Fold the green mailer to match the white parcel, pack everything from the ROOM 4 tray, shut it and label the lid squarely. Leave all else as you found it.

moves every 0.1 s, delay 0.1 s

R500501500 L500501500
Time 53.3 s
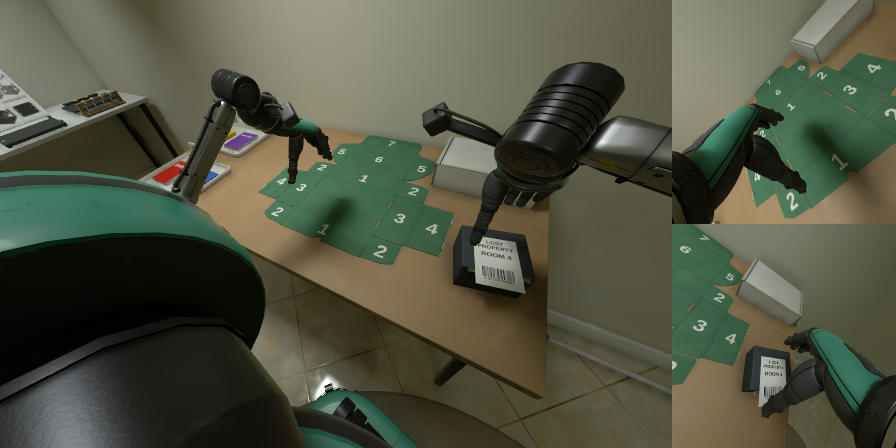C547 R558578318500600499567500574096t515488623i521606624m504606625r487607622l472604602e599542237 L481581371501600501432501426096t515512623i521394624m504394625r487393622l472396602e417583304 E542541

R500498500e500491499 L500498500
R499490499e499476497 L500490499e501490501
R499481499e497462495 L499482499e501482500
R499475499501500499500e495457494 L499476499501500499500e500476501
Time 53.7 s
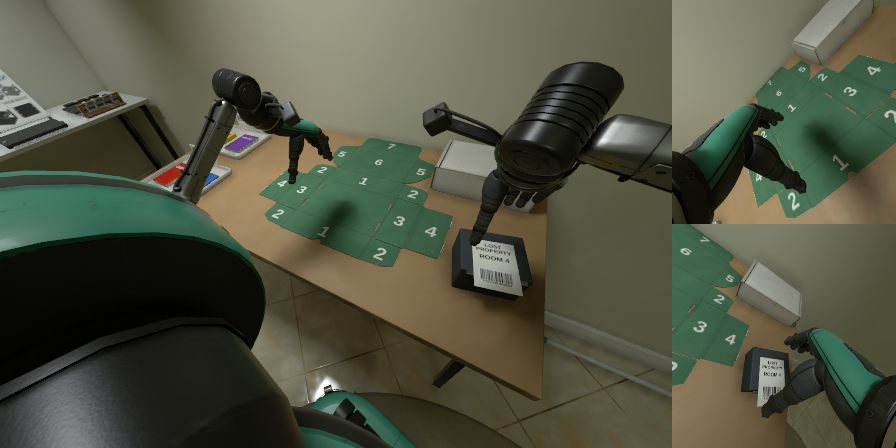C547 R559578319500600500567500574096t515488623i521606624m504606625r487607622l472604602e600540237 L482581372501600501432501426096t515512623i521394624m504394625r487393622l472396602e418584304 E542541

R499473499e495458494 L499474499e499474503
R500478499e495466495 L500478500500500500500e500476503
R501482500e495470495 L500482500e500477501
R500484501e495471496 L501483500e500477500
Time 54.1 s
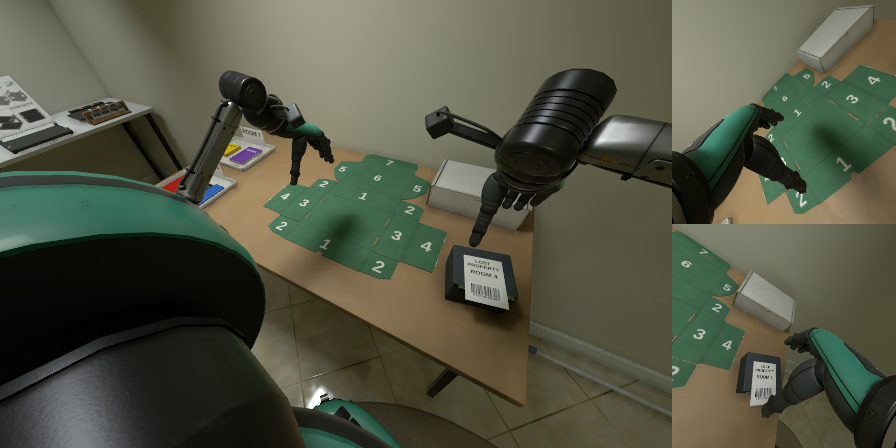C545 R562577322501600500567499574096t515488623i521606624m504606625r487607622l472604602e601534238 L485580375501600501432502426096t515512623i521394624m504394625r487393622l472396602e421585308 E542541

R500482501500500501500e495469496 L500482500e499476501
R500485500e496471496 L500485500e499478500
R500493499e496478497 L500493500500500501500e500484498
Re498489499 L500500500
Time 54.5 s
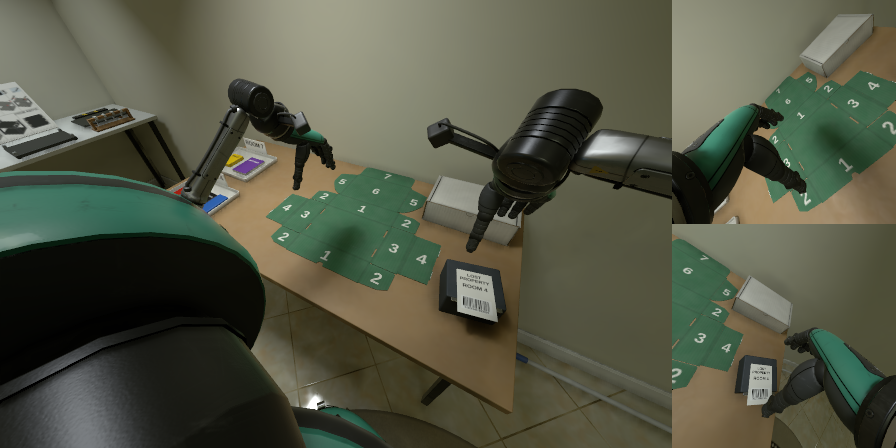C544 R565580325500600500567500574096t515488623i521606624m504606625r487607622l472604602e601530238 L488583378501600501432501426096t515512623i521394624m504394625r487393622l472396602e424584310 E542541

R501503501499500500500
hold
hold
hold
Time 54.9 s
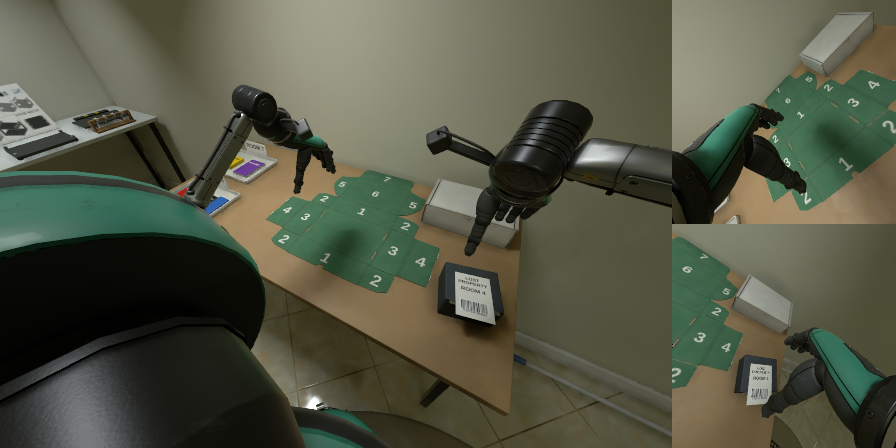C544 R565581325500600499567500574096t515488623i521606624m504606625r487607622l472604602e600530238 L488584378500600501432501426096t515512623i521394624m504394625r487393622l472396602e424585310 E542541

B500501500
B499504500
B498508500
B496513500
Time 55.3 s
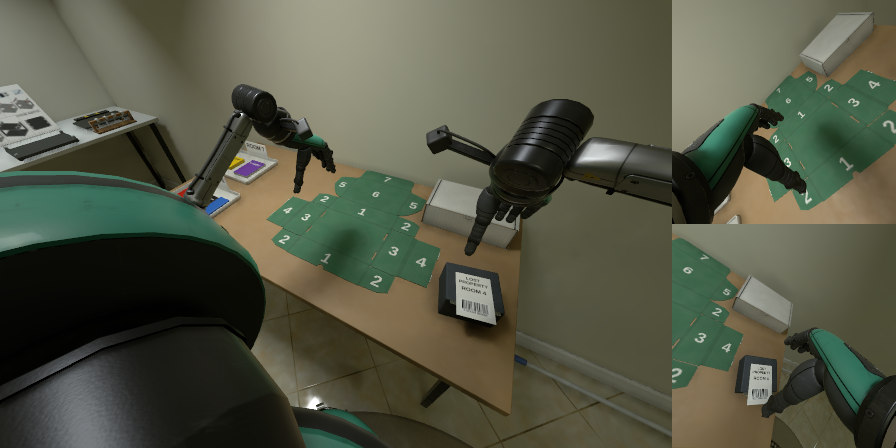C544 R565581325500600499567500574096t515488623i521606624m504606625r487607622l472604602e600530239 L488583378500600501432501426096t515512623i521394624m504394625r487393622l472396602e423585310 E542541

B495518501
B494522501
R498500500 B494525501
B493529500
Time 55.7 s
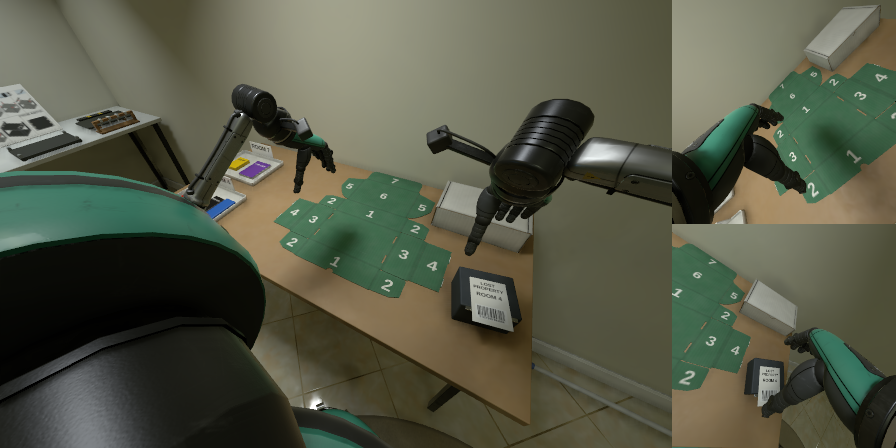C544 R565580325500600499567500574096t515488623i521606624m504606625r487607622l472604602e601530239 L488583378500600501432501426096t515512623i521394624m504394625r487393622l472396602e424585310 E542541

B492533501
B491536501
B490538501
B489541501
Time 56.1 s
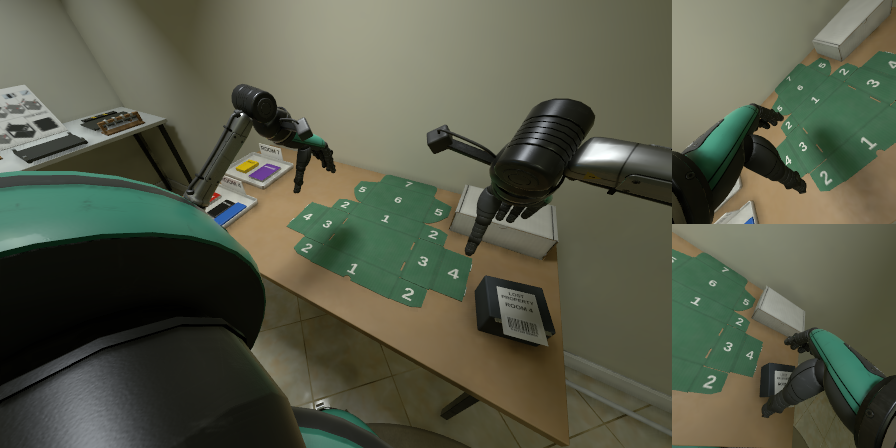C544 R565580325500600499567500574096t515488623i521606624m504606625r487607622l472604602e601530238 L488583378500600501432501426096t515512623i521394624m504394625r487393622l472396602e423585310 E542541

B488544501
L500501500 B488546501
B488547501
B488548501
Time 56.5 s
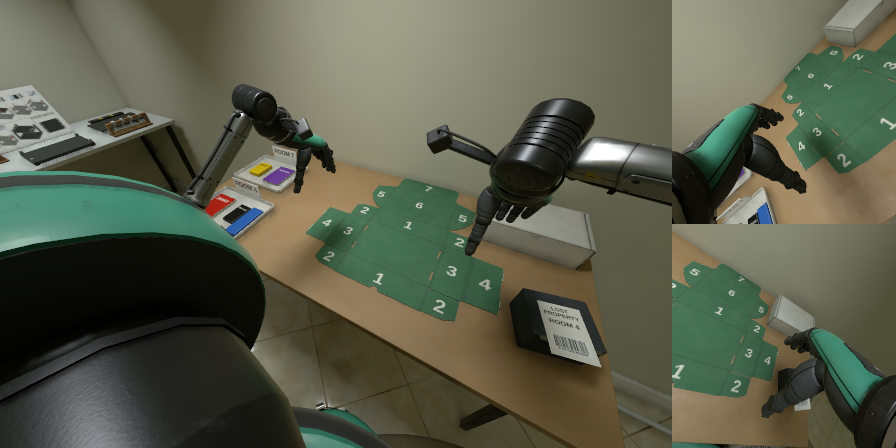C544 R565580325500600499567500574096t515488623i521606624m504606625r487607622l472604602e603530237 L488583378500600501432501426096t515512623i521394624m504394625r487393622l472396602e426584309 E542541

B488549501
B487549502
L504490484501500500500 B487548502
B487547501
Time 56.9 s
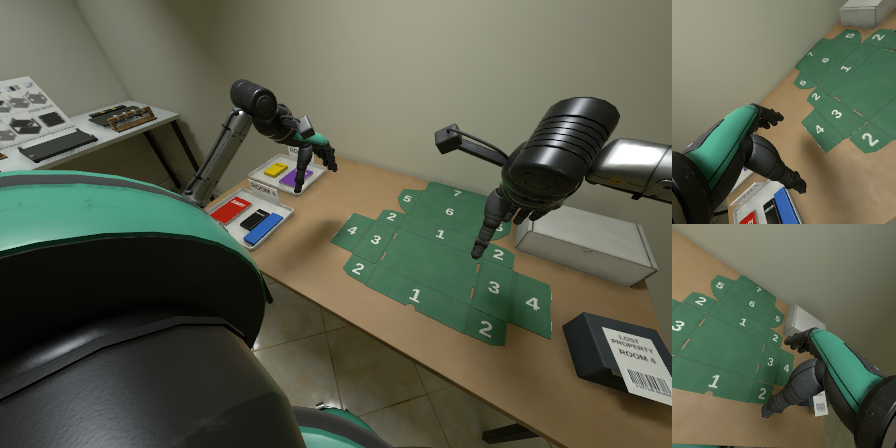C545 R566580320500600499567500574096t515488623i521606624m504606625r487607622l472604602e605528230 L489583373501600501432501426096t515512623i521394624m504394625r487393622l472396602e425584305 E542541

B488548501
B488548501
B489546501
B489543501
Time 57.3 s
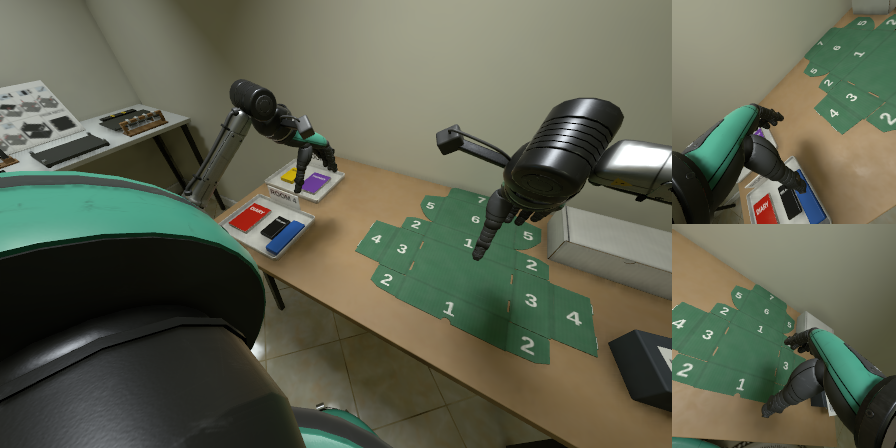C545 R566580320500600499567501574096t515488623i521606624m504606625r487607622l472604602e607528228 L489583373501600500432501426096t515512623i521394624m504394625r487393622l472396602e428584302 E542541

B490540501
B490537501
L502500498 B491534501
B492531501
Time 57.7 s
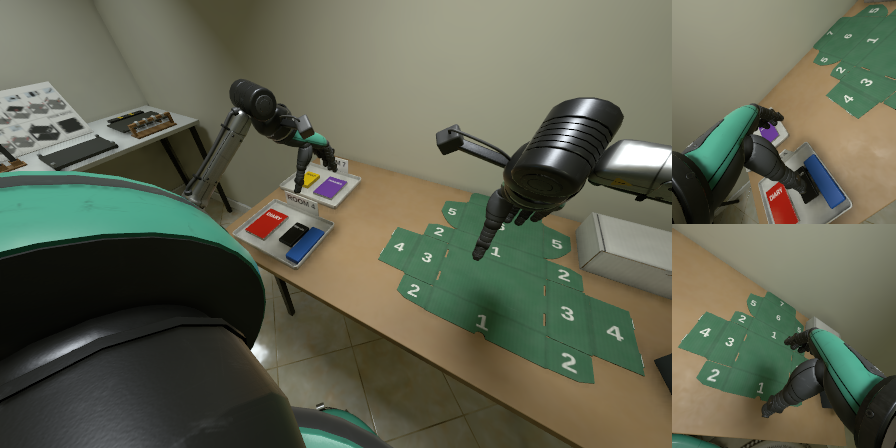C545 R566580320500600499567500574096t515488623i521606624m504606625r487607622l472604602e607528229 L489582373501600501432501426096t515512623i521394624m504394625r487393622l472396602e427584304 E542541

B493528501
B494524501
B495519500
B496515500
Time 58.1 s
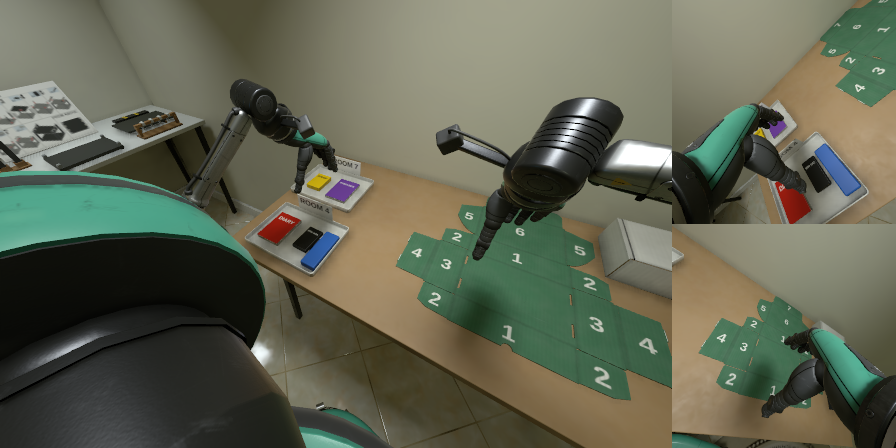C545 R567580320501600499567500574096t515488623i521606624m504606625r487607622l472604602e606528229 L490583373501600500432501426096t515512623i521394624m504394625r487393622l472396602e427584304 E542541

B497511500
B499506501
hold
hold
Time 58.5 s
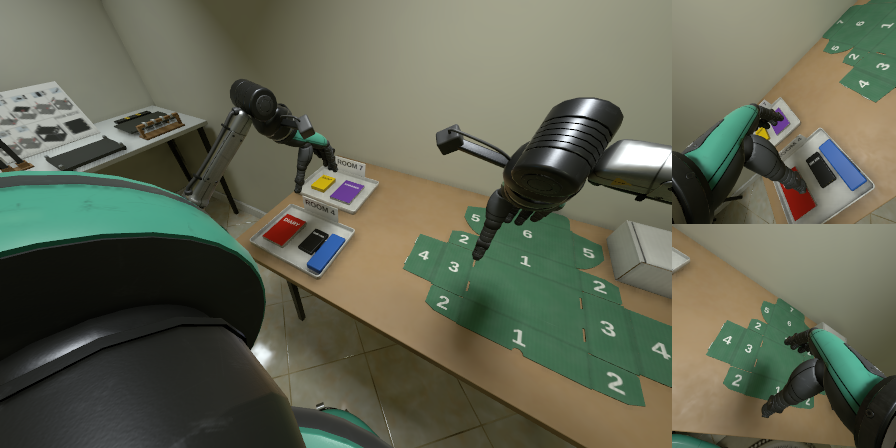C545 R567580320501600499567500574096t515488623i521606624m504606625r487607622l472604602e605528230 L490583373501600500432501426096t515512623i521394624m504394625r487393622l472396602e426584304 E542541

hold
hold
hold
hold
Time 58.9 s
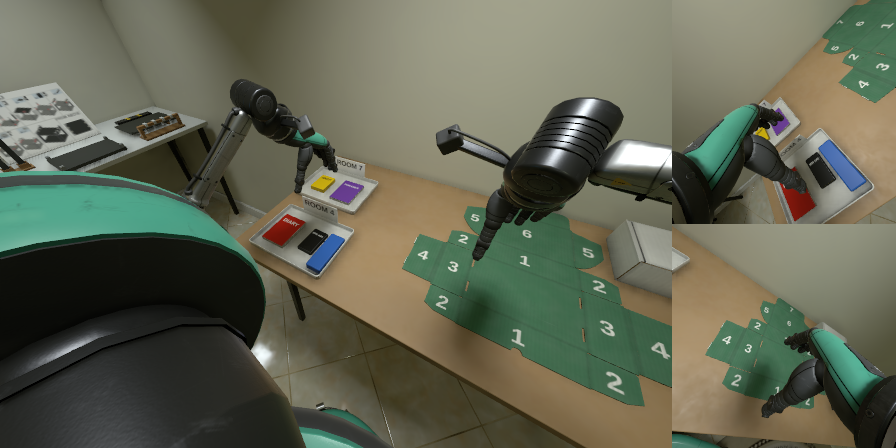C545 R566580320500600499567500574096t515488623i521606624m504606625r487607622l472604602e605528230 L489583373501600500432501426096t515512623i521394624m504394625r487393622l472396602e425584305 E542541

hold
hold
R500500497 L500500497
E488501
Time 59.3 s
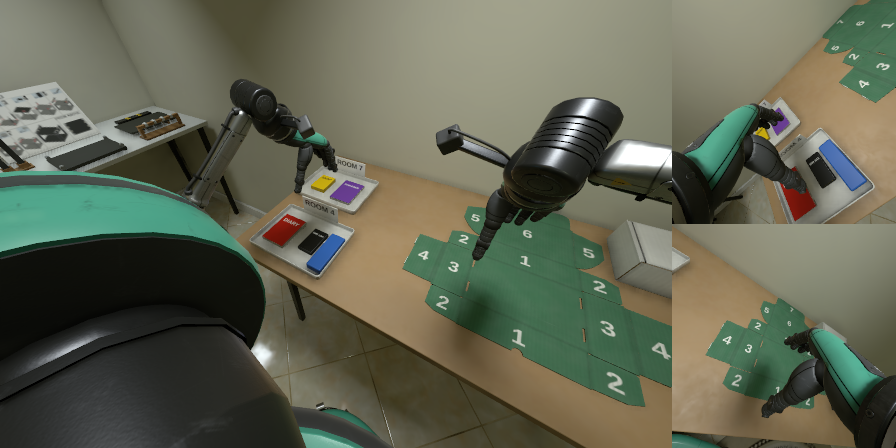C545 R566580320500600499567500574096t515488623i521606624m504606625r487607622l472604602e605528230 L489583373501600500432501426096t515512623i521394624m504394625r487393622l472396602e425584304 E542541

E463502
E428504
R501501498 E397506
E378508
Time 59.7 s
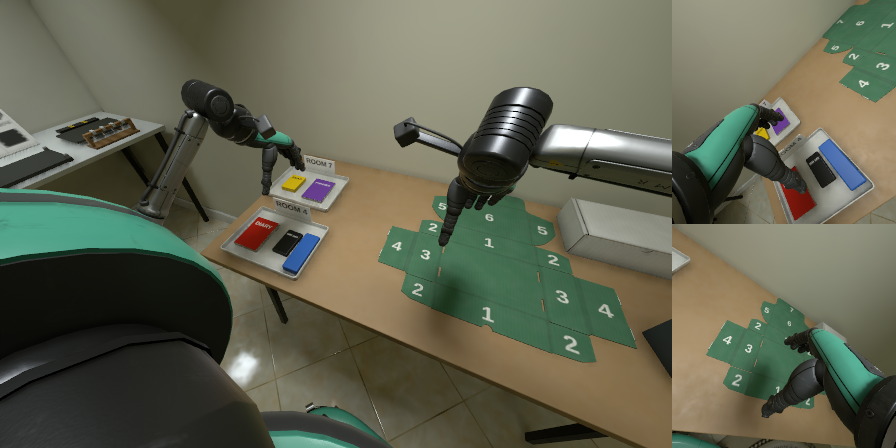C546 R549579330501600499553500585096t515488623i521606624m504606625r487607622l472604602e603528248 L464582368501600501447501415096t515512623i521394624m504394625r487393622l472396602e413583289 E532541

E375508
E390507
E420505
hold
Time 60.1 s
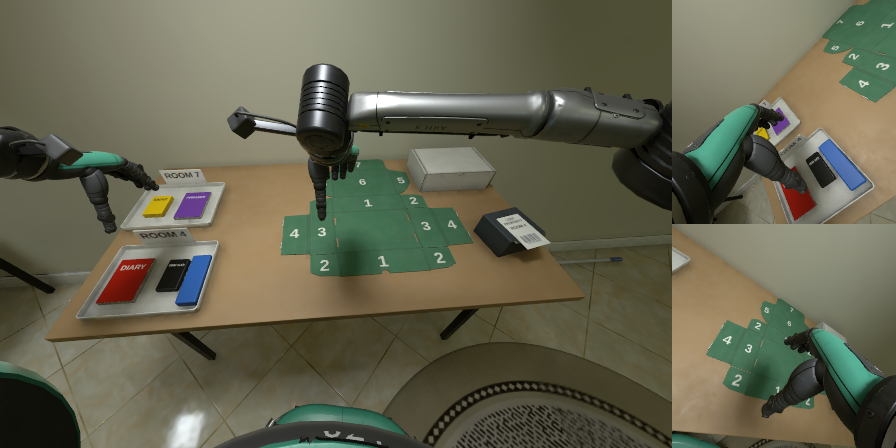C548 R490578339501600500501500600096t515488623i521606624m504606625r487607622l472604602e579527298 L397581327500600501499501400096t515512623i521394624m504394625r487393622l472396602e395583234 E501543

hold
hold
hold
hold
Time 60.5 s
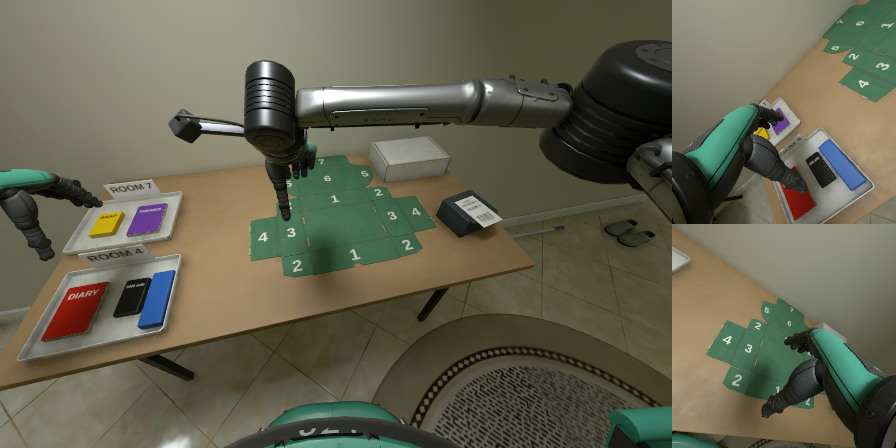C548 R483578338501600500494500600096t515488623i521606624m504606625r487607622l472604602e574527303 L391581320500600501505501400096t515512623i521394624m504394625r487393622l472396602e395583226 E497544

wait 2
Rt504502501i500502499
Rt531521502i501510496m500507499r500502499
Rt555551491i503526485m500518496r499512496l498504498
Rt554578471i505533477m500531489r497520491l494509493
Rt519588454i505527478m500536480r496532480l490515487
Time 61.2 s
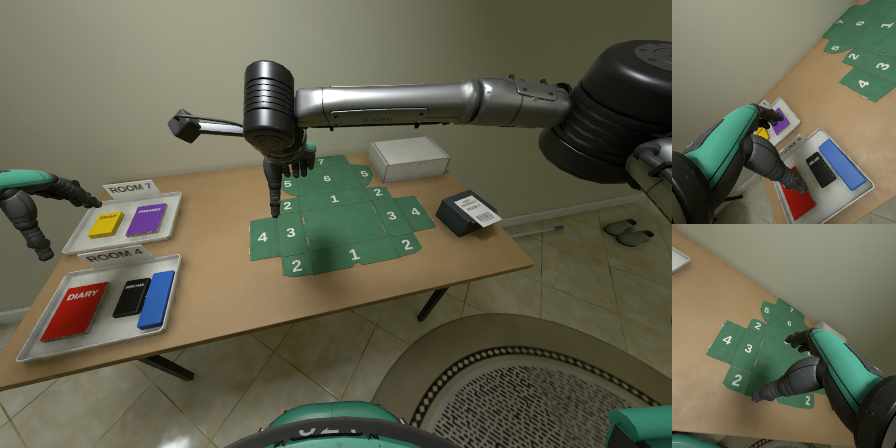C548 R483578338501600500494500600092t547508625i522616620m504615624r487611620l471605602e574527303 L391581320500600501505501400096t515512623i521394624m504394625r487393622l472396602e395583226 E497544

Rt489567461i503517483m501524485r496524482l491515485
Ri501508492m501512490
Rt488511494i501503497m500505496r499501499l497503496
Rt493500504i501493507m500481513r500491508l498502498
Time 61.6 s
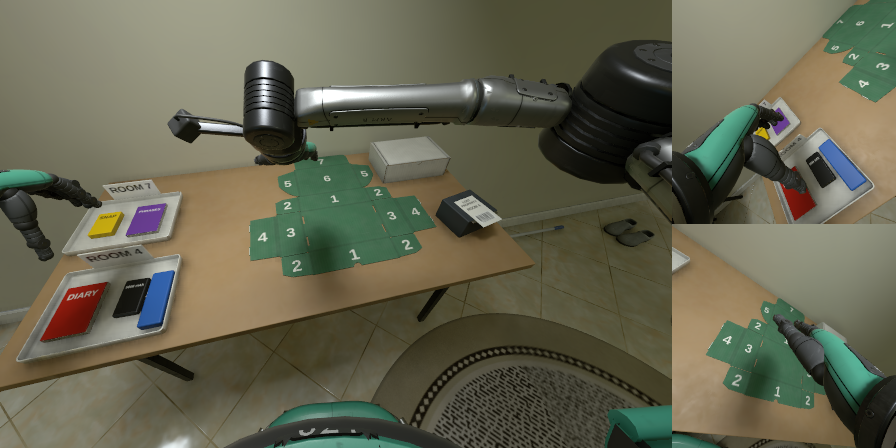C548 R483578338501600500494500600033t565598577i526642600m505649606r483642601l462619590e574527303 L391581320500600501505501400096t515512623i521394624m504394625r487393622l472396602e395583226 E497544

Rt491491512i502482516m500430520r503451522l501481512
Rt485485516i502478517m501396487r506408499l510440510
Rt478483513i501479513m501416444r507410453l516420479
Rt481487507i501488506m501461442r505449438l513443453
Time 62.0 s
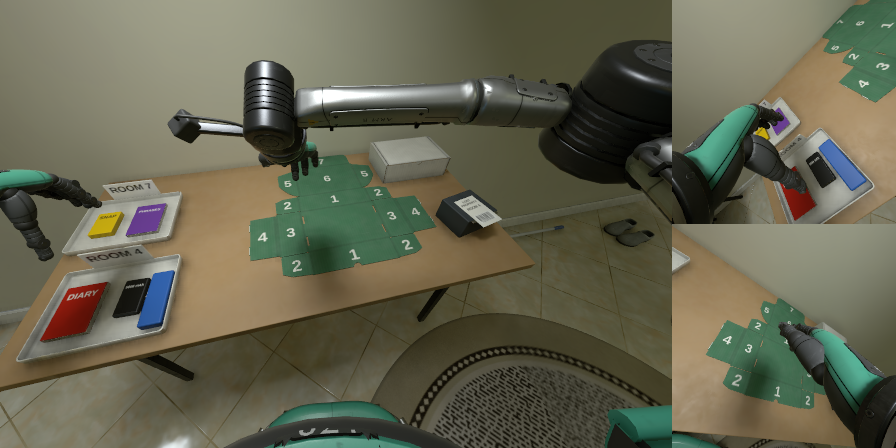C548 R483578338501600500494500600000t552592588i529626613m504579623r485588621l465594604e574527303 L391581320500600501505501400096t515512623i521394624m504394625r487393622l472396602e395583226 E497544

Rt488493502i500491504l508479459
Ri500495502m500501492r500501487l503499482
Rt498498501m500501498r500501496l501501495
Rt500498500l500501496 Lt504498501i500498499
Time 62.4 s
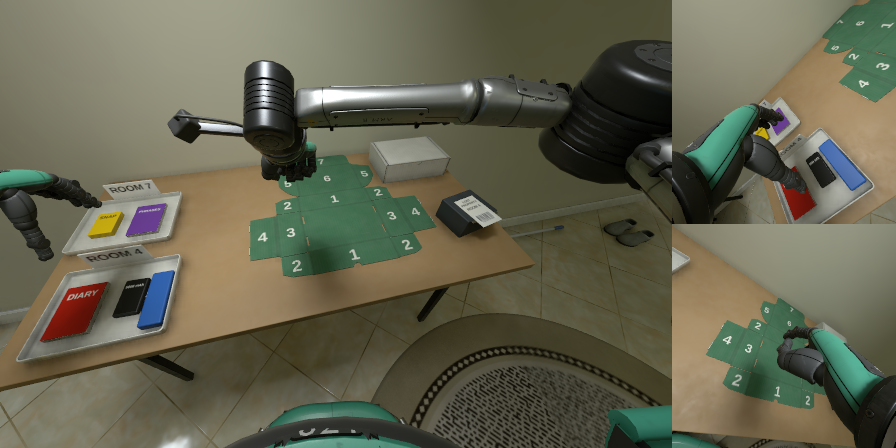C548 R483578338501600500494500600000t532580595i529611621m505540565r490537560l478536559e574527303 L391581320500600501505501400096t515512623i521394624m504394625r487393622l472396602e395583226 E497544

Rm500500499l501500498 Lt531479502i501490496m500493499r500498499
Rl500500498 Lt555449491i503474485m500482496r499488496l498496498
Lt554422471i505467477m500469489r497480491l494491493
Rl500501499 Lt519413454i505473478m500463480r496468480l490485487
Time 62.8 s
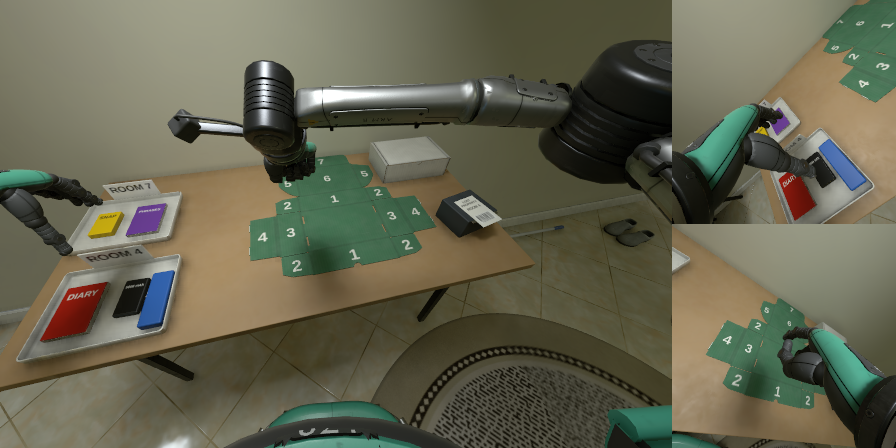C548 R483578338501600500494500600000t532578595i529610621m505540564r490538558l478537555e574527303 L391581320500600501505501400085t560480621i523378616m504381623r487385619l471394601e395583226 E497544

Lt489433461i503483483m501476485r496476483l491485485
Lt480464478i501492492m501489491r498487488
Lt489489494i501497497m500496496r499499499l497497496
Lt492500504i501507507m500516511r500507506l498498498
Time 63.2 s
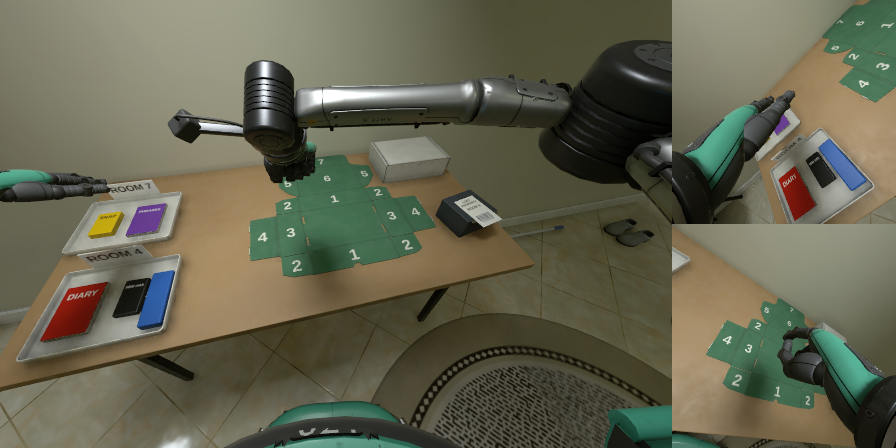C548 R483578338501600500494500600000t532578595i529610621m505540564r490538558l478538554e574527303 L391581320500600501505501400032t565402577i526358600m505351606r483358601l462381590e395583226 E497544

Lt492508511i502518516m500574518r503550521l501519512
Lt485515515i502522517m501606483r506594499l510560510
Lt479517512i501521513m501584446r507590457l516580479
Lt480514509i501512506m501536447r505550438l513557453
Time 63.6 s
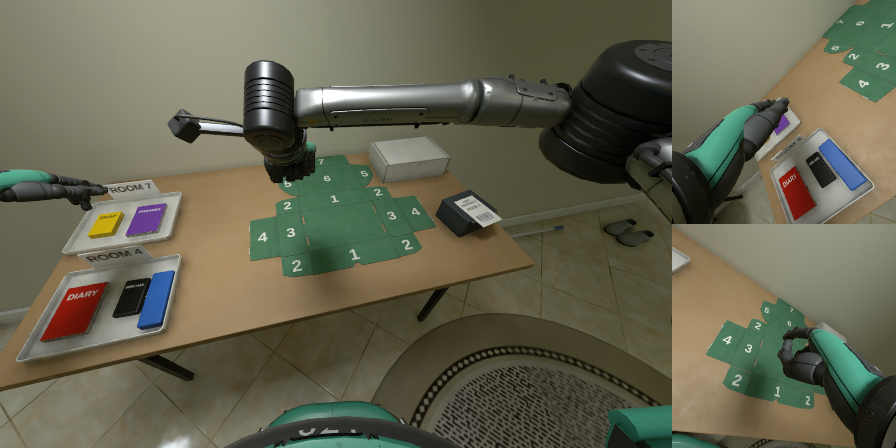C548 R483578338501600500494500600000t532578595i529610621m505540564r490538558l478538554e574527303 L391581320500600501505501400000t552408588i529374613m504425621r485413621l465406604e395583226 E497544

Lt489508503i500509504l508521459
Lt496503499i500505502m500500493l503501482
Lt499502499m500499494l501499495
R502501498 Ll501500498
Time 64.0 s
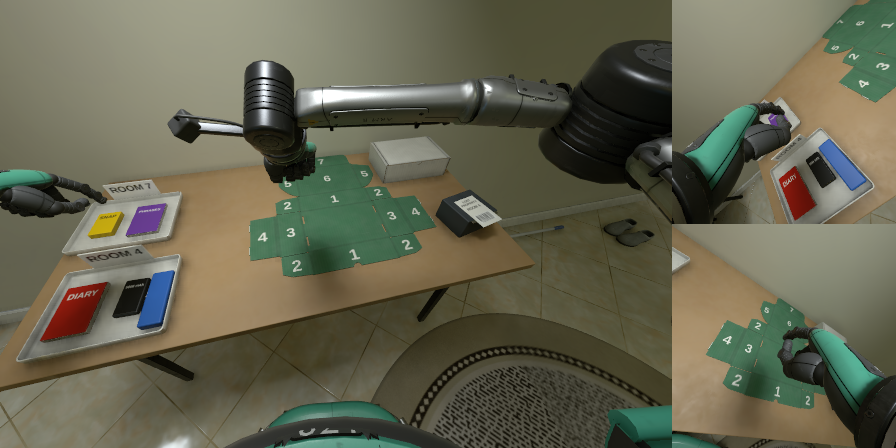C548 R483578338501600500494500600000t532578595i529610621m505540564r490538558l478538554e574527303 L391581320500600501505501400000t533421595i529389621m505461568r490463560l478464559e395583226 E497544

R500503496498500502500 Ll501500498
R496505493495500505500 Ll500500498
R492508488491500509500e485507503
R487509483487501512500e486509503 Ll500499499
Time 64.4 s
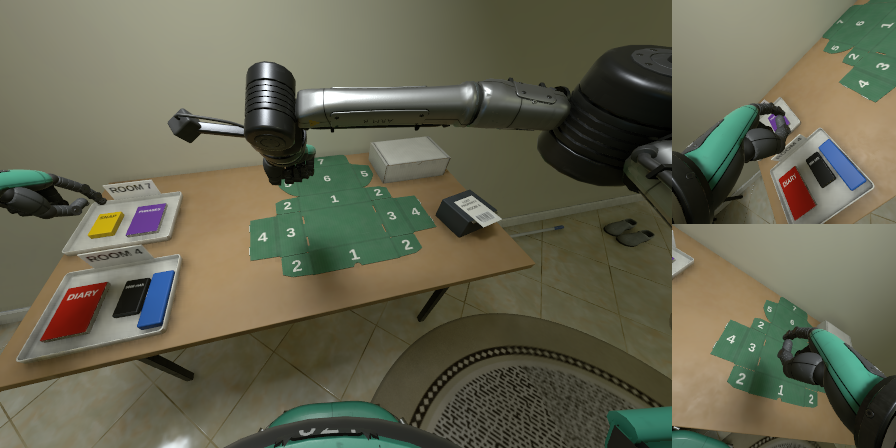C548 R481579337498600496494504600000t532578595i529610621m505540564r490538558l478538554e574528303 L391581320500600501505501400000t533422594i529390621m506460564r490463559l478464556e395583226 E497544

R483509478483501516500e487513503
R478506473479502520500e491513502
R475504469475504524500e492517502
R472496468472506527500e493521502
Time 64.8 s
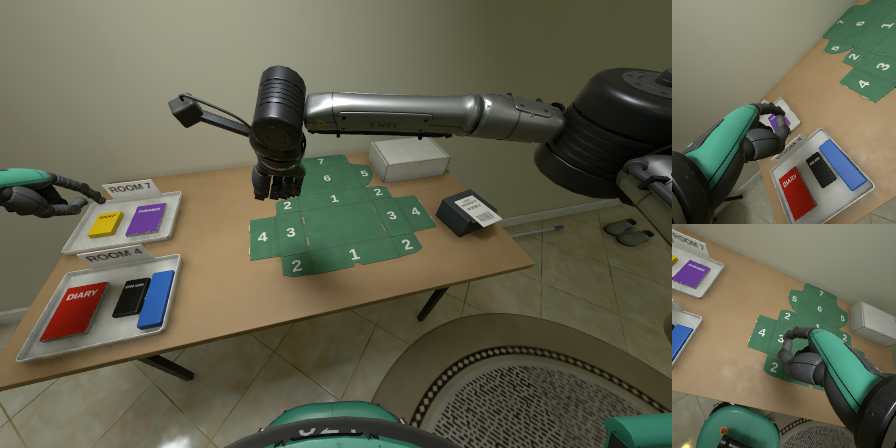C548 R471582325471590468492531595000t532578595i529610621m505540564r490538558l478538554e577535303 L391581320500600501505501400000t533422594i529390621m506460564r490463559l478463555e395583226 E497544

R471487469468509529500e494524501
R471476473463511532500e495526500
R474464481460514534500e496527499
R480454492456518535500e496528498
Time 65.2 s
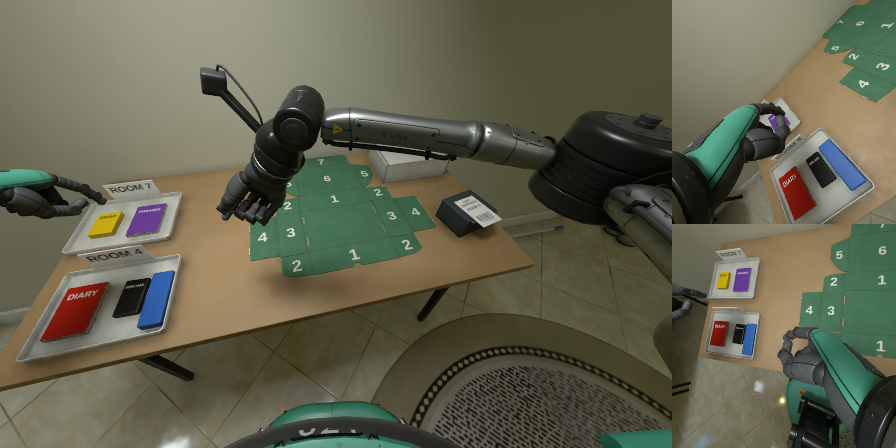C548 R457575313438553443485563576000t532578595i529610621m505540564r490538558l478538554e580542302 L391581320500600501505501400000t533422594i529390621m506460564r490463559l478463555e395583226 E497544

R488446507453521536500e498529496
R499444526450523537500e498531494
R512448545447525536500e498530493
R527457563444527535500e499531491
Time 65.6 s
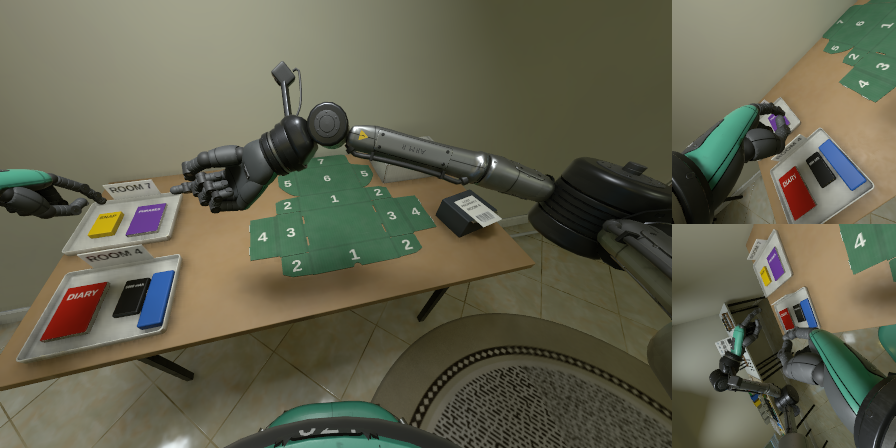C548 R450550316413475457460586531000t532578595i529610621m505540564r490538558l478538554e585554299 L391581320500600501505501400000t533422594i529390621m506460564r490463559l478463555e395582226 E497544

R542473577442529534500e499531489
R556495585441530533500e500530488
R567518586440531532500
R576540581440531531500
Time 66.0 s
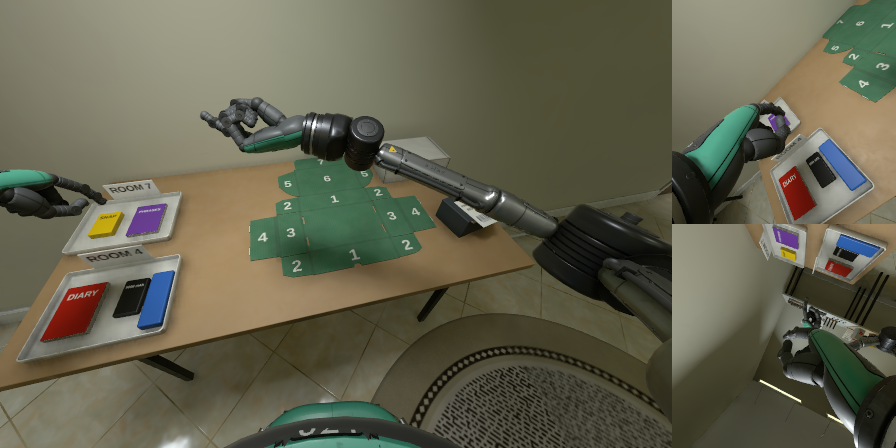C548 R466536351437431536424564488000t532578595i529610621m505540564r490538558l478538554e591567292 L391581320500600501505501400000t533422594i529390621m506460564r490463559l478463555e395583226 E497544

R581554569441530530500e499523486
R582563554444528530500e498521486
R579564539447525530500e496519488
R574559526451523531500e494518490
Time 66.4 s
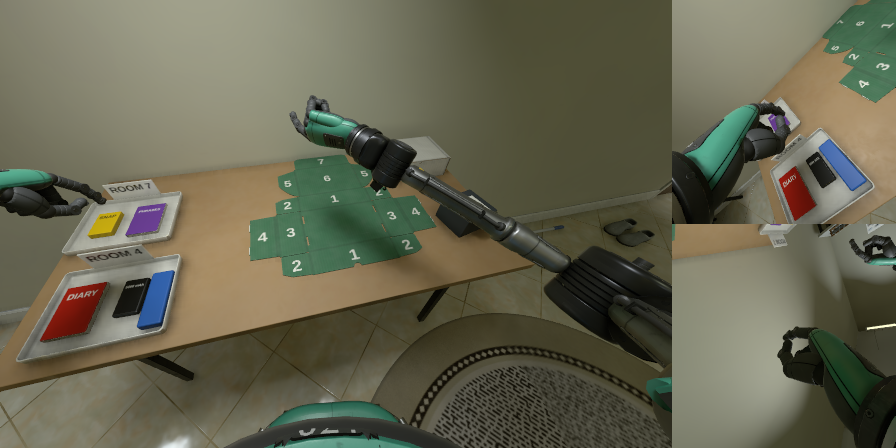C548 R500558384490477597401513493000t532578595i529610621m505540564r490538558l478538554e597577283 L391581320500600501505501400000t533422594i529390621m506460564r490463559l478463555e395583226 E497544

R566555514455521531500e492516491
R558551504459519530500e491515492
R550547494462516529500e490514492
R542542487465514527500e491514493
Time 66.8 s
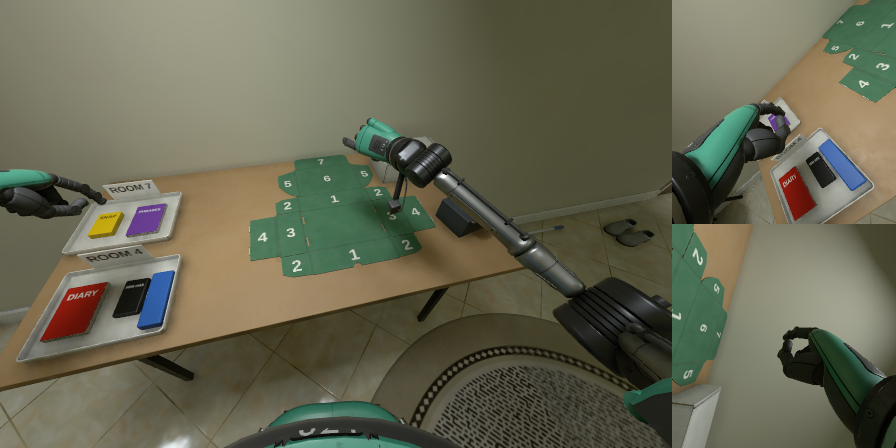C548 R529584391515546588407476528000t532578595i529610621m505540564r490538558l478538554e600583275 L391581320500600501505501400000t533422594i529390621m506460564r490463559l478463555e395583226 E497544

R535536483468511524500e491511495
R528531481472509522500e491510496
R522523480476507520500e492508497
R517518481480506518500e492507499
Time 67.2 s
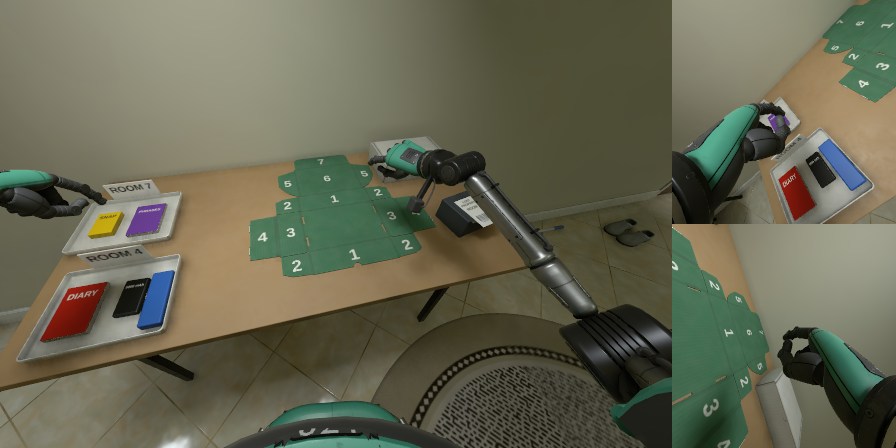C548 R543601383502584554426465558000t532578595i529610621m505540564r490538558l478538554e601588269 L391581320500600501505501400000t533422594i529390621m506460564r490463559l478463555e395583226 E497544

R514513483483505515500e492505500
R511510485487503512500e493503502
R508507488490502509500e493502504
R506505492494501506500
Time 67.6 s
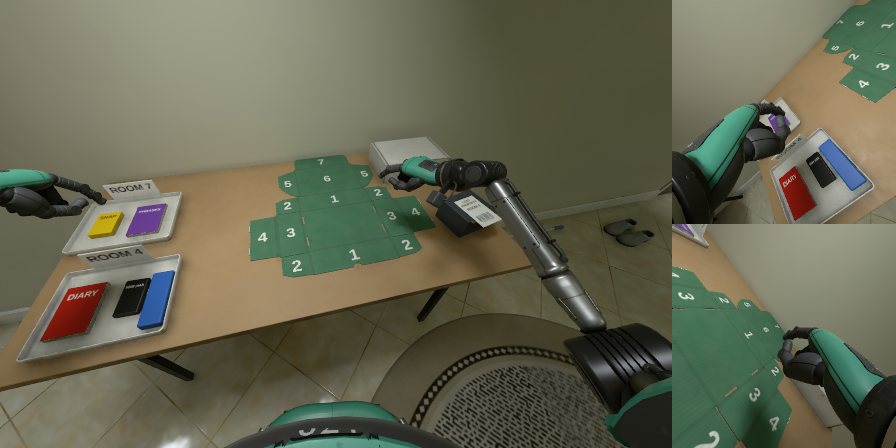C548 R548608375484594531439466571000t532578595i529610621m505540564r490538558l478538554e601591265 L391581320500600501505501400000t533422594i529390621m506460564r490463559l478463555e395583226 E497544

hold
R502501498499500500500
hold
R502501499
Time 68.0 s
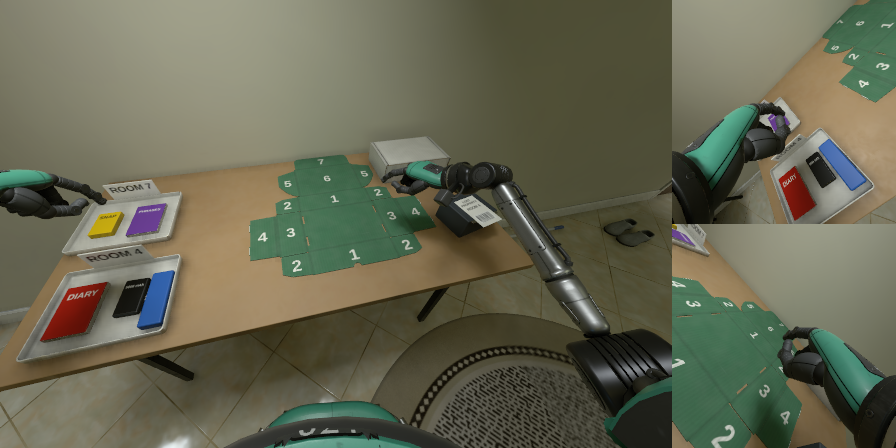C548 R549609373480595526441467574000t532578595i529610621m505540564r490538558l478538554e601591264 L391581320500600501505501400000t533422594i529390621m506460564r490463559l478463555e395583226 E497544

hold
R502509496 L509504503501502500500
R504526491 L524513513502508499500
R505539487 L536521520503512498500
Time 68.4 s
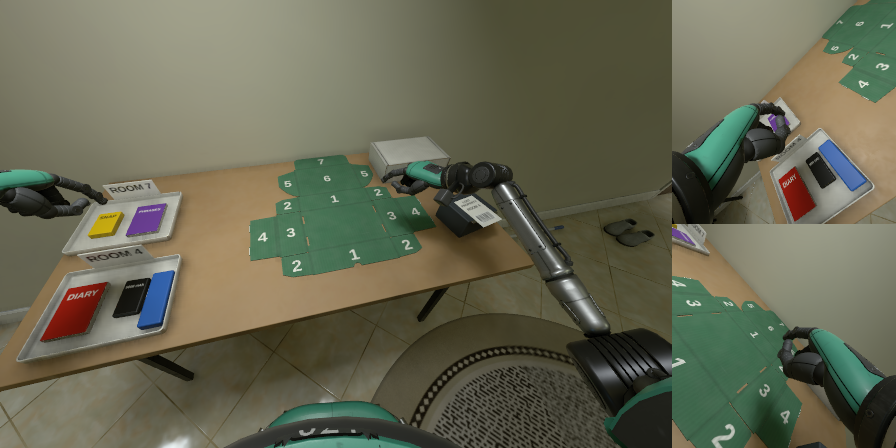C548 R549610373480595525441468574000t532578595i529610621m505540564r490538558l478538554e602591264 L392582321500600501504501400000t533422594i529390621m506460564r490463559l478463555e395583226 E497544

R505544485 L541523523504513498500
R505543485 L541523523504513498500
R505541486 L541524522504513498500
R504538488500501501500 L541524522504513498500
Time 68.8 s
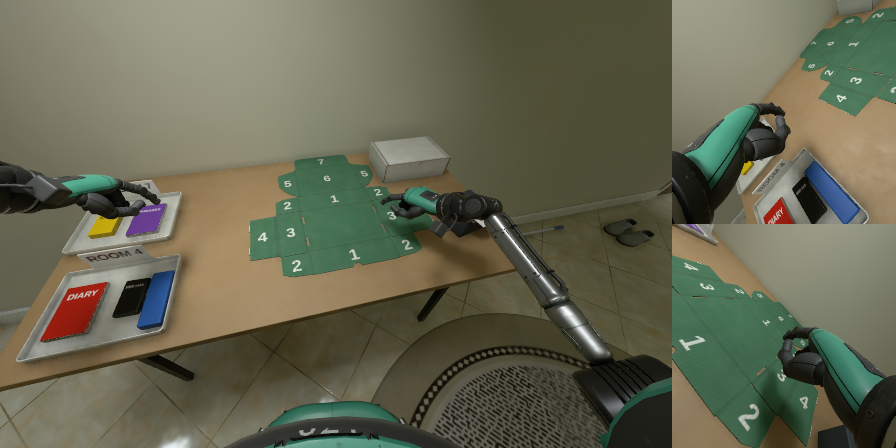C548 R551627367480595525441468574000t532578595i529610621m505540564r490538558l478538554e602595256 L408591330504600505486506401000t533422594i529390621m506460564r490463559l478463555e398586230 E497544

R502533492 L540523523504513498500
R502529496500500500500 L540523523504513498500
R502525498 L540524523504513498500
R501520499 L541524523504514498500
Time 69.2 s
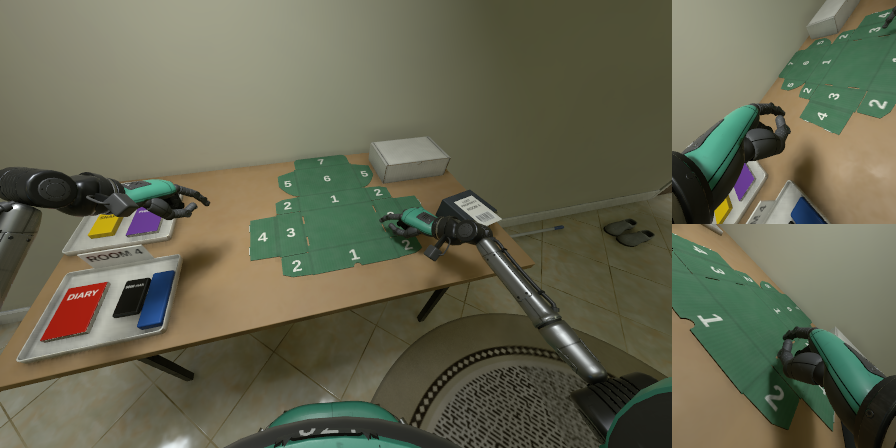C548 R552642364480595525442467574000t532578595i529610621m505540564r490538558l478538554e599598252 L427602342508599510465512407000t533422594i529390621m506460564r490463559l478463555e404591239 E497544

R501510499 L541524523504514498500
R502503499 L540523523505513498500
L540523523505513497500
L541523523504513497500
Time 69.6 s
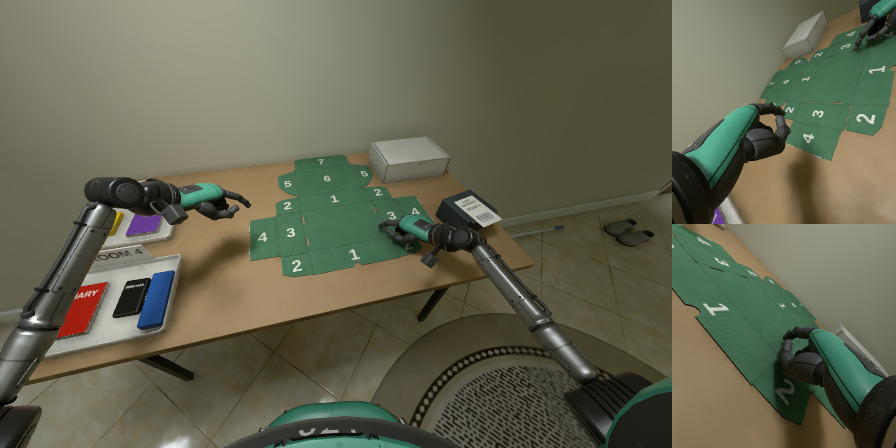C548 R551646364480595525442467574000t532578595i529610621m505540564r490538558l478538554e599599252 L442610351513598513450517415000t533422594i529390621m506460564r490463559l478463555e410593246 E497544

L541524523504513498500
L540524523504513498500
L540523523504513498500
L540523523504513498500
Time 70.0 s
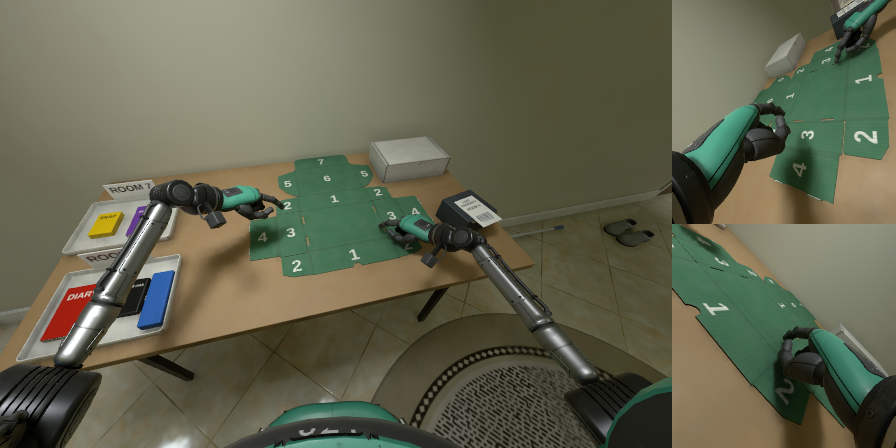C548 R552646364480595526442467574000t532578595i529610621m505540564r490538558l478538554e599599252 L461622363520597514433524430000t533422594i529390621m506460564r490463559l478463555e423595260 E497544

L541523522505513498500
L540523522505513498500
L539523522504513498500
L534523519504512499500
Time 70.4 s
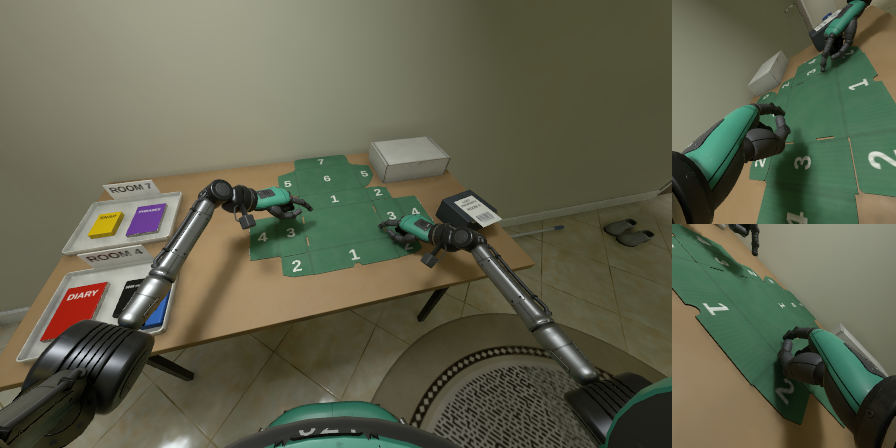C548 R552646364480595526442468574000t532578595i529610621m505540564r490538558l478538554e599599252 L477631374526595515422530445000t533422594i529390621m506460564r490463559l478463555e437590273 E497544

L525523511503508499500
L515524504502504499500
L506524499501502500500
L502518495
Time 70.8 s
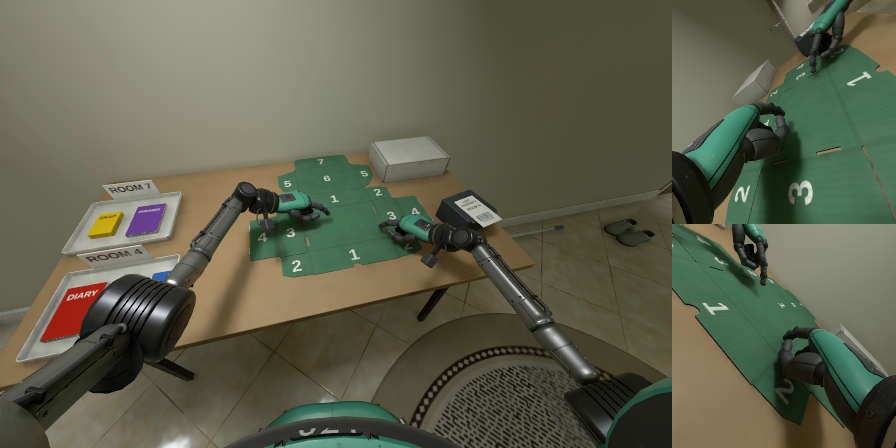C548 R551646364480595525442468574000t532578595i529610621m505540564r490538558l478538554e598599252 L486642379529594515417533455000t533422594i529390621m506460564r490463559l478463555e447582283 E497544

L501508494
L501501495
hold
hold
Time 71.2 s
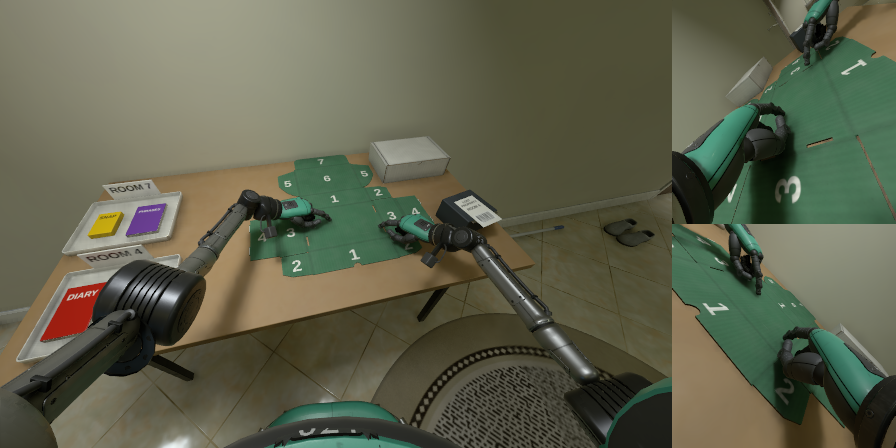C548 R552646364480595525442467574000t532578595i529610621m505540564r490538558l478538554e599599252 L487646379529594515417533456000t533422594i529390621m506460564r490463559l478463555e449581284 E497544

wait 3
R502502499
R503503499
hold
hold
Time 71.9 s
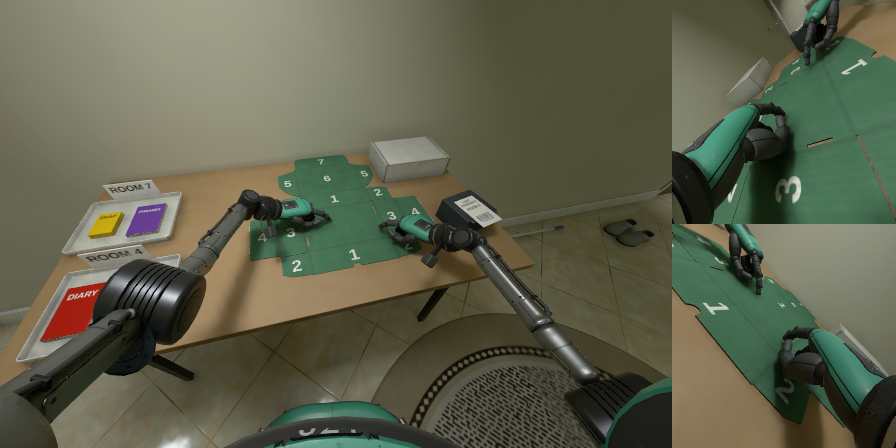C548 R552646364480595525442467574000t532578595i529610621m505540564r490538558l478538554e599599252 L487646379529595515417533456000t533422594i529390621m506460564r490463559l478463555e449581284 E497544

hold
R501503498 L501499495499500500500
R501507498 L502500495
R501509499 L503499494500501500500
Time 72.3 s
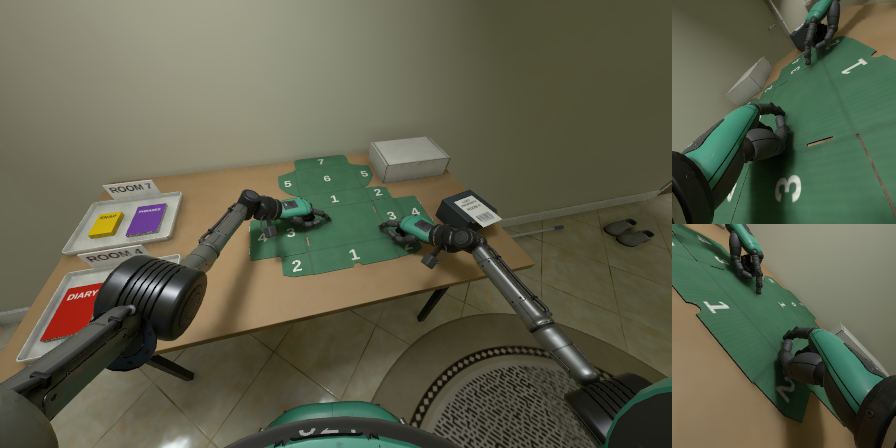C548 R552647363480595526442467574000t532578595i529610621m505540564r490538558l478538554e599599252 L487646380529595515417533455000t533422594i529390621m506460564r490463559l478463555e449580285 E497544

hold
L501498493500500500500
hold
hold
L497498495501495501500
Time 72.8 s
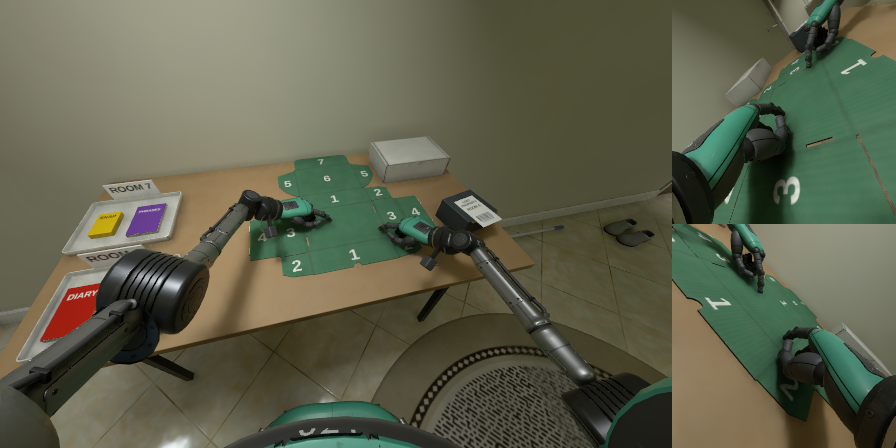C548 R552648363480595526442467574000t532578595i529610621m505540564r490538558l478538554e598599252 L487647379530594514417533456000t533422594i529390621m506460564r490463559l478463555e450578286 E497544

L497498492501492501500
L499499487500492501500
L500498487500492501500
L499498487500489500500
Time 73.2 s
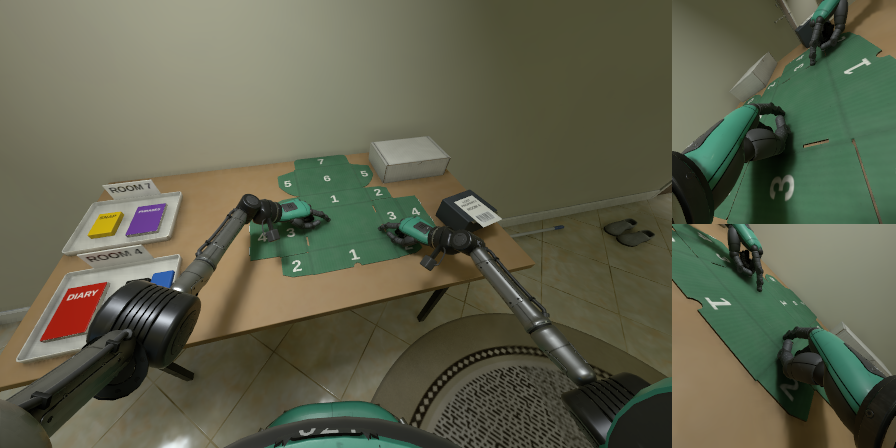C548 R552648363480595526442467574000t532578595i529610621m505540564r490538558l478538554e598599252 L486646377527595518421532448000t533422594i529390621m506460564r490463559l478463555e444590275 E497544

L498498485500486500500e481519473
L500498487500489500500e484511482
L501499493
hold
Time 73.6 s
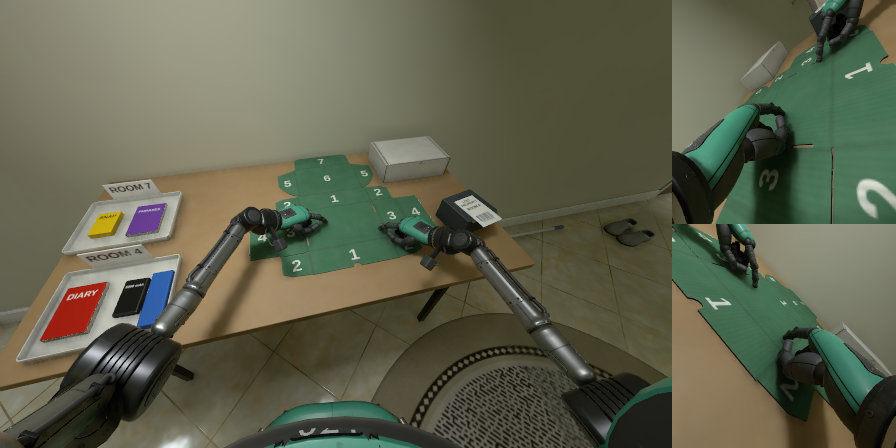C548 R552648363480595525442467574000t532578595i529610621m505540564r490538558l478538554e598599252 L485646373524595522430532436000t533422594i529390621m506460564r490463559l478463555e439596266 E497544

hold
hold
hold
hold
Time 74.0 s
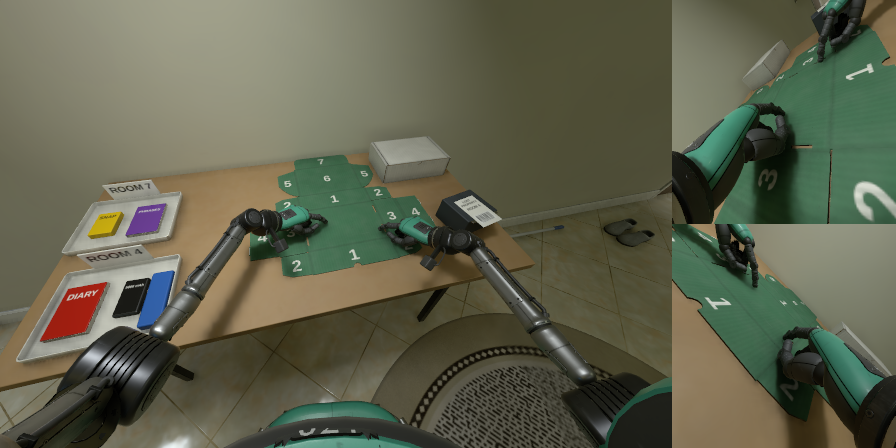C548 R552648363480595526442467574000t532578595i529610621m505540564r490538558l478538554e598599252 L485646373524595522431533436000t533422594i529390621m506460564r490463559l478463555e439597266 E497544

hold
hold
L502500497
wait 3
L501501498
R502503499 L501504498
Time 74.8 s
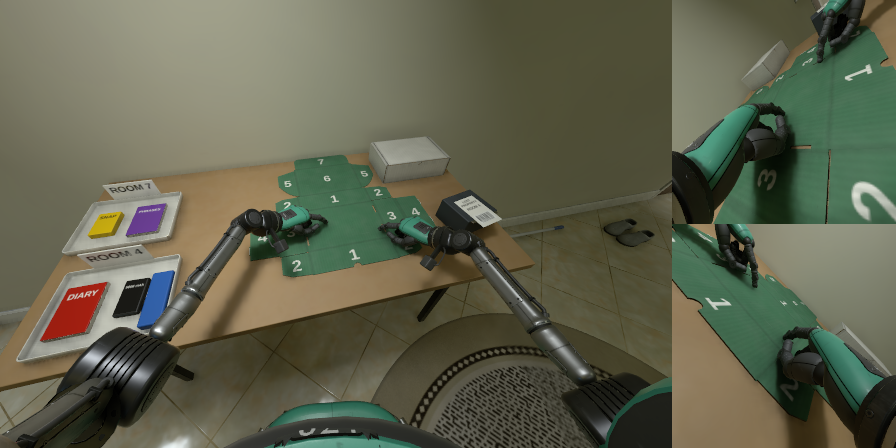C548 R552648363480595526442467574000t532578595i529610621m505540564r490538558l478538554e598599252 L485646372524595522431533436000t533422594i529390621m506460564r490463559l478463555e439597266 E497544

R501505499 L501506499501501501500
R501505500 L501506499
R501505500 L501506498
R501506499
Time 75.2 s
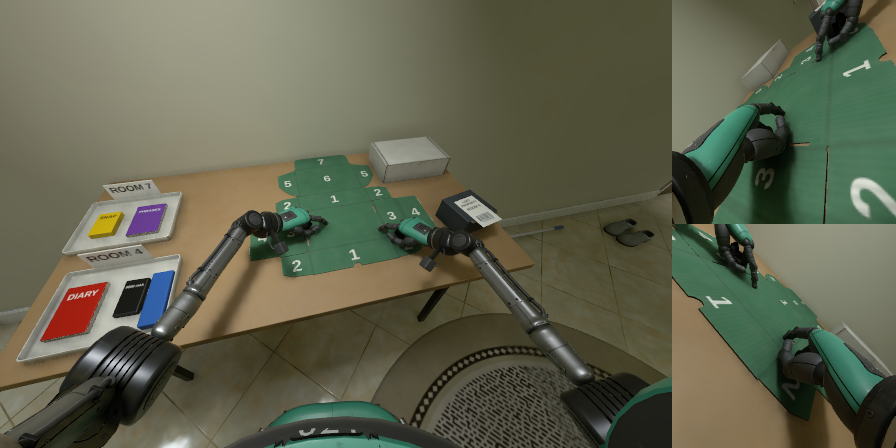C548 R552649364480594526442467574000t532578595i529610621m505540564r490538558l478538554e598599252 L485647373524594523430533437000t533422594i529389621m506460564r490463559l478463555e440597266 E497544

R501506497 L501504497i499503501
R499505491500501500500i500498501 L499503494499501501500
R497504483500503500500 L497503489499503501500i500504502
R494504476499504499500i501496502 L495503484499504501500
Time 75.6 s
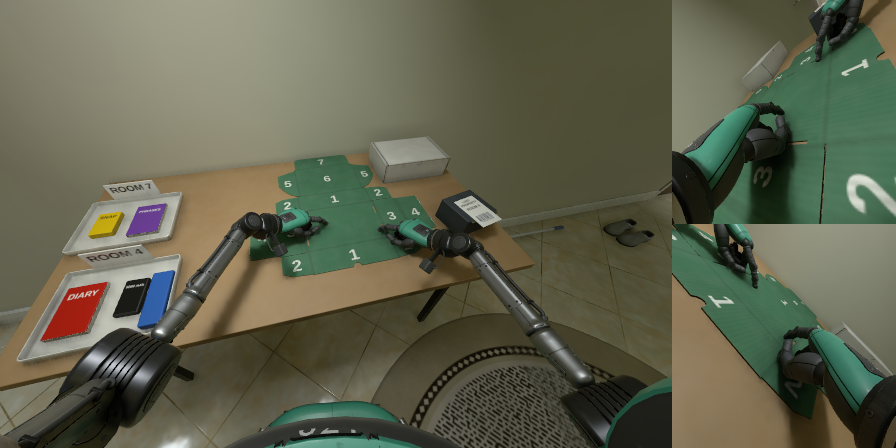C548 R551650362479594527442466575000t532578595i528613620m505540564r490538558l478538554e598600251 L485648372525594523430534437000t533422594i528387620m506460564r490463559l478463555e439597265 E497544

R493504471499504499500i501495502 L494503480499505501500
R492504467499505500500i501493503 L493503478499506501500i501507503
R491505464499505500500i502493503 L493504477499506501500i501508503
R490505462499505499500 L493504476499507501500
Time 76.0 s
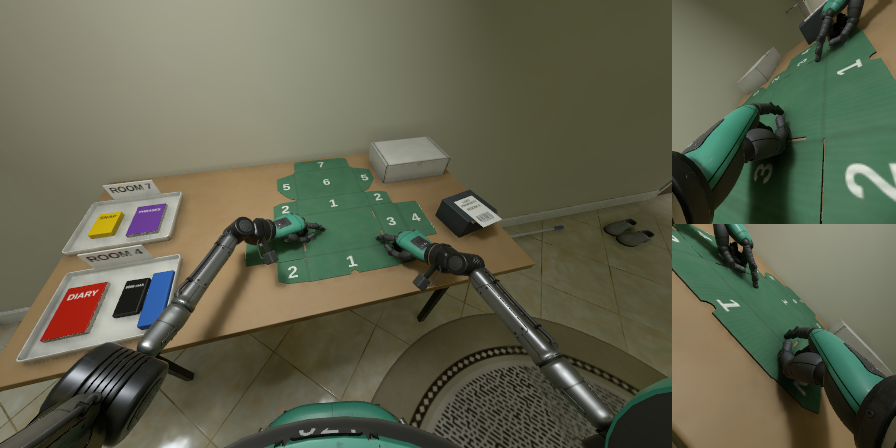C548 R548650351481594528448466579000t532578595i528614620m505540564r490538558l478538554e599602239 L482648365526594521426534442000t533422594i528386620m506460564r490463559l478463555e435599261 E497544

R489506462499506499500 L493504476499507502500i501508503
R490506463499506499500 L493505476499507502500i501509503
R490506464499505499500i501492503 L493505476499506501500i501510503
R491506467499505499500 L494505478499506501500
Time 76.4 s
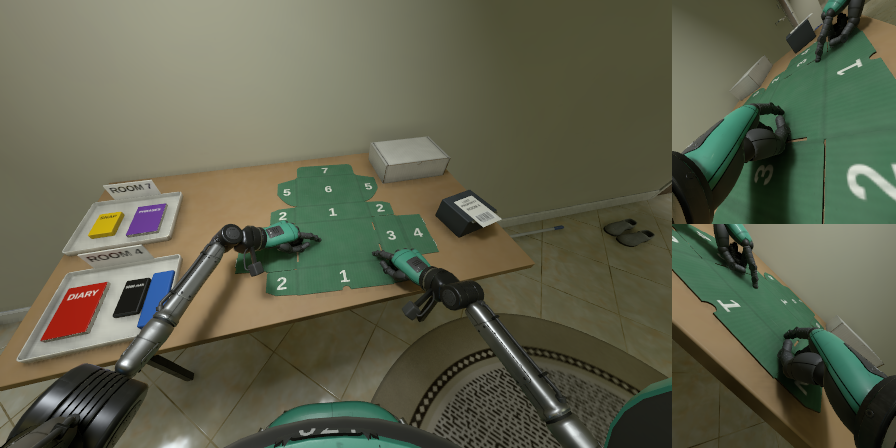C548 R543650336484594530455466583000t532578595i529614620m505540564r490538558l478538554e594604222 L479648357528594519421534449000t533422594i529387620m506460564r490463559l478463555e430601255 E497544

R492506471498504499500i501491503 L495505481498506502500i500510503
R494506477498503499500 L496505484498505502500
R497506483498502499500i501490503 L498505488i500510504
R499506490i501488504 L499506493499502502500
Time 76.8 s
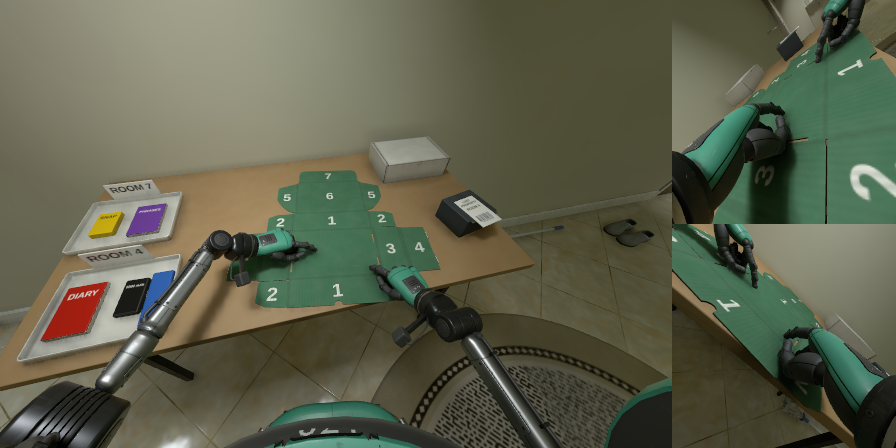C548 R539650325485594531461466585000t532578595i529614620m505540564r490538558l478538554e587604209 L476648350530594517418534455000t533422594i529389621m506460564r490463559l478463555e426601250 E497544

Ri500487504 Li500510504
Ri500486504
Ri500485504
R502498497 L501502496i500511503
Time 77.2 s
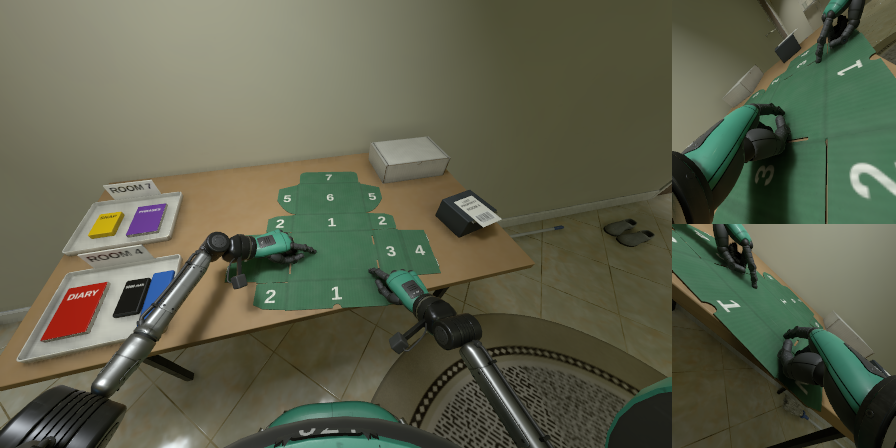C548 R538650323486594531462465586000t532578595i529613620m505540564r490538558l478538554e585604207 L476648348530594517417535456000t533422594i529389621m506460564r490463559l478463555e426601249 E497544

R502479497 L501494497
R503465497498499498500i499487503 L501485498
R505466496497496497500i499502500 L501480498
R507478494494492496500i499508498 L502480499499501503500i500496499
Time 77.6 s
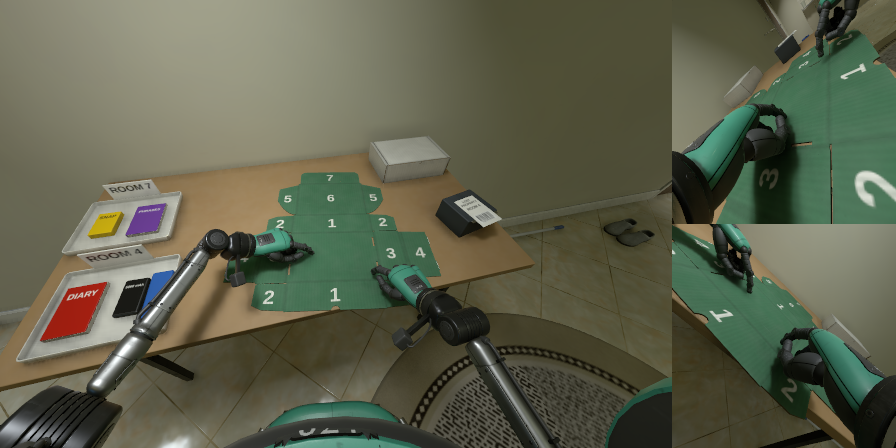C548 R538639322487595529461468586000t532578595i529597624m505540564r490538558l478538554e587603207 L476643348529594516417533456000t533422594i529399624m506460564r490463559l478463555e424600249 E497544

R510490492492488495500i500509498 L504485503497503506500i500492498
R511497491491486495500i500507498 L507489507496504509500i500492498
R511500490491486495500i500505499e517499527 L509494509494506513500
R510500488491486494500 L510497510493507515500i500498499
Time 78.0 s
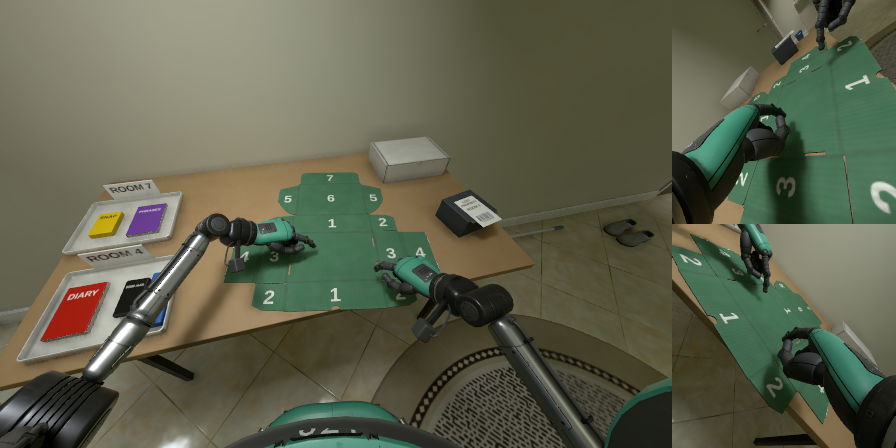C548 R541635319490598518446480582000t532578595i529607622m505540564r490538558l478538554e596601213 L477638349522597512413525458000t533422594i529392622m506460564r490463559l478463555e423598254 E497544

R509501485493486493500i500501500 L510498510493507516500
R509502482497486492500 L509498509494507516500
R508503478501486491500 L509497507494506517500
R507504475503486491500 L510496504494504517500
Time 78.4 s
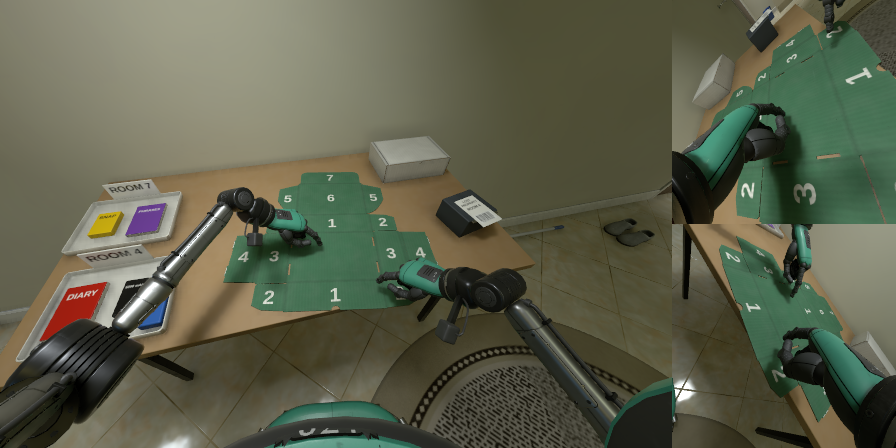C548 R545635311500600508427495568000t532578595i529610621m505540564r490538558l478538554e607595216 L480637354497600500406497467000t533422594i529390621m506460564r490463559l478463555e430589271 E497544

R506505473504486490500 L509496502494501517500
R505505477503488492500 L508497500494500518500
R504503487501494496500 L508497500494500518500
R503502495 L508497500495500515500
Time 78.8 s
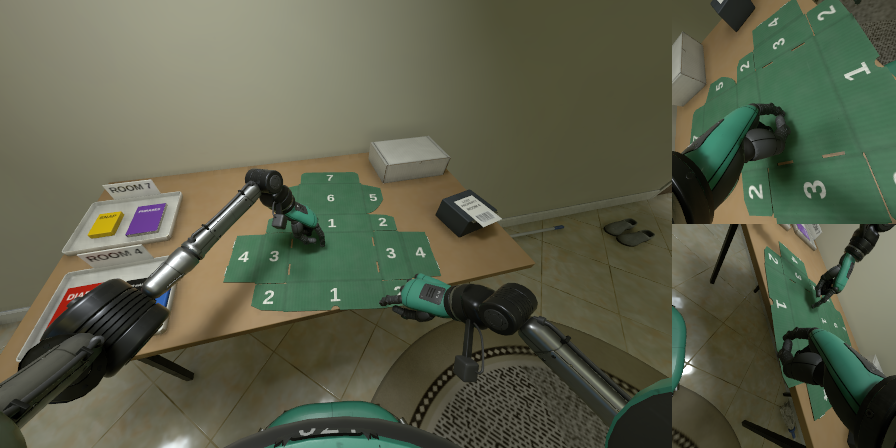C548 R547636302511598514415502553000t532578595i529610621m505540564r490538558l478538554e613589213 L482635355471595491410469470000t533422594i529390621m506460564r490463559l478463555e439583281 E497544

L505498499498500508500
hold
hold
hold
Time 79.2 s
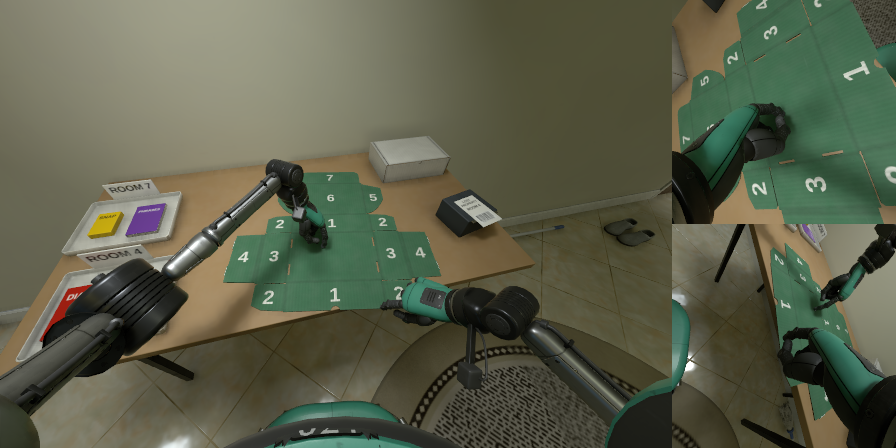C548 R547636302511598514415502553000t532578595i529610621m505540564r490538558l478538554e613589212 L483634355461591488413459471000t533422594i529390621m506460564r490463559l478463555e441581282 E497544

L501501499
hold
hold
hold
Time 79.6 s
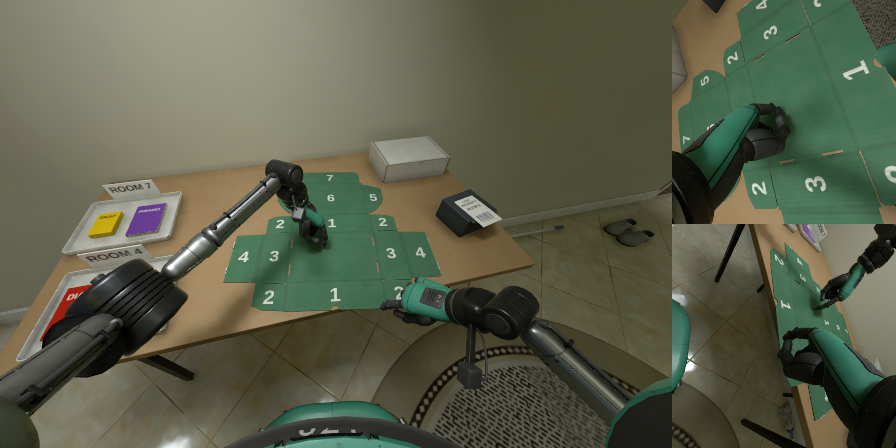C548 R547636302511599513415502553000t532578595i529610621m505540564r490538558l478538554e613589212 L483634355461591488413459471000t533422594i529390621m506460564r490463559l478463555e442581282 E497544

hold
hold
hold
R503502498
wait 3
L501504499
L501509499
L500512498
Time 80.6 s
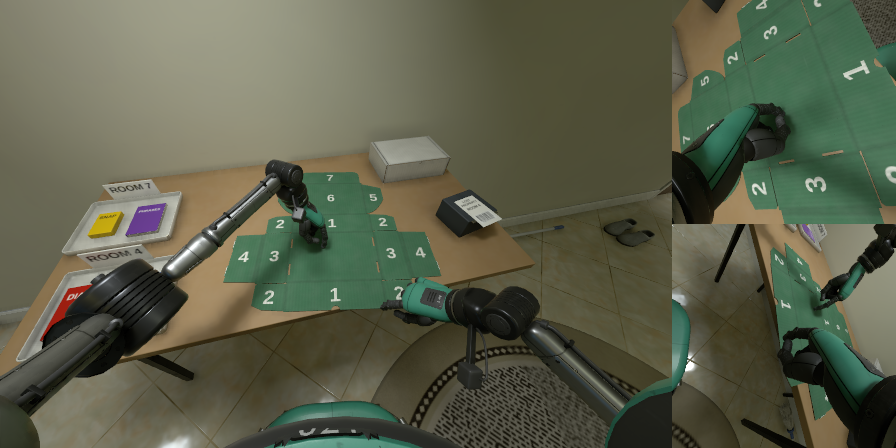C548 R548636302511599513415502553000t532578595i529610621m505540564r490538558l478538554e613589212 L483635355461591488413459471000t533422594i529390621m506460564r490463559l478463555e442581282 E497544

L498515497
L495517496
L493518496
Li500497499
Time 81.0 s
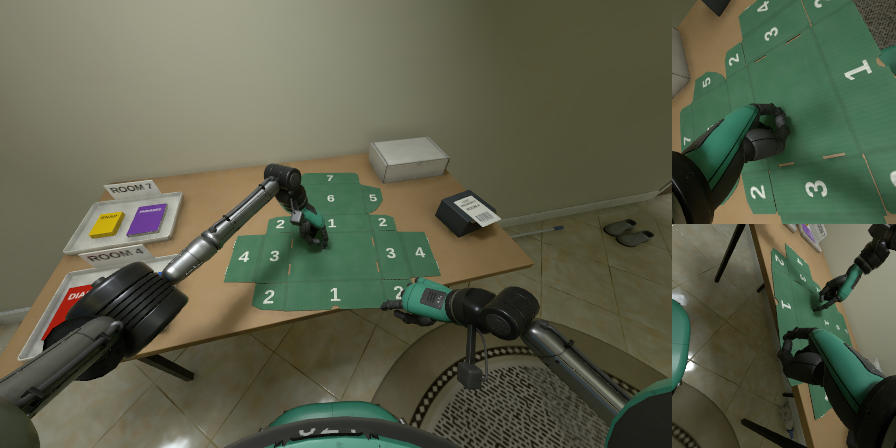C548 R548636302511598514415502553000t532578595i529610621m505540564r490538558l478538554e613589213 L483636356465593490412463471000t533422594i529392622m506460564r490463559l478463555e441582283 E497544

L494517496
hold
hold
hold
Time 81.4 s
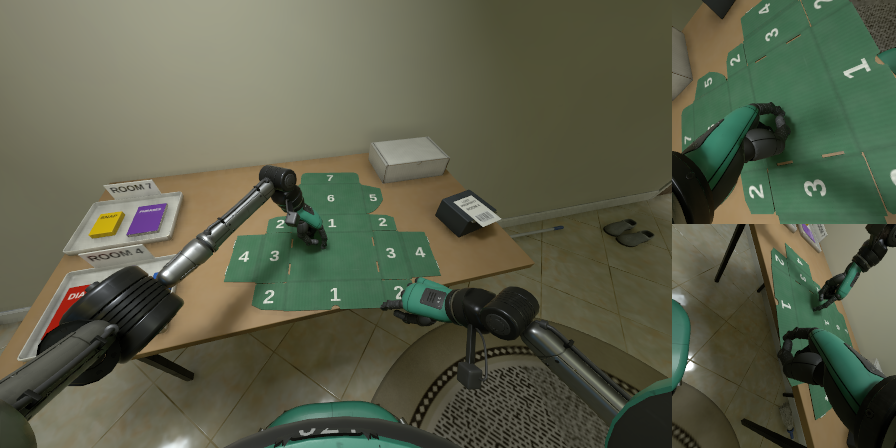C548 R548636302511598514415502553000t532578595i529610621m505540564r490538558l478538554e613589213 L482636356467594490411465471000t533422594i529389621m506460564r490463559l478463555e440583282 E497544

R500520496508500502500
R499538494514500503500 L497517497
R499537499512500503500 L497518496
R500526508 Li499499501
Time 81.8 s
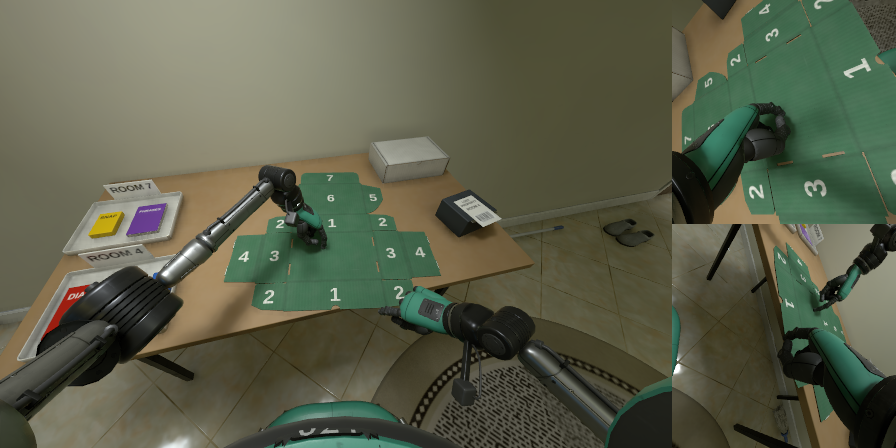C548 R547643301509597524415495553000t532578595i529610621m505540564r490538558l478538554e611588207 L482636356467594490411466471000t533422594i529390621m506460564r490463559l478463555e440583282 E497544

R501512513502500500500
R501500512
R500491507e489512508 Li498501500
R499486505e489511507 Li498503501
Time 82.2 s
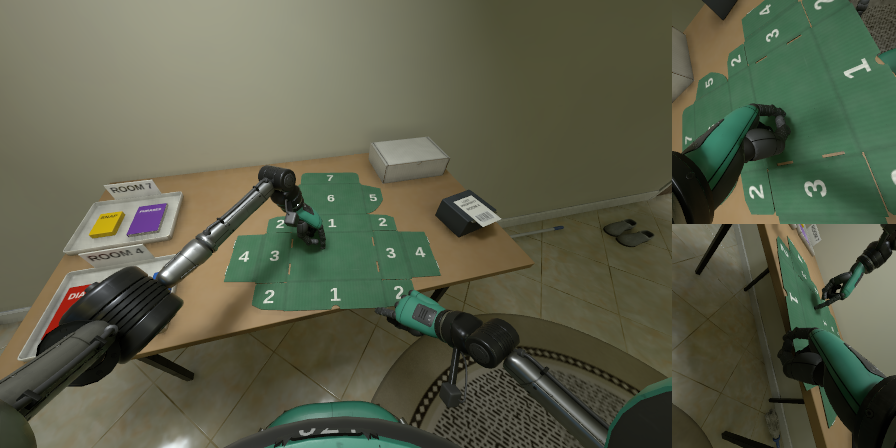C548 R546648305508595529416491553000t532578595i529609622m505540564r490538558l478538554e610590209 L483636356468594490410466471000t533422594i529390622m506460564r490463559l478463555e440583282 E497544

R493482507500500501500i499503499e487515510 Li498502500
R487480509e483519514 Li499500499
R482479513i498505498 Li499499499
R479479517 Li500497499
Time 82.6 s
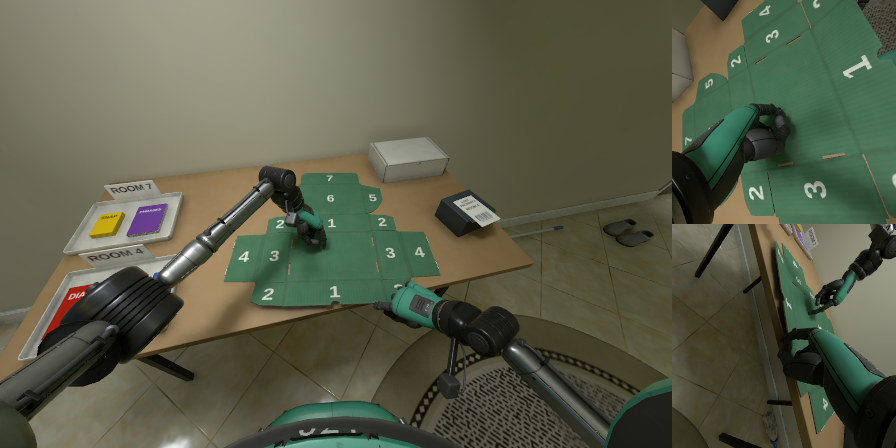C548 R541640307508595529415491552000t532578595i531602624m505540564r490538558l478538554e606594212 L483637356468594490411466471000t533422594i528391621m506460564r490463559l478463555e440583282 E497544

R478481520i497508497 Li501499500
R480482522499502500500 L496519496
R487483523493506499500i496511497 Li502500500
R494484523487509497500i496512496
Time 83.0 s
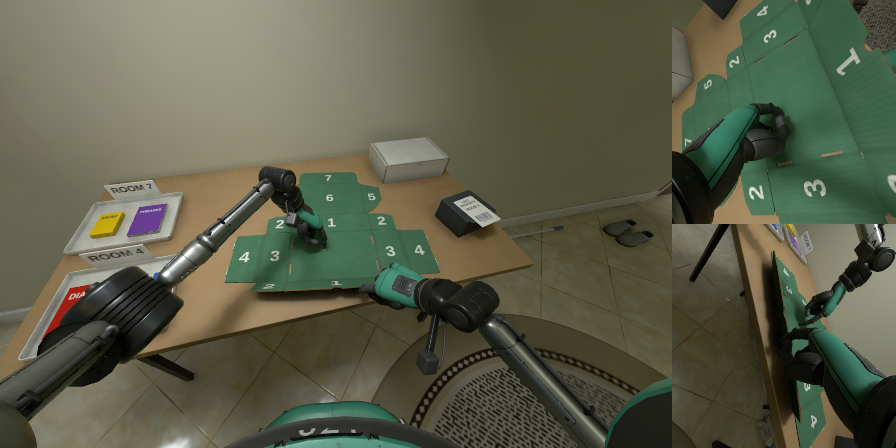C548 R533633314508595529415492552000t532578595i530603623m505540564r490538558l478538554e601600220 L483637356468594490411466470000t533422594i527389621m506460564r490463559l478463555e440583282 E497544

R497488526484510498500i497512495 Li502500500
R498494530483510500500i498511495
R498502533483509501500 Li502501501
R498508534485508501500e466502551
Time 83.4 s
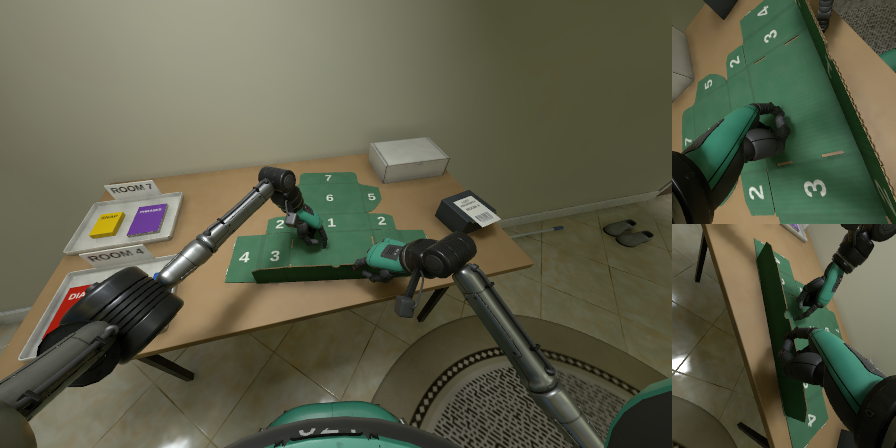C548 R531628323514599507422507562000t532578595i528611621m505540564r490538558l478538554e591606239 L483637356468594491411466470000t533422594i528389621m506460564r490463559l478463555e440583282 E497544

R499514529489506501500e471500539 Li503501501
R499518523494504501500i499505498 Li503501501
R501519516
R502520511499502499500i498505498
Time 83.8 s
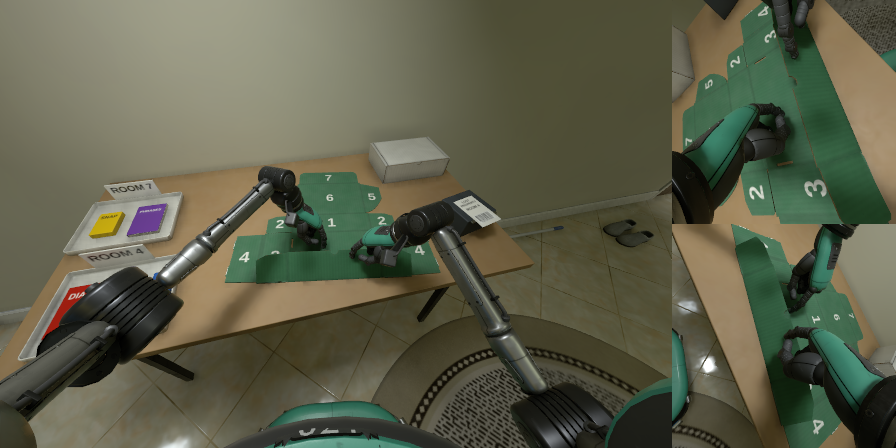C548 R530631334512599490427516566000t532578595i529611621m505540564r490538558l478538554e583606252 L483637356468594491411467470000t533422594i528389621m506460564r490463559l478463555e440583282 E497544

R502521508498502498500 Li504501500
R502517505 L497520497i505501500
R503506496495502495500 L497521497496501508500
R505494486494502493500i495509497 Li505503501
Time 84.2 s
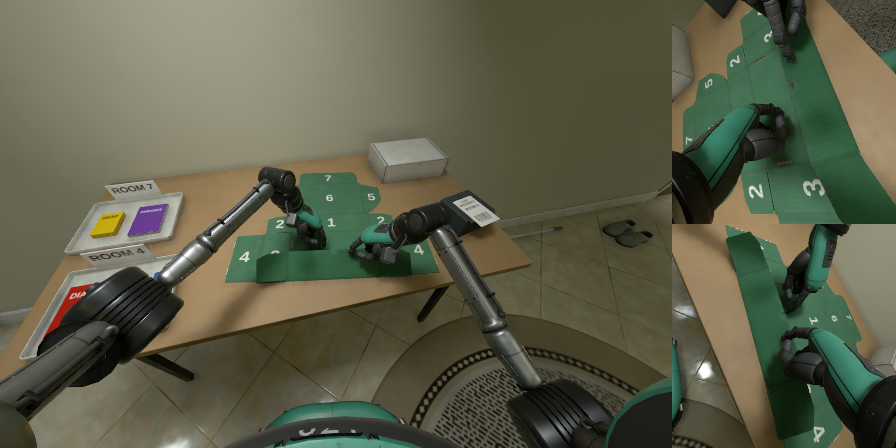C548 R529633337509599492426512566000t532578595i531607622m505540564r490538558l478538554e582606254 L482637357467594491411466469000t533422594i527389621m506460564r490463559l478463555e440583283 E497544

R517488478i495507497
R532487473 Li503503501
R542493470498501498500i498502499 L497519493
R544501468i499499501
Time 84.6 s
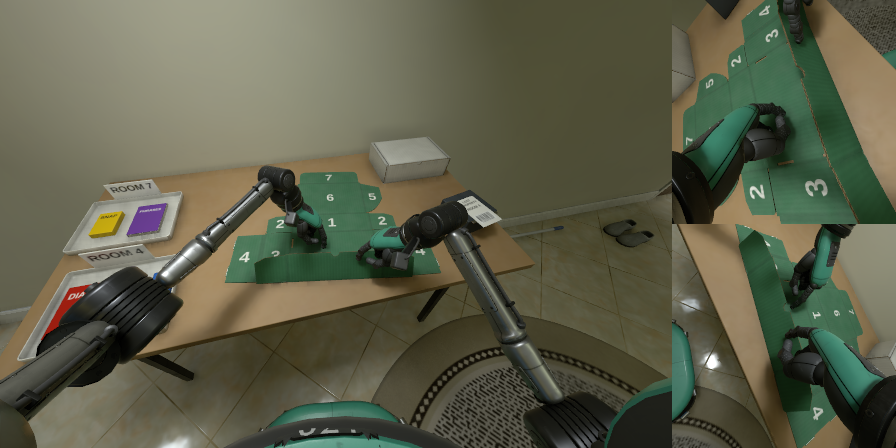C548 R538627325514598488428519566000t532578595i526617618m505540564r490538558l478538554e591605244 L483637356468594491410467470000t533422594i530389621m506460564r490463559l478463555e440583281 E497544

R543510469i499498501 Li502503501
R542515472i502495502e514495469 Li502503501
R546517484i503494502e511494479
R547516497e510494492
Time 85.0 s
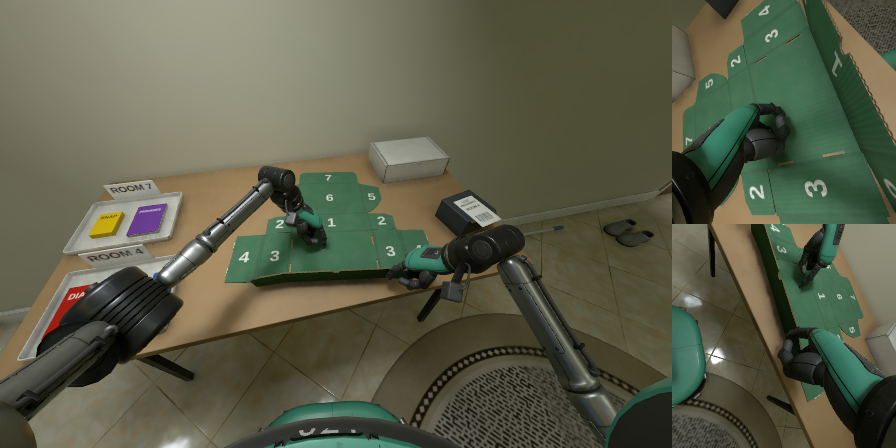C548 R554629314515598487428519567000t532578595i526614619m505540564r490538558l478538554e598603230 L482637356468594490411467470000t533422594i529390621m506460564r490463559l478463555e440583282 E497544

R531512502
R512506502
Li502503501
hold
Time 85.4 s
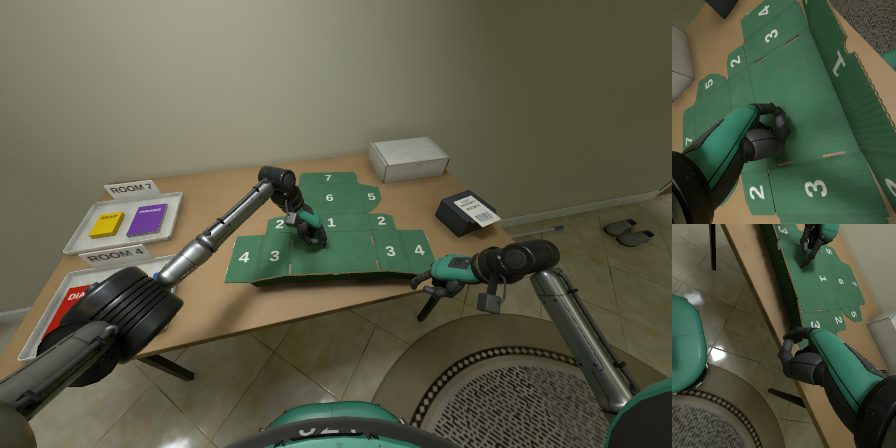C548 R566633313515598487428520567000t532578595i528610621m505540564r490538558l478538554e601600225 L482637356468594491411466470000t533422594i529390621m506460564r490463559l478463555e440583282 E497544

hold
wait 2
Li502504502
R501503501
R500504502
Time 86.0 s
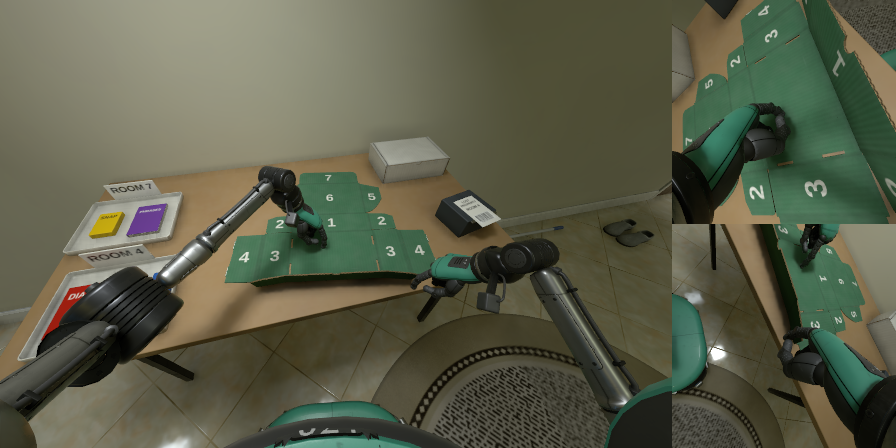C548 R566633313515598486428520567000t532578595i528610621m505540564r490538558l478538554e602600225 L483637356468594491411466470000t533422594i529390621m506460564r490463559l478463555e440583282 E497544

hold
R501503502
hold
hold
R502508514500499500500
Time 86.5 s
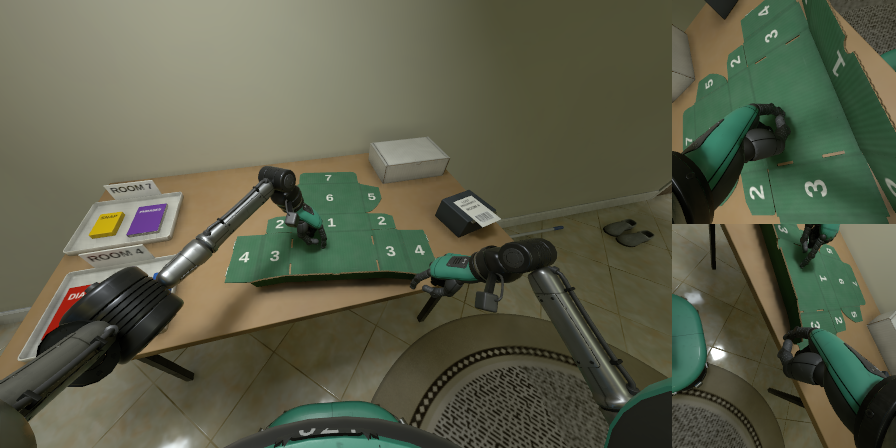C548 R566634313515598486428520567000t532578595i528610621m505540564r490538558l478538554e601600226 L483637356468594491411467470000t533422594i529390621m506460564r490463559l478463555e440583282 E497544

R503512528500498500500
R502508535499495500500
R500502535500492500500
R496498534500490500500
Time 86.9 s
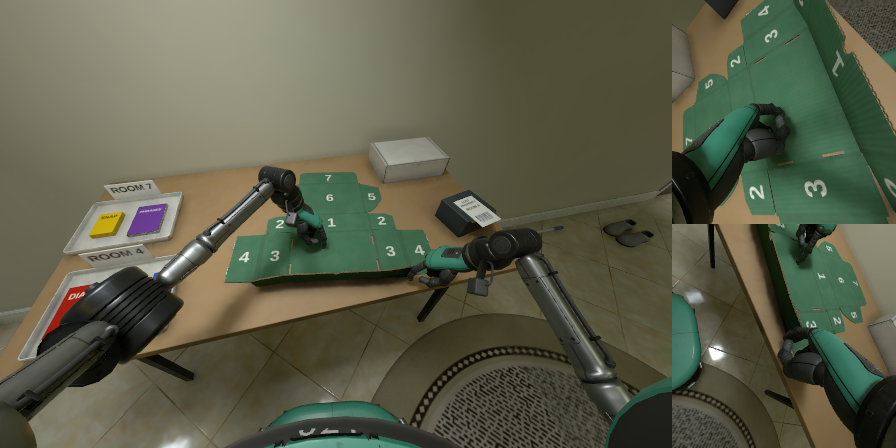C548 R566636323516598487426521564000t532578595i529610621m505540564r490538558l478538554e601601235 L483637356468594491411466470000t533422594i529390622m506460564r490463559l478463555e440583282 E497544

R492496532500489501500
R486494530500488501500
R480495527500488500500
R475497522499488500500
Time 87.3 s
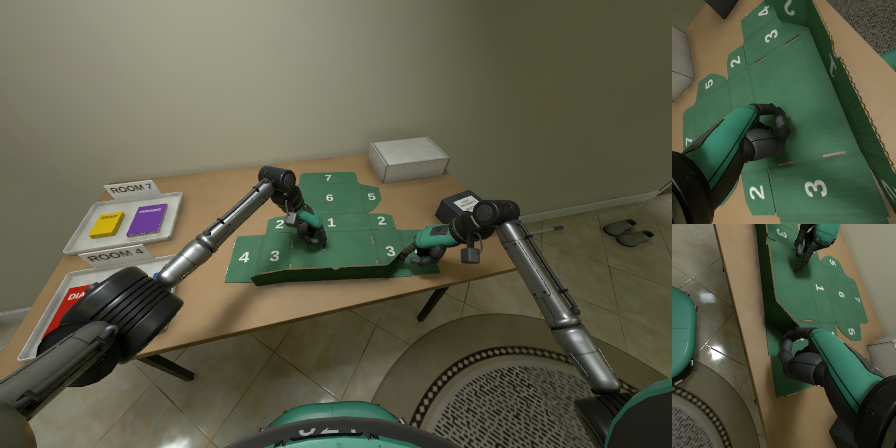C548 R563634336518598489416521550000t532578595i529610621m505540564r490538558l478538554e599599252 L483637356468594491411466470000t533422594i529390622m506460564r490463559l478463555e440583282 E497544

R471499517498487501500i500501500e474497536
R468501510497487501500 Li502504501
R467503502496486501500i501501500
R470506493496486501500
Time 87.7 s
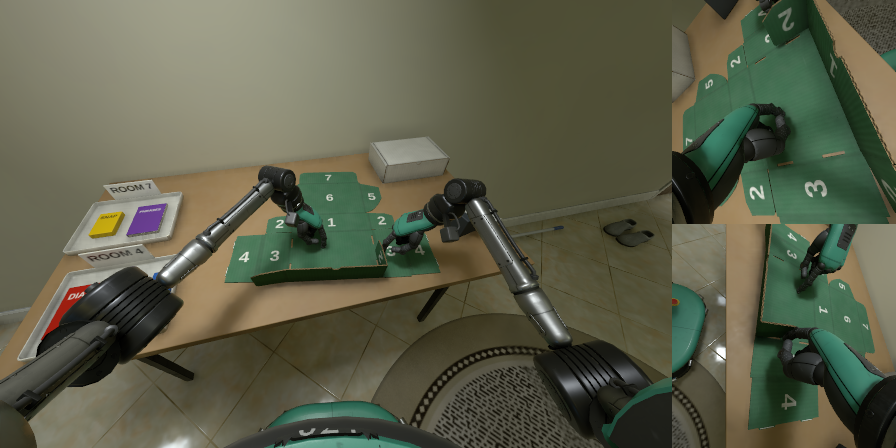C548 R550632343520598490408522533000t532578595i528609622m505540564r490538558l478538554e591597264 L483636356468594491411467470000t533422594i529390622m506460564r490463559l478463555e440583281 E497544

R475509487496487501500i501502500
R482510484496489501500
R489509486497491501500i500502499
R497505493499495501500
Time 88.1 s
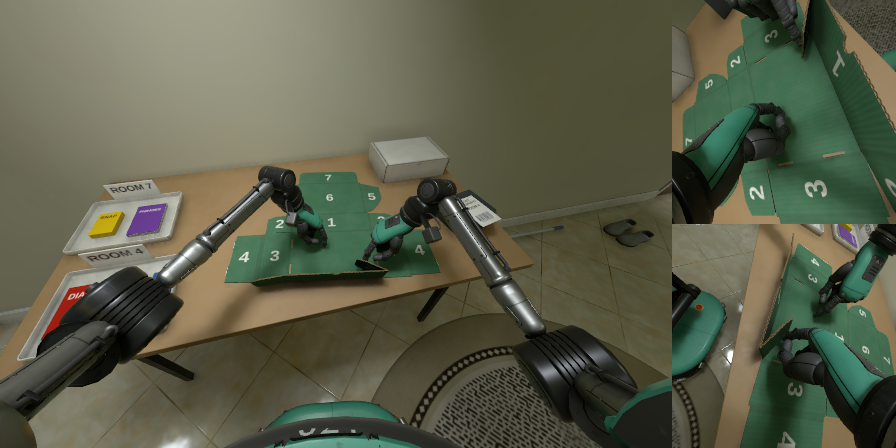C548 R539634338521597489403522513000t532578595i529610622m505540564r490538558l478538554e587598267 L483636356468594491411467470000t533422594i529390621m506460564r490463559l478463555e440583282 E497544

R505499502502500500500i501502499
R518490512506505500500i501501499
R531484519508509501500
R540489521507512502500
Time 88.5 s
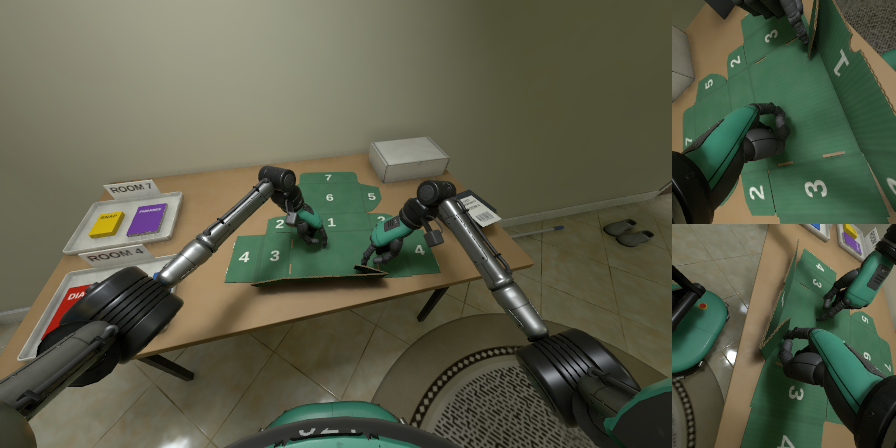C548 R541633339521597492403522513000t532578595i529612621m505540564r490538558l478538554e589597266 L483636356468594491411467470000t533422594i529390621m506460564r490463559l478463555e440583281 E497544

R543498523505514502500i500499501
R538508530507512505500
R532513538510510508500 Li503504502
R529516542512509509500
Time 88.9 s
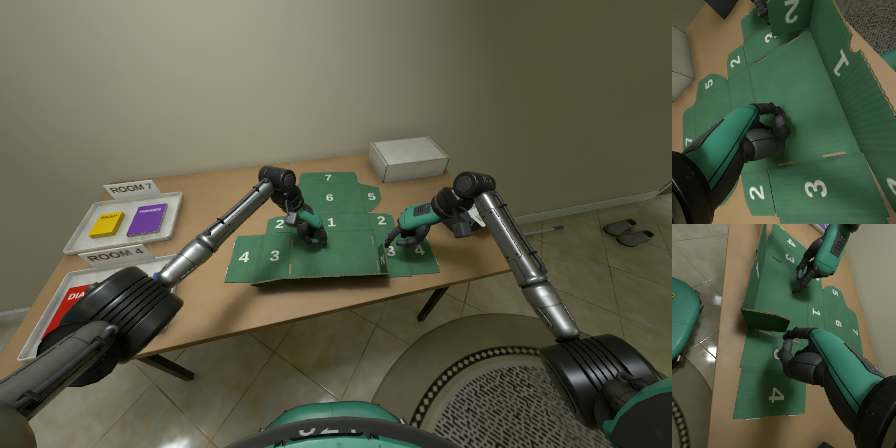C548 R557630349516599499406515532000t532578595i529611621m505540564r490538558l478538554e594596265 L483636356468594491411466470000t533422594i529390621m506460564r490463559l478463555e440583282 E497544

R527517543513509509500
R526517543513509509500
R525518541513509509500
R518522530510506506500
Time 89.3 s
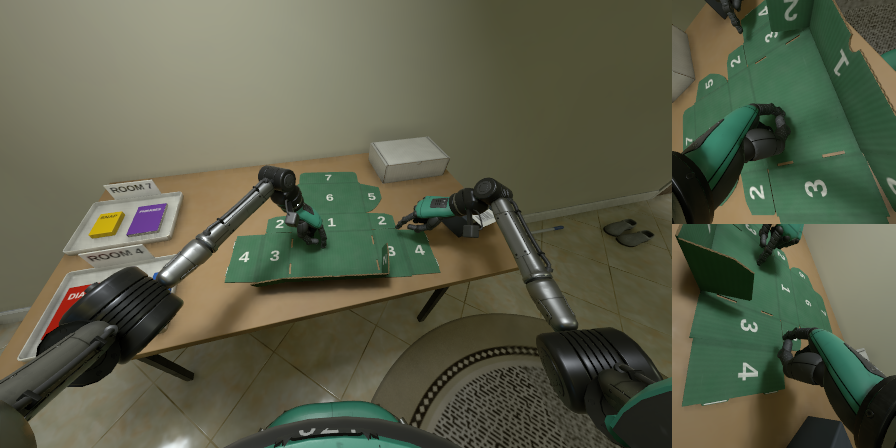C548 R570637370502598517412493547000t532578595i529610622m505540564r490538558l478538554e592594270 L483636356468594491411467470000t533422594i529390622m506460564r490463559l478463555e440583282 E497544

R510525517505503503500
R504521507502502501500 Li502504501
R501514503
R500509501
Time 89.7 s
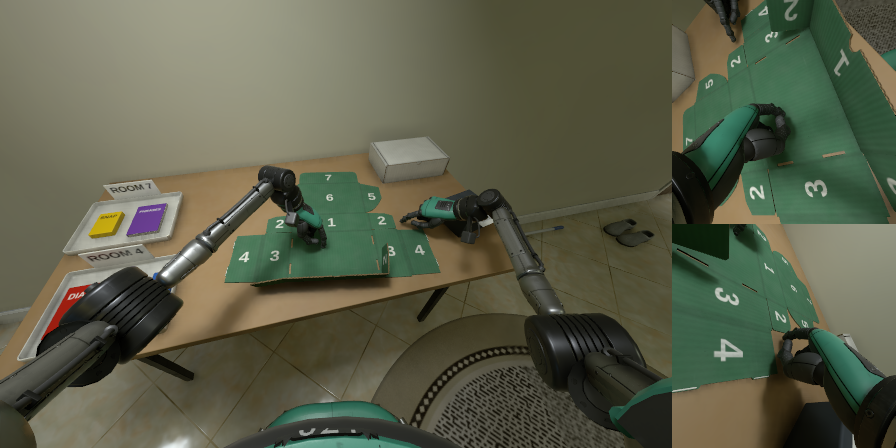C548 R573644376498597524415486551000t532578595i529610622m505540564r490538558l478538554e590593272 L483636356468594491411467470000t533422594i529390622m506460564r490463559l478463555e440583281 E497544

R500505501
hold
hold
R501505501
R501506501
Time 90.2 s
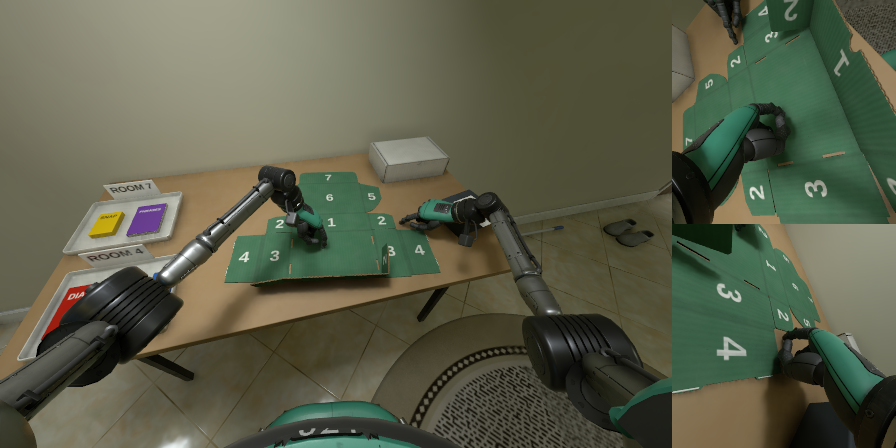C548 R573645376499597524415486551000t532578595i529610622m505540564r490538558l478538554e590593272 L483636356468594491411467470000t533422594i529390621m506460564r490463559l478463555e440583281 E497544

hold
hold
R496504500i499499500
R492504500
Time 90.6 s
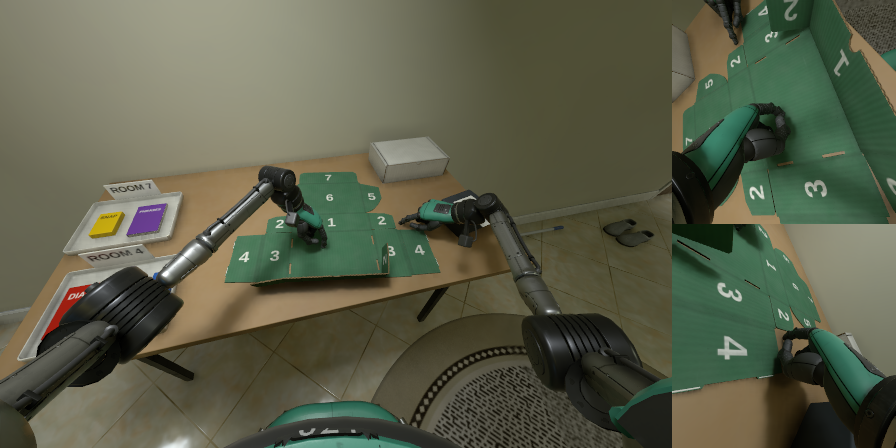C548 R573646377498597525415486551000t532578595i529611622m505540564r490538558l478538554e589593272 L483636356468594491411466470000t533422594i529390621m506460564r490463559l478463555e440583282 E497544

R490504500i500499499
R490503500 Li502504502
R494503500
R498504500500499500500i502499500
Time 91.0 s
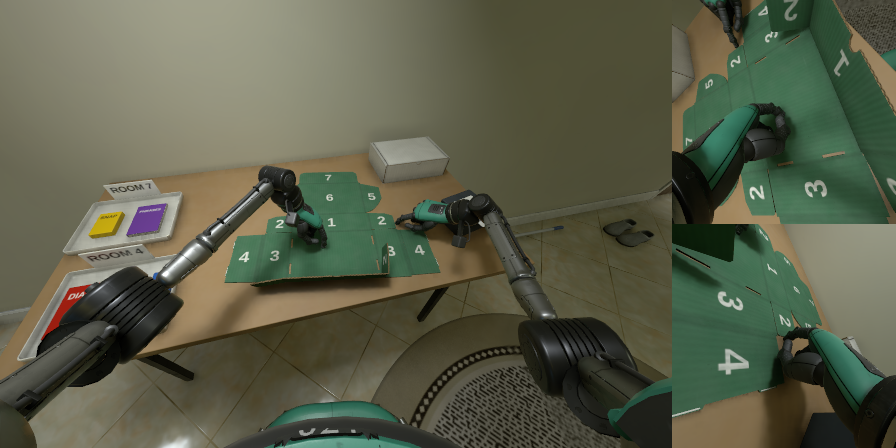C548 R569646376498597525415486551000t532578595i526607621m505540564r490538558l478538554e588594271 L483636356468594491411466470000t533422594i529390621m506460564r490463559l478463555e440583282 E497544

hold
R499504501i504501500
hold
R498504500i505502500
R496505500
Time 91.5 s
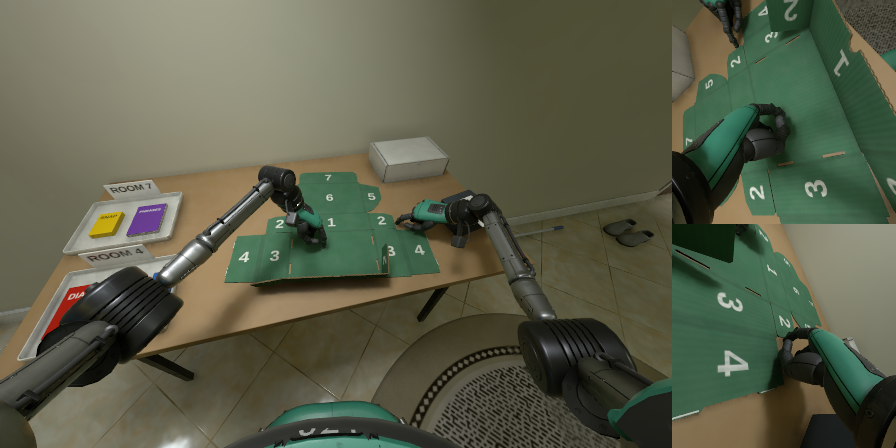C548 R569646376498597525415485551000t532578595i526606622m505540564r490538558l478538554e588595271 L483636356468594491411466470000t533422594i529390622m506460564r490463559l478463555e440583282 E497544

R495505500i505504499
R495505499499499500500i506506498 Li502503501
R496504500500499502500i507507498
R496503500501498503500i507508497
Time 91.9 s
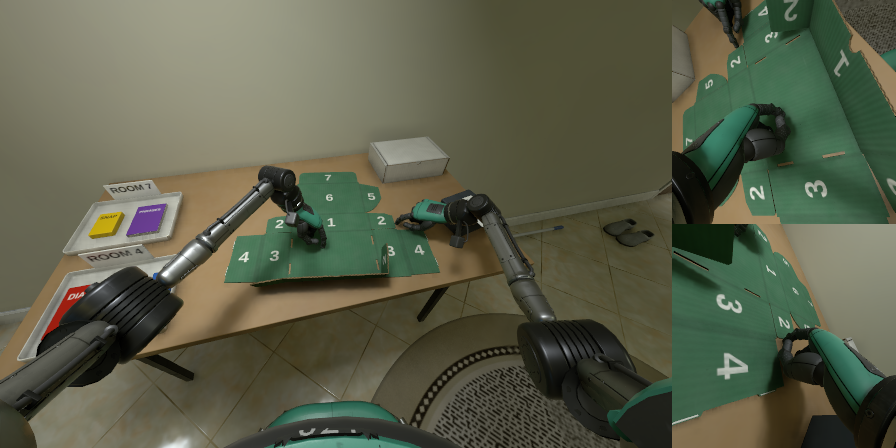C548 R568645376498597526416484551000t532578595i526604623m505540564r490538558l478538554e588595271 L482636356468594491411466470000t533422594i529391622m506460564r490463559l478463555e439583282 E497544

R496499500501497503500i508509497
R495496499501497503500
R494492500i508511496 Li503502500
R493490499i508512496
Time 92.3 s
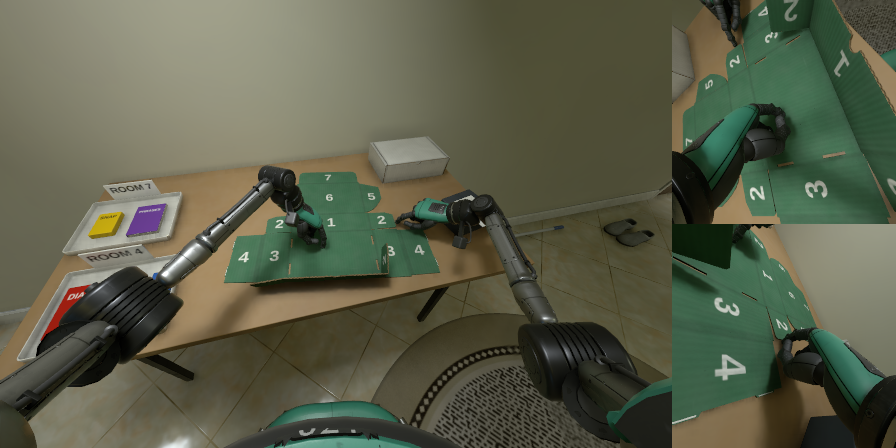C548 R567644376494596528416480550000t532578595i527602624m505540564r490538558l478538554e588595270 L482636356468594491411466470000t533422594i529391622m506460564r490463559l478463555e439583281 E497544

R491487499499499499500i509513495
R489487499498499497500i509514494
R487487499497499497500i509516493 Li502503501
R486488499496499497500
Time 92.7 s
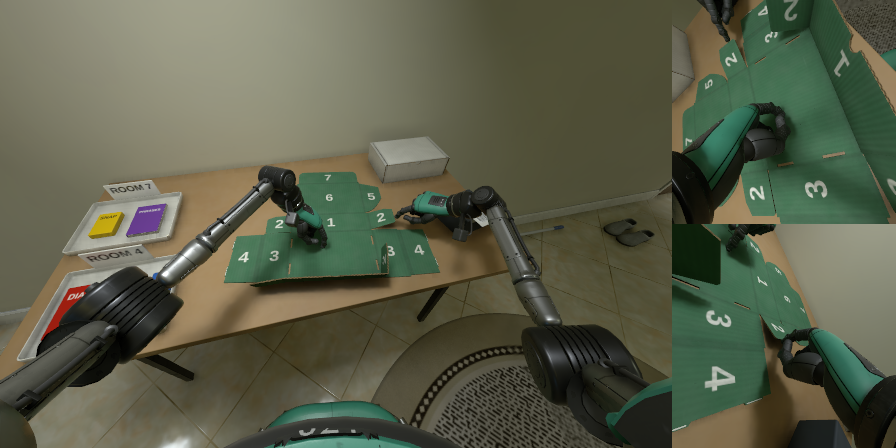C548 R565637376496596527416482551000t532578595i527602624m505540564r490538558l478538554e589595269 L482636356468594491411466470000t533422594i529391621m506460564r490463559l478463555e439583282 E497544

R484489499496499496500i510517493 Li502504502
R484491499495499494500i510517492e488496512
R486493499492500489500i509514492 Li503503502
R489495500490502486500i508510493 Li503501501
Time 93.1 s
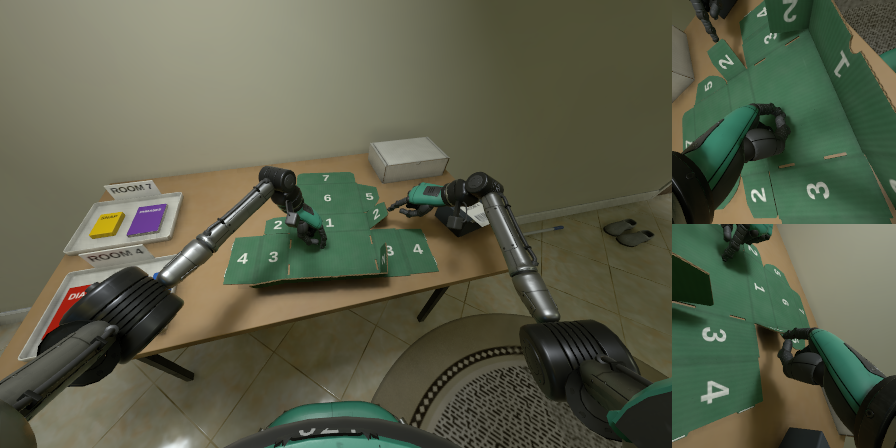C548 R561629376502597523416490553000t532578595i531616619m505540564r490538558l478538554e588595271 L482637356467594491411466470000t533422594i528393622m506460564r490463559l478463555e439583282 E497544

R484501500492502488500i505506495 Li503500500
R476506500495501493500i504503497 Li503499500
R469512500496500495500i501498501 L496520496
R468515500497500496500i499492506
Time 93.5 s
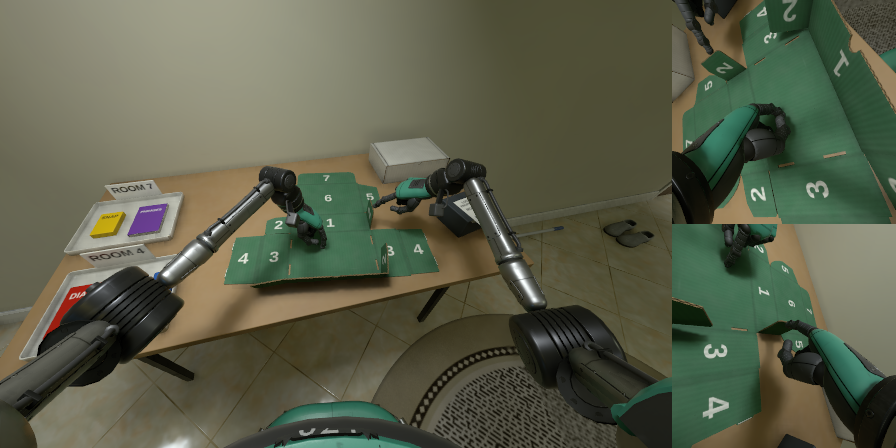C548 R553626375513598515416502555000t532578595i540631608m505540564r490538558l478538554e586593275 L483637356467594491411466470000t533422594i529392622m506460564r490463559l478463555e440583282 E497544

R469518500i495490508 Li503499500
R471521499i495487509
R476524499i494486510
R483526500i493485509 Li502498499
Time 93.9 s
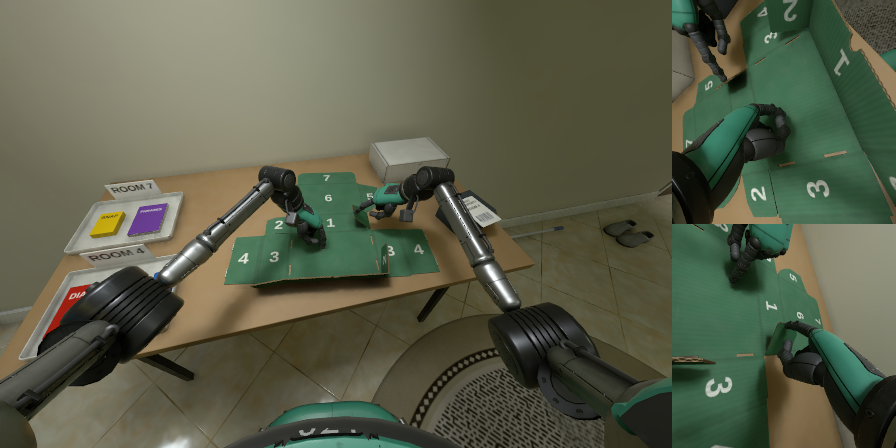C548 R539632374515598514416505554000t532578595i538628611m505540564r490538558l478538554e580595276 L483636356468594491411466470000t533422594i529392622m506460564r490463559l478463555e440583282 E497544

R491523501i493487508
R495515501i495491504
R500506501i495491504 Li502496498
R507498501i495490504
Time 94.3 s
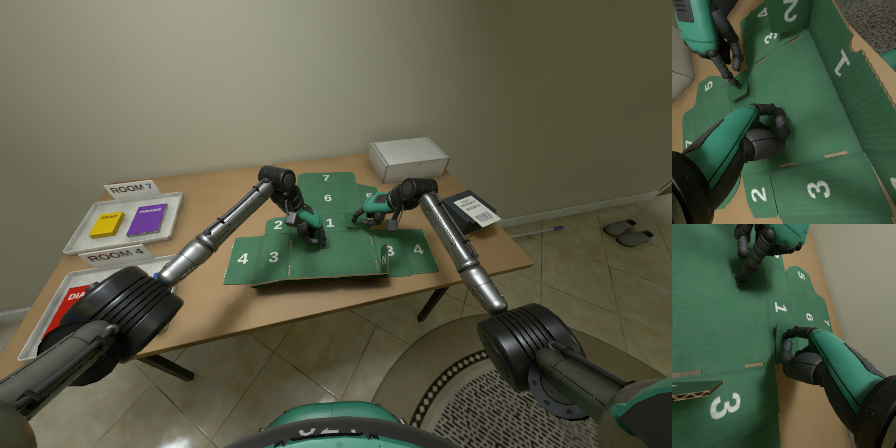C548 R535639373516598514416506554000t532578595i530611620m505540564r490538558l478538554e576596275 L482636356468594490411466470000t533422594i529392622m506460564r490463559l478463555e440583282 E497544

R521485503
R534477503 Li501496499
R544482500500500501500i501502499 Li501497499
R550494495500499502500i502506498
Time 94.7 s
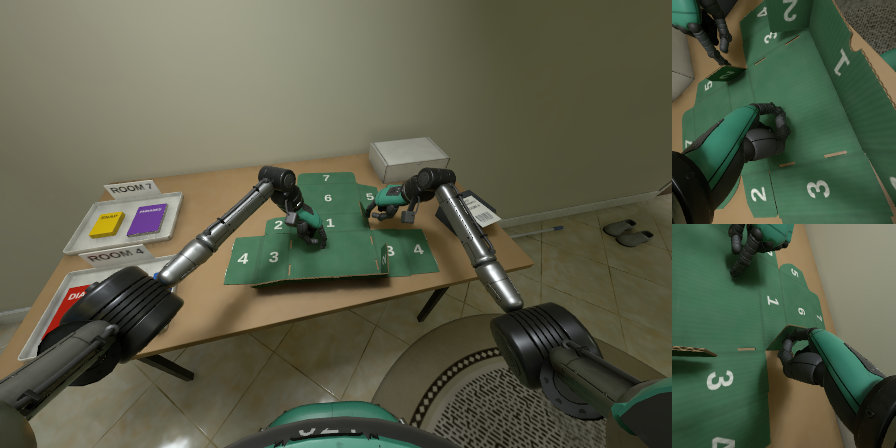C548 R548630374516598514416506554000t532578595i526604624m505540564r490538558l478538554e583594275 L482637356468594490411466470000t533422594i529392622m506460564r490463559l478463555e440583282 E497544

R550505487500498503500i503506498 Li501496499
R548510479500497504500 Li501497499
R547513475500496504500
R547514474500496504500 Li501496499
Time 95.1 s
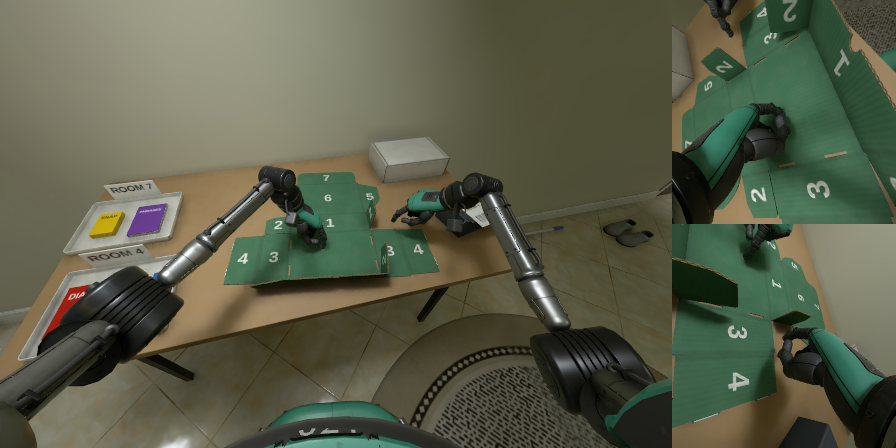C548 R565632367511598515414502551000t532578595i529609622m505540564r490538558l478538554e592595268 L482637356468594490411466470000t533422594i529392621m506460564r490463559l478463555e440583282 E497544

R547514474500497505500e514503479 Li501494499
R547514474500497505500
R546514474500496505500
R544516475500496504500
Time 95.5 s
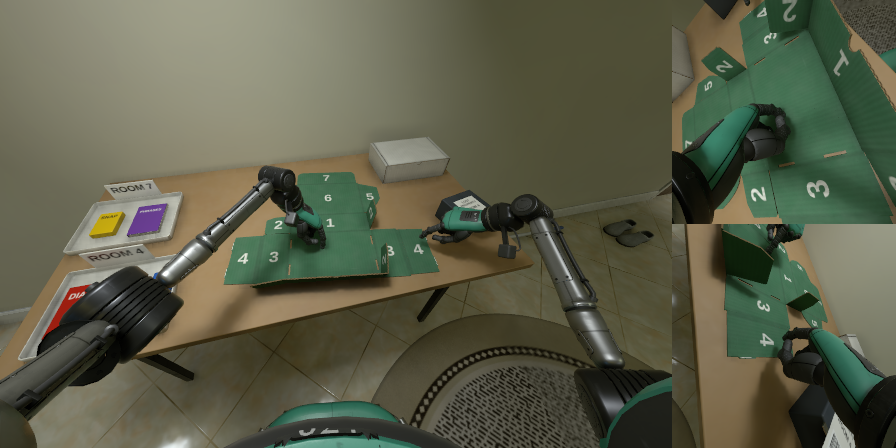C548 R585636355503598517412495547000t532578595i529609622m505540564r490538558l478538554e601596256 L482636356468594490411466471000t533422594i529391622m506460564r490463559l478463555e440583282 E497544

R533521482500497503500 L498519495i501494498
R520524491 Li501494497
R508521498 Li502493496
R502515501 L498519496i502494497
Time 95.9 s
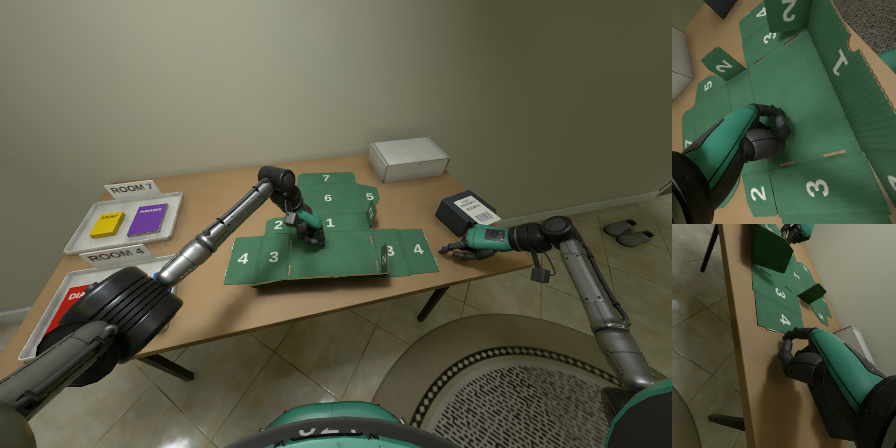C548 R597644347499598518411491544000t532578595i529609622m505540564r490538558l478538554e605596250 L482636356467594490411466471000t533422594i528391622m506460564r490463559l478463555e440583282 E497544

R501509502 Li502494497
hold
hold
hold
R496505502 Li501495498
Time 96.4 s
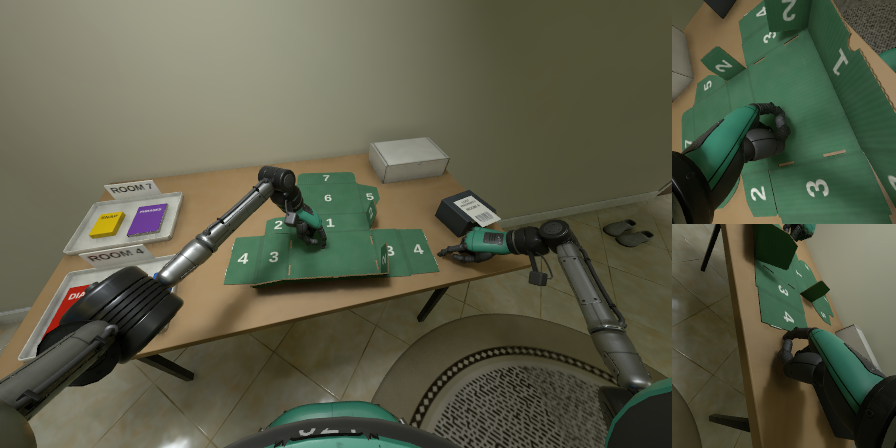C548 R597646348499598518411491544000t532578595i529610621m505540564r490538558l478538554e604596250 L482637356467594490411466471000t533422594i529390621m506460564r490463559l478463555e440583282 E497544

R490505503499499500500 Li501496499
R487504503 Li502495499
R488504503i500499500
R493504502
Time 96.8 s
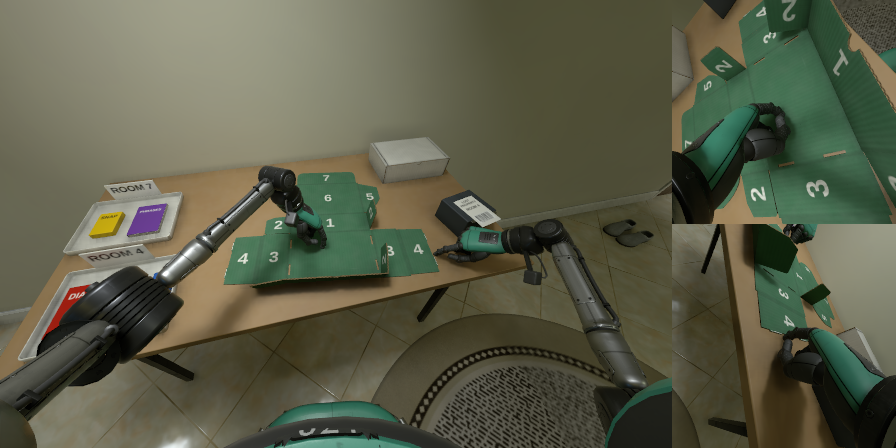C548 R592645348498598518410491543000t532578595i528608622m505540564r490538558l478538554e603597250 L482636356467594490411466471000t533422594i529391622m506460564r490463559l478463555e440583282 E497544

hold
Li502493497
Ri502505498
Ri503506498
R497506501i503507497
R495506501 Li502493497
R494506501i503508497
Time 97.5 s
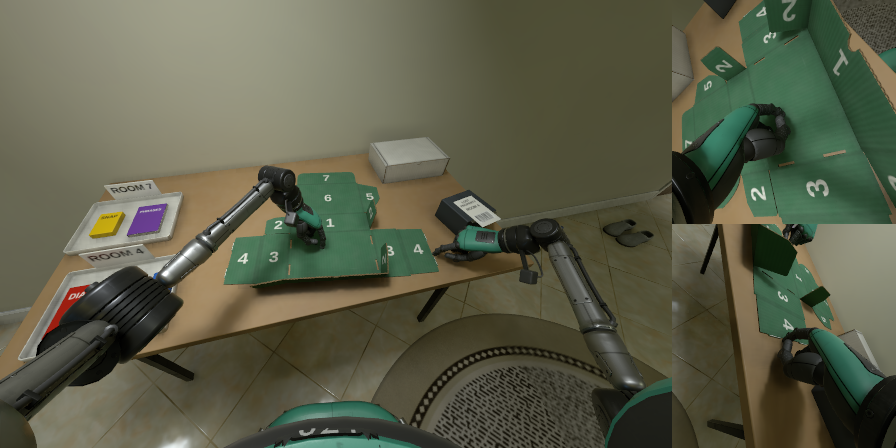C548 R591645348498598518410490543000t532578595i527604623m505540564r490538558l478538554e603597250 L482636356467594490411466470000t533422594i529391622m506460564r490463559l478463555e440583282 E497544

R494506501499499500500i504510497
R495505501 Li502493496
R496503501500499501500i506513496
R496499501 Li502492496
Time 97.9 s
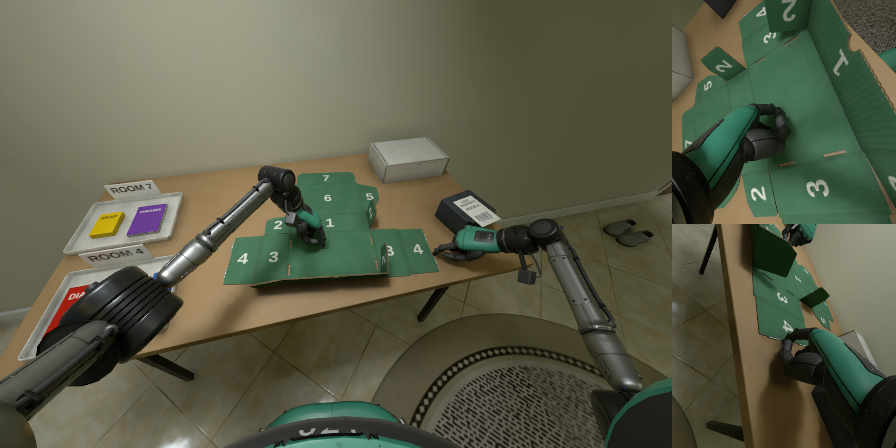C548 R590645348497598519410490543000t532578595i526601623m505540564r490538558l478538554e602597250 L482636356467594490411466470000t533422594i529391622m506460564r490463559l478463555e440583282 E497544

R496495501i506514495 Li502494498
R495490500499499499500i506515495
R493487500498499497500i506516494
R491485500496500495500i506517493
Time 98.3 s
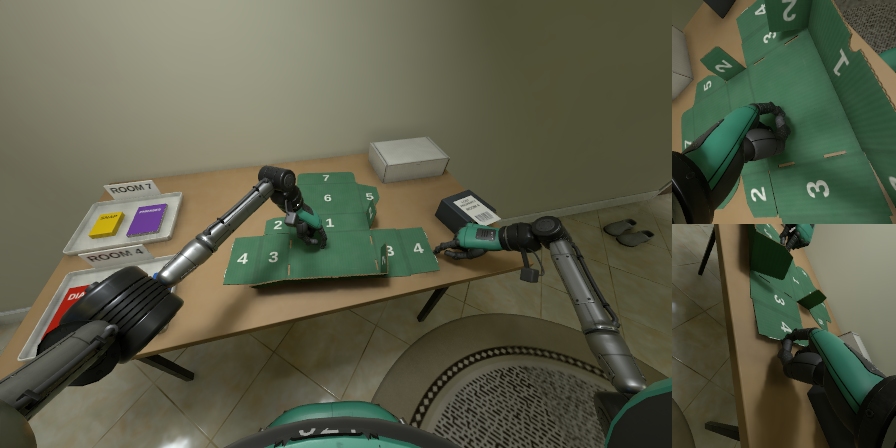C548 R590641348498598519410490543000t532578595i527601624m505540564r490538558l478538554e603597249 L482637356467594490411466471000t533422594i529391621m506460564r490463559l478463555e440583282 E497544

R489484500495500493500i507519493
R487484500495500492500i507520492
R485485499495501492500i507520491
R482487499495501493500i508523488
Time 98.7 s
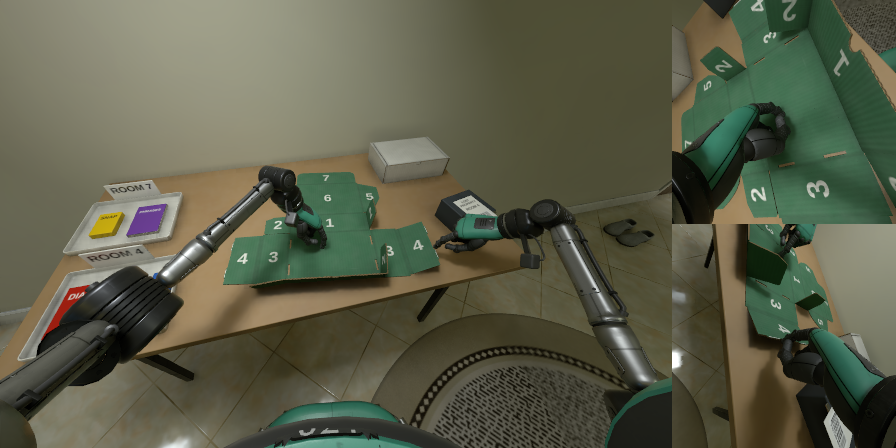C548 R588633348508599514411501545000t532578595i527602625m505540564r490538558l478538554e605595250 L482637356467594490411465470000t533422594i529392621m506460564r490463559l478463555e439583282 E497544

R480490500495500494500i508523488 Li502494499
R485490501497500495500i504513491 Li502494499
R492493500i502507495 Li502494498
R511499501502499504500i501504496 Li501493497
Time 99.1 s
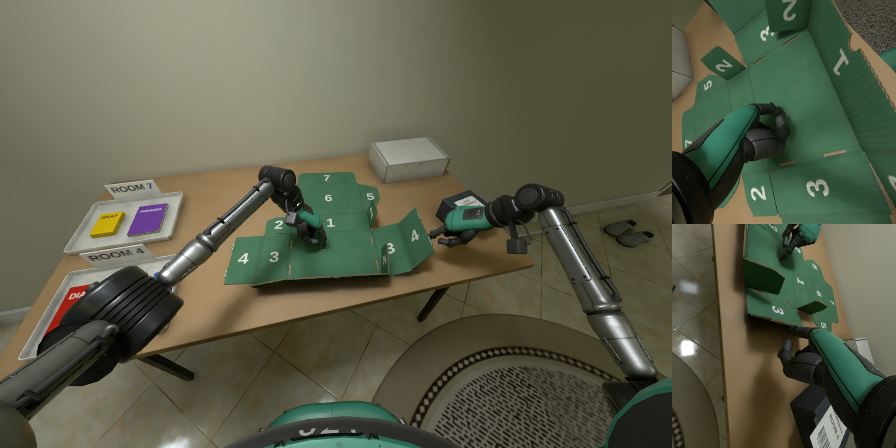C548 R582627347517598509412512546000t532578595i534624615m505540564r490538558l478538554e606594252 L482636356467594490411466471000t533422594i529390621m506460564r490463559l478463555e440583282 E497544

R529507503504498509500i500498500e498501500
R533517504505498512500i499496502
R528525504505498512500i498495503
R523531503505498511500i498495503
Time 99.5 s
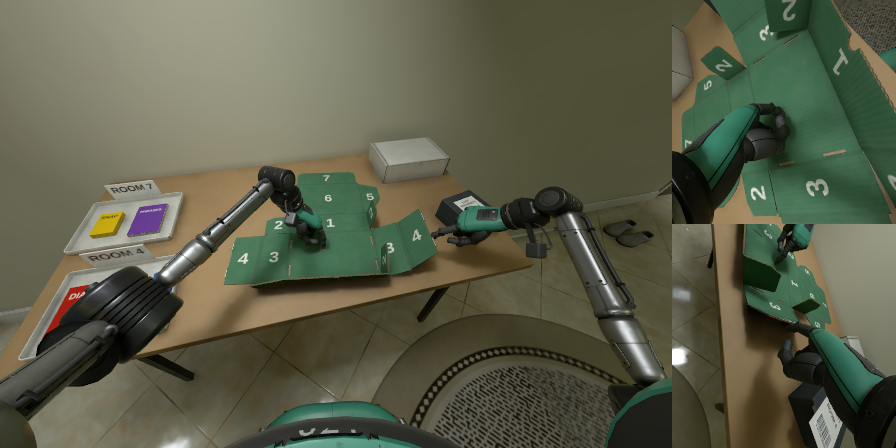C548 R589629348507599514410500544000t532578595i534623613m505540564r490538558l478538554e607594251 L482637356467594490411466471000t533422594i529390621m506460564r490463559l478463555e440583282 E497544

R518533503505498511500i496494504
R511534503505498511500i496492505
R503532503506498511500i497492505
R495526502505498509500i499494503
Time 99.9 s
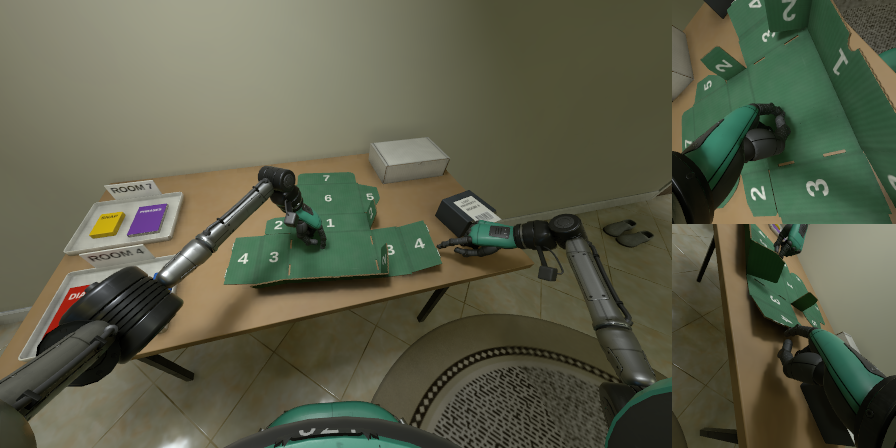C548 R595641349489597522411481541000t532578595i530616618m505540564r490538558l478538554e604596251 L482637356467594490411466471000t533422594i529390621m506460564r490463559l478463555e440583282 E497544

R488519501504499508500
R484513501502499506500
R480509500501498504500
R478506501
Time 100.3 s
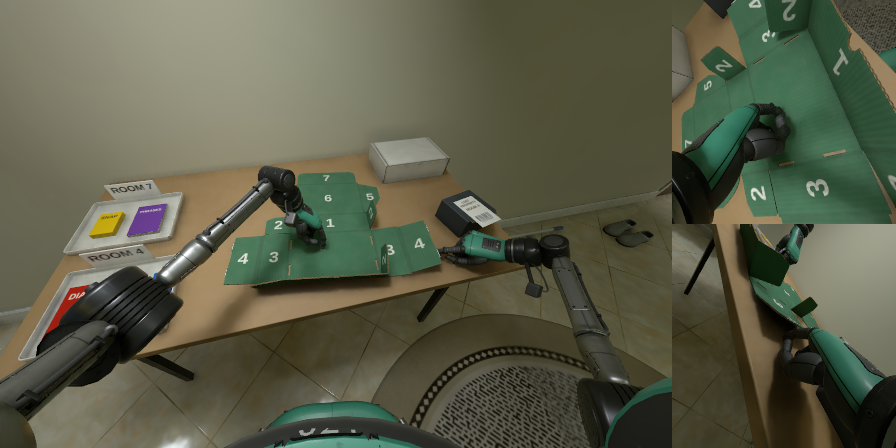C548 R590648349477593527413468537000t532578595i529610621m505540564r490538558l478538554e599599252 L482637356467594490411466471000t533422594i529390621m506460564r490463559l478463555e440583282 E497544

R477506500501499502500
R477505500501499502500
R478505500501498502500
R482504502500498501500i499500500
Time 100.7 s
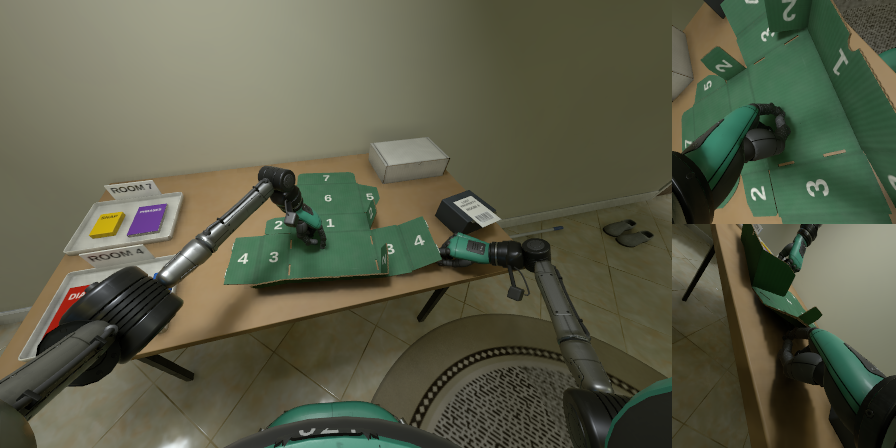C548 R579649348474592529413464535000t532578595i529610621m505540564r490538558l478538554e596601250 L482637356467594490411466471000t533422594i529390621m506460564r490463559l478463555e440583282 E497544

R486502502500497501500
R492496503500496500500
R496490504499495499500
R497485505498495496500
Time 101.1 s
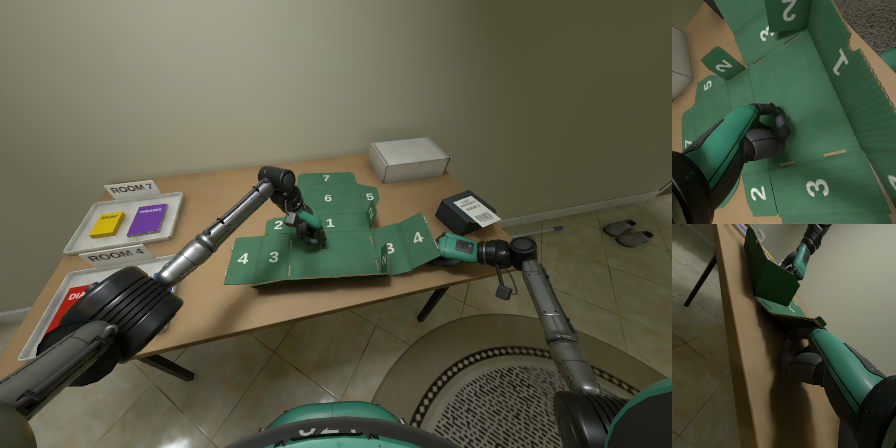C548 R572648348472592528412463531000t532578595i528610622m505540564r490538558l478538554e594602250 L482637356467594490411466471000t533422594i529390621m506460564r490463559l478463555e440583282 E497544

R496481505498495493500
R493479504497494490500i501500499
R490478504496495487500
R487478503496497487500i501501499
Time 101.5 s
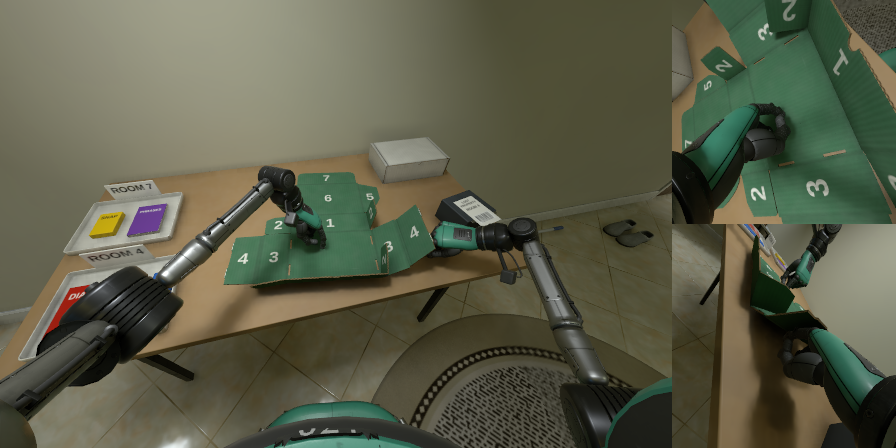C548 R570640349479595524407473524000t532578595i528609622m505540564r490538558l478538554e597600253 L482637356467594490411466471000t533422594i529390621m506460564r490463559l478463555e440583282 E497544

R484481501496499489500i500501500
R482484500497500492500
R481487500498501494500
R481491500i500503499
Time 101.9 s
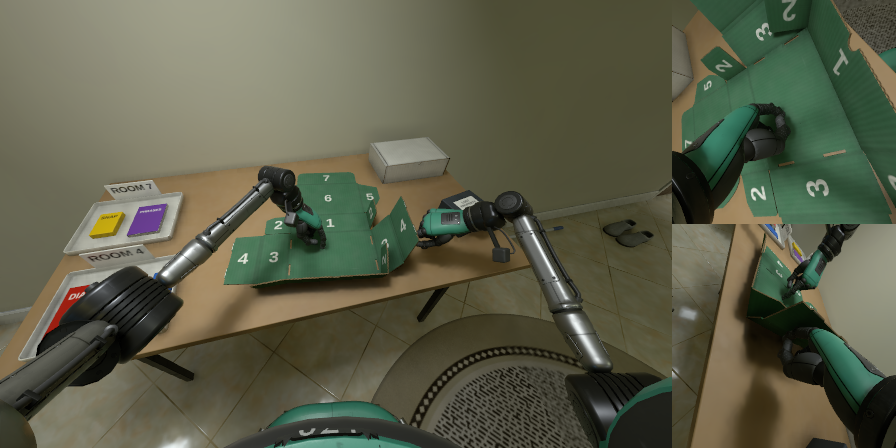C548 R564630349495598519403491522000t532578595i529608622m505540564r490538558l478538554e599598255 L482637356467594490411466471000t533422594i529390621m506460564r490463559l478463555e440583282 E497544

R482494500499500499500i500504499
R493499501
R509503503i500504498
R530507506498500501500
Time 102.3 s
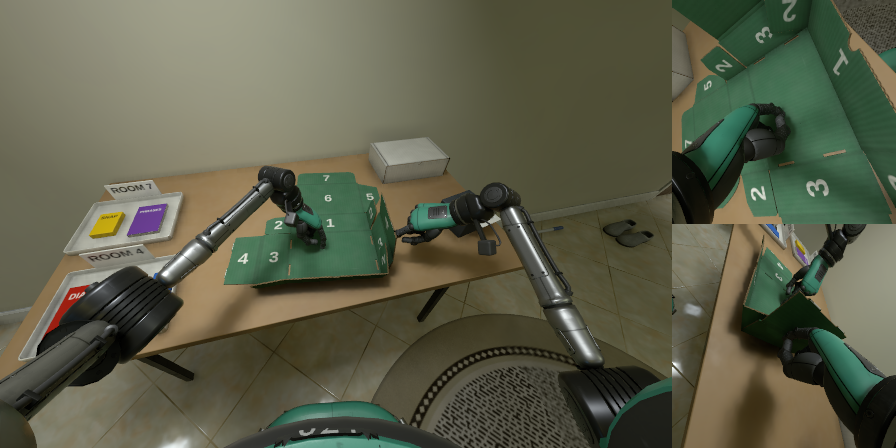C548 R557626349499598518403495523000t532578595i529609622m505540564r490538558l478538554e598598257 L482637356467594490411466471000t533422594i529390621m506460564r490463559l478463555e440583282 E497544

R545506507497500501500
R544492506496501499500
R535475505495502497500e506487519
R525463503495503496500i500499501
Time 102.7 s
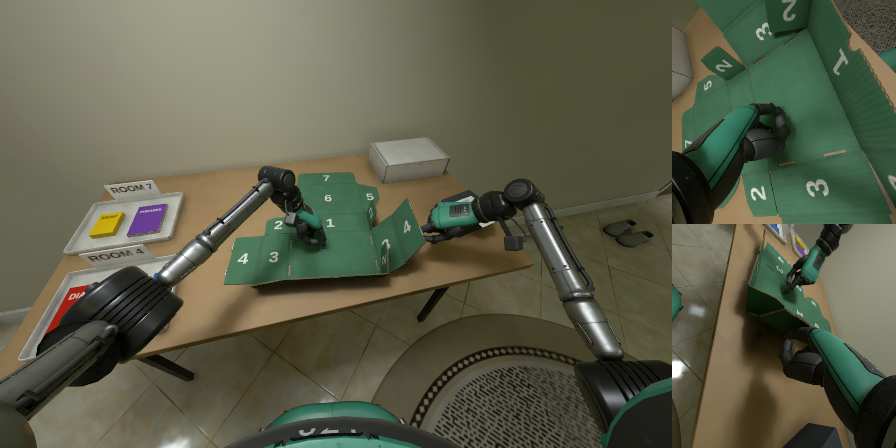C548 R572625350499599514403496524000t532578595i529612620m505540564r490538558l478538554e602594259 L482637356467594490411466471000t533422594i529390621m506460564r490463559l478463555e440583282 E497544

R516458502494503495500i500498501
R497462501493503494500
R478470500492503494500
R462475499492503493500
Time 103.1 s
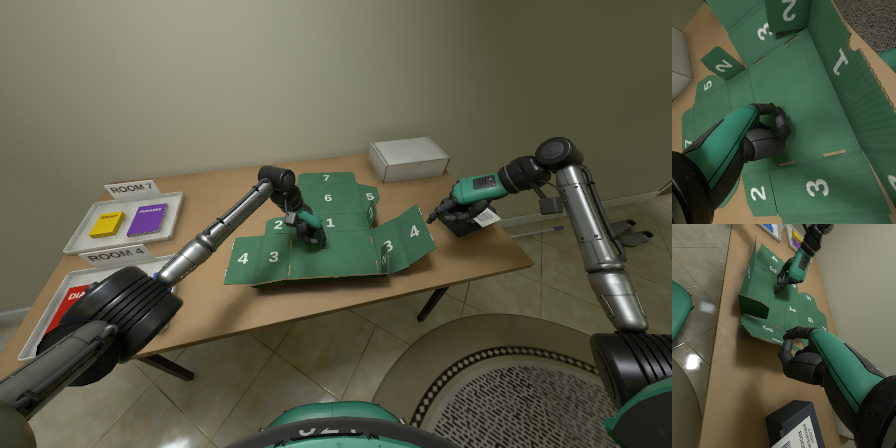C548 R578608350507600506404505528000t532578595i528610621m505540564r490538558l478538554e605588265 L482636356467594490411466471000t533422594i529390621m506460564r490463559l478463555e440583282 E497544

R458479499492502493500e485485533
R473489500494501496500e490486525
R493499501
Li501493498
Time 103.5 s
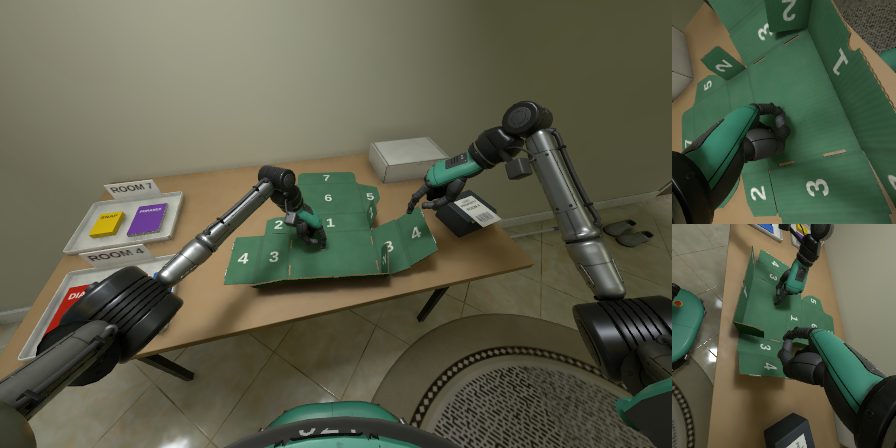C548 R563597349517598495406518530000t532578595i529610621m505540564r490538558l478538554e603583274 L482636356467594490411466471000t533422594i529390621m506460564r490463559l478463555e440583282 E497544

hold
Li501492497
R501503502
hold
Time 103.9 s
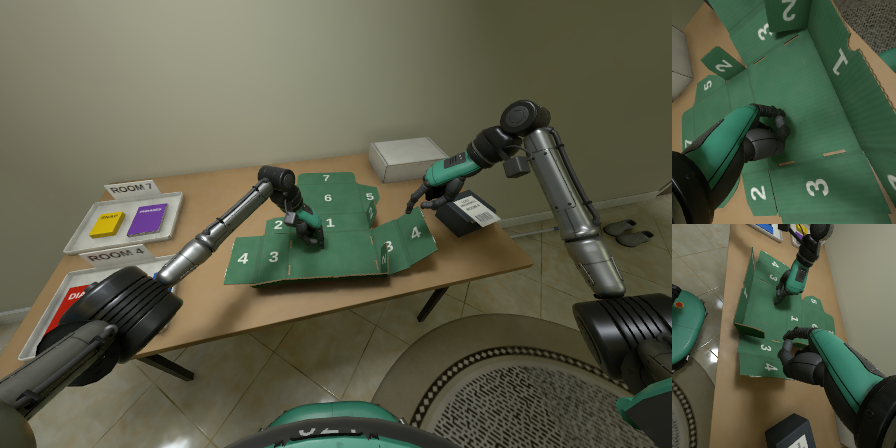C548 R563598349517598495406517530000t532578595i528610621m505540564r490538558l478538554e603583274 L482636356467594490411466471000t533422594i529390623m506460564r490463559l478463555e440583282 E497544

Li501492496
hold
hold
R503505502 Li501492495
R503505503 Li501492495
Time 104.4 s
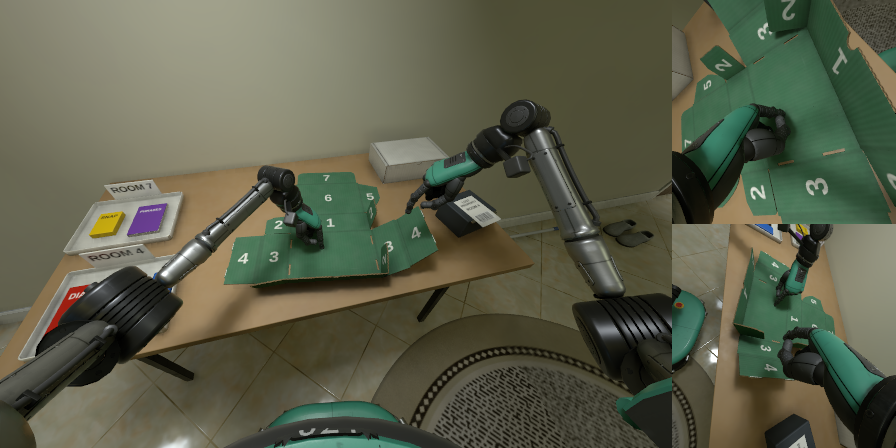C548 R563598349517599495406517530000t532578595i528610621m505540564r490538558l478538554e603583274 L482636356467594490411466471000t533422594i529390622m506460564r490463559l478463555e440583282 E497544

Li501492495
Li501492495
Li501491494
Li501491494
R490505501499501499500 L500507496i501491493
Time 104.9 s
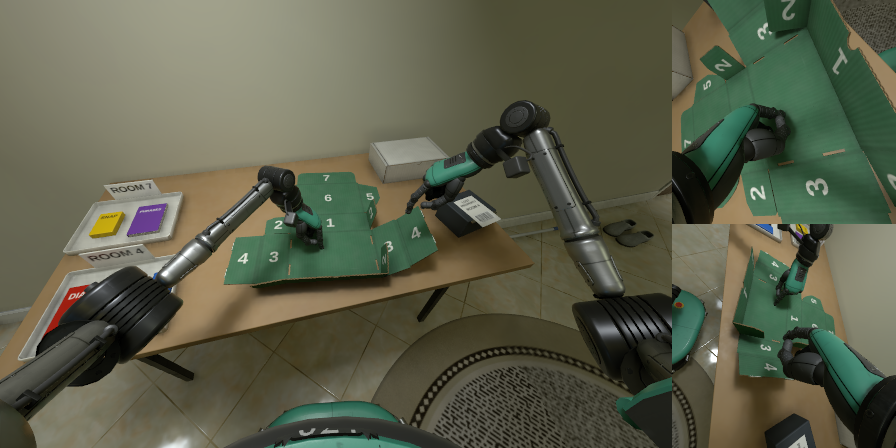C548 R563598349517599495406517530000t532578595i528610621m505540564r490538558l478538554e603583274 L482637356467594490411466471000t533422594i529390623m506460564r490463559l478463555e440583282 E497544

R470509499498502496500 L500486496
R455510497498502493500 L496470493498498506500i503493493
R449508494498502493500 L487463486501496501500i501502500
R450510492498503493500 L476470475502493498500i500504503
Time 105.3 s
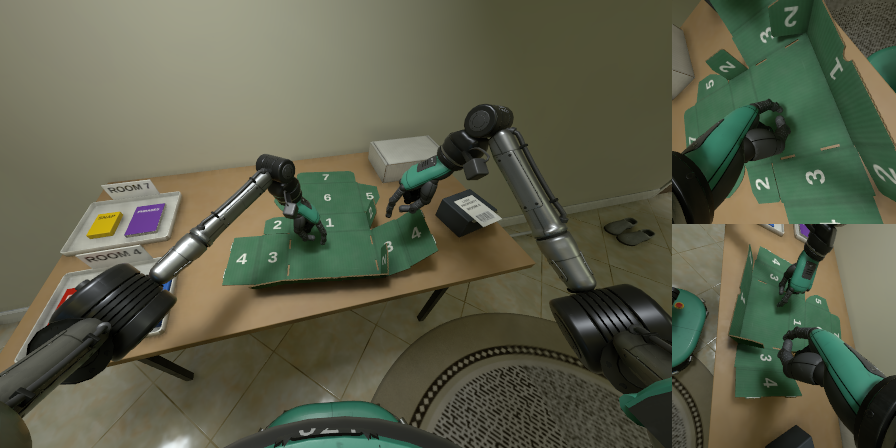C548 R549601347523597492408525531000t532578595i528610621m505540564r490538558l478538554e597584275 L480628352463592488413461470000t533422594i530382616m506460564r490463559l478463555e437582280 E497544

R453514493498503493500 L468477469502490496500i499505504
R460522496498503494500 L464482467502489495500i499504503
R469533499498503496500 L464484467503489494500i499504503
R478542500498504497500 L465484466503489494500
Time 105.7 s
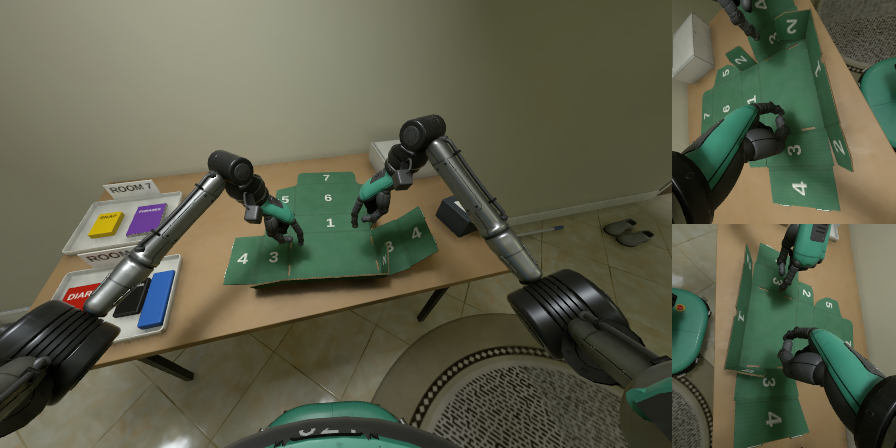C548 R530608346533594487413535534000t532578595i529610621m505540564r490538558l478538554e587585282 L466618340472595488416470456000t533422594i529388620m506460564r490463559l478463555e422586270 E497544

R484547500499505497500 L467484464502489494500i500502501
R487547499499504498500 L470488461502489495500
R490543499500503499500 L476495458501489497500
R495535499500502499500 L483501454500489499500
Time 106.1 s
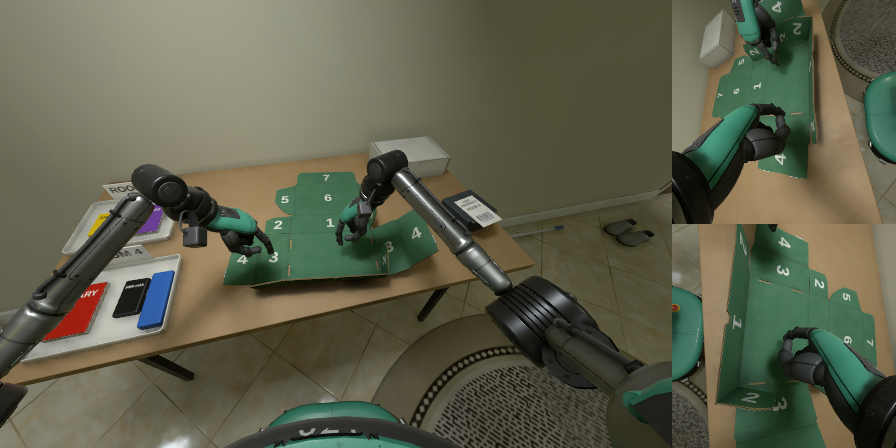C548 R522627346536592483417540538000t532578595i529610621m505540564r490538558l478538554e580589281 L453613325482598489422479441000t533422594i529390622m506460564r490463559l478463555e405586251 E497544

R499528499 L489506452500489500500
R502519499 L493515458499490501500
R502509499 L497527471499492501500
L500539484499494500500
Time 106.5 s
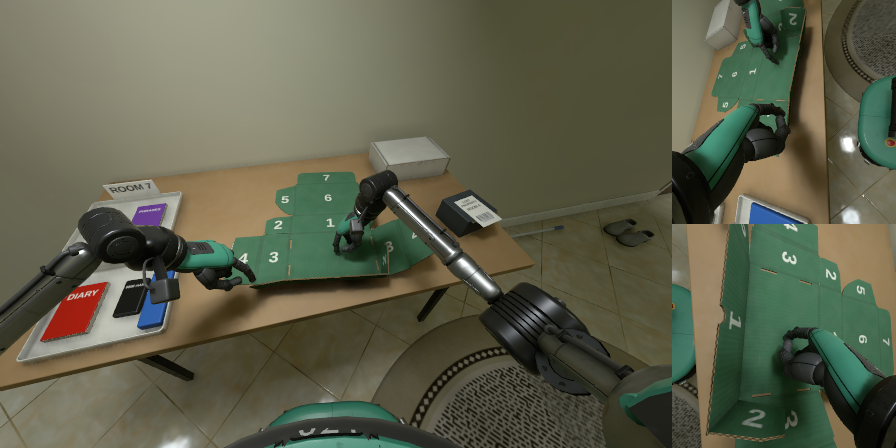C548 R521637346537591482418541539000t532578595i529610621m505540564r490538558l478538554e577591279 L447619306485598486433480429000t533422594i529390622m506460564r490463559l478463555e394581227 E497544

L501547495500495500500
L502540499500497501500
L502521499
L502506499500500500500
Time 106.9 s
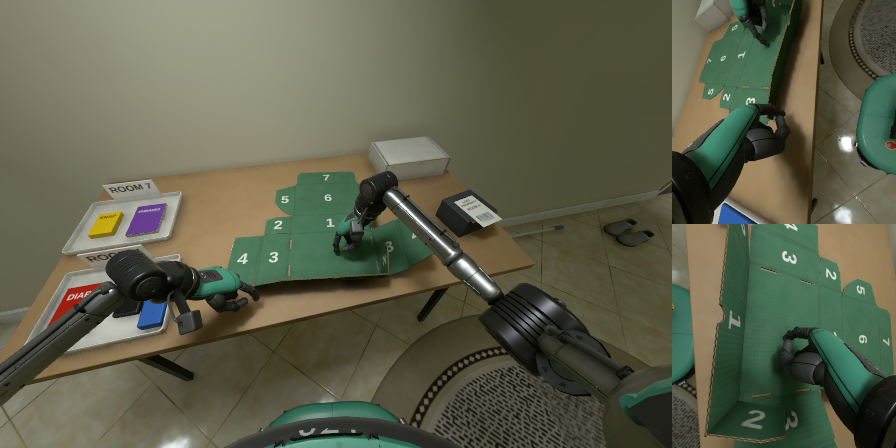C548 R521637346537591482418541539000t532578595i529610621m505540564r490538558l478538554e577591279 L447633304486598485436479426000t533422594i529390622m506460564r490463559l478463555e396584222 E497544

L502501499
hold
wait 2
R501501498
R501500497 L502501499
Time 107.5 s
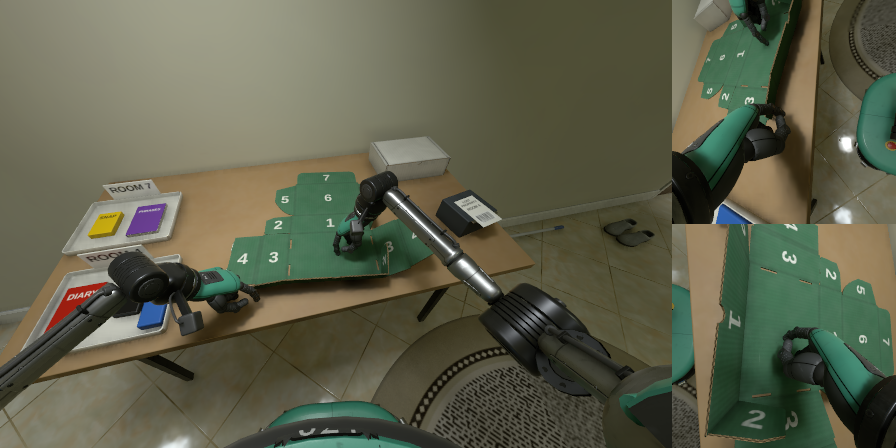C548 R521637346537591482418541539000t532578595i529610621m505540564r490538558l478538554e577591279 L447634305486598485436480426000t533422594i529390622m506460564r490463559l478463555e396584222 E497544

R500499496 L502501500
R501499497
R501500498
L502501499
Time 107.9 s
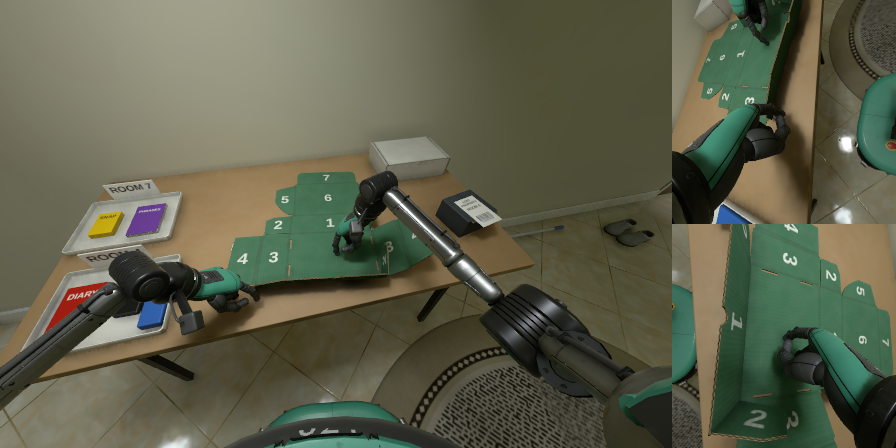C548 R521636346537591483418541539000t532578595i529610621m505540564r490538558l478538554e578592279 L447634305486598485436479426000t533422594i529390622m506460564r490463559l478463555e396584222 E497544

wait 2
R501505498 L502501499
R502510498
R503513498
R505516497i500501500
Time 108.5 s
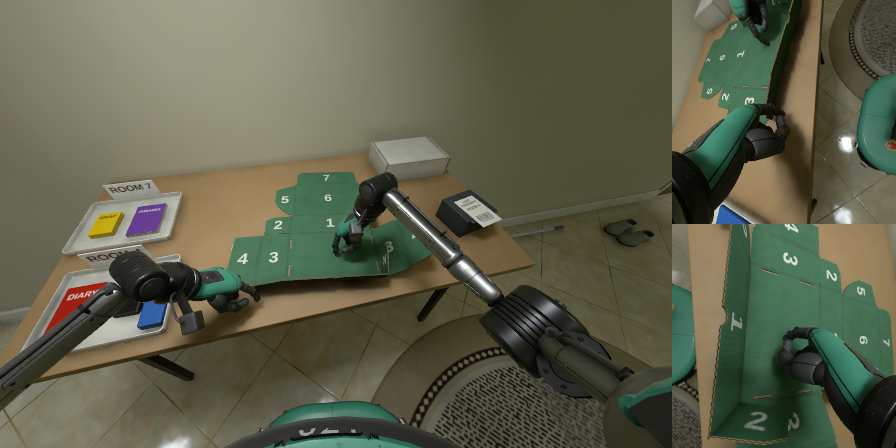C548 R521637346536592483417540539000t532578595i529608621m505540564r490538558l478538554e577592279 L447634305486598485436480426000t533422594i529390622m506460564r490463559l478463555e396584222 E497544

R507518496
R508518496i500503499
R508517495i500502500
R508517495i500502500
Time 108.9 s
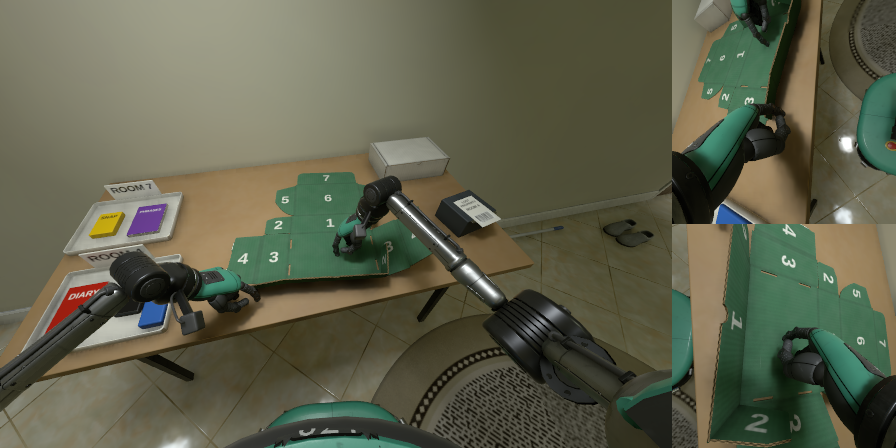C548 R521638347532594485416535540000t532578595i529608622m505540564r490538558l478538554e579593278 L447634305486598485436480426000t533422594i529390622m506460564r490463559l478463555e396584223 E497544

hold
Ri499501500
R505517496
hold
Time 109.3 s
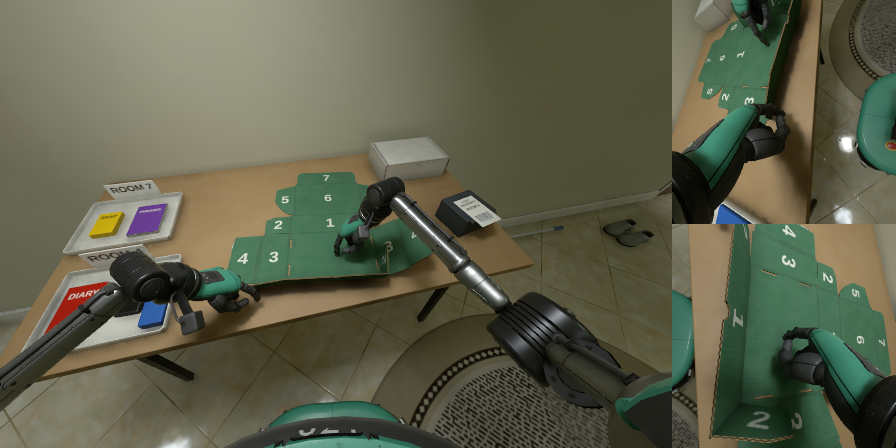C548 R522638346531594485415534540000t532578595i529611621m505540564r490538558l478538554e580593277 L447634305486598485436480426000t533422594i529390622m506460564r490463559l478463555e396584223 E497544

L501502503
L500505514
R505518497 L499509527
L499505533500503500500
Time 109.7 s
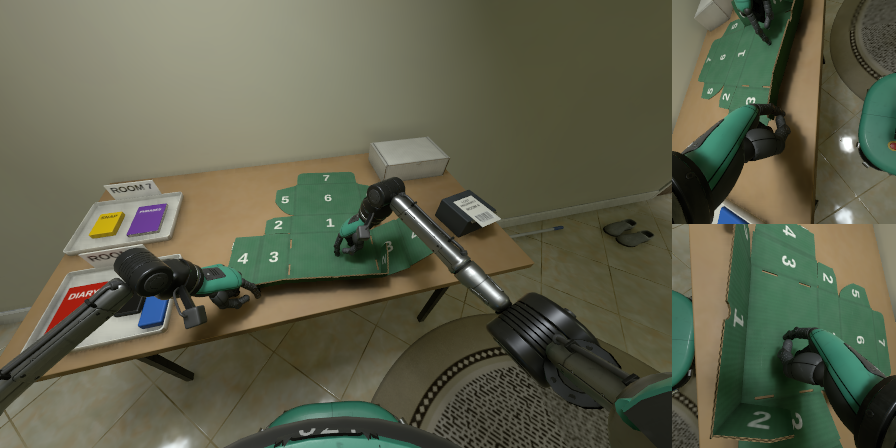C548 R522638346531594485415534540000t532578595i529611621m505540564r490538558l478538554e580593277 L447635309486598485436480426000t533422594i529390622m506460564r490463559l478463555e397585225 E497544

Ri499500500 L499498535500507500500
Ri499500500 L502493535500510500500
L507491534500512500500
R505518496 L514492531500512500500
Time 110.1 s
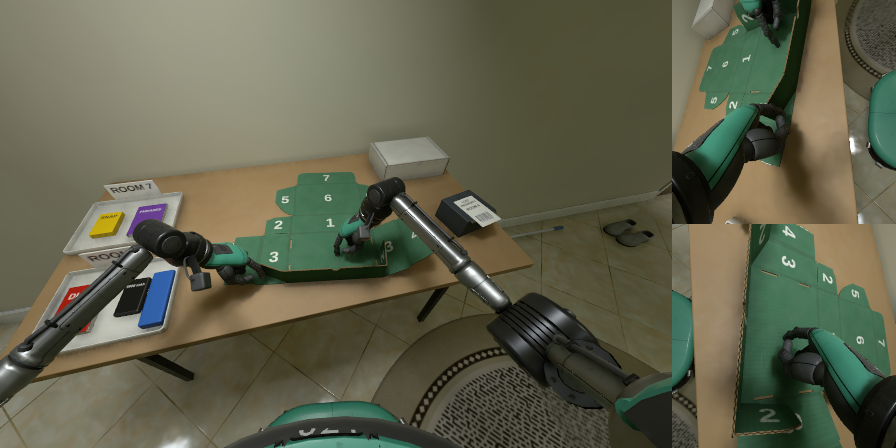C548 R522638346531594486415534540000t532578595i529610621m505540564r490538558l478538554e580593277 L447633323485598486428479434000t533422594i529391622m506460564r490463559l478463555e402588238 E497544

L520493529500512500500i499499499
L525495525499512500500
L529497520497513500500
L533501513496513500500
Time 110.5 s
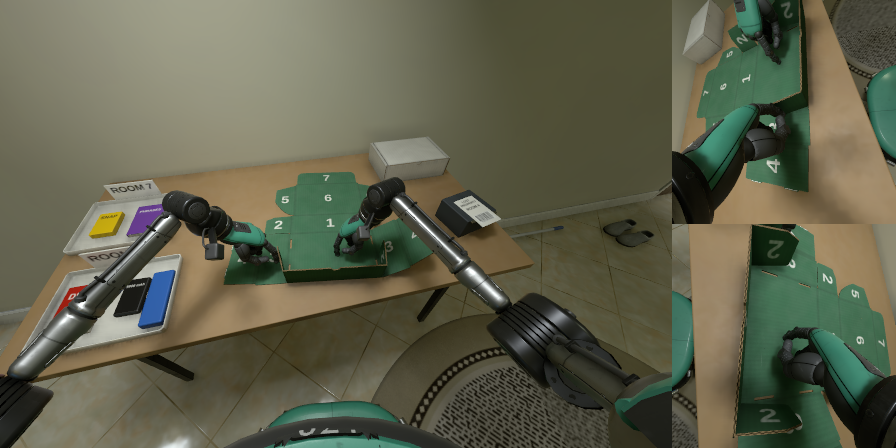C548 R521638346531594486415534540000t532578595i529610621m505540564r490538558l478538554e580593277 L455630334482598488417479448000t533422594i528392622m506460564r490463559l478463555e409590253 E497544

L535504507496514499500
L532507498496514499500
L528510491496513499500i501499500
L522511488497511498500i501499500
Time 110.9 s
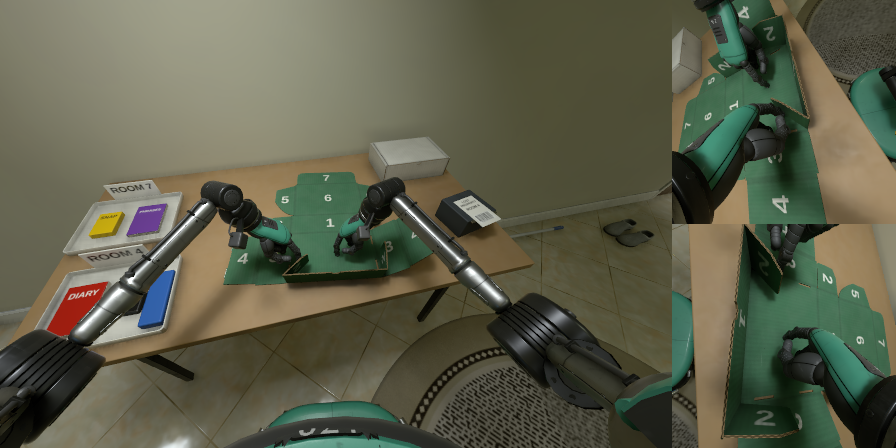C548 R521638346530594486415534540000t532578595i529610621m505540564r490538558l478538554e580593277 L469631335480597487408477468000t533422594i528391621m506460564r490463559l478463555e418590263 E497544

L515510489498509498500i501499500
Ri499500501 L505504495i501498499
L496496502502500501500
L482487509506494501500i502499500
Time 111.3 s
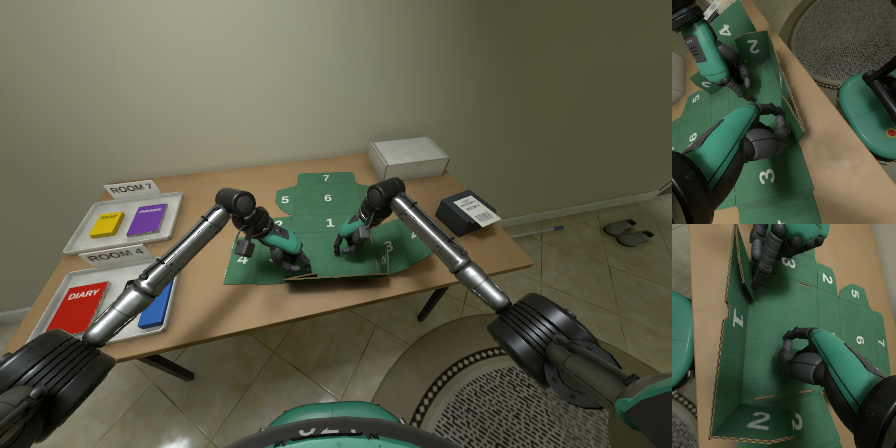C548 R521638346530594486415534540000t532578595i529610622m505540564r490538558l478538554e580593277 L473633332480597487405478478000t533422594i528389621m506460564r490463559l478463555e421591264 E497544

Ri499499500 L469483513508490501500
Ri499498500 L460488515507488500500
Ri499499500 L457497517505487499500i499501500
Ri499500500 L460506525507488496500i499501500
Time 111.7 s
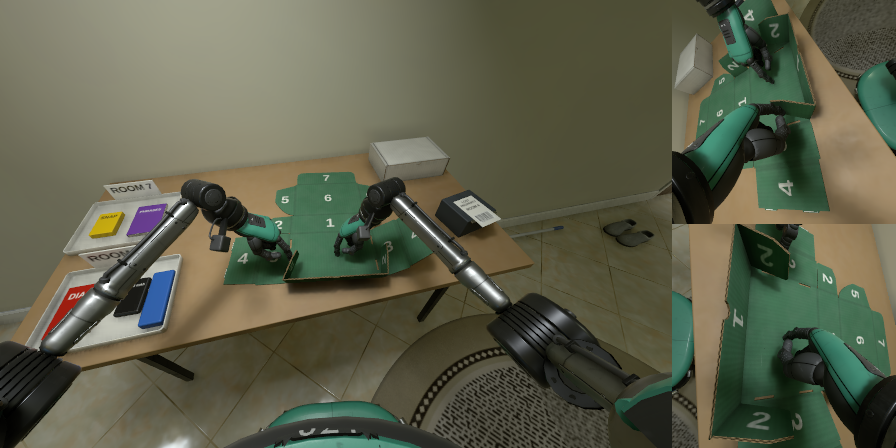C548 R521638346530594486415534540000t532578595i529610621m505540564r490538558l478538554e580593277 L459627337482598494410481462000t533422594i530389621m506460564r490463559l478463555e413589260 E497544

Ri499500500 L466513534511490494500i499501500
L469516539513491494500
L470517540514492494500
L470517540514491493500
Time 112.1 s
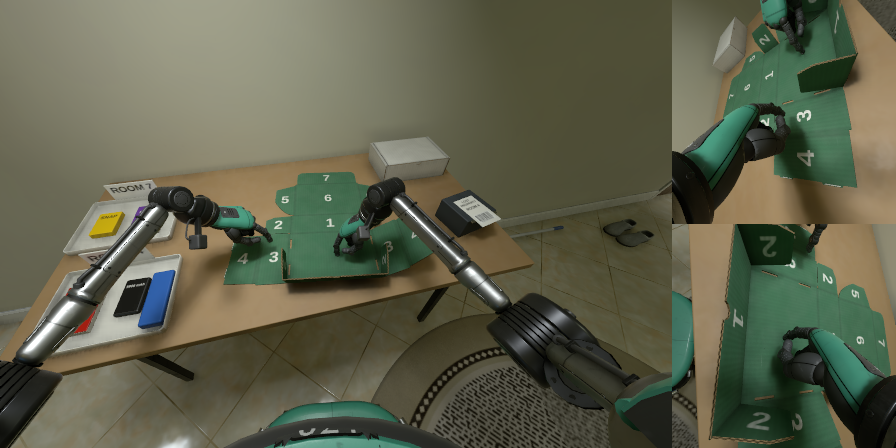C548 R521638346530594486415534540000t532578595i529610621m505540564r490538558l478538554e580593277 L444631352491599508415496447000t533422594i529390621m506460564r490463559l478463555e410589256 E497544

L472518538513491493500
L480522527510494495500
L490525516506497498500
L497521507503498500500
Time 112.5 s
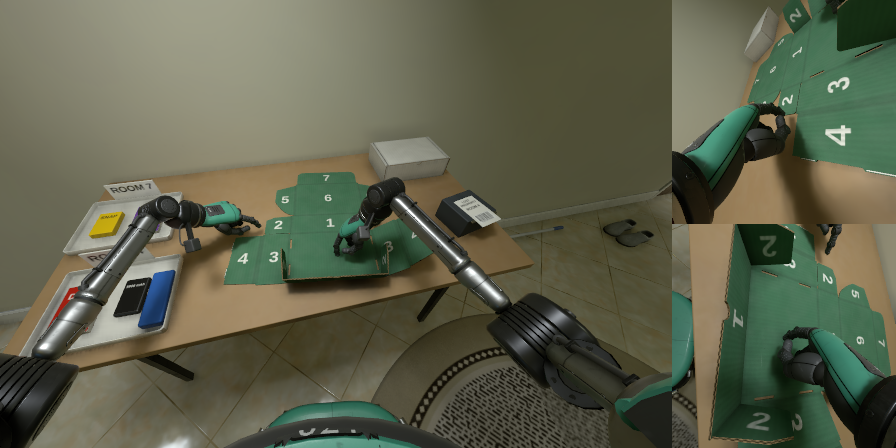C548 R521638346531594486415534540000t532578595i529610621m505540564r490538558l478538554e580593277 L433640367498597523422513439000t533422594i529390621m506460564r490463559l478463555e414591258 E497544

L501513503
L501508500
L502504500
Ri499499501
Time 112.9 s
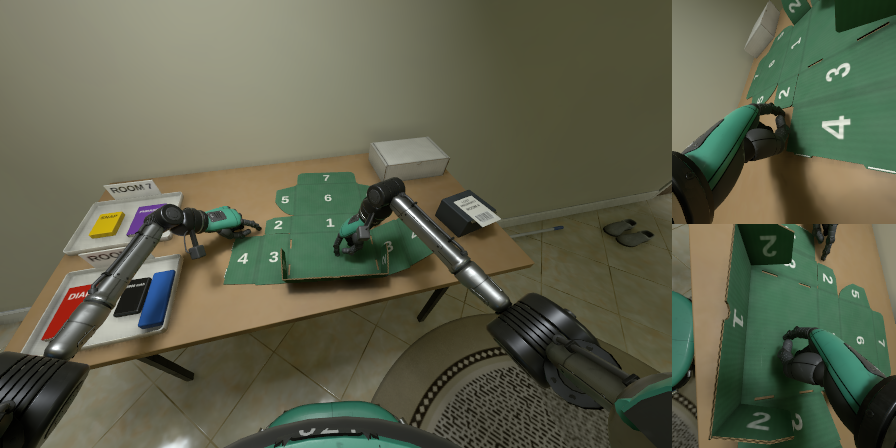C548 R521638346531594486415534540000t532578595i529610621m505540564r490538558l478538554e580593277 L433644367498597525423514438000t533422594i529390621m506460564r490463559l478463555e415592258 E497544

hold
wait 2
L501502501
L500502502
hold
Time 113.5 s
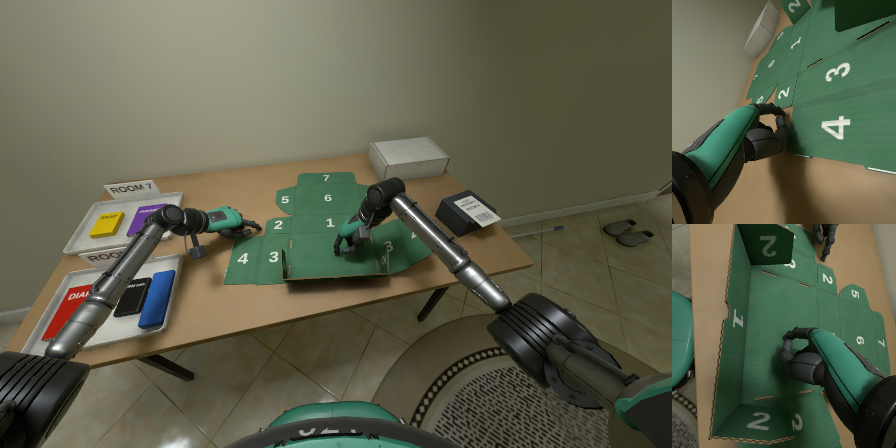C548 R521638346531594486415534540000t532578595i529610621m505540564r490538558l478538554e580593277 L433644367498597525423514438000t533422594i529390621m506460564r490463559l478463555e416592258 E497544

hold
Ri500500501
hold
L501503500
Ri499497501 L501504500
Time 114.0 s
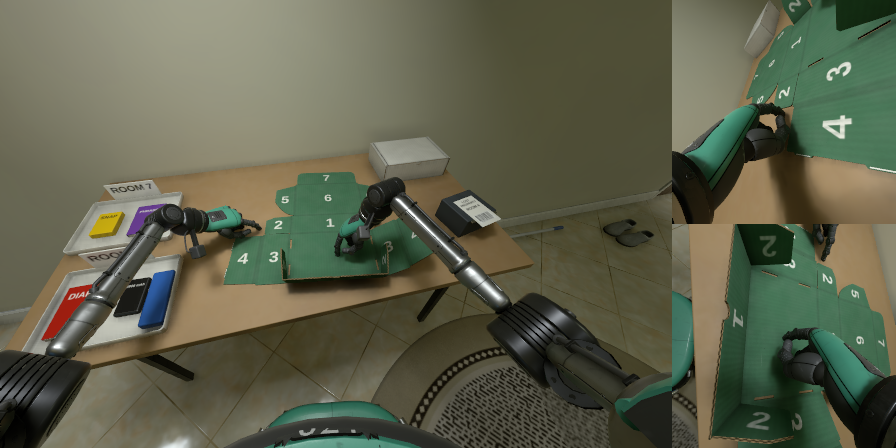C548 R521638346531594486415534540000t532578595i529610622m505540564r490538558l478538554e580593277 L433644368498597525423514438000t533422594i529390621m506460564r490463559l478463555e416591259 E497544

Ri499496501 L501505501
hold
Ri499498500
Ri499500500
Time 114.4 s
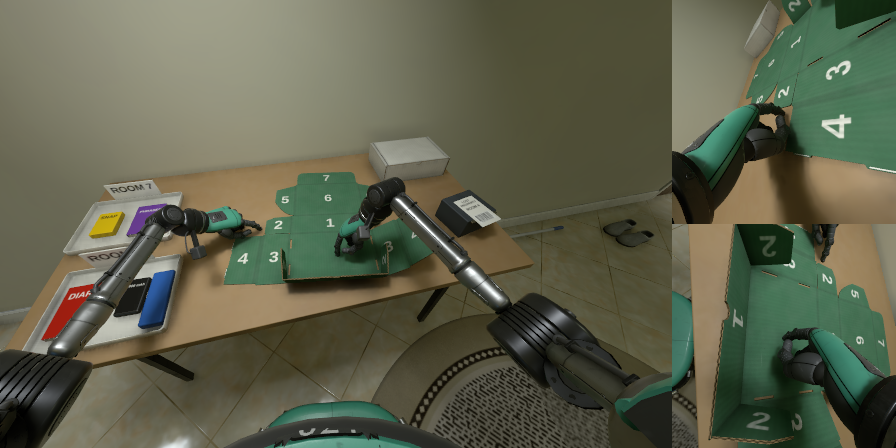C548 R521638346530594486415534540000t532578595i529609622m505540564r490538558l478538554e580593277 L433644368498597525423514438000t533422594i529389621m506460564r490463559l478463555e416592259 E497544

Ri500501499 Li500501501
L503502500
L507502500
L510502501
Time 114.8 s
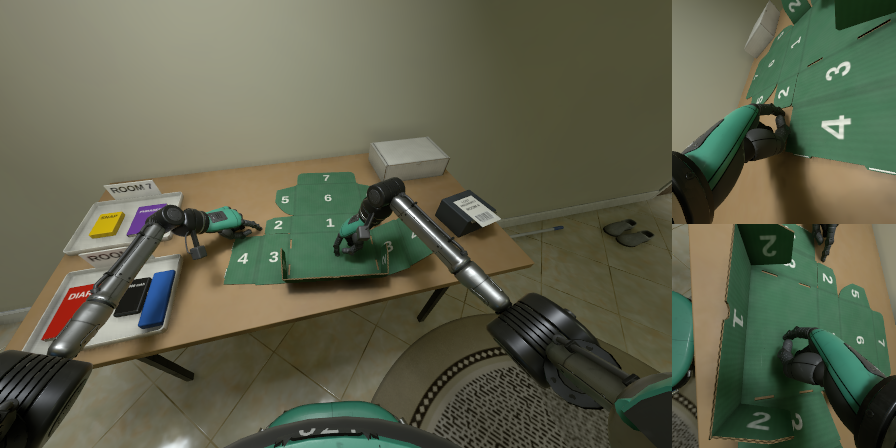C548 R521638346531594486415534540000t532578595i529610621m505540564r490538558l478538554e580593277 L433644368498597525423514438000t533422594i528390622m506460564r490463559l478463555e416592259 E497544

Ri499499500 L512501501
Ri499499501 L510501501i501500500
Ri499500501 L507502501i502499499
Li502499499
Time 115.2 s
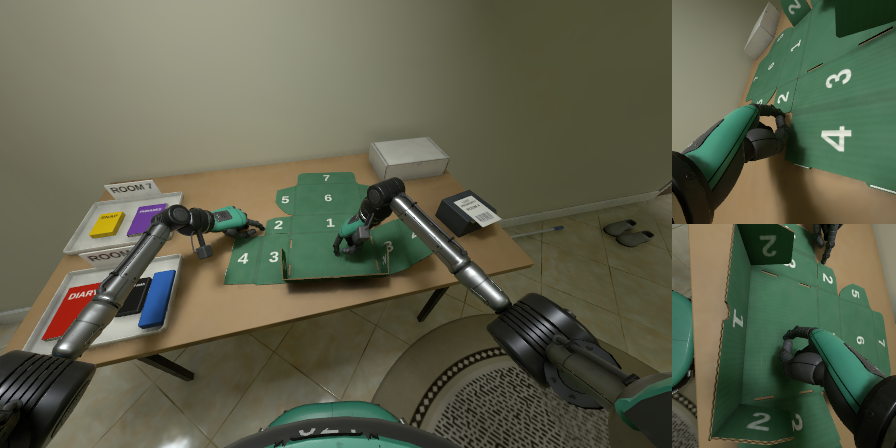C548 R522638346531594486415534540000t532578595i529610621m505540564r490538558l478538554e580593277 L437644368498597525423514438000t533422594i527394623m506460564r490463559l478463555e417592259 E497544

Ri500500501 Li503498499
Li504495498
R505519497 L504503500
Ri500501500 L505503500i505494498
Ri499500500 L506503500i505493497
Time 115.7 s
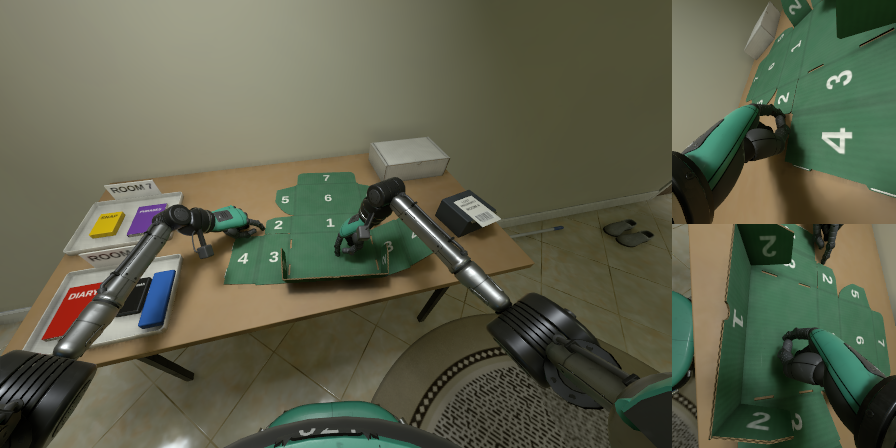C548 R521638347531594486415534540000t532578595i529609622m505540564r490538558l478538554e580593277 L437644368498597525423515438000t533422594i526395623m506460564r490463559l478463555e417592259 E497544

R506519496 L507503500i506492497
Ri499500499 L507502500500502499500
Ri500502499 L506501500501502498500i507491496
L506499501502502498500i507490496
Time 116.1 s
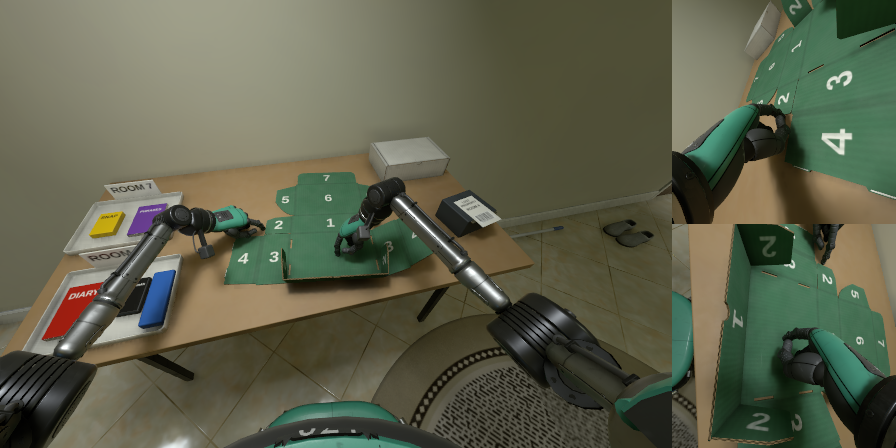C548 R522638347530594486415534540000t532578595i529609622m505540564r490538558l478538554e580593277 L437644368499597526423515438000t533422594i526396623m506460564r490463559l478463555e417592259 E497544

Ri500502499 L507496500502502497500i508489496
L508492500502502497500i507488495
L509490500i508487495
Ri499500500 L511488500499502501500i508486494
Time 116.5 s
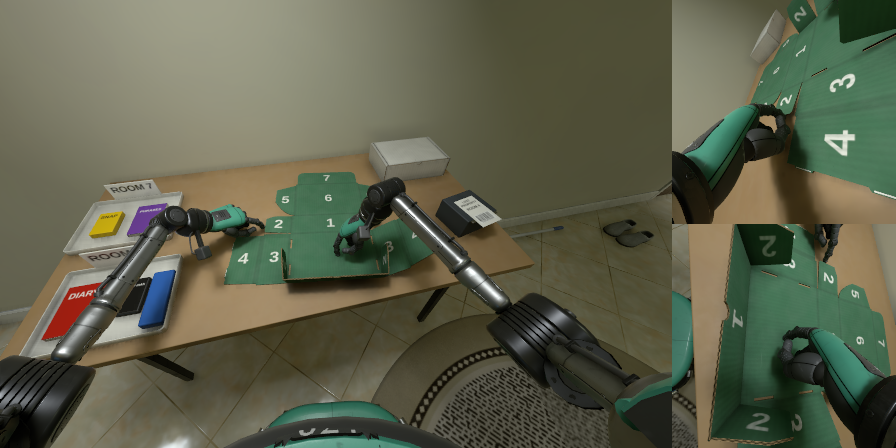C548 R522638346531594486415534540000t532578595i529609621m505540564r490538558l478538554e580593277 L438642369502596529423521439000t533422594i527397623m506460564r490463559l478463555e417593257 E497544

L513486500497502502500i509485494
L514485500497501503500i509484493
Ri500501501 L516486500496501503500i509483493
L517488500496501504500i509483492
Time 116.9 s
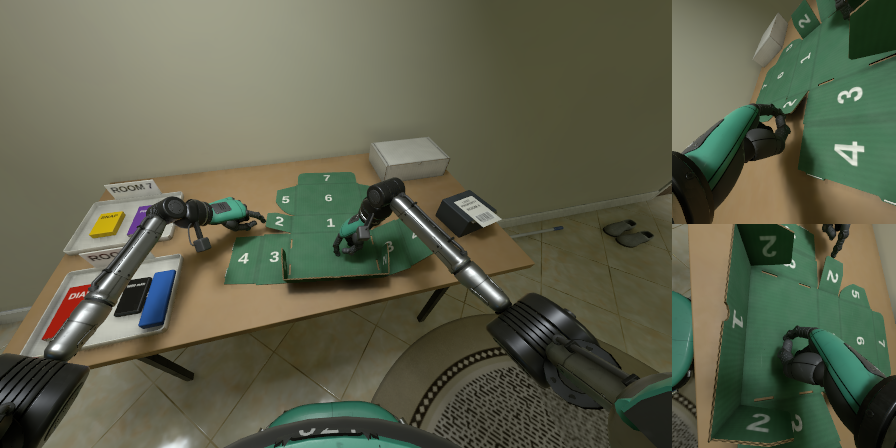C548 R522638346531594486415534540000t532578595i528609620m505540564r490538558l478538554e580593277 L440635369500596528423518438000t533422594i527395623m506460564r490463559l478463555e416592258 E497544

L519490501495500505500i510483492
L518492501493500508500i509485492
Ri501502500 L516494501489499512500
Ri501501500 L515497503488498513500i505495496
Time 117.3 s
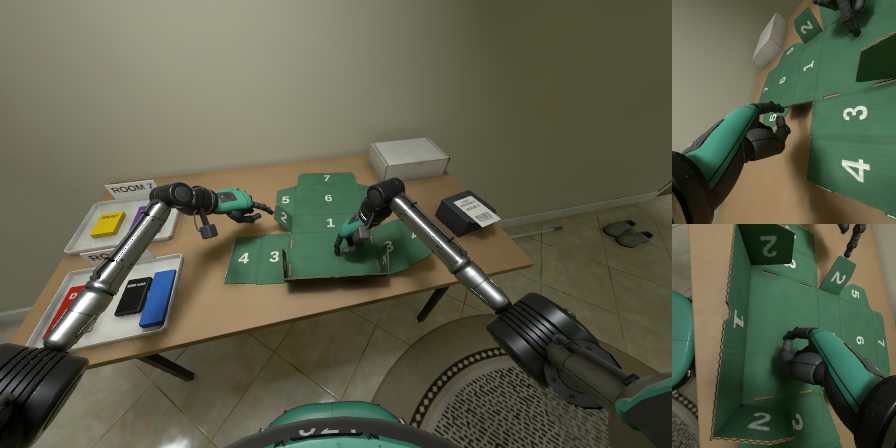C548 R522638347531594486415534541000t532578595i528610621m505540564r490538558l478538554e580593278 L444627369495597523423511437000t533422594i533378616m506460564r490463559l478463555e415590262 E497544

R505520497 L520500503492498510500i503501500
Ri500501500 L526505503495499507500i500505504
Ri499500500 L531509503i498509507
L533512504i496512509
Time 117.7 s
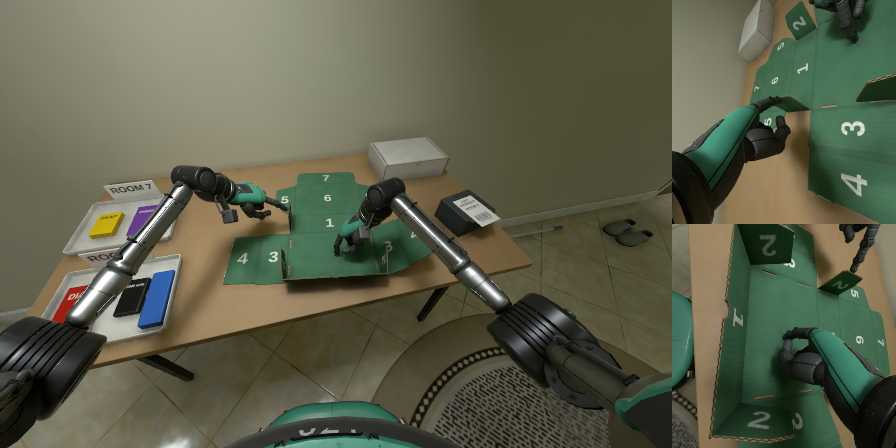C548 R521638347530594486415533540000t532578595i529611621m505540564r490538558l478538554e580593277 L451625368484598513424497435000t533422594i539368608m506460564r490463559l478463555e419587268 E497544

L533516504i496514509
L530521503i495515509
L525525503i495514508
L517526502i495515508
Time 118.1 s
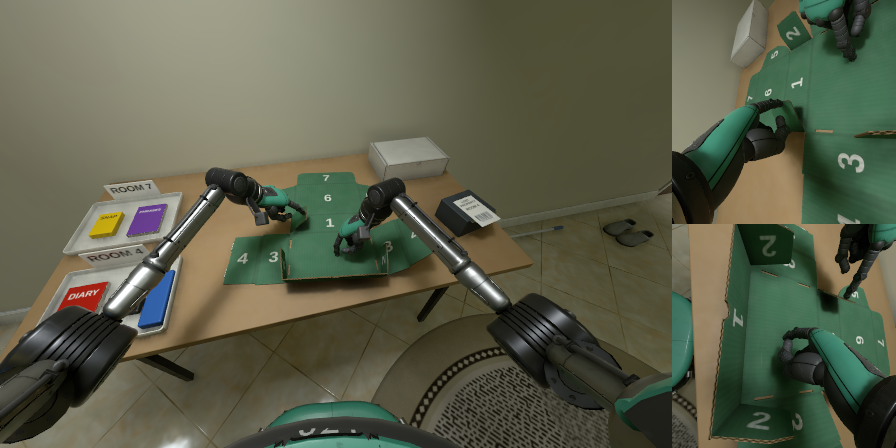C548 R521638347530594486415533540000t532578595i529610621m505540564r490538558l478538554e580593277 L467630370483598512424495435000t533422594i535376614m506460564r490463559l478463555e428590271 E497544

L511521502i495513506
L507513501i495512504
R505519496 L503506501i496510503
L493495501
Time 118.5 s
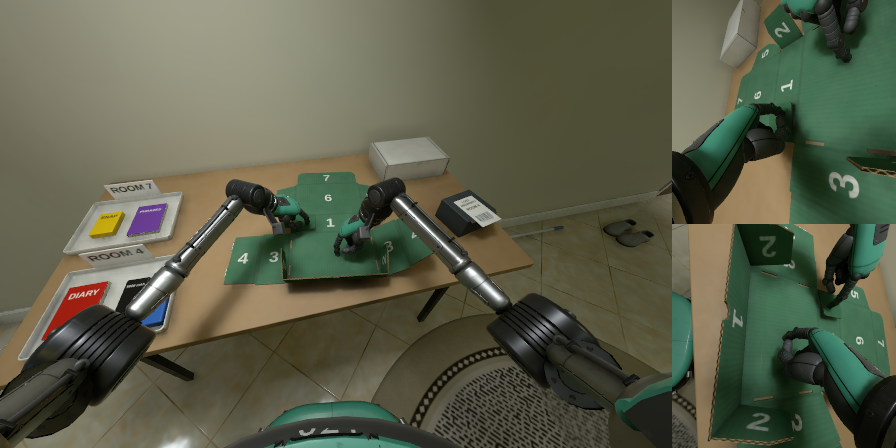C548 R521638347530594486415533540000t532578595i529609622m505540564r490538558l478538554e580593277 L471637370482598512425494435000t533422594i529392622m506460564r490463559l478463555e431591272 E497544

L479480500
R505519496 L466475498i500501501
L457483494499501500500i501495499
L453495488499503499500i502493498
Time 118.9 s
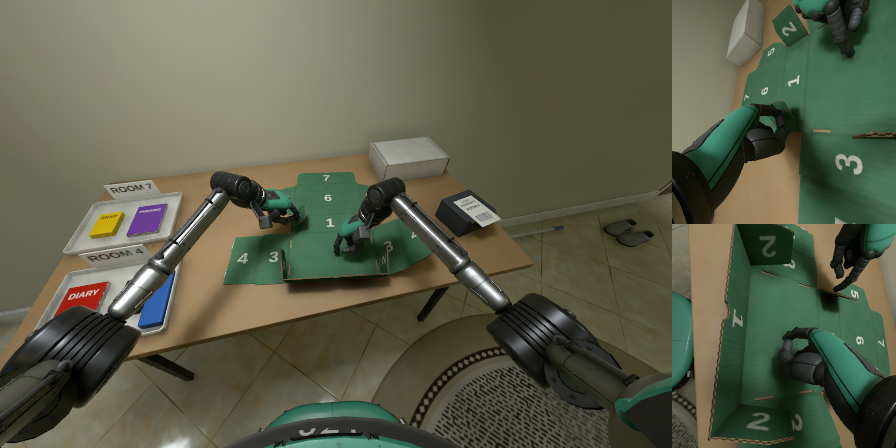C548 R521638346530594486415533540000t532578595i529609621m505540564r490538558l478538554e580593277 L462629369482598512425494435000t533422594i526399624m506460564r490463559l478463555e425589270 E497544

L454504481500506497500i502493498
Ri499502500 L456509475501509497500
L457511472501510497500
Ri499502499 L457512472500510496500
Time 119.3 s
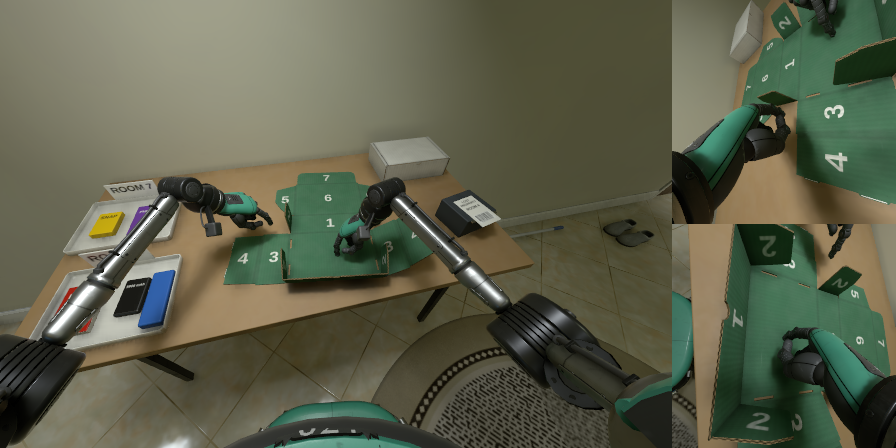C548 R521638346530594486415533540000t532578595i529609622m505540564r490538558l478538554e580593277 L443629361486598514419497441000t533422594i528391622m506460564r490463559l478463555e412588260 E497544

L457513472500510496500
L457513471500510497500
L457513471500510497500
L463515475499508497500
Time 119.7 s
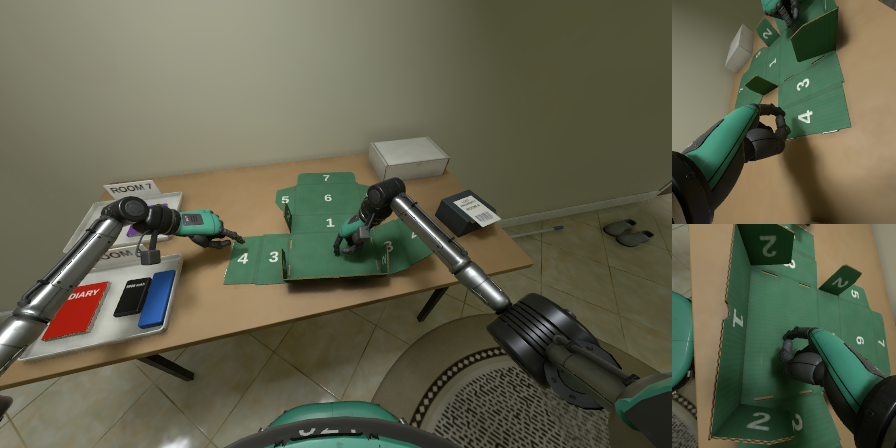C548 R521638346530594486415533540000t532578595i529610621m505540564r490538558l478538554e580593277 L424633348493598518411502454000t533422594i529390622m506460564r490463559l478463555e402586247 E497544

L476520484499505498500
L489522493499503499500
L498518498
Ri500501500 L501511500
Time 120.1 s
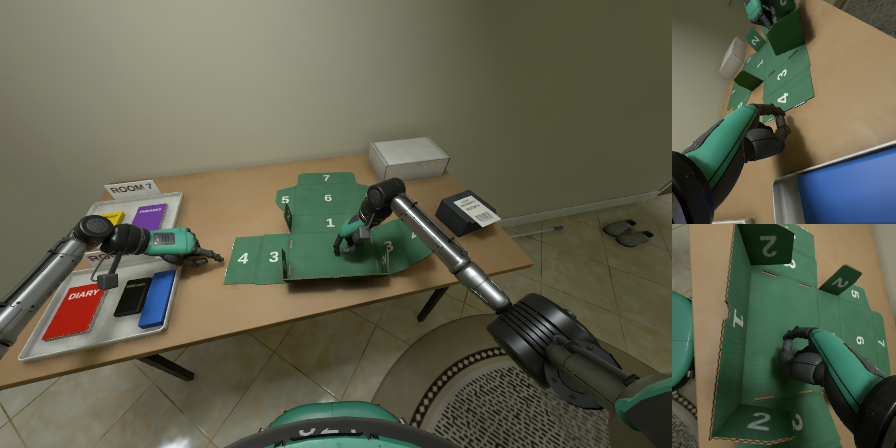C548 R521638347530594486415534540000t532578595i529610621m505540564r490538558l478538554e580593277 L412640341499598518408506462000t533422594i529390622m506460564r490463559l478463555e400585243 E497544

hold
L501502501
hold
hold
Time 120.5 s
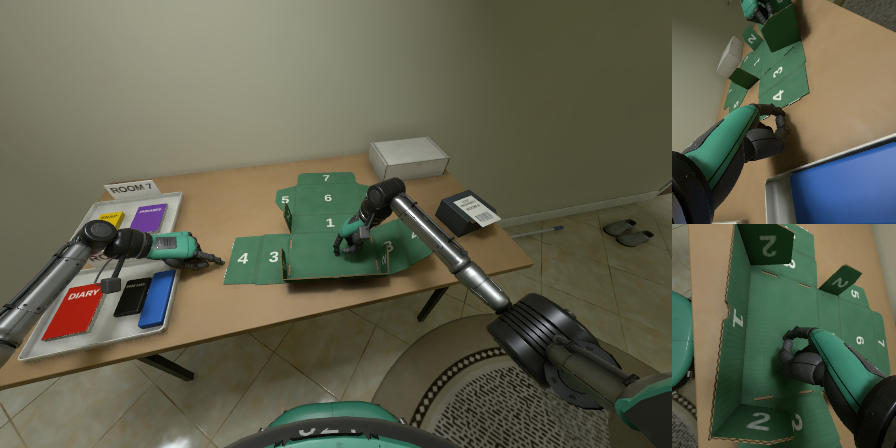C548 R521638347530594486415533540000t532578595i529610621m505540564r490538558l478538554e580593277 L412643340499598518407505463000t533422594i529390622m506460564r490463559l478463555e400586243 E497544

L501503501
L501505501
Ri499501501 Li500499499
hold
hold
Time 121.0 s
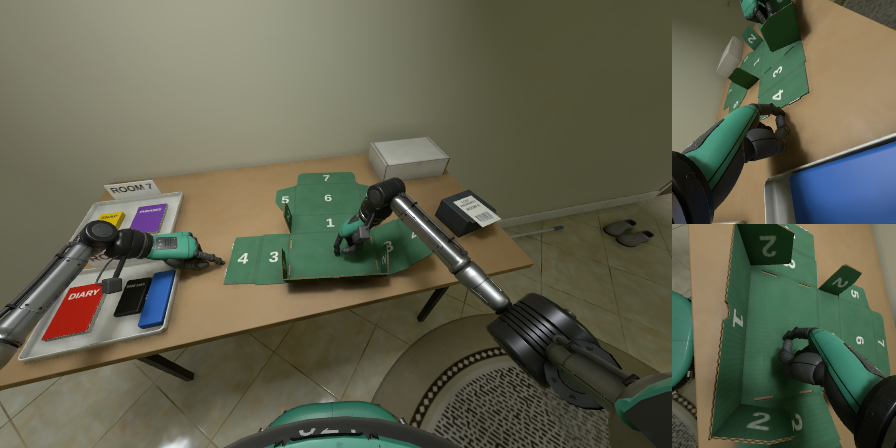C548 R521638347530594486415533540000t532578595i529610622m505540564r490538558l478538554e580593277 L412643341499598518407506463000t533422594i528390621m506460564r490463559l478463555e401586243 E497544

Ri499502499 Li500501500
Ri499503499 L502503500
L506502501
Ri499502499 L510501501i501501501
L513501501500500501500i501501501
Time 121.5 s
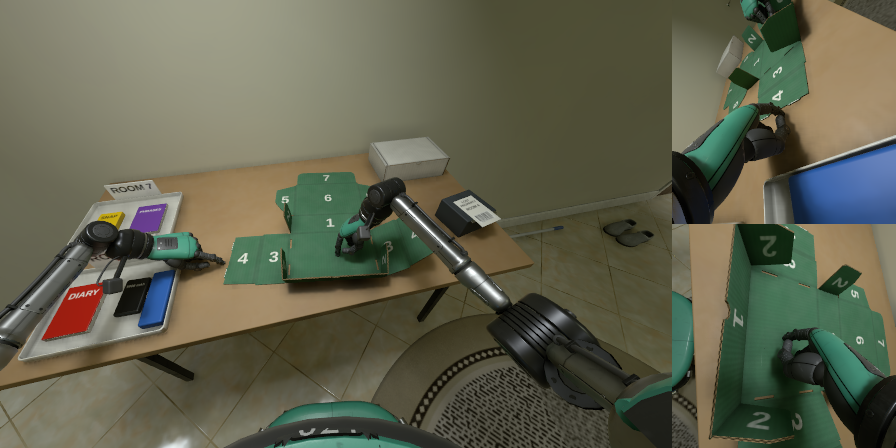C548 R522638347530594486415533540000t532578595i529610623m505540564r490538558l478538554e580593277 L413643341499598518407506463000t533422594i528390621m506460564r490463559l478463555e401586243 E497544

L512500502
Ri500503498 L509501501
hold
Ri500503498 Li503493497
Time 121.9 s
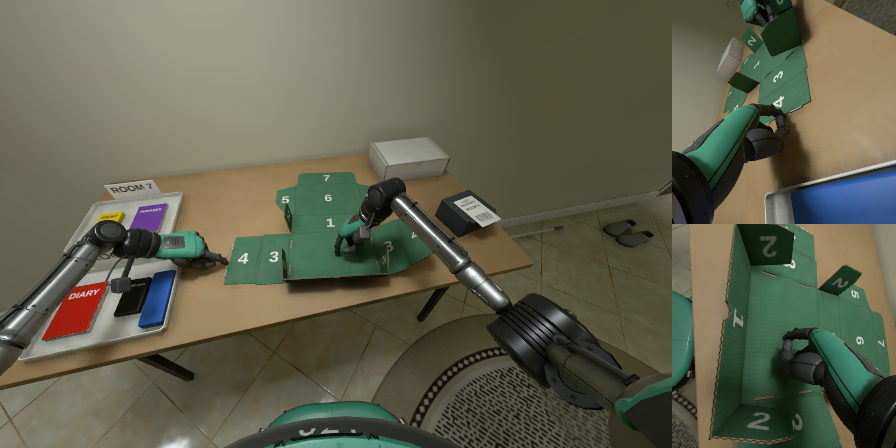C548 R522638347530594486415533540000t532578595i528610622m505540564r490538558l478538554e580593277 L417643341499598518407506462000t533422594i527397624m506460564r490463559l478463555e401587242 E497544

Ri500502499 L503503501i503492497
Li503493498
Ri500501500 L505503501i503491497
L506503501
Ri500501500 L507503501i504488495
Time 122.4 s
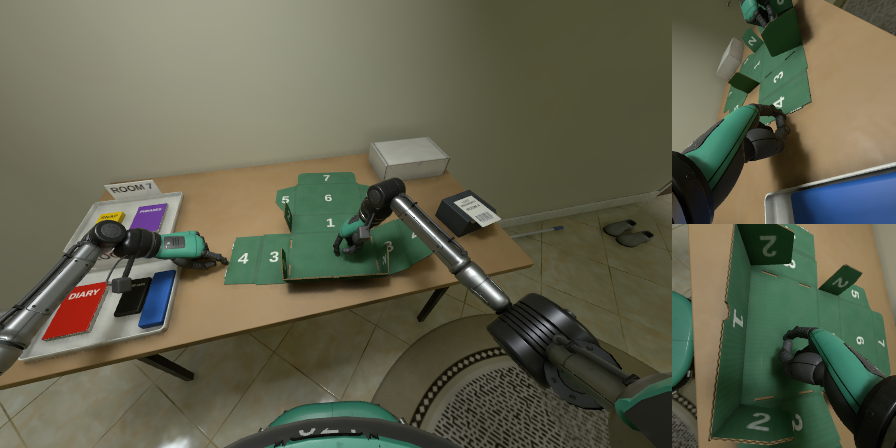C548 R522638347530594486415534540000t532578595i529610621m505540564r490538558l478538554e580593277 L417643341499598518408506462000t533422594i527397624m506460564r490463559l478463555e401587242 E497544

Ri500500501 L508503501i504487495
L507501501500501499500i504488496
Ri500501500 L506499501
Ri500503499 L506496501500501499500i505484494
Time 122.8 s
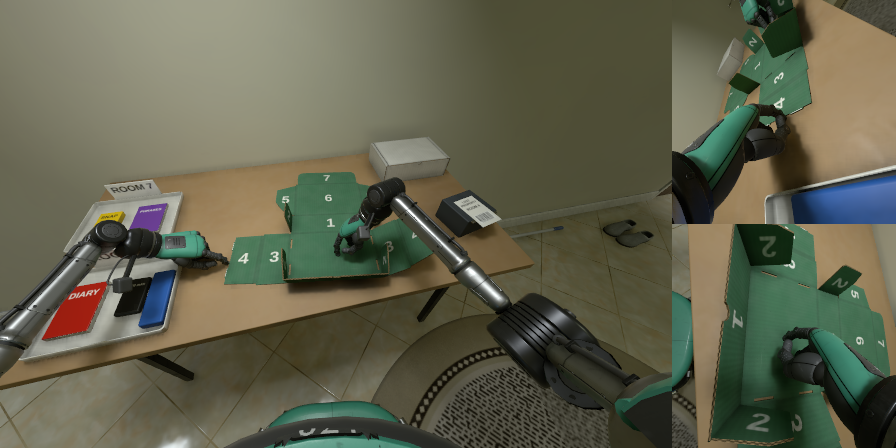C548 R522638347530594486415534540000t532578595i529609622m505540564r490538558l478538554e580593277 L418642341499598519408507463000t533422594i527399624m506460564r490463559l478463555e402587242 E497544

L507492501500500499500i505481493
L508487501499500500500i505480492
L509485501498500503500i505479491
L512483501497500506500i505478490
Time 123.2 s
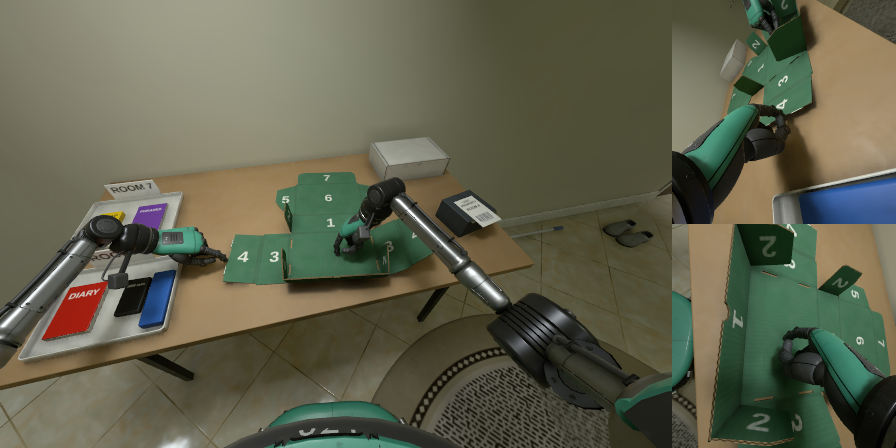C548 R522638347531594486415534540000t532578595i528609621m505540564r490538558l478538554e580593277 L418638341499598518408506462000t533422594i528398624m506460564r490463559l478463555e401586242 E497544

L514482501497499507500i505477490
L516482501496499508500i505478491
L518484501496499508500i505479490
L521486502496499508500i506476487
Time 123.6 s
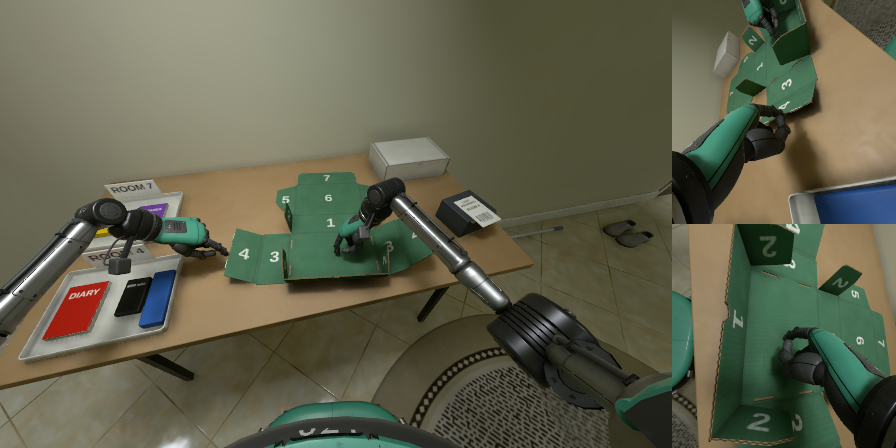C548 R522638347531594486415534540000t532578595i528609621m505540564r490538558l478538554e580593277 L421628341486598514409493460000t533422594i528395624m506460564r490463559l478463555e398582244 E497544

L522489502496499507500i505477487
Ri501503500 L518488504497499506500i502492494
L513490503i500495495
L494497501501501496500i500497497
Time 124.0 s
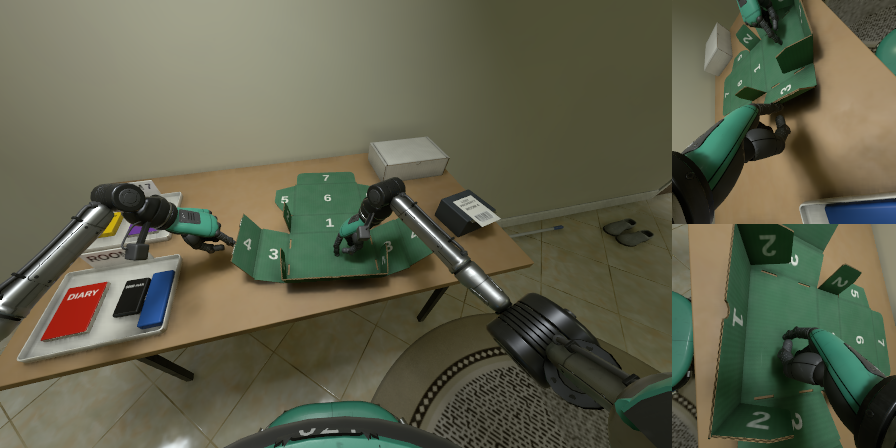C548 R521638346530594486415533540000t532578595i530611621m505540564r490538558l478538554e580593277 L427624341478597510410484459000t533422594i533378616m506460564r490463559l478463555e398582247 E497544

Ri499504498 L475506500504502491500i499497497
Ri499503499 L469516499505502488500i499499498
L473524499505502488500i499500498
Ri499504498 L478529500504502489500i499500497
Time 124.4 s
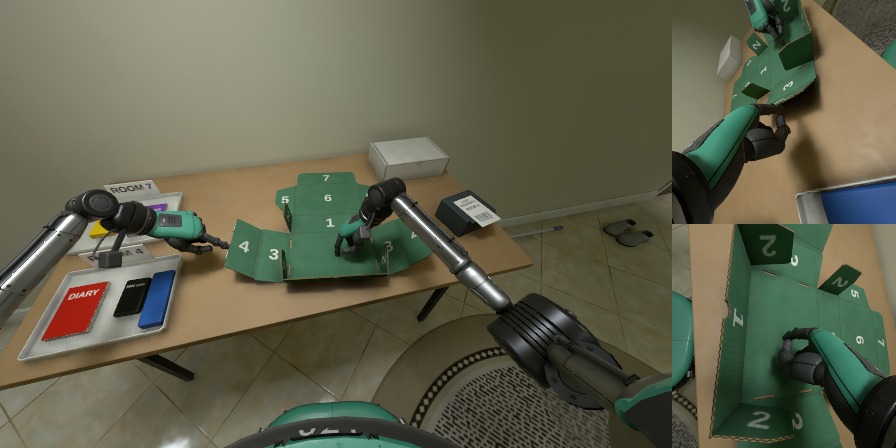C548 R522638347530594486415533540000t532578595i529610622m505540564r490538558l478538554e580593277 L419627341492598516408499461000t533422594i531379617m506460564r490463559l478463555e397581244 E497544

Ri499503498 L483531500504502489500i499502498
L491532501504502489500i499507503
L499531502505502489500i498511506
Ri499502499 L507524502504502491500i499510506
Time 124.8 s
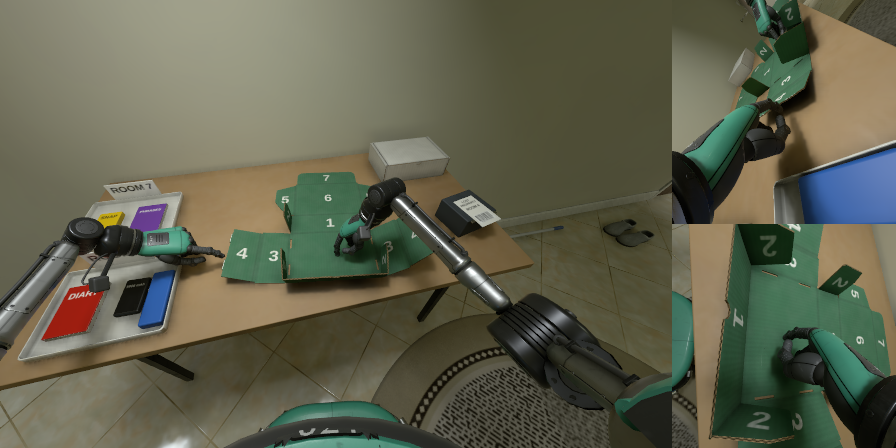C548 R522638346530594486415533540000t532578595i529610621m505540564r490538558l478538554e580593277 L413639341510597522408517465000t533422594i530384617m506460564r490463559l478463555e400586242 E497544

L514518502503501492500i499504503
L519511503502501494500
L523507503502501496500
Ri500502500 L524505503
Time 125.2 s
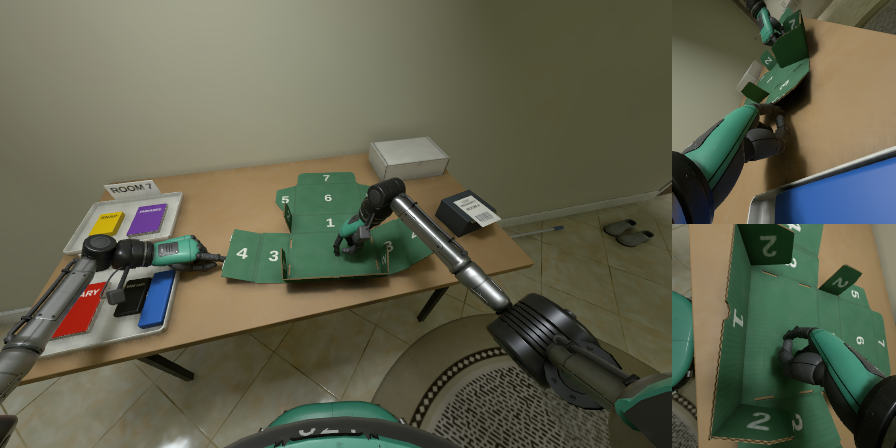C548 R521638346530594486415533540000t532578595i529610621m505540564r490538558l478538554e580593277 L421646342522594527410530468000t533422594i528390621m506460564r490463559l478463555e406591244 E497544

Ri500501500 L525504502501500498500
Ri500502500 L525503502i501500500
L525503503500500498500
L522503503
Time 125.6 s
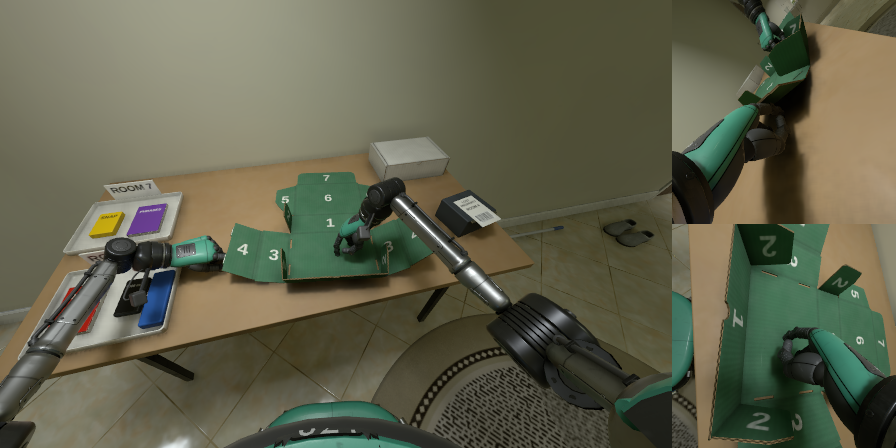C548 R521638347530594486415533540000t532578595i529610621m505540564r490538558l478538554e580593277 L430646343524593528411532469000t533422594i529390621m506460564r490463559l478463555e409594243 E497544

L517501502
L512495501500500500500
L508490501
L506485501499500502500
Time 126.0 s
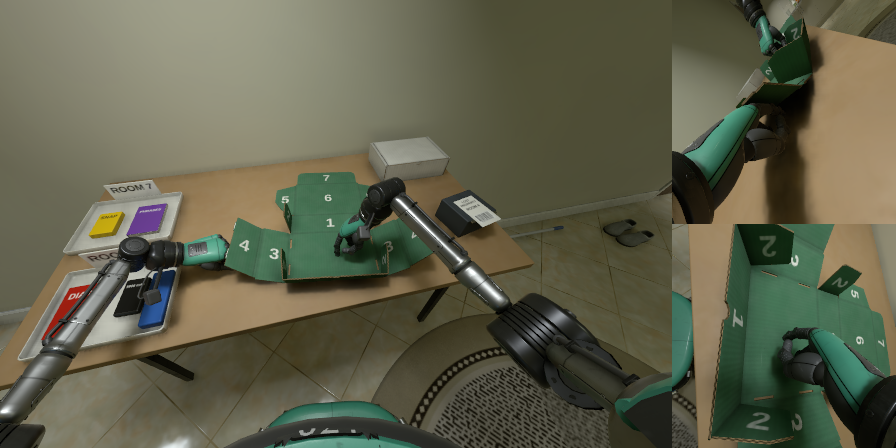C548 R521638347530594486415533540000t532578595i529610622m505540564r490538558l478538554e580593277 L436645343525593528411534469000t533422594i529391622m506460564r490463559l478463555e410595242 E497544

L507481501498499505500i500499500
L509478501496499509500
L512477501494498512500i500498499
L516478501495498513500
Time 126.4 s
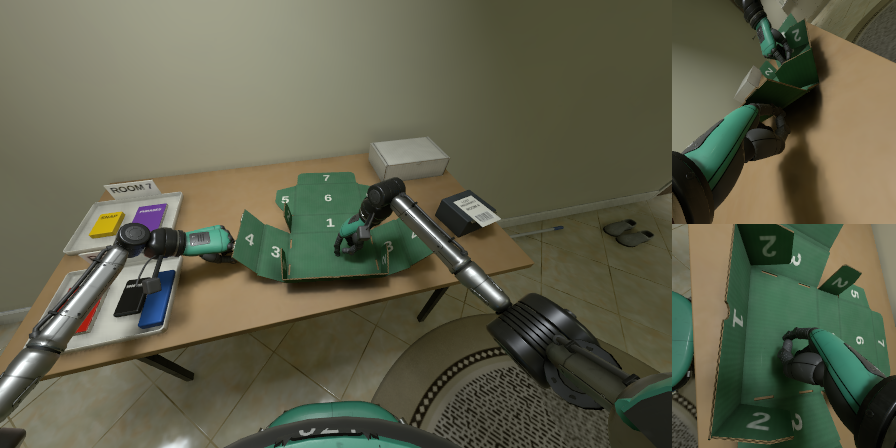C548 R521638347530594486415533540000t532578595i529610622m505540564r490538558l478538554e580593277 L439636343516596525409524467000t533422594i529391622m506460564r490463559l478463555e407593242 E497544

Ri499502499 L519480502495498511500
L521483502496498508500
L520486502497498507500
L516491502i500497499
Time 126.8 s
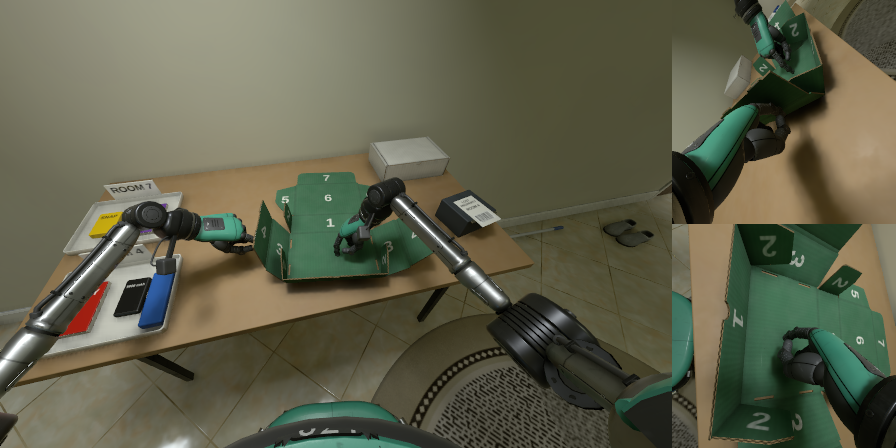C548 R521638346530594486415533540000t532578595i529610621m505540564r490538558l478538554e580593277 L446627343500598519407508463000t533422594i529391622m506460564r490463559l478463555e405589245 E497544

L507497502499500501500
L485505501
Ri499502499 L463511500
L454510499499500500500
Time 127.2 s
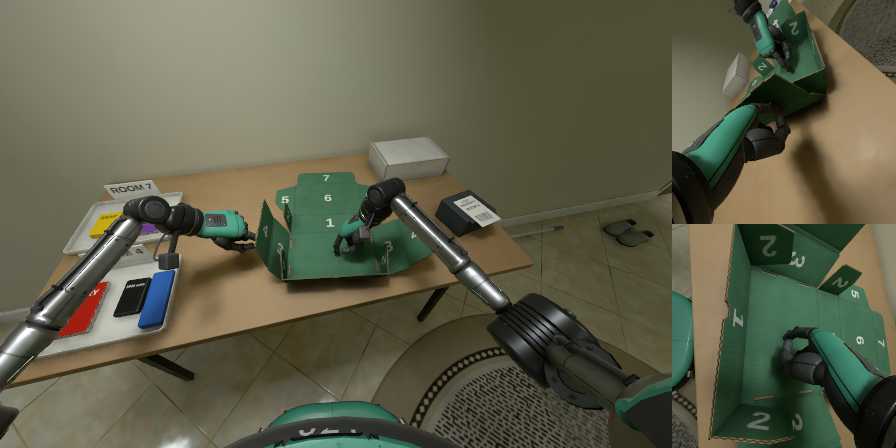C548 R521638346530594486415533540000t532578595i529610621m505540564r490538558l478538554e580593277 L443626343498598518407505462000t533422594i529389621m506460564r490463559l478463555e404588247 E497544

L455502501499501501500
Ri500503500 L462484506499503503500i500501500
L470466510498504505500
Ri500502500 L475457512497504506500
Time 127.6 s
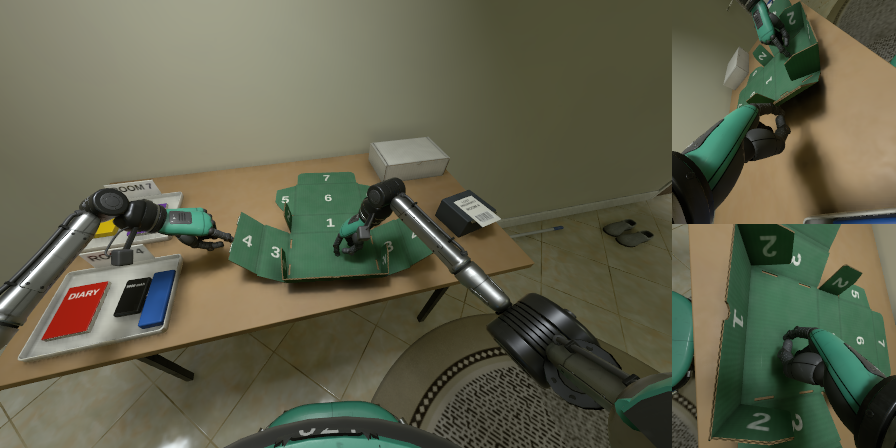C548 R522638347530594486415534540000t532578595i529610621m505540564r490538558l478538554e580593277 L425623344496598518406503465000t533422594i529389621m506460564r490463559l478463555e400584245 E497544

L477459511497503506500
L486475508498502504500
hold
L500502501
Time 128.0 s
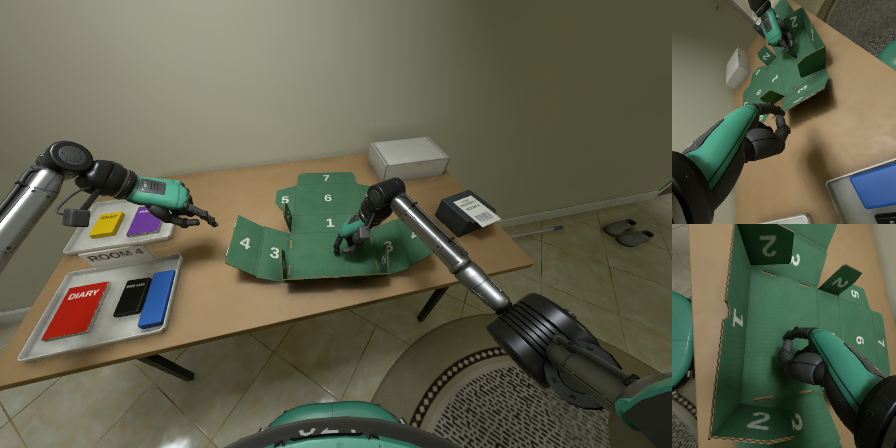C548 R521638346530594486415533540000t532578595i529610621m505540564r490538558l478538554e580593277 L417608347490598515405495469000t533422594i529390621m506460564r490463559l478463555e397576253 E497544

Ri499502500 L501502501
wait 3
Ri499503499
hold
Ri500504498 L501503502
hold
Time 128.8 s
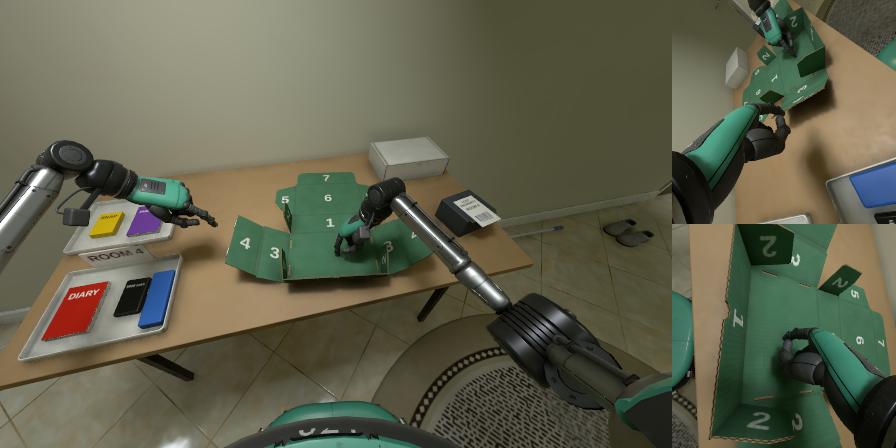C548 R521638346530594486415533540000t532578595i529610622m505540564r490538558l478538554e580593277 L417608347490598515405495469000t533422594i529390621m506460564r490463559l478463555e397576253 E497544

hold
Ri499502499
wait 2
Lt500506508i499501501m500501505
Lt497528524i496502502m500499526r500504511l501502503
Ri499501500 Lt491555531i494504503m499474553r499493542l501503525
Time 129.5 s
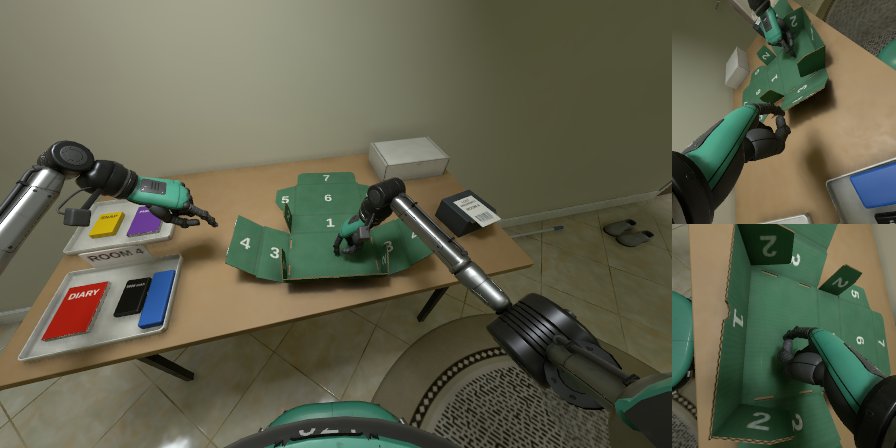C548 R521638346530594486415533540000t532578595i529610621m505540564r490538558l478538554e580593277 L417609347490598515405495469000t533423596i529390621m506460565r490463559l478463555e397576253 E497544

Lt487571522i494504503m499441554r497458561l498480549
Lt486560507m499444533r493431547l493440545
Lt490539496m500465508r497439519l492436523
Lt495519496m500482500r502468500l497454497
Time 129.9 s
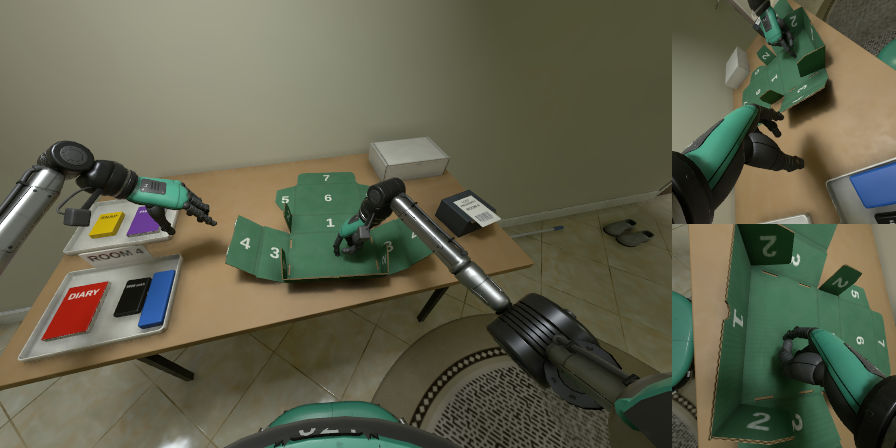C548 R521638346530594486415533540000t532578595i529610621m505540564r490538558l478538554e580593277 L417609347490598515405495469075t520494627i522395624m504412626r485427622l475443606e397576253 E497544

Lm500489499r503488498l500485495
Ll501493496
Ll500496498
Ri500501501
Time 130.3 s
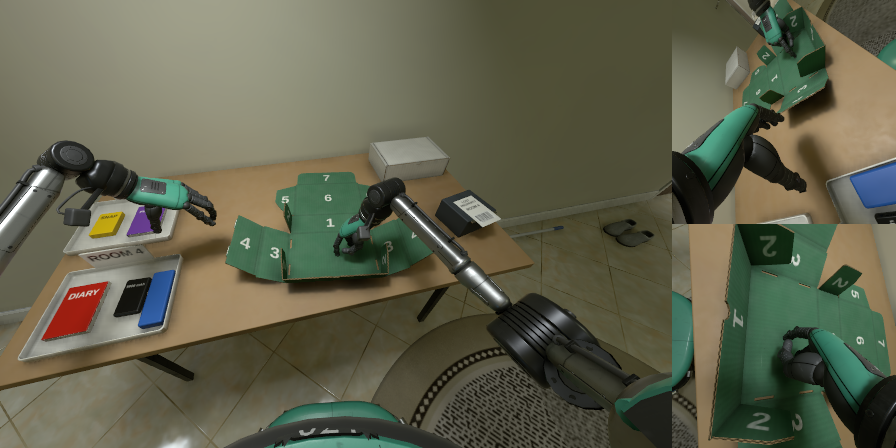C548 R521638346530594486415533540000t532578595i529610621m505540564r490538558l478538554e580593277 L417609347490598515405495469096t515512623i521396625m504394625r488394622l472398604e397576253 E497544

hold
L501502502t500496501i500501500m500501500r500501500l500501501
Ri500502499 L514497509501503499500t500489501i500505500m500505500r500505500l500503502
Ri500503499 L532490518502506498500t500490501i500504500m500505500
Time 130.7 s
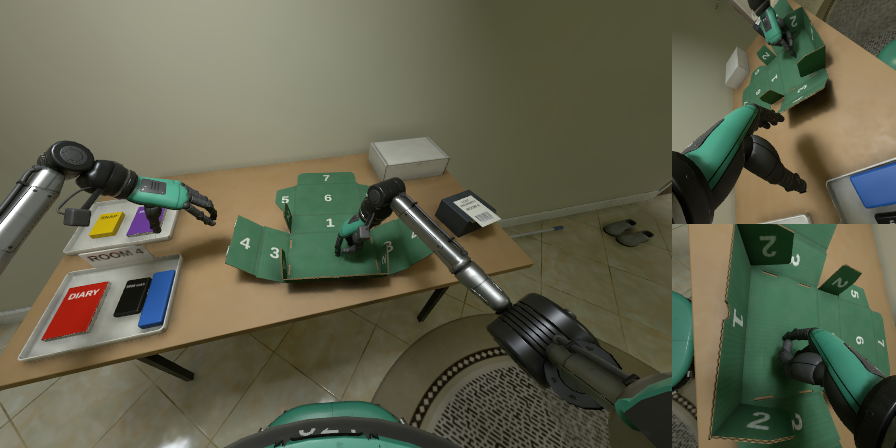C548 R521638347530594486415533540000t532578595i529610622m505540564r490538558l478538554e580593277 L417608347490598515405495469096t515510623i521399626m504394625r488394622l472397603e398577255 E497544

L543487523503508497500t500492501i500500499m500505500r500504500l500502501
Ri500502499 L546488524503508497500t500493500i500497498m500505500r500504500l500503502
Ri499501499 L546494524504507498500t500494500i500496498m500505500r500505500
Ri499502498 L545502524505506500500t500495500i500492498m500505500r500505500l500502501
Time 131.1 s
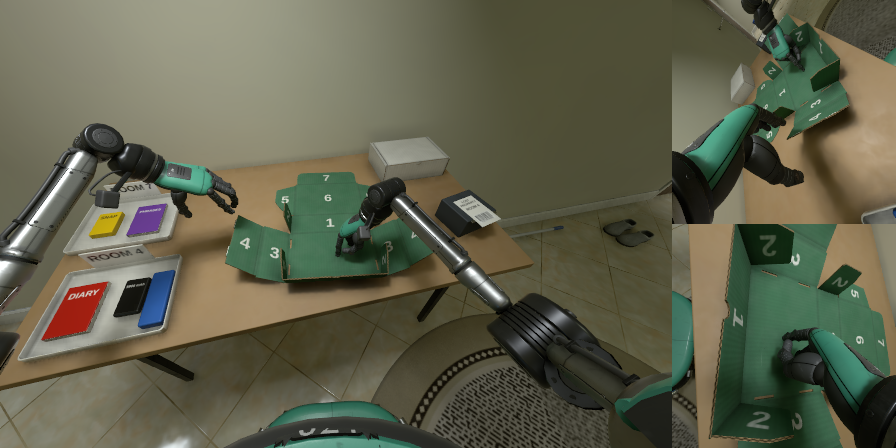C548 R522638347530594486415533540000t532578595i529610622m505540564r490538558l478538554e580593277 L433603355496598520402500479082t515500624i521405627m504400625r488399622l472400604e404577264 E497544

Ri499503498 L546510524507505501500t499494500i500491497m500505500r500505500l500504502
Ri499502498 L546515523507504501500t499494500m500505500r500505500l500505502
L547517523507504501500t500495500m500505500r500505500
Ri499501500 L546519523507504502500t500496500m500505500r499505500l500504501
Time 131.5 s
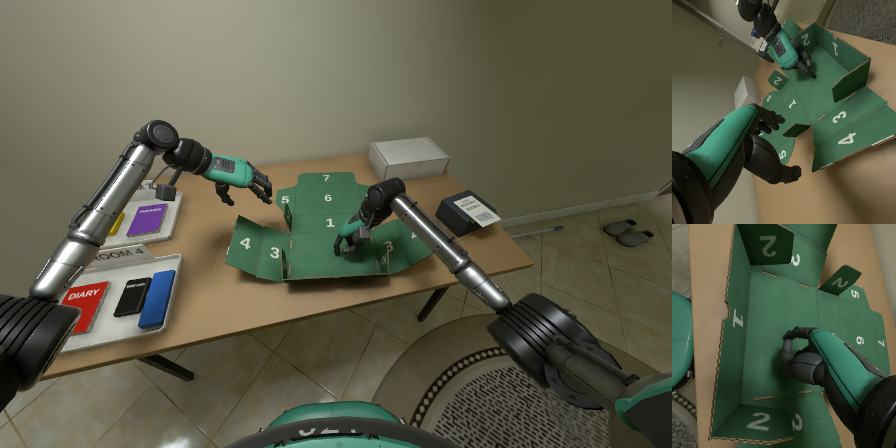C548 R521638346530594486415533540000t532578595i529610621m505540564r490538558l478538554e580593277 L452605365497596529401501487074t515492624i521400626m504407625r488406622l472405607e415579272 E497544

Ri499501500 L538519519506504502500t500496500i500496499m500505500r499505500l500505501
L525518513505503501500t500496500m500505500r500505500l500509501
Ri499500500 L513518509m500505500r500505500l500508501
Ri499501500 L505518505t500497500m500505500r500505500l500506500
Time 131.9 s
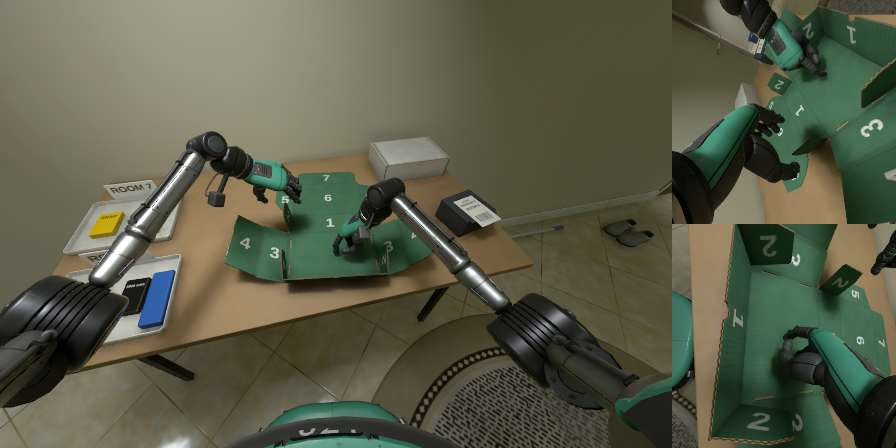C548 R521638346530594486415534540000t532578595i529610620m505540564r490538558l478538554e580593277 L469612374497593538400500493066t515487624i521397625m504414625r487413622l472415609e425581278 E497544

Ri499500501 L501518503t500497500m500505500r500505500l500505500
L500518503m499505500r500505500l500505500
L500518503t500498500m499505500r500505500l500506500
Ri500500501 L500518503t500498500m500505500r500505500l500506500
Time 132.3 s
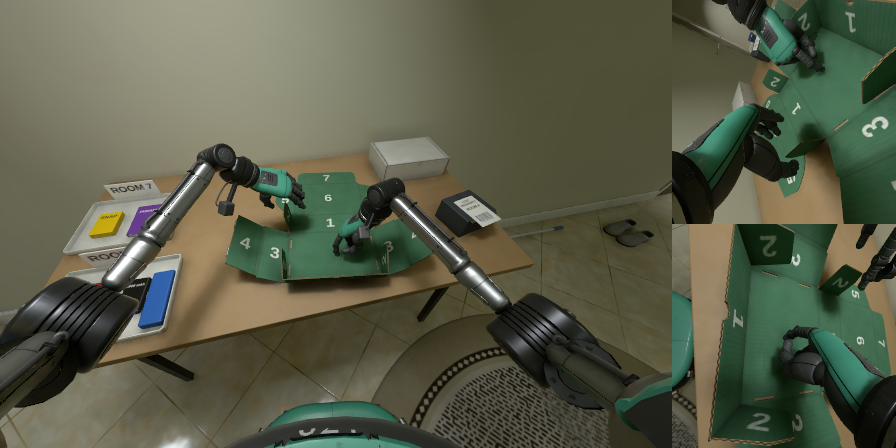C548 R521638346530594486415534540000t532578595i528610620m505540564r490538558l478538554e580593277 L469618375497592538400500492061t515484624i521396625m504419625r487419622l472421609e427582278 E497544

L501517503t500498500m500505500r500505500l500505500
Ri500500501 L501517503t500497500m500505500r500505500l500505500
Ri500501501 L500518503m500505500r500505500l500505500
L500517503t500497500m500505500r500505500l501505500
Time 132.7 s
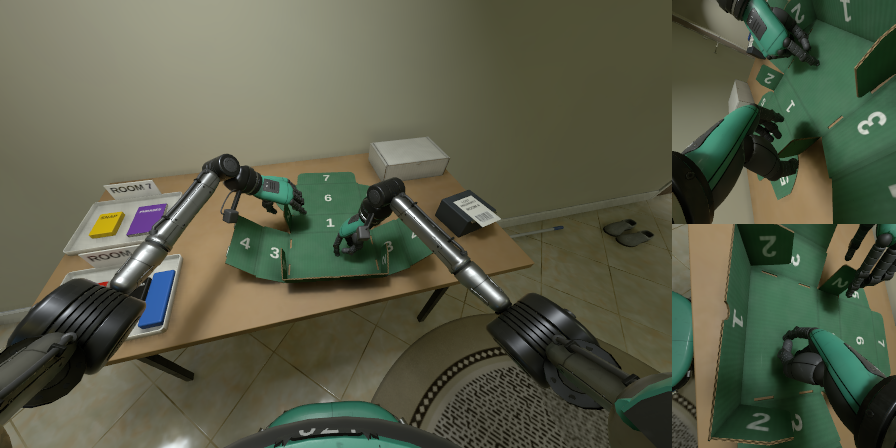C548 R521638346530594486415533540000t532578595i529609621m505540564r490538558l478538554e580593277 L469625376497593538400500492056t515482624i521396625m504425625r487425622l472428609e429583278 E497544

Ri500502500 L501512502t500497500m500505500r500505500l501505500
Ri500503499 L501507501t500497500m500505500r500505500l500505500
Ri499503499 Lt500497500m500505500r500505500l500505500
Lt500497500m500505500r500505500l500505500
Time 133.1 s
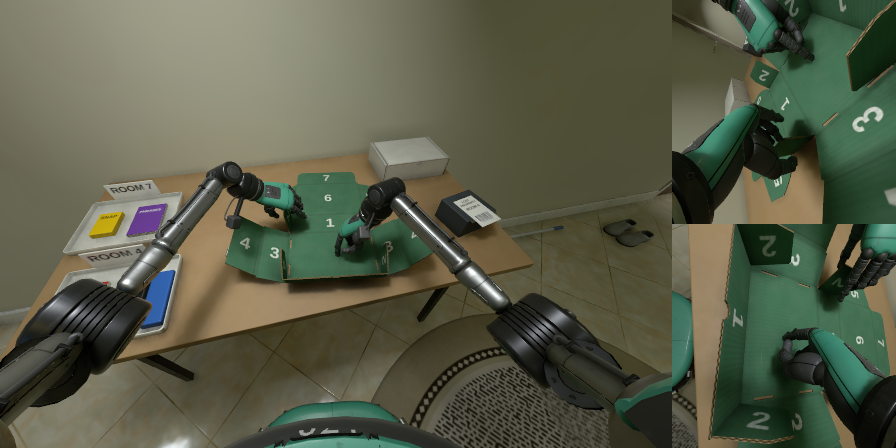C548 R521638347530594486415533540000t532578595i529610622m505540564r490538558l478538554e580593277 L469629377497592538400500492049t515478624i521396625m504432625r487431622l473434609e430584278 E497544

Lt500497500m500505500r500505500l500505500
Lt500497500m500505500r500505500l500505500
Lt500496500m500505500r500505500l500505500
Ri499503498 Lt500496500m500505500r500505500l500505500
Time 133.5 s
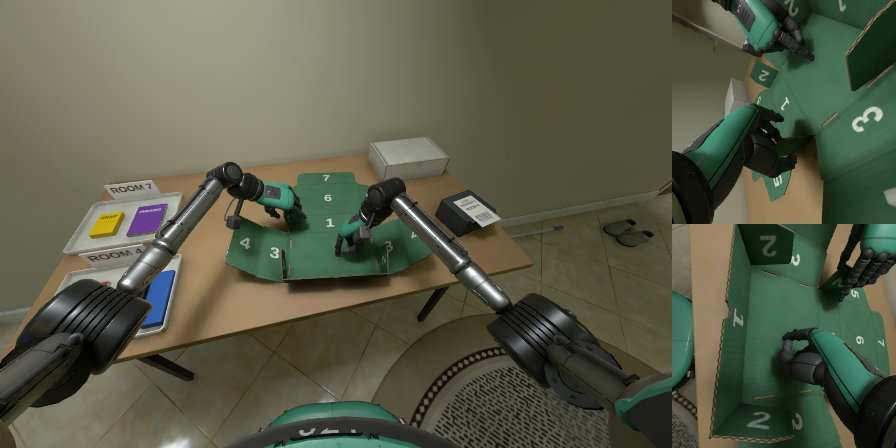C548 R521638347530594486415533540000t532578595i529610622m505540564r490538558l478538554e580593277 L469630377497592538400500492043t515475624i521396625m504438625r487437622l472441609e430584278 E497544

Ri499502498 Lt500496500m500505500r500505500l500505500
Ri500503498 Lt500496500m500505500r500506500
Lt500496500m500505500r500506500
Ri500502499 Lt500496500m500505500r500505500
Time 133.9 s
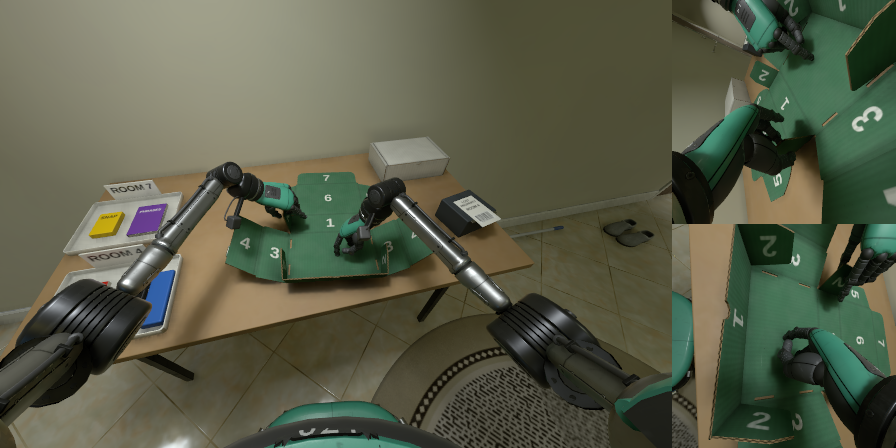C548 R521638346530594486415533540000t532578595i529610621m505540564r490538558l478538554e580593277 L469630377497592538400500492035t515470624i521396625m504444625r487444622l472447609e430584278 E497544

Lt500496500m500504500
Ri499502499 Lt500496500
Ri499501500 Lt500496500
Lt500499500r500498500l500498500
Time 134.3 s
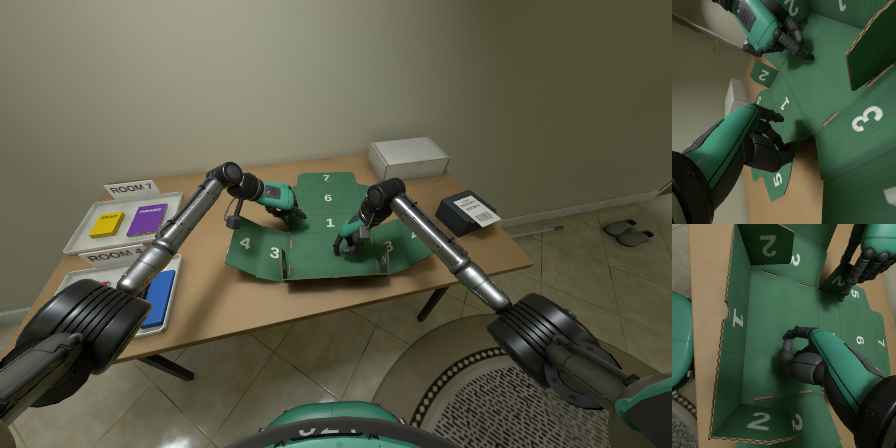C548 R521638346530594486415533540000t532578595i529610620m505540564r490538558l478538554e580593277 L469630377497592538400500492028t515465625i521396625m504449626r487449622l472447609e430584278 E497544

Ri499501500 Lt500495498i500503501m500503499r500479500l500479500
Ri499500500 Lt501490497i500506502m500504498
Lt501487495i500507502m501505497
hold
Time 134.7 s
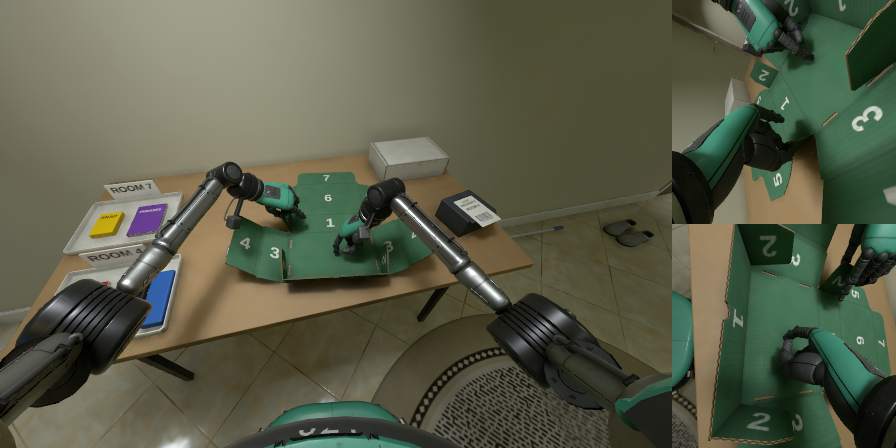C548 R521638346530594486415534540000t532578595i529610620m505540564r490538558l478538554e580593277 L469630377497592538400500492024t515464624i521399626m504449626r487433622l472431610e430584278 E497544

Ri500501500 Lt501490496i500503501m501507497r500500499
Lr500501500
Ri500502501
hold
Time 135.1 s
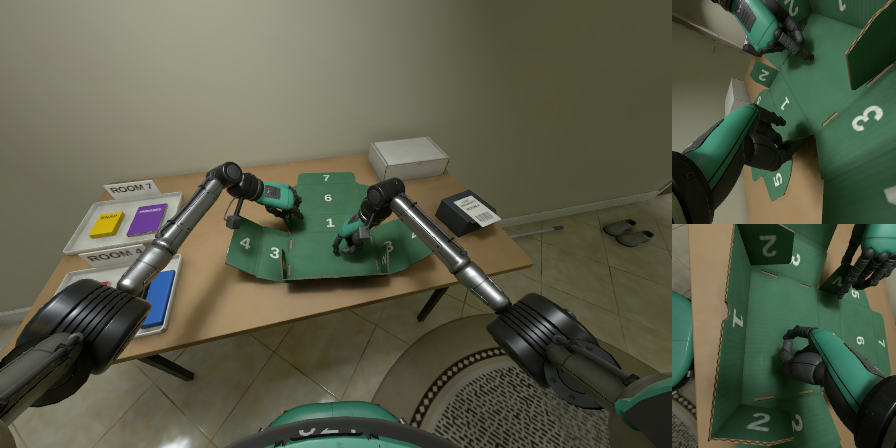C548 R521638346530594486415534540000t532578595i529610620m505540564r490538558l478538554e580593277 L469630377497592538400500493020t516462623i521405627m504448626r487429622l472426609e430584278 E497544

Ri499501501
Ri499502500
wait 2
Ri499504499
hold
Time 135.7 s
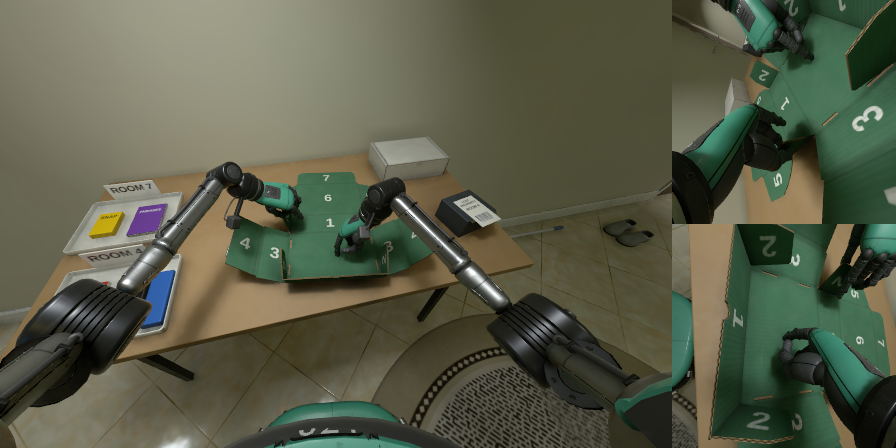C548 R521638346530594486415533540000t532578595i529610622m505540564r490538558l478538554e580593277 L469630377497592538400500493020t516462623i521405627m504448626r487429622l472426609e430584278 E497544

Ri499503499 L500502500
Ri499502499
Lt501491498m500508496
Ri499503498
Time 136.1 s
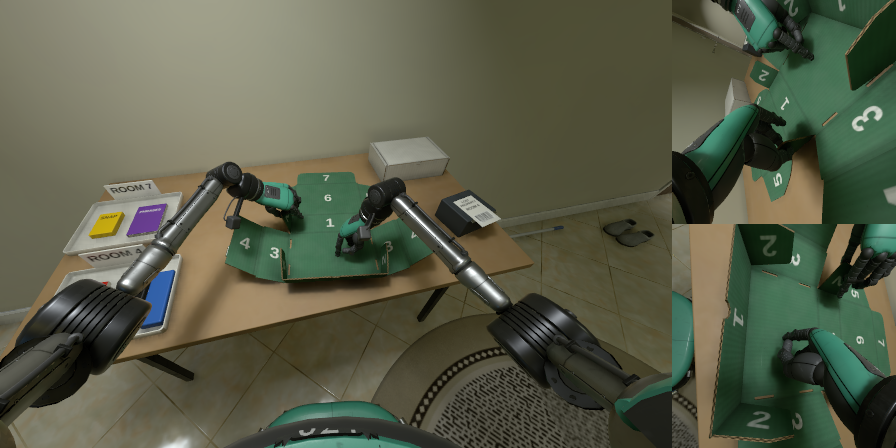C548 R522638346530594486415533540000t532578595i529610622m505540564r490538558l478538554e580593277 L469629377497592538400500493020t515462623i521405627m504449626r487429622l472426609e430584278 E497544

R504518496
Ri500505497
Ri500504498
Ri500502498
R504518497
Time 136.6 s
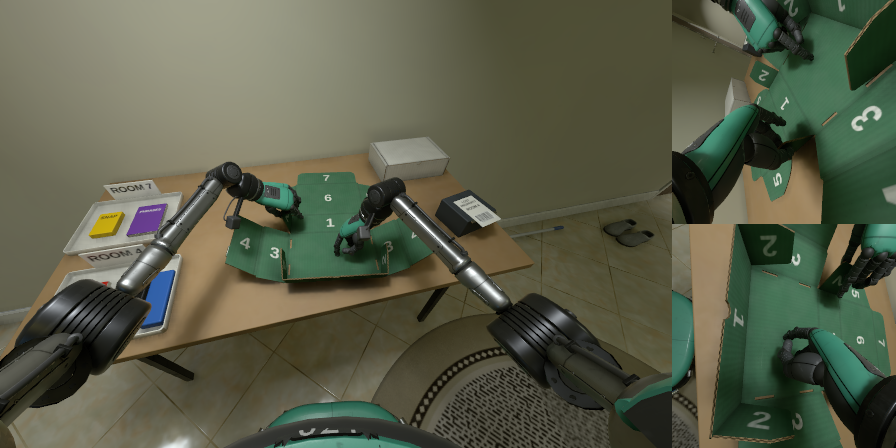C548 R522638346531594486415534540000t532578595i529611621m505540564r490538558l478538554e580593277 L469629377497592538400500493020t515462624i521405627m503449626r487429622l472426609e430584278 E497544

Ri500501499
Ri500504499
Ri500505499
R505518496
Ri500504499
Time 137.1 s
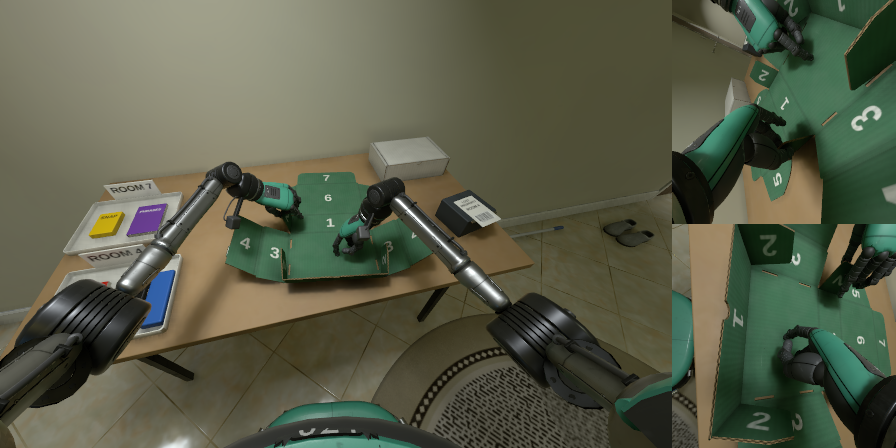C548 R522638346531594485415534540000t532578595i529611620m505540564r490538558l478538554e580593277 L469629377497592538400500493020t515462624i521405627m503449626r487429622l472426609e430584278 E497544

Ri500503500
L501502501m501509496l500501500
Ri500502500
Ri499500500
hold
Lt500490496i500501500
Ri500499501
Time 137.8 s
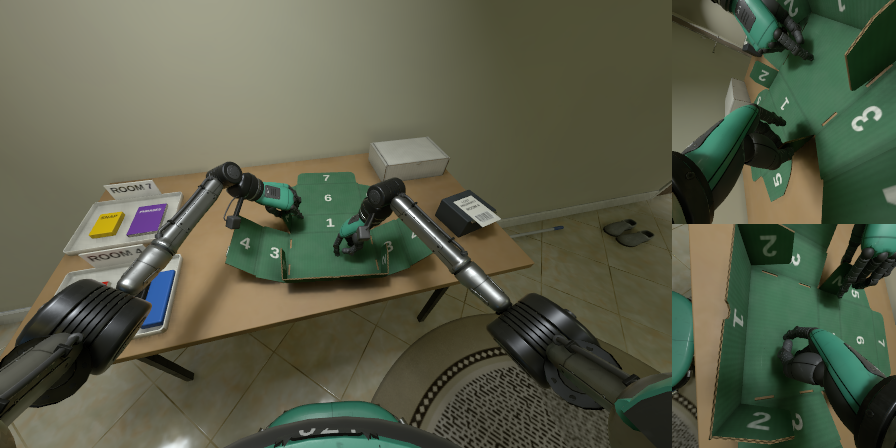C548 R521638346530594486415534540000t532578595i529610621m505540564r490538558l478538554e580593277 L469629377497592538400500493020t515462624i521405627m502449626r487429622l472427609e430584278 E497544

Ri500500501
Ri500499501
Ri500500501 L501501498
L503498491502500501500
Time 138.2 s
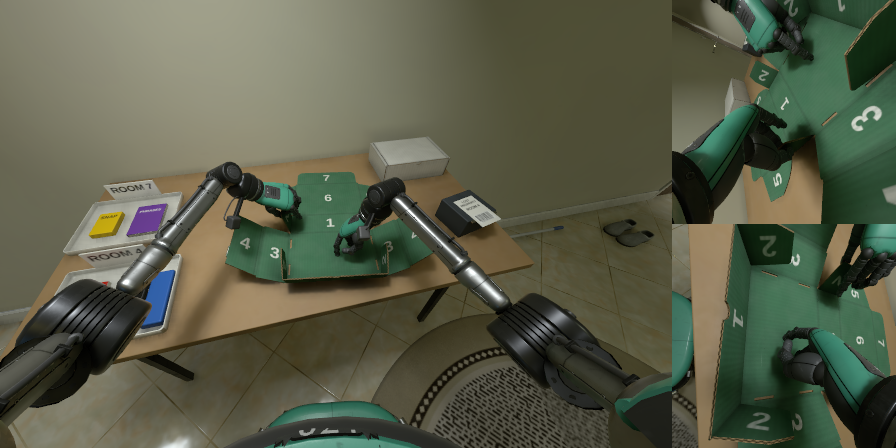C548 R521638346530594486415533540000t532578595i529610621m505540564r490538558l478538554e580593277 L469629377497592538400500493018t515463624i521410628m502449626r487429622l472427609e430584278 E497544

R505519496 L504497484503500501500
Ri499502499 L505498481503500500500i500496499m502509495
Ri499500500 L505501481502499500500
L505504480502499501500
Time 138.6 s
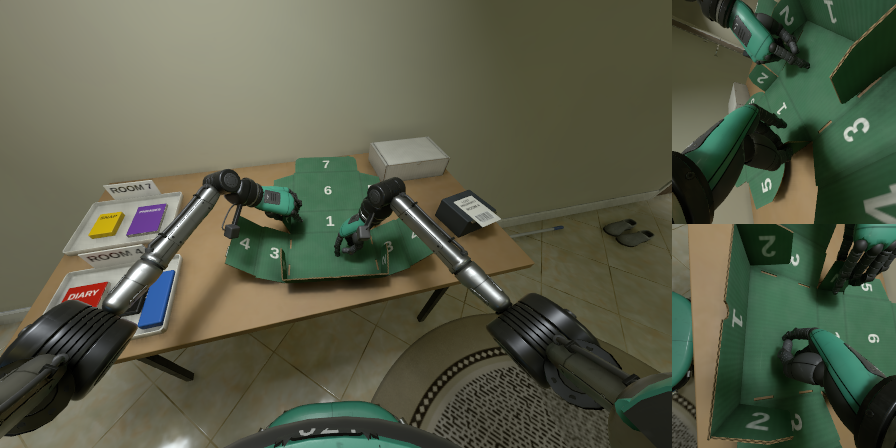C548 R521638346530594486415533540000t532578595i529609622m505540564r490538558l478538554e580593277 L470628371497590543400500493018t513463624i520410628m502449626r487429622l472427609e426587272 E497544

Ri499501499 L506506480502500501500
Ri498502499 L506509481502500500500
L505512482502500500500t505490497m502510494
L505515482502500500500
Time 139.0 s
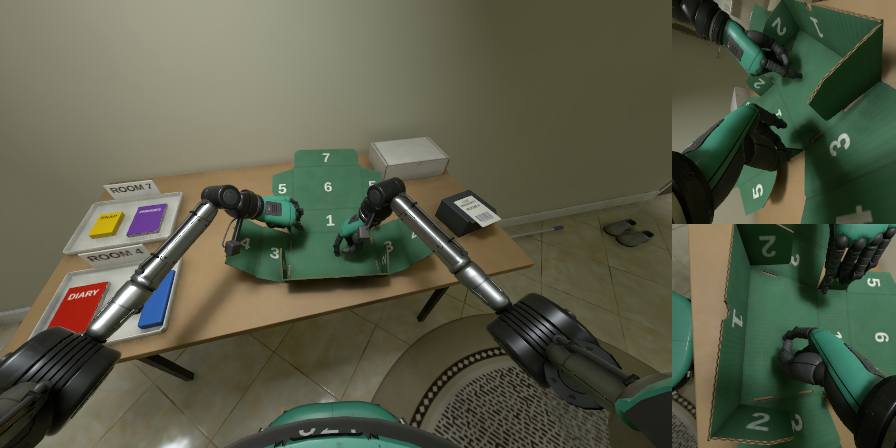C548 R521638346530594486415533540000t532578595i529609621m505540564r490538558l478538554e580593277 L472629364496588547400500492018t511463624i520410628m502449626r487429622l472427609e422591265 E497544

L505519484501500501500
L504518488502500501500t502492497m501500500
L504515492502500500500
Lt498507503i501490497m500494503r500505500l501505500
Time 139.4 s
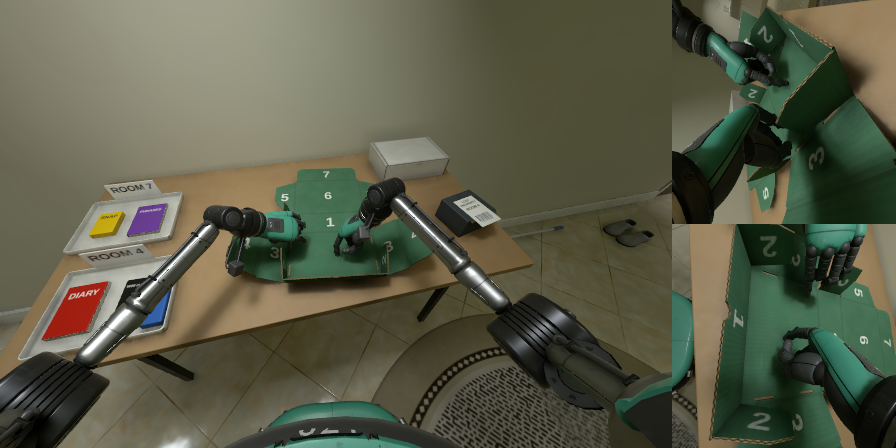C548 R521638346530594486415533540000t532578595i528610621m505540564r490538558l478538554e580593277 L473635357496586550400499492005t517453621i520410628m504455623r487429622l472427609e420595258 E497544

Li501491497r500506500
Ri500501500 Lt498507504r500506500l500505500
L501502501500500500500t499502502i500495498m500498501r500506500l500505500
Lt499498500i500495498r500506500l500505500
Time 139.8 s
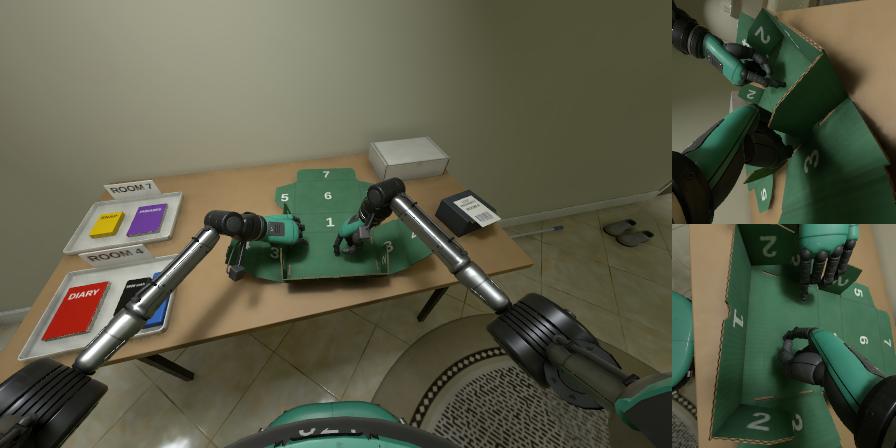C548 R521638346530594486415533540000t532578595i528610621m505540564r490538558l478538554e580593277 L473636357496586551400500492017t515460624i521406627m504450625r487435622l472433609e420595256 E497544

L502503501t500497500i500495498r500506500l500505500
L503504502499500500500t500495498i500493498m500501499r500490500l500491500
L504504502t500499500i500491498m500501500r500491500l500492500
Ri500502500 Lt500499500i500496498m500501500r500506499l500506500
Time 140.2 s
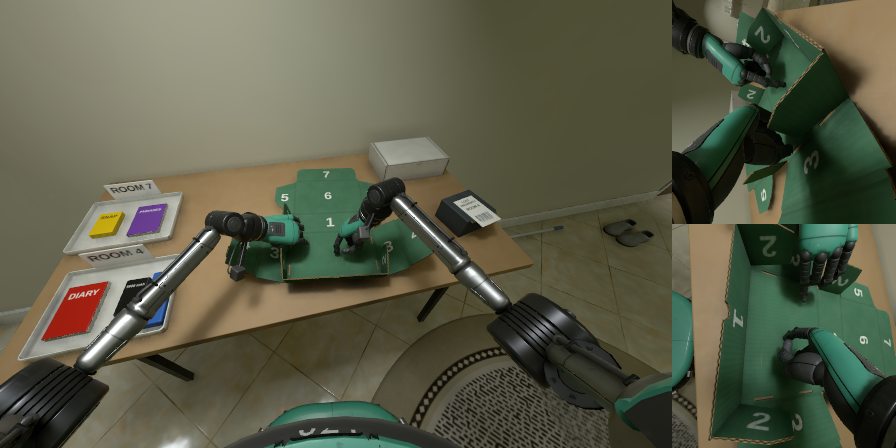C548 R521638346530594486415533540000t532578595i529610621m505540564r490538558l478538554e580593277 L474636357496586551400500492015t515457624i521404627m504450625r487435622l472432610e420596256 E497544

Lm500500501r500506499l500505500
Li500504500m500500499r500506500l501505500
Ri500503499 Li500505500m500500499r500505500l501506500
Li500505500r500505500l500506500
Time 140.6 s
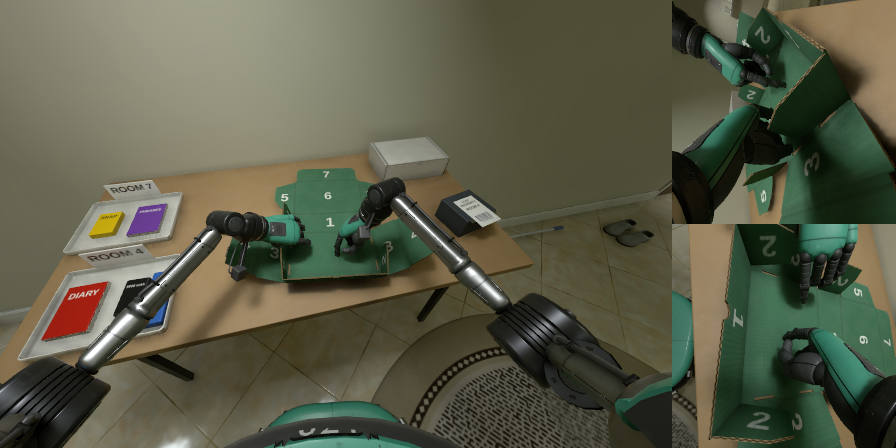C548 R521638347530594486415533540000t532578595i529610622m505540564r490538558l478538554e580593277 L474636357496586551400500492016t515457625i521402626m504449625r487440622l472437610e420596257 E497544

Lt500501500i500504500r500506500l500506500
Li500504500r500505500l500506499
Ri499503498 Li500504500r500504500
Li500504500l500503500
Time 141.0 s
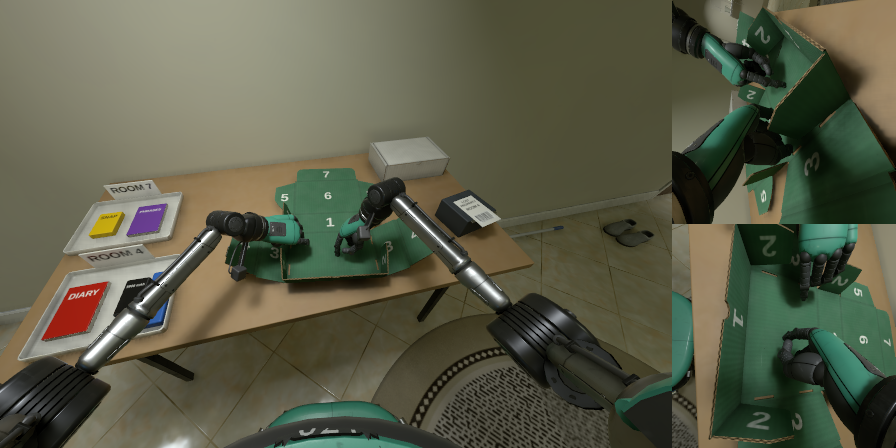C548 R521638347530594486415533540000t532578595i529610622m505540564r490538558l478538554e580593277 L474636357496586551400500492014t515458625i521408626m504449625r487447622l472445609e420596257 E497544

Li500504500
Ri499502500 Li500504500
Ri499501500 Li500504500
R505518497 Li500504500
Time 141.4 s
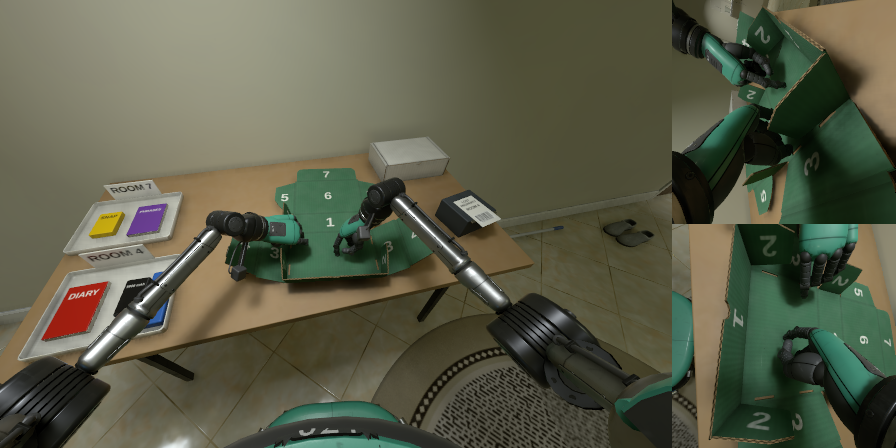C548 R521638346530594486415533540000t532578595i529610621m505540564r490538558l478538554e580593277 L474636357496586551400500492012t515458625i521414626m504449625r487449622l472447609e420596257 E497544

Li500504500
Li500505500
Li500505500
Ri499501500 Li500505500
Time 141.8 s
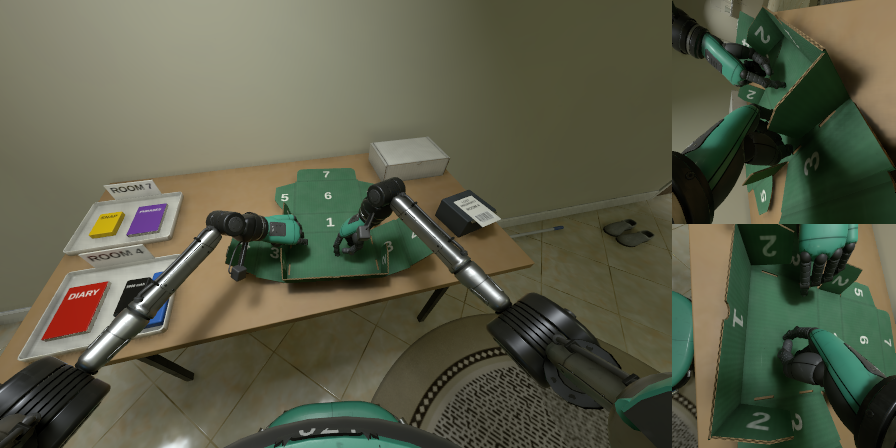C548 R521638346530594486415534540000t532578595i529610621m505540564r490538558l478538554e580593277 L474636357496586551400500492009t515458625i521419626m504449625r487449622l472447609e420596257 E497544

Li500505500
Li500505500
Li500505500
Ri499500501 Li500506500
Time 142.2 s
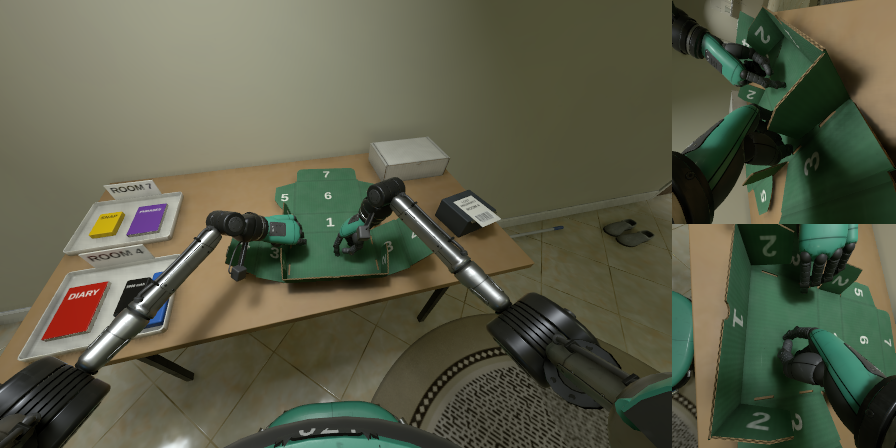C548 R521638346530594486415534540000t532578595i529610621m505540564r490538558l478538554e580593277 L474636357496586551400500492006t515458625i521425626m504449625r487449622l472447609e420596257 E497544

Li500506500
L501502501t500509500i500512500m500490501r500490500l500490500
Ri499501500 L500500502498500500500t500514500i501504500m500489500r500485500l500486500
L499498502t500518500i500496500m500486500r500481500l500483500
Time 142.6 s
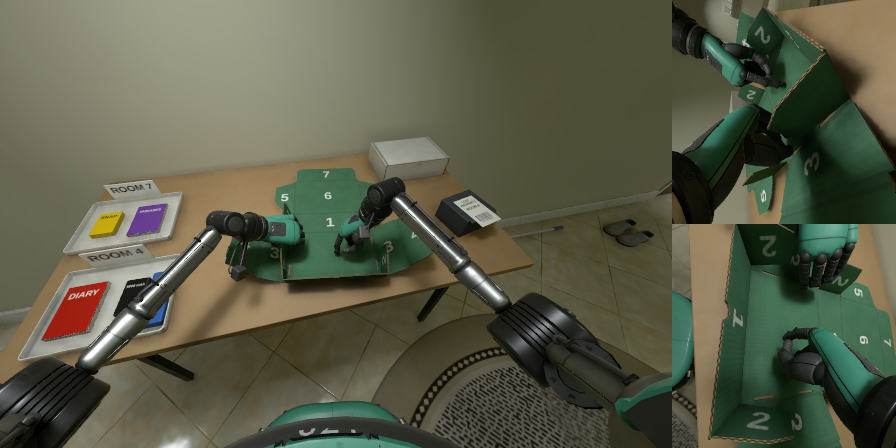C548 R521638347530594486415534540000t532578595i529610622m505540564r490538558l478538554e580593277 L474636357496586551400500492007t515462625i521435626m504444625r487444622l472442610e420596257 E497544

Ri499502499 L499497502498500500500m500488500
L498497503498500500500i500495500m500490501l501492500
L498497503498500500500
Ri499501500 L499497502497500500500m500498500
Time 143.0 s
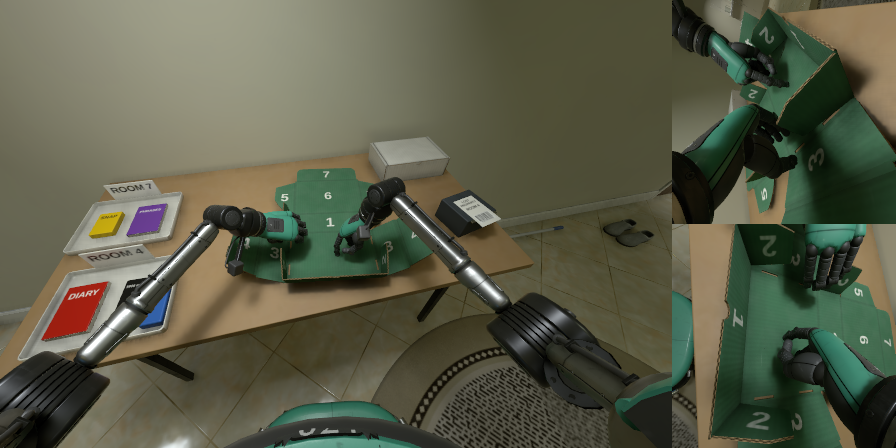C548 R521638347530594486415534540000t532578595i529610621m505540564r490538558l478538554e580593277 L473634358496587548400500492032t515477625i521429626m504430626r487428622l472427610e420595258 E497544

L499497503
L498497505498500500500
L497497510497500500500
L497497516495500500500
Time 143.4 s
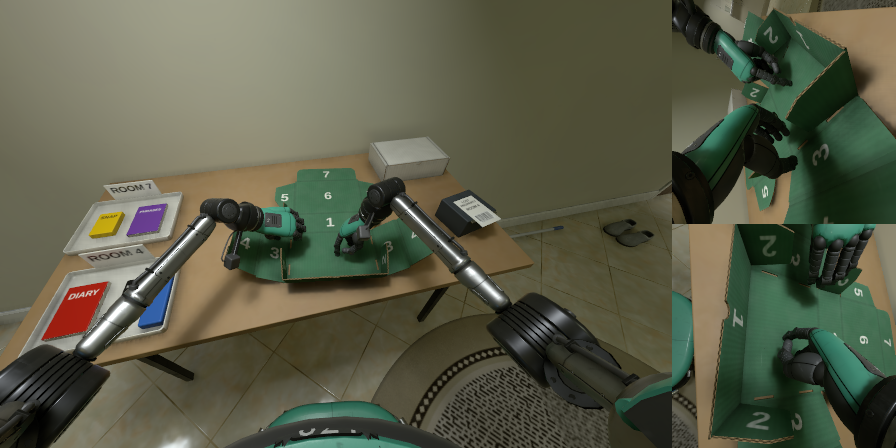C548 R521638347530594486415534540000t532578595i529610622m505540564r490538558l478538554e580593277 L472632359497589546400500492034t515478625i521429626m504429625r487428622l473426610e420593260 E497544

Ri499502499 L497497521494500500500
L497498523495500500500
Ri499501499 L498499522497500500500
L499500522
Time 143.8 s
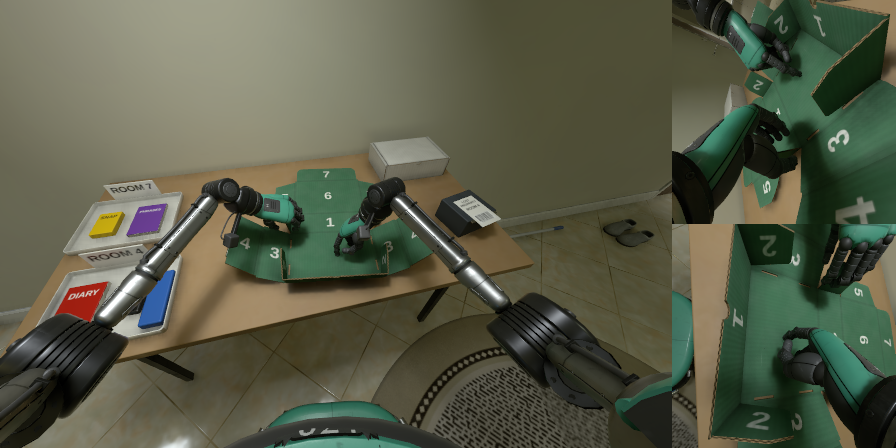C548 R521638346530594486415534540000t532578595i529610621m505540564r490538558l478538554e580593277 L470630367497592539400500492034t515478625i521429626m504429625r487428622l473426610e423590268 E497544

L500501523
R505518496i498500501 L500501521499500500500
L501501512
hold
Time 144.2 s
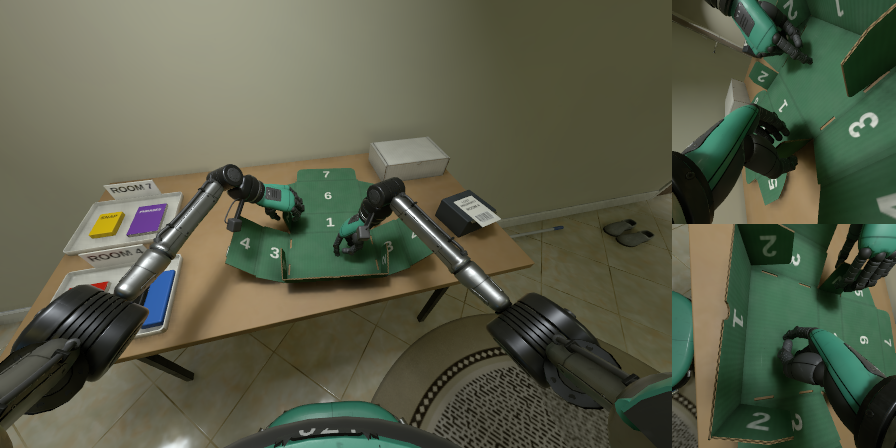C548 R521638346530594486415534540000t532578595i529610621m505540564r490538558l478538554e580593277 L470629376497593538400500492034t515478625i521429626m504429625r487428622l473426610e429585276 E497544

Ri499501500
hold
hold
Lt500498500i500502500m500501500r500501500l500499500
Lt500494500i500506500m500505500r500505500l500503500
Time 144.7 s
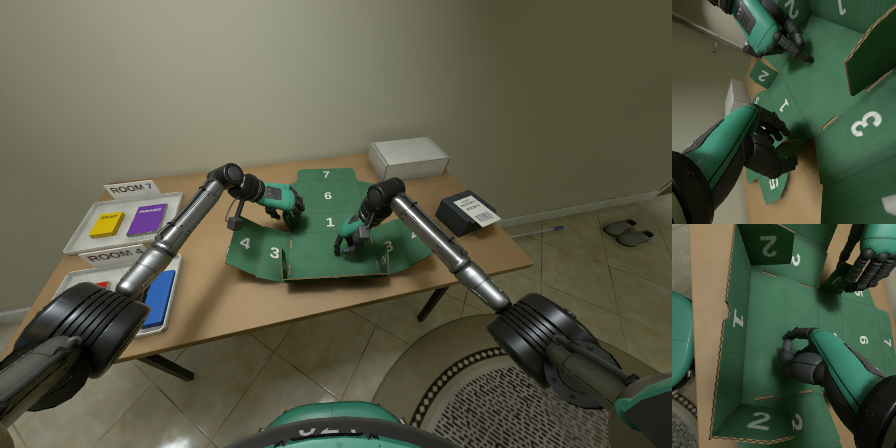C548 R521638346530594486415534540000t532578595i528610621m505540564r490538558l478538554e580593277 L470629376497592538400500492034t515478625i521429626m504429625r487428622l473426610e430585277 E497544

hold
Lt500495500i500506500m500505500r500505500
Lt500495500i500506500m500505500r500505500l500504500
Lt500495500i500506500m500505500r500505500l500504500
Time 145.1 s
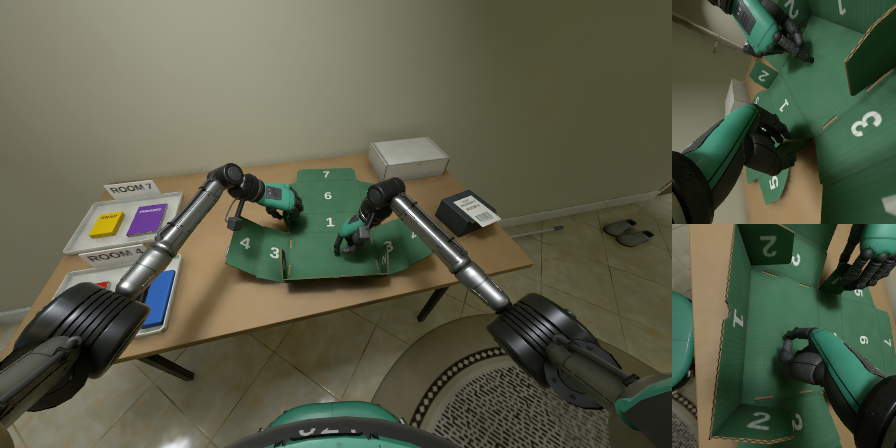C548 R521638346530594486415534540000t532578595i529610621m505540564r490538558l478538554e580593277 L470629376497592538400500492021t515471625i521436626m504435625r487434622l473429610e430585277 E497544

Lt499496500i500506500m500505500r500505500l500505500
Lt499495500i500507500m500506500r500506500l500506500
Lt500495500i500507500m500506500r500506500l500506500
Lt500495500i500507500m500506500r500506500l500506500
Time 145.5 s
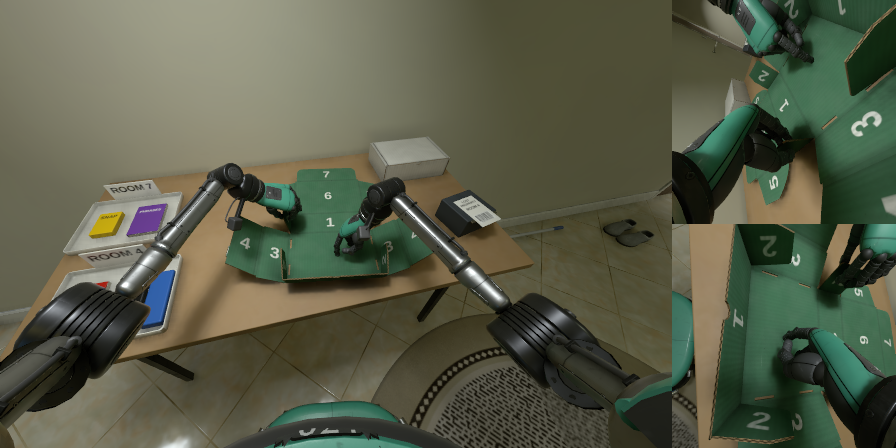C548 R521638346530594486415534540000t532578595i529610621m505540564r490538558l478538554e580593277 L470629376497592538400500492008t515466625i521444626m504441626r487441622l473436610e430585277 E497544

Lt500495500m500506500r500506500l500506500
Lt500499499m500501499r500507500l500507499
Lt501493498i499505498m500500499r500507500l500510499
Ri500500499 Lt501488496i499508497m500501499
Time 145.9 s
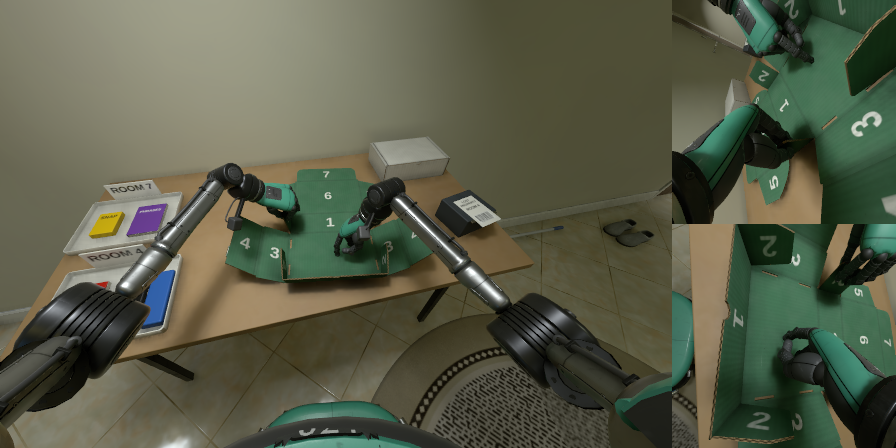C548 R521638346530594486415534540000t532578595i529610621m505540564r490538558l478538554e580593277 L470629376497592538400500492001t515463625i521447626m504447625r487448622l472444609e430585277 E497544

Lt501485494i499509496m500502498r501503499
Lm500502499r501504498
Ri500499501 L501502501t501485494i499510496m500503499l500501500
Ri499498501 Lt501485495m500502500
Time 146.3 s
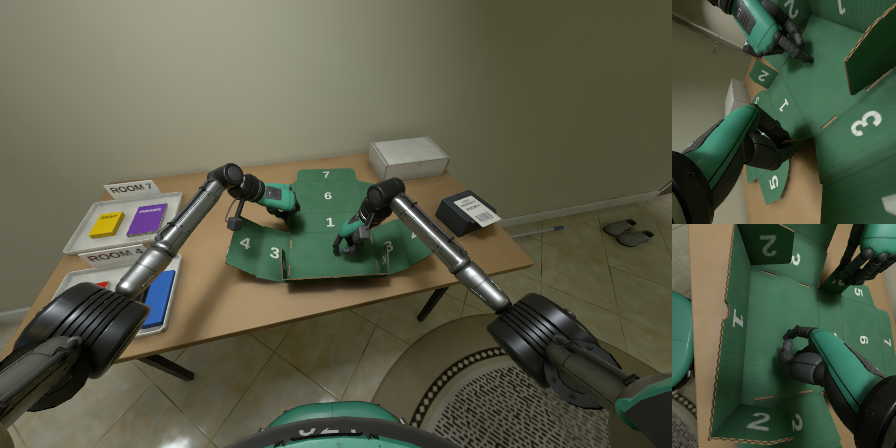C548 R521638346531594486415534540000t532578595i529610620m505540564r490538558l478538554e580593277 L470630376497592538400500492000t515462624i521448626m504448624r487450622l472450609e430585277 E497544

Ri499498502 Li500509497
Ri499499501
hold
Ri499499501
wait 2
Ri500499502
hold
Ri500500501 L501502500
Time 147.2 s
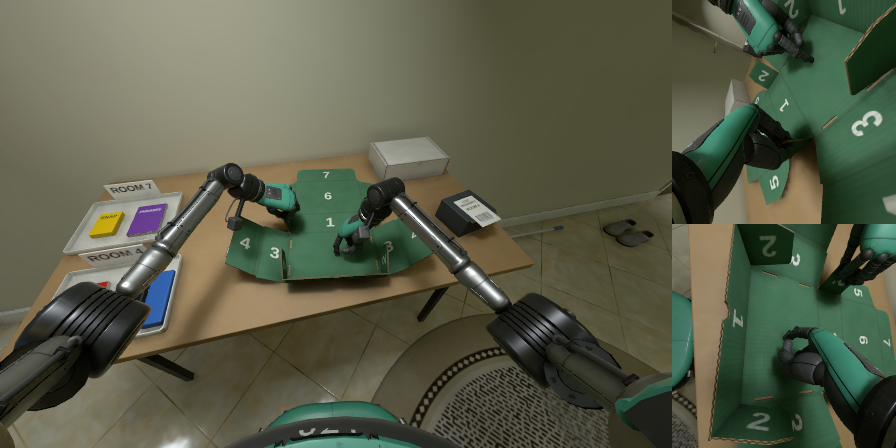C548 R521638346530594486415534540000t532578595i529610621m505540564r490538558l478538554e580593277 L470629376497592538400500492000t515462624i522449626m504448624r487450622l472451609e430584277 E497544

R505519496
Ri499501500
hold
Ri499500500
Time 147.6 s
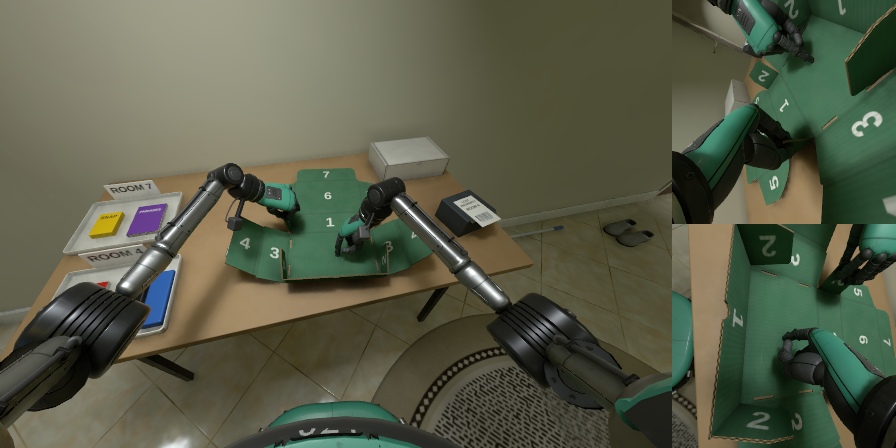C548 R521638346530594486415534540000t532578595i529610623m505540564r490538558l478538554e580593277 L470629376497592538400500492000t515462624i522449626m504448624r487450622l472451609e430585277 E497544

Ri499501499
L501501495501500500500
Ri499501499 L502499487502500501500
Ri499502498 L504500481503500501500
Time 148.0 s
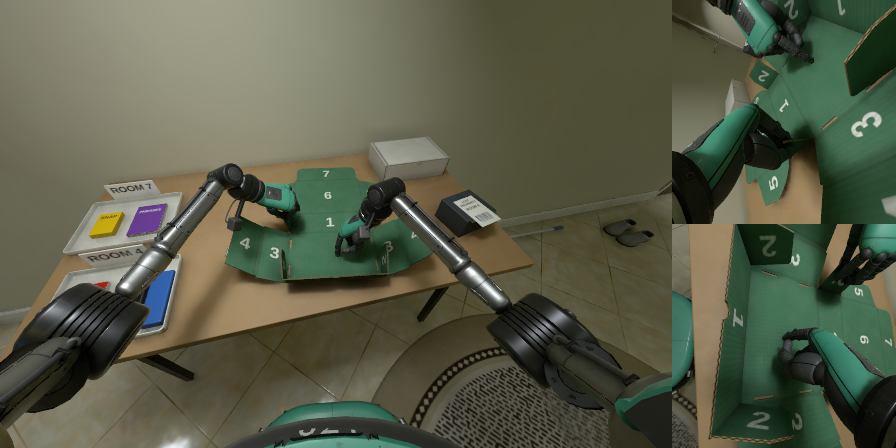C548 R521638346530594486415533540000t532578595i529610622m505540564r490538558l478538554e580593277 L470629375497592539400500492000t515462624i522449626m504448624r487450622l472451609e429585276 E497544

L505502479503500500500
Ri499501498 L506504478502500500500
Ri499500500 L507507478502500500500t505484494
Ri499502499 L506511479502500501500
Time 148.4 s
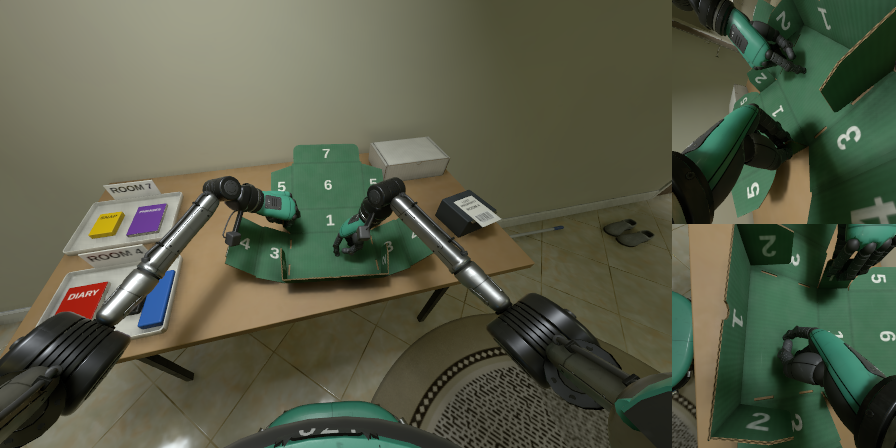C548 R521638346530594486415534540000t532578595i529610620m505540564r490538558l478538554e580593277 L471629367497590544400500493000t512463624i522450626m504448624r487450622l472451609e424590268 E497544

Ri499504499 L506515480502500501500t508484495i499507498
L506519482502500500500
Ri499504500 L506522484502500500500
Ri499504500 L504519489t509483495
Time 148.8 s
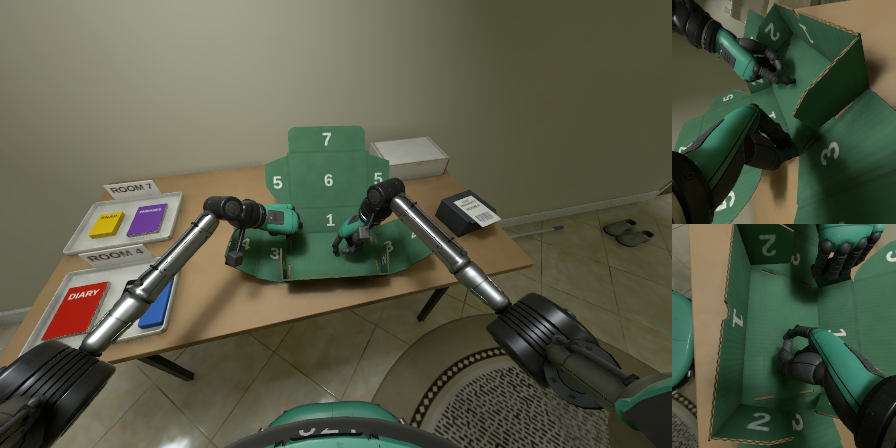C548 R521638346531594485415534540000t532578595i529610619m505540564r490538558l478538554e580593277 L473632360496587549400500493000t512463624i522450625m504449624r487450622l472450609e420594260 E497544

Ri499503500 L502513495
Ri499501501 L502508498499500500500
Ri499500501
Ri498498501 L501506499
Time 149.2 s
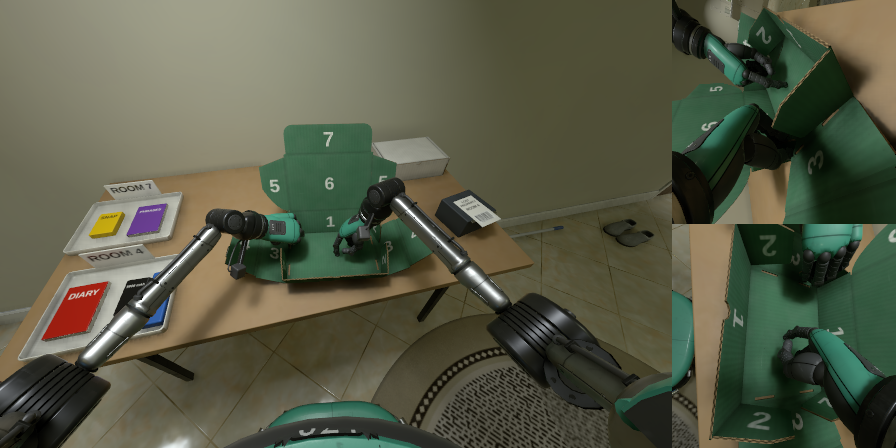C548 R521638346530594486415534540000t532578595i529610621m505540564r490538558l478538554e580593277 L474635358496586551400500493000t514463625i522450625m504449624r487451622l472450609e420595257 E497544

Ri499499501
hold
hold
L501507498499499500500
Ri499501500 L501509496
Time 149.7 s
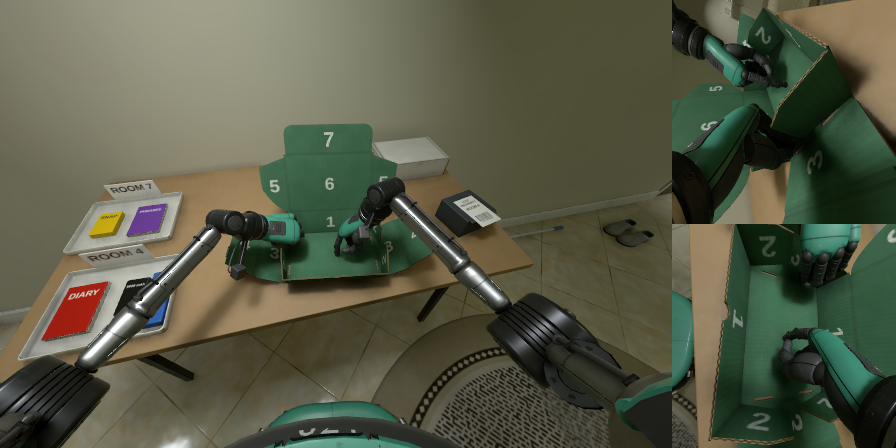C548 R521638346530594486415533540000t532578595i529609622m505540564r490538558l478538554e580593277 L474636358496586552400500493000t514463625i522450625m504449624r487451622l472450609e420595257 E497544

Lt508483494l499500500
Ri499502499
hold
hold
Ri498501499 L501507498t509475489i498511495m501503498r501504498l500501500
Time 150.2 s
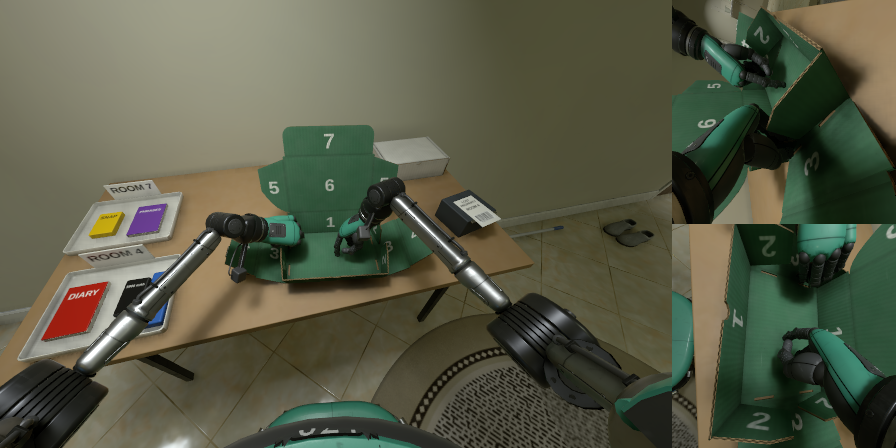C548 R521638346530594486415533540000t532578595i529610622m505540564r490538558l478538554e580593277 L474636357496585552400500492000t514463625i522450625m504449624r487451622l471450609e420596256 E497544

L501509498t510466484i498515493m501505498r501505498l501502500
L501511497t510466483i498516493m501505498
Ri498500501 L501510498i500515493l501502499
Ri499499501 L501510498
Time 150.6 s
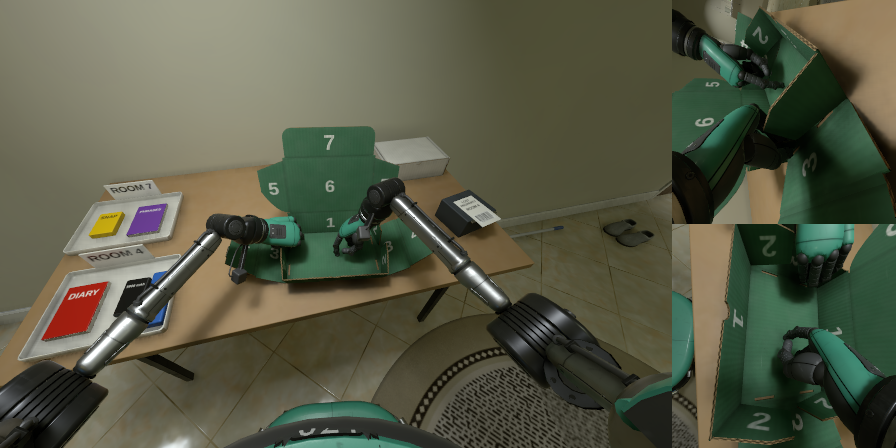C548 R521638346530594486415534540000t532578595i529610621m505540564r490538558l478538554e580593277 L474637356496585552400500492000t514463625i519451625m505450624r487451622l472451609e420596255 E497544

L501510498r502506497
Ri499500500 L500510498
L500510499
L500510499
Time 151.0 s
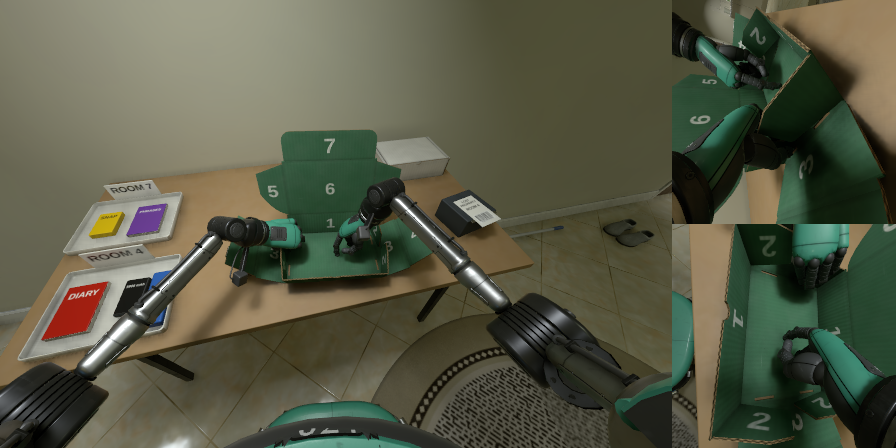C548 R521638346530594486415534540000t532578595i529610621m505540564r490538558l478538554e580593277 L474639356496585552400500492000t514461624i517449625m505449624r487451622l472451609e420596255 E497544

Ri499500501 Lm500505497r501504498l499501500
Ri499499501
hold
hold
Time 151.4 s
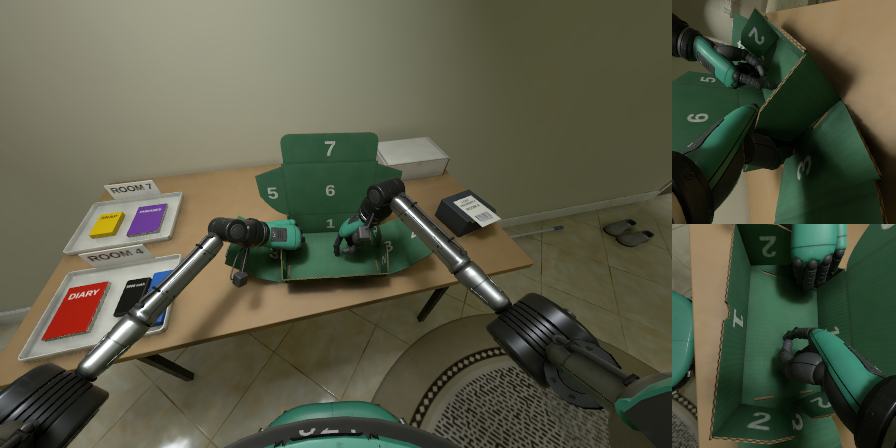C548 R521638346530594486415534540000t532578595i529610621m505540564r490538558l478538554e580593277 L474639356496585552400500492000t514461624i517449625m505449624r487451622l471451609e420596255 E497544

L500509499
L500510499i503518492
Ri499500500 L500511498
L500511498
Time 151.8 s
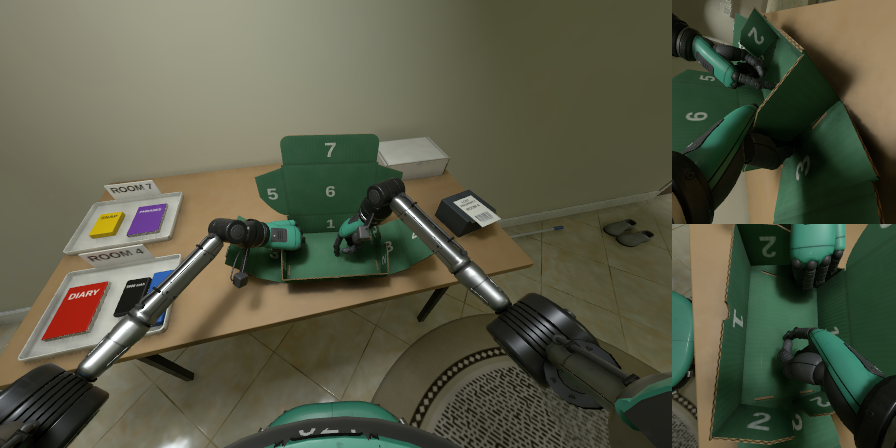C548 R521638346530594486415533540000t532578595i529610621m505540564r490538558l478538554e580593277 L475640356496585552400500492000t514461624i517449625m505449623r487451621l471451609e420597255 E497544

L499511498
L500512498
hold
L499513498
hold
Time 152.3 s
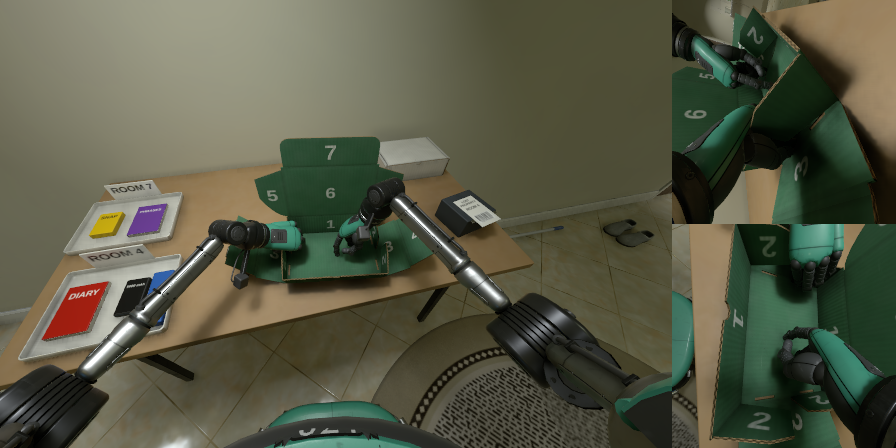C548 R521638347530594486415534540000t532578595i529610621m505540564r490538558l478538554e580593277 L475640356496585553400501492000t514461624i519449626m505449623r487451621l471451609e420597255 E497544

Ri499499501 L500514497
hold
Lt505469485r501504498l502501500
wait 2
R505497497
R505475496497501493500
R502459493500501497500
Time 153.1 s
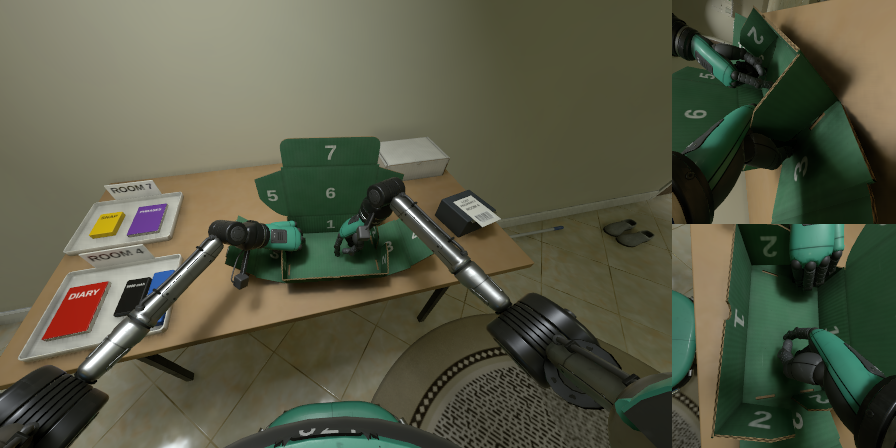C548 R522637345532593484416536540000t532578595i528611621m505540564r490538558l478538554e580593277 L475640356497585553400501492000t513461624i518449626m505449623r488451621l472451610e420597254 E497544

R500459485503502501500i501500500 L499514497
R499469473507503506500
R498478463510504510500
R497485457511505511500
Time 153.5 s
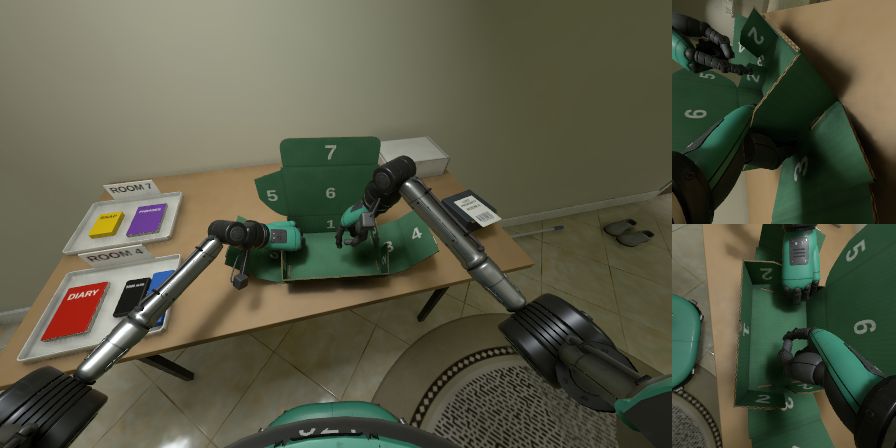C548 R522621339530595489416531544000t532578595i528609622m505540564r490538558l478538554e585593274 L475640355497585553400501492000t513461624i518449626m505449623r488451621l472451610e420597254 E497544

R495491455510505510500
R491501453507504507500
R489511454504504504500
R491521468502503502500
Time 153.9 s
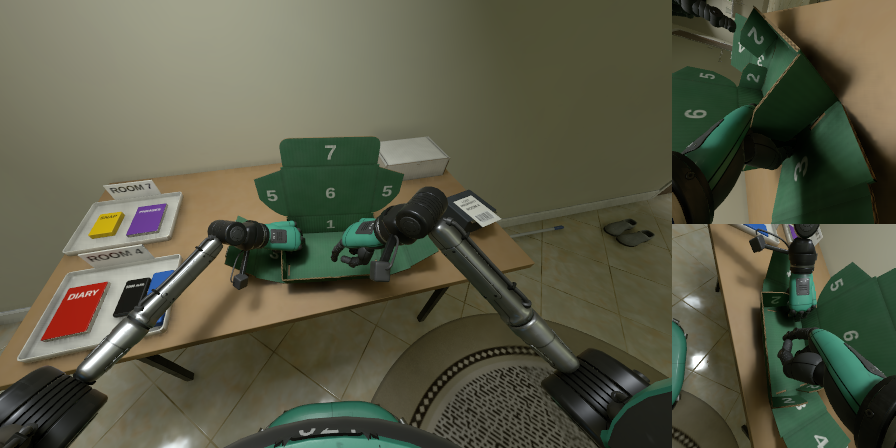C548 R518616320515599502416512553000t532578595i529609622m505540564r490538558l478538554e595599257 L475640355497585553400501492000t513461624i518449626m505449623r488451621l472451610e420597254 E497544

R495528485501502502500
R499532499
R501531505
R501519510
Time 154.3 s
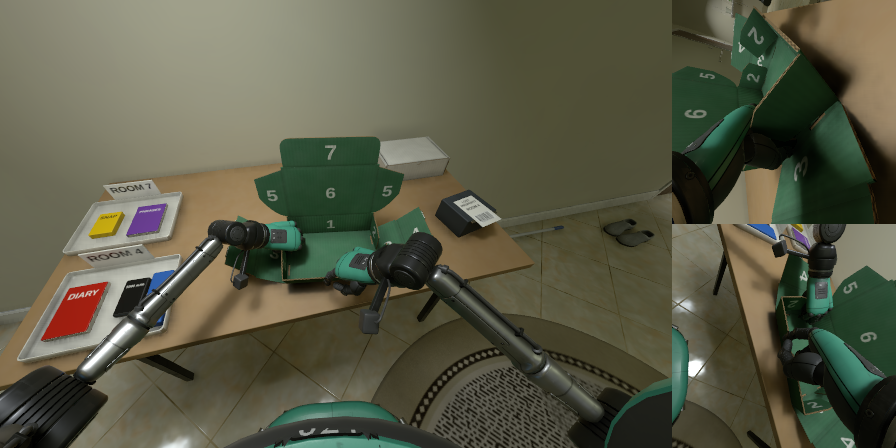C548 R515626311513599505418508556000t532578595i529609622m505540564r490538558l478538554e597601247 L475640355497585553400501492000t513461624i518449626m505449623r488451621l472451610e420597254 E497544

R500506513
R500498515
R500497515500500500500i500502499
R500496515
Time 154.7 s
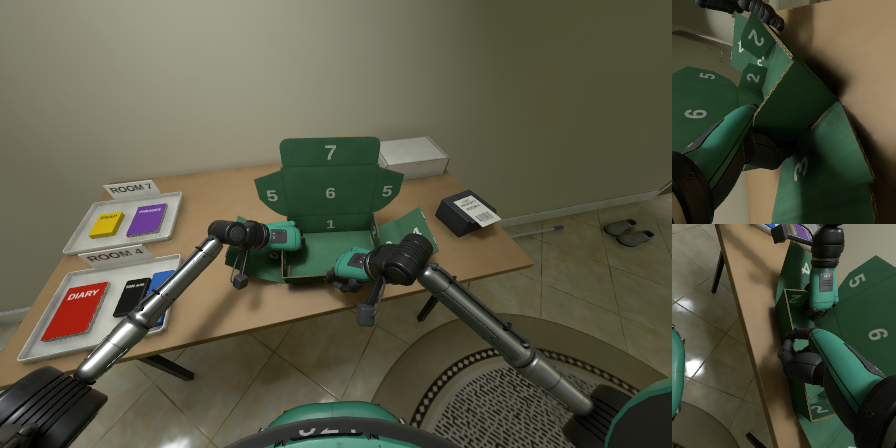C548 R515629316513599504418508556000t532578595i529609622m505540564r490538558l478538554e596601249 L475640355497585553400501492000t513461624i518449626m505449623r488451621l472451610e420597254 E497544

R500496514
R501498509
Ri499501499
hold
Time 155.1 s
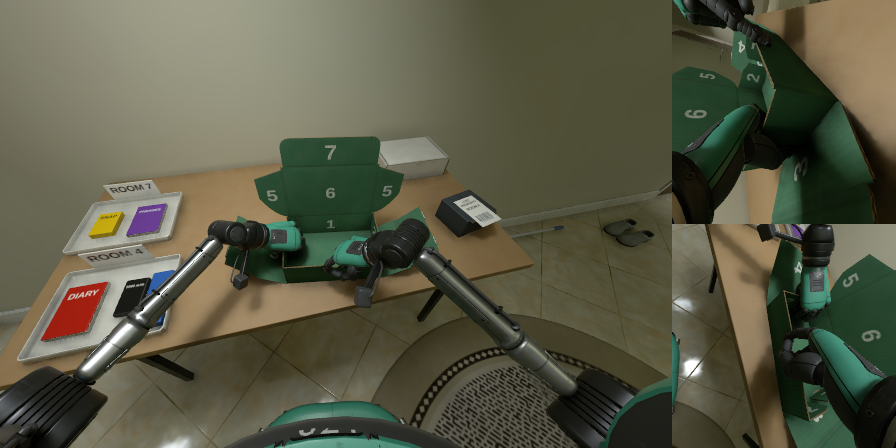C548 R514627321513599504417509556000t532578595i530610622m505540564r490538558l478538554e594601253 L475640355497585553400501492000t513461624i518449625m505449623r488451621l472451610e420597254 E497544

R501502501
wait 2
L500514497504500502500
Ri498501500 L500515496511500502500
R501502501 L500516495514500502500
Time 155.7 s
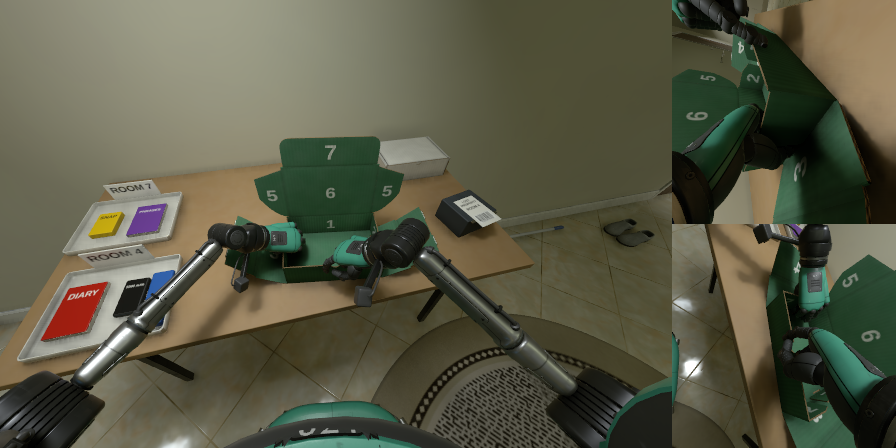C548 R514627321513599505417508556000t532578595i529609621m505540564r490538558l478538554e594601253 L475640355496581558400501492000t514461624i518449625m505449623r488450621l472451610e420597252 E497544

L499515495513499502500
Ri499502499 L499514496507499502500
Ri499503499 L500514497502500502500
hold
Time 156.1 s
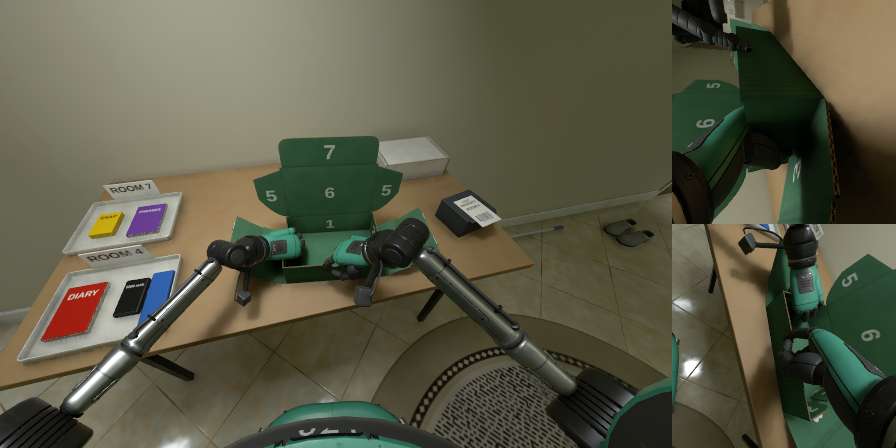C548 R514627321513599505417508556000t532578595i529609621m505540564r490538558l478538554e594601253 L474640355494572569400501491000t514461624i518449626m505449624r488450622l472450610e419599245 E497544

hold
hold
R503495494501501500500
R507487489504501501500
R514476494508502504500i500500501
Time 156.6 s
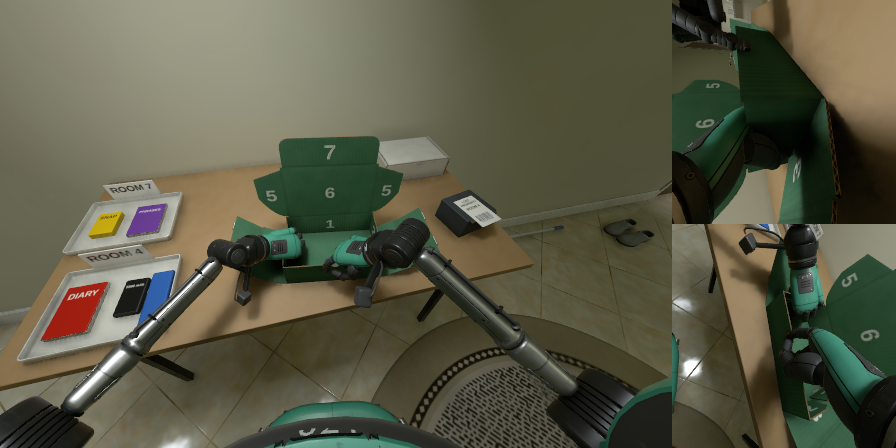C548 R514626320513599505418508556000t532578595i528611621m505540564r490538558l478538554e594601253 L474640355494572569400500491000t514461624i518449626m505449624r488450622l472451610e419599246 E497544

R520468505512504507500i501499501
R519471521513504507500
R515479535513502506500i501499500
R512485545512501505500
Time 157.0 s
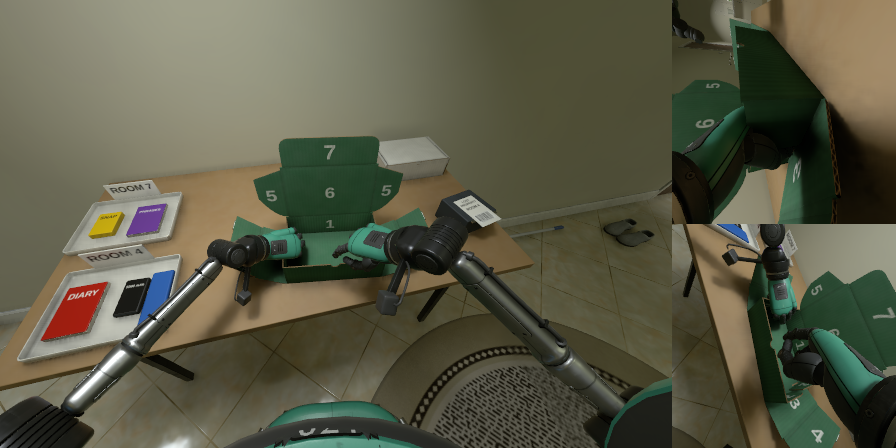C548 R520614323506598521420492560000t532578595i529611622m505540564r490538558l478538554e602598248 L474640355494572569400500491000t514461624i518449626m505449624r488450622l472451610e419599246 E497544

R510486548512501505500
R510486548512501505500e482502523
R510487547512502504500e481502523
R508489546512502504500e482500526
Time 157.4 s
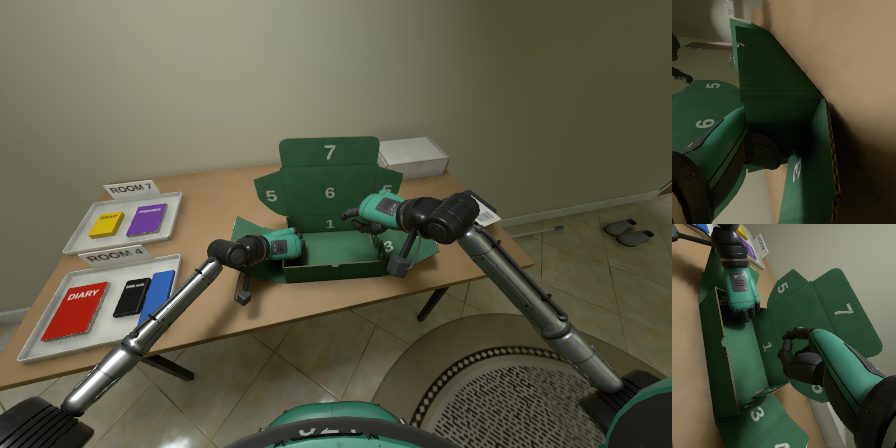C548 R524606343499593538422476558000t532578595i529610622m505540564r490538558l478538554e601597253 L474640355494572569400500491000t514461624i518449626m505449624r488450622l472451610e419599246 E497544

R506490545510501504500e482499528
R503495541506500502500e479497531
R500499537e476496532
R498504533e476495531
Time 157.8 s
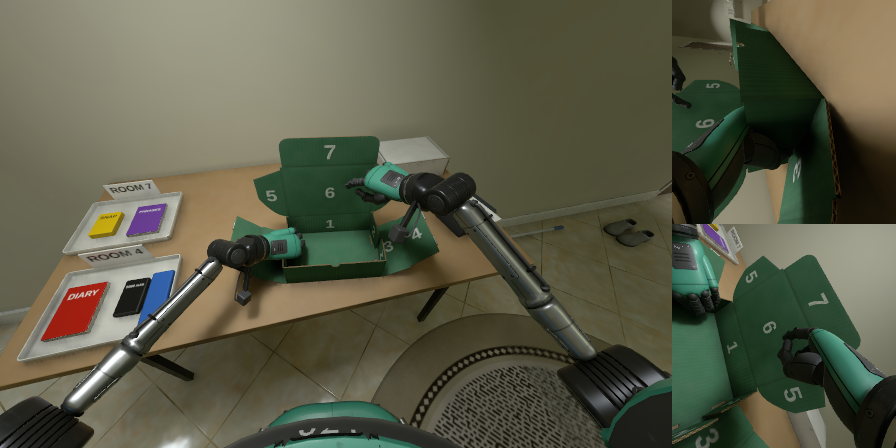C548 R526601363496587550424465555000t532578595i529610622m505540564r490538558l478538554e598595261 L474640355494572569400500491000t514461624i518449626m505449624r488450622l472451610e419599246 E497544

R498507531
R499510528i499501499
R500510520i498502499
R503502497i497502499
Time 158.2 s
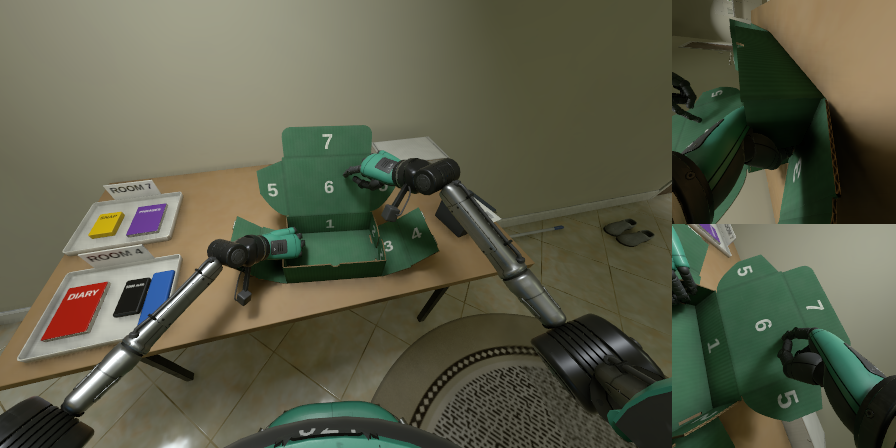C548 R525603376496587550424465555000t532578595i530609622m505540564r490538558l478538554e592593270 L474640355494572569400500491000t513461624i519449626m505449624r488450622l472451610e419599246 E497544

R508494474499500500500
R521494467496496498500
R533499470492491496500
R541503474489488494500
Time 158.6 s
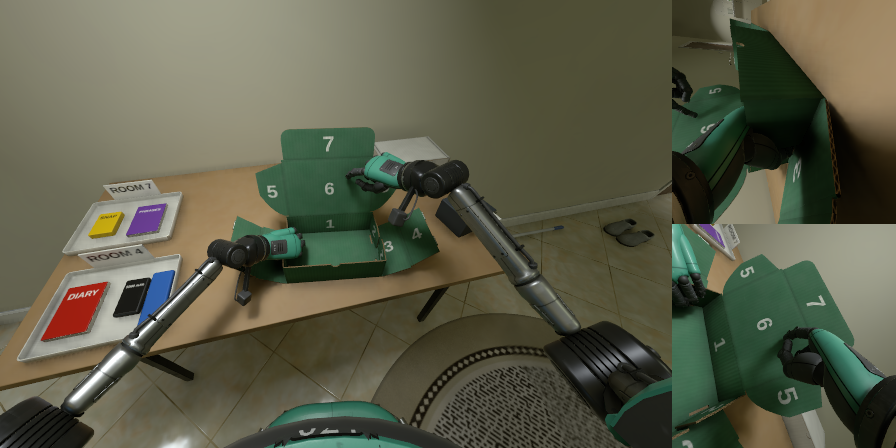C548 R530601368495588547421468552000t532578595i528611621m505540564r490538558l478538554e602591265 L474640355494572569400500491000t514461624i519449626m505449624r488450622l472451610e419599246 E497544

R544506476488487493500i501499500
R546507478488487494500
R547508480488488494500e513485503
R549510484489489495500e509488502
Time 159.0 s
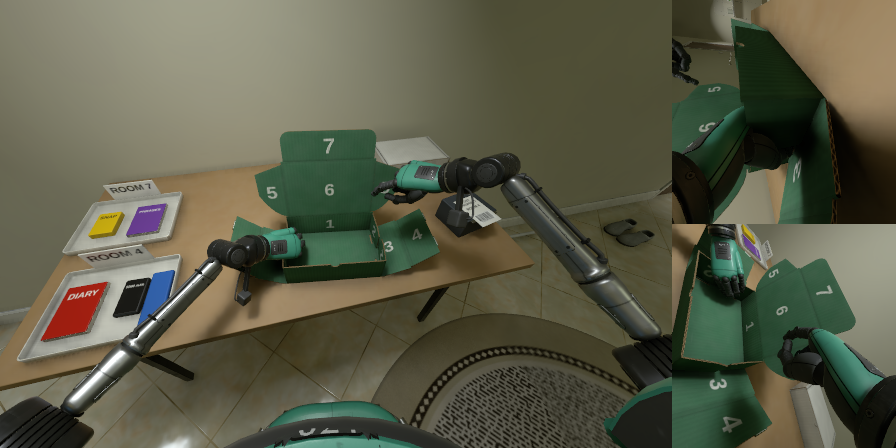C548 R546602358496594534411481542000t532578595i528610621m505540564r490538558l478538554e612584261 L474640355494572569400500491000t514461624i519449626m505449624r488450622l472451610e419599246 E497544

R551512488491490497500
R552514490492491497500
R549514491493492497500
R531509495496495499500
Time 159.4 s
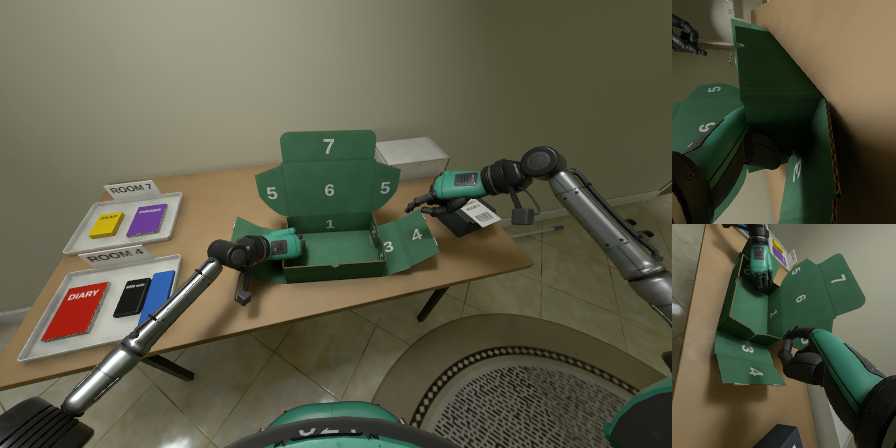C548 R570607352498598520405492529000t532578595i529610621m505540564r490538558l478538554e619577257 L474640355494572569400500491000t514461624i519449626m505449624r488450622l472451610e419599246 E497544

R511505498
hold
R500502500499500499500
hold
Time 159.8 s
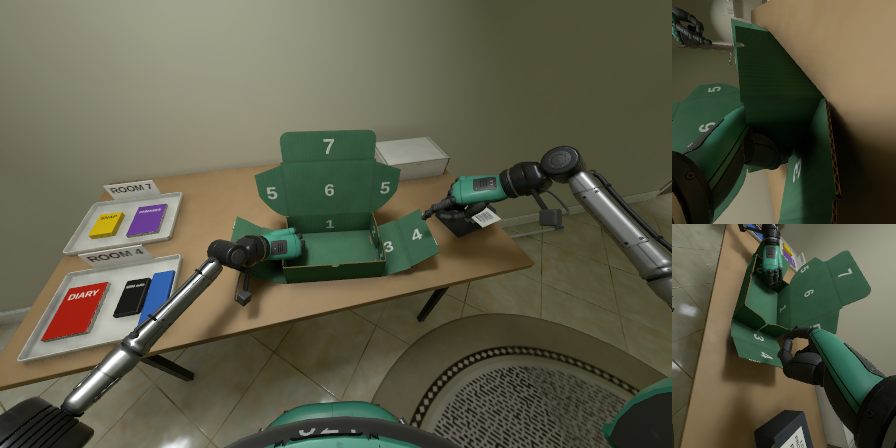C548 R575608351498598518404493526000t532578595i529610621m505540564r490538558l478538554e620577257 L474640355494572569400500491000t514461624i518449626m505449624r488450622l472451610e419599246 E497544

hold
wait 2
R500503501
hold
hold
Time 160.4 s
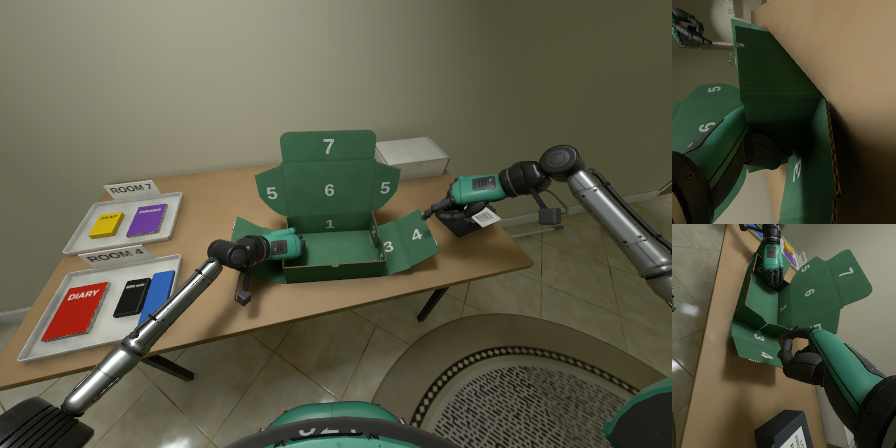C548 R575608351499598518404494526000t532578595i529610621m505540564r490538558l478538554e619577258 L474640355494572569400500491000t514461624i518449626m505449624r488450622l472451610e419599246 E497544

R501503500
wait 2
R522513498501506504500
R541524496502511508500
R540532496503510511500
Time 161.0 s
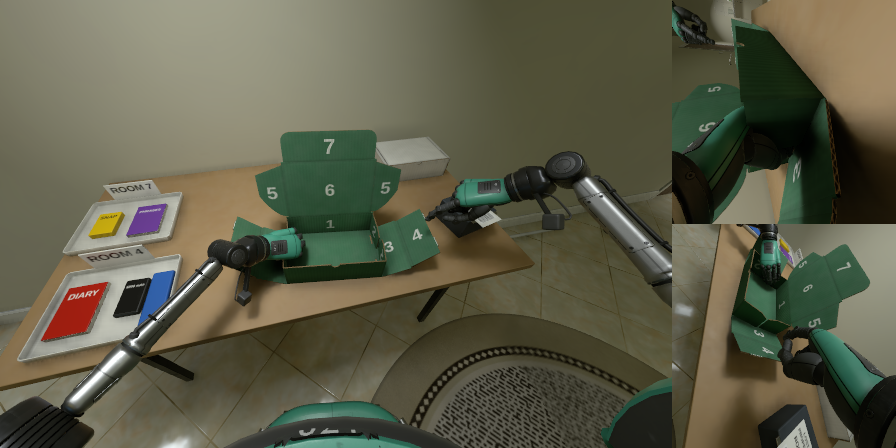C548 R581611351496598519406490531000t532578595i529610621m505540564r490538558l478538554e621577255 L475640355494572569400501491000t514461624i518449626m505449624r488450622l472451610e419599245 E497544

R528536498504506512500
R514540500505502513500
R504541501506499513500
R495535501505498512500
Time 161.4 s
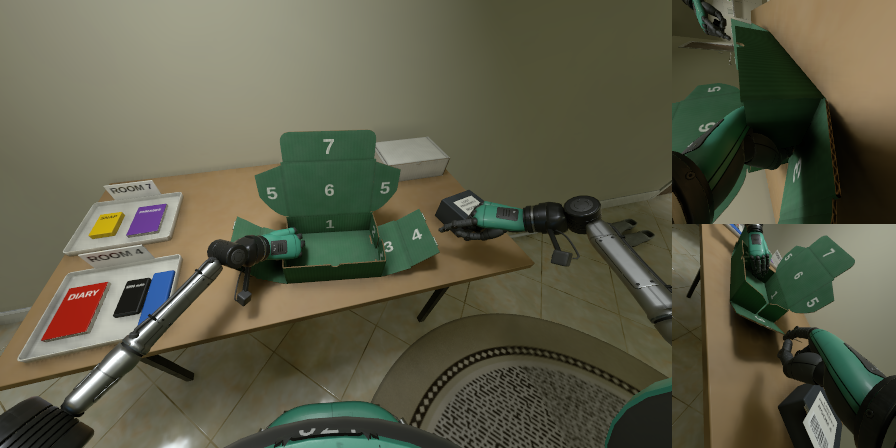C548 R590626350479594526412470537000t532578595i529610621m505540564r490538558l478538554e618584248 L474640355494572569400500491000t514461624i518449626m505449624r488450622l472451610e419599246 E497544

R488527500504498510500
R482517500504499507500
R478509500503499505500
R478498501503498503500
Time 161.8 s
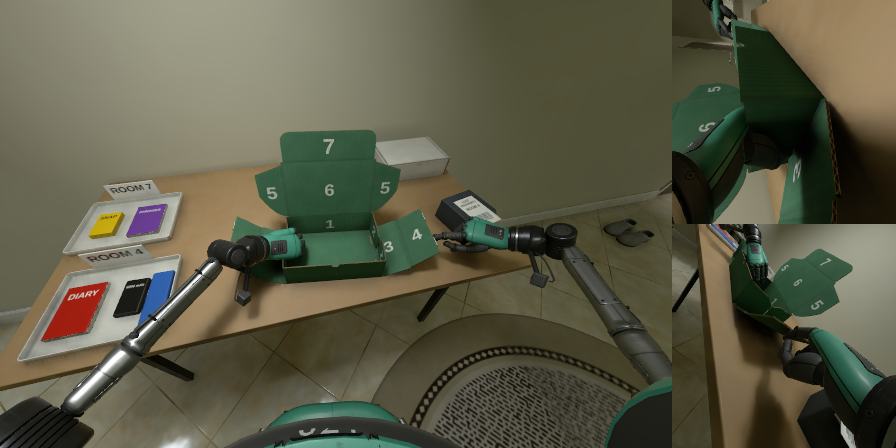C548 R583635350466588532416456532000t532578595i529610621m505540564r490538558l478538554e611591249 L474640355494572569400500491000t514461624i518449626m505449624r488450622l472451610e419599246 E497544

R480490502504497502500
R481485503504497502500
R481484503504497502500
R480485504504497501500
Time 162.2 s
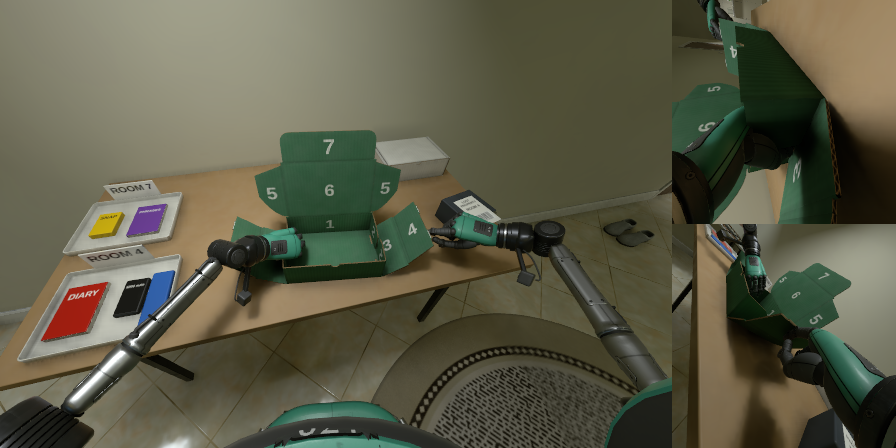C548 R574630351461585535417452526000t532578595i529610621m505540564r490538558l478538554e608593248 L474640355494572569400500491000t514461624i518449626m505449624r488450622l472451610e419599246 E497544

R479488504505497502500i500499501
R477491504505497502500
R476493504505497502500
R475494504505497502500i500502500 L500511498
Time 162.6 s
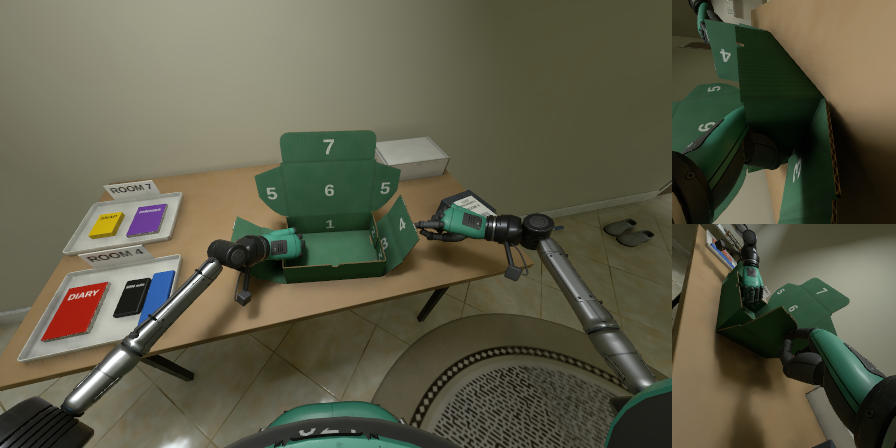C548 R564624353458582539417448519000t532578595i528608622m505540564r490538558l478538554e606595248 L474640355494572569400500491000t514461624i518449626m505449624r488450622l472451610e419599246 E497544

R475497504505497502500e490504510 L500509499
R475500504505496502500i500502499e489504511 L501506499
R475502505506496502500i501502499 L501504500
R474504506507496502500 L501501501
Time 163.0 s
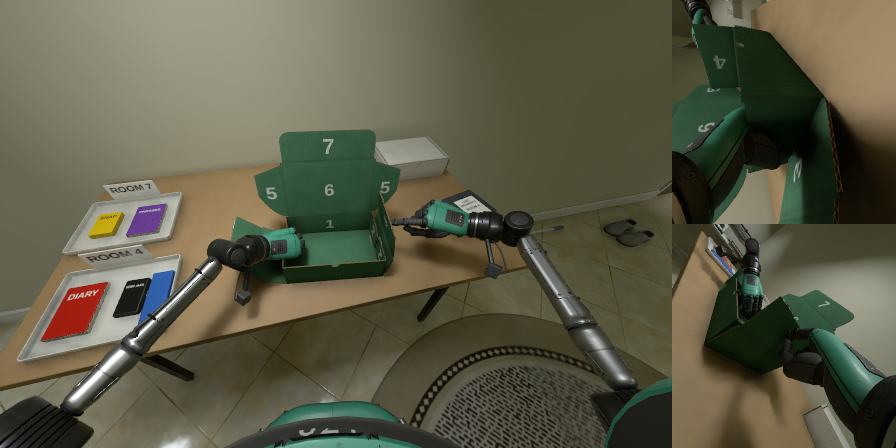C548 R553622354453577543417445510000t532578595i529609622m505540564r490538558l478538554e603597250 L474640355494572569400500491000t514461624i519449626m505449624r488450622l472451610e419599246 E497544

R476506506507495502500 L501499501
R479509508509493503500i500502499 Li500519491
R483509510511493503500
R490506507507495501500 Lt503470485i499521490m500506497r500502499
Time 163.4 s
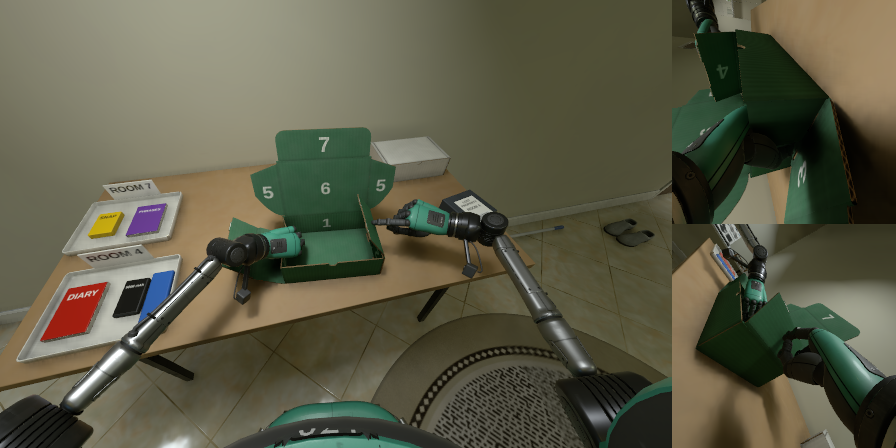C548 R542624358447569548419441496000t532578595i529610621m505540564r490538558l478538554e596599254 L474639355494571570400500491000t516460624i521448626m505449624r488452621l473452609e419599245 E497544

R496504502502498500500
Ri501500499
Ri501499500
hold
hold
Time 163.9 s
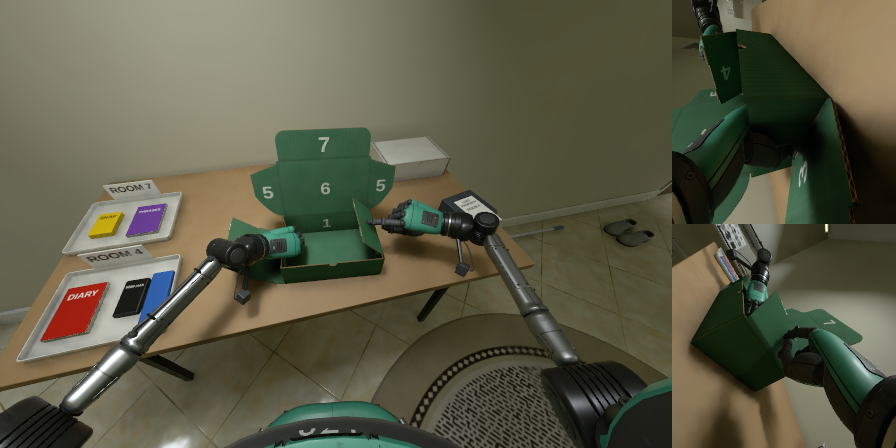C548 R540624359444567549420440491000t532578595i529612620m505540564r490538558l478538554e593600257 L474639356494571570400500491000t516461624i522448626m504450624r488452621l473452609e419599245 E497544

Ri501498501
Li497522489
Ri500498501
Rt500494508i499498502m500499505r500500501
Rt497472524i496497502m500499522r500497514l501497505
Rt491444531i494494504m499526553r499509546l501498527
Rt487423520i495494502m499559554r496540561l498521550 Lt501470485
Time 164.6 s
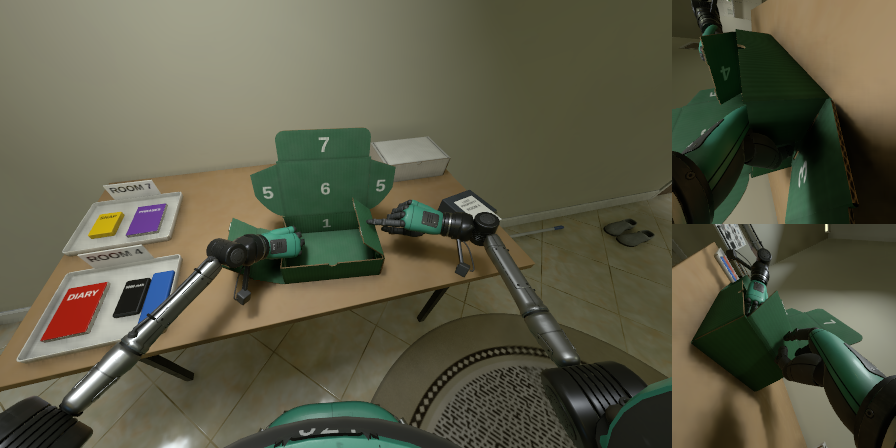C548 R540624359444567549420440491000t531562611i526611622m505538579r490535567l479535558e593600257 L474639355494571570400500491000t516460624i521448626m504449624r488452621l473452609e419599245 E497544

Rt487444507i497495502m499558535r498568546l493561544
Rt490462497r499555518l492563521
Ri499497502m500519500l497545496
Rr500513497
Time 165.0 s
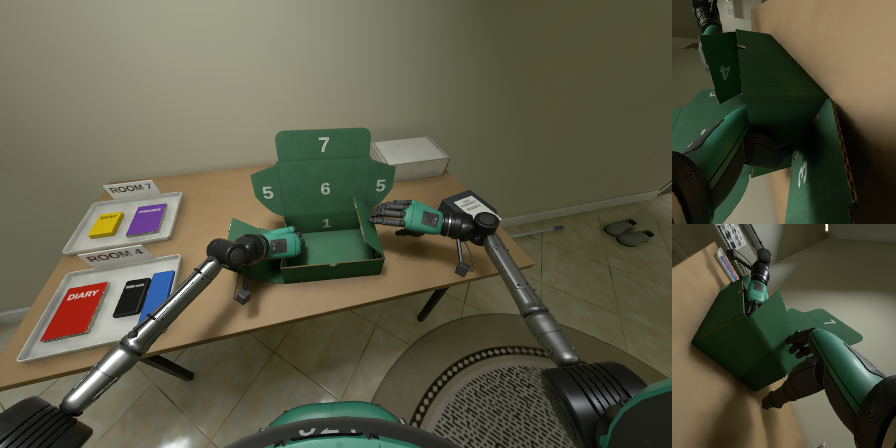C548 R540624359444567549420441491095t516493624i521607623m504598626r488597624l472593608e593600257 L474639355494571570400500491000t516460624i521448626m504449624r488452621l473452609e419599245 E497544

hold
R500502499500499499500t500506501i500496501m500496499r500499499l500494503 L502501499
R498501499501497497500t500512501i501492501m500488499r500490500l500491504
R496500499501495495500t500515501i501488501m500488500r500488500l500491504
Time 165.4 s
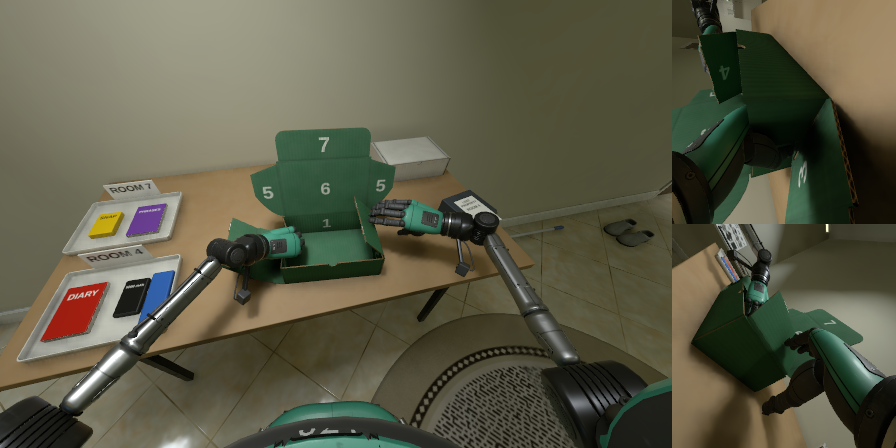C548 R540624359444567549420441490095t515492624i519602625m504603625r488603622l472599605e593599257 L474639355494571570400500491000t516460624i521448626m504449624r488452621l473452609e419599245 E497544

R495500500501494494500t500513500m500488500r500489500l500491503
R494501500501494493500t500511500m500487500r500489500l500491502
R494503501501495493500i502491499r500490500
R494505502501495493500i502489500m500495500r500495500 Lt500470485i498523489
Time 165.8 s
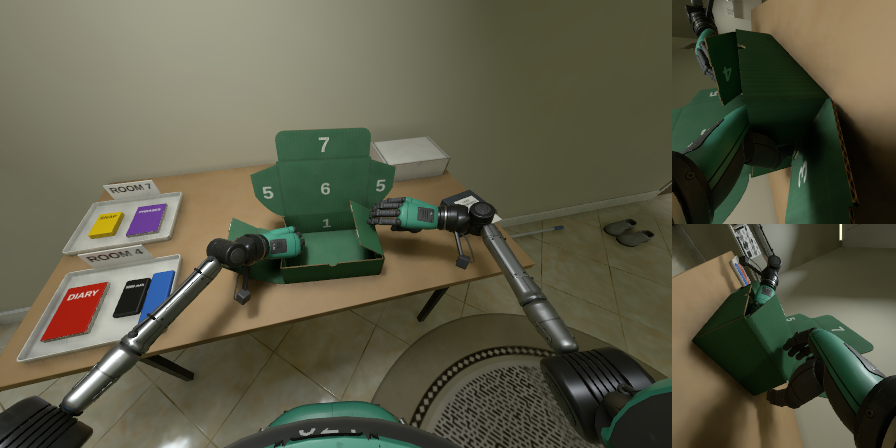C548 R537623359446571546416448482066t515509624i519594625m504586625r488587622l472586609e594598261 L474639355494571570400500491000t516460624i521448626m504449624r488452621l473452609e419599245 E497544

R495505502501495493500t500502500i502499500m499500500l500501500
R496506502501496492500t500511499i501496501m500498500r500499500l501500500
R496505502502497491500t501519498i500492501m500495500
R494504502503498491500t501521497i500489501m500493500l500499500
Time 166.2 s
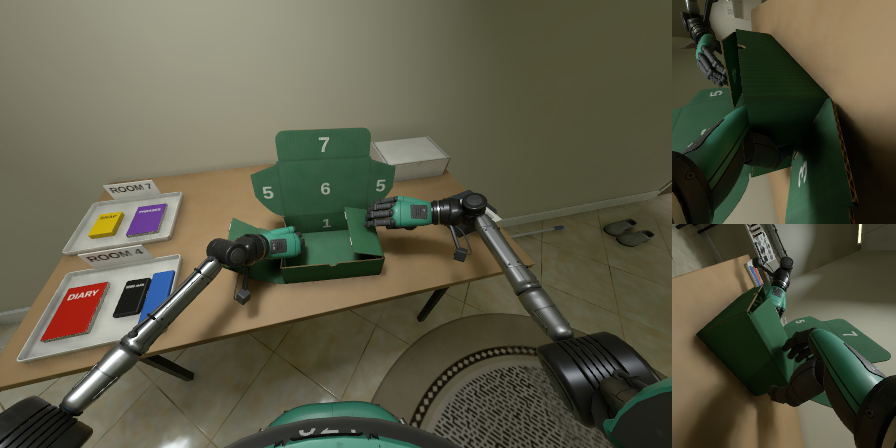C548 R535625360452576544412459475050t515520624i520589626m504582625r488584622l473585609e594595265 L474639356494571570400500491000t516461624i521448626m504449624r488452621l473452609e419599245 E497544

R494504502503499491500t500491501i501492500m500501500
R495505502503500490500i501494499
R496506501503503490500i501495499
R497507499503505491500
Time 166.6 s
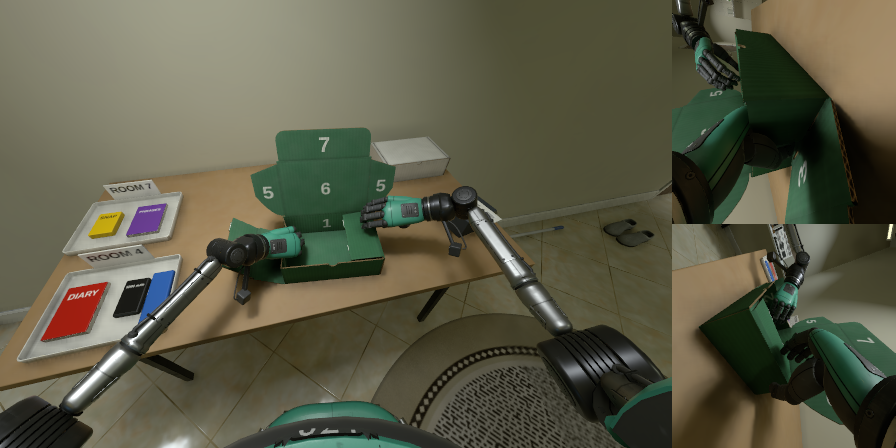C548 R533626361461579547408470473053t515515625i521583625m504582625r488583622l472585609e594594266 L474639356494571570400500491000t516461624i521448626m504449624r488452621l473452609e419599245 E497544

R496508498503506491500
R497507498503505492500
R499504499502503496500 Lt499470485i498524488r501501500
hold
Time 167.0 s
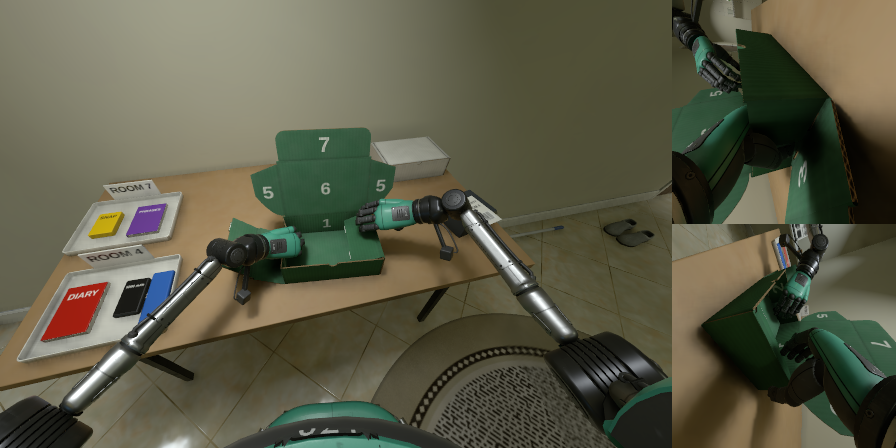C548 R531627361474581553404482479055t515512625i521580625m504582625r488583622l472585609e596595263 L474639356494571570400500491000t515460624i521448626m504449624r488452621l473452609e419599245 E497544

Ri500500501
hold
hold
Ri501500500
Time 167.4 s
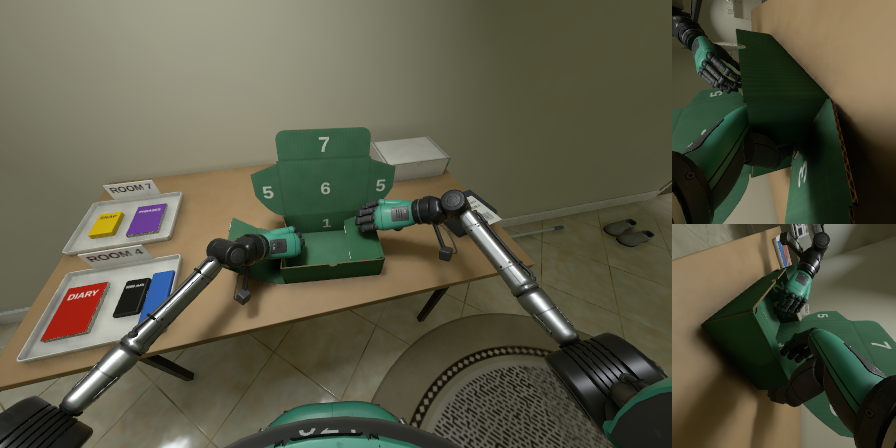C548 R531627361474581553404482479055t515511625i521581626m504582625r488583622l472585609e596595263 L474639355494571570400500491000t515460624i520448626m504449624r488451621l473452609e419599245 E497544

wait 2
R497507500503502496500t500504500m500496500r500496500l500497500
R493511501506504493500t500510500i500499500m500491500r500491500l500491500
R491512502508505492500t500512500i500499500m500488500r500488500l500489500
R493511502508504493500t500511500m500488500r500488500l500489500
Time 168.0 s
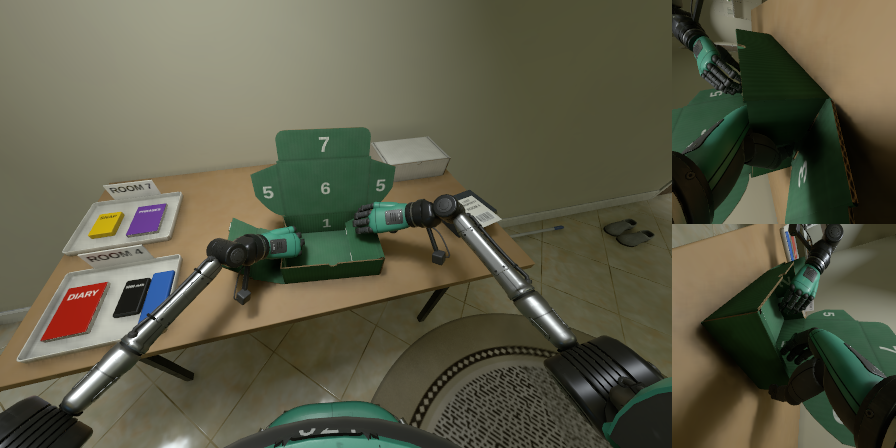C548 R529630362481579558402490482046t515518625i521582625m504576625r488577622l472578610e596596262 L474639355494571570400500491000t515460624i520448626m504449624r488451621l473452609e419599245 E497544

R497509501507503495500m500493500r500493500l500494500
R502508500506503497500t500504499i500496500m500502500r500501500l500502500
R505508500505503498500t500505498
R506509500504503498500t501509497i500492499m500498499r500502500l500502500
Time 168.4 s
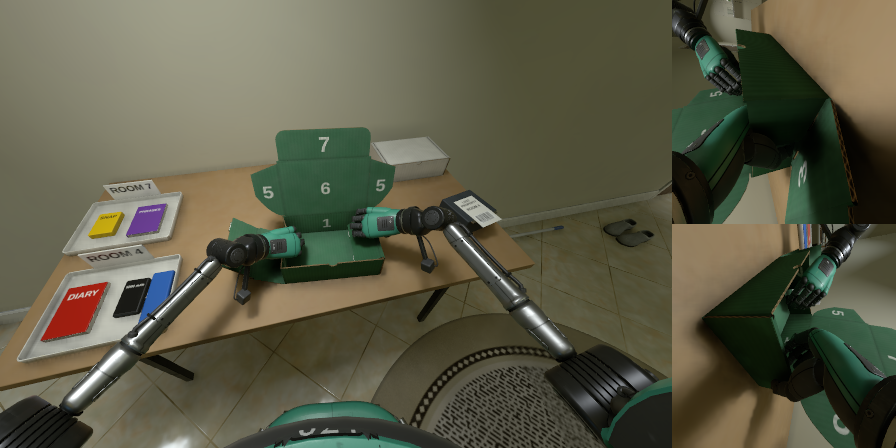C548 R528632363490573567401498487037t515524624i521581625m504572625r488571622l472574610e596598259 L474639356494571570400500491000t515460624i520448626m504449624r488451622l473452609e419599246 E497544

R505508500504503498500t501507498i500491499r500497500l500497500
R505507499504502498500t501506499
R506507499504502498500t502506500i500493500
R506506500503502498500t502507499m500497500l501498500
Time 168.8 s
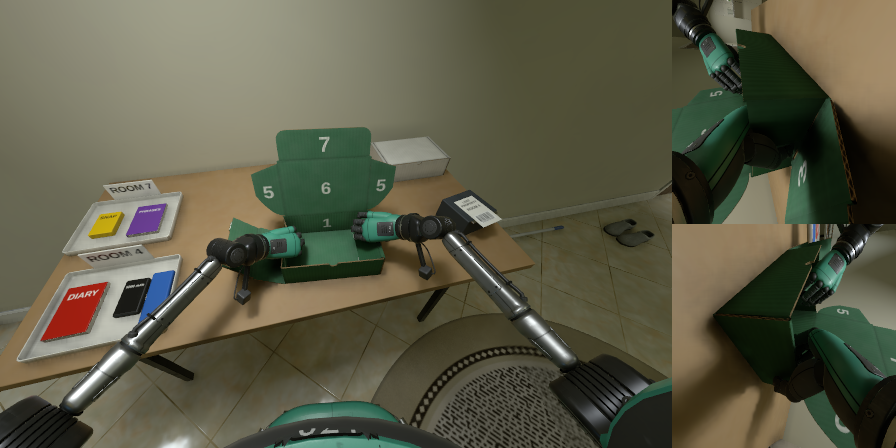C548 R529634363494570571401502490029t515529623i521576625m504569625r488568622l472571610e596598257 L474639356494571570400500491000t515460624i520448626m504449624r488451622l473452609e419599245 E497544

R505506500503502498500t501507499i500493500m500496500r500499500
R505506500503502499500t501508498i499493499m500495499r500498500l500497500 Lt499470485l501501499
Rt501508498i499493499m500494499r500497500
Rt502509498i500493499m501494499r500497500l500497500
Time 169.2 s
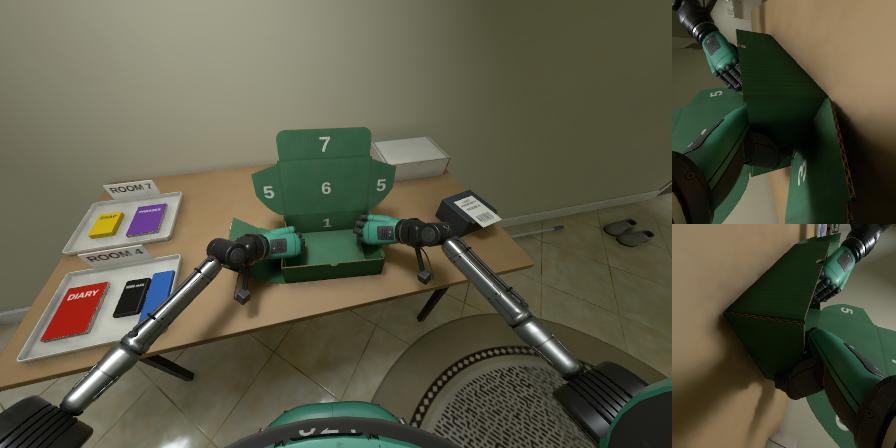C548 R531636363497567575400504493020t515534622i521571625m504566624r488567622l472569610e596599255 L474639356494571570400500492000t515460624i520448626m504449624r488451622l473452609e419599245 E497544

Rt502510497
Rt502512497i500492498m501493498r500498500l500498500
Rt502513496i499491498m500492498l500498500
Rt502514496r500498500
Rt502516495i500490498m500491497l500498500
R503503500t502517494i500489497
R503503500500499501500t503518493m501490496r500499500 Lm501506496l502500500
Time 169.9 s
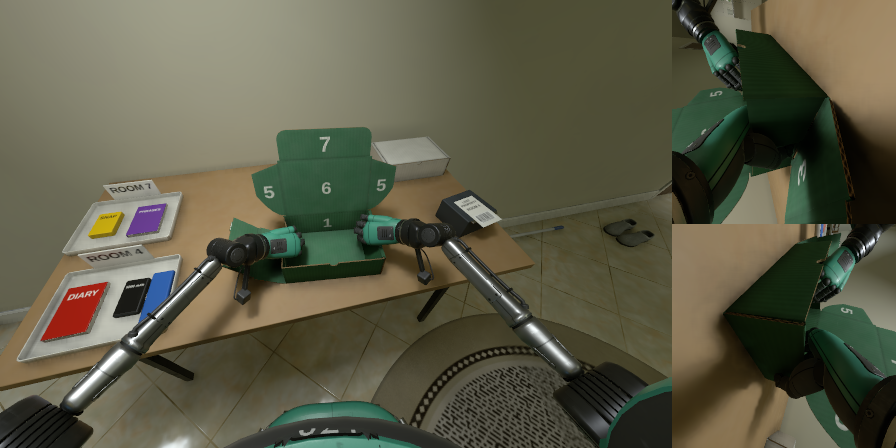C548 R531635363497566575400504493018t515534623i521569625m504565625r488562622l472564610e597599255 L474639356494571570400500492000t515460624i520448626m504449624r488451622l473452609e419599246 E497544

Rt503519493i500488497
R503503500499498501500t503520493i500488497m501489496
R503503500499498502500t503521492i499487496 Lm500505498r500501500
hold
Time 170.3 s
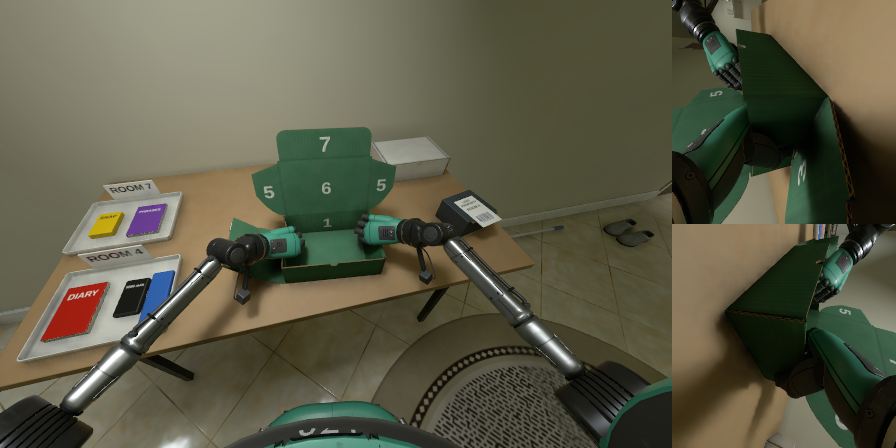C548 R531635363494566575400502490016t515535623i521568625m504564625r488562622l472564610e597599255 L474639356494571570400500491000t515460624i520448626m505449624r488451622l475451609e419599246 E497544

R502503499499499501500t503523491i499486496m500488496l500499500
hold
R502503500t503525490i500485496m501488495r500499500 Lr500502499l499500500
hold
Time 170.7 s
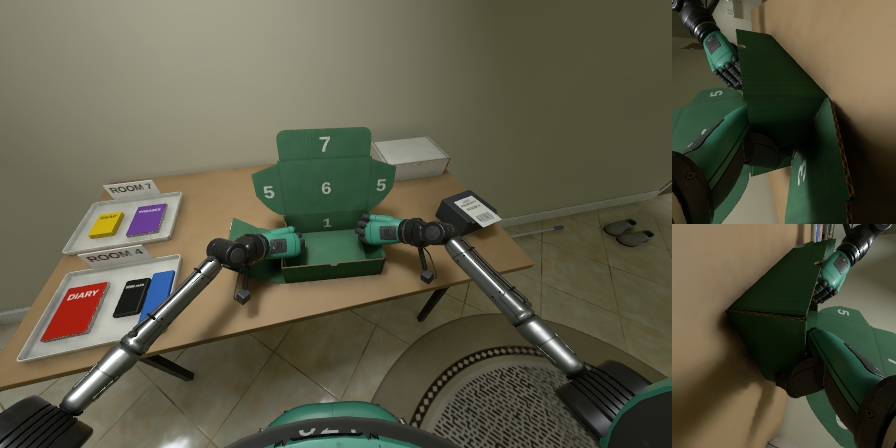C548 R531635363493567574401501489016t515535623i521568625m504564625r488561622l472563610e597598255 L474639356494571570400500491000t515460624i520448626m505449624r488451622l474451609e419599245 E497544

R501501499500500500500
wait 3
R501501499m500487494
hold
hold
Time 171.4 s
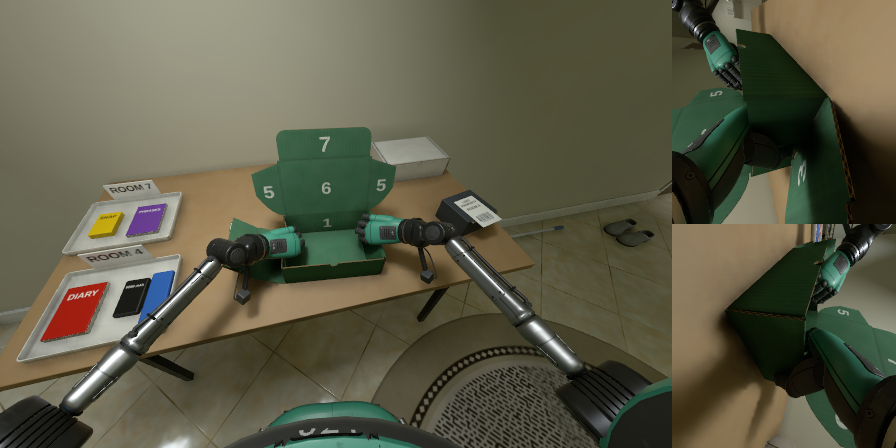C548 R531635363493567574401501489016t515535623i521567625m504564625r488561622l472563610e597598255 L474639355494571570400500491000t515460624i520448626m505449624r488451622l473451609e419599245 E497544

hold
Rt502524490
R501503499500503498500t501512496i500493498m500494498
R501504500500505496500t500499500i500501500m500501500
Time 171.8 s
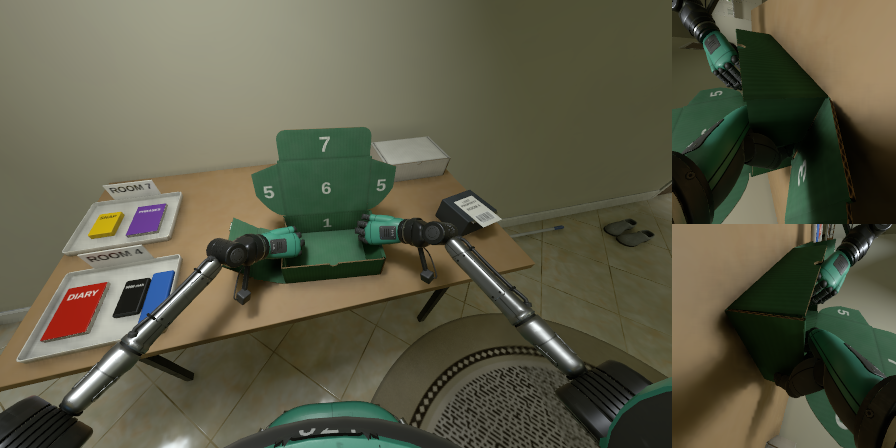C548 R531635363494567574401502490016t515535623i521567625m504564625r488561622l472563610e597599255 L474639355494571570400500491000t515460624i520448626m505449624r488451622l473451609e419599245 E497544

R501504500500504497500r500501500l500501500
Rt500499500i500502500m500502500r500502500l500502500
R503503500t500499500m500502500r500503500l500503500
Ri500501500
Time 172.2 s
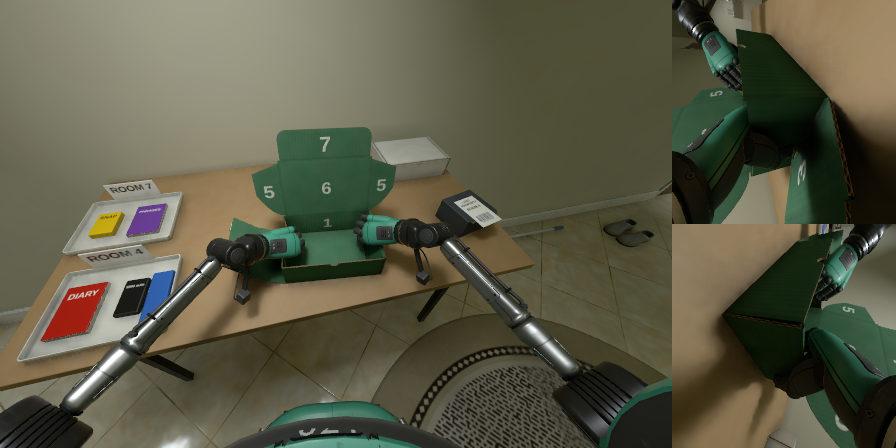C548 R531636363499567575400505494020t515532624i521569625m504565625r488562622l472564610e596599255 L474639356494571570400500491000t515460624i520448626m505449624r488451622l473451609e419599246 E497544

hold
hold
Rt500500501i500501500r500497500l501496500
R502502500500499501500t500503501r500495500l501494500
R503502500500498502500r500495500l500494500
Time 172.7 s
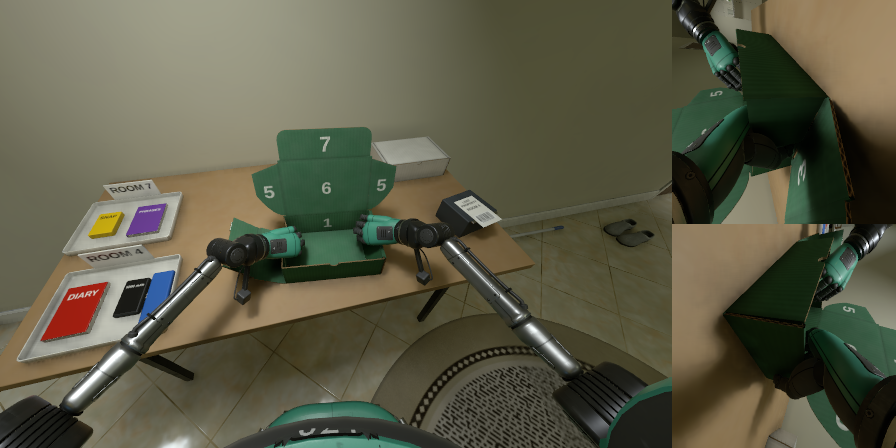C548 R531636363499567574400505494023t515532624i521571625m504567625r488563622l472565610e596599255 L474639356494571570400500491000t515460624i520448626m505449624r488451622l473451609e419599245 E497544

R503502500500498502500t500505500r500499500l500494500 Lt499471485r501503499
R503502500500498501500t501511496i500494499m500497499r500503499l500506500
R502502499500498501500t503522491i500488498m500493498
R501502499500498502500t504530486i500483496m501490497r500501499
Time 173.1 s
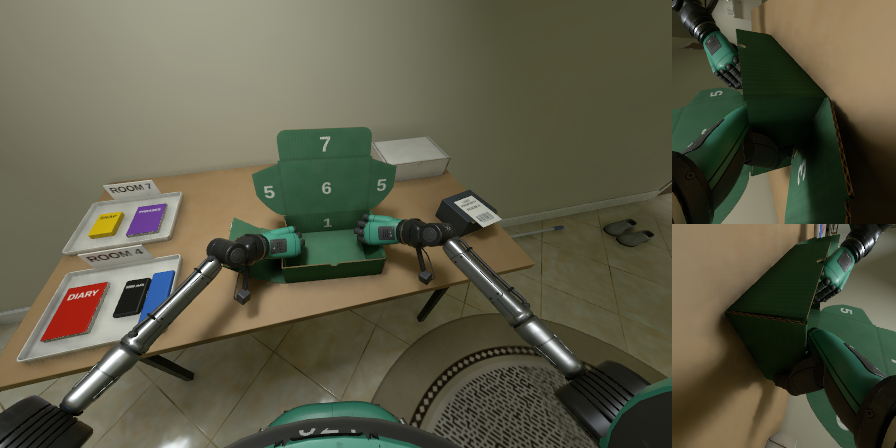C548 R531636363496567574400503491020t515534625i521572625m504567625r488562622l472559610e597598255 L474639356494571570400500491000t515460624i520448626m505449624r488451622l473451609e419599245 E497544

R501501499t504528487m501491497r500499499
R501501499500499501500i499484495m501490496r500497499l500499500
hold
hold
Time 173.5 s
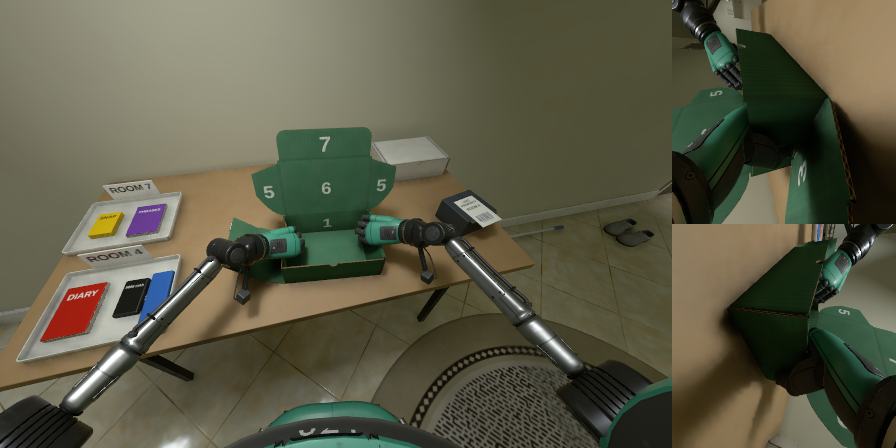C548 R531636363493566574401501489016t515537623i521570625m504566625r488563621l472566610e597598255 L474639355494571570400500491000t515460624i520448626m505449624r488451622l473451609e419599245 E497544

Rt503528487r500498500
R500503499
R500506499500501500500
R501508499
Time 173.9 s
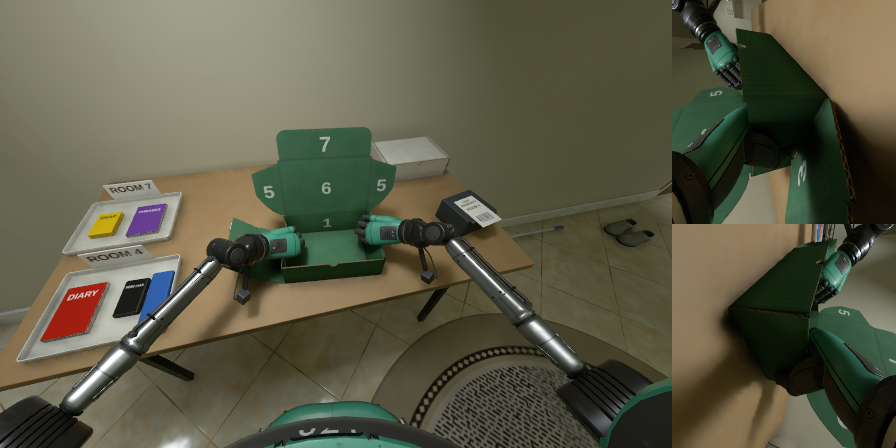C548 R531636363493566574401501489016t515537624i521569625m504566625r488562621l472565610e597598255 L474639355494571570400500491000t515461624i520448626m505449624r488451622l473451609e419599245 E497544

R501511499499501499500
R501513499499502498500
R501516499499502498500
R501519499498502498500i500485496m500491497
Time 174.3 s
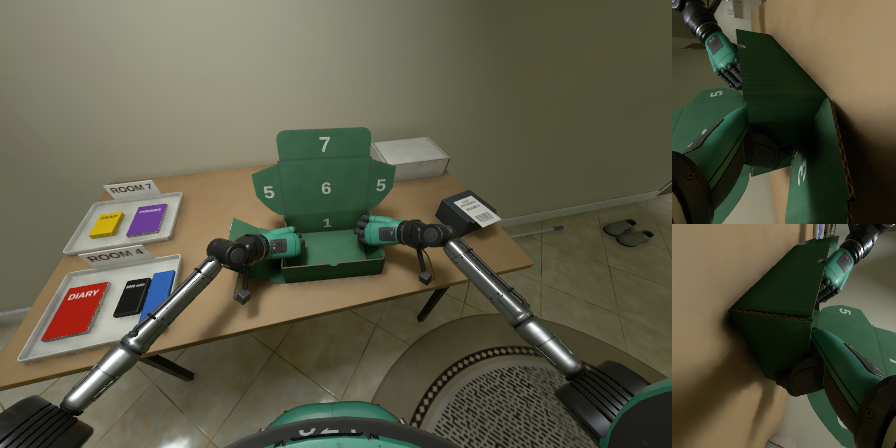C548 R531636364495565576400502492016t514536624i520569624m504566624r487562621l472565610e597599255 L474639356494571570400500491000t515461624i520448626m505449624r488451622l473451609e419599246 E497544

R502520499498502497500
R502521499
R503522500497501497500
R503522500
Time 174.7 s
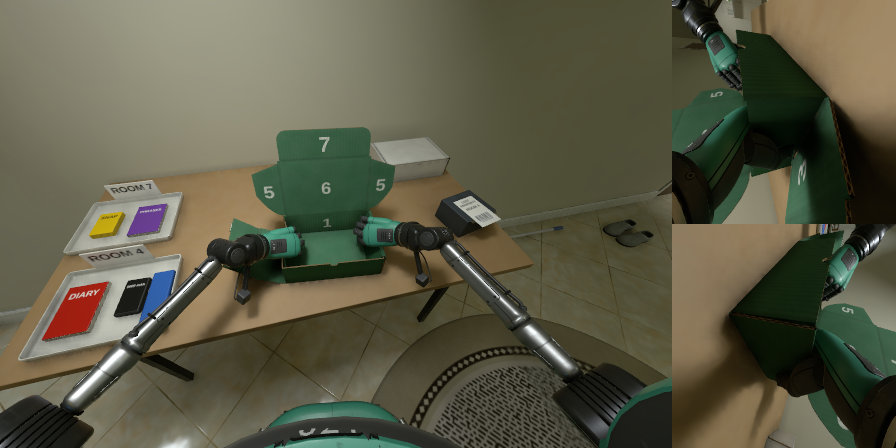C548 R531637364497565576400503494017t512535623i519568624m503566624r487562621l472565610e596599255 L474639356494571570400500491000t515461624i520448626m505449624r488451622l473451609e419599247 E497544

Lt500471486
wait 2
R503522500497501497500t506525490i501489498m501493498r500499500
R503523500497502497500t506521493i501491499m501494499
R503523500497502497500t505518494i501493499m501495499
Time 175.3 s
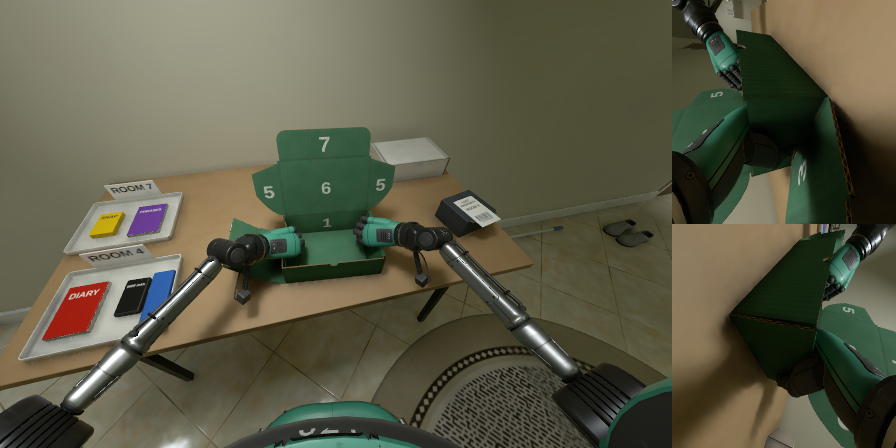C548 R531637364498565576400504494017t511535623i519568624m503566624r487562621l472565610e596599255 L474639356494571570400500491000t515461624i520448626m505449624r488451622l473451609e419599247 E497544

R503523500t506516495i501493499m501495499r501500500
R503523500498502496500t506515495i501494499m501495499
Rt506514496m501495499r500499500
R504521500t506513496i501494499
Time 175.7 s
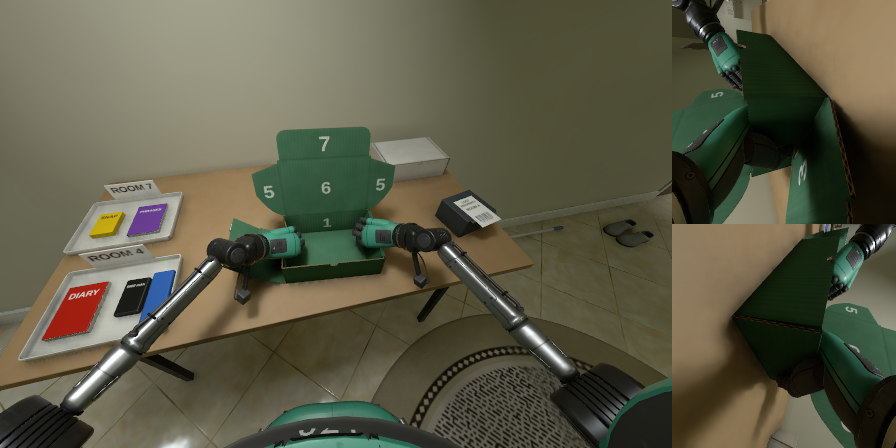C548 R530638364500565576400505495019t510534624i519570625m503567625r488564622l472565610e596600255 L474639356494571570400500491000t515461624i520448626m505449624r488451622l473451609e419599246 E497544

R504522500t506512497m501495499
hold
Ri501494499
hold
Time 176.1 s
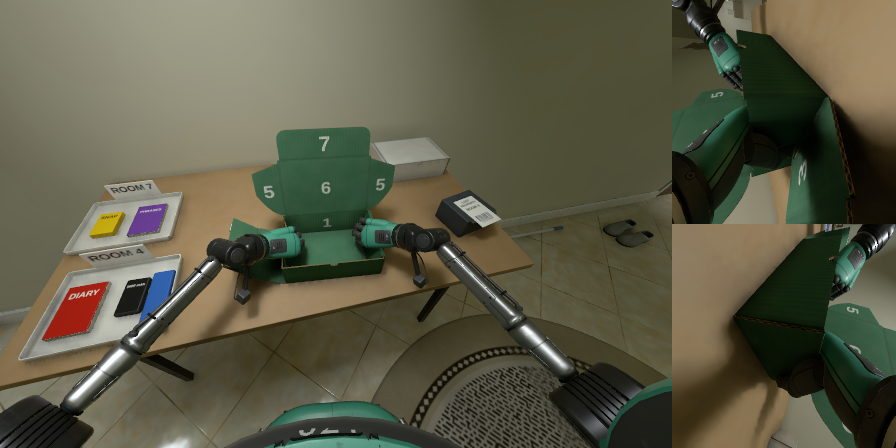C548 R530639364500565576400505495020t510534624i520571625m503568625r487564622l472565610e596600256 L474639356494571570400500491000t515461624i520448626m505449624r488451622l473451609e419599247 E497544

Rt505512497
hold
R503513500499502498500t503506499i501497500m501497500r500499500
R502500500499500499500t501500500i500499500m500499500r500499500
R501494500t500499500i500501500m500501500r500501500l500501500
R501494501t500499500i500502500m500502500r500502500l500502500
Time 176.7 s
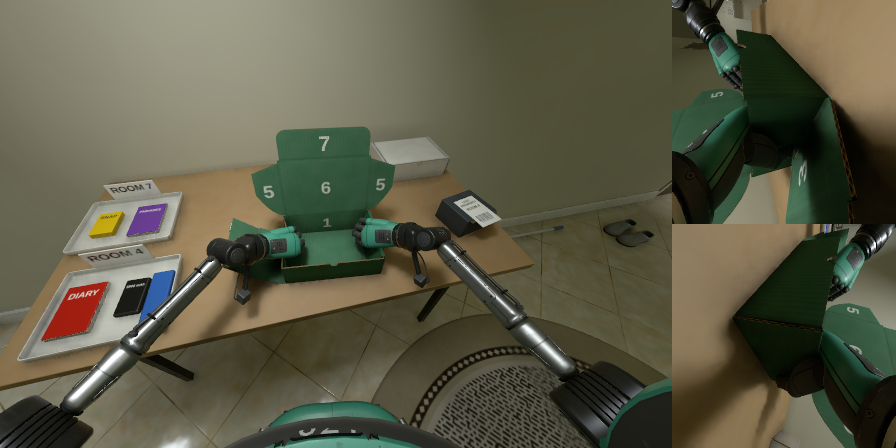C548 R530638363499567574400505494022t511533624i520572625m503568626r487564622l472565610e596599255 L474639356494571570400500491000t515461624i520448626m505449624r488452622l473451609e419599246 E497544

R501497499501501500500
R501500499
Rm500500499l500501500
R502502500
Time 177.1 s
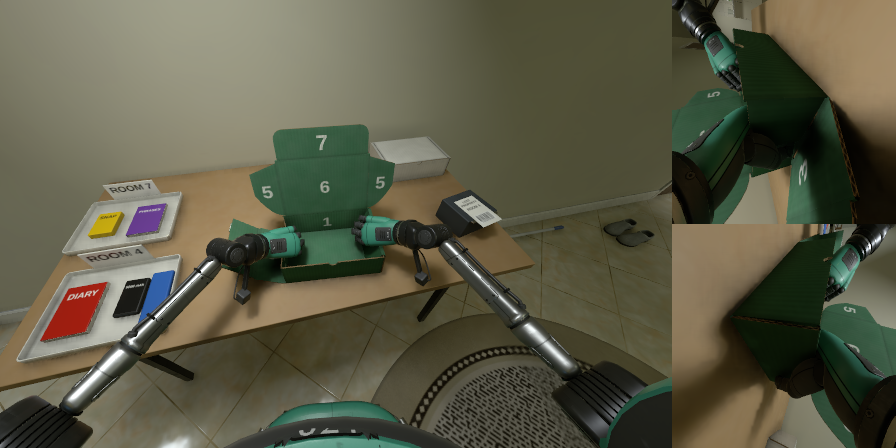C548 R530636363499566575400505494027t511531624i520574625m503571626r487566622l472567610e596599255 L474639356494571570400500491000t515461624i520448626m505449624r488452622l473451609e419599245 E497544

Rt499501499i499499499
Rt504501500i500499500r501498500l500498500
R502501499500501499500t504500500i501500500m501496500r501494500l500494500
Rt504506499i501498500m501499500r500503500l500504500
R501502500t502518494i501492499m501496499
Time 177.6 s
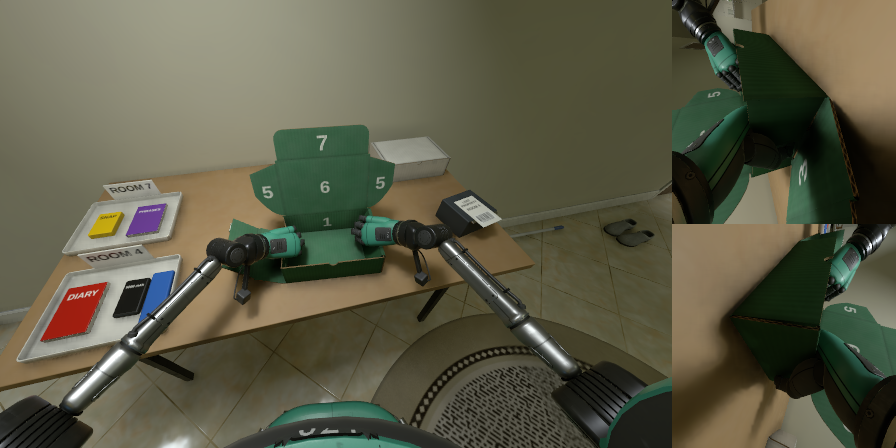C548 R530637363500566575400506494027t513531624i520575625m504571625r487565622l472565610e596599255 L474639356494571570400500491000t515461624i520448626m505449624r488452622l473451609e419599245 E497544

R502502500499500501500t502528488i500486497m500494498r500504499
R501501499499498502500t502528487i500485496m500492497
R501501499500497503500t502527488i500485496m500491497r501495499l500499499
R500502499500497503500t502526489r500496499
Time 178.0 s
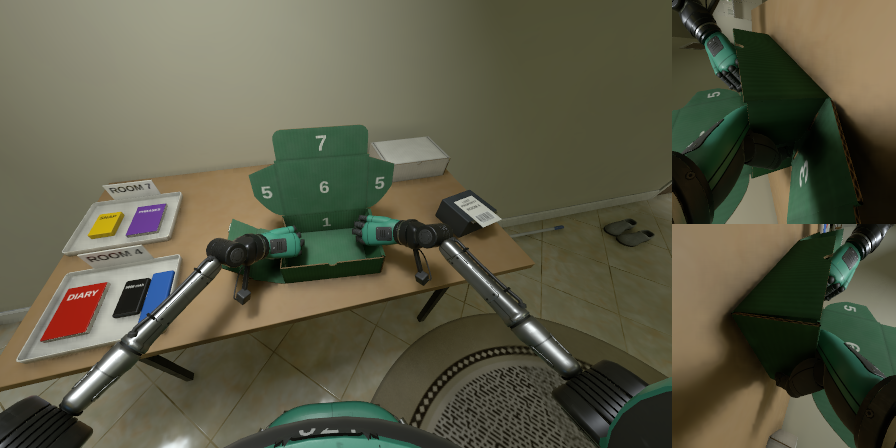C548 R530637363498567575400505493019t514536623i521572625m504569625r487568622l472571610e596599255 L474639356494571570400500491000t515461624i520448626m505449624r488452622l473451609e419599245 E497544

R501501498500497503500r500496499
R501501498500497502500i499487497m500493498r500501500
Rt501526488r500501500 Lt501471486m500505497r500502499l499501500
hold
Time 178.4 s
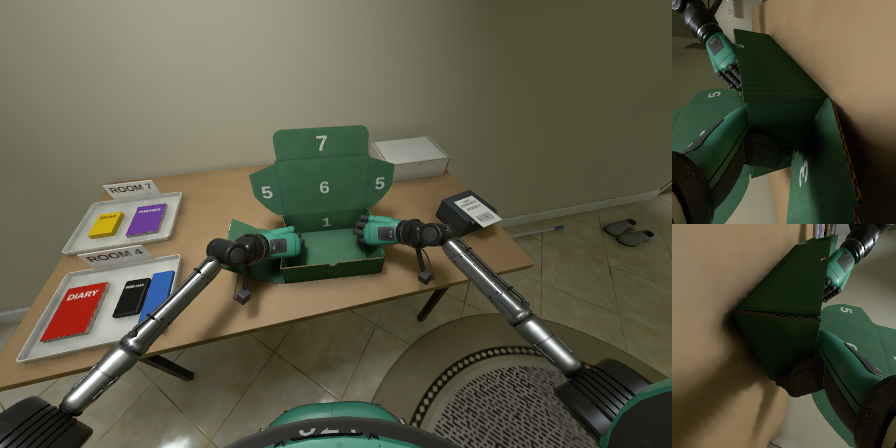C548 R530637363494567574400502490018t514536623i521571625m504568625r488565621l472569609e597598256 L474639355494571570400500491000t515461624i520448626m505449624r488452622l473451609e419599245 E497544

R500500498r500499500
Rt500525489r500498500
R500500498500501500500t500512496i500494499m500497499r500499500
R499499498501503497500t501500500i500501500m500501500r500501500
R499499498501503497500t500499500i500501500r500502500l500501500
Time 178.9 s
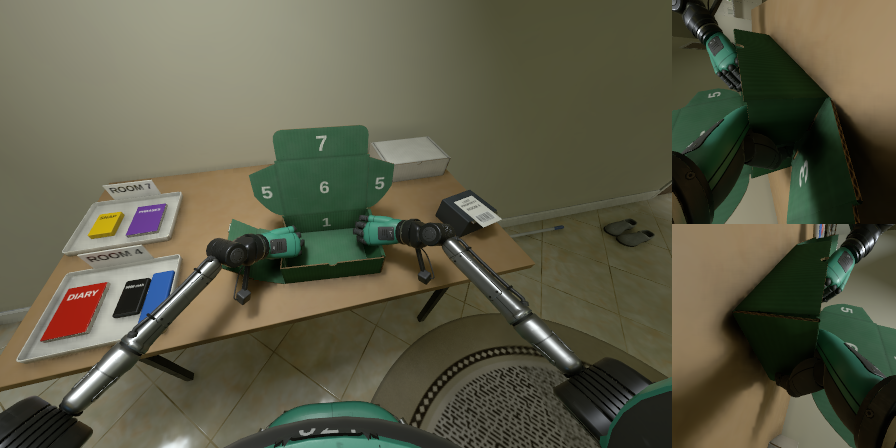C548 R530637363495567574400503491018t514536623i521571625m504568625r488565621l472569609e597598256 L474639355494571570400500491000t515461624i520448626m505450624r488452622l472452609e419599245 E497544

Rt500499500i500502500m500502500r500503500l500502500
hold
hold
Rt500502499
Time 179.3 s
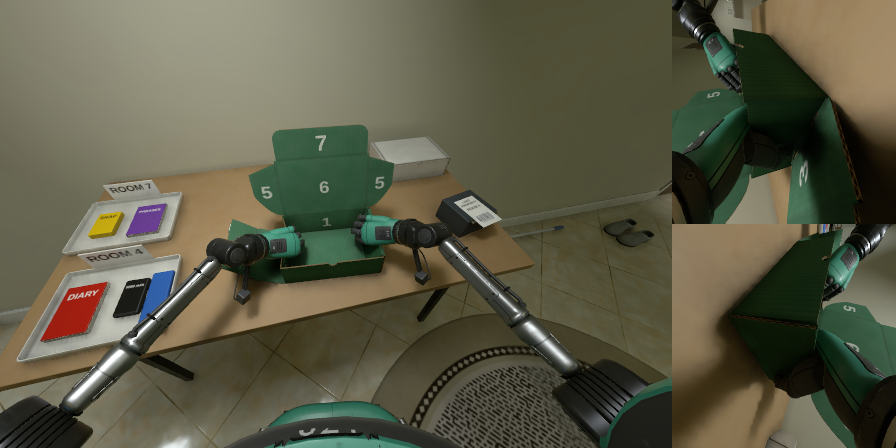C548 R530636363499567575400505494025t514532624i521574625m504570625r488568621l472571609e596599255 L474639356494571570400500491000t515461624i520448626m505450624r488452622l472452609e419599245 E497544

hold
Rt500503499
Ri500498500
R502501499t500503499
R503500499t500504499
hold
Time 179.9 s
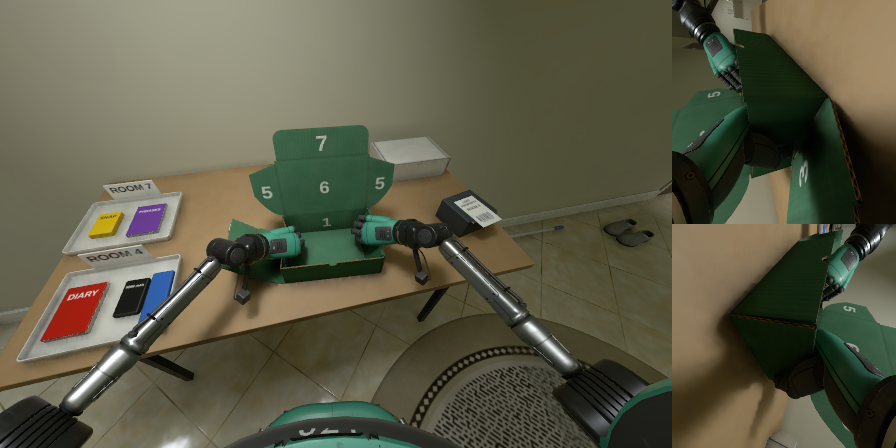C548 R530636363499567575400505494025t514532624i521574625m504571625r488568621l472571609e597599255 L474639355494571570400500491000t515461624i520448626m505450624r488452622l472452609e419599245 E497544

Rt499504499i500497499
hold
Rt499504498
hold
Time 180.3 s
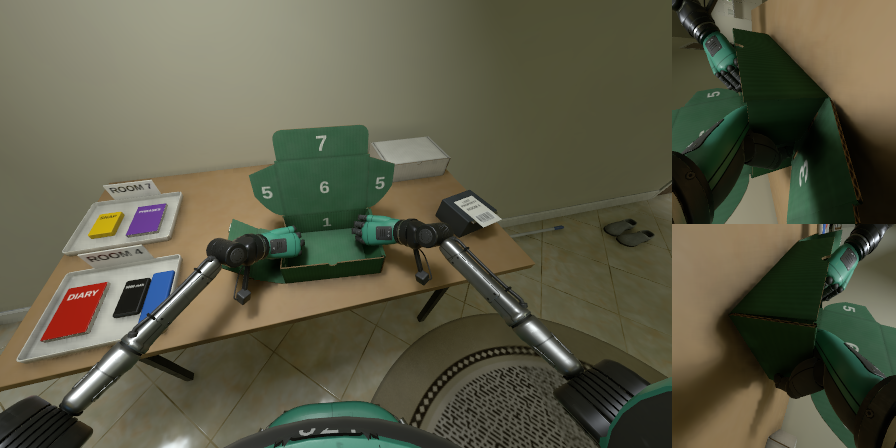C548 R530636363499567575400505494024t514533623i521574625m504571625r488568621l472571609e597599255 L474639355494571570400500491000t515461624i520448626m505449624r488452622l472452609e419599245 E497544

R502501499500501499500t501496501i500501501m500496501r500496500l500495500
Rt501495502i500502501
Rt501496501m500501500r500500501l501500500
Rt501511497i500494499m500500499
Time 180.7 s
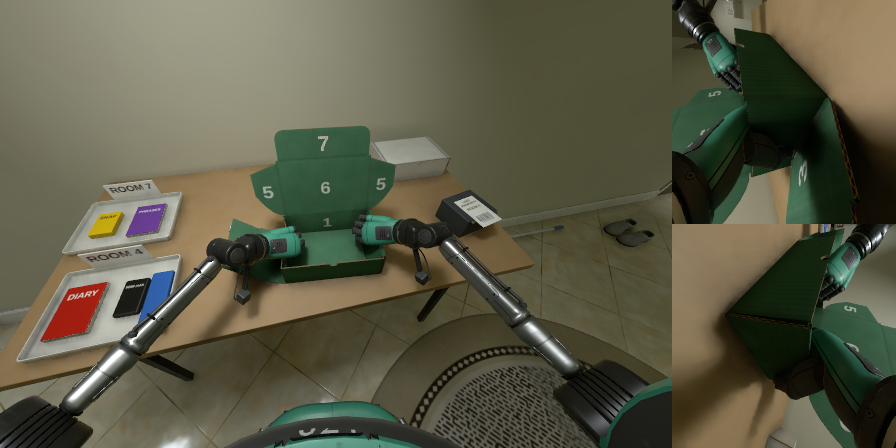C548 R530636363500567575400506495027t515530624i521575625m504569626r488565621l472567609e597599255 L474639355494571570400500492000t515461624i520448626m505449624r488452622l472452609e419599245 E497544

R502502499500499501500t502522492i500487497m501495497
R502502499500498502500t502517494i500489498m501495498r500501500
R501501499500498503500t502513496
R501501499500498503500t502514495i499492498m500497499
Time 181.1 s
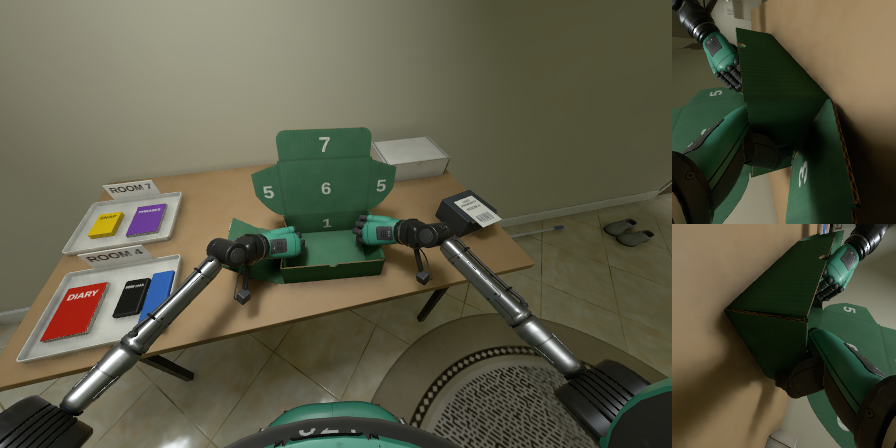C548 R531636363499567575400505494019t515536622i521571625m504568624r488567622l473570609e597598255 L474639355494571570400500492000t515461624i520448626m505449624r488452622l472452609e419599245 E497544

R501501499500497502500t502517493i499490498m500496499
R501501499500497502500t502520491i499489497m500495498
Rt503522490i500487497m500494498
hold
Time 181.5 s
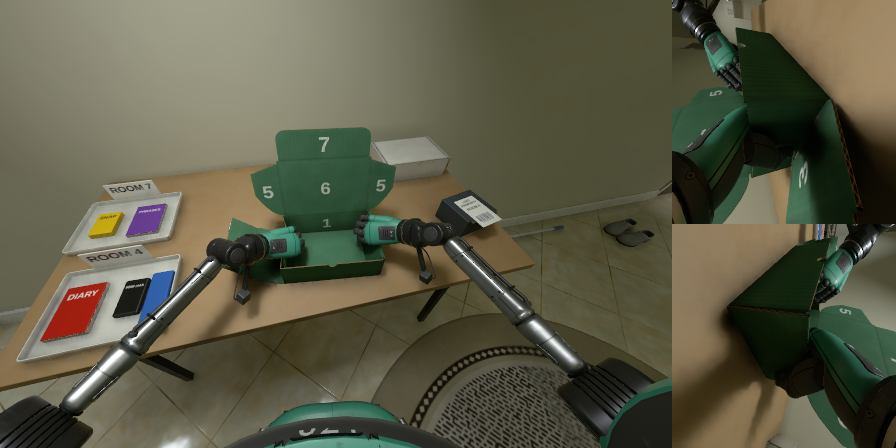C548 R531636363494567574401502490017t516537622i521570625m504567624r487567622l473570609e598598256 L474639355494571570400500491000t515461624i520448626m505449624r488452622l472452609e419599245 E497544

Rt502523491i500485497m500492498r500498500l500498500
Ri499485496
Rt502523490m500492498l500497500
Ri500485496r500499500
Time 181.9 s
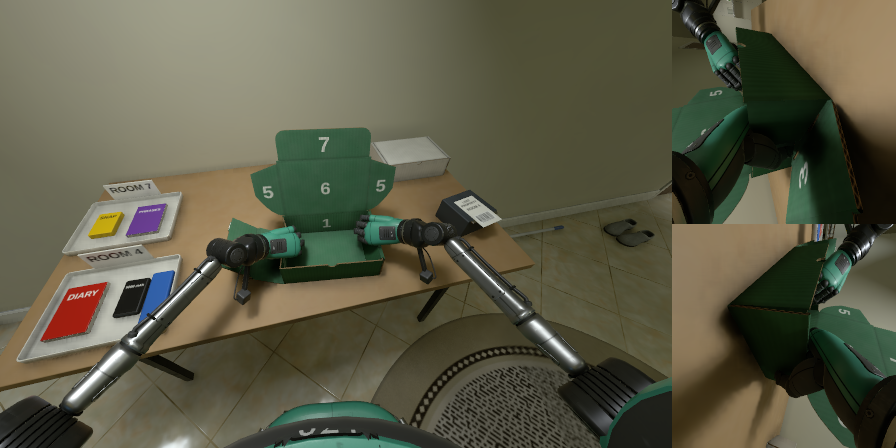C548 R531636363493567574401501490016t516537622i521570625m504566624r488566622l473568609e598598256 L474639356494571570400500491000t515461624i520448626m505449624r488452622l472452609e419599245 E497544

R500504499
R500507499
R501510499500501499500
R501513499499502498500
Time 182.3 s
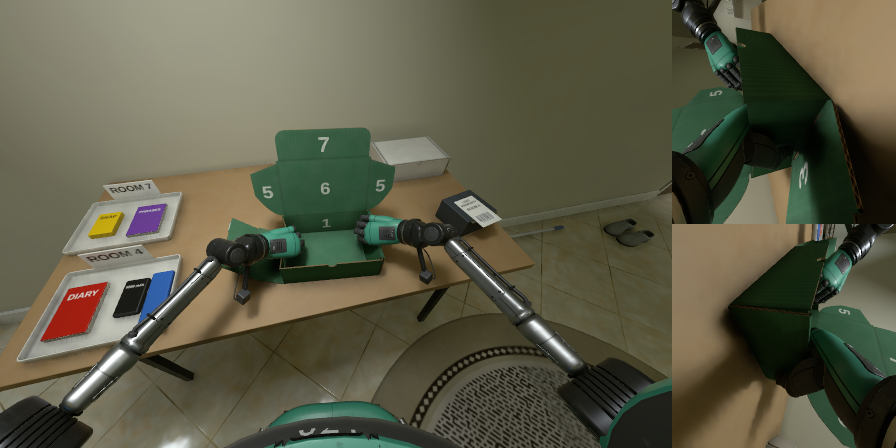C548 R531636363493566575401501490015t515538622i521569625m504566625r488565622l473567609e598598256 L474639356494571570400500491000t515461624i520448626m505449624r488452622l472452609e419599246 E497544

R501515499499502498500
R501518499499502498500
R501520499498502497500t505525489
R502521499
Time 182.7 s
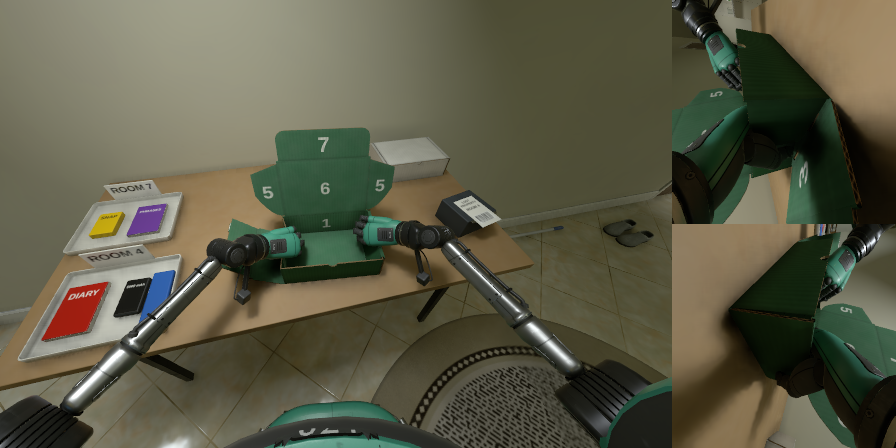C548 R530637364496565576400502493015t513537622i521569624m504566624r488565622l473567609e597599256 L474639356494571570400500491000t515461624i520448626m505449624r488452622l472452609e419599246 E497544

R502522499498501497500
hold
R502522500
hold
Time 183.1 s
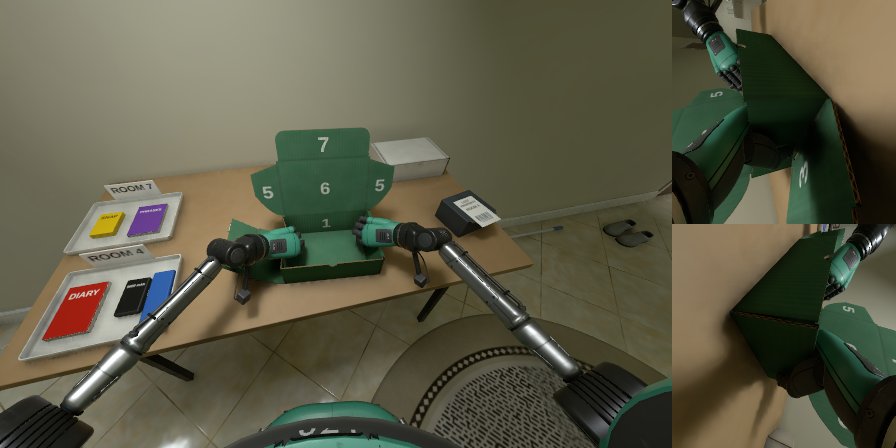C548 R530637364498564577400504495016t512537622i520569624m503566624r488565622l473567609e597599256 L474639356494571570400500491000t515461624i520448626m505449624r488452622l472452609e419599247 E497544

R503521500
hold
R503521500t506523490i500488497m501494498
R503522500497501497500t506519493i500491498m501495499 Lr500503498
R502523500t505515495i501493499m501496499
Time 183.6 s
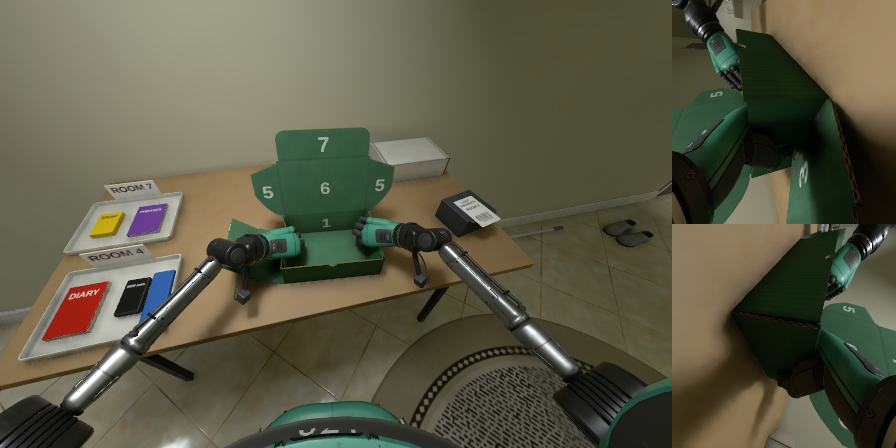C548 R530638364498564577400504495016t511536622i520569624m504566624r488565622l473567609e597599256 L474639356494571570400500491000t515461624i520448626m505449624r488452622l472452609e419599247 E497544

R503521500497501496500t506513496i501493499
R503521500t506512496i501494499m500496499
R503521499498502497500t506511497i501494499m500496499
R503522499t506510497i501495499
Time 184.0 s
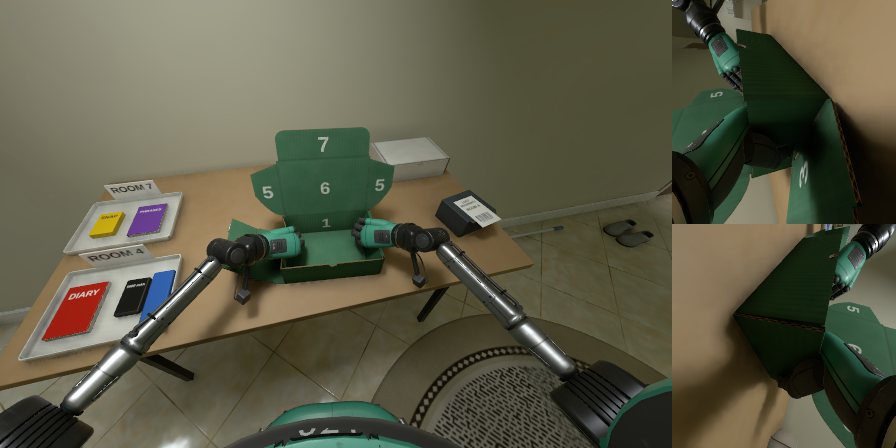C548 R530639364500565576400505495019t510535623i520570625m503567624r488565622l473567609e596599256 L474639356494571570400500491000t515461624i520448626m505449624r488452621l472452609e419599246 E497544

Rt506509498m501497500
R504522499r500498499
Rt505509498
Ri501495500
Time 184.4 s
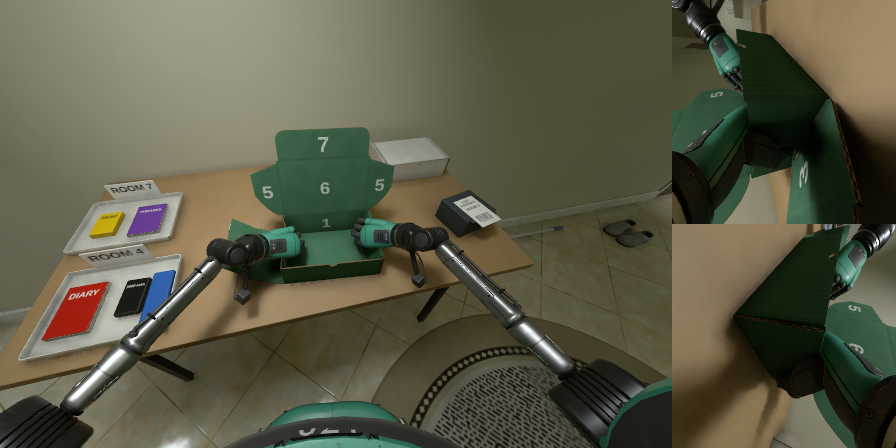C548 R530639364500567574400505496020t512534623i520571625m504568625r487565622l473567609e596599256 L474639356494571570400500491000t515461624i520448626m505449624r488452621l472452609e419599246 E497544

Rt504508498
hold
R504517500t503506498i500496499m500497499r500499500
R503504499501500499500t501502500i500499500m500499500
R502493499502499500500t500499500i500501500m500501500r500501500l500501500
R502491500t500499500i500501500r500502500l500502500
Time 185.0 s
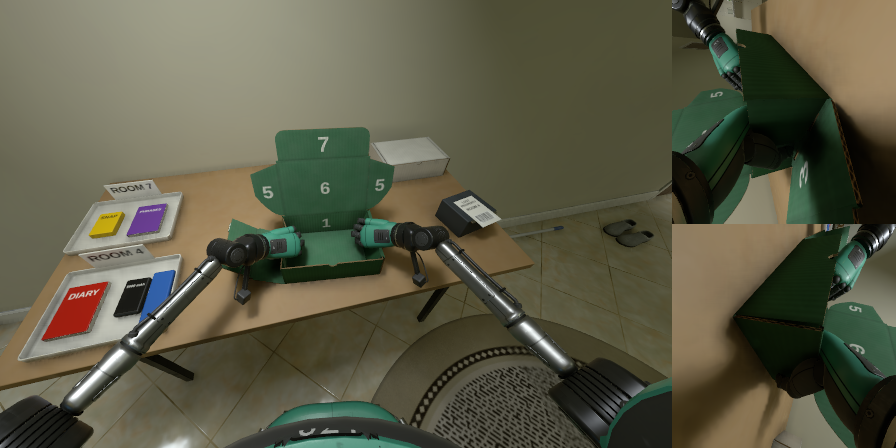C548 R530639363500568573400506494021t512534623i520572625m504569625r487565622l473567609e596599256 L474639356494571570400500491000t515461624i520448626m505449624r488452621l472452609e419599246 E497544

Rt500499500i500502500m500502500
R501499499
Rr500501500l500501500
Rt499502499
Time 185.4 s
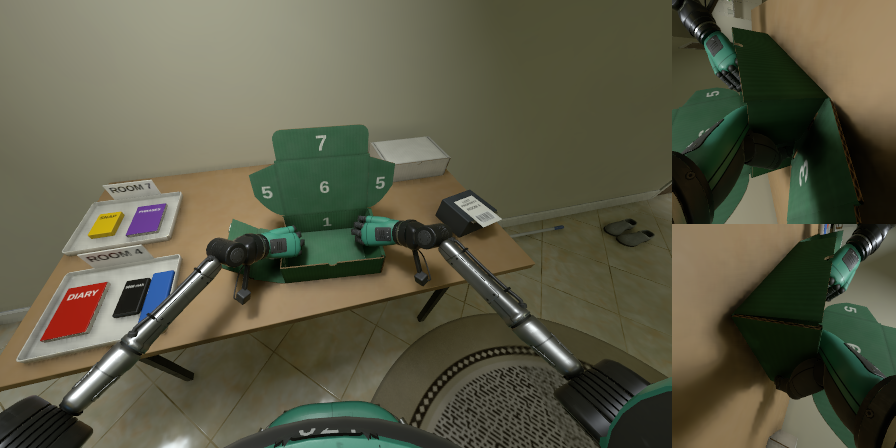C548 R530636363499566575400506494027t512531624i520575626m504571625r487567622l473568609e597599255 L474639356494571570400500491000t515461624i520448626m505449624r488452621l472452609e419599245 E497544

R502502499i500498499
Rt503499501i500499500m500496500r500496500l500497500
R502501499500501499500t503498501m500495500r500495500l500496500
Rt503499500m501500500r500501500l500501500
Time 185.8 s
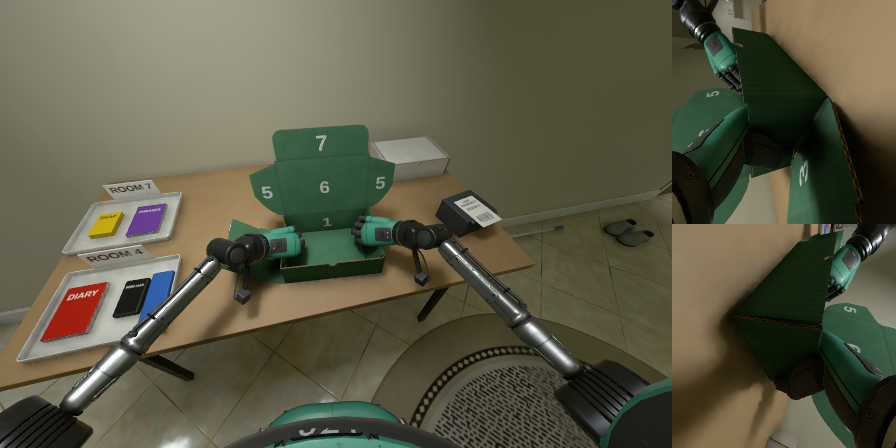C548 R530636363500566575400506495028t514529624i520575625m504569626r487564622l473567609e597599255 L474639356494571570400500492000t515461624i520448626m505449624r488452621l472452609e419599245 E497544

Rt501513496i500494499m500498499
R502502500500499501500t502525491i500488498m500495498
R502502500499498502500t502529488i500484496m500491497
R501501499499498503500r501498499
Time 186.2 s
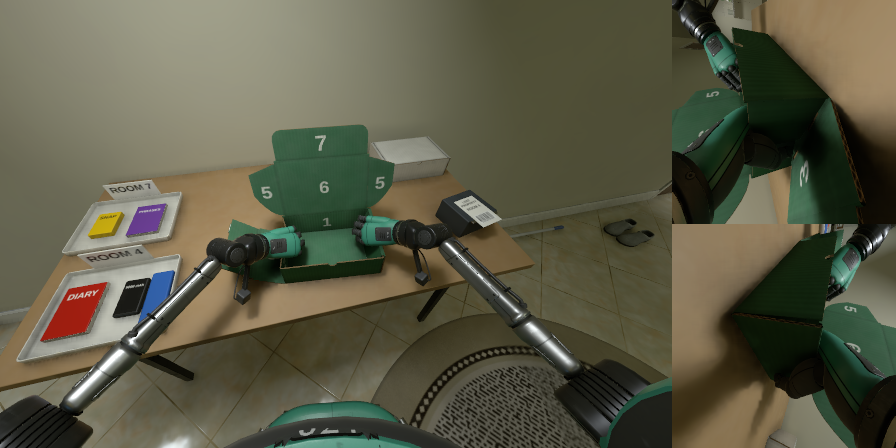C548 R530637363499566575400506494020t515534623i521571625m504568625r487567622l473569609e597598255 L474639355494571570400500492000t515461624i520448626m505449624r488452621l472452609e419599245 E497544

R501501498500498503500t502527489i500485496m501491497r501496499l500498500
R501501498500498502500
R501501498500497502500t501527488
R501500498500497503500r500498500
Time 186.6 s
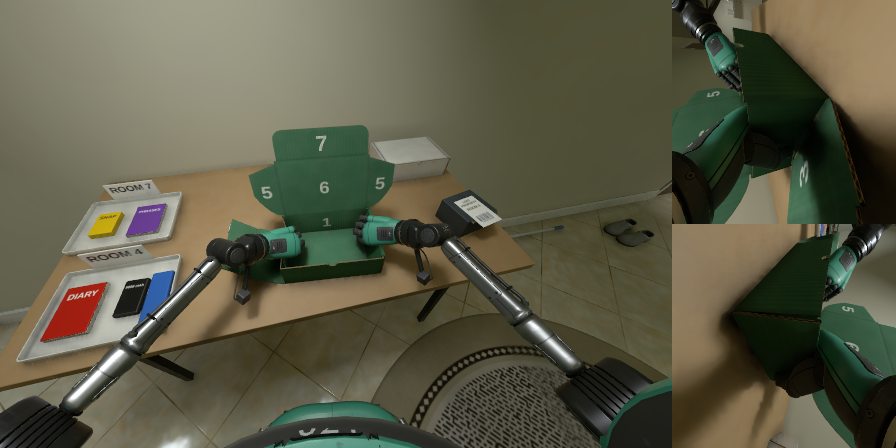C548 R530637363496567574400503492017t515535623i521569625m505566625r488564621l472567609e598598256 L474639355494571570400500491000t515461624i520448626m505449624r488452621l472452609e419599245 E497544

Ri499488497
R501500499501498501500r500498500
Rt500527488r500499500
hold
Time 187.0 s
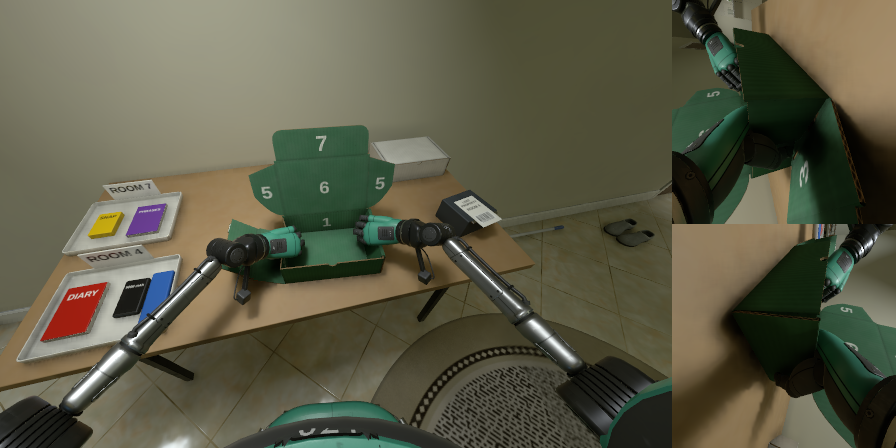C548 R530637363494567574400502491017t515535623i521569625m505566625r488563621l472567609e598598256 L474639355494571570400500491000t515461624i520448626m505449624r488452621l472452609e419599245 E497544

R500501498501499501500t500519492i500491497m500495498r500500499
R500500498501502498500t500506498i500497499m500499499r500500499
R500499498501504497500t500499500i500501500m500501500r500501500l500501500
R500499498501503498500t500499500i500501500m500501500r500501501l500502500
Rt500499500i500502500m500502500r500502501
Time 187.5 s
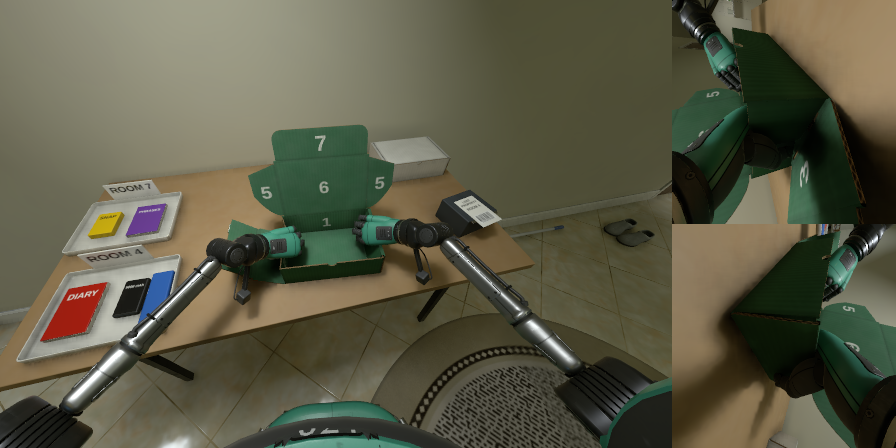C548 R530636363499567574400505494020t515533624i521569625m504567625r488564621l472567609e597598256 L474639355494571570400500491000t515461624i520448626m505449624r488452621l472452609e419599245 E497544

Ri500501500m500501500
Rl500501500
Rt500502499
hold
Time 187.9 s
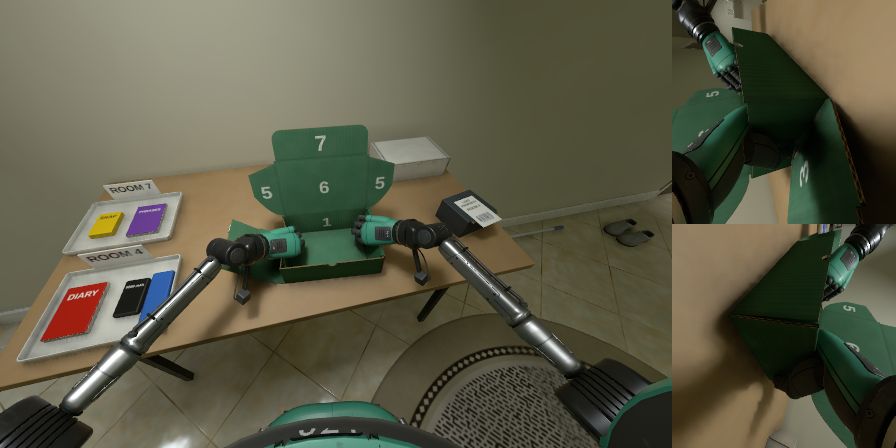C548 R530636363500567575400505495024t515531624i521572625m504569625r488566622l472569609e597598255 L474639355494571570400500491000t515461624i520448626m505449624r488452621l472452609e419599245 E497544

Rt500498500i500501500m500498500r500497500l500497500
R502501500500501499500t500497501m500496501r500495500l500495500
Rt500499500m500501500r500501500l500499500
R501501500500500500500t501513497i500493499m500498499r500503500
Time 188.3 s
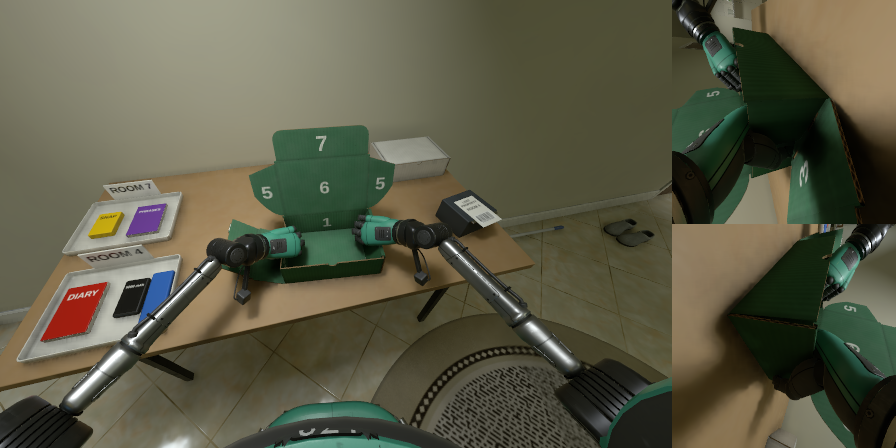C548 R530636363500567575400506495027t515529624i521573625m504568626r488563622l472566609e597598255 L474639355494571570400500491000t515461624i520448626m505449624r488452621l472452609e419599245 E497544

R502502499500499501500t503525491i500487498m500495498
R502502499500498502500t503528488i500484496m500492497r500500499
R501501499500498502500m500493497r500497499
R501501499500498502500t502525489i499485496m500492497r500496499l500499500
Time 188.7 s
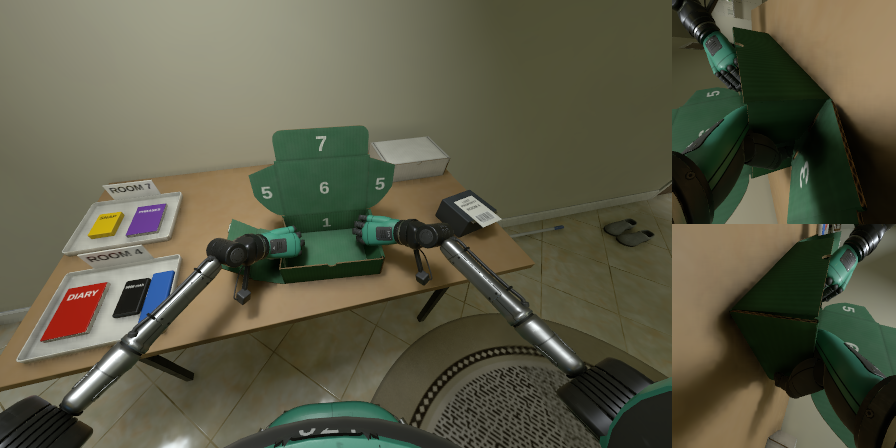C548 R530636363498566575400505493017t516536622i521569625m504567624r488566621l472568609e598598255 L474639355494571570400500491000t515461624i520448626m505449624r488452621l472452609e419599245 E497544

R500501499500498502500
R500501499500498502500m500492498
R500500499500498502500r500498500
R501500498500498502500
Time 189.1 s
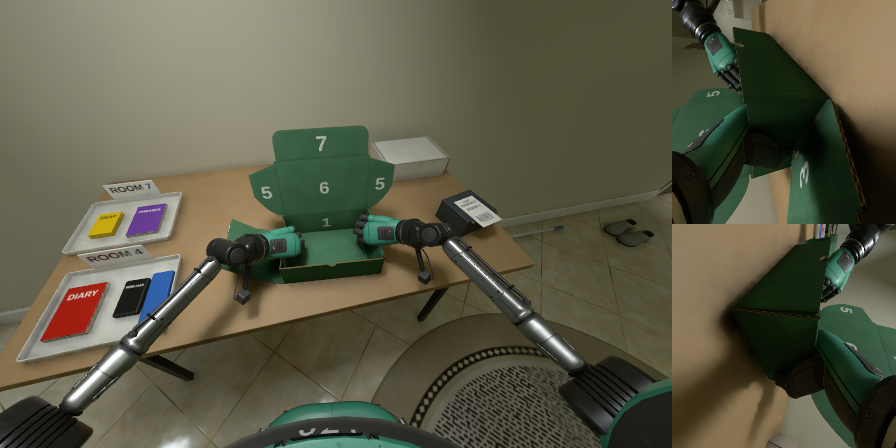C548 R530636363495567574400502491015t516536623i520567624m504565624r488563621l472567609e598597256 L474639355494571570400500491000t515461624i520448626m505449624r488452621l472452609e419599245 E497544

hold
R500501499t502525489i500488497r500501500
hold
Rr500499500
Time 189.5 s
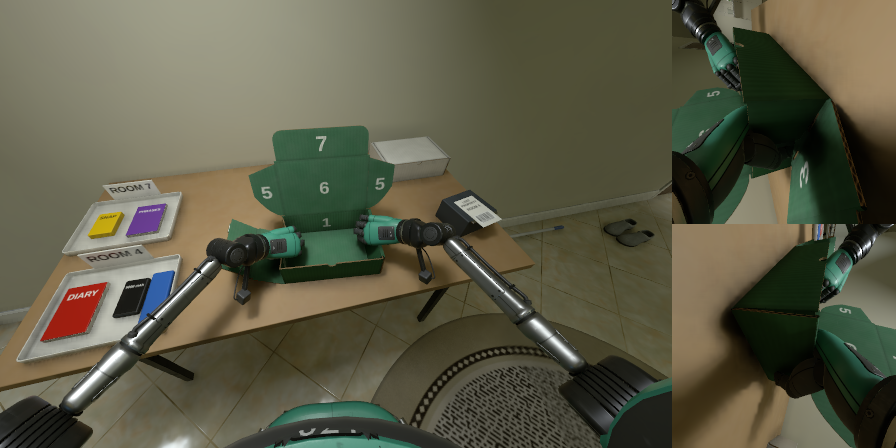C548 R530636363494567574401502490015t516536623i520567625m504565625r488563621l472567609e598597256 L474639355494571570400500491000t515461624i520448626m505449624r488452621l472452609e419599245 E497544

R500503498
R500506498500500500500
R500508498500501499500i500488496r500501500
R500508499501501499500
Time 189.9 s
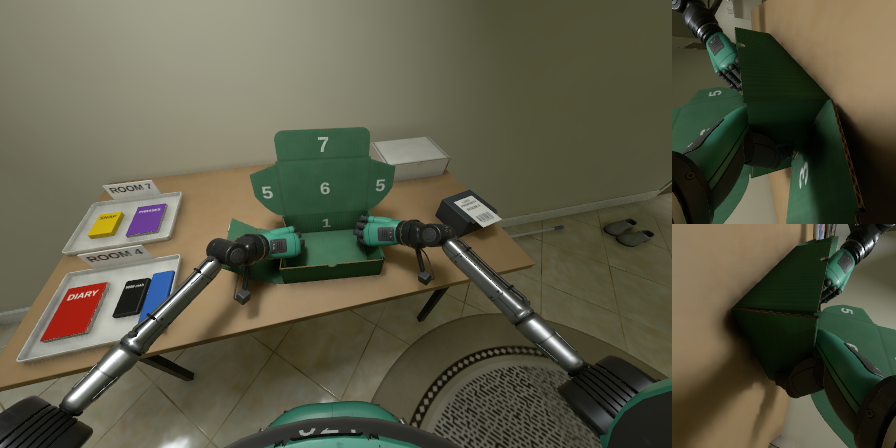C548 R530638363495567574400502491015t516536623i521567625m504565625r488563621l472567609e598598256 L474639355494571570400500491000t515461624i520448626m505449624r488452621l472452609e419599245 E497544

R500509499501501499500
R500512498500501499500r500498500
R501515499499502498500
R501517499
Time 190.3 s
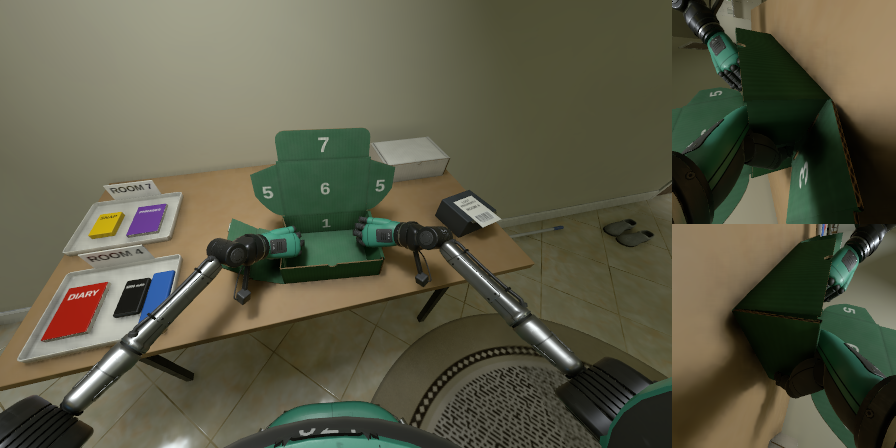C548 R530638364496566575400503493015t515536623i521567624m504565624r488563621l472567609e597598256 L474640356494571570400500491000t515461624i520448626m505449624r488452621l472452609e419599246 E497544

R501519499499501498500t504525489m500495498r500502500
R502521498499501498500
hold
R502520498r500497499
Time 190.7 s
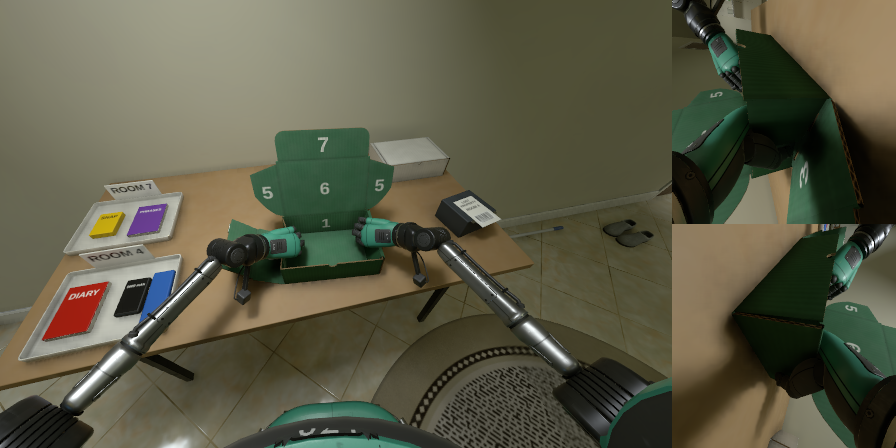C548 R530639364498566575400504495015t514536622i520567624m503565624r488564621l472567609e597599257 L474640356494571570400500491000t515461624i520448626m505449624r488452621l472452609e419599246 E497544

R502520498499500498500
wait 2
Rt504522491i500489498r500499500
R502521498499501497500t504518493i500492498m501496499
R502523498t504514495i501494499m501497500
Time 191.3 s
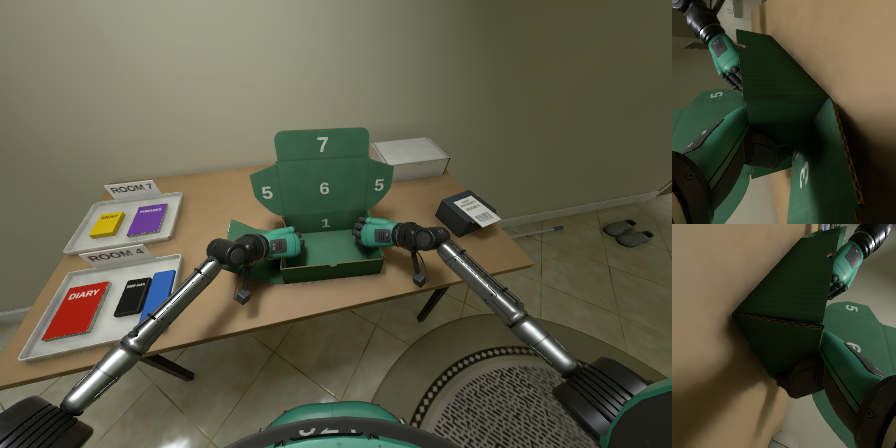C548 R530639364499566575400504494015t513536622i520567624m503565624r487563621l472567609e597599257 L474639356494571570400500491000t515461624i520448626m505449624r488452621l472452609e419599246 E497544

R502523498500501497500t504512496i501495499m501498500r501500500
R503522498500502497500t504510497i501495500
R503523498t504509498i501496500
Rt504508498m500498500r500499500
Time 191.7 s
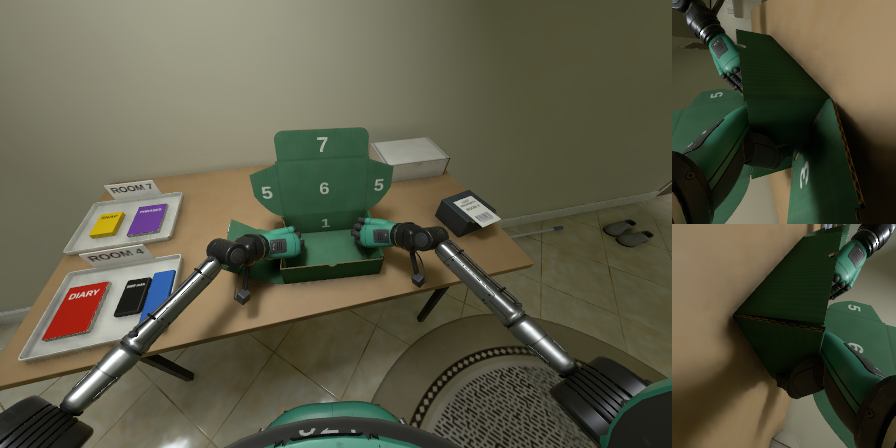C548 R530639364500567575400506496017t512536622i520569625m504567625r488564621l472567609e596599257 L474639356494571570400500491000t515461624i520448626m505449624r488452621l472452609e419599246 E497544

R503522498501502497500i500496499
Rt504507498i500496499
R503522499r500499500
hold
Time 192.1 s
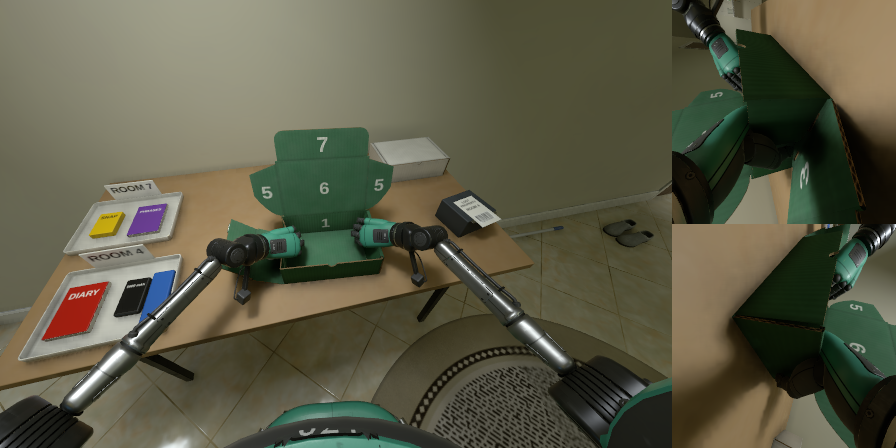C548 R530640364501568573400506496018t513535623i520569625m504567625r488564622l472567609e596599257 L474639356494571570400500491000t515461624i520448626m505450624r488452621l472452609e419599246 E497544

Rt503507498
Lt499471486m499504498r501502500
R504518499503501498500t502505499i500497500m500498500
R503504499503500499500t501501500i500499500m500499500r500499500
R503492499503499500500t500499500i500501500m500501500r500501500l500501500 Lm500506497
R502490500503500501500t500499500i500501500r500502500l500502500
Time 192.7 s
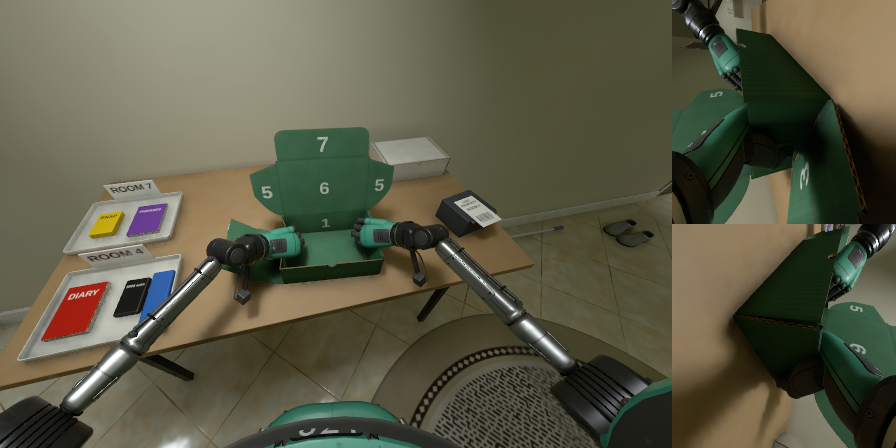C548 R530639363500569573400506494020t513534623i520570625m503568625r488564622l472567609e596598257 L474639356494571570400500491000t515461624i520448626m504450624r488453622l472452609e419599245 E497544

Rt499499500i500502500m500502500r500503500
hold
Rt500501499l500501500
Rt500502499
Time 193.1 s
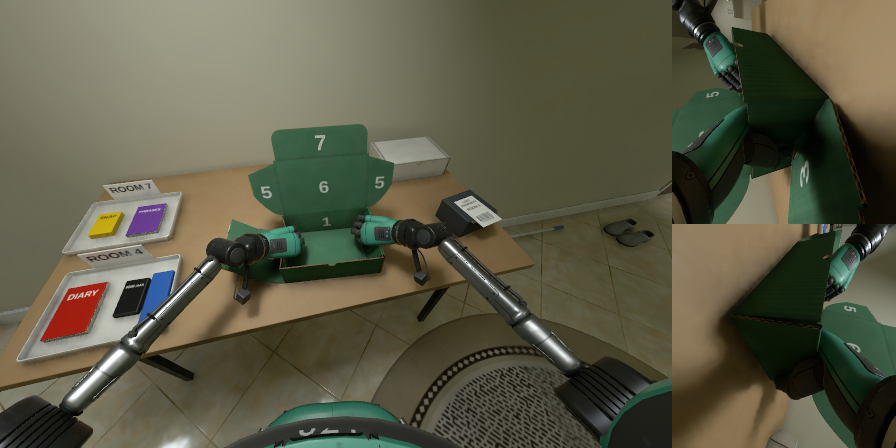C548 R530636363500567574400506495026t513531623i520573625m503570625r488567622l472569609e597598256 L474639356494571570400500491000t515461624i520448626m504450624r488452622l472452609e419599245 E497544

hold
Rt502497501i501500500m501499500r500498500l500499500
Rm501495500r500495500l500495500
R501502500500501499500r500495500
Rt501507498i500496499m500499499r500501500l501500500
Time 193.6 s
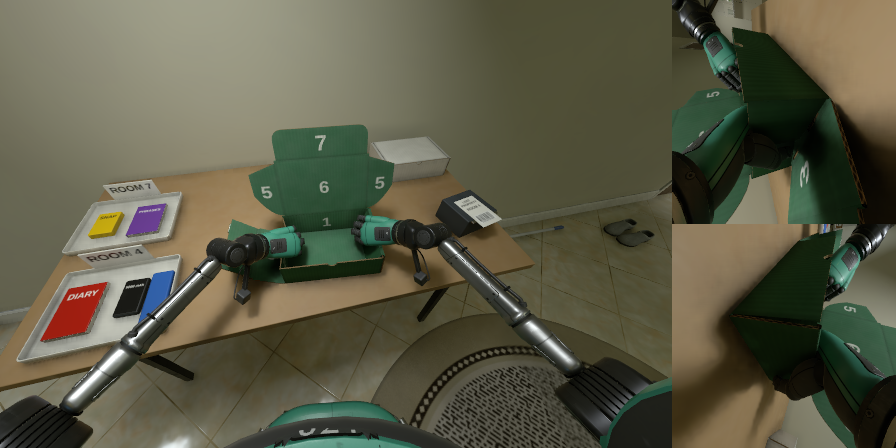C548 R530636363500567575400506495027t515528624i521573625m504568626r488564622l472566609e597598256 L474639356494571570400500491000t515461624i520448626m504450624r488452622l472452609e419599245 E497544

R502501499500500501500t502520494i499490498m500497498r500503500
R503501499500498502500t503529488i499484496m500494497
R502502499500498502500t502526489m500492497r500500499
R501501499500498502500t502525489i500486496m500492497r500495498l500499500
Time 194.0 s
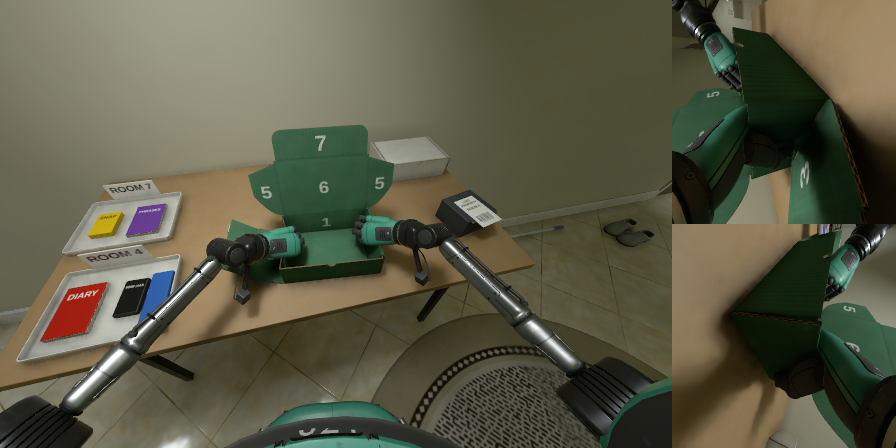C548 R530637363498567575400505493017t516535622i520568624m504566624r488566622l473568609e598598256 L474639355494571570400500491000t515461624i520448626m504450624r488453622l472452609e419599245 E497544

R500500499500498502500
R501500499500497502500t501526489m500493498r500497500l500498500
R501501499500497503500
Rr500498500
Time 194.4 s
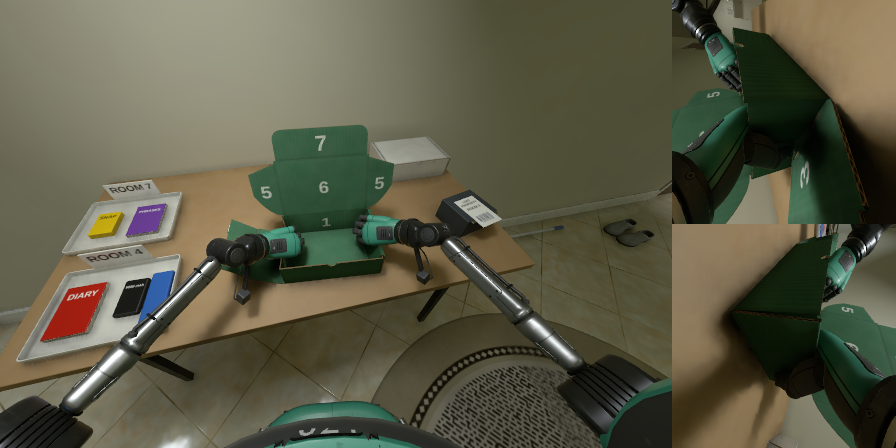C548 R530637363495567574400503491016t516535623i521567624m504565624r488562621l473566609e598597256 L474639355494571570400500491000t515461624i520448626m504450624r488453622l472452609e419599245 E497544

R501500498501498502500
Ri500488497
Rr500499500
Rt500524490i500489497m500495498
R500500498500501499500t500511496i499495498m500498499
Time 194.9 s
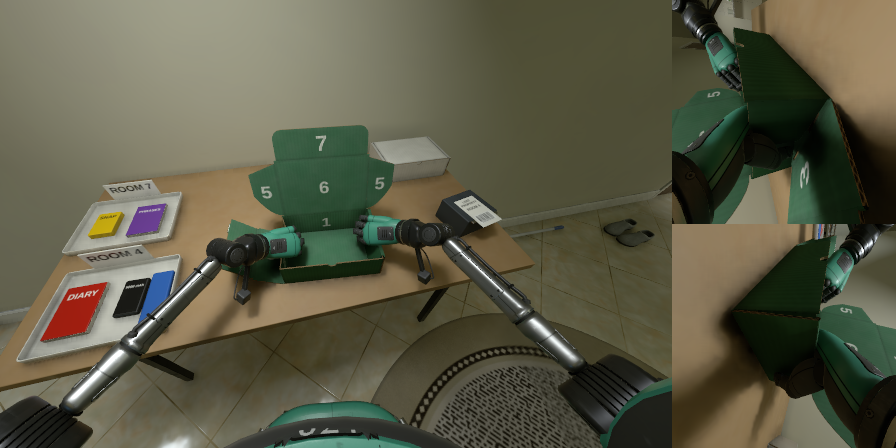C548 R530637363494567574400502490015t516535623i521566625m504564624r487562621l473566609e598597256 L474639355494571570400500491000t515461624i520448626m504450624r488453622l472452609e419599245 E497544

R500500498501503497500t500499500i499500500m500501500r500500499
R500499499501503497500i500501500m500501500r500501500l500501500
Rt500499500i500502500m500502500r500502500l500502500
hold
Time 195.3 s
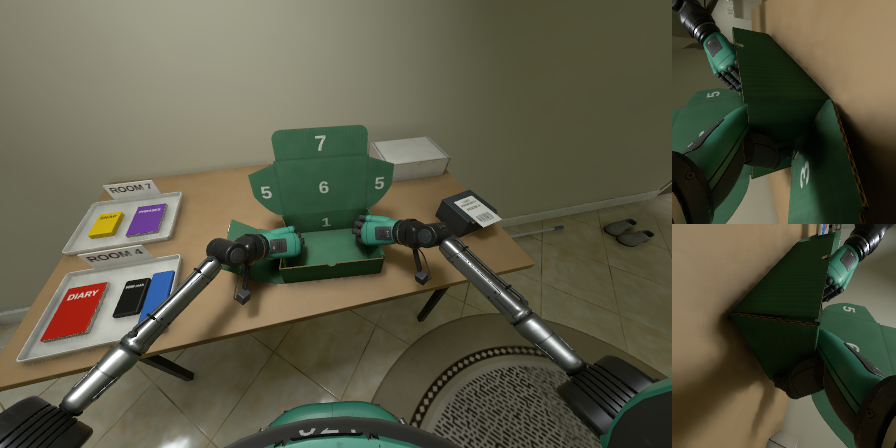C548 R530636363499567574400505494019t516532623i521568625m504566625r487562621l473566609e598598256 L474639356494571570400500491000t515461624i520448626m504450624r488453622l472452609e419599245 E497544

Rl500502500
Rr500501500l500501500
hold
Rt499498501i500502501m500500501
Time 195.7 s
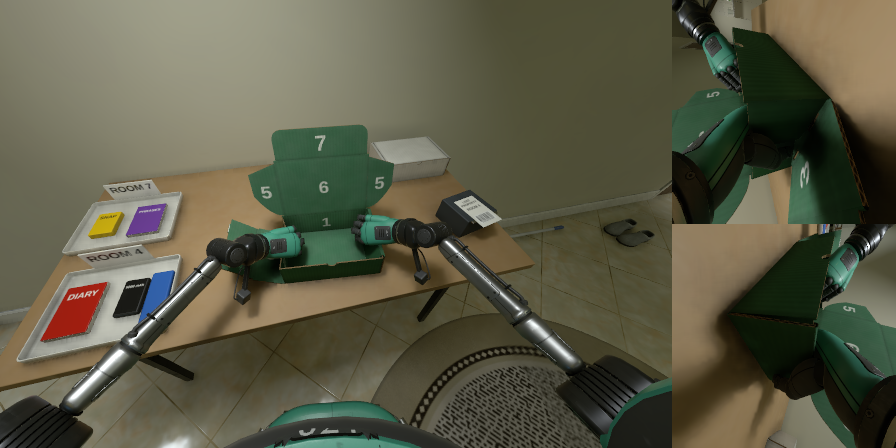C548 R530636363499567574400506494022t516531624i521570625m504567625r487564621l473568609e598598256 L474639356494571570400500491000t515461624i520448626m504450624r488453622l472452609e419599245 E497544

R502501499500501499500t499497501m500496501r500496501l500496500
R501501499501502499500
R501502499500501500500t500501500i500499500m500499500r500500501l500499500
R502502500500499501500t501513496i500493498m500498498r500502500
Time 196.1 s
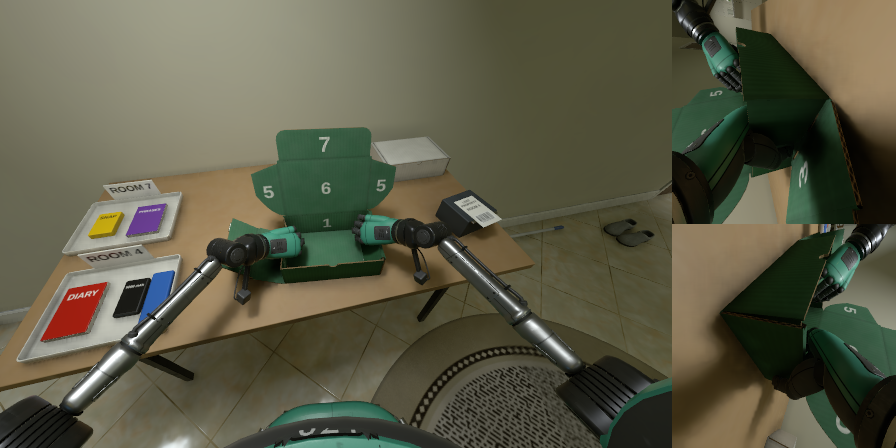C548 R529636363501566575400506495026t515528625i521572626m504566626r487561622l473565609e597598256 L474639355494571570400500491000t514461624i520448626m504450624r488452622l472452609e419599245 E497544

R503502500500498502500t502524492i500487497m500495497
R503502499500497503500t503531487i500484495m501492496
R501501499500497503500t503525490i500488497
R500501499500497503500t503524489i499488496m501493497
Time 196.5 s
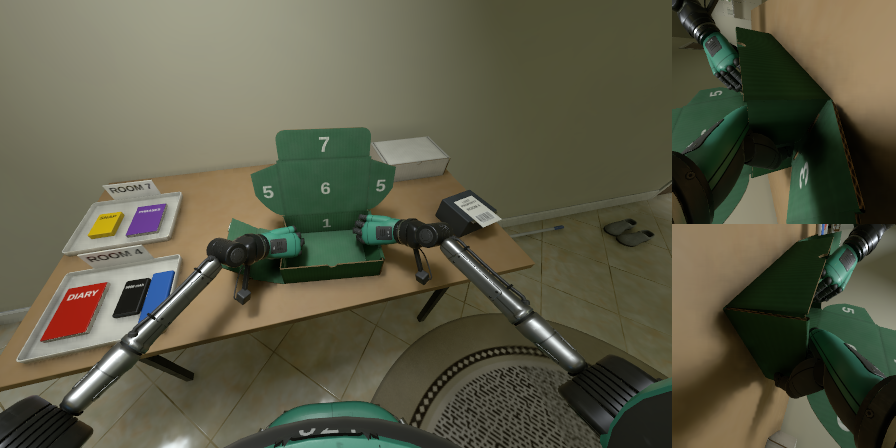C548 R530636363497567575400504492015t516536623i521567624m504564624r487564622l473566609e598597256 L474639355494571570400500491000t514461624i520448626m504450624r488452622l472452609e419599245 E497544

Ri499488497
Rt503524489i499487496m500491497r500499500l500498500
Rt502523490
hold
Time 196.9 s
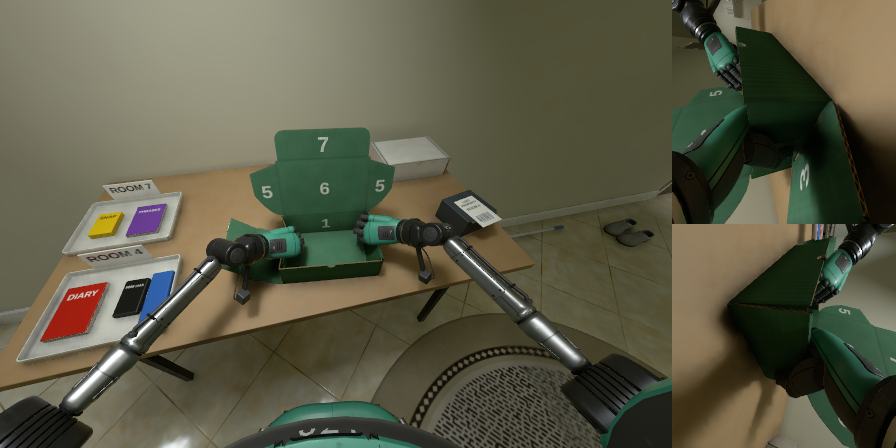C548 R530636363494566574401502490012t516538622i521566624m505564624r487563622l473566609e599597256 L474639356494571570400500491000t514461624i520448626m504450624r488452622l472452609e419599245 E497544

Ri500488497
hold
R500504499
R500507499
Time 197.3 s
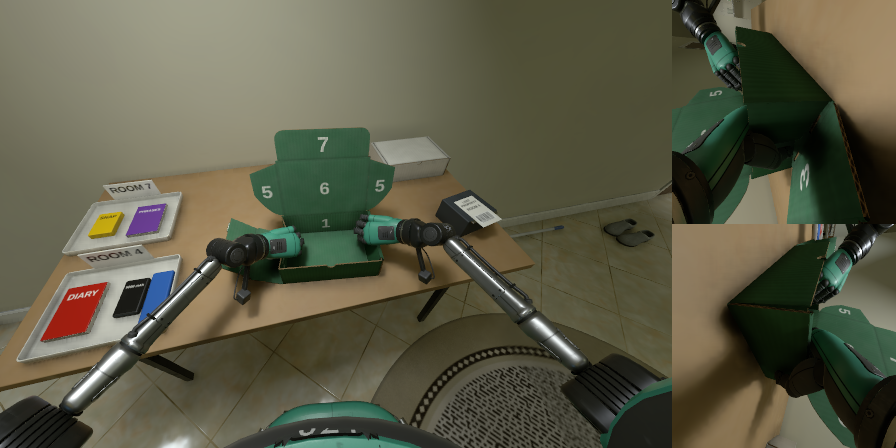C548 R530636363494566574401502490011t516538622i521565624m504563624r487563622l472564609e599597256 L474639356494571570400500491000t514461624i520448626m504450624r488452622l472452609e419599245 E497544

R499510498499501499500
R499512498499501498500
R500515499499501498500
R500517499499502498500
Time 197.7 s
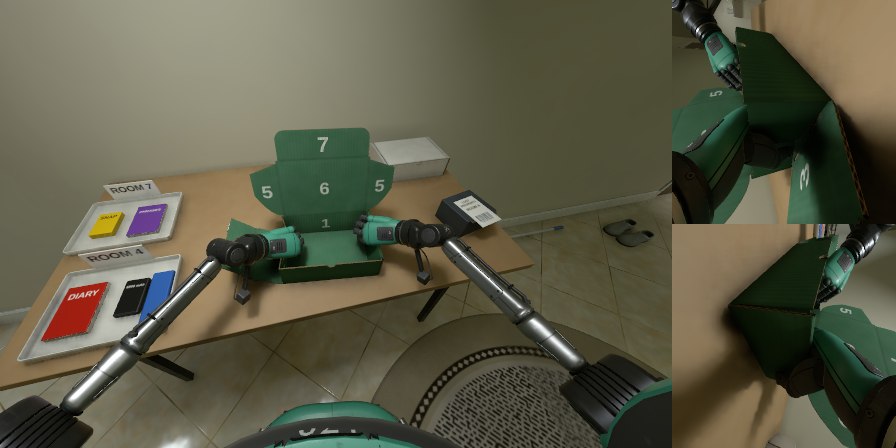C548 R530637364495566575400502491011t515538622i521565624m504563624r487563622l472564609e598597257 L474639356494571570400500491000t514461624i520448626m504450624r488452622l472452609e419599246 E497544

R500519499t504524489m500494498
R501521499498501498500
R501521499498501498500
R501521499
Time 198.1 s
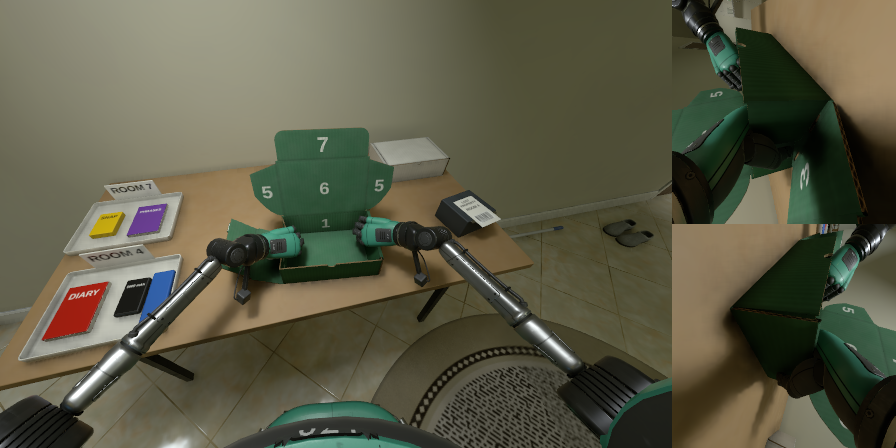C548 R530637364497565576400504494012t512537622i521565624m503563624r487563622l472564609e598598257 L474639356494571570400500491000t514461624i520448626m504450624r488452622l472452609e419599247 E497544

R501520500497501498500
hold
R502519500498500498500
hold
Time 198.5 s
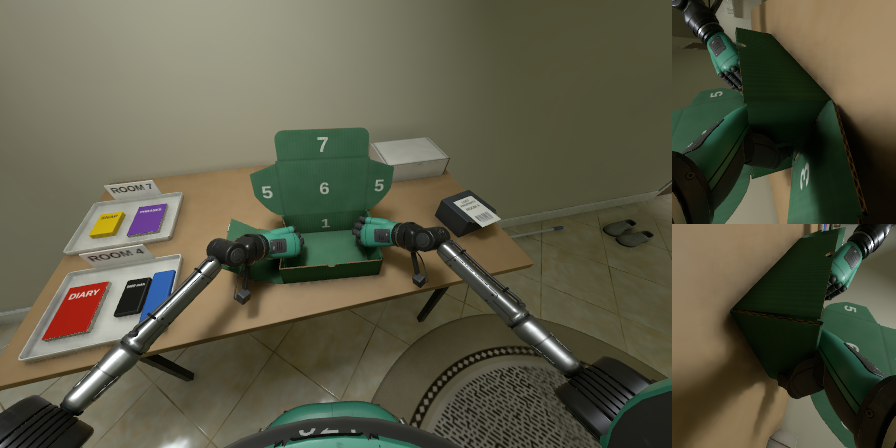C548 R530638364499565576400504495012t511537622i520565624m503563624r487563622l472564609e597598257 L474639356494571570400500491000t514461624i520448626m504450624r488452622l472452609e419599247 E497544

R502519500t507521492i500491498m501495499
R502521500498500498500t506517494i500493498m501496499
R502522500498501497500t506514496i500495499m501497500
R502521499t506512497i500496499
R502521499499501498500t506510497i500497499m500498500
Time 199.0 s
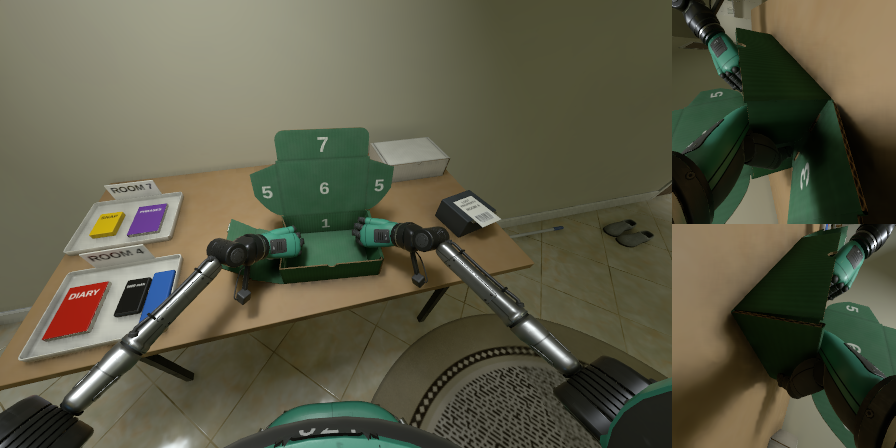C548 R530639364500566575400505495013t510536622i520565624m504563624r487563622l472564609e597598257 L474639356494571570400500491000t514461624i520448626m504450624r488452622l472452609e419599246 E497544

R502521499500501498500t506510497
R502521499501502497500t505509498i501498500
hold
R503521499t505508498r500499499
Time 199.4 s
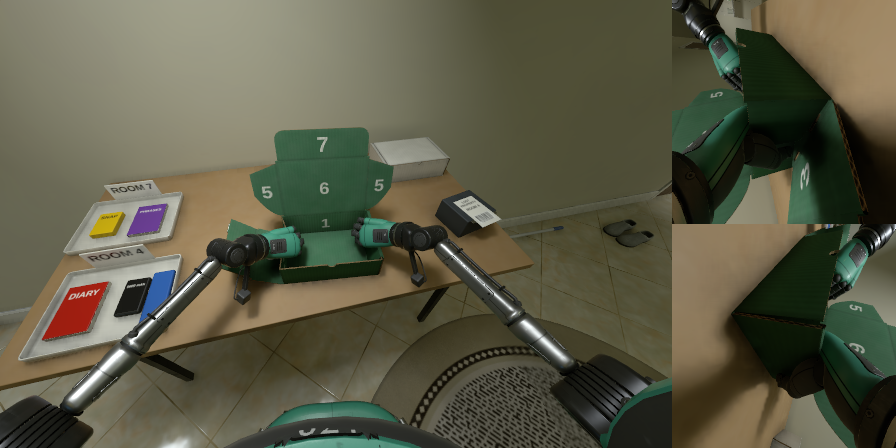C548 R529639364502567574400507496015t511535623i521566625m503564625r487563622l472564609e596598258 L474639356494571570400500491000t514461624i520448626m504450624r488452622l472452609e419599246 E497544

R503521499502501499500
hold
Rt504507498
Rm501498499
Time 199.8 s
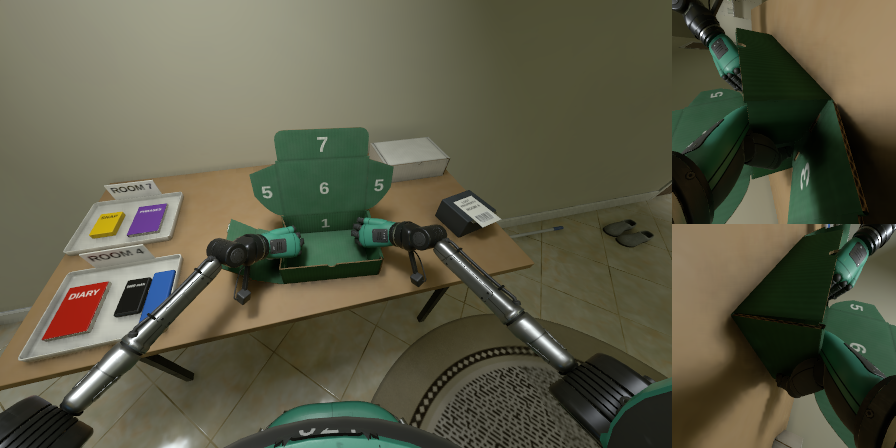C548 R529640364502568573400506496016t512535623i521567625m504565625r487563621l472564609e596598258 L474639356494571570400500491000t514461624i520448626m504450624r488452622l472452609e419599246 E497544

R503517499t503505499i500498500m500498500
R503508500t501501500i500499500m500499500
R502501500t500499500i500501500m499500500r500501500l500501500
R501498500504500499500t500499500i500501500m500501500r500502500l500502500
R501496500503499498500t500498500i500502500m500502500r500503500l500503500
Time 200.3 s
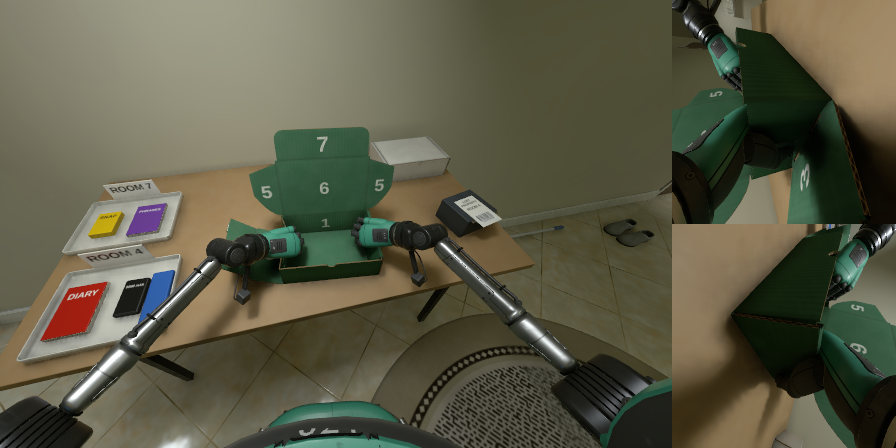C548 R529639363502568573400507496018t512534623i521568625m503566625r487563621l472565609e596598257 L474639355494571570400500491000t514461624i520448626m504450624r488453622l472452609e419599245 E497544

R501495499502498498500
R501495498502498499500i500500499m500500499
R501497498501498499500i500498500
R502498499i500496500
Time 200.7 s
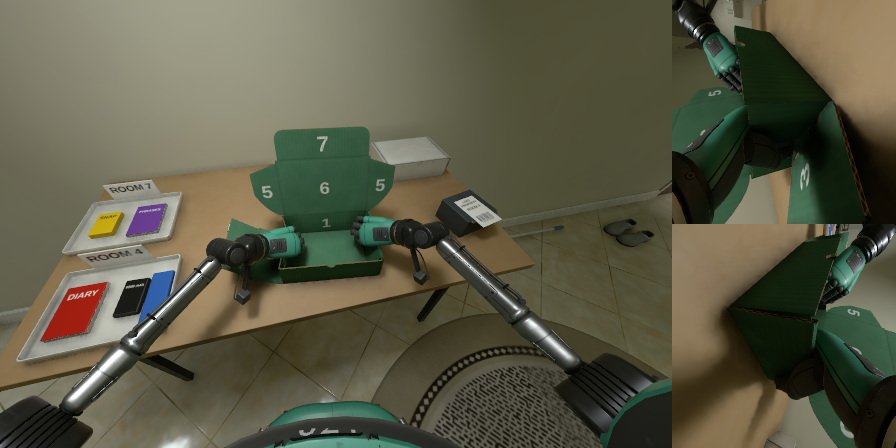C548 R529636363501566575401510492023t513531624i521570625m503566624r487566621l472567609e598597257 L474639356494571570400500491000t514461624i520448626m504450624r488452622l472452609e419599245 E497544

Rt499502499
Ri500496499m500500501
Ri500496499
Rt499502499
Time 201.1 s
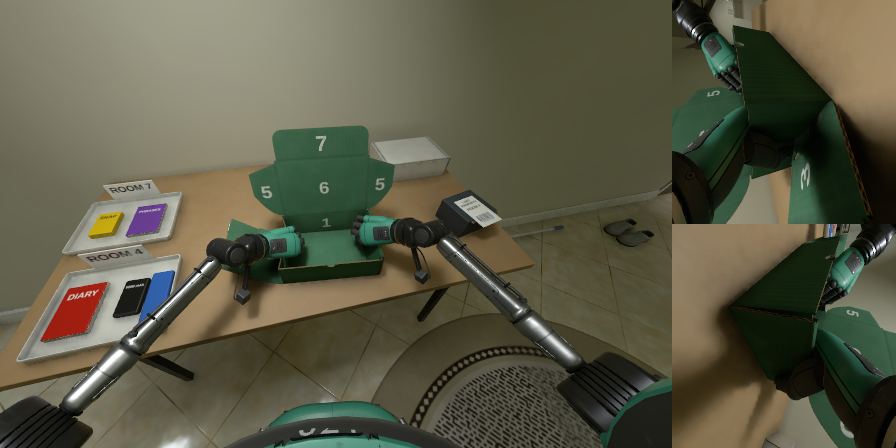C548 R529636363501566575401510492021t512531623i521568625m503566625r487566621l472567609e598597257 L474639356494571570400500491000t514461624i520448626m504450624r488452622l472452609e419599245 E497544

Rt502498501i500499500
Rt502497501i500501500m501495500r500495500l500495500 Lr500503498
hold
Rt501499500m500495500r500495500
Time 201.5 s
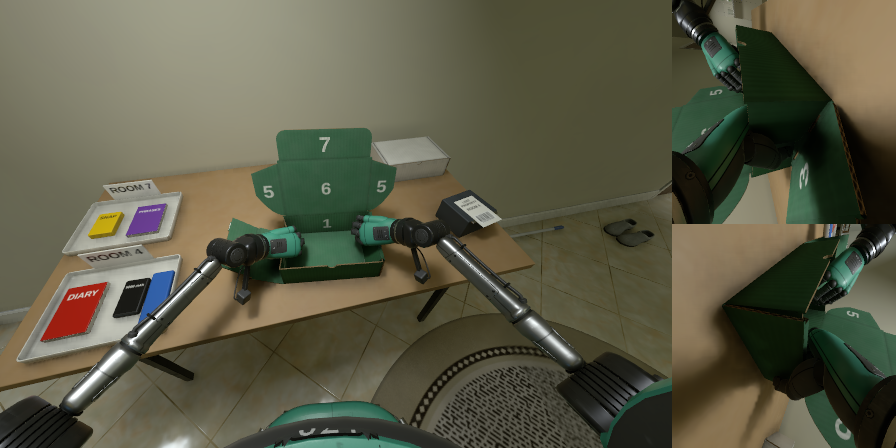C548 R529636363501566575401510492023t514528624i521569625m504564625r487563621l472565609e598597257 L474639355494571570400500491000t514461624i520448626m504450624r488452622l472452609e419599245 E497544

Rt501502500m500500499r500499500l500499500
Rt502512497i499494499m500498499l500501500
Rt502516495i499492498m500497498
Rt502517495i500491498m500495498
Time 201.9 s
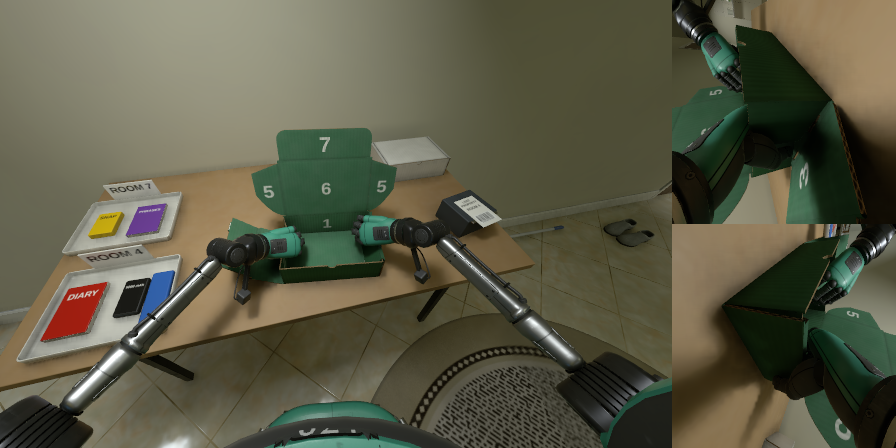C548 R529636363501566575401510492020t515530624i521567625m504563625r487561621l472563609e598597257 L474639355494571570400500492000t514461624i520448626m504450624r488452622l472452609e419599245 E497544

Rt502517494i500492498m500494498
R500501499500500502500t502519494i500491498
R501501499500500504500t502522492i500490497m501494498
R501501499499500505500t502524490i500489496m501493497
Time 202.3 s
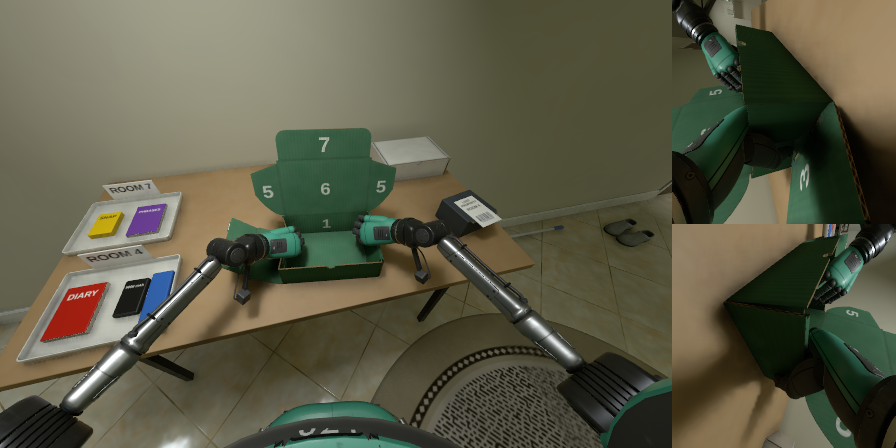C548 R530636363500566575401509492013t515534623i521564624m504561624r487561621l472563609e598597257 L474639355494571570400500491000t514461624i520448626m504450624r488452622l472452609e419599245 E497544

R501501499499500506500t502525489i499489496
R501500499499500506500t503526489i499487496m500490496r500498500l500497500
R501500499500499506500
R502500499500499506500t503524490m500489496
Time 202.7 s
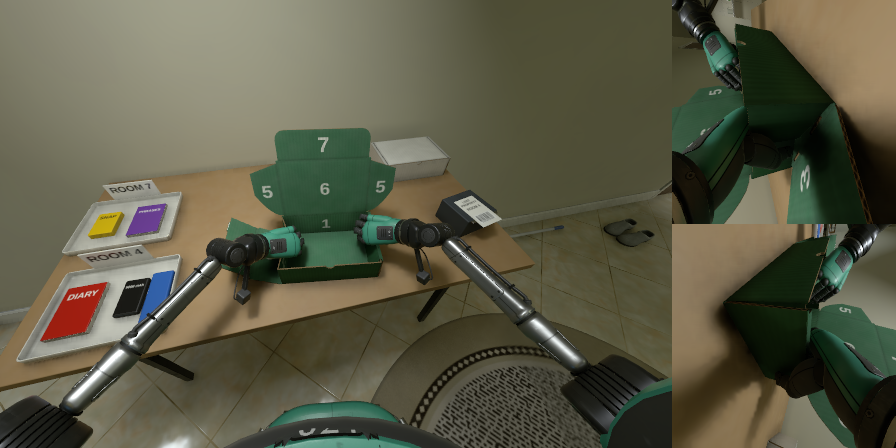C548 R530636363495567574400501492009t515537622i521562624m504561624r487560622l472562609e599597256 L474639356494571570400500491000t514461624i520448626m504450624r488453622l472452609e419599245 E497544

R502501499499500506500r501498500
R501501499499500506500t504524490i499489497m501489496r501495498l500499500
R501500500500500507500
R501500500500500507500m501489496r501494498l501498500
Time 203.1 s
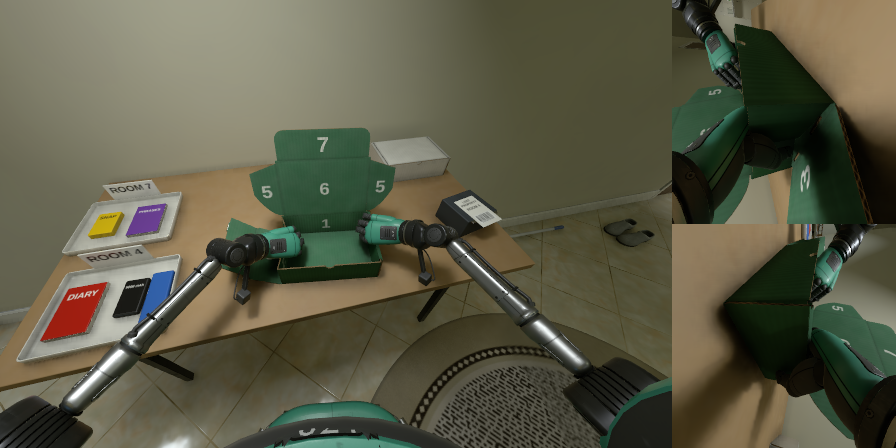C548 R530636363489567574401493492004t514539622i520557623m504558625r488560622l472561609e599597255 L474639356494571570400500491000t514461624i520448626m504450624r488453621l472452609e419599245 E497544

R502500499499500506500t504525489
R502501499499500506500i500493497
R502501500500501506500
R501500500500501504500r500493497l500496499
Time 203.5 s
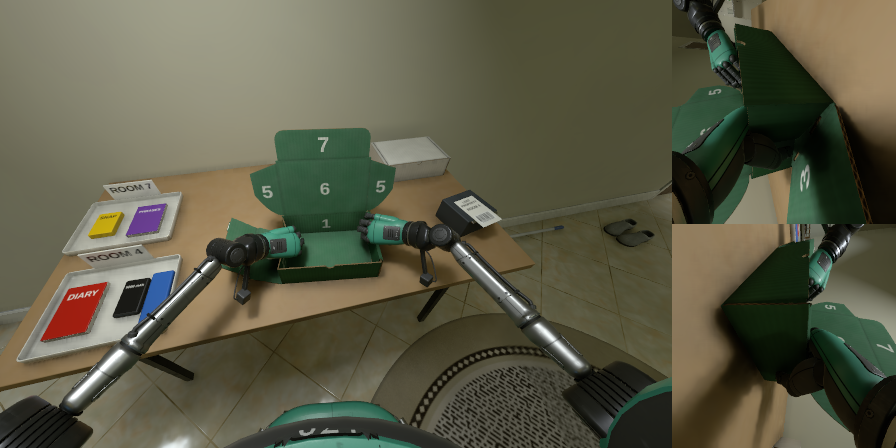C548 R530636363484567573401485491004t514538623i520557623m504558625r488560622l473562610e599598254 L474639356494571570400500491000t514461624i520448626m504450624r488453621l472452609e419599245 E497544

hold
Rt505525489i500495498
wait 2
R502502499t506526489
R502504499500500500500
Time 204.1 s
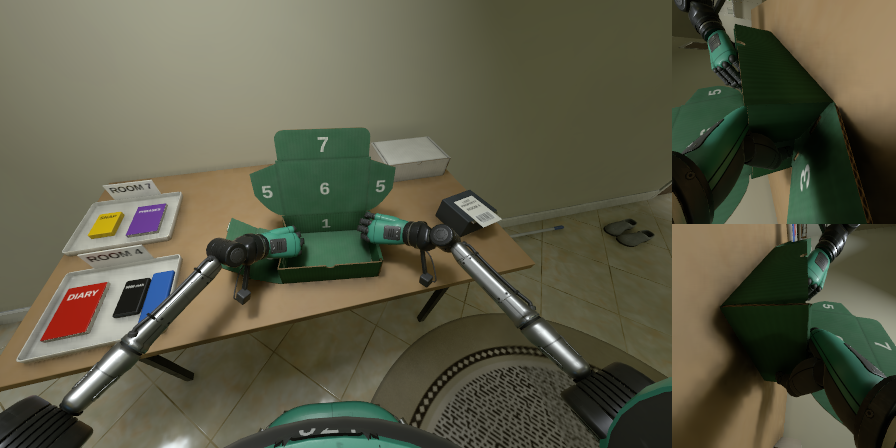C548 R530635363483567573402484492004t513538623i521556623m504558625r487560622l472562610e599598254 L474639356494571570400500491000t514461624i520448626m504450624r488453621l472452609e419599245 E497544

R501507499500500499500
R501509499501501497500m500490495
R501511499501501496500
R501514499500501495500t507525489l501496499
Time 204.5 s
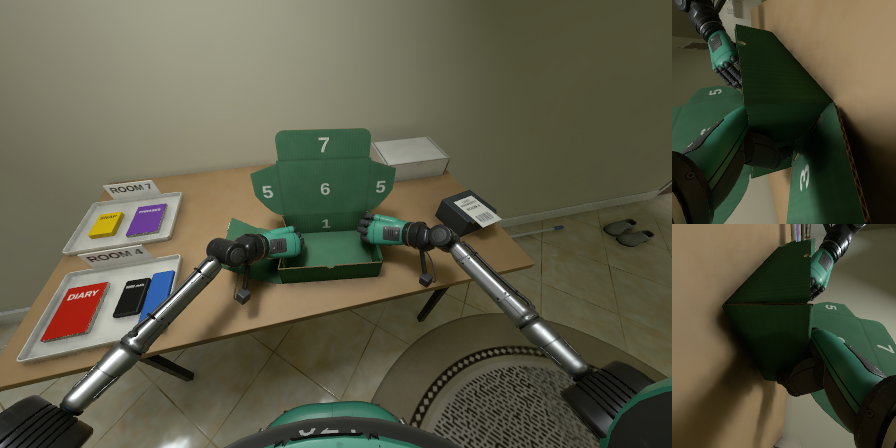C548 R530636363485566573401487491004t513538623i521557623m504558625r487560622l472562609e599598255 L474639356494571570400500491000t514461624i520448626m504450624r488453622l472452609e419599246 E497544

R501516500499500495500
R501519500499500495500t506526487i500491496m501492496r501496498l501498500
R501521499499500494500
R502522499499500493500
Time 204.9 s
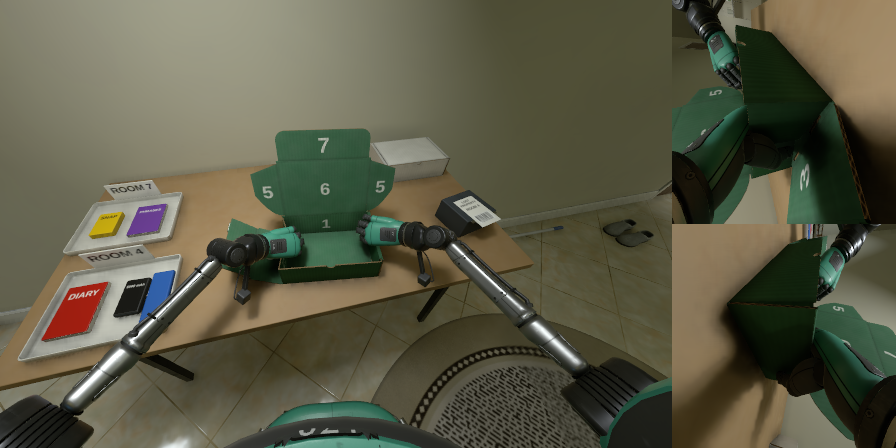C548 R530637364490565575400495491004t512539622i521557623m504558625r487559621l471560609e599597256 L474640356494571570400500491000t514461624i520448626m504450624r488453622l472452609e419599246 E497544

R502523499498500494500r500497499l502497499
R502524499498500495500
R502524499499500495500
hold
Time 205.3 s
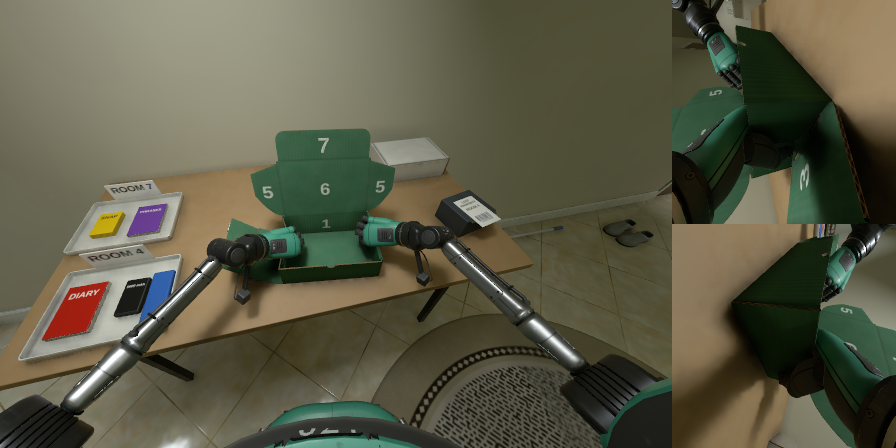C548 R530638364495566575400502492004t510539622i521558623m504558625r487559621l472558609e599597258 L474640356494571570400500491000t514461624i520448626m504450624r488453622l472452609e419599247 E497544

hold
hold
R503522499499500499500 Lt499473488i499521490
L502501501t499486495i500511496m501503498r500501499
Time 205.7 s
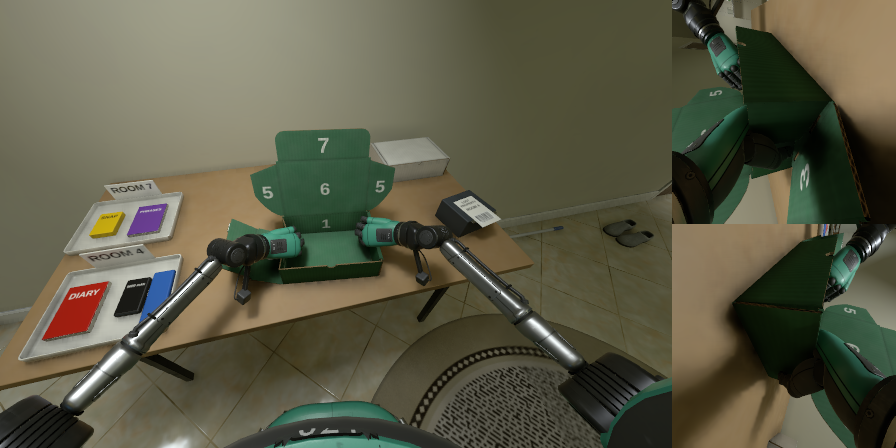C548 R530638364496566575400504492004t510539622i521558623m504558624r487558621l473558609e598597258 L474639356494571570400500491000t514461624i520448626m504450624r488453622l472452609e419599247 E497544

L501501501t500500499i499500500m500499500r500499500
Lt500501500i499499500l500499500
Lt500501500i499498500m499498500r500498500l500498500
Lt499501500i500498500m500498500r500498500l500497500
Lt499502500i500497500m500497500r500496500l500496500
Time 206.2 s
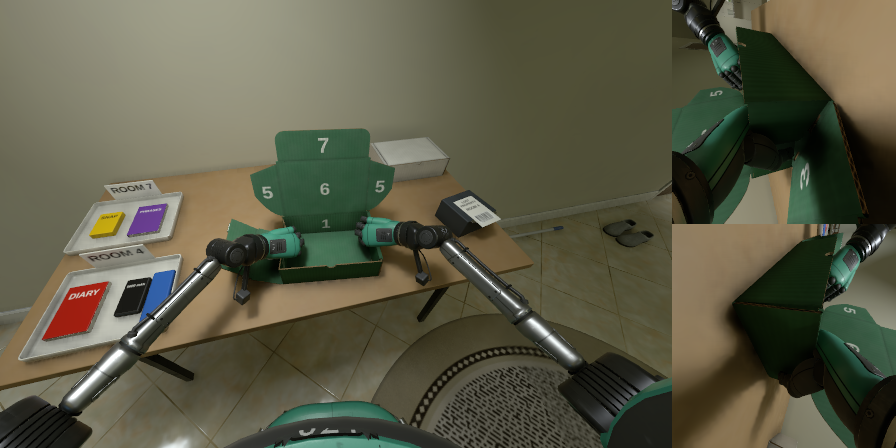C548 R530638364496566575400504492004t510539622i521558623m504558625r487558621l473558609e598597258 L474639356494571570400500492002t515464624i519446626m504448624r488451621l472451609e419599246 E497544

Lt500509500i500490500m500490501r500490500l499488501
Lt500509499i501491499l499486501
Lt501506500i501494499m500493501r500492500l500490500
Lt500501500r500494500l501494499
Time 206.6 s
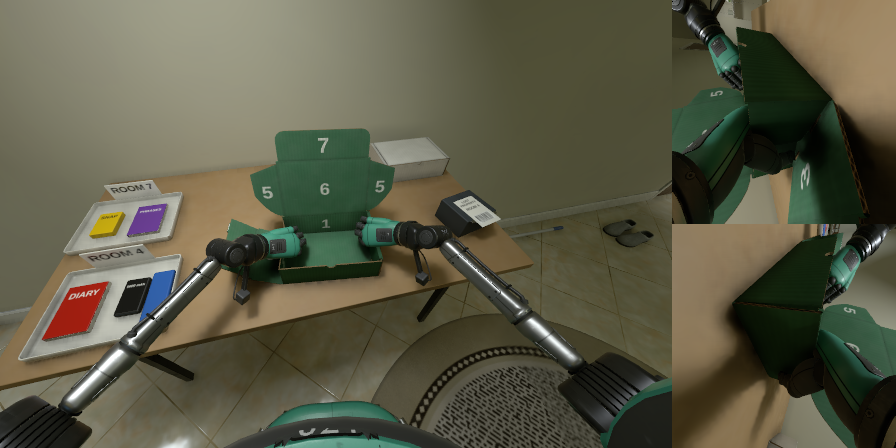C548 R530638364496566575400504492004t510539622i521558623m504558625r487558621l473558609e598597258 L474639356494571570400500492016t515471624i520438626m504440625r488443621l472440610e419599246 E497544

hold
L502503502m500499500
Lt500499500r500499500
hold
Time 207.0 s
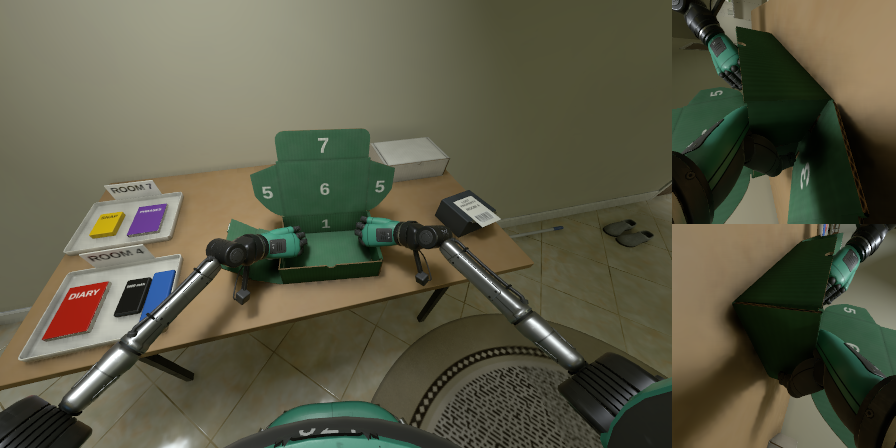C548 R530638364496566575400504492004t510539622i521558623m504558625r487558621l473558609e598597258 L474639356494571570400500492020t515472624i521437625m504437625r488437621l473434609e419599247 E497544

hold
R503521499 L503486500493497498500t500506500i500494500m500493500r500493500l500494500
L503469500486495496500t501514500i500488500m500488500r500490500l500488500
R503520499 L503462500483494496500t501517500i500485500m500486500r500489500l500486500
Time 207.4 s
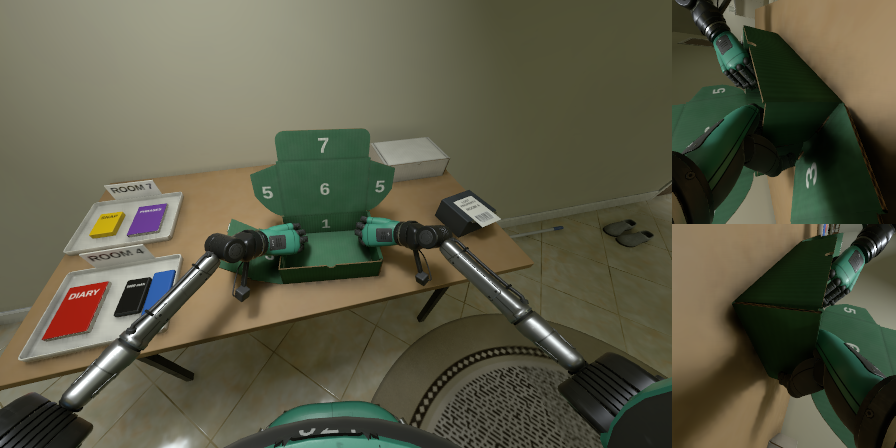C548 R530638364496566575400504492004t510539622i521558623m504558625r487558621l473558609e598597258 L474635356494575566401502489027t515475624i521433625m504433625r488433621l473431609e419599247 E497544

L501464499483494496500t500510500r500490500l500490500
R503519499 L495467497485493495500t500502500r500493500
L486471494486493496500
L474478489487493496500
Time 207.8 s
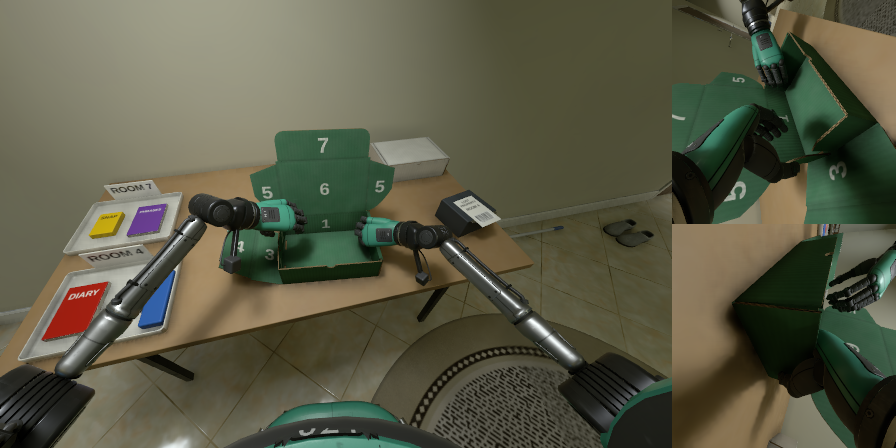C548 R530638364496566575400504492004t510539622i521558623m504558625r487558621l473558609e598597258 L471618352494590544403505477050t515486625i521421625m504421625r487421621l473418609e416594255 E497544

L464483486489492496500
L459486484490492496500
L457486483490492496500
L457487483490492497500e479488483
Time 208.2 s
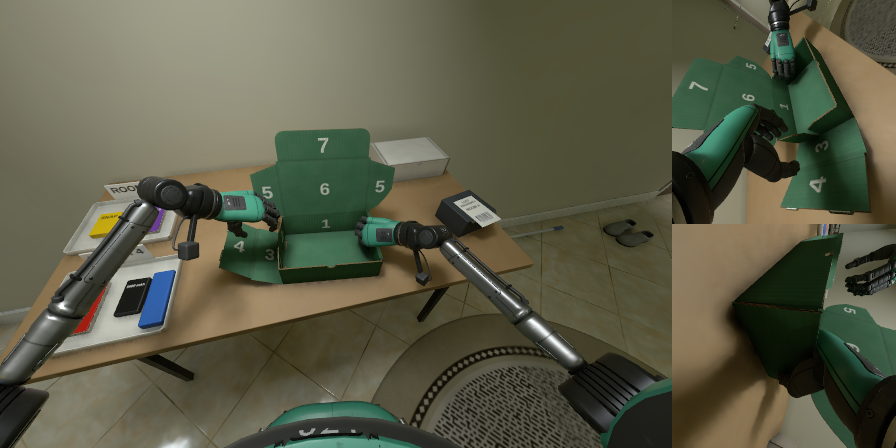C548 R530638364496566575400504492004t510539622i521558623m504558625r487558621l473558609e598597258 L456611345496595531406507467050t515486625i521420625m504421625r487420621l473418609e409590251 E497544

L460488485491493497500
L476493491494496498500
L492499498
hold
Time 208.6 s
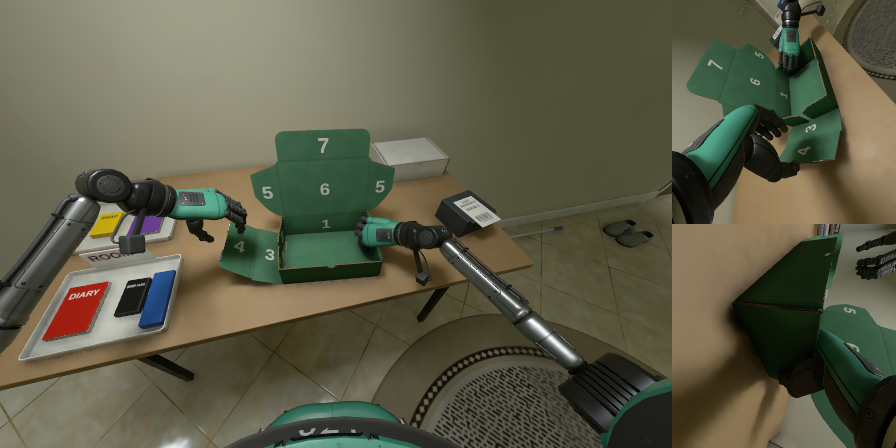C548 R530638364496566575400504492004t510539622i521558623m504558625r487558621l473558609e598597258 L443607339498598521409507459050t515486625i521420625m504421625r487420621l473418609e401586245 E497544

hold
hold
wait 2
Lt504498500i501496500m500499500
Lt529482498i502480498m500487502r500495501l500499500
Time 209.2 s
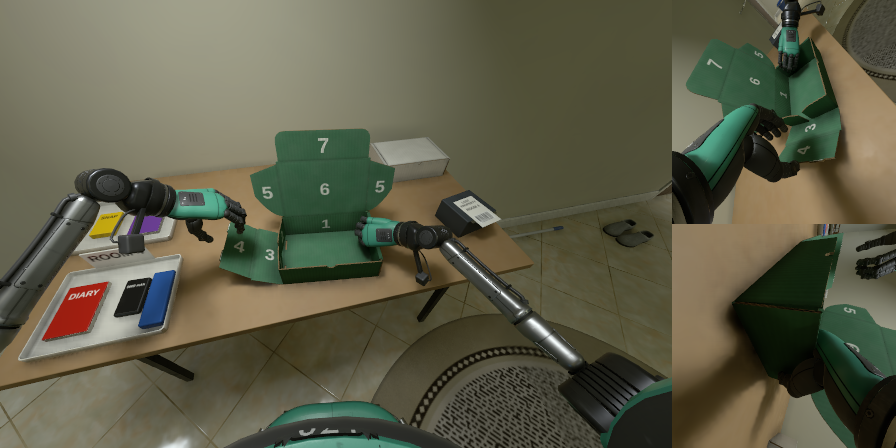C548 R530638364496566575400504492004t510539622i521558623m504558625r487558621l473558609e598597258 L442607339498598521409507459050t516486625i521420625m504421625r487420621l473418609e401586245 E497544

Lt549460486i503460491m500461499r499480500l497491498
Lt548441468i505447477m501441487r497458493l492478492
Lt519433456i504459476m501445477r496447480l490470485
Lt488446462i503479482m501466479r496459477l492473483
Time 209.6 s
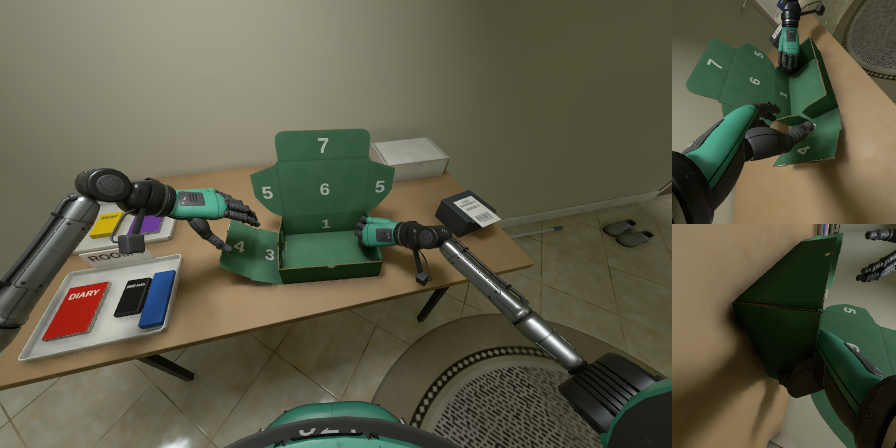C548 R530638364496566575400504492004t510539622i521558623m504558625r487558621l473558609e598597258 L442607339498598521409507459053t571438604i525370611m504371620r485388619l467402605e401586245 E497544

Lt487472480m500487489
Lt493493496i500500499m500498498
Lt499505506i501503503m500521515r500508507l499501500
Lt492512514i502515512m500578518r503551523l502520512
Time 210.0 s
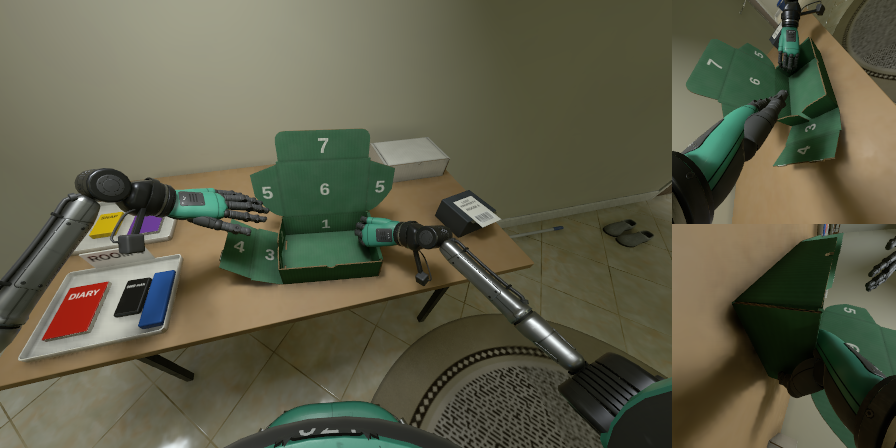C548 R530638364496566575400504492004t510539622i521558623m504558625r487558621l473558609e598597258 L442607339498598521409507459029t561400577i526362603m504350606r482357599l461381590e401586245 E497544

Lt483516516i503519514m501605480r506595500l510563508
Lt475516512i502522512m501581444r507591452l516577475
Lt480509504i501513506m501532444r507551442l512554454
Lt490506501l508517459
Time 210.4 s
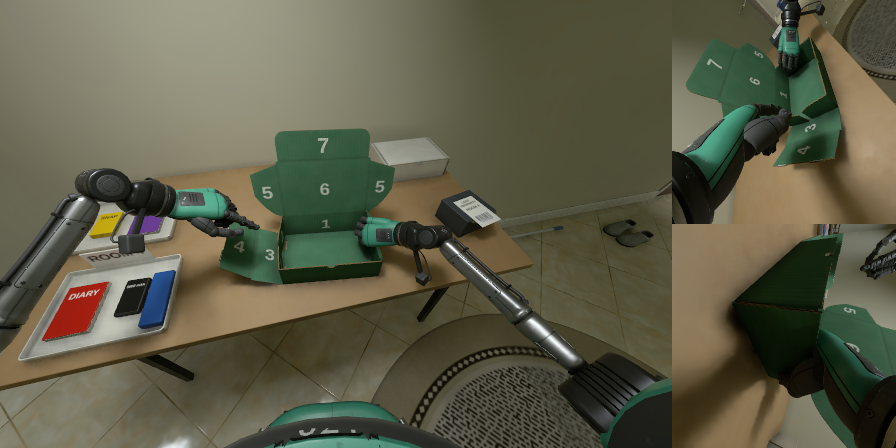C548 R530638364496566575400504492004t510539622i521558623m504558625r487558621l473558609e598597258 L442607339498598521409507459000t535418595i529388621m505460572r491464572l476462573e401586245 E497544

Lt498503501l503500482
Lt500503501m500500498r500499494l501500494
L489505501t500502500m500500499
L469511501499500498500r500499497l500500499
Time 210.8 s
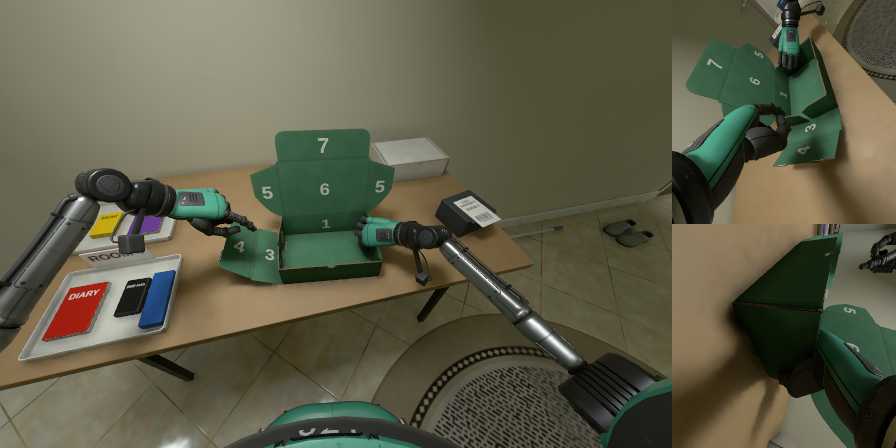C548 R530638364496566575400504492004t510539622i521558623m504558625r487558621l473558609e598597258 L442607339498598521409507459000t533421595i529390622m505460565r490463560l478463555e401586245 E497544

L454515500499501496500
L449515500500502496500
L456519500501502495500
L469526501502502493500
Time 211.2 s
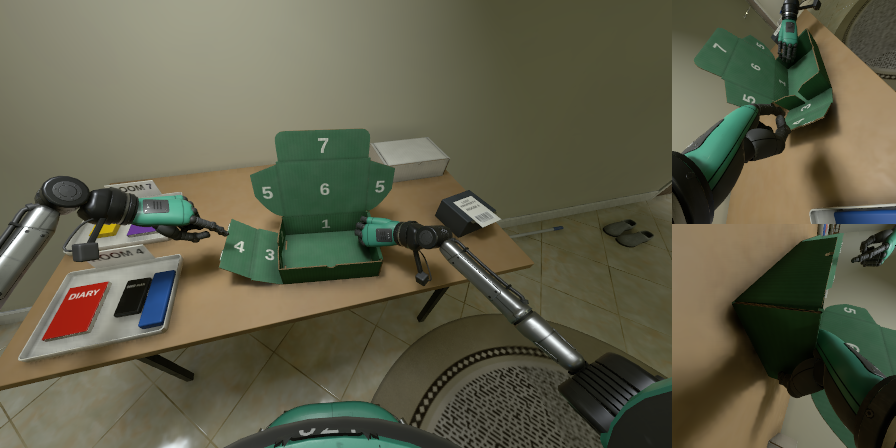C548 R530638364496566575400504492004t510539622i521558623m504558625r487558621l473558609e598597258 L423612339504598521409512461000t533422594i529390622m505460564r490463559l478463555e398584240 E497544

L484533502503502490500
L494539502505502488500
L503538502506502488500
L511530503505502490500
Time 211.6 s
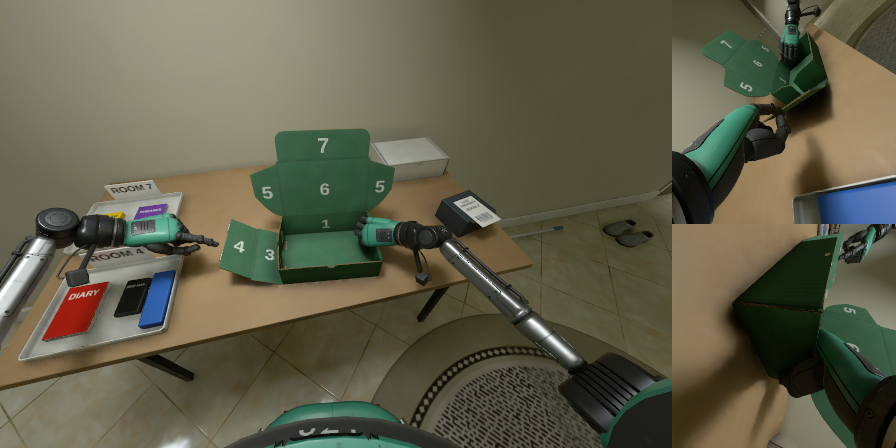C548 R530638364496566575400504492004t510539622i521558623m504558625r487558621l473558609e598597258 L416626340521594527411529465000t533422594i529390622m505460564r490463559l478463555e401588239 E497544

L518520504503501492500
L523513504502501494500
L524504504503501496500
L522493505504501498500
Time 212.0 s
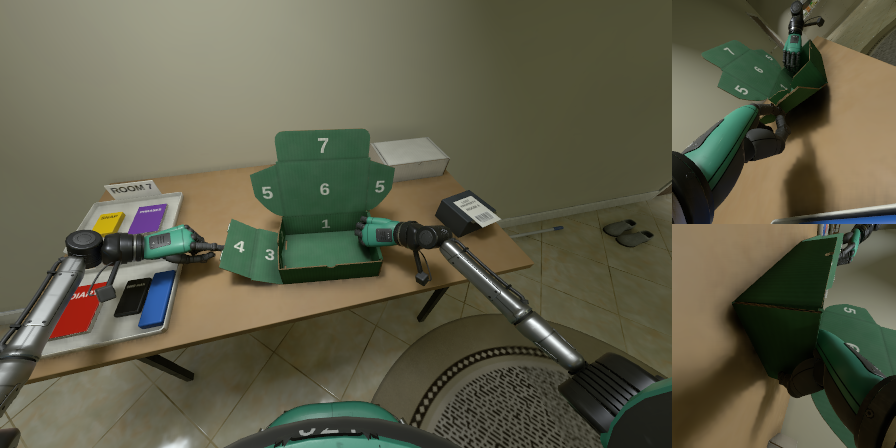C548 R530638364496566575400504492004t510539622i521558623m504558625r487558621l473558609e598597258 L424633341532589531415542469000t533422594i529390622m505460564r490463559l478463555e408593240 E497544

L520485506504500499500
L520484506504500499500
L521485506504500499500
L523488506504500499500
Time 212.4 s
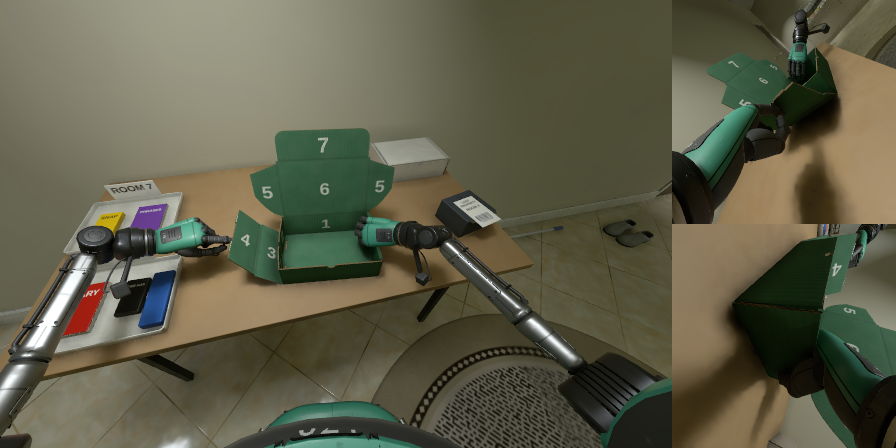C548 R530638364496566575400504492004t510539622i521558623m504558625r487558621l473558609e598597258 L434626344534586537415546473000t533422594i529391622m505460564r490463559l478463555e410596239 E497544

L524490507504501498500i499499499
L525492507505501498500
L526494507505501499500
L526496507505500499500i500498499
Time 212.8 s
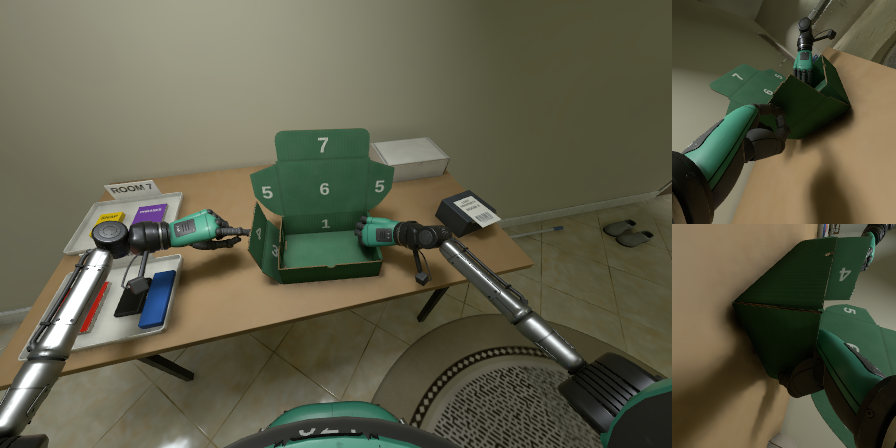C548 R530638364496566575400504492004t510539622i521558623m504558625r487558621l473558609e598597258 L444621346537582543416550477000t533422594i528391621m505460564r490463559l478463555e414598239 E497544

L526498508505500498500
L527501508505501498500
L527503508506501499500
L526506509507501499500i500499500
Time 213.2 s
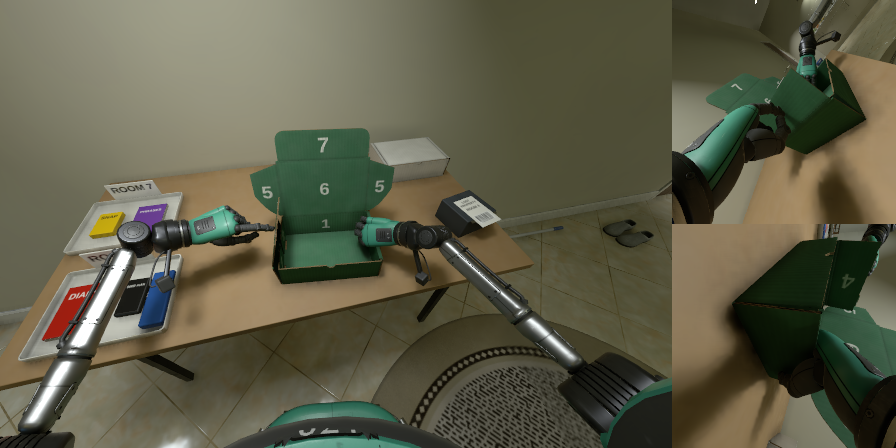C548 R530638364497566575400504492004t510539622i521558623m504558625r487558621l473558609e598597258 L453620349540578548417553482000t533422594i528390621m505460564r490463559l478463555e418600240 E497544

L524509510508501498500
L522511512511502497500
L517510510510502497500i501499500
hold
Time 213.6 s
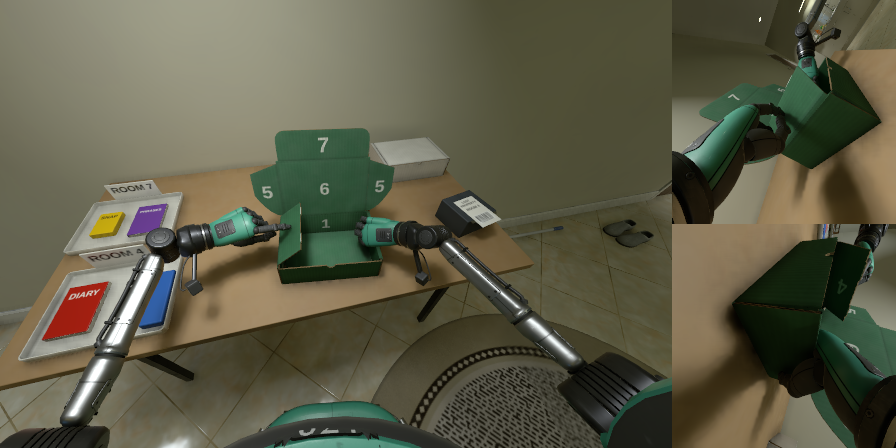C548 R530638364497566575400504492004t510539622i521558623m504558625r487558621l473558609e598597258 L463623353544569558419559492000t533422594i528390621m505460564r490463559l478463555e425604242 E497544

hold
hold
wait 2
Lt500501502i500501500
Lt499515515i498502501m500502511r500502504l500500501
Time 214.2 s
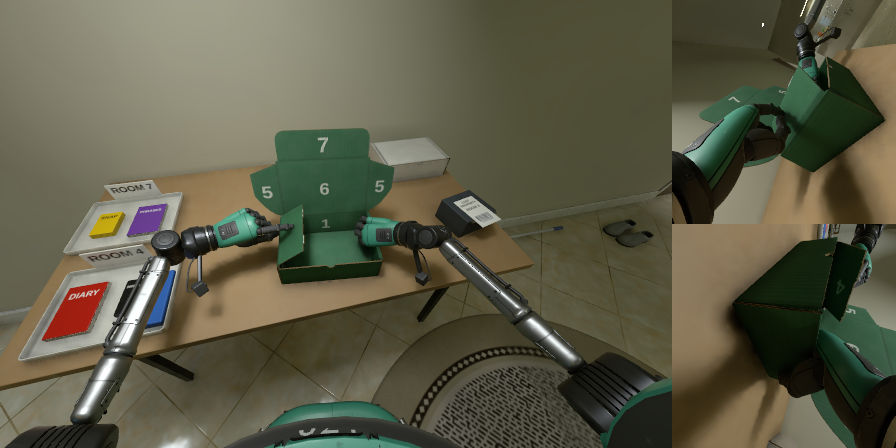C548 R530638364496566575400504492004t510539622i521558623m504558625r487558621l473558609e598597258 L463623354545567559420560493000t533422594i528389621m505460564r490463559l478463555e427604242 E497544

Lt494544530i496504502m500490540r499501528l502505511
Lt487571528i496505503m499459557r497474557l500494540
Lt487567515i496508504m499435546r497436556l496460552
Lt487550499i497506502m499445520r498436532l493434535
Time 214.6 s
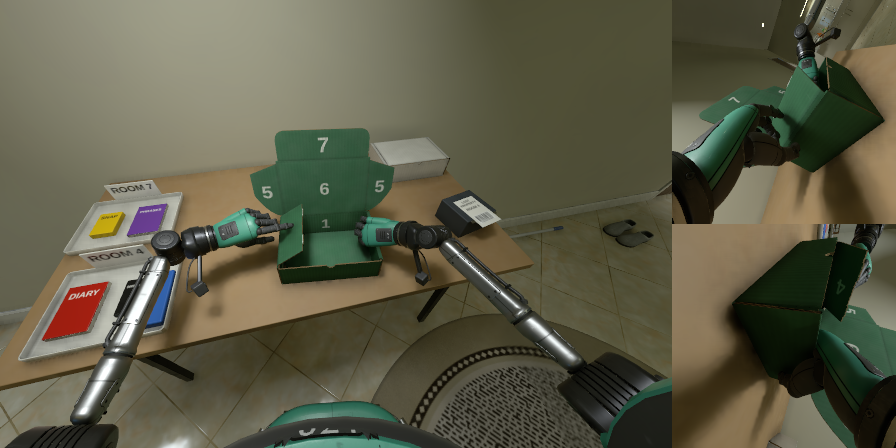C548 R530638364497566575400504492004t510539622i521558623m504558625r487558621l473558609e598597258 L464623354545567559420560493046t525476627i524391623m506438616r489454605l477466584e427604242 E497544

Li497503501l496446509
L502503502m500490499r500483498l497473495
Lt499504499r500491498l500490496
Lt500499501i500501501m499500500r500497499l499497499
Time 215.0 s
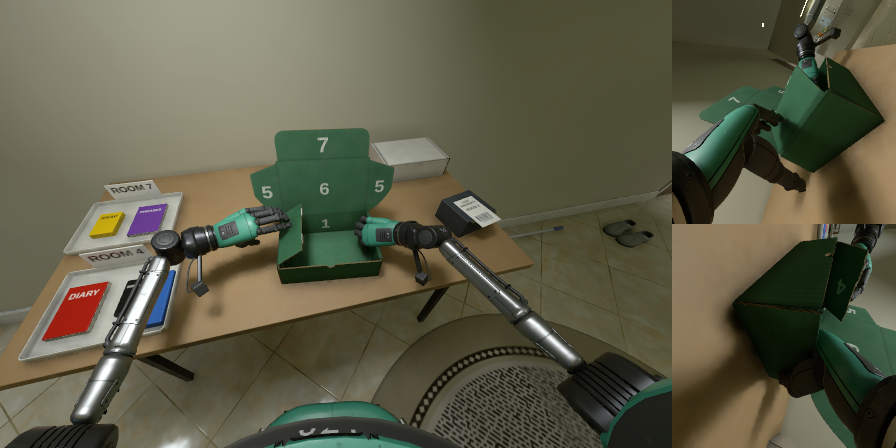C548 R530638364497566575400504492004t510539622i521558623m504558625r487558621l473558609e598597258 L464623354545567559420560493096t515511623i520395624m504395625r487397622l473402605e427604242 E497544

L504502502500501502500t500489502i501507501m500507500r500506499l499512504
L506501502500504505500t500484501i501512501m500512500r500512500l500507503
L508500502499506507500t500487500i501514501m500512500r500512500l500505502
L508501502499506507500t500490500i501514501m500512500r500512500l500504501
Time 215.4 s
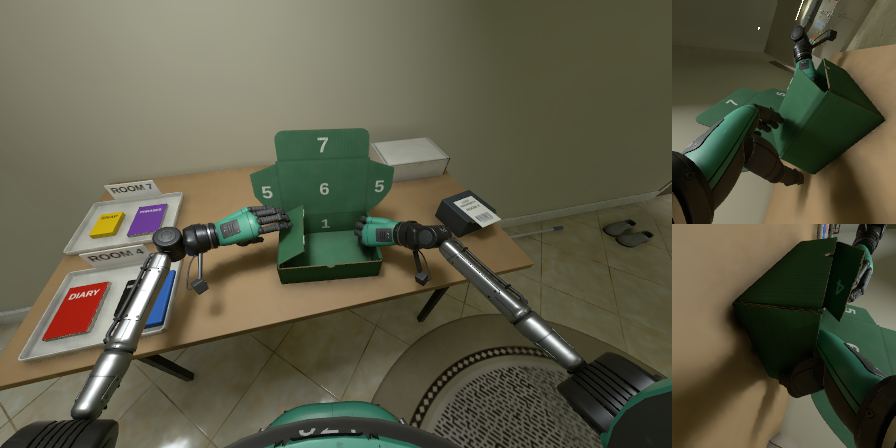C548 R530638364496566575400504492004t510539622i521558623m504558625r487558621l473558609e598597258 L465622354545568558418557497081t515499625i520402625m504404625r487404621l472408608e427604244 E497544

L508502503499505507500t500495500i501513501m500512500r500511500l500508502
L507504504499505507500t500496500i501502500m500499500r500504500l500503501
L506505505500505507500t500488500i501505501m500499500r500501500
L506506506500505508500t501476497i501510500m500502499l500499500
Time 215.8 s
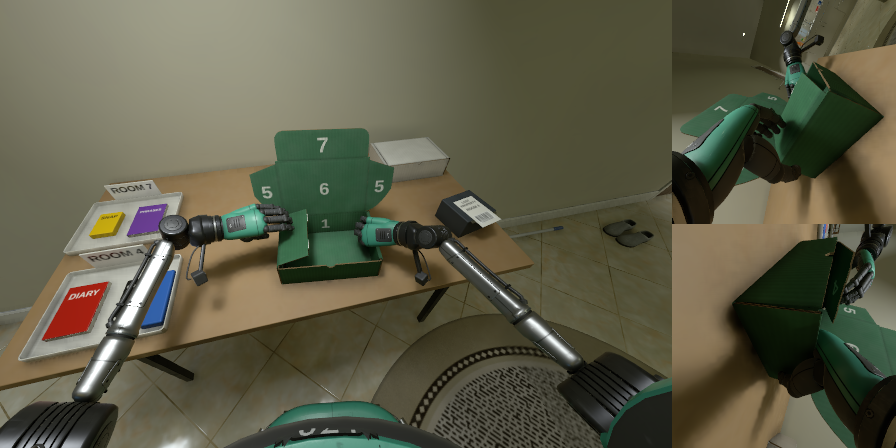C548 R530638364496566575400504492004t510539622i521558623m504558625r487558621l473558609e598597258 L467622355543572554413549503066t515492624i520410625m504412626r487415622l472413609e425602248 E497544

L507505506500504509500t502467493i500517500m500509499r500501500
L507504505500502509500t502474493i500519499m500511499r500503500l501503500
L507505504500501510500t499519502i501503499m500502500l500502500
L508505504500501510500t499528504l500502500
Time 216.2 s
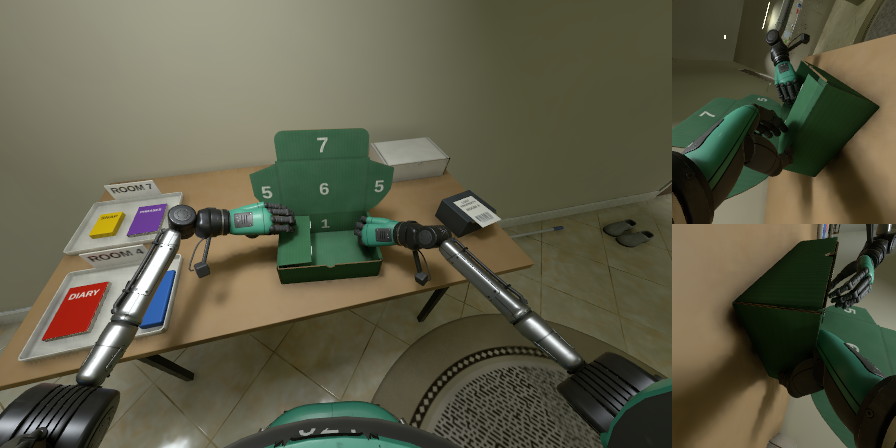C548 R530638364497566575400504492004t510539622i521558623m504558625r487558621l473558609e598597258 L469623356536577553408538507027t516464620i520422626m504421624r488416622l473414609e424600252 E497544

L509506504501500510500t499531503i501495500m500497501
L508506502501497509500t500510501
L507507501501495509500t500499500i501498500
L507507501501494510500
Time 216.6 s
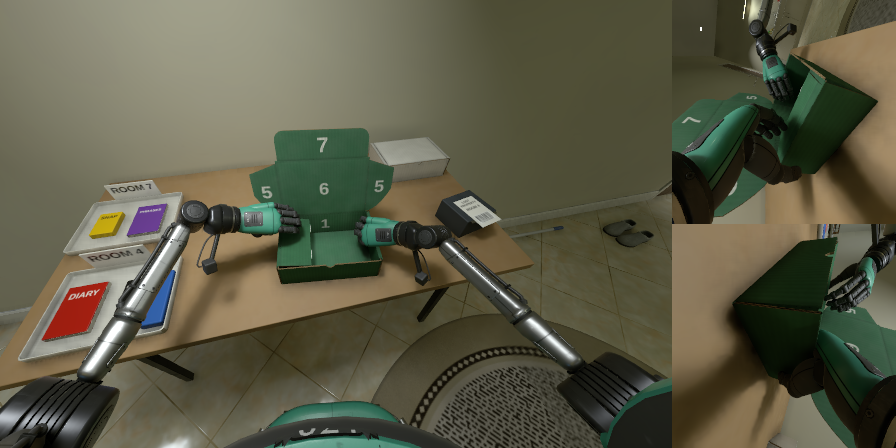C548 R530638364496566575400504492004t510539622i521558623m504558625r487558621l473558609e598597258 L471625357524580555403525506060t515493625i521417625m504418625r488417622l472415609e424599253 E497544

L506505501501496507500
L504504501i500501501
L502504501500500501500
hold
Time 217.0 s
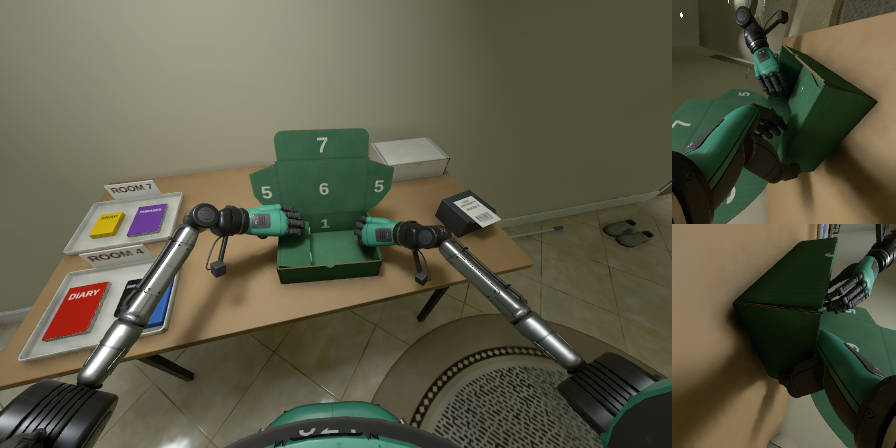C548 R530638364496566575400504492004t510539622i521558623m504558625r487558621l473558609e598597258 L472626357516581557402518501057t515489624i521416626m504418625r488417622l472415609e424599252 E497544

hold
Li500502500
hold
L502504501501498503500t500494500i500505500m500506500r500506500l500505500
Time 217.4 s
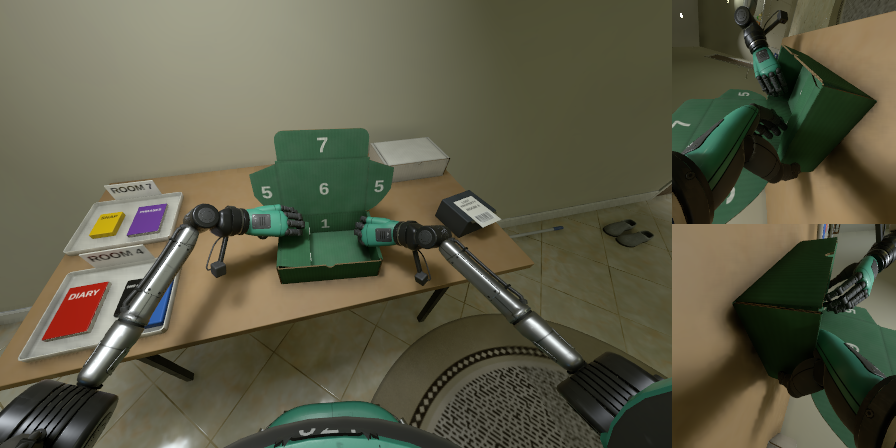C548 R530638364496566575400504492004t510539622i521558623m504558625r487558621l473558609e598597258 L472626357516581557402518502057t515489624i521417626m504418625r488417622l472415609e424599252 E497544

L504508502503496507500t500489500i500510500m500511500r500511500l500511500
L505511502505494509500t500488500i500500499m500512500r500512500l500511500
L505512502506494510500t500489500i500497500m500511500r500511500l500511500
L504511502505495508500t500503500m500506500r500505500l500505500
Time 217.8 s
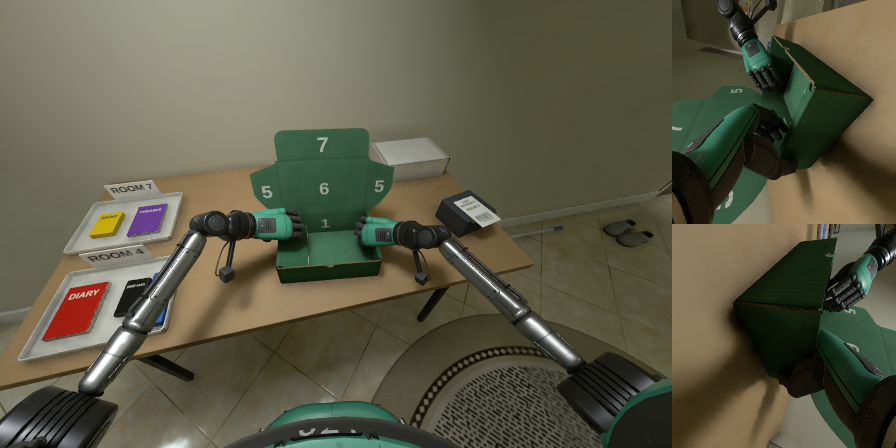C548 R530638364497566575400504492004t510539622i521558623m504558625r487558621l473558609e598597258 L473629358504578562400509496040t515480625i521420625m504429626r487429622l472427609e424600250 E497544

L502509501504496506500t501496499i500504500m500501499r500501500l500501500
L500508501504496505500t502487497i500510499m500502498r500498500
L498509500504497505500t501493498i500506499m500500499
L499508500504497504500t501494499i500504500m500503500r500501500l500501500
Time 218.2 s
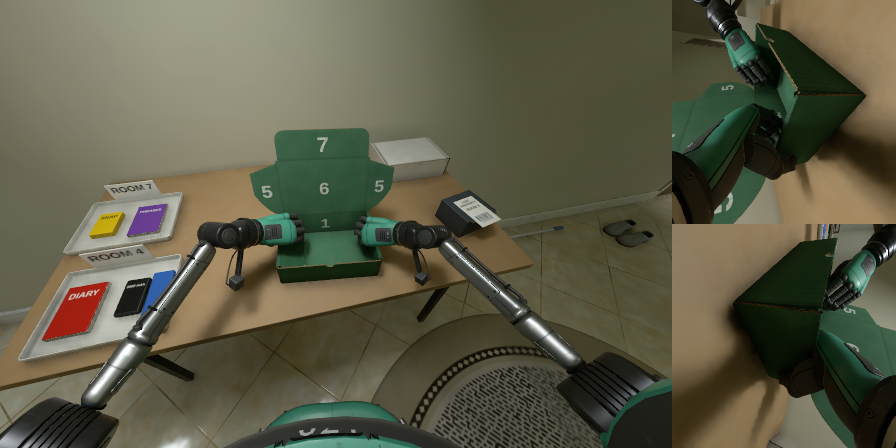C548 R530638364497566575400504492004t510539622i521558623m504558625r487558621l473558609e598597258 L472631358493573568401501490034t514476624i521422625m504431625r487431622l472429609e425602247 E497544

L499507500503498504500i500504500m500505500
L499507500502499504500t501495500i500504500
L499506501502499504500t501494499i500505499m501506498r500502500l501502500
L500506501502499504500t501492498i500506499m501505499r500502500
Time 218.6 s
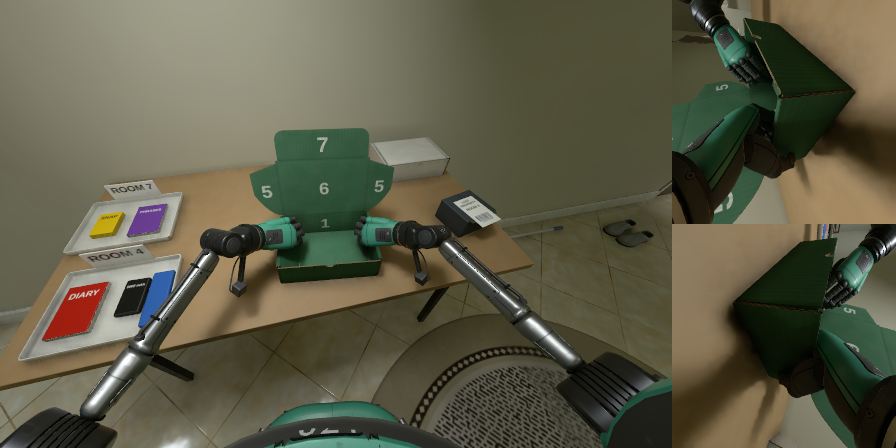C548 R530638364497566575400504492004t510539622i521558623m504558625r487558621l473558609e598597258 L471633358488569571401496487028t515472623i521426625m503433625r488432622l472430609e425603244 E497544

L500506500502499504500t501492498m500505499r500503500l500502500
L500506500502499503500t501491498i500505500m500505499
L501504501500500502500t502491499i500504500m500506499l500502500
L502503501t502491498i500505499m501506498r500502500l500502500
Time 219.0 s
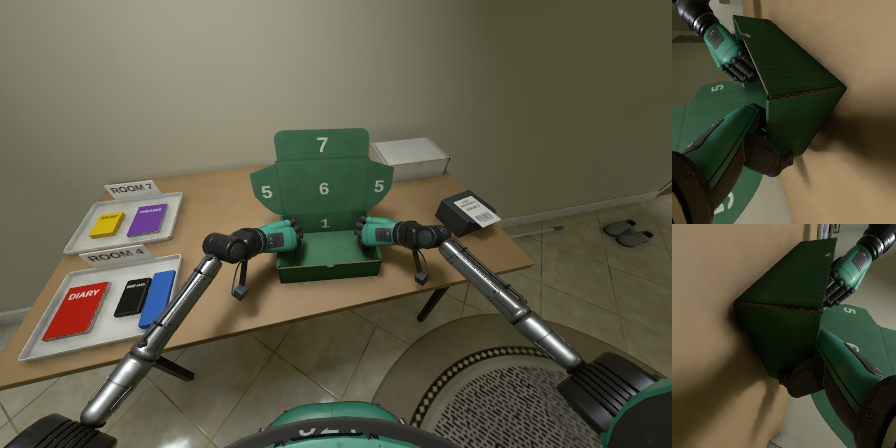C548 R530638364497566575400504492004t510539622i521558623m504558625r487558621l473558609e598597258 L470634358484566573401492485019t515467622i521430625m504435625r488435622l472432609e426604243 E497544

Lt502489497i500506499m501508498r500502500l500503500
Lt502487496i500507499r500503500
Lt502486496m500509498
Lt502484495i500507498m500509497l500501500
L501504501500500499500t502483494i500508498m500510497r500501500l500502500
L501503501500500497500t503481494i499509498r500501500
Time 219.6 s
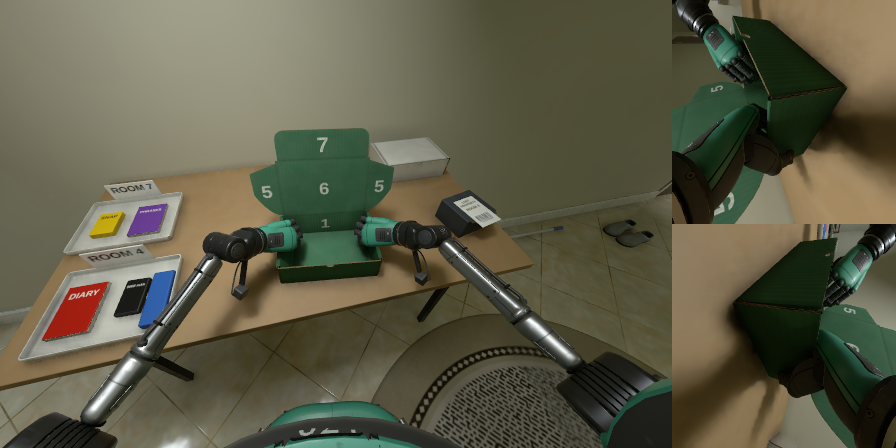C548 R530638364497566575400504492004t510539622i521558623m504558625r487558621l473558609e598597258 L470633358484566573401491486018t515467623i521432625m504436626r488439622l472436609e426604243 E497544

L501503501500499495500t503480493i499509498m501511496
L500503501500499495500t503479493i499510498r500501500
L501503501500500495500t504478491i500511497m501513495r500501500l500501500
L501503501500500494500
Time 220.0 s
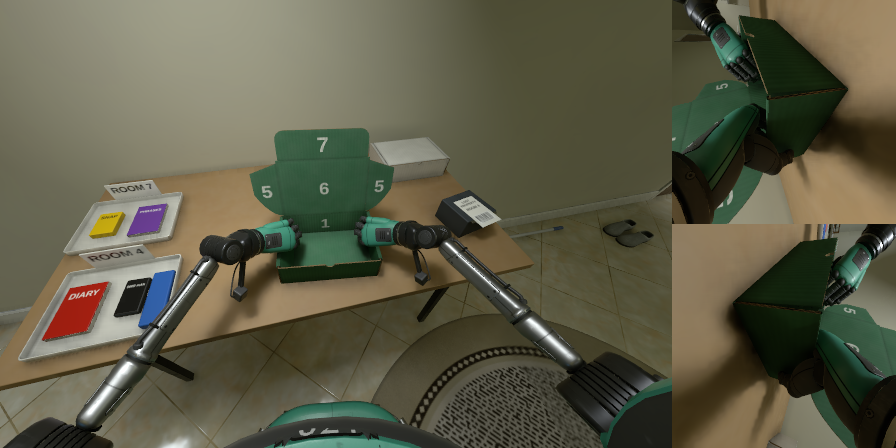C548 R530638364497566575400504492004t510539622i521558623m504558625r487558621l473558609e598597258 L470633358487566574401497485016t515466623i520433625m504436626r488439622l472438609e425604242 E497544

L501503501500500494500t504476491i500512497m500514495r500501500
L501502501500500494500t505475490r500504498
L501502501500500494500
L501502502500500493500t506474489i499513496m501515494r501505498
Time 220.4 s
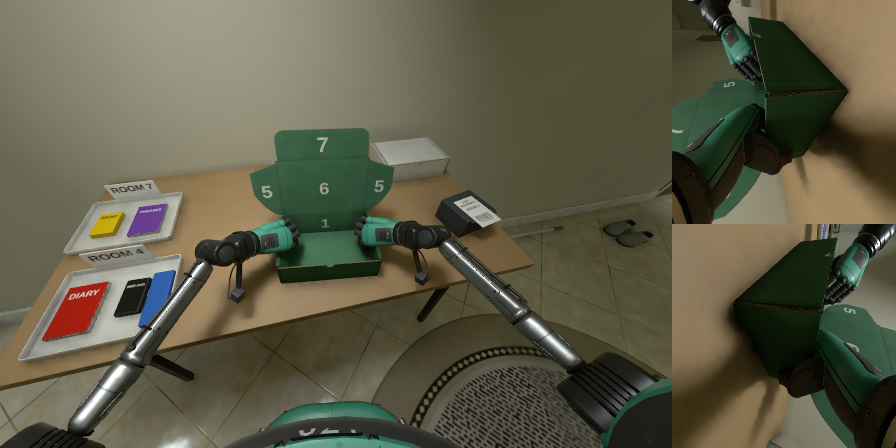C548 R530638364497566575400504492004t510539622i521558623m504558625r487558621l473558609e598597258 L469633358493567574401506486015t514465623i521434625m503437626r487439622l472438609e424603241 E497544

L500502502500500493500
L500502501500500494500
L500502502500499495500
hold
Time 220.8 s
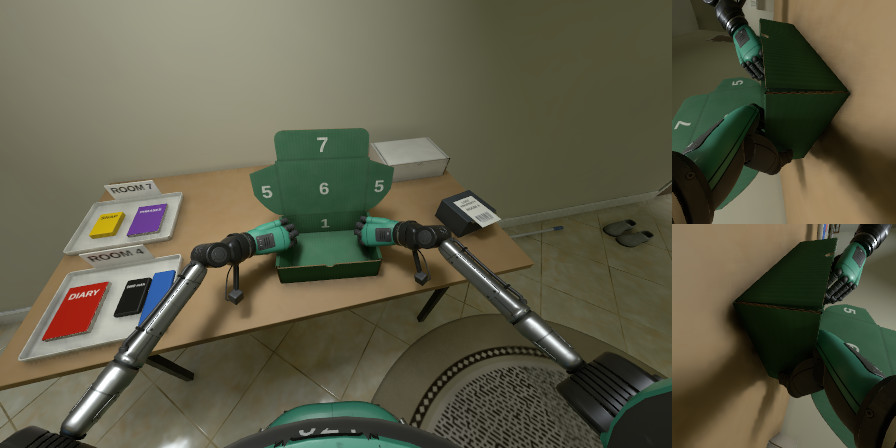C548 R530638364497566575400504492004t510539622i521558623m504558625r487558621l473558609e598597258 L469633357500567574402516486014t513465623i520435625m504436627r488438622l472438609e422603240 E497544

Lt508474489i500511497m501516493
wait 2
L501504502500500500500
L501506501500500502500
L501509501499499503500
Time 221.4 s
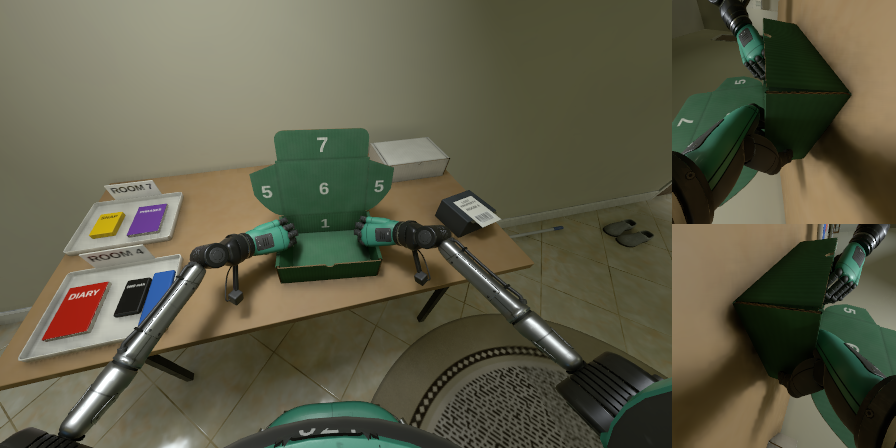C548 R530638364497566575400504492004t510539622i521558623m504558625r487558621l473558609e598597258 L469633358501566575402517486014t513465623i521435625m505436627r488438622l472438609e422603240 E497544

L501512501499499505500t509474489i499511496m500517492
L501515501498500506500
L501518502497500506500
L500520501497500506500t505474489i500513496m501513495r500505498
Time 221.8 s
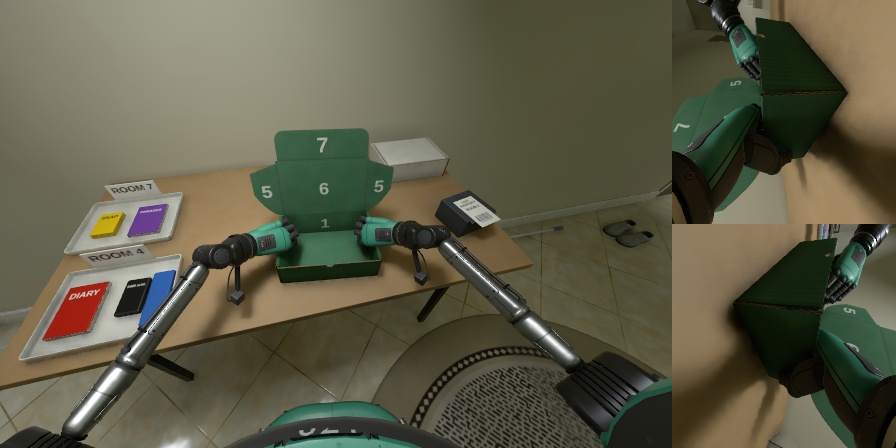C548 R530638365497566575400504492004t510539622i521558623m504558625r487558621l473558609e598597259 L469634358496565576402511486014t513465623i520435625m504436626r488439622l472438609e423603241 E497544

L500521501497500507500
L500522501496500507500
L500523501495500508500
L500523501495500507500
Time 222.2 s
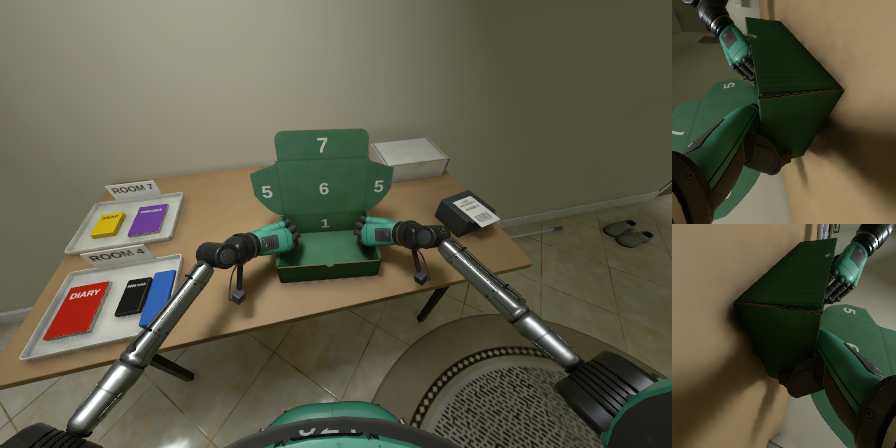C548 R530638365497566575400504492004t510539622i521558623m504558625r487559621l473558609e597597259 L469634359491564576401503486015t512465623i520434624m503436626r487440621l472438609e423603242 E497544

L499524501495500506500
L499524501495500505500
hold
hold
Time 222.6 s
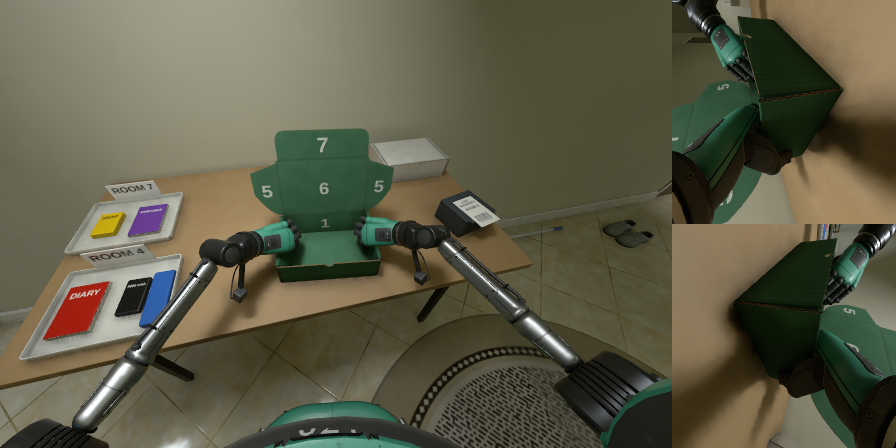C548 R530638365497566575400504492004t510539622i521558623m504558625r487558621l473558609e597597259 L469634359488564576401498486015t512466623i519434624m503437626r487441621l472438609e424603243 E497544

L500512501t505479492i501510497m501510496r500502500
L501502501t502493498i500504499m500504499r500501500
L502501501497500503500t500501500i500499500m500499500r500499500l500499500
L503502501499499504500t499501500l500498500
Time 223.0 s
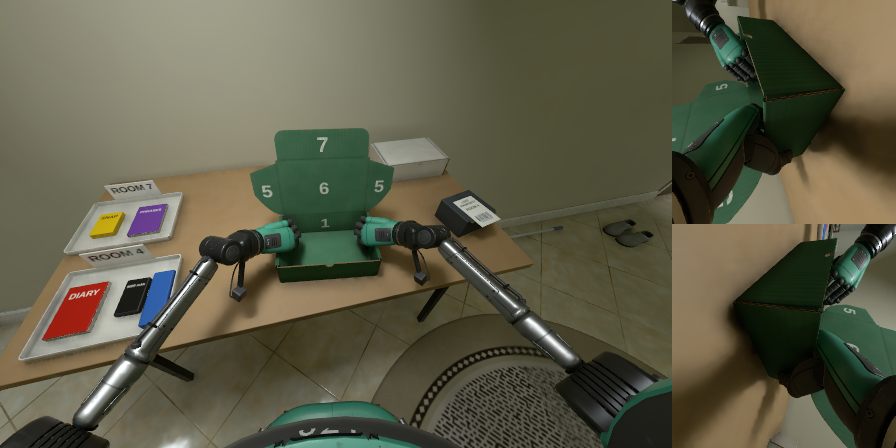C548 R530638364497566575400504492004t510539622i521558623m504558625r487558621l473558609e598597258 L469634358487566574401496486016t513466623i519433624m503437626r487441621l472438609e424603242 E497544

L503503501499499504500t499501500i500498500m500498500r500497500l500497500
L503503501499500503500t499501500
L503503501499501503500
hold
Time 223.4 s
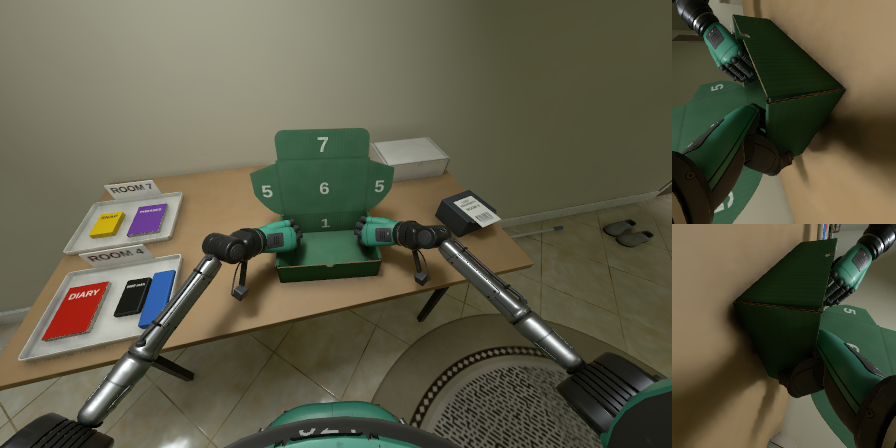C548 R530638364497566575400504492004t510539622i521558623m504558625r487558621l473558609e598597258 L470634358484566573401492485021t513469623i519431625m503434627r487438621l472436609e425603243 E497544

L502503501t499499499i500501500
Lt499499499
Li500502500m500500499
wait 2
Lt503504501i502498500m501506499r500504500l501506500
hold
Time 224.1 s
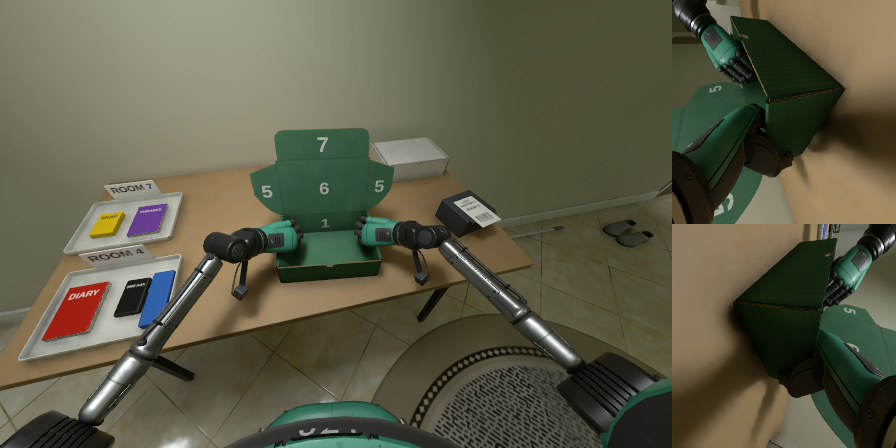C548 R530638364497566575400504492004t510539622i521558623m504558625r487558621l473558609e598597258 L470634358483566573401490486022t512470623i519430625m503434626r487438621l472436609e425603243 E497544

Lt503503501m501501499r500499500l500501500
Lt502489498i500506500m500503499l500495500
Lt502477493i500512498m500506497
Lt503470488i500517496m500509496
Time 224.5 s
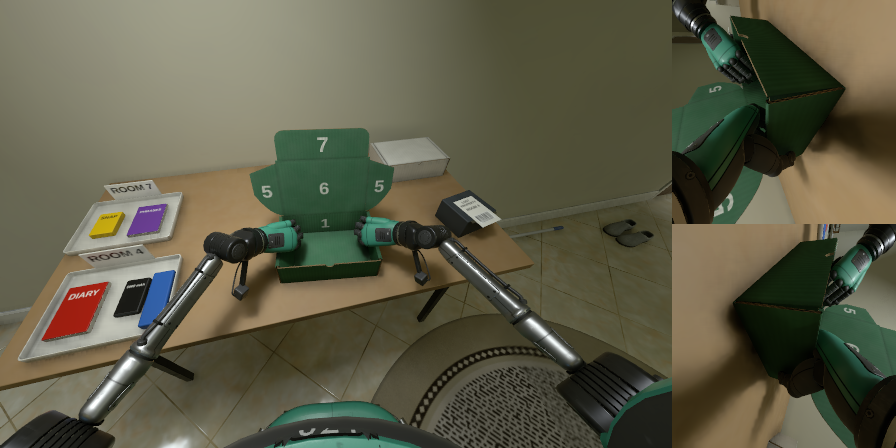C548 R530638364497566575400504492004t510539622i521558623m504558625r487558621l473558609e598597258 L470634358483566573401490486020t516468623i521431625m504436625r487438621l472437610e425603243 E497544

L503502500500500501500t502481493i500510497m501506497
Lt502483494i500511497m501508497r500501500l500502500
hold
Lt502479492i499512497m500509497
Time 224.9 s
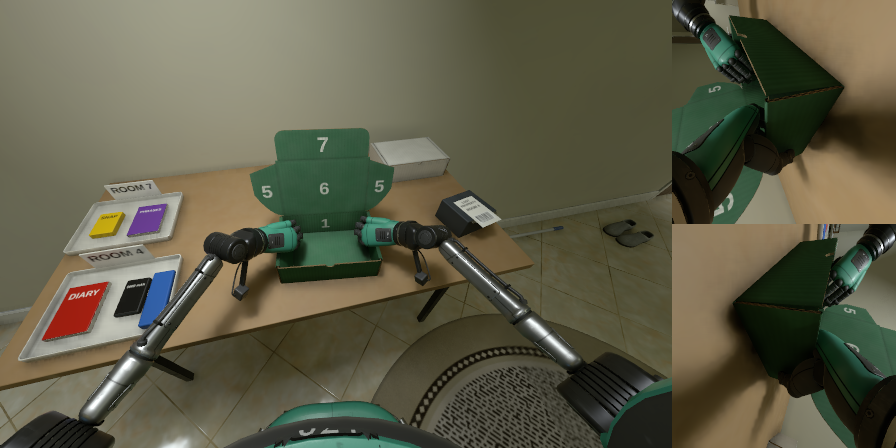C548 R530638364497566575400504492004t510539622i521558623m504558625r487558621l473558609e598597258 L470634358483566573402490486017t516467623i521432625m504436625r487438621l472437610e425603243 E497544

L502502501499500499500t502476491i499514496
L501502501500500497500t502473489i499515496m500510497
L501502501500499495500
L501502500500499495500i500516496m501511496r500501500l500501500
L501501501500500495500i500516495m501512495
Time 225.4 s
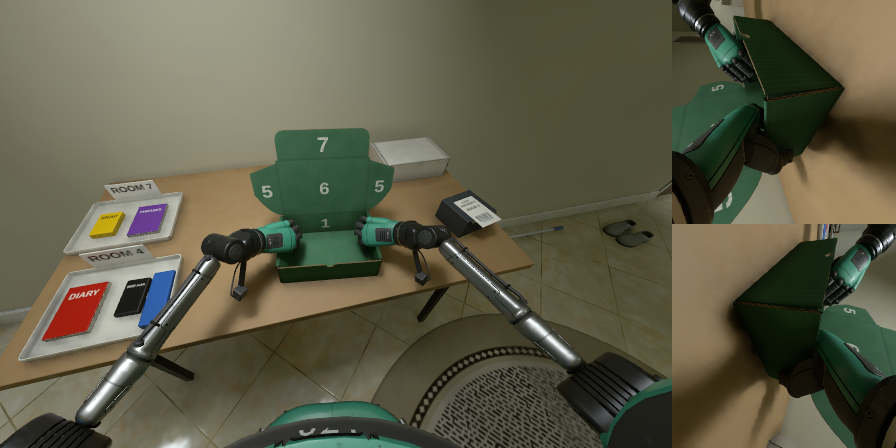C548 R530638364497566575400504492004t510539622i521558623m504558625r487558621l473558609e598597258 L470634358485567573401494485016t515466623i520433625m503436626r487438621l472437610e425603243 E497544

L501501501501500495500
L501501501501500495500
L501501501500500495500t504474489r501504499
L501501501500500494500
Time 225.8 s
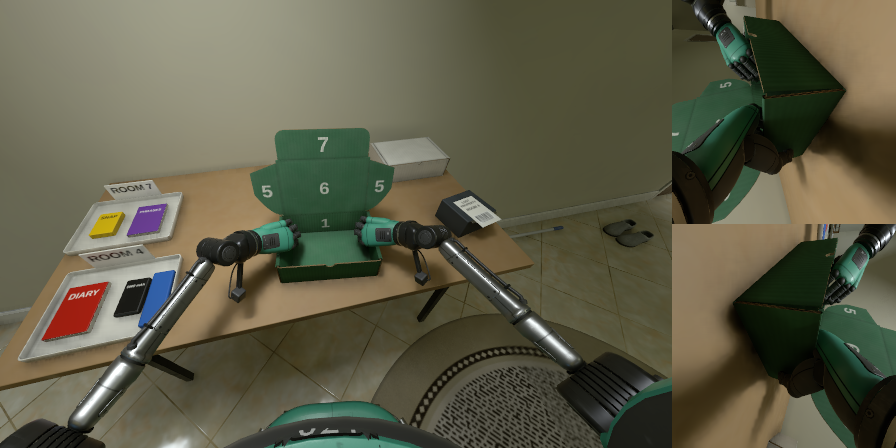C548 R530638364497566575400504492004t510539622i521558623m504558625r487558621l473558609e598597258 L469634358491567574401503486014t514465623i521434625m504436626r487439621l472438609e423603241 E497544

L501502500500500494500
L501502500500500495500
L501501501501500495500
L501501501501500495500
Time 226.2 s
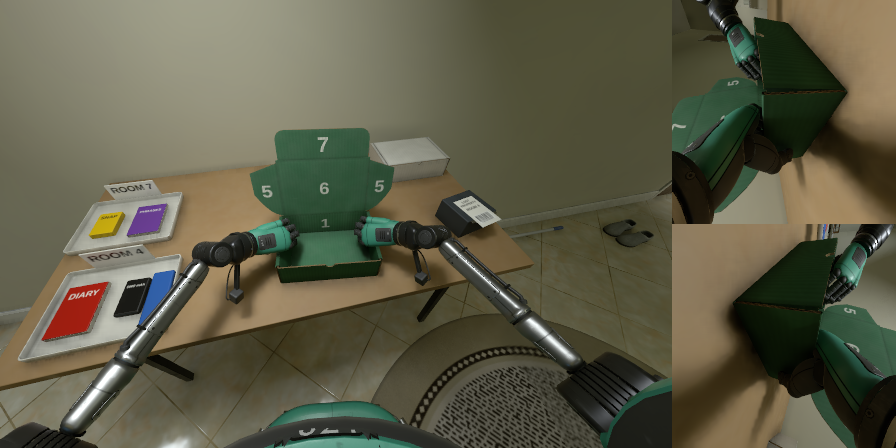C548 R530638364497566575400504492004t510539622i521558623m504558625r487558621l473558609e598597258 L469634357496567574402510486013t514464623i521435625m504436626r488438622l472438609e422602240 E497544

L501501501500499495500t506476489i499512496r500506498
L501501501500499496500
hold
hold
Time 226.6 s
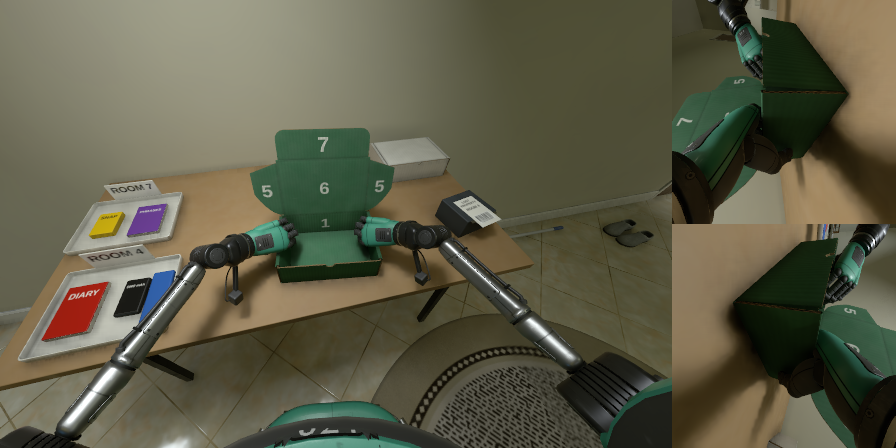C548 R530638364497566575400504492004t510539622i521558623m504558625r487558621l473558609e598597258 L469634358501566575402517486012t514464622i521436624m504436626r487437622l472438610e421602240 E497544

Lt507476490m500513495r501508497l500501499
hold
hold
hold
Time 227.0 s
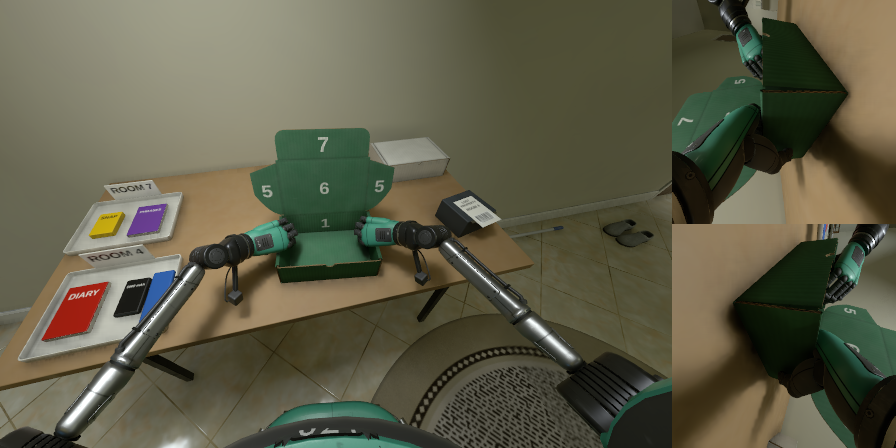C548 R530638364497566575400504492004t510539622i521558623m504558625r487558621l473558609e598597258 L469634358501566575402517486011t514463623i520437624m503437626r487437622l472438609e421602240 E497544

Li500509497l501501500
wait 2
Lt505483493i500506498m501508496r500505498l500501500
Lt501495498i500502499m500502499r500502500
Lt500501500i500499500m500499500r500499500l500499500
Lt500501500i500499500m500499500r500499500l500498500
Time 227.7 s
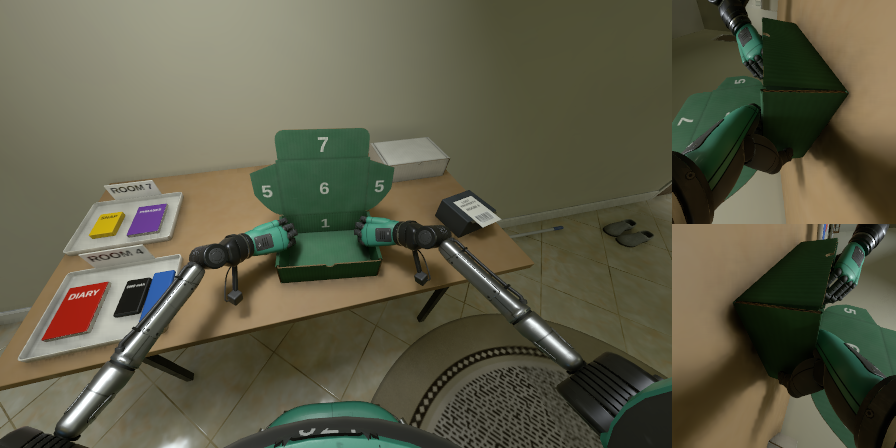C548 R530638364497566575400504492004t510539622i521558623m504558625r487558621l473558609e598597258 L469634358501566575402517486012t514464623i521437624m504437626r487437622l472438609e421602240 E497544

Lt500502500i500498500m500498500r500498500l500497500
Lt500502500i500498500m500498500r500498500l500497500
L503502500t500502500i500498500m500498500r500498500
Lt500504500m500498499r500498500l500496500
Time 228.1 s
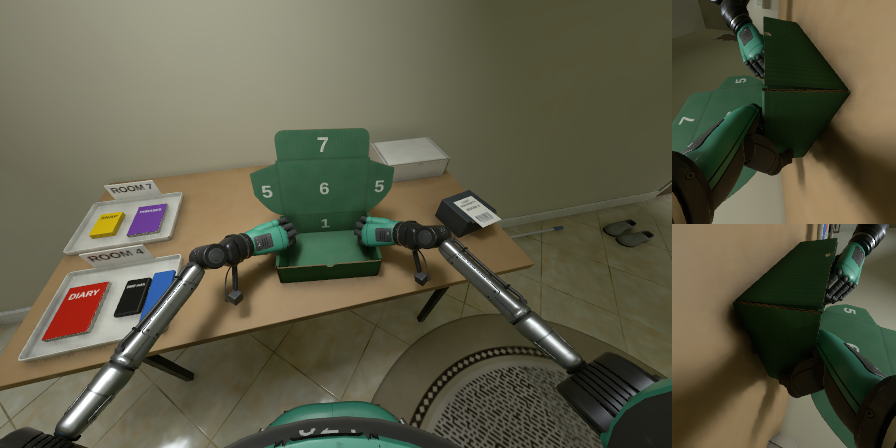C548 R530638364497566575400504492004t510539622i521558623m504558625r487558621l473558609e598597258 L469633358501566575403518485016t514466623i521435624m504435626r487434622l472435609e421602240 E497544

L503502500499500501500t501505501i500499501
L503503500496501503500i500500501
L504504500493501505500t501503501
L504505500490501506500t500502501r500500499
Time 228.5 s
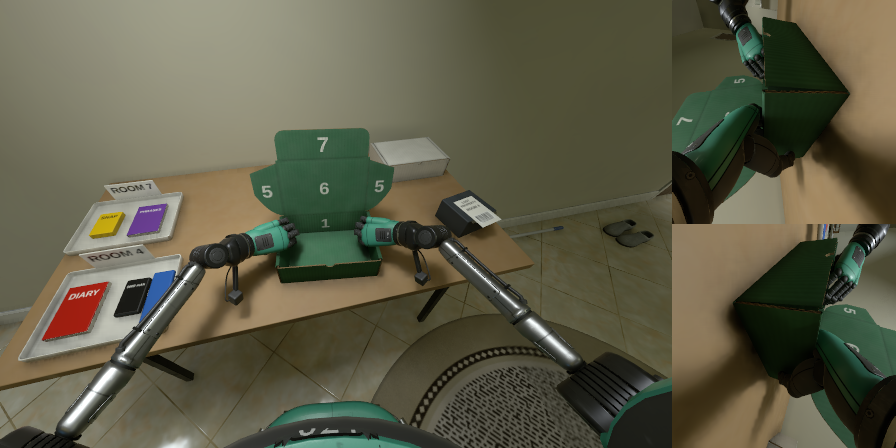C548 R530638364497566575400504492004t510539622i521558623m504558625r487558621l473558609e598597258 L469634357500568574402516486023t515471623i521434625m504433625r487433622l472431609e421602240 E497544

L504504500489501506500
L503504501490501506500i500499500
L503505501490501507500
L504505500490501506500
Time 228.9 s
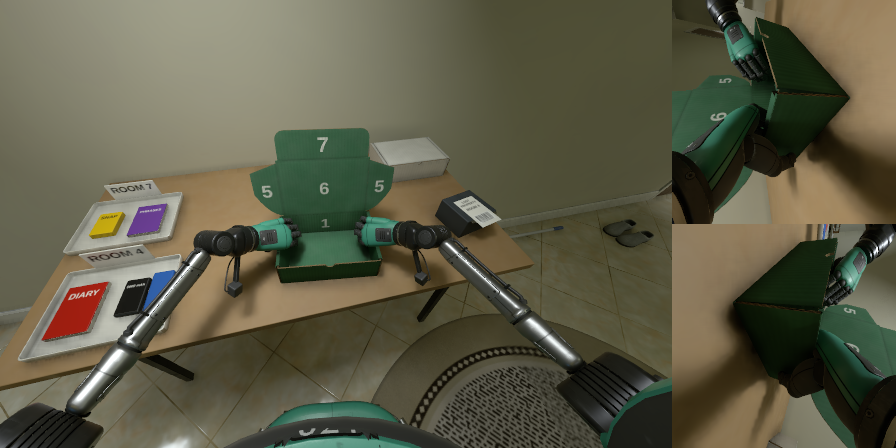C548 R530638364497566575400504492004t510539622i521558623m504558625r487558621l473558609e598597258 L469635357495577563401505485025t515473624i521434625m504433625r487433621l472431609e422601246 E497544

L504504500491500505500e503497514
L503504500493500504500
L502503501496501503500
L502502501498501502500
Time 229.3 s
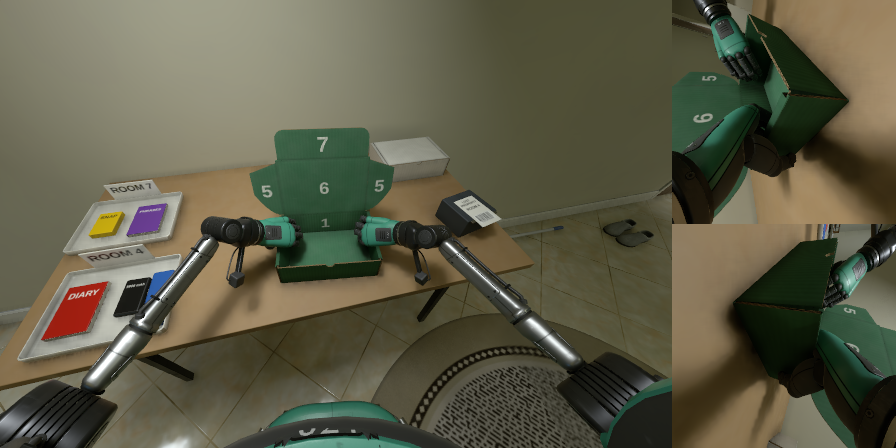C548 R530638364497566575400504492004t510539622i521558623m504558625r487558621l473558609e598597258 L470637356489584553401496486025t515473624i521433625m504433625r487433621l472431609e423600251 E497544

L502502501499500501500
hold
hold
Lt500497500i500503500m500503500r500503500l500503500
Lt500495500i500504500m500504500r500504500l500505500
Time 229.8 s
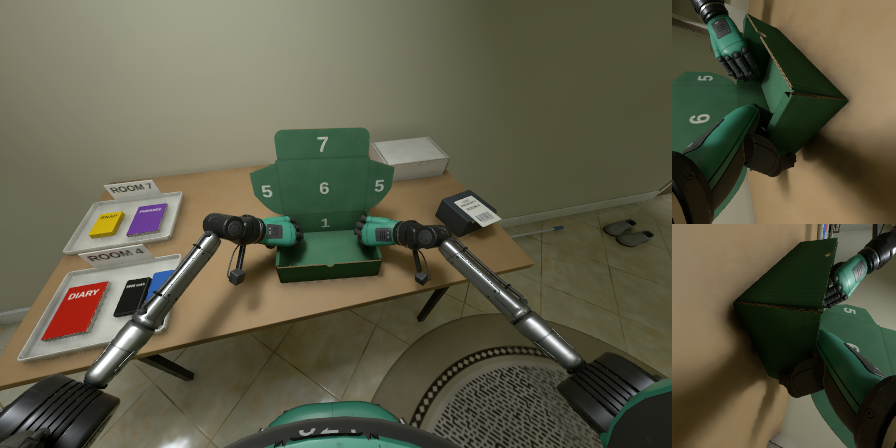C548 R530638364497566575400504492004t510539622i521558623m504558625r487558621l473558609e598597258 L470637356488584552401494487025t515473624i521433625m504433625r487433621l472431609e424599252 E497544

Lt500495500i500504500m500505500r500504500l500505500
Lt500496500i500505500m500505500r500504500l500505500
Lt500496500i500499500m500505500r500504500l500505500
Lt500499500i500501500m501500500r500505500
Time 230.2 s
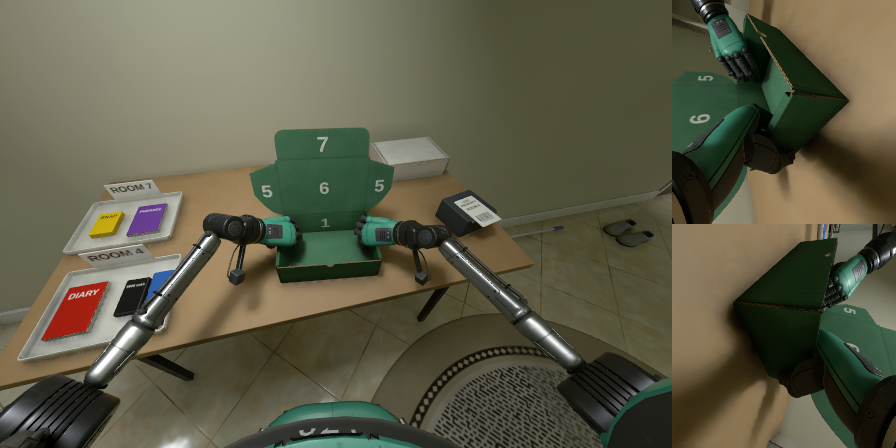C548 R530638364497566575400504492004t510539622i521558623m504558625r487558621l473558609e598597258 L470637356488584552401494487017t515469625i521436626m504437625r487437621l472437609e424599252 E497544

Lt501486495i500508497m501502498
Lt503475490i499514496m501506497
Lt504469486i499517494m500509496r501504499
Lr501505498
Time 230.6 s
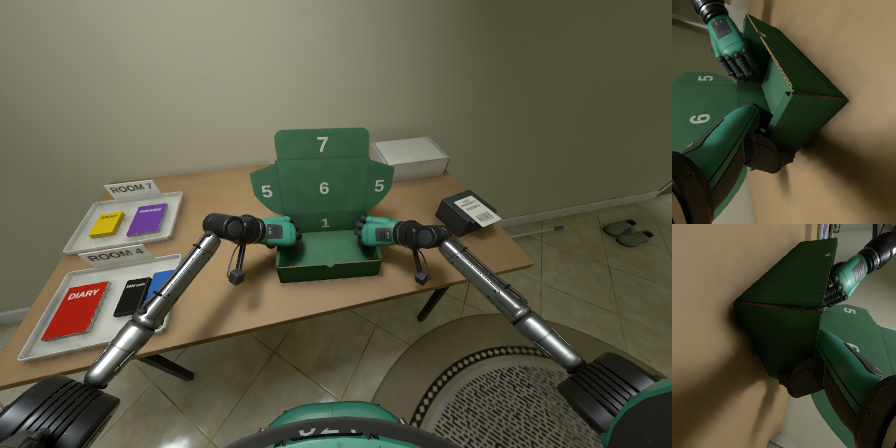C548 R530638364497566575400504492004t510539622i521558623m504558625r487558621l473558609e598597258 L470637356488584552401494487014t515466624i521437625m504438625r487440622l472440609e424599252 E497544

L502502500i499516494l500501500
L503502500500500498500
L504501500500500496500i500511496m500505498r500504499l500502500
L504501500500500495500
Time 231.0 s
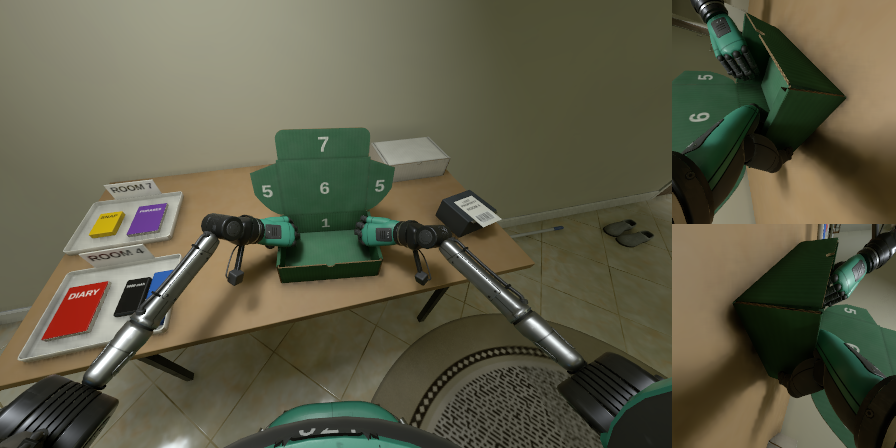C548 R530638364497566575400504492004t510539622i521558623m504558625r487558621l473558609e599597258 L469637356488584552401495487004t515462623i520443624m504442623r488442621l472441609e424599252 E497544

L503501500500500495500
L503501500500500495500r501505498l501502500
L503501500500500495500r501506498
L502501500500500495500i499510496
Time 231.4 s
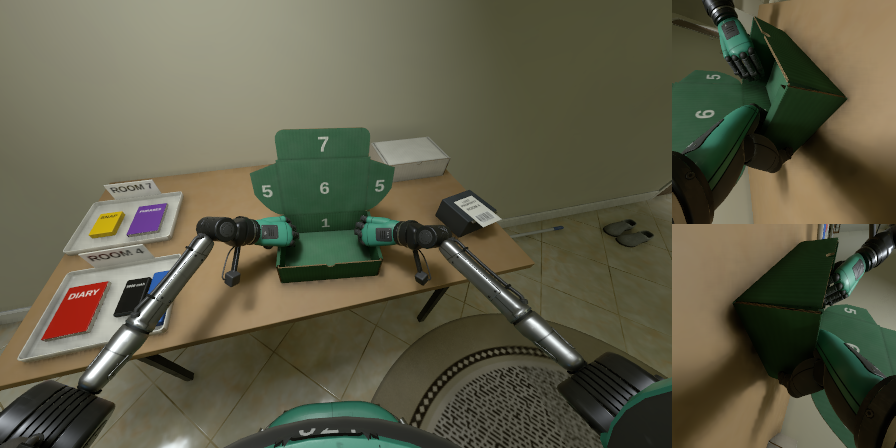C548 R530638364497566575400504492004t510539622i521558623m504558625r487558621l473558609e598597258 L469637356494585553401502487004t515462623i521443624m504442624r488442621l472442609e423599251 E497544

L502501501501500495500m501505498
L502501501501499495500
L502501500500499495500
hold
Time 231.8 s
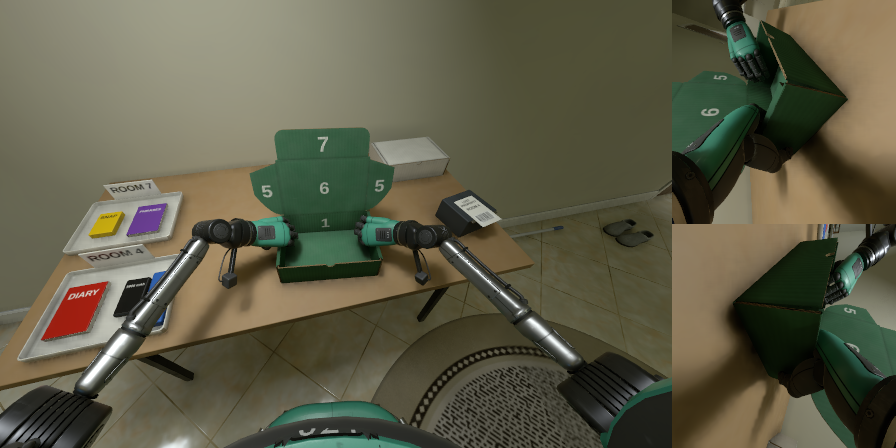C548 R530638364497566575400504492004t510539622i521558623m504558625r487558621l473558609e598597258 L469637356500584554401508487004t515462623i521444624m504442624r488441622l472440610e423600249 E497544

L502501501i499509496r501508497
Lt504474488
L502501501500499499500l500505498
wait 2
Lt505475489r500508496
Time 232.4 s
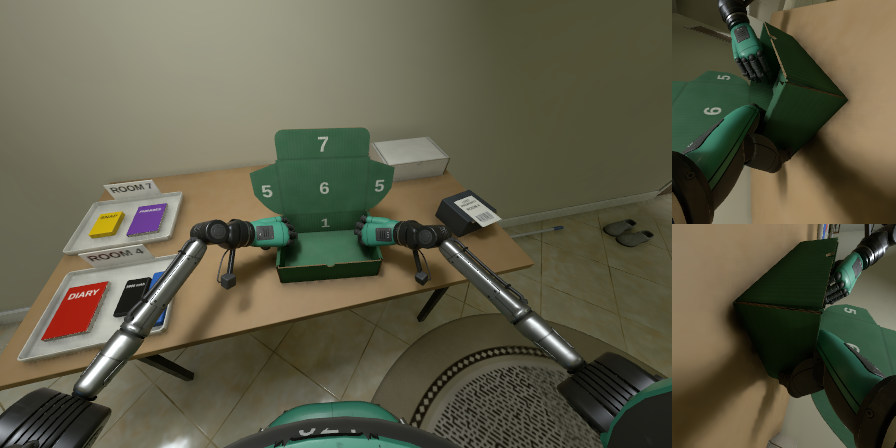C548 R530638364497566575400504492004t510539622i521558623m504558625r487558621l473558609e598597258 L469637356502584554401510487004t514462623i520444624m505442624r488441622l472440610e422600249 E497544

L502504501500499500500i500509497m500505498l501505499
L503507501500499502500
L503509500499499503500
L502512500498499504500r501507497
L502515500498500505500
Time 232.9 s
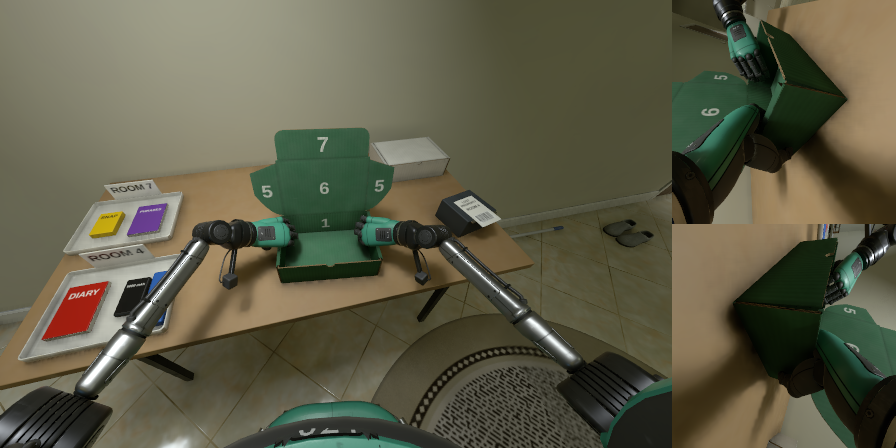C548 R530638365497566575400504492004t510539622i521558623m504558625r487558621l473558609e598597258 L469637357499584554401507487004t514462623i521444624m505442624r487442621l472440610e423600250 E497544

L502517500498500506500t506475489
L502520500498499506500t505474488i499512495m500505498r501503499l501502499
L501521500497499506500
L501521500497500506500
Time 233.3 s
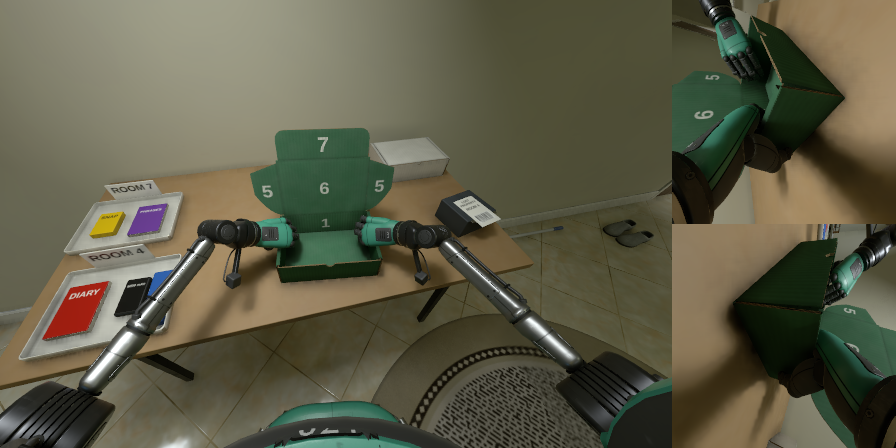C548 R530638365497566575400504492004t510539622i521558623m504558625r487558621l473558609e598597259 L469638357493584554401500487004t513462622i521444624m504442624r488442621l472442609e423600251 E497544

L501521500497500506500
L500522500496500505500
L500520499496500504500
hold
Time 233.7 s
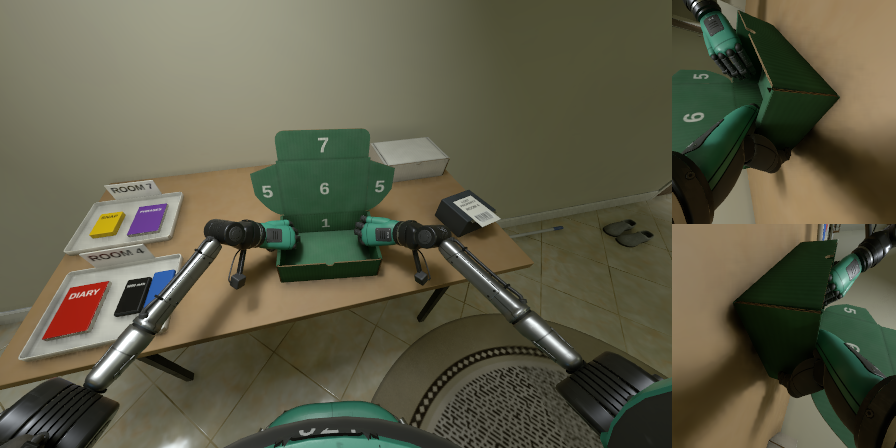C548 R530638365497566575400504492004t510539622i521558623m504558625r487558621l473558609e598597259 L469640357487583554401493486004t511462622i520443624m504442624r488442621l472443609e424600252 E497544

hold
R504516498t506518493i499493498m500494498 L500517500t505481493i500509497m500504499r500502500
R503513499t502505498i500498499m500498499r500499500 L500514500t501494498i500503499m500501499r500501500
R503510499t500499500i500501500m500501500r500501500l500501500 L500511500t500501500i500499500m500499500r500499500l500499500
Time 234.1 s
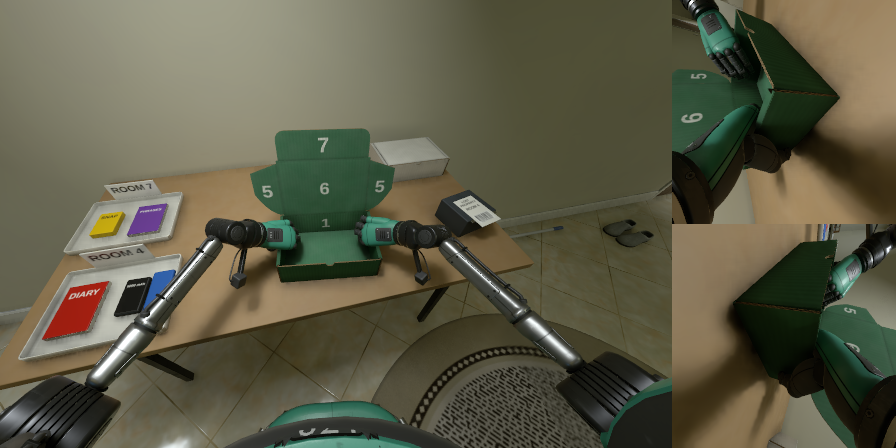C548 R530638365497566575400504492005t510539622i521558624m504558625r487558621l473558609e598597258 L469640357486583553401492486004t511462623i520443624m504442624r488442621l473443609e424600253 E497544

R503507499t500499500r500502500l500502500 L500507500t500501500i500498500m500498500r500498500l500498500
R503503500t501499500i500502500m500502500r500503500l500503500 L500504500t500501500i500497501m500497501r500497500l500497500
R502499499t501498500i500502500m500503500r500503500l500503500 L501500500500500501500t500501499i500496501m500497500r500497500l500497500
R503493496499501501500t501492501i500507501m500508500r500507500l500508500 L501494500506501500500t501507500i500491501m500493500r500493500l500492500
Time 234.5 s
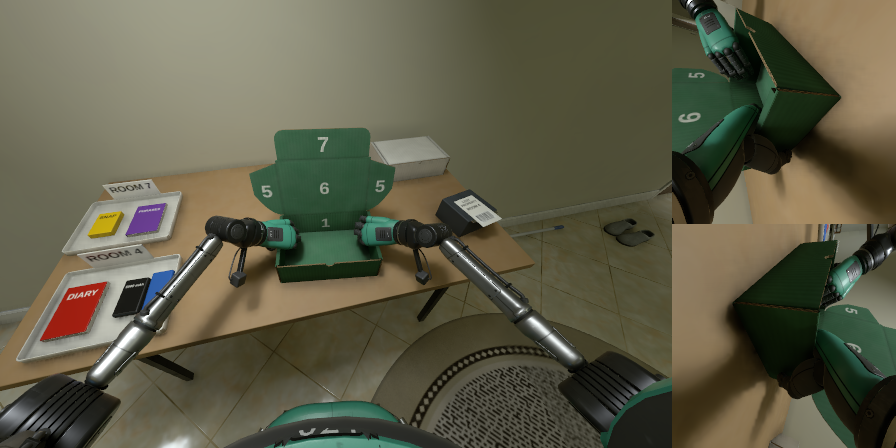C548 R530637363497567574400505492010t510536622i521561624m504561625r487561621l473560609e599597257 L469639356485584552401491486009t511465623i520441624m504440624r488440621l473440609e424599252 E497544

R503486491496501503500t503484501i500515501m500513500r500513500l501512501 L501487499512502499500t502514501i501483501m500488501r500488500l501489501
R504474484492502504500t504481502i500519502m500514501r500513501l501514501 L501483497516502498500t503518502i501481501m500485502r500488501l500485501
R505464478488503505500i500513501m500512500r500512501l500513500 L501480495515501497500t502519501i501482500m500481501r500487501l499483501
R509460476486504505500i500505500r500507500l499510500 L503471486504500495500t502519500i500483500m500481500r500483501l500482500
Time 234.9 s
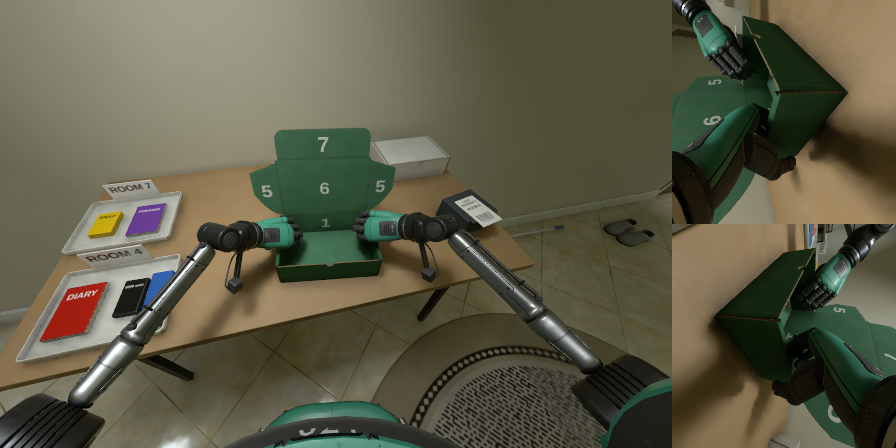C548 R530629358496573568400500494042t513519624i521578625m504575625r487574622l473574610e601596256 L469633356489574566401496487041t513480624i521423625m504426625r488427622l473426610e421600246 E497544

R515463478486506506500 L503461479492498494500t501519500i500483500m500482500r500483501l501483498
R527469483488510506500t501499500i500499500 L501458477487495493500t501517500i500485500m500484500r500483500l501487496
R537476486490514506500t501499500e509494494 L497460480487493492500m500491500r500487499l500490496e491493503
R543479489491516506500 L493465484488490492500
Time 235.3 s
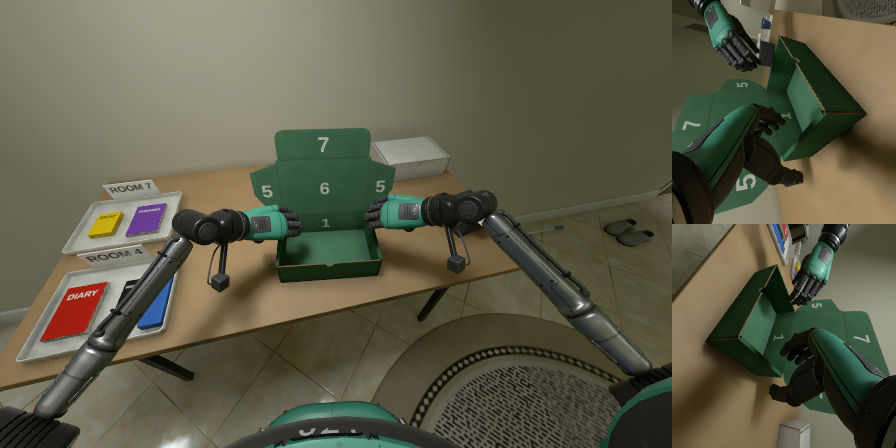C548 R539613350497584554401492507050t515515624i521579625m504580625r487579621l472582610e609591253 L469617348493580559402505482086t515503624i521402625m504403625r488406623l473407608e417598243 E497544

R544480490492516506500 L488469489488487493500m500499500
R545480490492516506500 L484471492489486494500
R545481490492516506500 L484471492490486494500
R544481490492516506500 L485471492490486494500
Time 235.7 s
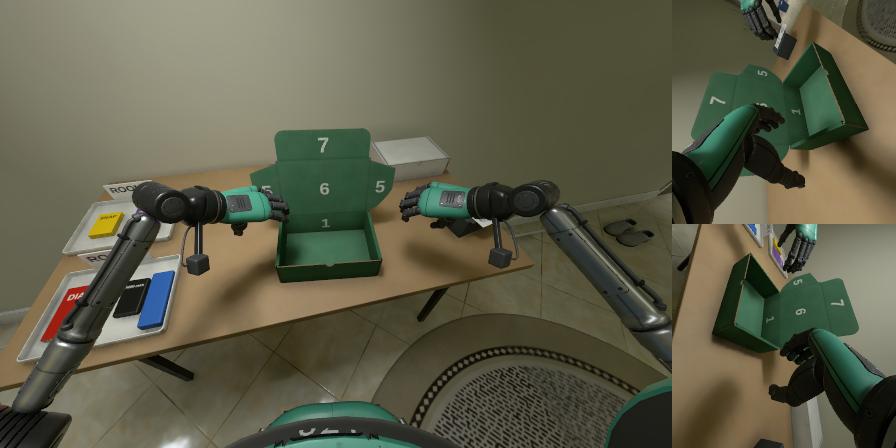C548 R557604345501590544406485531050t515514624i521579625m504580625r487580621l472582610e617586245 L463604343493590544408511463090t515506624i521401625m504401625r488401622l472401605e414597245 E497544

R544480490491516506500e507493497 L484471492489485493500
R544480489491515506500e506493499 L484471493490485493500
R545481490492515505500e506492500 L484472493490486494500
R545480490492516505500 L484471493490486494500
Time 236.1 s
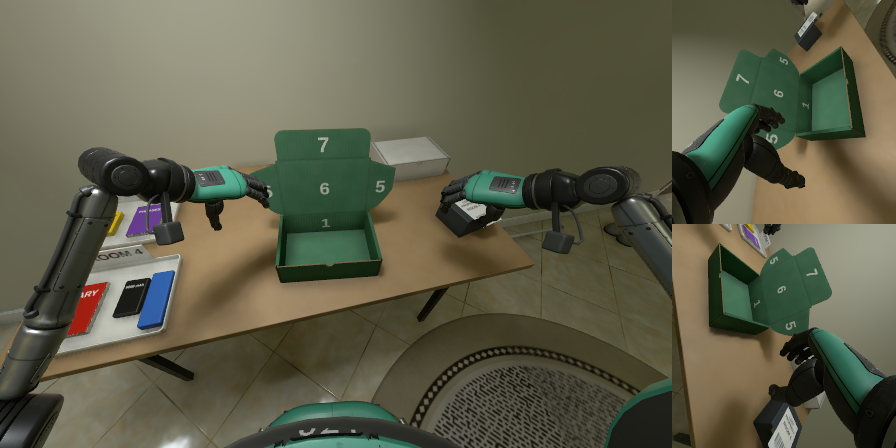C548 R575595341501595532418483554050t515514624i521579625m504580625r487580621l472582610e621582238 L455591340495596529419513442090t515506624i521401625m504401625r488401622l472401605e412594248 E497544

R544480490491516506500 L485473493490487494500
R544480490491515506500 L491484495494492497500
R541481491492514505500
R526489494495509503500
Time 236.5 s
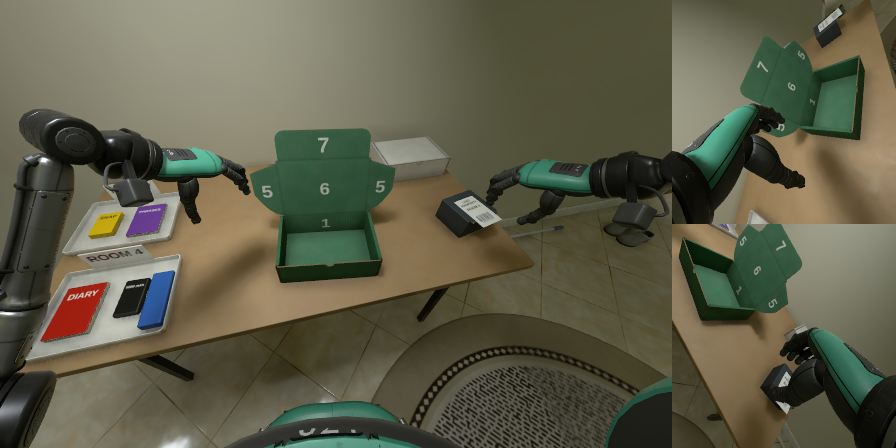C548 R594586337499598520434484573050t515514624i521579625m504580625r487580621l472582610e623580235 L450582337498598517430511430090t515506624i521401625m504401625r488401622l472401605e410590253 E497544

R510497498 L502501500500500500500
hold
hold
hold
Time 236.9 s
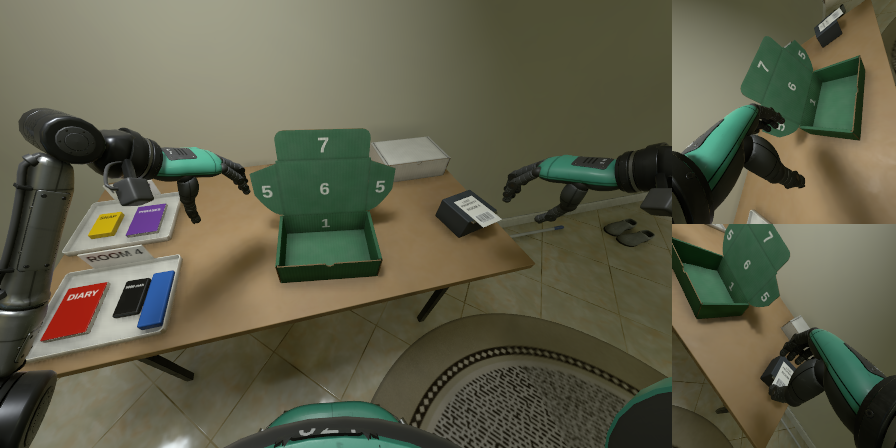C548 R598584336499598517438486577050t515514624i521579625m504580625r487580621l472582610e624579235 L450582337499598517430511430090t515506624i521401625m504401625r488401622l472401605e411590253 E497544

hold
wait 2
L502500497
L502499497
hold
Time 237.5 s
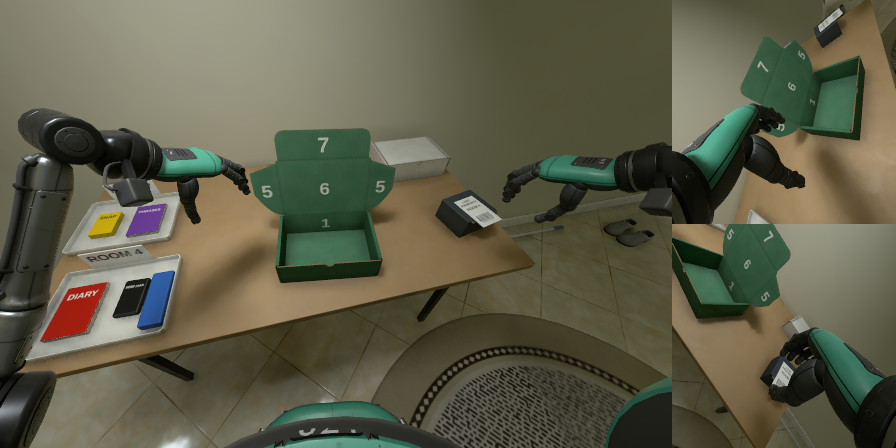C548 R598584336499598517438486577050t515514624i521579625m504580625r487580621l472582610e624579235 L450582337499598517430511430090t515506624i521401625m504401625r488401622l472401605e410590253 E497544

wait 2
B500501500
B498507498
B496517495
B494528492
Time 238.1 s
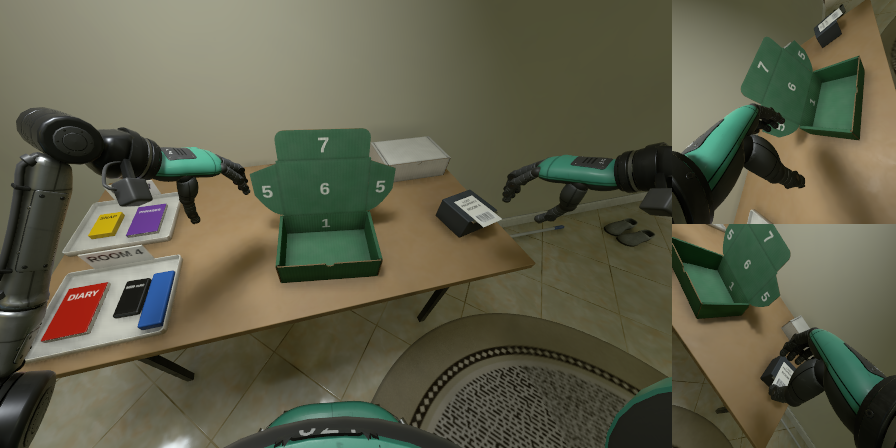C548 R598584336499599517438486577050t515514624i521579625m504580625r487580621l472582610e623579235 L449582337498598517430511430090t515506624i521401625m504401625r488401622l472401605e409590252 E497544

B492536491
L496502502 B489541490
B490543488
B492541488
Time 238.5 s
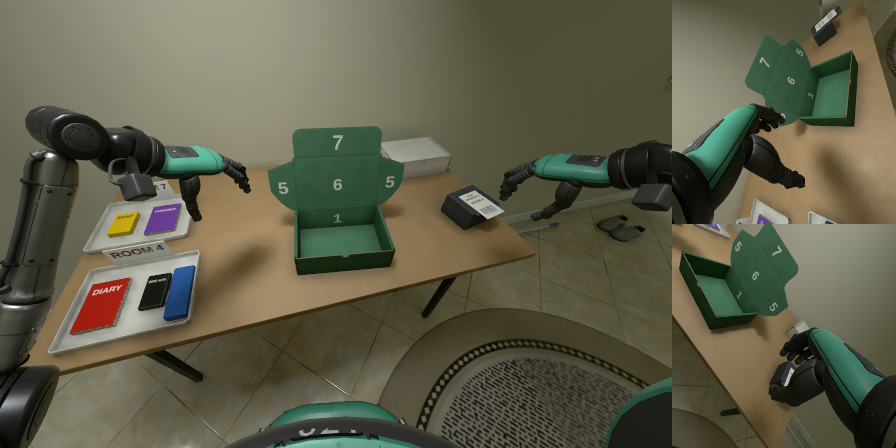C547 R597582341499598519438485577050t515514624i521579625m504580625r487580621l472582610e625578245 L449580341498598519430512430090t515506624i521401625m504401625r488401622l472401605e411590262 E497544

B493536490
B494527492
B496517495
hold
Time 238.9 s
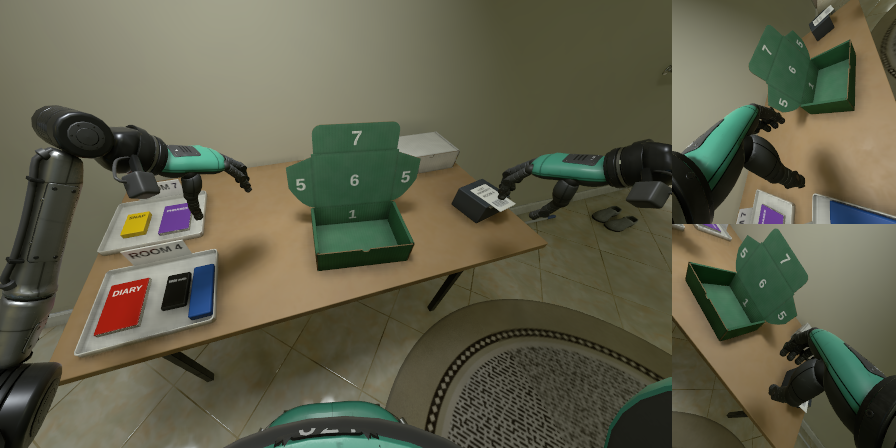C547 R598583341499598518438486577050t515514624i521579625m504580625r487580621l472582610e625577243 L449582341499598518430512430090t515506624i521401625m504401625r488401622l472401605e411589260 E497544

hold
hold
hold
hold
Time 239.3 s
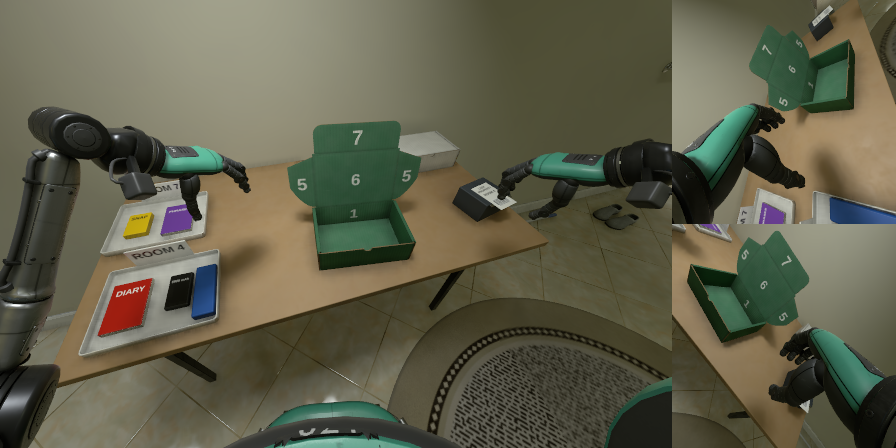C548 R597584340499598517438486577050t515514624i521579625m504580625r487580621l472582610e623577242 L448581341498598517430511430090t515506624i521401625m504401625r488401622l472401605e409590259 E497544

hold
hold
hold
hold
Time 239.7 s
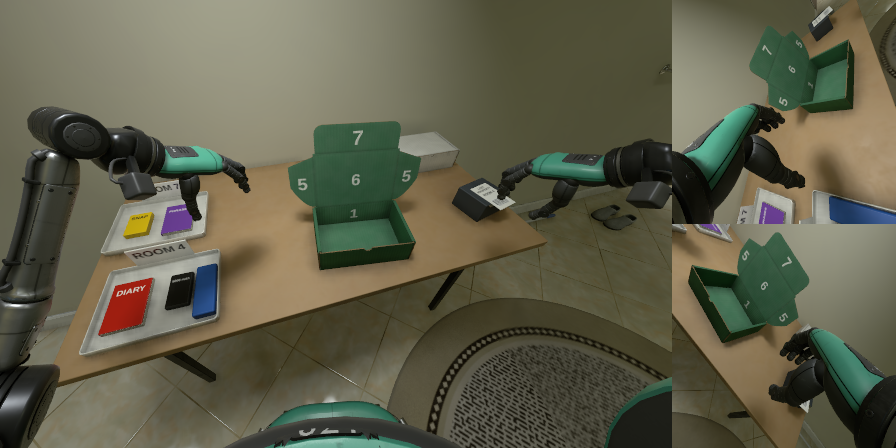C547 R597583340499598518438485577050t515514624i521579625m504580625r487580621l472582610e624577243 L449581341498598518430512430090t515506624i521401625m504401625r488401622l472401605e410590260 E497544

hold
L482510493499504500500t500502500i500498500m500497500r500497500l500498499
L464519485497508500500
L455523482496509501500m500498500
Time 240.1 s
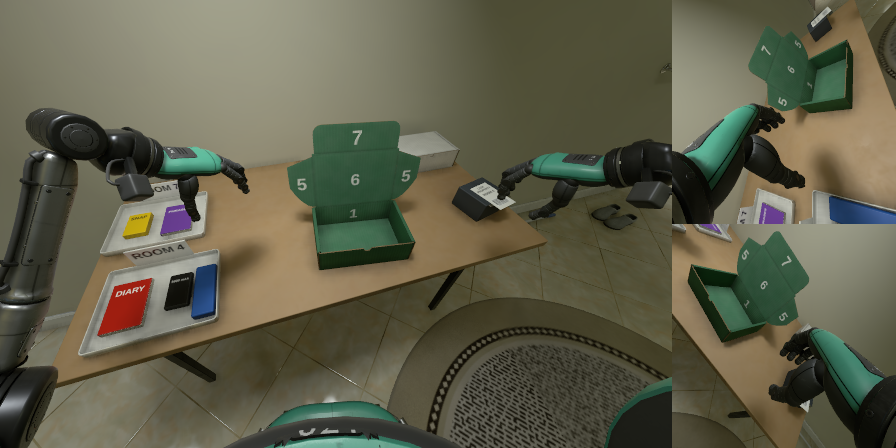C547 R597584340499598517438485577050t515514624i521579625m504580625r487580621l472582610e624577242 L446583339499599517428511431091t515507624i521400625m504400625r488400622l472400605e408590257 E497544

L455523483496509501500
L457523483496510501500
L457523483496510501500e491499474
L457522484496509501500
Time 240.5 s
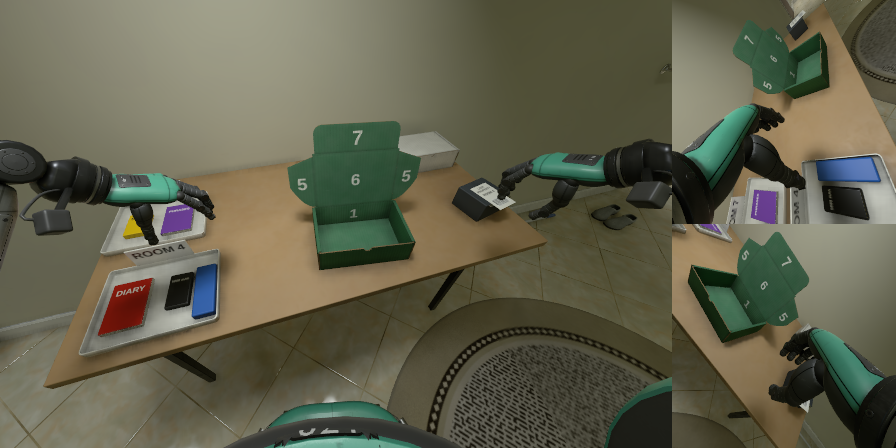C547 R597583340499598518438485577050t515514624i521579625m504580625r487580621l472582610e624577242 L424594330500599512418507443095t515508624i521399625m504398625r488398622l472399604e401589243 E497544

L457523483496509500500
L456523483496509501500
L456523483496509501500
L456522483495509501500e486485488
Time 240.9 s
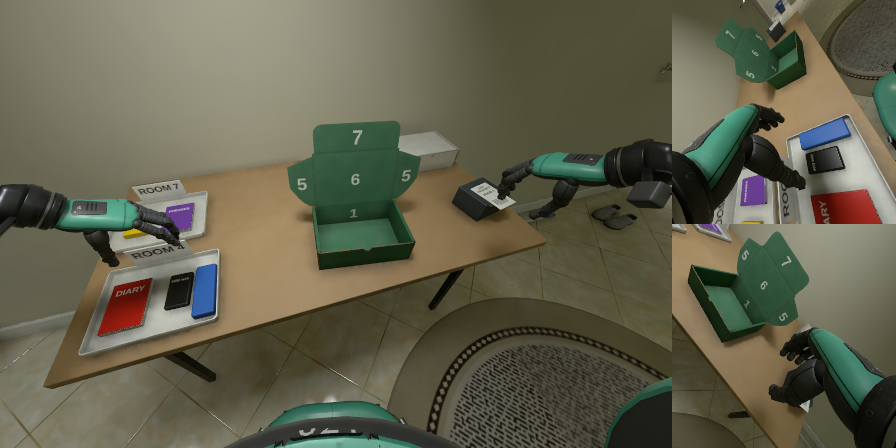C547 R597583340499598518438485577050t515514624i521579625m504580625r487580621l472582610e624577242 L404603322501600507411504455095t515508624i521399625m504398625r488398622l472399604e398586237 E497544

L458523483495509501500e483480489
L463526486496508501500e487484492
L470529489497507501500
L483536493
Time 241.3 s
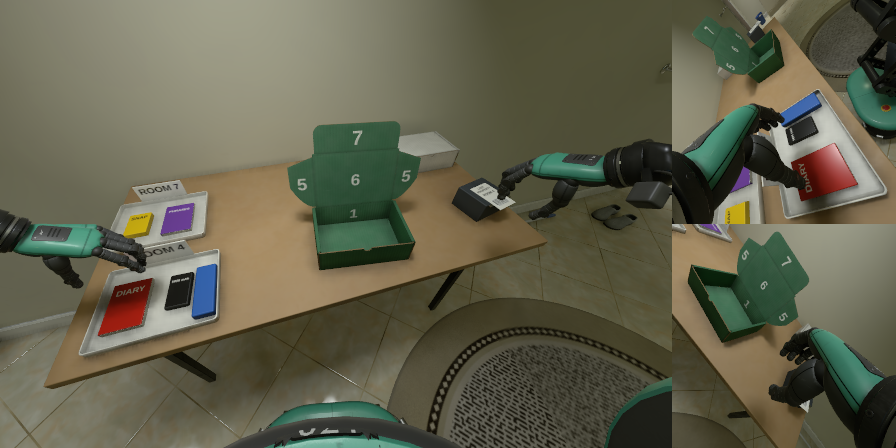C547 R597583341499598518438485577050t515514624i521579625m504580625r487580621l472582610e624577242 L388612315501600501406501465095t515508624i521399625m504398625r488398622l472399604e393581235 E497544

L494538498
L500526500
L501509501
hold
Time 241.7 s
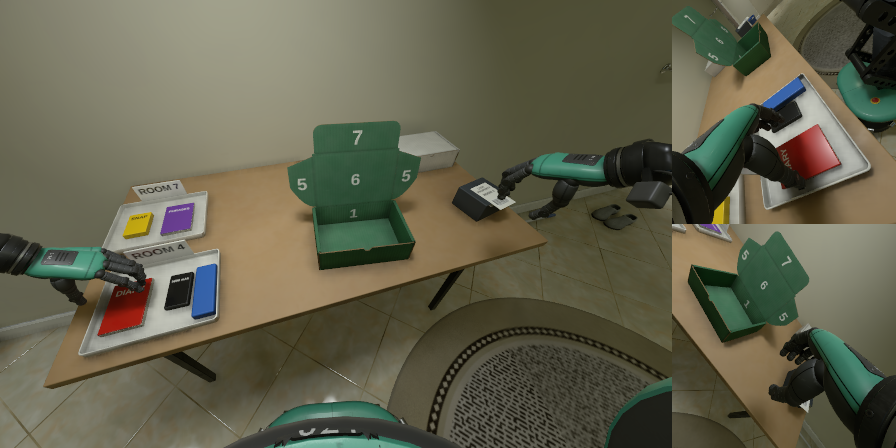C547 R597583340499598517438485577050t515514624i521579625m504580625r487580621l472582610e624577242 L383625313500600500405500468095t515508624i521399625m504398625r488398622l472399604e394582235 E497544

hold
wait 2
L501501502
L501501503
L500501503
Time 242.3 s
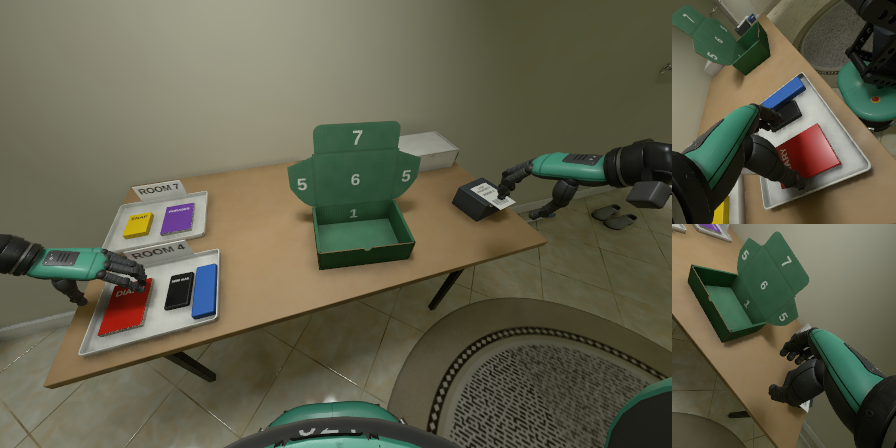C547 R597583340499598518438485577050t515514624i521579625m504580625r487580621l472582610e624577242 L383626314500600500405500468095t515508624i521399625m504398625r488398622l472399604e394582236 E497544

hold
L501501502
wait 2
Lt510493502i500495499m500498500
Lt542468498i502482493m500489498r499494499l499499499
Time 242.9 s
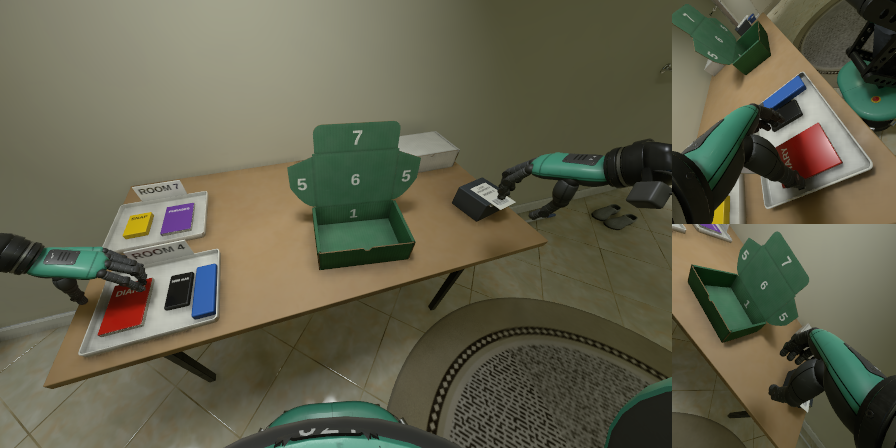C547 R597583340499598518438485577050t515514624i521579625m504580625r487580621l472582610e624577242 L383626314500600500405500468095t515508624i521399625m504398625r488398622l472399604e394582236 E497544

Lt558439482i504468481m500473495r498483495l497496498
Lt544419462i505468478m500462486r496467484l492485489
Lt501418453i504475477m500467483r496469481l490481484
Lt481446466i502487487r497481487l491482483
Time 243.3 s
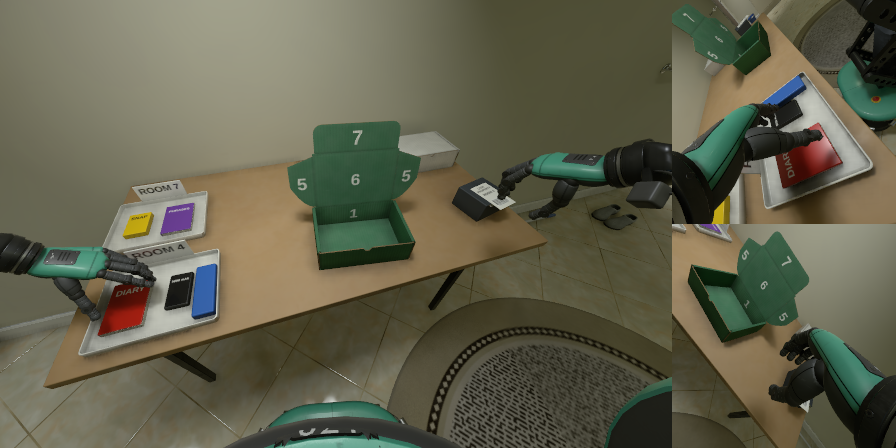C547 R597583340499598518438485577050t515514624i521579625m504580625r487580621l472582610e624577242 L383626314500600500405500468066t576451608i525370610m504371620r486379616l469394601e394582236 E497544

Lt484478487i501497496m501491492r498490491l495493493
Lt492496499m501499500r499495495l498498497
Lt496506509i502509508m500538519r501515511l500504504
Lt489512514i502519514m500592507r504570519l505536517
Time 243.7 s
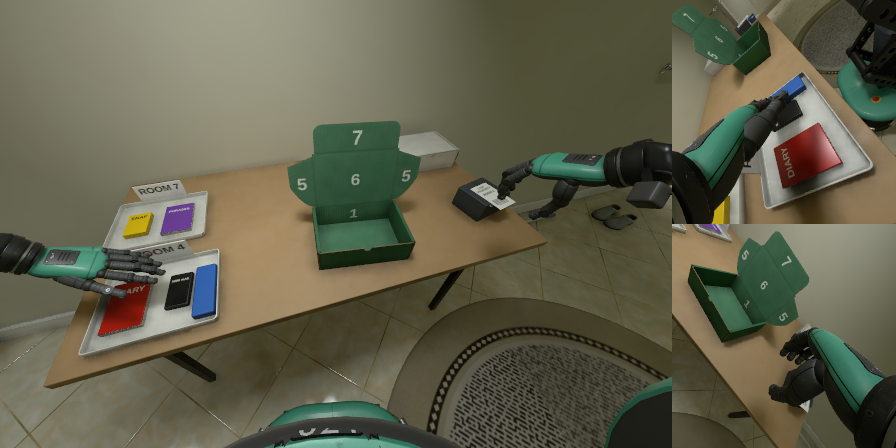C547 R597583340499598518438485577050t515514624i521579625m504580625r487580621l472582610e624577242 L383626314500600500405500468028t560400576i526361603m505351606r482357600l461380589e394582236 E497544

Lt481518515i502524515m501601461r507601485l513574501
Lt479516509i501518509m501564442r506580447l516575466
Lt484508503i501507503r504534442l507544453
Lt493504501i501501499r501504470l505508467
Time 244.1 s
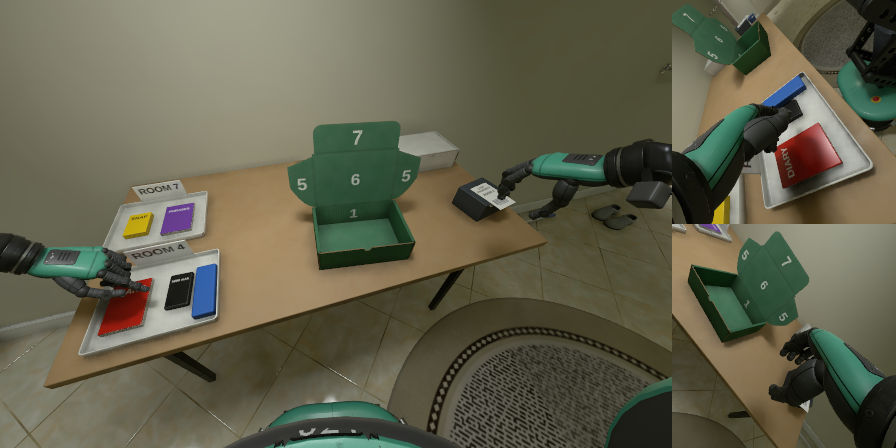C547 R597583340499598518438485577050t515514624i521579625m504580625r487580621l472582610e624577242 L383626314500600500405500468000t537418594i528391623m505460575r490463577l473462578e394582236 E497544

Lt498503502i501498498m500500493l503498487
L501501501t499501500m500499495r500500497
L492507498502496496500t499501500i500497498l501500497
L480515494505491490500t499501499i500496497
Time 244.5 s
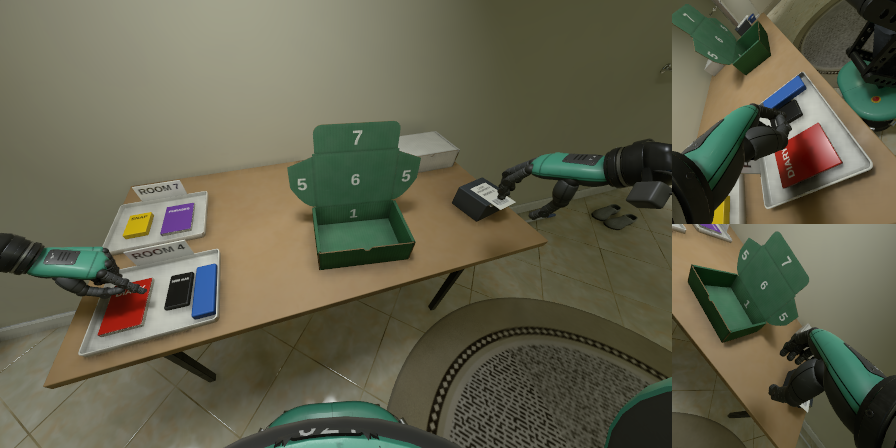C547 R597583340499598518438485577050t515514624i521579625m504580625r487580621l472582610e624577242 L383626314500600500405500468000t533421595i529394624m505460565r490463560l478462556e394582236 E497544

L474520492507488487500t500501500i500496497l500500499
L472521491507488487500i501496497
L473521491506488488500i501496497
L476519492506488488500i501496497
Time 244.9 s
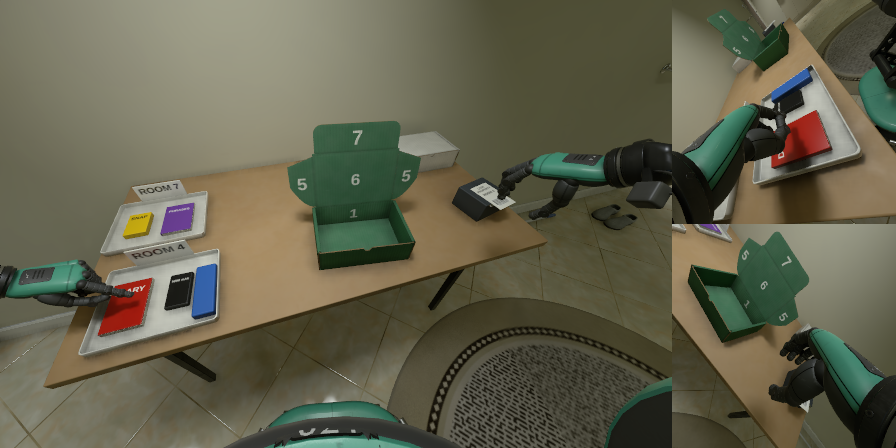C547 R597583340499598518438485577050t515514624i521579625m504580625r487580621l472582610e624577243 L373633311517598510413520455000t533422595i528394624m505459564r490463558l478462554e396584236 E497544

L485518494505491491500i500496497
L494517497502496496500i500496497
L500516499500499500500i500496497
L502513499i501496497
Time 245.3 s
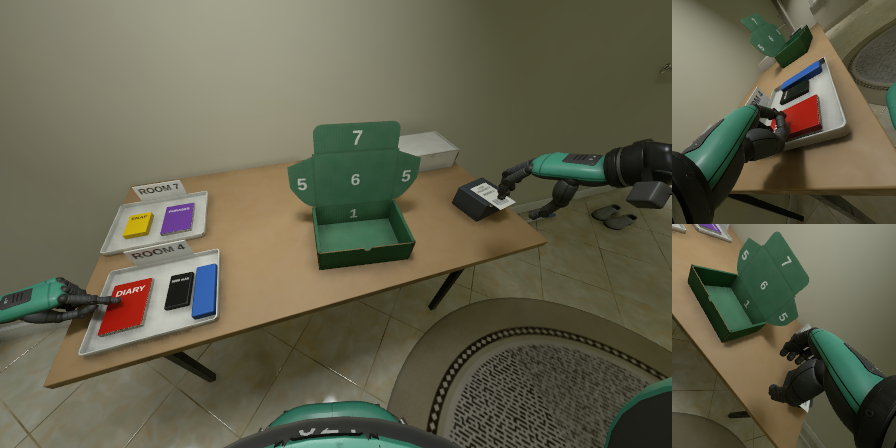C547 R597583340499598518438485577050t515514624i521579625m504580625r487580621l472582610e624577242 L366641309529594520423535446000t533422595i528394624m505459564r490463558l478462554e396583241 E497544

L505509500i501496497
L507504501i501497498
L510503502i501498498
L513503503i501498497
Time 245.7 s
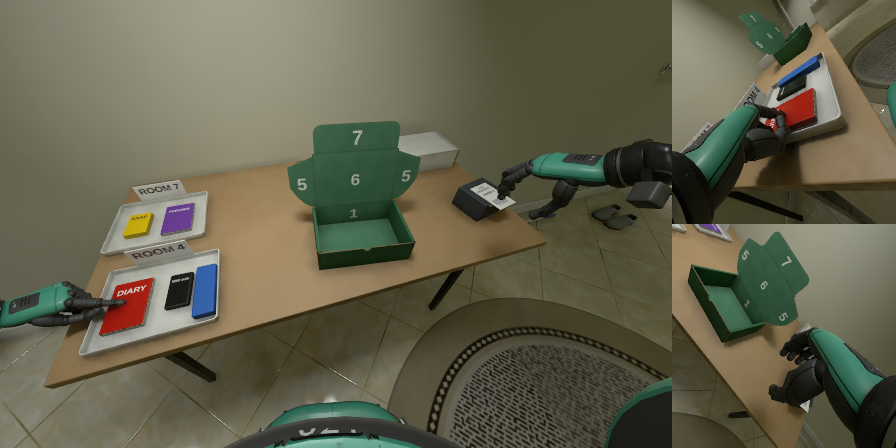C547 R597583341499598518438485577050t515514624i521579625m504580625r487580621l472582610e624577243 L366644309529594520423535446000t533422595i528391623m505459564r490463558l478462554e396583243 E497544

L513502504
L512499504i501500497
L510492503
L508485503499502502500i500500499
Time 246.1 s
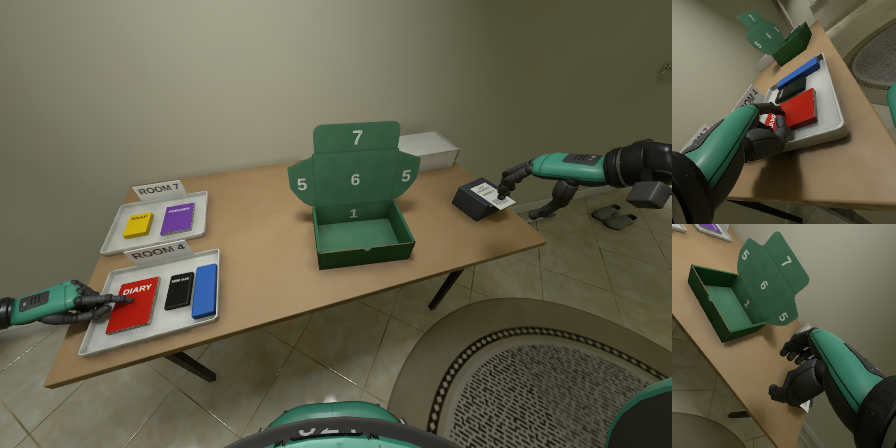C547 R597583340499598517438486577050t515514624i521579625m504580625r487580621l472582610e624577242 L370644310528594519423534446000t533422595i529390620m505459564r490463558l478462554e398586239 E497544

L512480504497506506500i499500501
L519478506495510511500i499500502
L524478508493512513500
L525479508493513513500i500501501
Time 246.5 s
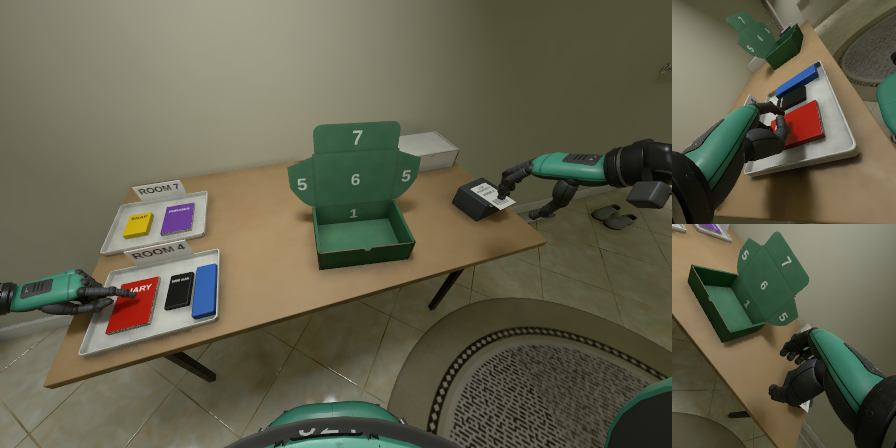C547 R597583340499598518438486577050t515514624i521579625m504580625r487580621l472582610e624577243 L376635312519597512415522453000t533422595i529389621m505459564r490463558l478462554e397586235 E497544

L524479508493513513500
L523480507493512512500
L515486505496508508500
L507495503
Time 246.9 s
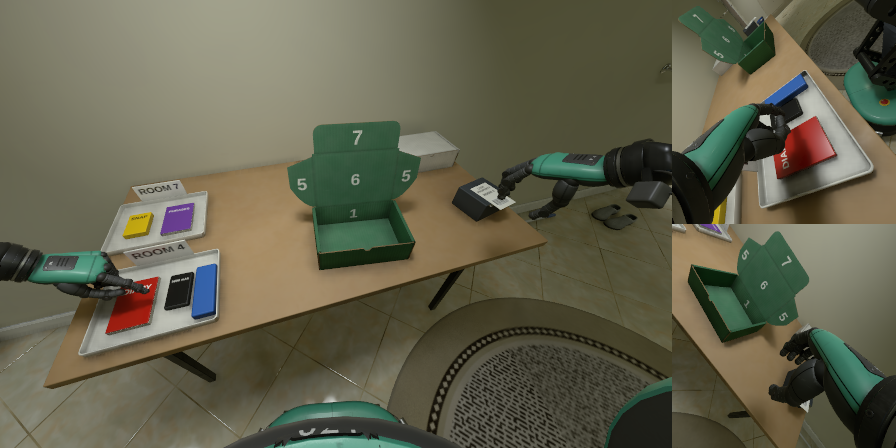C547 R597583340499598517438486577050t515514624i521579625m504580625r487580621l472582610e624577242 L384627314502600501406503467000t533422595i529390621m505459564r490463558l478462554e395583236 E497544

hold
hold
hold
hold
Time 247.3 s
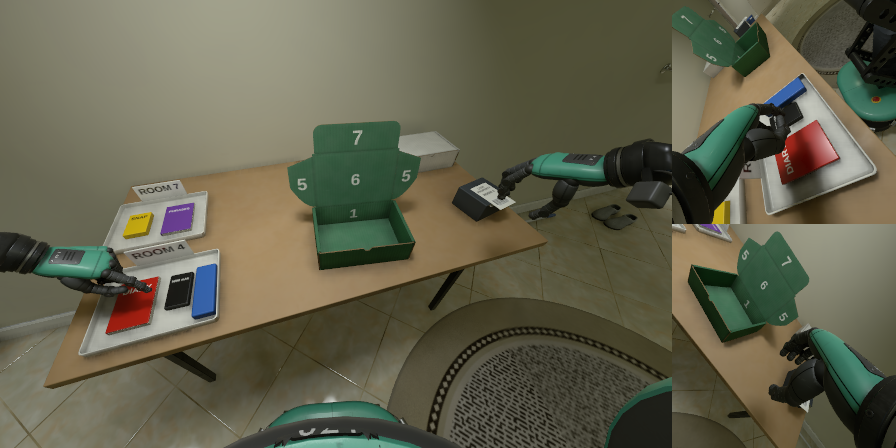C547 R597583340499598518438486577050t515514624i521579625m504580625r487580621l472582610e624577242 L385626314500600500405500469000t533422595i529390621m505459564r490463558l478462554e395583236 E497544

Lt500501501
Lt499512513i498501501m500502508r500501503
Lt495540529i496502502m500495534r500503521l501504509
Lt489567529i494504502m499469554r498481553l500498535
Lt486572516i494504502m499435549r497448559l496468552
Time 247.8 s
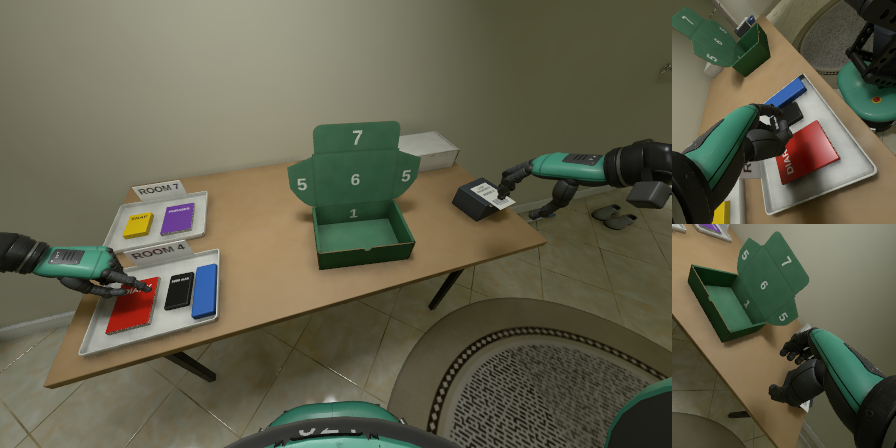C547 R597583340499598518438485577050t515514624i521579625m504580625r487580621l472582610e624577242 L385626314500600501405500469000t532435609i527391622m505462577r491465565l478464556e395583236 E497544

Lt487553501m499441526r498435539l491437539
Lt492529495r499453511l494436511
Lm500488499r500480499l499466495
Lr500488498l501487494
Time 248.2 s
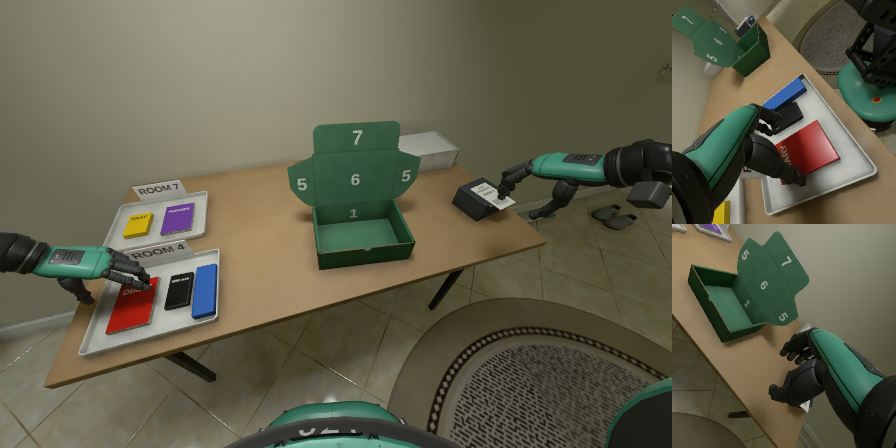C547 R597583340499598518438485577050t515514624i521579625m504580625r487580621l472582610e624577242 L385626314500600501405500469096t516508624i521394624m504398626r488405624l471409608e395583236 E497544

hold
Lt500498501i500502501m500501500r500497499l500496498
Lm500502500
hold
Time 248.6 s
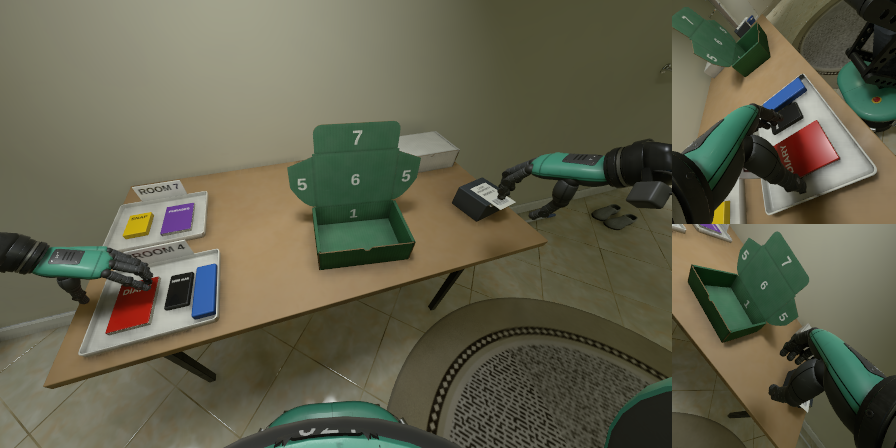C547 R597583340499598518438485577050t515514624i521579625m504580625r487580621l472582610e624577242 L385626314500600501405500469096t515512623i521395624m504395625r488394622l472397603e395583236 E497544

hold
L502513501499501500500t500499500i500501500m500501500r500501500l500501501
L503525500
L504527501t500499500
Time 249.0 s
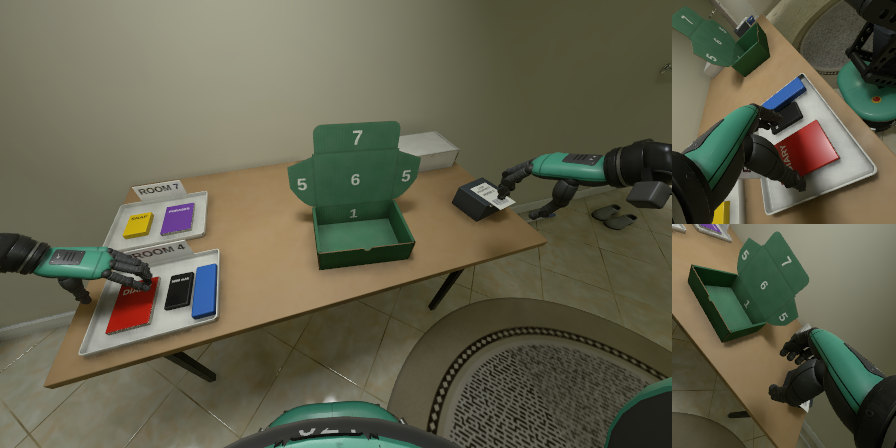C547 R597583340499598518438485577050t515514624i521579625m504580625r487580621l472582610e624577243 L385628314500600500405500470096t515510624i521397625m504396625r488396622l472397603e395583236 E497544

L503524501
L501521501
L501518500
L501512500
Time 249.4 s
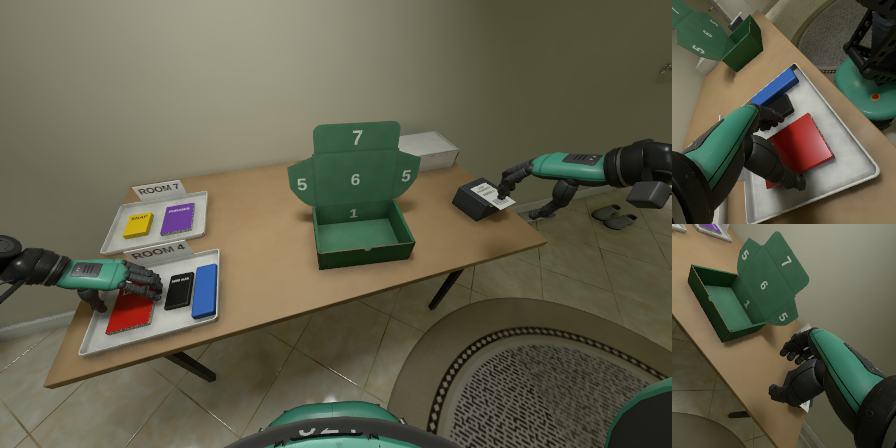C547 R597583340499598518438485577050t515514624i521579625m504580625r487580621l472582610e624577242 L386638314500600500405500470096t515509624i521397625m504397625r488396622l472398604e397586237 E497544

L501505501
hold
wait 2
Lt500493500i500507500m500505500r500505500l500502501
hold
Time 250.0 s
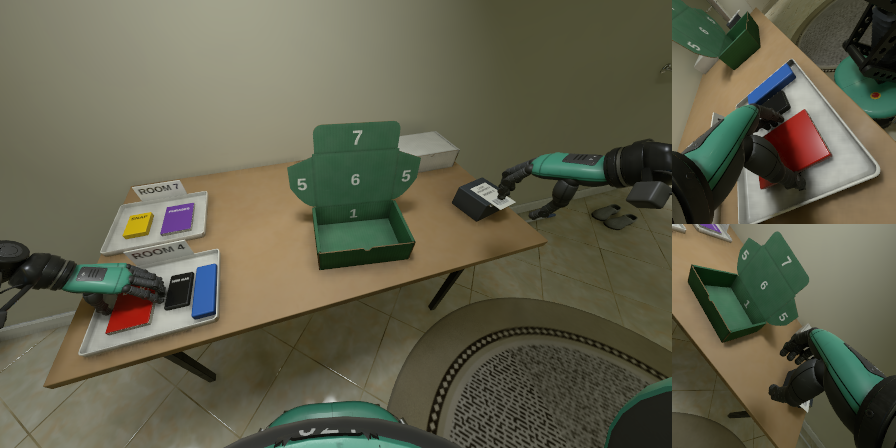C547 R597583340499598518438485577050t515514624i521579625m504580625r487580621l472582610e624577242 L386641314500600500405500470096t515509624i521397625m504397625r488396622l472398604e398586237 E497544

Lt500493500i500506500m500505500r500505500
Lt500493500i500506500m500505500r500505500
Lt500498500i500502500m500505500r500505500
Lm500505500r500505500l500498499
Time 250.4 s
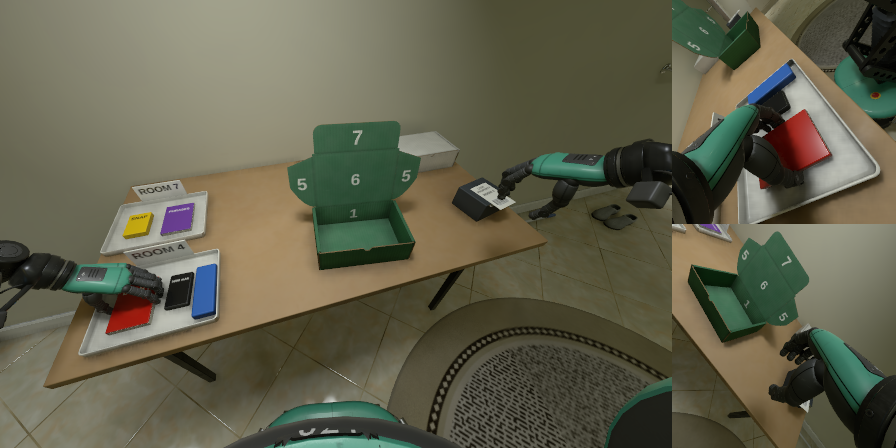C547 R597583340499598518438485577050t515514624i521579625m504580625r487580621l472582610e624577242 L386641314500600500405500470083t515502624i521405625m504403625r488403622l472400604e398586237 E497544

Lt499493501i500504501m500501500r500501500l500497498
Lt499484501i500509501m500502500r500501500
Lt500475500i500512501m500504500r500502500l500498499
Lt501474500i500513501m500505500
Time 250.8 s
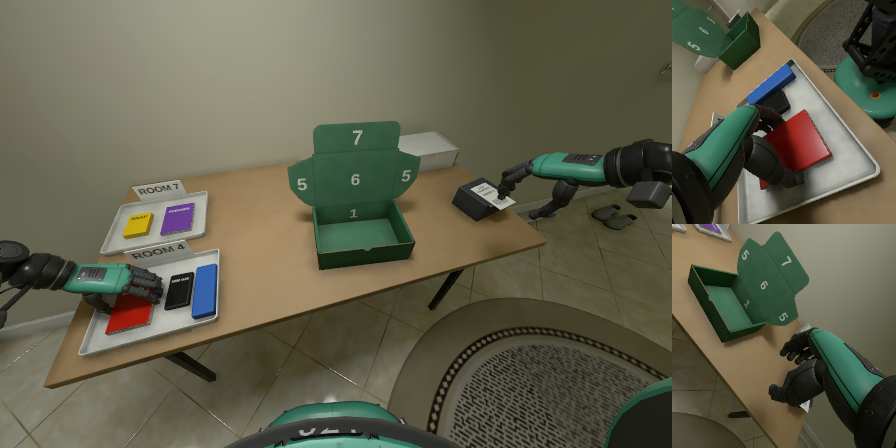C547 R597583340499598518438485577050t515514624i521579625m504580625r487580621l472582610e624577242 L386641314500600500405500470081t515501624i521406625m504404625r488404621l472397603e398586237 E497544

Lt501476500m500506500r500504501
hold
hold
Lr500503500
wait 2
L502478501
L502455501
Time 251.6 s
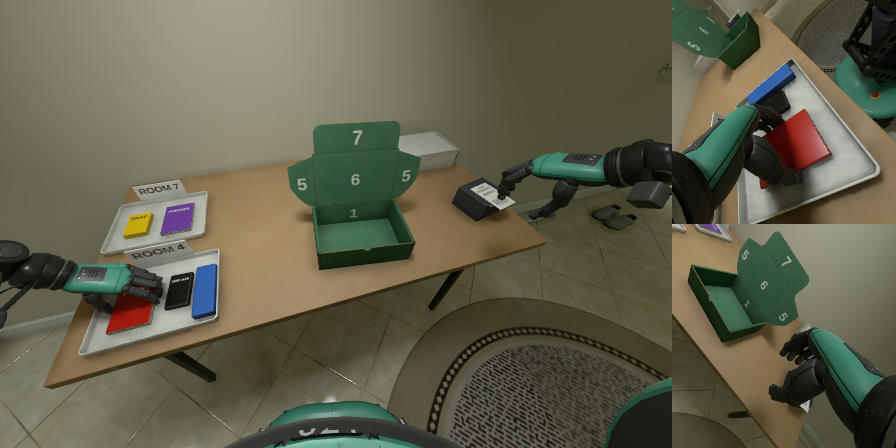C547 R597583340499598518438485577050t515514624i521579625m504580625r487580621l472582610e624577242 L386641314500600500405500470080t515500624i521405625m504404625r488404622l472396603e398586237 E497544

L503446502
L506450504
L516461509500501500500
L528475514
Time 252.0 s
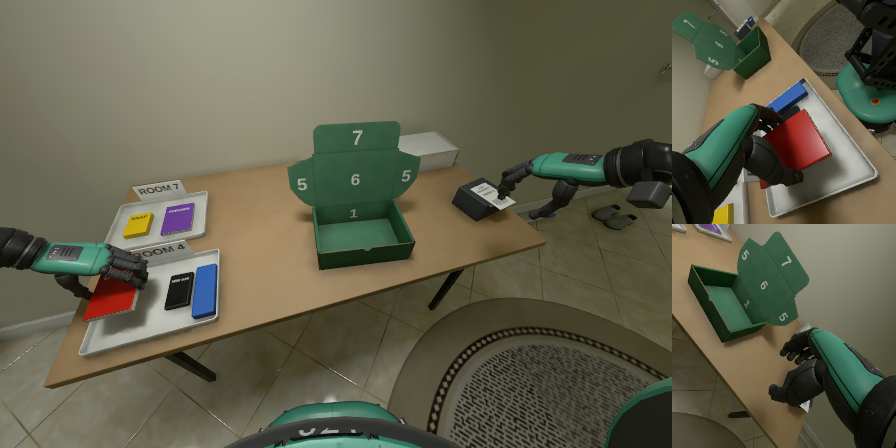C547 R597583340499598518438485577050t515514624i521579625m504580625r487580621l472582610e624577243 L387620315500600500405500470080t516500624i521405625m504405625r488404622l472396603e394582236 E497544

L540488519500501500500
L548496523500502500500
L551500524
L551501524500501499500
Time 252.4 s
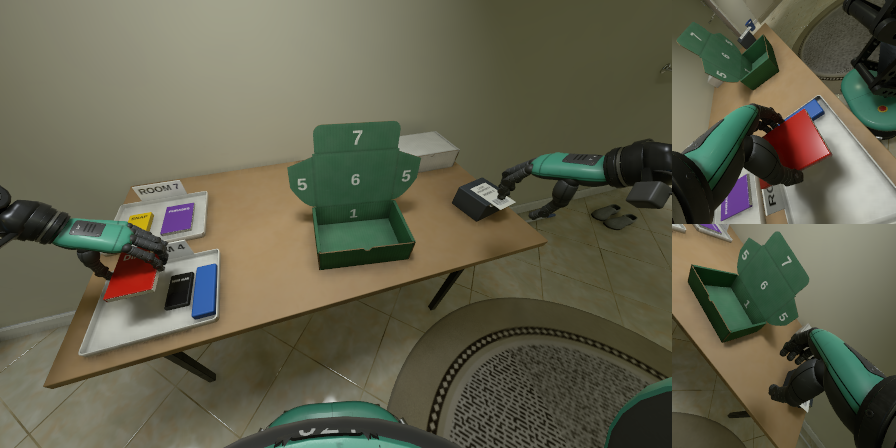C547 R597583340499598517438486577050t515514624i521579625m504580625r487580621l472582610e624577242 L402613321499600500404499472080t516500624i521405625m504405625r488404622l472396603e396583241 E497544

L551500524500502499500
L551500523
L551500523500501500500
L551501524500502500500
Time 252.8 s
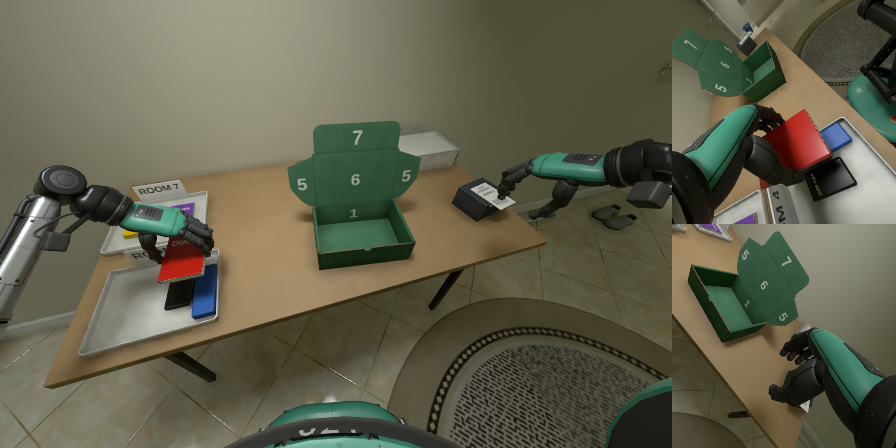C547 R597583340499598518438486577050t515514624i521579625m504580625r487580621l472582610e624577242 L424612331500600500403500474080t516500624i521405625m504405625r488404622l472396603e402587251 E497544

L551500524
L551500523501501499500
L551500523501502499500t499477500l500501500
L550501523
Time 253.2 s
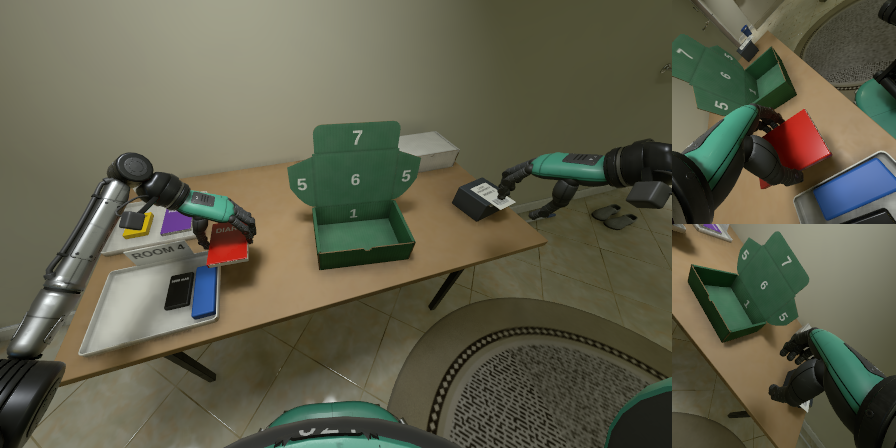C547 R597583340499598517438486577050t515514624i521579625m504580625r487580621l472582610e624577242 L446612341500600500403500477080t516500624i521405625m504405625r488404622l472396603e411589262 E497544

L551501523500501500500
L551501522500501500500
L552501521501502500500l500512506
L552501520
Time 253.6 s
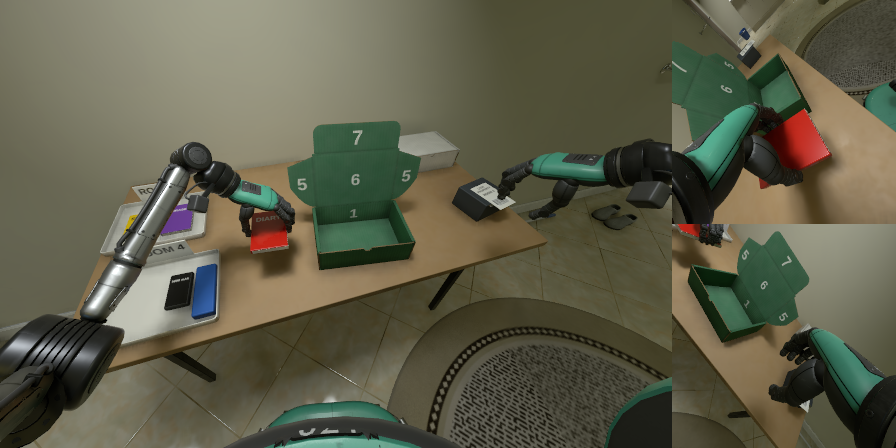C547 R597583340499598517438486577050t515514624i521579625m504580625r487580621l472582610e624577242 L470612351499600499402499479080t515500624i521405625m504404625r488404621l472398603e427588277 E497544

L553502518500501499500
L553502517500501499500
L554503516501502500500e519490514
L553503516e519488514
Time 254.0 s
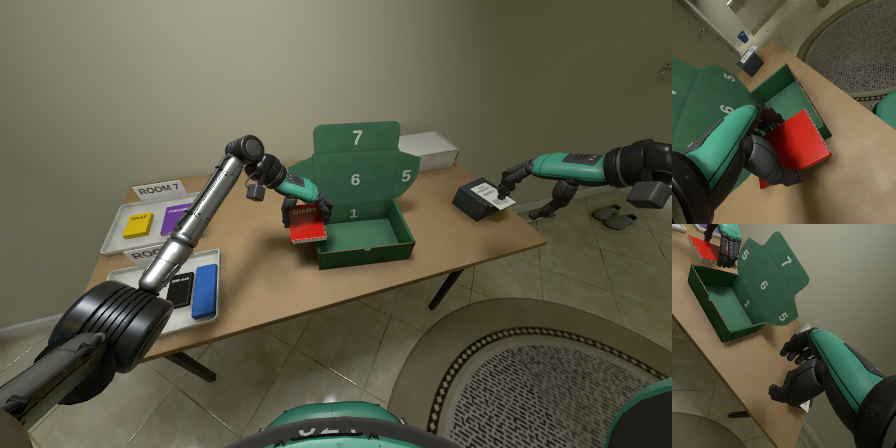C547 R597583340499598518438486577050t515514624i521579625m504580625r487580621l472582610e624577242 L490612357500600499402500481080t515500624i521405625m504404625r488404621l472409609e438585284 E497544

L553503516500501499500
L553504517500501499500
L548508516
L540515514501501499500t501477500e518486507
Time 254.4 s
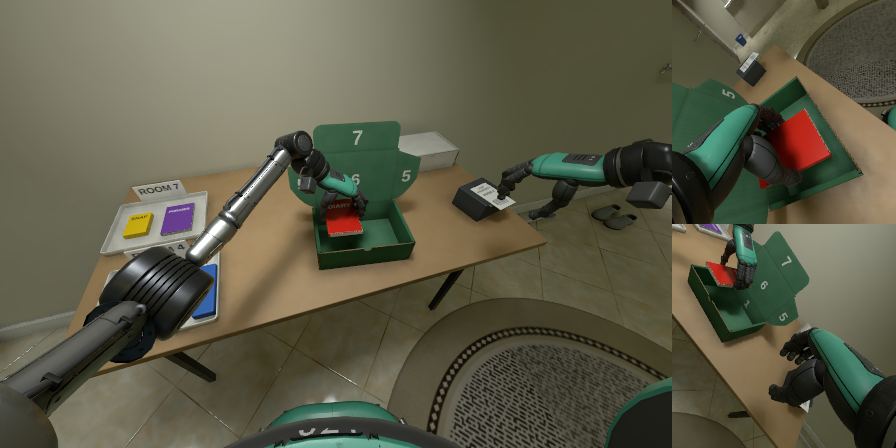C547 R597583340499598518438486577050t515514624i521579625m504580625r487580621l472582610e624577242 L512613363499600499401499484079t515500624i521405625m504404625r488404621l472409609e453577292 E497544

L524529510e503493504
L510540508e495500501
L503546506e494505499
L501544506e498504498
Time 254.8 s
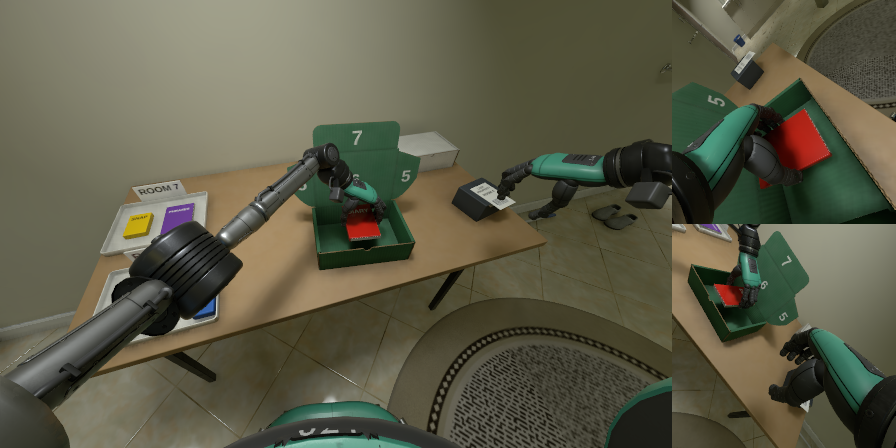C547 R597584340499598517438486577050t515514624i521579625m504580625r487580621l472582610e624577242 L523623366499600500401499485079t515500624i521405625m504404625r488404621l472409609e462570295 E497544

L502538506e500503497
L502528507501499500500e500503498
L502516507e494505499
hold
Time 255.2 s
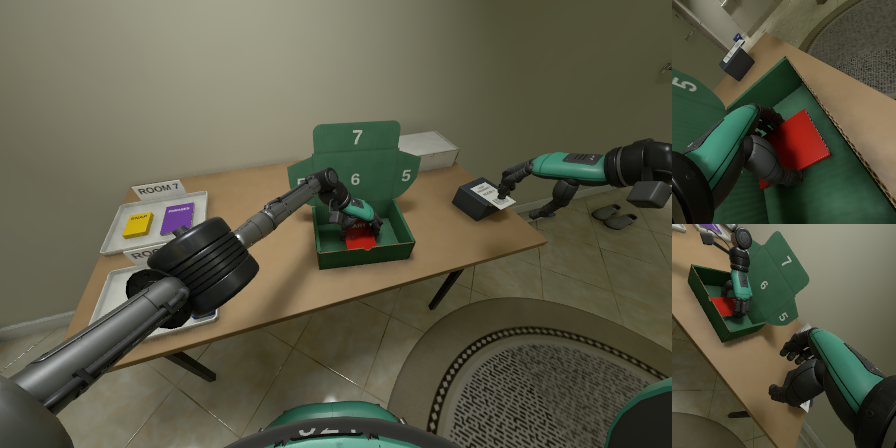C547 R597583340499598517438486577050t515514624i521579625m504580625r487580621l472582610e624577242 L523638366500600500401500484079t515500624i521405625m504404625r488404621l472409609e468568294 E497544

L502504507
L503504508
hold
hold
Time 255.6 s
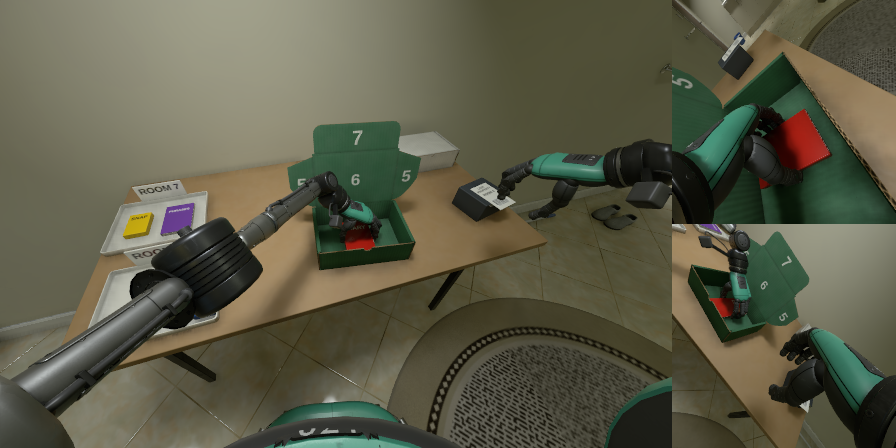C547 R597583340499598517438486577050t515514624i521579625m504580625r487580621l472582610e624577242 L523639366500600501401500484079t515500624i521405625m504404625r488404621l472409609e470567294 E497544

hold
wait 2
L503504507
L503505508
hold
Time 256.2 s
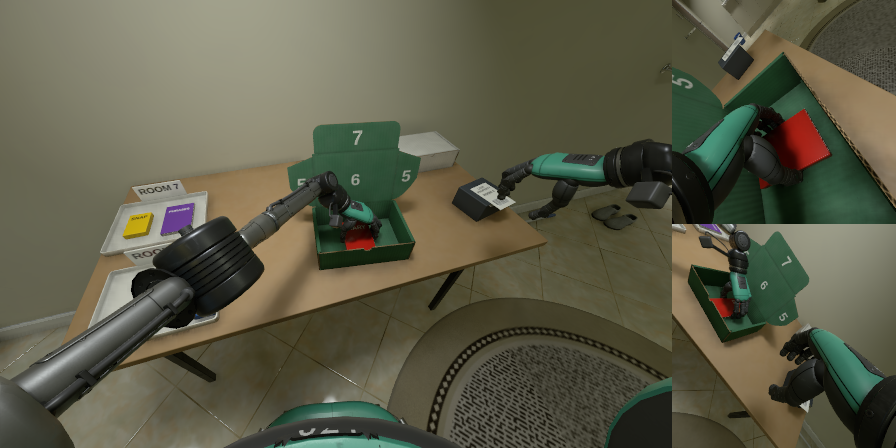C547 R597583340499598518438486577050t515514624i521579625m504580625r487580621l472582610e624577242 L523639366500600501401500484079t515500624i521405625m504404625r488404621l472409609e470567294 E497544

hold
hold
hold
L503505508
L504508508501500500500
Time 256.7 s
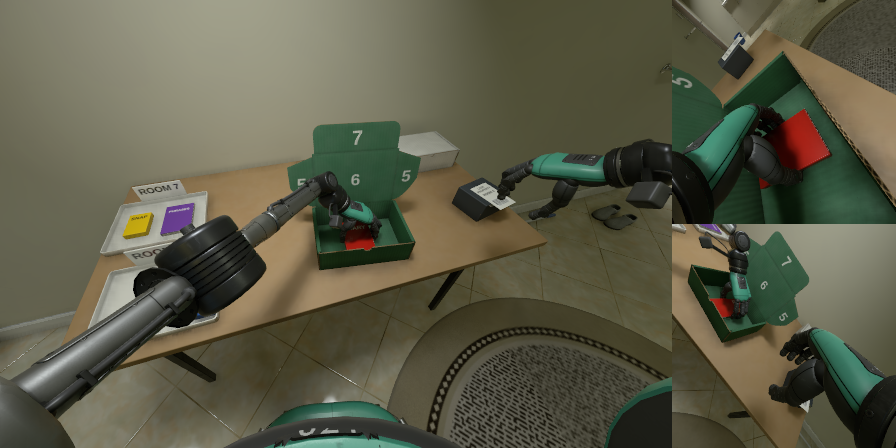C547 R597583340499598518438486577050t515514624i521579625m504580625r487580621l472582610e624577242 L523639366500600501401500484079t515500624i521405625m504404625r488404621l472409609e470567294 E497544

L504509507
L503510506
L502511504
L503503507
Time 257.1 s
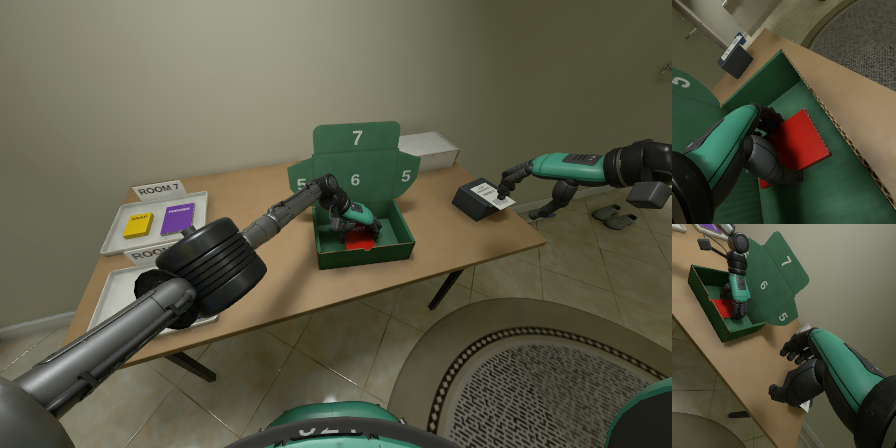C547 R597583340499598518438485577050t515514624i521579625m504580625r487580621l472582610e624577242 L523640366500600502401500484080t515500624i521405625m504405625r488404621l472409609e471567294 E497544

Lt502477500i499514501r501504501
hold
hold
hold
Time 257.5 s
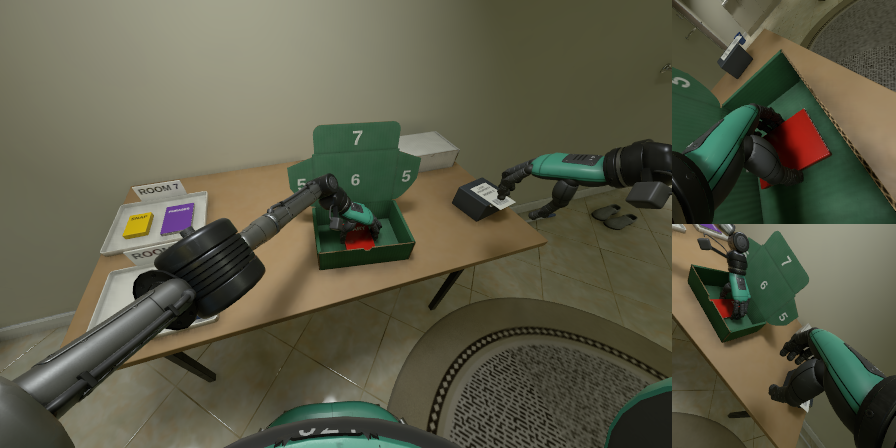C547 R597584340499598517438486577050t515514624i521579625m504580625r487580621l472582610e624577242 L523640366500600502401500484080t516500624i520405625m504405625r488404622l472409609e470568294 E497544

Lr500502500
Lt500489501i500507501m500503501r500501500
Lt499500500i501500500m500499500r500499500
Lt500501500i500499500l500499500
Lt500501500i500498500m500498500r500498500l500498499
Lt500501500i499498500m500498500r500498500l500497499
Lt500502500i500498500m500497500r500497500l500497499
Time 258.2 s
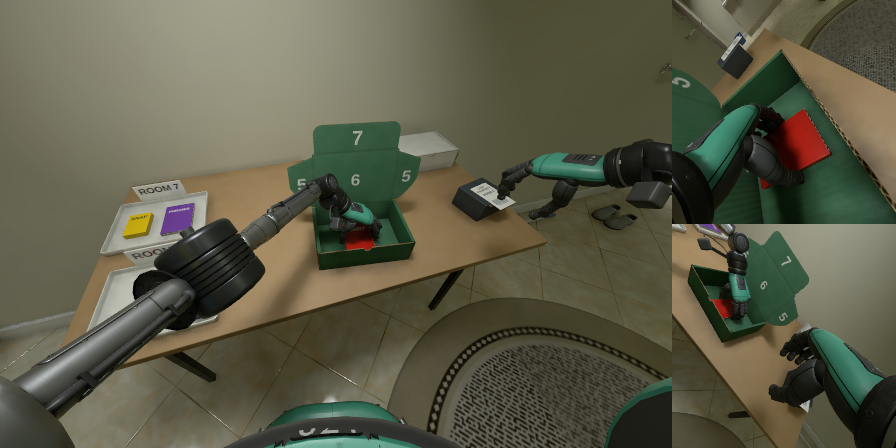C547 R597583340499598518438485577050t515514624i521579625m504580625r487580621l472582610e624577242 L523640366500600502401500484085t516502624i520403625m504402625r488402622l472409609e470568294 E497544

Lt500508500i500493500m500492500r500493500l500493497
L503505508499500500500t500508499m500494500r500493500l500489495
hold
Lt499502500
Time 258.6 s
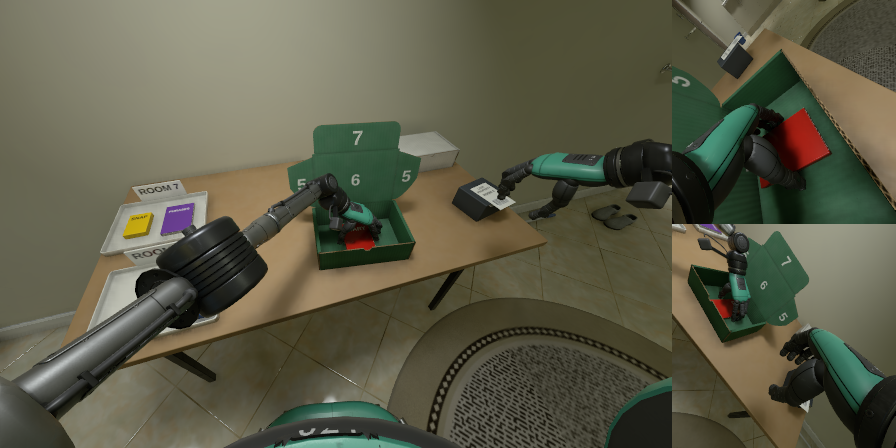C547 R597583340499598518438486577050t515514624i521579625m504580625r487580621l472582610e624577242 L523640366500600501401500484096t516510623i520396625m504396625r488395622l473401605e471567294 E497544

L503504508i501499500
hold
hold
hold
hold
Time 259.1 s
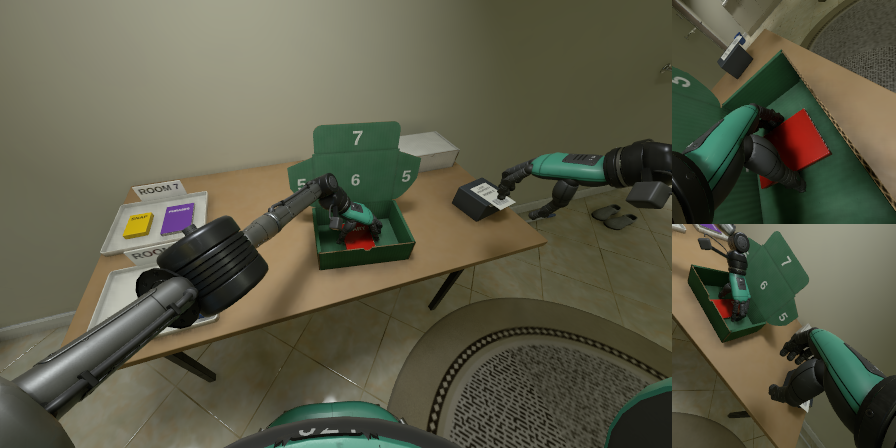C547 R597583340499598518438485577050t515514624i521579625m504580625r487580621l472582610e624577242 L523640366500600501401500484096t515511623i521396625m504396625r488395622l472398603e471567294 E497544

hold
L503501508
L503495508
L502482508e466508505
L502464507499501500500e455500508
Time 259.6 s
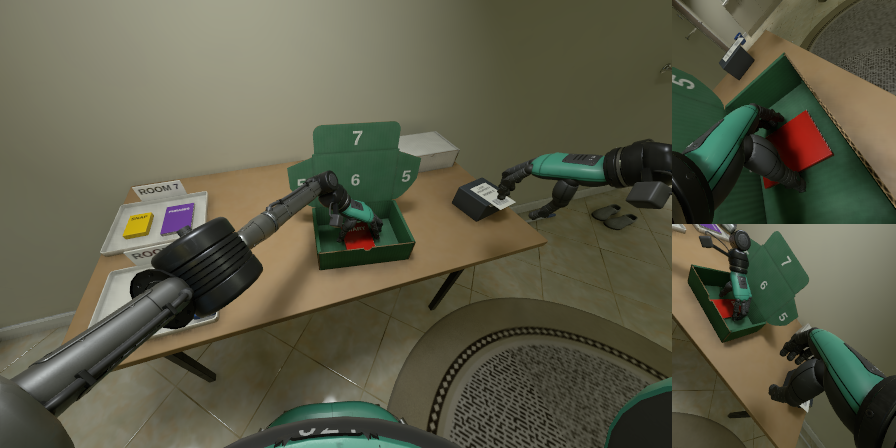C547 R597583340499598518438485577050t515514624i521579625m504580625r487580621l472582610e624577242 L523637367500600501401500484096t515511623i521396625m504396625r488395622l472398603e469568294 E497544

L502452503e453494509
L502448502e458490507
L502459503
L502482503
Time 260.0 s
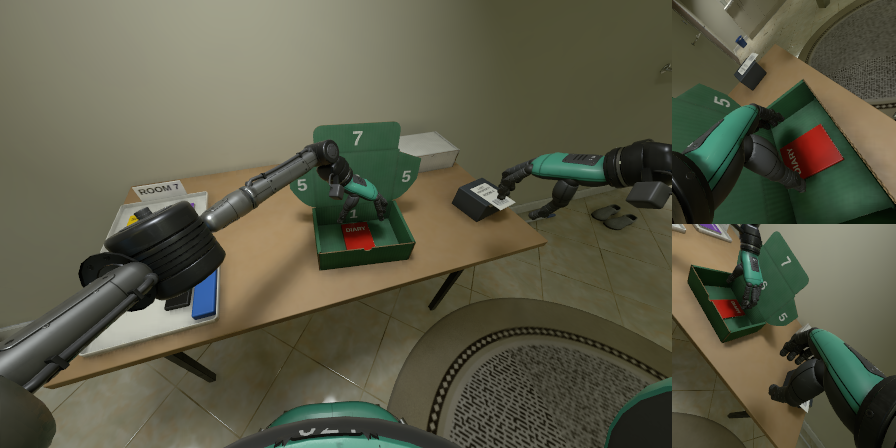C547 R597584341499598518438485577050t515514624i521579625m504580625r487580621l472582610e624577242 L523615367500600501401500485096t515511623i521396625m504396625r488395622l472398603e456563298 E497544

L502498504
hold
hold
hold
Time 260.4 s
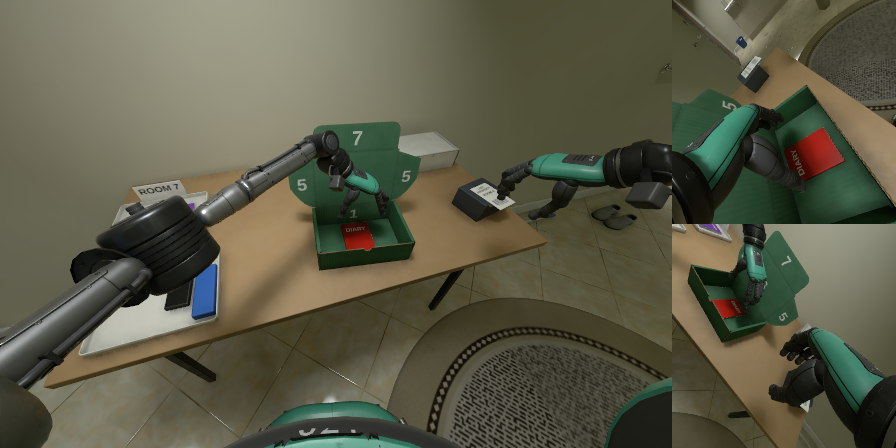C547 R597584340499598517438486577050t515514624i521579625m504580625r487580621l472582610e624577242 L523614366500600501401500485096t515511623i521396625m504396625r488395622l472398603e456562298 E497544

hold
Lt500501500i500498499m500499500
Lt500507497i500491496m500495498r500498499
Lt500515492i500483491m500488494r500492495l499494496
Lt502520487i500480486m500480487r500485491l498487490
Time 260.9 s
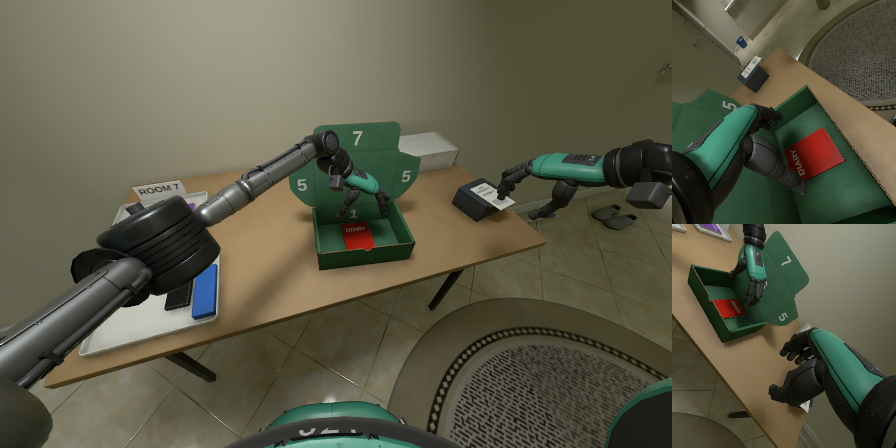C547 R597584340499598518438485577050t515514624i521579625m504580625r487580621l472582610e624577242 L523614366500600501401500485096t515515622i521391622m504393624r488394621l472397603e455562299 E497544

Lt504518486i500483487m500480486r500483488l498483487
Lt500511490i500490491r500483488l498484486
Lt498505495m500494495
Lr500494495
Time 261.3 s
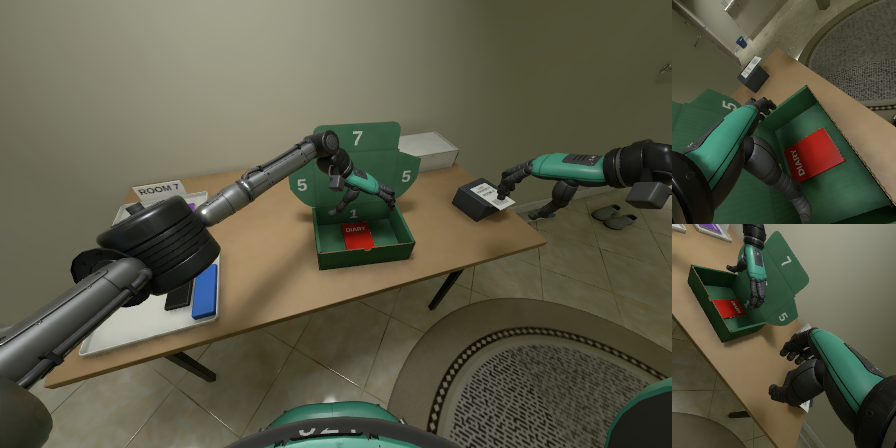C547 R597584340499598518438485577050t515514624i521579625m504580625r487580621l472582610e624577242 L523614366500600501401500485096t517535607i521371608m504371610r488373608l470380590e456562299 E497544

Ll499496495
L490501500499496500500t500495505i500507505m500506505r500507506l502506506
L469500494499490500500t500489509i500512510m500512510r500512510l502511511
L454501489500486500500t500488509i500512509m500512509r500512510l502512511
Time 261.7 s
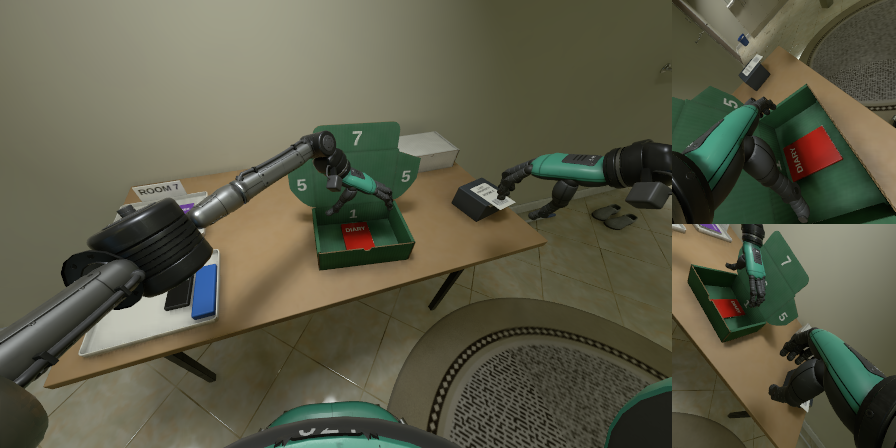C547 R597584340499598518438485577050t515514624i521579625m504580625r487580621l472582610e624577242 L520613366500600500402500480096t515534609i521374610m504373612r488373608l471381591e452563298 E497544

L449500486500484500500t500490507i500512509m500513509r500513509l500505504
L451499486499484500500i500506504m500506504r500506504l500504503e431505474
L452499486499484500500t500496502i500506503m500505503r500505503e437500471
L453500486499485500500t500497502
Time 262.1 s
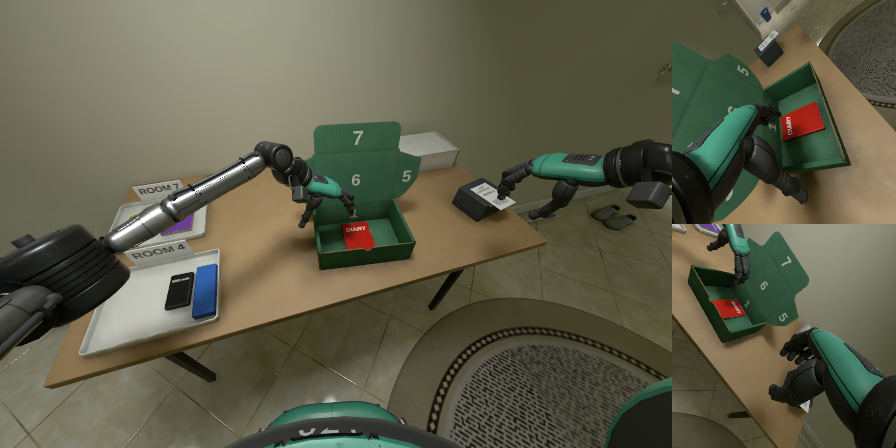C547 R597583340499598518438485577050t515514624i521579625m504580625r487580621l472582610e624577242 L498612359500600501409500458096t515521618i521387620m504387622r488387618l472390599e426567291 E497544

L453499486499485500500t500497502
L453500486499484500500t500498499i500505502m500504501
L454500487500484501500t500505497i500500501m500501501
L458501487500484501500t500499501i500498500m500499500
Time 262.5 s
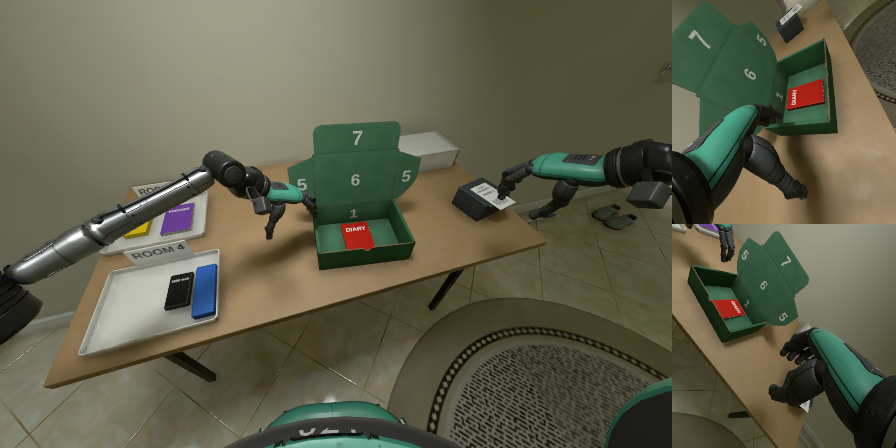C547 R597583340499598518438485577050t515514624i521579625m504580625r487580621l472582610e624577242 L474612352500600501424501435096t515519619i521392622m504390623r488388619l472392599e403566275 E497544

L462501486499483501500t500488504i500501500m500501500
L464502486499482500500t500499500i500500499m500499500
L465502486499481500500t500498500i500501500m500501500
L465503486499481500500t500504499i500498500m500499500
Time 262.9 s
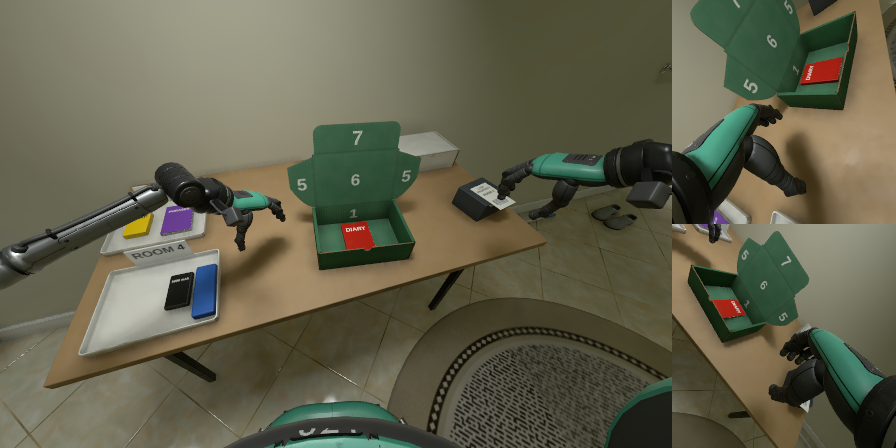C547 R597583340499598518438485577050t515514624i521579625m504580625r487580621l472582610e624577242 L459612346500600501441501419096t515515621i521391622m504389623r488388619l472392599e394564266 E497544

L466503486500482501500
L466503485500482501500
L466502486499482500500
L467502486499482500500
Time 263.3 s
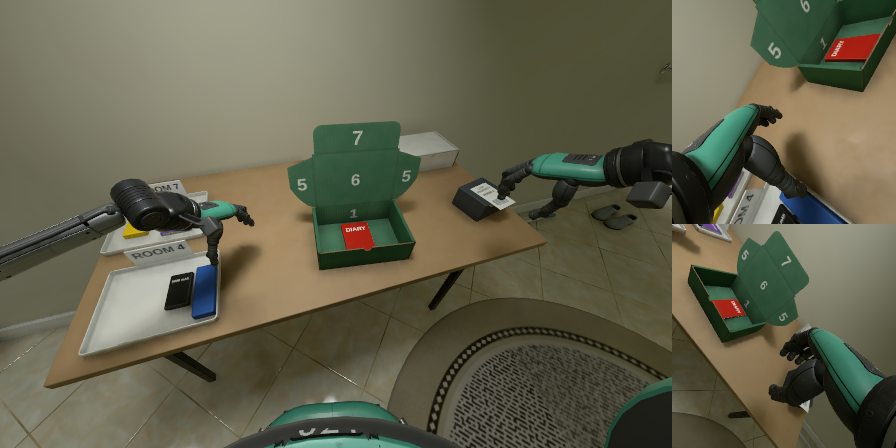C547 R597583340499598518438485577050t515514624i521579625m504580625r487580621l472582610e624577242 L444612339500600501466501406096t515517620i521389622m504389623r488388619l472392599e386558253 E497544

L467503485499482501500
L466503486500481501500
L466502486500481501500
L466502486499482500500
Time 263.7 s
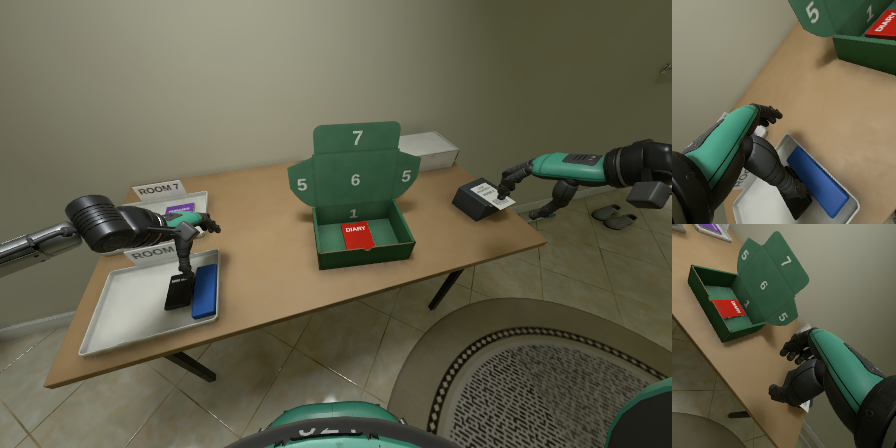C547 R597583340499598518438485577050t515514624i521579625m504580625r487580621l472582610e624577242 L428613333500600501494501400096t515517620i521389622m504389623r488388619l472392599e381551242 E497544

L466503486499482500500
L469506487500483501500
L474513489500485501500
L482523493499490500500
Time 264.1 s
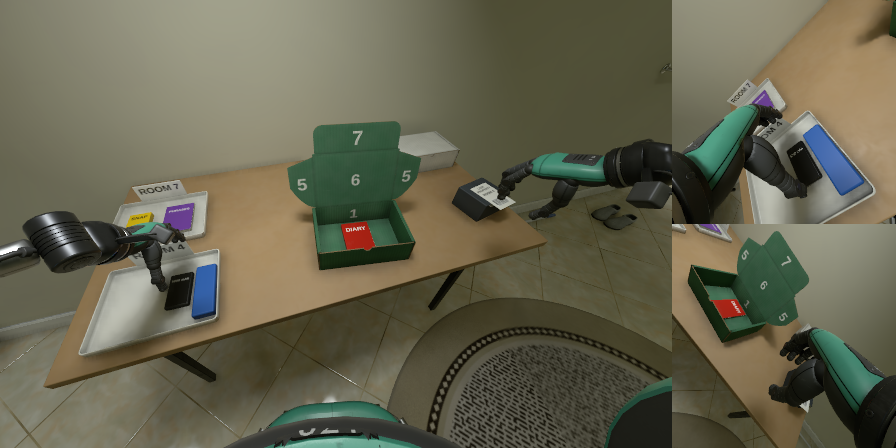C547 R597583340499598518438485577050t515514624i521579625m504580625r487580621l472582610e624577243 L414614326500600501520501402096t515517620i521389622m504389623r488388619l472392599e379542234 E497544

L492534498
L499532501
L501518501
hold
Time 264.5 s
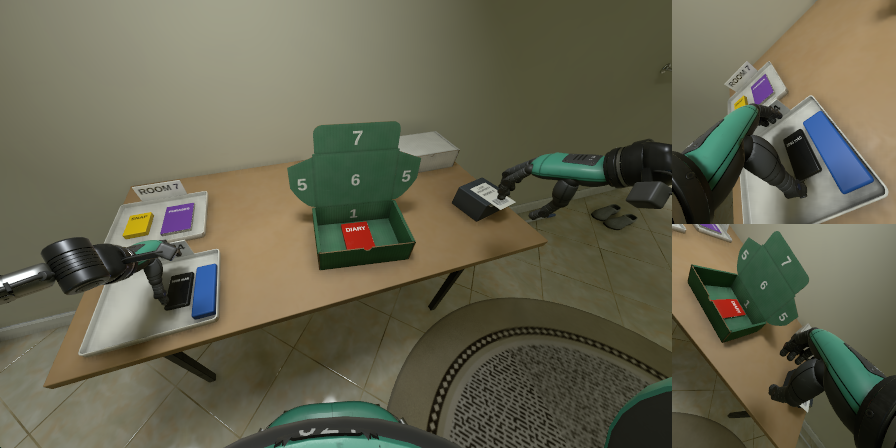C547 R597583340499598517438486577050t515514624i521579625m504580625r487580621l472582610e624577242 L410626324500600500526500403096t515517620i521389622m504389623r488388619l472392599e379545234 E497544

L502501501
hold
hold
hold
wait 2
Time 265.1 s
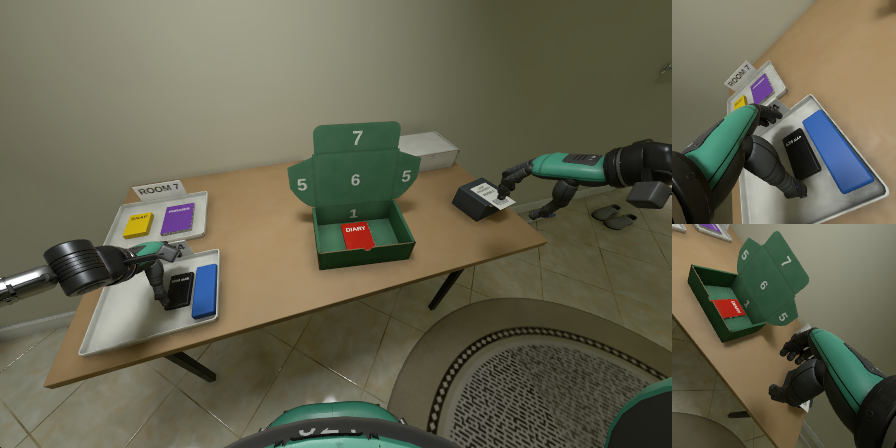C547 R597583340499598518438486577050t515514624i521579625m504580625r487580621l472582610e624577242 L410626324500600500525500403096t515517620i521389622m504389623r488388619l472392599e379545234 E497544

L501500501
hold
hold
hold
L501514502500499500500
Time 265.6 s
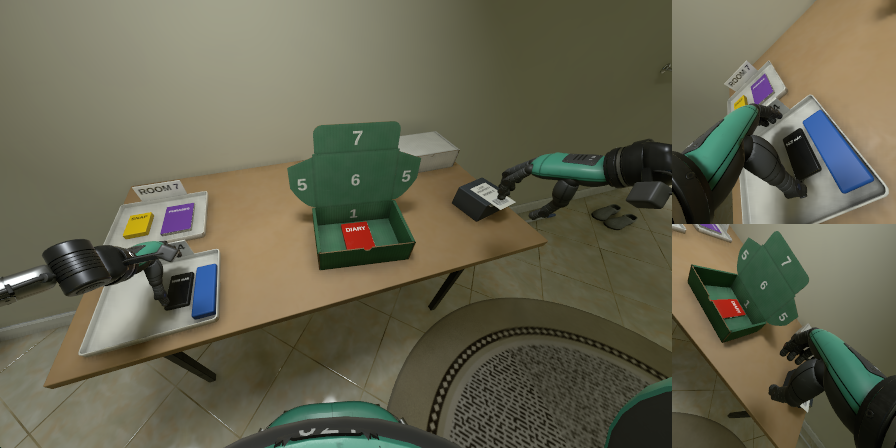C547 R597583340499598518438485577050t515514624i521579625m504580625r487580621l472582610e624577242 L410626324500600500525500403096t515517620i521389622m504389623r488388619l472392599e379544234 E497544

L501525503
L502528503
L501524503
L501522501500500501500
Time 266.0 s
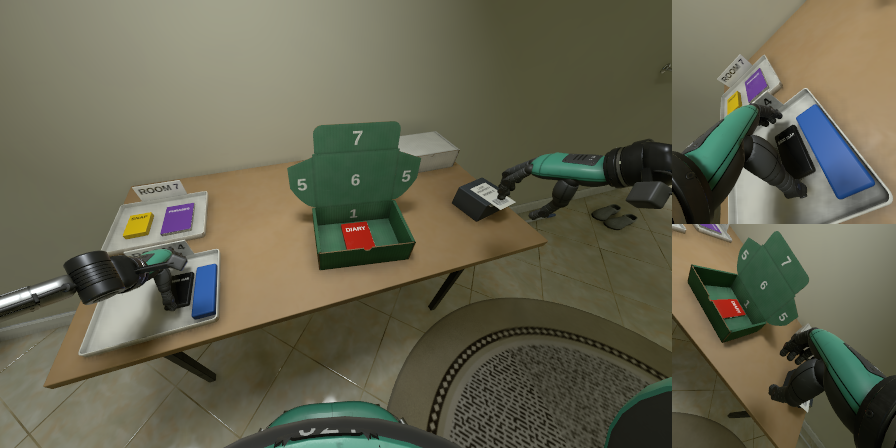C547 R597583340499598518438486577050t515514624i521579625m504580625r487580621l472582610e624577242 L411635325501600500526500404096t515517620i521389622m504389623r488388619l472392599e380549236 E497544

L502518501
L501511501
L501505501
hold
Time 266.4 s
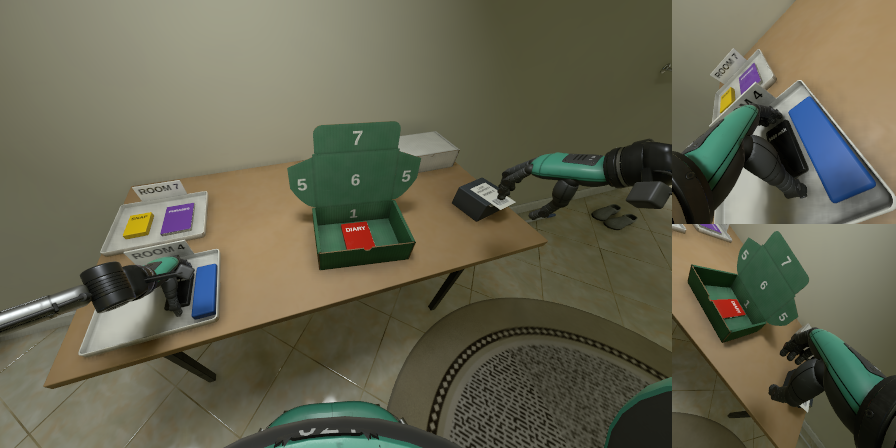C547 R597583340499598518438485577050t515514624i521579625m504580625r487580621l472582610e624577242 L411641325500600500526500403096t515517620i521389622m504389623r488388619l472392599e381553237 E497544

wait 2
Lt500496502i500507503m500505502r500506502l500506504
hold
Lt500496502m500505502r500505502
Lt500497502i500503501m500504501r500504501l500503502
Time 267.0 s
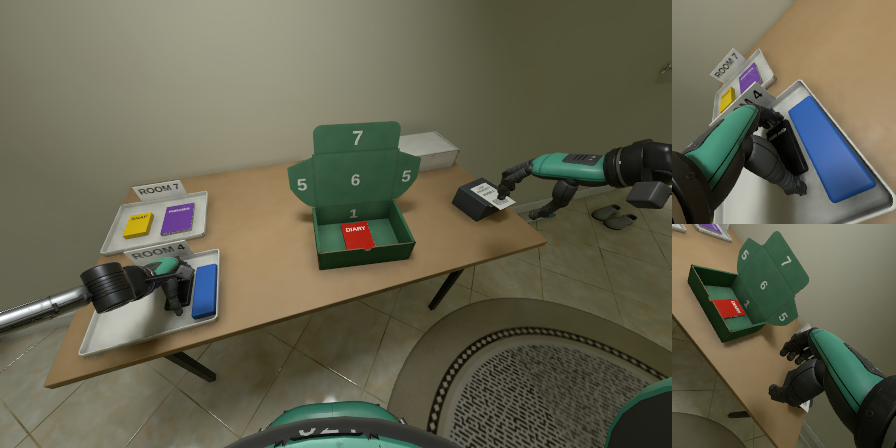C547 R597583340499598518438485577050t515514624i521579625m504580625r487580621l472582610e624577242 L411641325500600500526500403096t515514622i521395625m504393625r488394621l472397603e381553237 E497544

Lt500497502i500504501m500504501r500506500l500503502
Lt500496501i500507500m500506500l500504502
Lt500497501r500505500
Lt500497501i500499500m500505500r500505500
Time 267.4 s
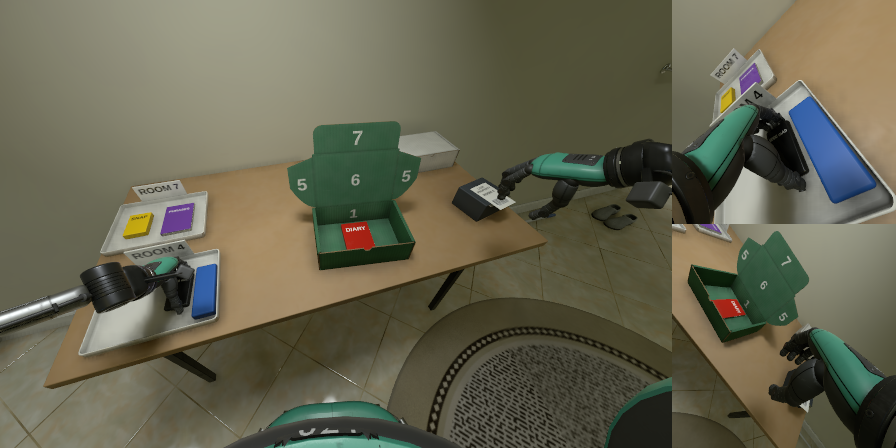C547 R597583340499598518438485577050t515514624i521579625m504580625r487580621l472582610e624577242 L411641325500600500526500403095t515510623i521402625m504398625r488400621l472401605e381553237 E497544

Lm500506500r500506500l501501501
Lt500497501r500501500
Lm500506500l500502501
Lt500492502i500503501m500501501r500502500l500502501
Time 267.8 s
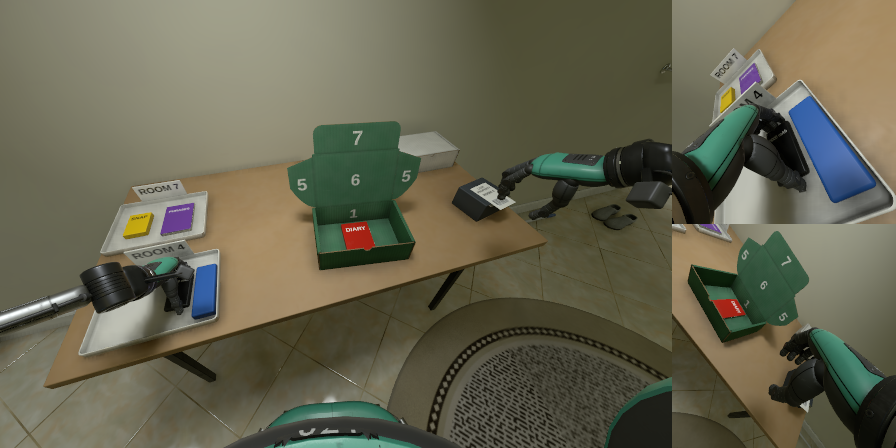C547 R597583340499598518438485577050t515514624i521579625m504580625r487580621l472582610e624577242 L411641325500600500526500403095t515511623i521399626m504402625r488402621l473404606e381553237 E497544

Lt500484504i500507502m500503501
Lt500476504i499511502m500505501r500504501
Lt500476503m500507500r500505501
hold
Lt499478503
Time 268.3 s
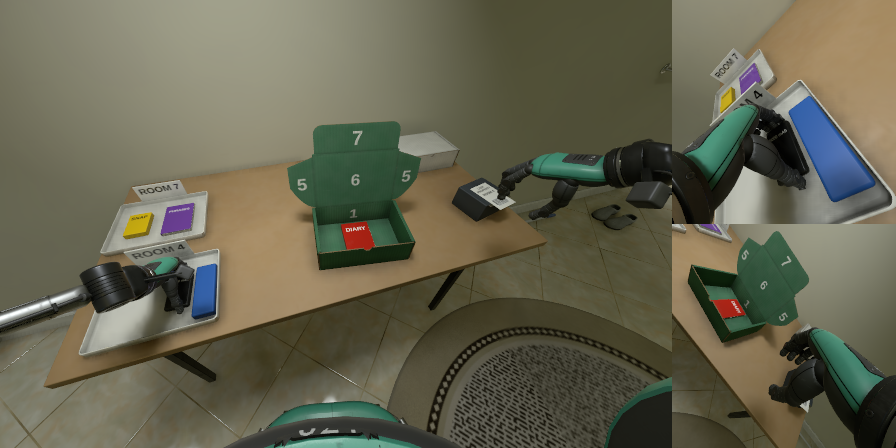C547 R597583340499598518438485577050t515514624i521579625m504580625r487580621l472582610e624577242 L411641325500600500526500403091t516508624i521401626m504402625r487402621l472405607e381553237 E497544

hold
hold
L501480502
L501457502
L502447503
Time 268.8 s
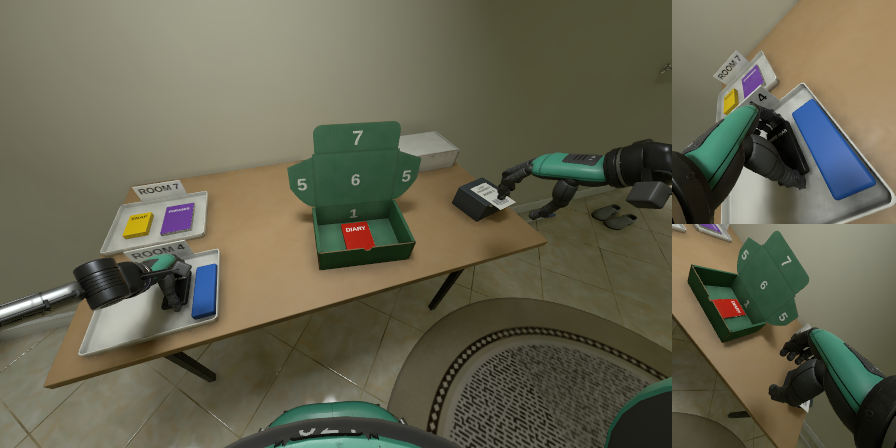C547 R597583340499598517438486577050t515514624i521579625m504580625r487580621l472582610e624577242 L410632325500600500526500404091t516508624i521401626m503402625r487402621l472405607e380548235 E497544

L505450503500501500500
L512460506500505500500
L519473510500509500500
L528486514499514499500
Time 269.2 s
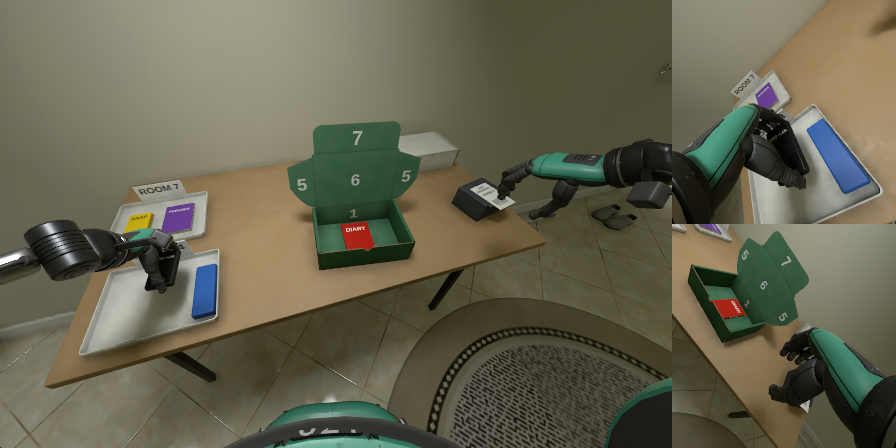C547 R597583341499598518438485577050t515514624i521579625m504580625r487580621l472582610e624577243 L414614327500600501520501402091t516508624i521401626m503402625r487402621l472405607e379542234 E497544

L534495517499517500500t497478503i501510501
L537500518500519500500e502509512
L538501517500519500500
L537500517500518500500
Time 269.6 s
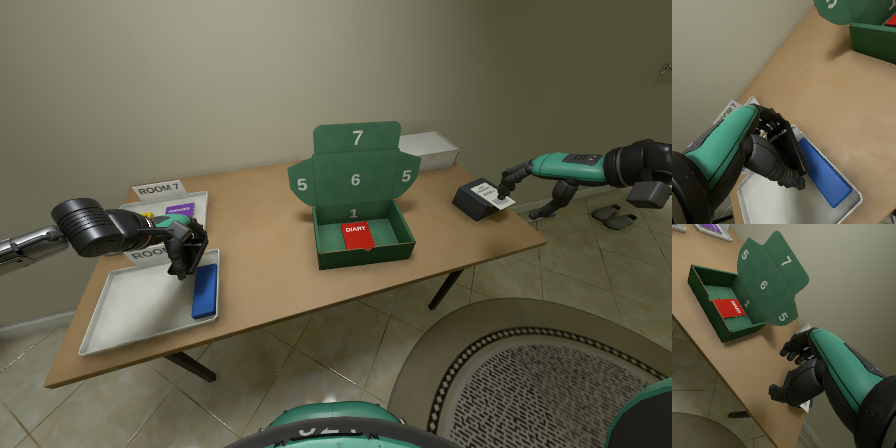C547 R597583340499598517438486577050t515514624i521579625m504580625r487580621l472582610e624577242 L427612332500600500496500400091t514508624i521402626m504402625r487402621l472405607e380548240 E497544

L537500517500519499500
L537500517500519499500
L537500517500518500500
L537500517500518500500t500478503i500508502r501505501
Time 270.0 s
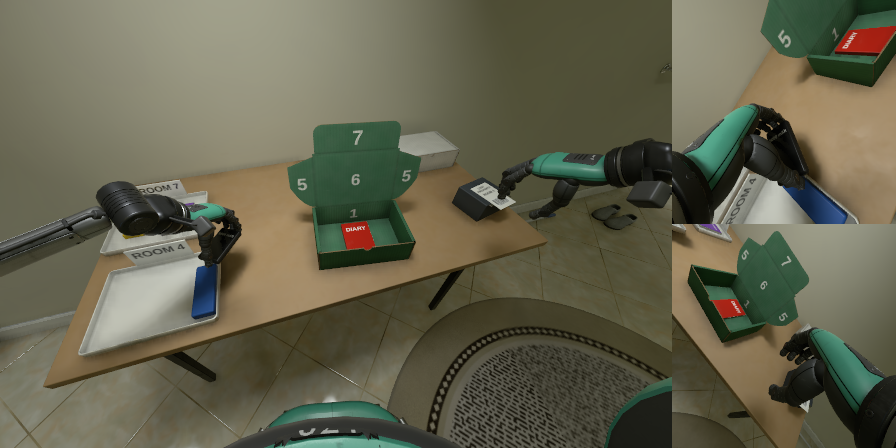C547 R597583340499598518438486577050t515514624i521579625m504580625r487580621l472582610e624577242 L443612339500600500468500405091t514508624i521402626m504402625r487402621l472405607e384556250 E497544

L537501517500519499500
L537501516500519499500
L537500516501518500500
L538500517501518500500i500510502r500504500
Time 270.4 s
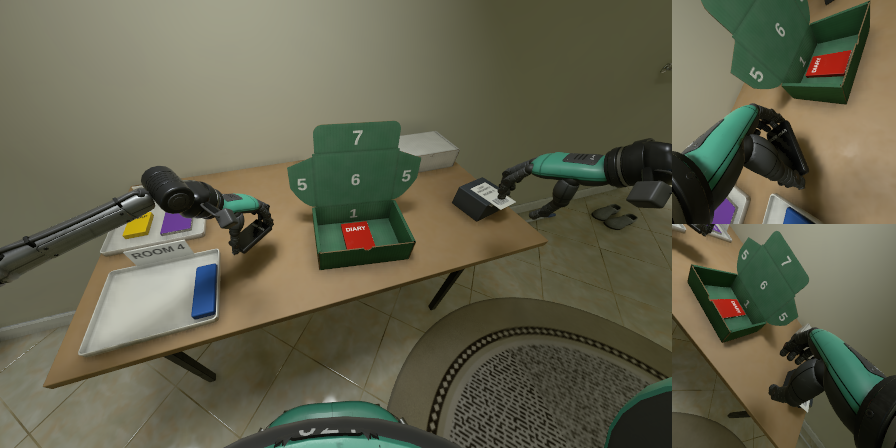C547 R597583340499598518438486577050t515514624i521579625m504580625r487580621l472582610e624577242 L459612345500600500443500418091t515508624i521401626m504402625r488402622l472405607e391562262 E497544

L540500517500518500500
L542501516500518500500e519503522
L545502516500517500500e521502522
L548502516500516499500r501505501e525503523
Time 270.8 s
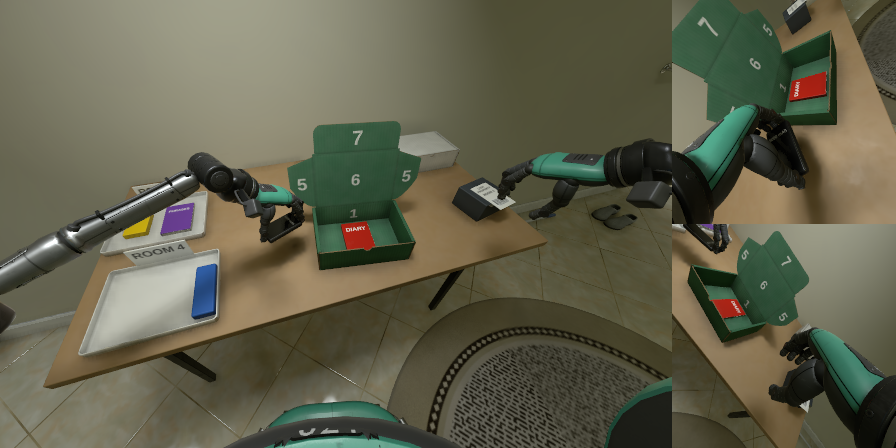C547 R597583340499598518438486577050t515514624i521579625m504580625r487580621l472582610e624577242 L476611352499600500423500436091t515508624i521401626m504402625r487401621l472405607e402566275 E497544

L551503516500516499500
L551502516501516500500
L552502516501516500500
L552502516500516500500
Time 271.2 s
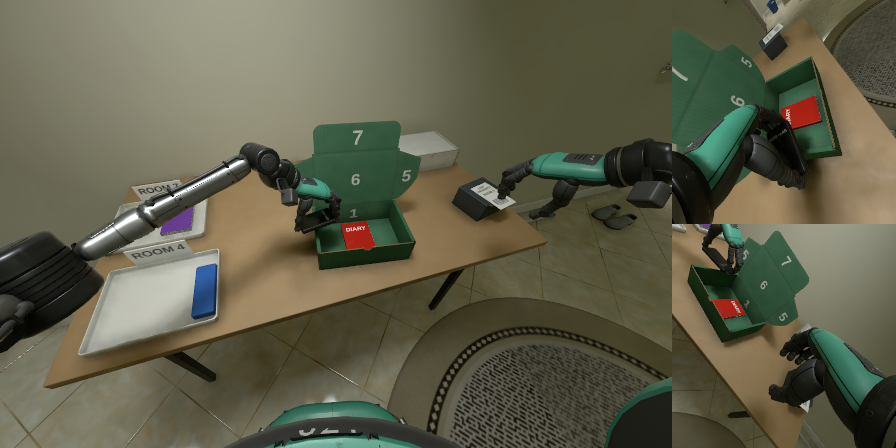C547 R597583340499598517438486577050t515514624i521579625m504580625r487580621l472582610e624577242 L500612359500600500409500460091t515508624i521401626m504402625r488401622l472405607e424567290 E497544

L552504516500516500500
L549506516501515499500
L543511515501514499500
L528523512501509500500
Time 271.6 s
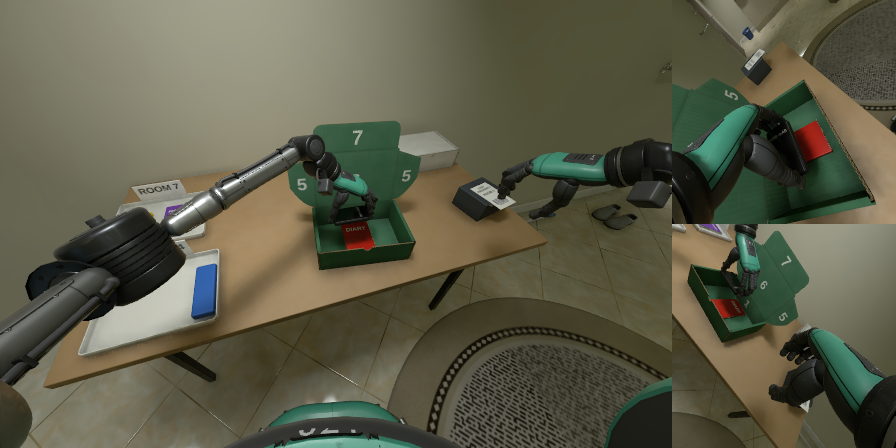C547 R597583340499598517438486577050t515514624i521579625m504580625r487580621l472582610e624577242 L520614364500600500402500482091t515508624i521401626m504402625r488401622l472405607e449565297 E497544

L514536508
L504542506
L501540506t500479503
L501534506
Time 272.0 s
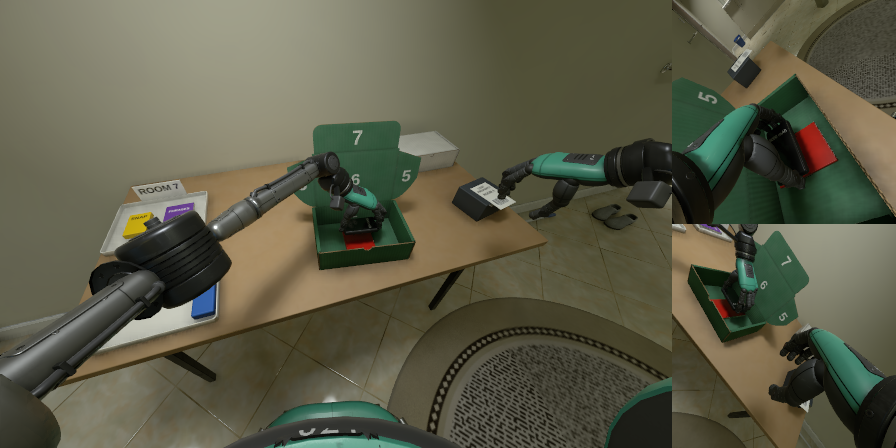C547 R597583340499598518438486577050t515514624i521579625m504580625r487580621l472582610e624577242 L524629365500600500401500485091t515508624i521401626m504402625r488402622l472405607e461567296 E497544

L503527505e497505497
L503515506
hold
hold
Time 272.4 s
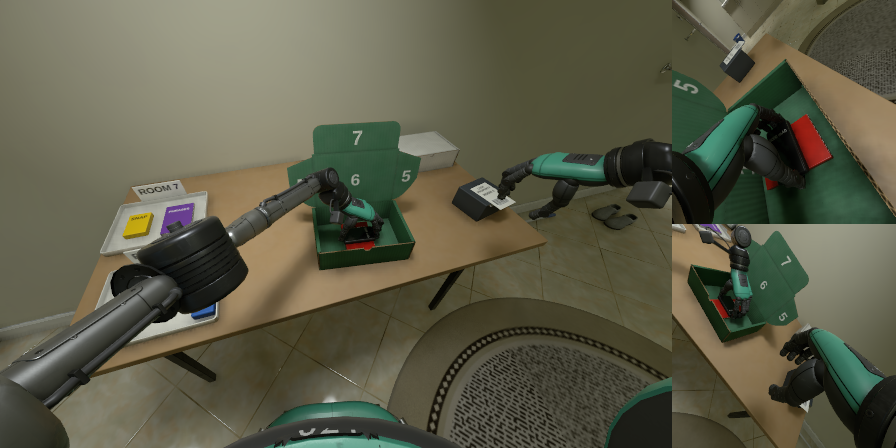C547 R597583340499598518438485577050t515514624i521579625m504580625r487580621l472582610e624577242 L524636365500600500401500485091t515508624i521401626m504402625r488402622l472405607e464568295 E497544

hold
hold
hold
L502505505
L502507505
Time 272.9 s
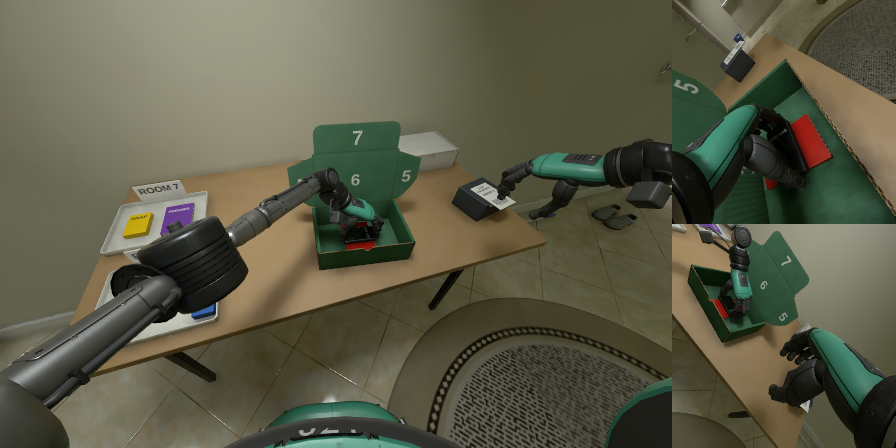C547 R597583340499598517438485577050t515514624i521579625m504580625r487580621l472582610e624577242 L524636365500600501401500484091t515508624i521401626m504402625r488402622l472405607e464568295 E497544

L502508506
L503508506
L502503505
hold
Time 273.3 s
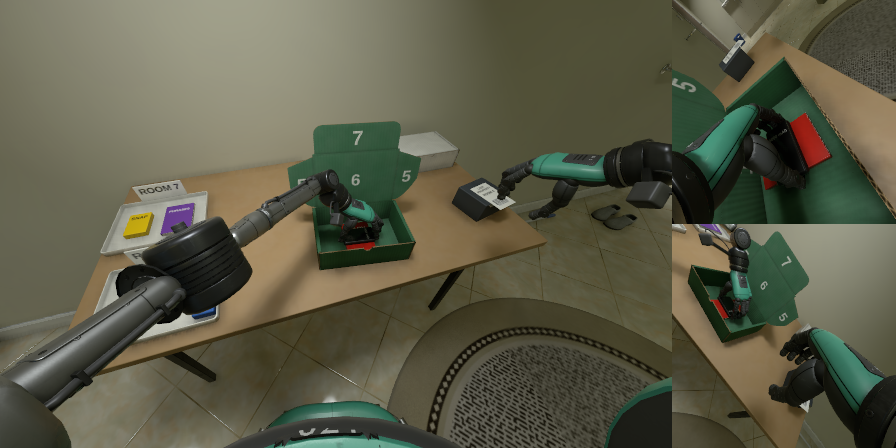C547 R597583341499598518438485577050t515514624i521579625m504580625r487580621l472582610e624577243 L524637366500600501401500484091t515508624i521401626m504402625r488402622l472405607e466568295 E497544

hold
L503503506
hold
hold
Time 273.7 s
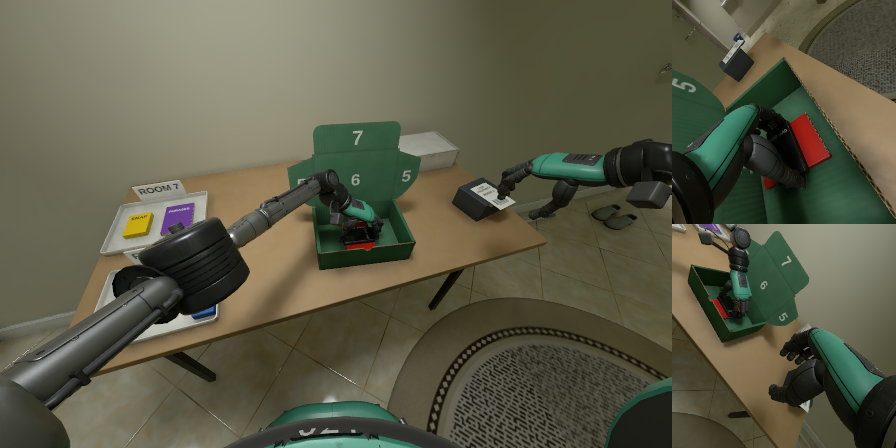C547 R597583340499598518438485577050t515514624i521579625m504580625r487580621l472582610e624577242 L524637365500600501401500484091t516508624i521401626m504402625r488402622l472405607e465568295 E497544

Lt499486502i499507501m500505500r500503500
Lt500496501i500502500m500501500r500501500
L502503506t500501500i500499500m500499500r500499500l500499500
Lt500501500i500498500m500498500r500498500l500499499
Lt500501500m500498500r500498500l500498499
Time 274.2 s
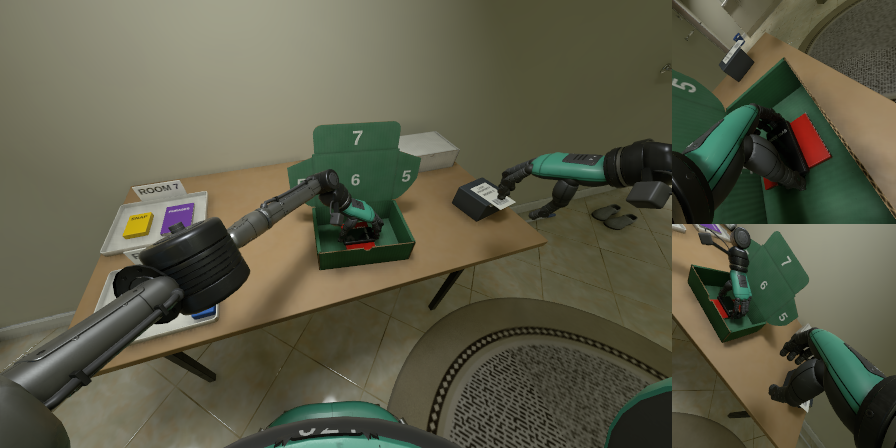C547 R597583340499598518438486577050t515514624i521579625m504580625r487580621l472582610e624577242 L524637365500600501401500484094t516510624i521401626m504401625r488401621l472405607e465568295 E497544

Lt500501500i500498500m500497500r500497500l500496498
Lt500505498i500494498m500492500r500492499l499491496
Lt500506497i500492496m500491498r500490498l500490495
Lt499504498i500493497
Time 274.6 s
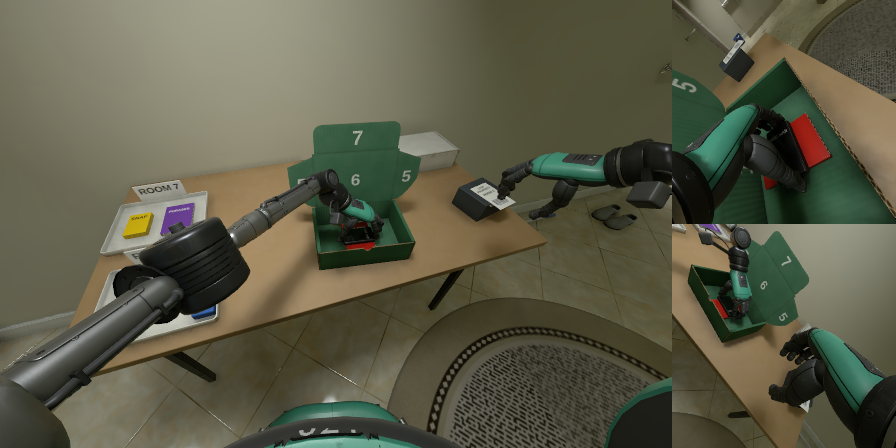C547 R597583340499598518438485577050t515514624i521579625m504580625r487580621l472582610e624577242 L524637365500600501401500484096t516514622i521396625m504395625r488395621l473401605e465568295 E497544

Lr500497499
Lt501500500i500495498l499496498
Lt501499500
Lt500499500l499496498
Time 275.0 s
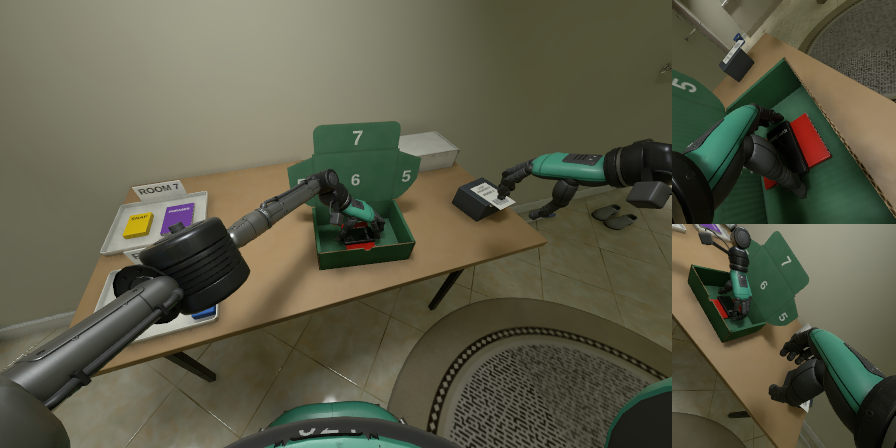C547 R597583340499598518438485577050t515514624i521579625m504580625r487580621l472582610e624577242 L524637365500600501401500484096t515517621i521394624m504390623r488390620l473395602e465568295 E497544

Lt500499500i500498499l500498498
Lt501501500l500498499
Lt501501500
Lt499501500
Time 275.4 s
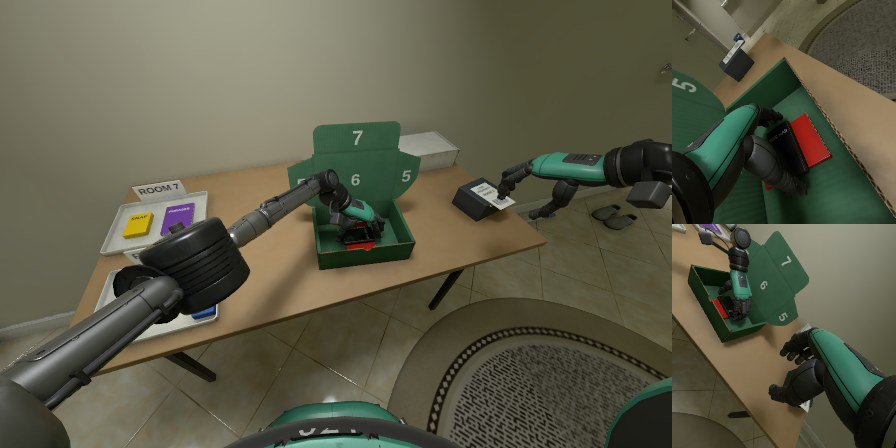C547 R597583340499598518438485577050t515514624i521579625m504580625r487580621l472582610e624577242 L524637365500600501401500484096t516515621i521392623m504390623r488390620l472392600e465568295 E497544

Ll500501500
L503502506
L503498506
L502490505
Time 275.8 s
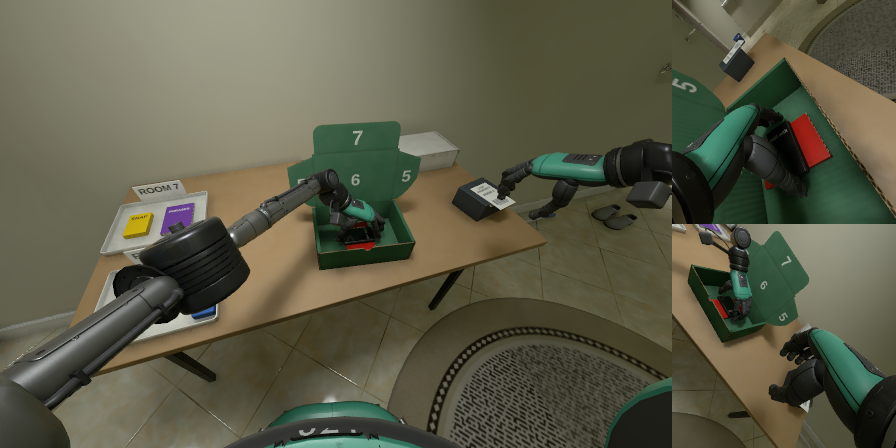C547 R597583340499598518438485577050t515514624i521579625m504580625r487580621l472582610e624577242 L524636365500600501401500484096t515516621i521393624m504390623r488390620l472393600e465568295 E497544

L502475505
L502461504
L501453503
L501456503
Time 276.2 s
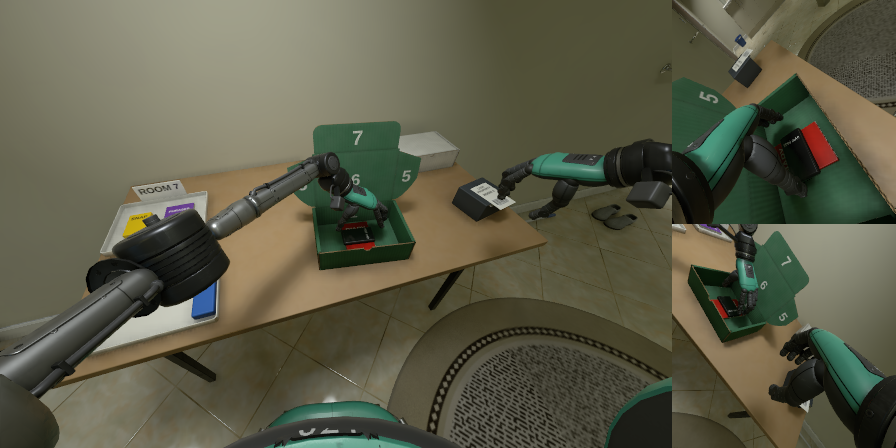C547 R597583340499598518438485577050t515514624i521579625m504580625r487580621l472582610e624577242 L524623365500600501401500484096t515516621i521393624m504390623r488390620l472392599e458566297 E497544

L502475504499500500500
hold
hold
hold
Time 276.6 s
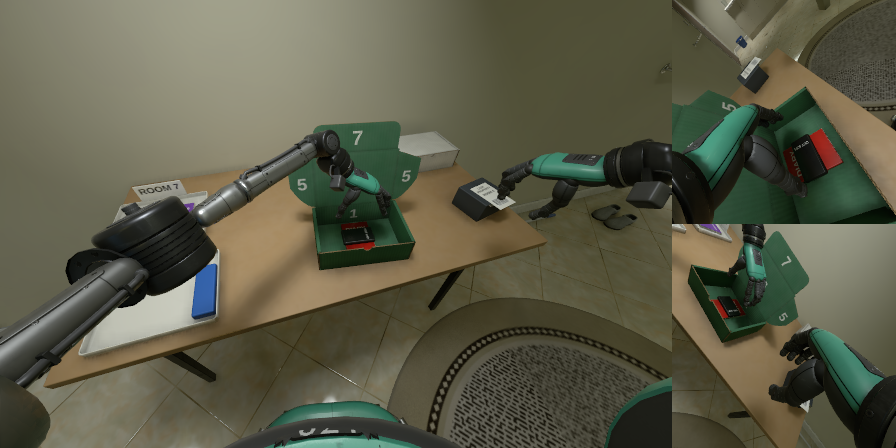C547 R597583340499598518438485577050t515514624i521579625m504580625r487580621l472582610e624577242 L524613365500600500401500484096t515516621i521393624m504390623r488390620l472392599e454562299 E497544

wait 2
L502502503
hold
L502503504
hold
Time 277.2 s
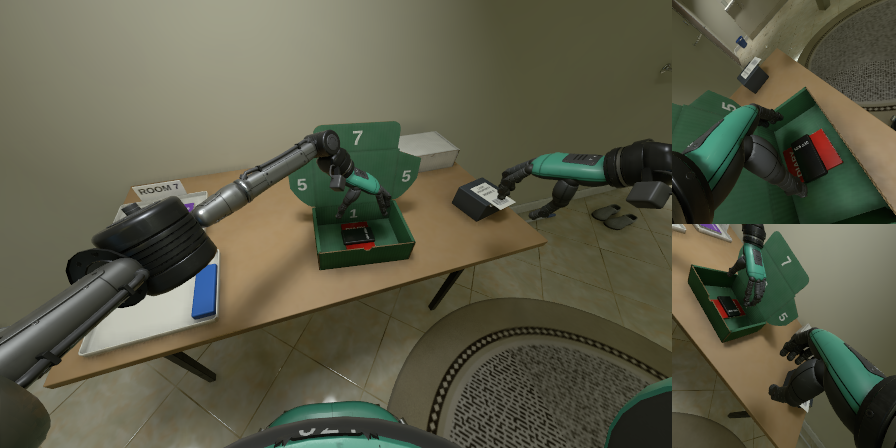C547 R597583340499598518438485577050t515514624i521579625m504580625r487580621l472582610e624577242 L524613365500600500401500484096t515516621i521393624m504390623r488390620l472392599e454562298 E497544

hold
L498502502t500499500i500499499l500501501
L480501496t500492503i500507502m500505502r500506502l500505504e456506495
L459500491500499500500t500487503i500512501m500511502r500511502l500509506
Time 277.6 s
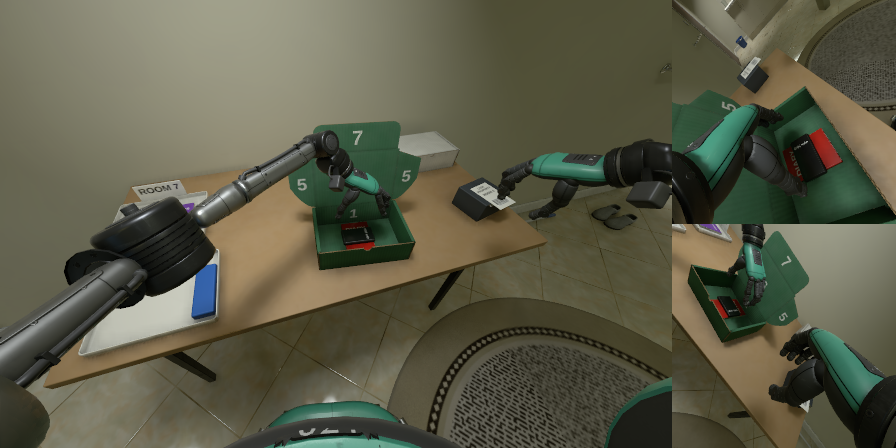C547 R597583340499598518438485577050t515514624i521579625m504580625r487580621l472582610e624577242 L522613365500600500401500484096t515515621i521395624m504390623r488390620l472393600e453563298 E497544

L449500487i500511500m500511502r500511501
L447500486499499500500t500493501i500507499m500510501r500511500l501507504
L448500486499499500500t500496500i500508499m500511500r500512500l501508504
L449500487499499500500t500492500i500505500m500512500r500512500l500509504
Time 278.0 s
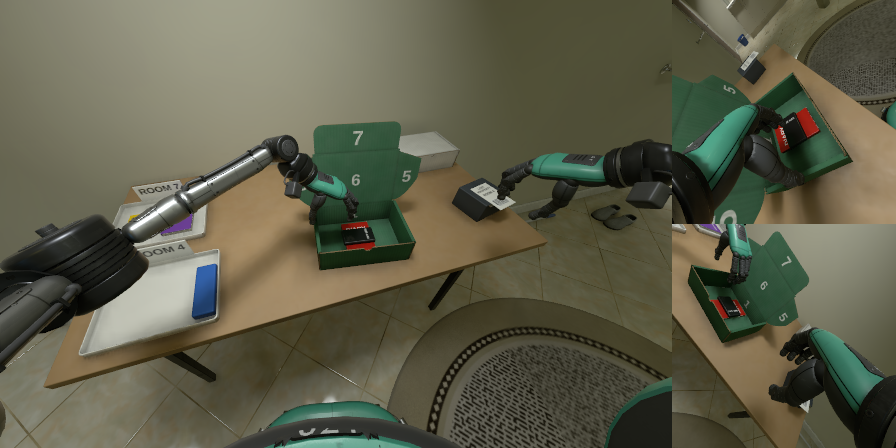C547 R597583340499598518438485577050t515514624i521579625m504580625r487580621l472582610e624577242 L501612359500600501402500483082t515503625i521409625m504404625r488404621l472403606e432566294 E497544

L449500486499499500500t500489500i500505500m500510500r500506500l500509503e447498472
L449499486499499500500i500503500m500505500r500504500l500505501
L449501483499498500500t500496500m500502500
L451501481m500501500
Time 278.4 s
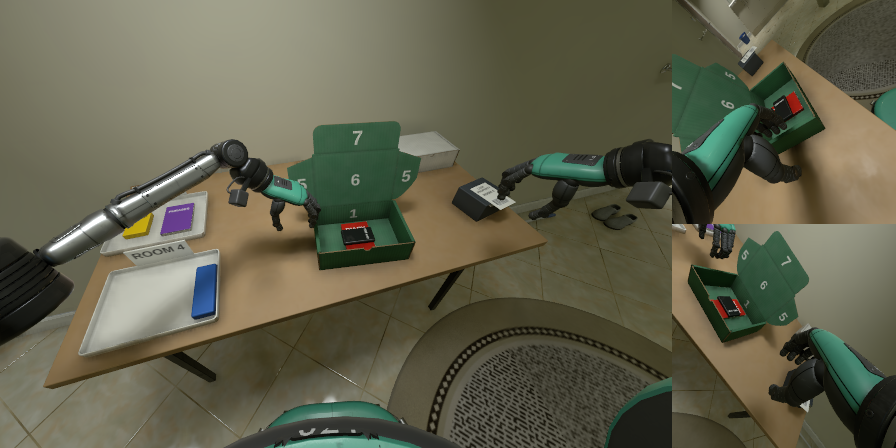C547 R597583340499598518438485577050t515514624i521579625m504580625r487580621l472582610e624577242 L478611352500600501402501481062t515492625i521415625m504415625r488414621l473413610e413566284 E497544

L452502479499498501500t500494500i500504500m500503500
L453502477499498501500t499500500i500501500m500501500
L454503475499498500500t499500500i500499500
L455503474499498500500m500499500
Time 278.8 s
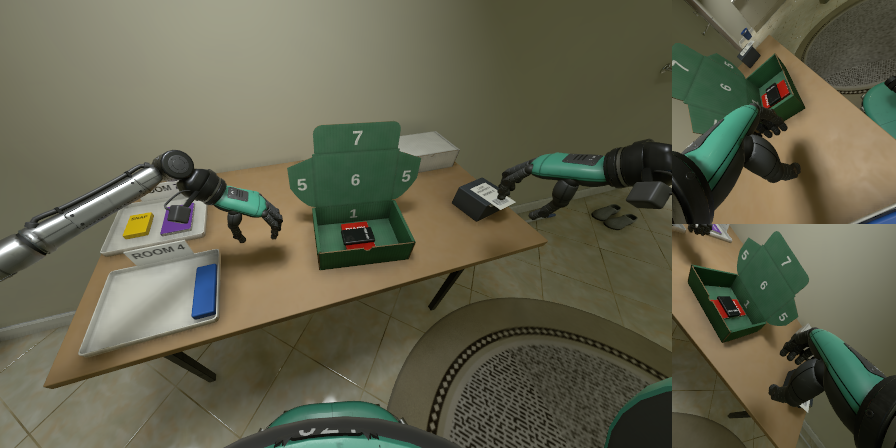C547 R597583340499598518438485577050t515514624i521579625m504580625r487580621l472582610e624577242 L454612341500600501403500477059t515490625i521417625m504416625r488415621l472413609e394563266 E497544

L455503474499498500500e469478455
L454503474499498500500
L454503474499498500500
L456504474499498501500
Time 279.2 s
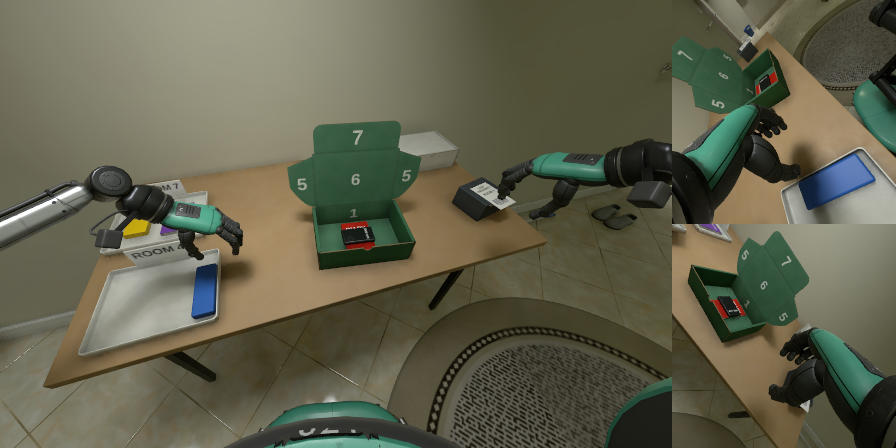C547 R597583340499598518438485577050t515514624i521579625m504580625r487580621l472582610e624577242 L437612330500600501403501475060t515491625i521416625m504416625r488415621l472413609e386557254 E497544

L461508477
L468515482500499500500
L481528490499499500500
L493537497
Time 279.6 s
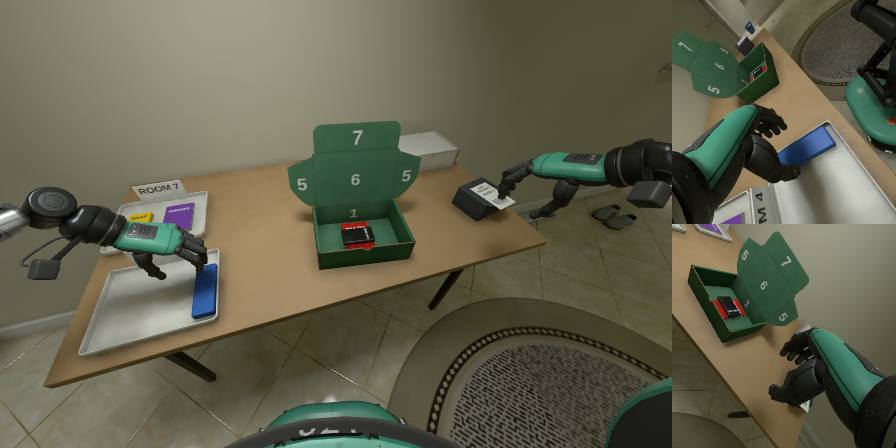C547 R597583340499598518438485577050t515514624i521579625m504580625r487580621l472582610e624577243 L421617321500600501404500472060t515491625i521416625m504416625r488415621l472413609e381549241 E497544

L499527501
L501510502
hold
hold
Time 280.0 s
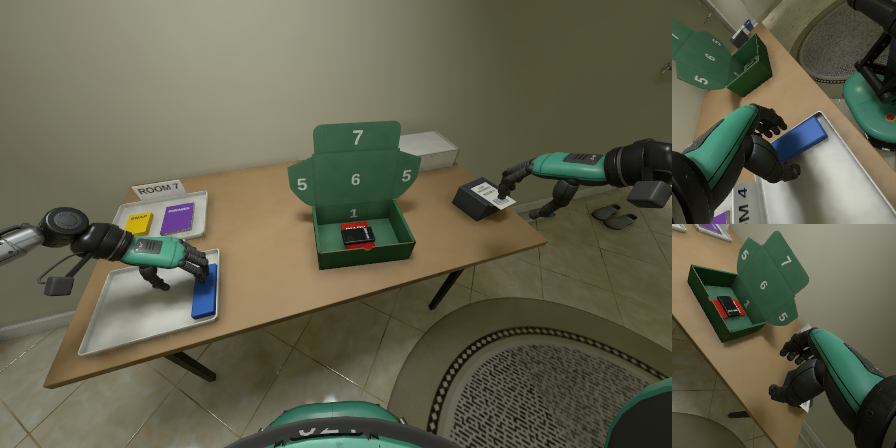C547 R597583340499598517438486577050t515514624i521579625m504580625r487580621l472582610e624577242 L420626320500600500404500472060t515491625i521416625m504416625r488415621l472413609e381552241 E497544

hold
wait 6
Lt505498500i500496500m500499500
Lt531481498i501484498m500488501r500496501l500499500
Lt552457486i504460488m500464498r498480499l497493498
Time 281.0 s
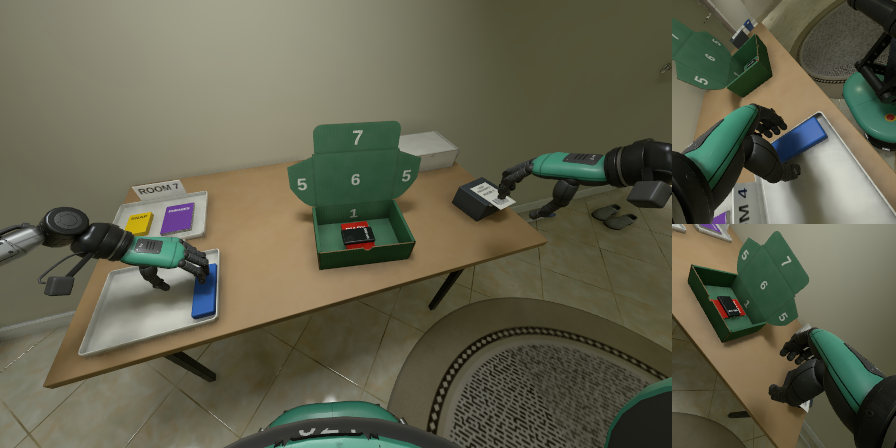C547 R597583340499598518438485577050t515514624i521579625m504580625r487580621l472582610e624577242 L420625320500600500404500472060t516491625i521415625m504416625r488415621l472413609e381552241 E497544

Lt549436468i505452478m500445486r497460491l493483492
Lt518429456i505462476m501452481r496455483l490471481
Lt488444462m501472483r497468483l491472479
Lt481470480i501493492m501489491l495483485
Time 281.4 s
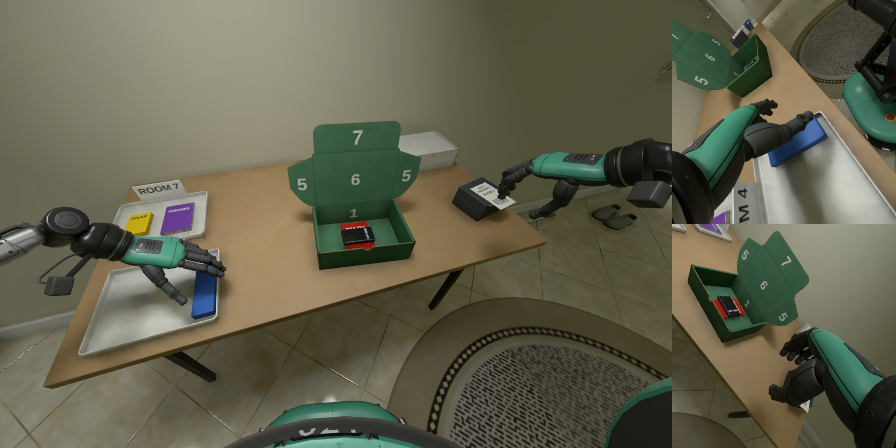C547 R597583340499598518438485577050t515514624i521579625m504580625r487580621l472582610e624577242 L420625320500600500404500472049t576427595i526365606m504361615r485376614l466395601e381552241 E497544

Lt488490495i500499499m500498498
Lt498504506i501506507m500520512r500508506l499501500
Lt493511513i502517515m500576515r503550518l502523515
Lt486517516i503521516m501603477r506593493l511566511
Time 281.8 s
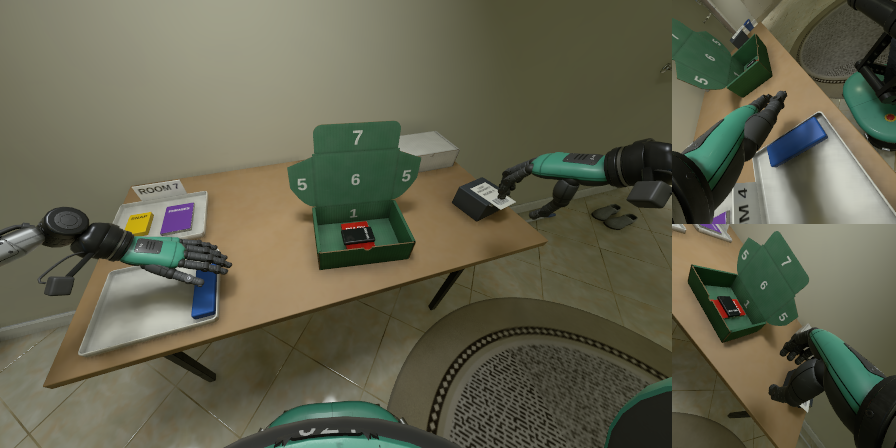C547 R597583340499598518438485577050t515514624i521579625m504580625r487580621l472582610e624577242 L420625320500600500404500472026t558399578i527360601m504357611r483363605l461379587e381552241 E497544

Lt478518513i501523514m501579444r506586453l516580478
L501500501t483512505m501532446r504546439l512555455
Lt490506501i500508504l507518459
Li500504502m500499493l503501484
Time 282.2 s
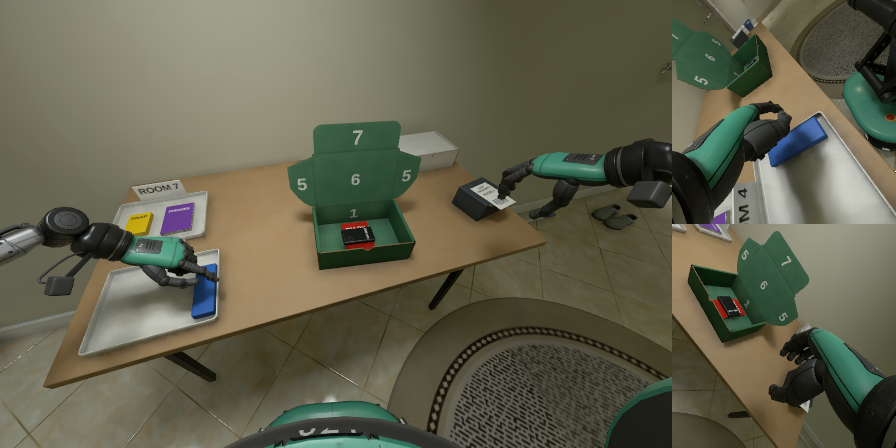C547 R597583340499598518438485577050t515514624i521579625m504580625r487580621l472582610e624577242 L420625320500600500404500472000t536418594i529386619m505460572r490463572l475462574e381552241 E497544

Lt499503502m500500497r500500496l501499495
L498507503501500496500t500502501
L491516505503500489500m500500499
L485522507505499484500l501500499
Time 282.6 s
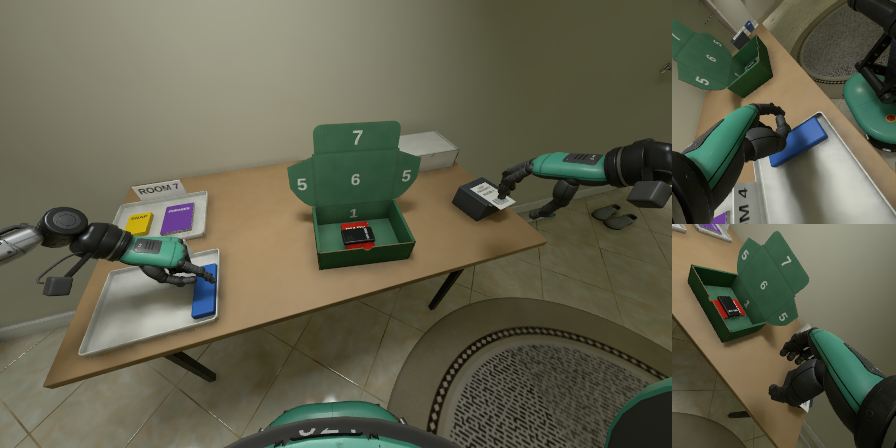C547 R597583340499598518438485577050t515514624i521579625m504580625r487580621l472582610e624577242 L419626320502600500404502472000t533421595i529390621m506460564r490463559l478462556e381552241 E497544

L484524507506499482500
L486523506505500484500t499500500
L490522505504500488500l500500499
L495520503502500493500
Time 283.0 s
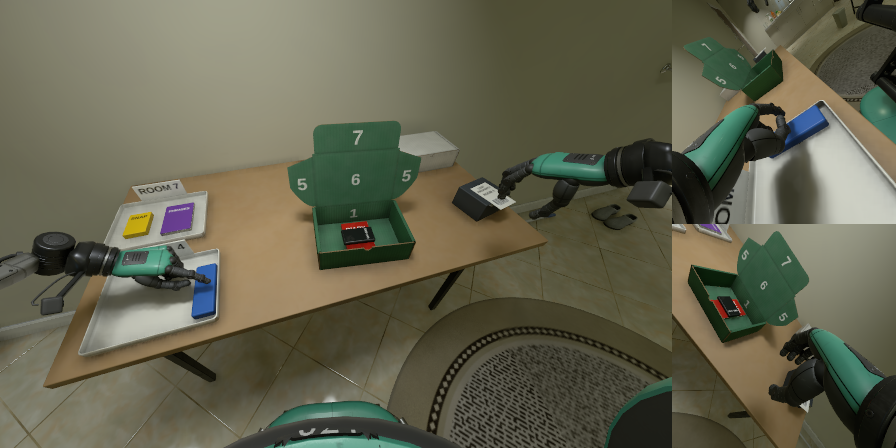C547 R597583340499598518438485577050t515514624i521579625m504580625r487580621l472582610e624577242 L414635323527596508408528473000t533422595i529390621m506460564r490463558l478462555e384559243 E497544

L499518502
L501515501500500500500
L501510500
L498506500
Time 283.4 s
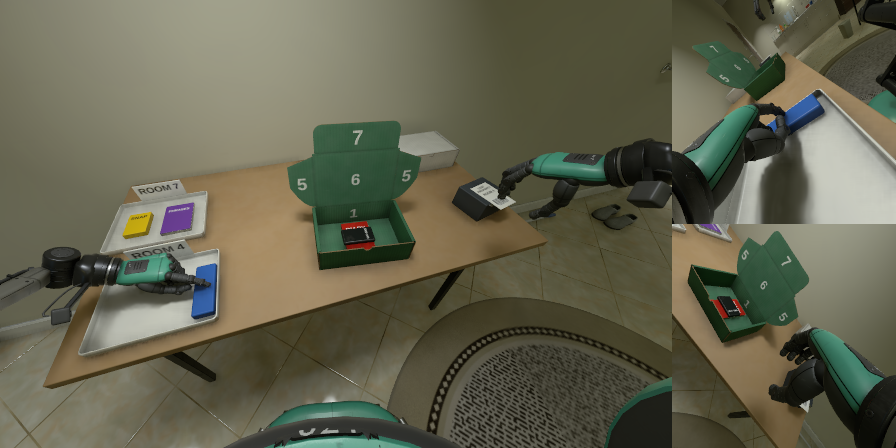C547 R597583340499598518438485577050t515514624i521579625m504580625r487580621l472582610e624577242 L412642324533594510410535473000t532421595i529389621m506460564r490463558l478462554e386566246 E497544

L495504499i500503501
L492503498
L490503498i499506502
L490503497
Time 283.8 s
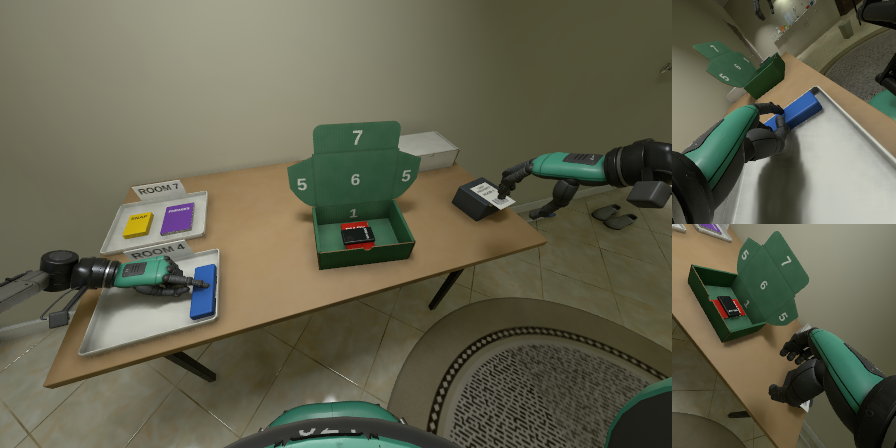C547 R597583340499598518438485577050t515514624i521579625m504580625r487580621l472582610e624577242 L410643323534594510410535473000t532421595i529386620m506460564r490463558l478462554e387566246 E497544

L489502497e499496500
L490500498
L493496499i500507503
L500491499499500503500i500507503
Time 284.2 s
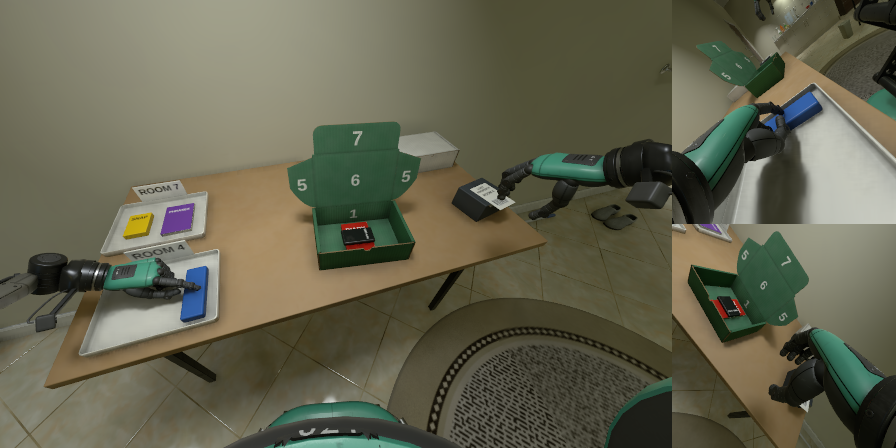C547 R597584341499598518438485577050t515514624i521579625m504580625r487580621l472582610e624577243 L405643322534594510410535473000t532421595i529388620m506460564r490463558l478462554e386565247 E497544

L509483500498500506500i500506503
L519478501497500510500i500501500
L528475500495500515500i500497499
L533474500494501517500i500496498
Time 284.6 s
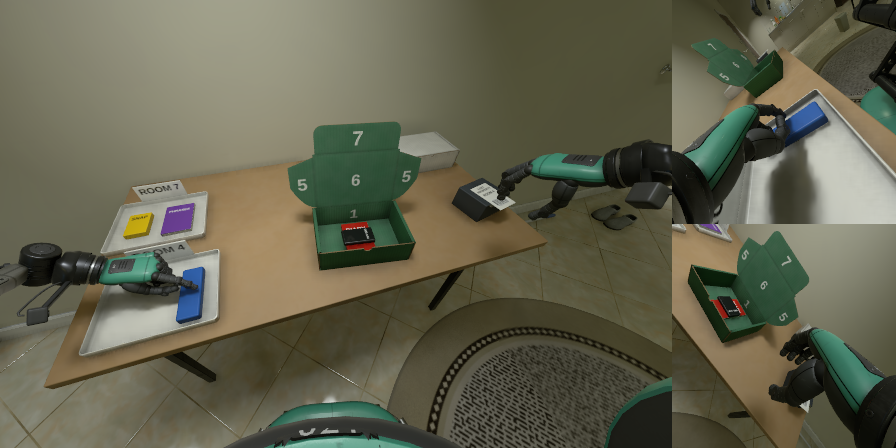C547 R597584341499598517438486577050t515514624i521579625m504580625r487580621l472582610e624577242 L408637322525596508408527472000t532421595i528394623m506460564r490463558l478462554e383559243 E497544

L535474500494501518500
L527481501496500514500
L513492501
hold
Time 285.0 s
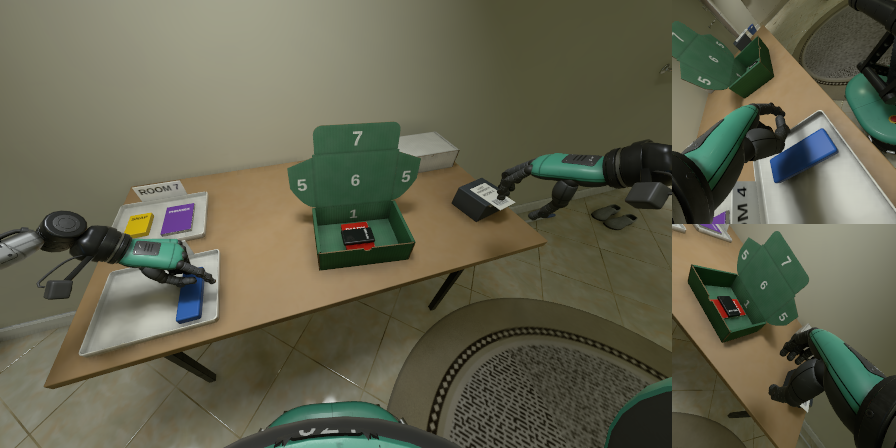C547 R597584341499598518438486577050t515514624i521579625m504580625r487580621l472582610e624577242 L419626321501600501404501472000t532421595i529391621m506460564r490463558l478462554e381552241 E497544

L501501501499500500500
L501501501
hold
hold
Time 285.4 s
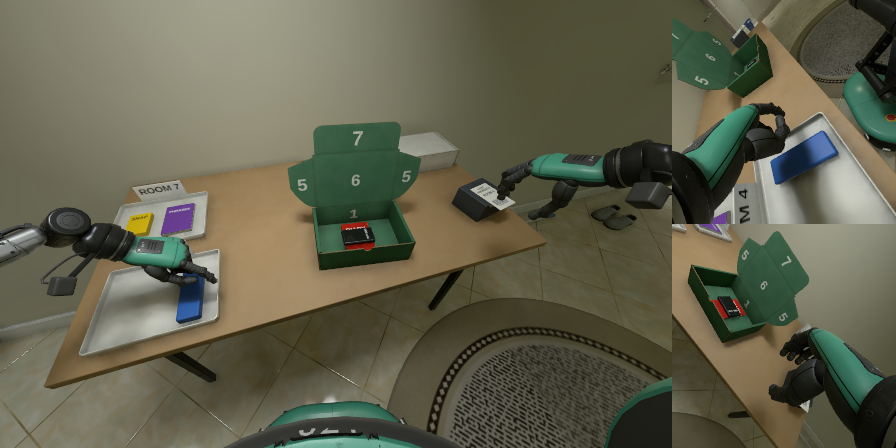C547 R597584341499598518438486577050t515514624i521579625m504580625r487580621l472582610e624577242 L420626321500600500404500472000t532421595i529390621m506460564r490463558l478462554e381552242 E497544

Lt500502502m500500501
Lt499516516i498501501m500502511r500502504l501501501
Lt494543529i495503502m499490540r500501529l502505514
Lt489568528i494504503m499459557r498479556l500494541
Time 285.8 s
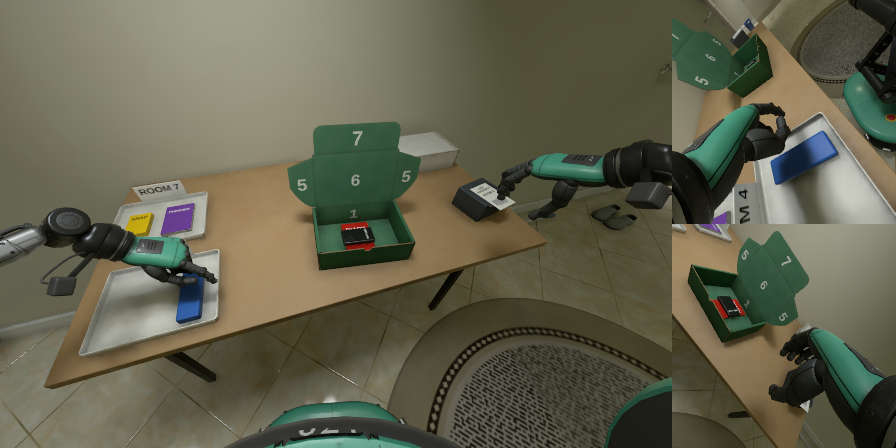C547 R597584341499598518438485577050t515514624i521579625m504580625r487580621l472582610e624577242 L420626321500600500404500472000t532425599i528391621m506461567r490463559l478463555e381552242 E497544

Lt487567514i495505503m498436546r497443557l495459552
Lt488551500i497502501m499445520r498431532l493430531
Lt492527495r500457508l496445508
Lm500489499r500483498l497471493
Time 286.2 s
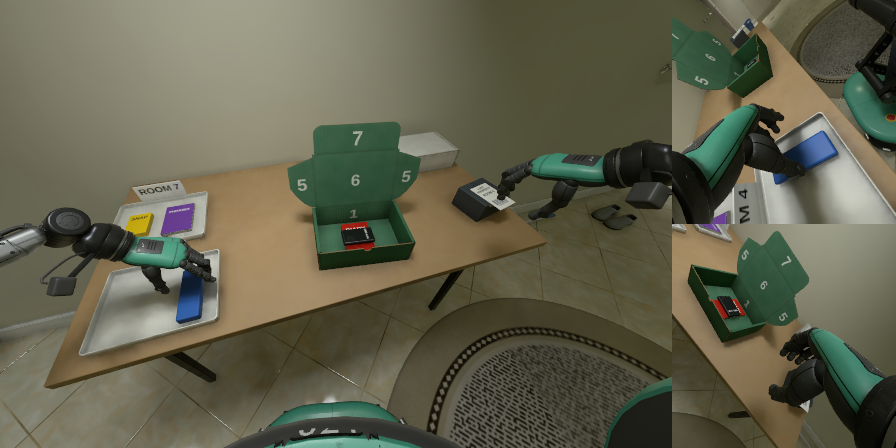C547 R597584341499598518438485577050t515514624i521579625m504580625r487580621l472582610e624577242 L420626321500600500404500472085t519500626i522395624m504404626r487415624l476426610e381552242 E497544

Lr500491498l499490495
Lt500499500i500499500m500501500r500496499l499497499
Lt500489501i500504500m500508500r500505499l499506503
Lt500484501i500510500m500512500r500512500l500510505
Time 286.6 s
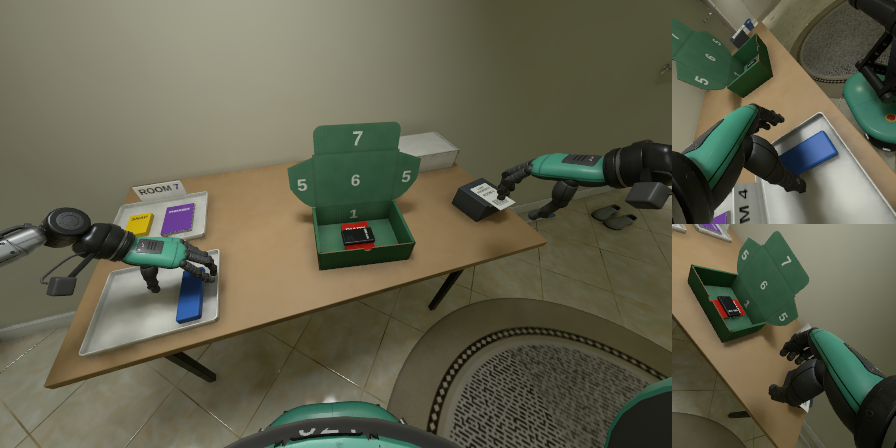C547 R597584341499598518438485577050t515514624i521579625m504580625r487580621l472582610e624577242 L420626321500600500404500472096t515510623i521397625m504395625r488396622l472398604e381552242 E497544

Lt500487501i500512500m500512500r500512500
Li500509499m500505500r500505500l500503501
Li500504500m500505500r500505500l500502501
Lt500496500i500500501m500501500
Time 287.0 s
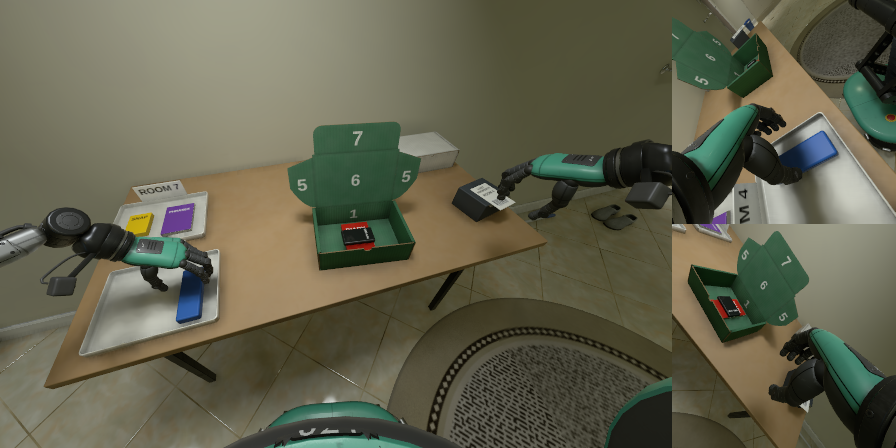C547 R597584341499598518438485577050t515514624i521579625m504580625r487580621l472582610e624577242 L420626321500600500404500472072t515496624i521410625m504408625r488408622l472408608e381552242 E497544

Lt500492500i500501501m500502500
Lt500499500i500501500
Lt500497500i500504499m500502500
Lt500504500i500500499m500502500
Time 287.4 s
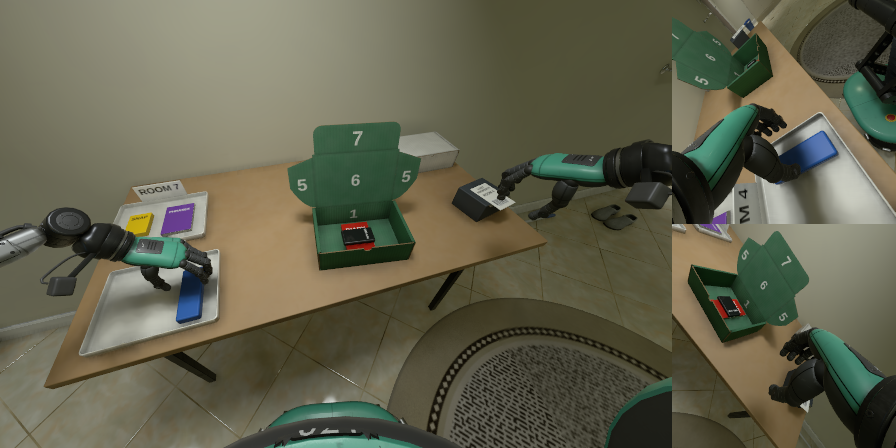C547 R597584341499598518438485577050t515514624i521579625m504580625r487580621l472582610e624577242 L420626321500600500404500472064t515491625i521414625m504410625r488411622l472409609e381552242 E497544

Lm500502500r500501500
L499509500
L496520499500499500500m500501500
L495526499
L497525500
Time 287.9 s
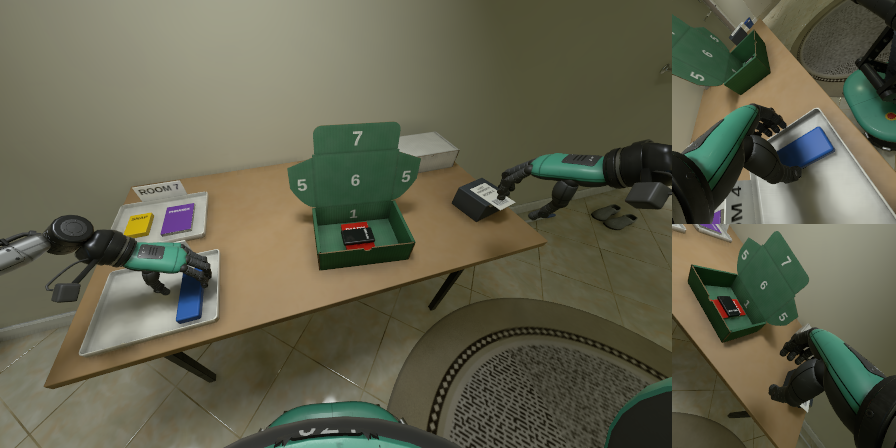C547 R597584341499598518438485577050t515514624i521579625m504580625r487580621l472582610e624577242 L419631320500600500404500471067t515494625i521412625m504412625r488412622l472409609e381553242 E497544

L499523501
L501521501
L502515501
L501507502
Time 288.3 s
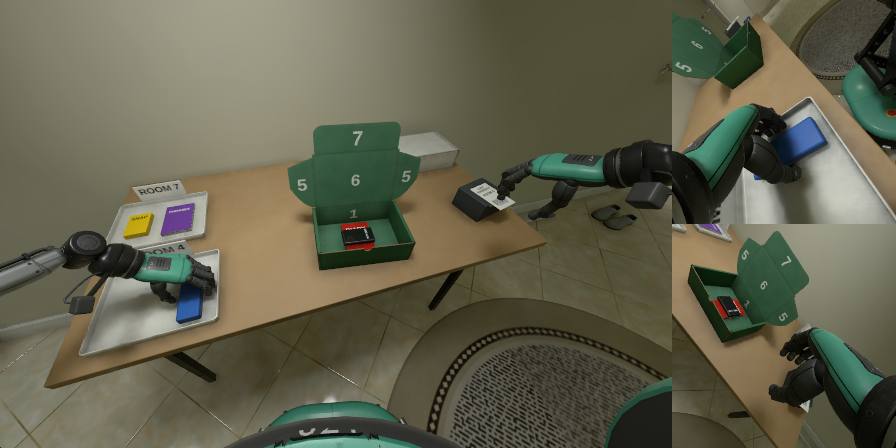C547 R597584341499598518438485577050t515514624i521579625m504580625r487580621l472582610e624577242 L418640320500600500404500471067t515494625i521412625m504412625r488412622l472409609e383557243 E497544

hold
L502501501
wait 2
Lt500497500i500505500m500503500r500503500l500503500
Lt500496500i500506500m500505500r500505500l500505500
Lt500496500i500506500m500505500r500505500l500505500
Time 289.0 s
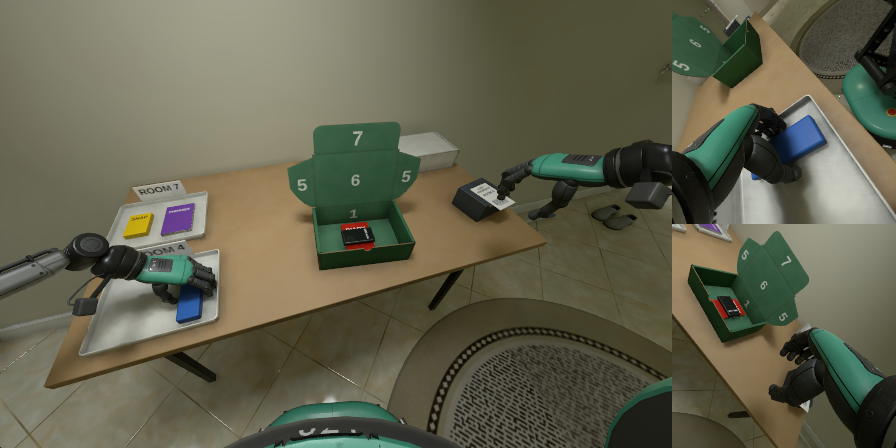C547 R597584341499598518438485577050t515514624i521579625m504580625r487580621l472582610e624577242 L418641320500600500404500471066t515494625i521413625m504413625r488413622l472411609e383558243 E497544

Lt500496500i500505500m500505500r500505500l500505500
Lt500496500i500505500m500505500r500505500l500506500
Lt500496500i500505500m500505500r500505500l500506500
Lt500496500i500505500m500505500r500505500l500505500
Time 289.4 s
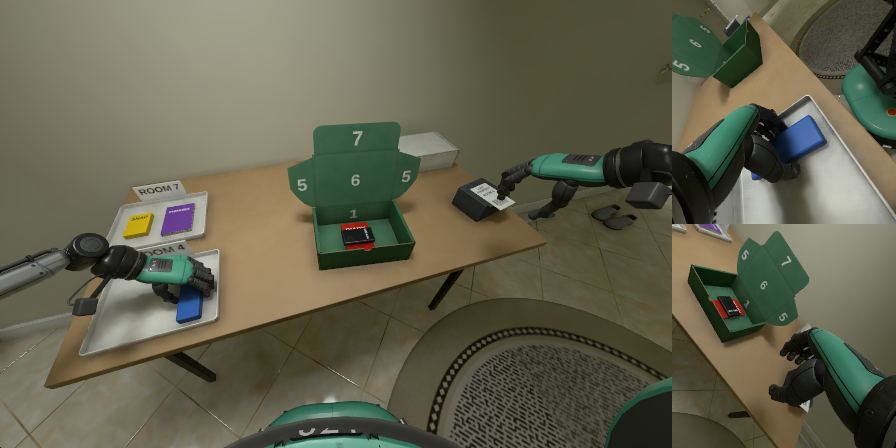C547 R597584341499598518438485577050t515514624i521579625m504580625r487580621l472582610e624577242 L418641320500600500404500471052t515488625i521422625m504420625r488420622l472419609e383558243 E497544

Lt500496500i500504500m500505500r500505500l500506500
Lt500501500i500499500m500505500r500505500l500506500
Lt500499500i501500500m500501500r500505500l500504500
Lt500490499i500504500m500501499r500501500
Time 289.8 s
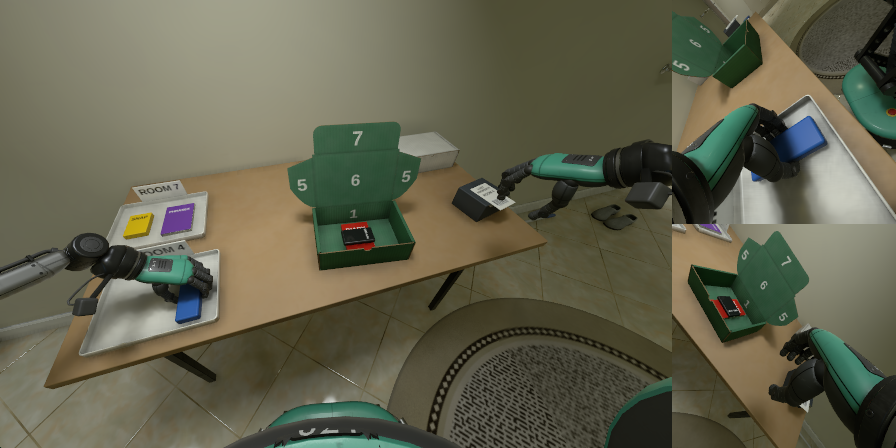C547 R597584341499598518438485577050t515514624i521579625m504580625r487580621l472582610e624577242 L418641320500600500404500471048t515487625i521424625m504425626r488425622l472426609e383558243 E497544

Lt500481497i500508499m500502499r500501500
Lt501478496i499510498m500505498r500503499
Lr500504499l501501500
Lt500479497i500513498m500508499l501502500
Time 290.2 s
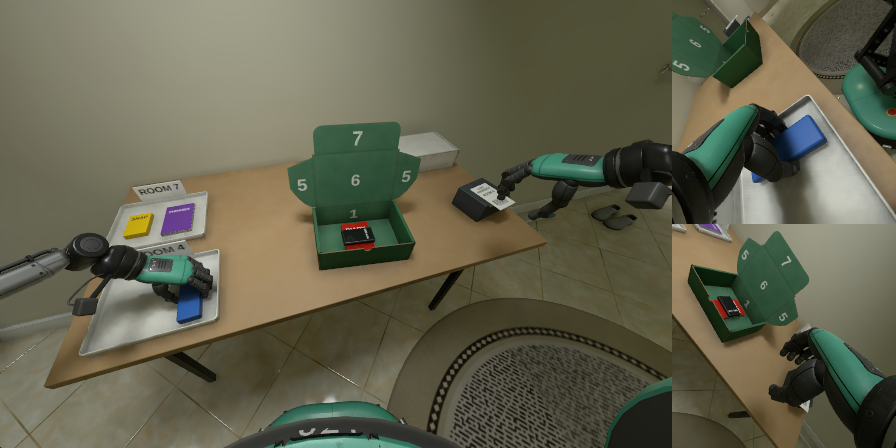C547 R597584341499598518438485577050t515514624i521579625m504580625r487580621l472582610e624577242 L418641320500600500404500471045t516485624i521425625m504425625r488425622l472427609e383558243 E497544

hold
Lt499479496
Li500511498m501506498l500501500
hold
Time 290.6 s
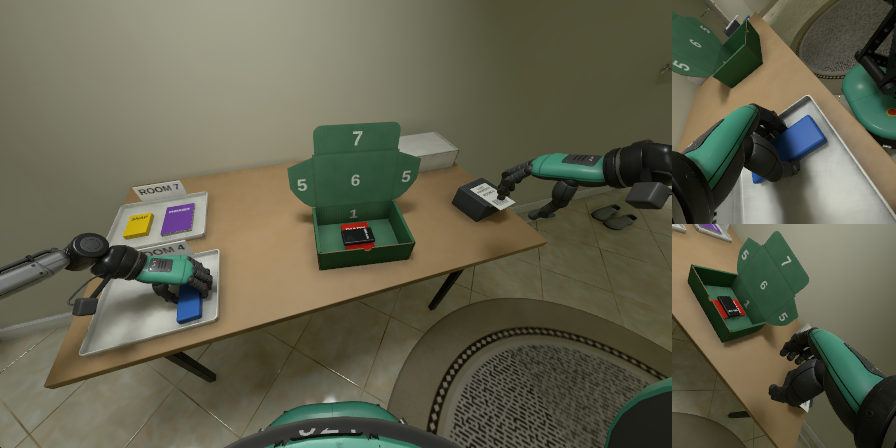C547 R597584341499598518438485577050t515514624i521579625m504580625r487580621l472582610e624577242 L418641320500600500404500471044t516485625i521426625m504426625r487426622l473428609e383558243 E497544

L501496501
L501477501
L502457502
L503448503
L506452504
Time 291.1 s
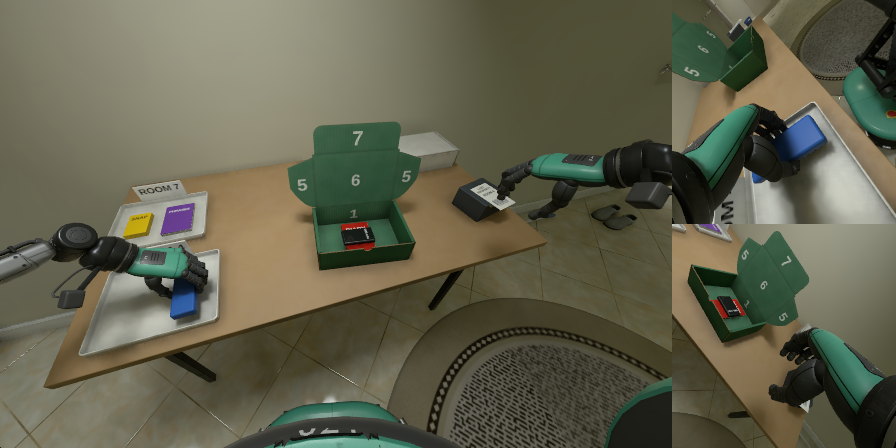C547 R597584340499598517438486577050t515514624i521579625m504580625r487580621l472582610e624577242 L418631320500600500404500471045t516485625i521426625m504426625r487426622l472428609e382553241 E497544

L515463510
L526476517499501500500
L538489523499502500500e505510518
L545497527500503500500
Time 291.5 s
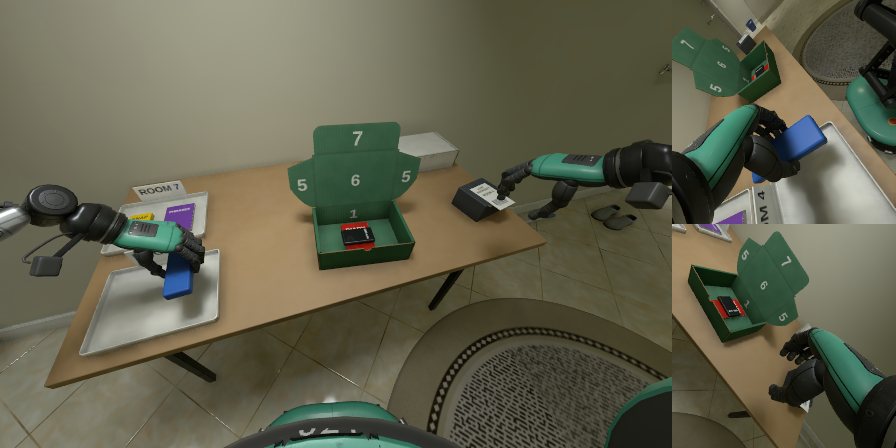C547 R597584341499598518438485577050t515514624i521579625m504580625r487580621l472582610e624577243 L424614323500600500404500471045t516485625i521426625m504426625r487426622l472428609e381551243 E497544

R502502502 L547500529500503500500
L548500528500502500500
L548500528500502500500t498478496l499501500
L547500528500502500500
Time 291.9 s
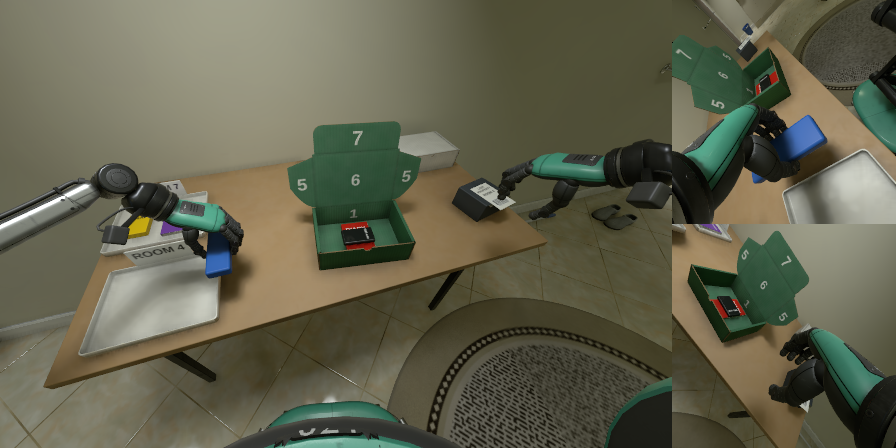C547 R597583340499598518438486577050t515514624i521579625m504580625r487580621l472582610e624577242 L443612334500600500403499475045t516485625i521426625m504426625r487426622l472428609e388560258 E497544

L547500528501502499500e520508528
L548500527501502499500e521505526
L548500525500502500500e523505525
L549501523500502500500m500506499l500502500e525505524
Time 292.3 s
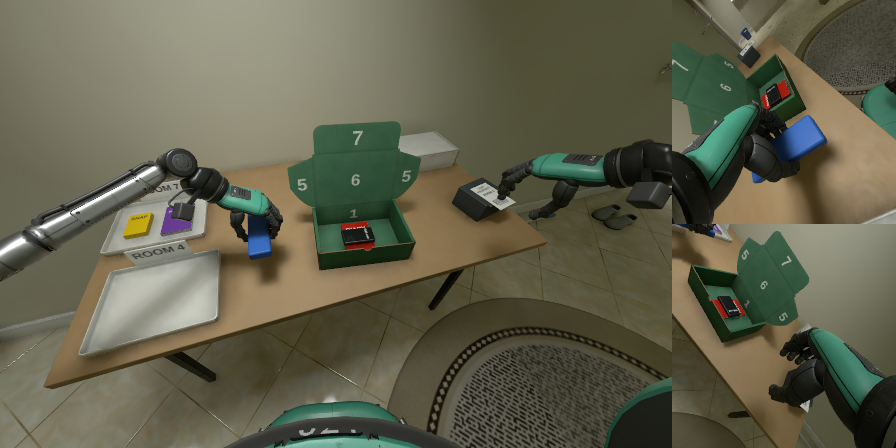C547 R597584340499598517438486577050t515514624i521579625m504580625r487580621l472582610e624577242 L463612346500600500402500478045t516485625i521426625m504426625r487426622l472428609e400565274 E497544

L550502521501502500500e525504521
L551502519
L552502517501501500500
L552503516
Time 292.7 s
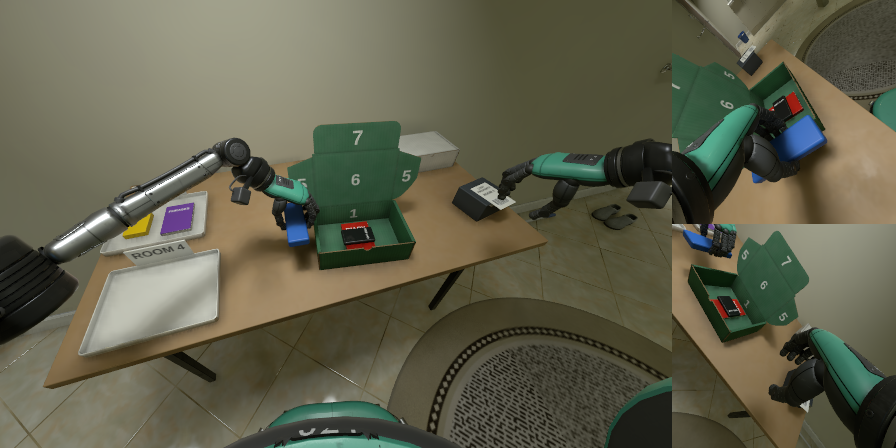C547 R597583340499598517438486577050t515514624i521579625m504580625r487580621l472582610e624577242 L484611354500600500402500481045t516485625i521426625m504426625r487426622l472428609e416566286 E497544

L552503516500501500500
L553503517500501499500
L553504517501501499500
L550506516501501500500e535494509
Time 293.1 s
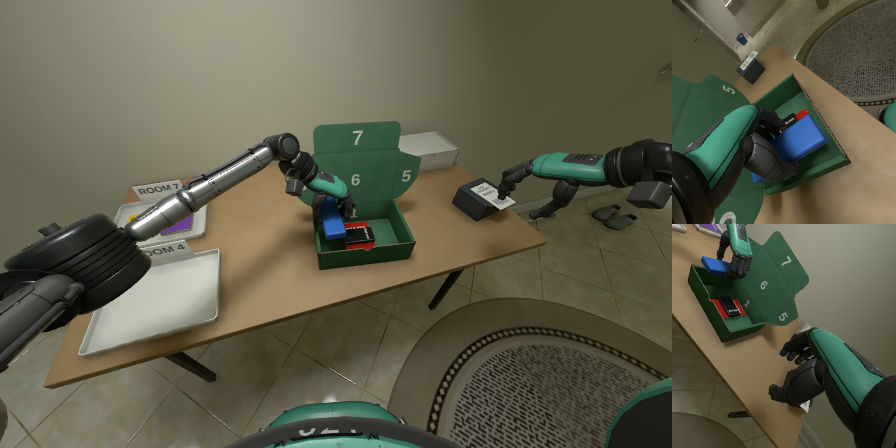C547 R597583340499598518438486577050t515514624i521579625m504580625r487580621l472582610e624577242 L507612360500600499401499483045t516485625i521426625m504426625r487426622l472428609e435566295 E497544

L538515514501501500500e528497505
L526525511
L513536508
L504539506
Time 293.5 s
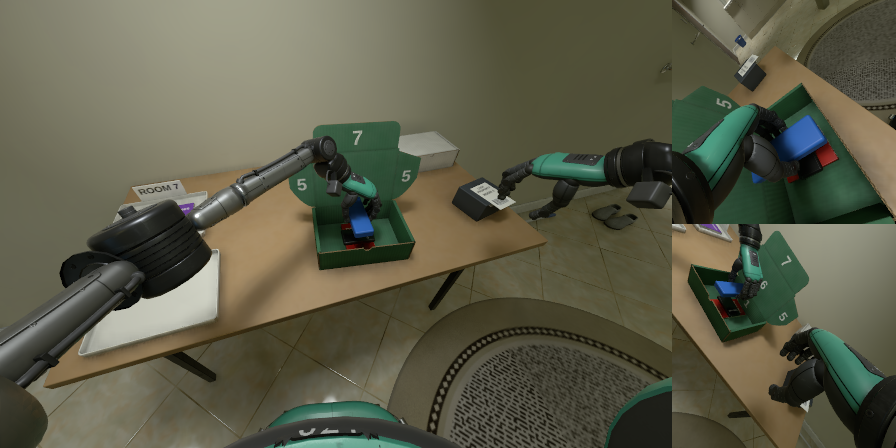C547 R597583340499598518438486577050t515514624i521579625m504580625r487580621l472582610e624577242 L523618365500600500401499484045t516485625i521426625m504426625r487426622l472428609e454564298 E497544

L501534506
L502526505
L502515505
hold
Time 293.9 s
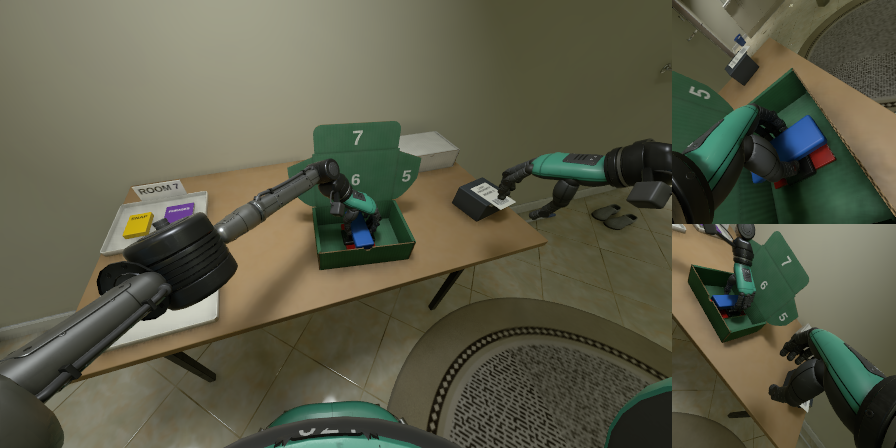C547 R597583340499598517438486577050t515514624i521579625m504580625r487580621l472582610e624577242 L524631365500600500401500484045t516485625i521426625m504426625r487426622l472428609e461567296 E497544

Lt497478496l501502500
hold
hold
hold
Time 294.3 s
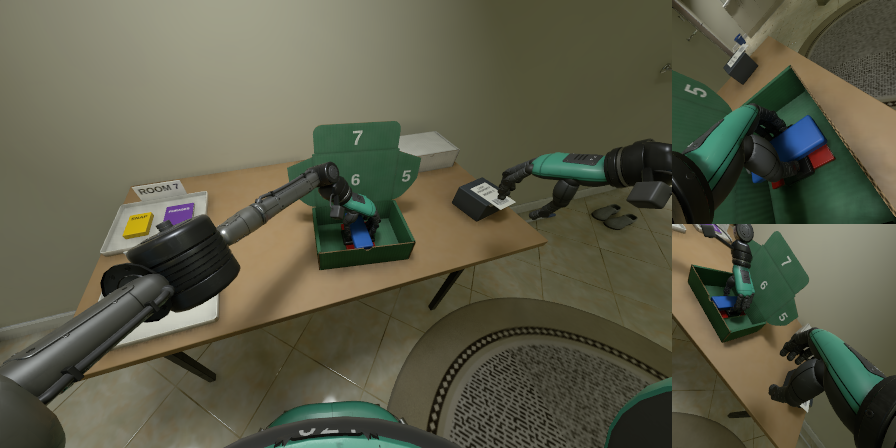C547 R597583340499598518438486577050t515514624i521579625m504580625r487580621l472582610e624577242 L524632365500600500401500484045t515485625i521426625m504426625r487426622l472428609e461568296 E497544

hold
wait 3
L502504505
L502506505
L502508504
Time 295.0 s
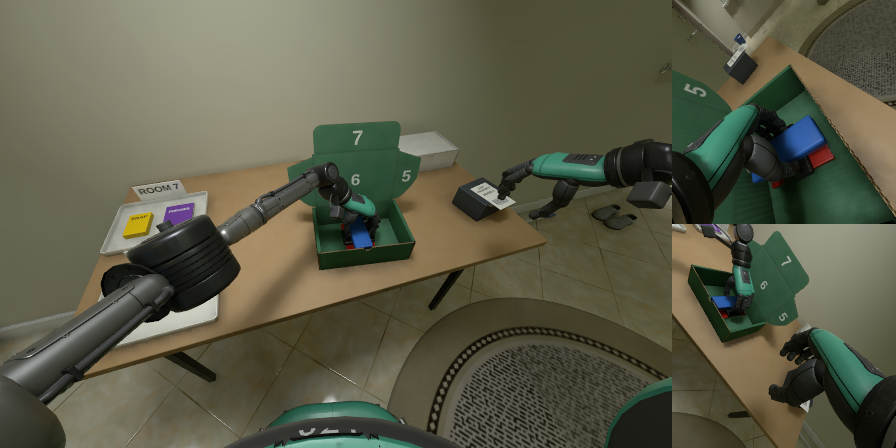C547 R597583340499598518438485577050t515514624i521579625m504580625r487580621l472582610e624577242 L524632365500600500401500484045t515485625i521426625m504426625r487426622l472428609e462568296 E497544

L502508504
L502503505
hold
L502503505t499478496r501503500l500501500
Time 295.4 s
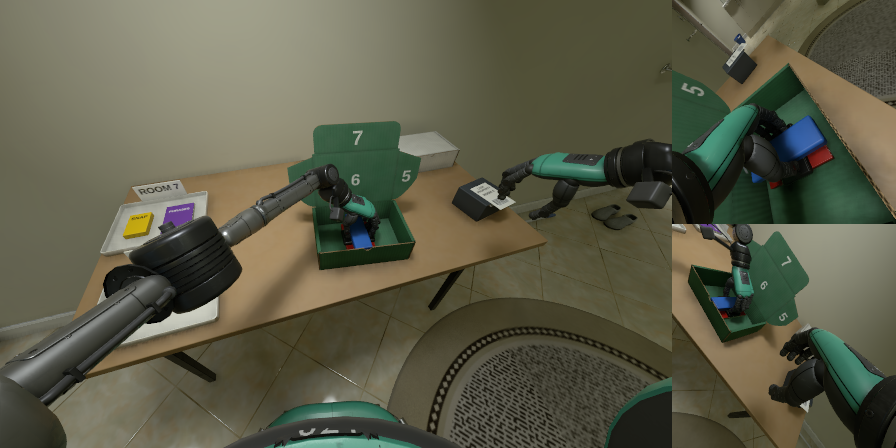C547 R597583340499598518438485577050t515514624i521579625m504580625r487580621l472582610e624577243 L524633365500600500401500484045t515485625i521426625m504426625r487426622l472428609e462568296 E497544

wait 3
Lt499479496r500504499
Lt500490499i500505499m500503499r500502500l500501500
Lt500501500i500499500m500499500r500499500l500499500
hold
Lt500501500i500498500m500498500r500498500l500498500
Lt500501500i500498500m500498500r500497500l500497500
Lt500503500i500497500m500497500r500496500l500496500
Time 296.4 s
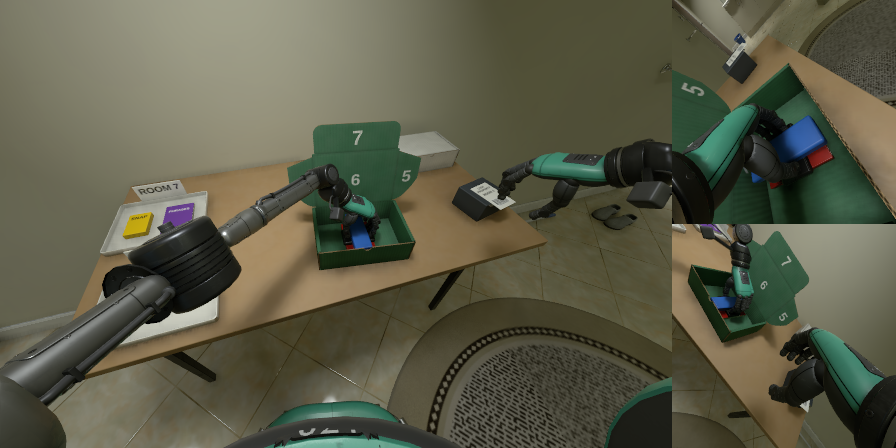C547 R597583340499598518438485577050t515514624i521579625m504580625r487580621l472582610e624577242 L524633365500600500401500484049t515488625i521424625m504424626r488424622l472426609e462568296 E497544

Lt500507500i500491500m500491500r500490500l500487500
Li500490500m500490500r500490500
Lt500504500
Lt500501500l501498500
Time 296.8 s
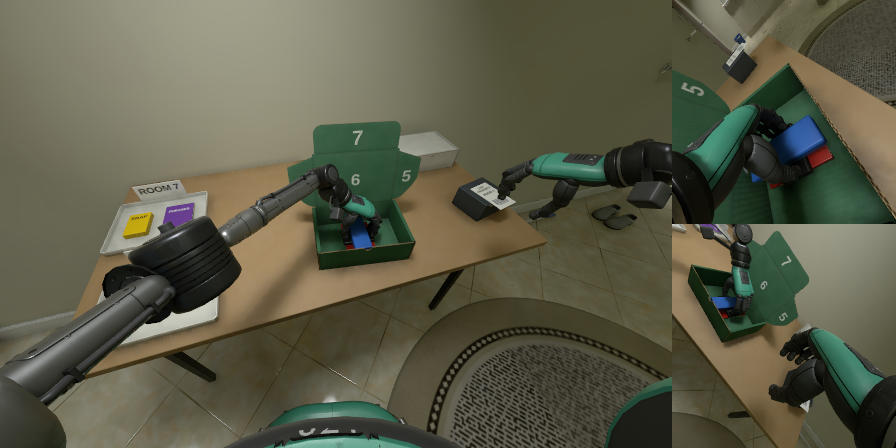C547 R597583340499598518438485577050t515514624i521579625m504580625r487580621l472582610e624577242 L524633365500600500401500484065t515494625i521414625m504414626r488414622l472413609e462568296 E497544

Ll500498500
hold
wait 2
L502500505
L502495505
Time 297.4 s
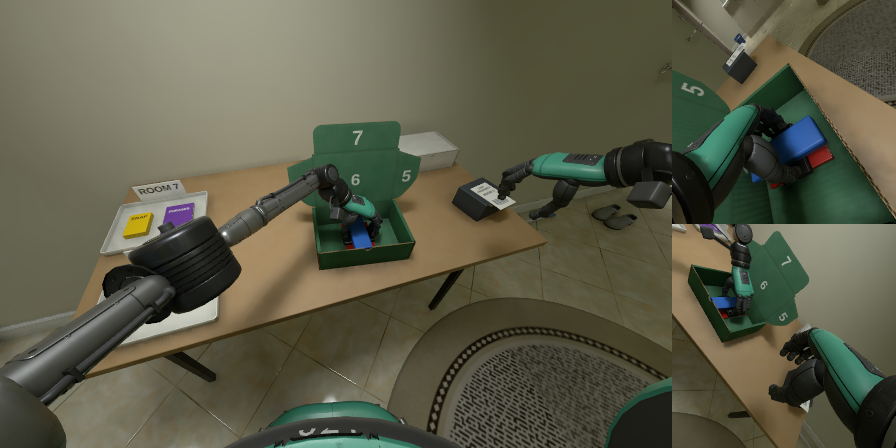C547 R597583340499598518438485577050t515514624i521579625m504580625r487580621l472582610e624577242 L524633365500600500401500484067t515494625i521413625m504413626r488412622l472411609e462568296 E497544

L502485505
L502475504
L502466503
L501461503
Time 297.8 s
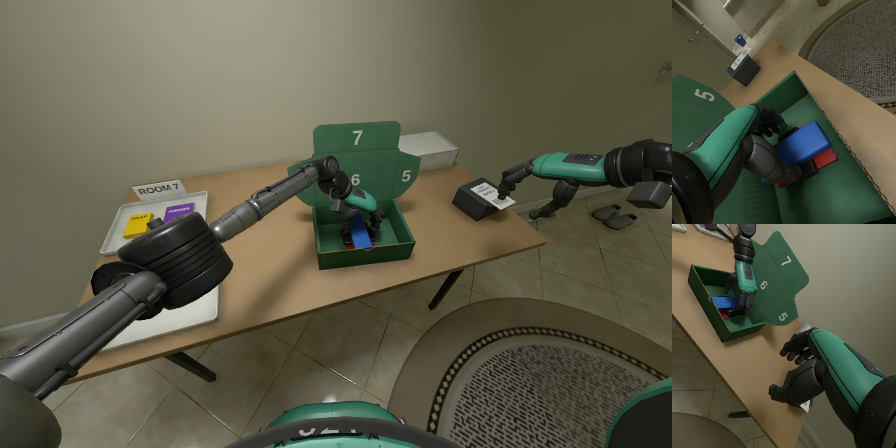C547 R597583340499598518438485577050t515514624i521579625m504580625r487580621l472582610e624577242 L524624365500600500401500484067t515494625i521413625m504413626r488412622l472411609e456566297 E497544

L501470504
L502488504
L502500503
hold
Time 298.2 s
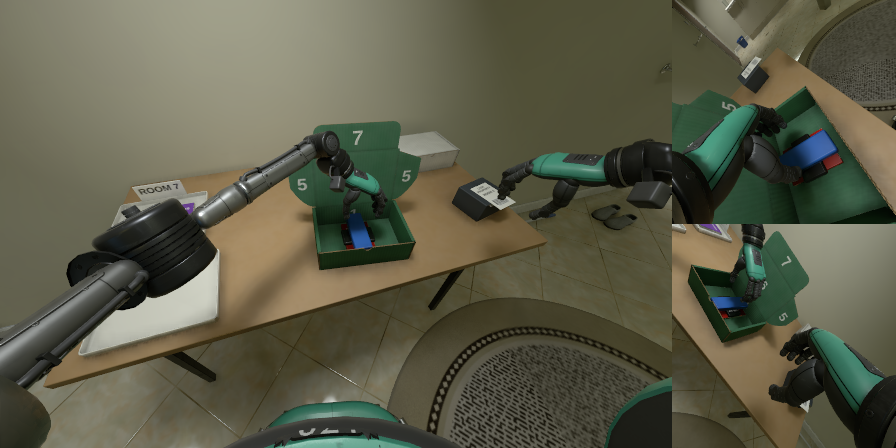C547 R597583340499598518438485577050t515514624i521579625m504580625r487580621l472582610e624577242 L524613365500600501401500484067t515494625i521413625m504413626r488412622l472411609e454563298 E497544

hold
hold
hold
B500496502
B500486508
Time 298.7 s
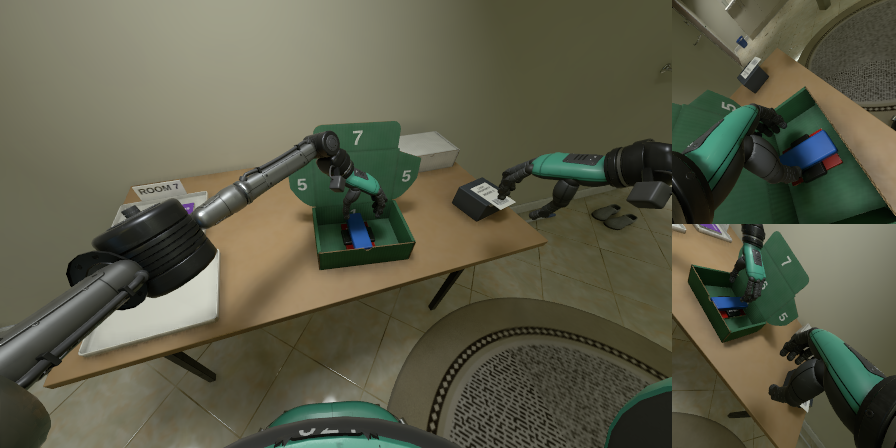C547 R597583340499598518438486577050t515514624i521579625m504580625r487580621l472582610e624577242 L524613365500600500401500484067t515494625i521413625m504413626r488412622l472411609e454563298 E497544

B499474515
B499465521
B500461523
B501462523
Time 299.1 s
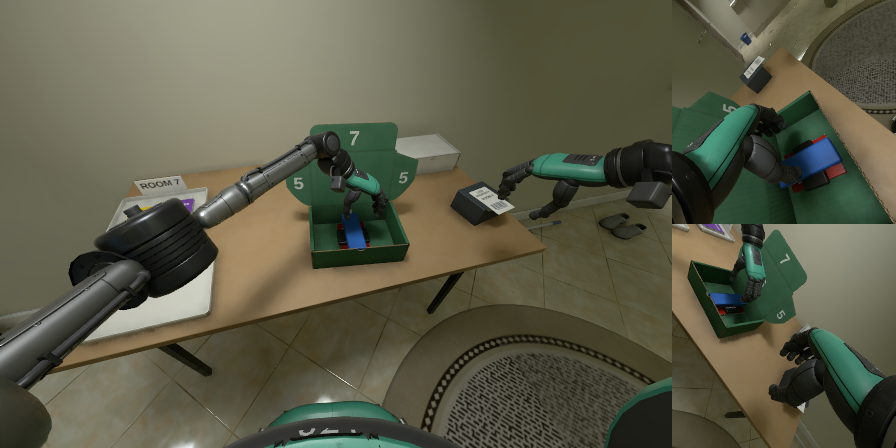C547 R597583341499598518438485577050t515514624i521579625m504580625r487580621l472582610e624577243 L524613366500600501401500484067t515494625i521413625m504413626r488412622l472411609e455563299 E497544

L501503506 B501469519
B500480513
hold
hold
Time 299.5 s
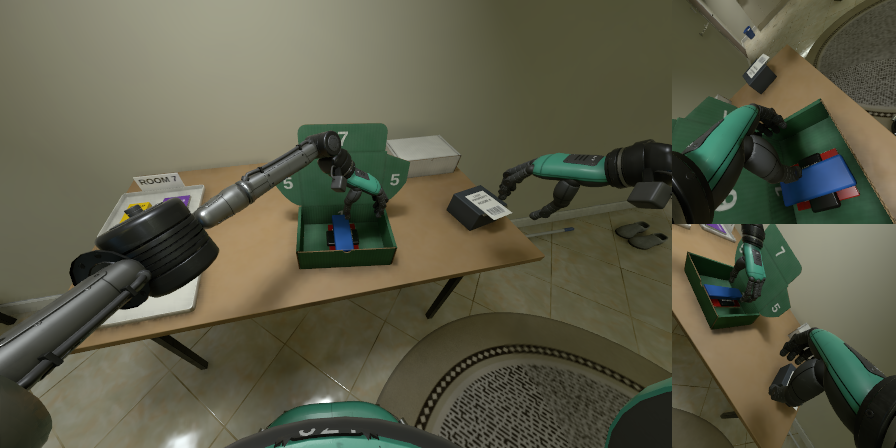C548 R597584340498599517438486577050t515514624i521579625m504580625r487580621l472582610e623578240 L524614364500600500401500484067t515494625i521413625m504413626r488412622l472411609e454563296 E497544

hold
hold
hold
hold
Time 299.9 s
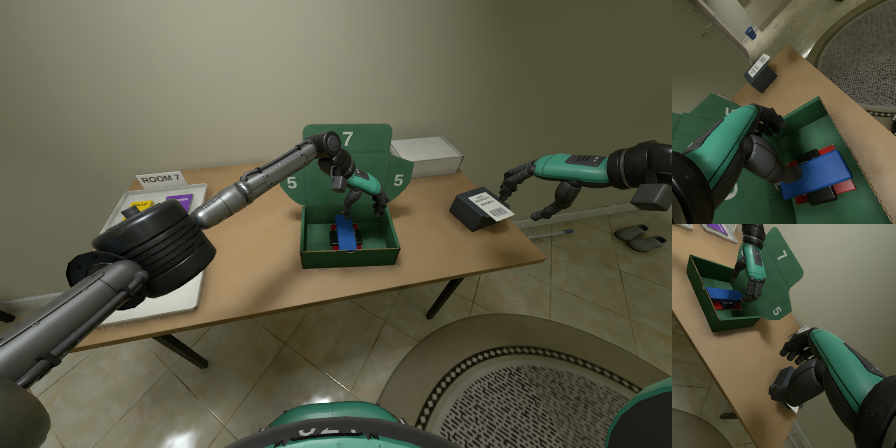C547 R598583340499598518438485577050t515514624i521579625m504580625r487580621l472582610e625578241 L525613365500600501401500484067t515494625i521413625m504413626r488412622l472411609e455563298 E497544

L501503503
hold
hold
hold
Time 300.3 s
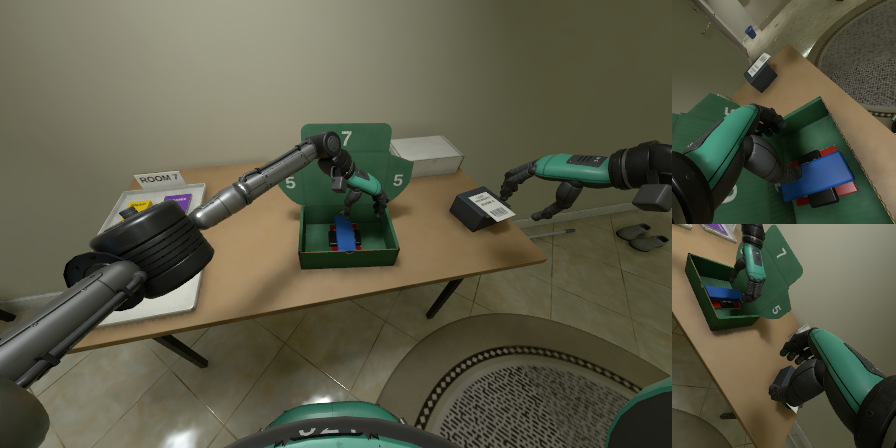C548 R598583339499598517438486577050t515514624i521579625m504580625r487580621l472582610e625578239 L525614363500600500401500484067t515494625i521413625m504413626r488412622l472411609e454564296 E497544

hold
R502502501 Le491510496
Le495515494
Le497517492
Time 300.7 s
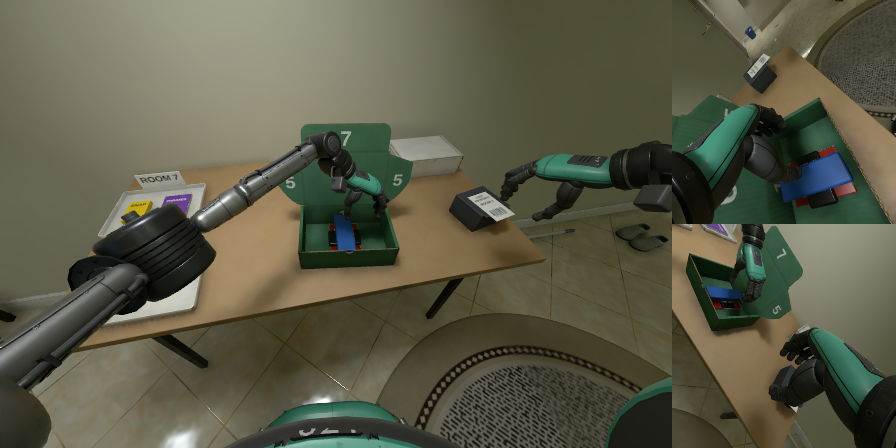C548 R598583339499598518438485577050t515514624i521579625m504580625r487580621l472582610e624578240 L525613363500600500401500484067t515494625i521413625m504413626r488412622l472411609e454565296 E497544

Le499517492
L502502501e500517492
Le501515492
hold
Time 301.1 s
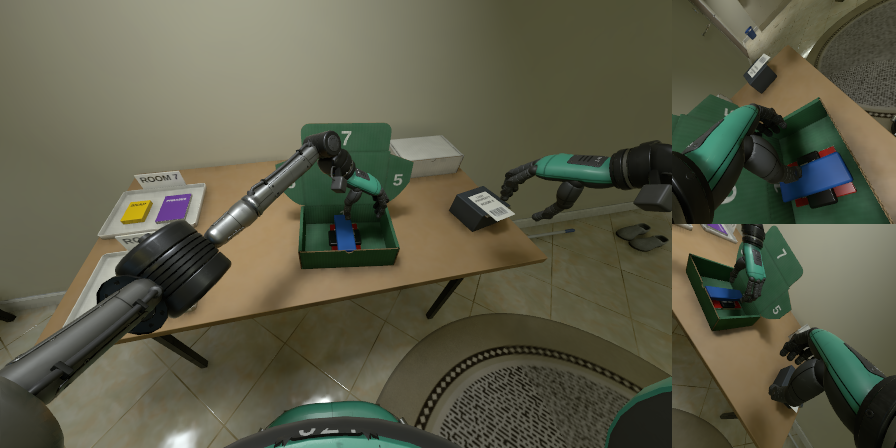C548 R598583339499598518438485577050t515514624i521579625m504580625r487580621l472582610e624578240 L524613363500600500401500484067t515494625i521413625m504413626r488412622l472411609e459571293 E497544

hold
hold
hold
R495506514496504506500t500502500i500498500m500498500r500498500l500499500 L495489499502493499500t500499500i500503500m500502500r500501500l500501500
R488509526493508511500t500505500i500495500m500493500r500495500l500494500 L489477495504485497500t500493500i500508500m500508500r500507500l500506500e462526486
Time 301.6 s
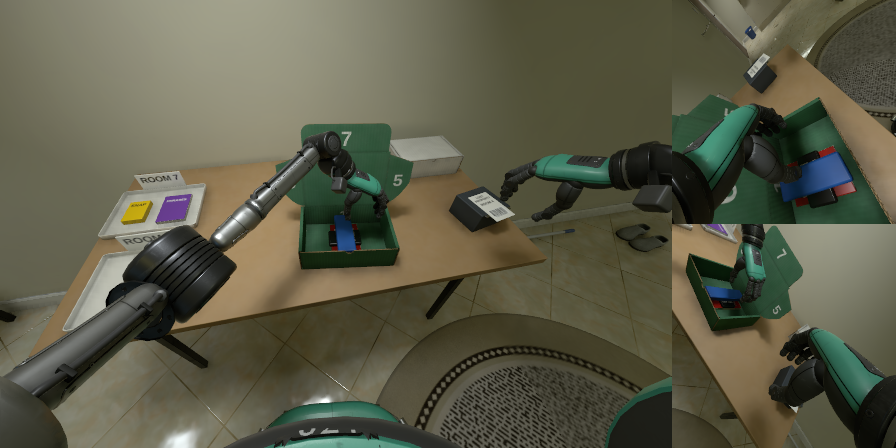C548 R598583339499598518438485577050t515514624i521579625m504580625r487580621l472582610e624578240 L525613363500600500401500484067t515494625i521413625m504413626r488412622l472411609e460572292 E497544

R485510531492510512500i500495500m500490500l500490500 L485472493504482496500t500489500i500512500m500512500r500511500l500511500
R485511531492510513500t500504500i500495500m500495500r500495500l500496500 L485471493504482496500t500489500i500512500m500512500r500512499l500511500e460515487
R486511532492510513500t500504500i500495500m500496500r500495500l500497500 L487471493504482497500t500490500i500512500m500513500r500512499l500511500e459507490
R487511531492510513500i500496500r500495500l500498500 L488472493504482497500t500490500i500512500m500512500r500512500l500511500e465505490
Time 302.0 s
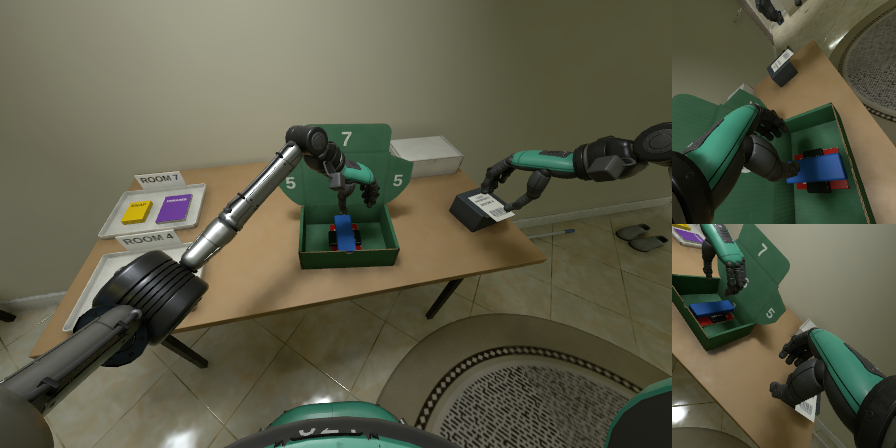C548 R591587350483598507451486586038t515519624i521574625m504571625r487574621l472574610e624576250 L518601361504600508408507461046t515485625i521424625m504424626r488423622l473421609e447580288 E497544

R487511531492510513500t500504500i500497500 L488472494504482497500t500490500i500505500m500506500r500505500l500505500
R486511531492510513500t500502500 L489472496504483496500t500497500r500505500l500505500
R485512531491510513500t500508499i500495499m500498500 L490475499504483496500t500492498i499506499m500504499
R485512531492510513500t500501500i500499500m500500501 L492477503504482497500t500498500i500502500m500502500r500502500l500502500
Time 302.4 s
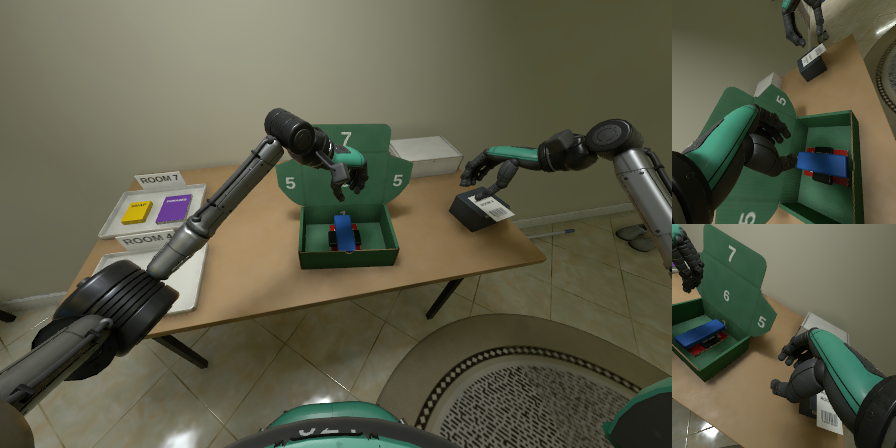C548 R583591362465594498467489594032t515523624i521569625m504569625r487570621l472572610e618577262 L513588358507598516422515439026t515474625i521433625m504434626r488433622l473431609e438581285 E497544

R486512531492510513500i500501500 L494478507504482497500t500494498i500502499m500502499r500501500
R486513531492510513500m500501500 L497479510504482497500t501488497i500505499m500503499
R486513531492510513500 L498482514504482497500t499500500i500499500m500499500
R486512531492510513500 L500484517505482497500i500498501
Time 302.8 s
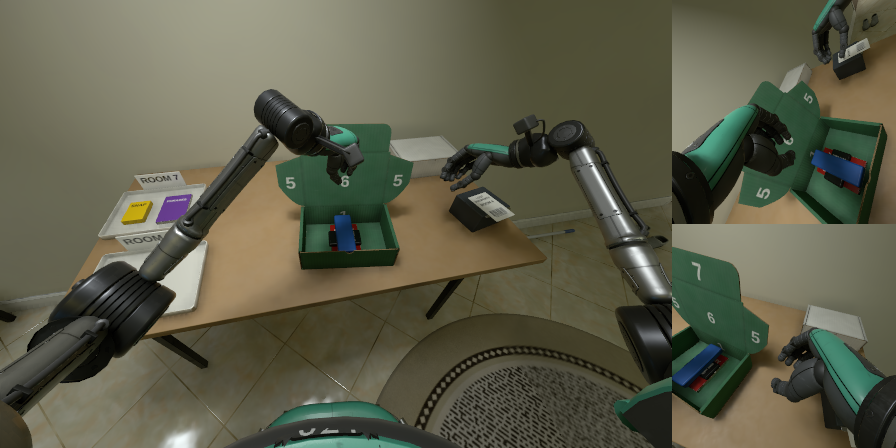C548 R576595375447585493482497598030t515525624i521569625m504569626r487570621l472572610e609579274 L509578360507597524443524422014t516467623i521438624m504437625r488435621l473433610e438581285 E497544

R485512530491510512500 L501484518505482497500t499506502e500495504
R486512528492509511500 L501484518505482496500e495488507
R492509518496506507500 L501485518504482496500e493485509
R499504508 L500484519504483497500e494482510
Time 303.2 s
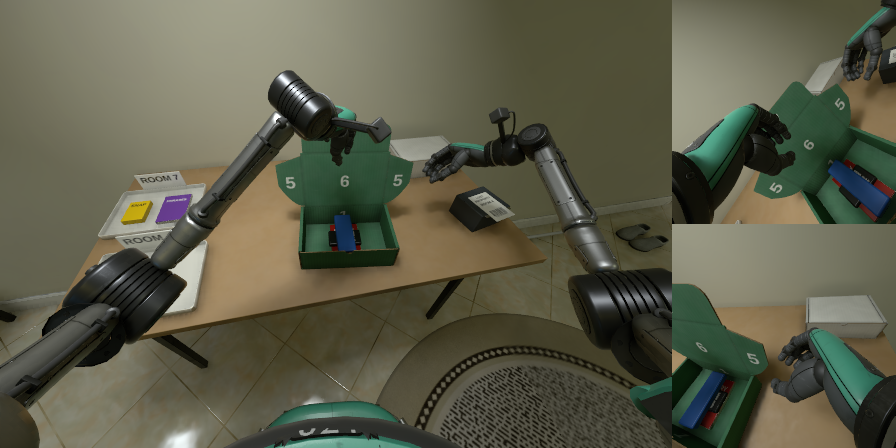C548 R568599386431572491496508600030t515524624i521569625m504569625r487570621l472572610e600577284 L508570367505594533467532411020t515470624i521436625m504436625r488435621l473433610e442577289 E497544

L501484518505483497500e499485508
R502502502500500500500 L502484519505482497500e505489506
L501487524504484497500
L500491530503487498500
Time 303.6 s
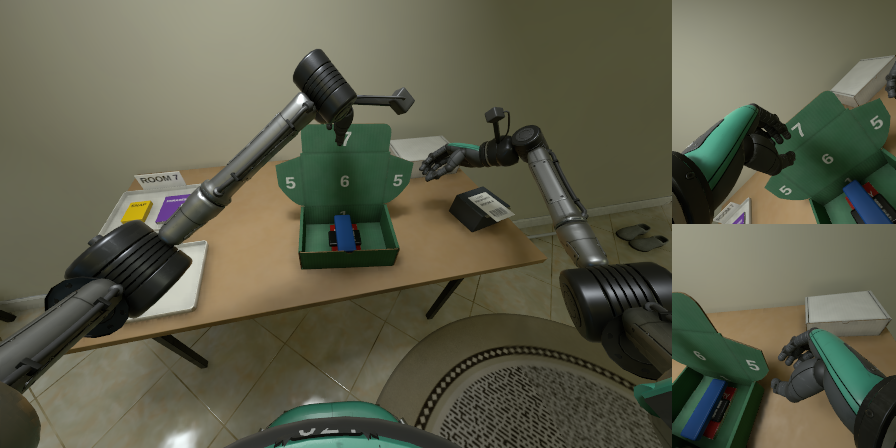C548 R567599388430571492498509600030t515524624i521569625m504569625r487570621l472572610e599577285 L508561376499592540496540408020t515470624i521436625m504436625r488435621l473433610e448568295 E497544

L499497539502493499500
R502502502 L499505542
L500518529
L501529513
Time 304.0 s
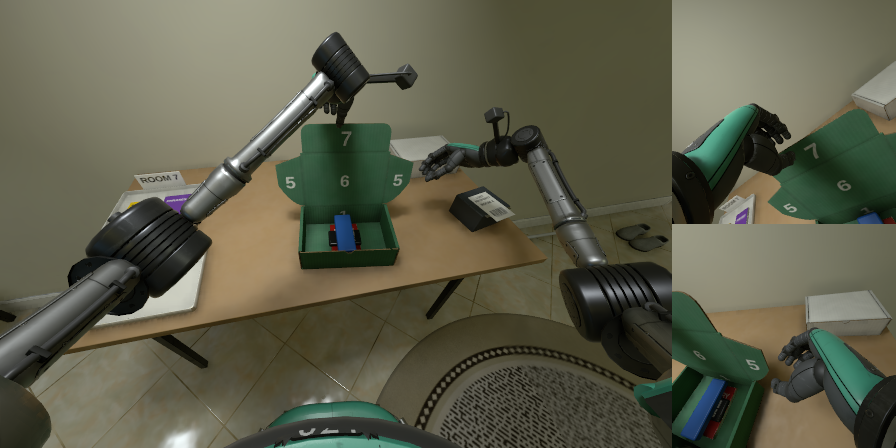C548 R567599388430571492498508600030t515524624i521569625m504569625r487570621l472572610e599577285 L507560389497591542505542409020t515470624i521436625m504435625r488435621l473433610e454563297 E497544

L501535503
L501533500
L502522500e484512494
hold
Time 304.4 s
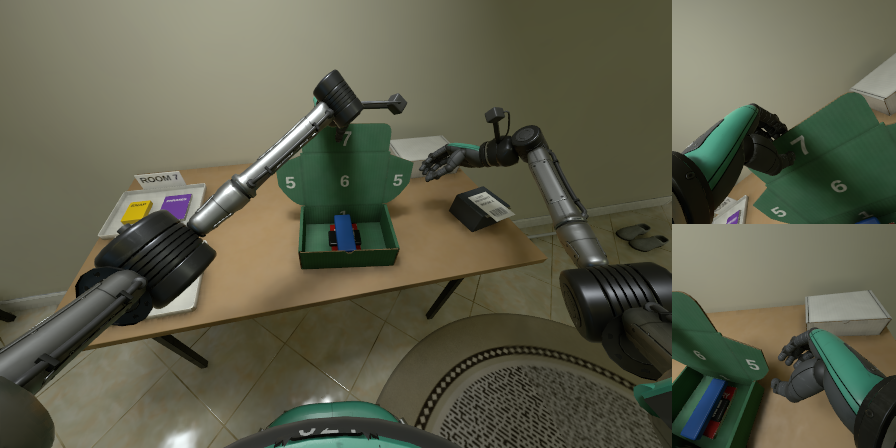C548 R567599388430571492498508600030t515524624i521569625m504569625r487570621l472572610e599577285 L507572392497591542505542409020t515470624i521436625m504435625r488435621l473433610e454568295 E497544

hold
hold
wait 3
R501503504
R501503505 L502502503
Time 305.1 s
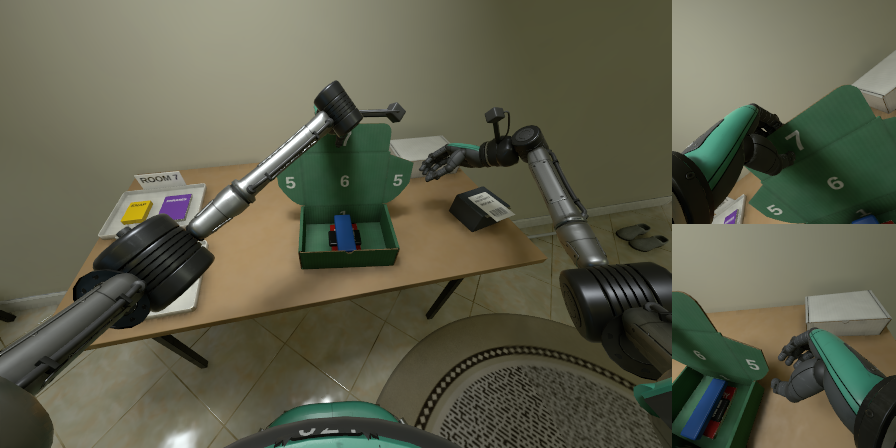C548 R567599388430571492498508600030t515524624i521569625m504569625r487570621l472572610e599577285 L507574392497591542505542410020t515470624i521436625m504435625r488435621l473433610e453568294 E497544

hold
R502503503
hold
hold
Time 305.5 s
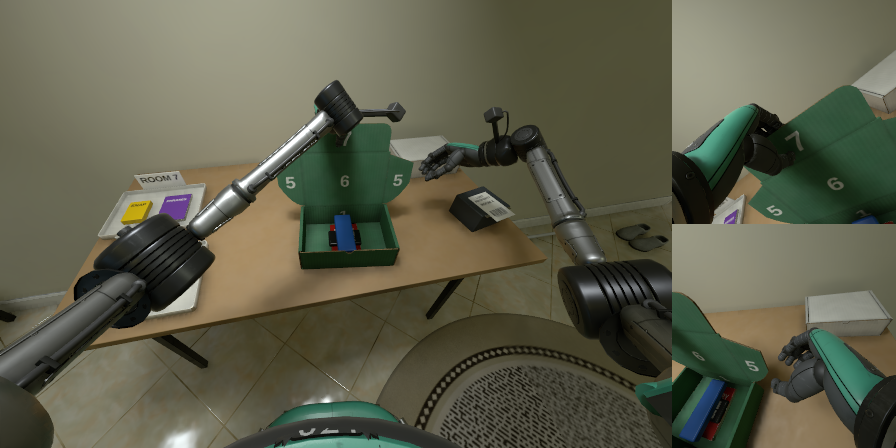C548 R567599389430571492497508600030t515524624i521569625m504569625r487570621l472572610e598577286 L507574392497591542505542410020t515470624i521436625m504435625r488435621l473433610e453568294 E497544

L501502499508499500500
L502502497515499501500
L502502495518500501500
L502502495518500501500
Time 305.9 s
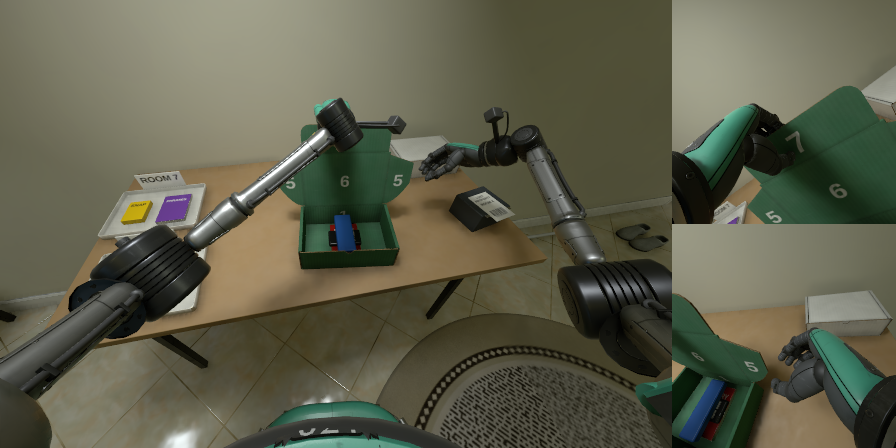C548 R567599389430571492497508600030t515524624i521569625m504569625r487570621l472572610e598577286 L507573391496584555505555417020t515470624i521436625m504435625r488435621l473433610e451572293 E497544

L502503496517500501500
L502503497517500501500
L502505498518500502500l500502499
L502506499518500502500e482511489
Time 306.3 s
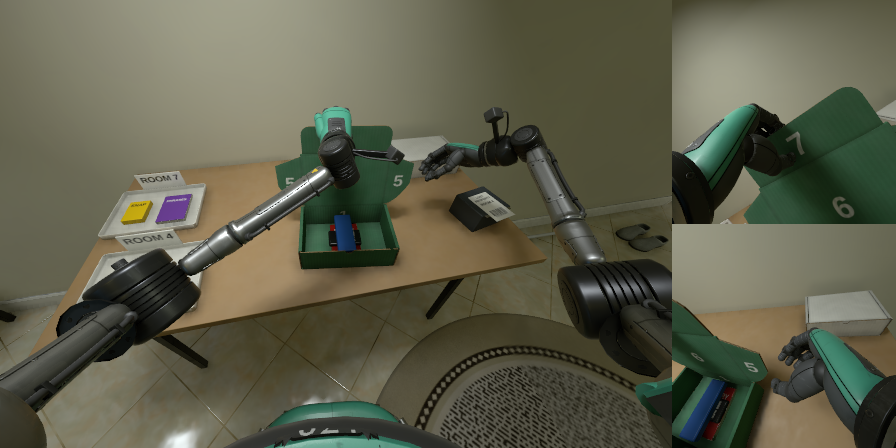C548 R567599389430571492497508600030t515524624i521569625m504569625r487570621l472572610e598577286 L507573389496566575504575434022t514472625i521436625m504435625r488435621l472431610e446579288 E497544

L502507500518500501500
L501508501518500501500t501497500l500504499
L501510501518499501500
L501511501519499501500t502496500l501506500
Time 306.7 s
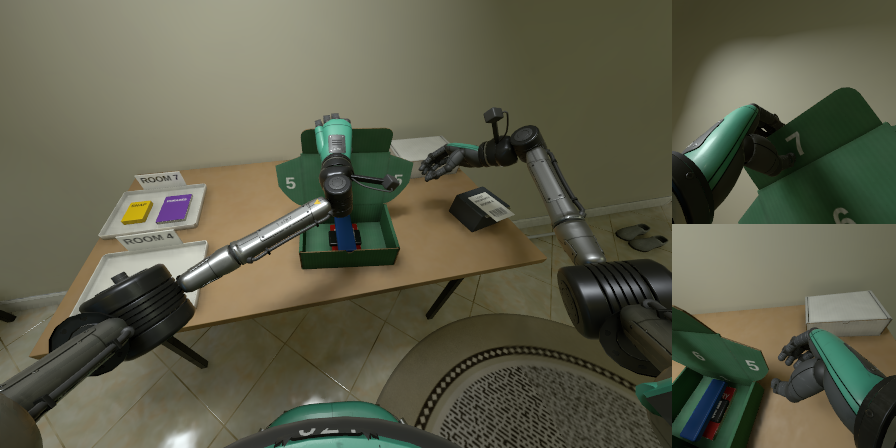C548 R567599389430571492498508600030t515524624i521569625m504569625r487570621l472572610e598577286 L508573389495545589502590455022t514473625i521435626m504435625r488435621l472430609e444583285 E497544

L501512502519499501500l501506500
L501513501518499501500
L502517496515499501500i500502499l501507499
L502521490512500500500t503497499
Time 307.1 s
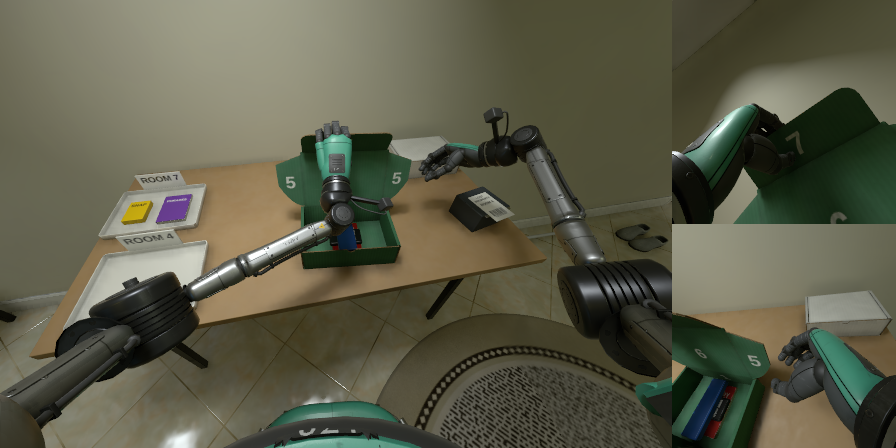C548 R567599389430571492498508600030t515524624i521569625m504569625r487570621l472572610e598577286 L508576387494517598500599483020t515470625i521435626m504435625r488435621l472431609e446585284 E497544

L502523485508500500500l501508499
L502522483505499500500t500501500i500502500
L501519482
L501519482t498502500i500500501
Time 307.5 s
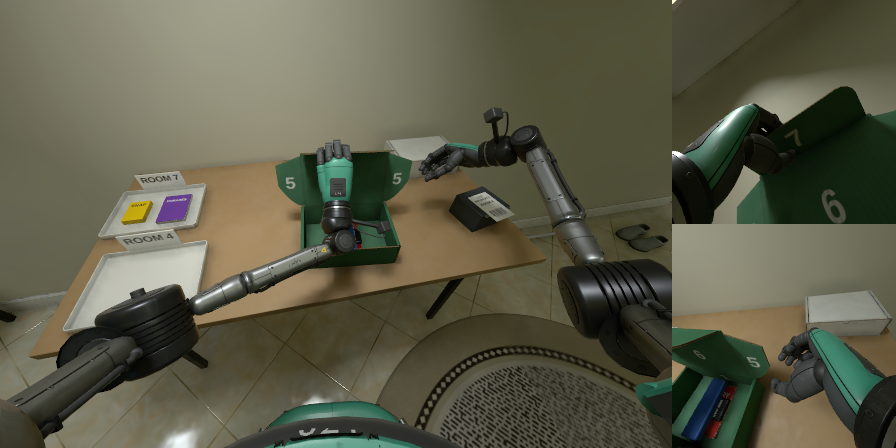C548 R567599389430571492497508600030t515524624i521569625m504569625r487570621l472572610e598577286 L508582380494508599499600492018t516469624i521436625m504435625r488435621l472434609e446588281 E497544

L501520483e485507490
L501521485t499501500m500501500
L500516492i500502499
Ll500501500
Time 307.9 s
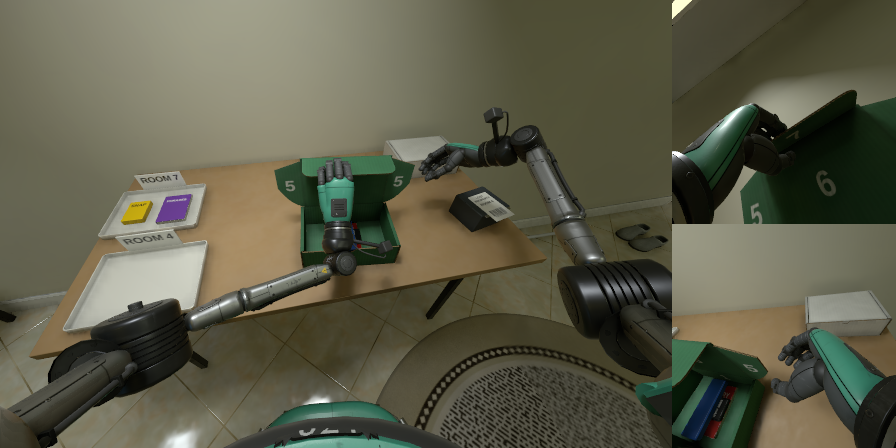C548 R567599389430571492497508600030t515524624i521569625m504569625r487570621l472572610e598577286 L509588371494508600500600492022t515471624i521434626m504434626r488434622l473438609e444592277 E497544

Li499503499m500503499l500499500
Li499504499m500504499l500498501
Lr500502500l500497501
Ll500497500
Li500505498m500505498
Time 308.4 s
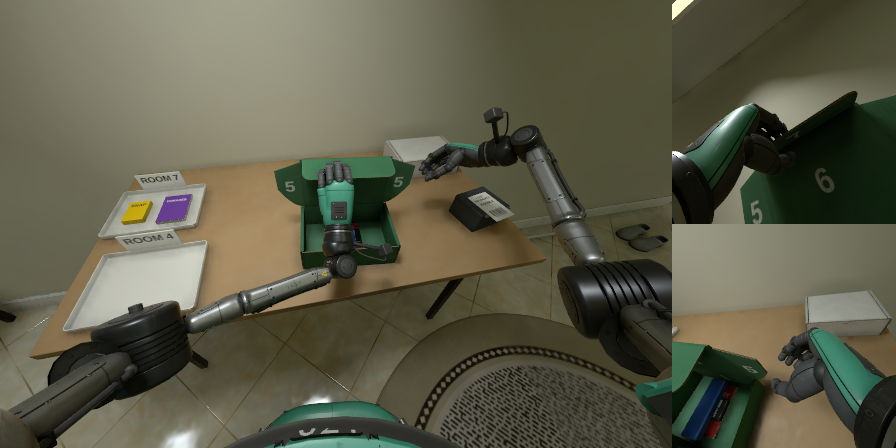C548 R567599389430571492498508600030t515524624i521569625m504569625r487570621l472572610e598577286 L509588371494508600500600492022t515471624i521434626m504434626r488434622l473436609e444592277 E497544

Lr499502499l499498500
Li500505499m501505498
L499506503t500504500i500501499m501500499r500497500l500496500
L500513501497500499500t500509500i500494500m501493499r500491500l500491500
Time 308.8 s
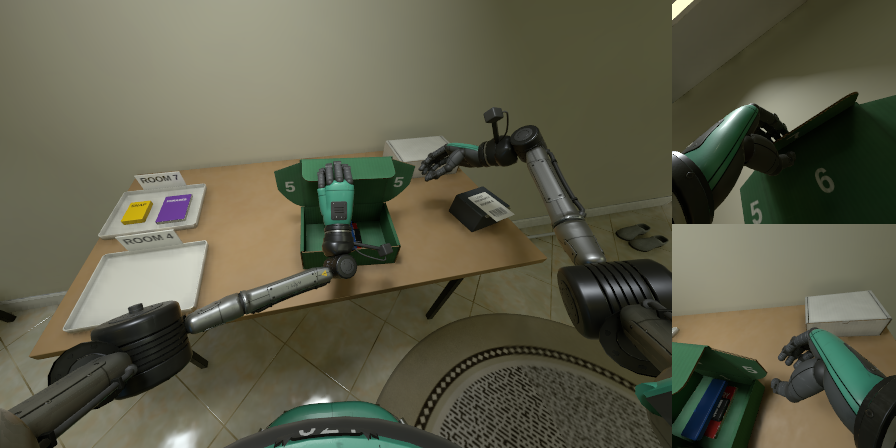C548 R567599389430571492498508600030t515524624i521569625m504569625r487570621l472572610e598577286 L509588371494508600500600492020t515471624i521435625m504435625r487436621l472433609e444592277 E497544

L500521500494500499500i500493499m500492499r500490500
L500525501489499500500i500495499m500495499r500492499
L500525503486499500500m500499499r500495499
L499522506486499499500i499502500r501499500
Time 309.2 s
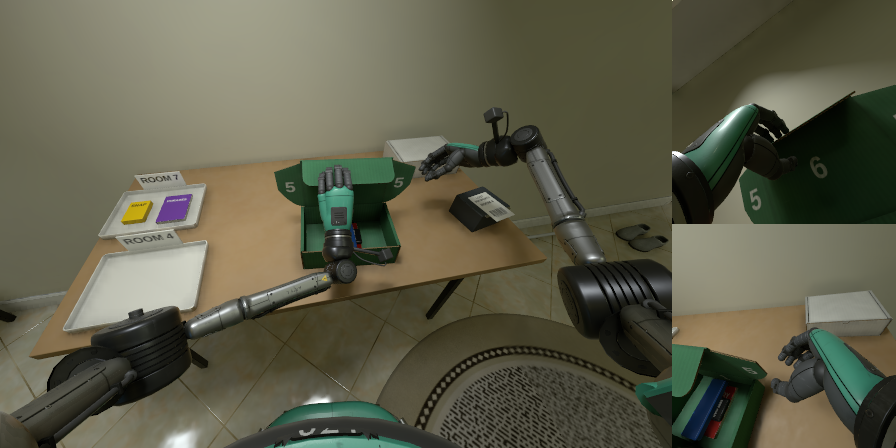C548 R567599389430571492498508600030t515524624i521569625m504569625r487570621l472572610e598577286 L509594370495515599501599485040t515479624i521424625m505423625r487425621l473425609e444593275 E497544

L499519506488499499500i499503500m500506499r500502501
L500512497490500500500i499503500m499507499r500503501
L501505485492500500500i500503500m499508500
L499498477493499499500
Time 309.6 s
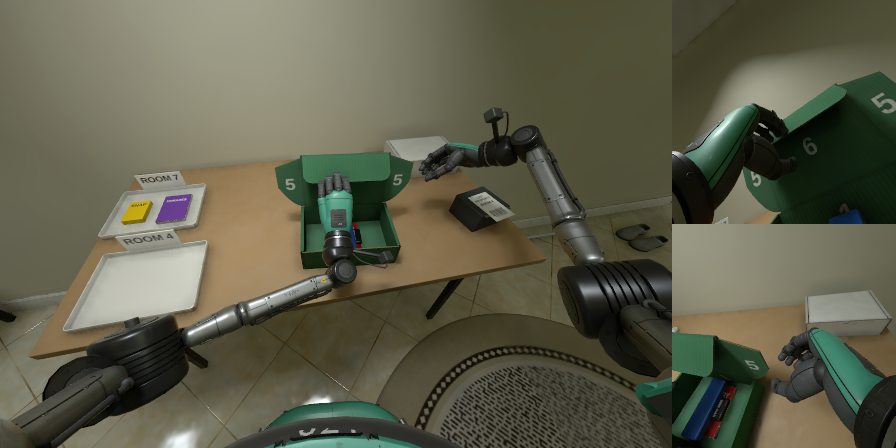C548 R567599389430571492498508600030t515524624i521569625m504569625r487570621l472572610e598577286 L509600370495531595501595469040t515480624i520426625m504423625r487425622l473424609e442595272 E497544

L496492472492499499500m500502500e471503486
L489485469491500500500m500499500
L485480470491500500500i501499501m500498501
L490486482494500500500
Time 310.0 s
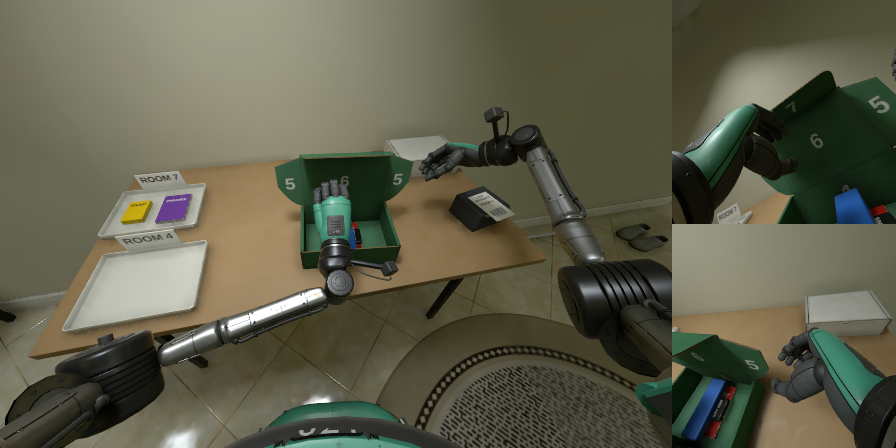C548 R567599389430571492497508600030t515524624i521569625m504569625r487570621l472572610e598577286 L505595355495543590502590457037t515480624i521427625m504428625r487426622l473424609e431597265 E497544

hold
hold
hold
L501502502
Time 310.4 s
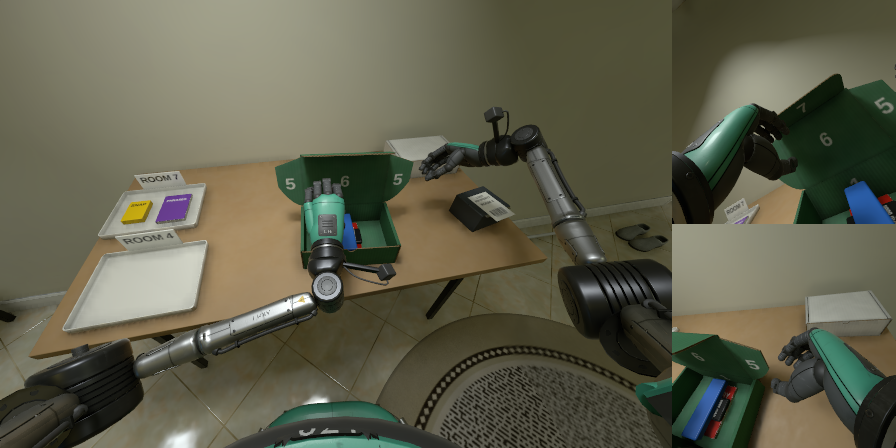C548 R567599389430571492498508600030t515524624i521569625m504569625r487570621l472572610e598577286 L503593352495547588502588453038t515480624i521426626m504427626r487426622l473424609e430597265 E497544

hold
hold
hold
R502502503499500500500 L489502502493502495500t500497500i500504500m500503500r500503500l500503500
R502502504498500500500 L477500503487504491500i499503500m500502500r500504500l500504500
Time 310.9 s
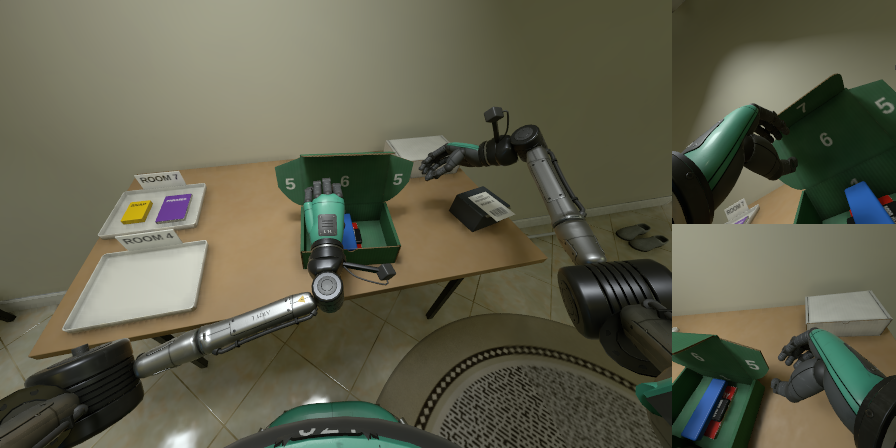C548 R567599389430571492498508600030t515524624i521569625m504569625r487570621l472572610e598577286 L503593352495546588502589454038t515480624i521426626m504427626r487426622l473424609e430597265 E497544

L472498502486505489500t501488498i499507499m500504499e457484487
L472498502486505489500t500499500i500502500m500501500
L472499503486505490500t501493499i500505499m500503499
R502503502 L473499503486505490500t500503501i500499500m501500500
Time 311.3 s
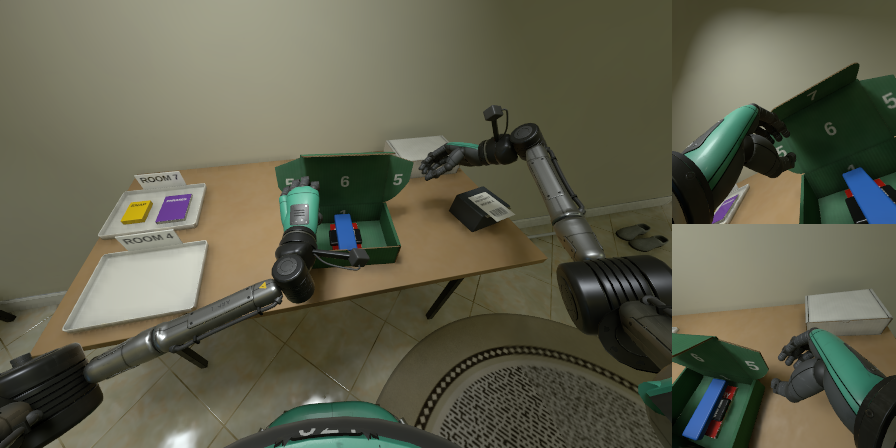C548 R567599389430571491498510599030t515524624i521569625m504569625r487570621l472572610e598576287 L493593352509563577511577437026t515472623i521432625m504431625r487430622l473428609e418592261 E497544

L473499503485505490500
L472499503485505489500
L472500503485505489500e459464483
L473500503485505489500i500499500m499500500
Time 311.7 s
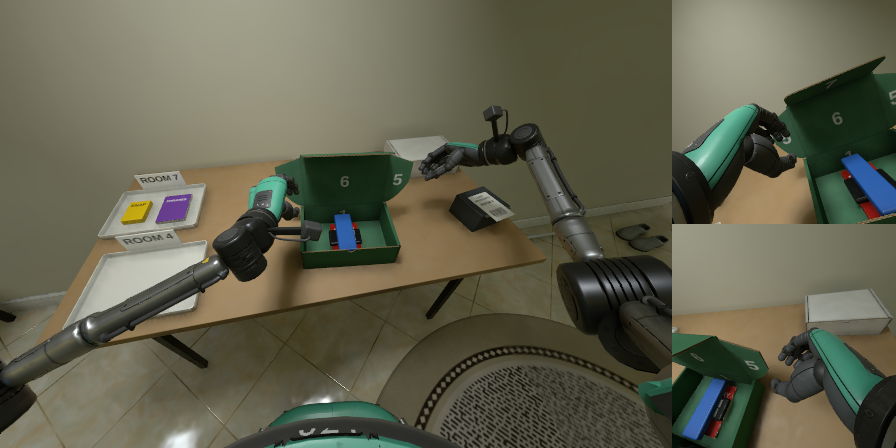C548 R567599389430571491498510599030t515524624i521569625m504569625r487570621l472572610e598576287 L479592352528576559516557419029t515475624i521431625m505431625r487430622l473428609e401580257 E497544

L474501507485505490500
L476502512485505490500
L478503519486505489500
L480505526486505489500
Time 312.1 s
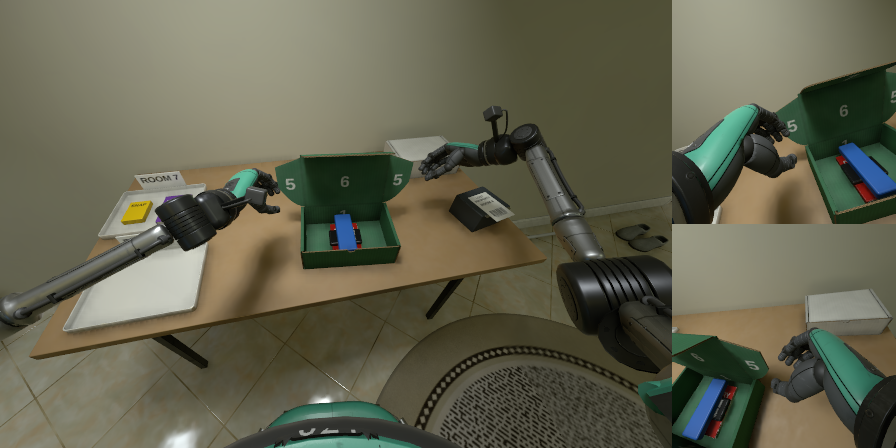C548 R567599389430571491498510599030t515524624i521569625m504569625r487570621l472572610e598576287 L470593354541581541516538409029t515475624i521431625m504431625r487430622l473428609e394571255 E497544

L483507533485505489500
L485508538485505489500
L487509541485504489500
L488509542486504490500
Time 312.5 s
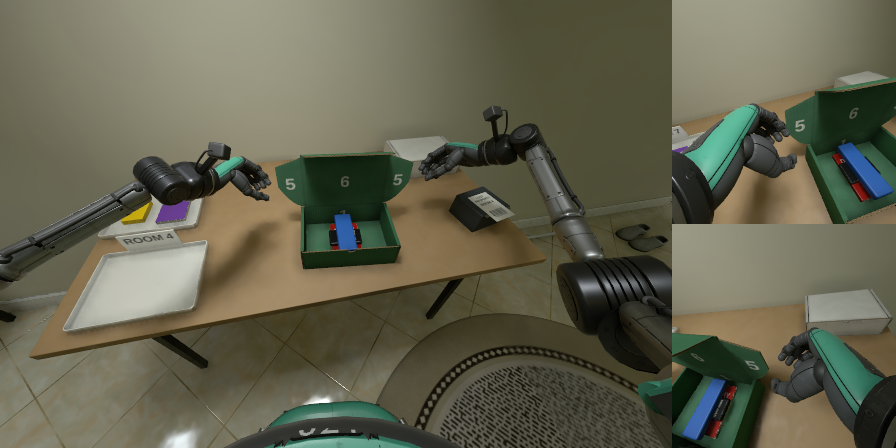C548 R567599389430571491498510599030t515524624i521569625m504569625r487570621l472572610e598576287 L462594366557580519512515402029t515475624i521431625m504431625r487430622l473428609e394565262 E497544

L489510542486505490500
L491509538487505490500
L496506523492503493500
hold
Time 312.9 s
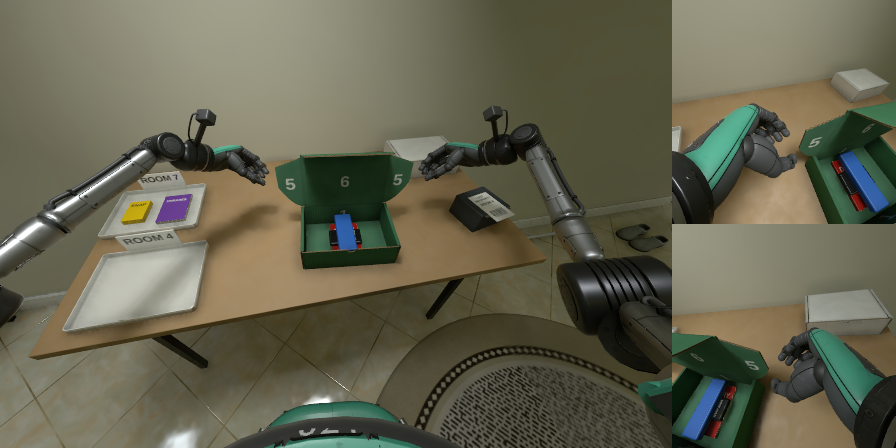C548 R567599389430571491498510599030t515524624i521569625m504569625r487570621l472572610e598576286 L457597383570572499506493400029t515475624i521431625m504431625r487430622l473428609e406565277 E497544

L501502500499500500500
hold
hold
hold
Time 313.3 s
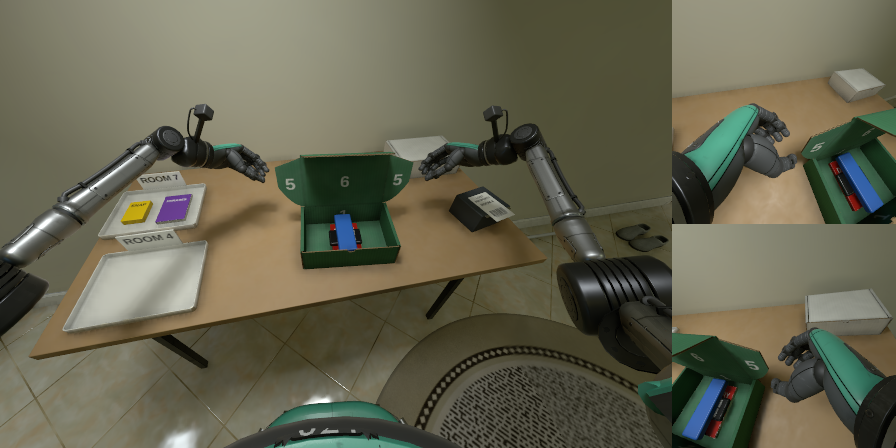C548 R567599389430571491498510599030t515524624i521569625m504569625r487570621l472572610e598576287 L457597385571570496504490401029t515475624i521431625m504431625r487430622l473428609e409565280 E497544

hold
L502502501
hold
L502502500
L502502499
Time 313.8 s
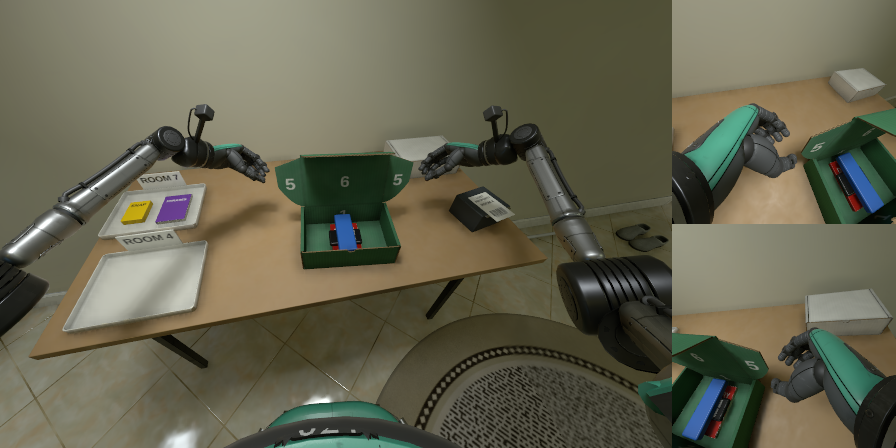C548 R567599389430571491498510599030t515524624i521569625m504569625r487570621l472572610e598576287 L457597384571570496504490401029t515475624i521431625m504431625r487430622l473428609e409565280 E497544

hold
hold
hold
R490504503500499500500t500501500m500499500r500498500l500498500 L513503501500498500500t500498500r500502500l500502500
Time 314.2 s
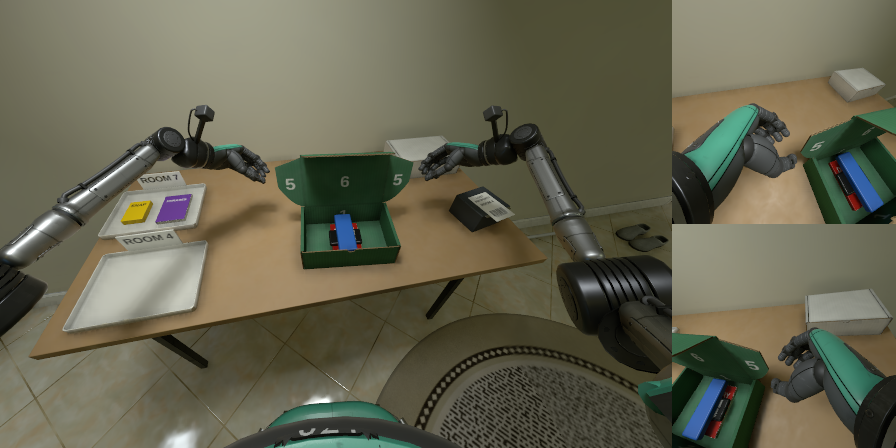C548 R567599389430571491498510599030t515524624i521569625m504569625r487570621l472572610e598576287 L457598384571570496504490401029t515475624i521431625m504431625r487430622l473428609e408565279 E497544

R479506504500498500500t500507499i500497500m500498500 L524504500500497500500t500493499i500503500m500501500
R474507505500498500500t500502500i500499500m500499500 L529505500500497501500t500499500i500501500m501500500
R475506505500498500500t500507498i500496499m500498499 L528505500500497501500t500494499i500503500m500502500e499500499
R475505505500498500500t500498501i500499500m500499500 L528505501500497500500t500503500i500501500e499500499
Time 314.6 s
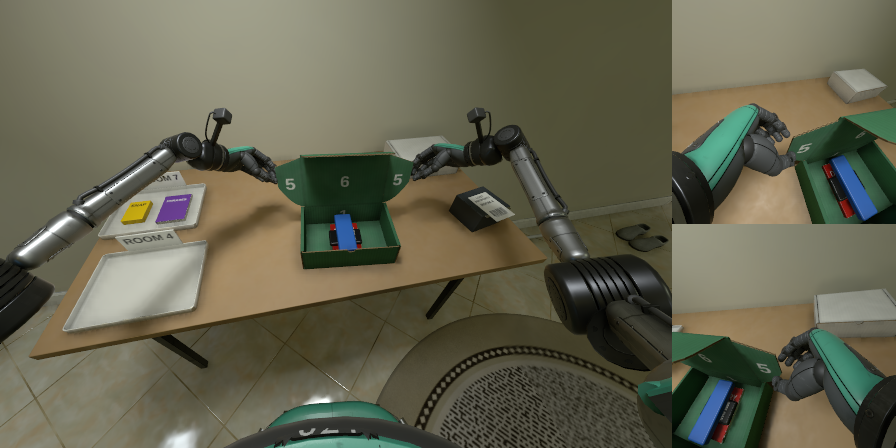C548 R558601390430571490495510599025t515528624i521568625m504568625r487568621l472570610e595577287 L466599384571571499508490401025t515471624i521432625m504431625r487432622l473430609e410566280 E497544

R476505504500498501500 L526505501500497500500
R486505503i500501501 L518504500i500499500
R496503502500499500500t500499500
hold
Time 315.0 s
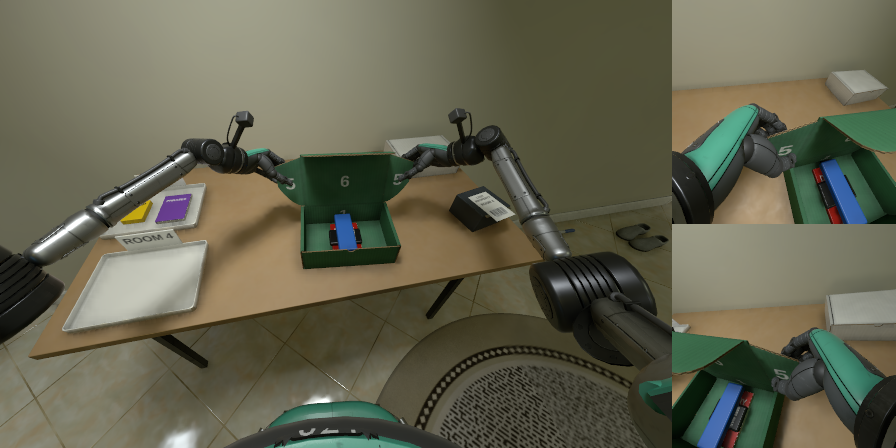C548 R550602390430570488493510599026t515526625i521567626m504567625r487568621l472570610e591578289 L474600384571571502512491401026t515474624i521433625m504433625r487432622l473430609e412566281 E497544

R502502502500500500500 L501502500500500500500
hold
R502503502
hold
hold
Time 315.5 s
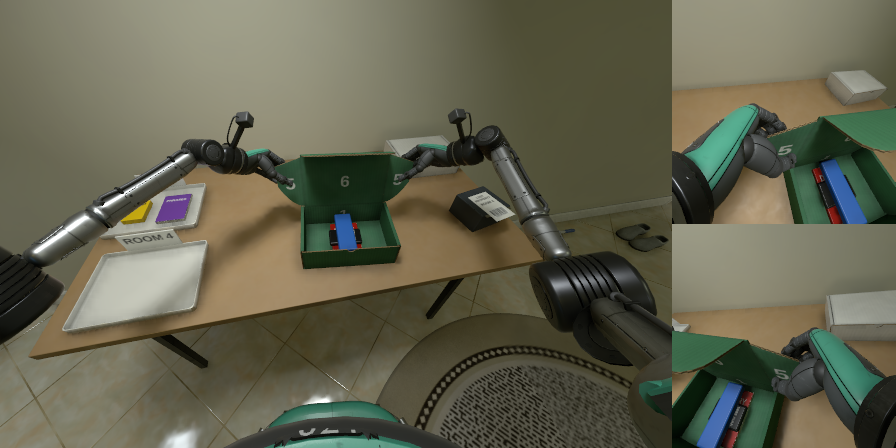C548 R550602390430570488492509599026t515526624i521567626m504567625r487568621l472570610e591578289 L474600384571571502512491401026t515474624i521432625m504433625r487432622l473430609e411566281 E497544

Rt500503500i500496500m500497500r500498500l501497500 Lt500498500i500502500m500502500r500503500l500503500
Rt500505500i500494500m500495500r500496500l501494500 Lt500496500i500505500m500504500r500505500l500505500
Ri500494500m500495500r500495500 Lm500504500r500505500l500505500
Rt500504500i500493500m500495500r500495500l500494499 Lt500497500i500505500m500504500r500505500l500505500
Rt500504500i500494500m500495500r500495500l500494499 Lt500497500i500505500m500504500r500505500l500505500
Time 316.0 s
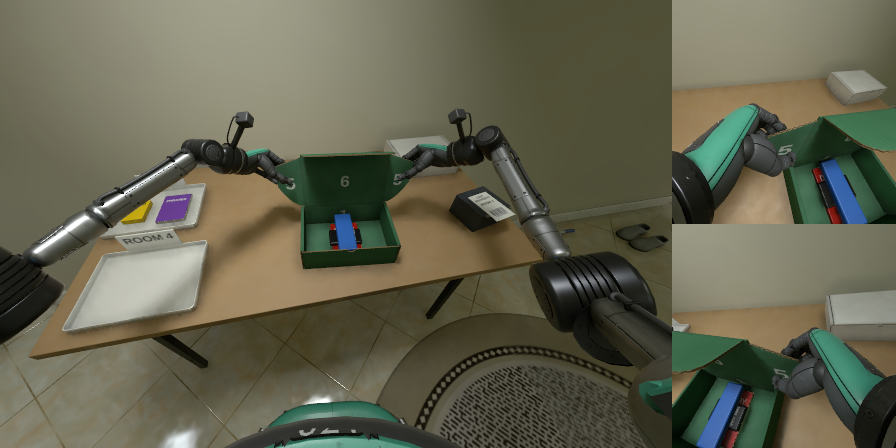C548 R550602390430570488492509599016t515531624i521561626m504562625r487563621l473565610e591578289 L474600384571571502512491401018t515470624i521437625m504437625r487437622l473435609e411566281 E497544

Rt500504500i500493500m500495500r500495500l500495500 Li500505500m500504500r500505500l500505500
Rt500504500i500493500m500495500r500495500l500496500 Lt500497500i500505500m500505500r500506500l500505500
Rt500504500i500494499m500495500r500495500l500496500 Lt500497500i500505500m500505500r500506500l500505500
Rt500504500m500495500r500495500l500495500 Lt500496500i500505500m500505500r500506500l500505500
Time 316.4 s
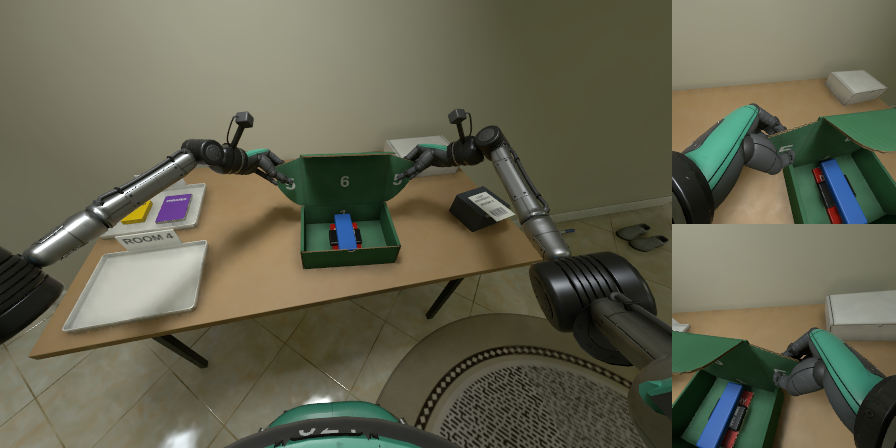C548 R550602390430570488492509599006t515535624i521555626m504557625r487558621l473559609e591578289 L474600384571571502512491401011t515468624i521442625m504441625r487443622l473440609e411566281 E497544

Rt500505500m500495500r500495500l500495500 Lt499496500i500506500m500505500l500505500
Rt500507498i500494498m500499499r500492500l500493500 Lt499496500m500505500r500502500
Rt501514495i499490497m500498498 Lt500496500
Rt502520491i499488495m500497497r501496499 Lt500496499i500503499m501500500r501502499l500505500
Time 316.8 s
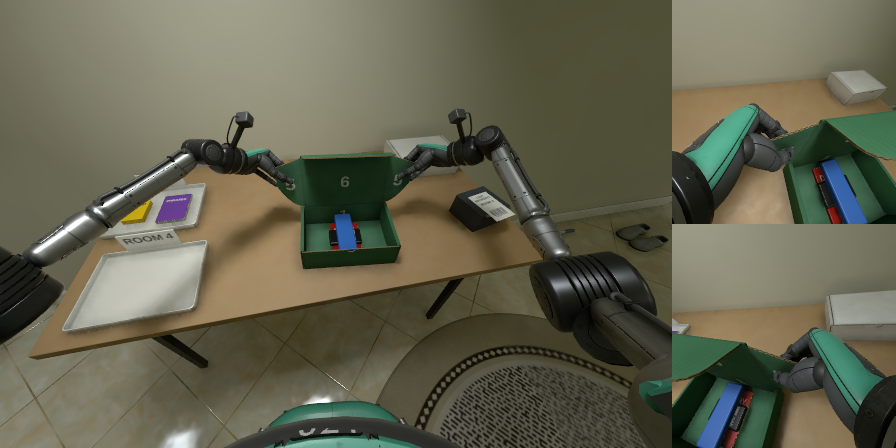C548 R550602390430570488492509599000t515537625i521551626m504552626r487552622l472552609e591578289 L474600384571571502512491401001t515464624i521448626m504447625r487447622l473446609e411566281 E497544

Rr501495498 Lt501489496i500507497m501502498r501503499
Rt502522491i499488495m501496498 Lt502482493i499511495m501504497r501504498
Rt502521492r501496498 Lm500505497
Rm500497499r501496498 Lt502482493i499512496m500505498
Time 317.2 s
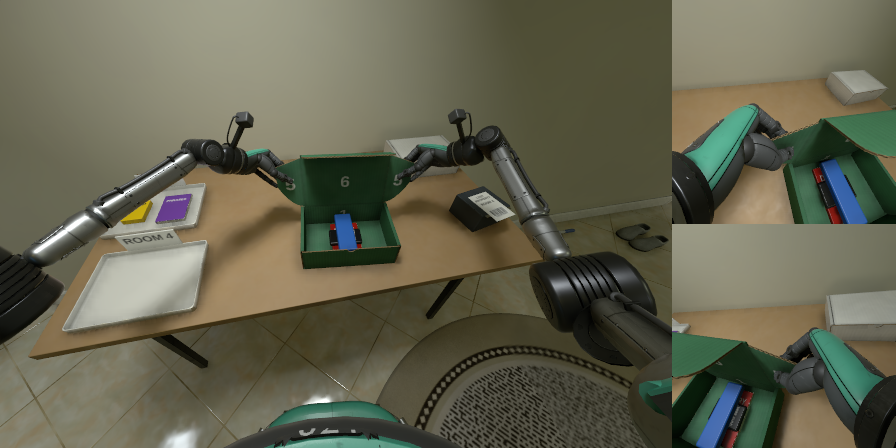C548 R550602390430570488492509599000t515537624i522550625m504551624r487550622l472549609e591578289 L474600384571571502512491401000t515462624i521449625m504448625r488448622l472451610e411566281 E497544

hold
hold
Lt502481493r500502499
hold
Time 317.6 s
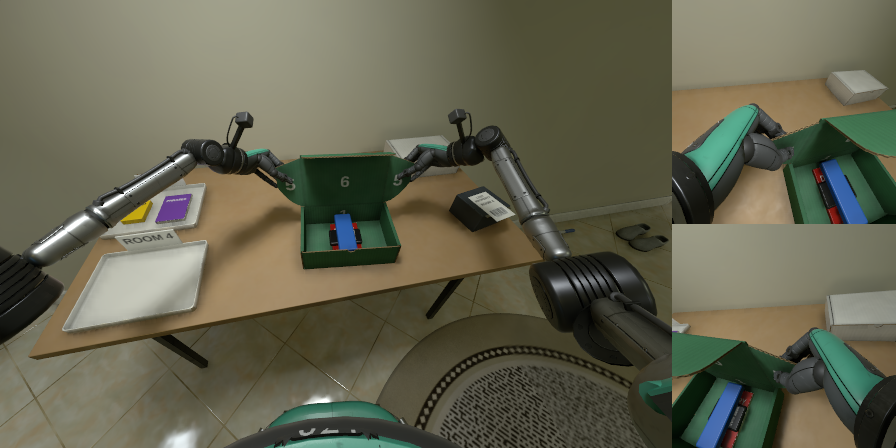C548 R550602390430570488492509599000t516537624i523550626m504551624r487550622l472549609e591578289 L474600384571571502512491401000t516463624i523450626m504449625r488449622l473451609e411566281 E497544

hold
R502502498500508499500 L503501497500492501500
R501502494501516499500 L504501493501484502500
R501502491502519499500 L505501490501481502500
R500502491501519499500i497488495r502495498 L506501490501481502500
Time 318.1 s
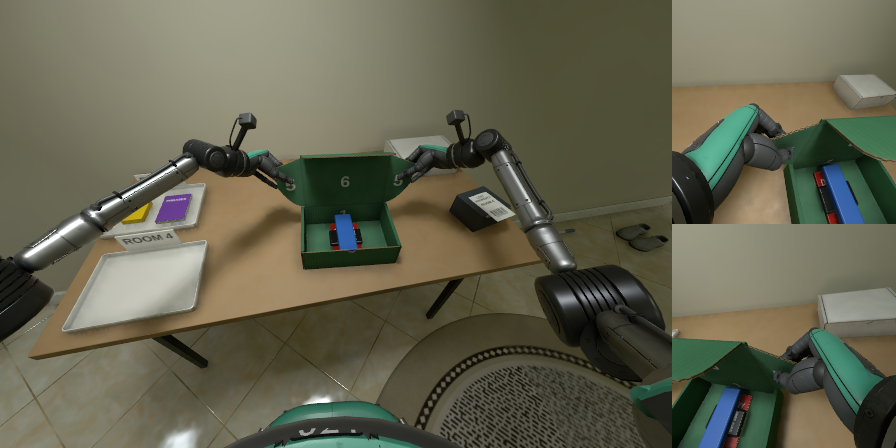C548 R550602389430571497504508600000t516537624i523549625m504551624r487550622l472549609e594582283 L474600382569571510523492403000t515463624i523450625m504449625r487448622l473451609e409566279 E497544

R499502492501519499500 L506501492501481502500
R497502493501519499500 L507501493501481502500
R496502492501519500500 L508501494501481501500
R495502492501519500500 L509502494501481501500
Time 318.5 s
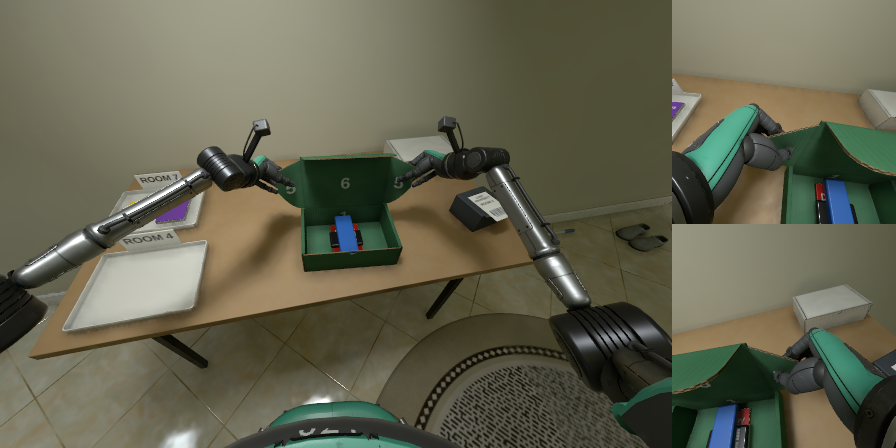C548 R550601386434573518532505595000t515537624i523549625m504551624r488551623l472549609e598589274 L475599379561573530550494413000t515463624i523451625m504448625r487447622l472451609e408569276 E497544

R495503493501520500500 L510502494501481501500
R494503493501520500500 L511502494502481501500t504481493i497509496r501505498l501500500
R493503493501519500500 L511502494502481501500e510507502
R493503494501519500500 L512502495501481501500
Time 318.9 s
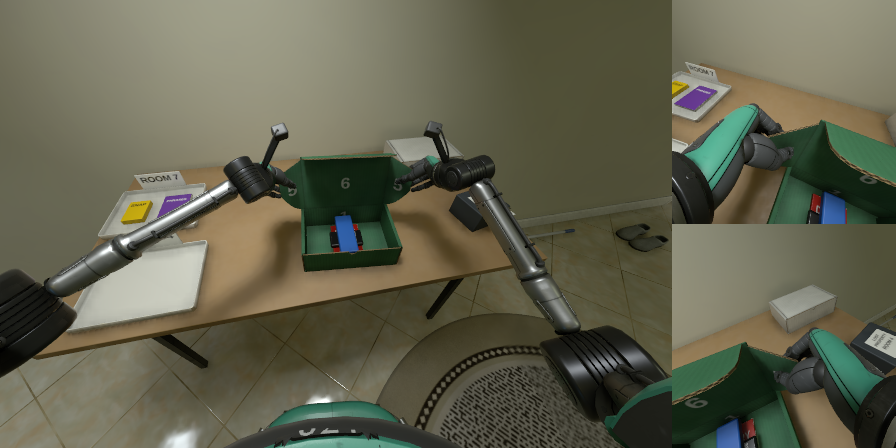C548 R549601383444573540561503579000t515538624i523550626m504551624r488551623l472549609e592596268 L477599377547572550574497433000t515462624i521450625m504448625r487447622l472451609e415575278 E497544

R493503495501519500500 L512502496501481501500
R492503495501519500500 L512503496501482501500
R492503495501519500500t503521491i497487494r501494497 L511503497501482501500
R492504496501519501500 L511503498501481500500
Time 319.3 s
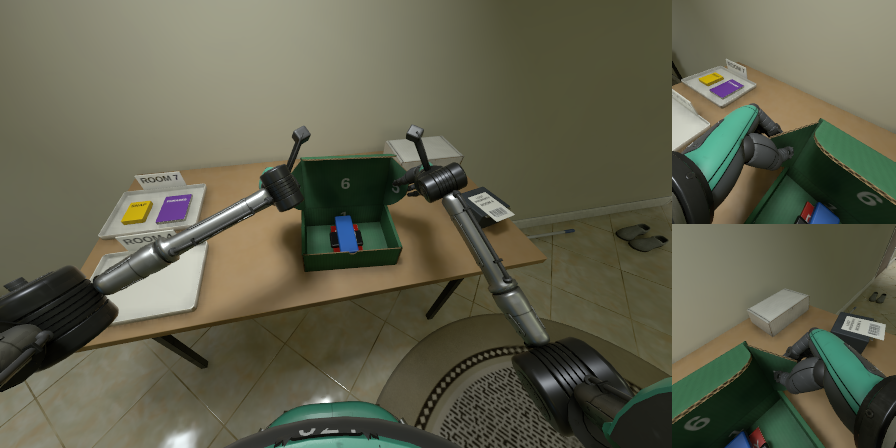C548 R547601381456572554578501562000t516538624i523550626m504551624r488550622l472549609e585600267 L479599375533572561588499453000t515462624i520450625m504449625r488449622l472452609e423578281 E497544

R491504497501519501500e470502510 L512504498501481500500e521503508
R492503497501518500500t502521492i495485494m501498500r500496497e479497515 L511504498501482501500t504481492r500502499l502501499
R495502499500512500500e487496514 L508503500500489501500
R498503501 L505503502500496500500
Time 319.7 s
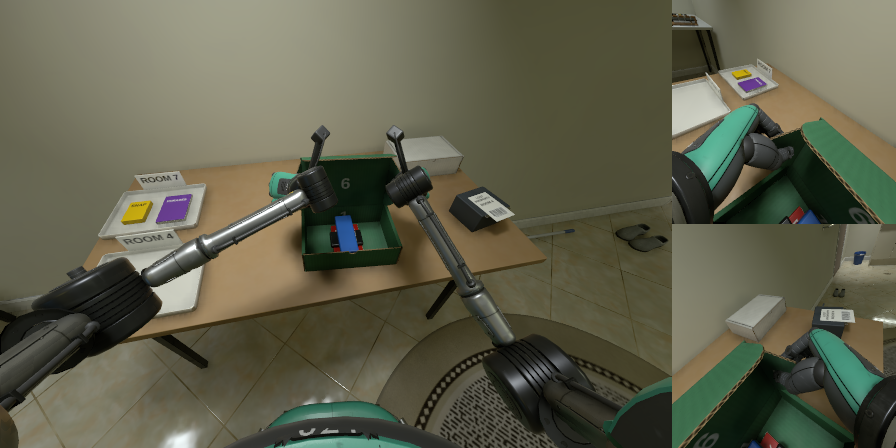C548 R544601379473570566592500538000t516538624i523550626m504551624r488549622l472549609e577601269 L481599373515570569598500479000t515462624i520450625m504449625r488449621l473452609e435579286 E497544

Ri502489496 L503503502
hold
Lr500501500l500499500
Ri499487495m500497498r501496498
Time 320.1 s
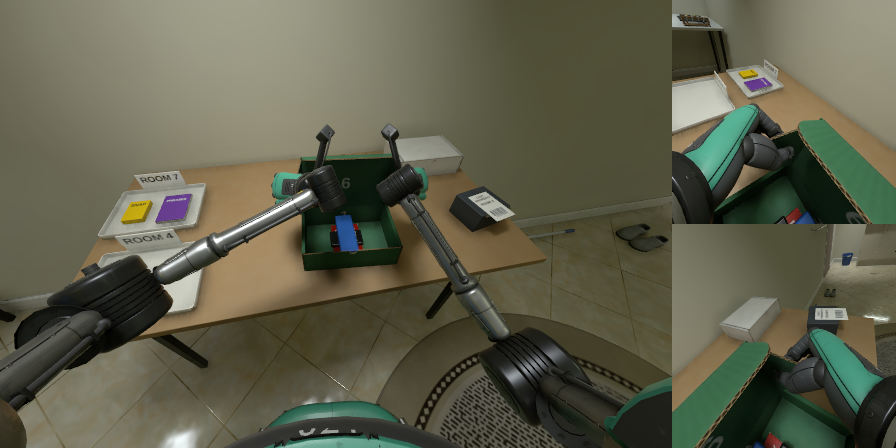C548 R544601379476570567594500534000t516538624i521551626m505551625r487550621l472549609e576601270 L482599373512570570598500483000t515462624i520450625m504449625r487449621l473451609e437579286 E497544

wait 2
R499503501t501511497i500493498m500499500r501498499 L504503501t501490497i500505498m500502499
R497503499500498500500t501500500i501500500m500500501r499500500 L506503500499501500500t501500500i500499500m500501500r500500499
R496503498t500499500i501501500m500501500r500501500l500501500 L508502499499502500500t500501500m500499500r500499500l500499500
R496503498499498500500t500498500i501502501m500502500r500502500l500502500 L509502498499503500500t500501500i500498501m500498500r500498500l500498500
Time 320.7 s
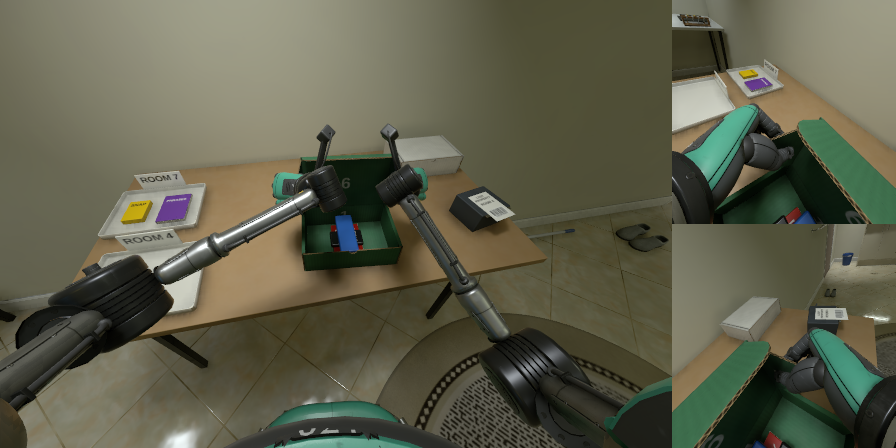C548 R543601378475570567594500535000t516537625i520552626m505552626r487550621l472549609e576601269 L482599373512570570598500483000t515463624i520449626m504449625r487450621l473451609e437579286 E497544

R495502498499497500500t500498499i500502500m500503499r500503500l500503500 L508502499499503500500t500502500m500497500r500497501l500497500
R495502498499497500500t500498500i500502500m500503500r500504500l500504500 L508502499499503500500t500503500i499495501m500497500r500496500l500497500
R495502498500496500500t500492500i500509498m500509500r500511500l500510500 L508503499499505500500t500508500i499493498m500491500r500489500l499488501
R495503498500494500500t500488500i500518497m500512500r500516501l500516500 L508503499500506500500t500513500i500483498m500486500r500485500l499484501
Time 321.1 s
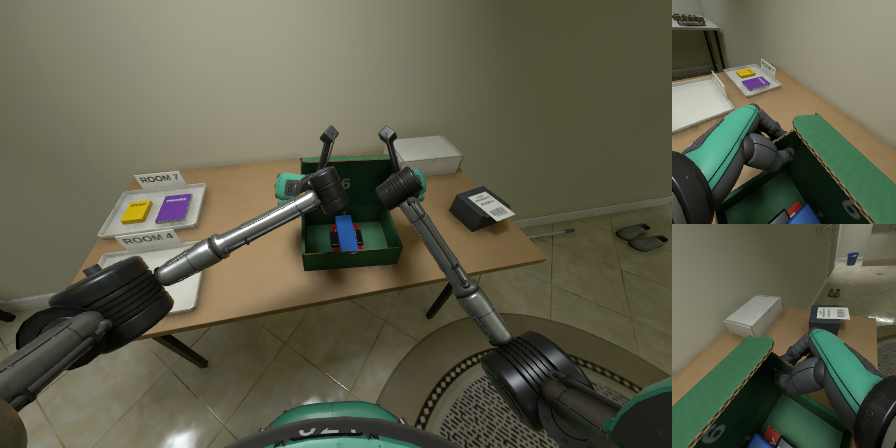C548 R541601376473571565592500538006t516535624i521556627m504555625r487554621l472553609e577601268 L485599372515570569598500479008t515466624i519442627m504445625r487445621l473447609e437580286 E497544

R495503498500493500500t499484500i500522496m500513500r500519501l500520500 L508503499500506500500t500516500i501483494m500485500r500483500l499482501
R496502498500493501500t499483500i500524495m500515500r501512500l500519500 L507502499499507500500t500517500i502475494m500483499r500483500l500482500
R497502498499494500500t500489500i500514499m500512500r500511500l500514500 L507502499499507500500t500510500i502479495m500485499
R497502499499494500500t500496500i500502501m500513499r500507500 L506503499500506500500t500504500i501493501m501487499r500493500l501491499
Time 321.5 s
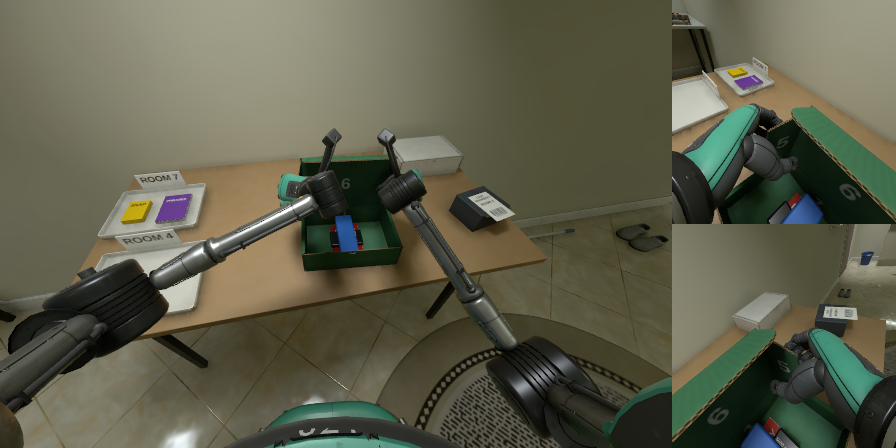C548 R539601375467570563589500546042t515519624i521579623m504572625r487572622l472574609e579602267 L487599371521570568596500471043t515482624i520422623m504426625r487427621l472427610e435580285 E497544

R497502499500493500500i500495503m499509499r500505500 L506503499500506500500i500506504m501492499
R498503498500493500500i500494502 L505503500499507500500t500499500i500510504m500499500
R497503498500493500500m500499500 L506502499499507500500m499505501r501501500
R496503498500493501500i501493501m500495501 L507502499500507500500i500508501m499507501
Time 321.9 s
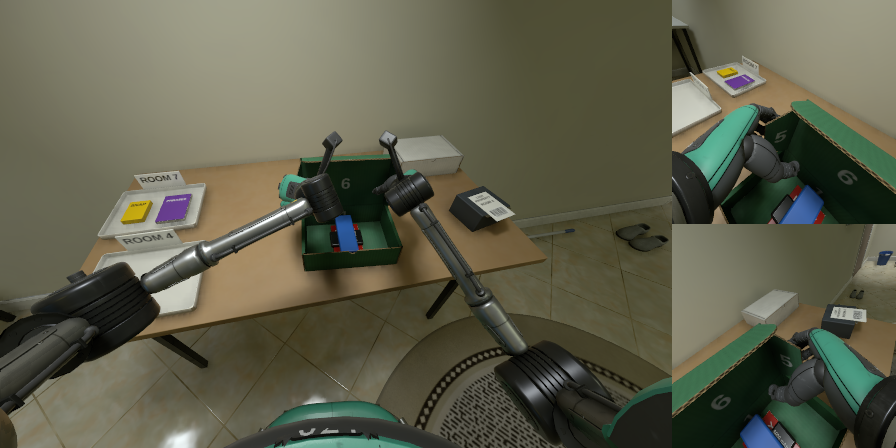C548 R537601374461571559583499555055t515514624i521584625m504585624r488580622l472581609e582602265 L490599369528571565592500460056t515486624i521415625m504415624r487420621l472419609e432580284 E497544

R497503498499493501500i501492500 L507503500500507500500i500508501m500505501
R498503499499493500500e503497503 L506503500500507500500i500509500e480497494
R498503499500493500500i500491499m500498500 L506503500499508500500i500509500
R497502499500493500500 L506502500499508500500i500509500
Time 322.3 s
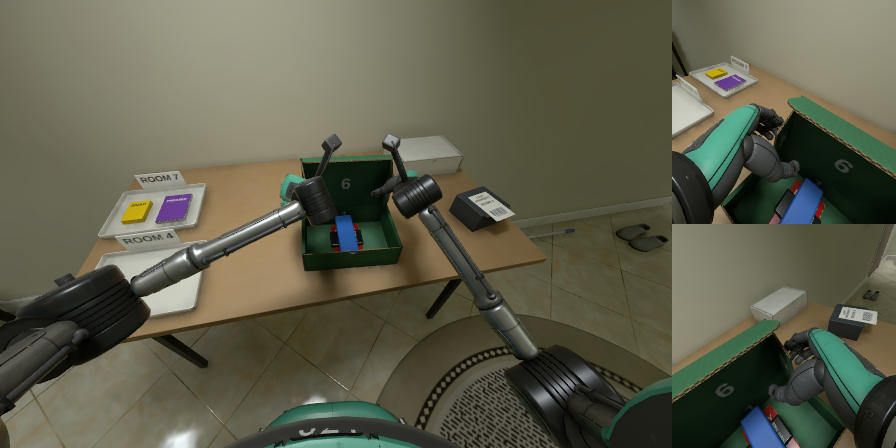C548 R536601372456571555578500562052t515515624i521583626m504580625r488580622l472581609e585601264 L491599368533570563588501453052t515486624i521417626m504420625r488420621l473419609e430580283 E497544

R497502499500493500500i500491500 L506502500500507500500i500509500
R497502499500493501500 L506502500500507500500i500510499
R499503500500495501500i500492499 Li500509499
Ri500494499
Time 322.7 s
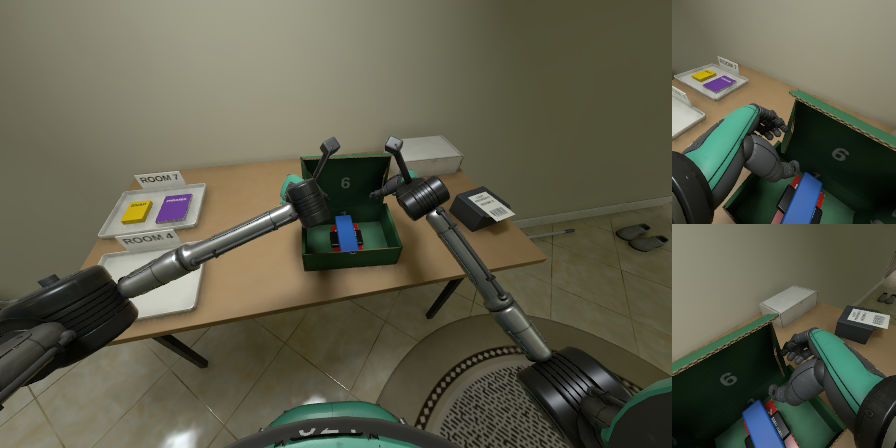C548 R534601371451570551572500569049t515515624i521579626m504579625r488580622l472581609e588601263 L493599367539571559583501444050t515486624i521421626m504421625r488420621l473419609e427579282 E497544

R500503501499499500500 Li501505499
Ri500497500 Li501503499
Ri500498500 Li501502499
R504503502500499500500t500503500m500497500r500497500l500498500 L499503502500502499500t500497500i500501500m500503500r499503500l500503500
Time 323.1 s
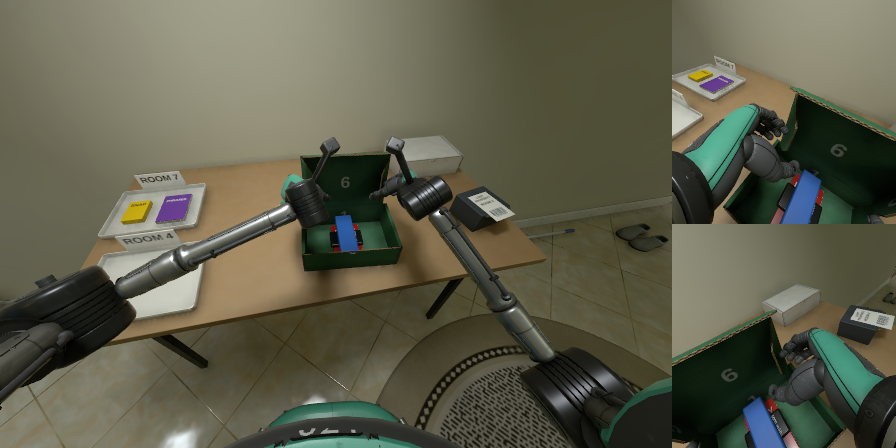C548 R534601371450571550571500571048t515515624i521576625m504579625r488580622l472581609e588600263 L493599367540571558582501443048t515486624i521425625m504421625r488420621l473419609e426579282 E497544

R517503503500492500500t500504500m500499500 L485503500500508499500t500496500m500501500
R531503503500485500500t501510499i500495500m500498500 L471502498499515500500t500491499i500504500m500502499r500503500l500502500
R536502504500482499500t500501500i500501500 L467501498500518501500t501486498i500506499m500504499e443481470
R532501504500482499500 L470500499500518501500t500501500i500497500m500501500
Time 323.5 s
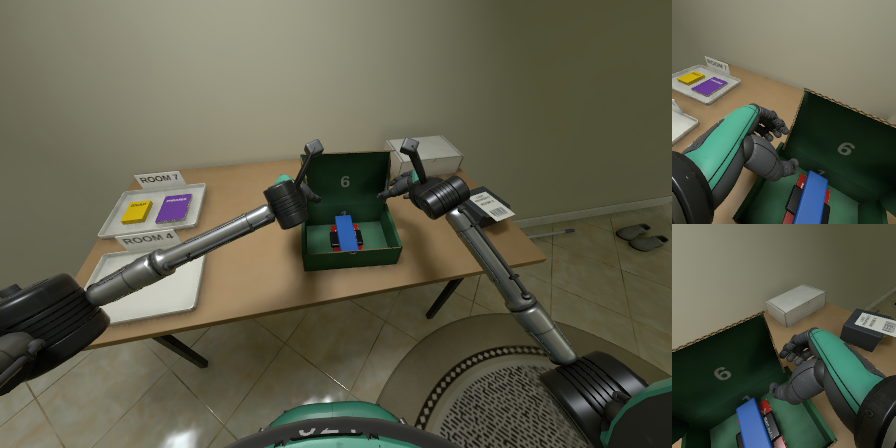C548 R540601371445570544562500578042t515519624i521574625m504577625r488577622l472579609e596598261 L487599366547571553575500434042t515481624i521426625m504422625r487423621l472421609e417578277 E497544

R523499506502482497500 L479499502501518503500i500495501
R514498508503483495500 L487498506502517506500i500495501
R509498509504483494500t500499500 L493498508503517507500
R507498510504483493500 L495498509503517507500
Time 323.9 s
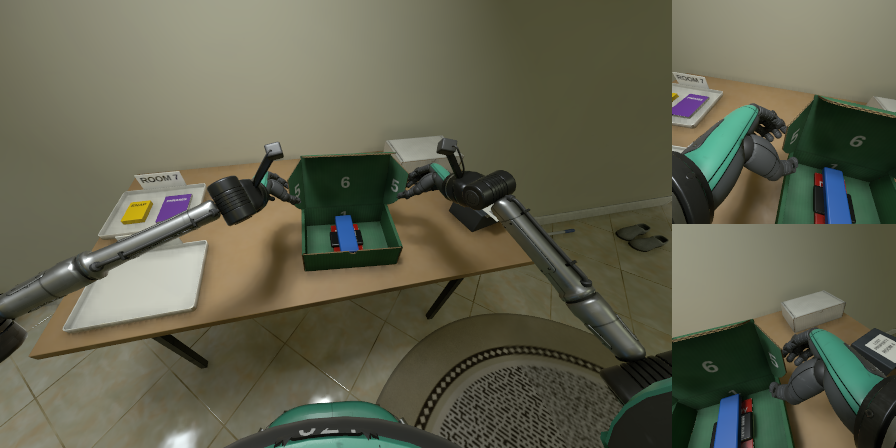C548 R550600373438572531540495592043t515518624i521576625m504577625r488577622l472579609e608589261 L477598366555573541555505417042t515481624i521424625m504424625r488423622l472421609e403571271 E497544

R506498509504483493500 L495498509502516507500
R505498509504484493500 L495497509503516507500
R505499509504484493500 L495497509503516507500
R506498509504483493500 L495497509503516508500
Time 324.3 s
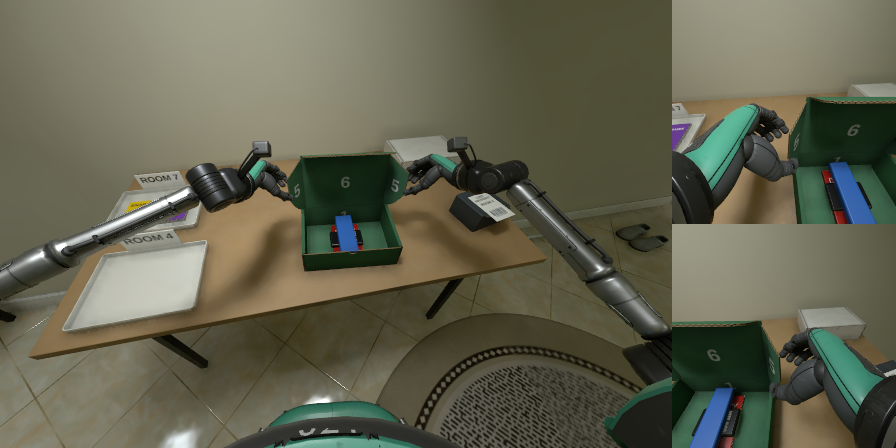C548 R552599376440578519512485598044t515517624i521576625m504577625r488577622l472579609e613581266 L475597369556578529529515405043t515482624i521424625m504424625r488423622l472421609e399564270 E497544

R506498509504483494500 L496497509503517508500
R505498509504483494500 L496498508503517507500e491478500
R505498510504483493500 L496498508503516507500
R505498510504484493500 L496497508502516508500
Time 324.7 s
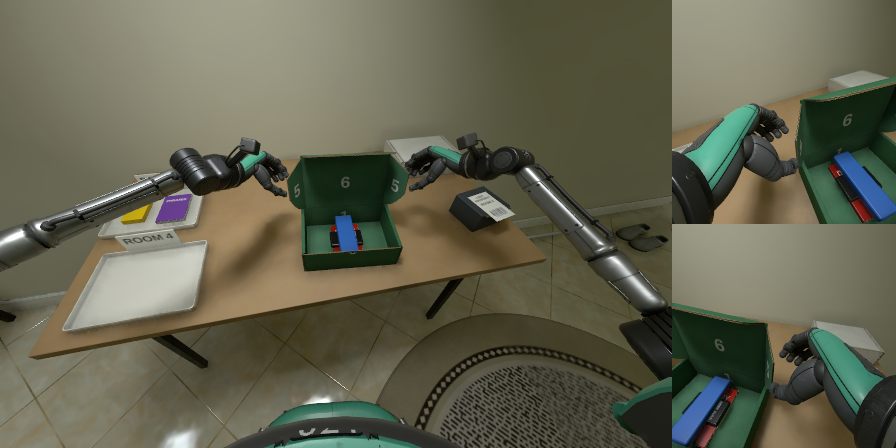C548 R554597379443582510489480597044t515517624i521576625m504577625r488577622l472579609e612579271 L472595372553582520506520402043t515482624i521424625m504424625r488423622l472421609e398558272 E497544

R505498509504484493500 L497497508502517508500
R505499509504483493500 L497497508503517507500
R506498510505483493500 L498497507503517507500
R505498509504485493500 L498497507503516507500
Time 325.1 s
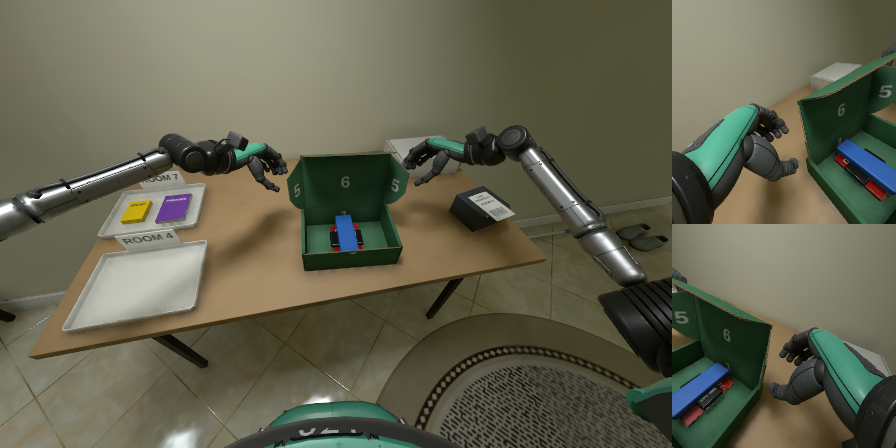C548 R556595382451587502463477590044t515517624i521576625m504577625r488577622l472579609e607576279 L470593375548587511479523405043t515482624i521424625m504424625r488423622l472421609e399553276 E497544

R503500506503491496500 L500499504502510504500
hold
R502502501500499500500
hold
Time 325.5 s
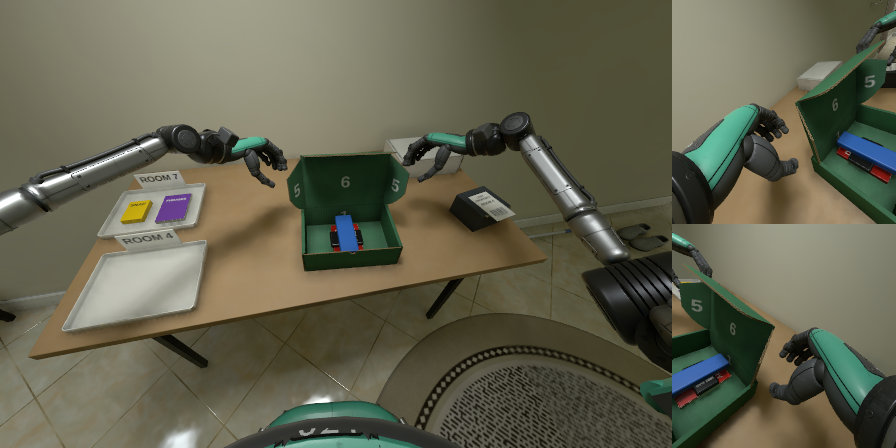C548 R557594384456590500449475582044t515517624i521576625m504577625r488577622l472579609e604573284 L468592376544590507464525410043t515482624i521424625m504424625r488423622l472421609e402553278 E497544

hold
hold
R496502510t500499500i500501500m500501500r500501500l501501500 L507501508t500502500i500499500m500499500r500499500l500499500
R490500515 L513500513
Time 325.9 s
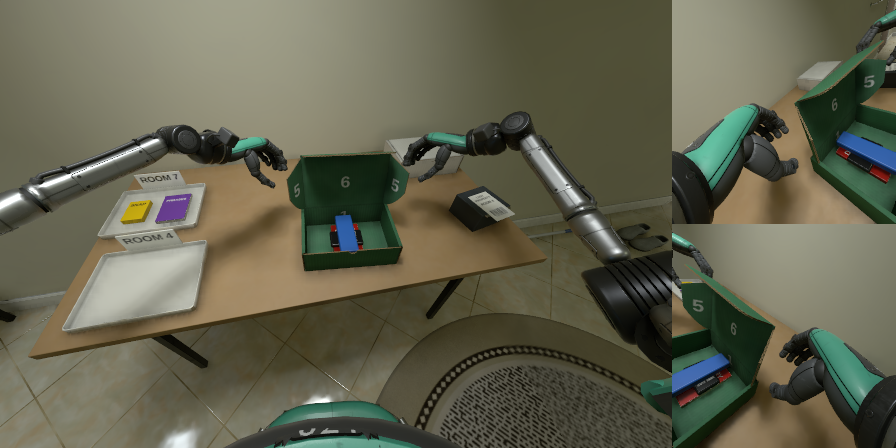C548 R557594384456590499448475582044t515517624i521576625m504577625r488577622l472579609e604573284 L469592376544590507464525410043t515482624i521424625m504424625r488423622l472421609e402553278 E497544

R485500513500499500500 L518499512500499501500
R484501507 L520500507
R482501501 L522500502500499500500
R481501496500500500500 L523501500e501498501
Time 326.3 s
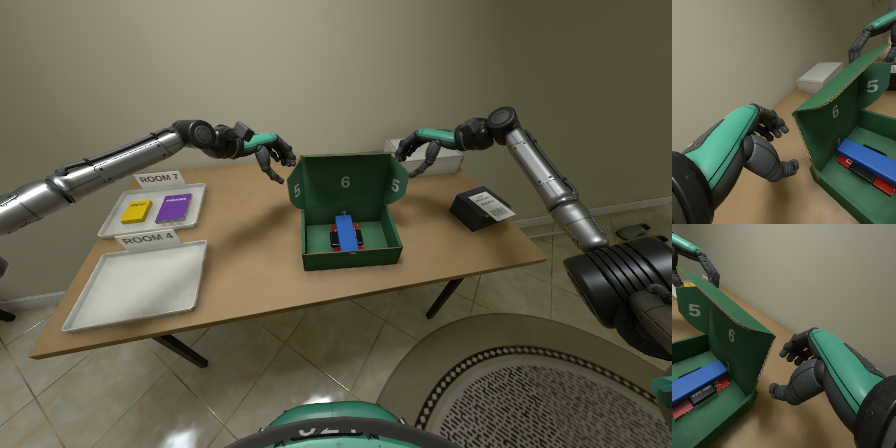C548 R551594388456590499448475582045t515517624i521577625m504577625r488578622l473580609e599571288 L475592380543590508465524410046t515484624i521423625m504423625r488422621l472420609e406553282 E497544

R480502495 L524501499e502497502
R481503496 L523502499
R486505491501500500500 L518505493501501500500
R493508485502499500500 L512507486502501501500t501498500
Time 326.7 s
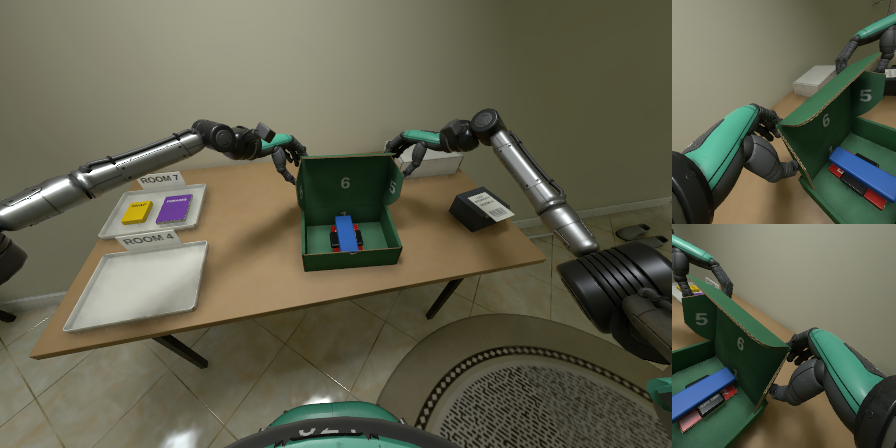C548 R542594386456590499448476582047t514516624i521577625m504577625r488578622l473580609e598573288 L484592380543590508465525409047t514485624i521423625m504423625r488422621l472420609e410552286 E497544

R500510479503499501500e515509483 L508509480503500501500
R503510477504500501500 L507510476504500500500
R504513476504499501500t502501500 L505512475504501501500t502498501
R503514478505499501500 L504514476505501501500
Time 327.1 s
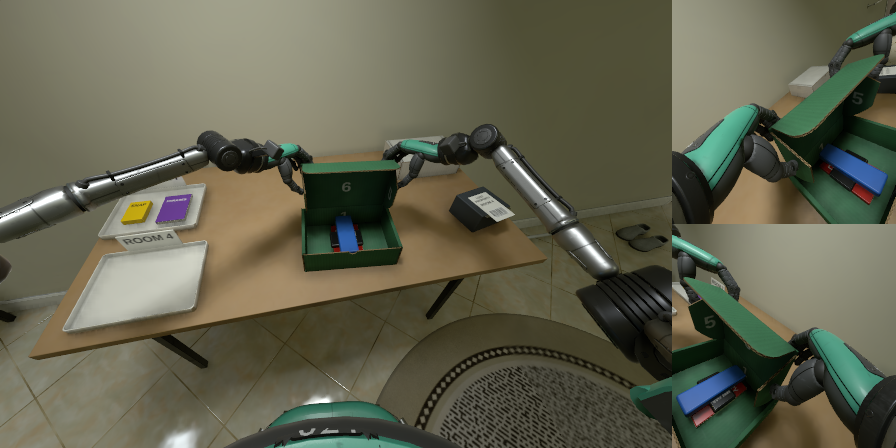C548 R540597376456590504447471580046t514516624i521577625m504577625r488578622l473580609e607579277 L487595371543590512464529411046t514484624i521422625m504423625r488422621l472420609e404554280 E497544

R504516479505499500500 L504516478505501501500
R505519481505498500500 L503519479505502501500t502499500
R506521483505498501500t503500500 L502521481505502500500
R507523485505498501500 L500523483505502500500i500502500
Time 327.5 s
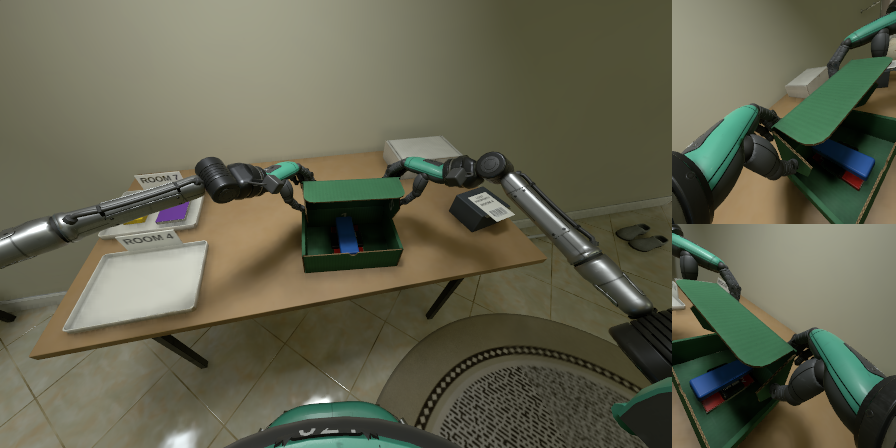C548 R542602368456589509446465576046t515516624i521578625m504577625r488578622l473580609e611581269 L488600363542589518462535414045t515483625i521422625m504423625r488422621l472420609e401558275 E497544

R508525487506498501500 L499525485505502501500t502500500
R507524489505498501500 L499524487505502501500
R505517494503499500500t500501500i501498500 L500517492t501500499
Rt499500500 L500508498501501501500i500504499
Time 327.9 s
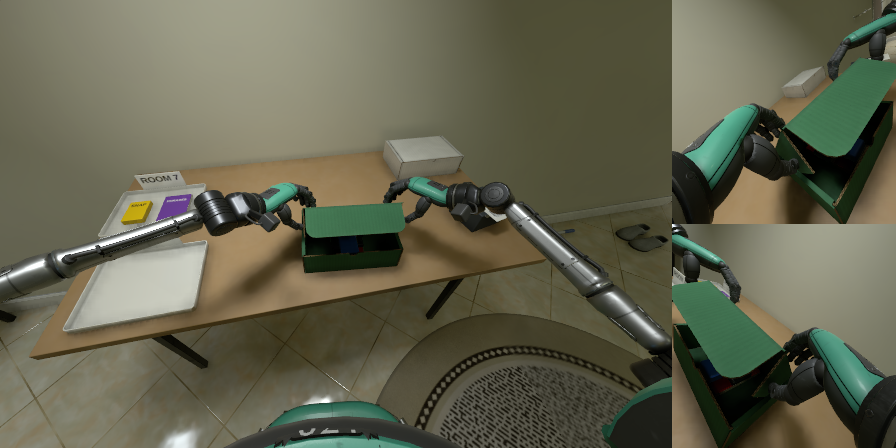C548 R544611362454587516445458572047t517516624i521579625m504577625r488578622l473580609e613585260 L487609356542587525460542419046t516483625i521421626m504423625r488422621l472420609e398565269 E497544

R502504502t498500500 L501504501500500501500t499501500
Ri500497500
Ri499497500 L501503501
Li499504500
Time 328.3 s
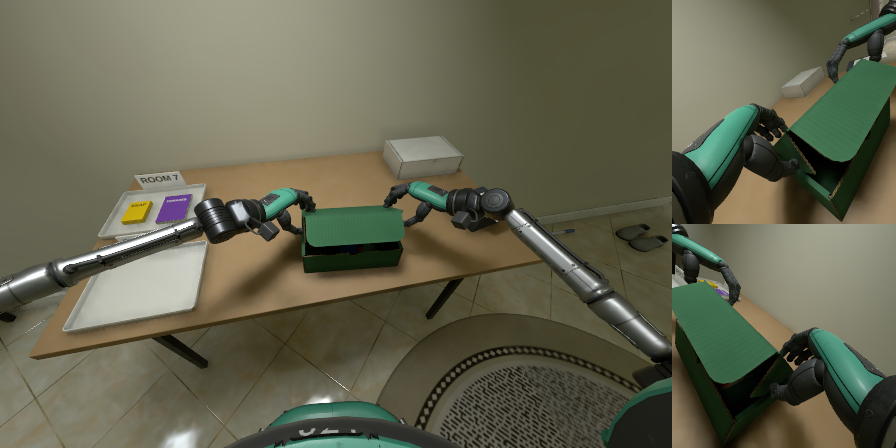C548 R544612361454587517444457571046t515517624i522578625m504577625r488578622l473580609e613585259 L487610355542587525460543419046t516484625i521422625m504423625r488422621l472420609e398566268 E497544

hold
hold
L488494499498498500500t499506500i500497501m500494500r500494500l501496500
L476486496496496500500t499511500i500490501m500488500r500488500l501491500e478473484
L483484493492492501500t500516500i500483500m500484500r500484500l500488499
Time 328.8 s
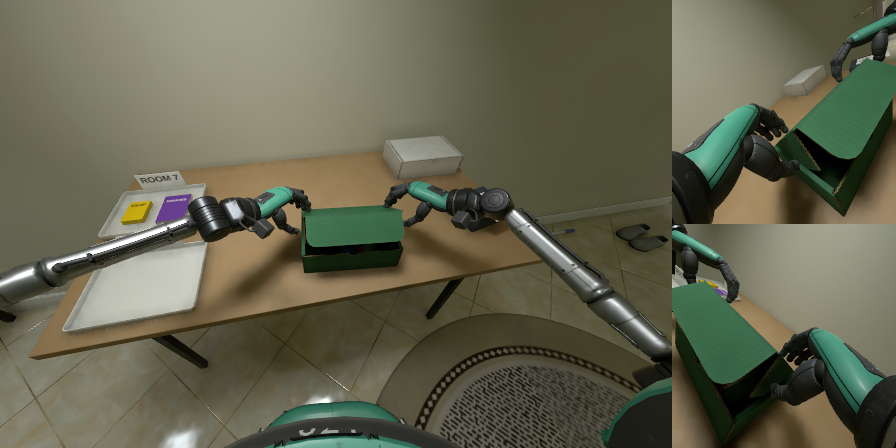C548 R544612361454587517444457571046t515517624i521577625m504577625r488578622l473580609e613585259 L482608355541588525462541417051t515487625i521421626m504419625r488419622l473418609e396564266 E497544

L498488492488488501500l500491498
L506491492487487502500l500495498
L507492493486486502500l500497499
L505491493486486501500
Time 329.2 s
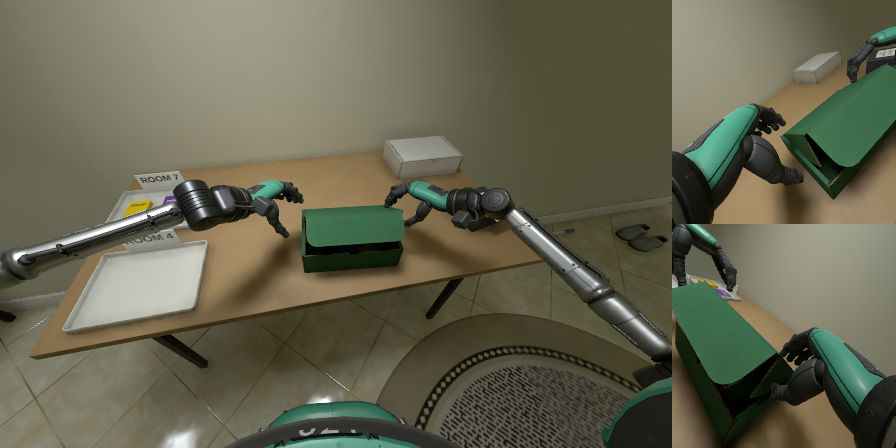C548 R544612361454587517444457571046t515517624i521577625m504577625r488578622l473580609e614585260 L480603351536592517476526406079t515501625i521406625m504406625r488405622l473409608e394559266 E497544

L505491493486486501500
L504491493487487502500
L506491493487487502500
L511493495487487503500
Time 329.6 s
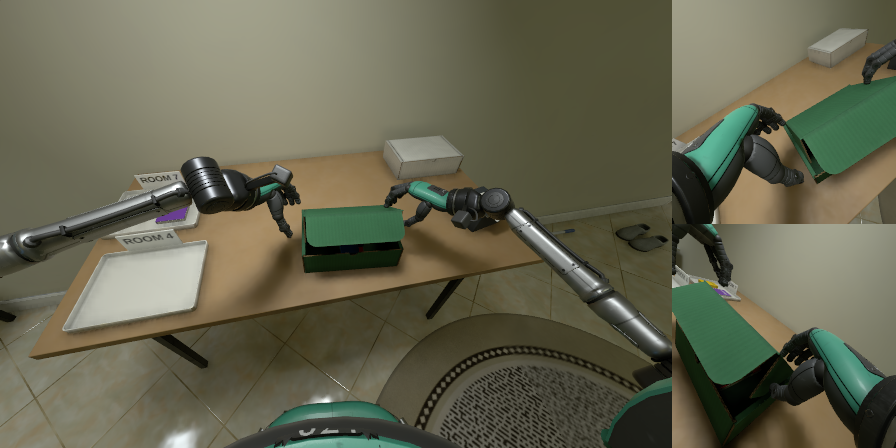C548 R544612361454587517444457571046t515517624i521577625m504577625r488578622l473580609e614585259 L481598347533594505497507400080t515501625i521406625m504406625r488405622l472405607e397558270 E497544

L519496497488489505500e513494518
L532499501492494511500e525494528
L545502505496499516500e540495535
L554504507498501519500e552494537
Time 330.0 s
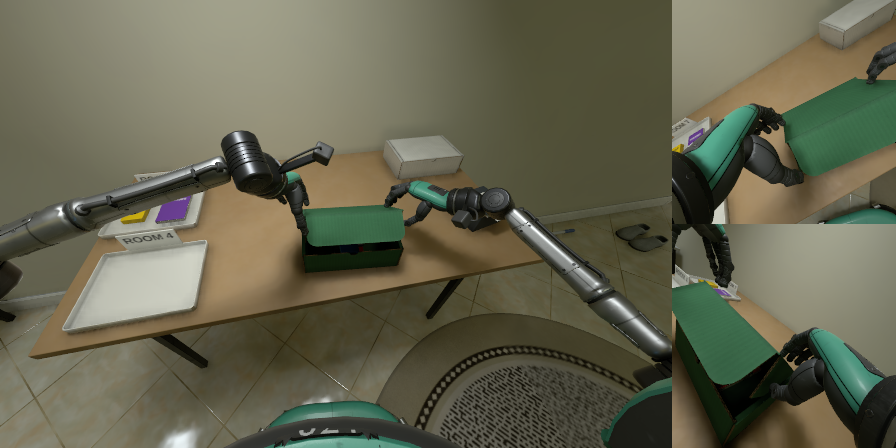C548 R544612361454587517444457571046t515517624i521577625m504577625r488578622l473580609e614585259 L491596345522597495510493401080t515501625i521406625m504406625r488405622l472405607e407556282 E497544

L553505507498502519500e554492531
L534504505499501512500
L513501502
hold
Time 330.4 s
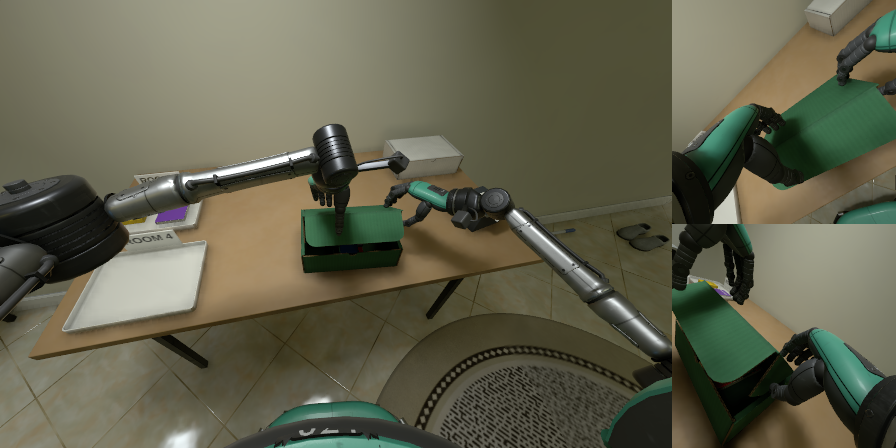C548 R544612361454587517444457571046t515517624i521577625m504577625r488578622l473580609e613585259 L506598346500600493510493401080t515501625i521406625m504406625r488405622l473405607e431554296 E497544

L500502501
hold
hold
hold
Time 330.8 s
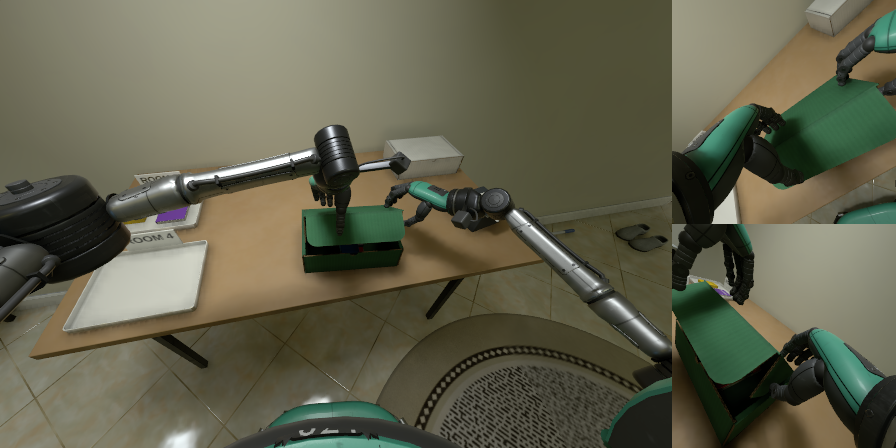C548 R544612361454587517444457571046t515517624i521577625m504577625r488578622l473580609e614585259 L507598346501600493510493401080t515501625i521406625m504406625r488405622l473405607e432554296 E497544

hold
hold
hold
L501501502
L501502503
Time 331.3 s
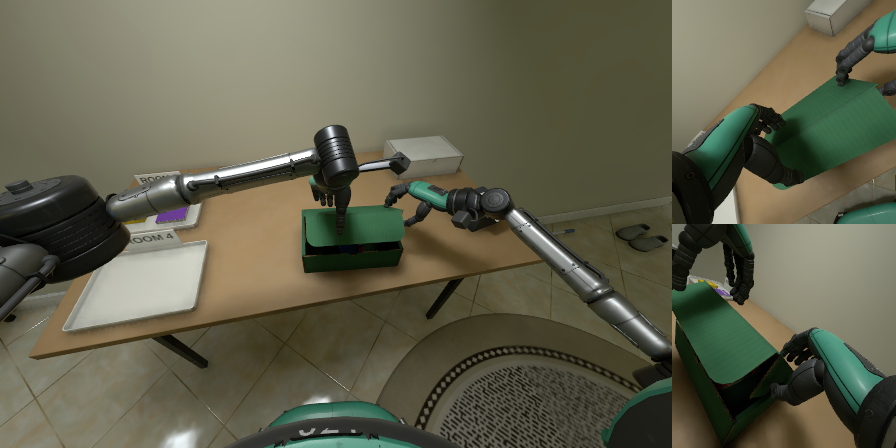C548 R544612361454587517444457571046t515517624i521577625m504577625r488578622l473580609e614585259 L506598346501600493510493401080t515501625i521406625m504406625r488405622l473405607e432554296 E497544

L501502503
hold
hold
L504508501501500500500
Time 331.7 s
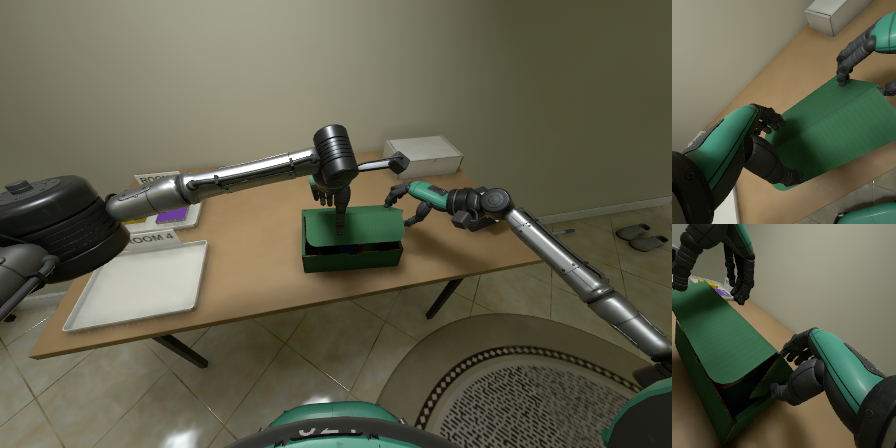C548 R544612361454587517444457571046t515517624i521577625m504577625r488578622l473580609e614585259 L506598347501600493510493401080t515501625i521406625m504406625r488405622l473405607e432554296 E497544

Ri501498500 L507515500502500501500
L508519500503500501500
L507518500503500500500
L505512500502500500500
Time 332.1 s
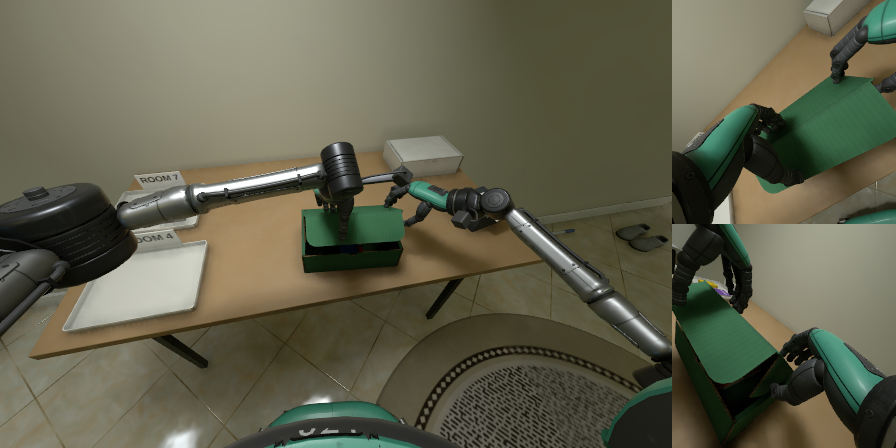C548 R544612361454587517444457571045t515517624i522576626m504577625r488578622l473580609e613585259 L509604347500600497510497401081t515501625i521405625m504405625r488405622l473405607e433557296 E497544

Ri499500500
Ri499501500
Li501501500m500501500
Ri500501500
Lm500502500
Lm500502501
hold
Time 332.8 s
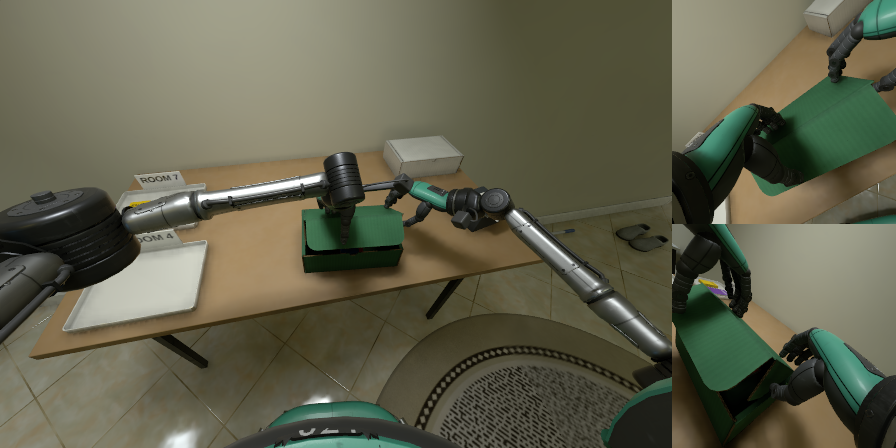C548 R544612361454587517444457571046t515516624i521577625m504577625r488578622l473580609e614585259 L509605346500600498510498401081t515501625i521405625m504405625r488405622l473405607e433558296 E497544

L502503502500500500500t500498500r500503500l500502501
L502504502504500501500t500493500i500501500m501500500r500508500l500507502
L502506502508501501500t500489500r500512500l500511502
L501506502511501501500t500489500m500499500r500512500l500511501
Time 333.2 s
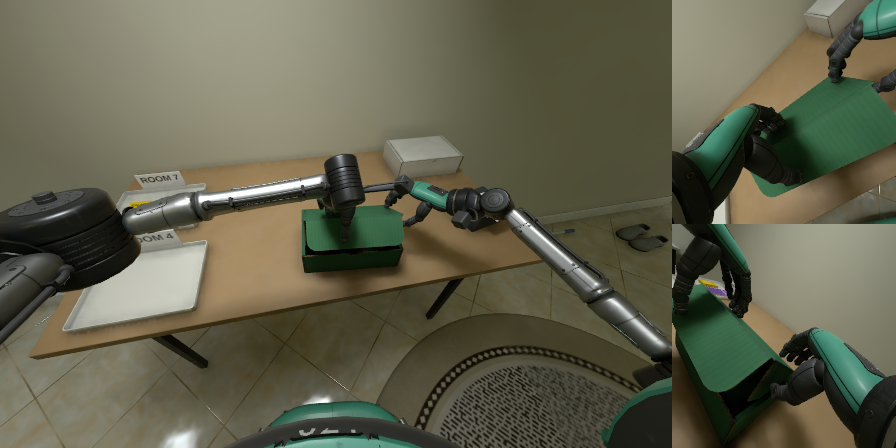C548 R544612361454587517444457571046t515516624i521577625m504577625r488578622l473580609e614585259 L509605347500600501510501401077t515498625i521406625m504406626r488409622l473408608e433558296 E497544

L500507503511500501500t500496501i500504501m500502500r500499500l500499500
L501507503511500501500t500497501i500505501l500494500
L501507503510500501500t500496500i500506500m500504500r500499500l500496500e486500495
L501506503510499501500r500501500
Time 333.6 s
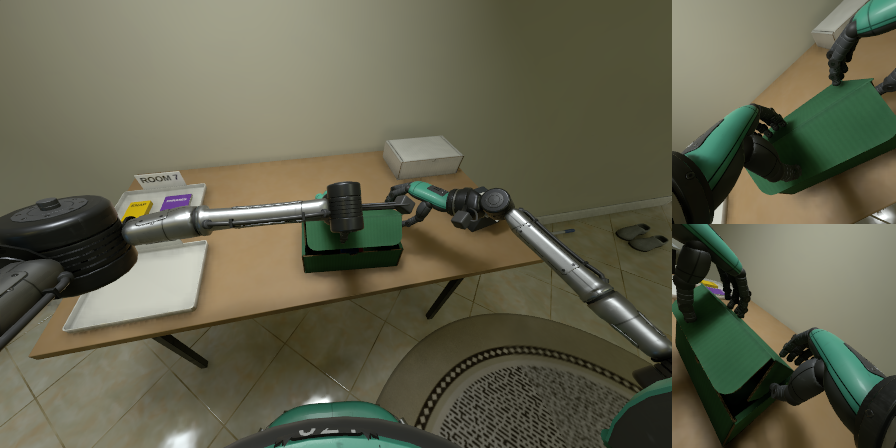C548 R544612361454587517444457571046t515516624i521577625m504577625r488578622l473580609e614585260 L509607348498598519509519402068t515492625i521410626m504407626r488412622l472411609e432560295 E497544

L500505504509499501500r500501500
L501505503509500501500t500495500i500503500m500503500r500501500l500502500
L501504503509500501500i500504500m500504499l500503500
L501504504508500501500t500495499l500503500
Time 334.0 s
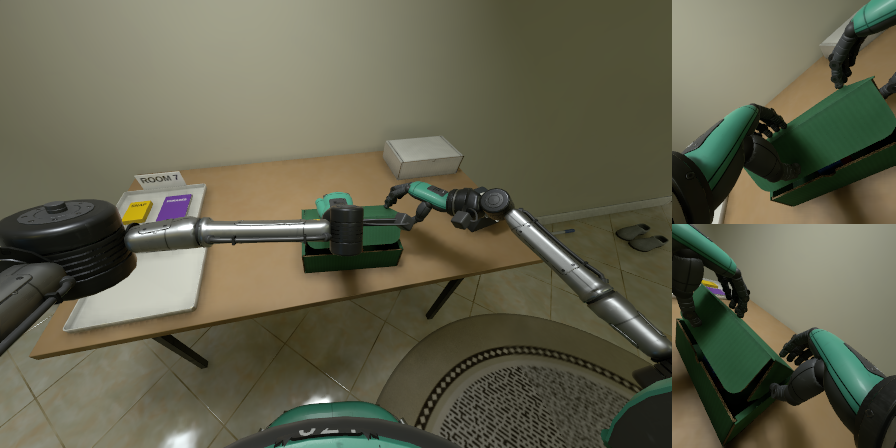C548 R544612361454587517444457571046t515516624i521577625m504577625r488578622l473580609e613585260 L509608349497595531510531405063t515489625i521414625m504410626r488414622l473413609e432561294 E497544

L501504504507500501500t500495499i500503500m500503500r500501500l500503500
L501504504504500501500t500494499i500503500m500503500l500503500
L501503503t500494500i500504500m500504500l500503500
Li500505500r500501500l500503500
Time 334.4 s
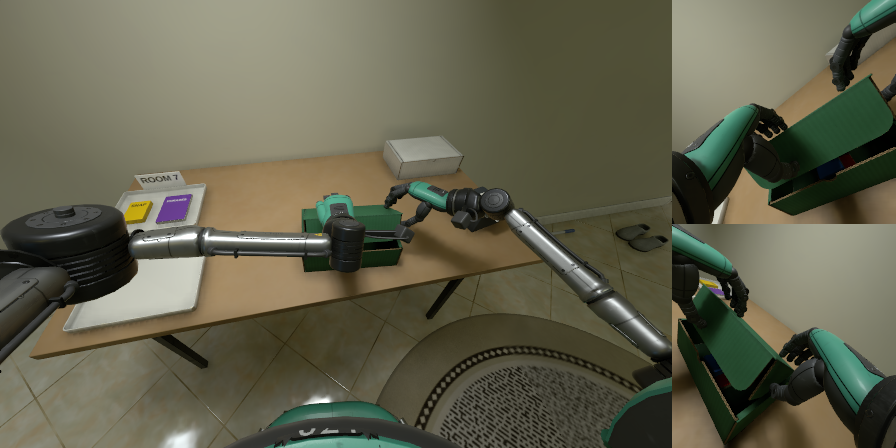C548 R544612361454587517444457571046t515516624i521577625m504577625r488578622l473580609e613585260 L509608350496592540509540409055t515486624i521417625m504414625r488415622l473417609e433562294 E497544

L501502501t500494500m500503500
Ll500502500
L502502502501500500500t500494499i500505499m500502500r500501500l500502500
R502502501 L502503504503500500500i499506499m500502500
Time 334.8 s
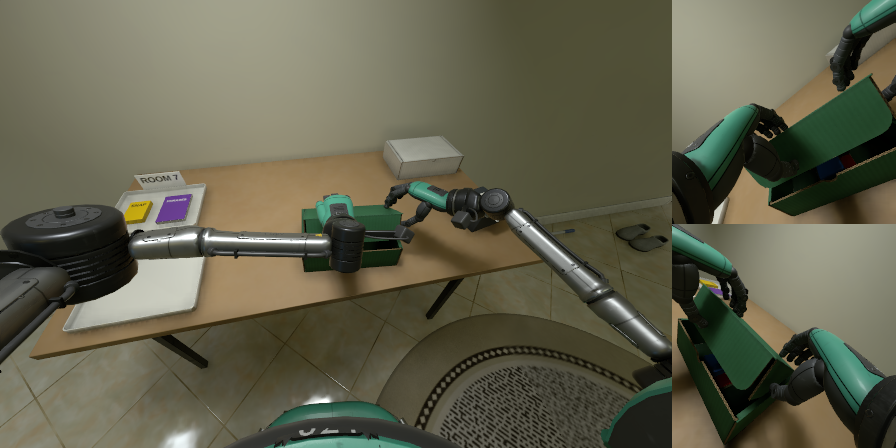C548 R544613361454587517444457571046t515516624i521577625m504577625r488578622l473580609e613585259 L509608350496591541509541409051t515484624i521418625m504417625r488416622l473421609e433562294 E497544

L501504504505500501500m500502500
L501504504506500501500t501494499i500505500m500502500r500501500l500501500
L501503504505500501500
L501503503503500500500t501494500m500502500l500501500
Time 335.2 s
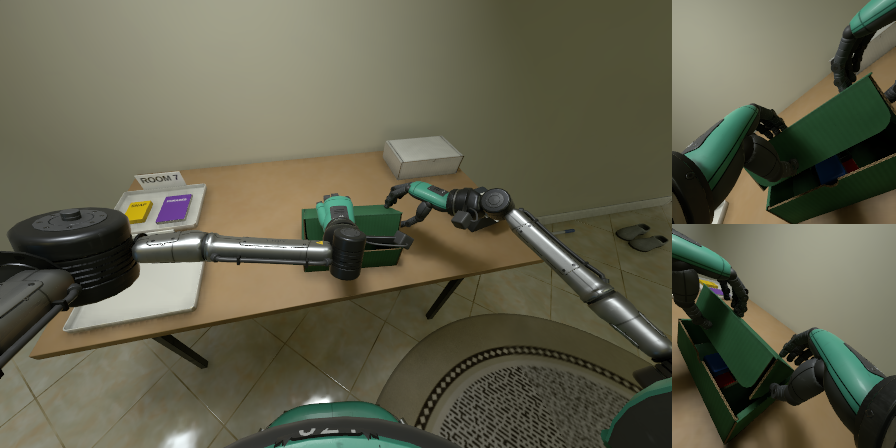C548 R544612361454587517444457571046t515516624i521577625m504577625r488578622l473580609e614585260 L509608351495588547509547412048t515483624i521421625m504419625r488417622l473422609e433563294 E497544

L501503503501500500500i500504500r500501500l500501500
Lt500494500m500502500l500502500
Li500505500
R503502502 L502504502t500494499m500502500r500501500
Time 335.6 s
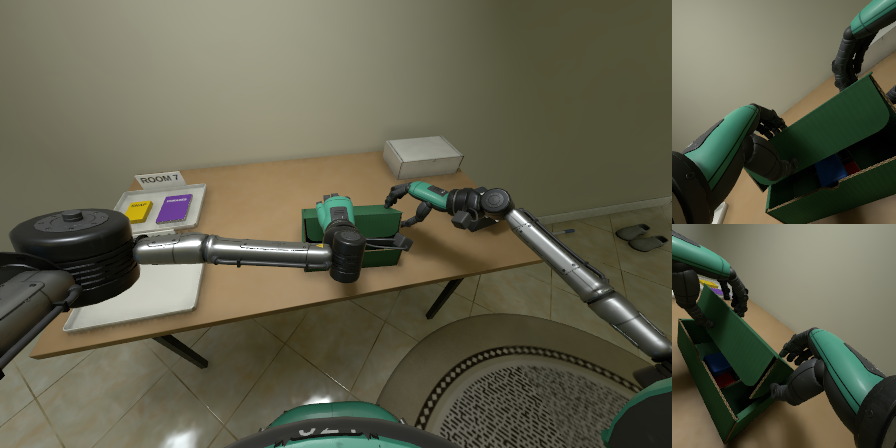C548 R544612361454587517444457571046t515516624i521577625m504577625r488578622l473580609e614585260 L509608351495587549509549413045t515481624i521422625m504421625r488417622l472424609e433564294 E497544

R508498503 L501507500503500501500l500501500
R514493503 L501511498506500501500
R517491503 L502513497507500501500
R517491503 L502514497507500501500
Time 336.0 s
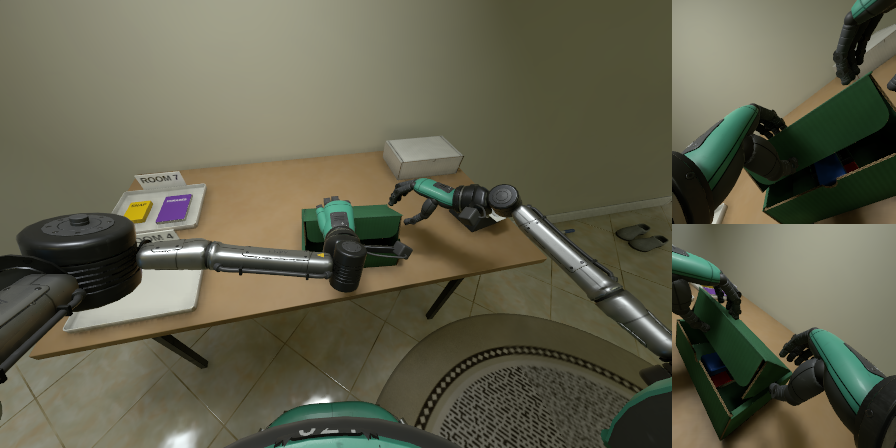C548 R548610361454587517444457571046t515516624i521577625m504577625r488578622l473580609e615584259 L509610350495584554509554417044t515481624i521422625m504421625r488418622l472425609e433565293 E497544

R517492503 L502514498508500501500
R516492503 L501514498508500501500e494504496
R511496502 L501514498507500501500
L502513499506500501500
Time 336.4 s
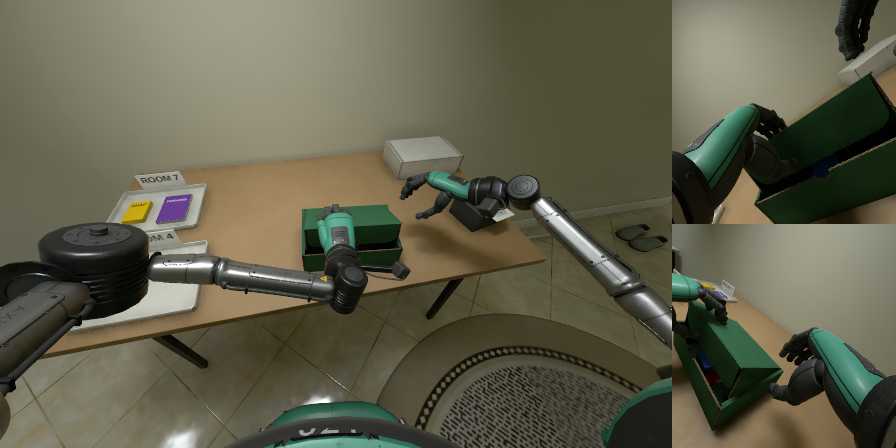C548 R554605362454587517444457571046t515516624i521577625m504577625r488578622l473580609e617582259 L509614349494577564508564424044t515481624i521422625m504421625r488418622l472425609e435568292 E497544

L501513499506500501500
L501512499506500501500
hold
L501505502
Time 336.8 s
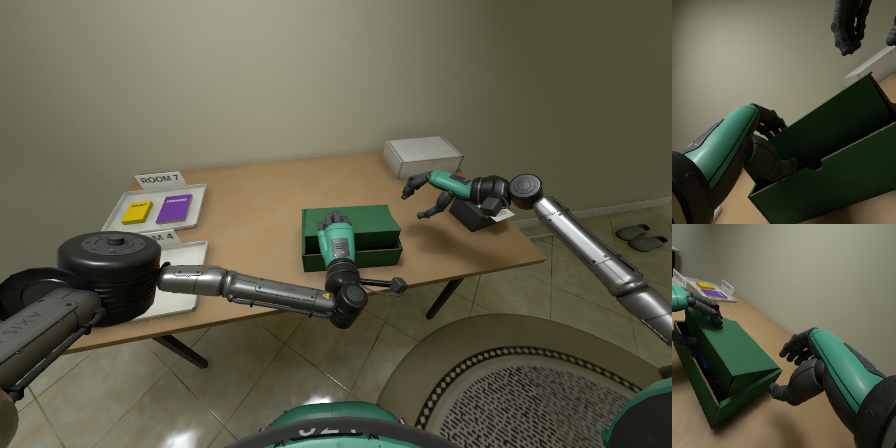C548 R554605362454587517444457571046t515516624i521577625m504577625r488578622l473580609e617581259 L509618348493570571507571430044t515481624i521422625m504421625r488418622l472425609e438572291 E497544

hold
L501504502500500500500
hold
hold
hold
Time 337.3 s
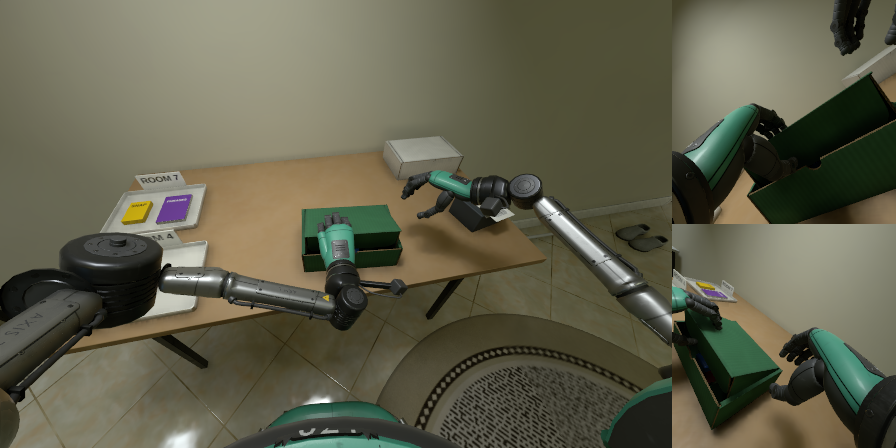C548 R554605362454587517444457571046t515516624i521577625m504577625r488578622l473580609e617581259 L509618348493570571507572431044t515481624i521422625m504421625r488418622l472425609e438572291 E497544

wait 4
L502501499494500500500t501497500i500502500m500501500
L502499496489500499500t501500500i500501500m500501500
R502503501 L502497495488500499500t500501500i500499500m500499500r500499500l500499500
L502497494488500499500t500501500i500499500m500499500r500498500l500498500e483490500
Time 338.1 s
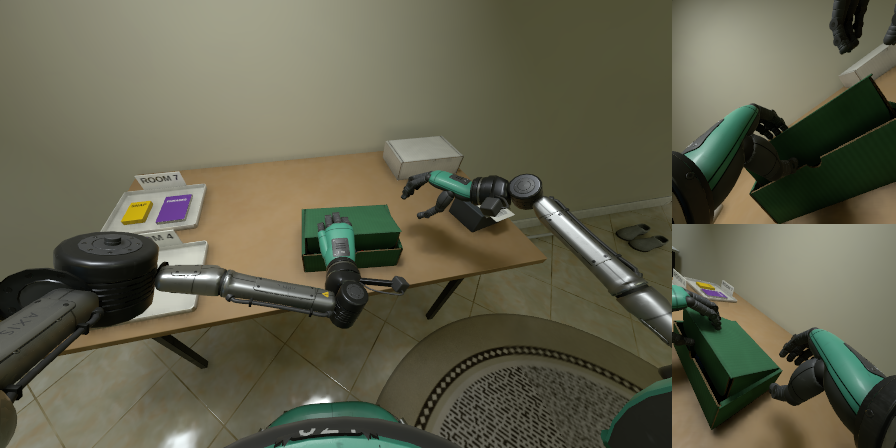C548 R554605362454587517444457571046t515516624i521577625m504577625r488578622l473580609e617581258 L509618346494575566508566425046t515482624i521420626m504420625r488418622l472425609e436571291 E497544

L503497494488500499500t500501500i500499500m500498500r500497500l500497500
L503497495489500499500t500502500i500499500m500498500r500496500l500496500
L502499497493500500500t500510500i500493499m500492499r500492500l500488500
L501501500497500500500t500512500i500491499m500490499r500492500l500487499
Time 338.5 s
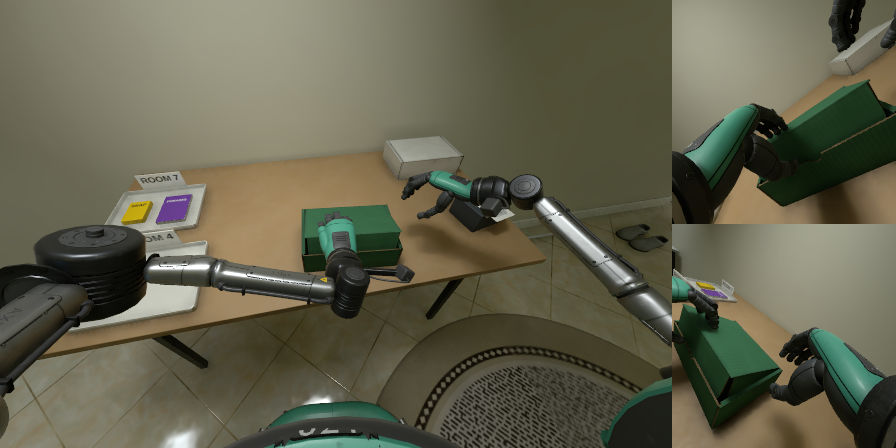C548 R554605362454587517444457571046t515516624i521577625m504577625r488578622l473580609e617581258 L510616343495585552509552415052t515484624i521417626m504416626r488415622l472422609e434569292 E497544

Li499492500m500493500r500495500
Li499498500m500499500r499500500
Li500502500m500503500r500502500
hold
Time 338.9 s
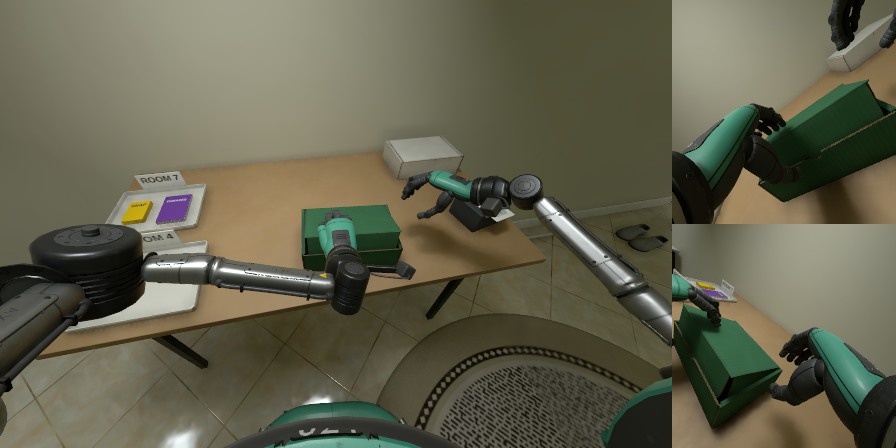C548 R554605362454587517444457571046t515516624i521577625m504577625r488578622l473580609e617581258 L510616342495587550509550414071t515495624i521409625m504409625r487409622l473410609e434568292 E497544

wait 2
L502504499495500500500
L502506497490500499500
L502506497489500499500
L502507496489500499500
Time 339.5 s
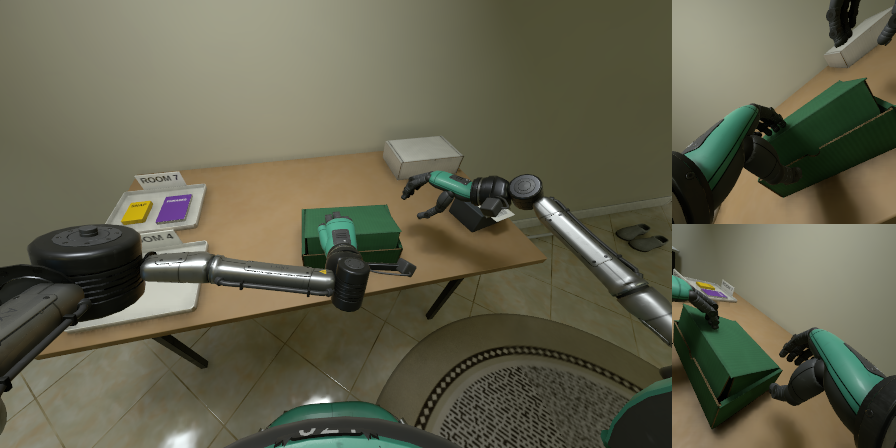C548 R554605362454587517444457571046t515516624i521577625m504577625r488578622l473580609e617581258 L510617341496591542509542410071t515496624i521410625m504409625r488410622l473410609e433568292 E497544

L502508497490500499500
L501510497492500499500i500502501m500503501e486497497
L501510498494500499500
L501509499494500499500i499502500m500504500
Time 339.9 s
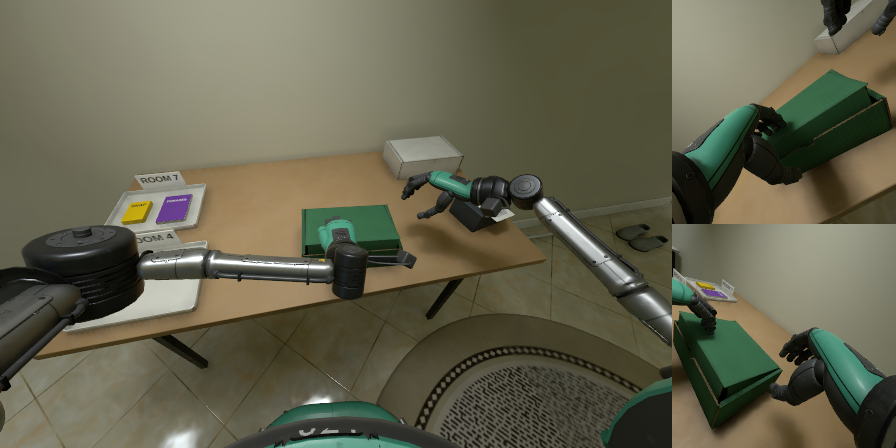C548 R554605362454587517444457571046t515516624i521577625m504577625r488578622l473580609e617581258 L510619339497595531510531405072t515496624i521410625m504408625r488410622l473410609e433568291 E497544

L501507500i499502500m500505500
Li500501500
Li500499500
Lm499504500
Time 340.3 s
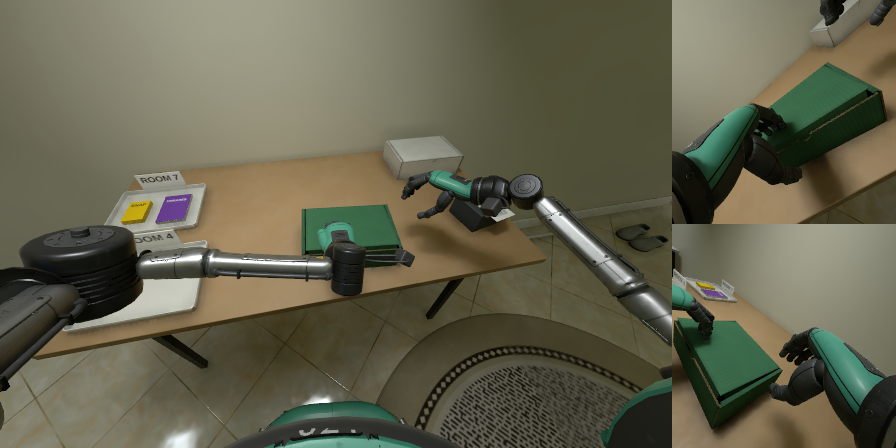C548 R554605362454587517444457571046t515516624i521577625m504577625r488578622l473580609e617581258 L510621338498596526510526404070t515496624i521411625m504410626r488410622l473410609e433569291 E497544

hold
L502505501
L501507501m500504500
L501508501
L501508502
L502508502
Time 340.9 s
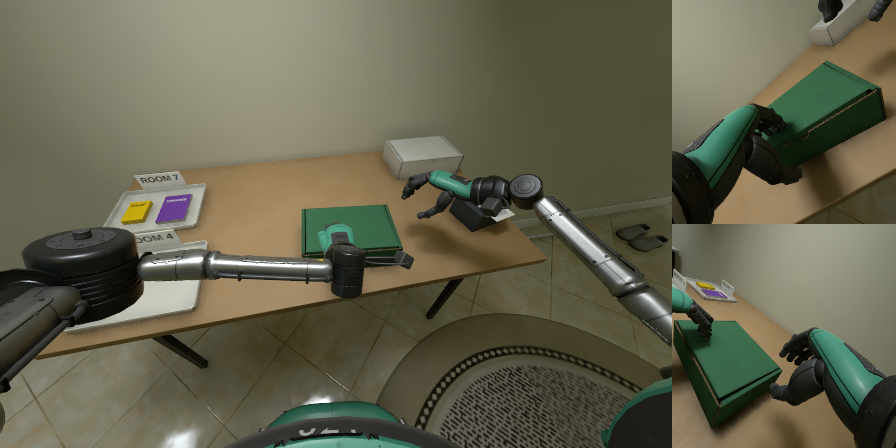C548 R554605362454587517444457571046t515516624i521577625m504577625r488578622l473580609e617581258 L510623338498597526510526404069t515496624i521411625m504411626r488410622l473410609e433569291 E497544

L502508502
L501508501
L501509501m501502499
L501509501m501501499
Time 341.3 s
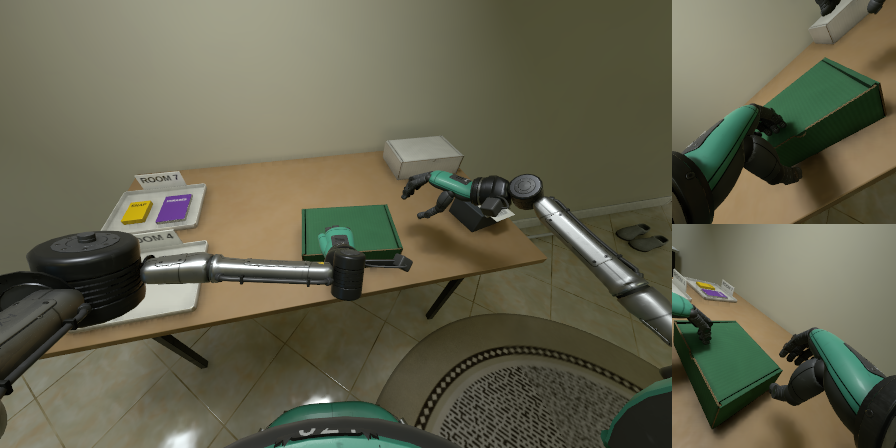C548 R554605362454587517444457571046t515516624i521577625m504577625r488578622l473580609e617581258 L510625338498596526510526404069t515496624i521411625m503412625r488410622l473410609e433570291 E497544

L501511501m501501500
L502512501
L502502502499500500500m501502502
R502503503
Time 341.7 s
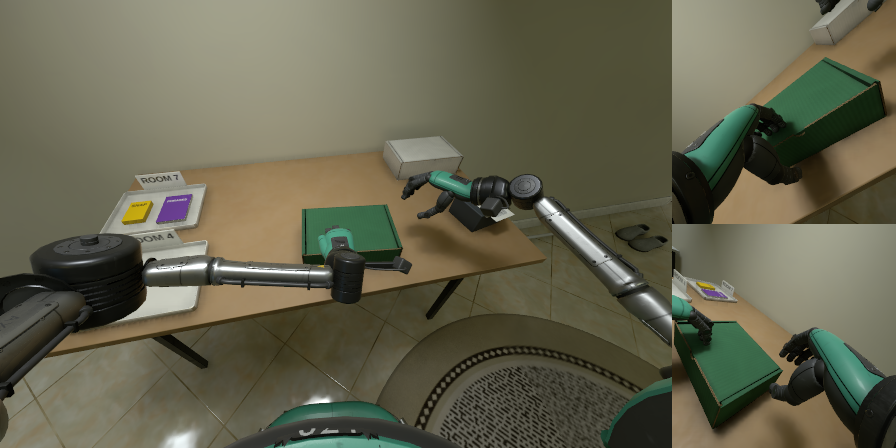C547 R554605362454587517444457571046t515516624i521577625m504577625r488578622l473580609e617581259 L510626339498596528510528405070t515496624i521410625m504411623r488410622l473410609e434571291 E497544

hold
Lm500501501
Lm500500501
Lm500499501
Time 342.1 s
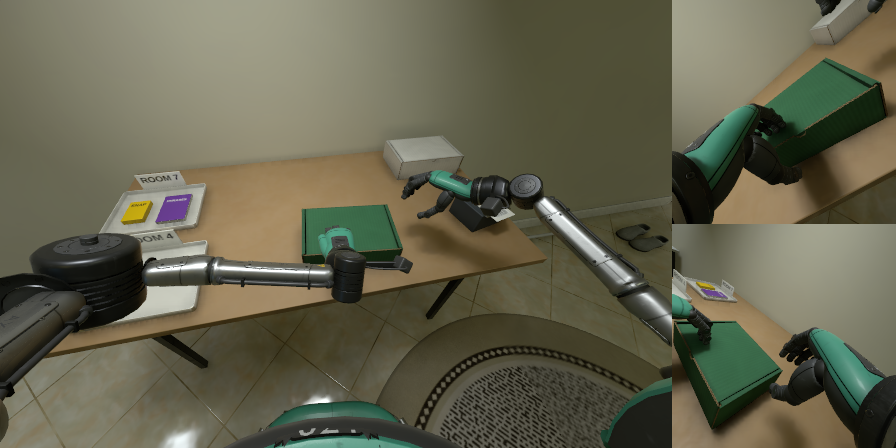C548 R554605362454587517444457571046t515516624i521577625m504577625r488578622l473580609e617581258 L510625338498596528510528404069t515496624i521410625m504412625r488410622l473410609e433571290 E497544

R504502502t500502500i500498500m500498500r500498500l500498500 L501502501498501500500t500497500i500502500m500503501r500502500l500501500
R522500501503503500500t500505500i500495500m500495500r500495500l500496500 L500488500497502501500t500491500i500508500m500508500r500507500l500507500
R544496500506506500500i500495500r500495500l500496500 L497473501497504501500t500488500i500512500m500512500r500512500l500510500
R555494498508507500500t500504500i500495500m500495500r500495500l500496500 L492474504496509502500t500495500i500511500m500505500r500511500
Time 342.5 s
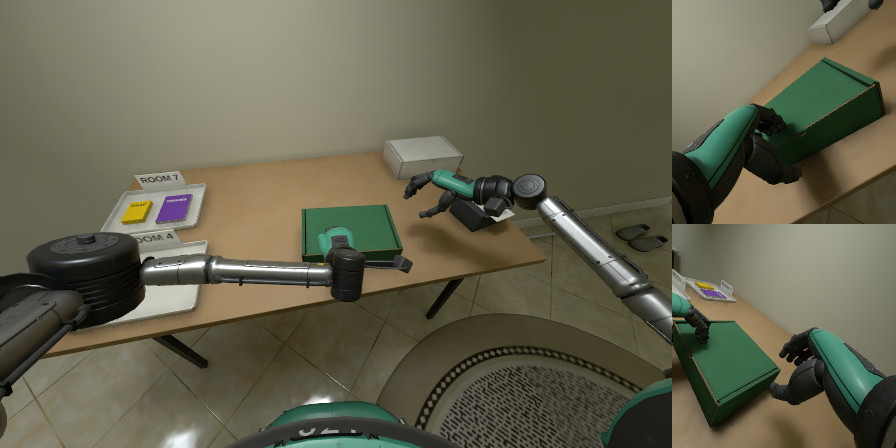C548 R558604362455587519446456571042t515518624i521575625m504575625r488576622l473578609e619581256 L510623338497597526509526404063t515492624i521413625m504415626r488412622l473414610e433570290 E497544

R555494498508508500500t500504500m500496500r500496500l500496500 L486487508494515503500t500496500i500505500m500504500r500505500l500502499e461477493
R554497499507508500500t500506499i500497499m500498499l500496500 L483495511493517503500t500501500i501500500m500501500r500502500l500501500e458477490
R554499500507508499500t500501500i500499500m500499500r500499500l500499500 L481497512493517503500t500494500i500502500m500503500e460479487
R555503500507508499500t500503500i500498500m500499500l500499500 L482497512493517503500t500499500i500501500m500501500e463480485
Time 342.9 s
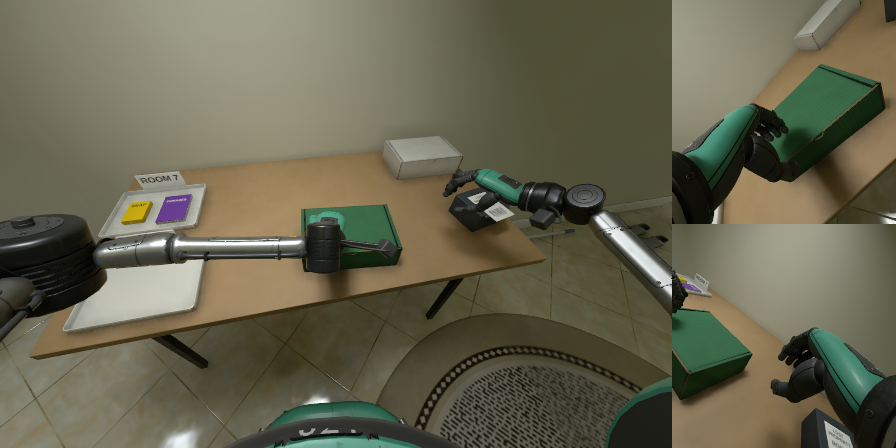C548 R580601361457584535454447571031t515524624i521570625m504570625r488570622l473573609e623579246 L504615340498598519490519402048t515485624i521423625m504422626r488422622l473421609e422562290 E497544

R555507500507507500500t501509498i500494499m500497500 L483497512493518503500t500497500i500502500m500502500e467480485
R555512500507507500500t500499500i500501500m500499500 L483497512493518503500t499500500i501500500m500500499e470481485
R555515500507508499500i500502500 L482497512494517503500e473482486
R554517500507508499500t499495501 L482497513494517503500m500499500
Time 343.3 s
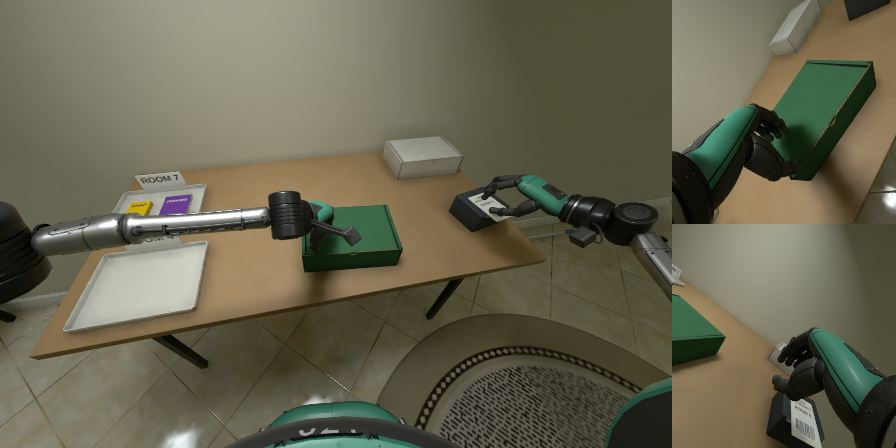C548 R603602361462579548462439570022t516530623i521566625m504568625r488570622l473572609e621583241 L496614344496599510463508407044t515483624i521424625m504424625r488423622l473421609e413554287 E497544

R554521500507508499500m500501500 L482498512493517503500i499500500
R554521501507508499500 L483497512493517503500
R552521501507508500500 L483497512493517503500
R535515501504505500500e498502502 L483497511493518503500
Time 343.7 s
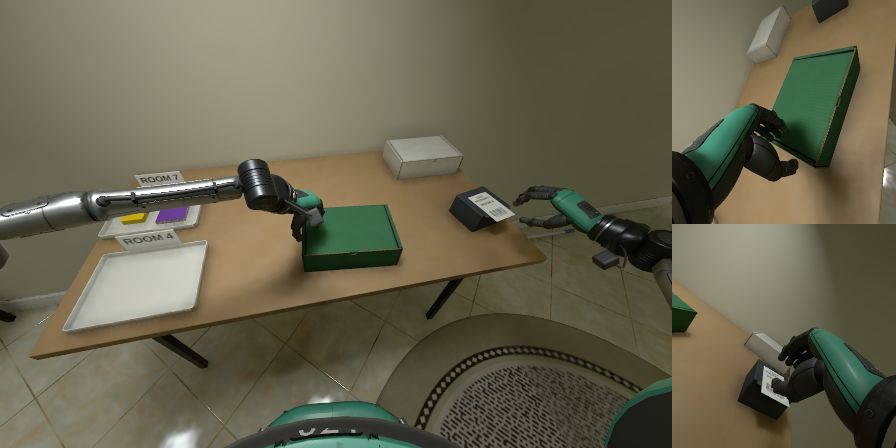C548 R626609360469573561469432566030t515525624i521569625m504569625r488570622l473572609e616588244 L488612348493600501441497419044t515483624i521424625m504423625r488423622l473421609e408548285 E497544

Re501499495 L483497511494518503500
R504504502 L483496511494518503500
L483497511493518503500
R502504502500500500500 L483498510493518504500
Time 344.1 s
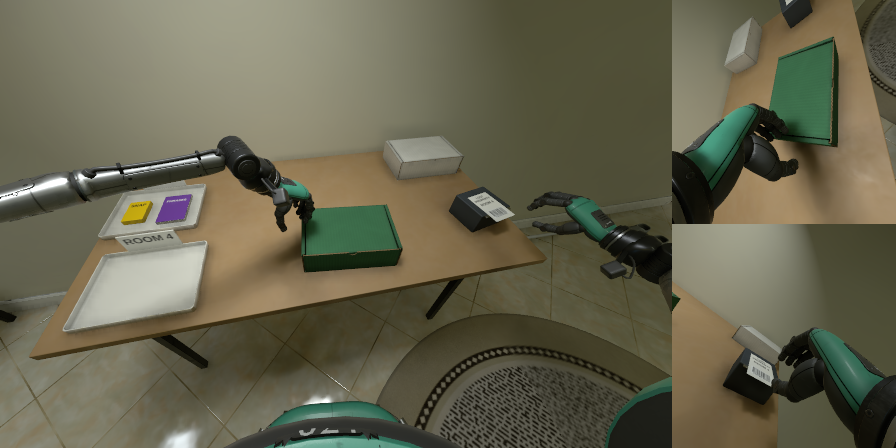C548 R635612360472570565472429565030t515525624i521569625m504569625r488570622l473572609e615588247 L480609353488599495422487438044t515483624i521424625m504423625r488423622l473421609e408545286 E497544

L484498511493517504500
L484498511493517503500
L484498510494517503500
L490499507496512502500
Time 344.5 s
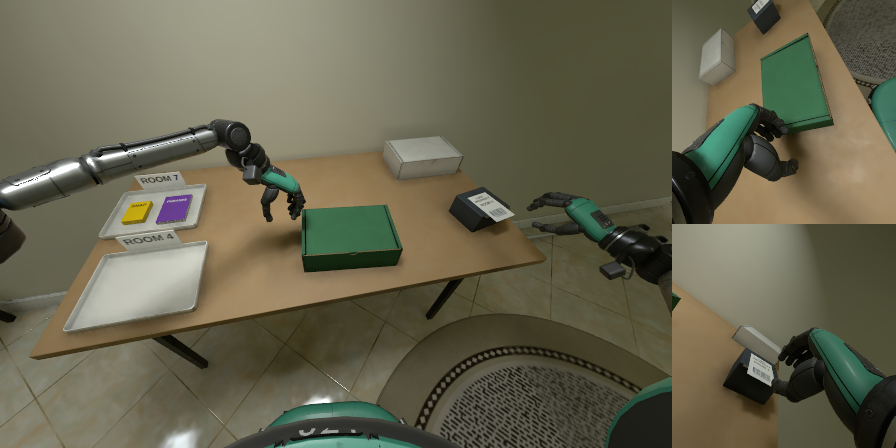C548 R634612360472570565472429565030t515525624i521569625m504569625r488570622l473572609e615588247 L472608357481597489410478462044t515483624i521424625m504423625r488423622l473421609e413546289 E497544

hold
hold
hold
hold
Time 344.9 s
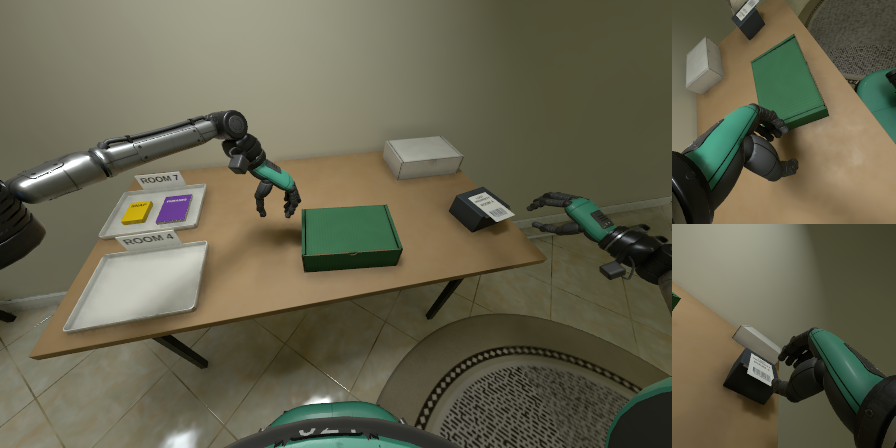C548 R634612360472570565472429565030t515525624i521569625m504569625r488570622l473572609e615588247 L469607358478597487407475472044t515483624i521424625m504423625r488423622l473421609e416546291 E497544

hold
R502520508
R500536513
R499539513
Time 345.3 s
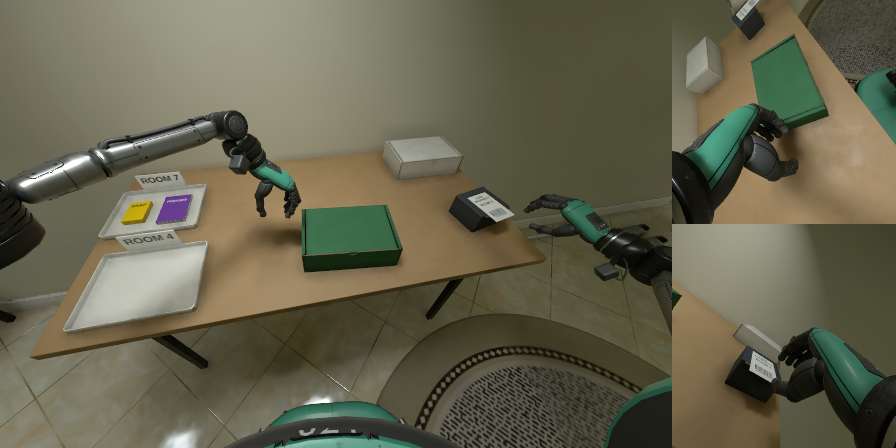C548 R634617362472570565472429564030t515525624i521569625m504569625r488570622l473572609e614589249 L469607358478597488407475472044t515483624i521424625m504423625r488423622l473421609e416546291 E497544

R502530509
R503519505
hold
hold
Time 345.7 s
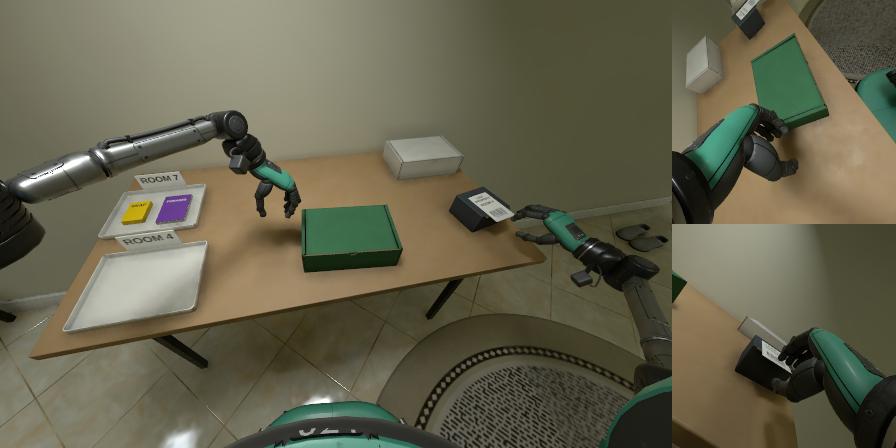C548 R633626364472570565472429564030t515525624i521569625m504569625r488570622l473572609e611589256 L469607358478597487407475472044t515483624i521424625m504423625r488423622l473421609e416546290 E497544

hold
hold
hold
R500506512i500501500r500497500l500497500
R497507519t501507499i500497500m500499500 L501501501
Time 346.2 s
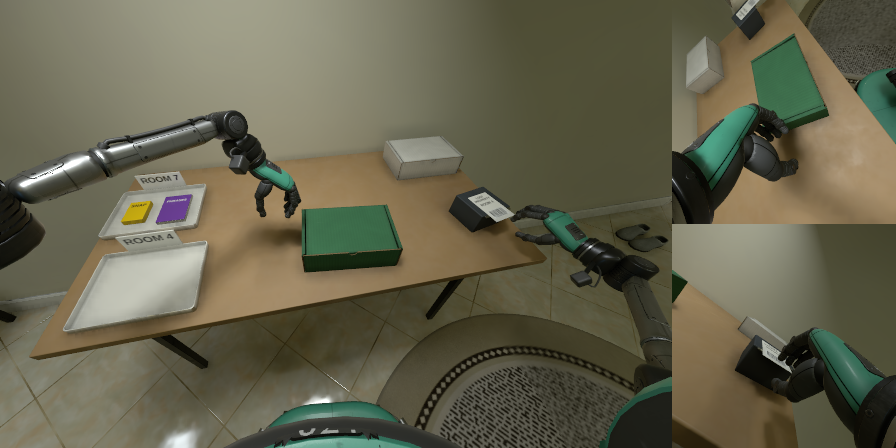C548 R633626364472570565472429565030t515525624i521569625m504569625r488570622l473572609e611589256 L469607358478597487407475472044t515483624i521424625m504423625r488423622l473421609e416546291 E497544

R496507521t500502500i500499500m500498500r500498500l500498500
R497505519t500505499i500498500m500499500l500499500
R498504518t501512497i500494499m500496499
R499504516t500500501i500500501m501500500
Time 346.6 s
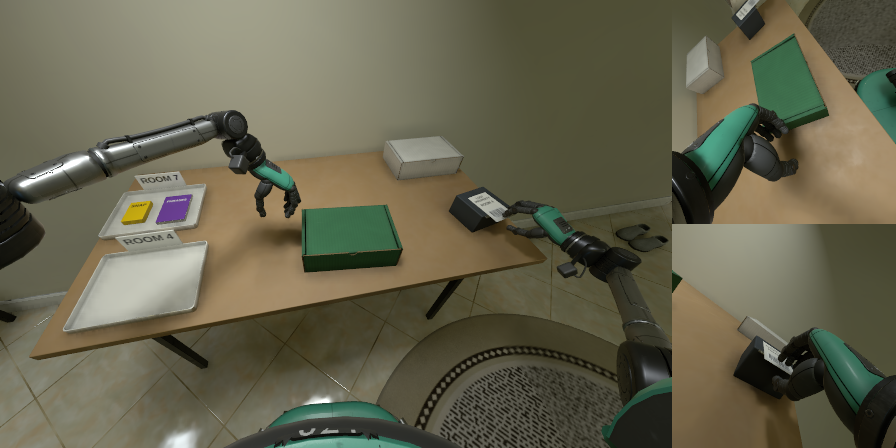C548 R630627370472570565472429564025t515528624i521568625m504568625r488567622l473570609e609588263 L469607358478597487407475472044t515483624i521424625m504423625r488423622l473421609e416546290 E497544

R501504512t500505499i500497499m500498500
Rt499493502i500502501m500500501
R504505504i500501500
hold
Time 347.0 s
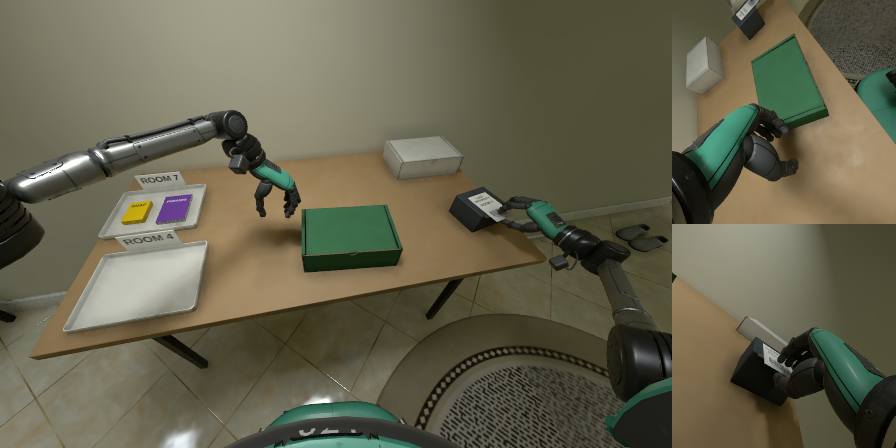C548 R629627374472570565472429565017t515533623i521565625m504566625r488567622l473569609e608586267 L469607358478597487407475472044t515483624i521424625m504423625r488423622l473421609e416546290 E497544

hold
hold
Rt500499500
R503505503
hold
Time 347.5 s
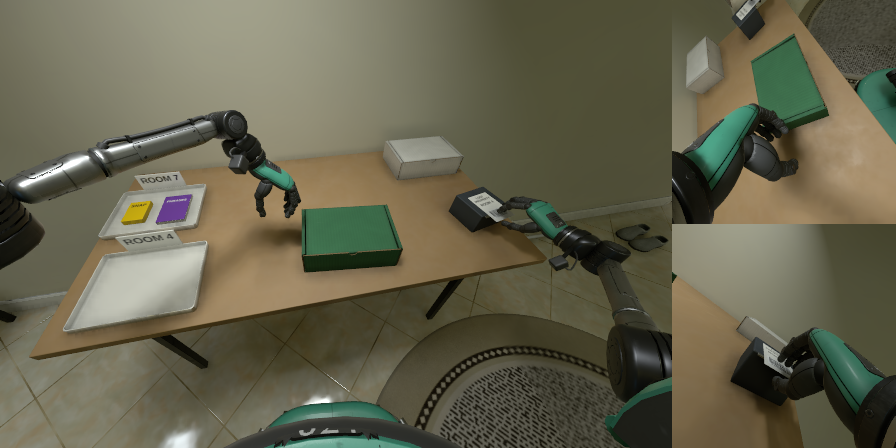C548 R629627374472570565472429565024t515528624i521566625m504566625r488567622l473569609e608586267 L469607358478597487407475472044t515483624i521424625m504423625r488423622l473421609e416546291 E497544

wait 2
Rt500503500i500498500m500497500r500497500l500497500
Rt500506500i500496500m500495500r500495500l500495500
Ri500496500m500495500r500495500l500495500
R504504504t500505500i500496500m500495500r500495500l500495500
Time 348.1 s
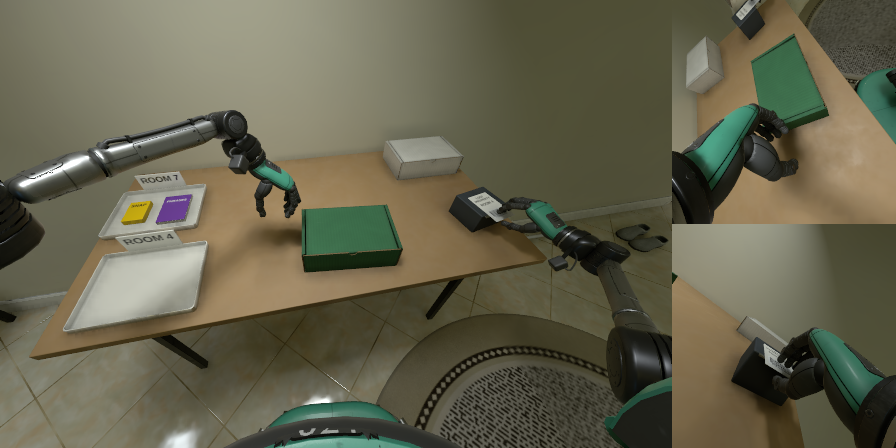C548 R628627374472570565472429564019t515530625i521564625m504564626r488565622l472567609e608587266 L469607358478597487407475472044t515483624i521424625m504423625r488423622l473421609e416546291 E497544

Rt500505500i500496500m500495500r500495500l500495500
Rt500505500i500495500m500494500r500495500l500495500
Rt500505500i500495500m500494500r500495500l500494500
Rt500505500i500495500m500499500r500495500l500494500
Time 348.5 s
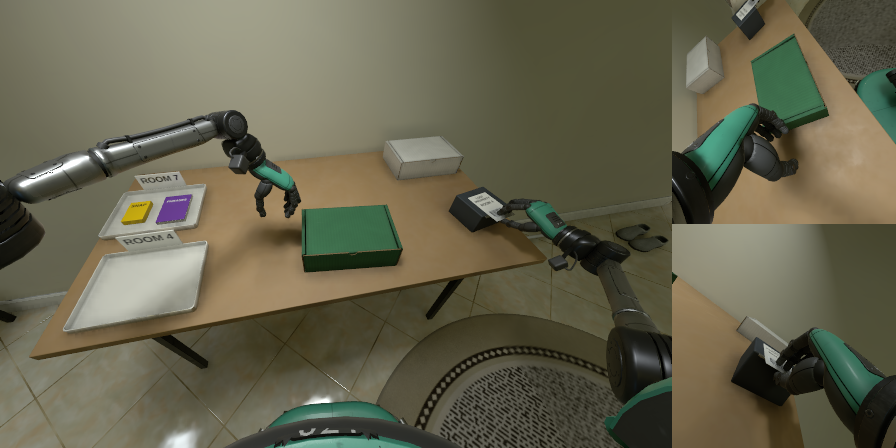C548 R628627374472570565472429565007t515536625i521559625m504557626r488558622l472560609e608587266 L469607358478597487407475472044t515483624i521424625m504423625r488423622l473421609e416546291 E497544

Rt500501499i500495500r500495500l500494500
Ri500495500r500496500
Rt501506498i500498499m500496498r500496500l500497500
Rt501512497i500497498
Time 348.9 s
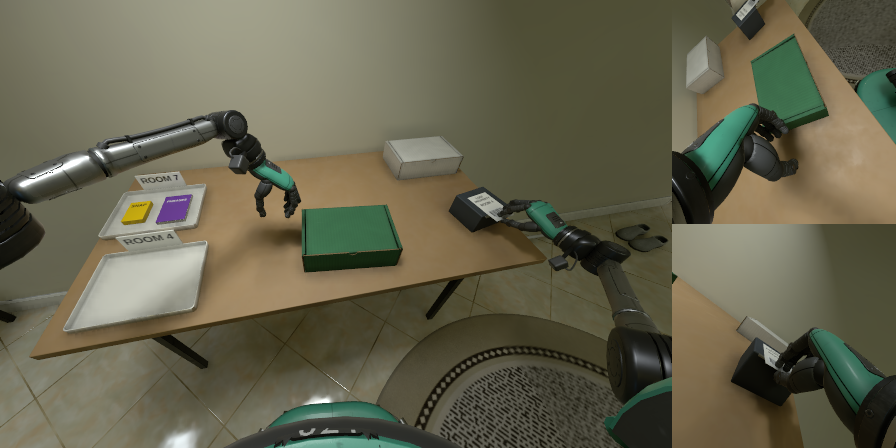C548 R628627374472570565472429564005t515536625i521555626m504557626r488552622l472553609e608587266 L469607358478597487407475472044t515483624i521424625m504423625r488423622l473421609e416546291 E497544

Rt501517495i500496497m500496498r500498499
Rt501514496m500496499
R504506504499500500500t501511497i499497499
Rr501496498
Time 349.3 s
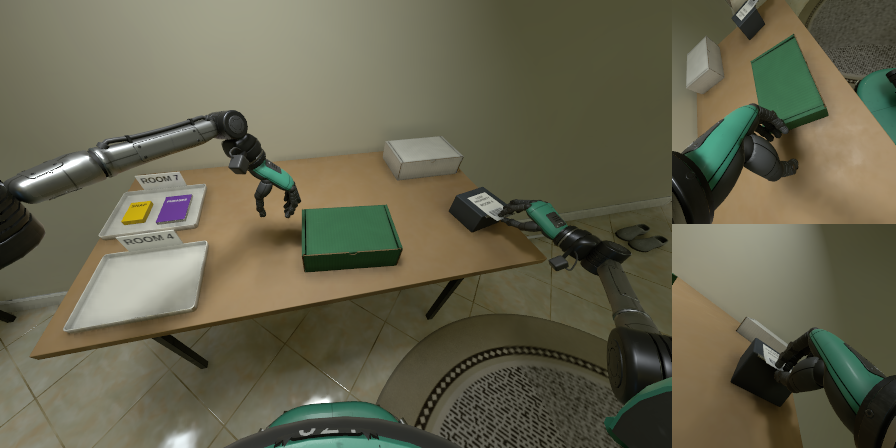C548 R629626374472570566472429564001t515539624i521554625m504556626r487552622l472552609e608587266 L469607358478597488407475472044t515483624i521424625m504423625r488423622l473421609e416546291 E497544

Rt502511497i499496499m501495498
Rt502513496r501497499
R504507505
hold
hold
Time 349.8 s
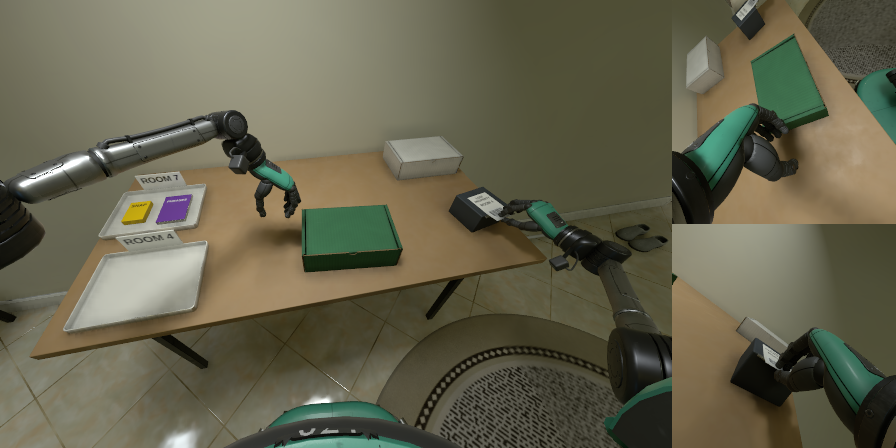C548 R629626374472570566472429564001t515539625i520554625m504556626r488552622l472552609e608587266 L469607358478597488407475472044t515483624i521424625m504423625r488423622l473421609e416546291 E497544

R504501504
R504494503
R505488501t501512496i500495498m500495498e507507477
R505483498e510506474
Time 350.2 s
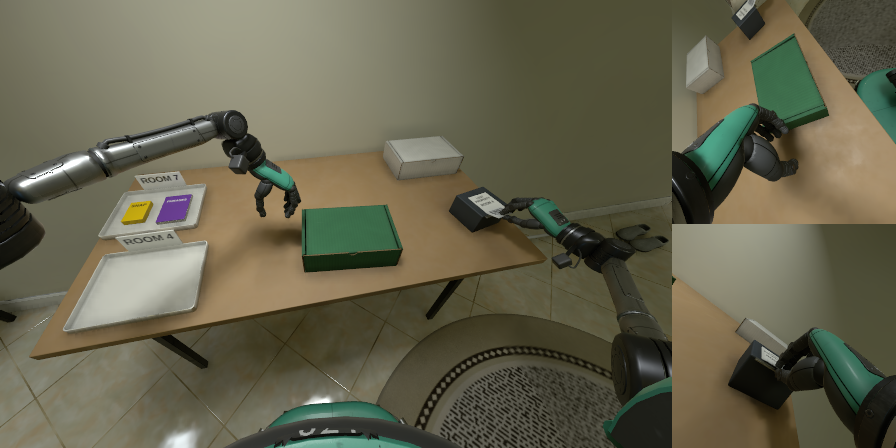C548 R629623374472570565472429565000t515542624i520554625m504554625r488552622l472552609e608587264 L469607358478597487407475472044t515483624i521424625m504423625r488423622l473421609e416546290 E497544

R505477497
R504472497t500508497i500493498
R504468498
R503466499500499500500
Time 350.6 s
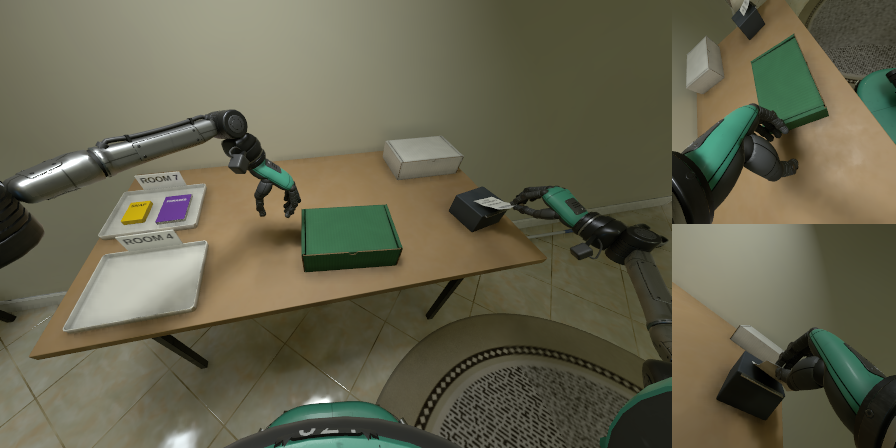C548 R629612371472571565472429565000t515542624i521554625m504553625r488549621l472552609e613587257 L469607358478597488407475472044t515483624i521424625m504423625r488423622l473421609e416546291 E497544

R503463500
R503466500e515490483
R503480501
hold
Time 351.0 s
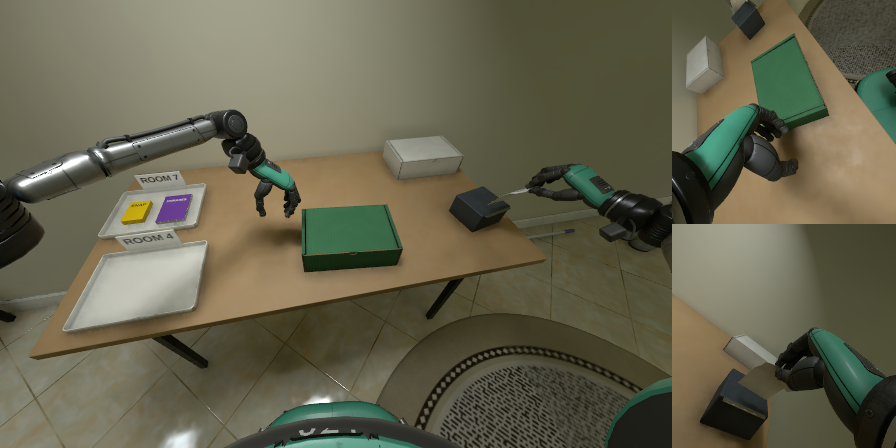C548 R630596370472571565471429565000t515542624i521553625m504553625r488549621l472552609e618584252 L469607358478597487407475472044t515483624i521424625m504423625r488423622l473421609e416546290 E497544

hold
hold
hold
hold
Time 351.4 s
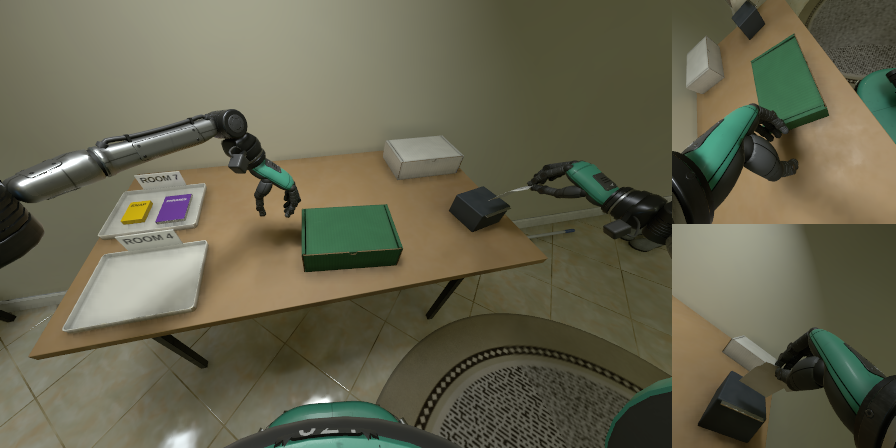C548 R630595370472571565471429565000t515542624i521553625m504553625r488549621l472552609e619583251 L469607358478597487407475472044t515483624i521424625m504423625r488423622l473421609e416546290 E497544

hold
hold
R504503502
R504503503
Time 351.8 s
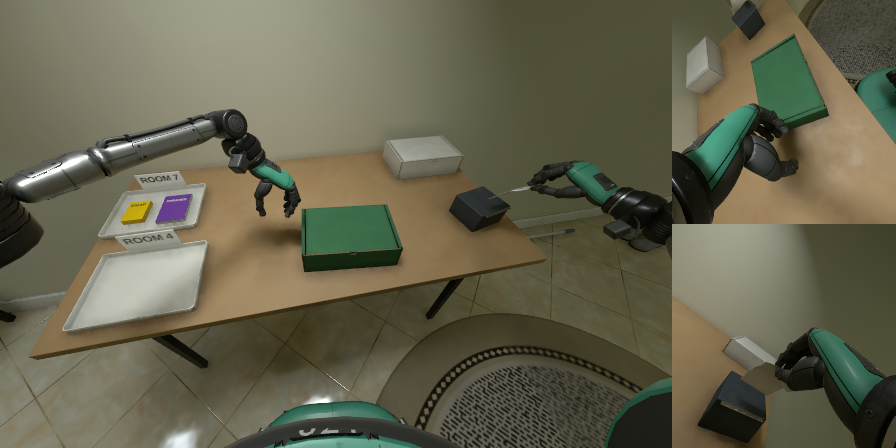C548 R630595370472571565471429564000t515542624i521553625m504553625r488549621l472552609e619583251 L469607358478597487407475472044t515483624i521424625m504423625r488423622l473421609e416546290 E497544

R504503503
hold
hold
hold
R481500503496500498500
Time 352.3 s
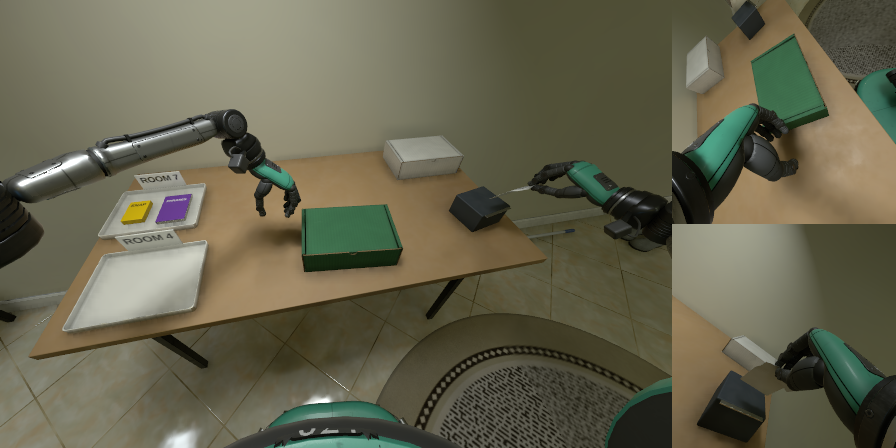C548 R630595370472571565471429564000t515542624i521553625m504553625r488549621l472552609e619583252 L469607358478597487407475472044t515483624i521424625m504423625r488423622l473421609e416546290 E497544

R459497504493499497500
R449496503491498496500e516484481
R449496503491498496500e520475487
R450496503491498496500
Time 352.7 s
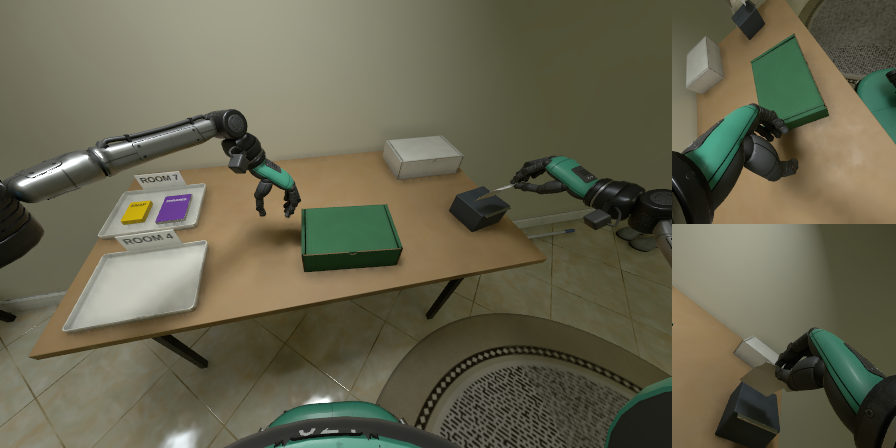C548 R616594371474577558468436570000t515542624i521553625m504553625r488549621l472552609e622580247 L469607358478597487407475472044t515483624i521424625m504423625r488423622l473421609e416546290 E497544

R451497503491499496500
R451496503491499496500 L501502502
R451497503492498497500
R452497502492498497500
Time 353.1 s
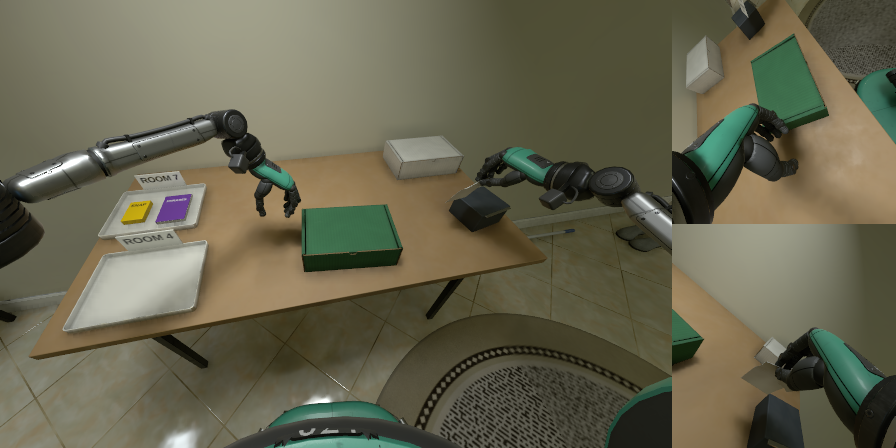C548 R593592371479586547462449577000t515542624i521553625m504553625r488549621l472552609e628569248 L469607358478597487407475472044t515483624i521424625m504423625r488423622l473421609e416546291 E497544

R452497501491499496500
R452498500491499496500
R452500499493500497500
R452503496500504500500
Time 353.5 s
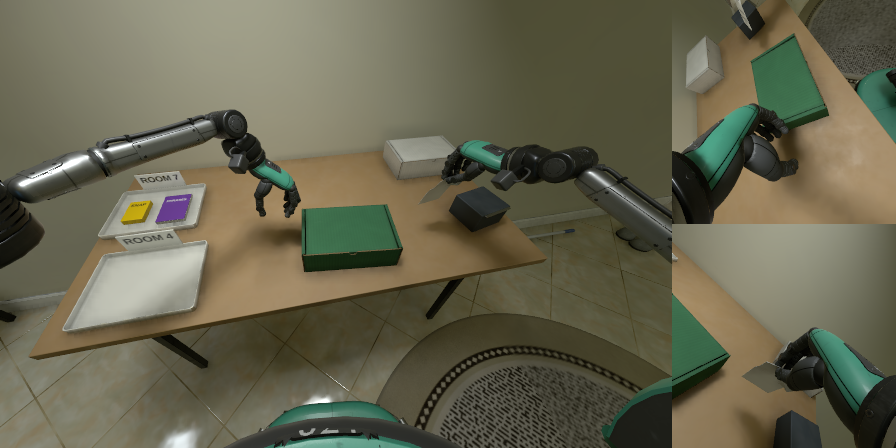C548 R571590370483592535458461582000t515542624i521553625m504553625r488549621l472552609e626568257 L469607358478597487407475472044t515483624i521424625m504423625r488423622l473421609e416546291 E497544

R452506492507508502500
R452508489510510504500
R453509488512511504500
R453510488512511504500t500508498i499493497m500498499
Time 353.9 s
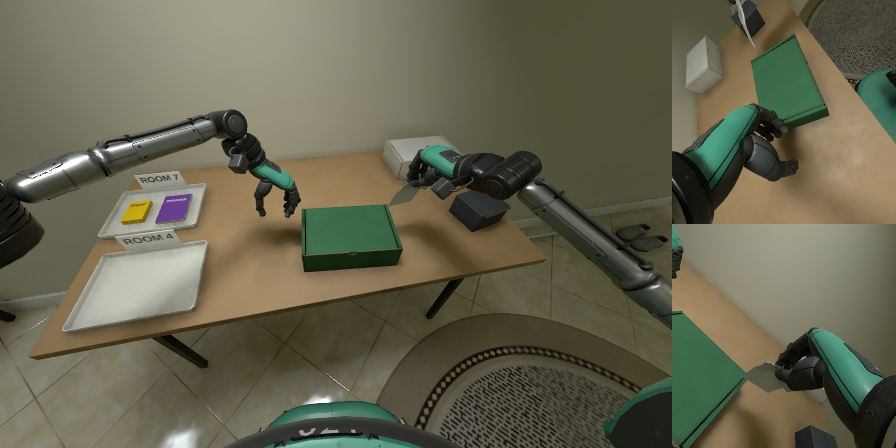C548 R549591367485590542466455583000t515542624i521553625m504553625r488549621l472552609e618579260 L469607358478597487407475472044t515483624i521424625m504423625r488423622l473421609e416546290 E497544

R453511488511511504500
R453512488511511503500
R454513488512511503500
R459516490511510502500
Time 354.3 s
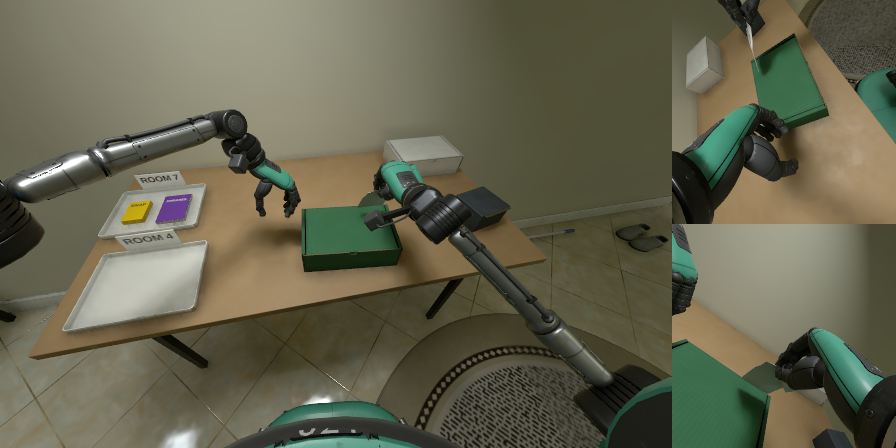C548 R528595361488580559482440578000t515542624i521553625m504553625r488549621l472552609e598599256 L469607358478597487407475472044t515483624i521424625m504423625r488423622l473421609e416546290 E497544

R466519491508508502500
R480514495505505501500
hold
L502501502500500501500
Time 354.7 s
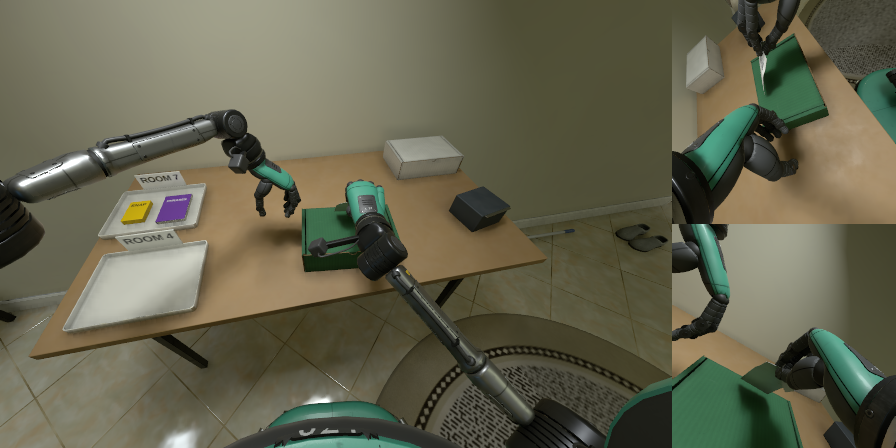C548 R513600358493572569493430572000t515542624i521553625m504554625r488549621l472552609e579608248 L469607358478597487407475472044t515483624i521424625m504423625r488423622l473421609e416546291 E497544

R503503502
hold
hold
hold
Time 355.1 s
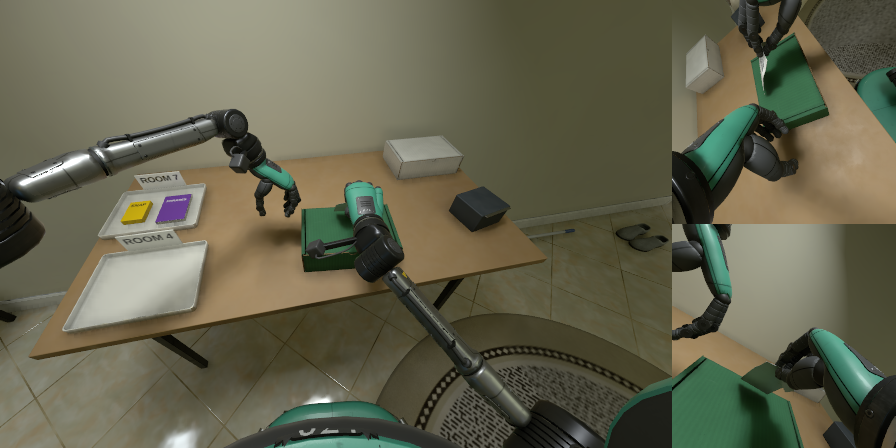C548 R513600358494572570493430571000t515542624i521553625m504554625r488549621l472552609e579608248 L469607358477597488407475472044t515483624i521424625m504423625r488423622l473421609e416546291 E497544

L501502501
hold
R501501501 L501502500
hold
hold
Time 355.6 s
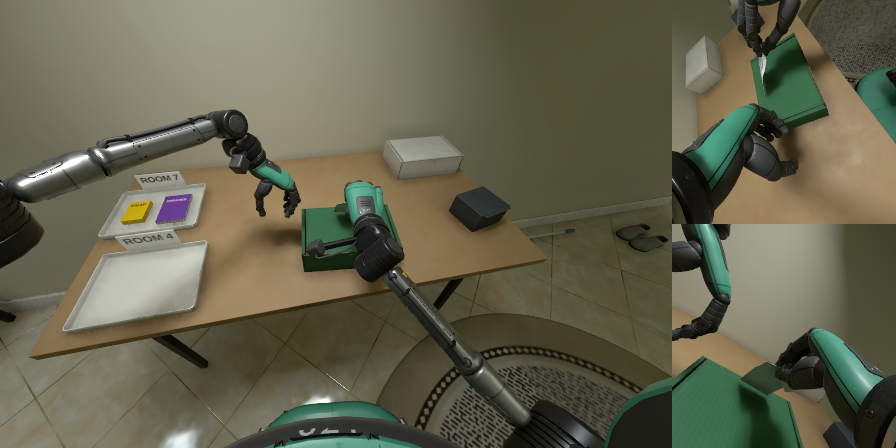C548 R513600358494572570493430571000t515542624i521553625m504554625r488549621l472552609e579608248 L469607358477597488407475472044t515483624i521424625m504423625r488423622l473421609e416546291 E497544

hold
R502509501
R502515500500499500500
R501517500
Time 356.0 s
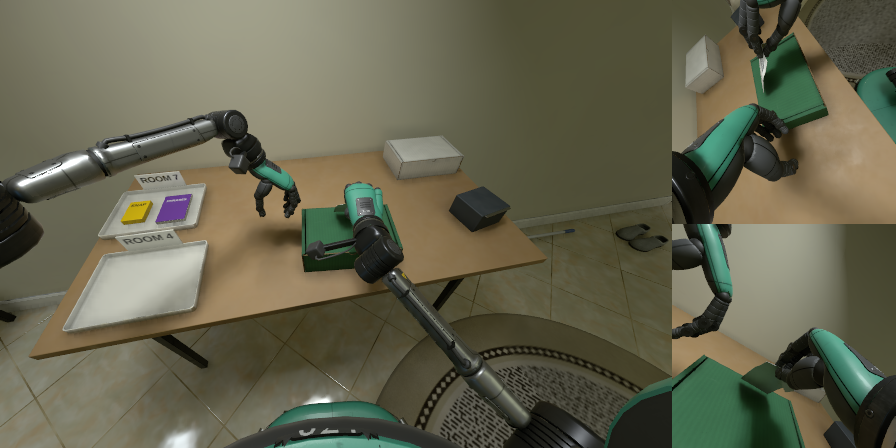C548 R513602357493572570493430571000t515542624i521553625m504554625r488549621l472552609e579608248 L469607358477597488407475472044t515483624i521424625m504423625r488423622l473421609e416546290 E497544

R502516500
R502516497
R502516495 L504502502
R502515495 L521505506
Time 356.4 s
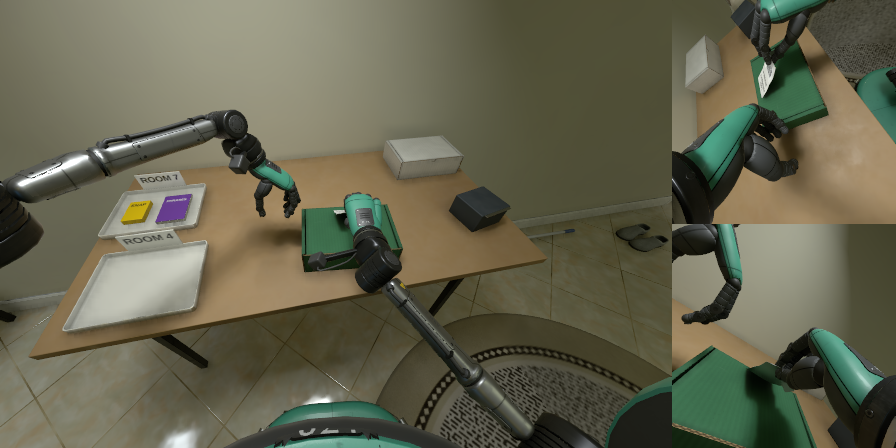C548 R513608356493571570493430571000t515542624i521553625m504554625r488549621l472552609e579609244 L469607358477597488407475472044t515483624i521424625m504423625r488423622l473421609e416546290 E497544

R502515495 L539508511e520502510
R503515495e494501496 L550510513e529502513
R503515494e495501495 L553510514500499500500e532504512
R502515493 L553513511e534507510
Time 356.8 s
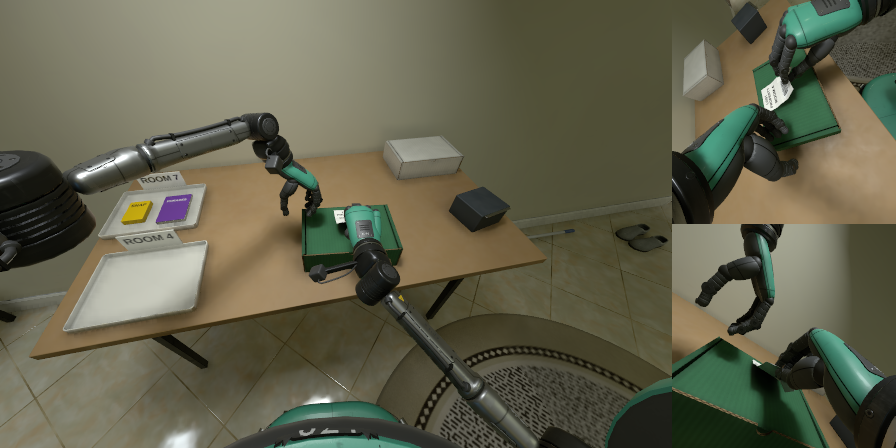C548 R513614353493571570493430571000t515542624i521553625m504554625r488549621l472552609e580609240 L488610362477597487408474472044t515483624i521424625m504423625r488423622l473421609e432547297 E497544

R501515494 L551513508e533507507
R501515494 L545514505
R502515495 L535515504
R502512498 L520516503
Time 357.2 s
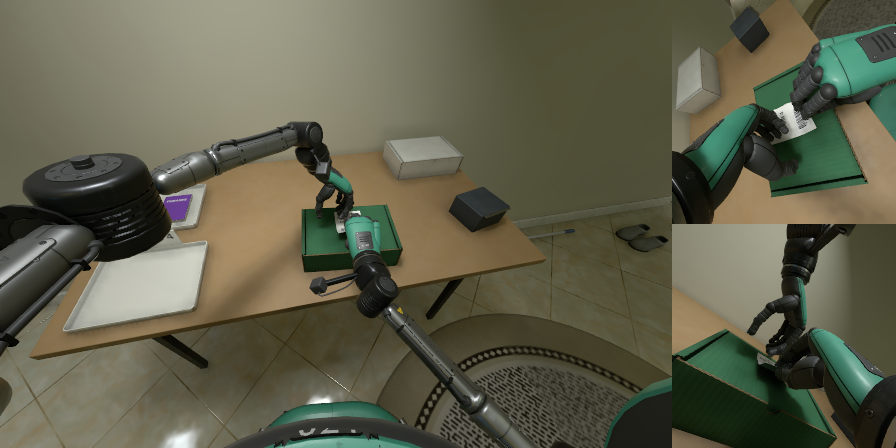C548 R514619350493571570493430571000t515542625i521553625m504554625r488550621l472552609e580609237 L505615364477596487408474471044t515483624i521424625m504423625r488423622l473421609e446549300 E497544

L508514502
R501502501 L501510502
hold
hold
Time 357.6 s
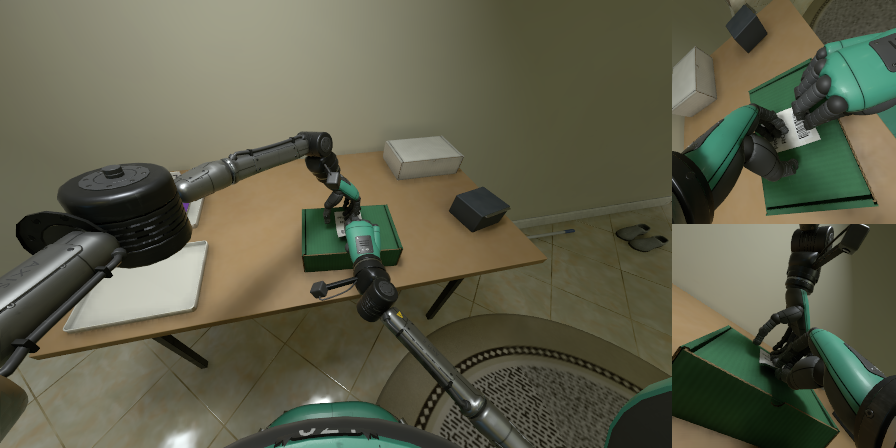C548 R514620350493571570493430571000t515541625i521553625m504554625r488551622l472552609e580609236 L508619364478597487408475471044t515483624i521424625m504423625r488423622l473421609e452552300 E497544

hold
hold
hold
L502501503
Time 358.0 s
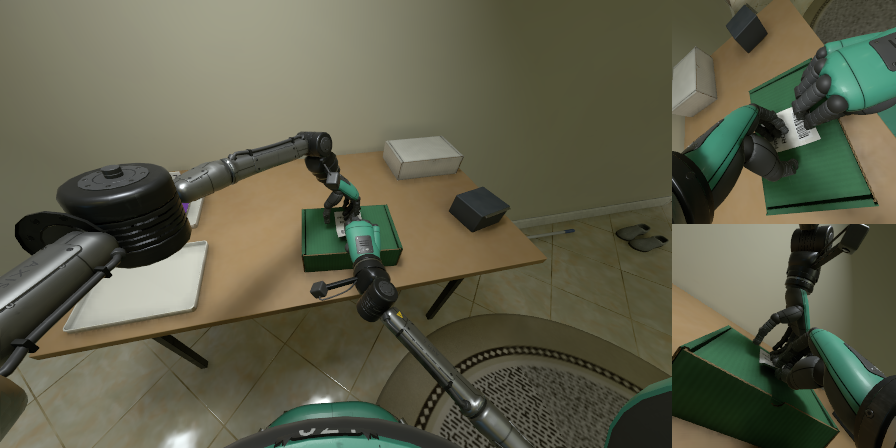C548 R514620350493571570493430571000t515541625i521553625m504554625r488551622l472552609e580609236 L508619364478597487408475471044t515483624i521424625m504423625r488423622l473421609e451552300 E497544

hold
L502502503
hold
hold
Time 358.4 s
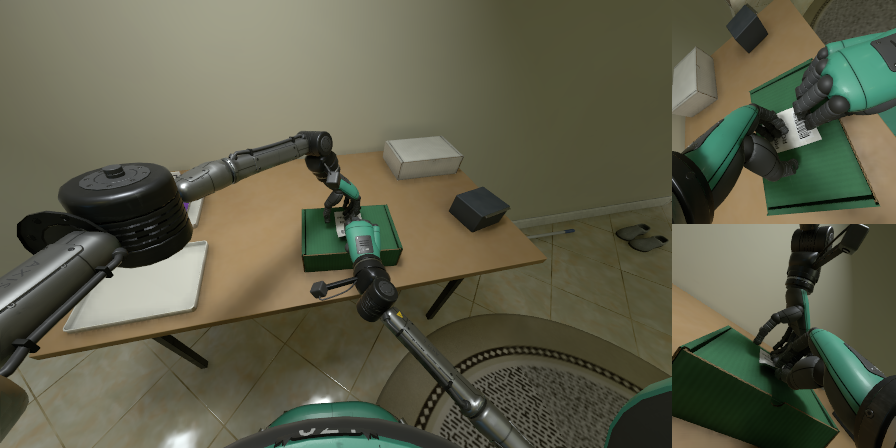C548 R514620350493571570493430571000t515541625i521553625m504554625r488551622l472552609e580609236 L508619364478597487408475471044t515483624i521424625m504423625r488423622l473421609e452552300 E497544

Rt500508496m500498499r500497499
L501504502
L501506502
L501508502
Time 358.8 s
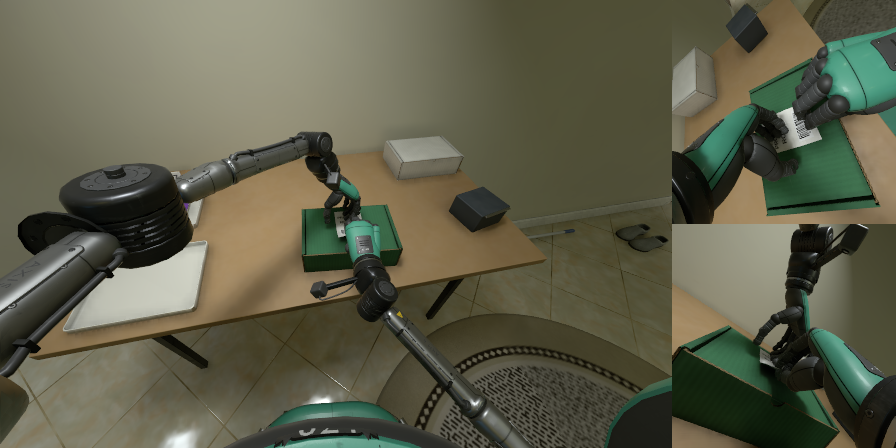C548 R514620350493571570493430571000t515540624i521552625m504553625r488550621l472552609e580609236 L508619364478597487408475471044t515483624i521424625m504423625r488423622l473421609e452553300 E497544

L501509502
Rt500510497i500496498m499500500 L500508502
L500508502i501498500
Rr501497498
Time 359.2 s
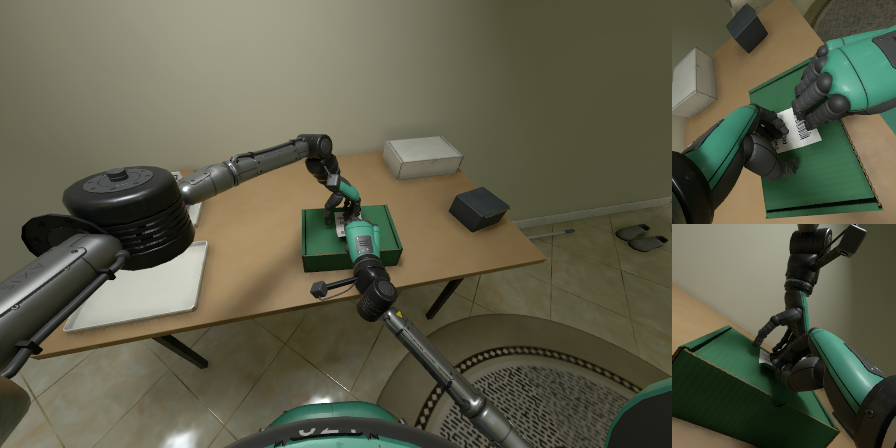C548 R514621350493571570493430571000t515540624i521552624m504553625r488550622l472552609e580609236 L508620364478597488407476471042t515483624i521426625m504425625r488423622l473421609e452553300 E497544

Rm501500500 Li501497500m500498501
hold
Li500496501m500497502
Rt500507498i499497499r500498499
Rt500502500i500499500r500499500 L499508502i500495501m499496502r499500500
Rt500499500i500501500m500501500r500501500
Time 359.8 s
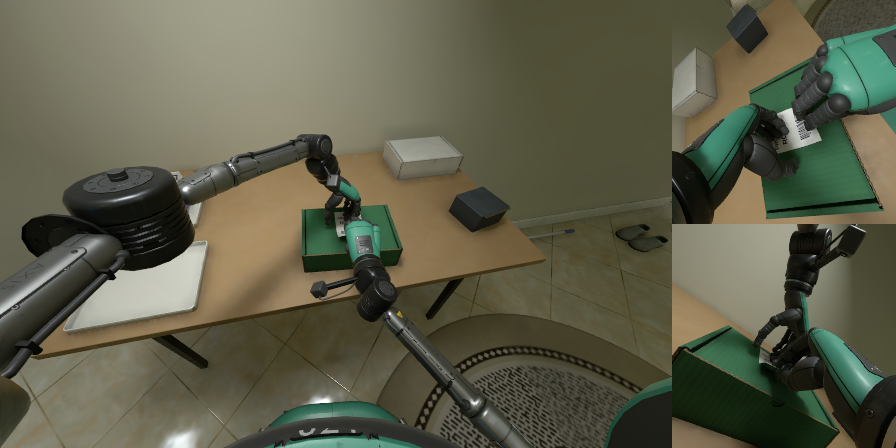C548 R514621350493571570493430571000t515541624i521552624m504553625r488551621l472552609e580609236 L509620364479597488407476471042t515483624i521426625m504425625r488423622l473421609e452553300 E497544

Rt500499500r500501500l500502500 Li500494501
Rt500498500i500502500m499503500r500502500l500503500 L500509502m499495502
Rt500497500i500503500m499503500r500503500l500504500 Lr501500500
Rt500493499i500506500m500506500r500508500l500505500 Li501493501
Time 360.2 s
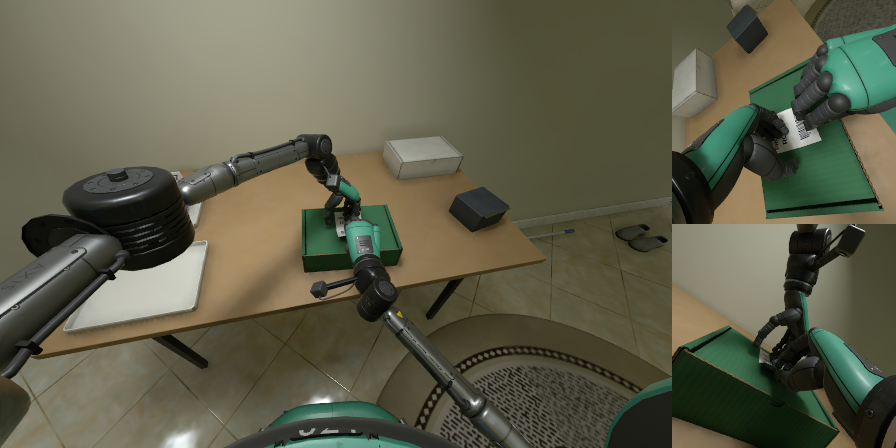C548 R514620350493571570493430571000t515539625i521554624m504555625r488552622l472553609e580609236 L508620365479597488407476471042t515483624i521426625m504425625r487423622l473421609e452553300 E497544

Rt500492499i500506500m500505500r500508500l500507500 Lm500494502
Rt500493499i500505501m500504500r500507500 L499508502
Rl500506500 Li500492500
Rt500497500 Li500492500m499494502
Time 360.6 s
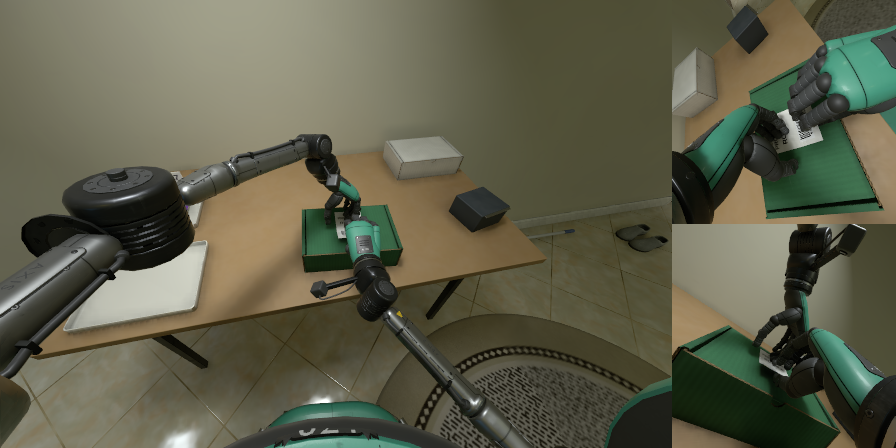C548 R514621350493571570493430571014t515532624i521560625m504561625r488560621l472560609e580609236 L508620364479597488407476471043t515483624i521425625m504425625r488423622l473421609e452553300 E497544

Lm499494502
hold
Rt500501500
Rt500502500 Lm499494502
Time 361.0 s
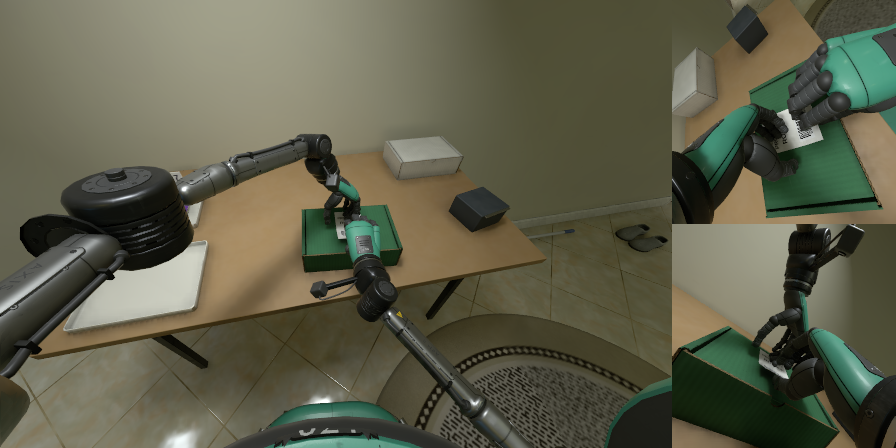C548 R514620350493571570493430571018t515529624i521561625m504561625r488562621l472564609e580609236 L508620365479597488407476471044t515483624i521422625m504424625r488423622l473421609e452553300 E497544

Rt500503500
Li500496501
R501503503
R501503504
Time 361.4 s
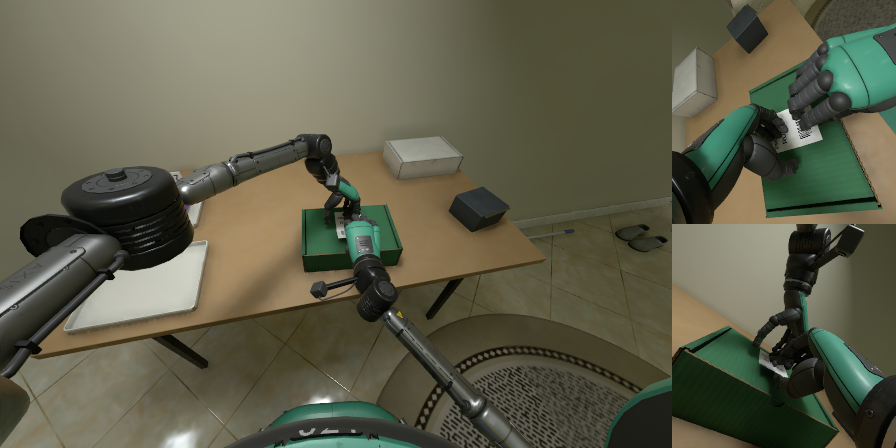C548 R514620350493571570493430571015t515532624i521561625m504561625r488562621l472564609e580609237 L508620365479597488407476471045t515483624i521422625m504424625r488423622l473421609e452553300 E497544

Li501497501m500494502
hold
hold
R502502497
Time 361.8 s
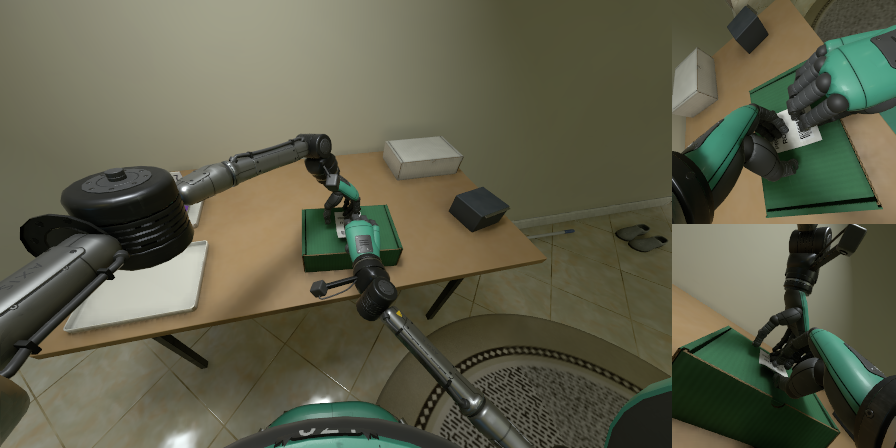C548 R514620351493571570493430571015t515532624i521561625m504561625r488562621l472564609e579609237 L508620365479597488407476471044t515483624i521423626m504424626r488423622l473421609e452553300 E497544

R503501492 L501509502i500497500
R503500490 Lm499493502
R503499489 Li500498500
R504498487499500500500 L500508502
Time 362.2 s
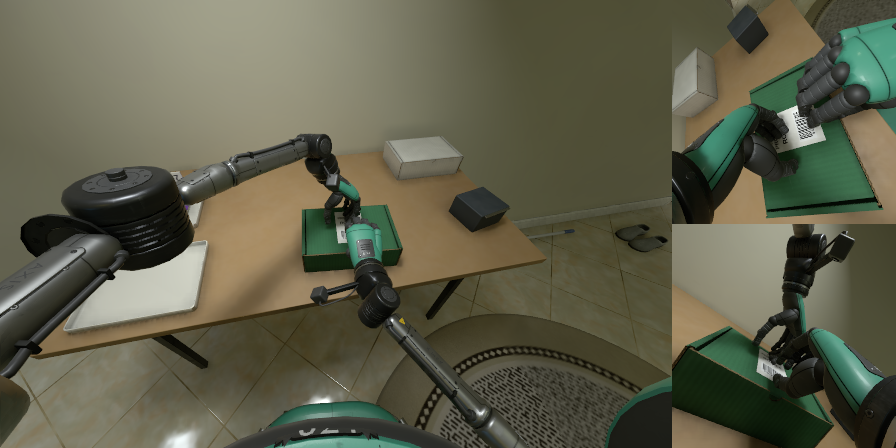C548 R514619347493571570493430571015t515532624i521561625m504561625r488562621l472564609e581609234 L508620365479597488407476471044t515483624i521423626m504424626r488423622l473421609e452553300 E497544

R509496487498499500500
R523490493494494499500e529492505 Li500498500
R537484499489489498500e553480520 Lm500493501
R544480502487486497500e564467529 L501509503
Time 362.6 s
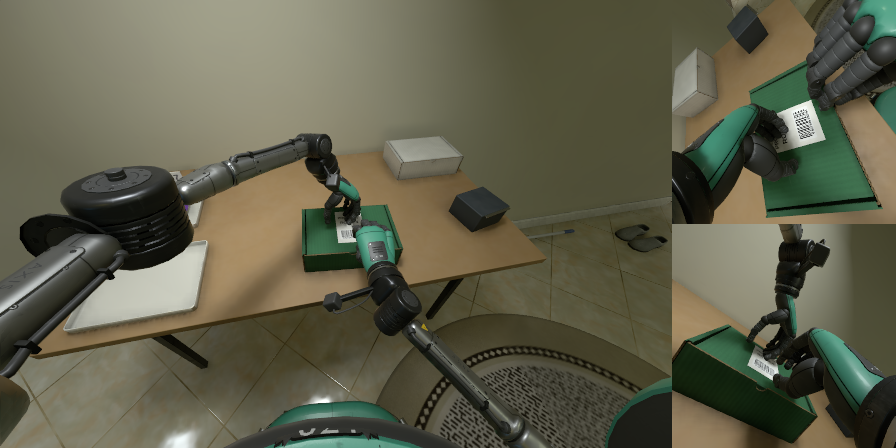C548 R523614341489577563486436576015t515532624i521561625m504561625r488562621l472564609e596604234 L508620365479597488407476471045t515483624i521422626m504424625r488423622l473421609e452553300 E497544

R542480502487487497500
R527488502491492498500 Li500499500
Lm500492502
hold
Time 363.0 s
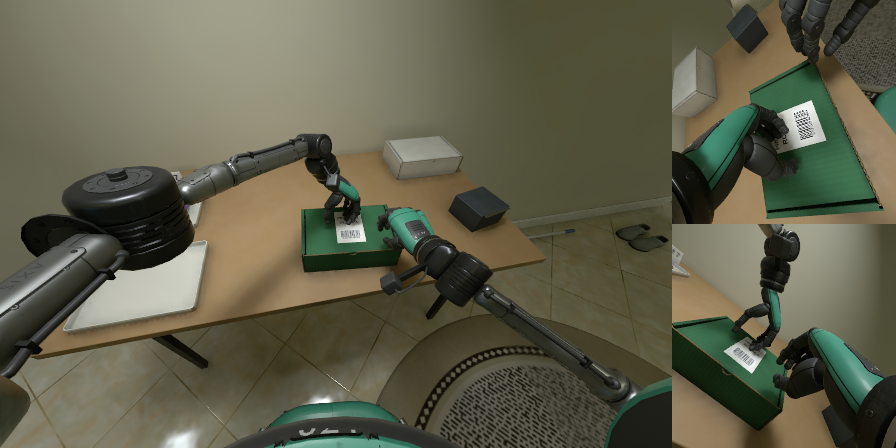C548 R534608341484585551474447580015t515532624i521561625m504561625r488562621l472564609e614591240 L508620365478597488407476471044t515483624i521424625m504424625r488423622l473421609e452553300 E497544

R501503502
hold
hold
hold
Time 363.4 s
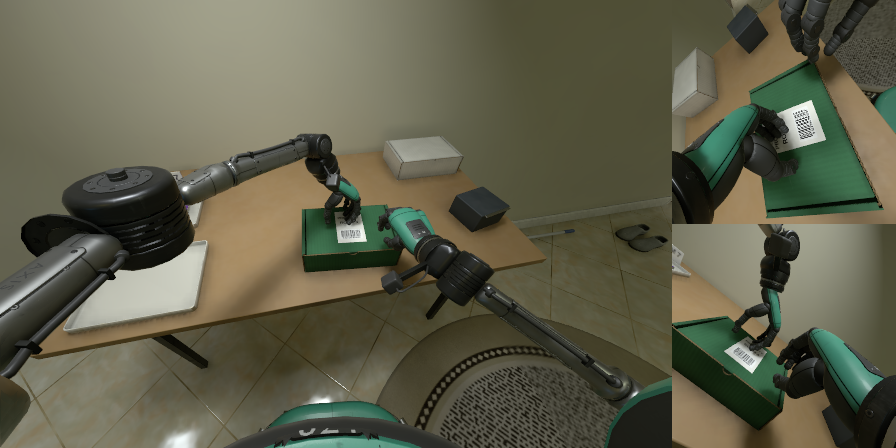C548 R534608341484585551474447580015t515532624i521561625m504561625r488562621l472564609e615590240 L508620365479597488407476471044t515483624i521423625m504424625r488423622l473421609e452553300 E497544

R523498510495496499500t500496500i500504500m500504500r500504500l501504500 L500503501i500499500
R544493517491492497500t500491500i500509500m500509500r500509500l501509500 L500497501
R554491520489490496500t500488500i500512500m500512500r500510500l501510500 L502493500i500501500
R551491519489491496500r500509500l500509500 L504492496m500501500
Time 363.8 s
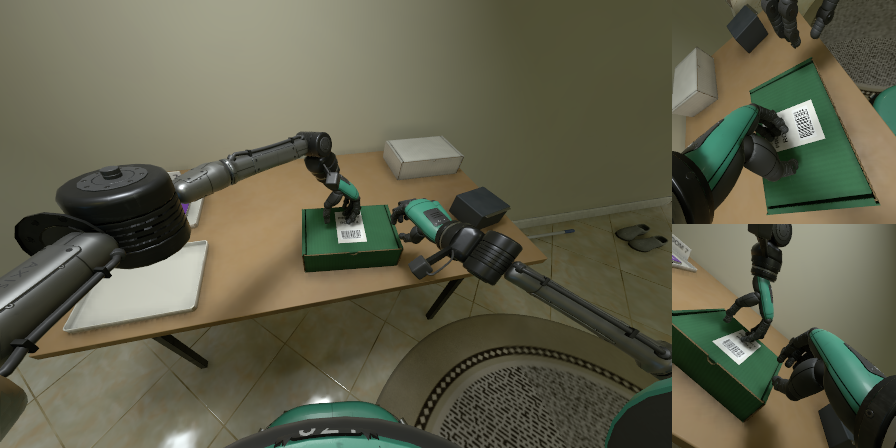C548 R545606344484589543466454582026t515526624i521567625m503568625r488568622l473570610e623579243 L508618364478597488408475471048t515483624i521422625m504417627r488423622l473421609e451553300 E497544

R533493511 L503495487m500506499
R512498503 L503499478
R501502499499500500500 L503502474m500504499
L503503476e468496495
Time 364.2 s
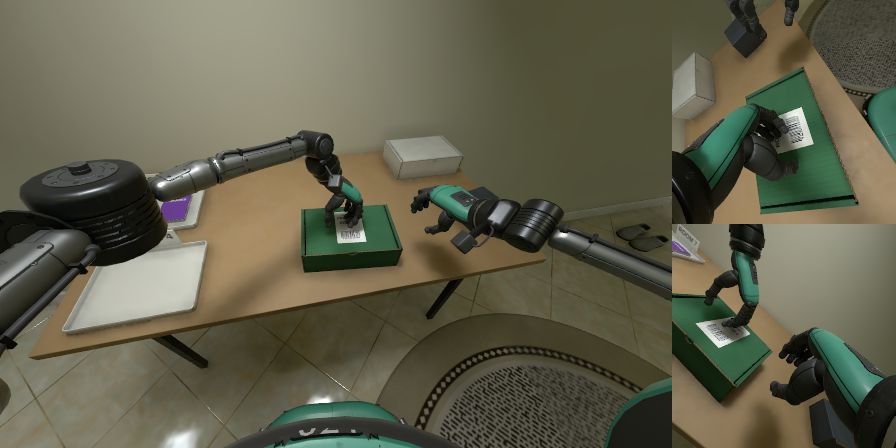C548 R556604348484592535460462583040t515519624i521574625m503574625r488575622l473577610e632560247 L509616356477597488408475471045t515483624i521423625m504422626r488423622l473421609e444551299 E497544

L503507486
L503511496
L502509501
hold
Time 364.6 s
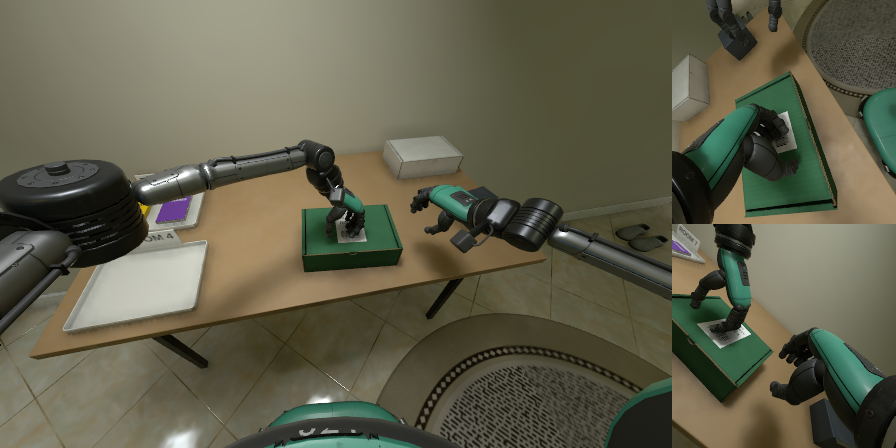C548 R556604348484593534460462583040t515519624i521574625m503574625r488575622l473577610e632560247 L510618351478597487408475471044t515483624i521423625m504423626r488423622l473421609e439551299 E497544

hold
hold
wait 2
R502503500
R502502499
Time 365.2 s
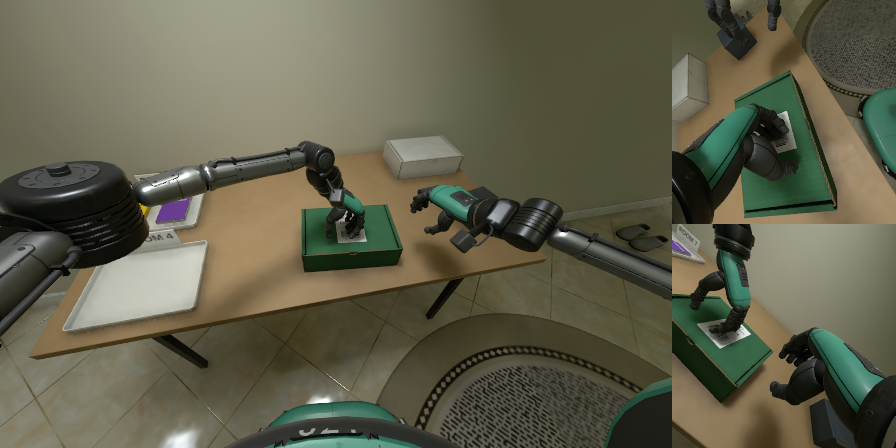C548 R556604348484593534460462583040t515519624i521574625m503574625r488575622l473577610e632560247 L509619351478597487408475471044t515483624i521423625m504423626r488423622l473421609e439551299 E497544

R502502499
hold
hold
hold
L501504502
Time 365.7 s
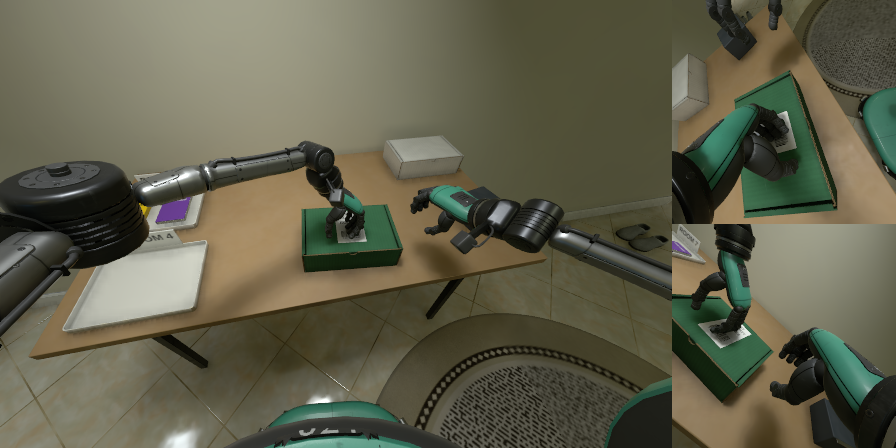C548 R556604347484593534460462583040t515519624i521574625m503574625r488575622l473577610e632560247 L509619351478597487408475471044t515483624i521423625m504423626r488423622l473421609e439551299 E497544

L501507502
L501508501
L502508501
L501508501
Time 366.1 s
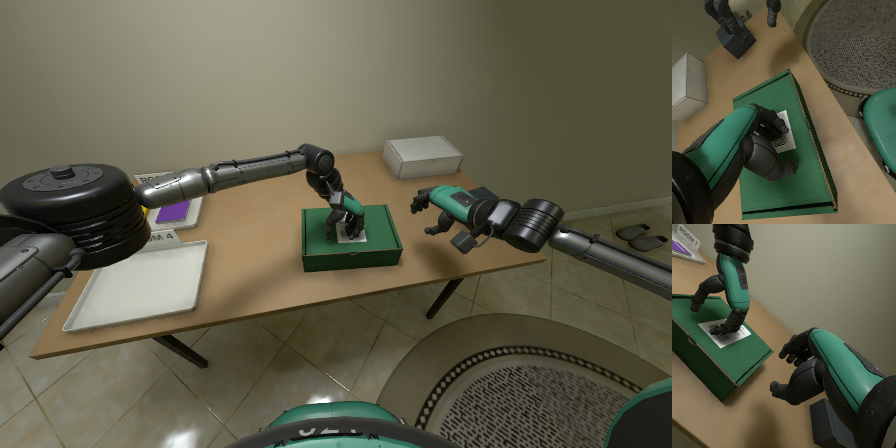C548 R556604347484593534460462583040t515519624i521574625m503574625r488575622l473577610e632560247 L510620351478597487408475471044t515483624i521424625m504425625r488423622l473421609e440552299 E497544

L500509501
hold
hold
L500495501t500502500i500496500m500494501r500498500l500497500
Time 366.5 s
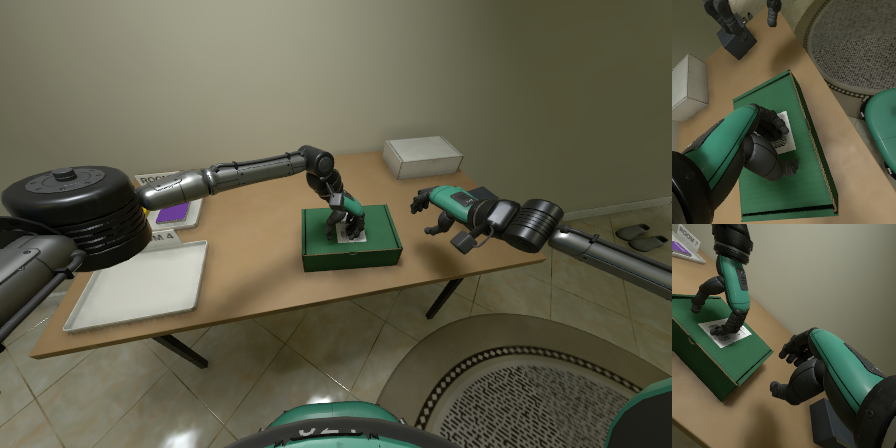C548 R556604347484592534460462583040t515519624i521574625m503574625r488575622l473577610e632560247 L510621351479597488407476471042t515483624i521425625m504426624r488423622l473421609e439552299 E497544

L499482501t500508500i500489500m500487501r500492500l500493500
L494473502t500513500i500486500m500485500r500487500l500490500
L486473500i500490500m500491500
L472478497i500496500e461486490
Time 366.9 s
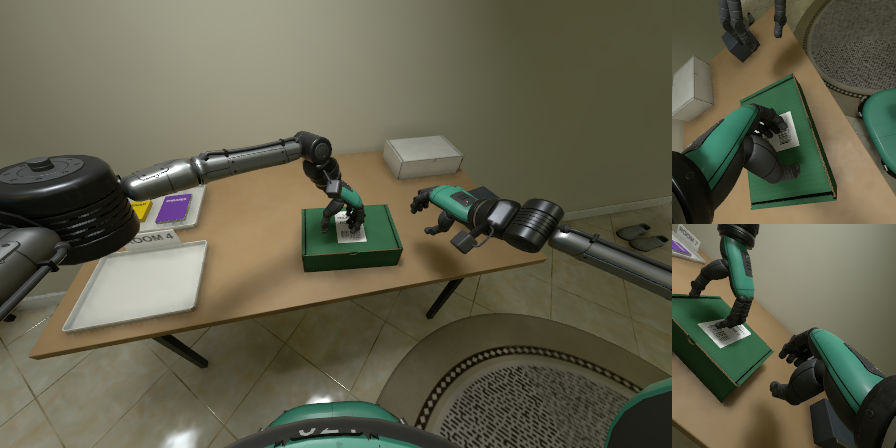C548 R556604347484593534460462583040t515519624i521574625m503574625r488575622l473577610e632560247 L507612350478597487408475471065t514492624i521412625m504412625r488413622l472412609e437549298 E497544

L460483495l500497499e452488484
L454486494e450491480
L453487494e452493477
L453486494e455494475
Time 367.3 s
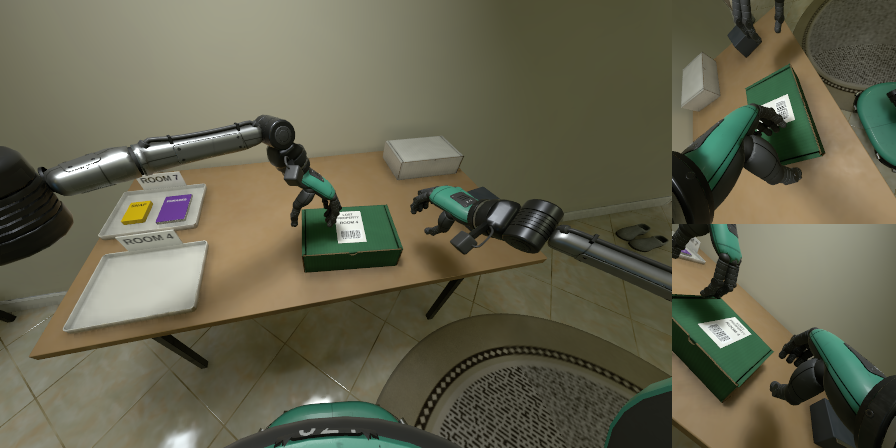C548 R556604347484593534460462583040t515519624i521574625m503574625r488575622l473577610e632560247 L490604348478597488408475471071t515496624i521410625m504410625r488410622l472409608e423544294 E497544

L456487495e460496474
L474493498e473497481
L492499500
hold
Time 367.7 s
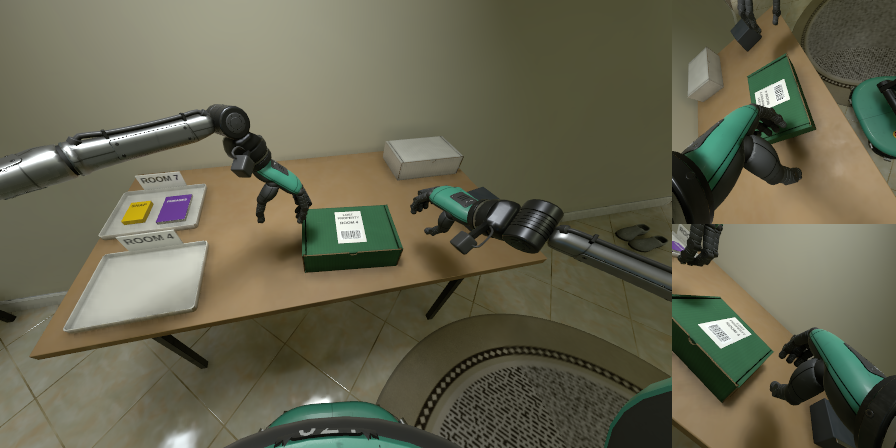C548 R556604347484593534460462583040t515519624i521574625m503574625r488575622l473577610e632560247 L475600346478597488407475471071t515496624i521411625m504410625r488410622l472408608e410542287 E497544

L502501502
hold
hold
hold
hold
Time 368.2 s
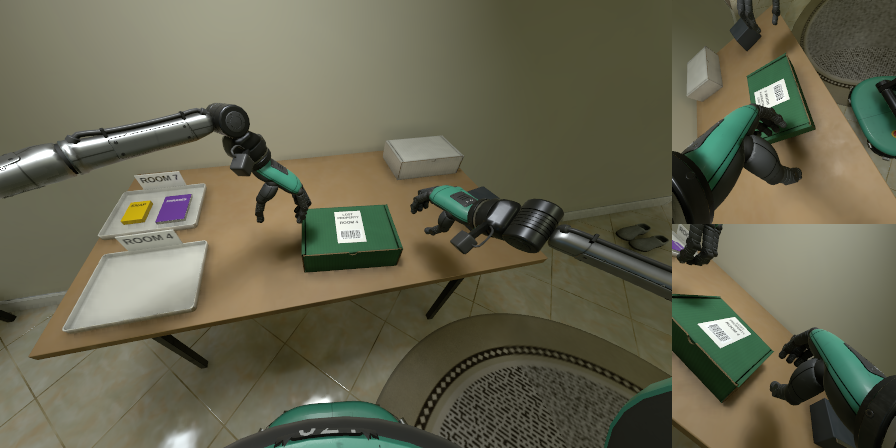C548 R556604347484593534460462583040t515519624i521574625m503574625r488575622l473577610e632560247 L475599346478597487408475471071t515496624i521411625m504410625r488410622l472408608e410542287 E497544

hold
hold
hold
hold
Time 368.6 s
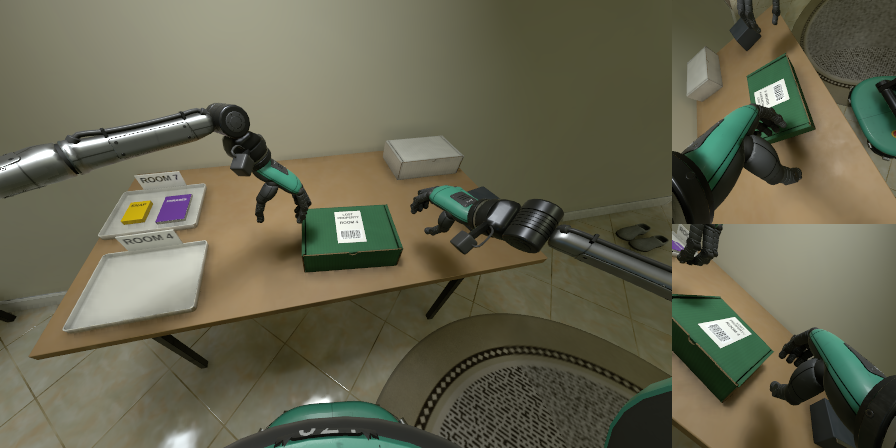C548 R556604347484593534460462583040t515519624i521574625m503574625r488575622l473577610e632560247 L475599346477597487408475471071t515496624i521411625m504410625r488410622l472408608e410542287 E497544

hold
hold
hold
hold
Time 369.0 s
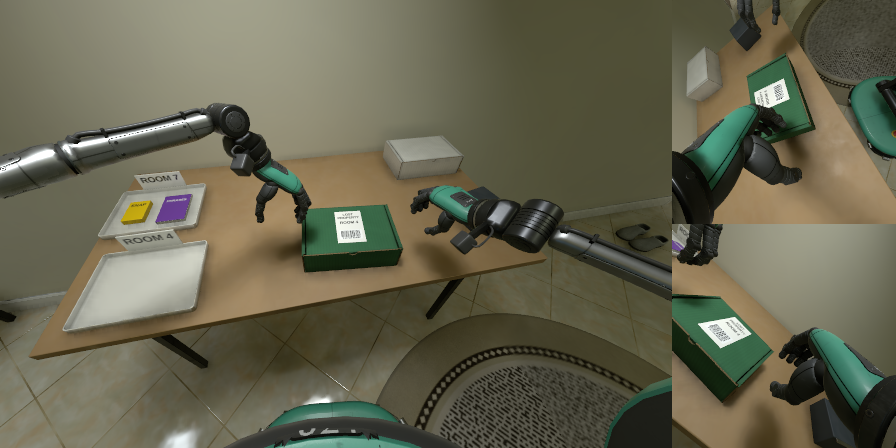C548 R556604347484593534460462583040t515519624i521574625m503574625r488575622l473577610e632560247 L475599346477597487408475471071t515496624i521411625m504410625r488410622l472408608e410542287 E497544

done
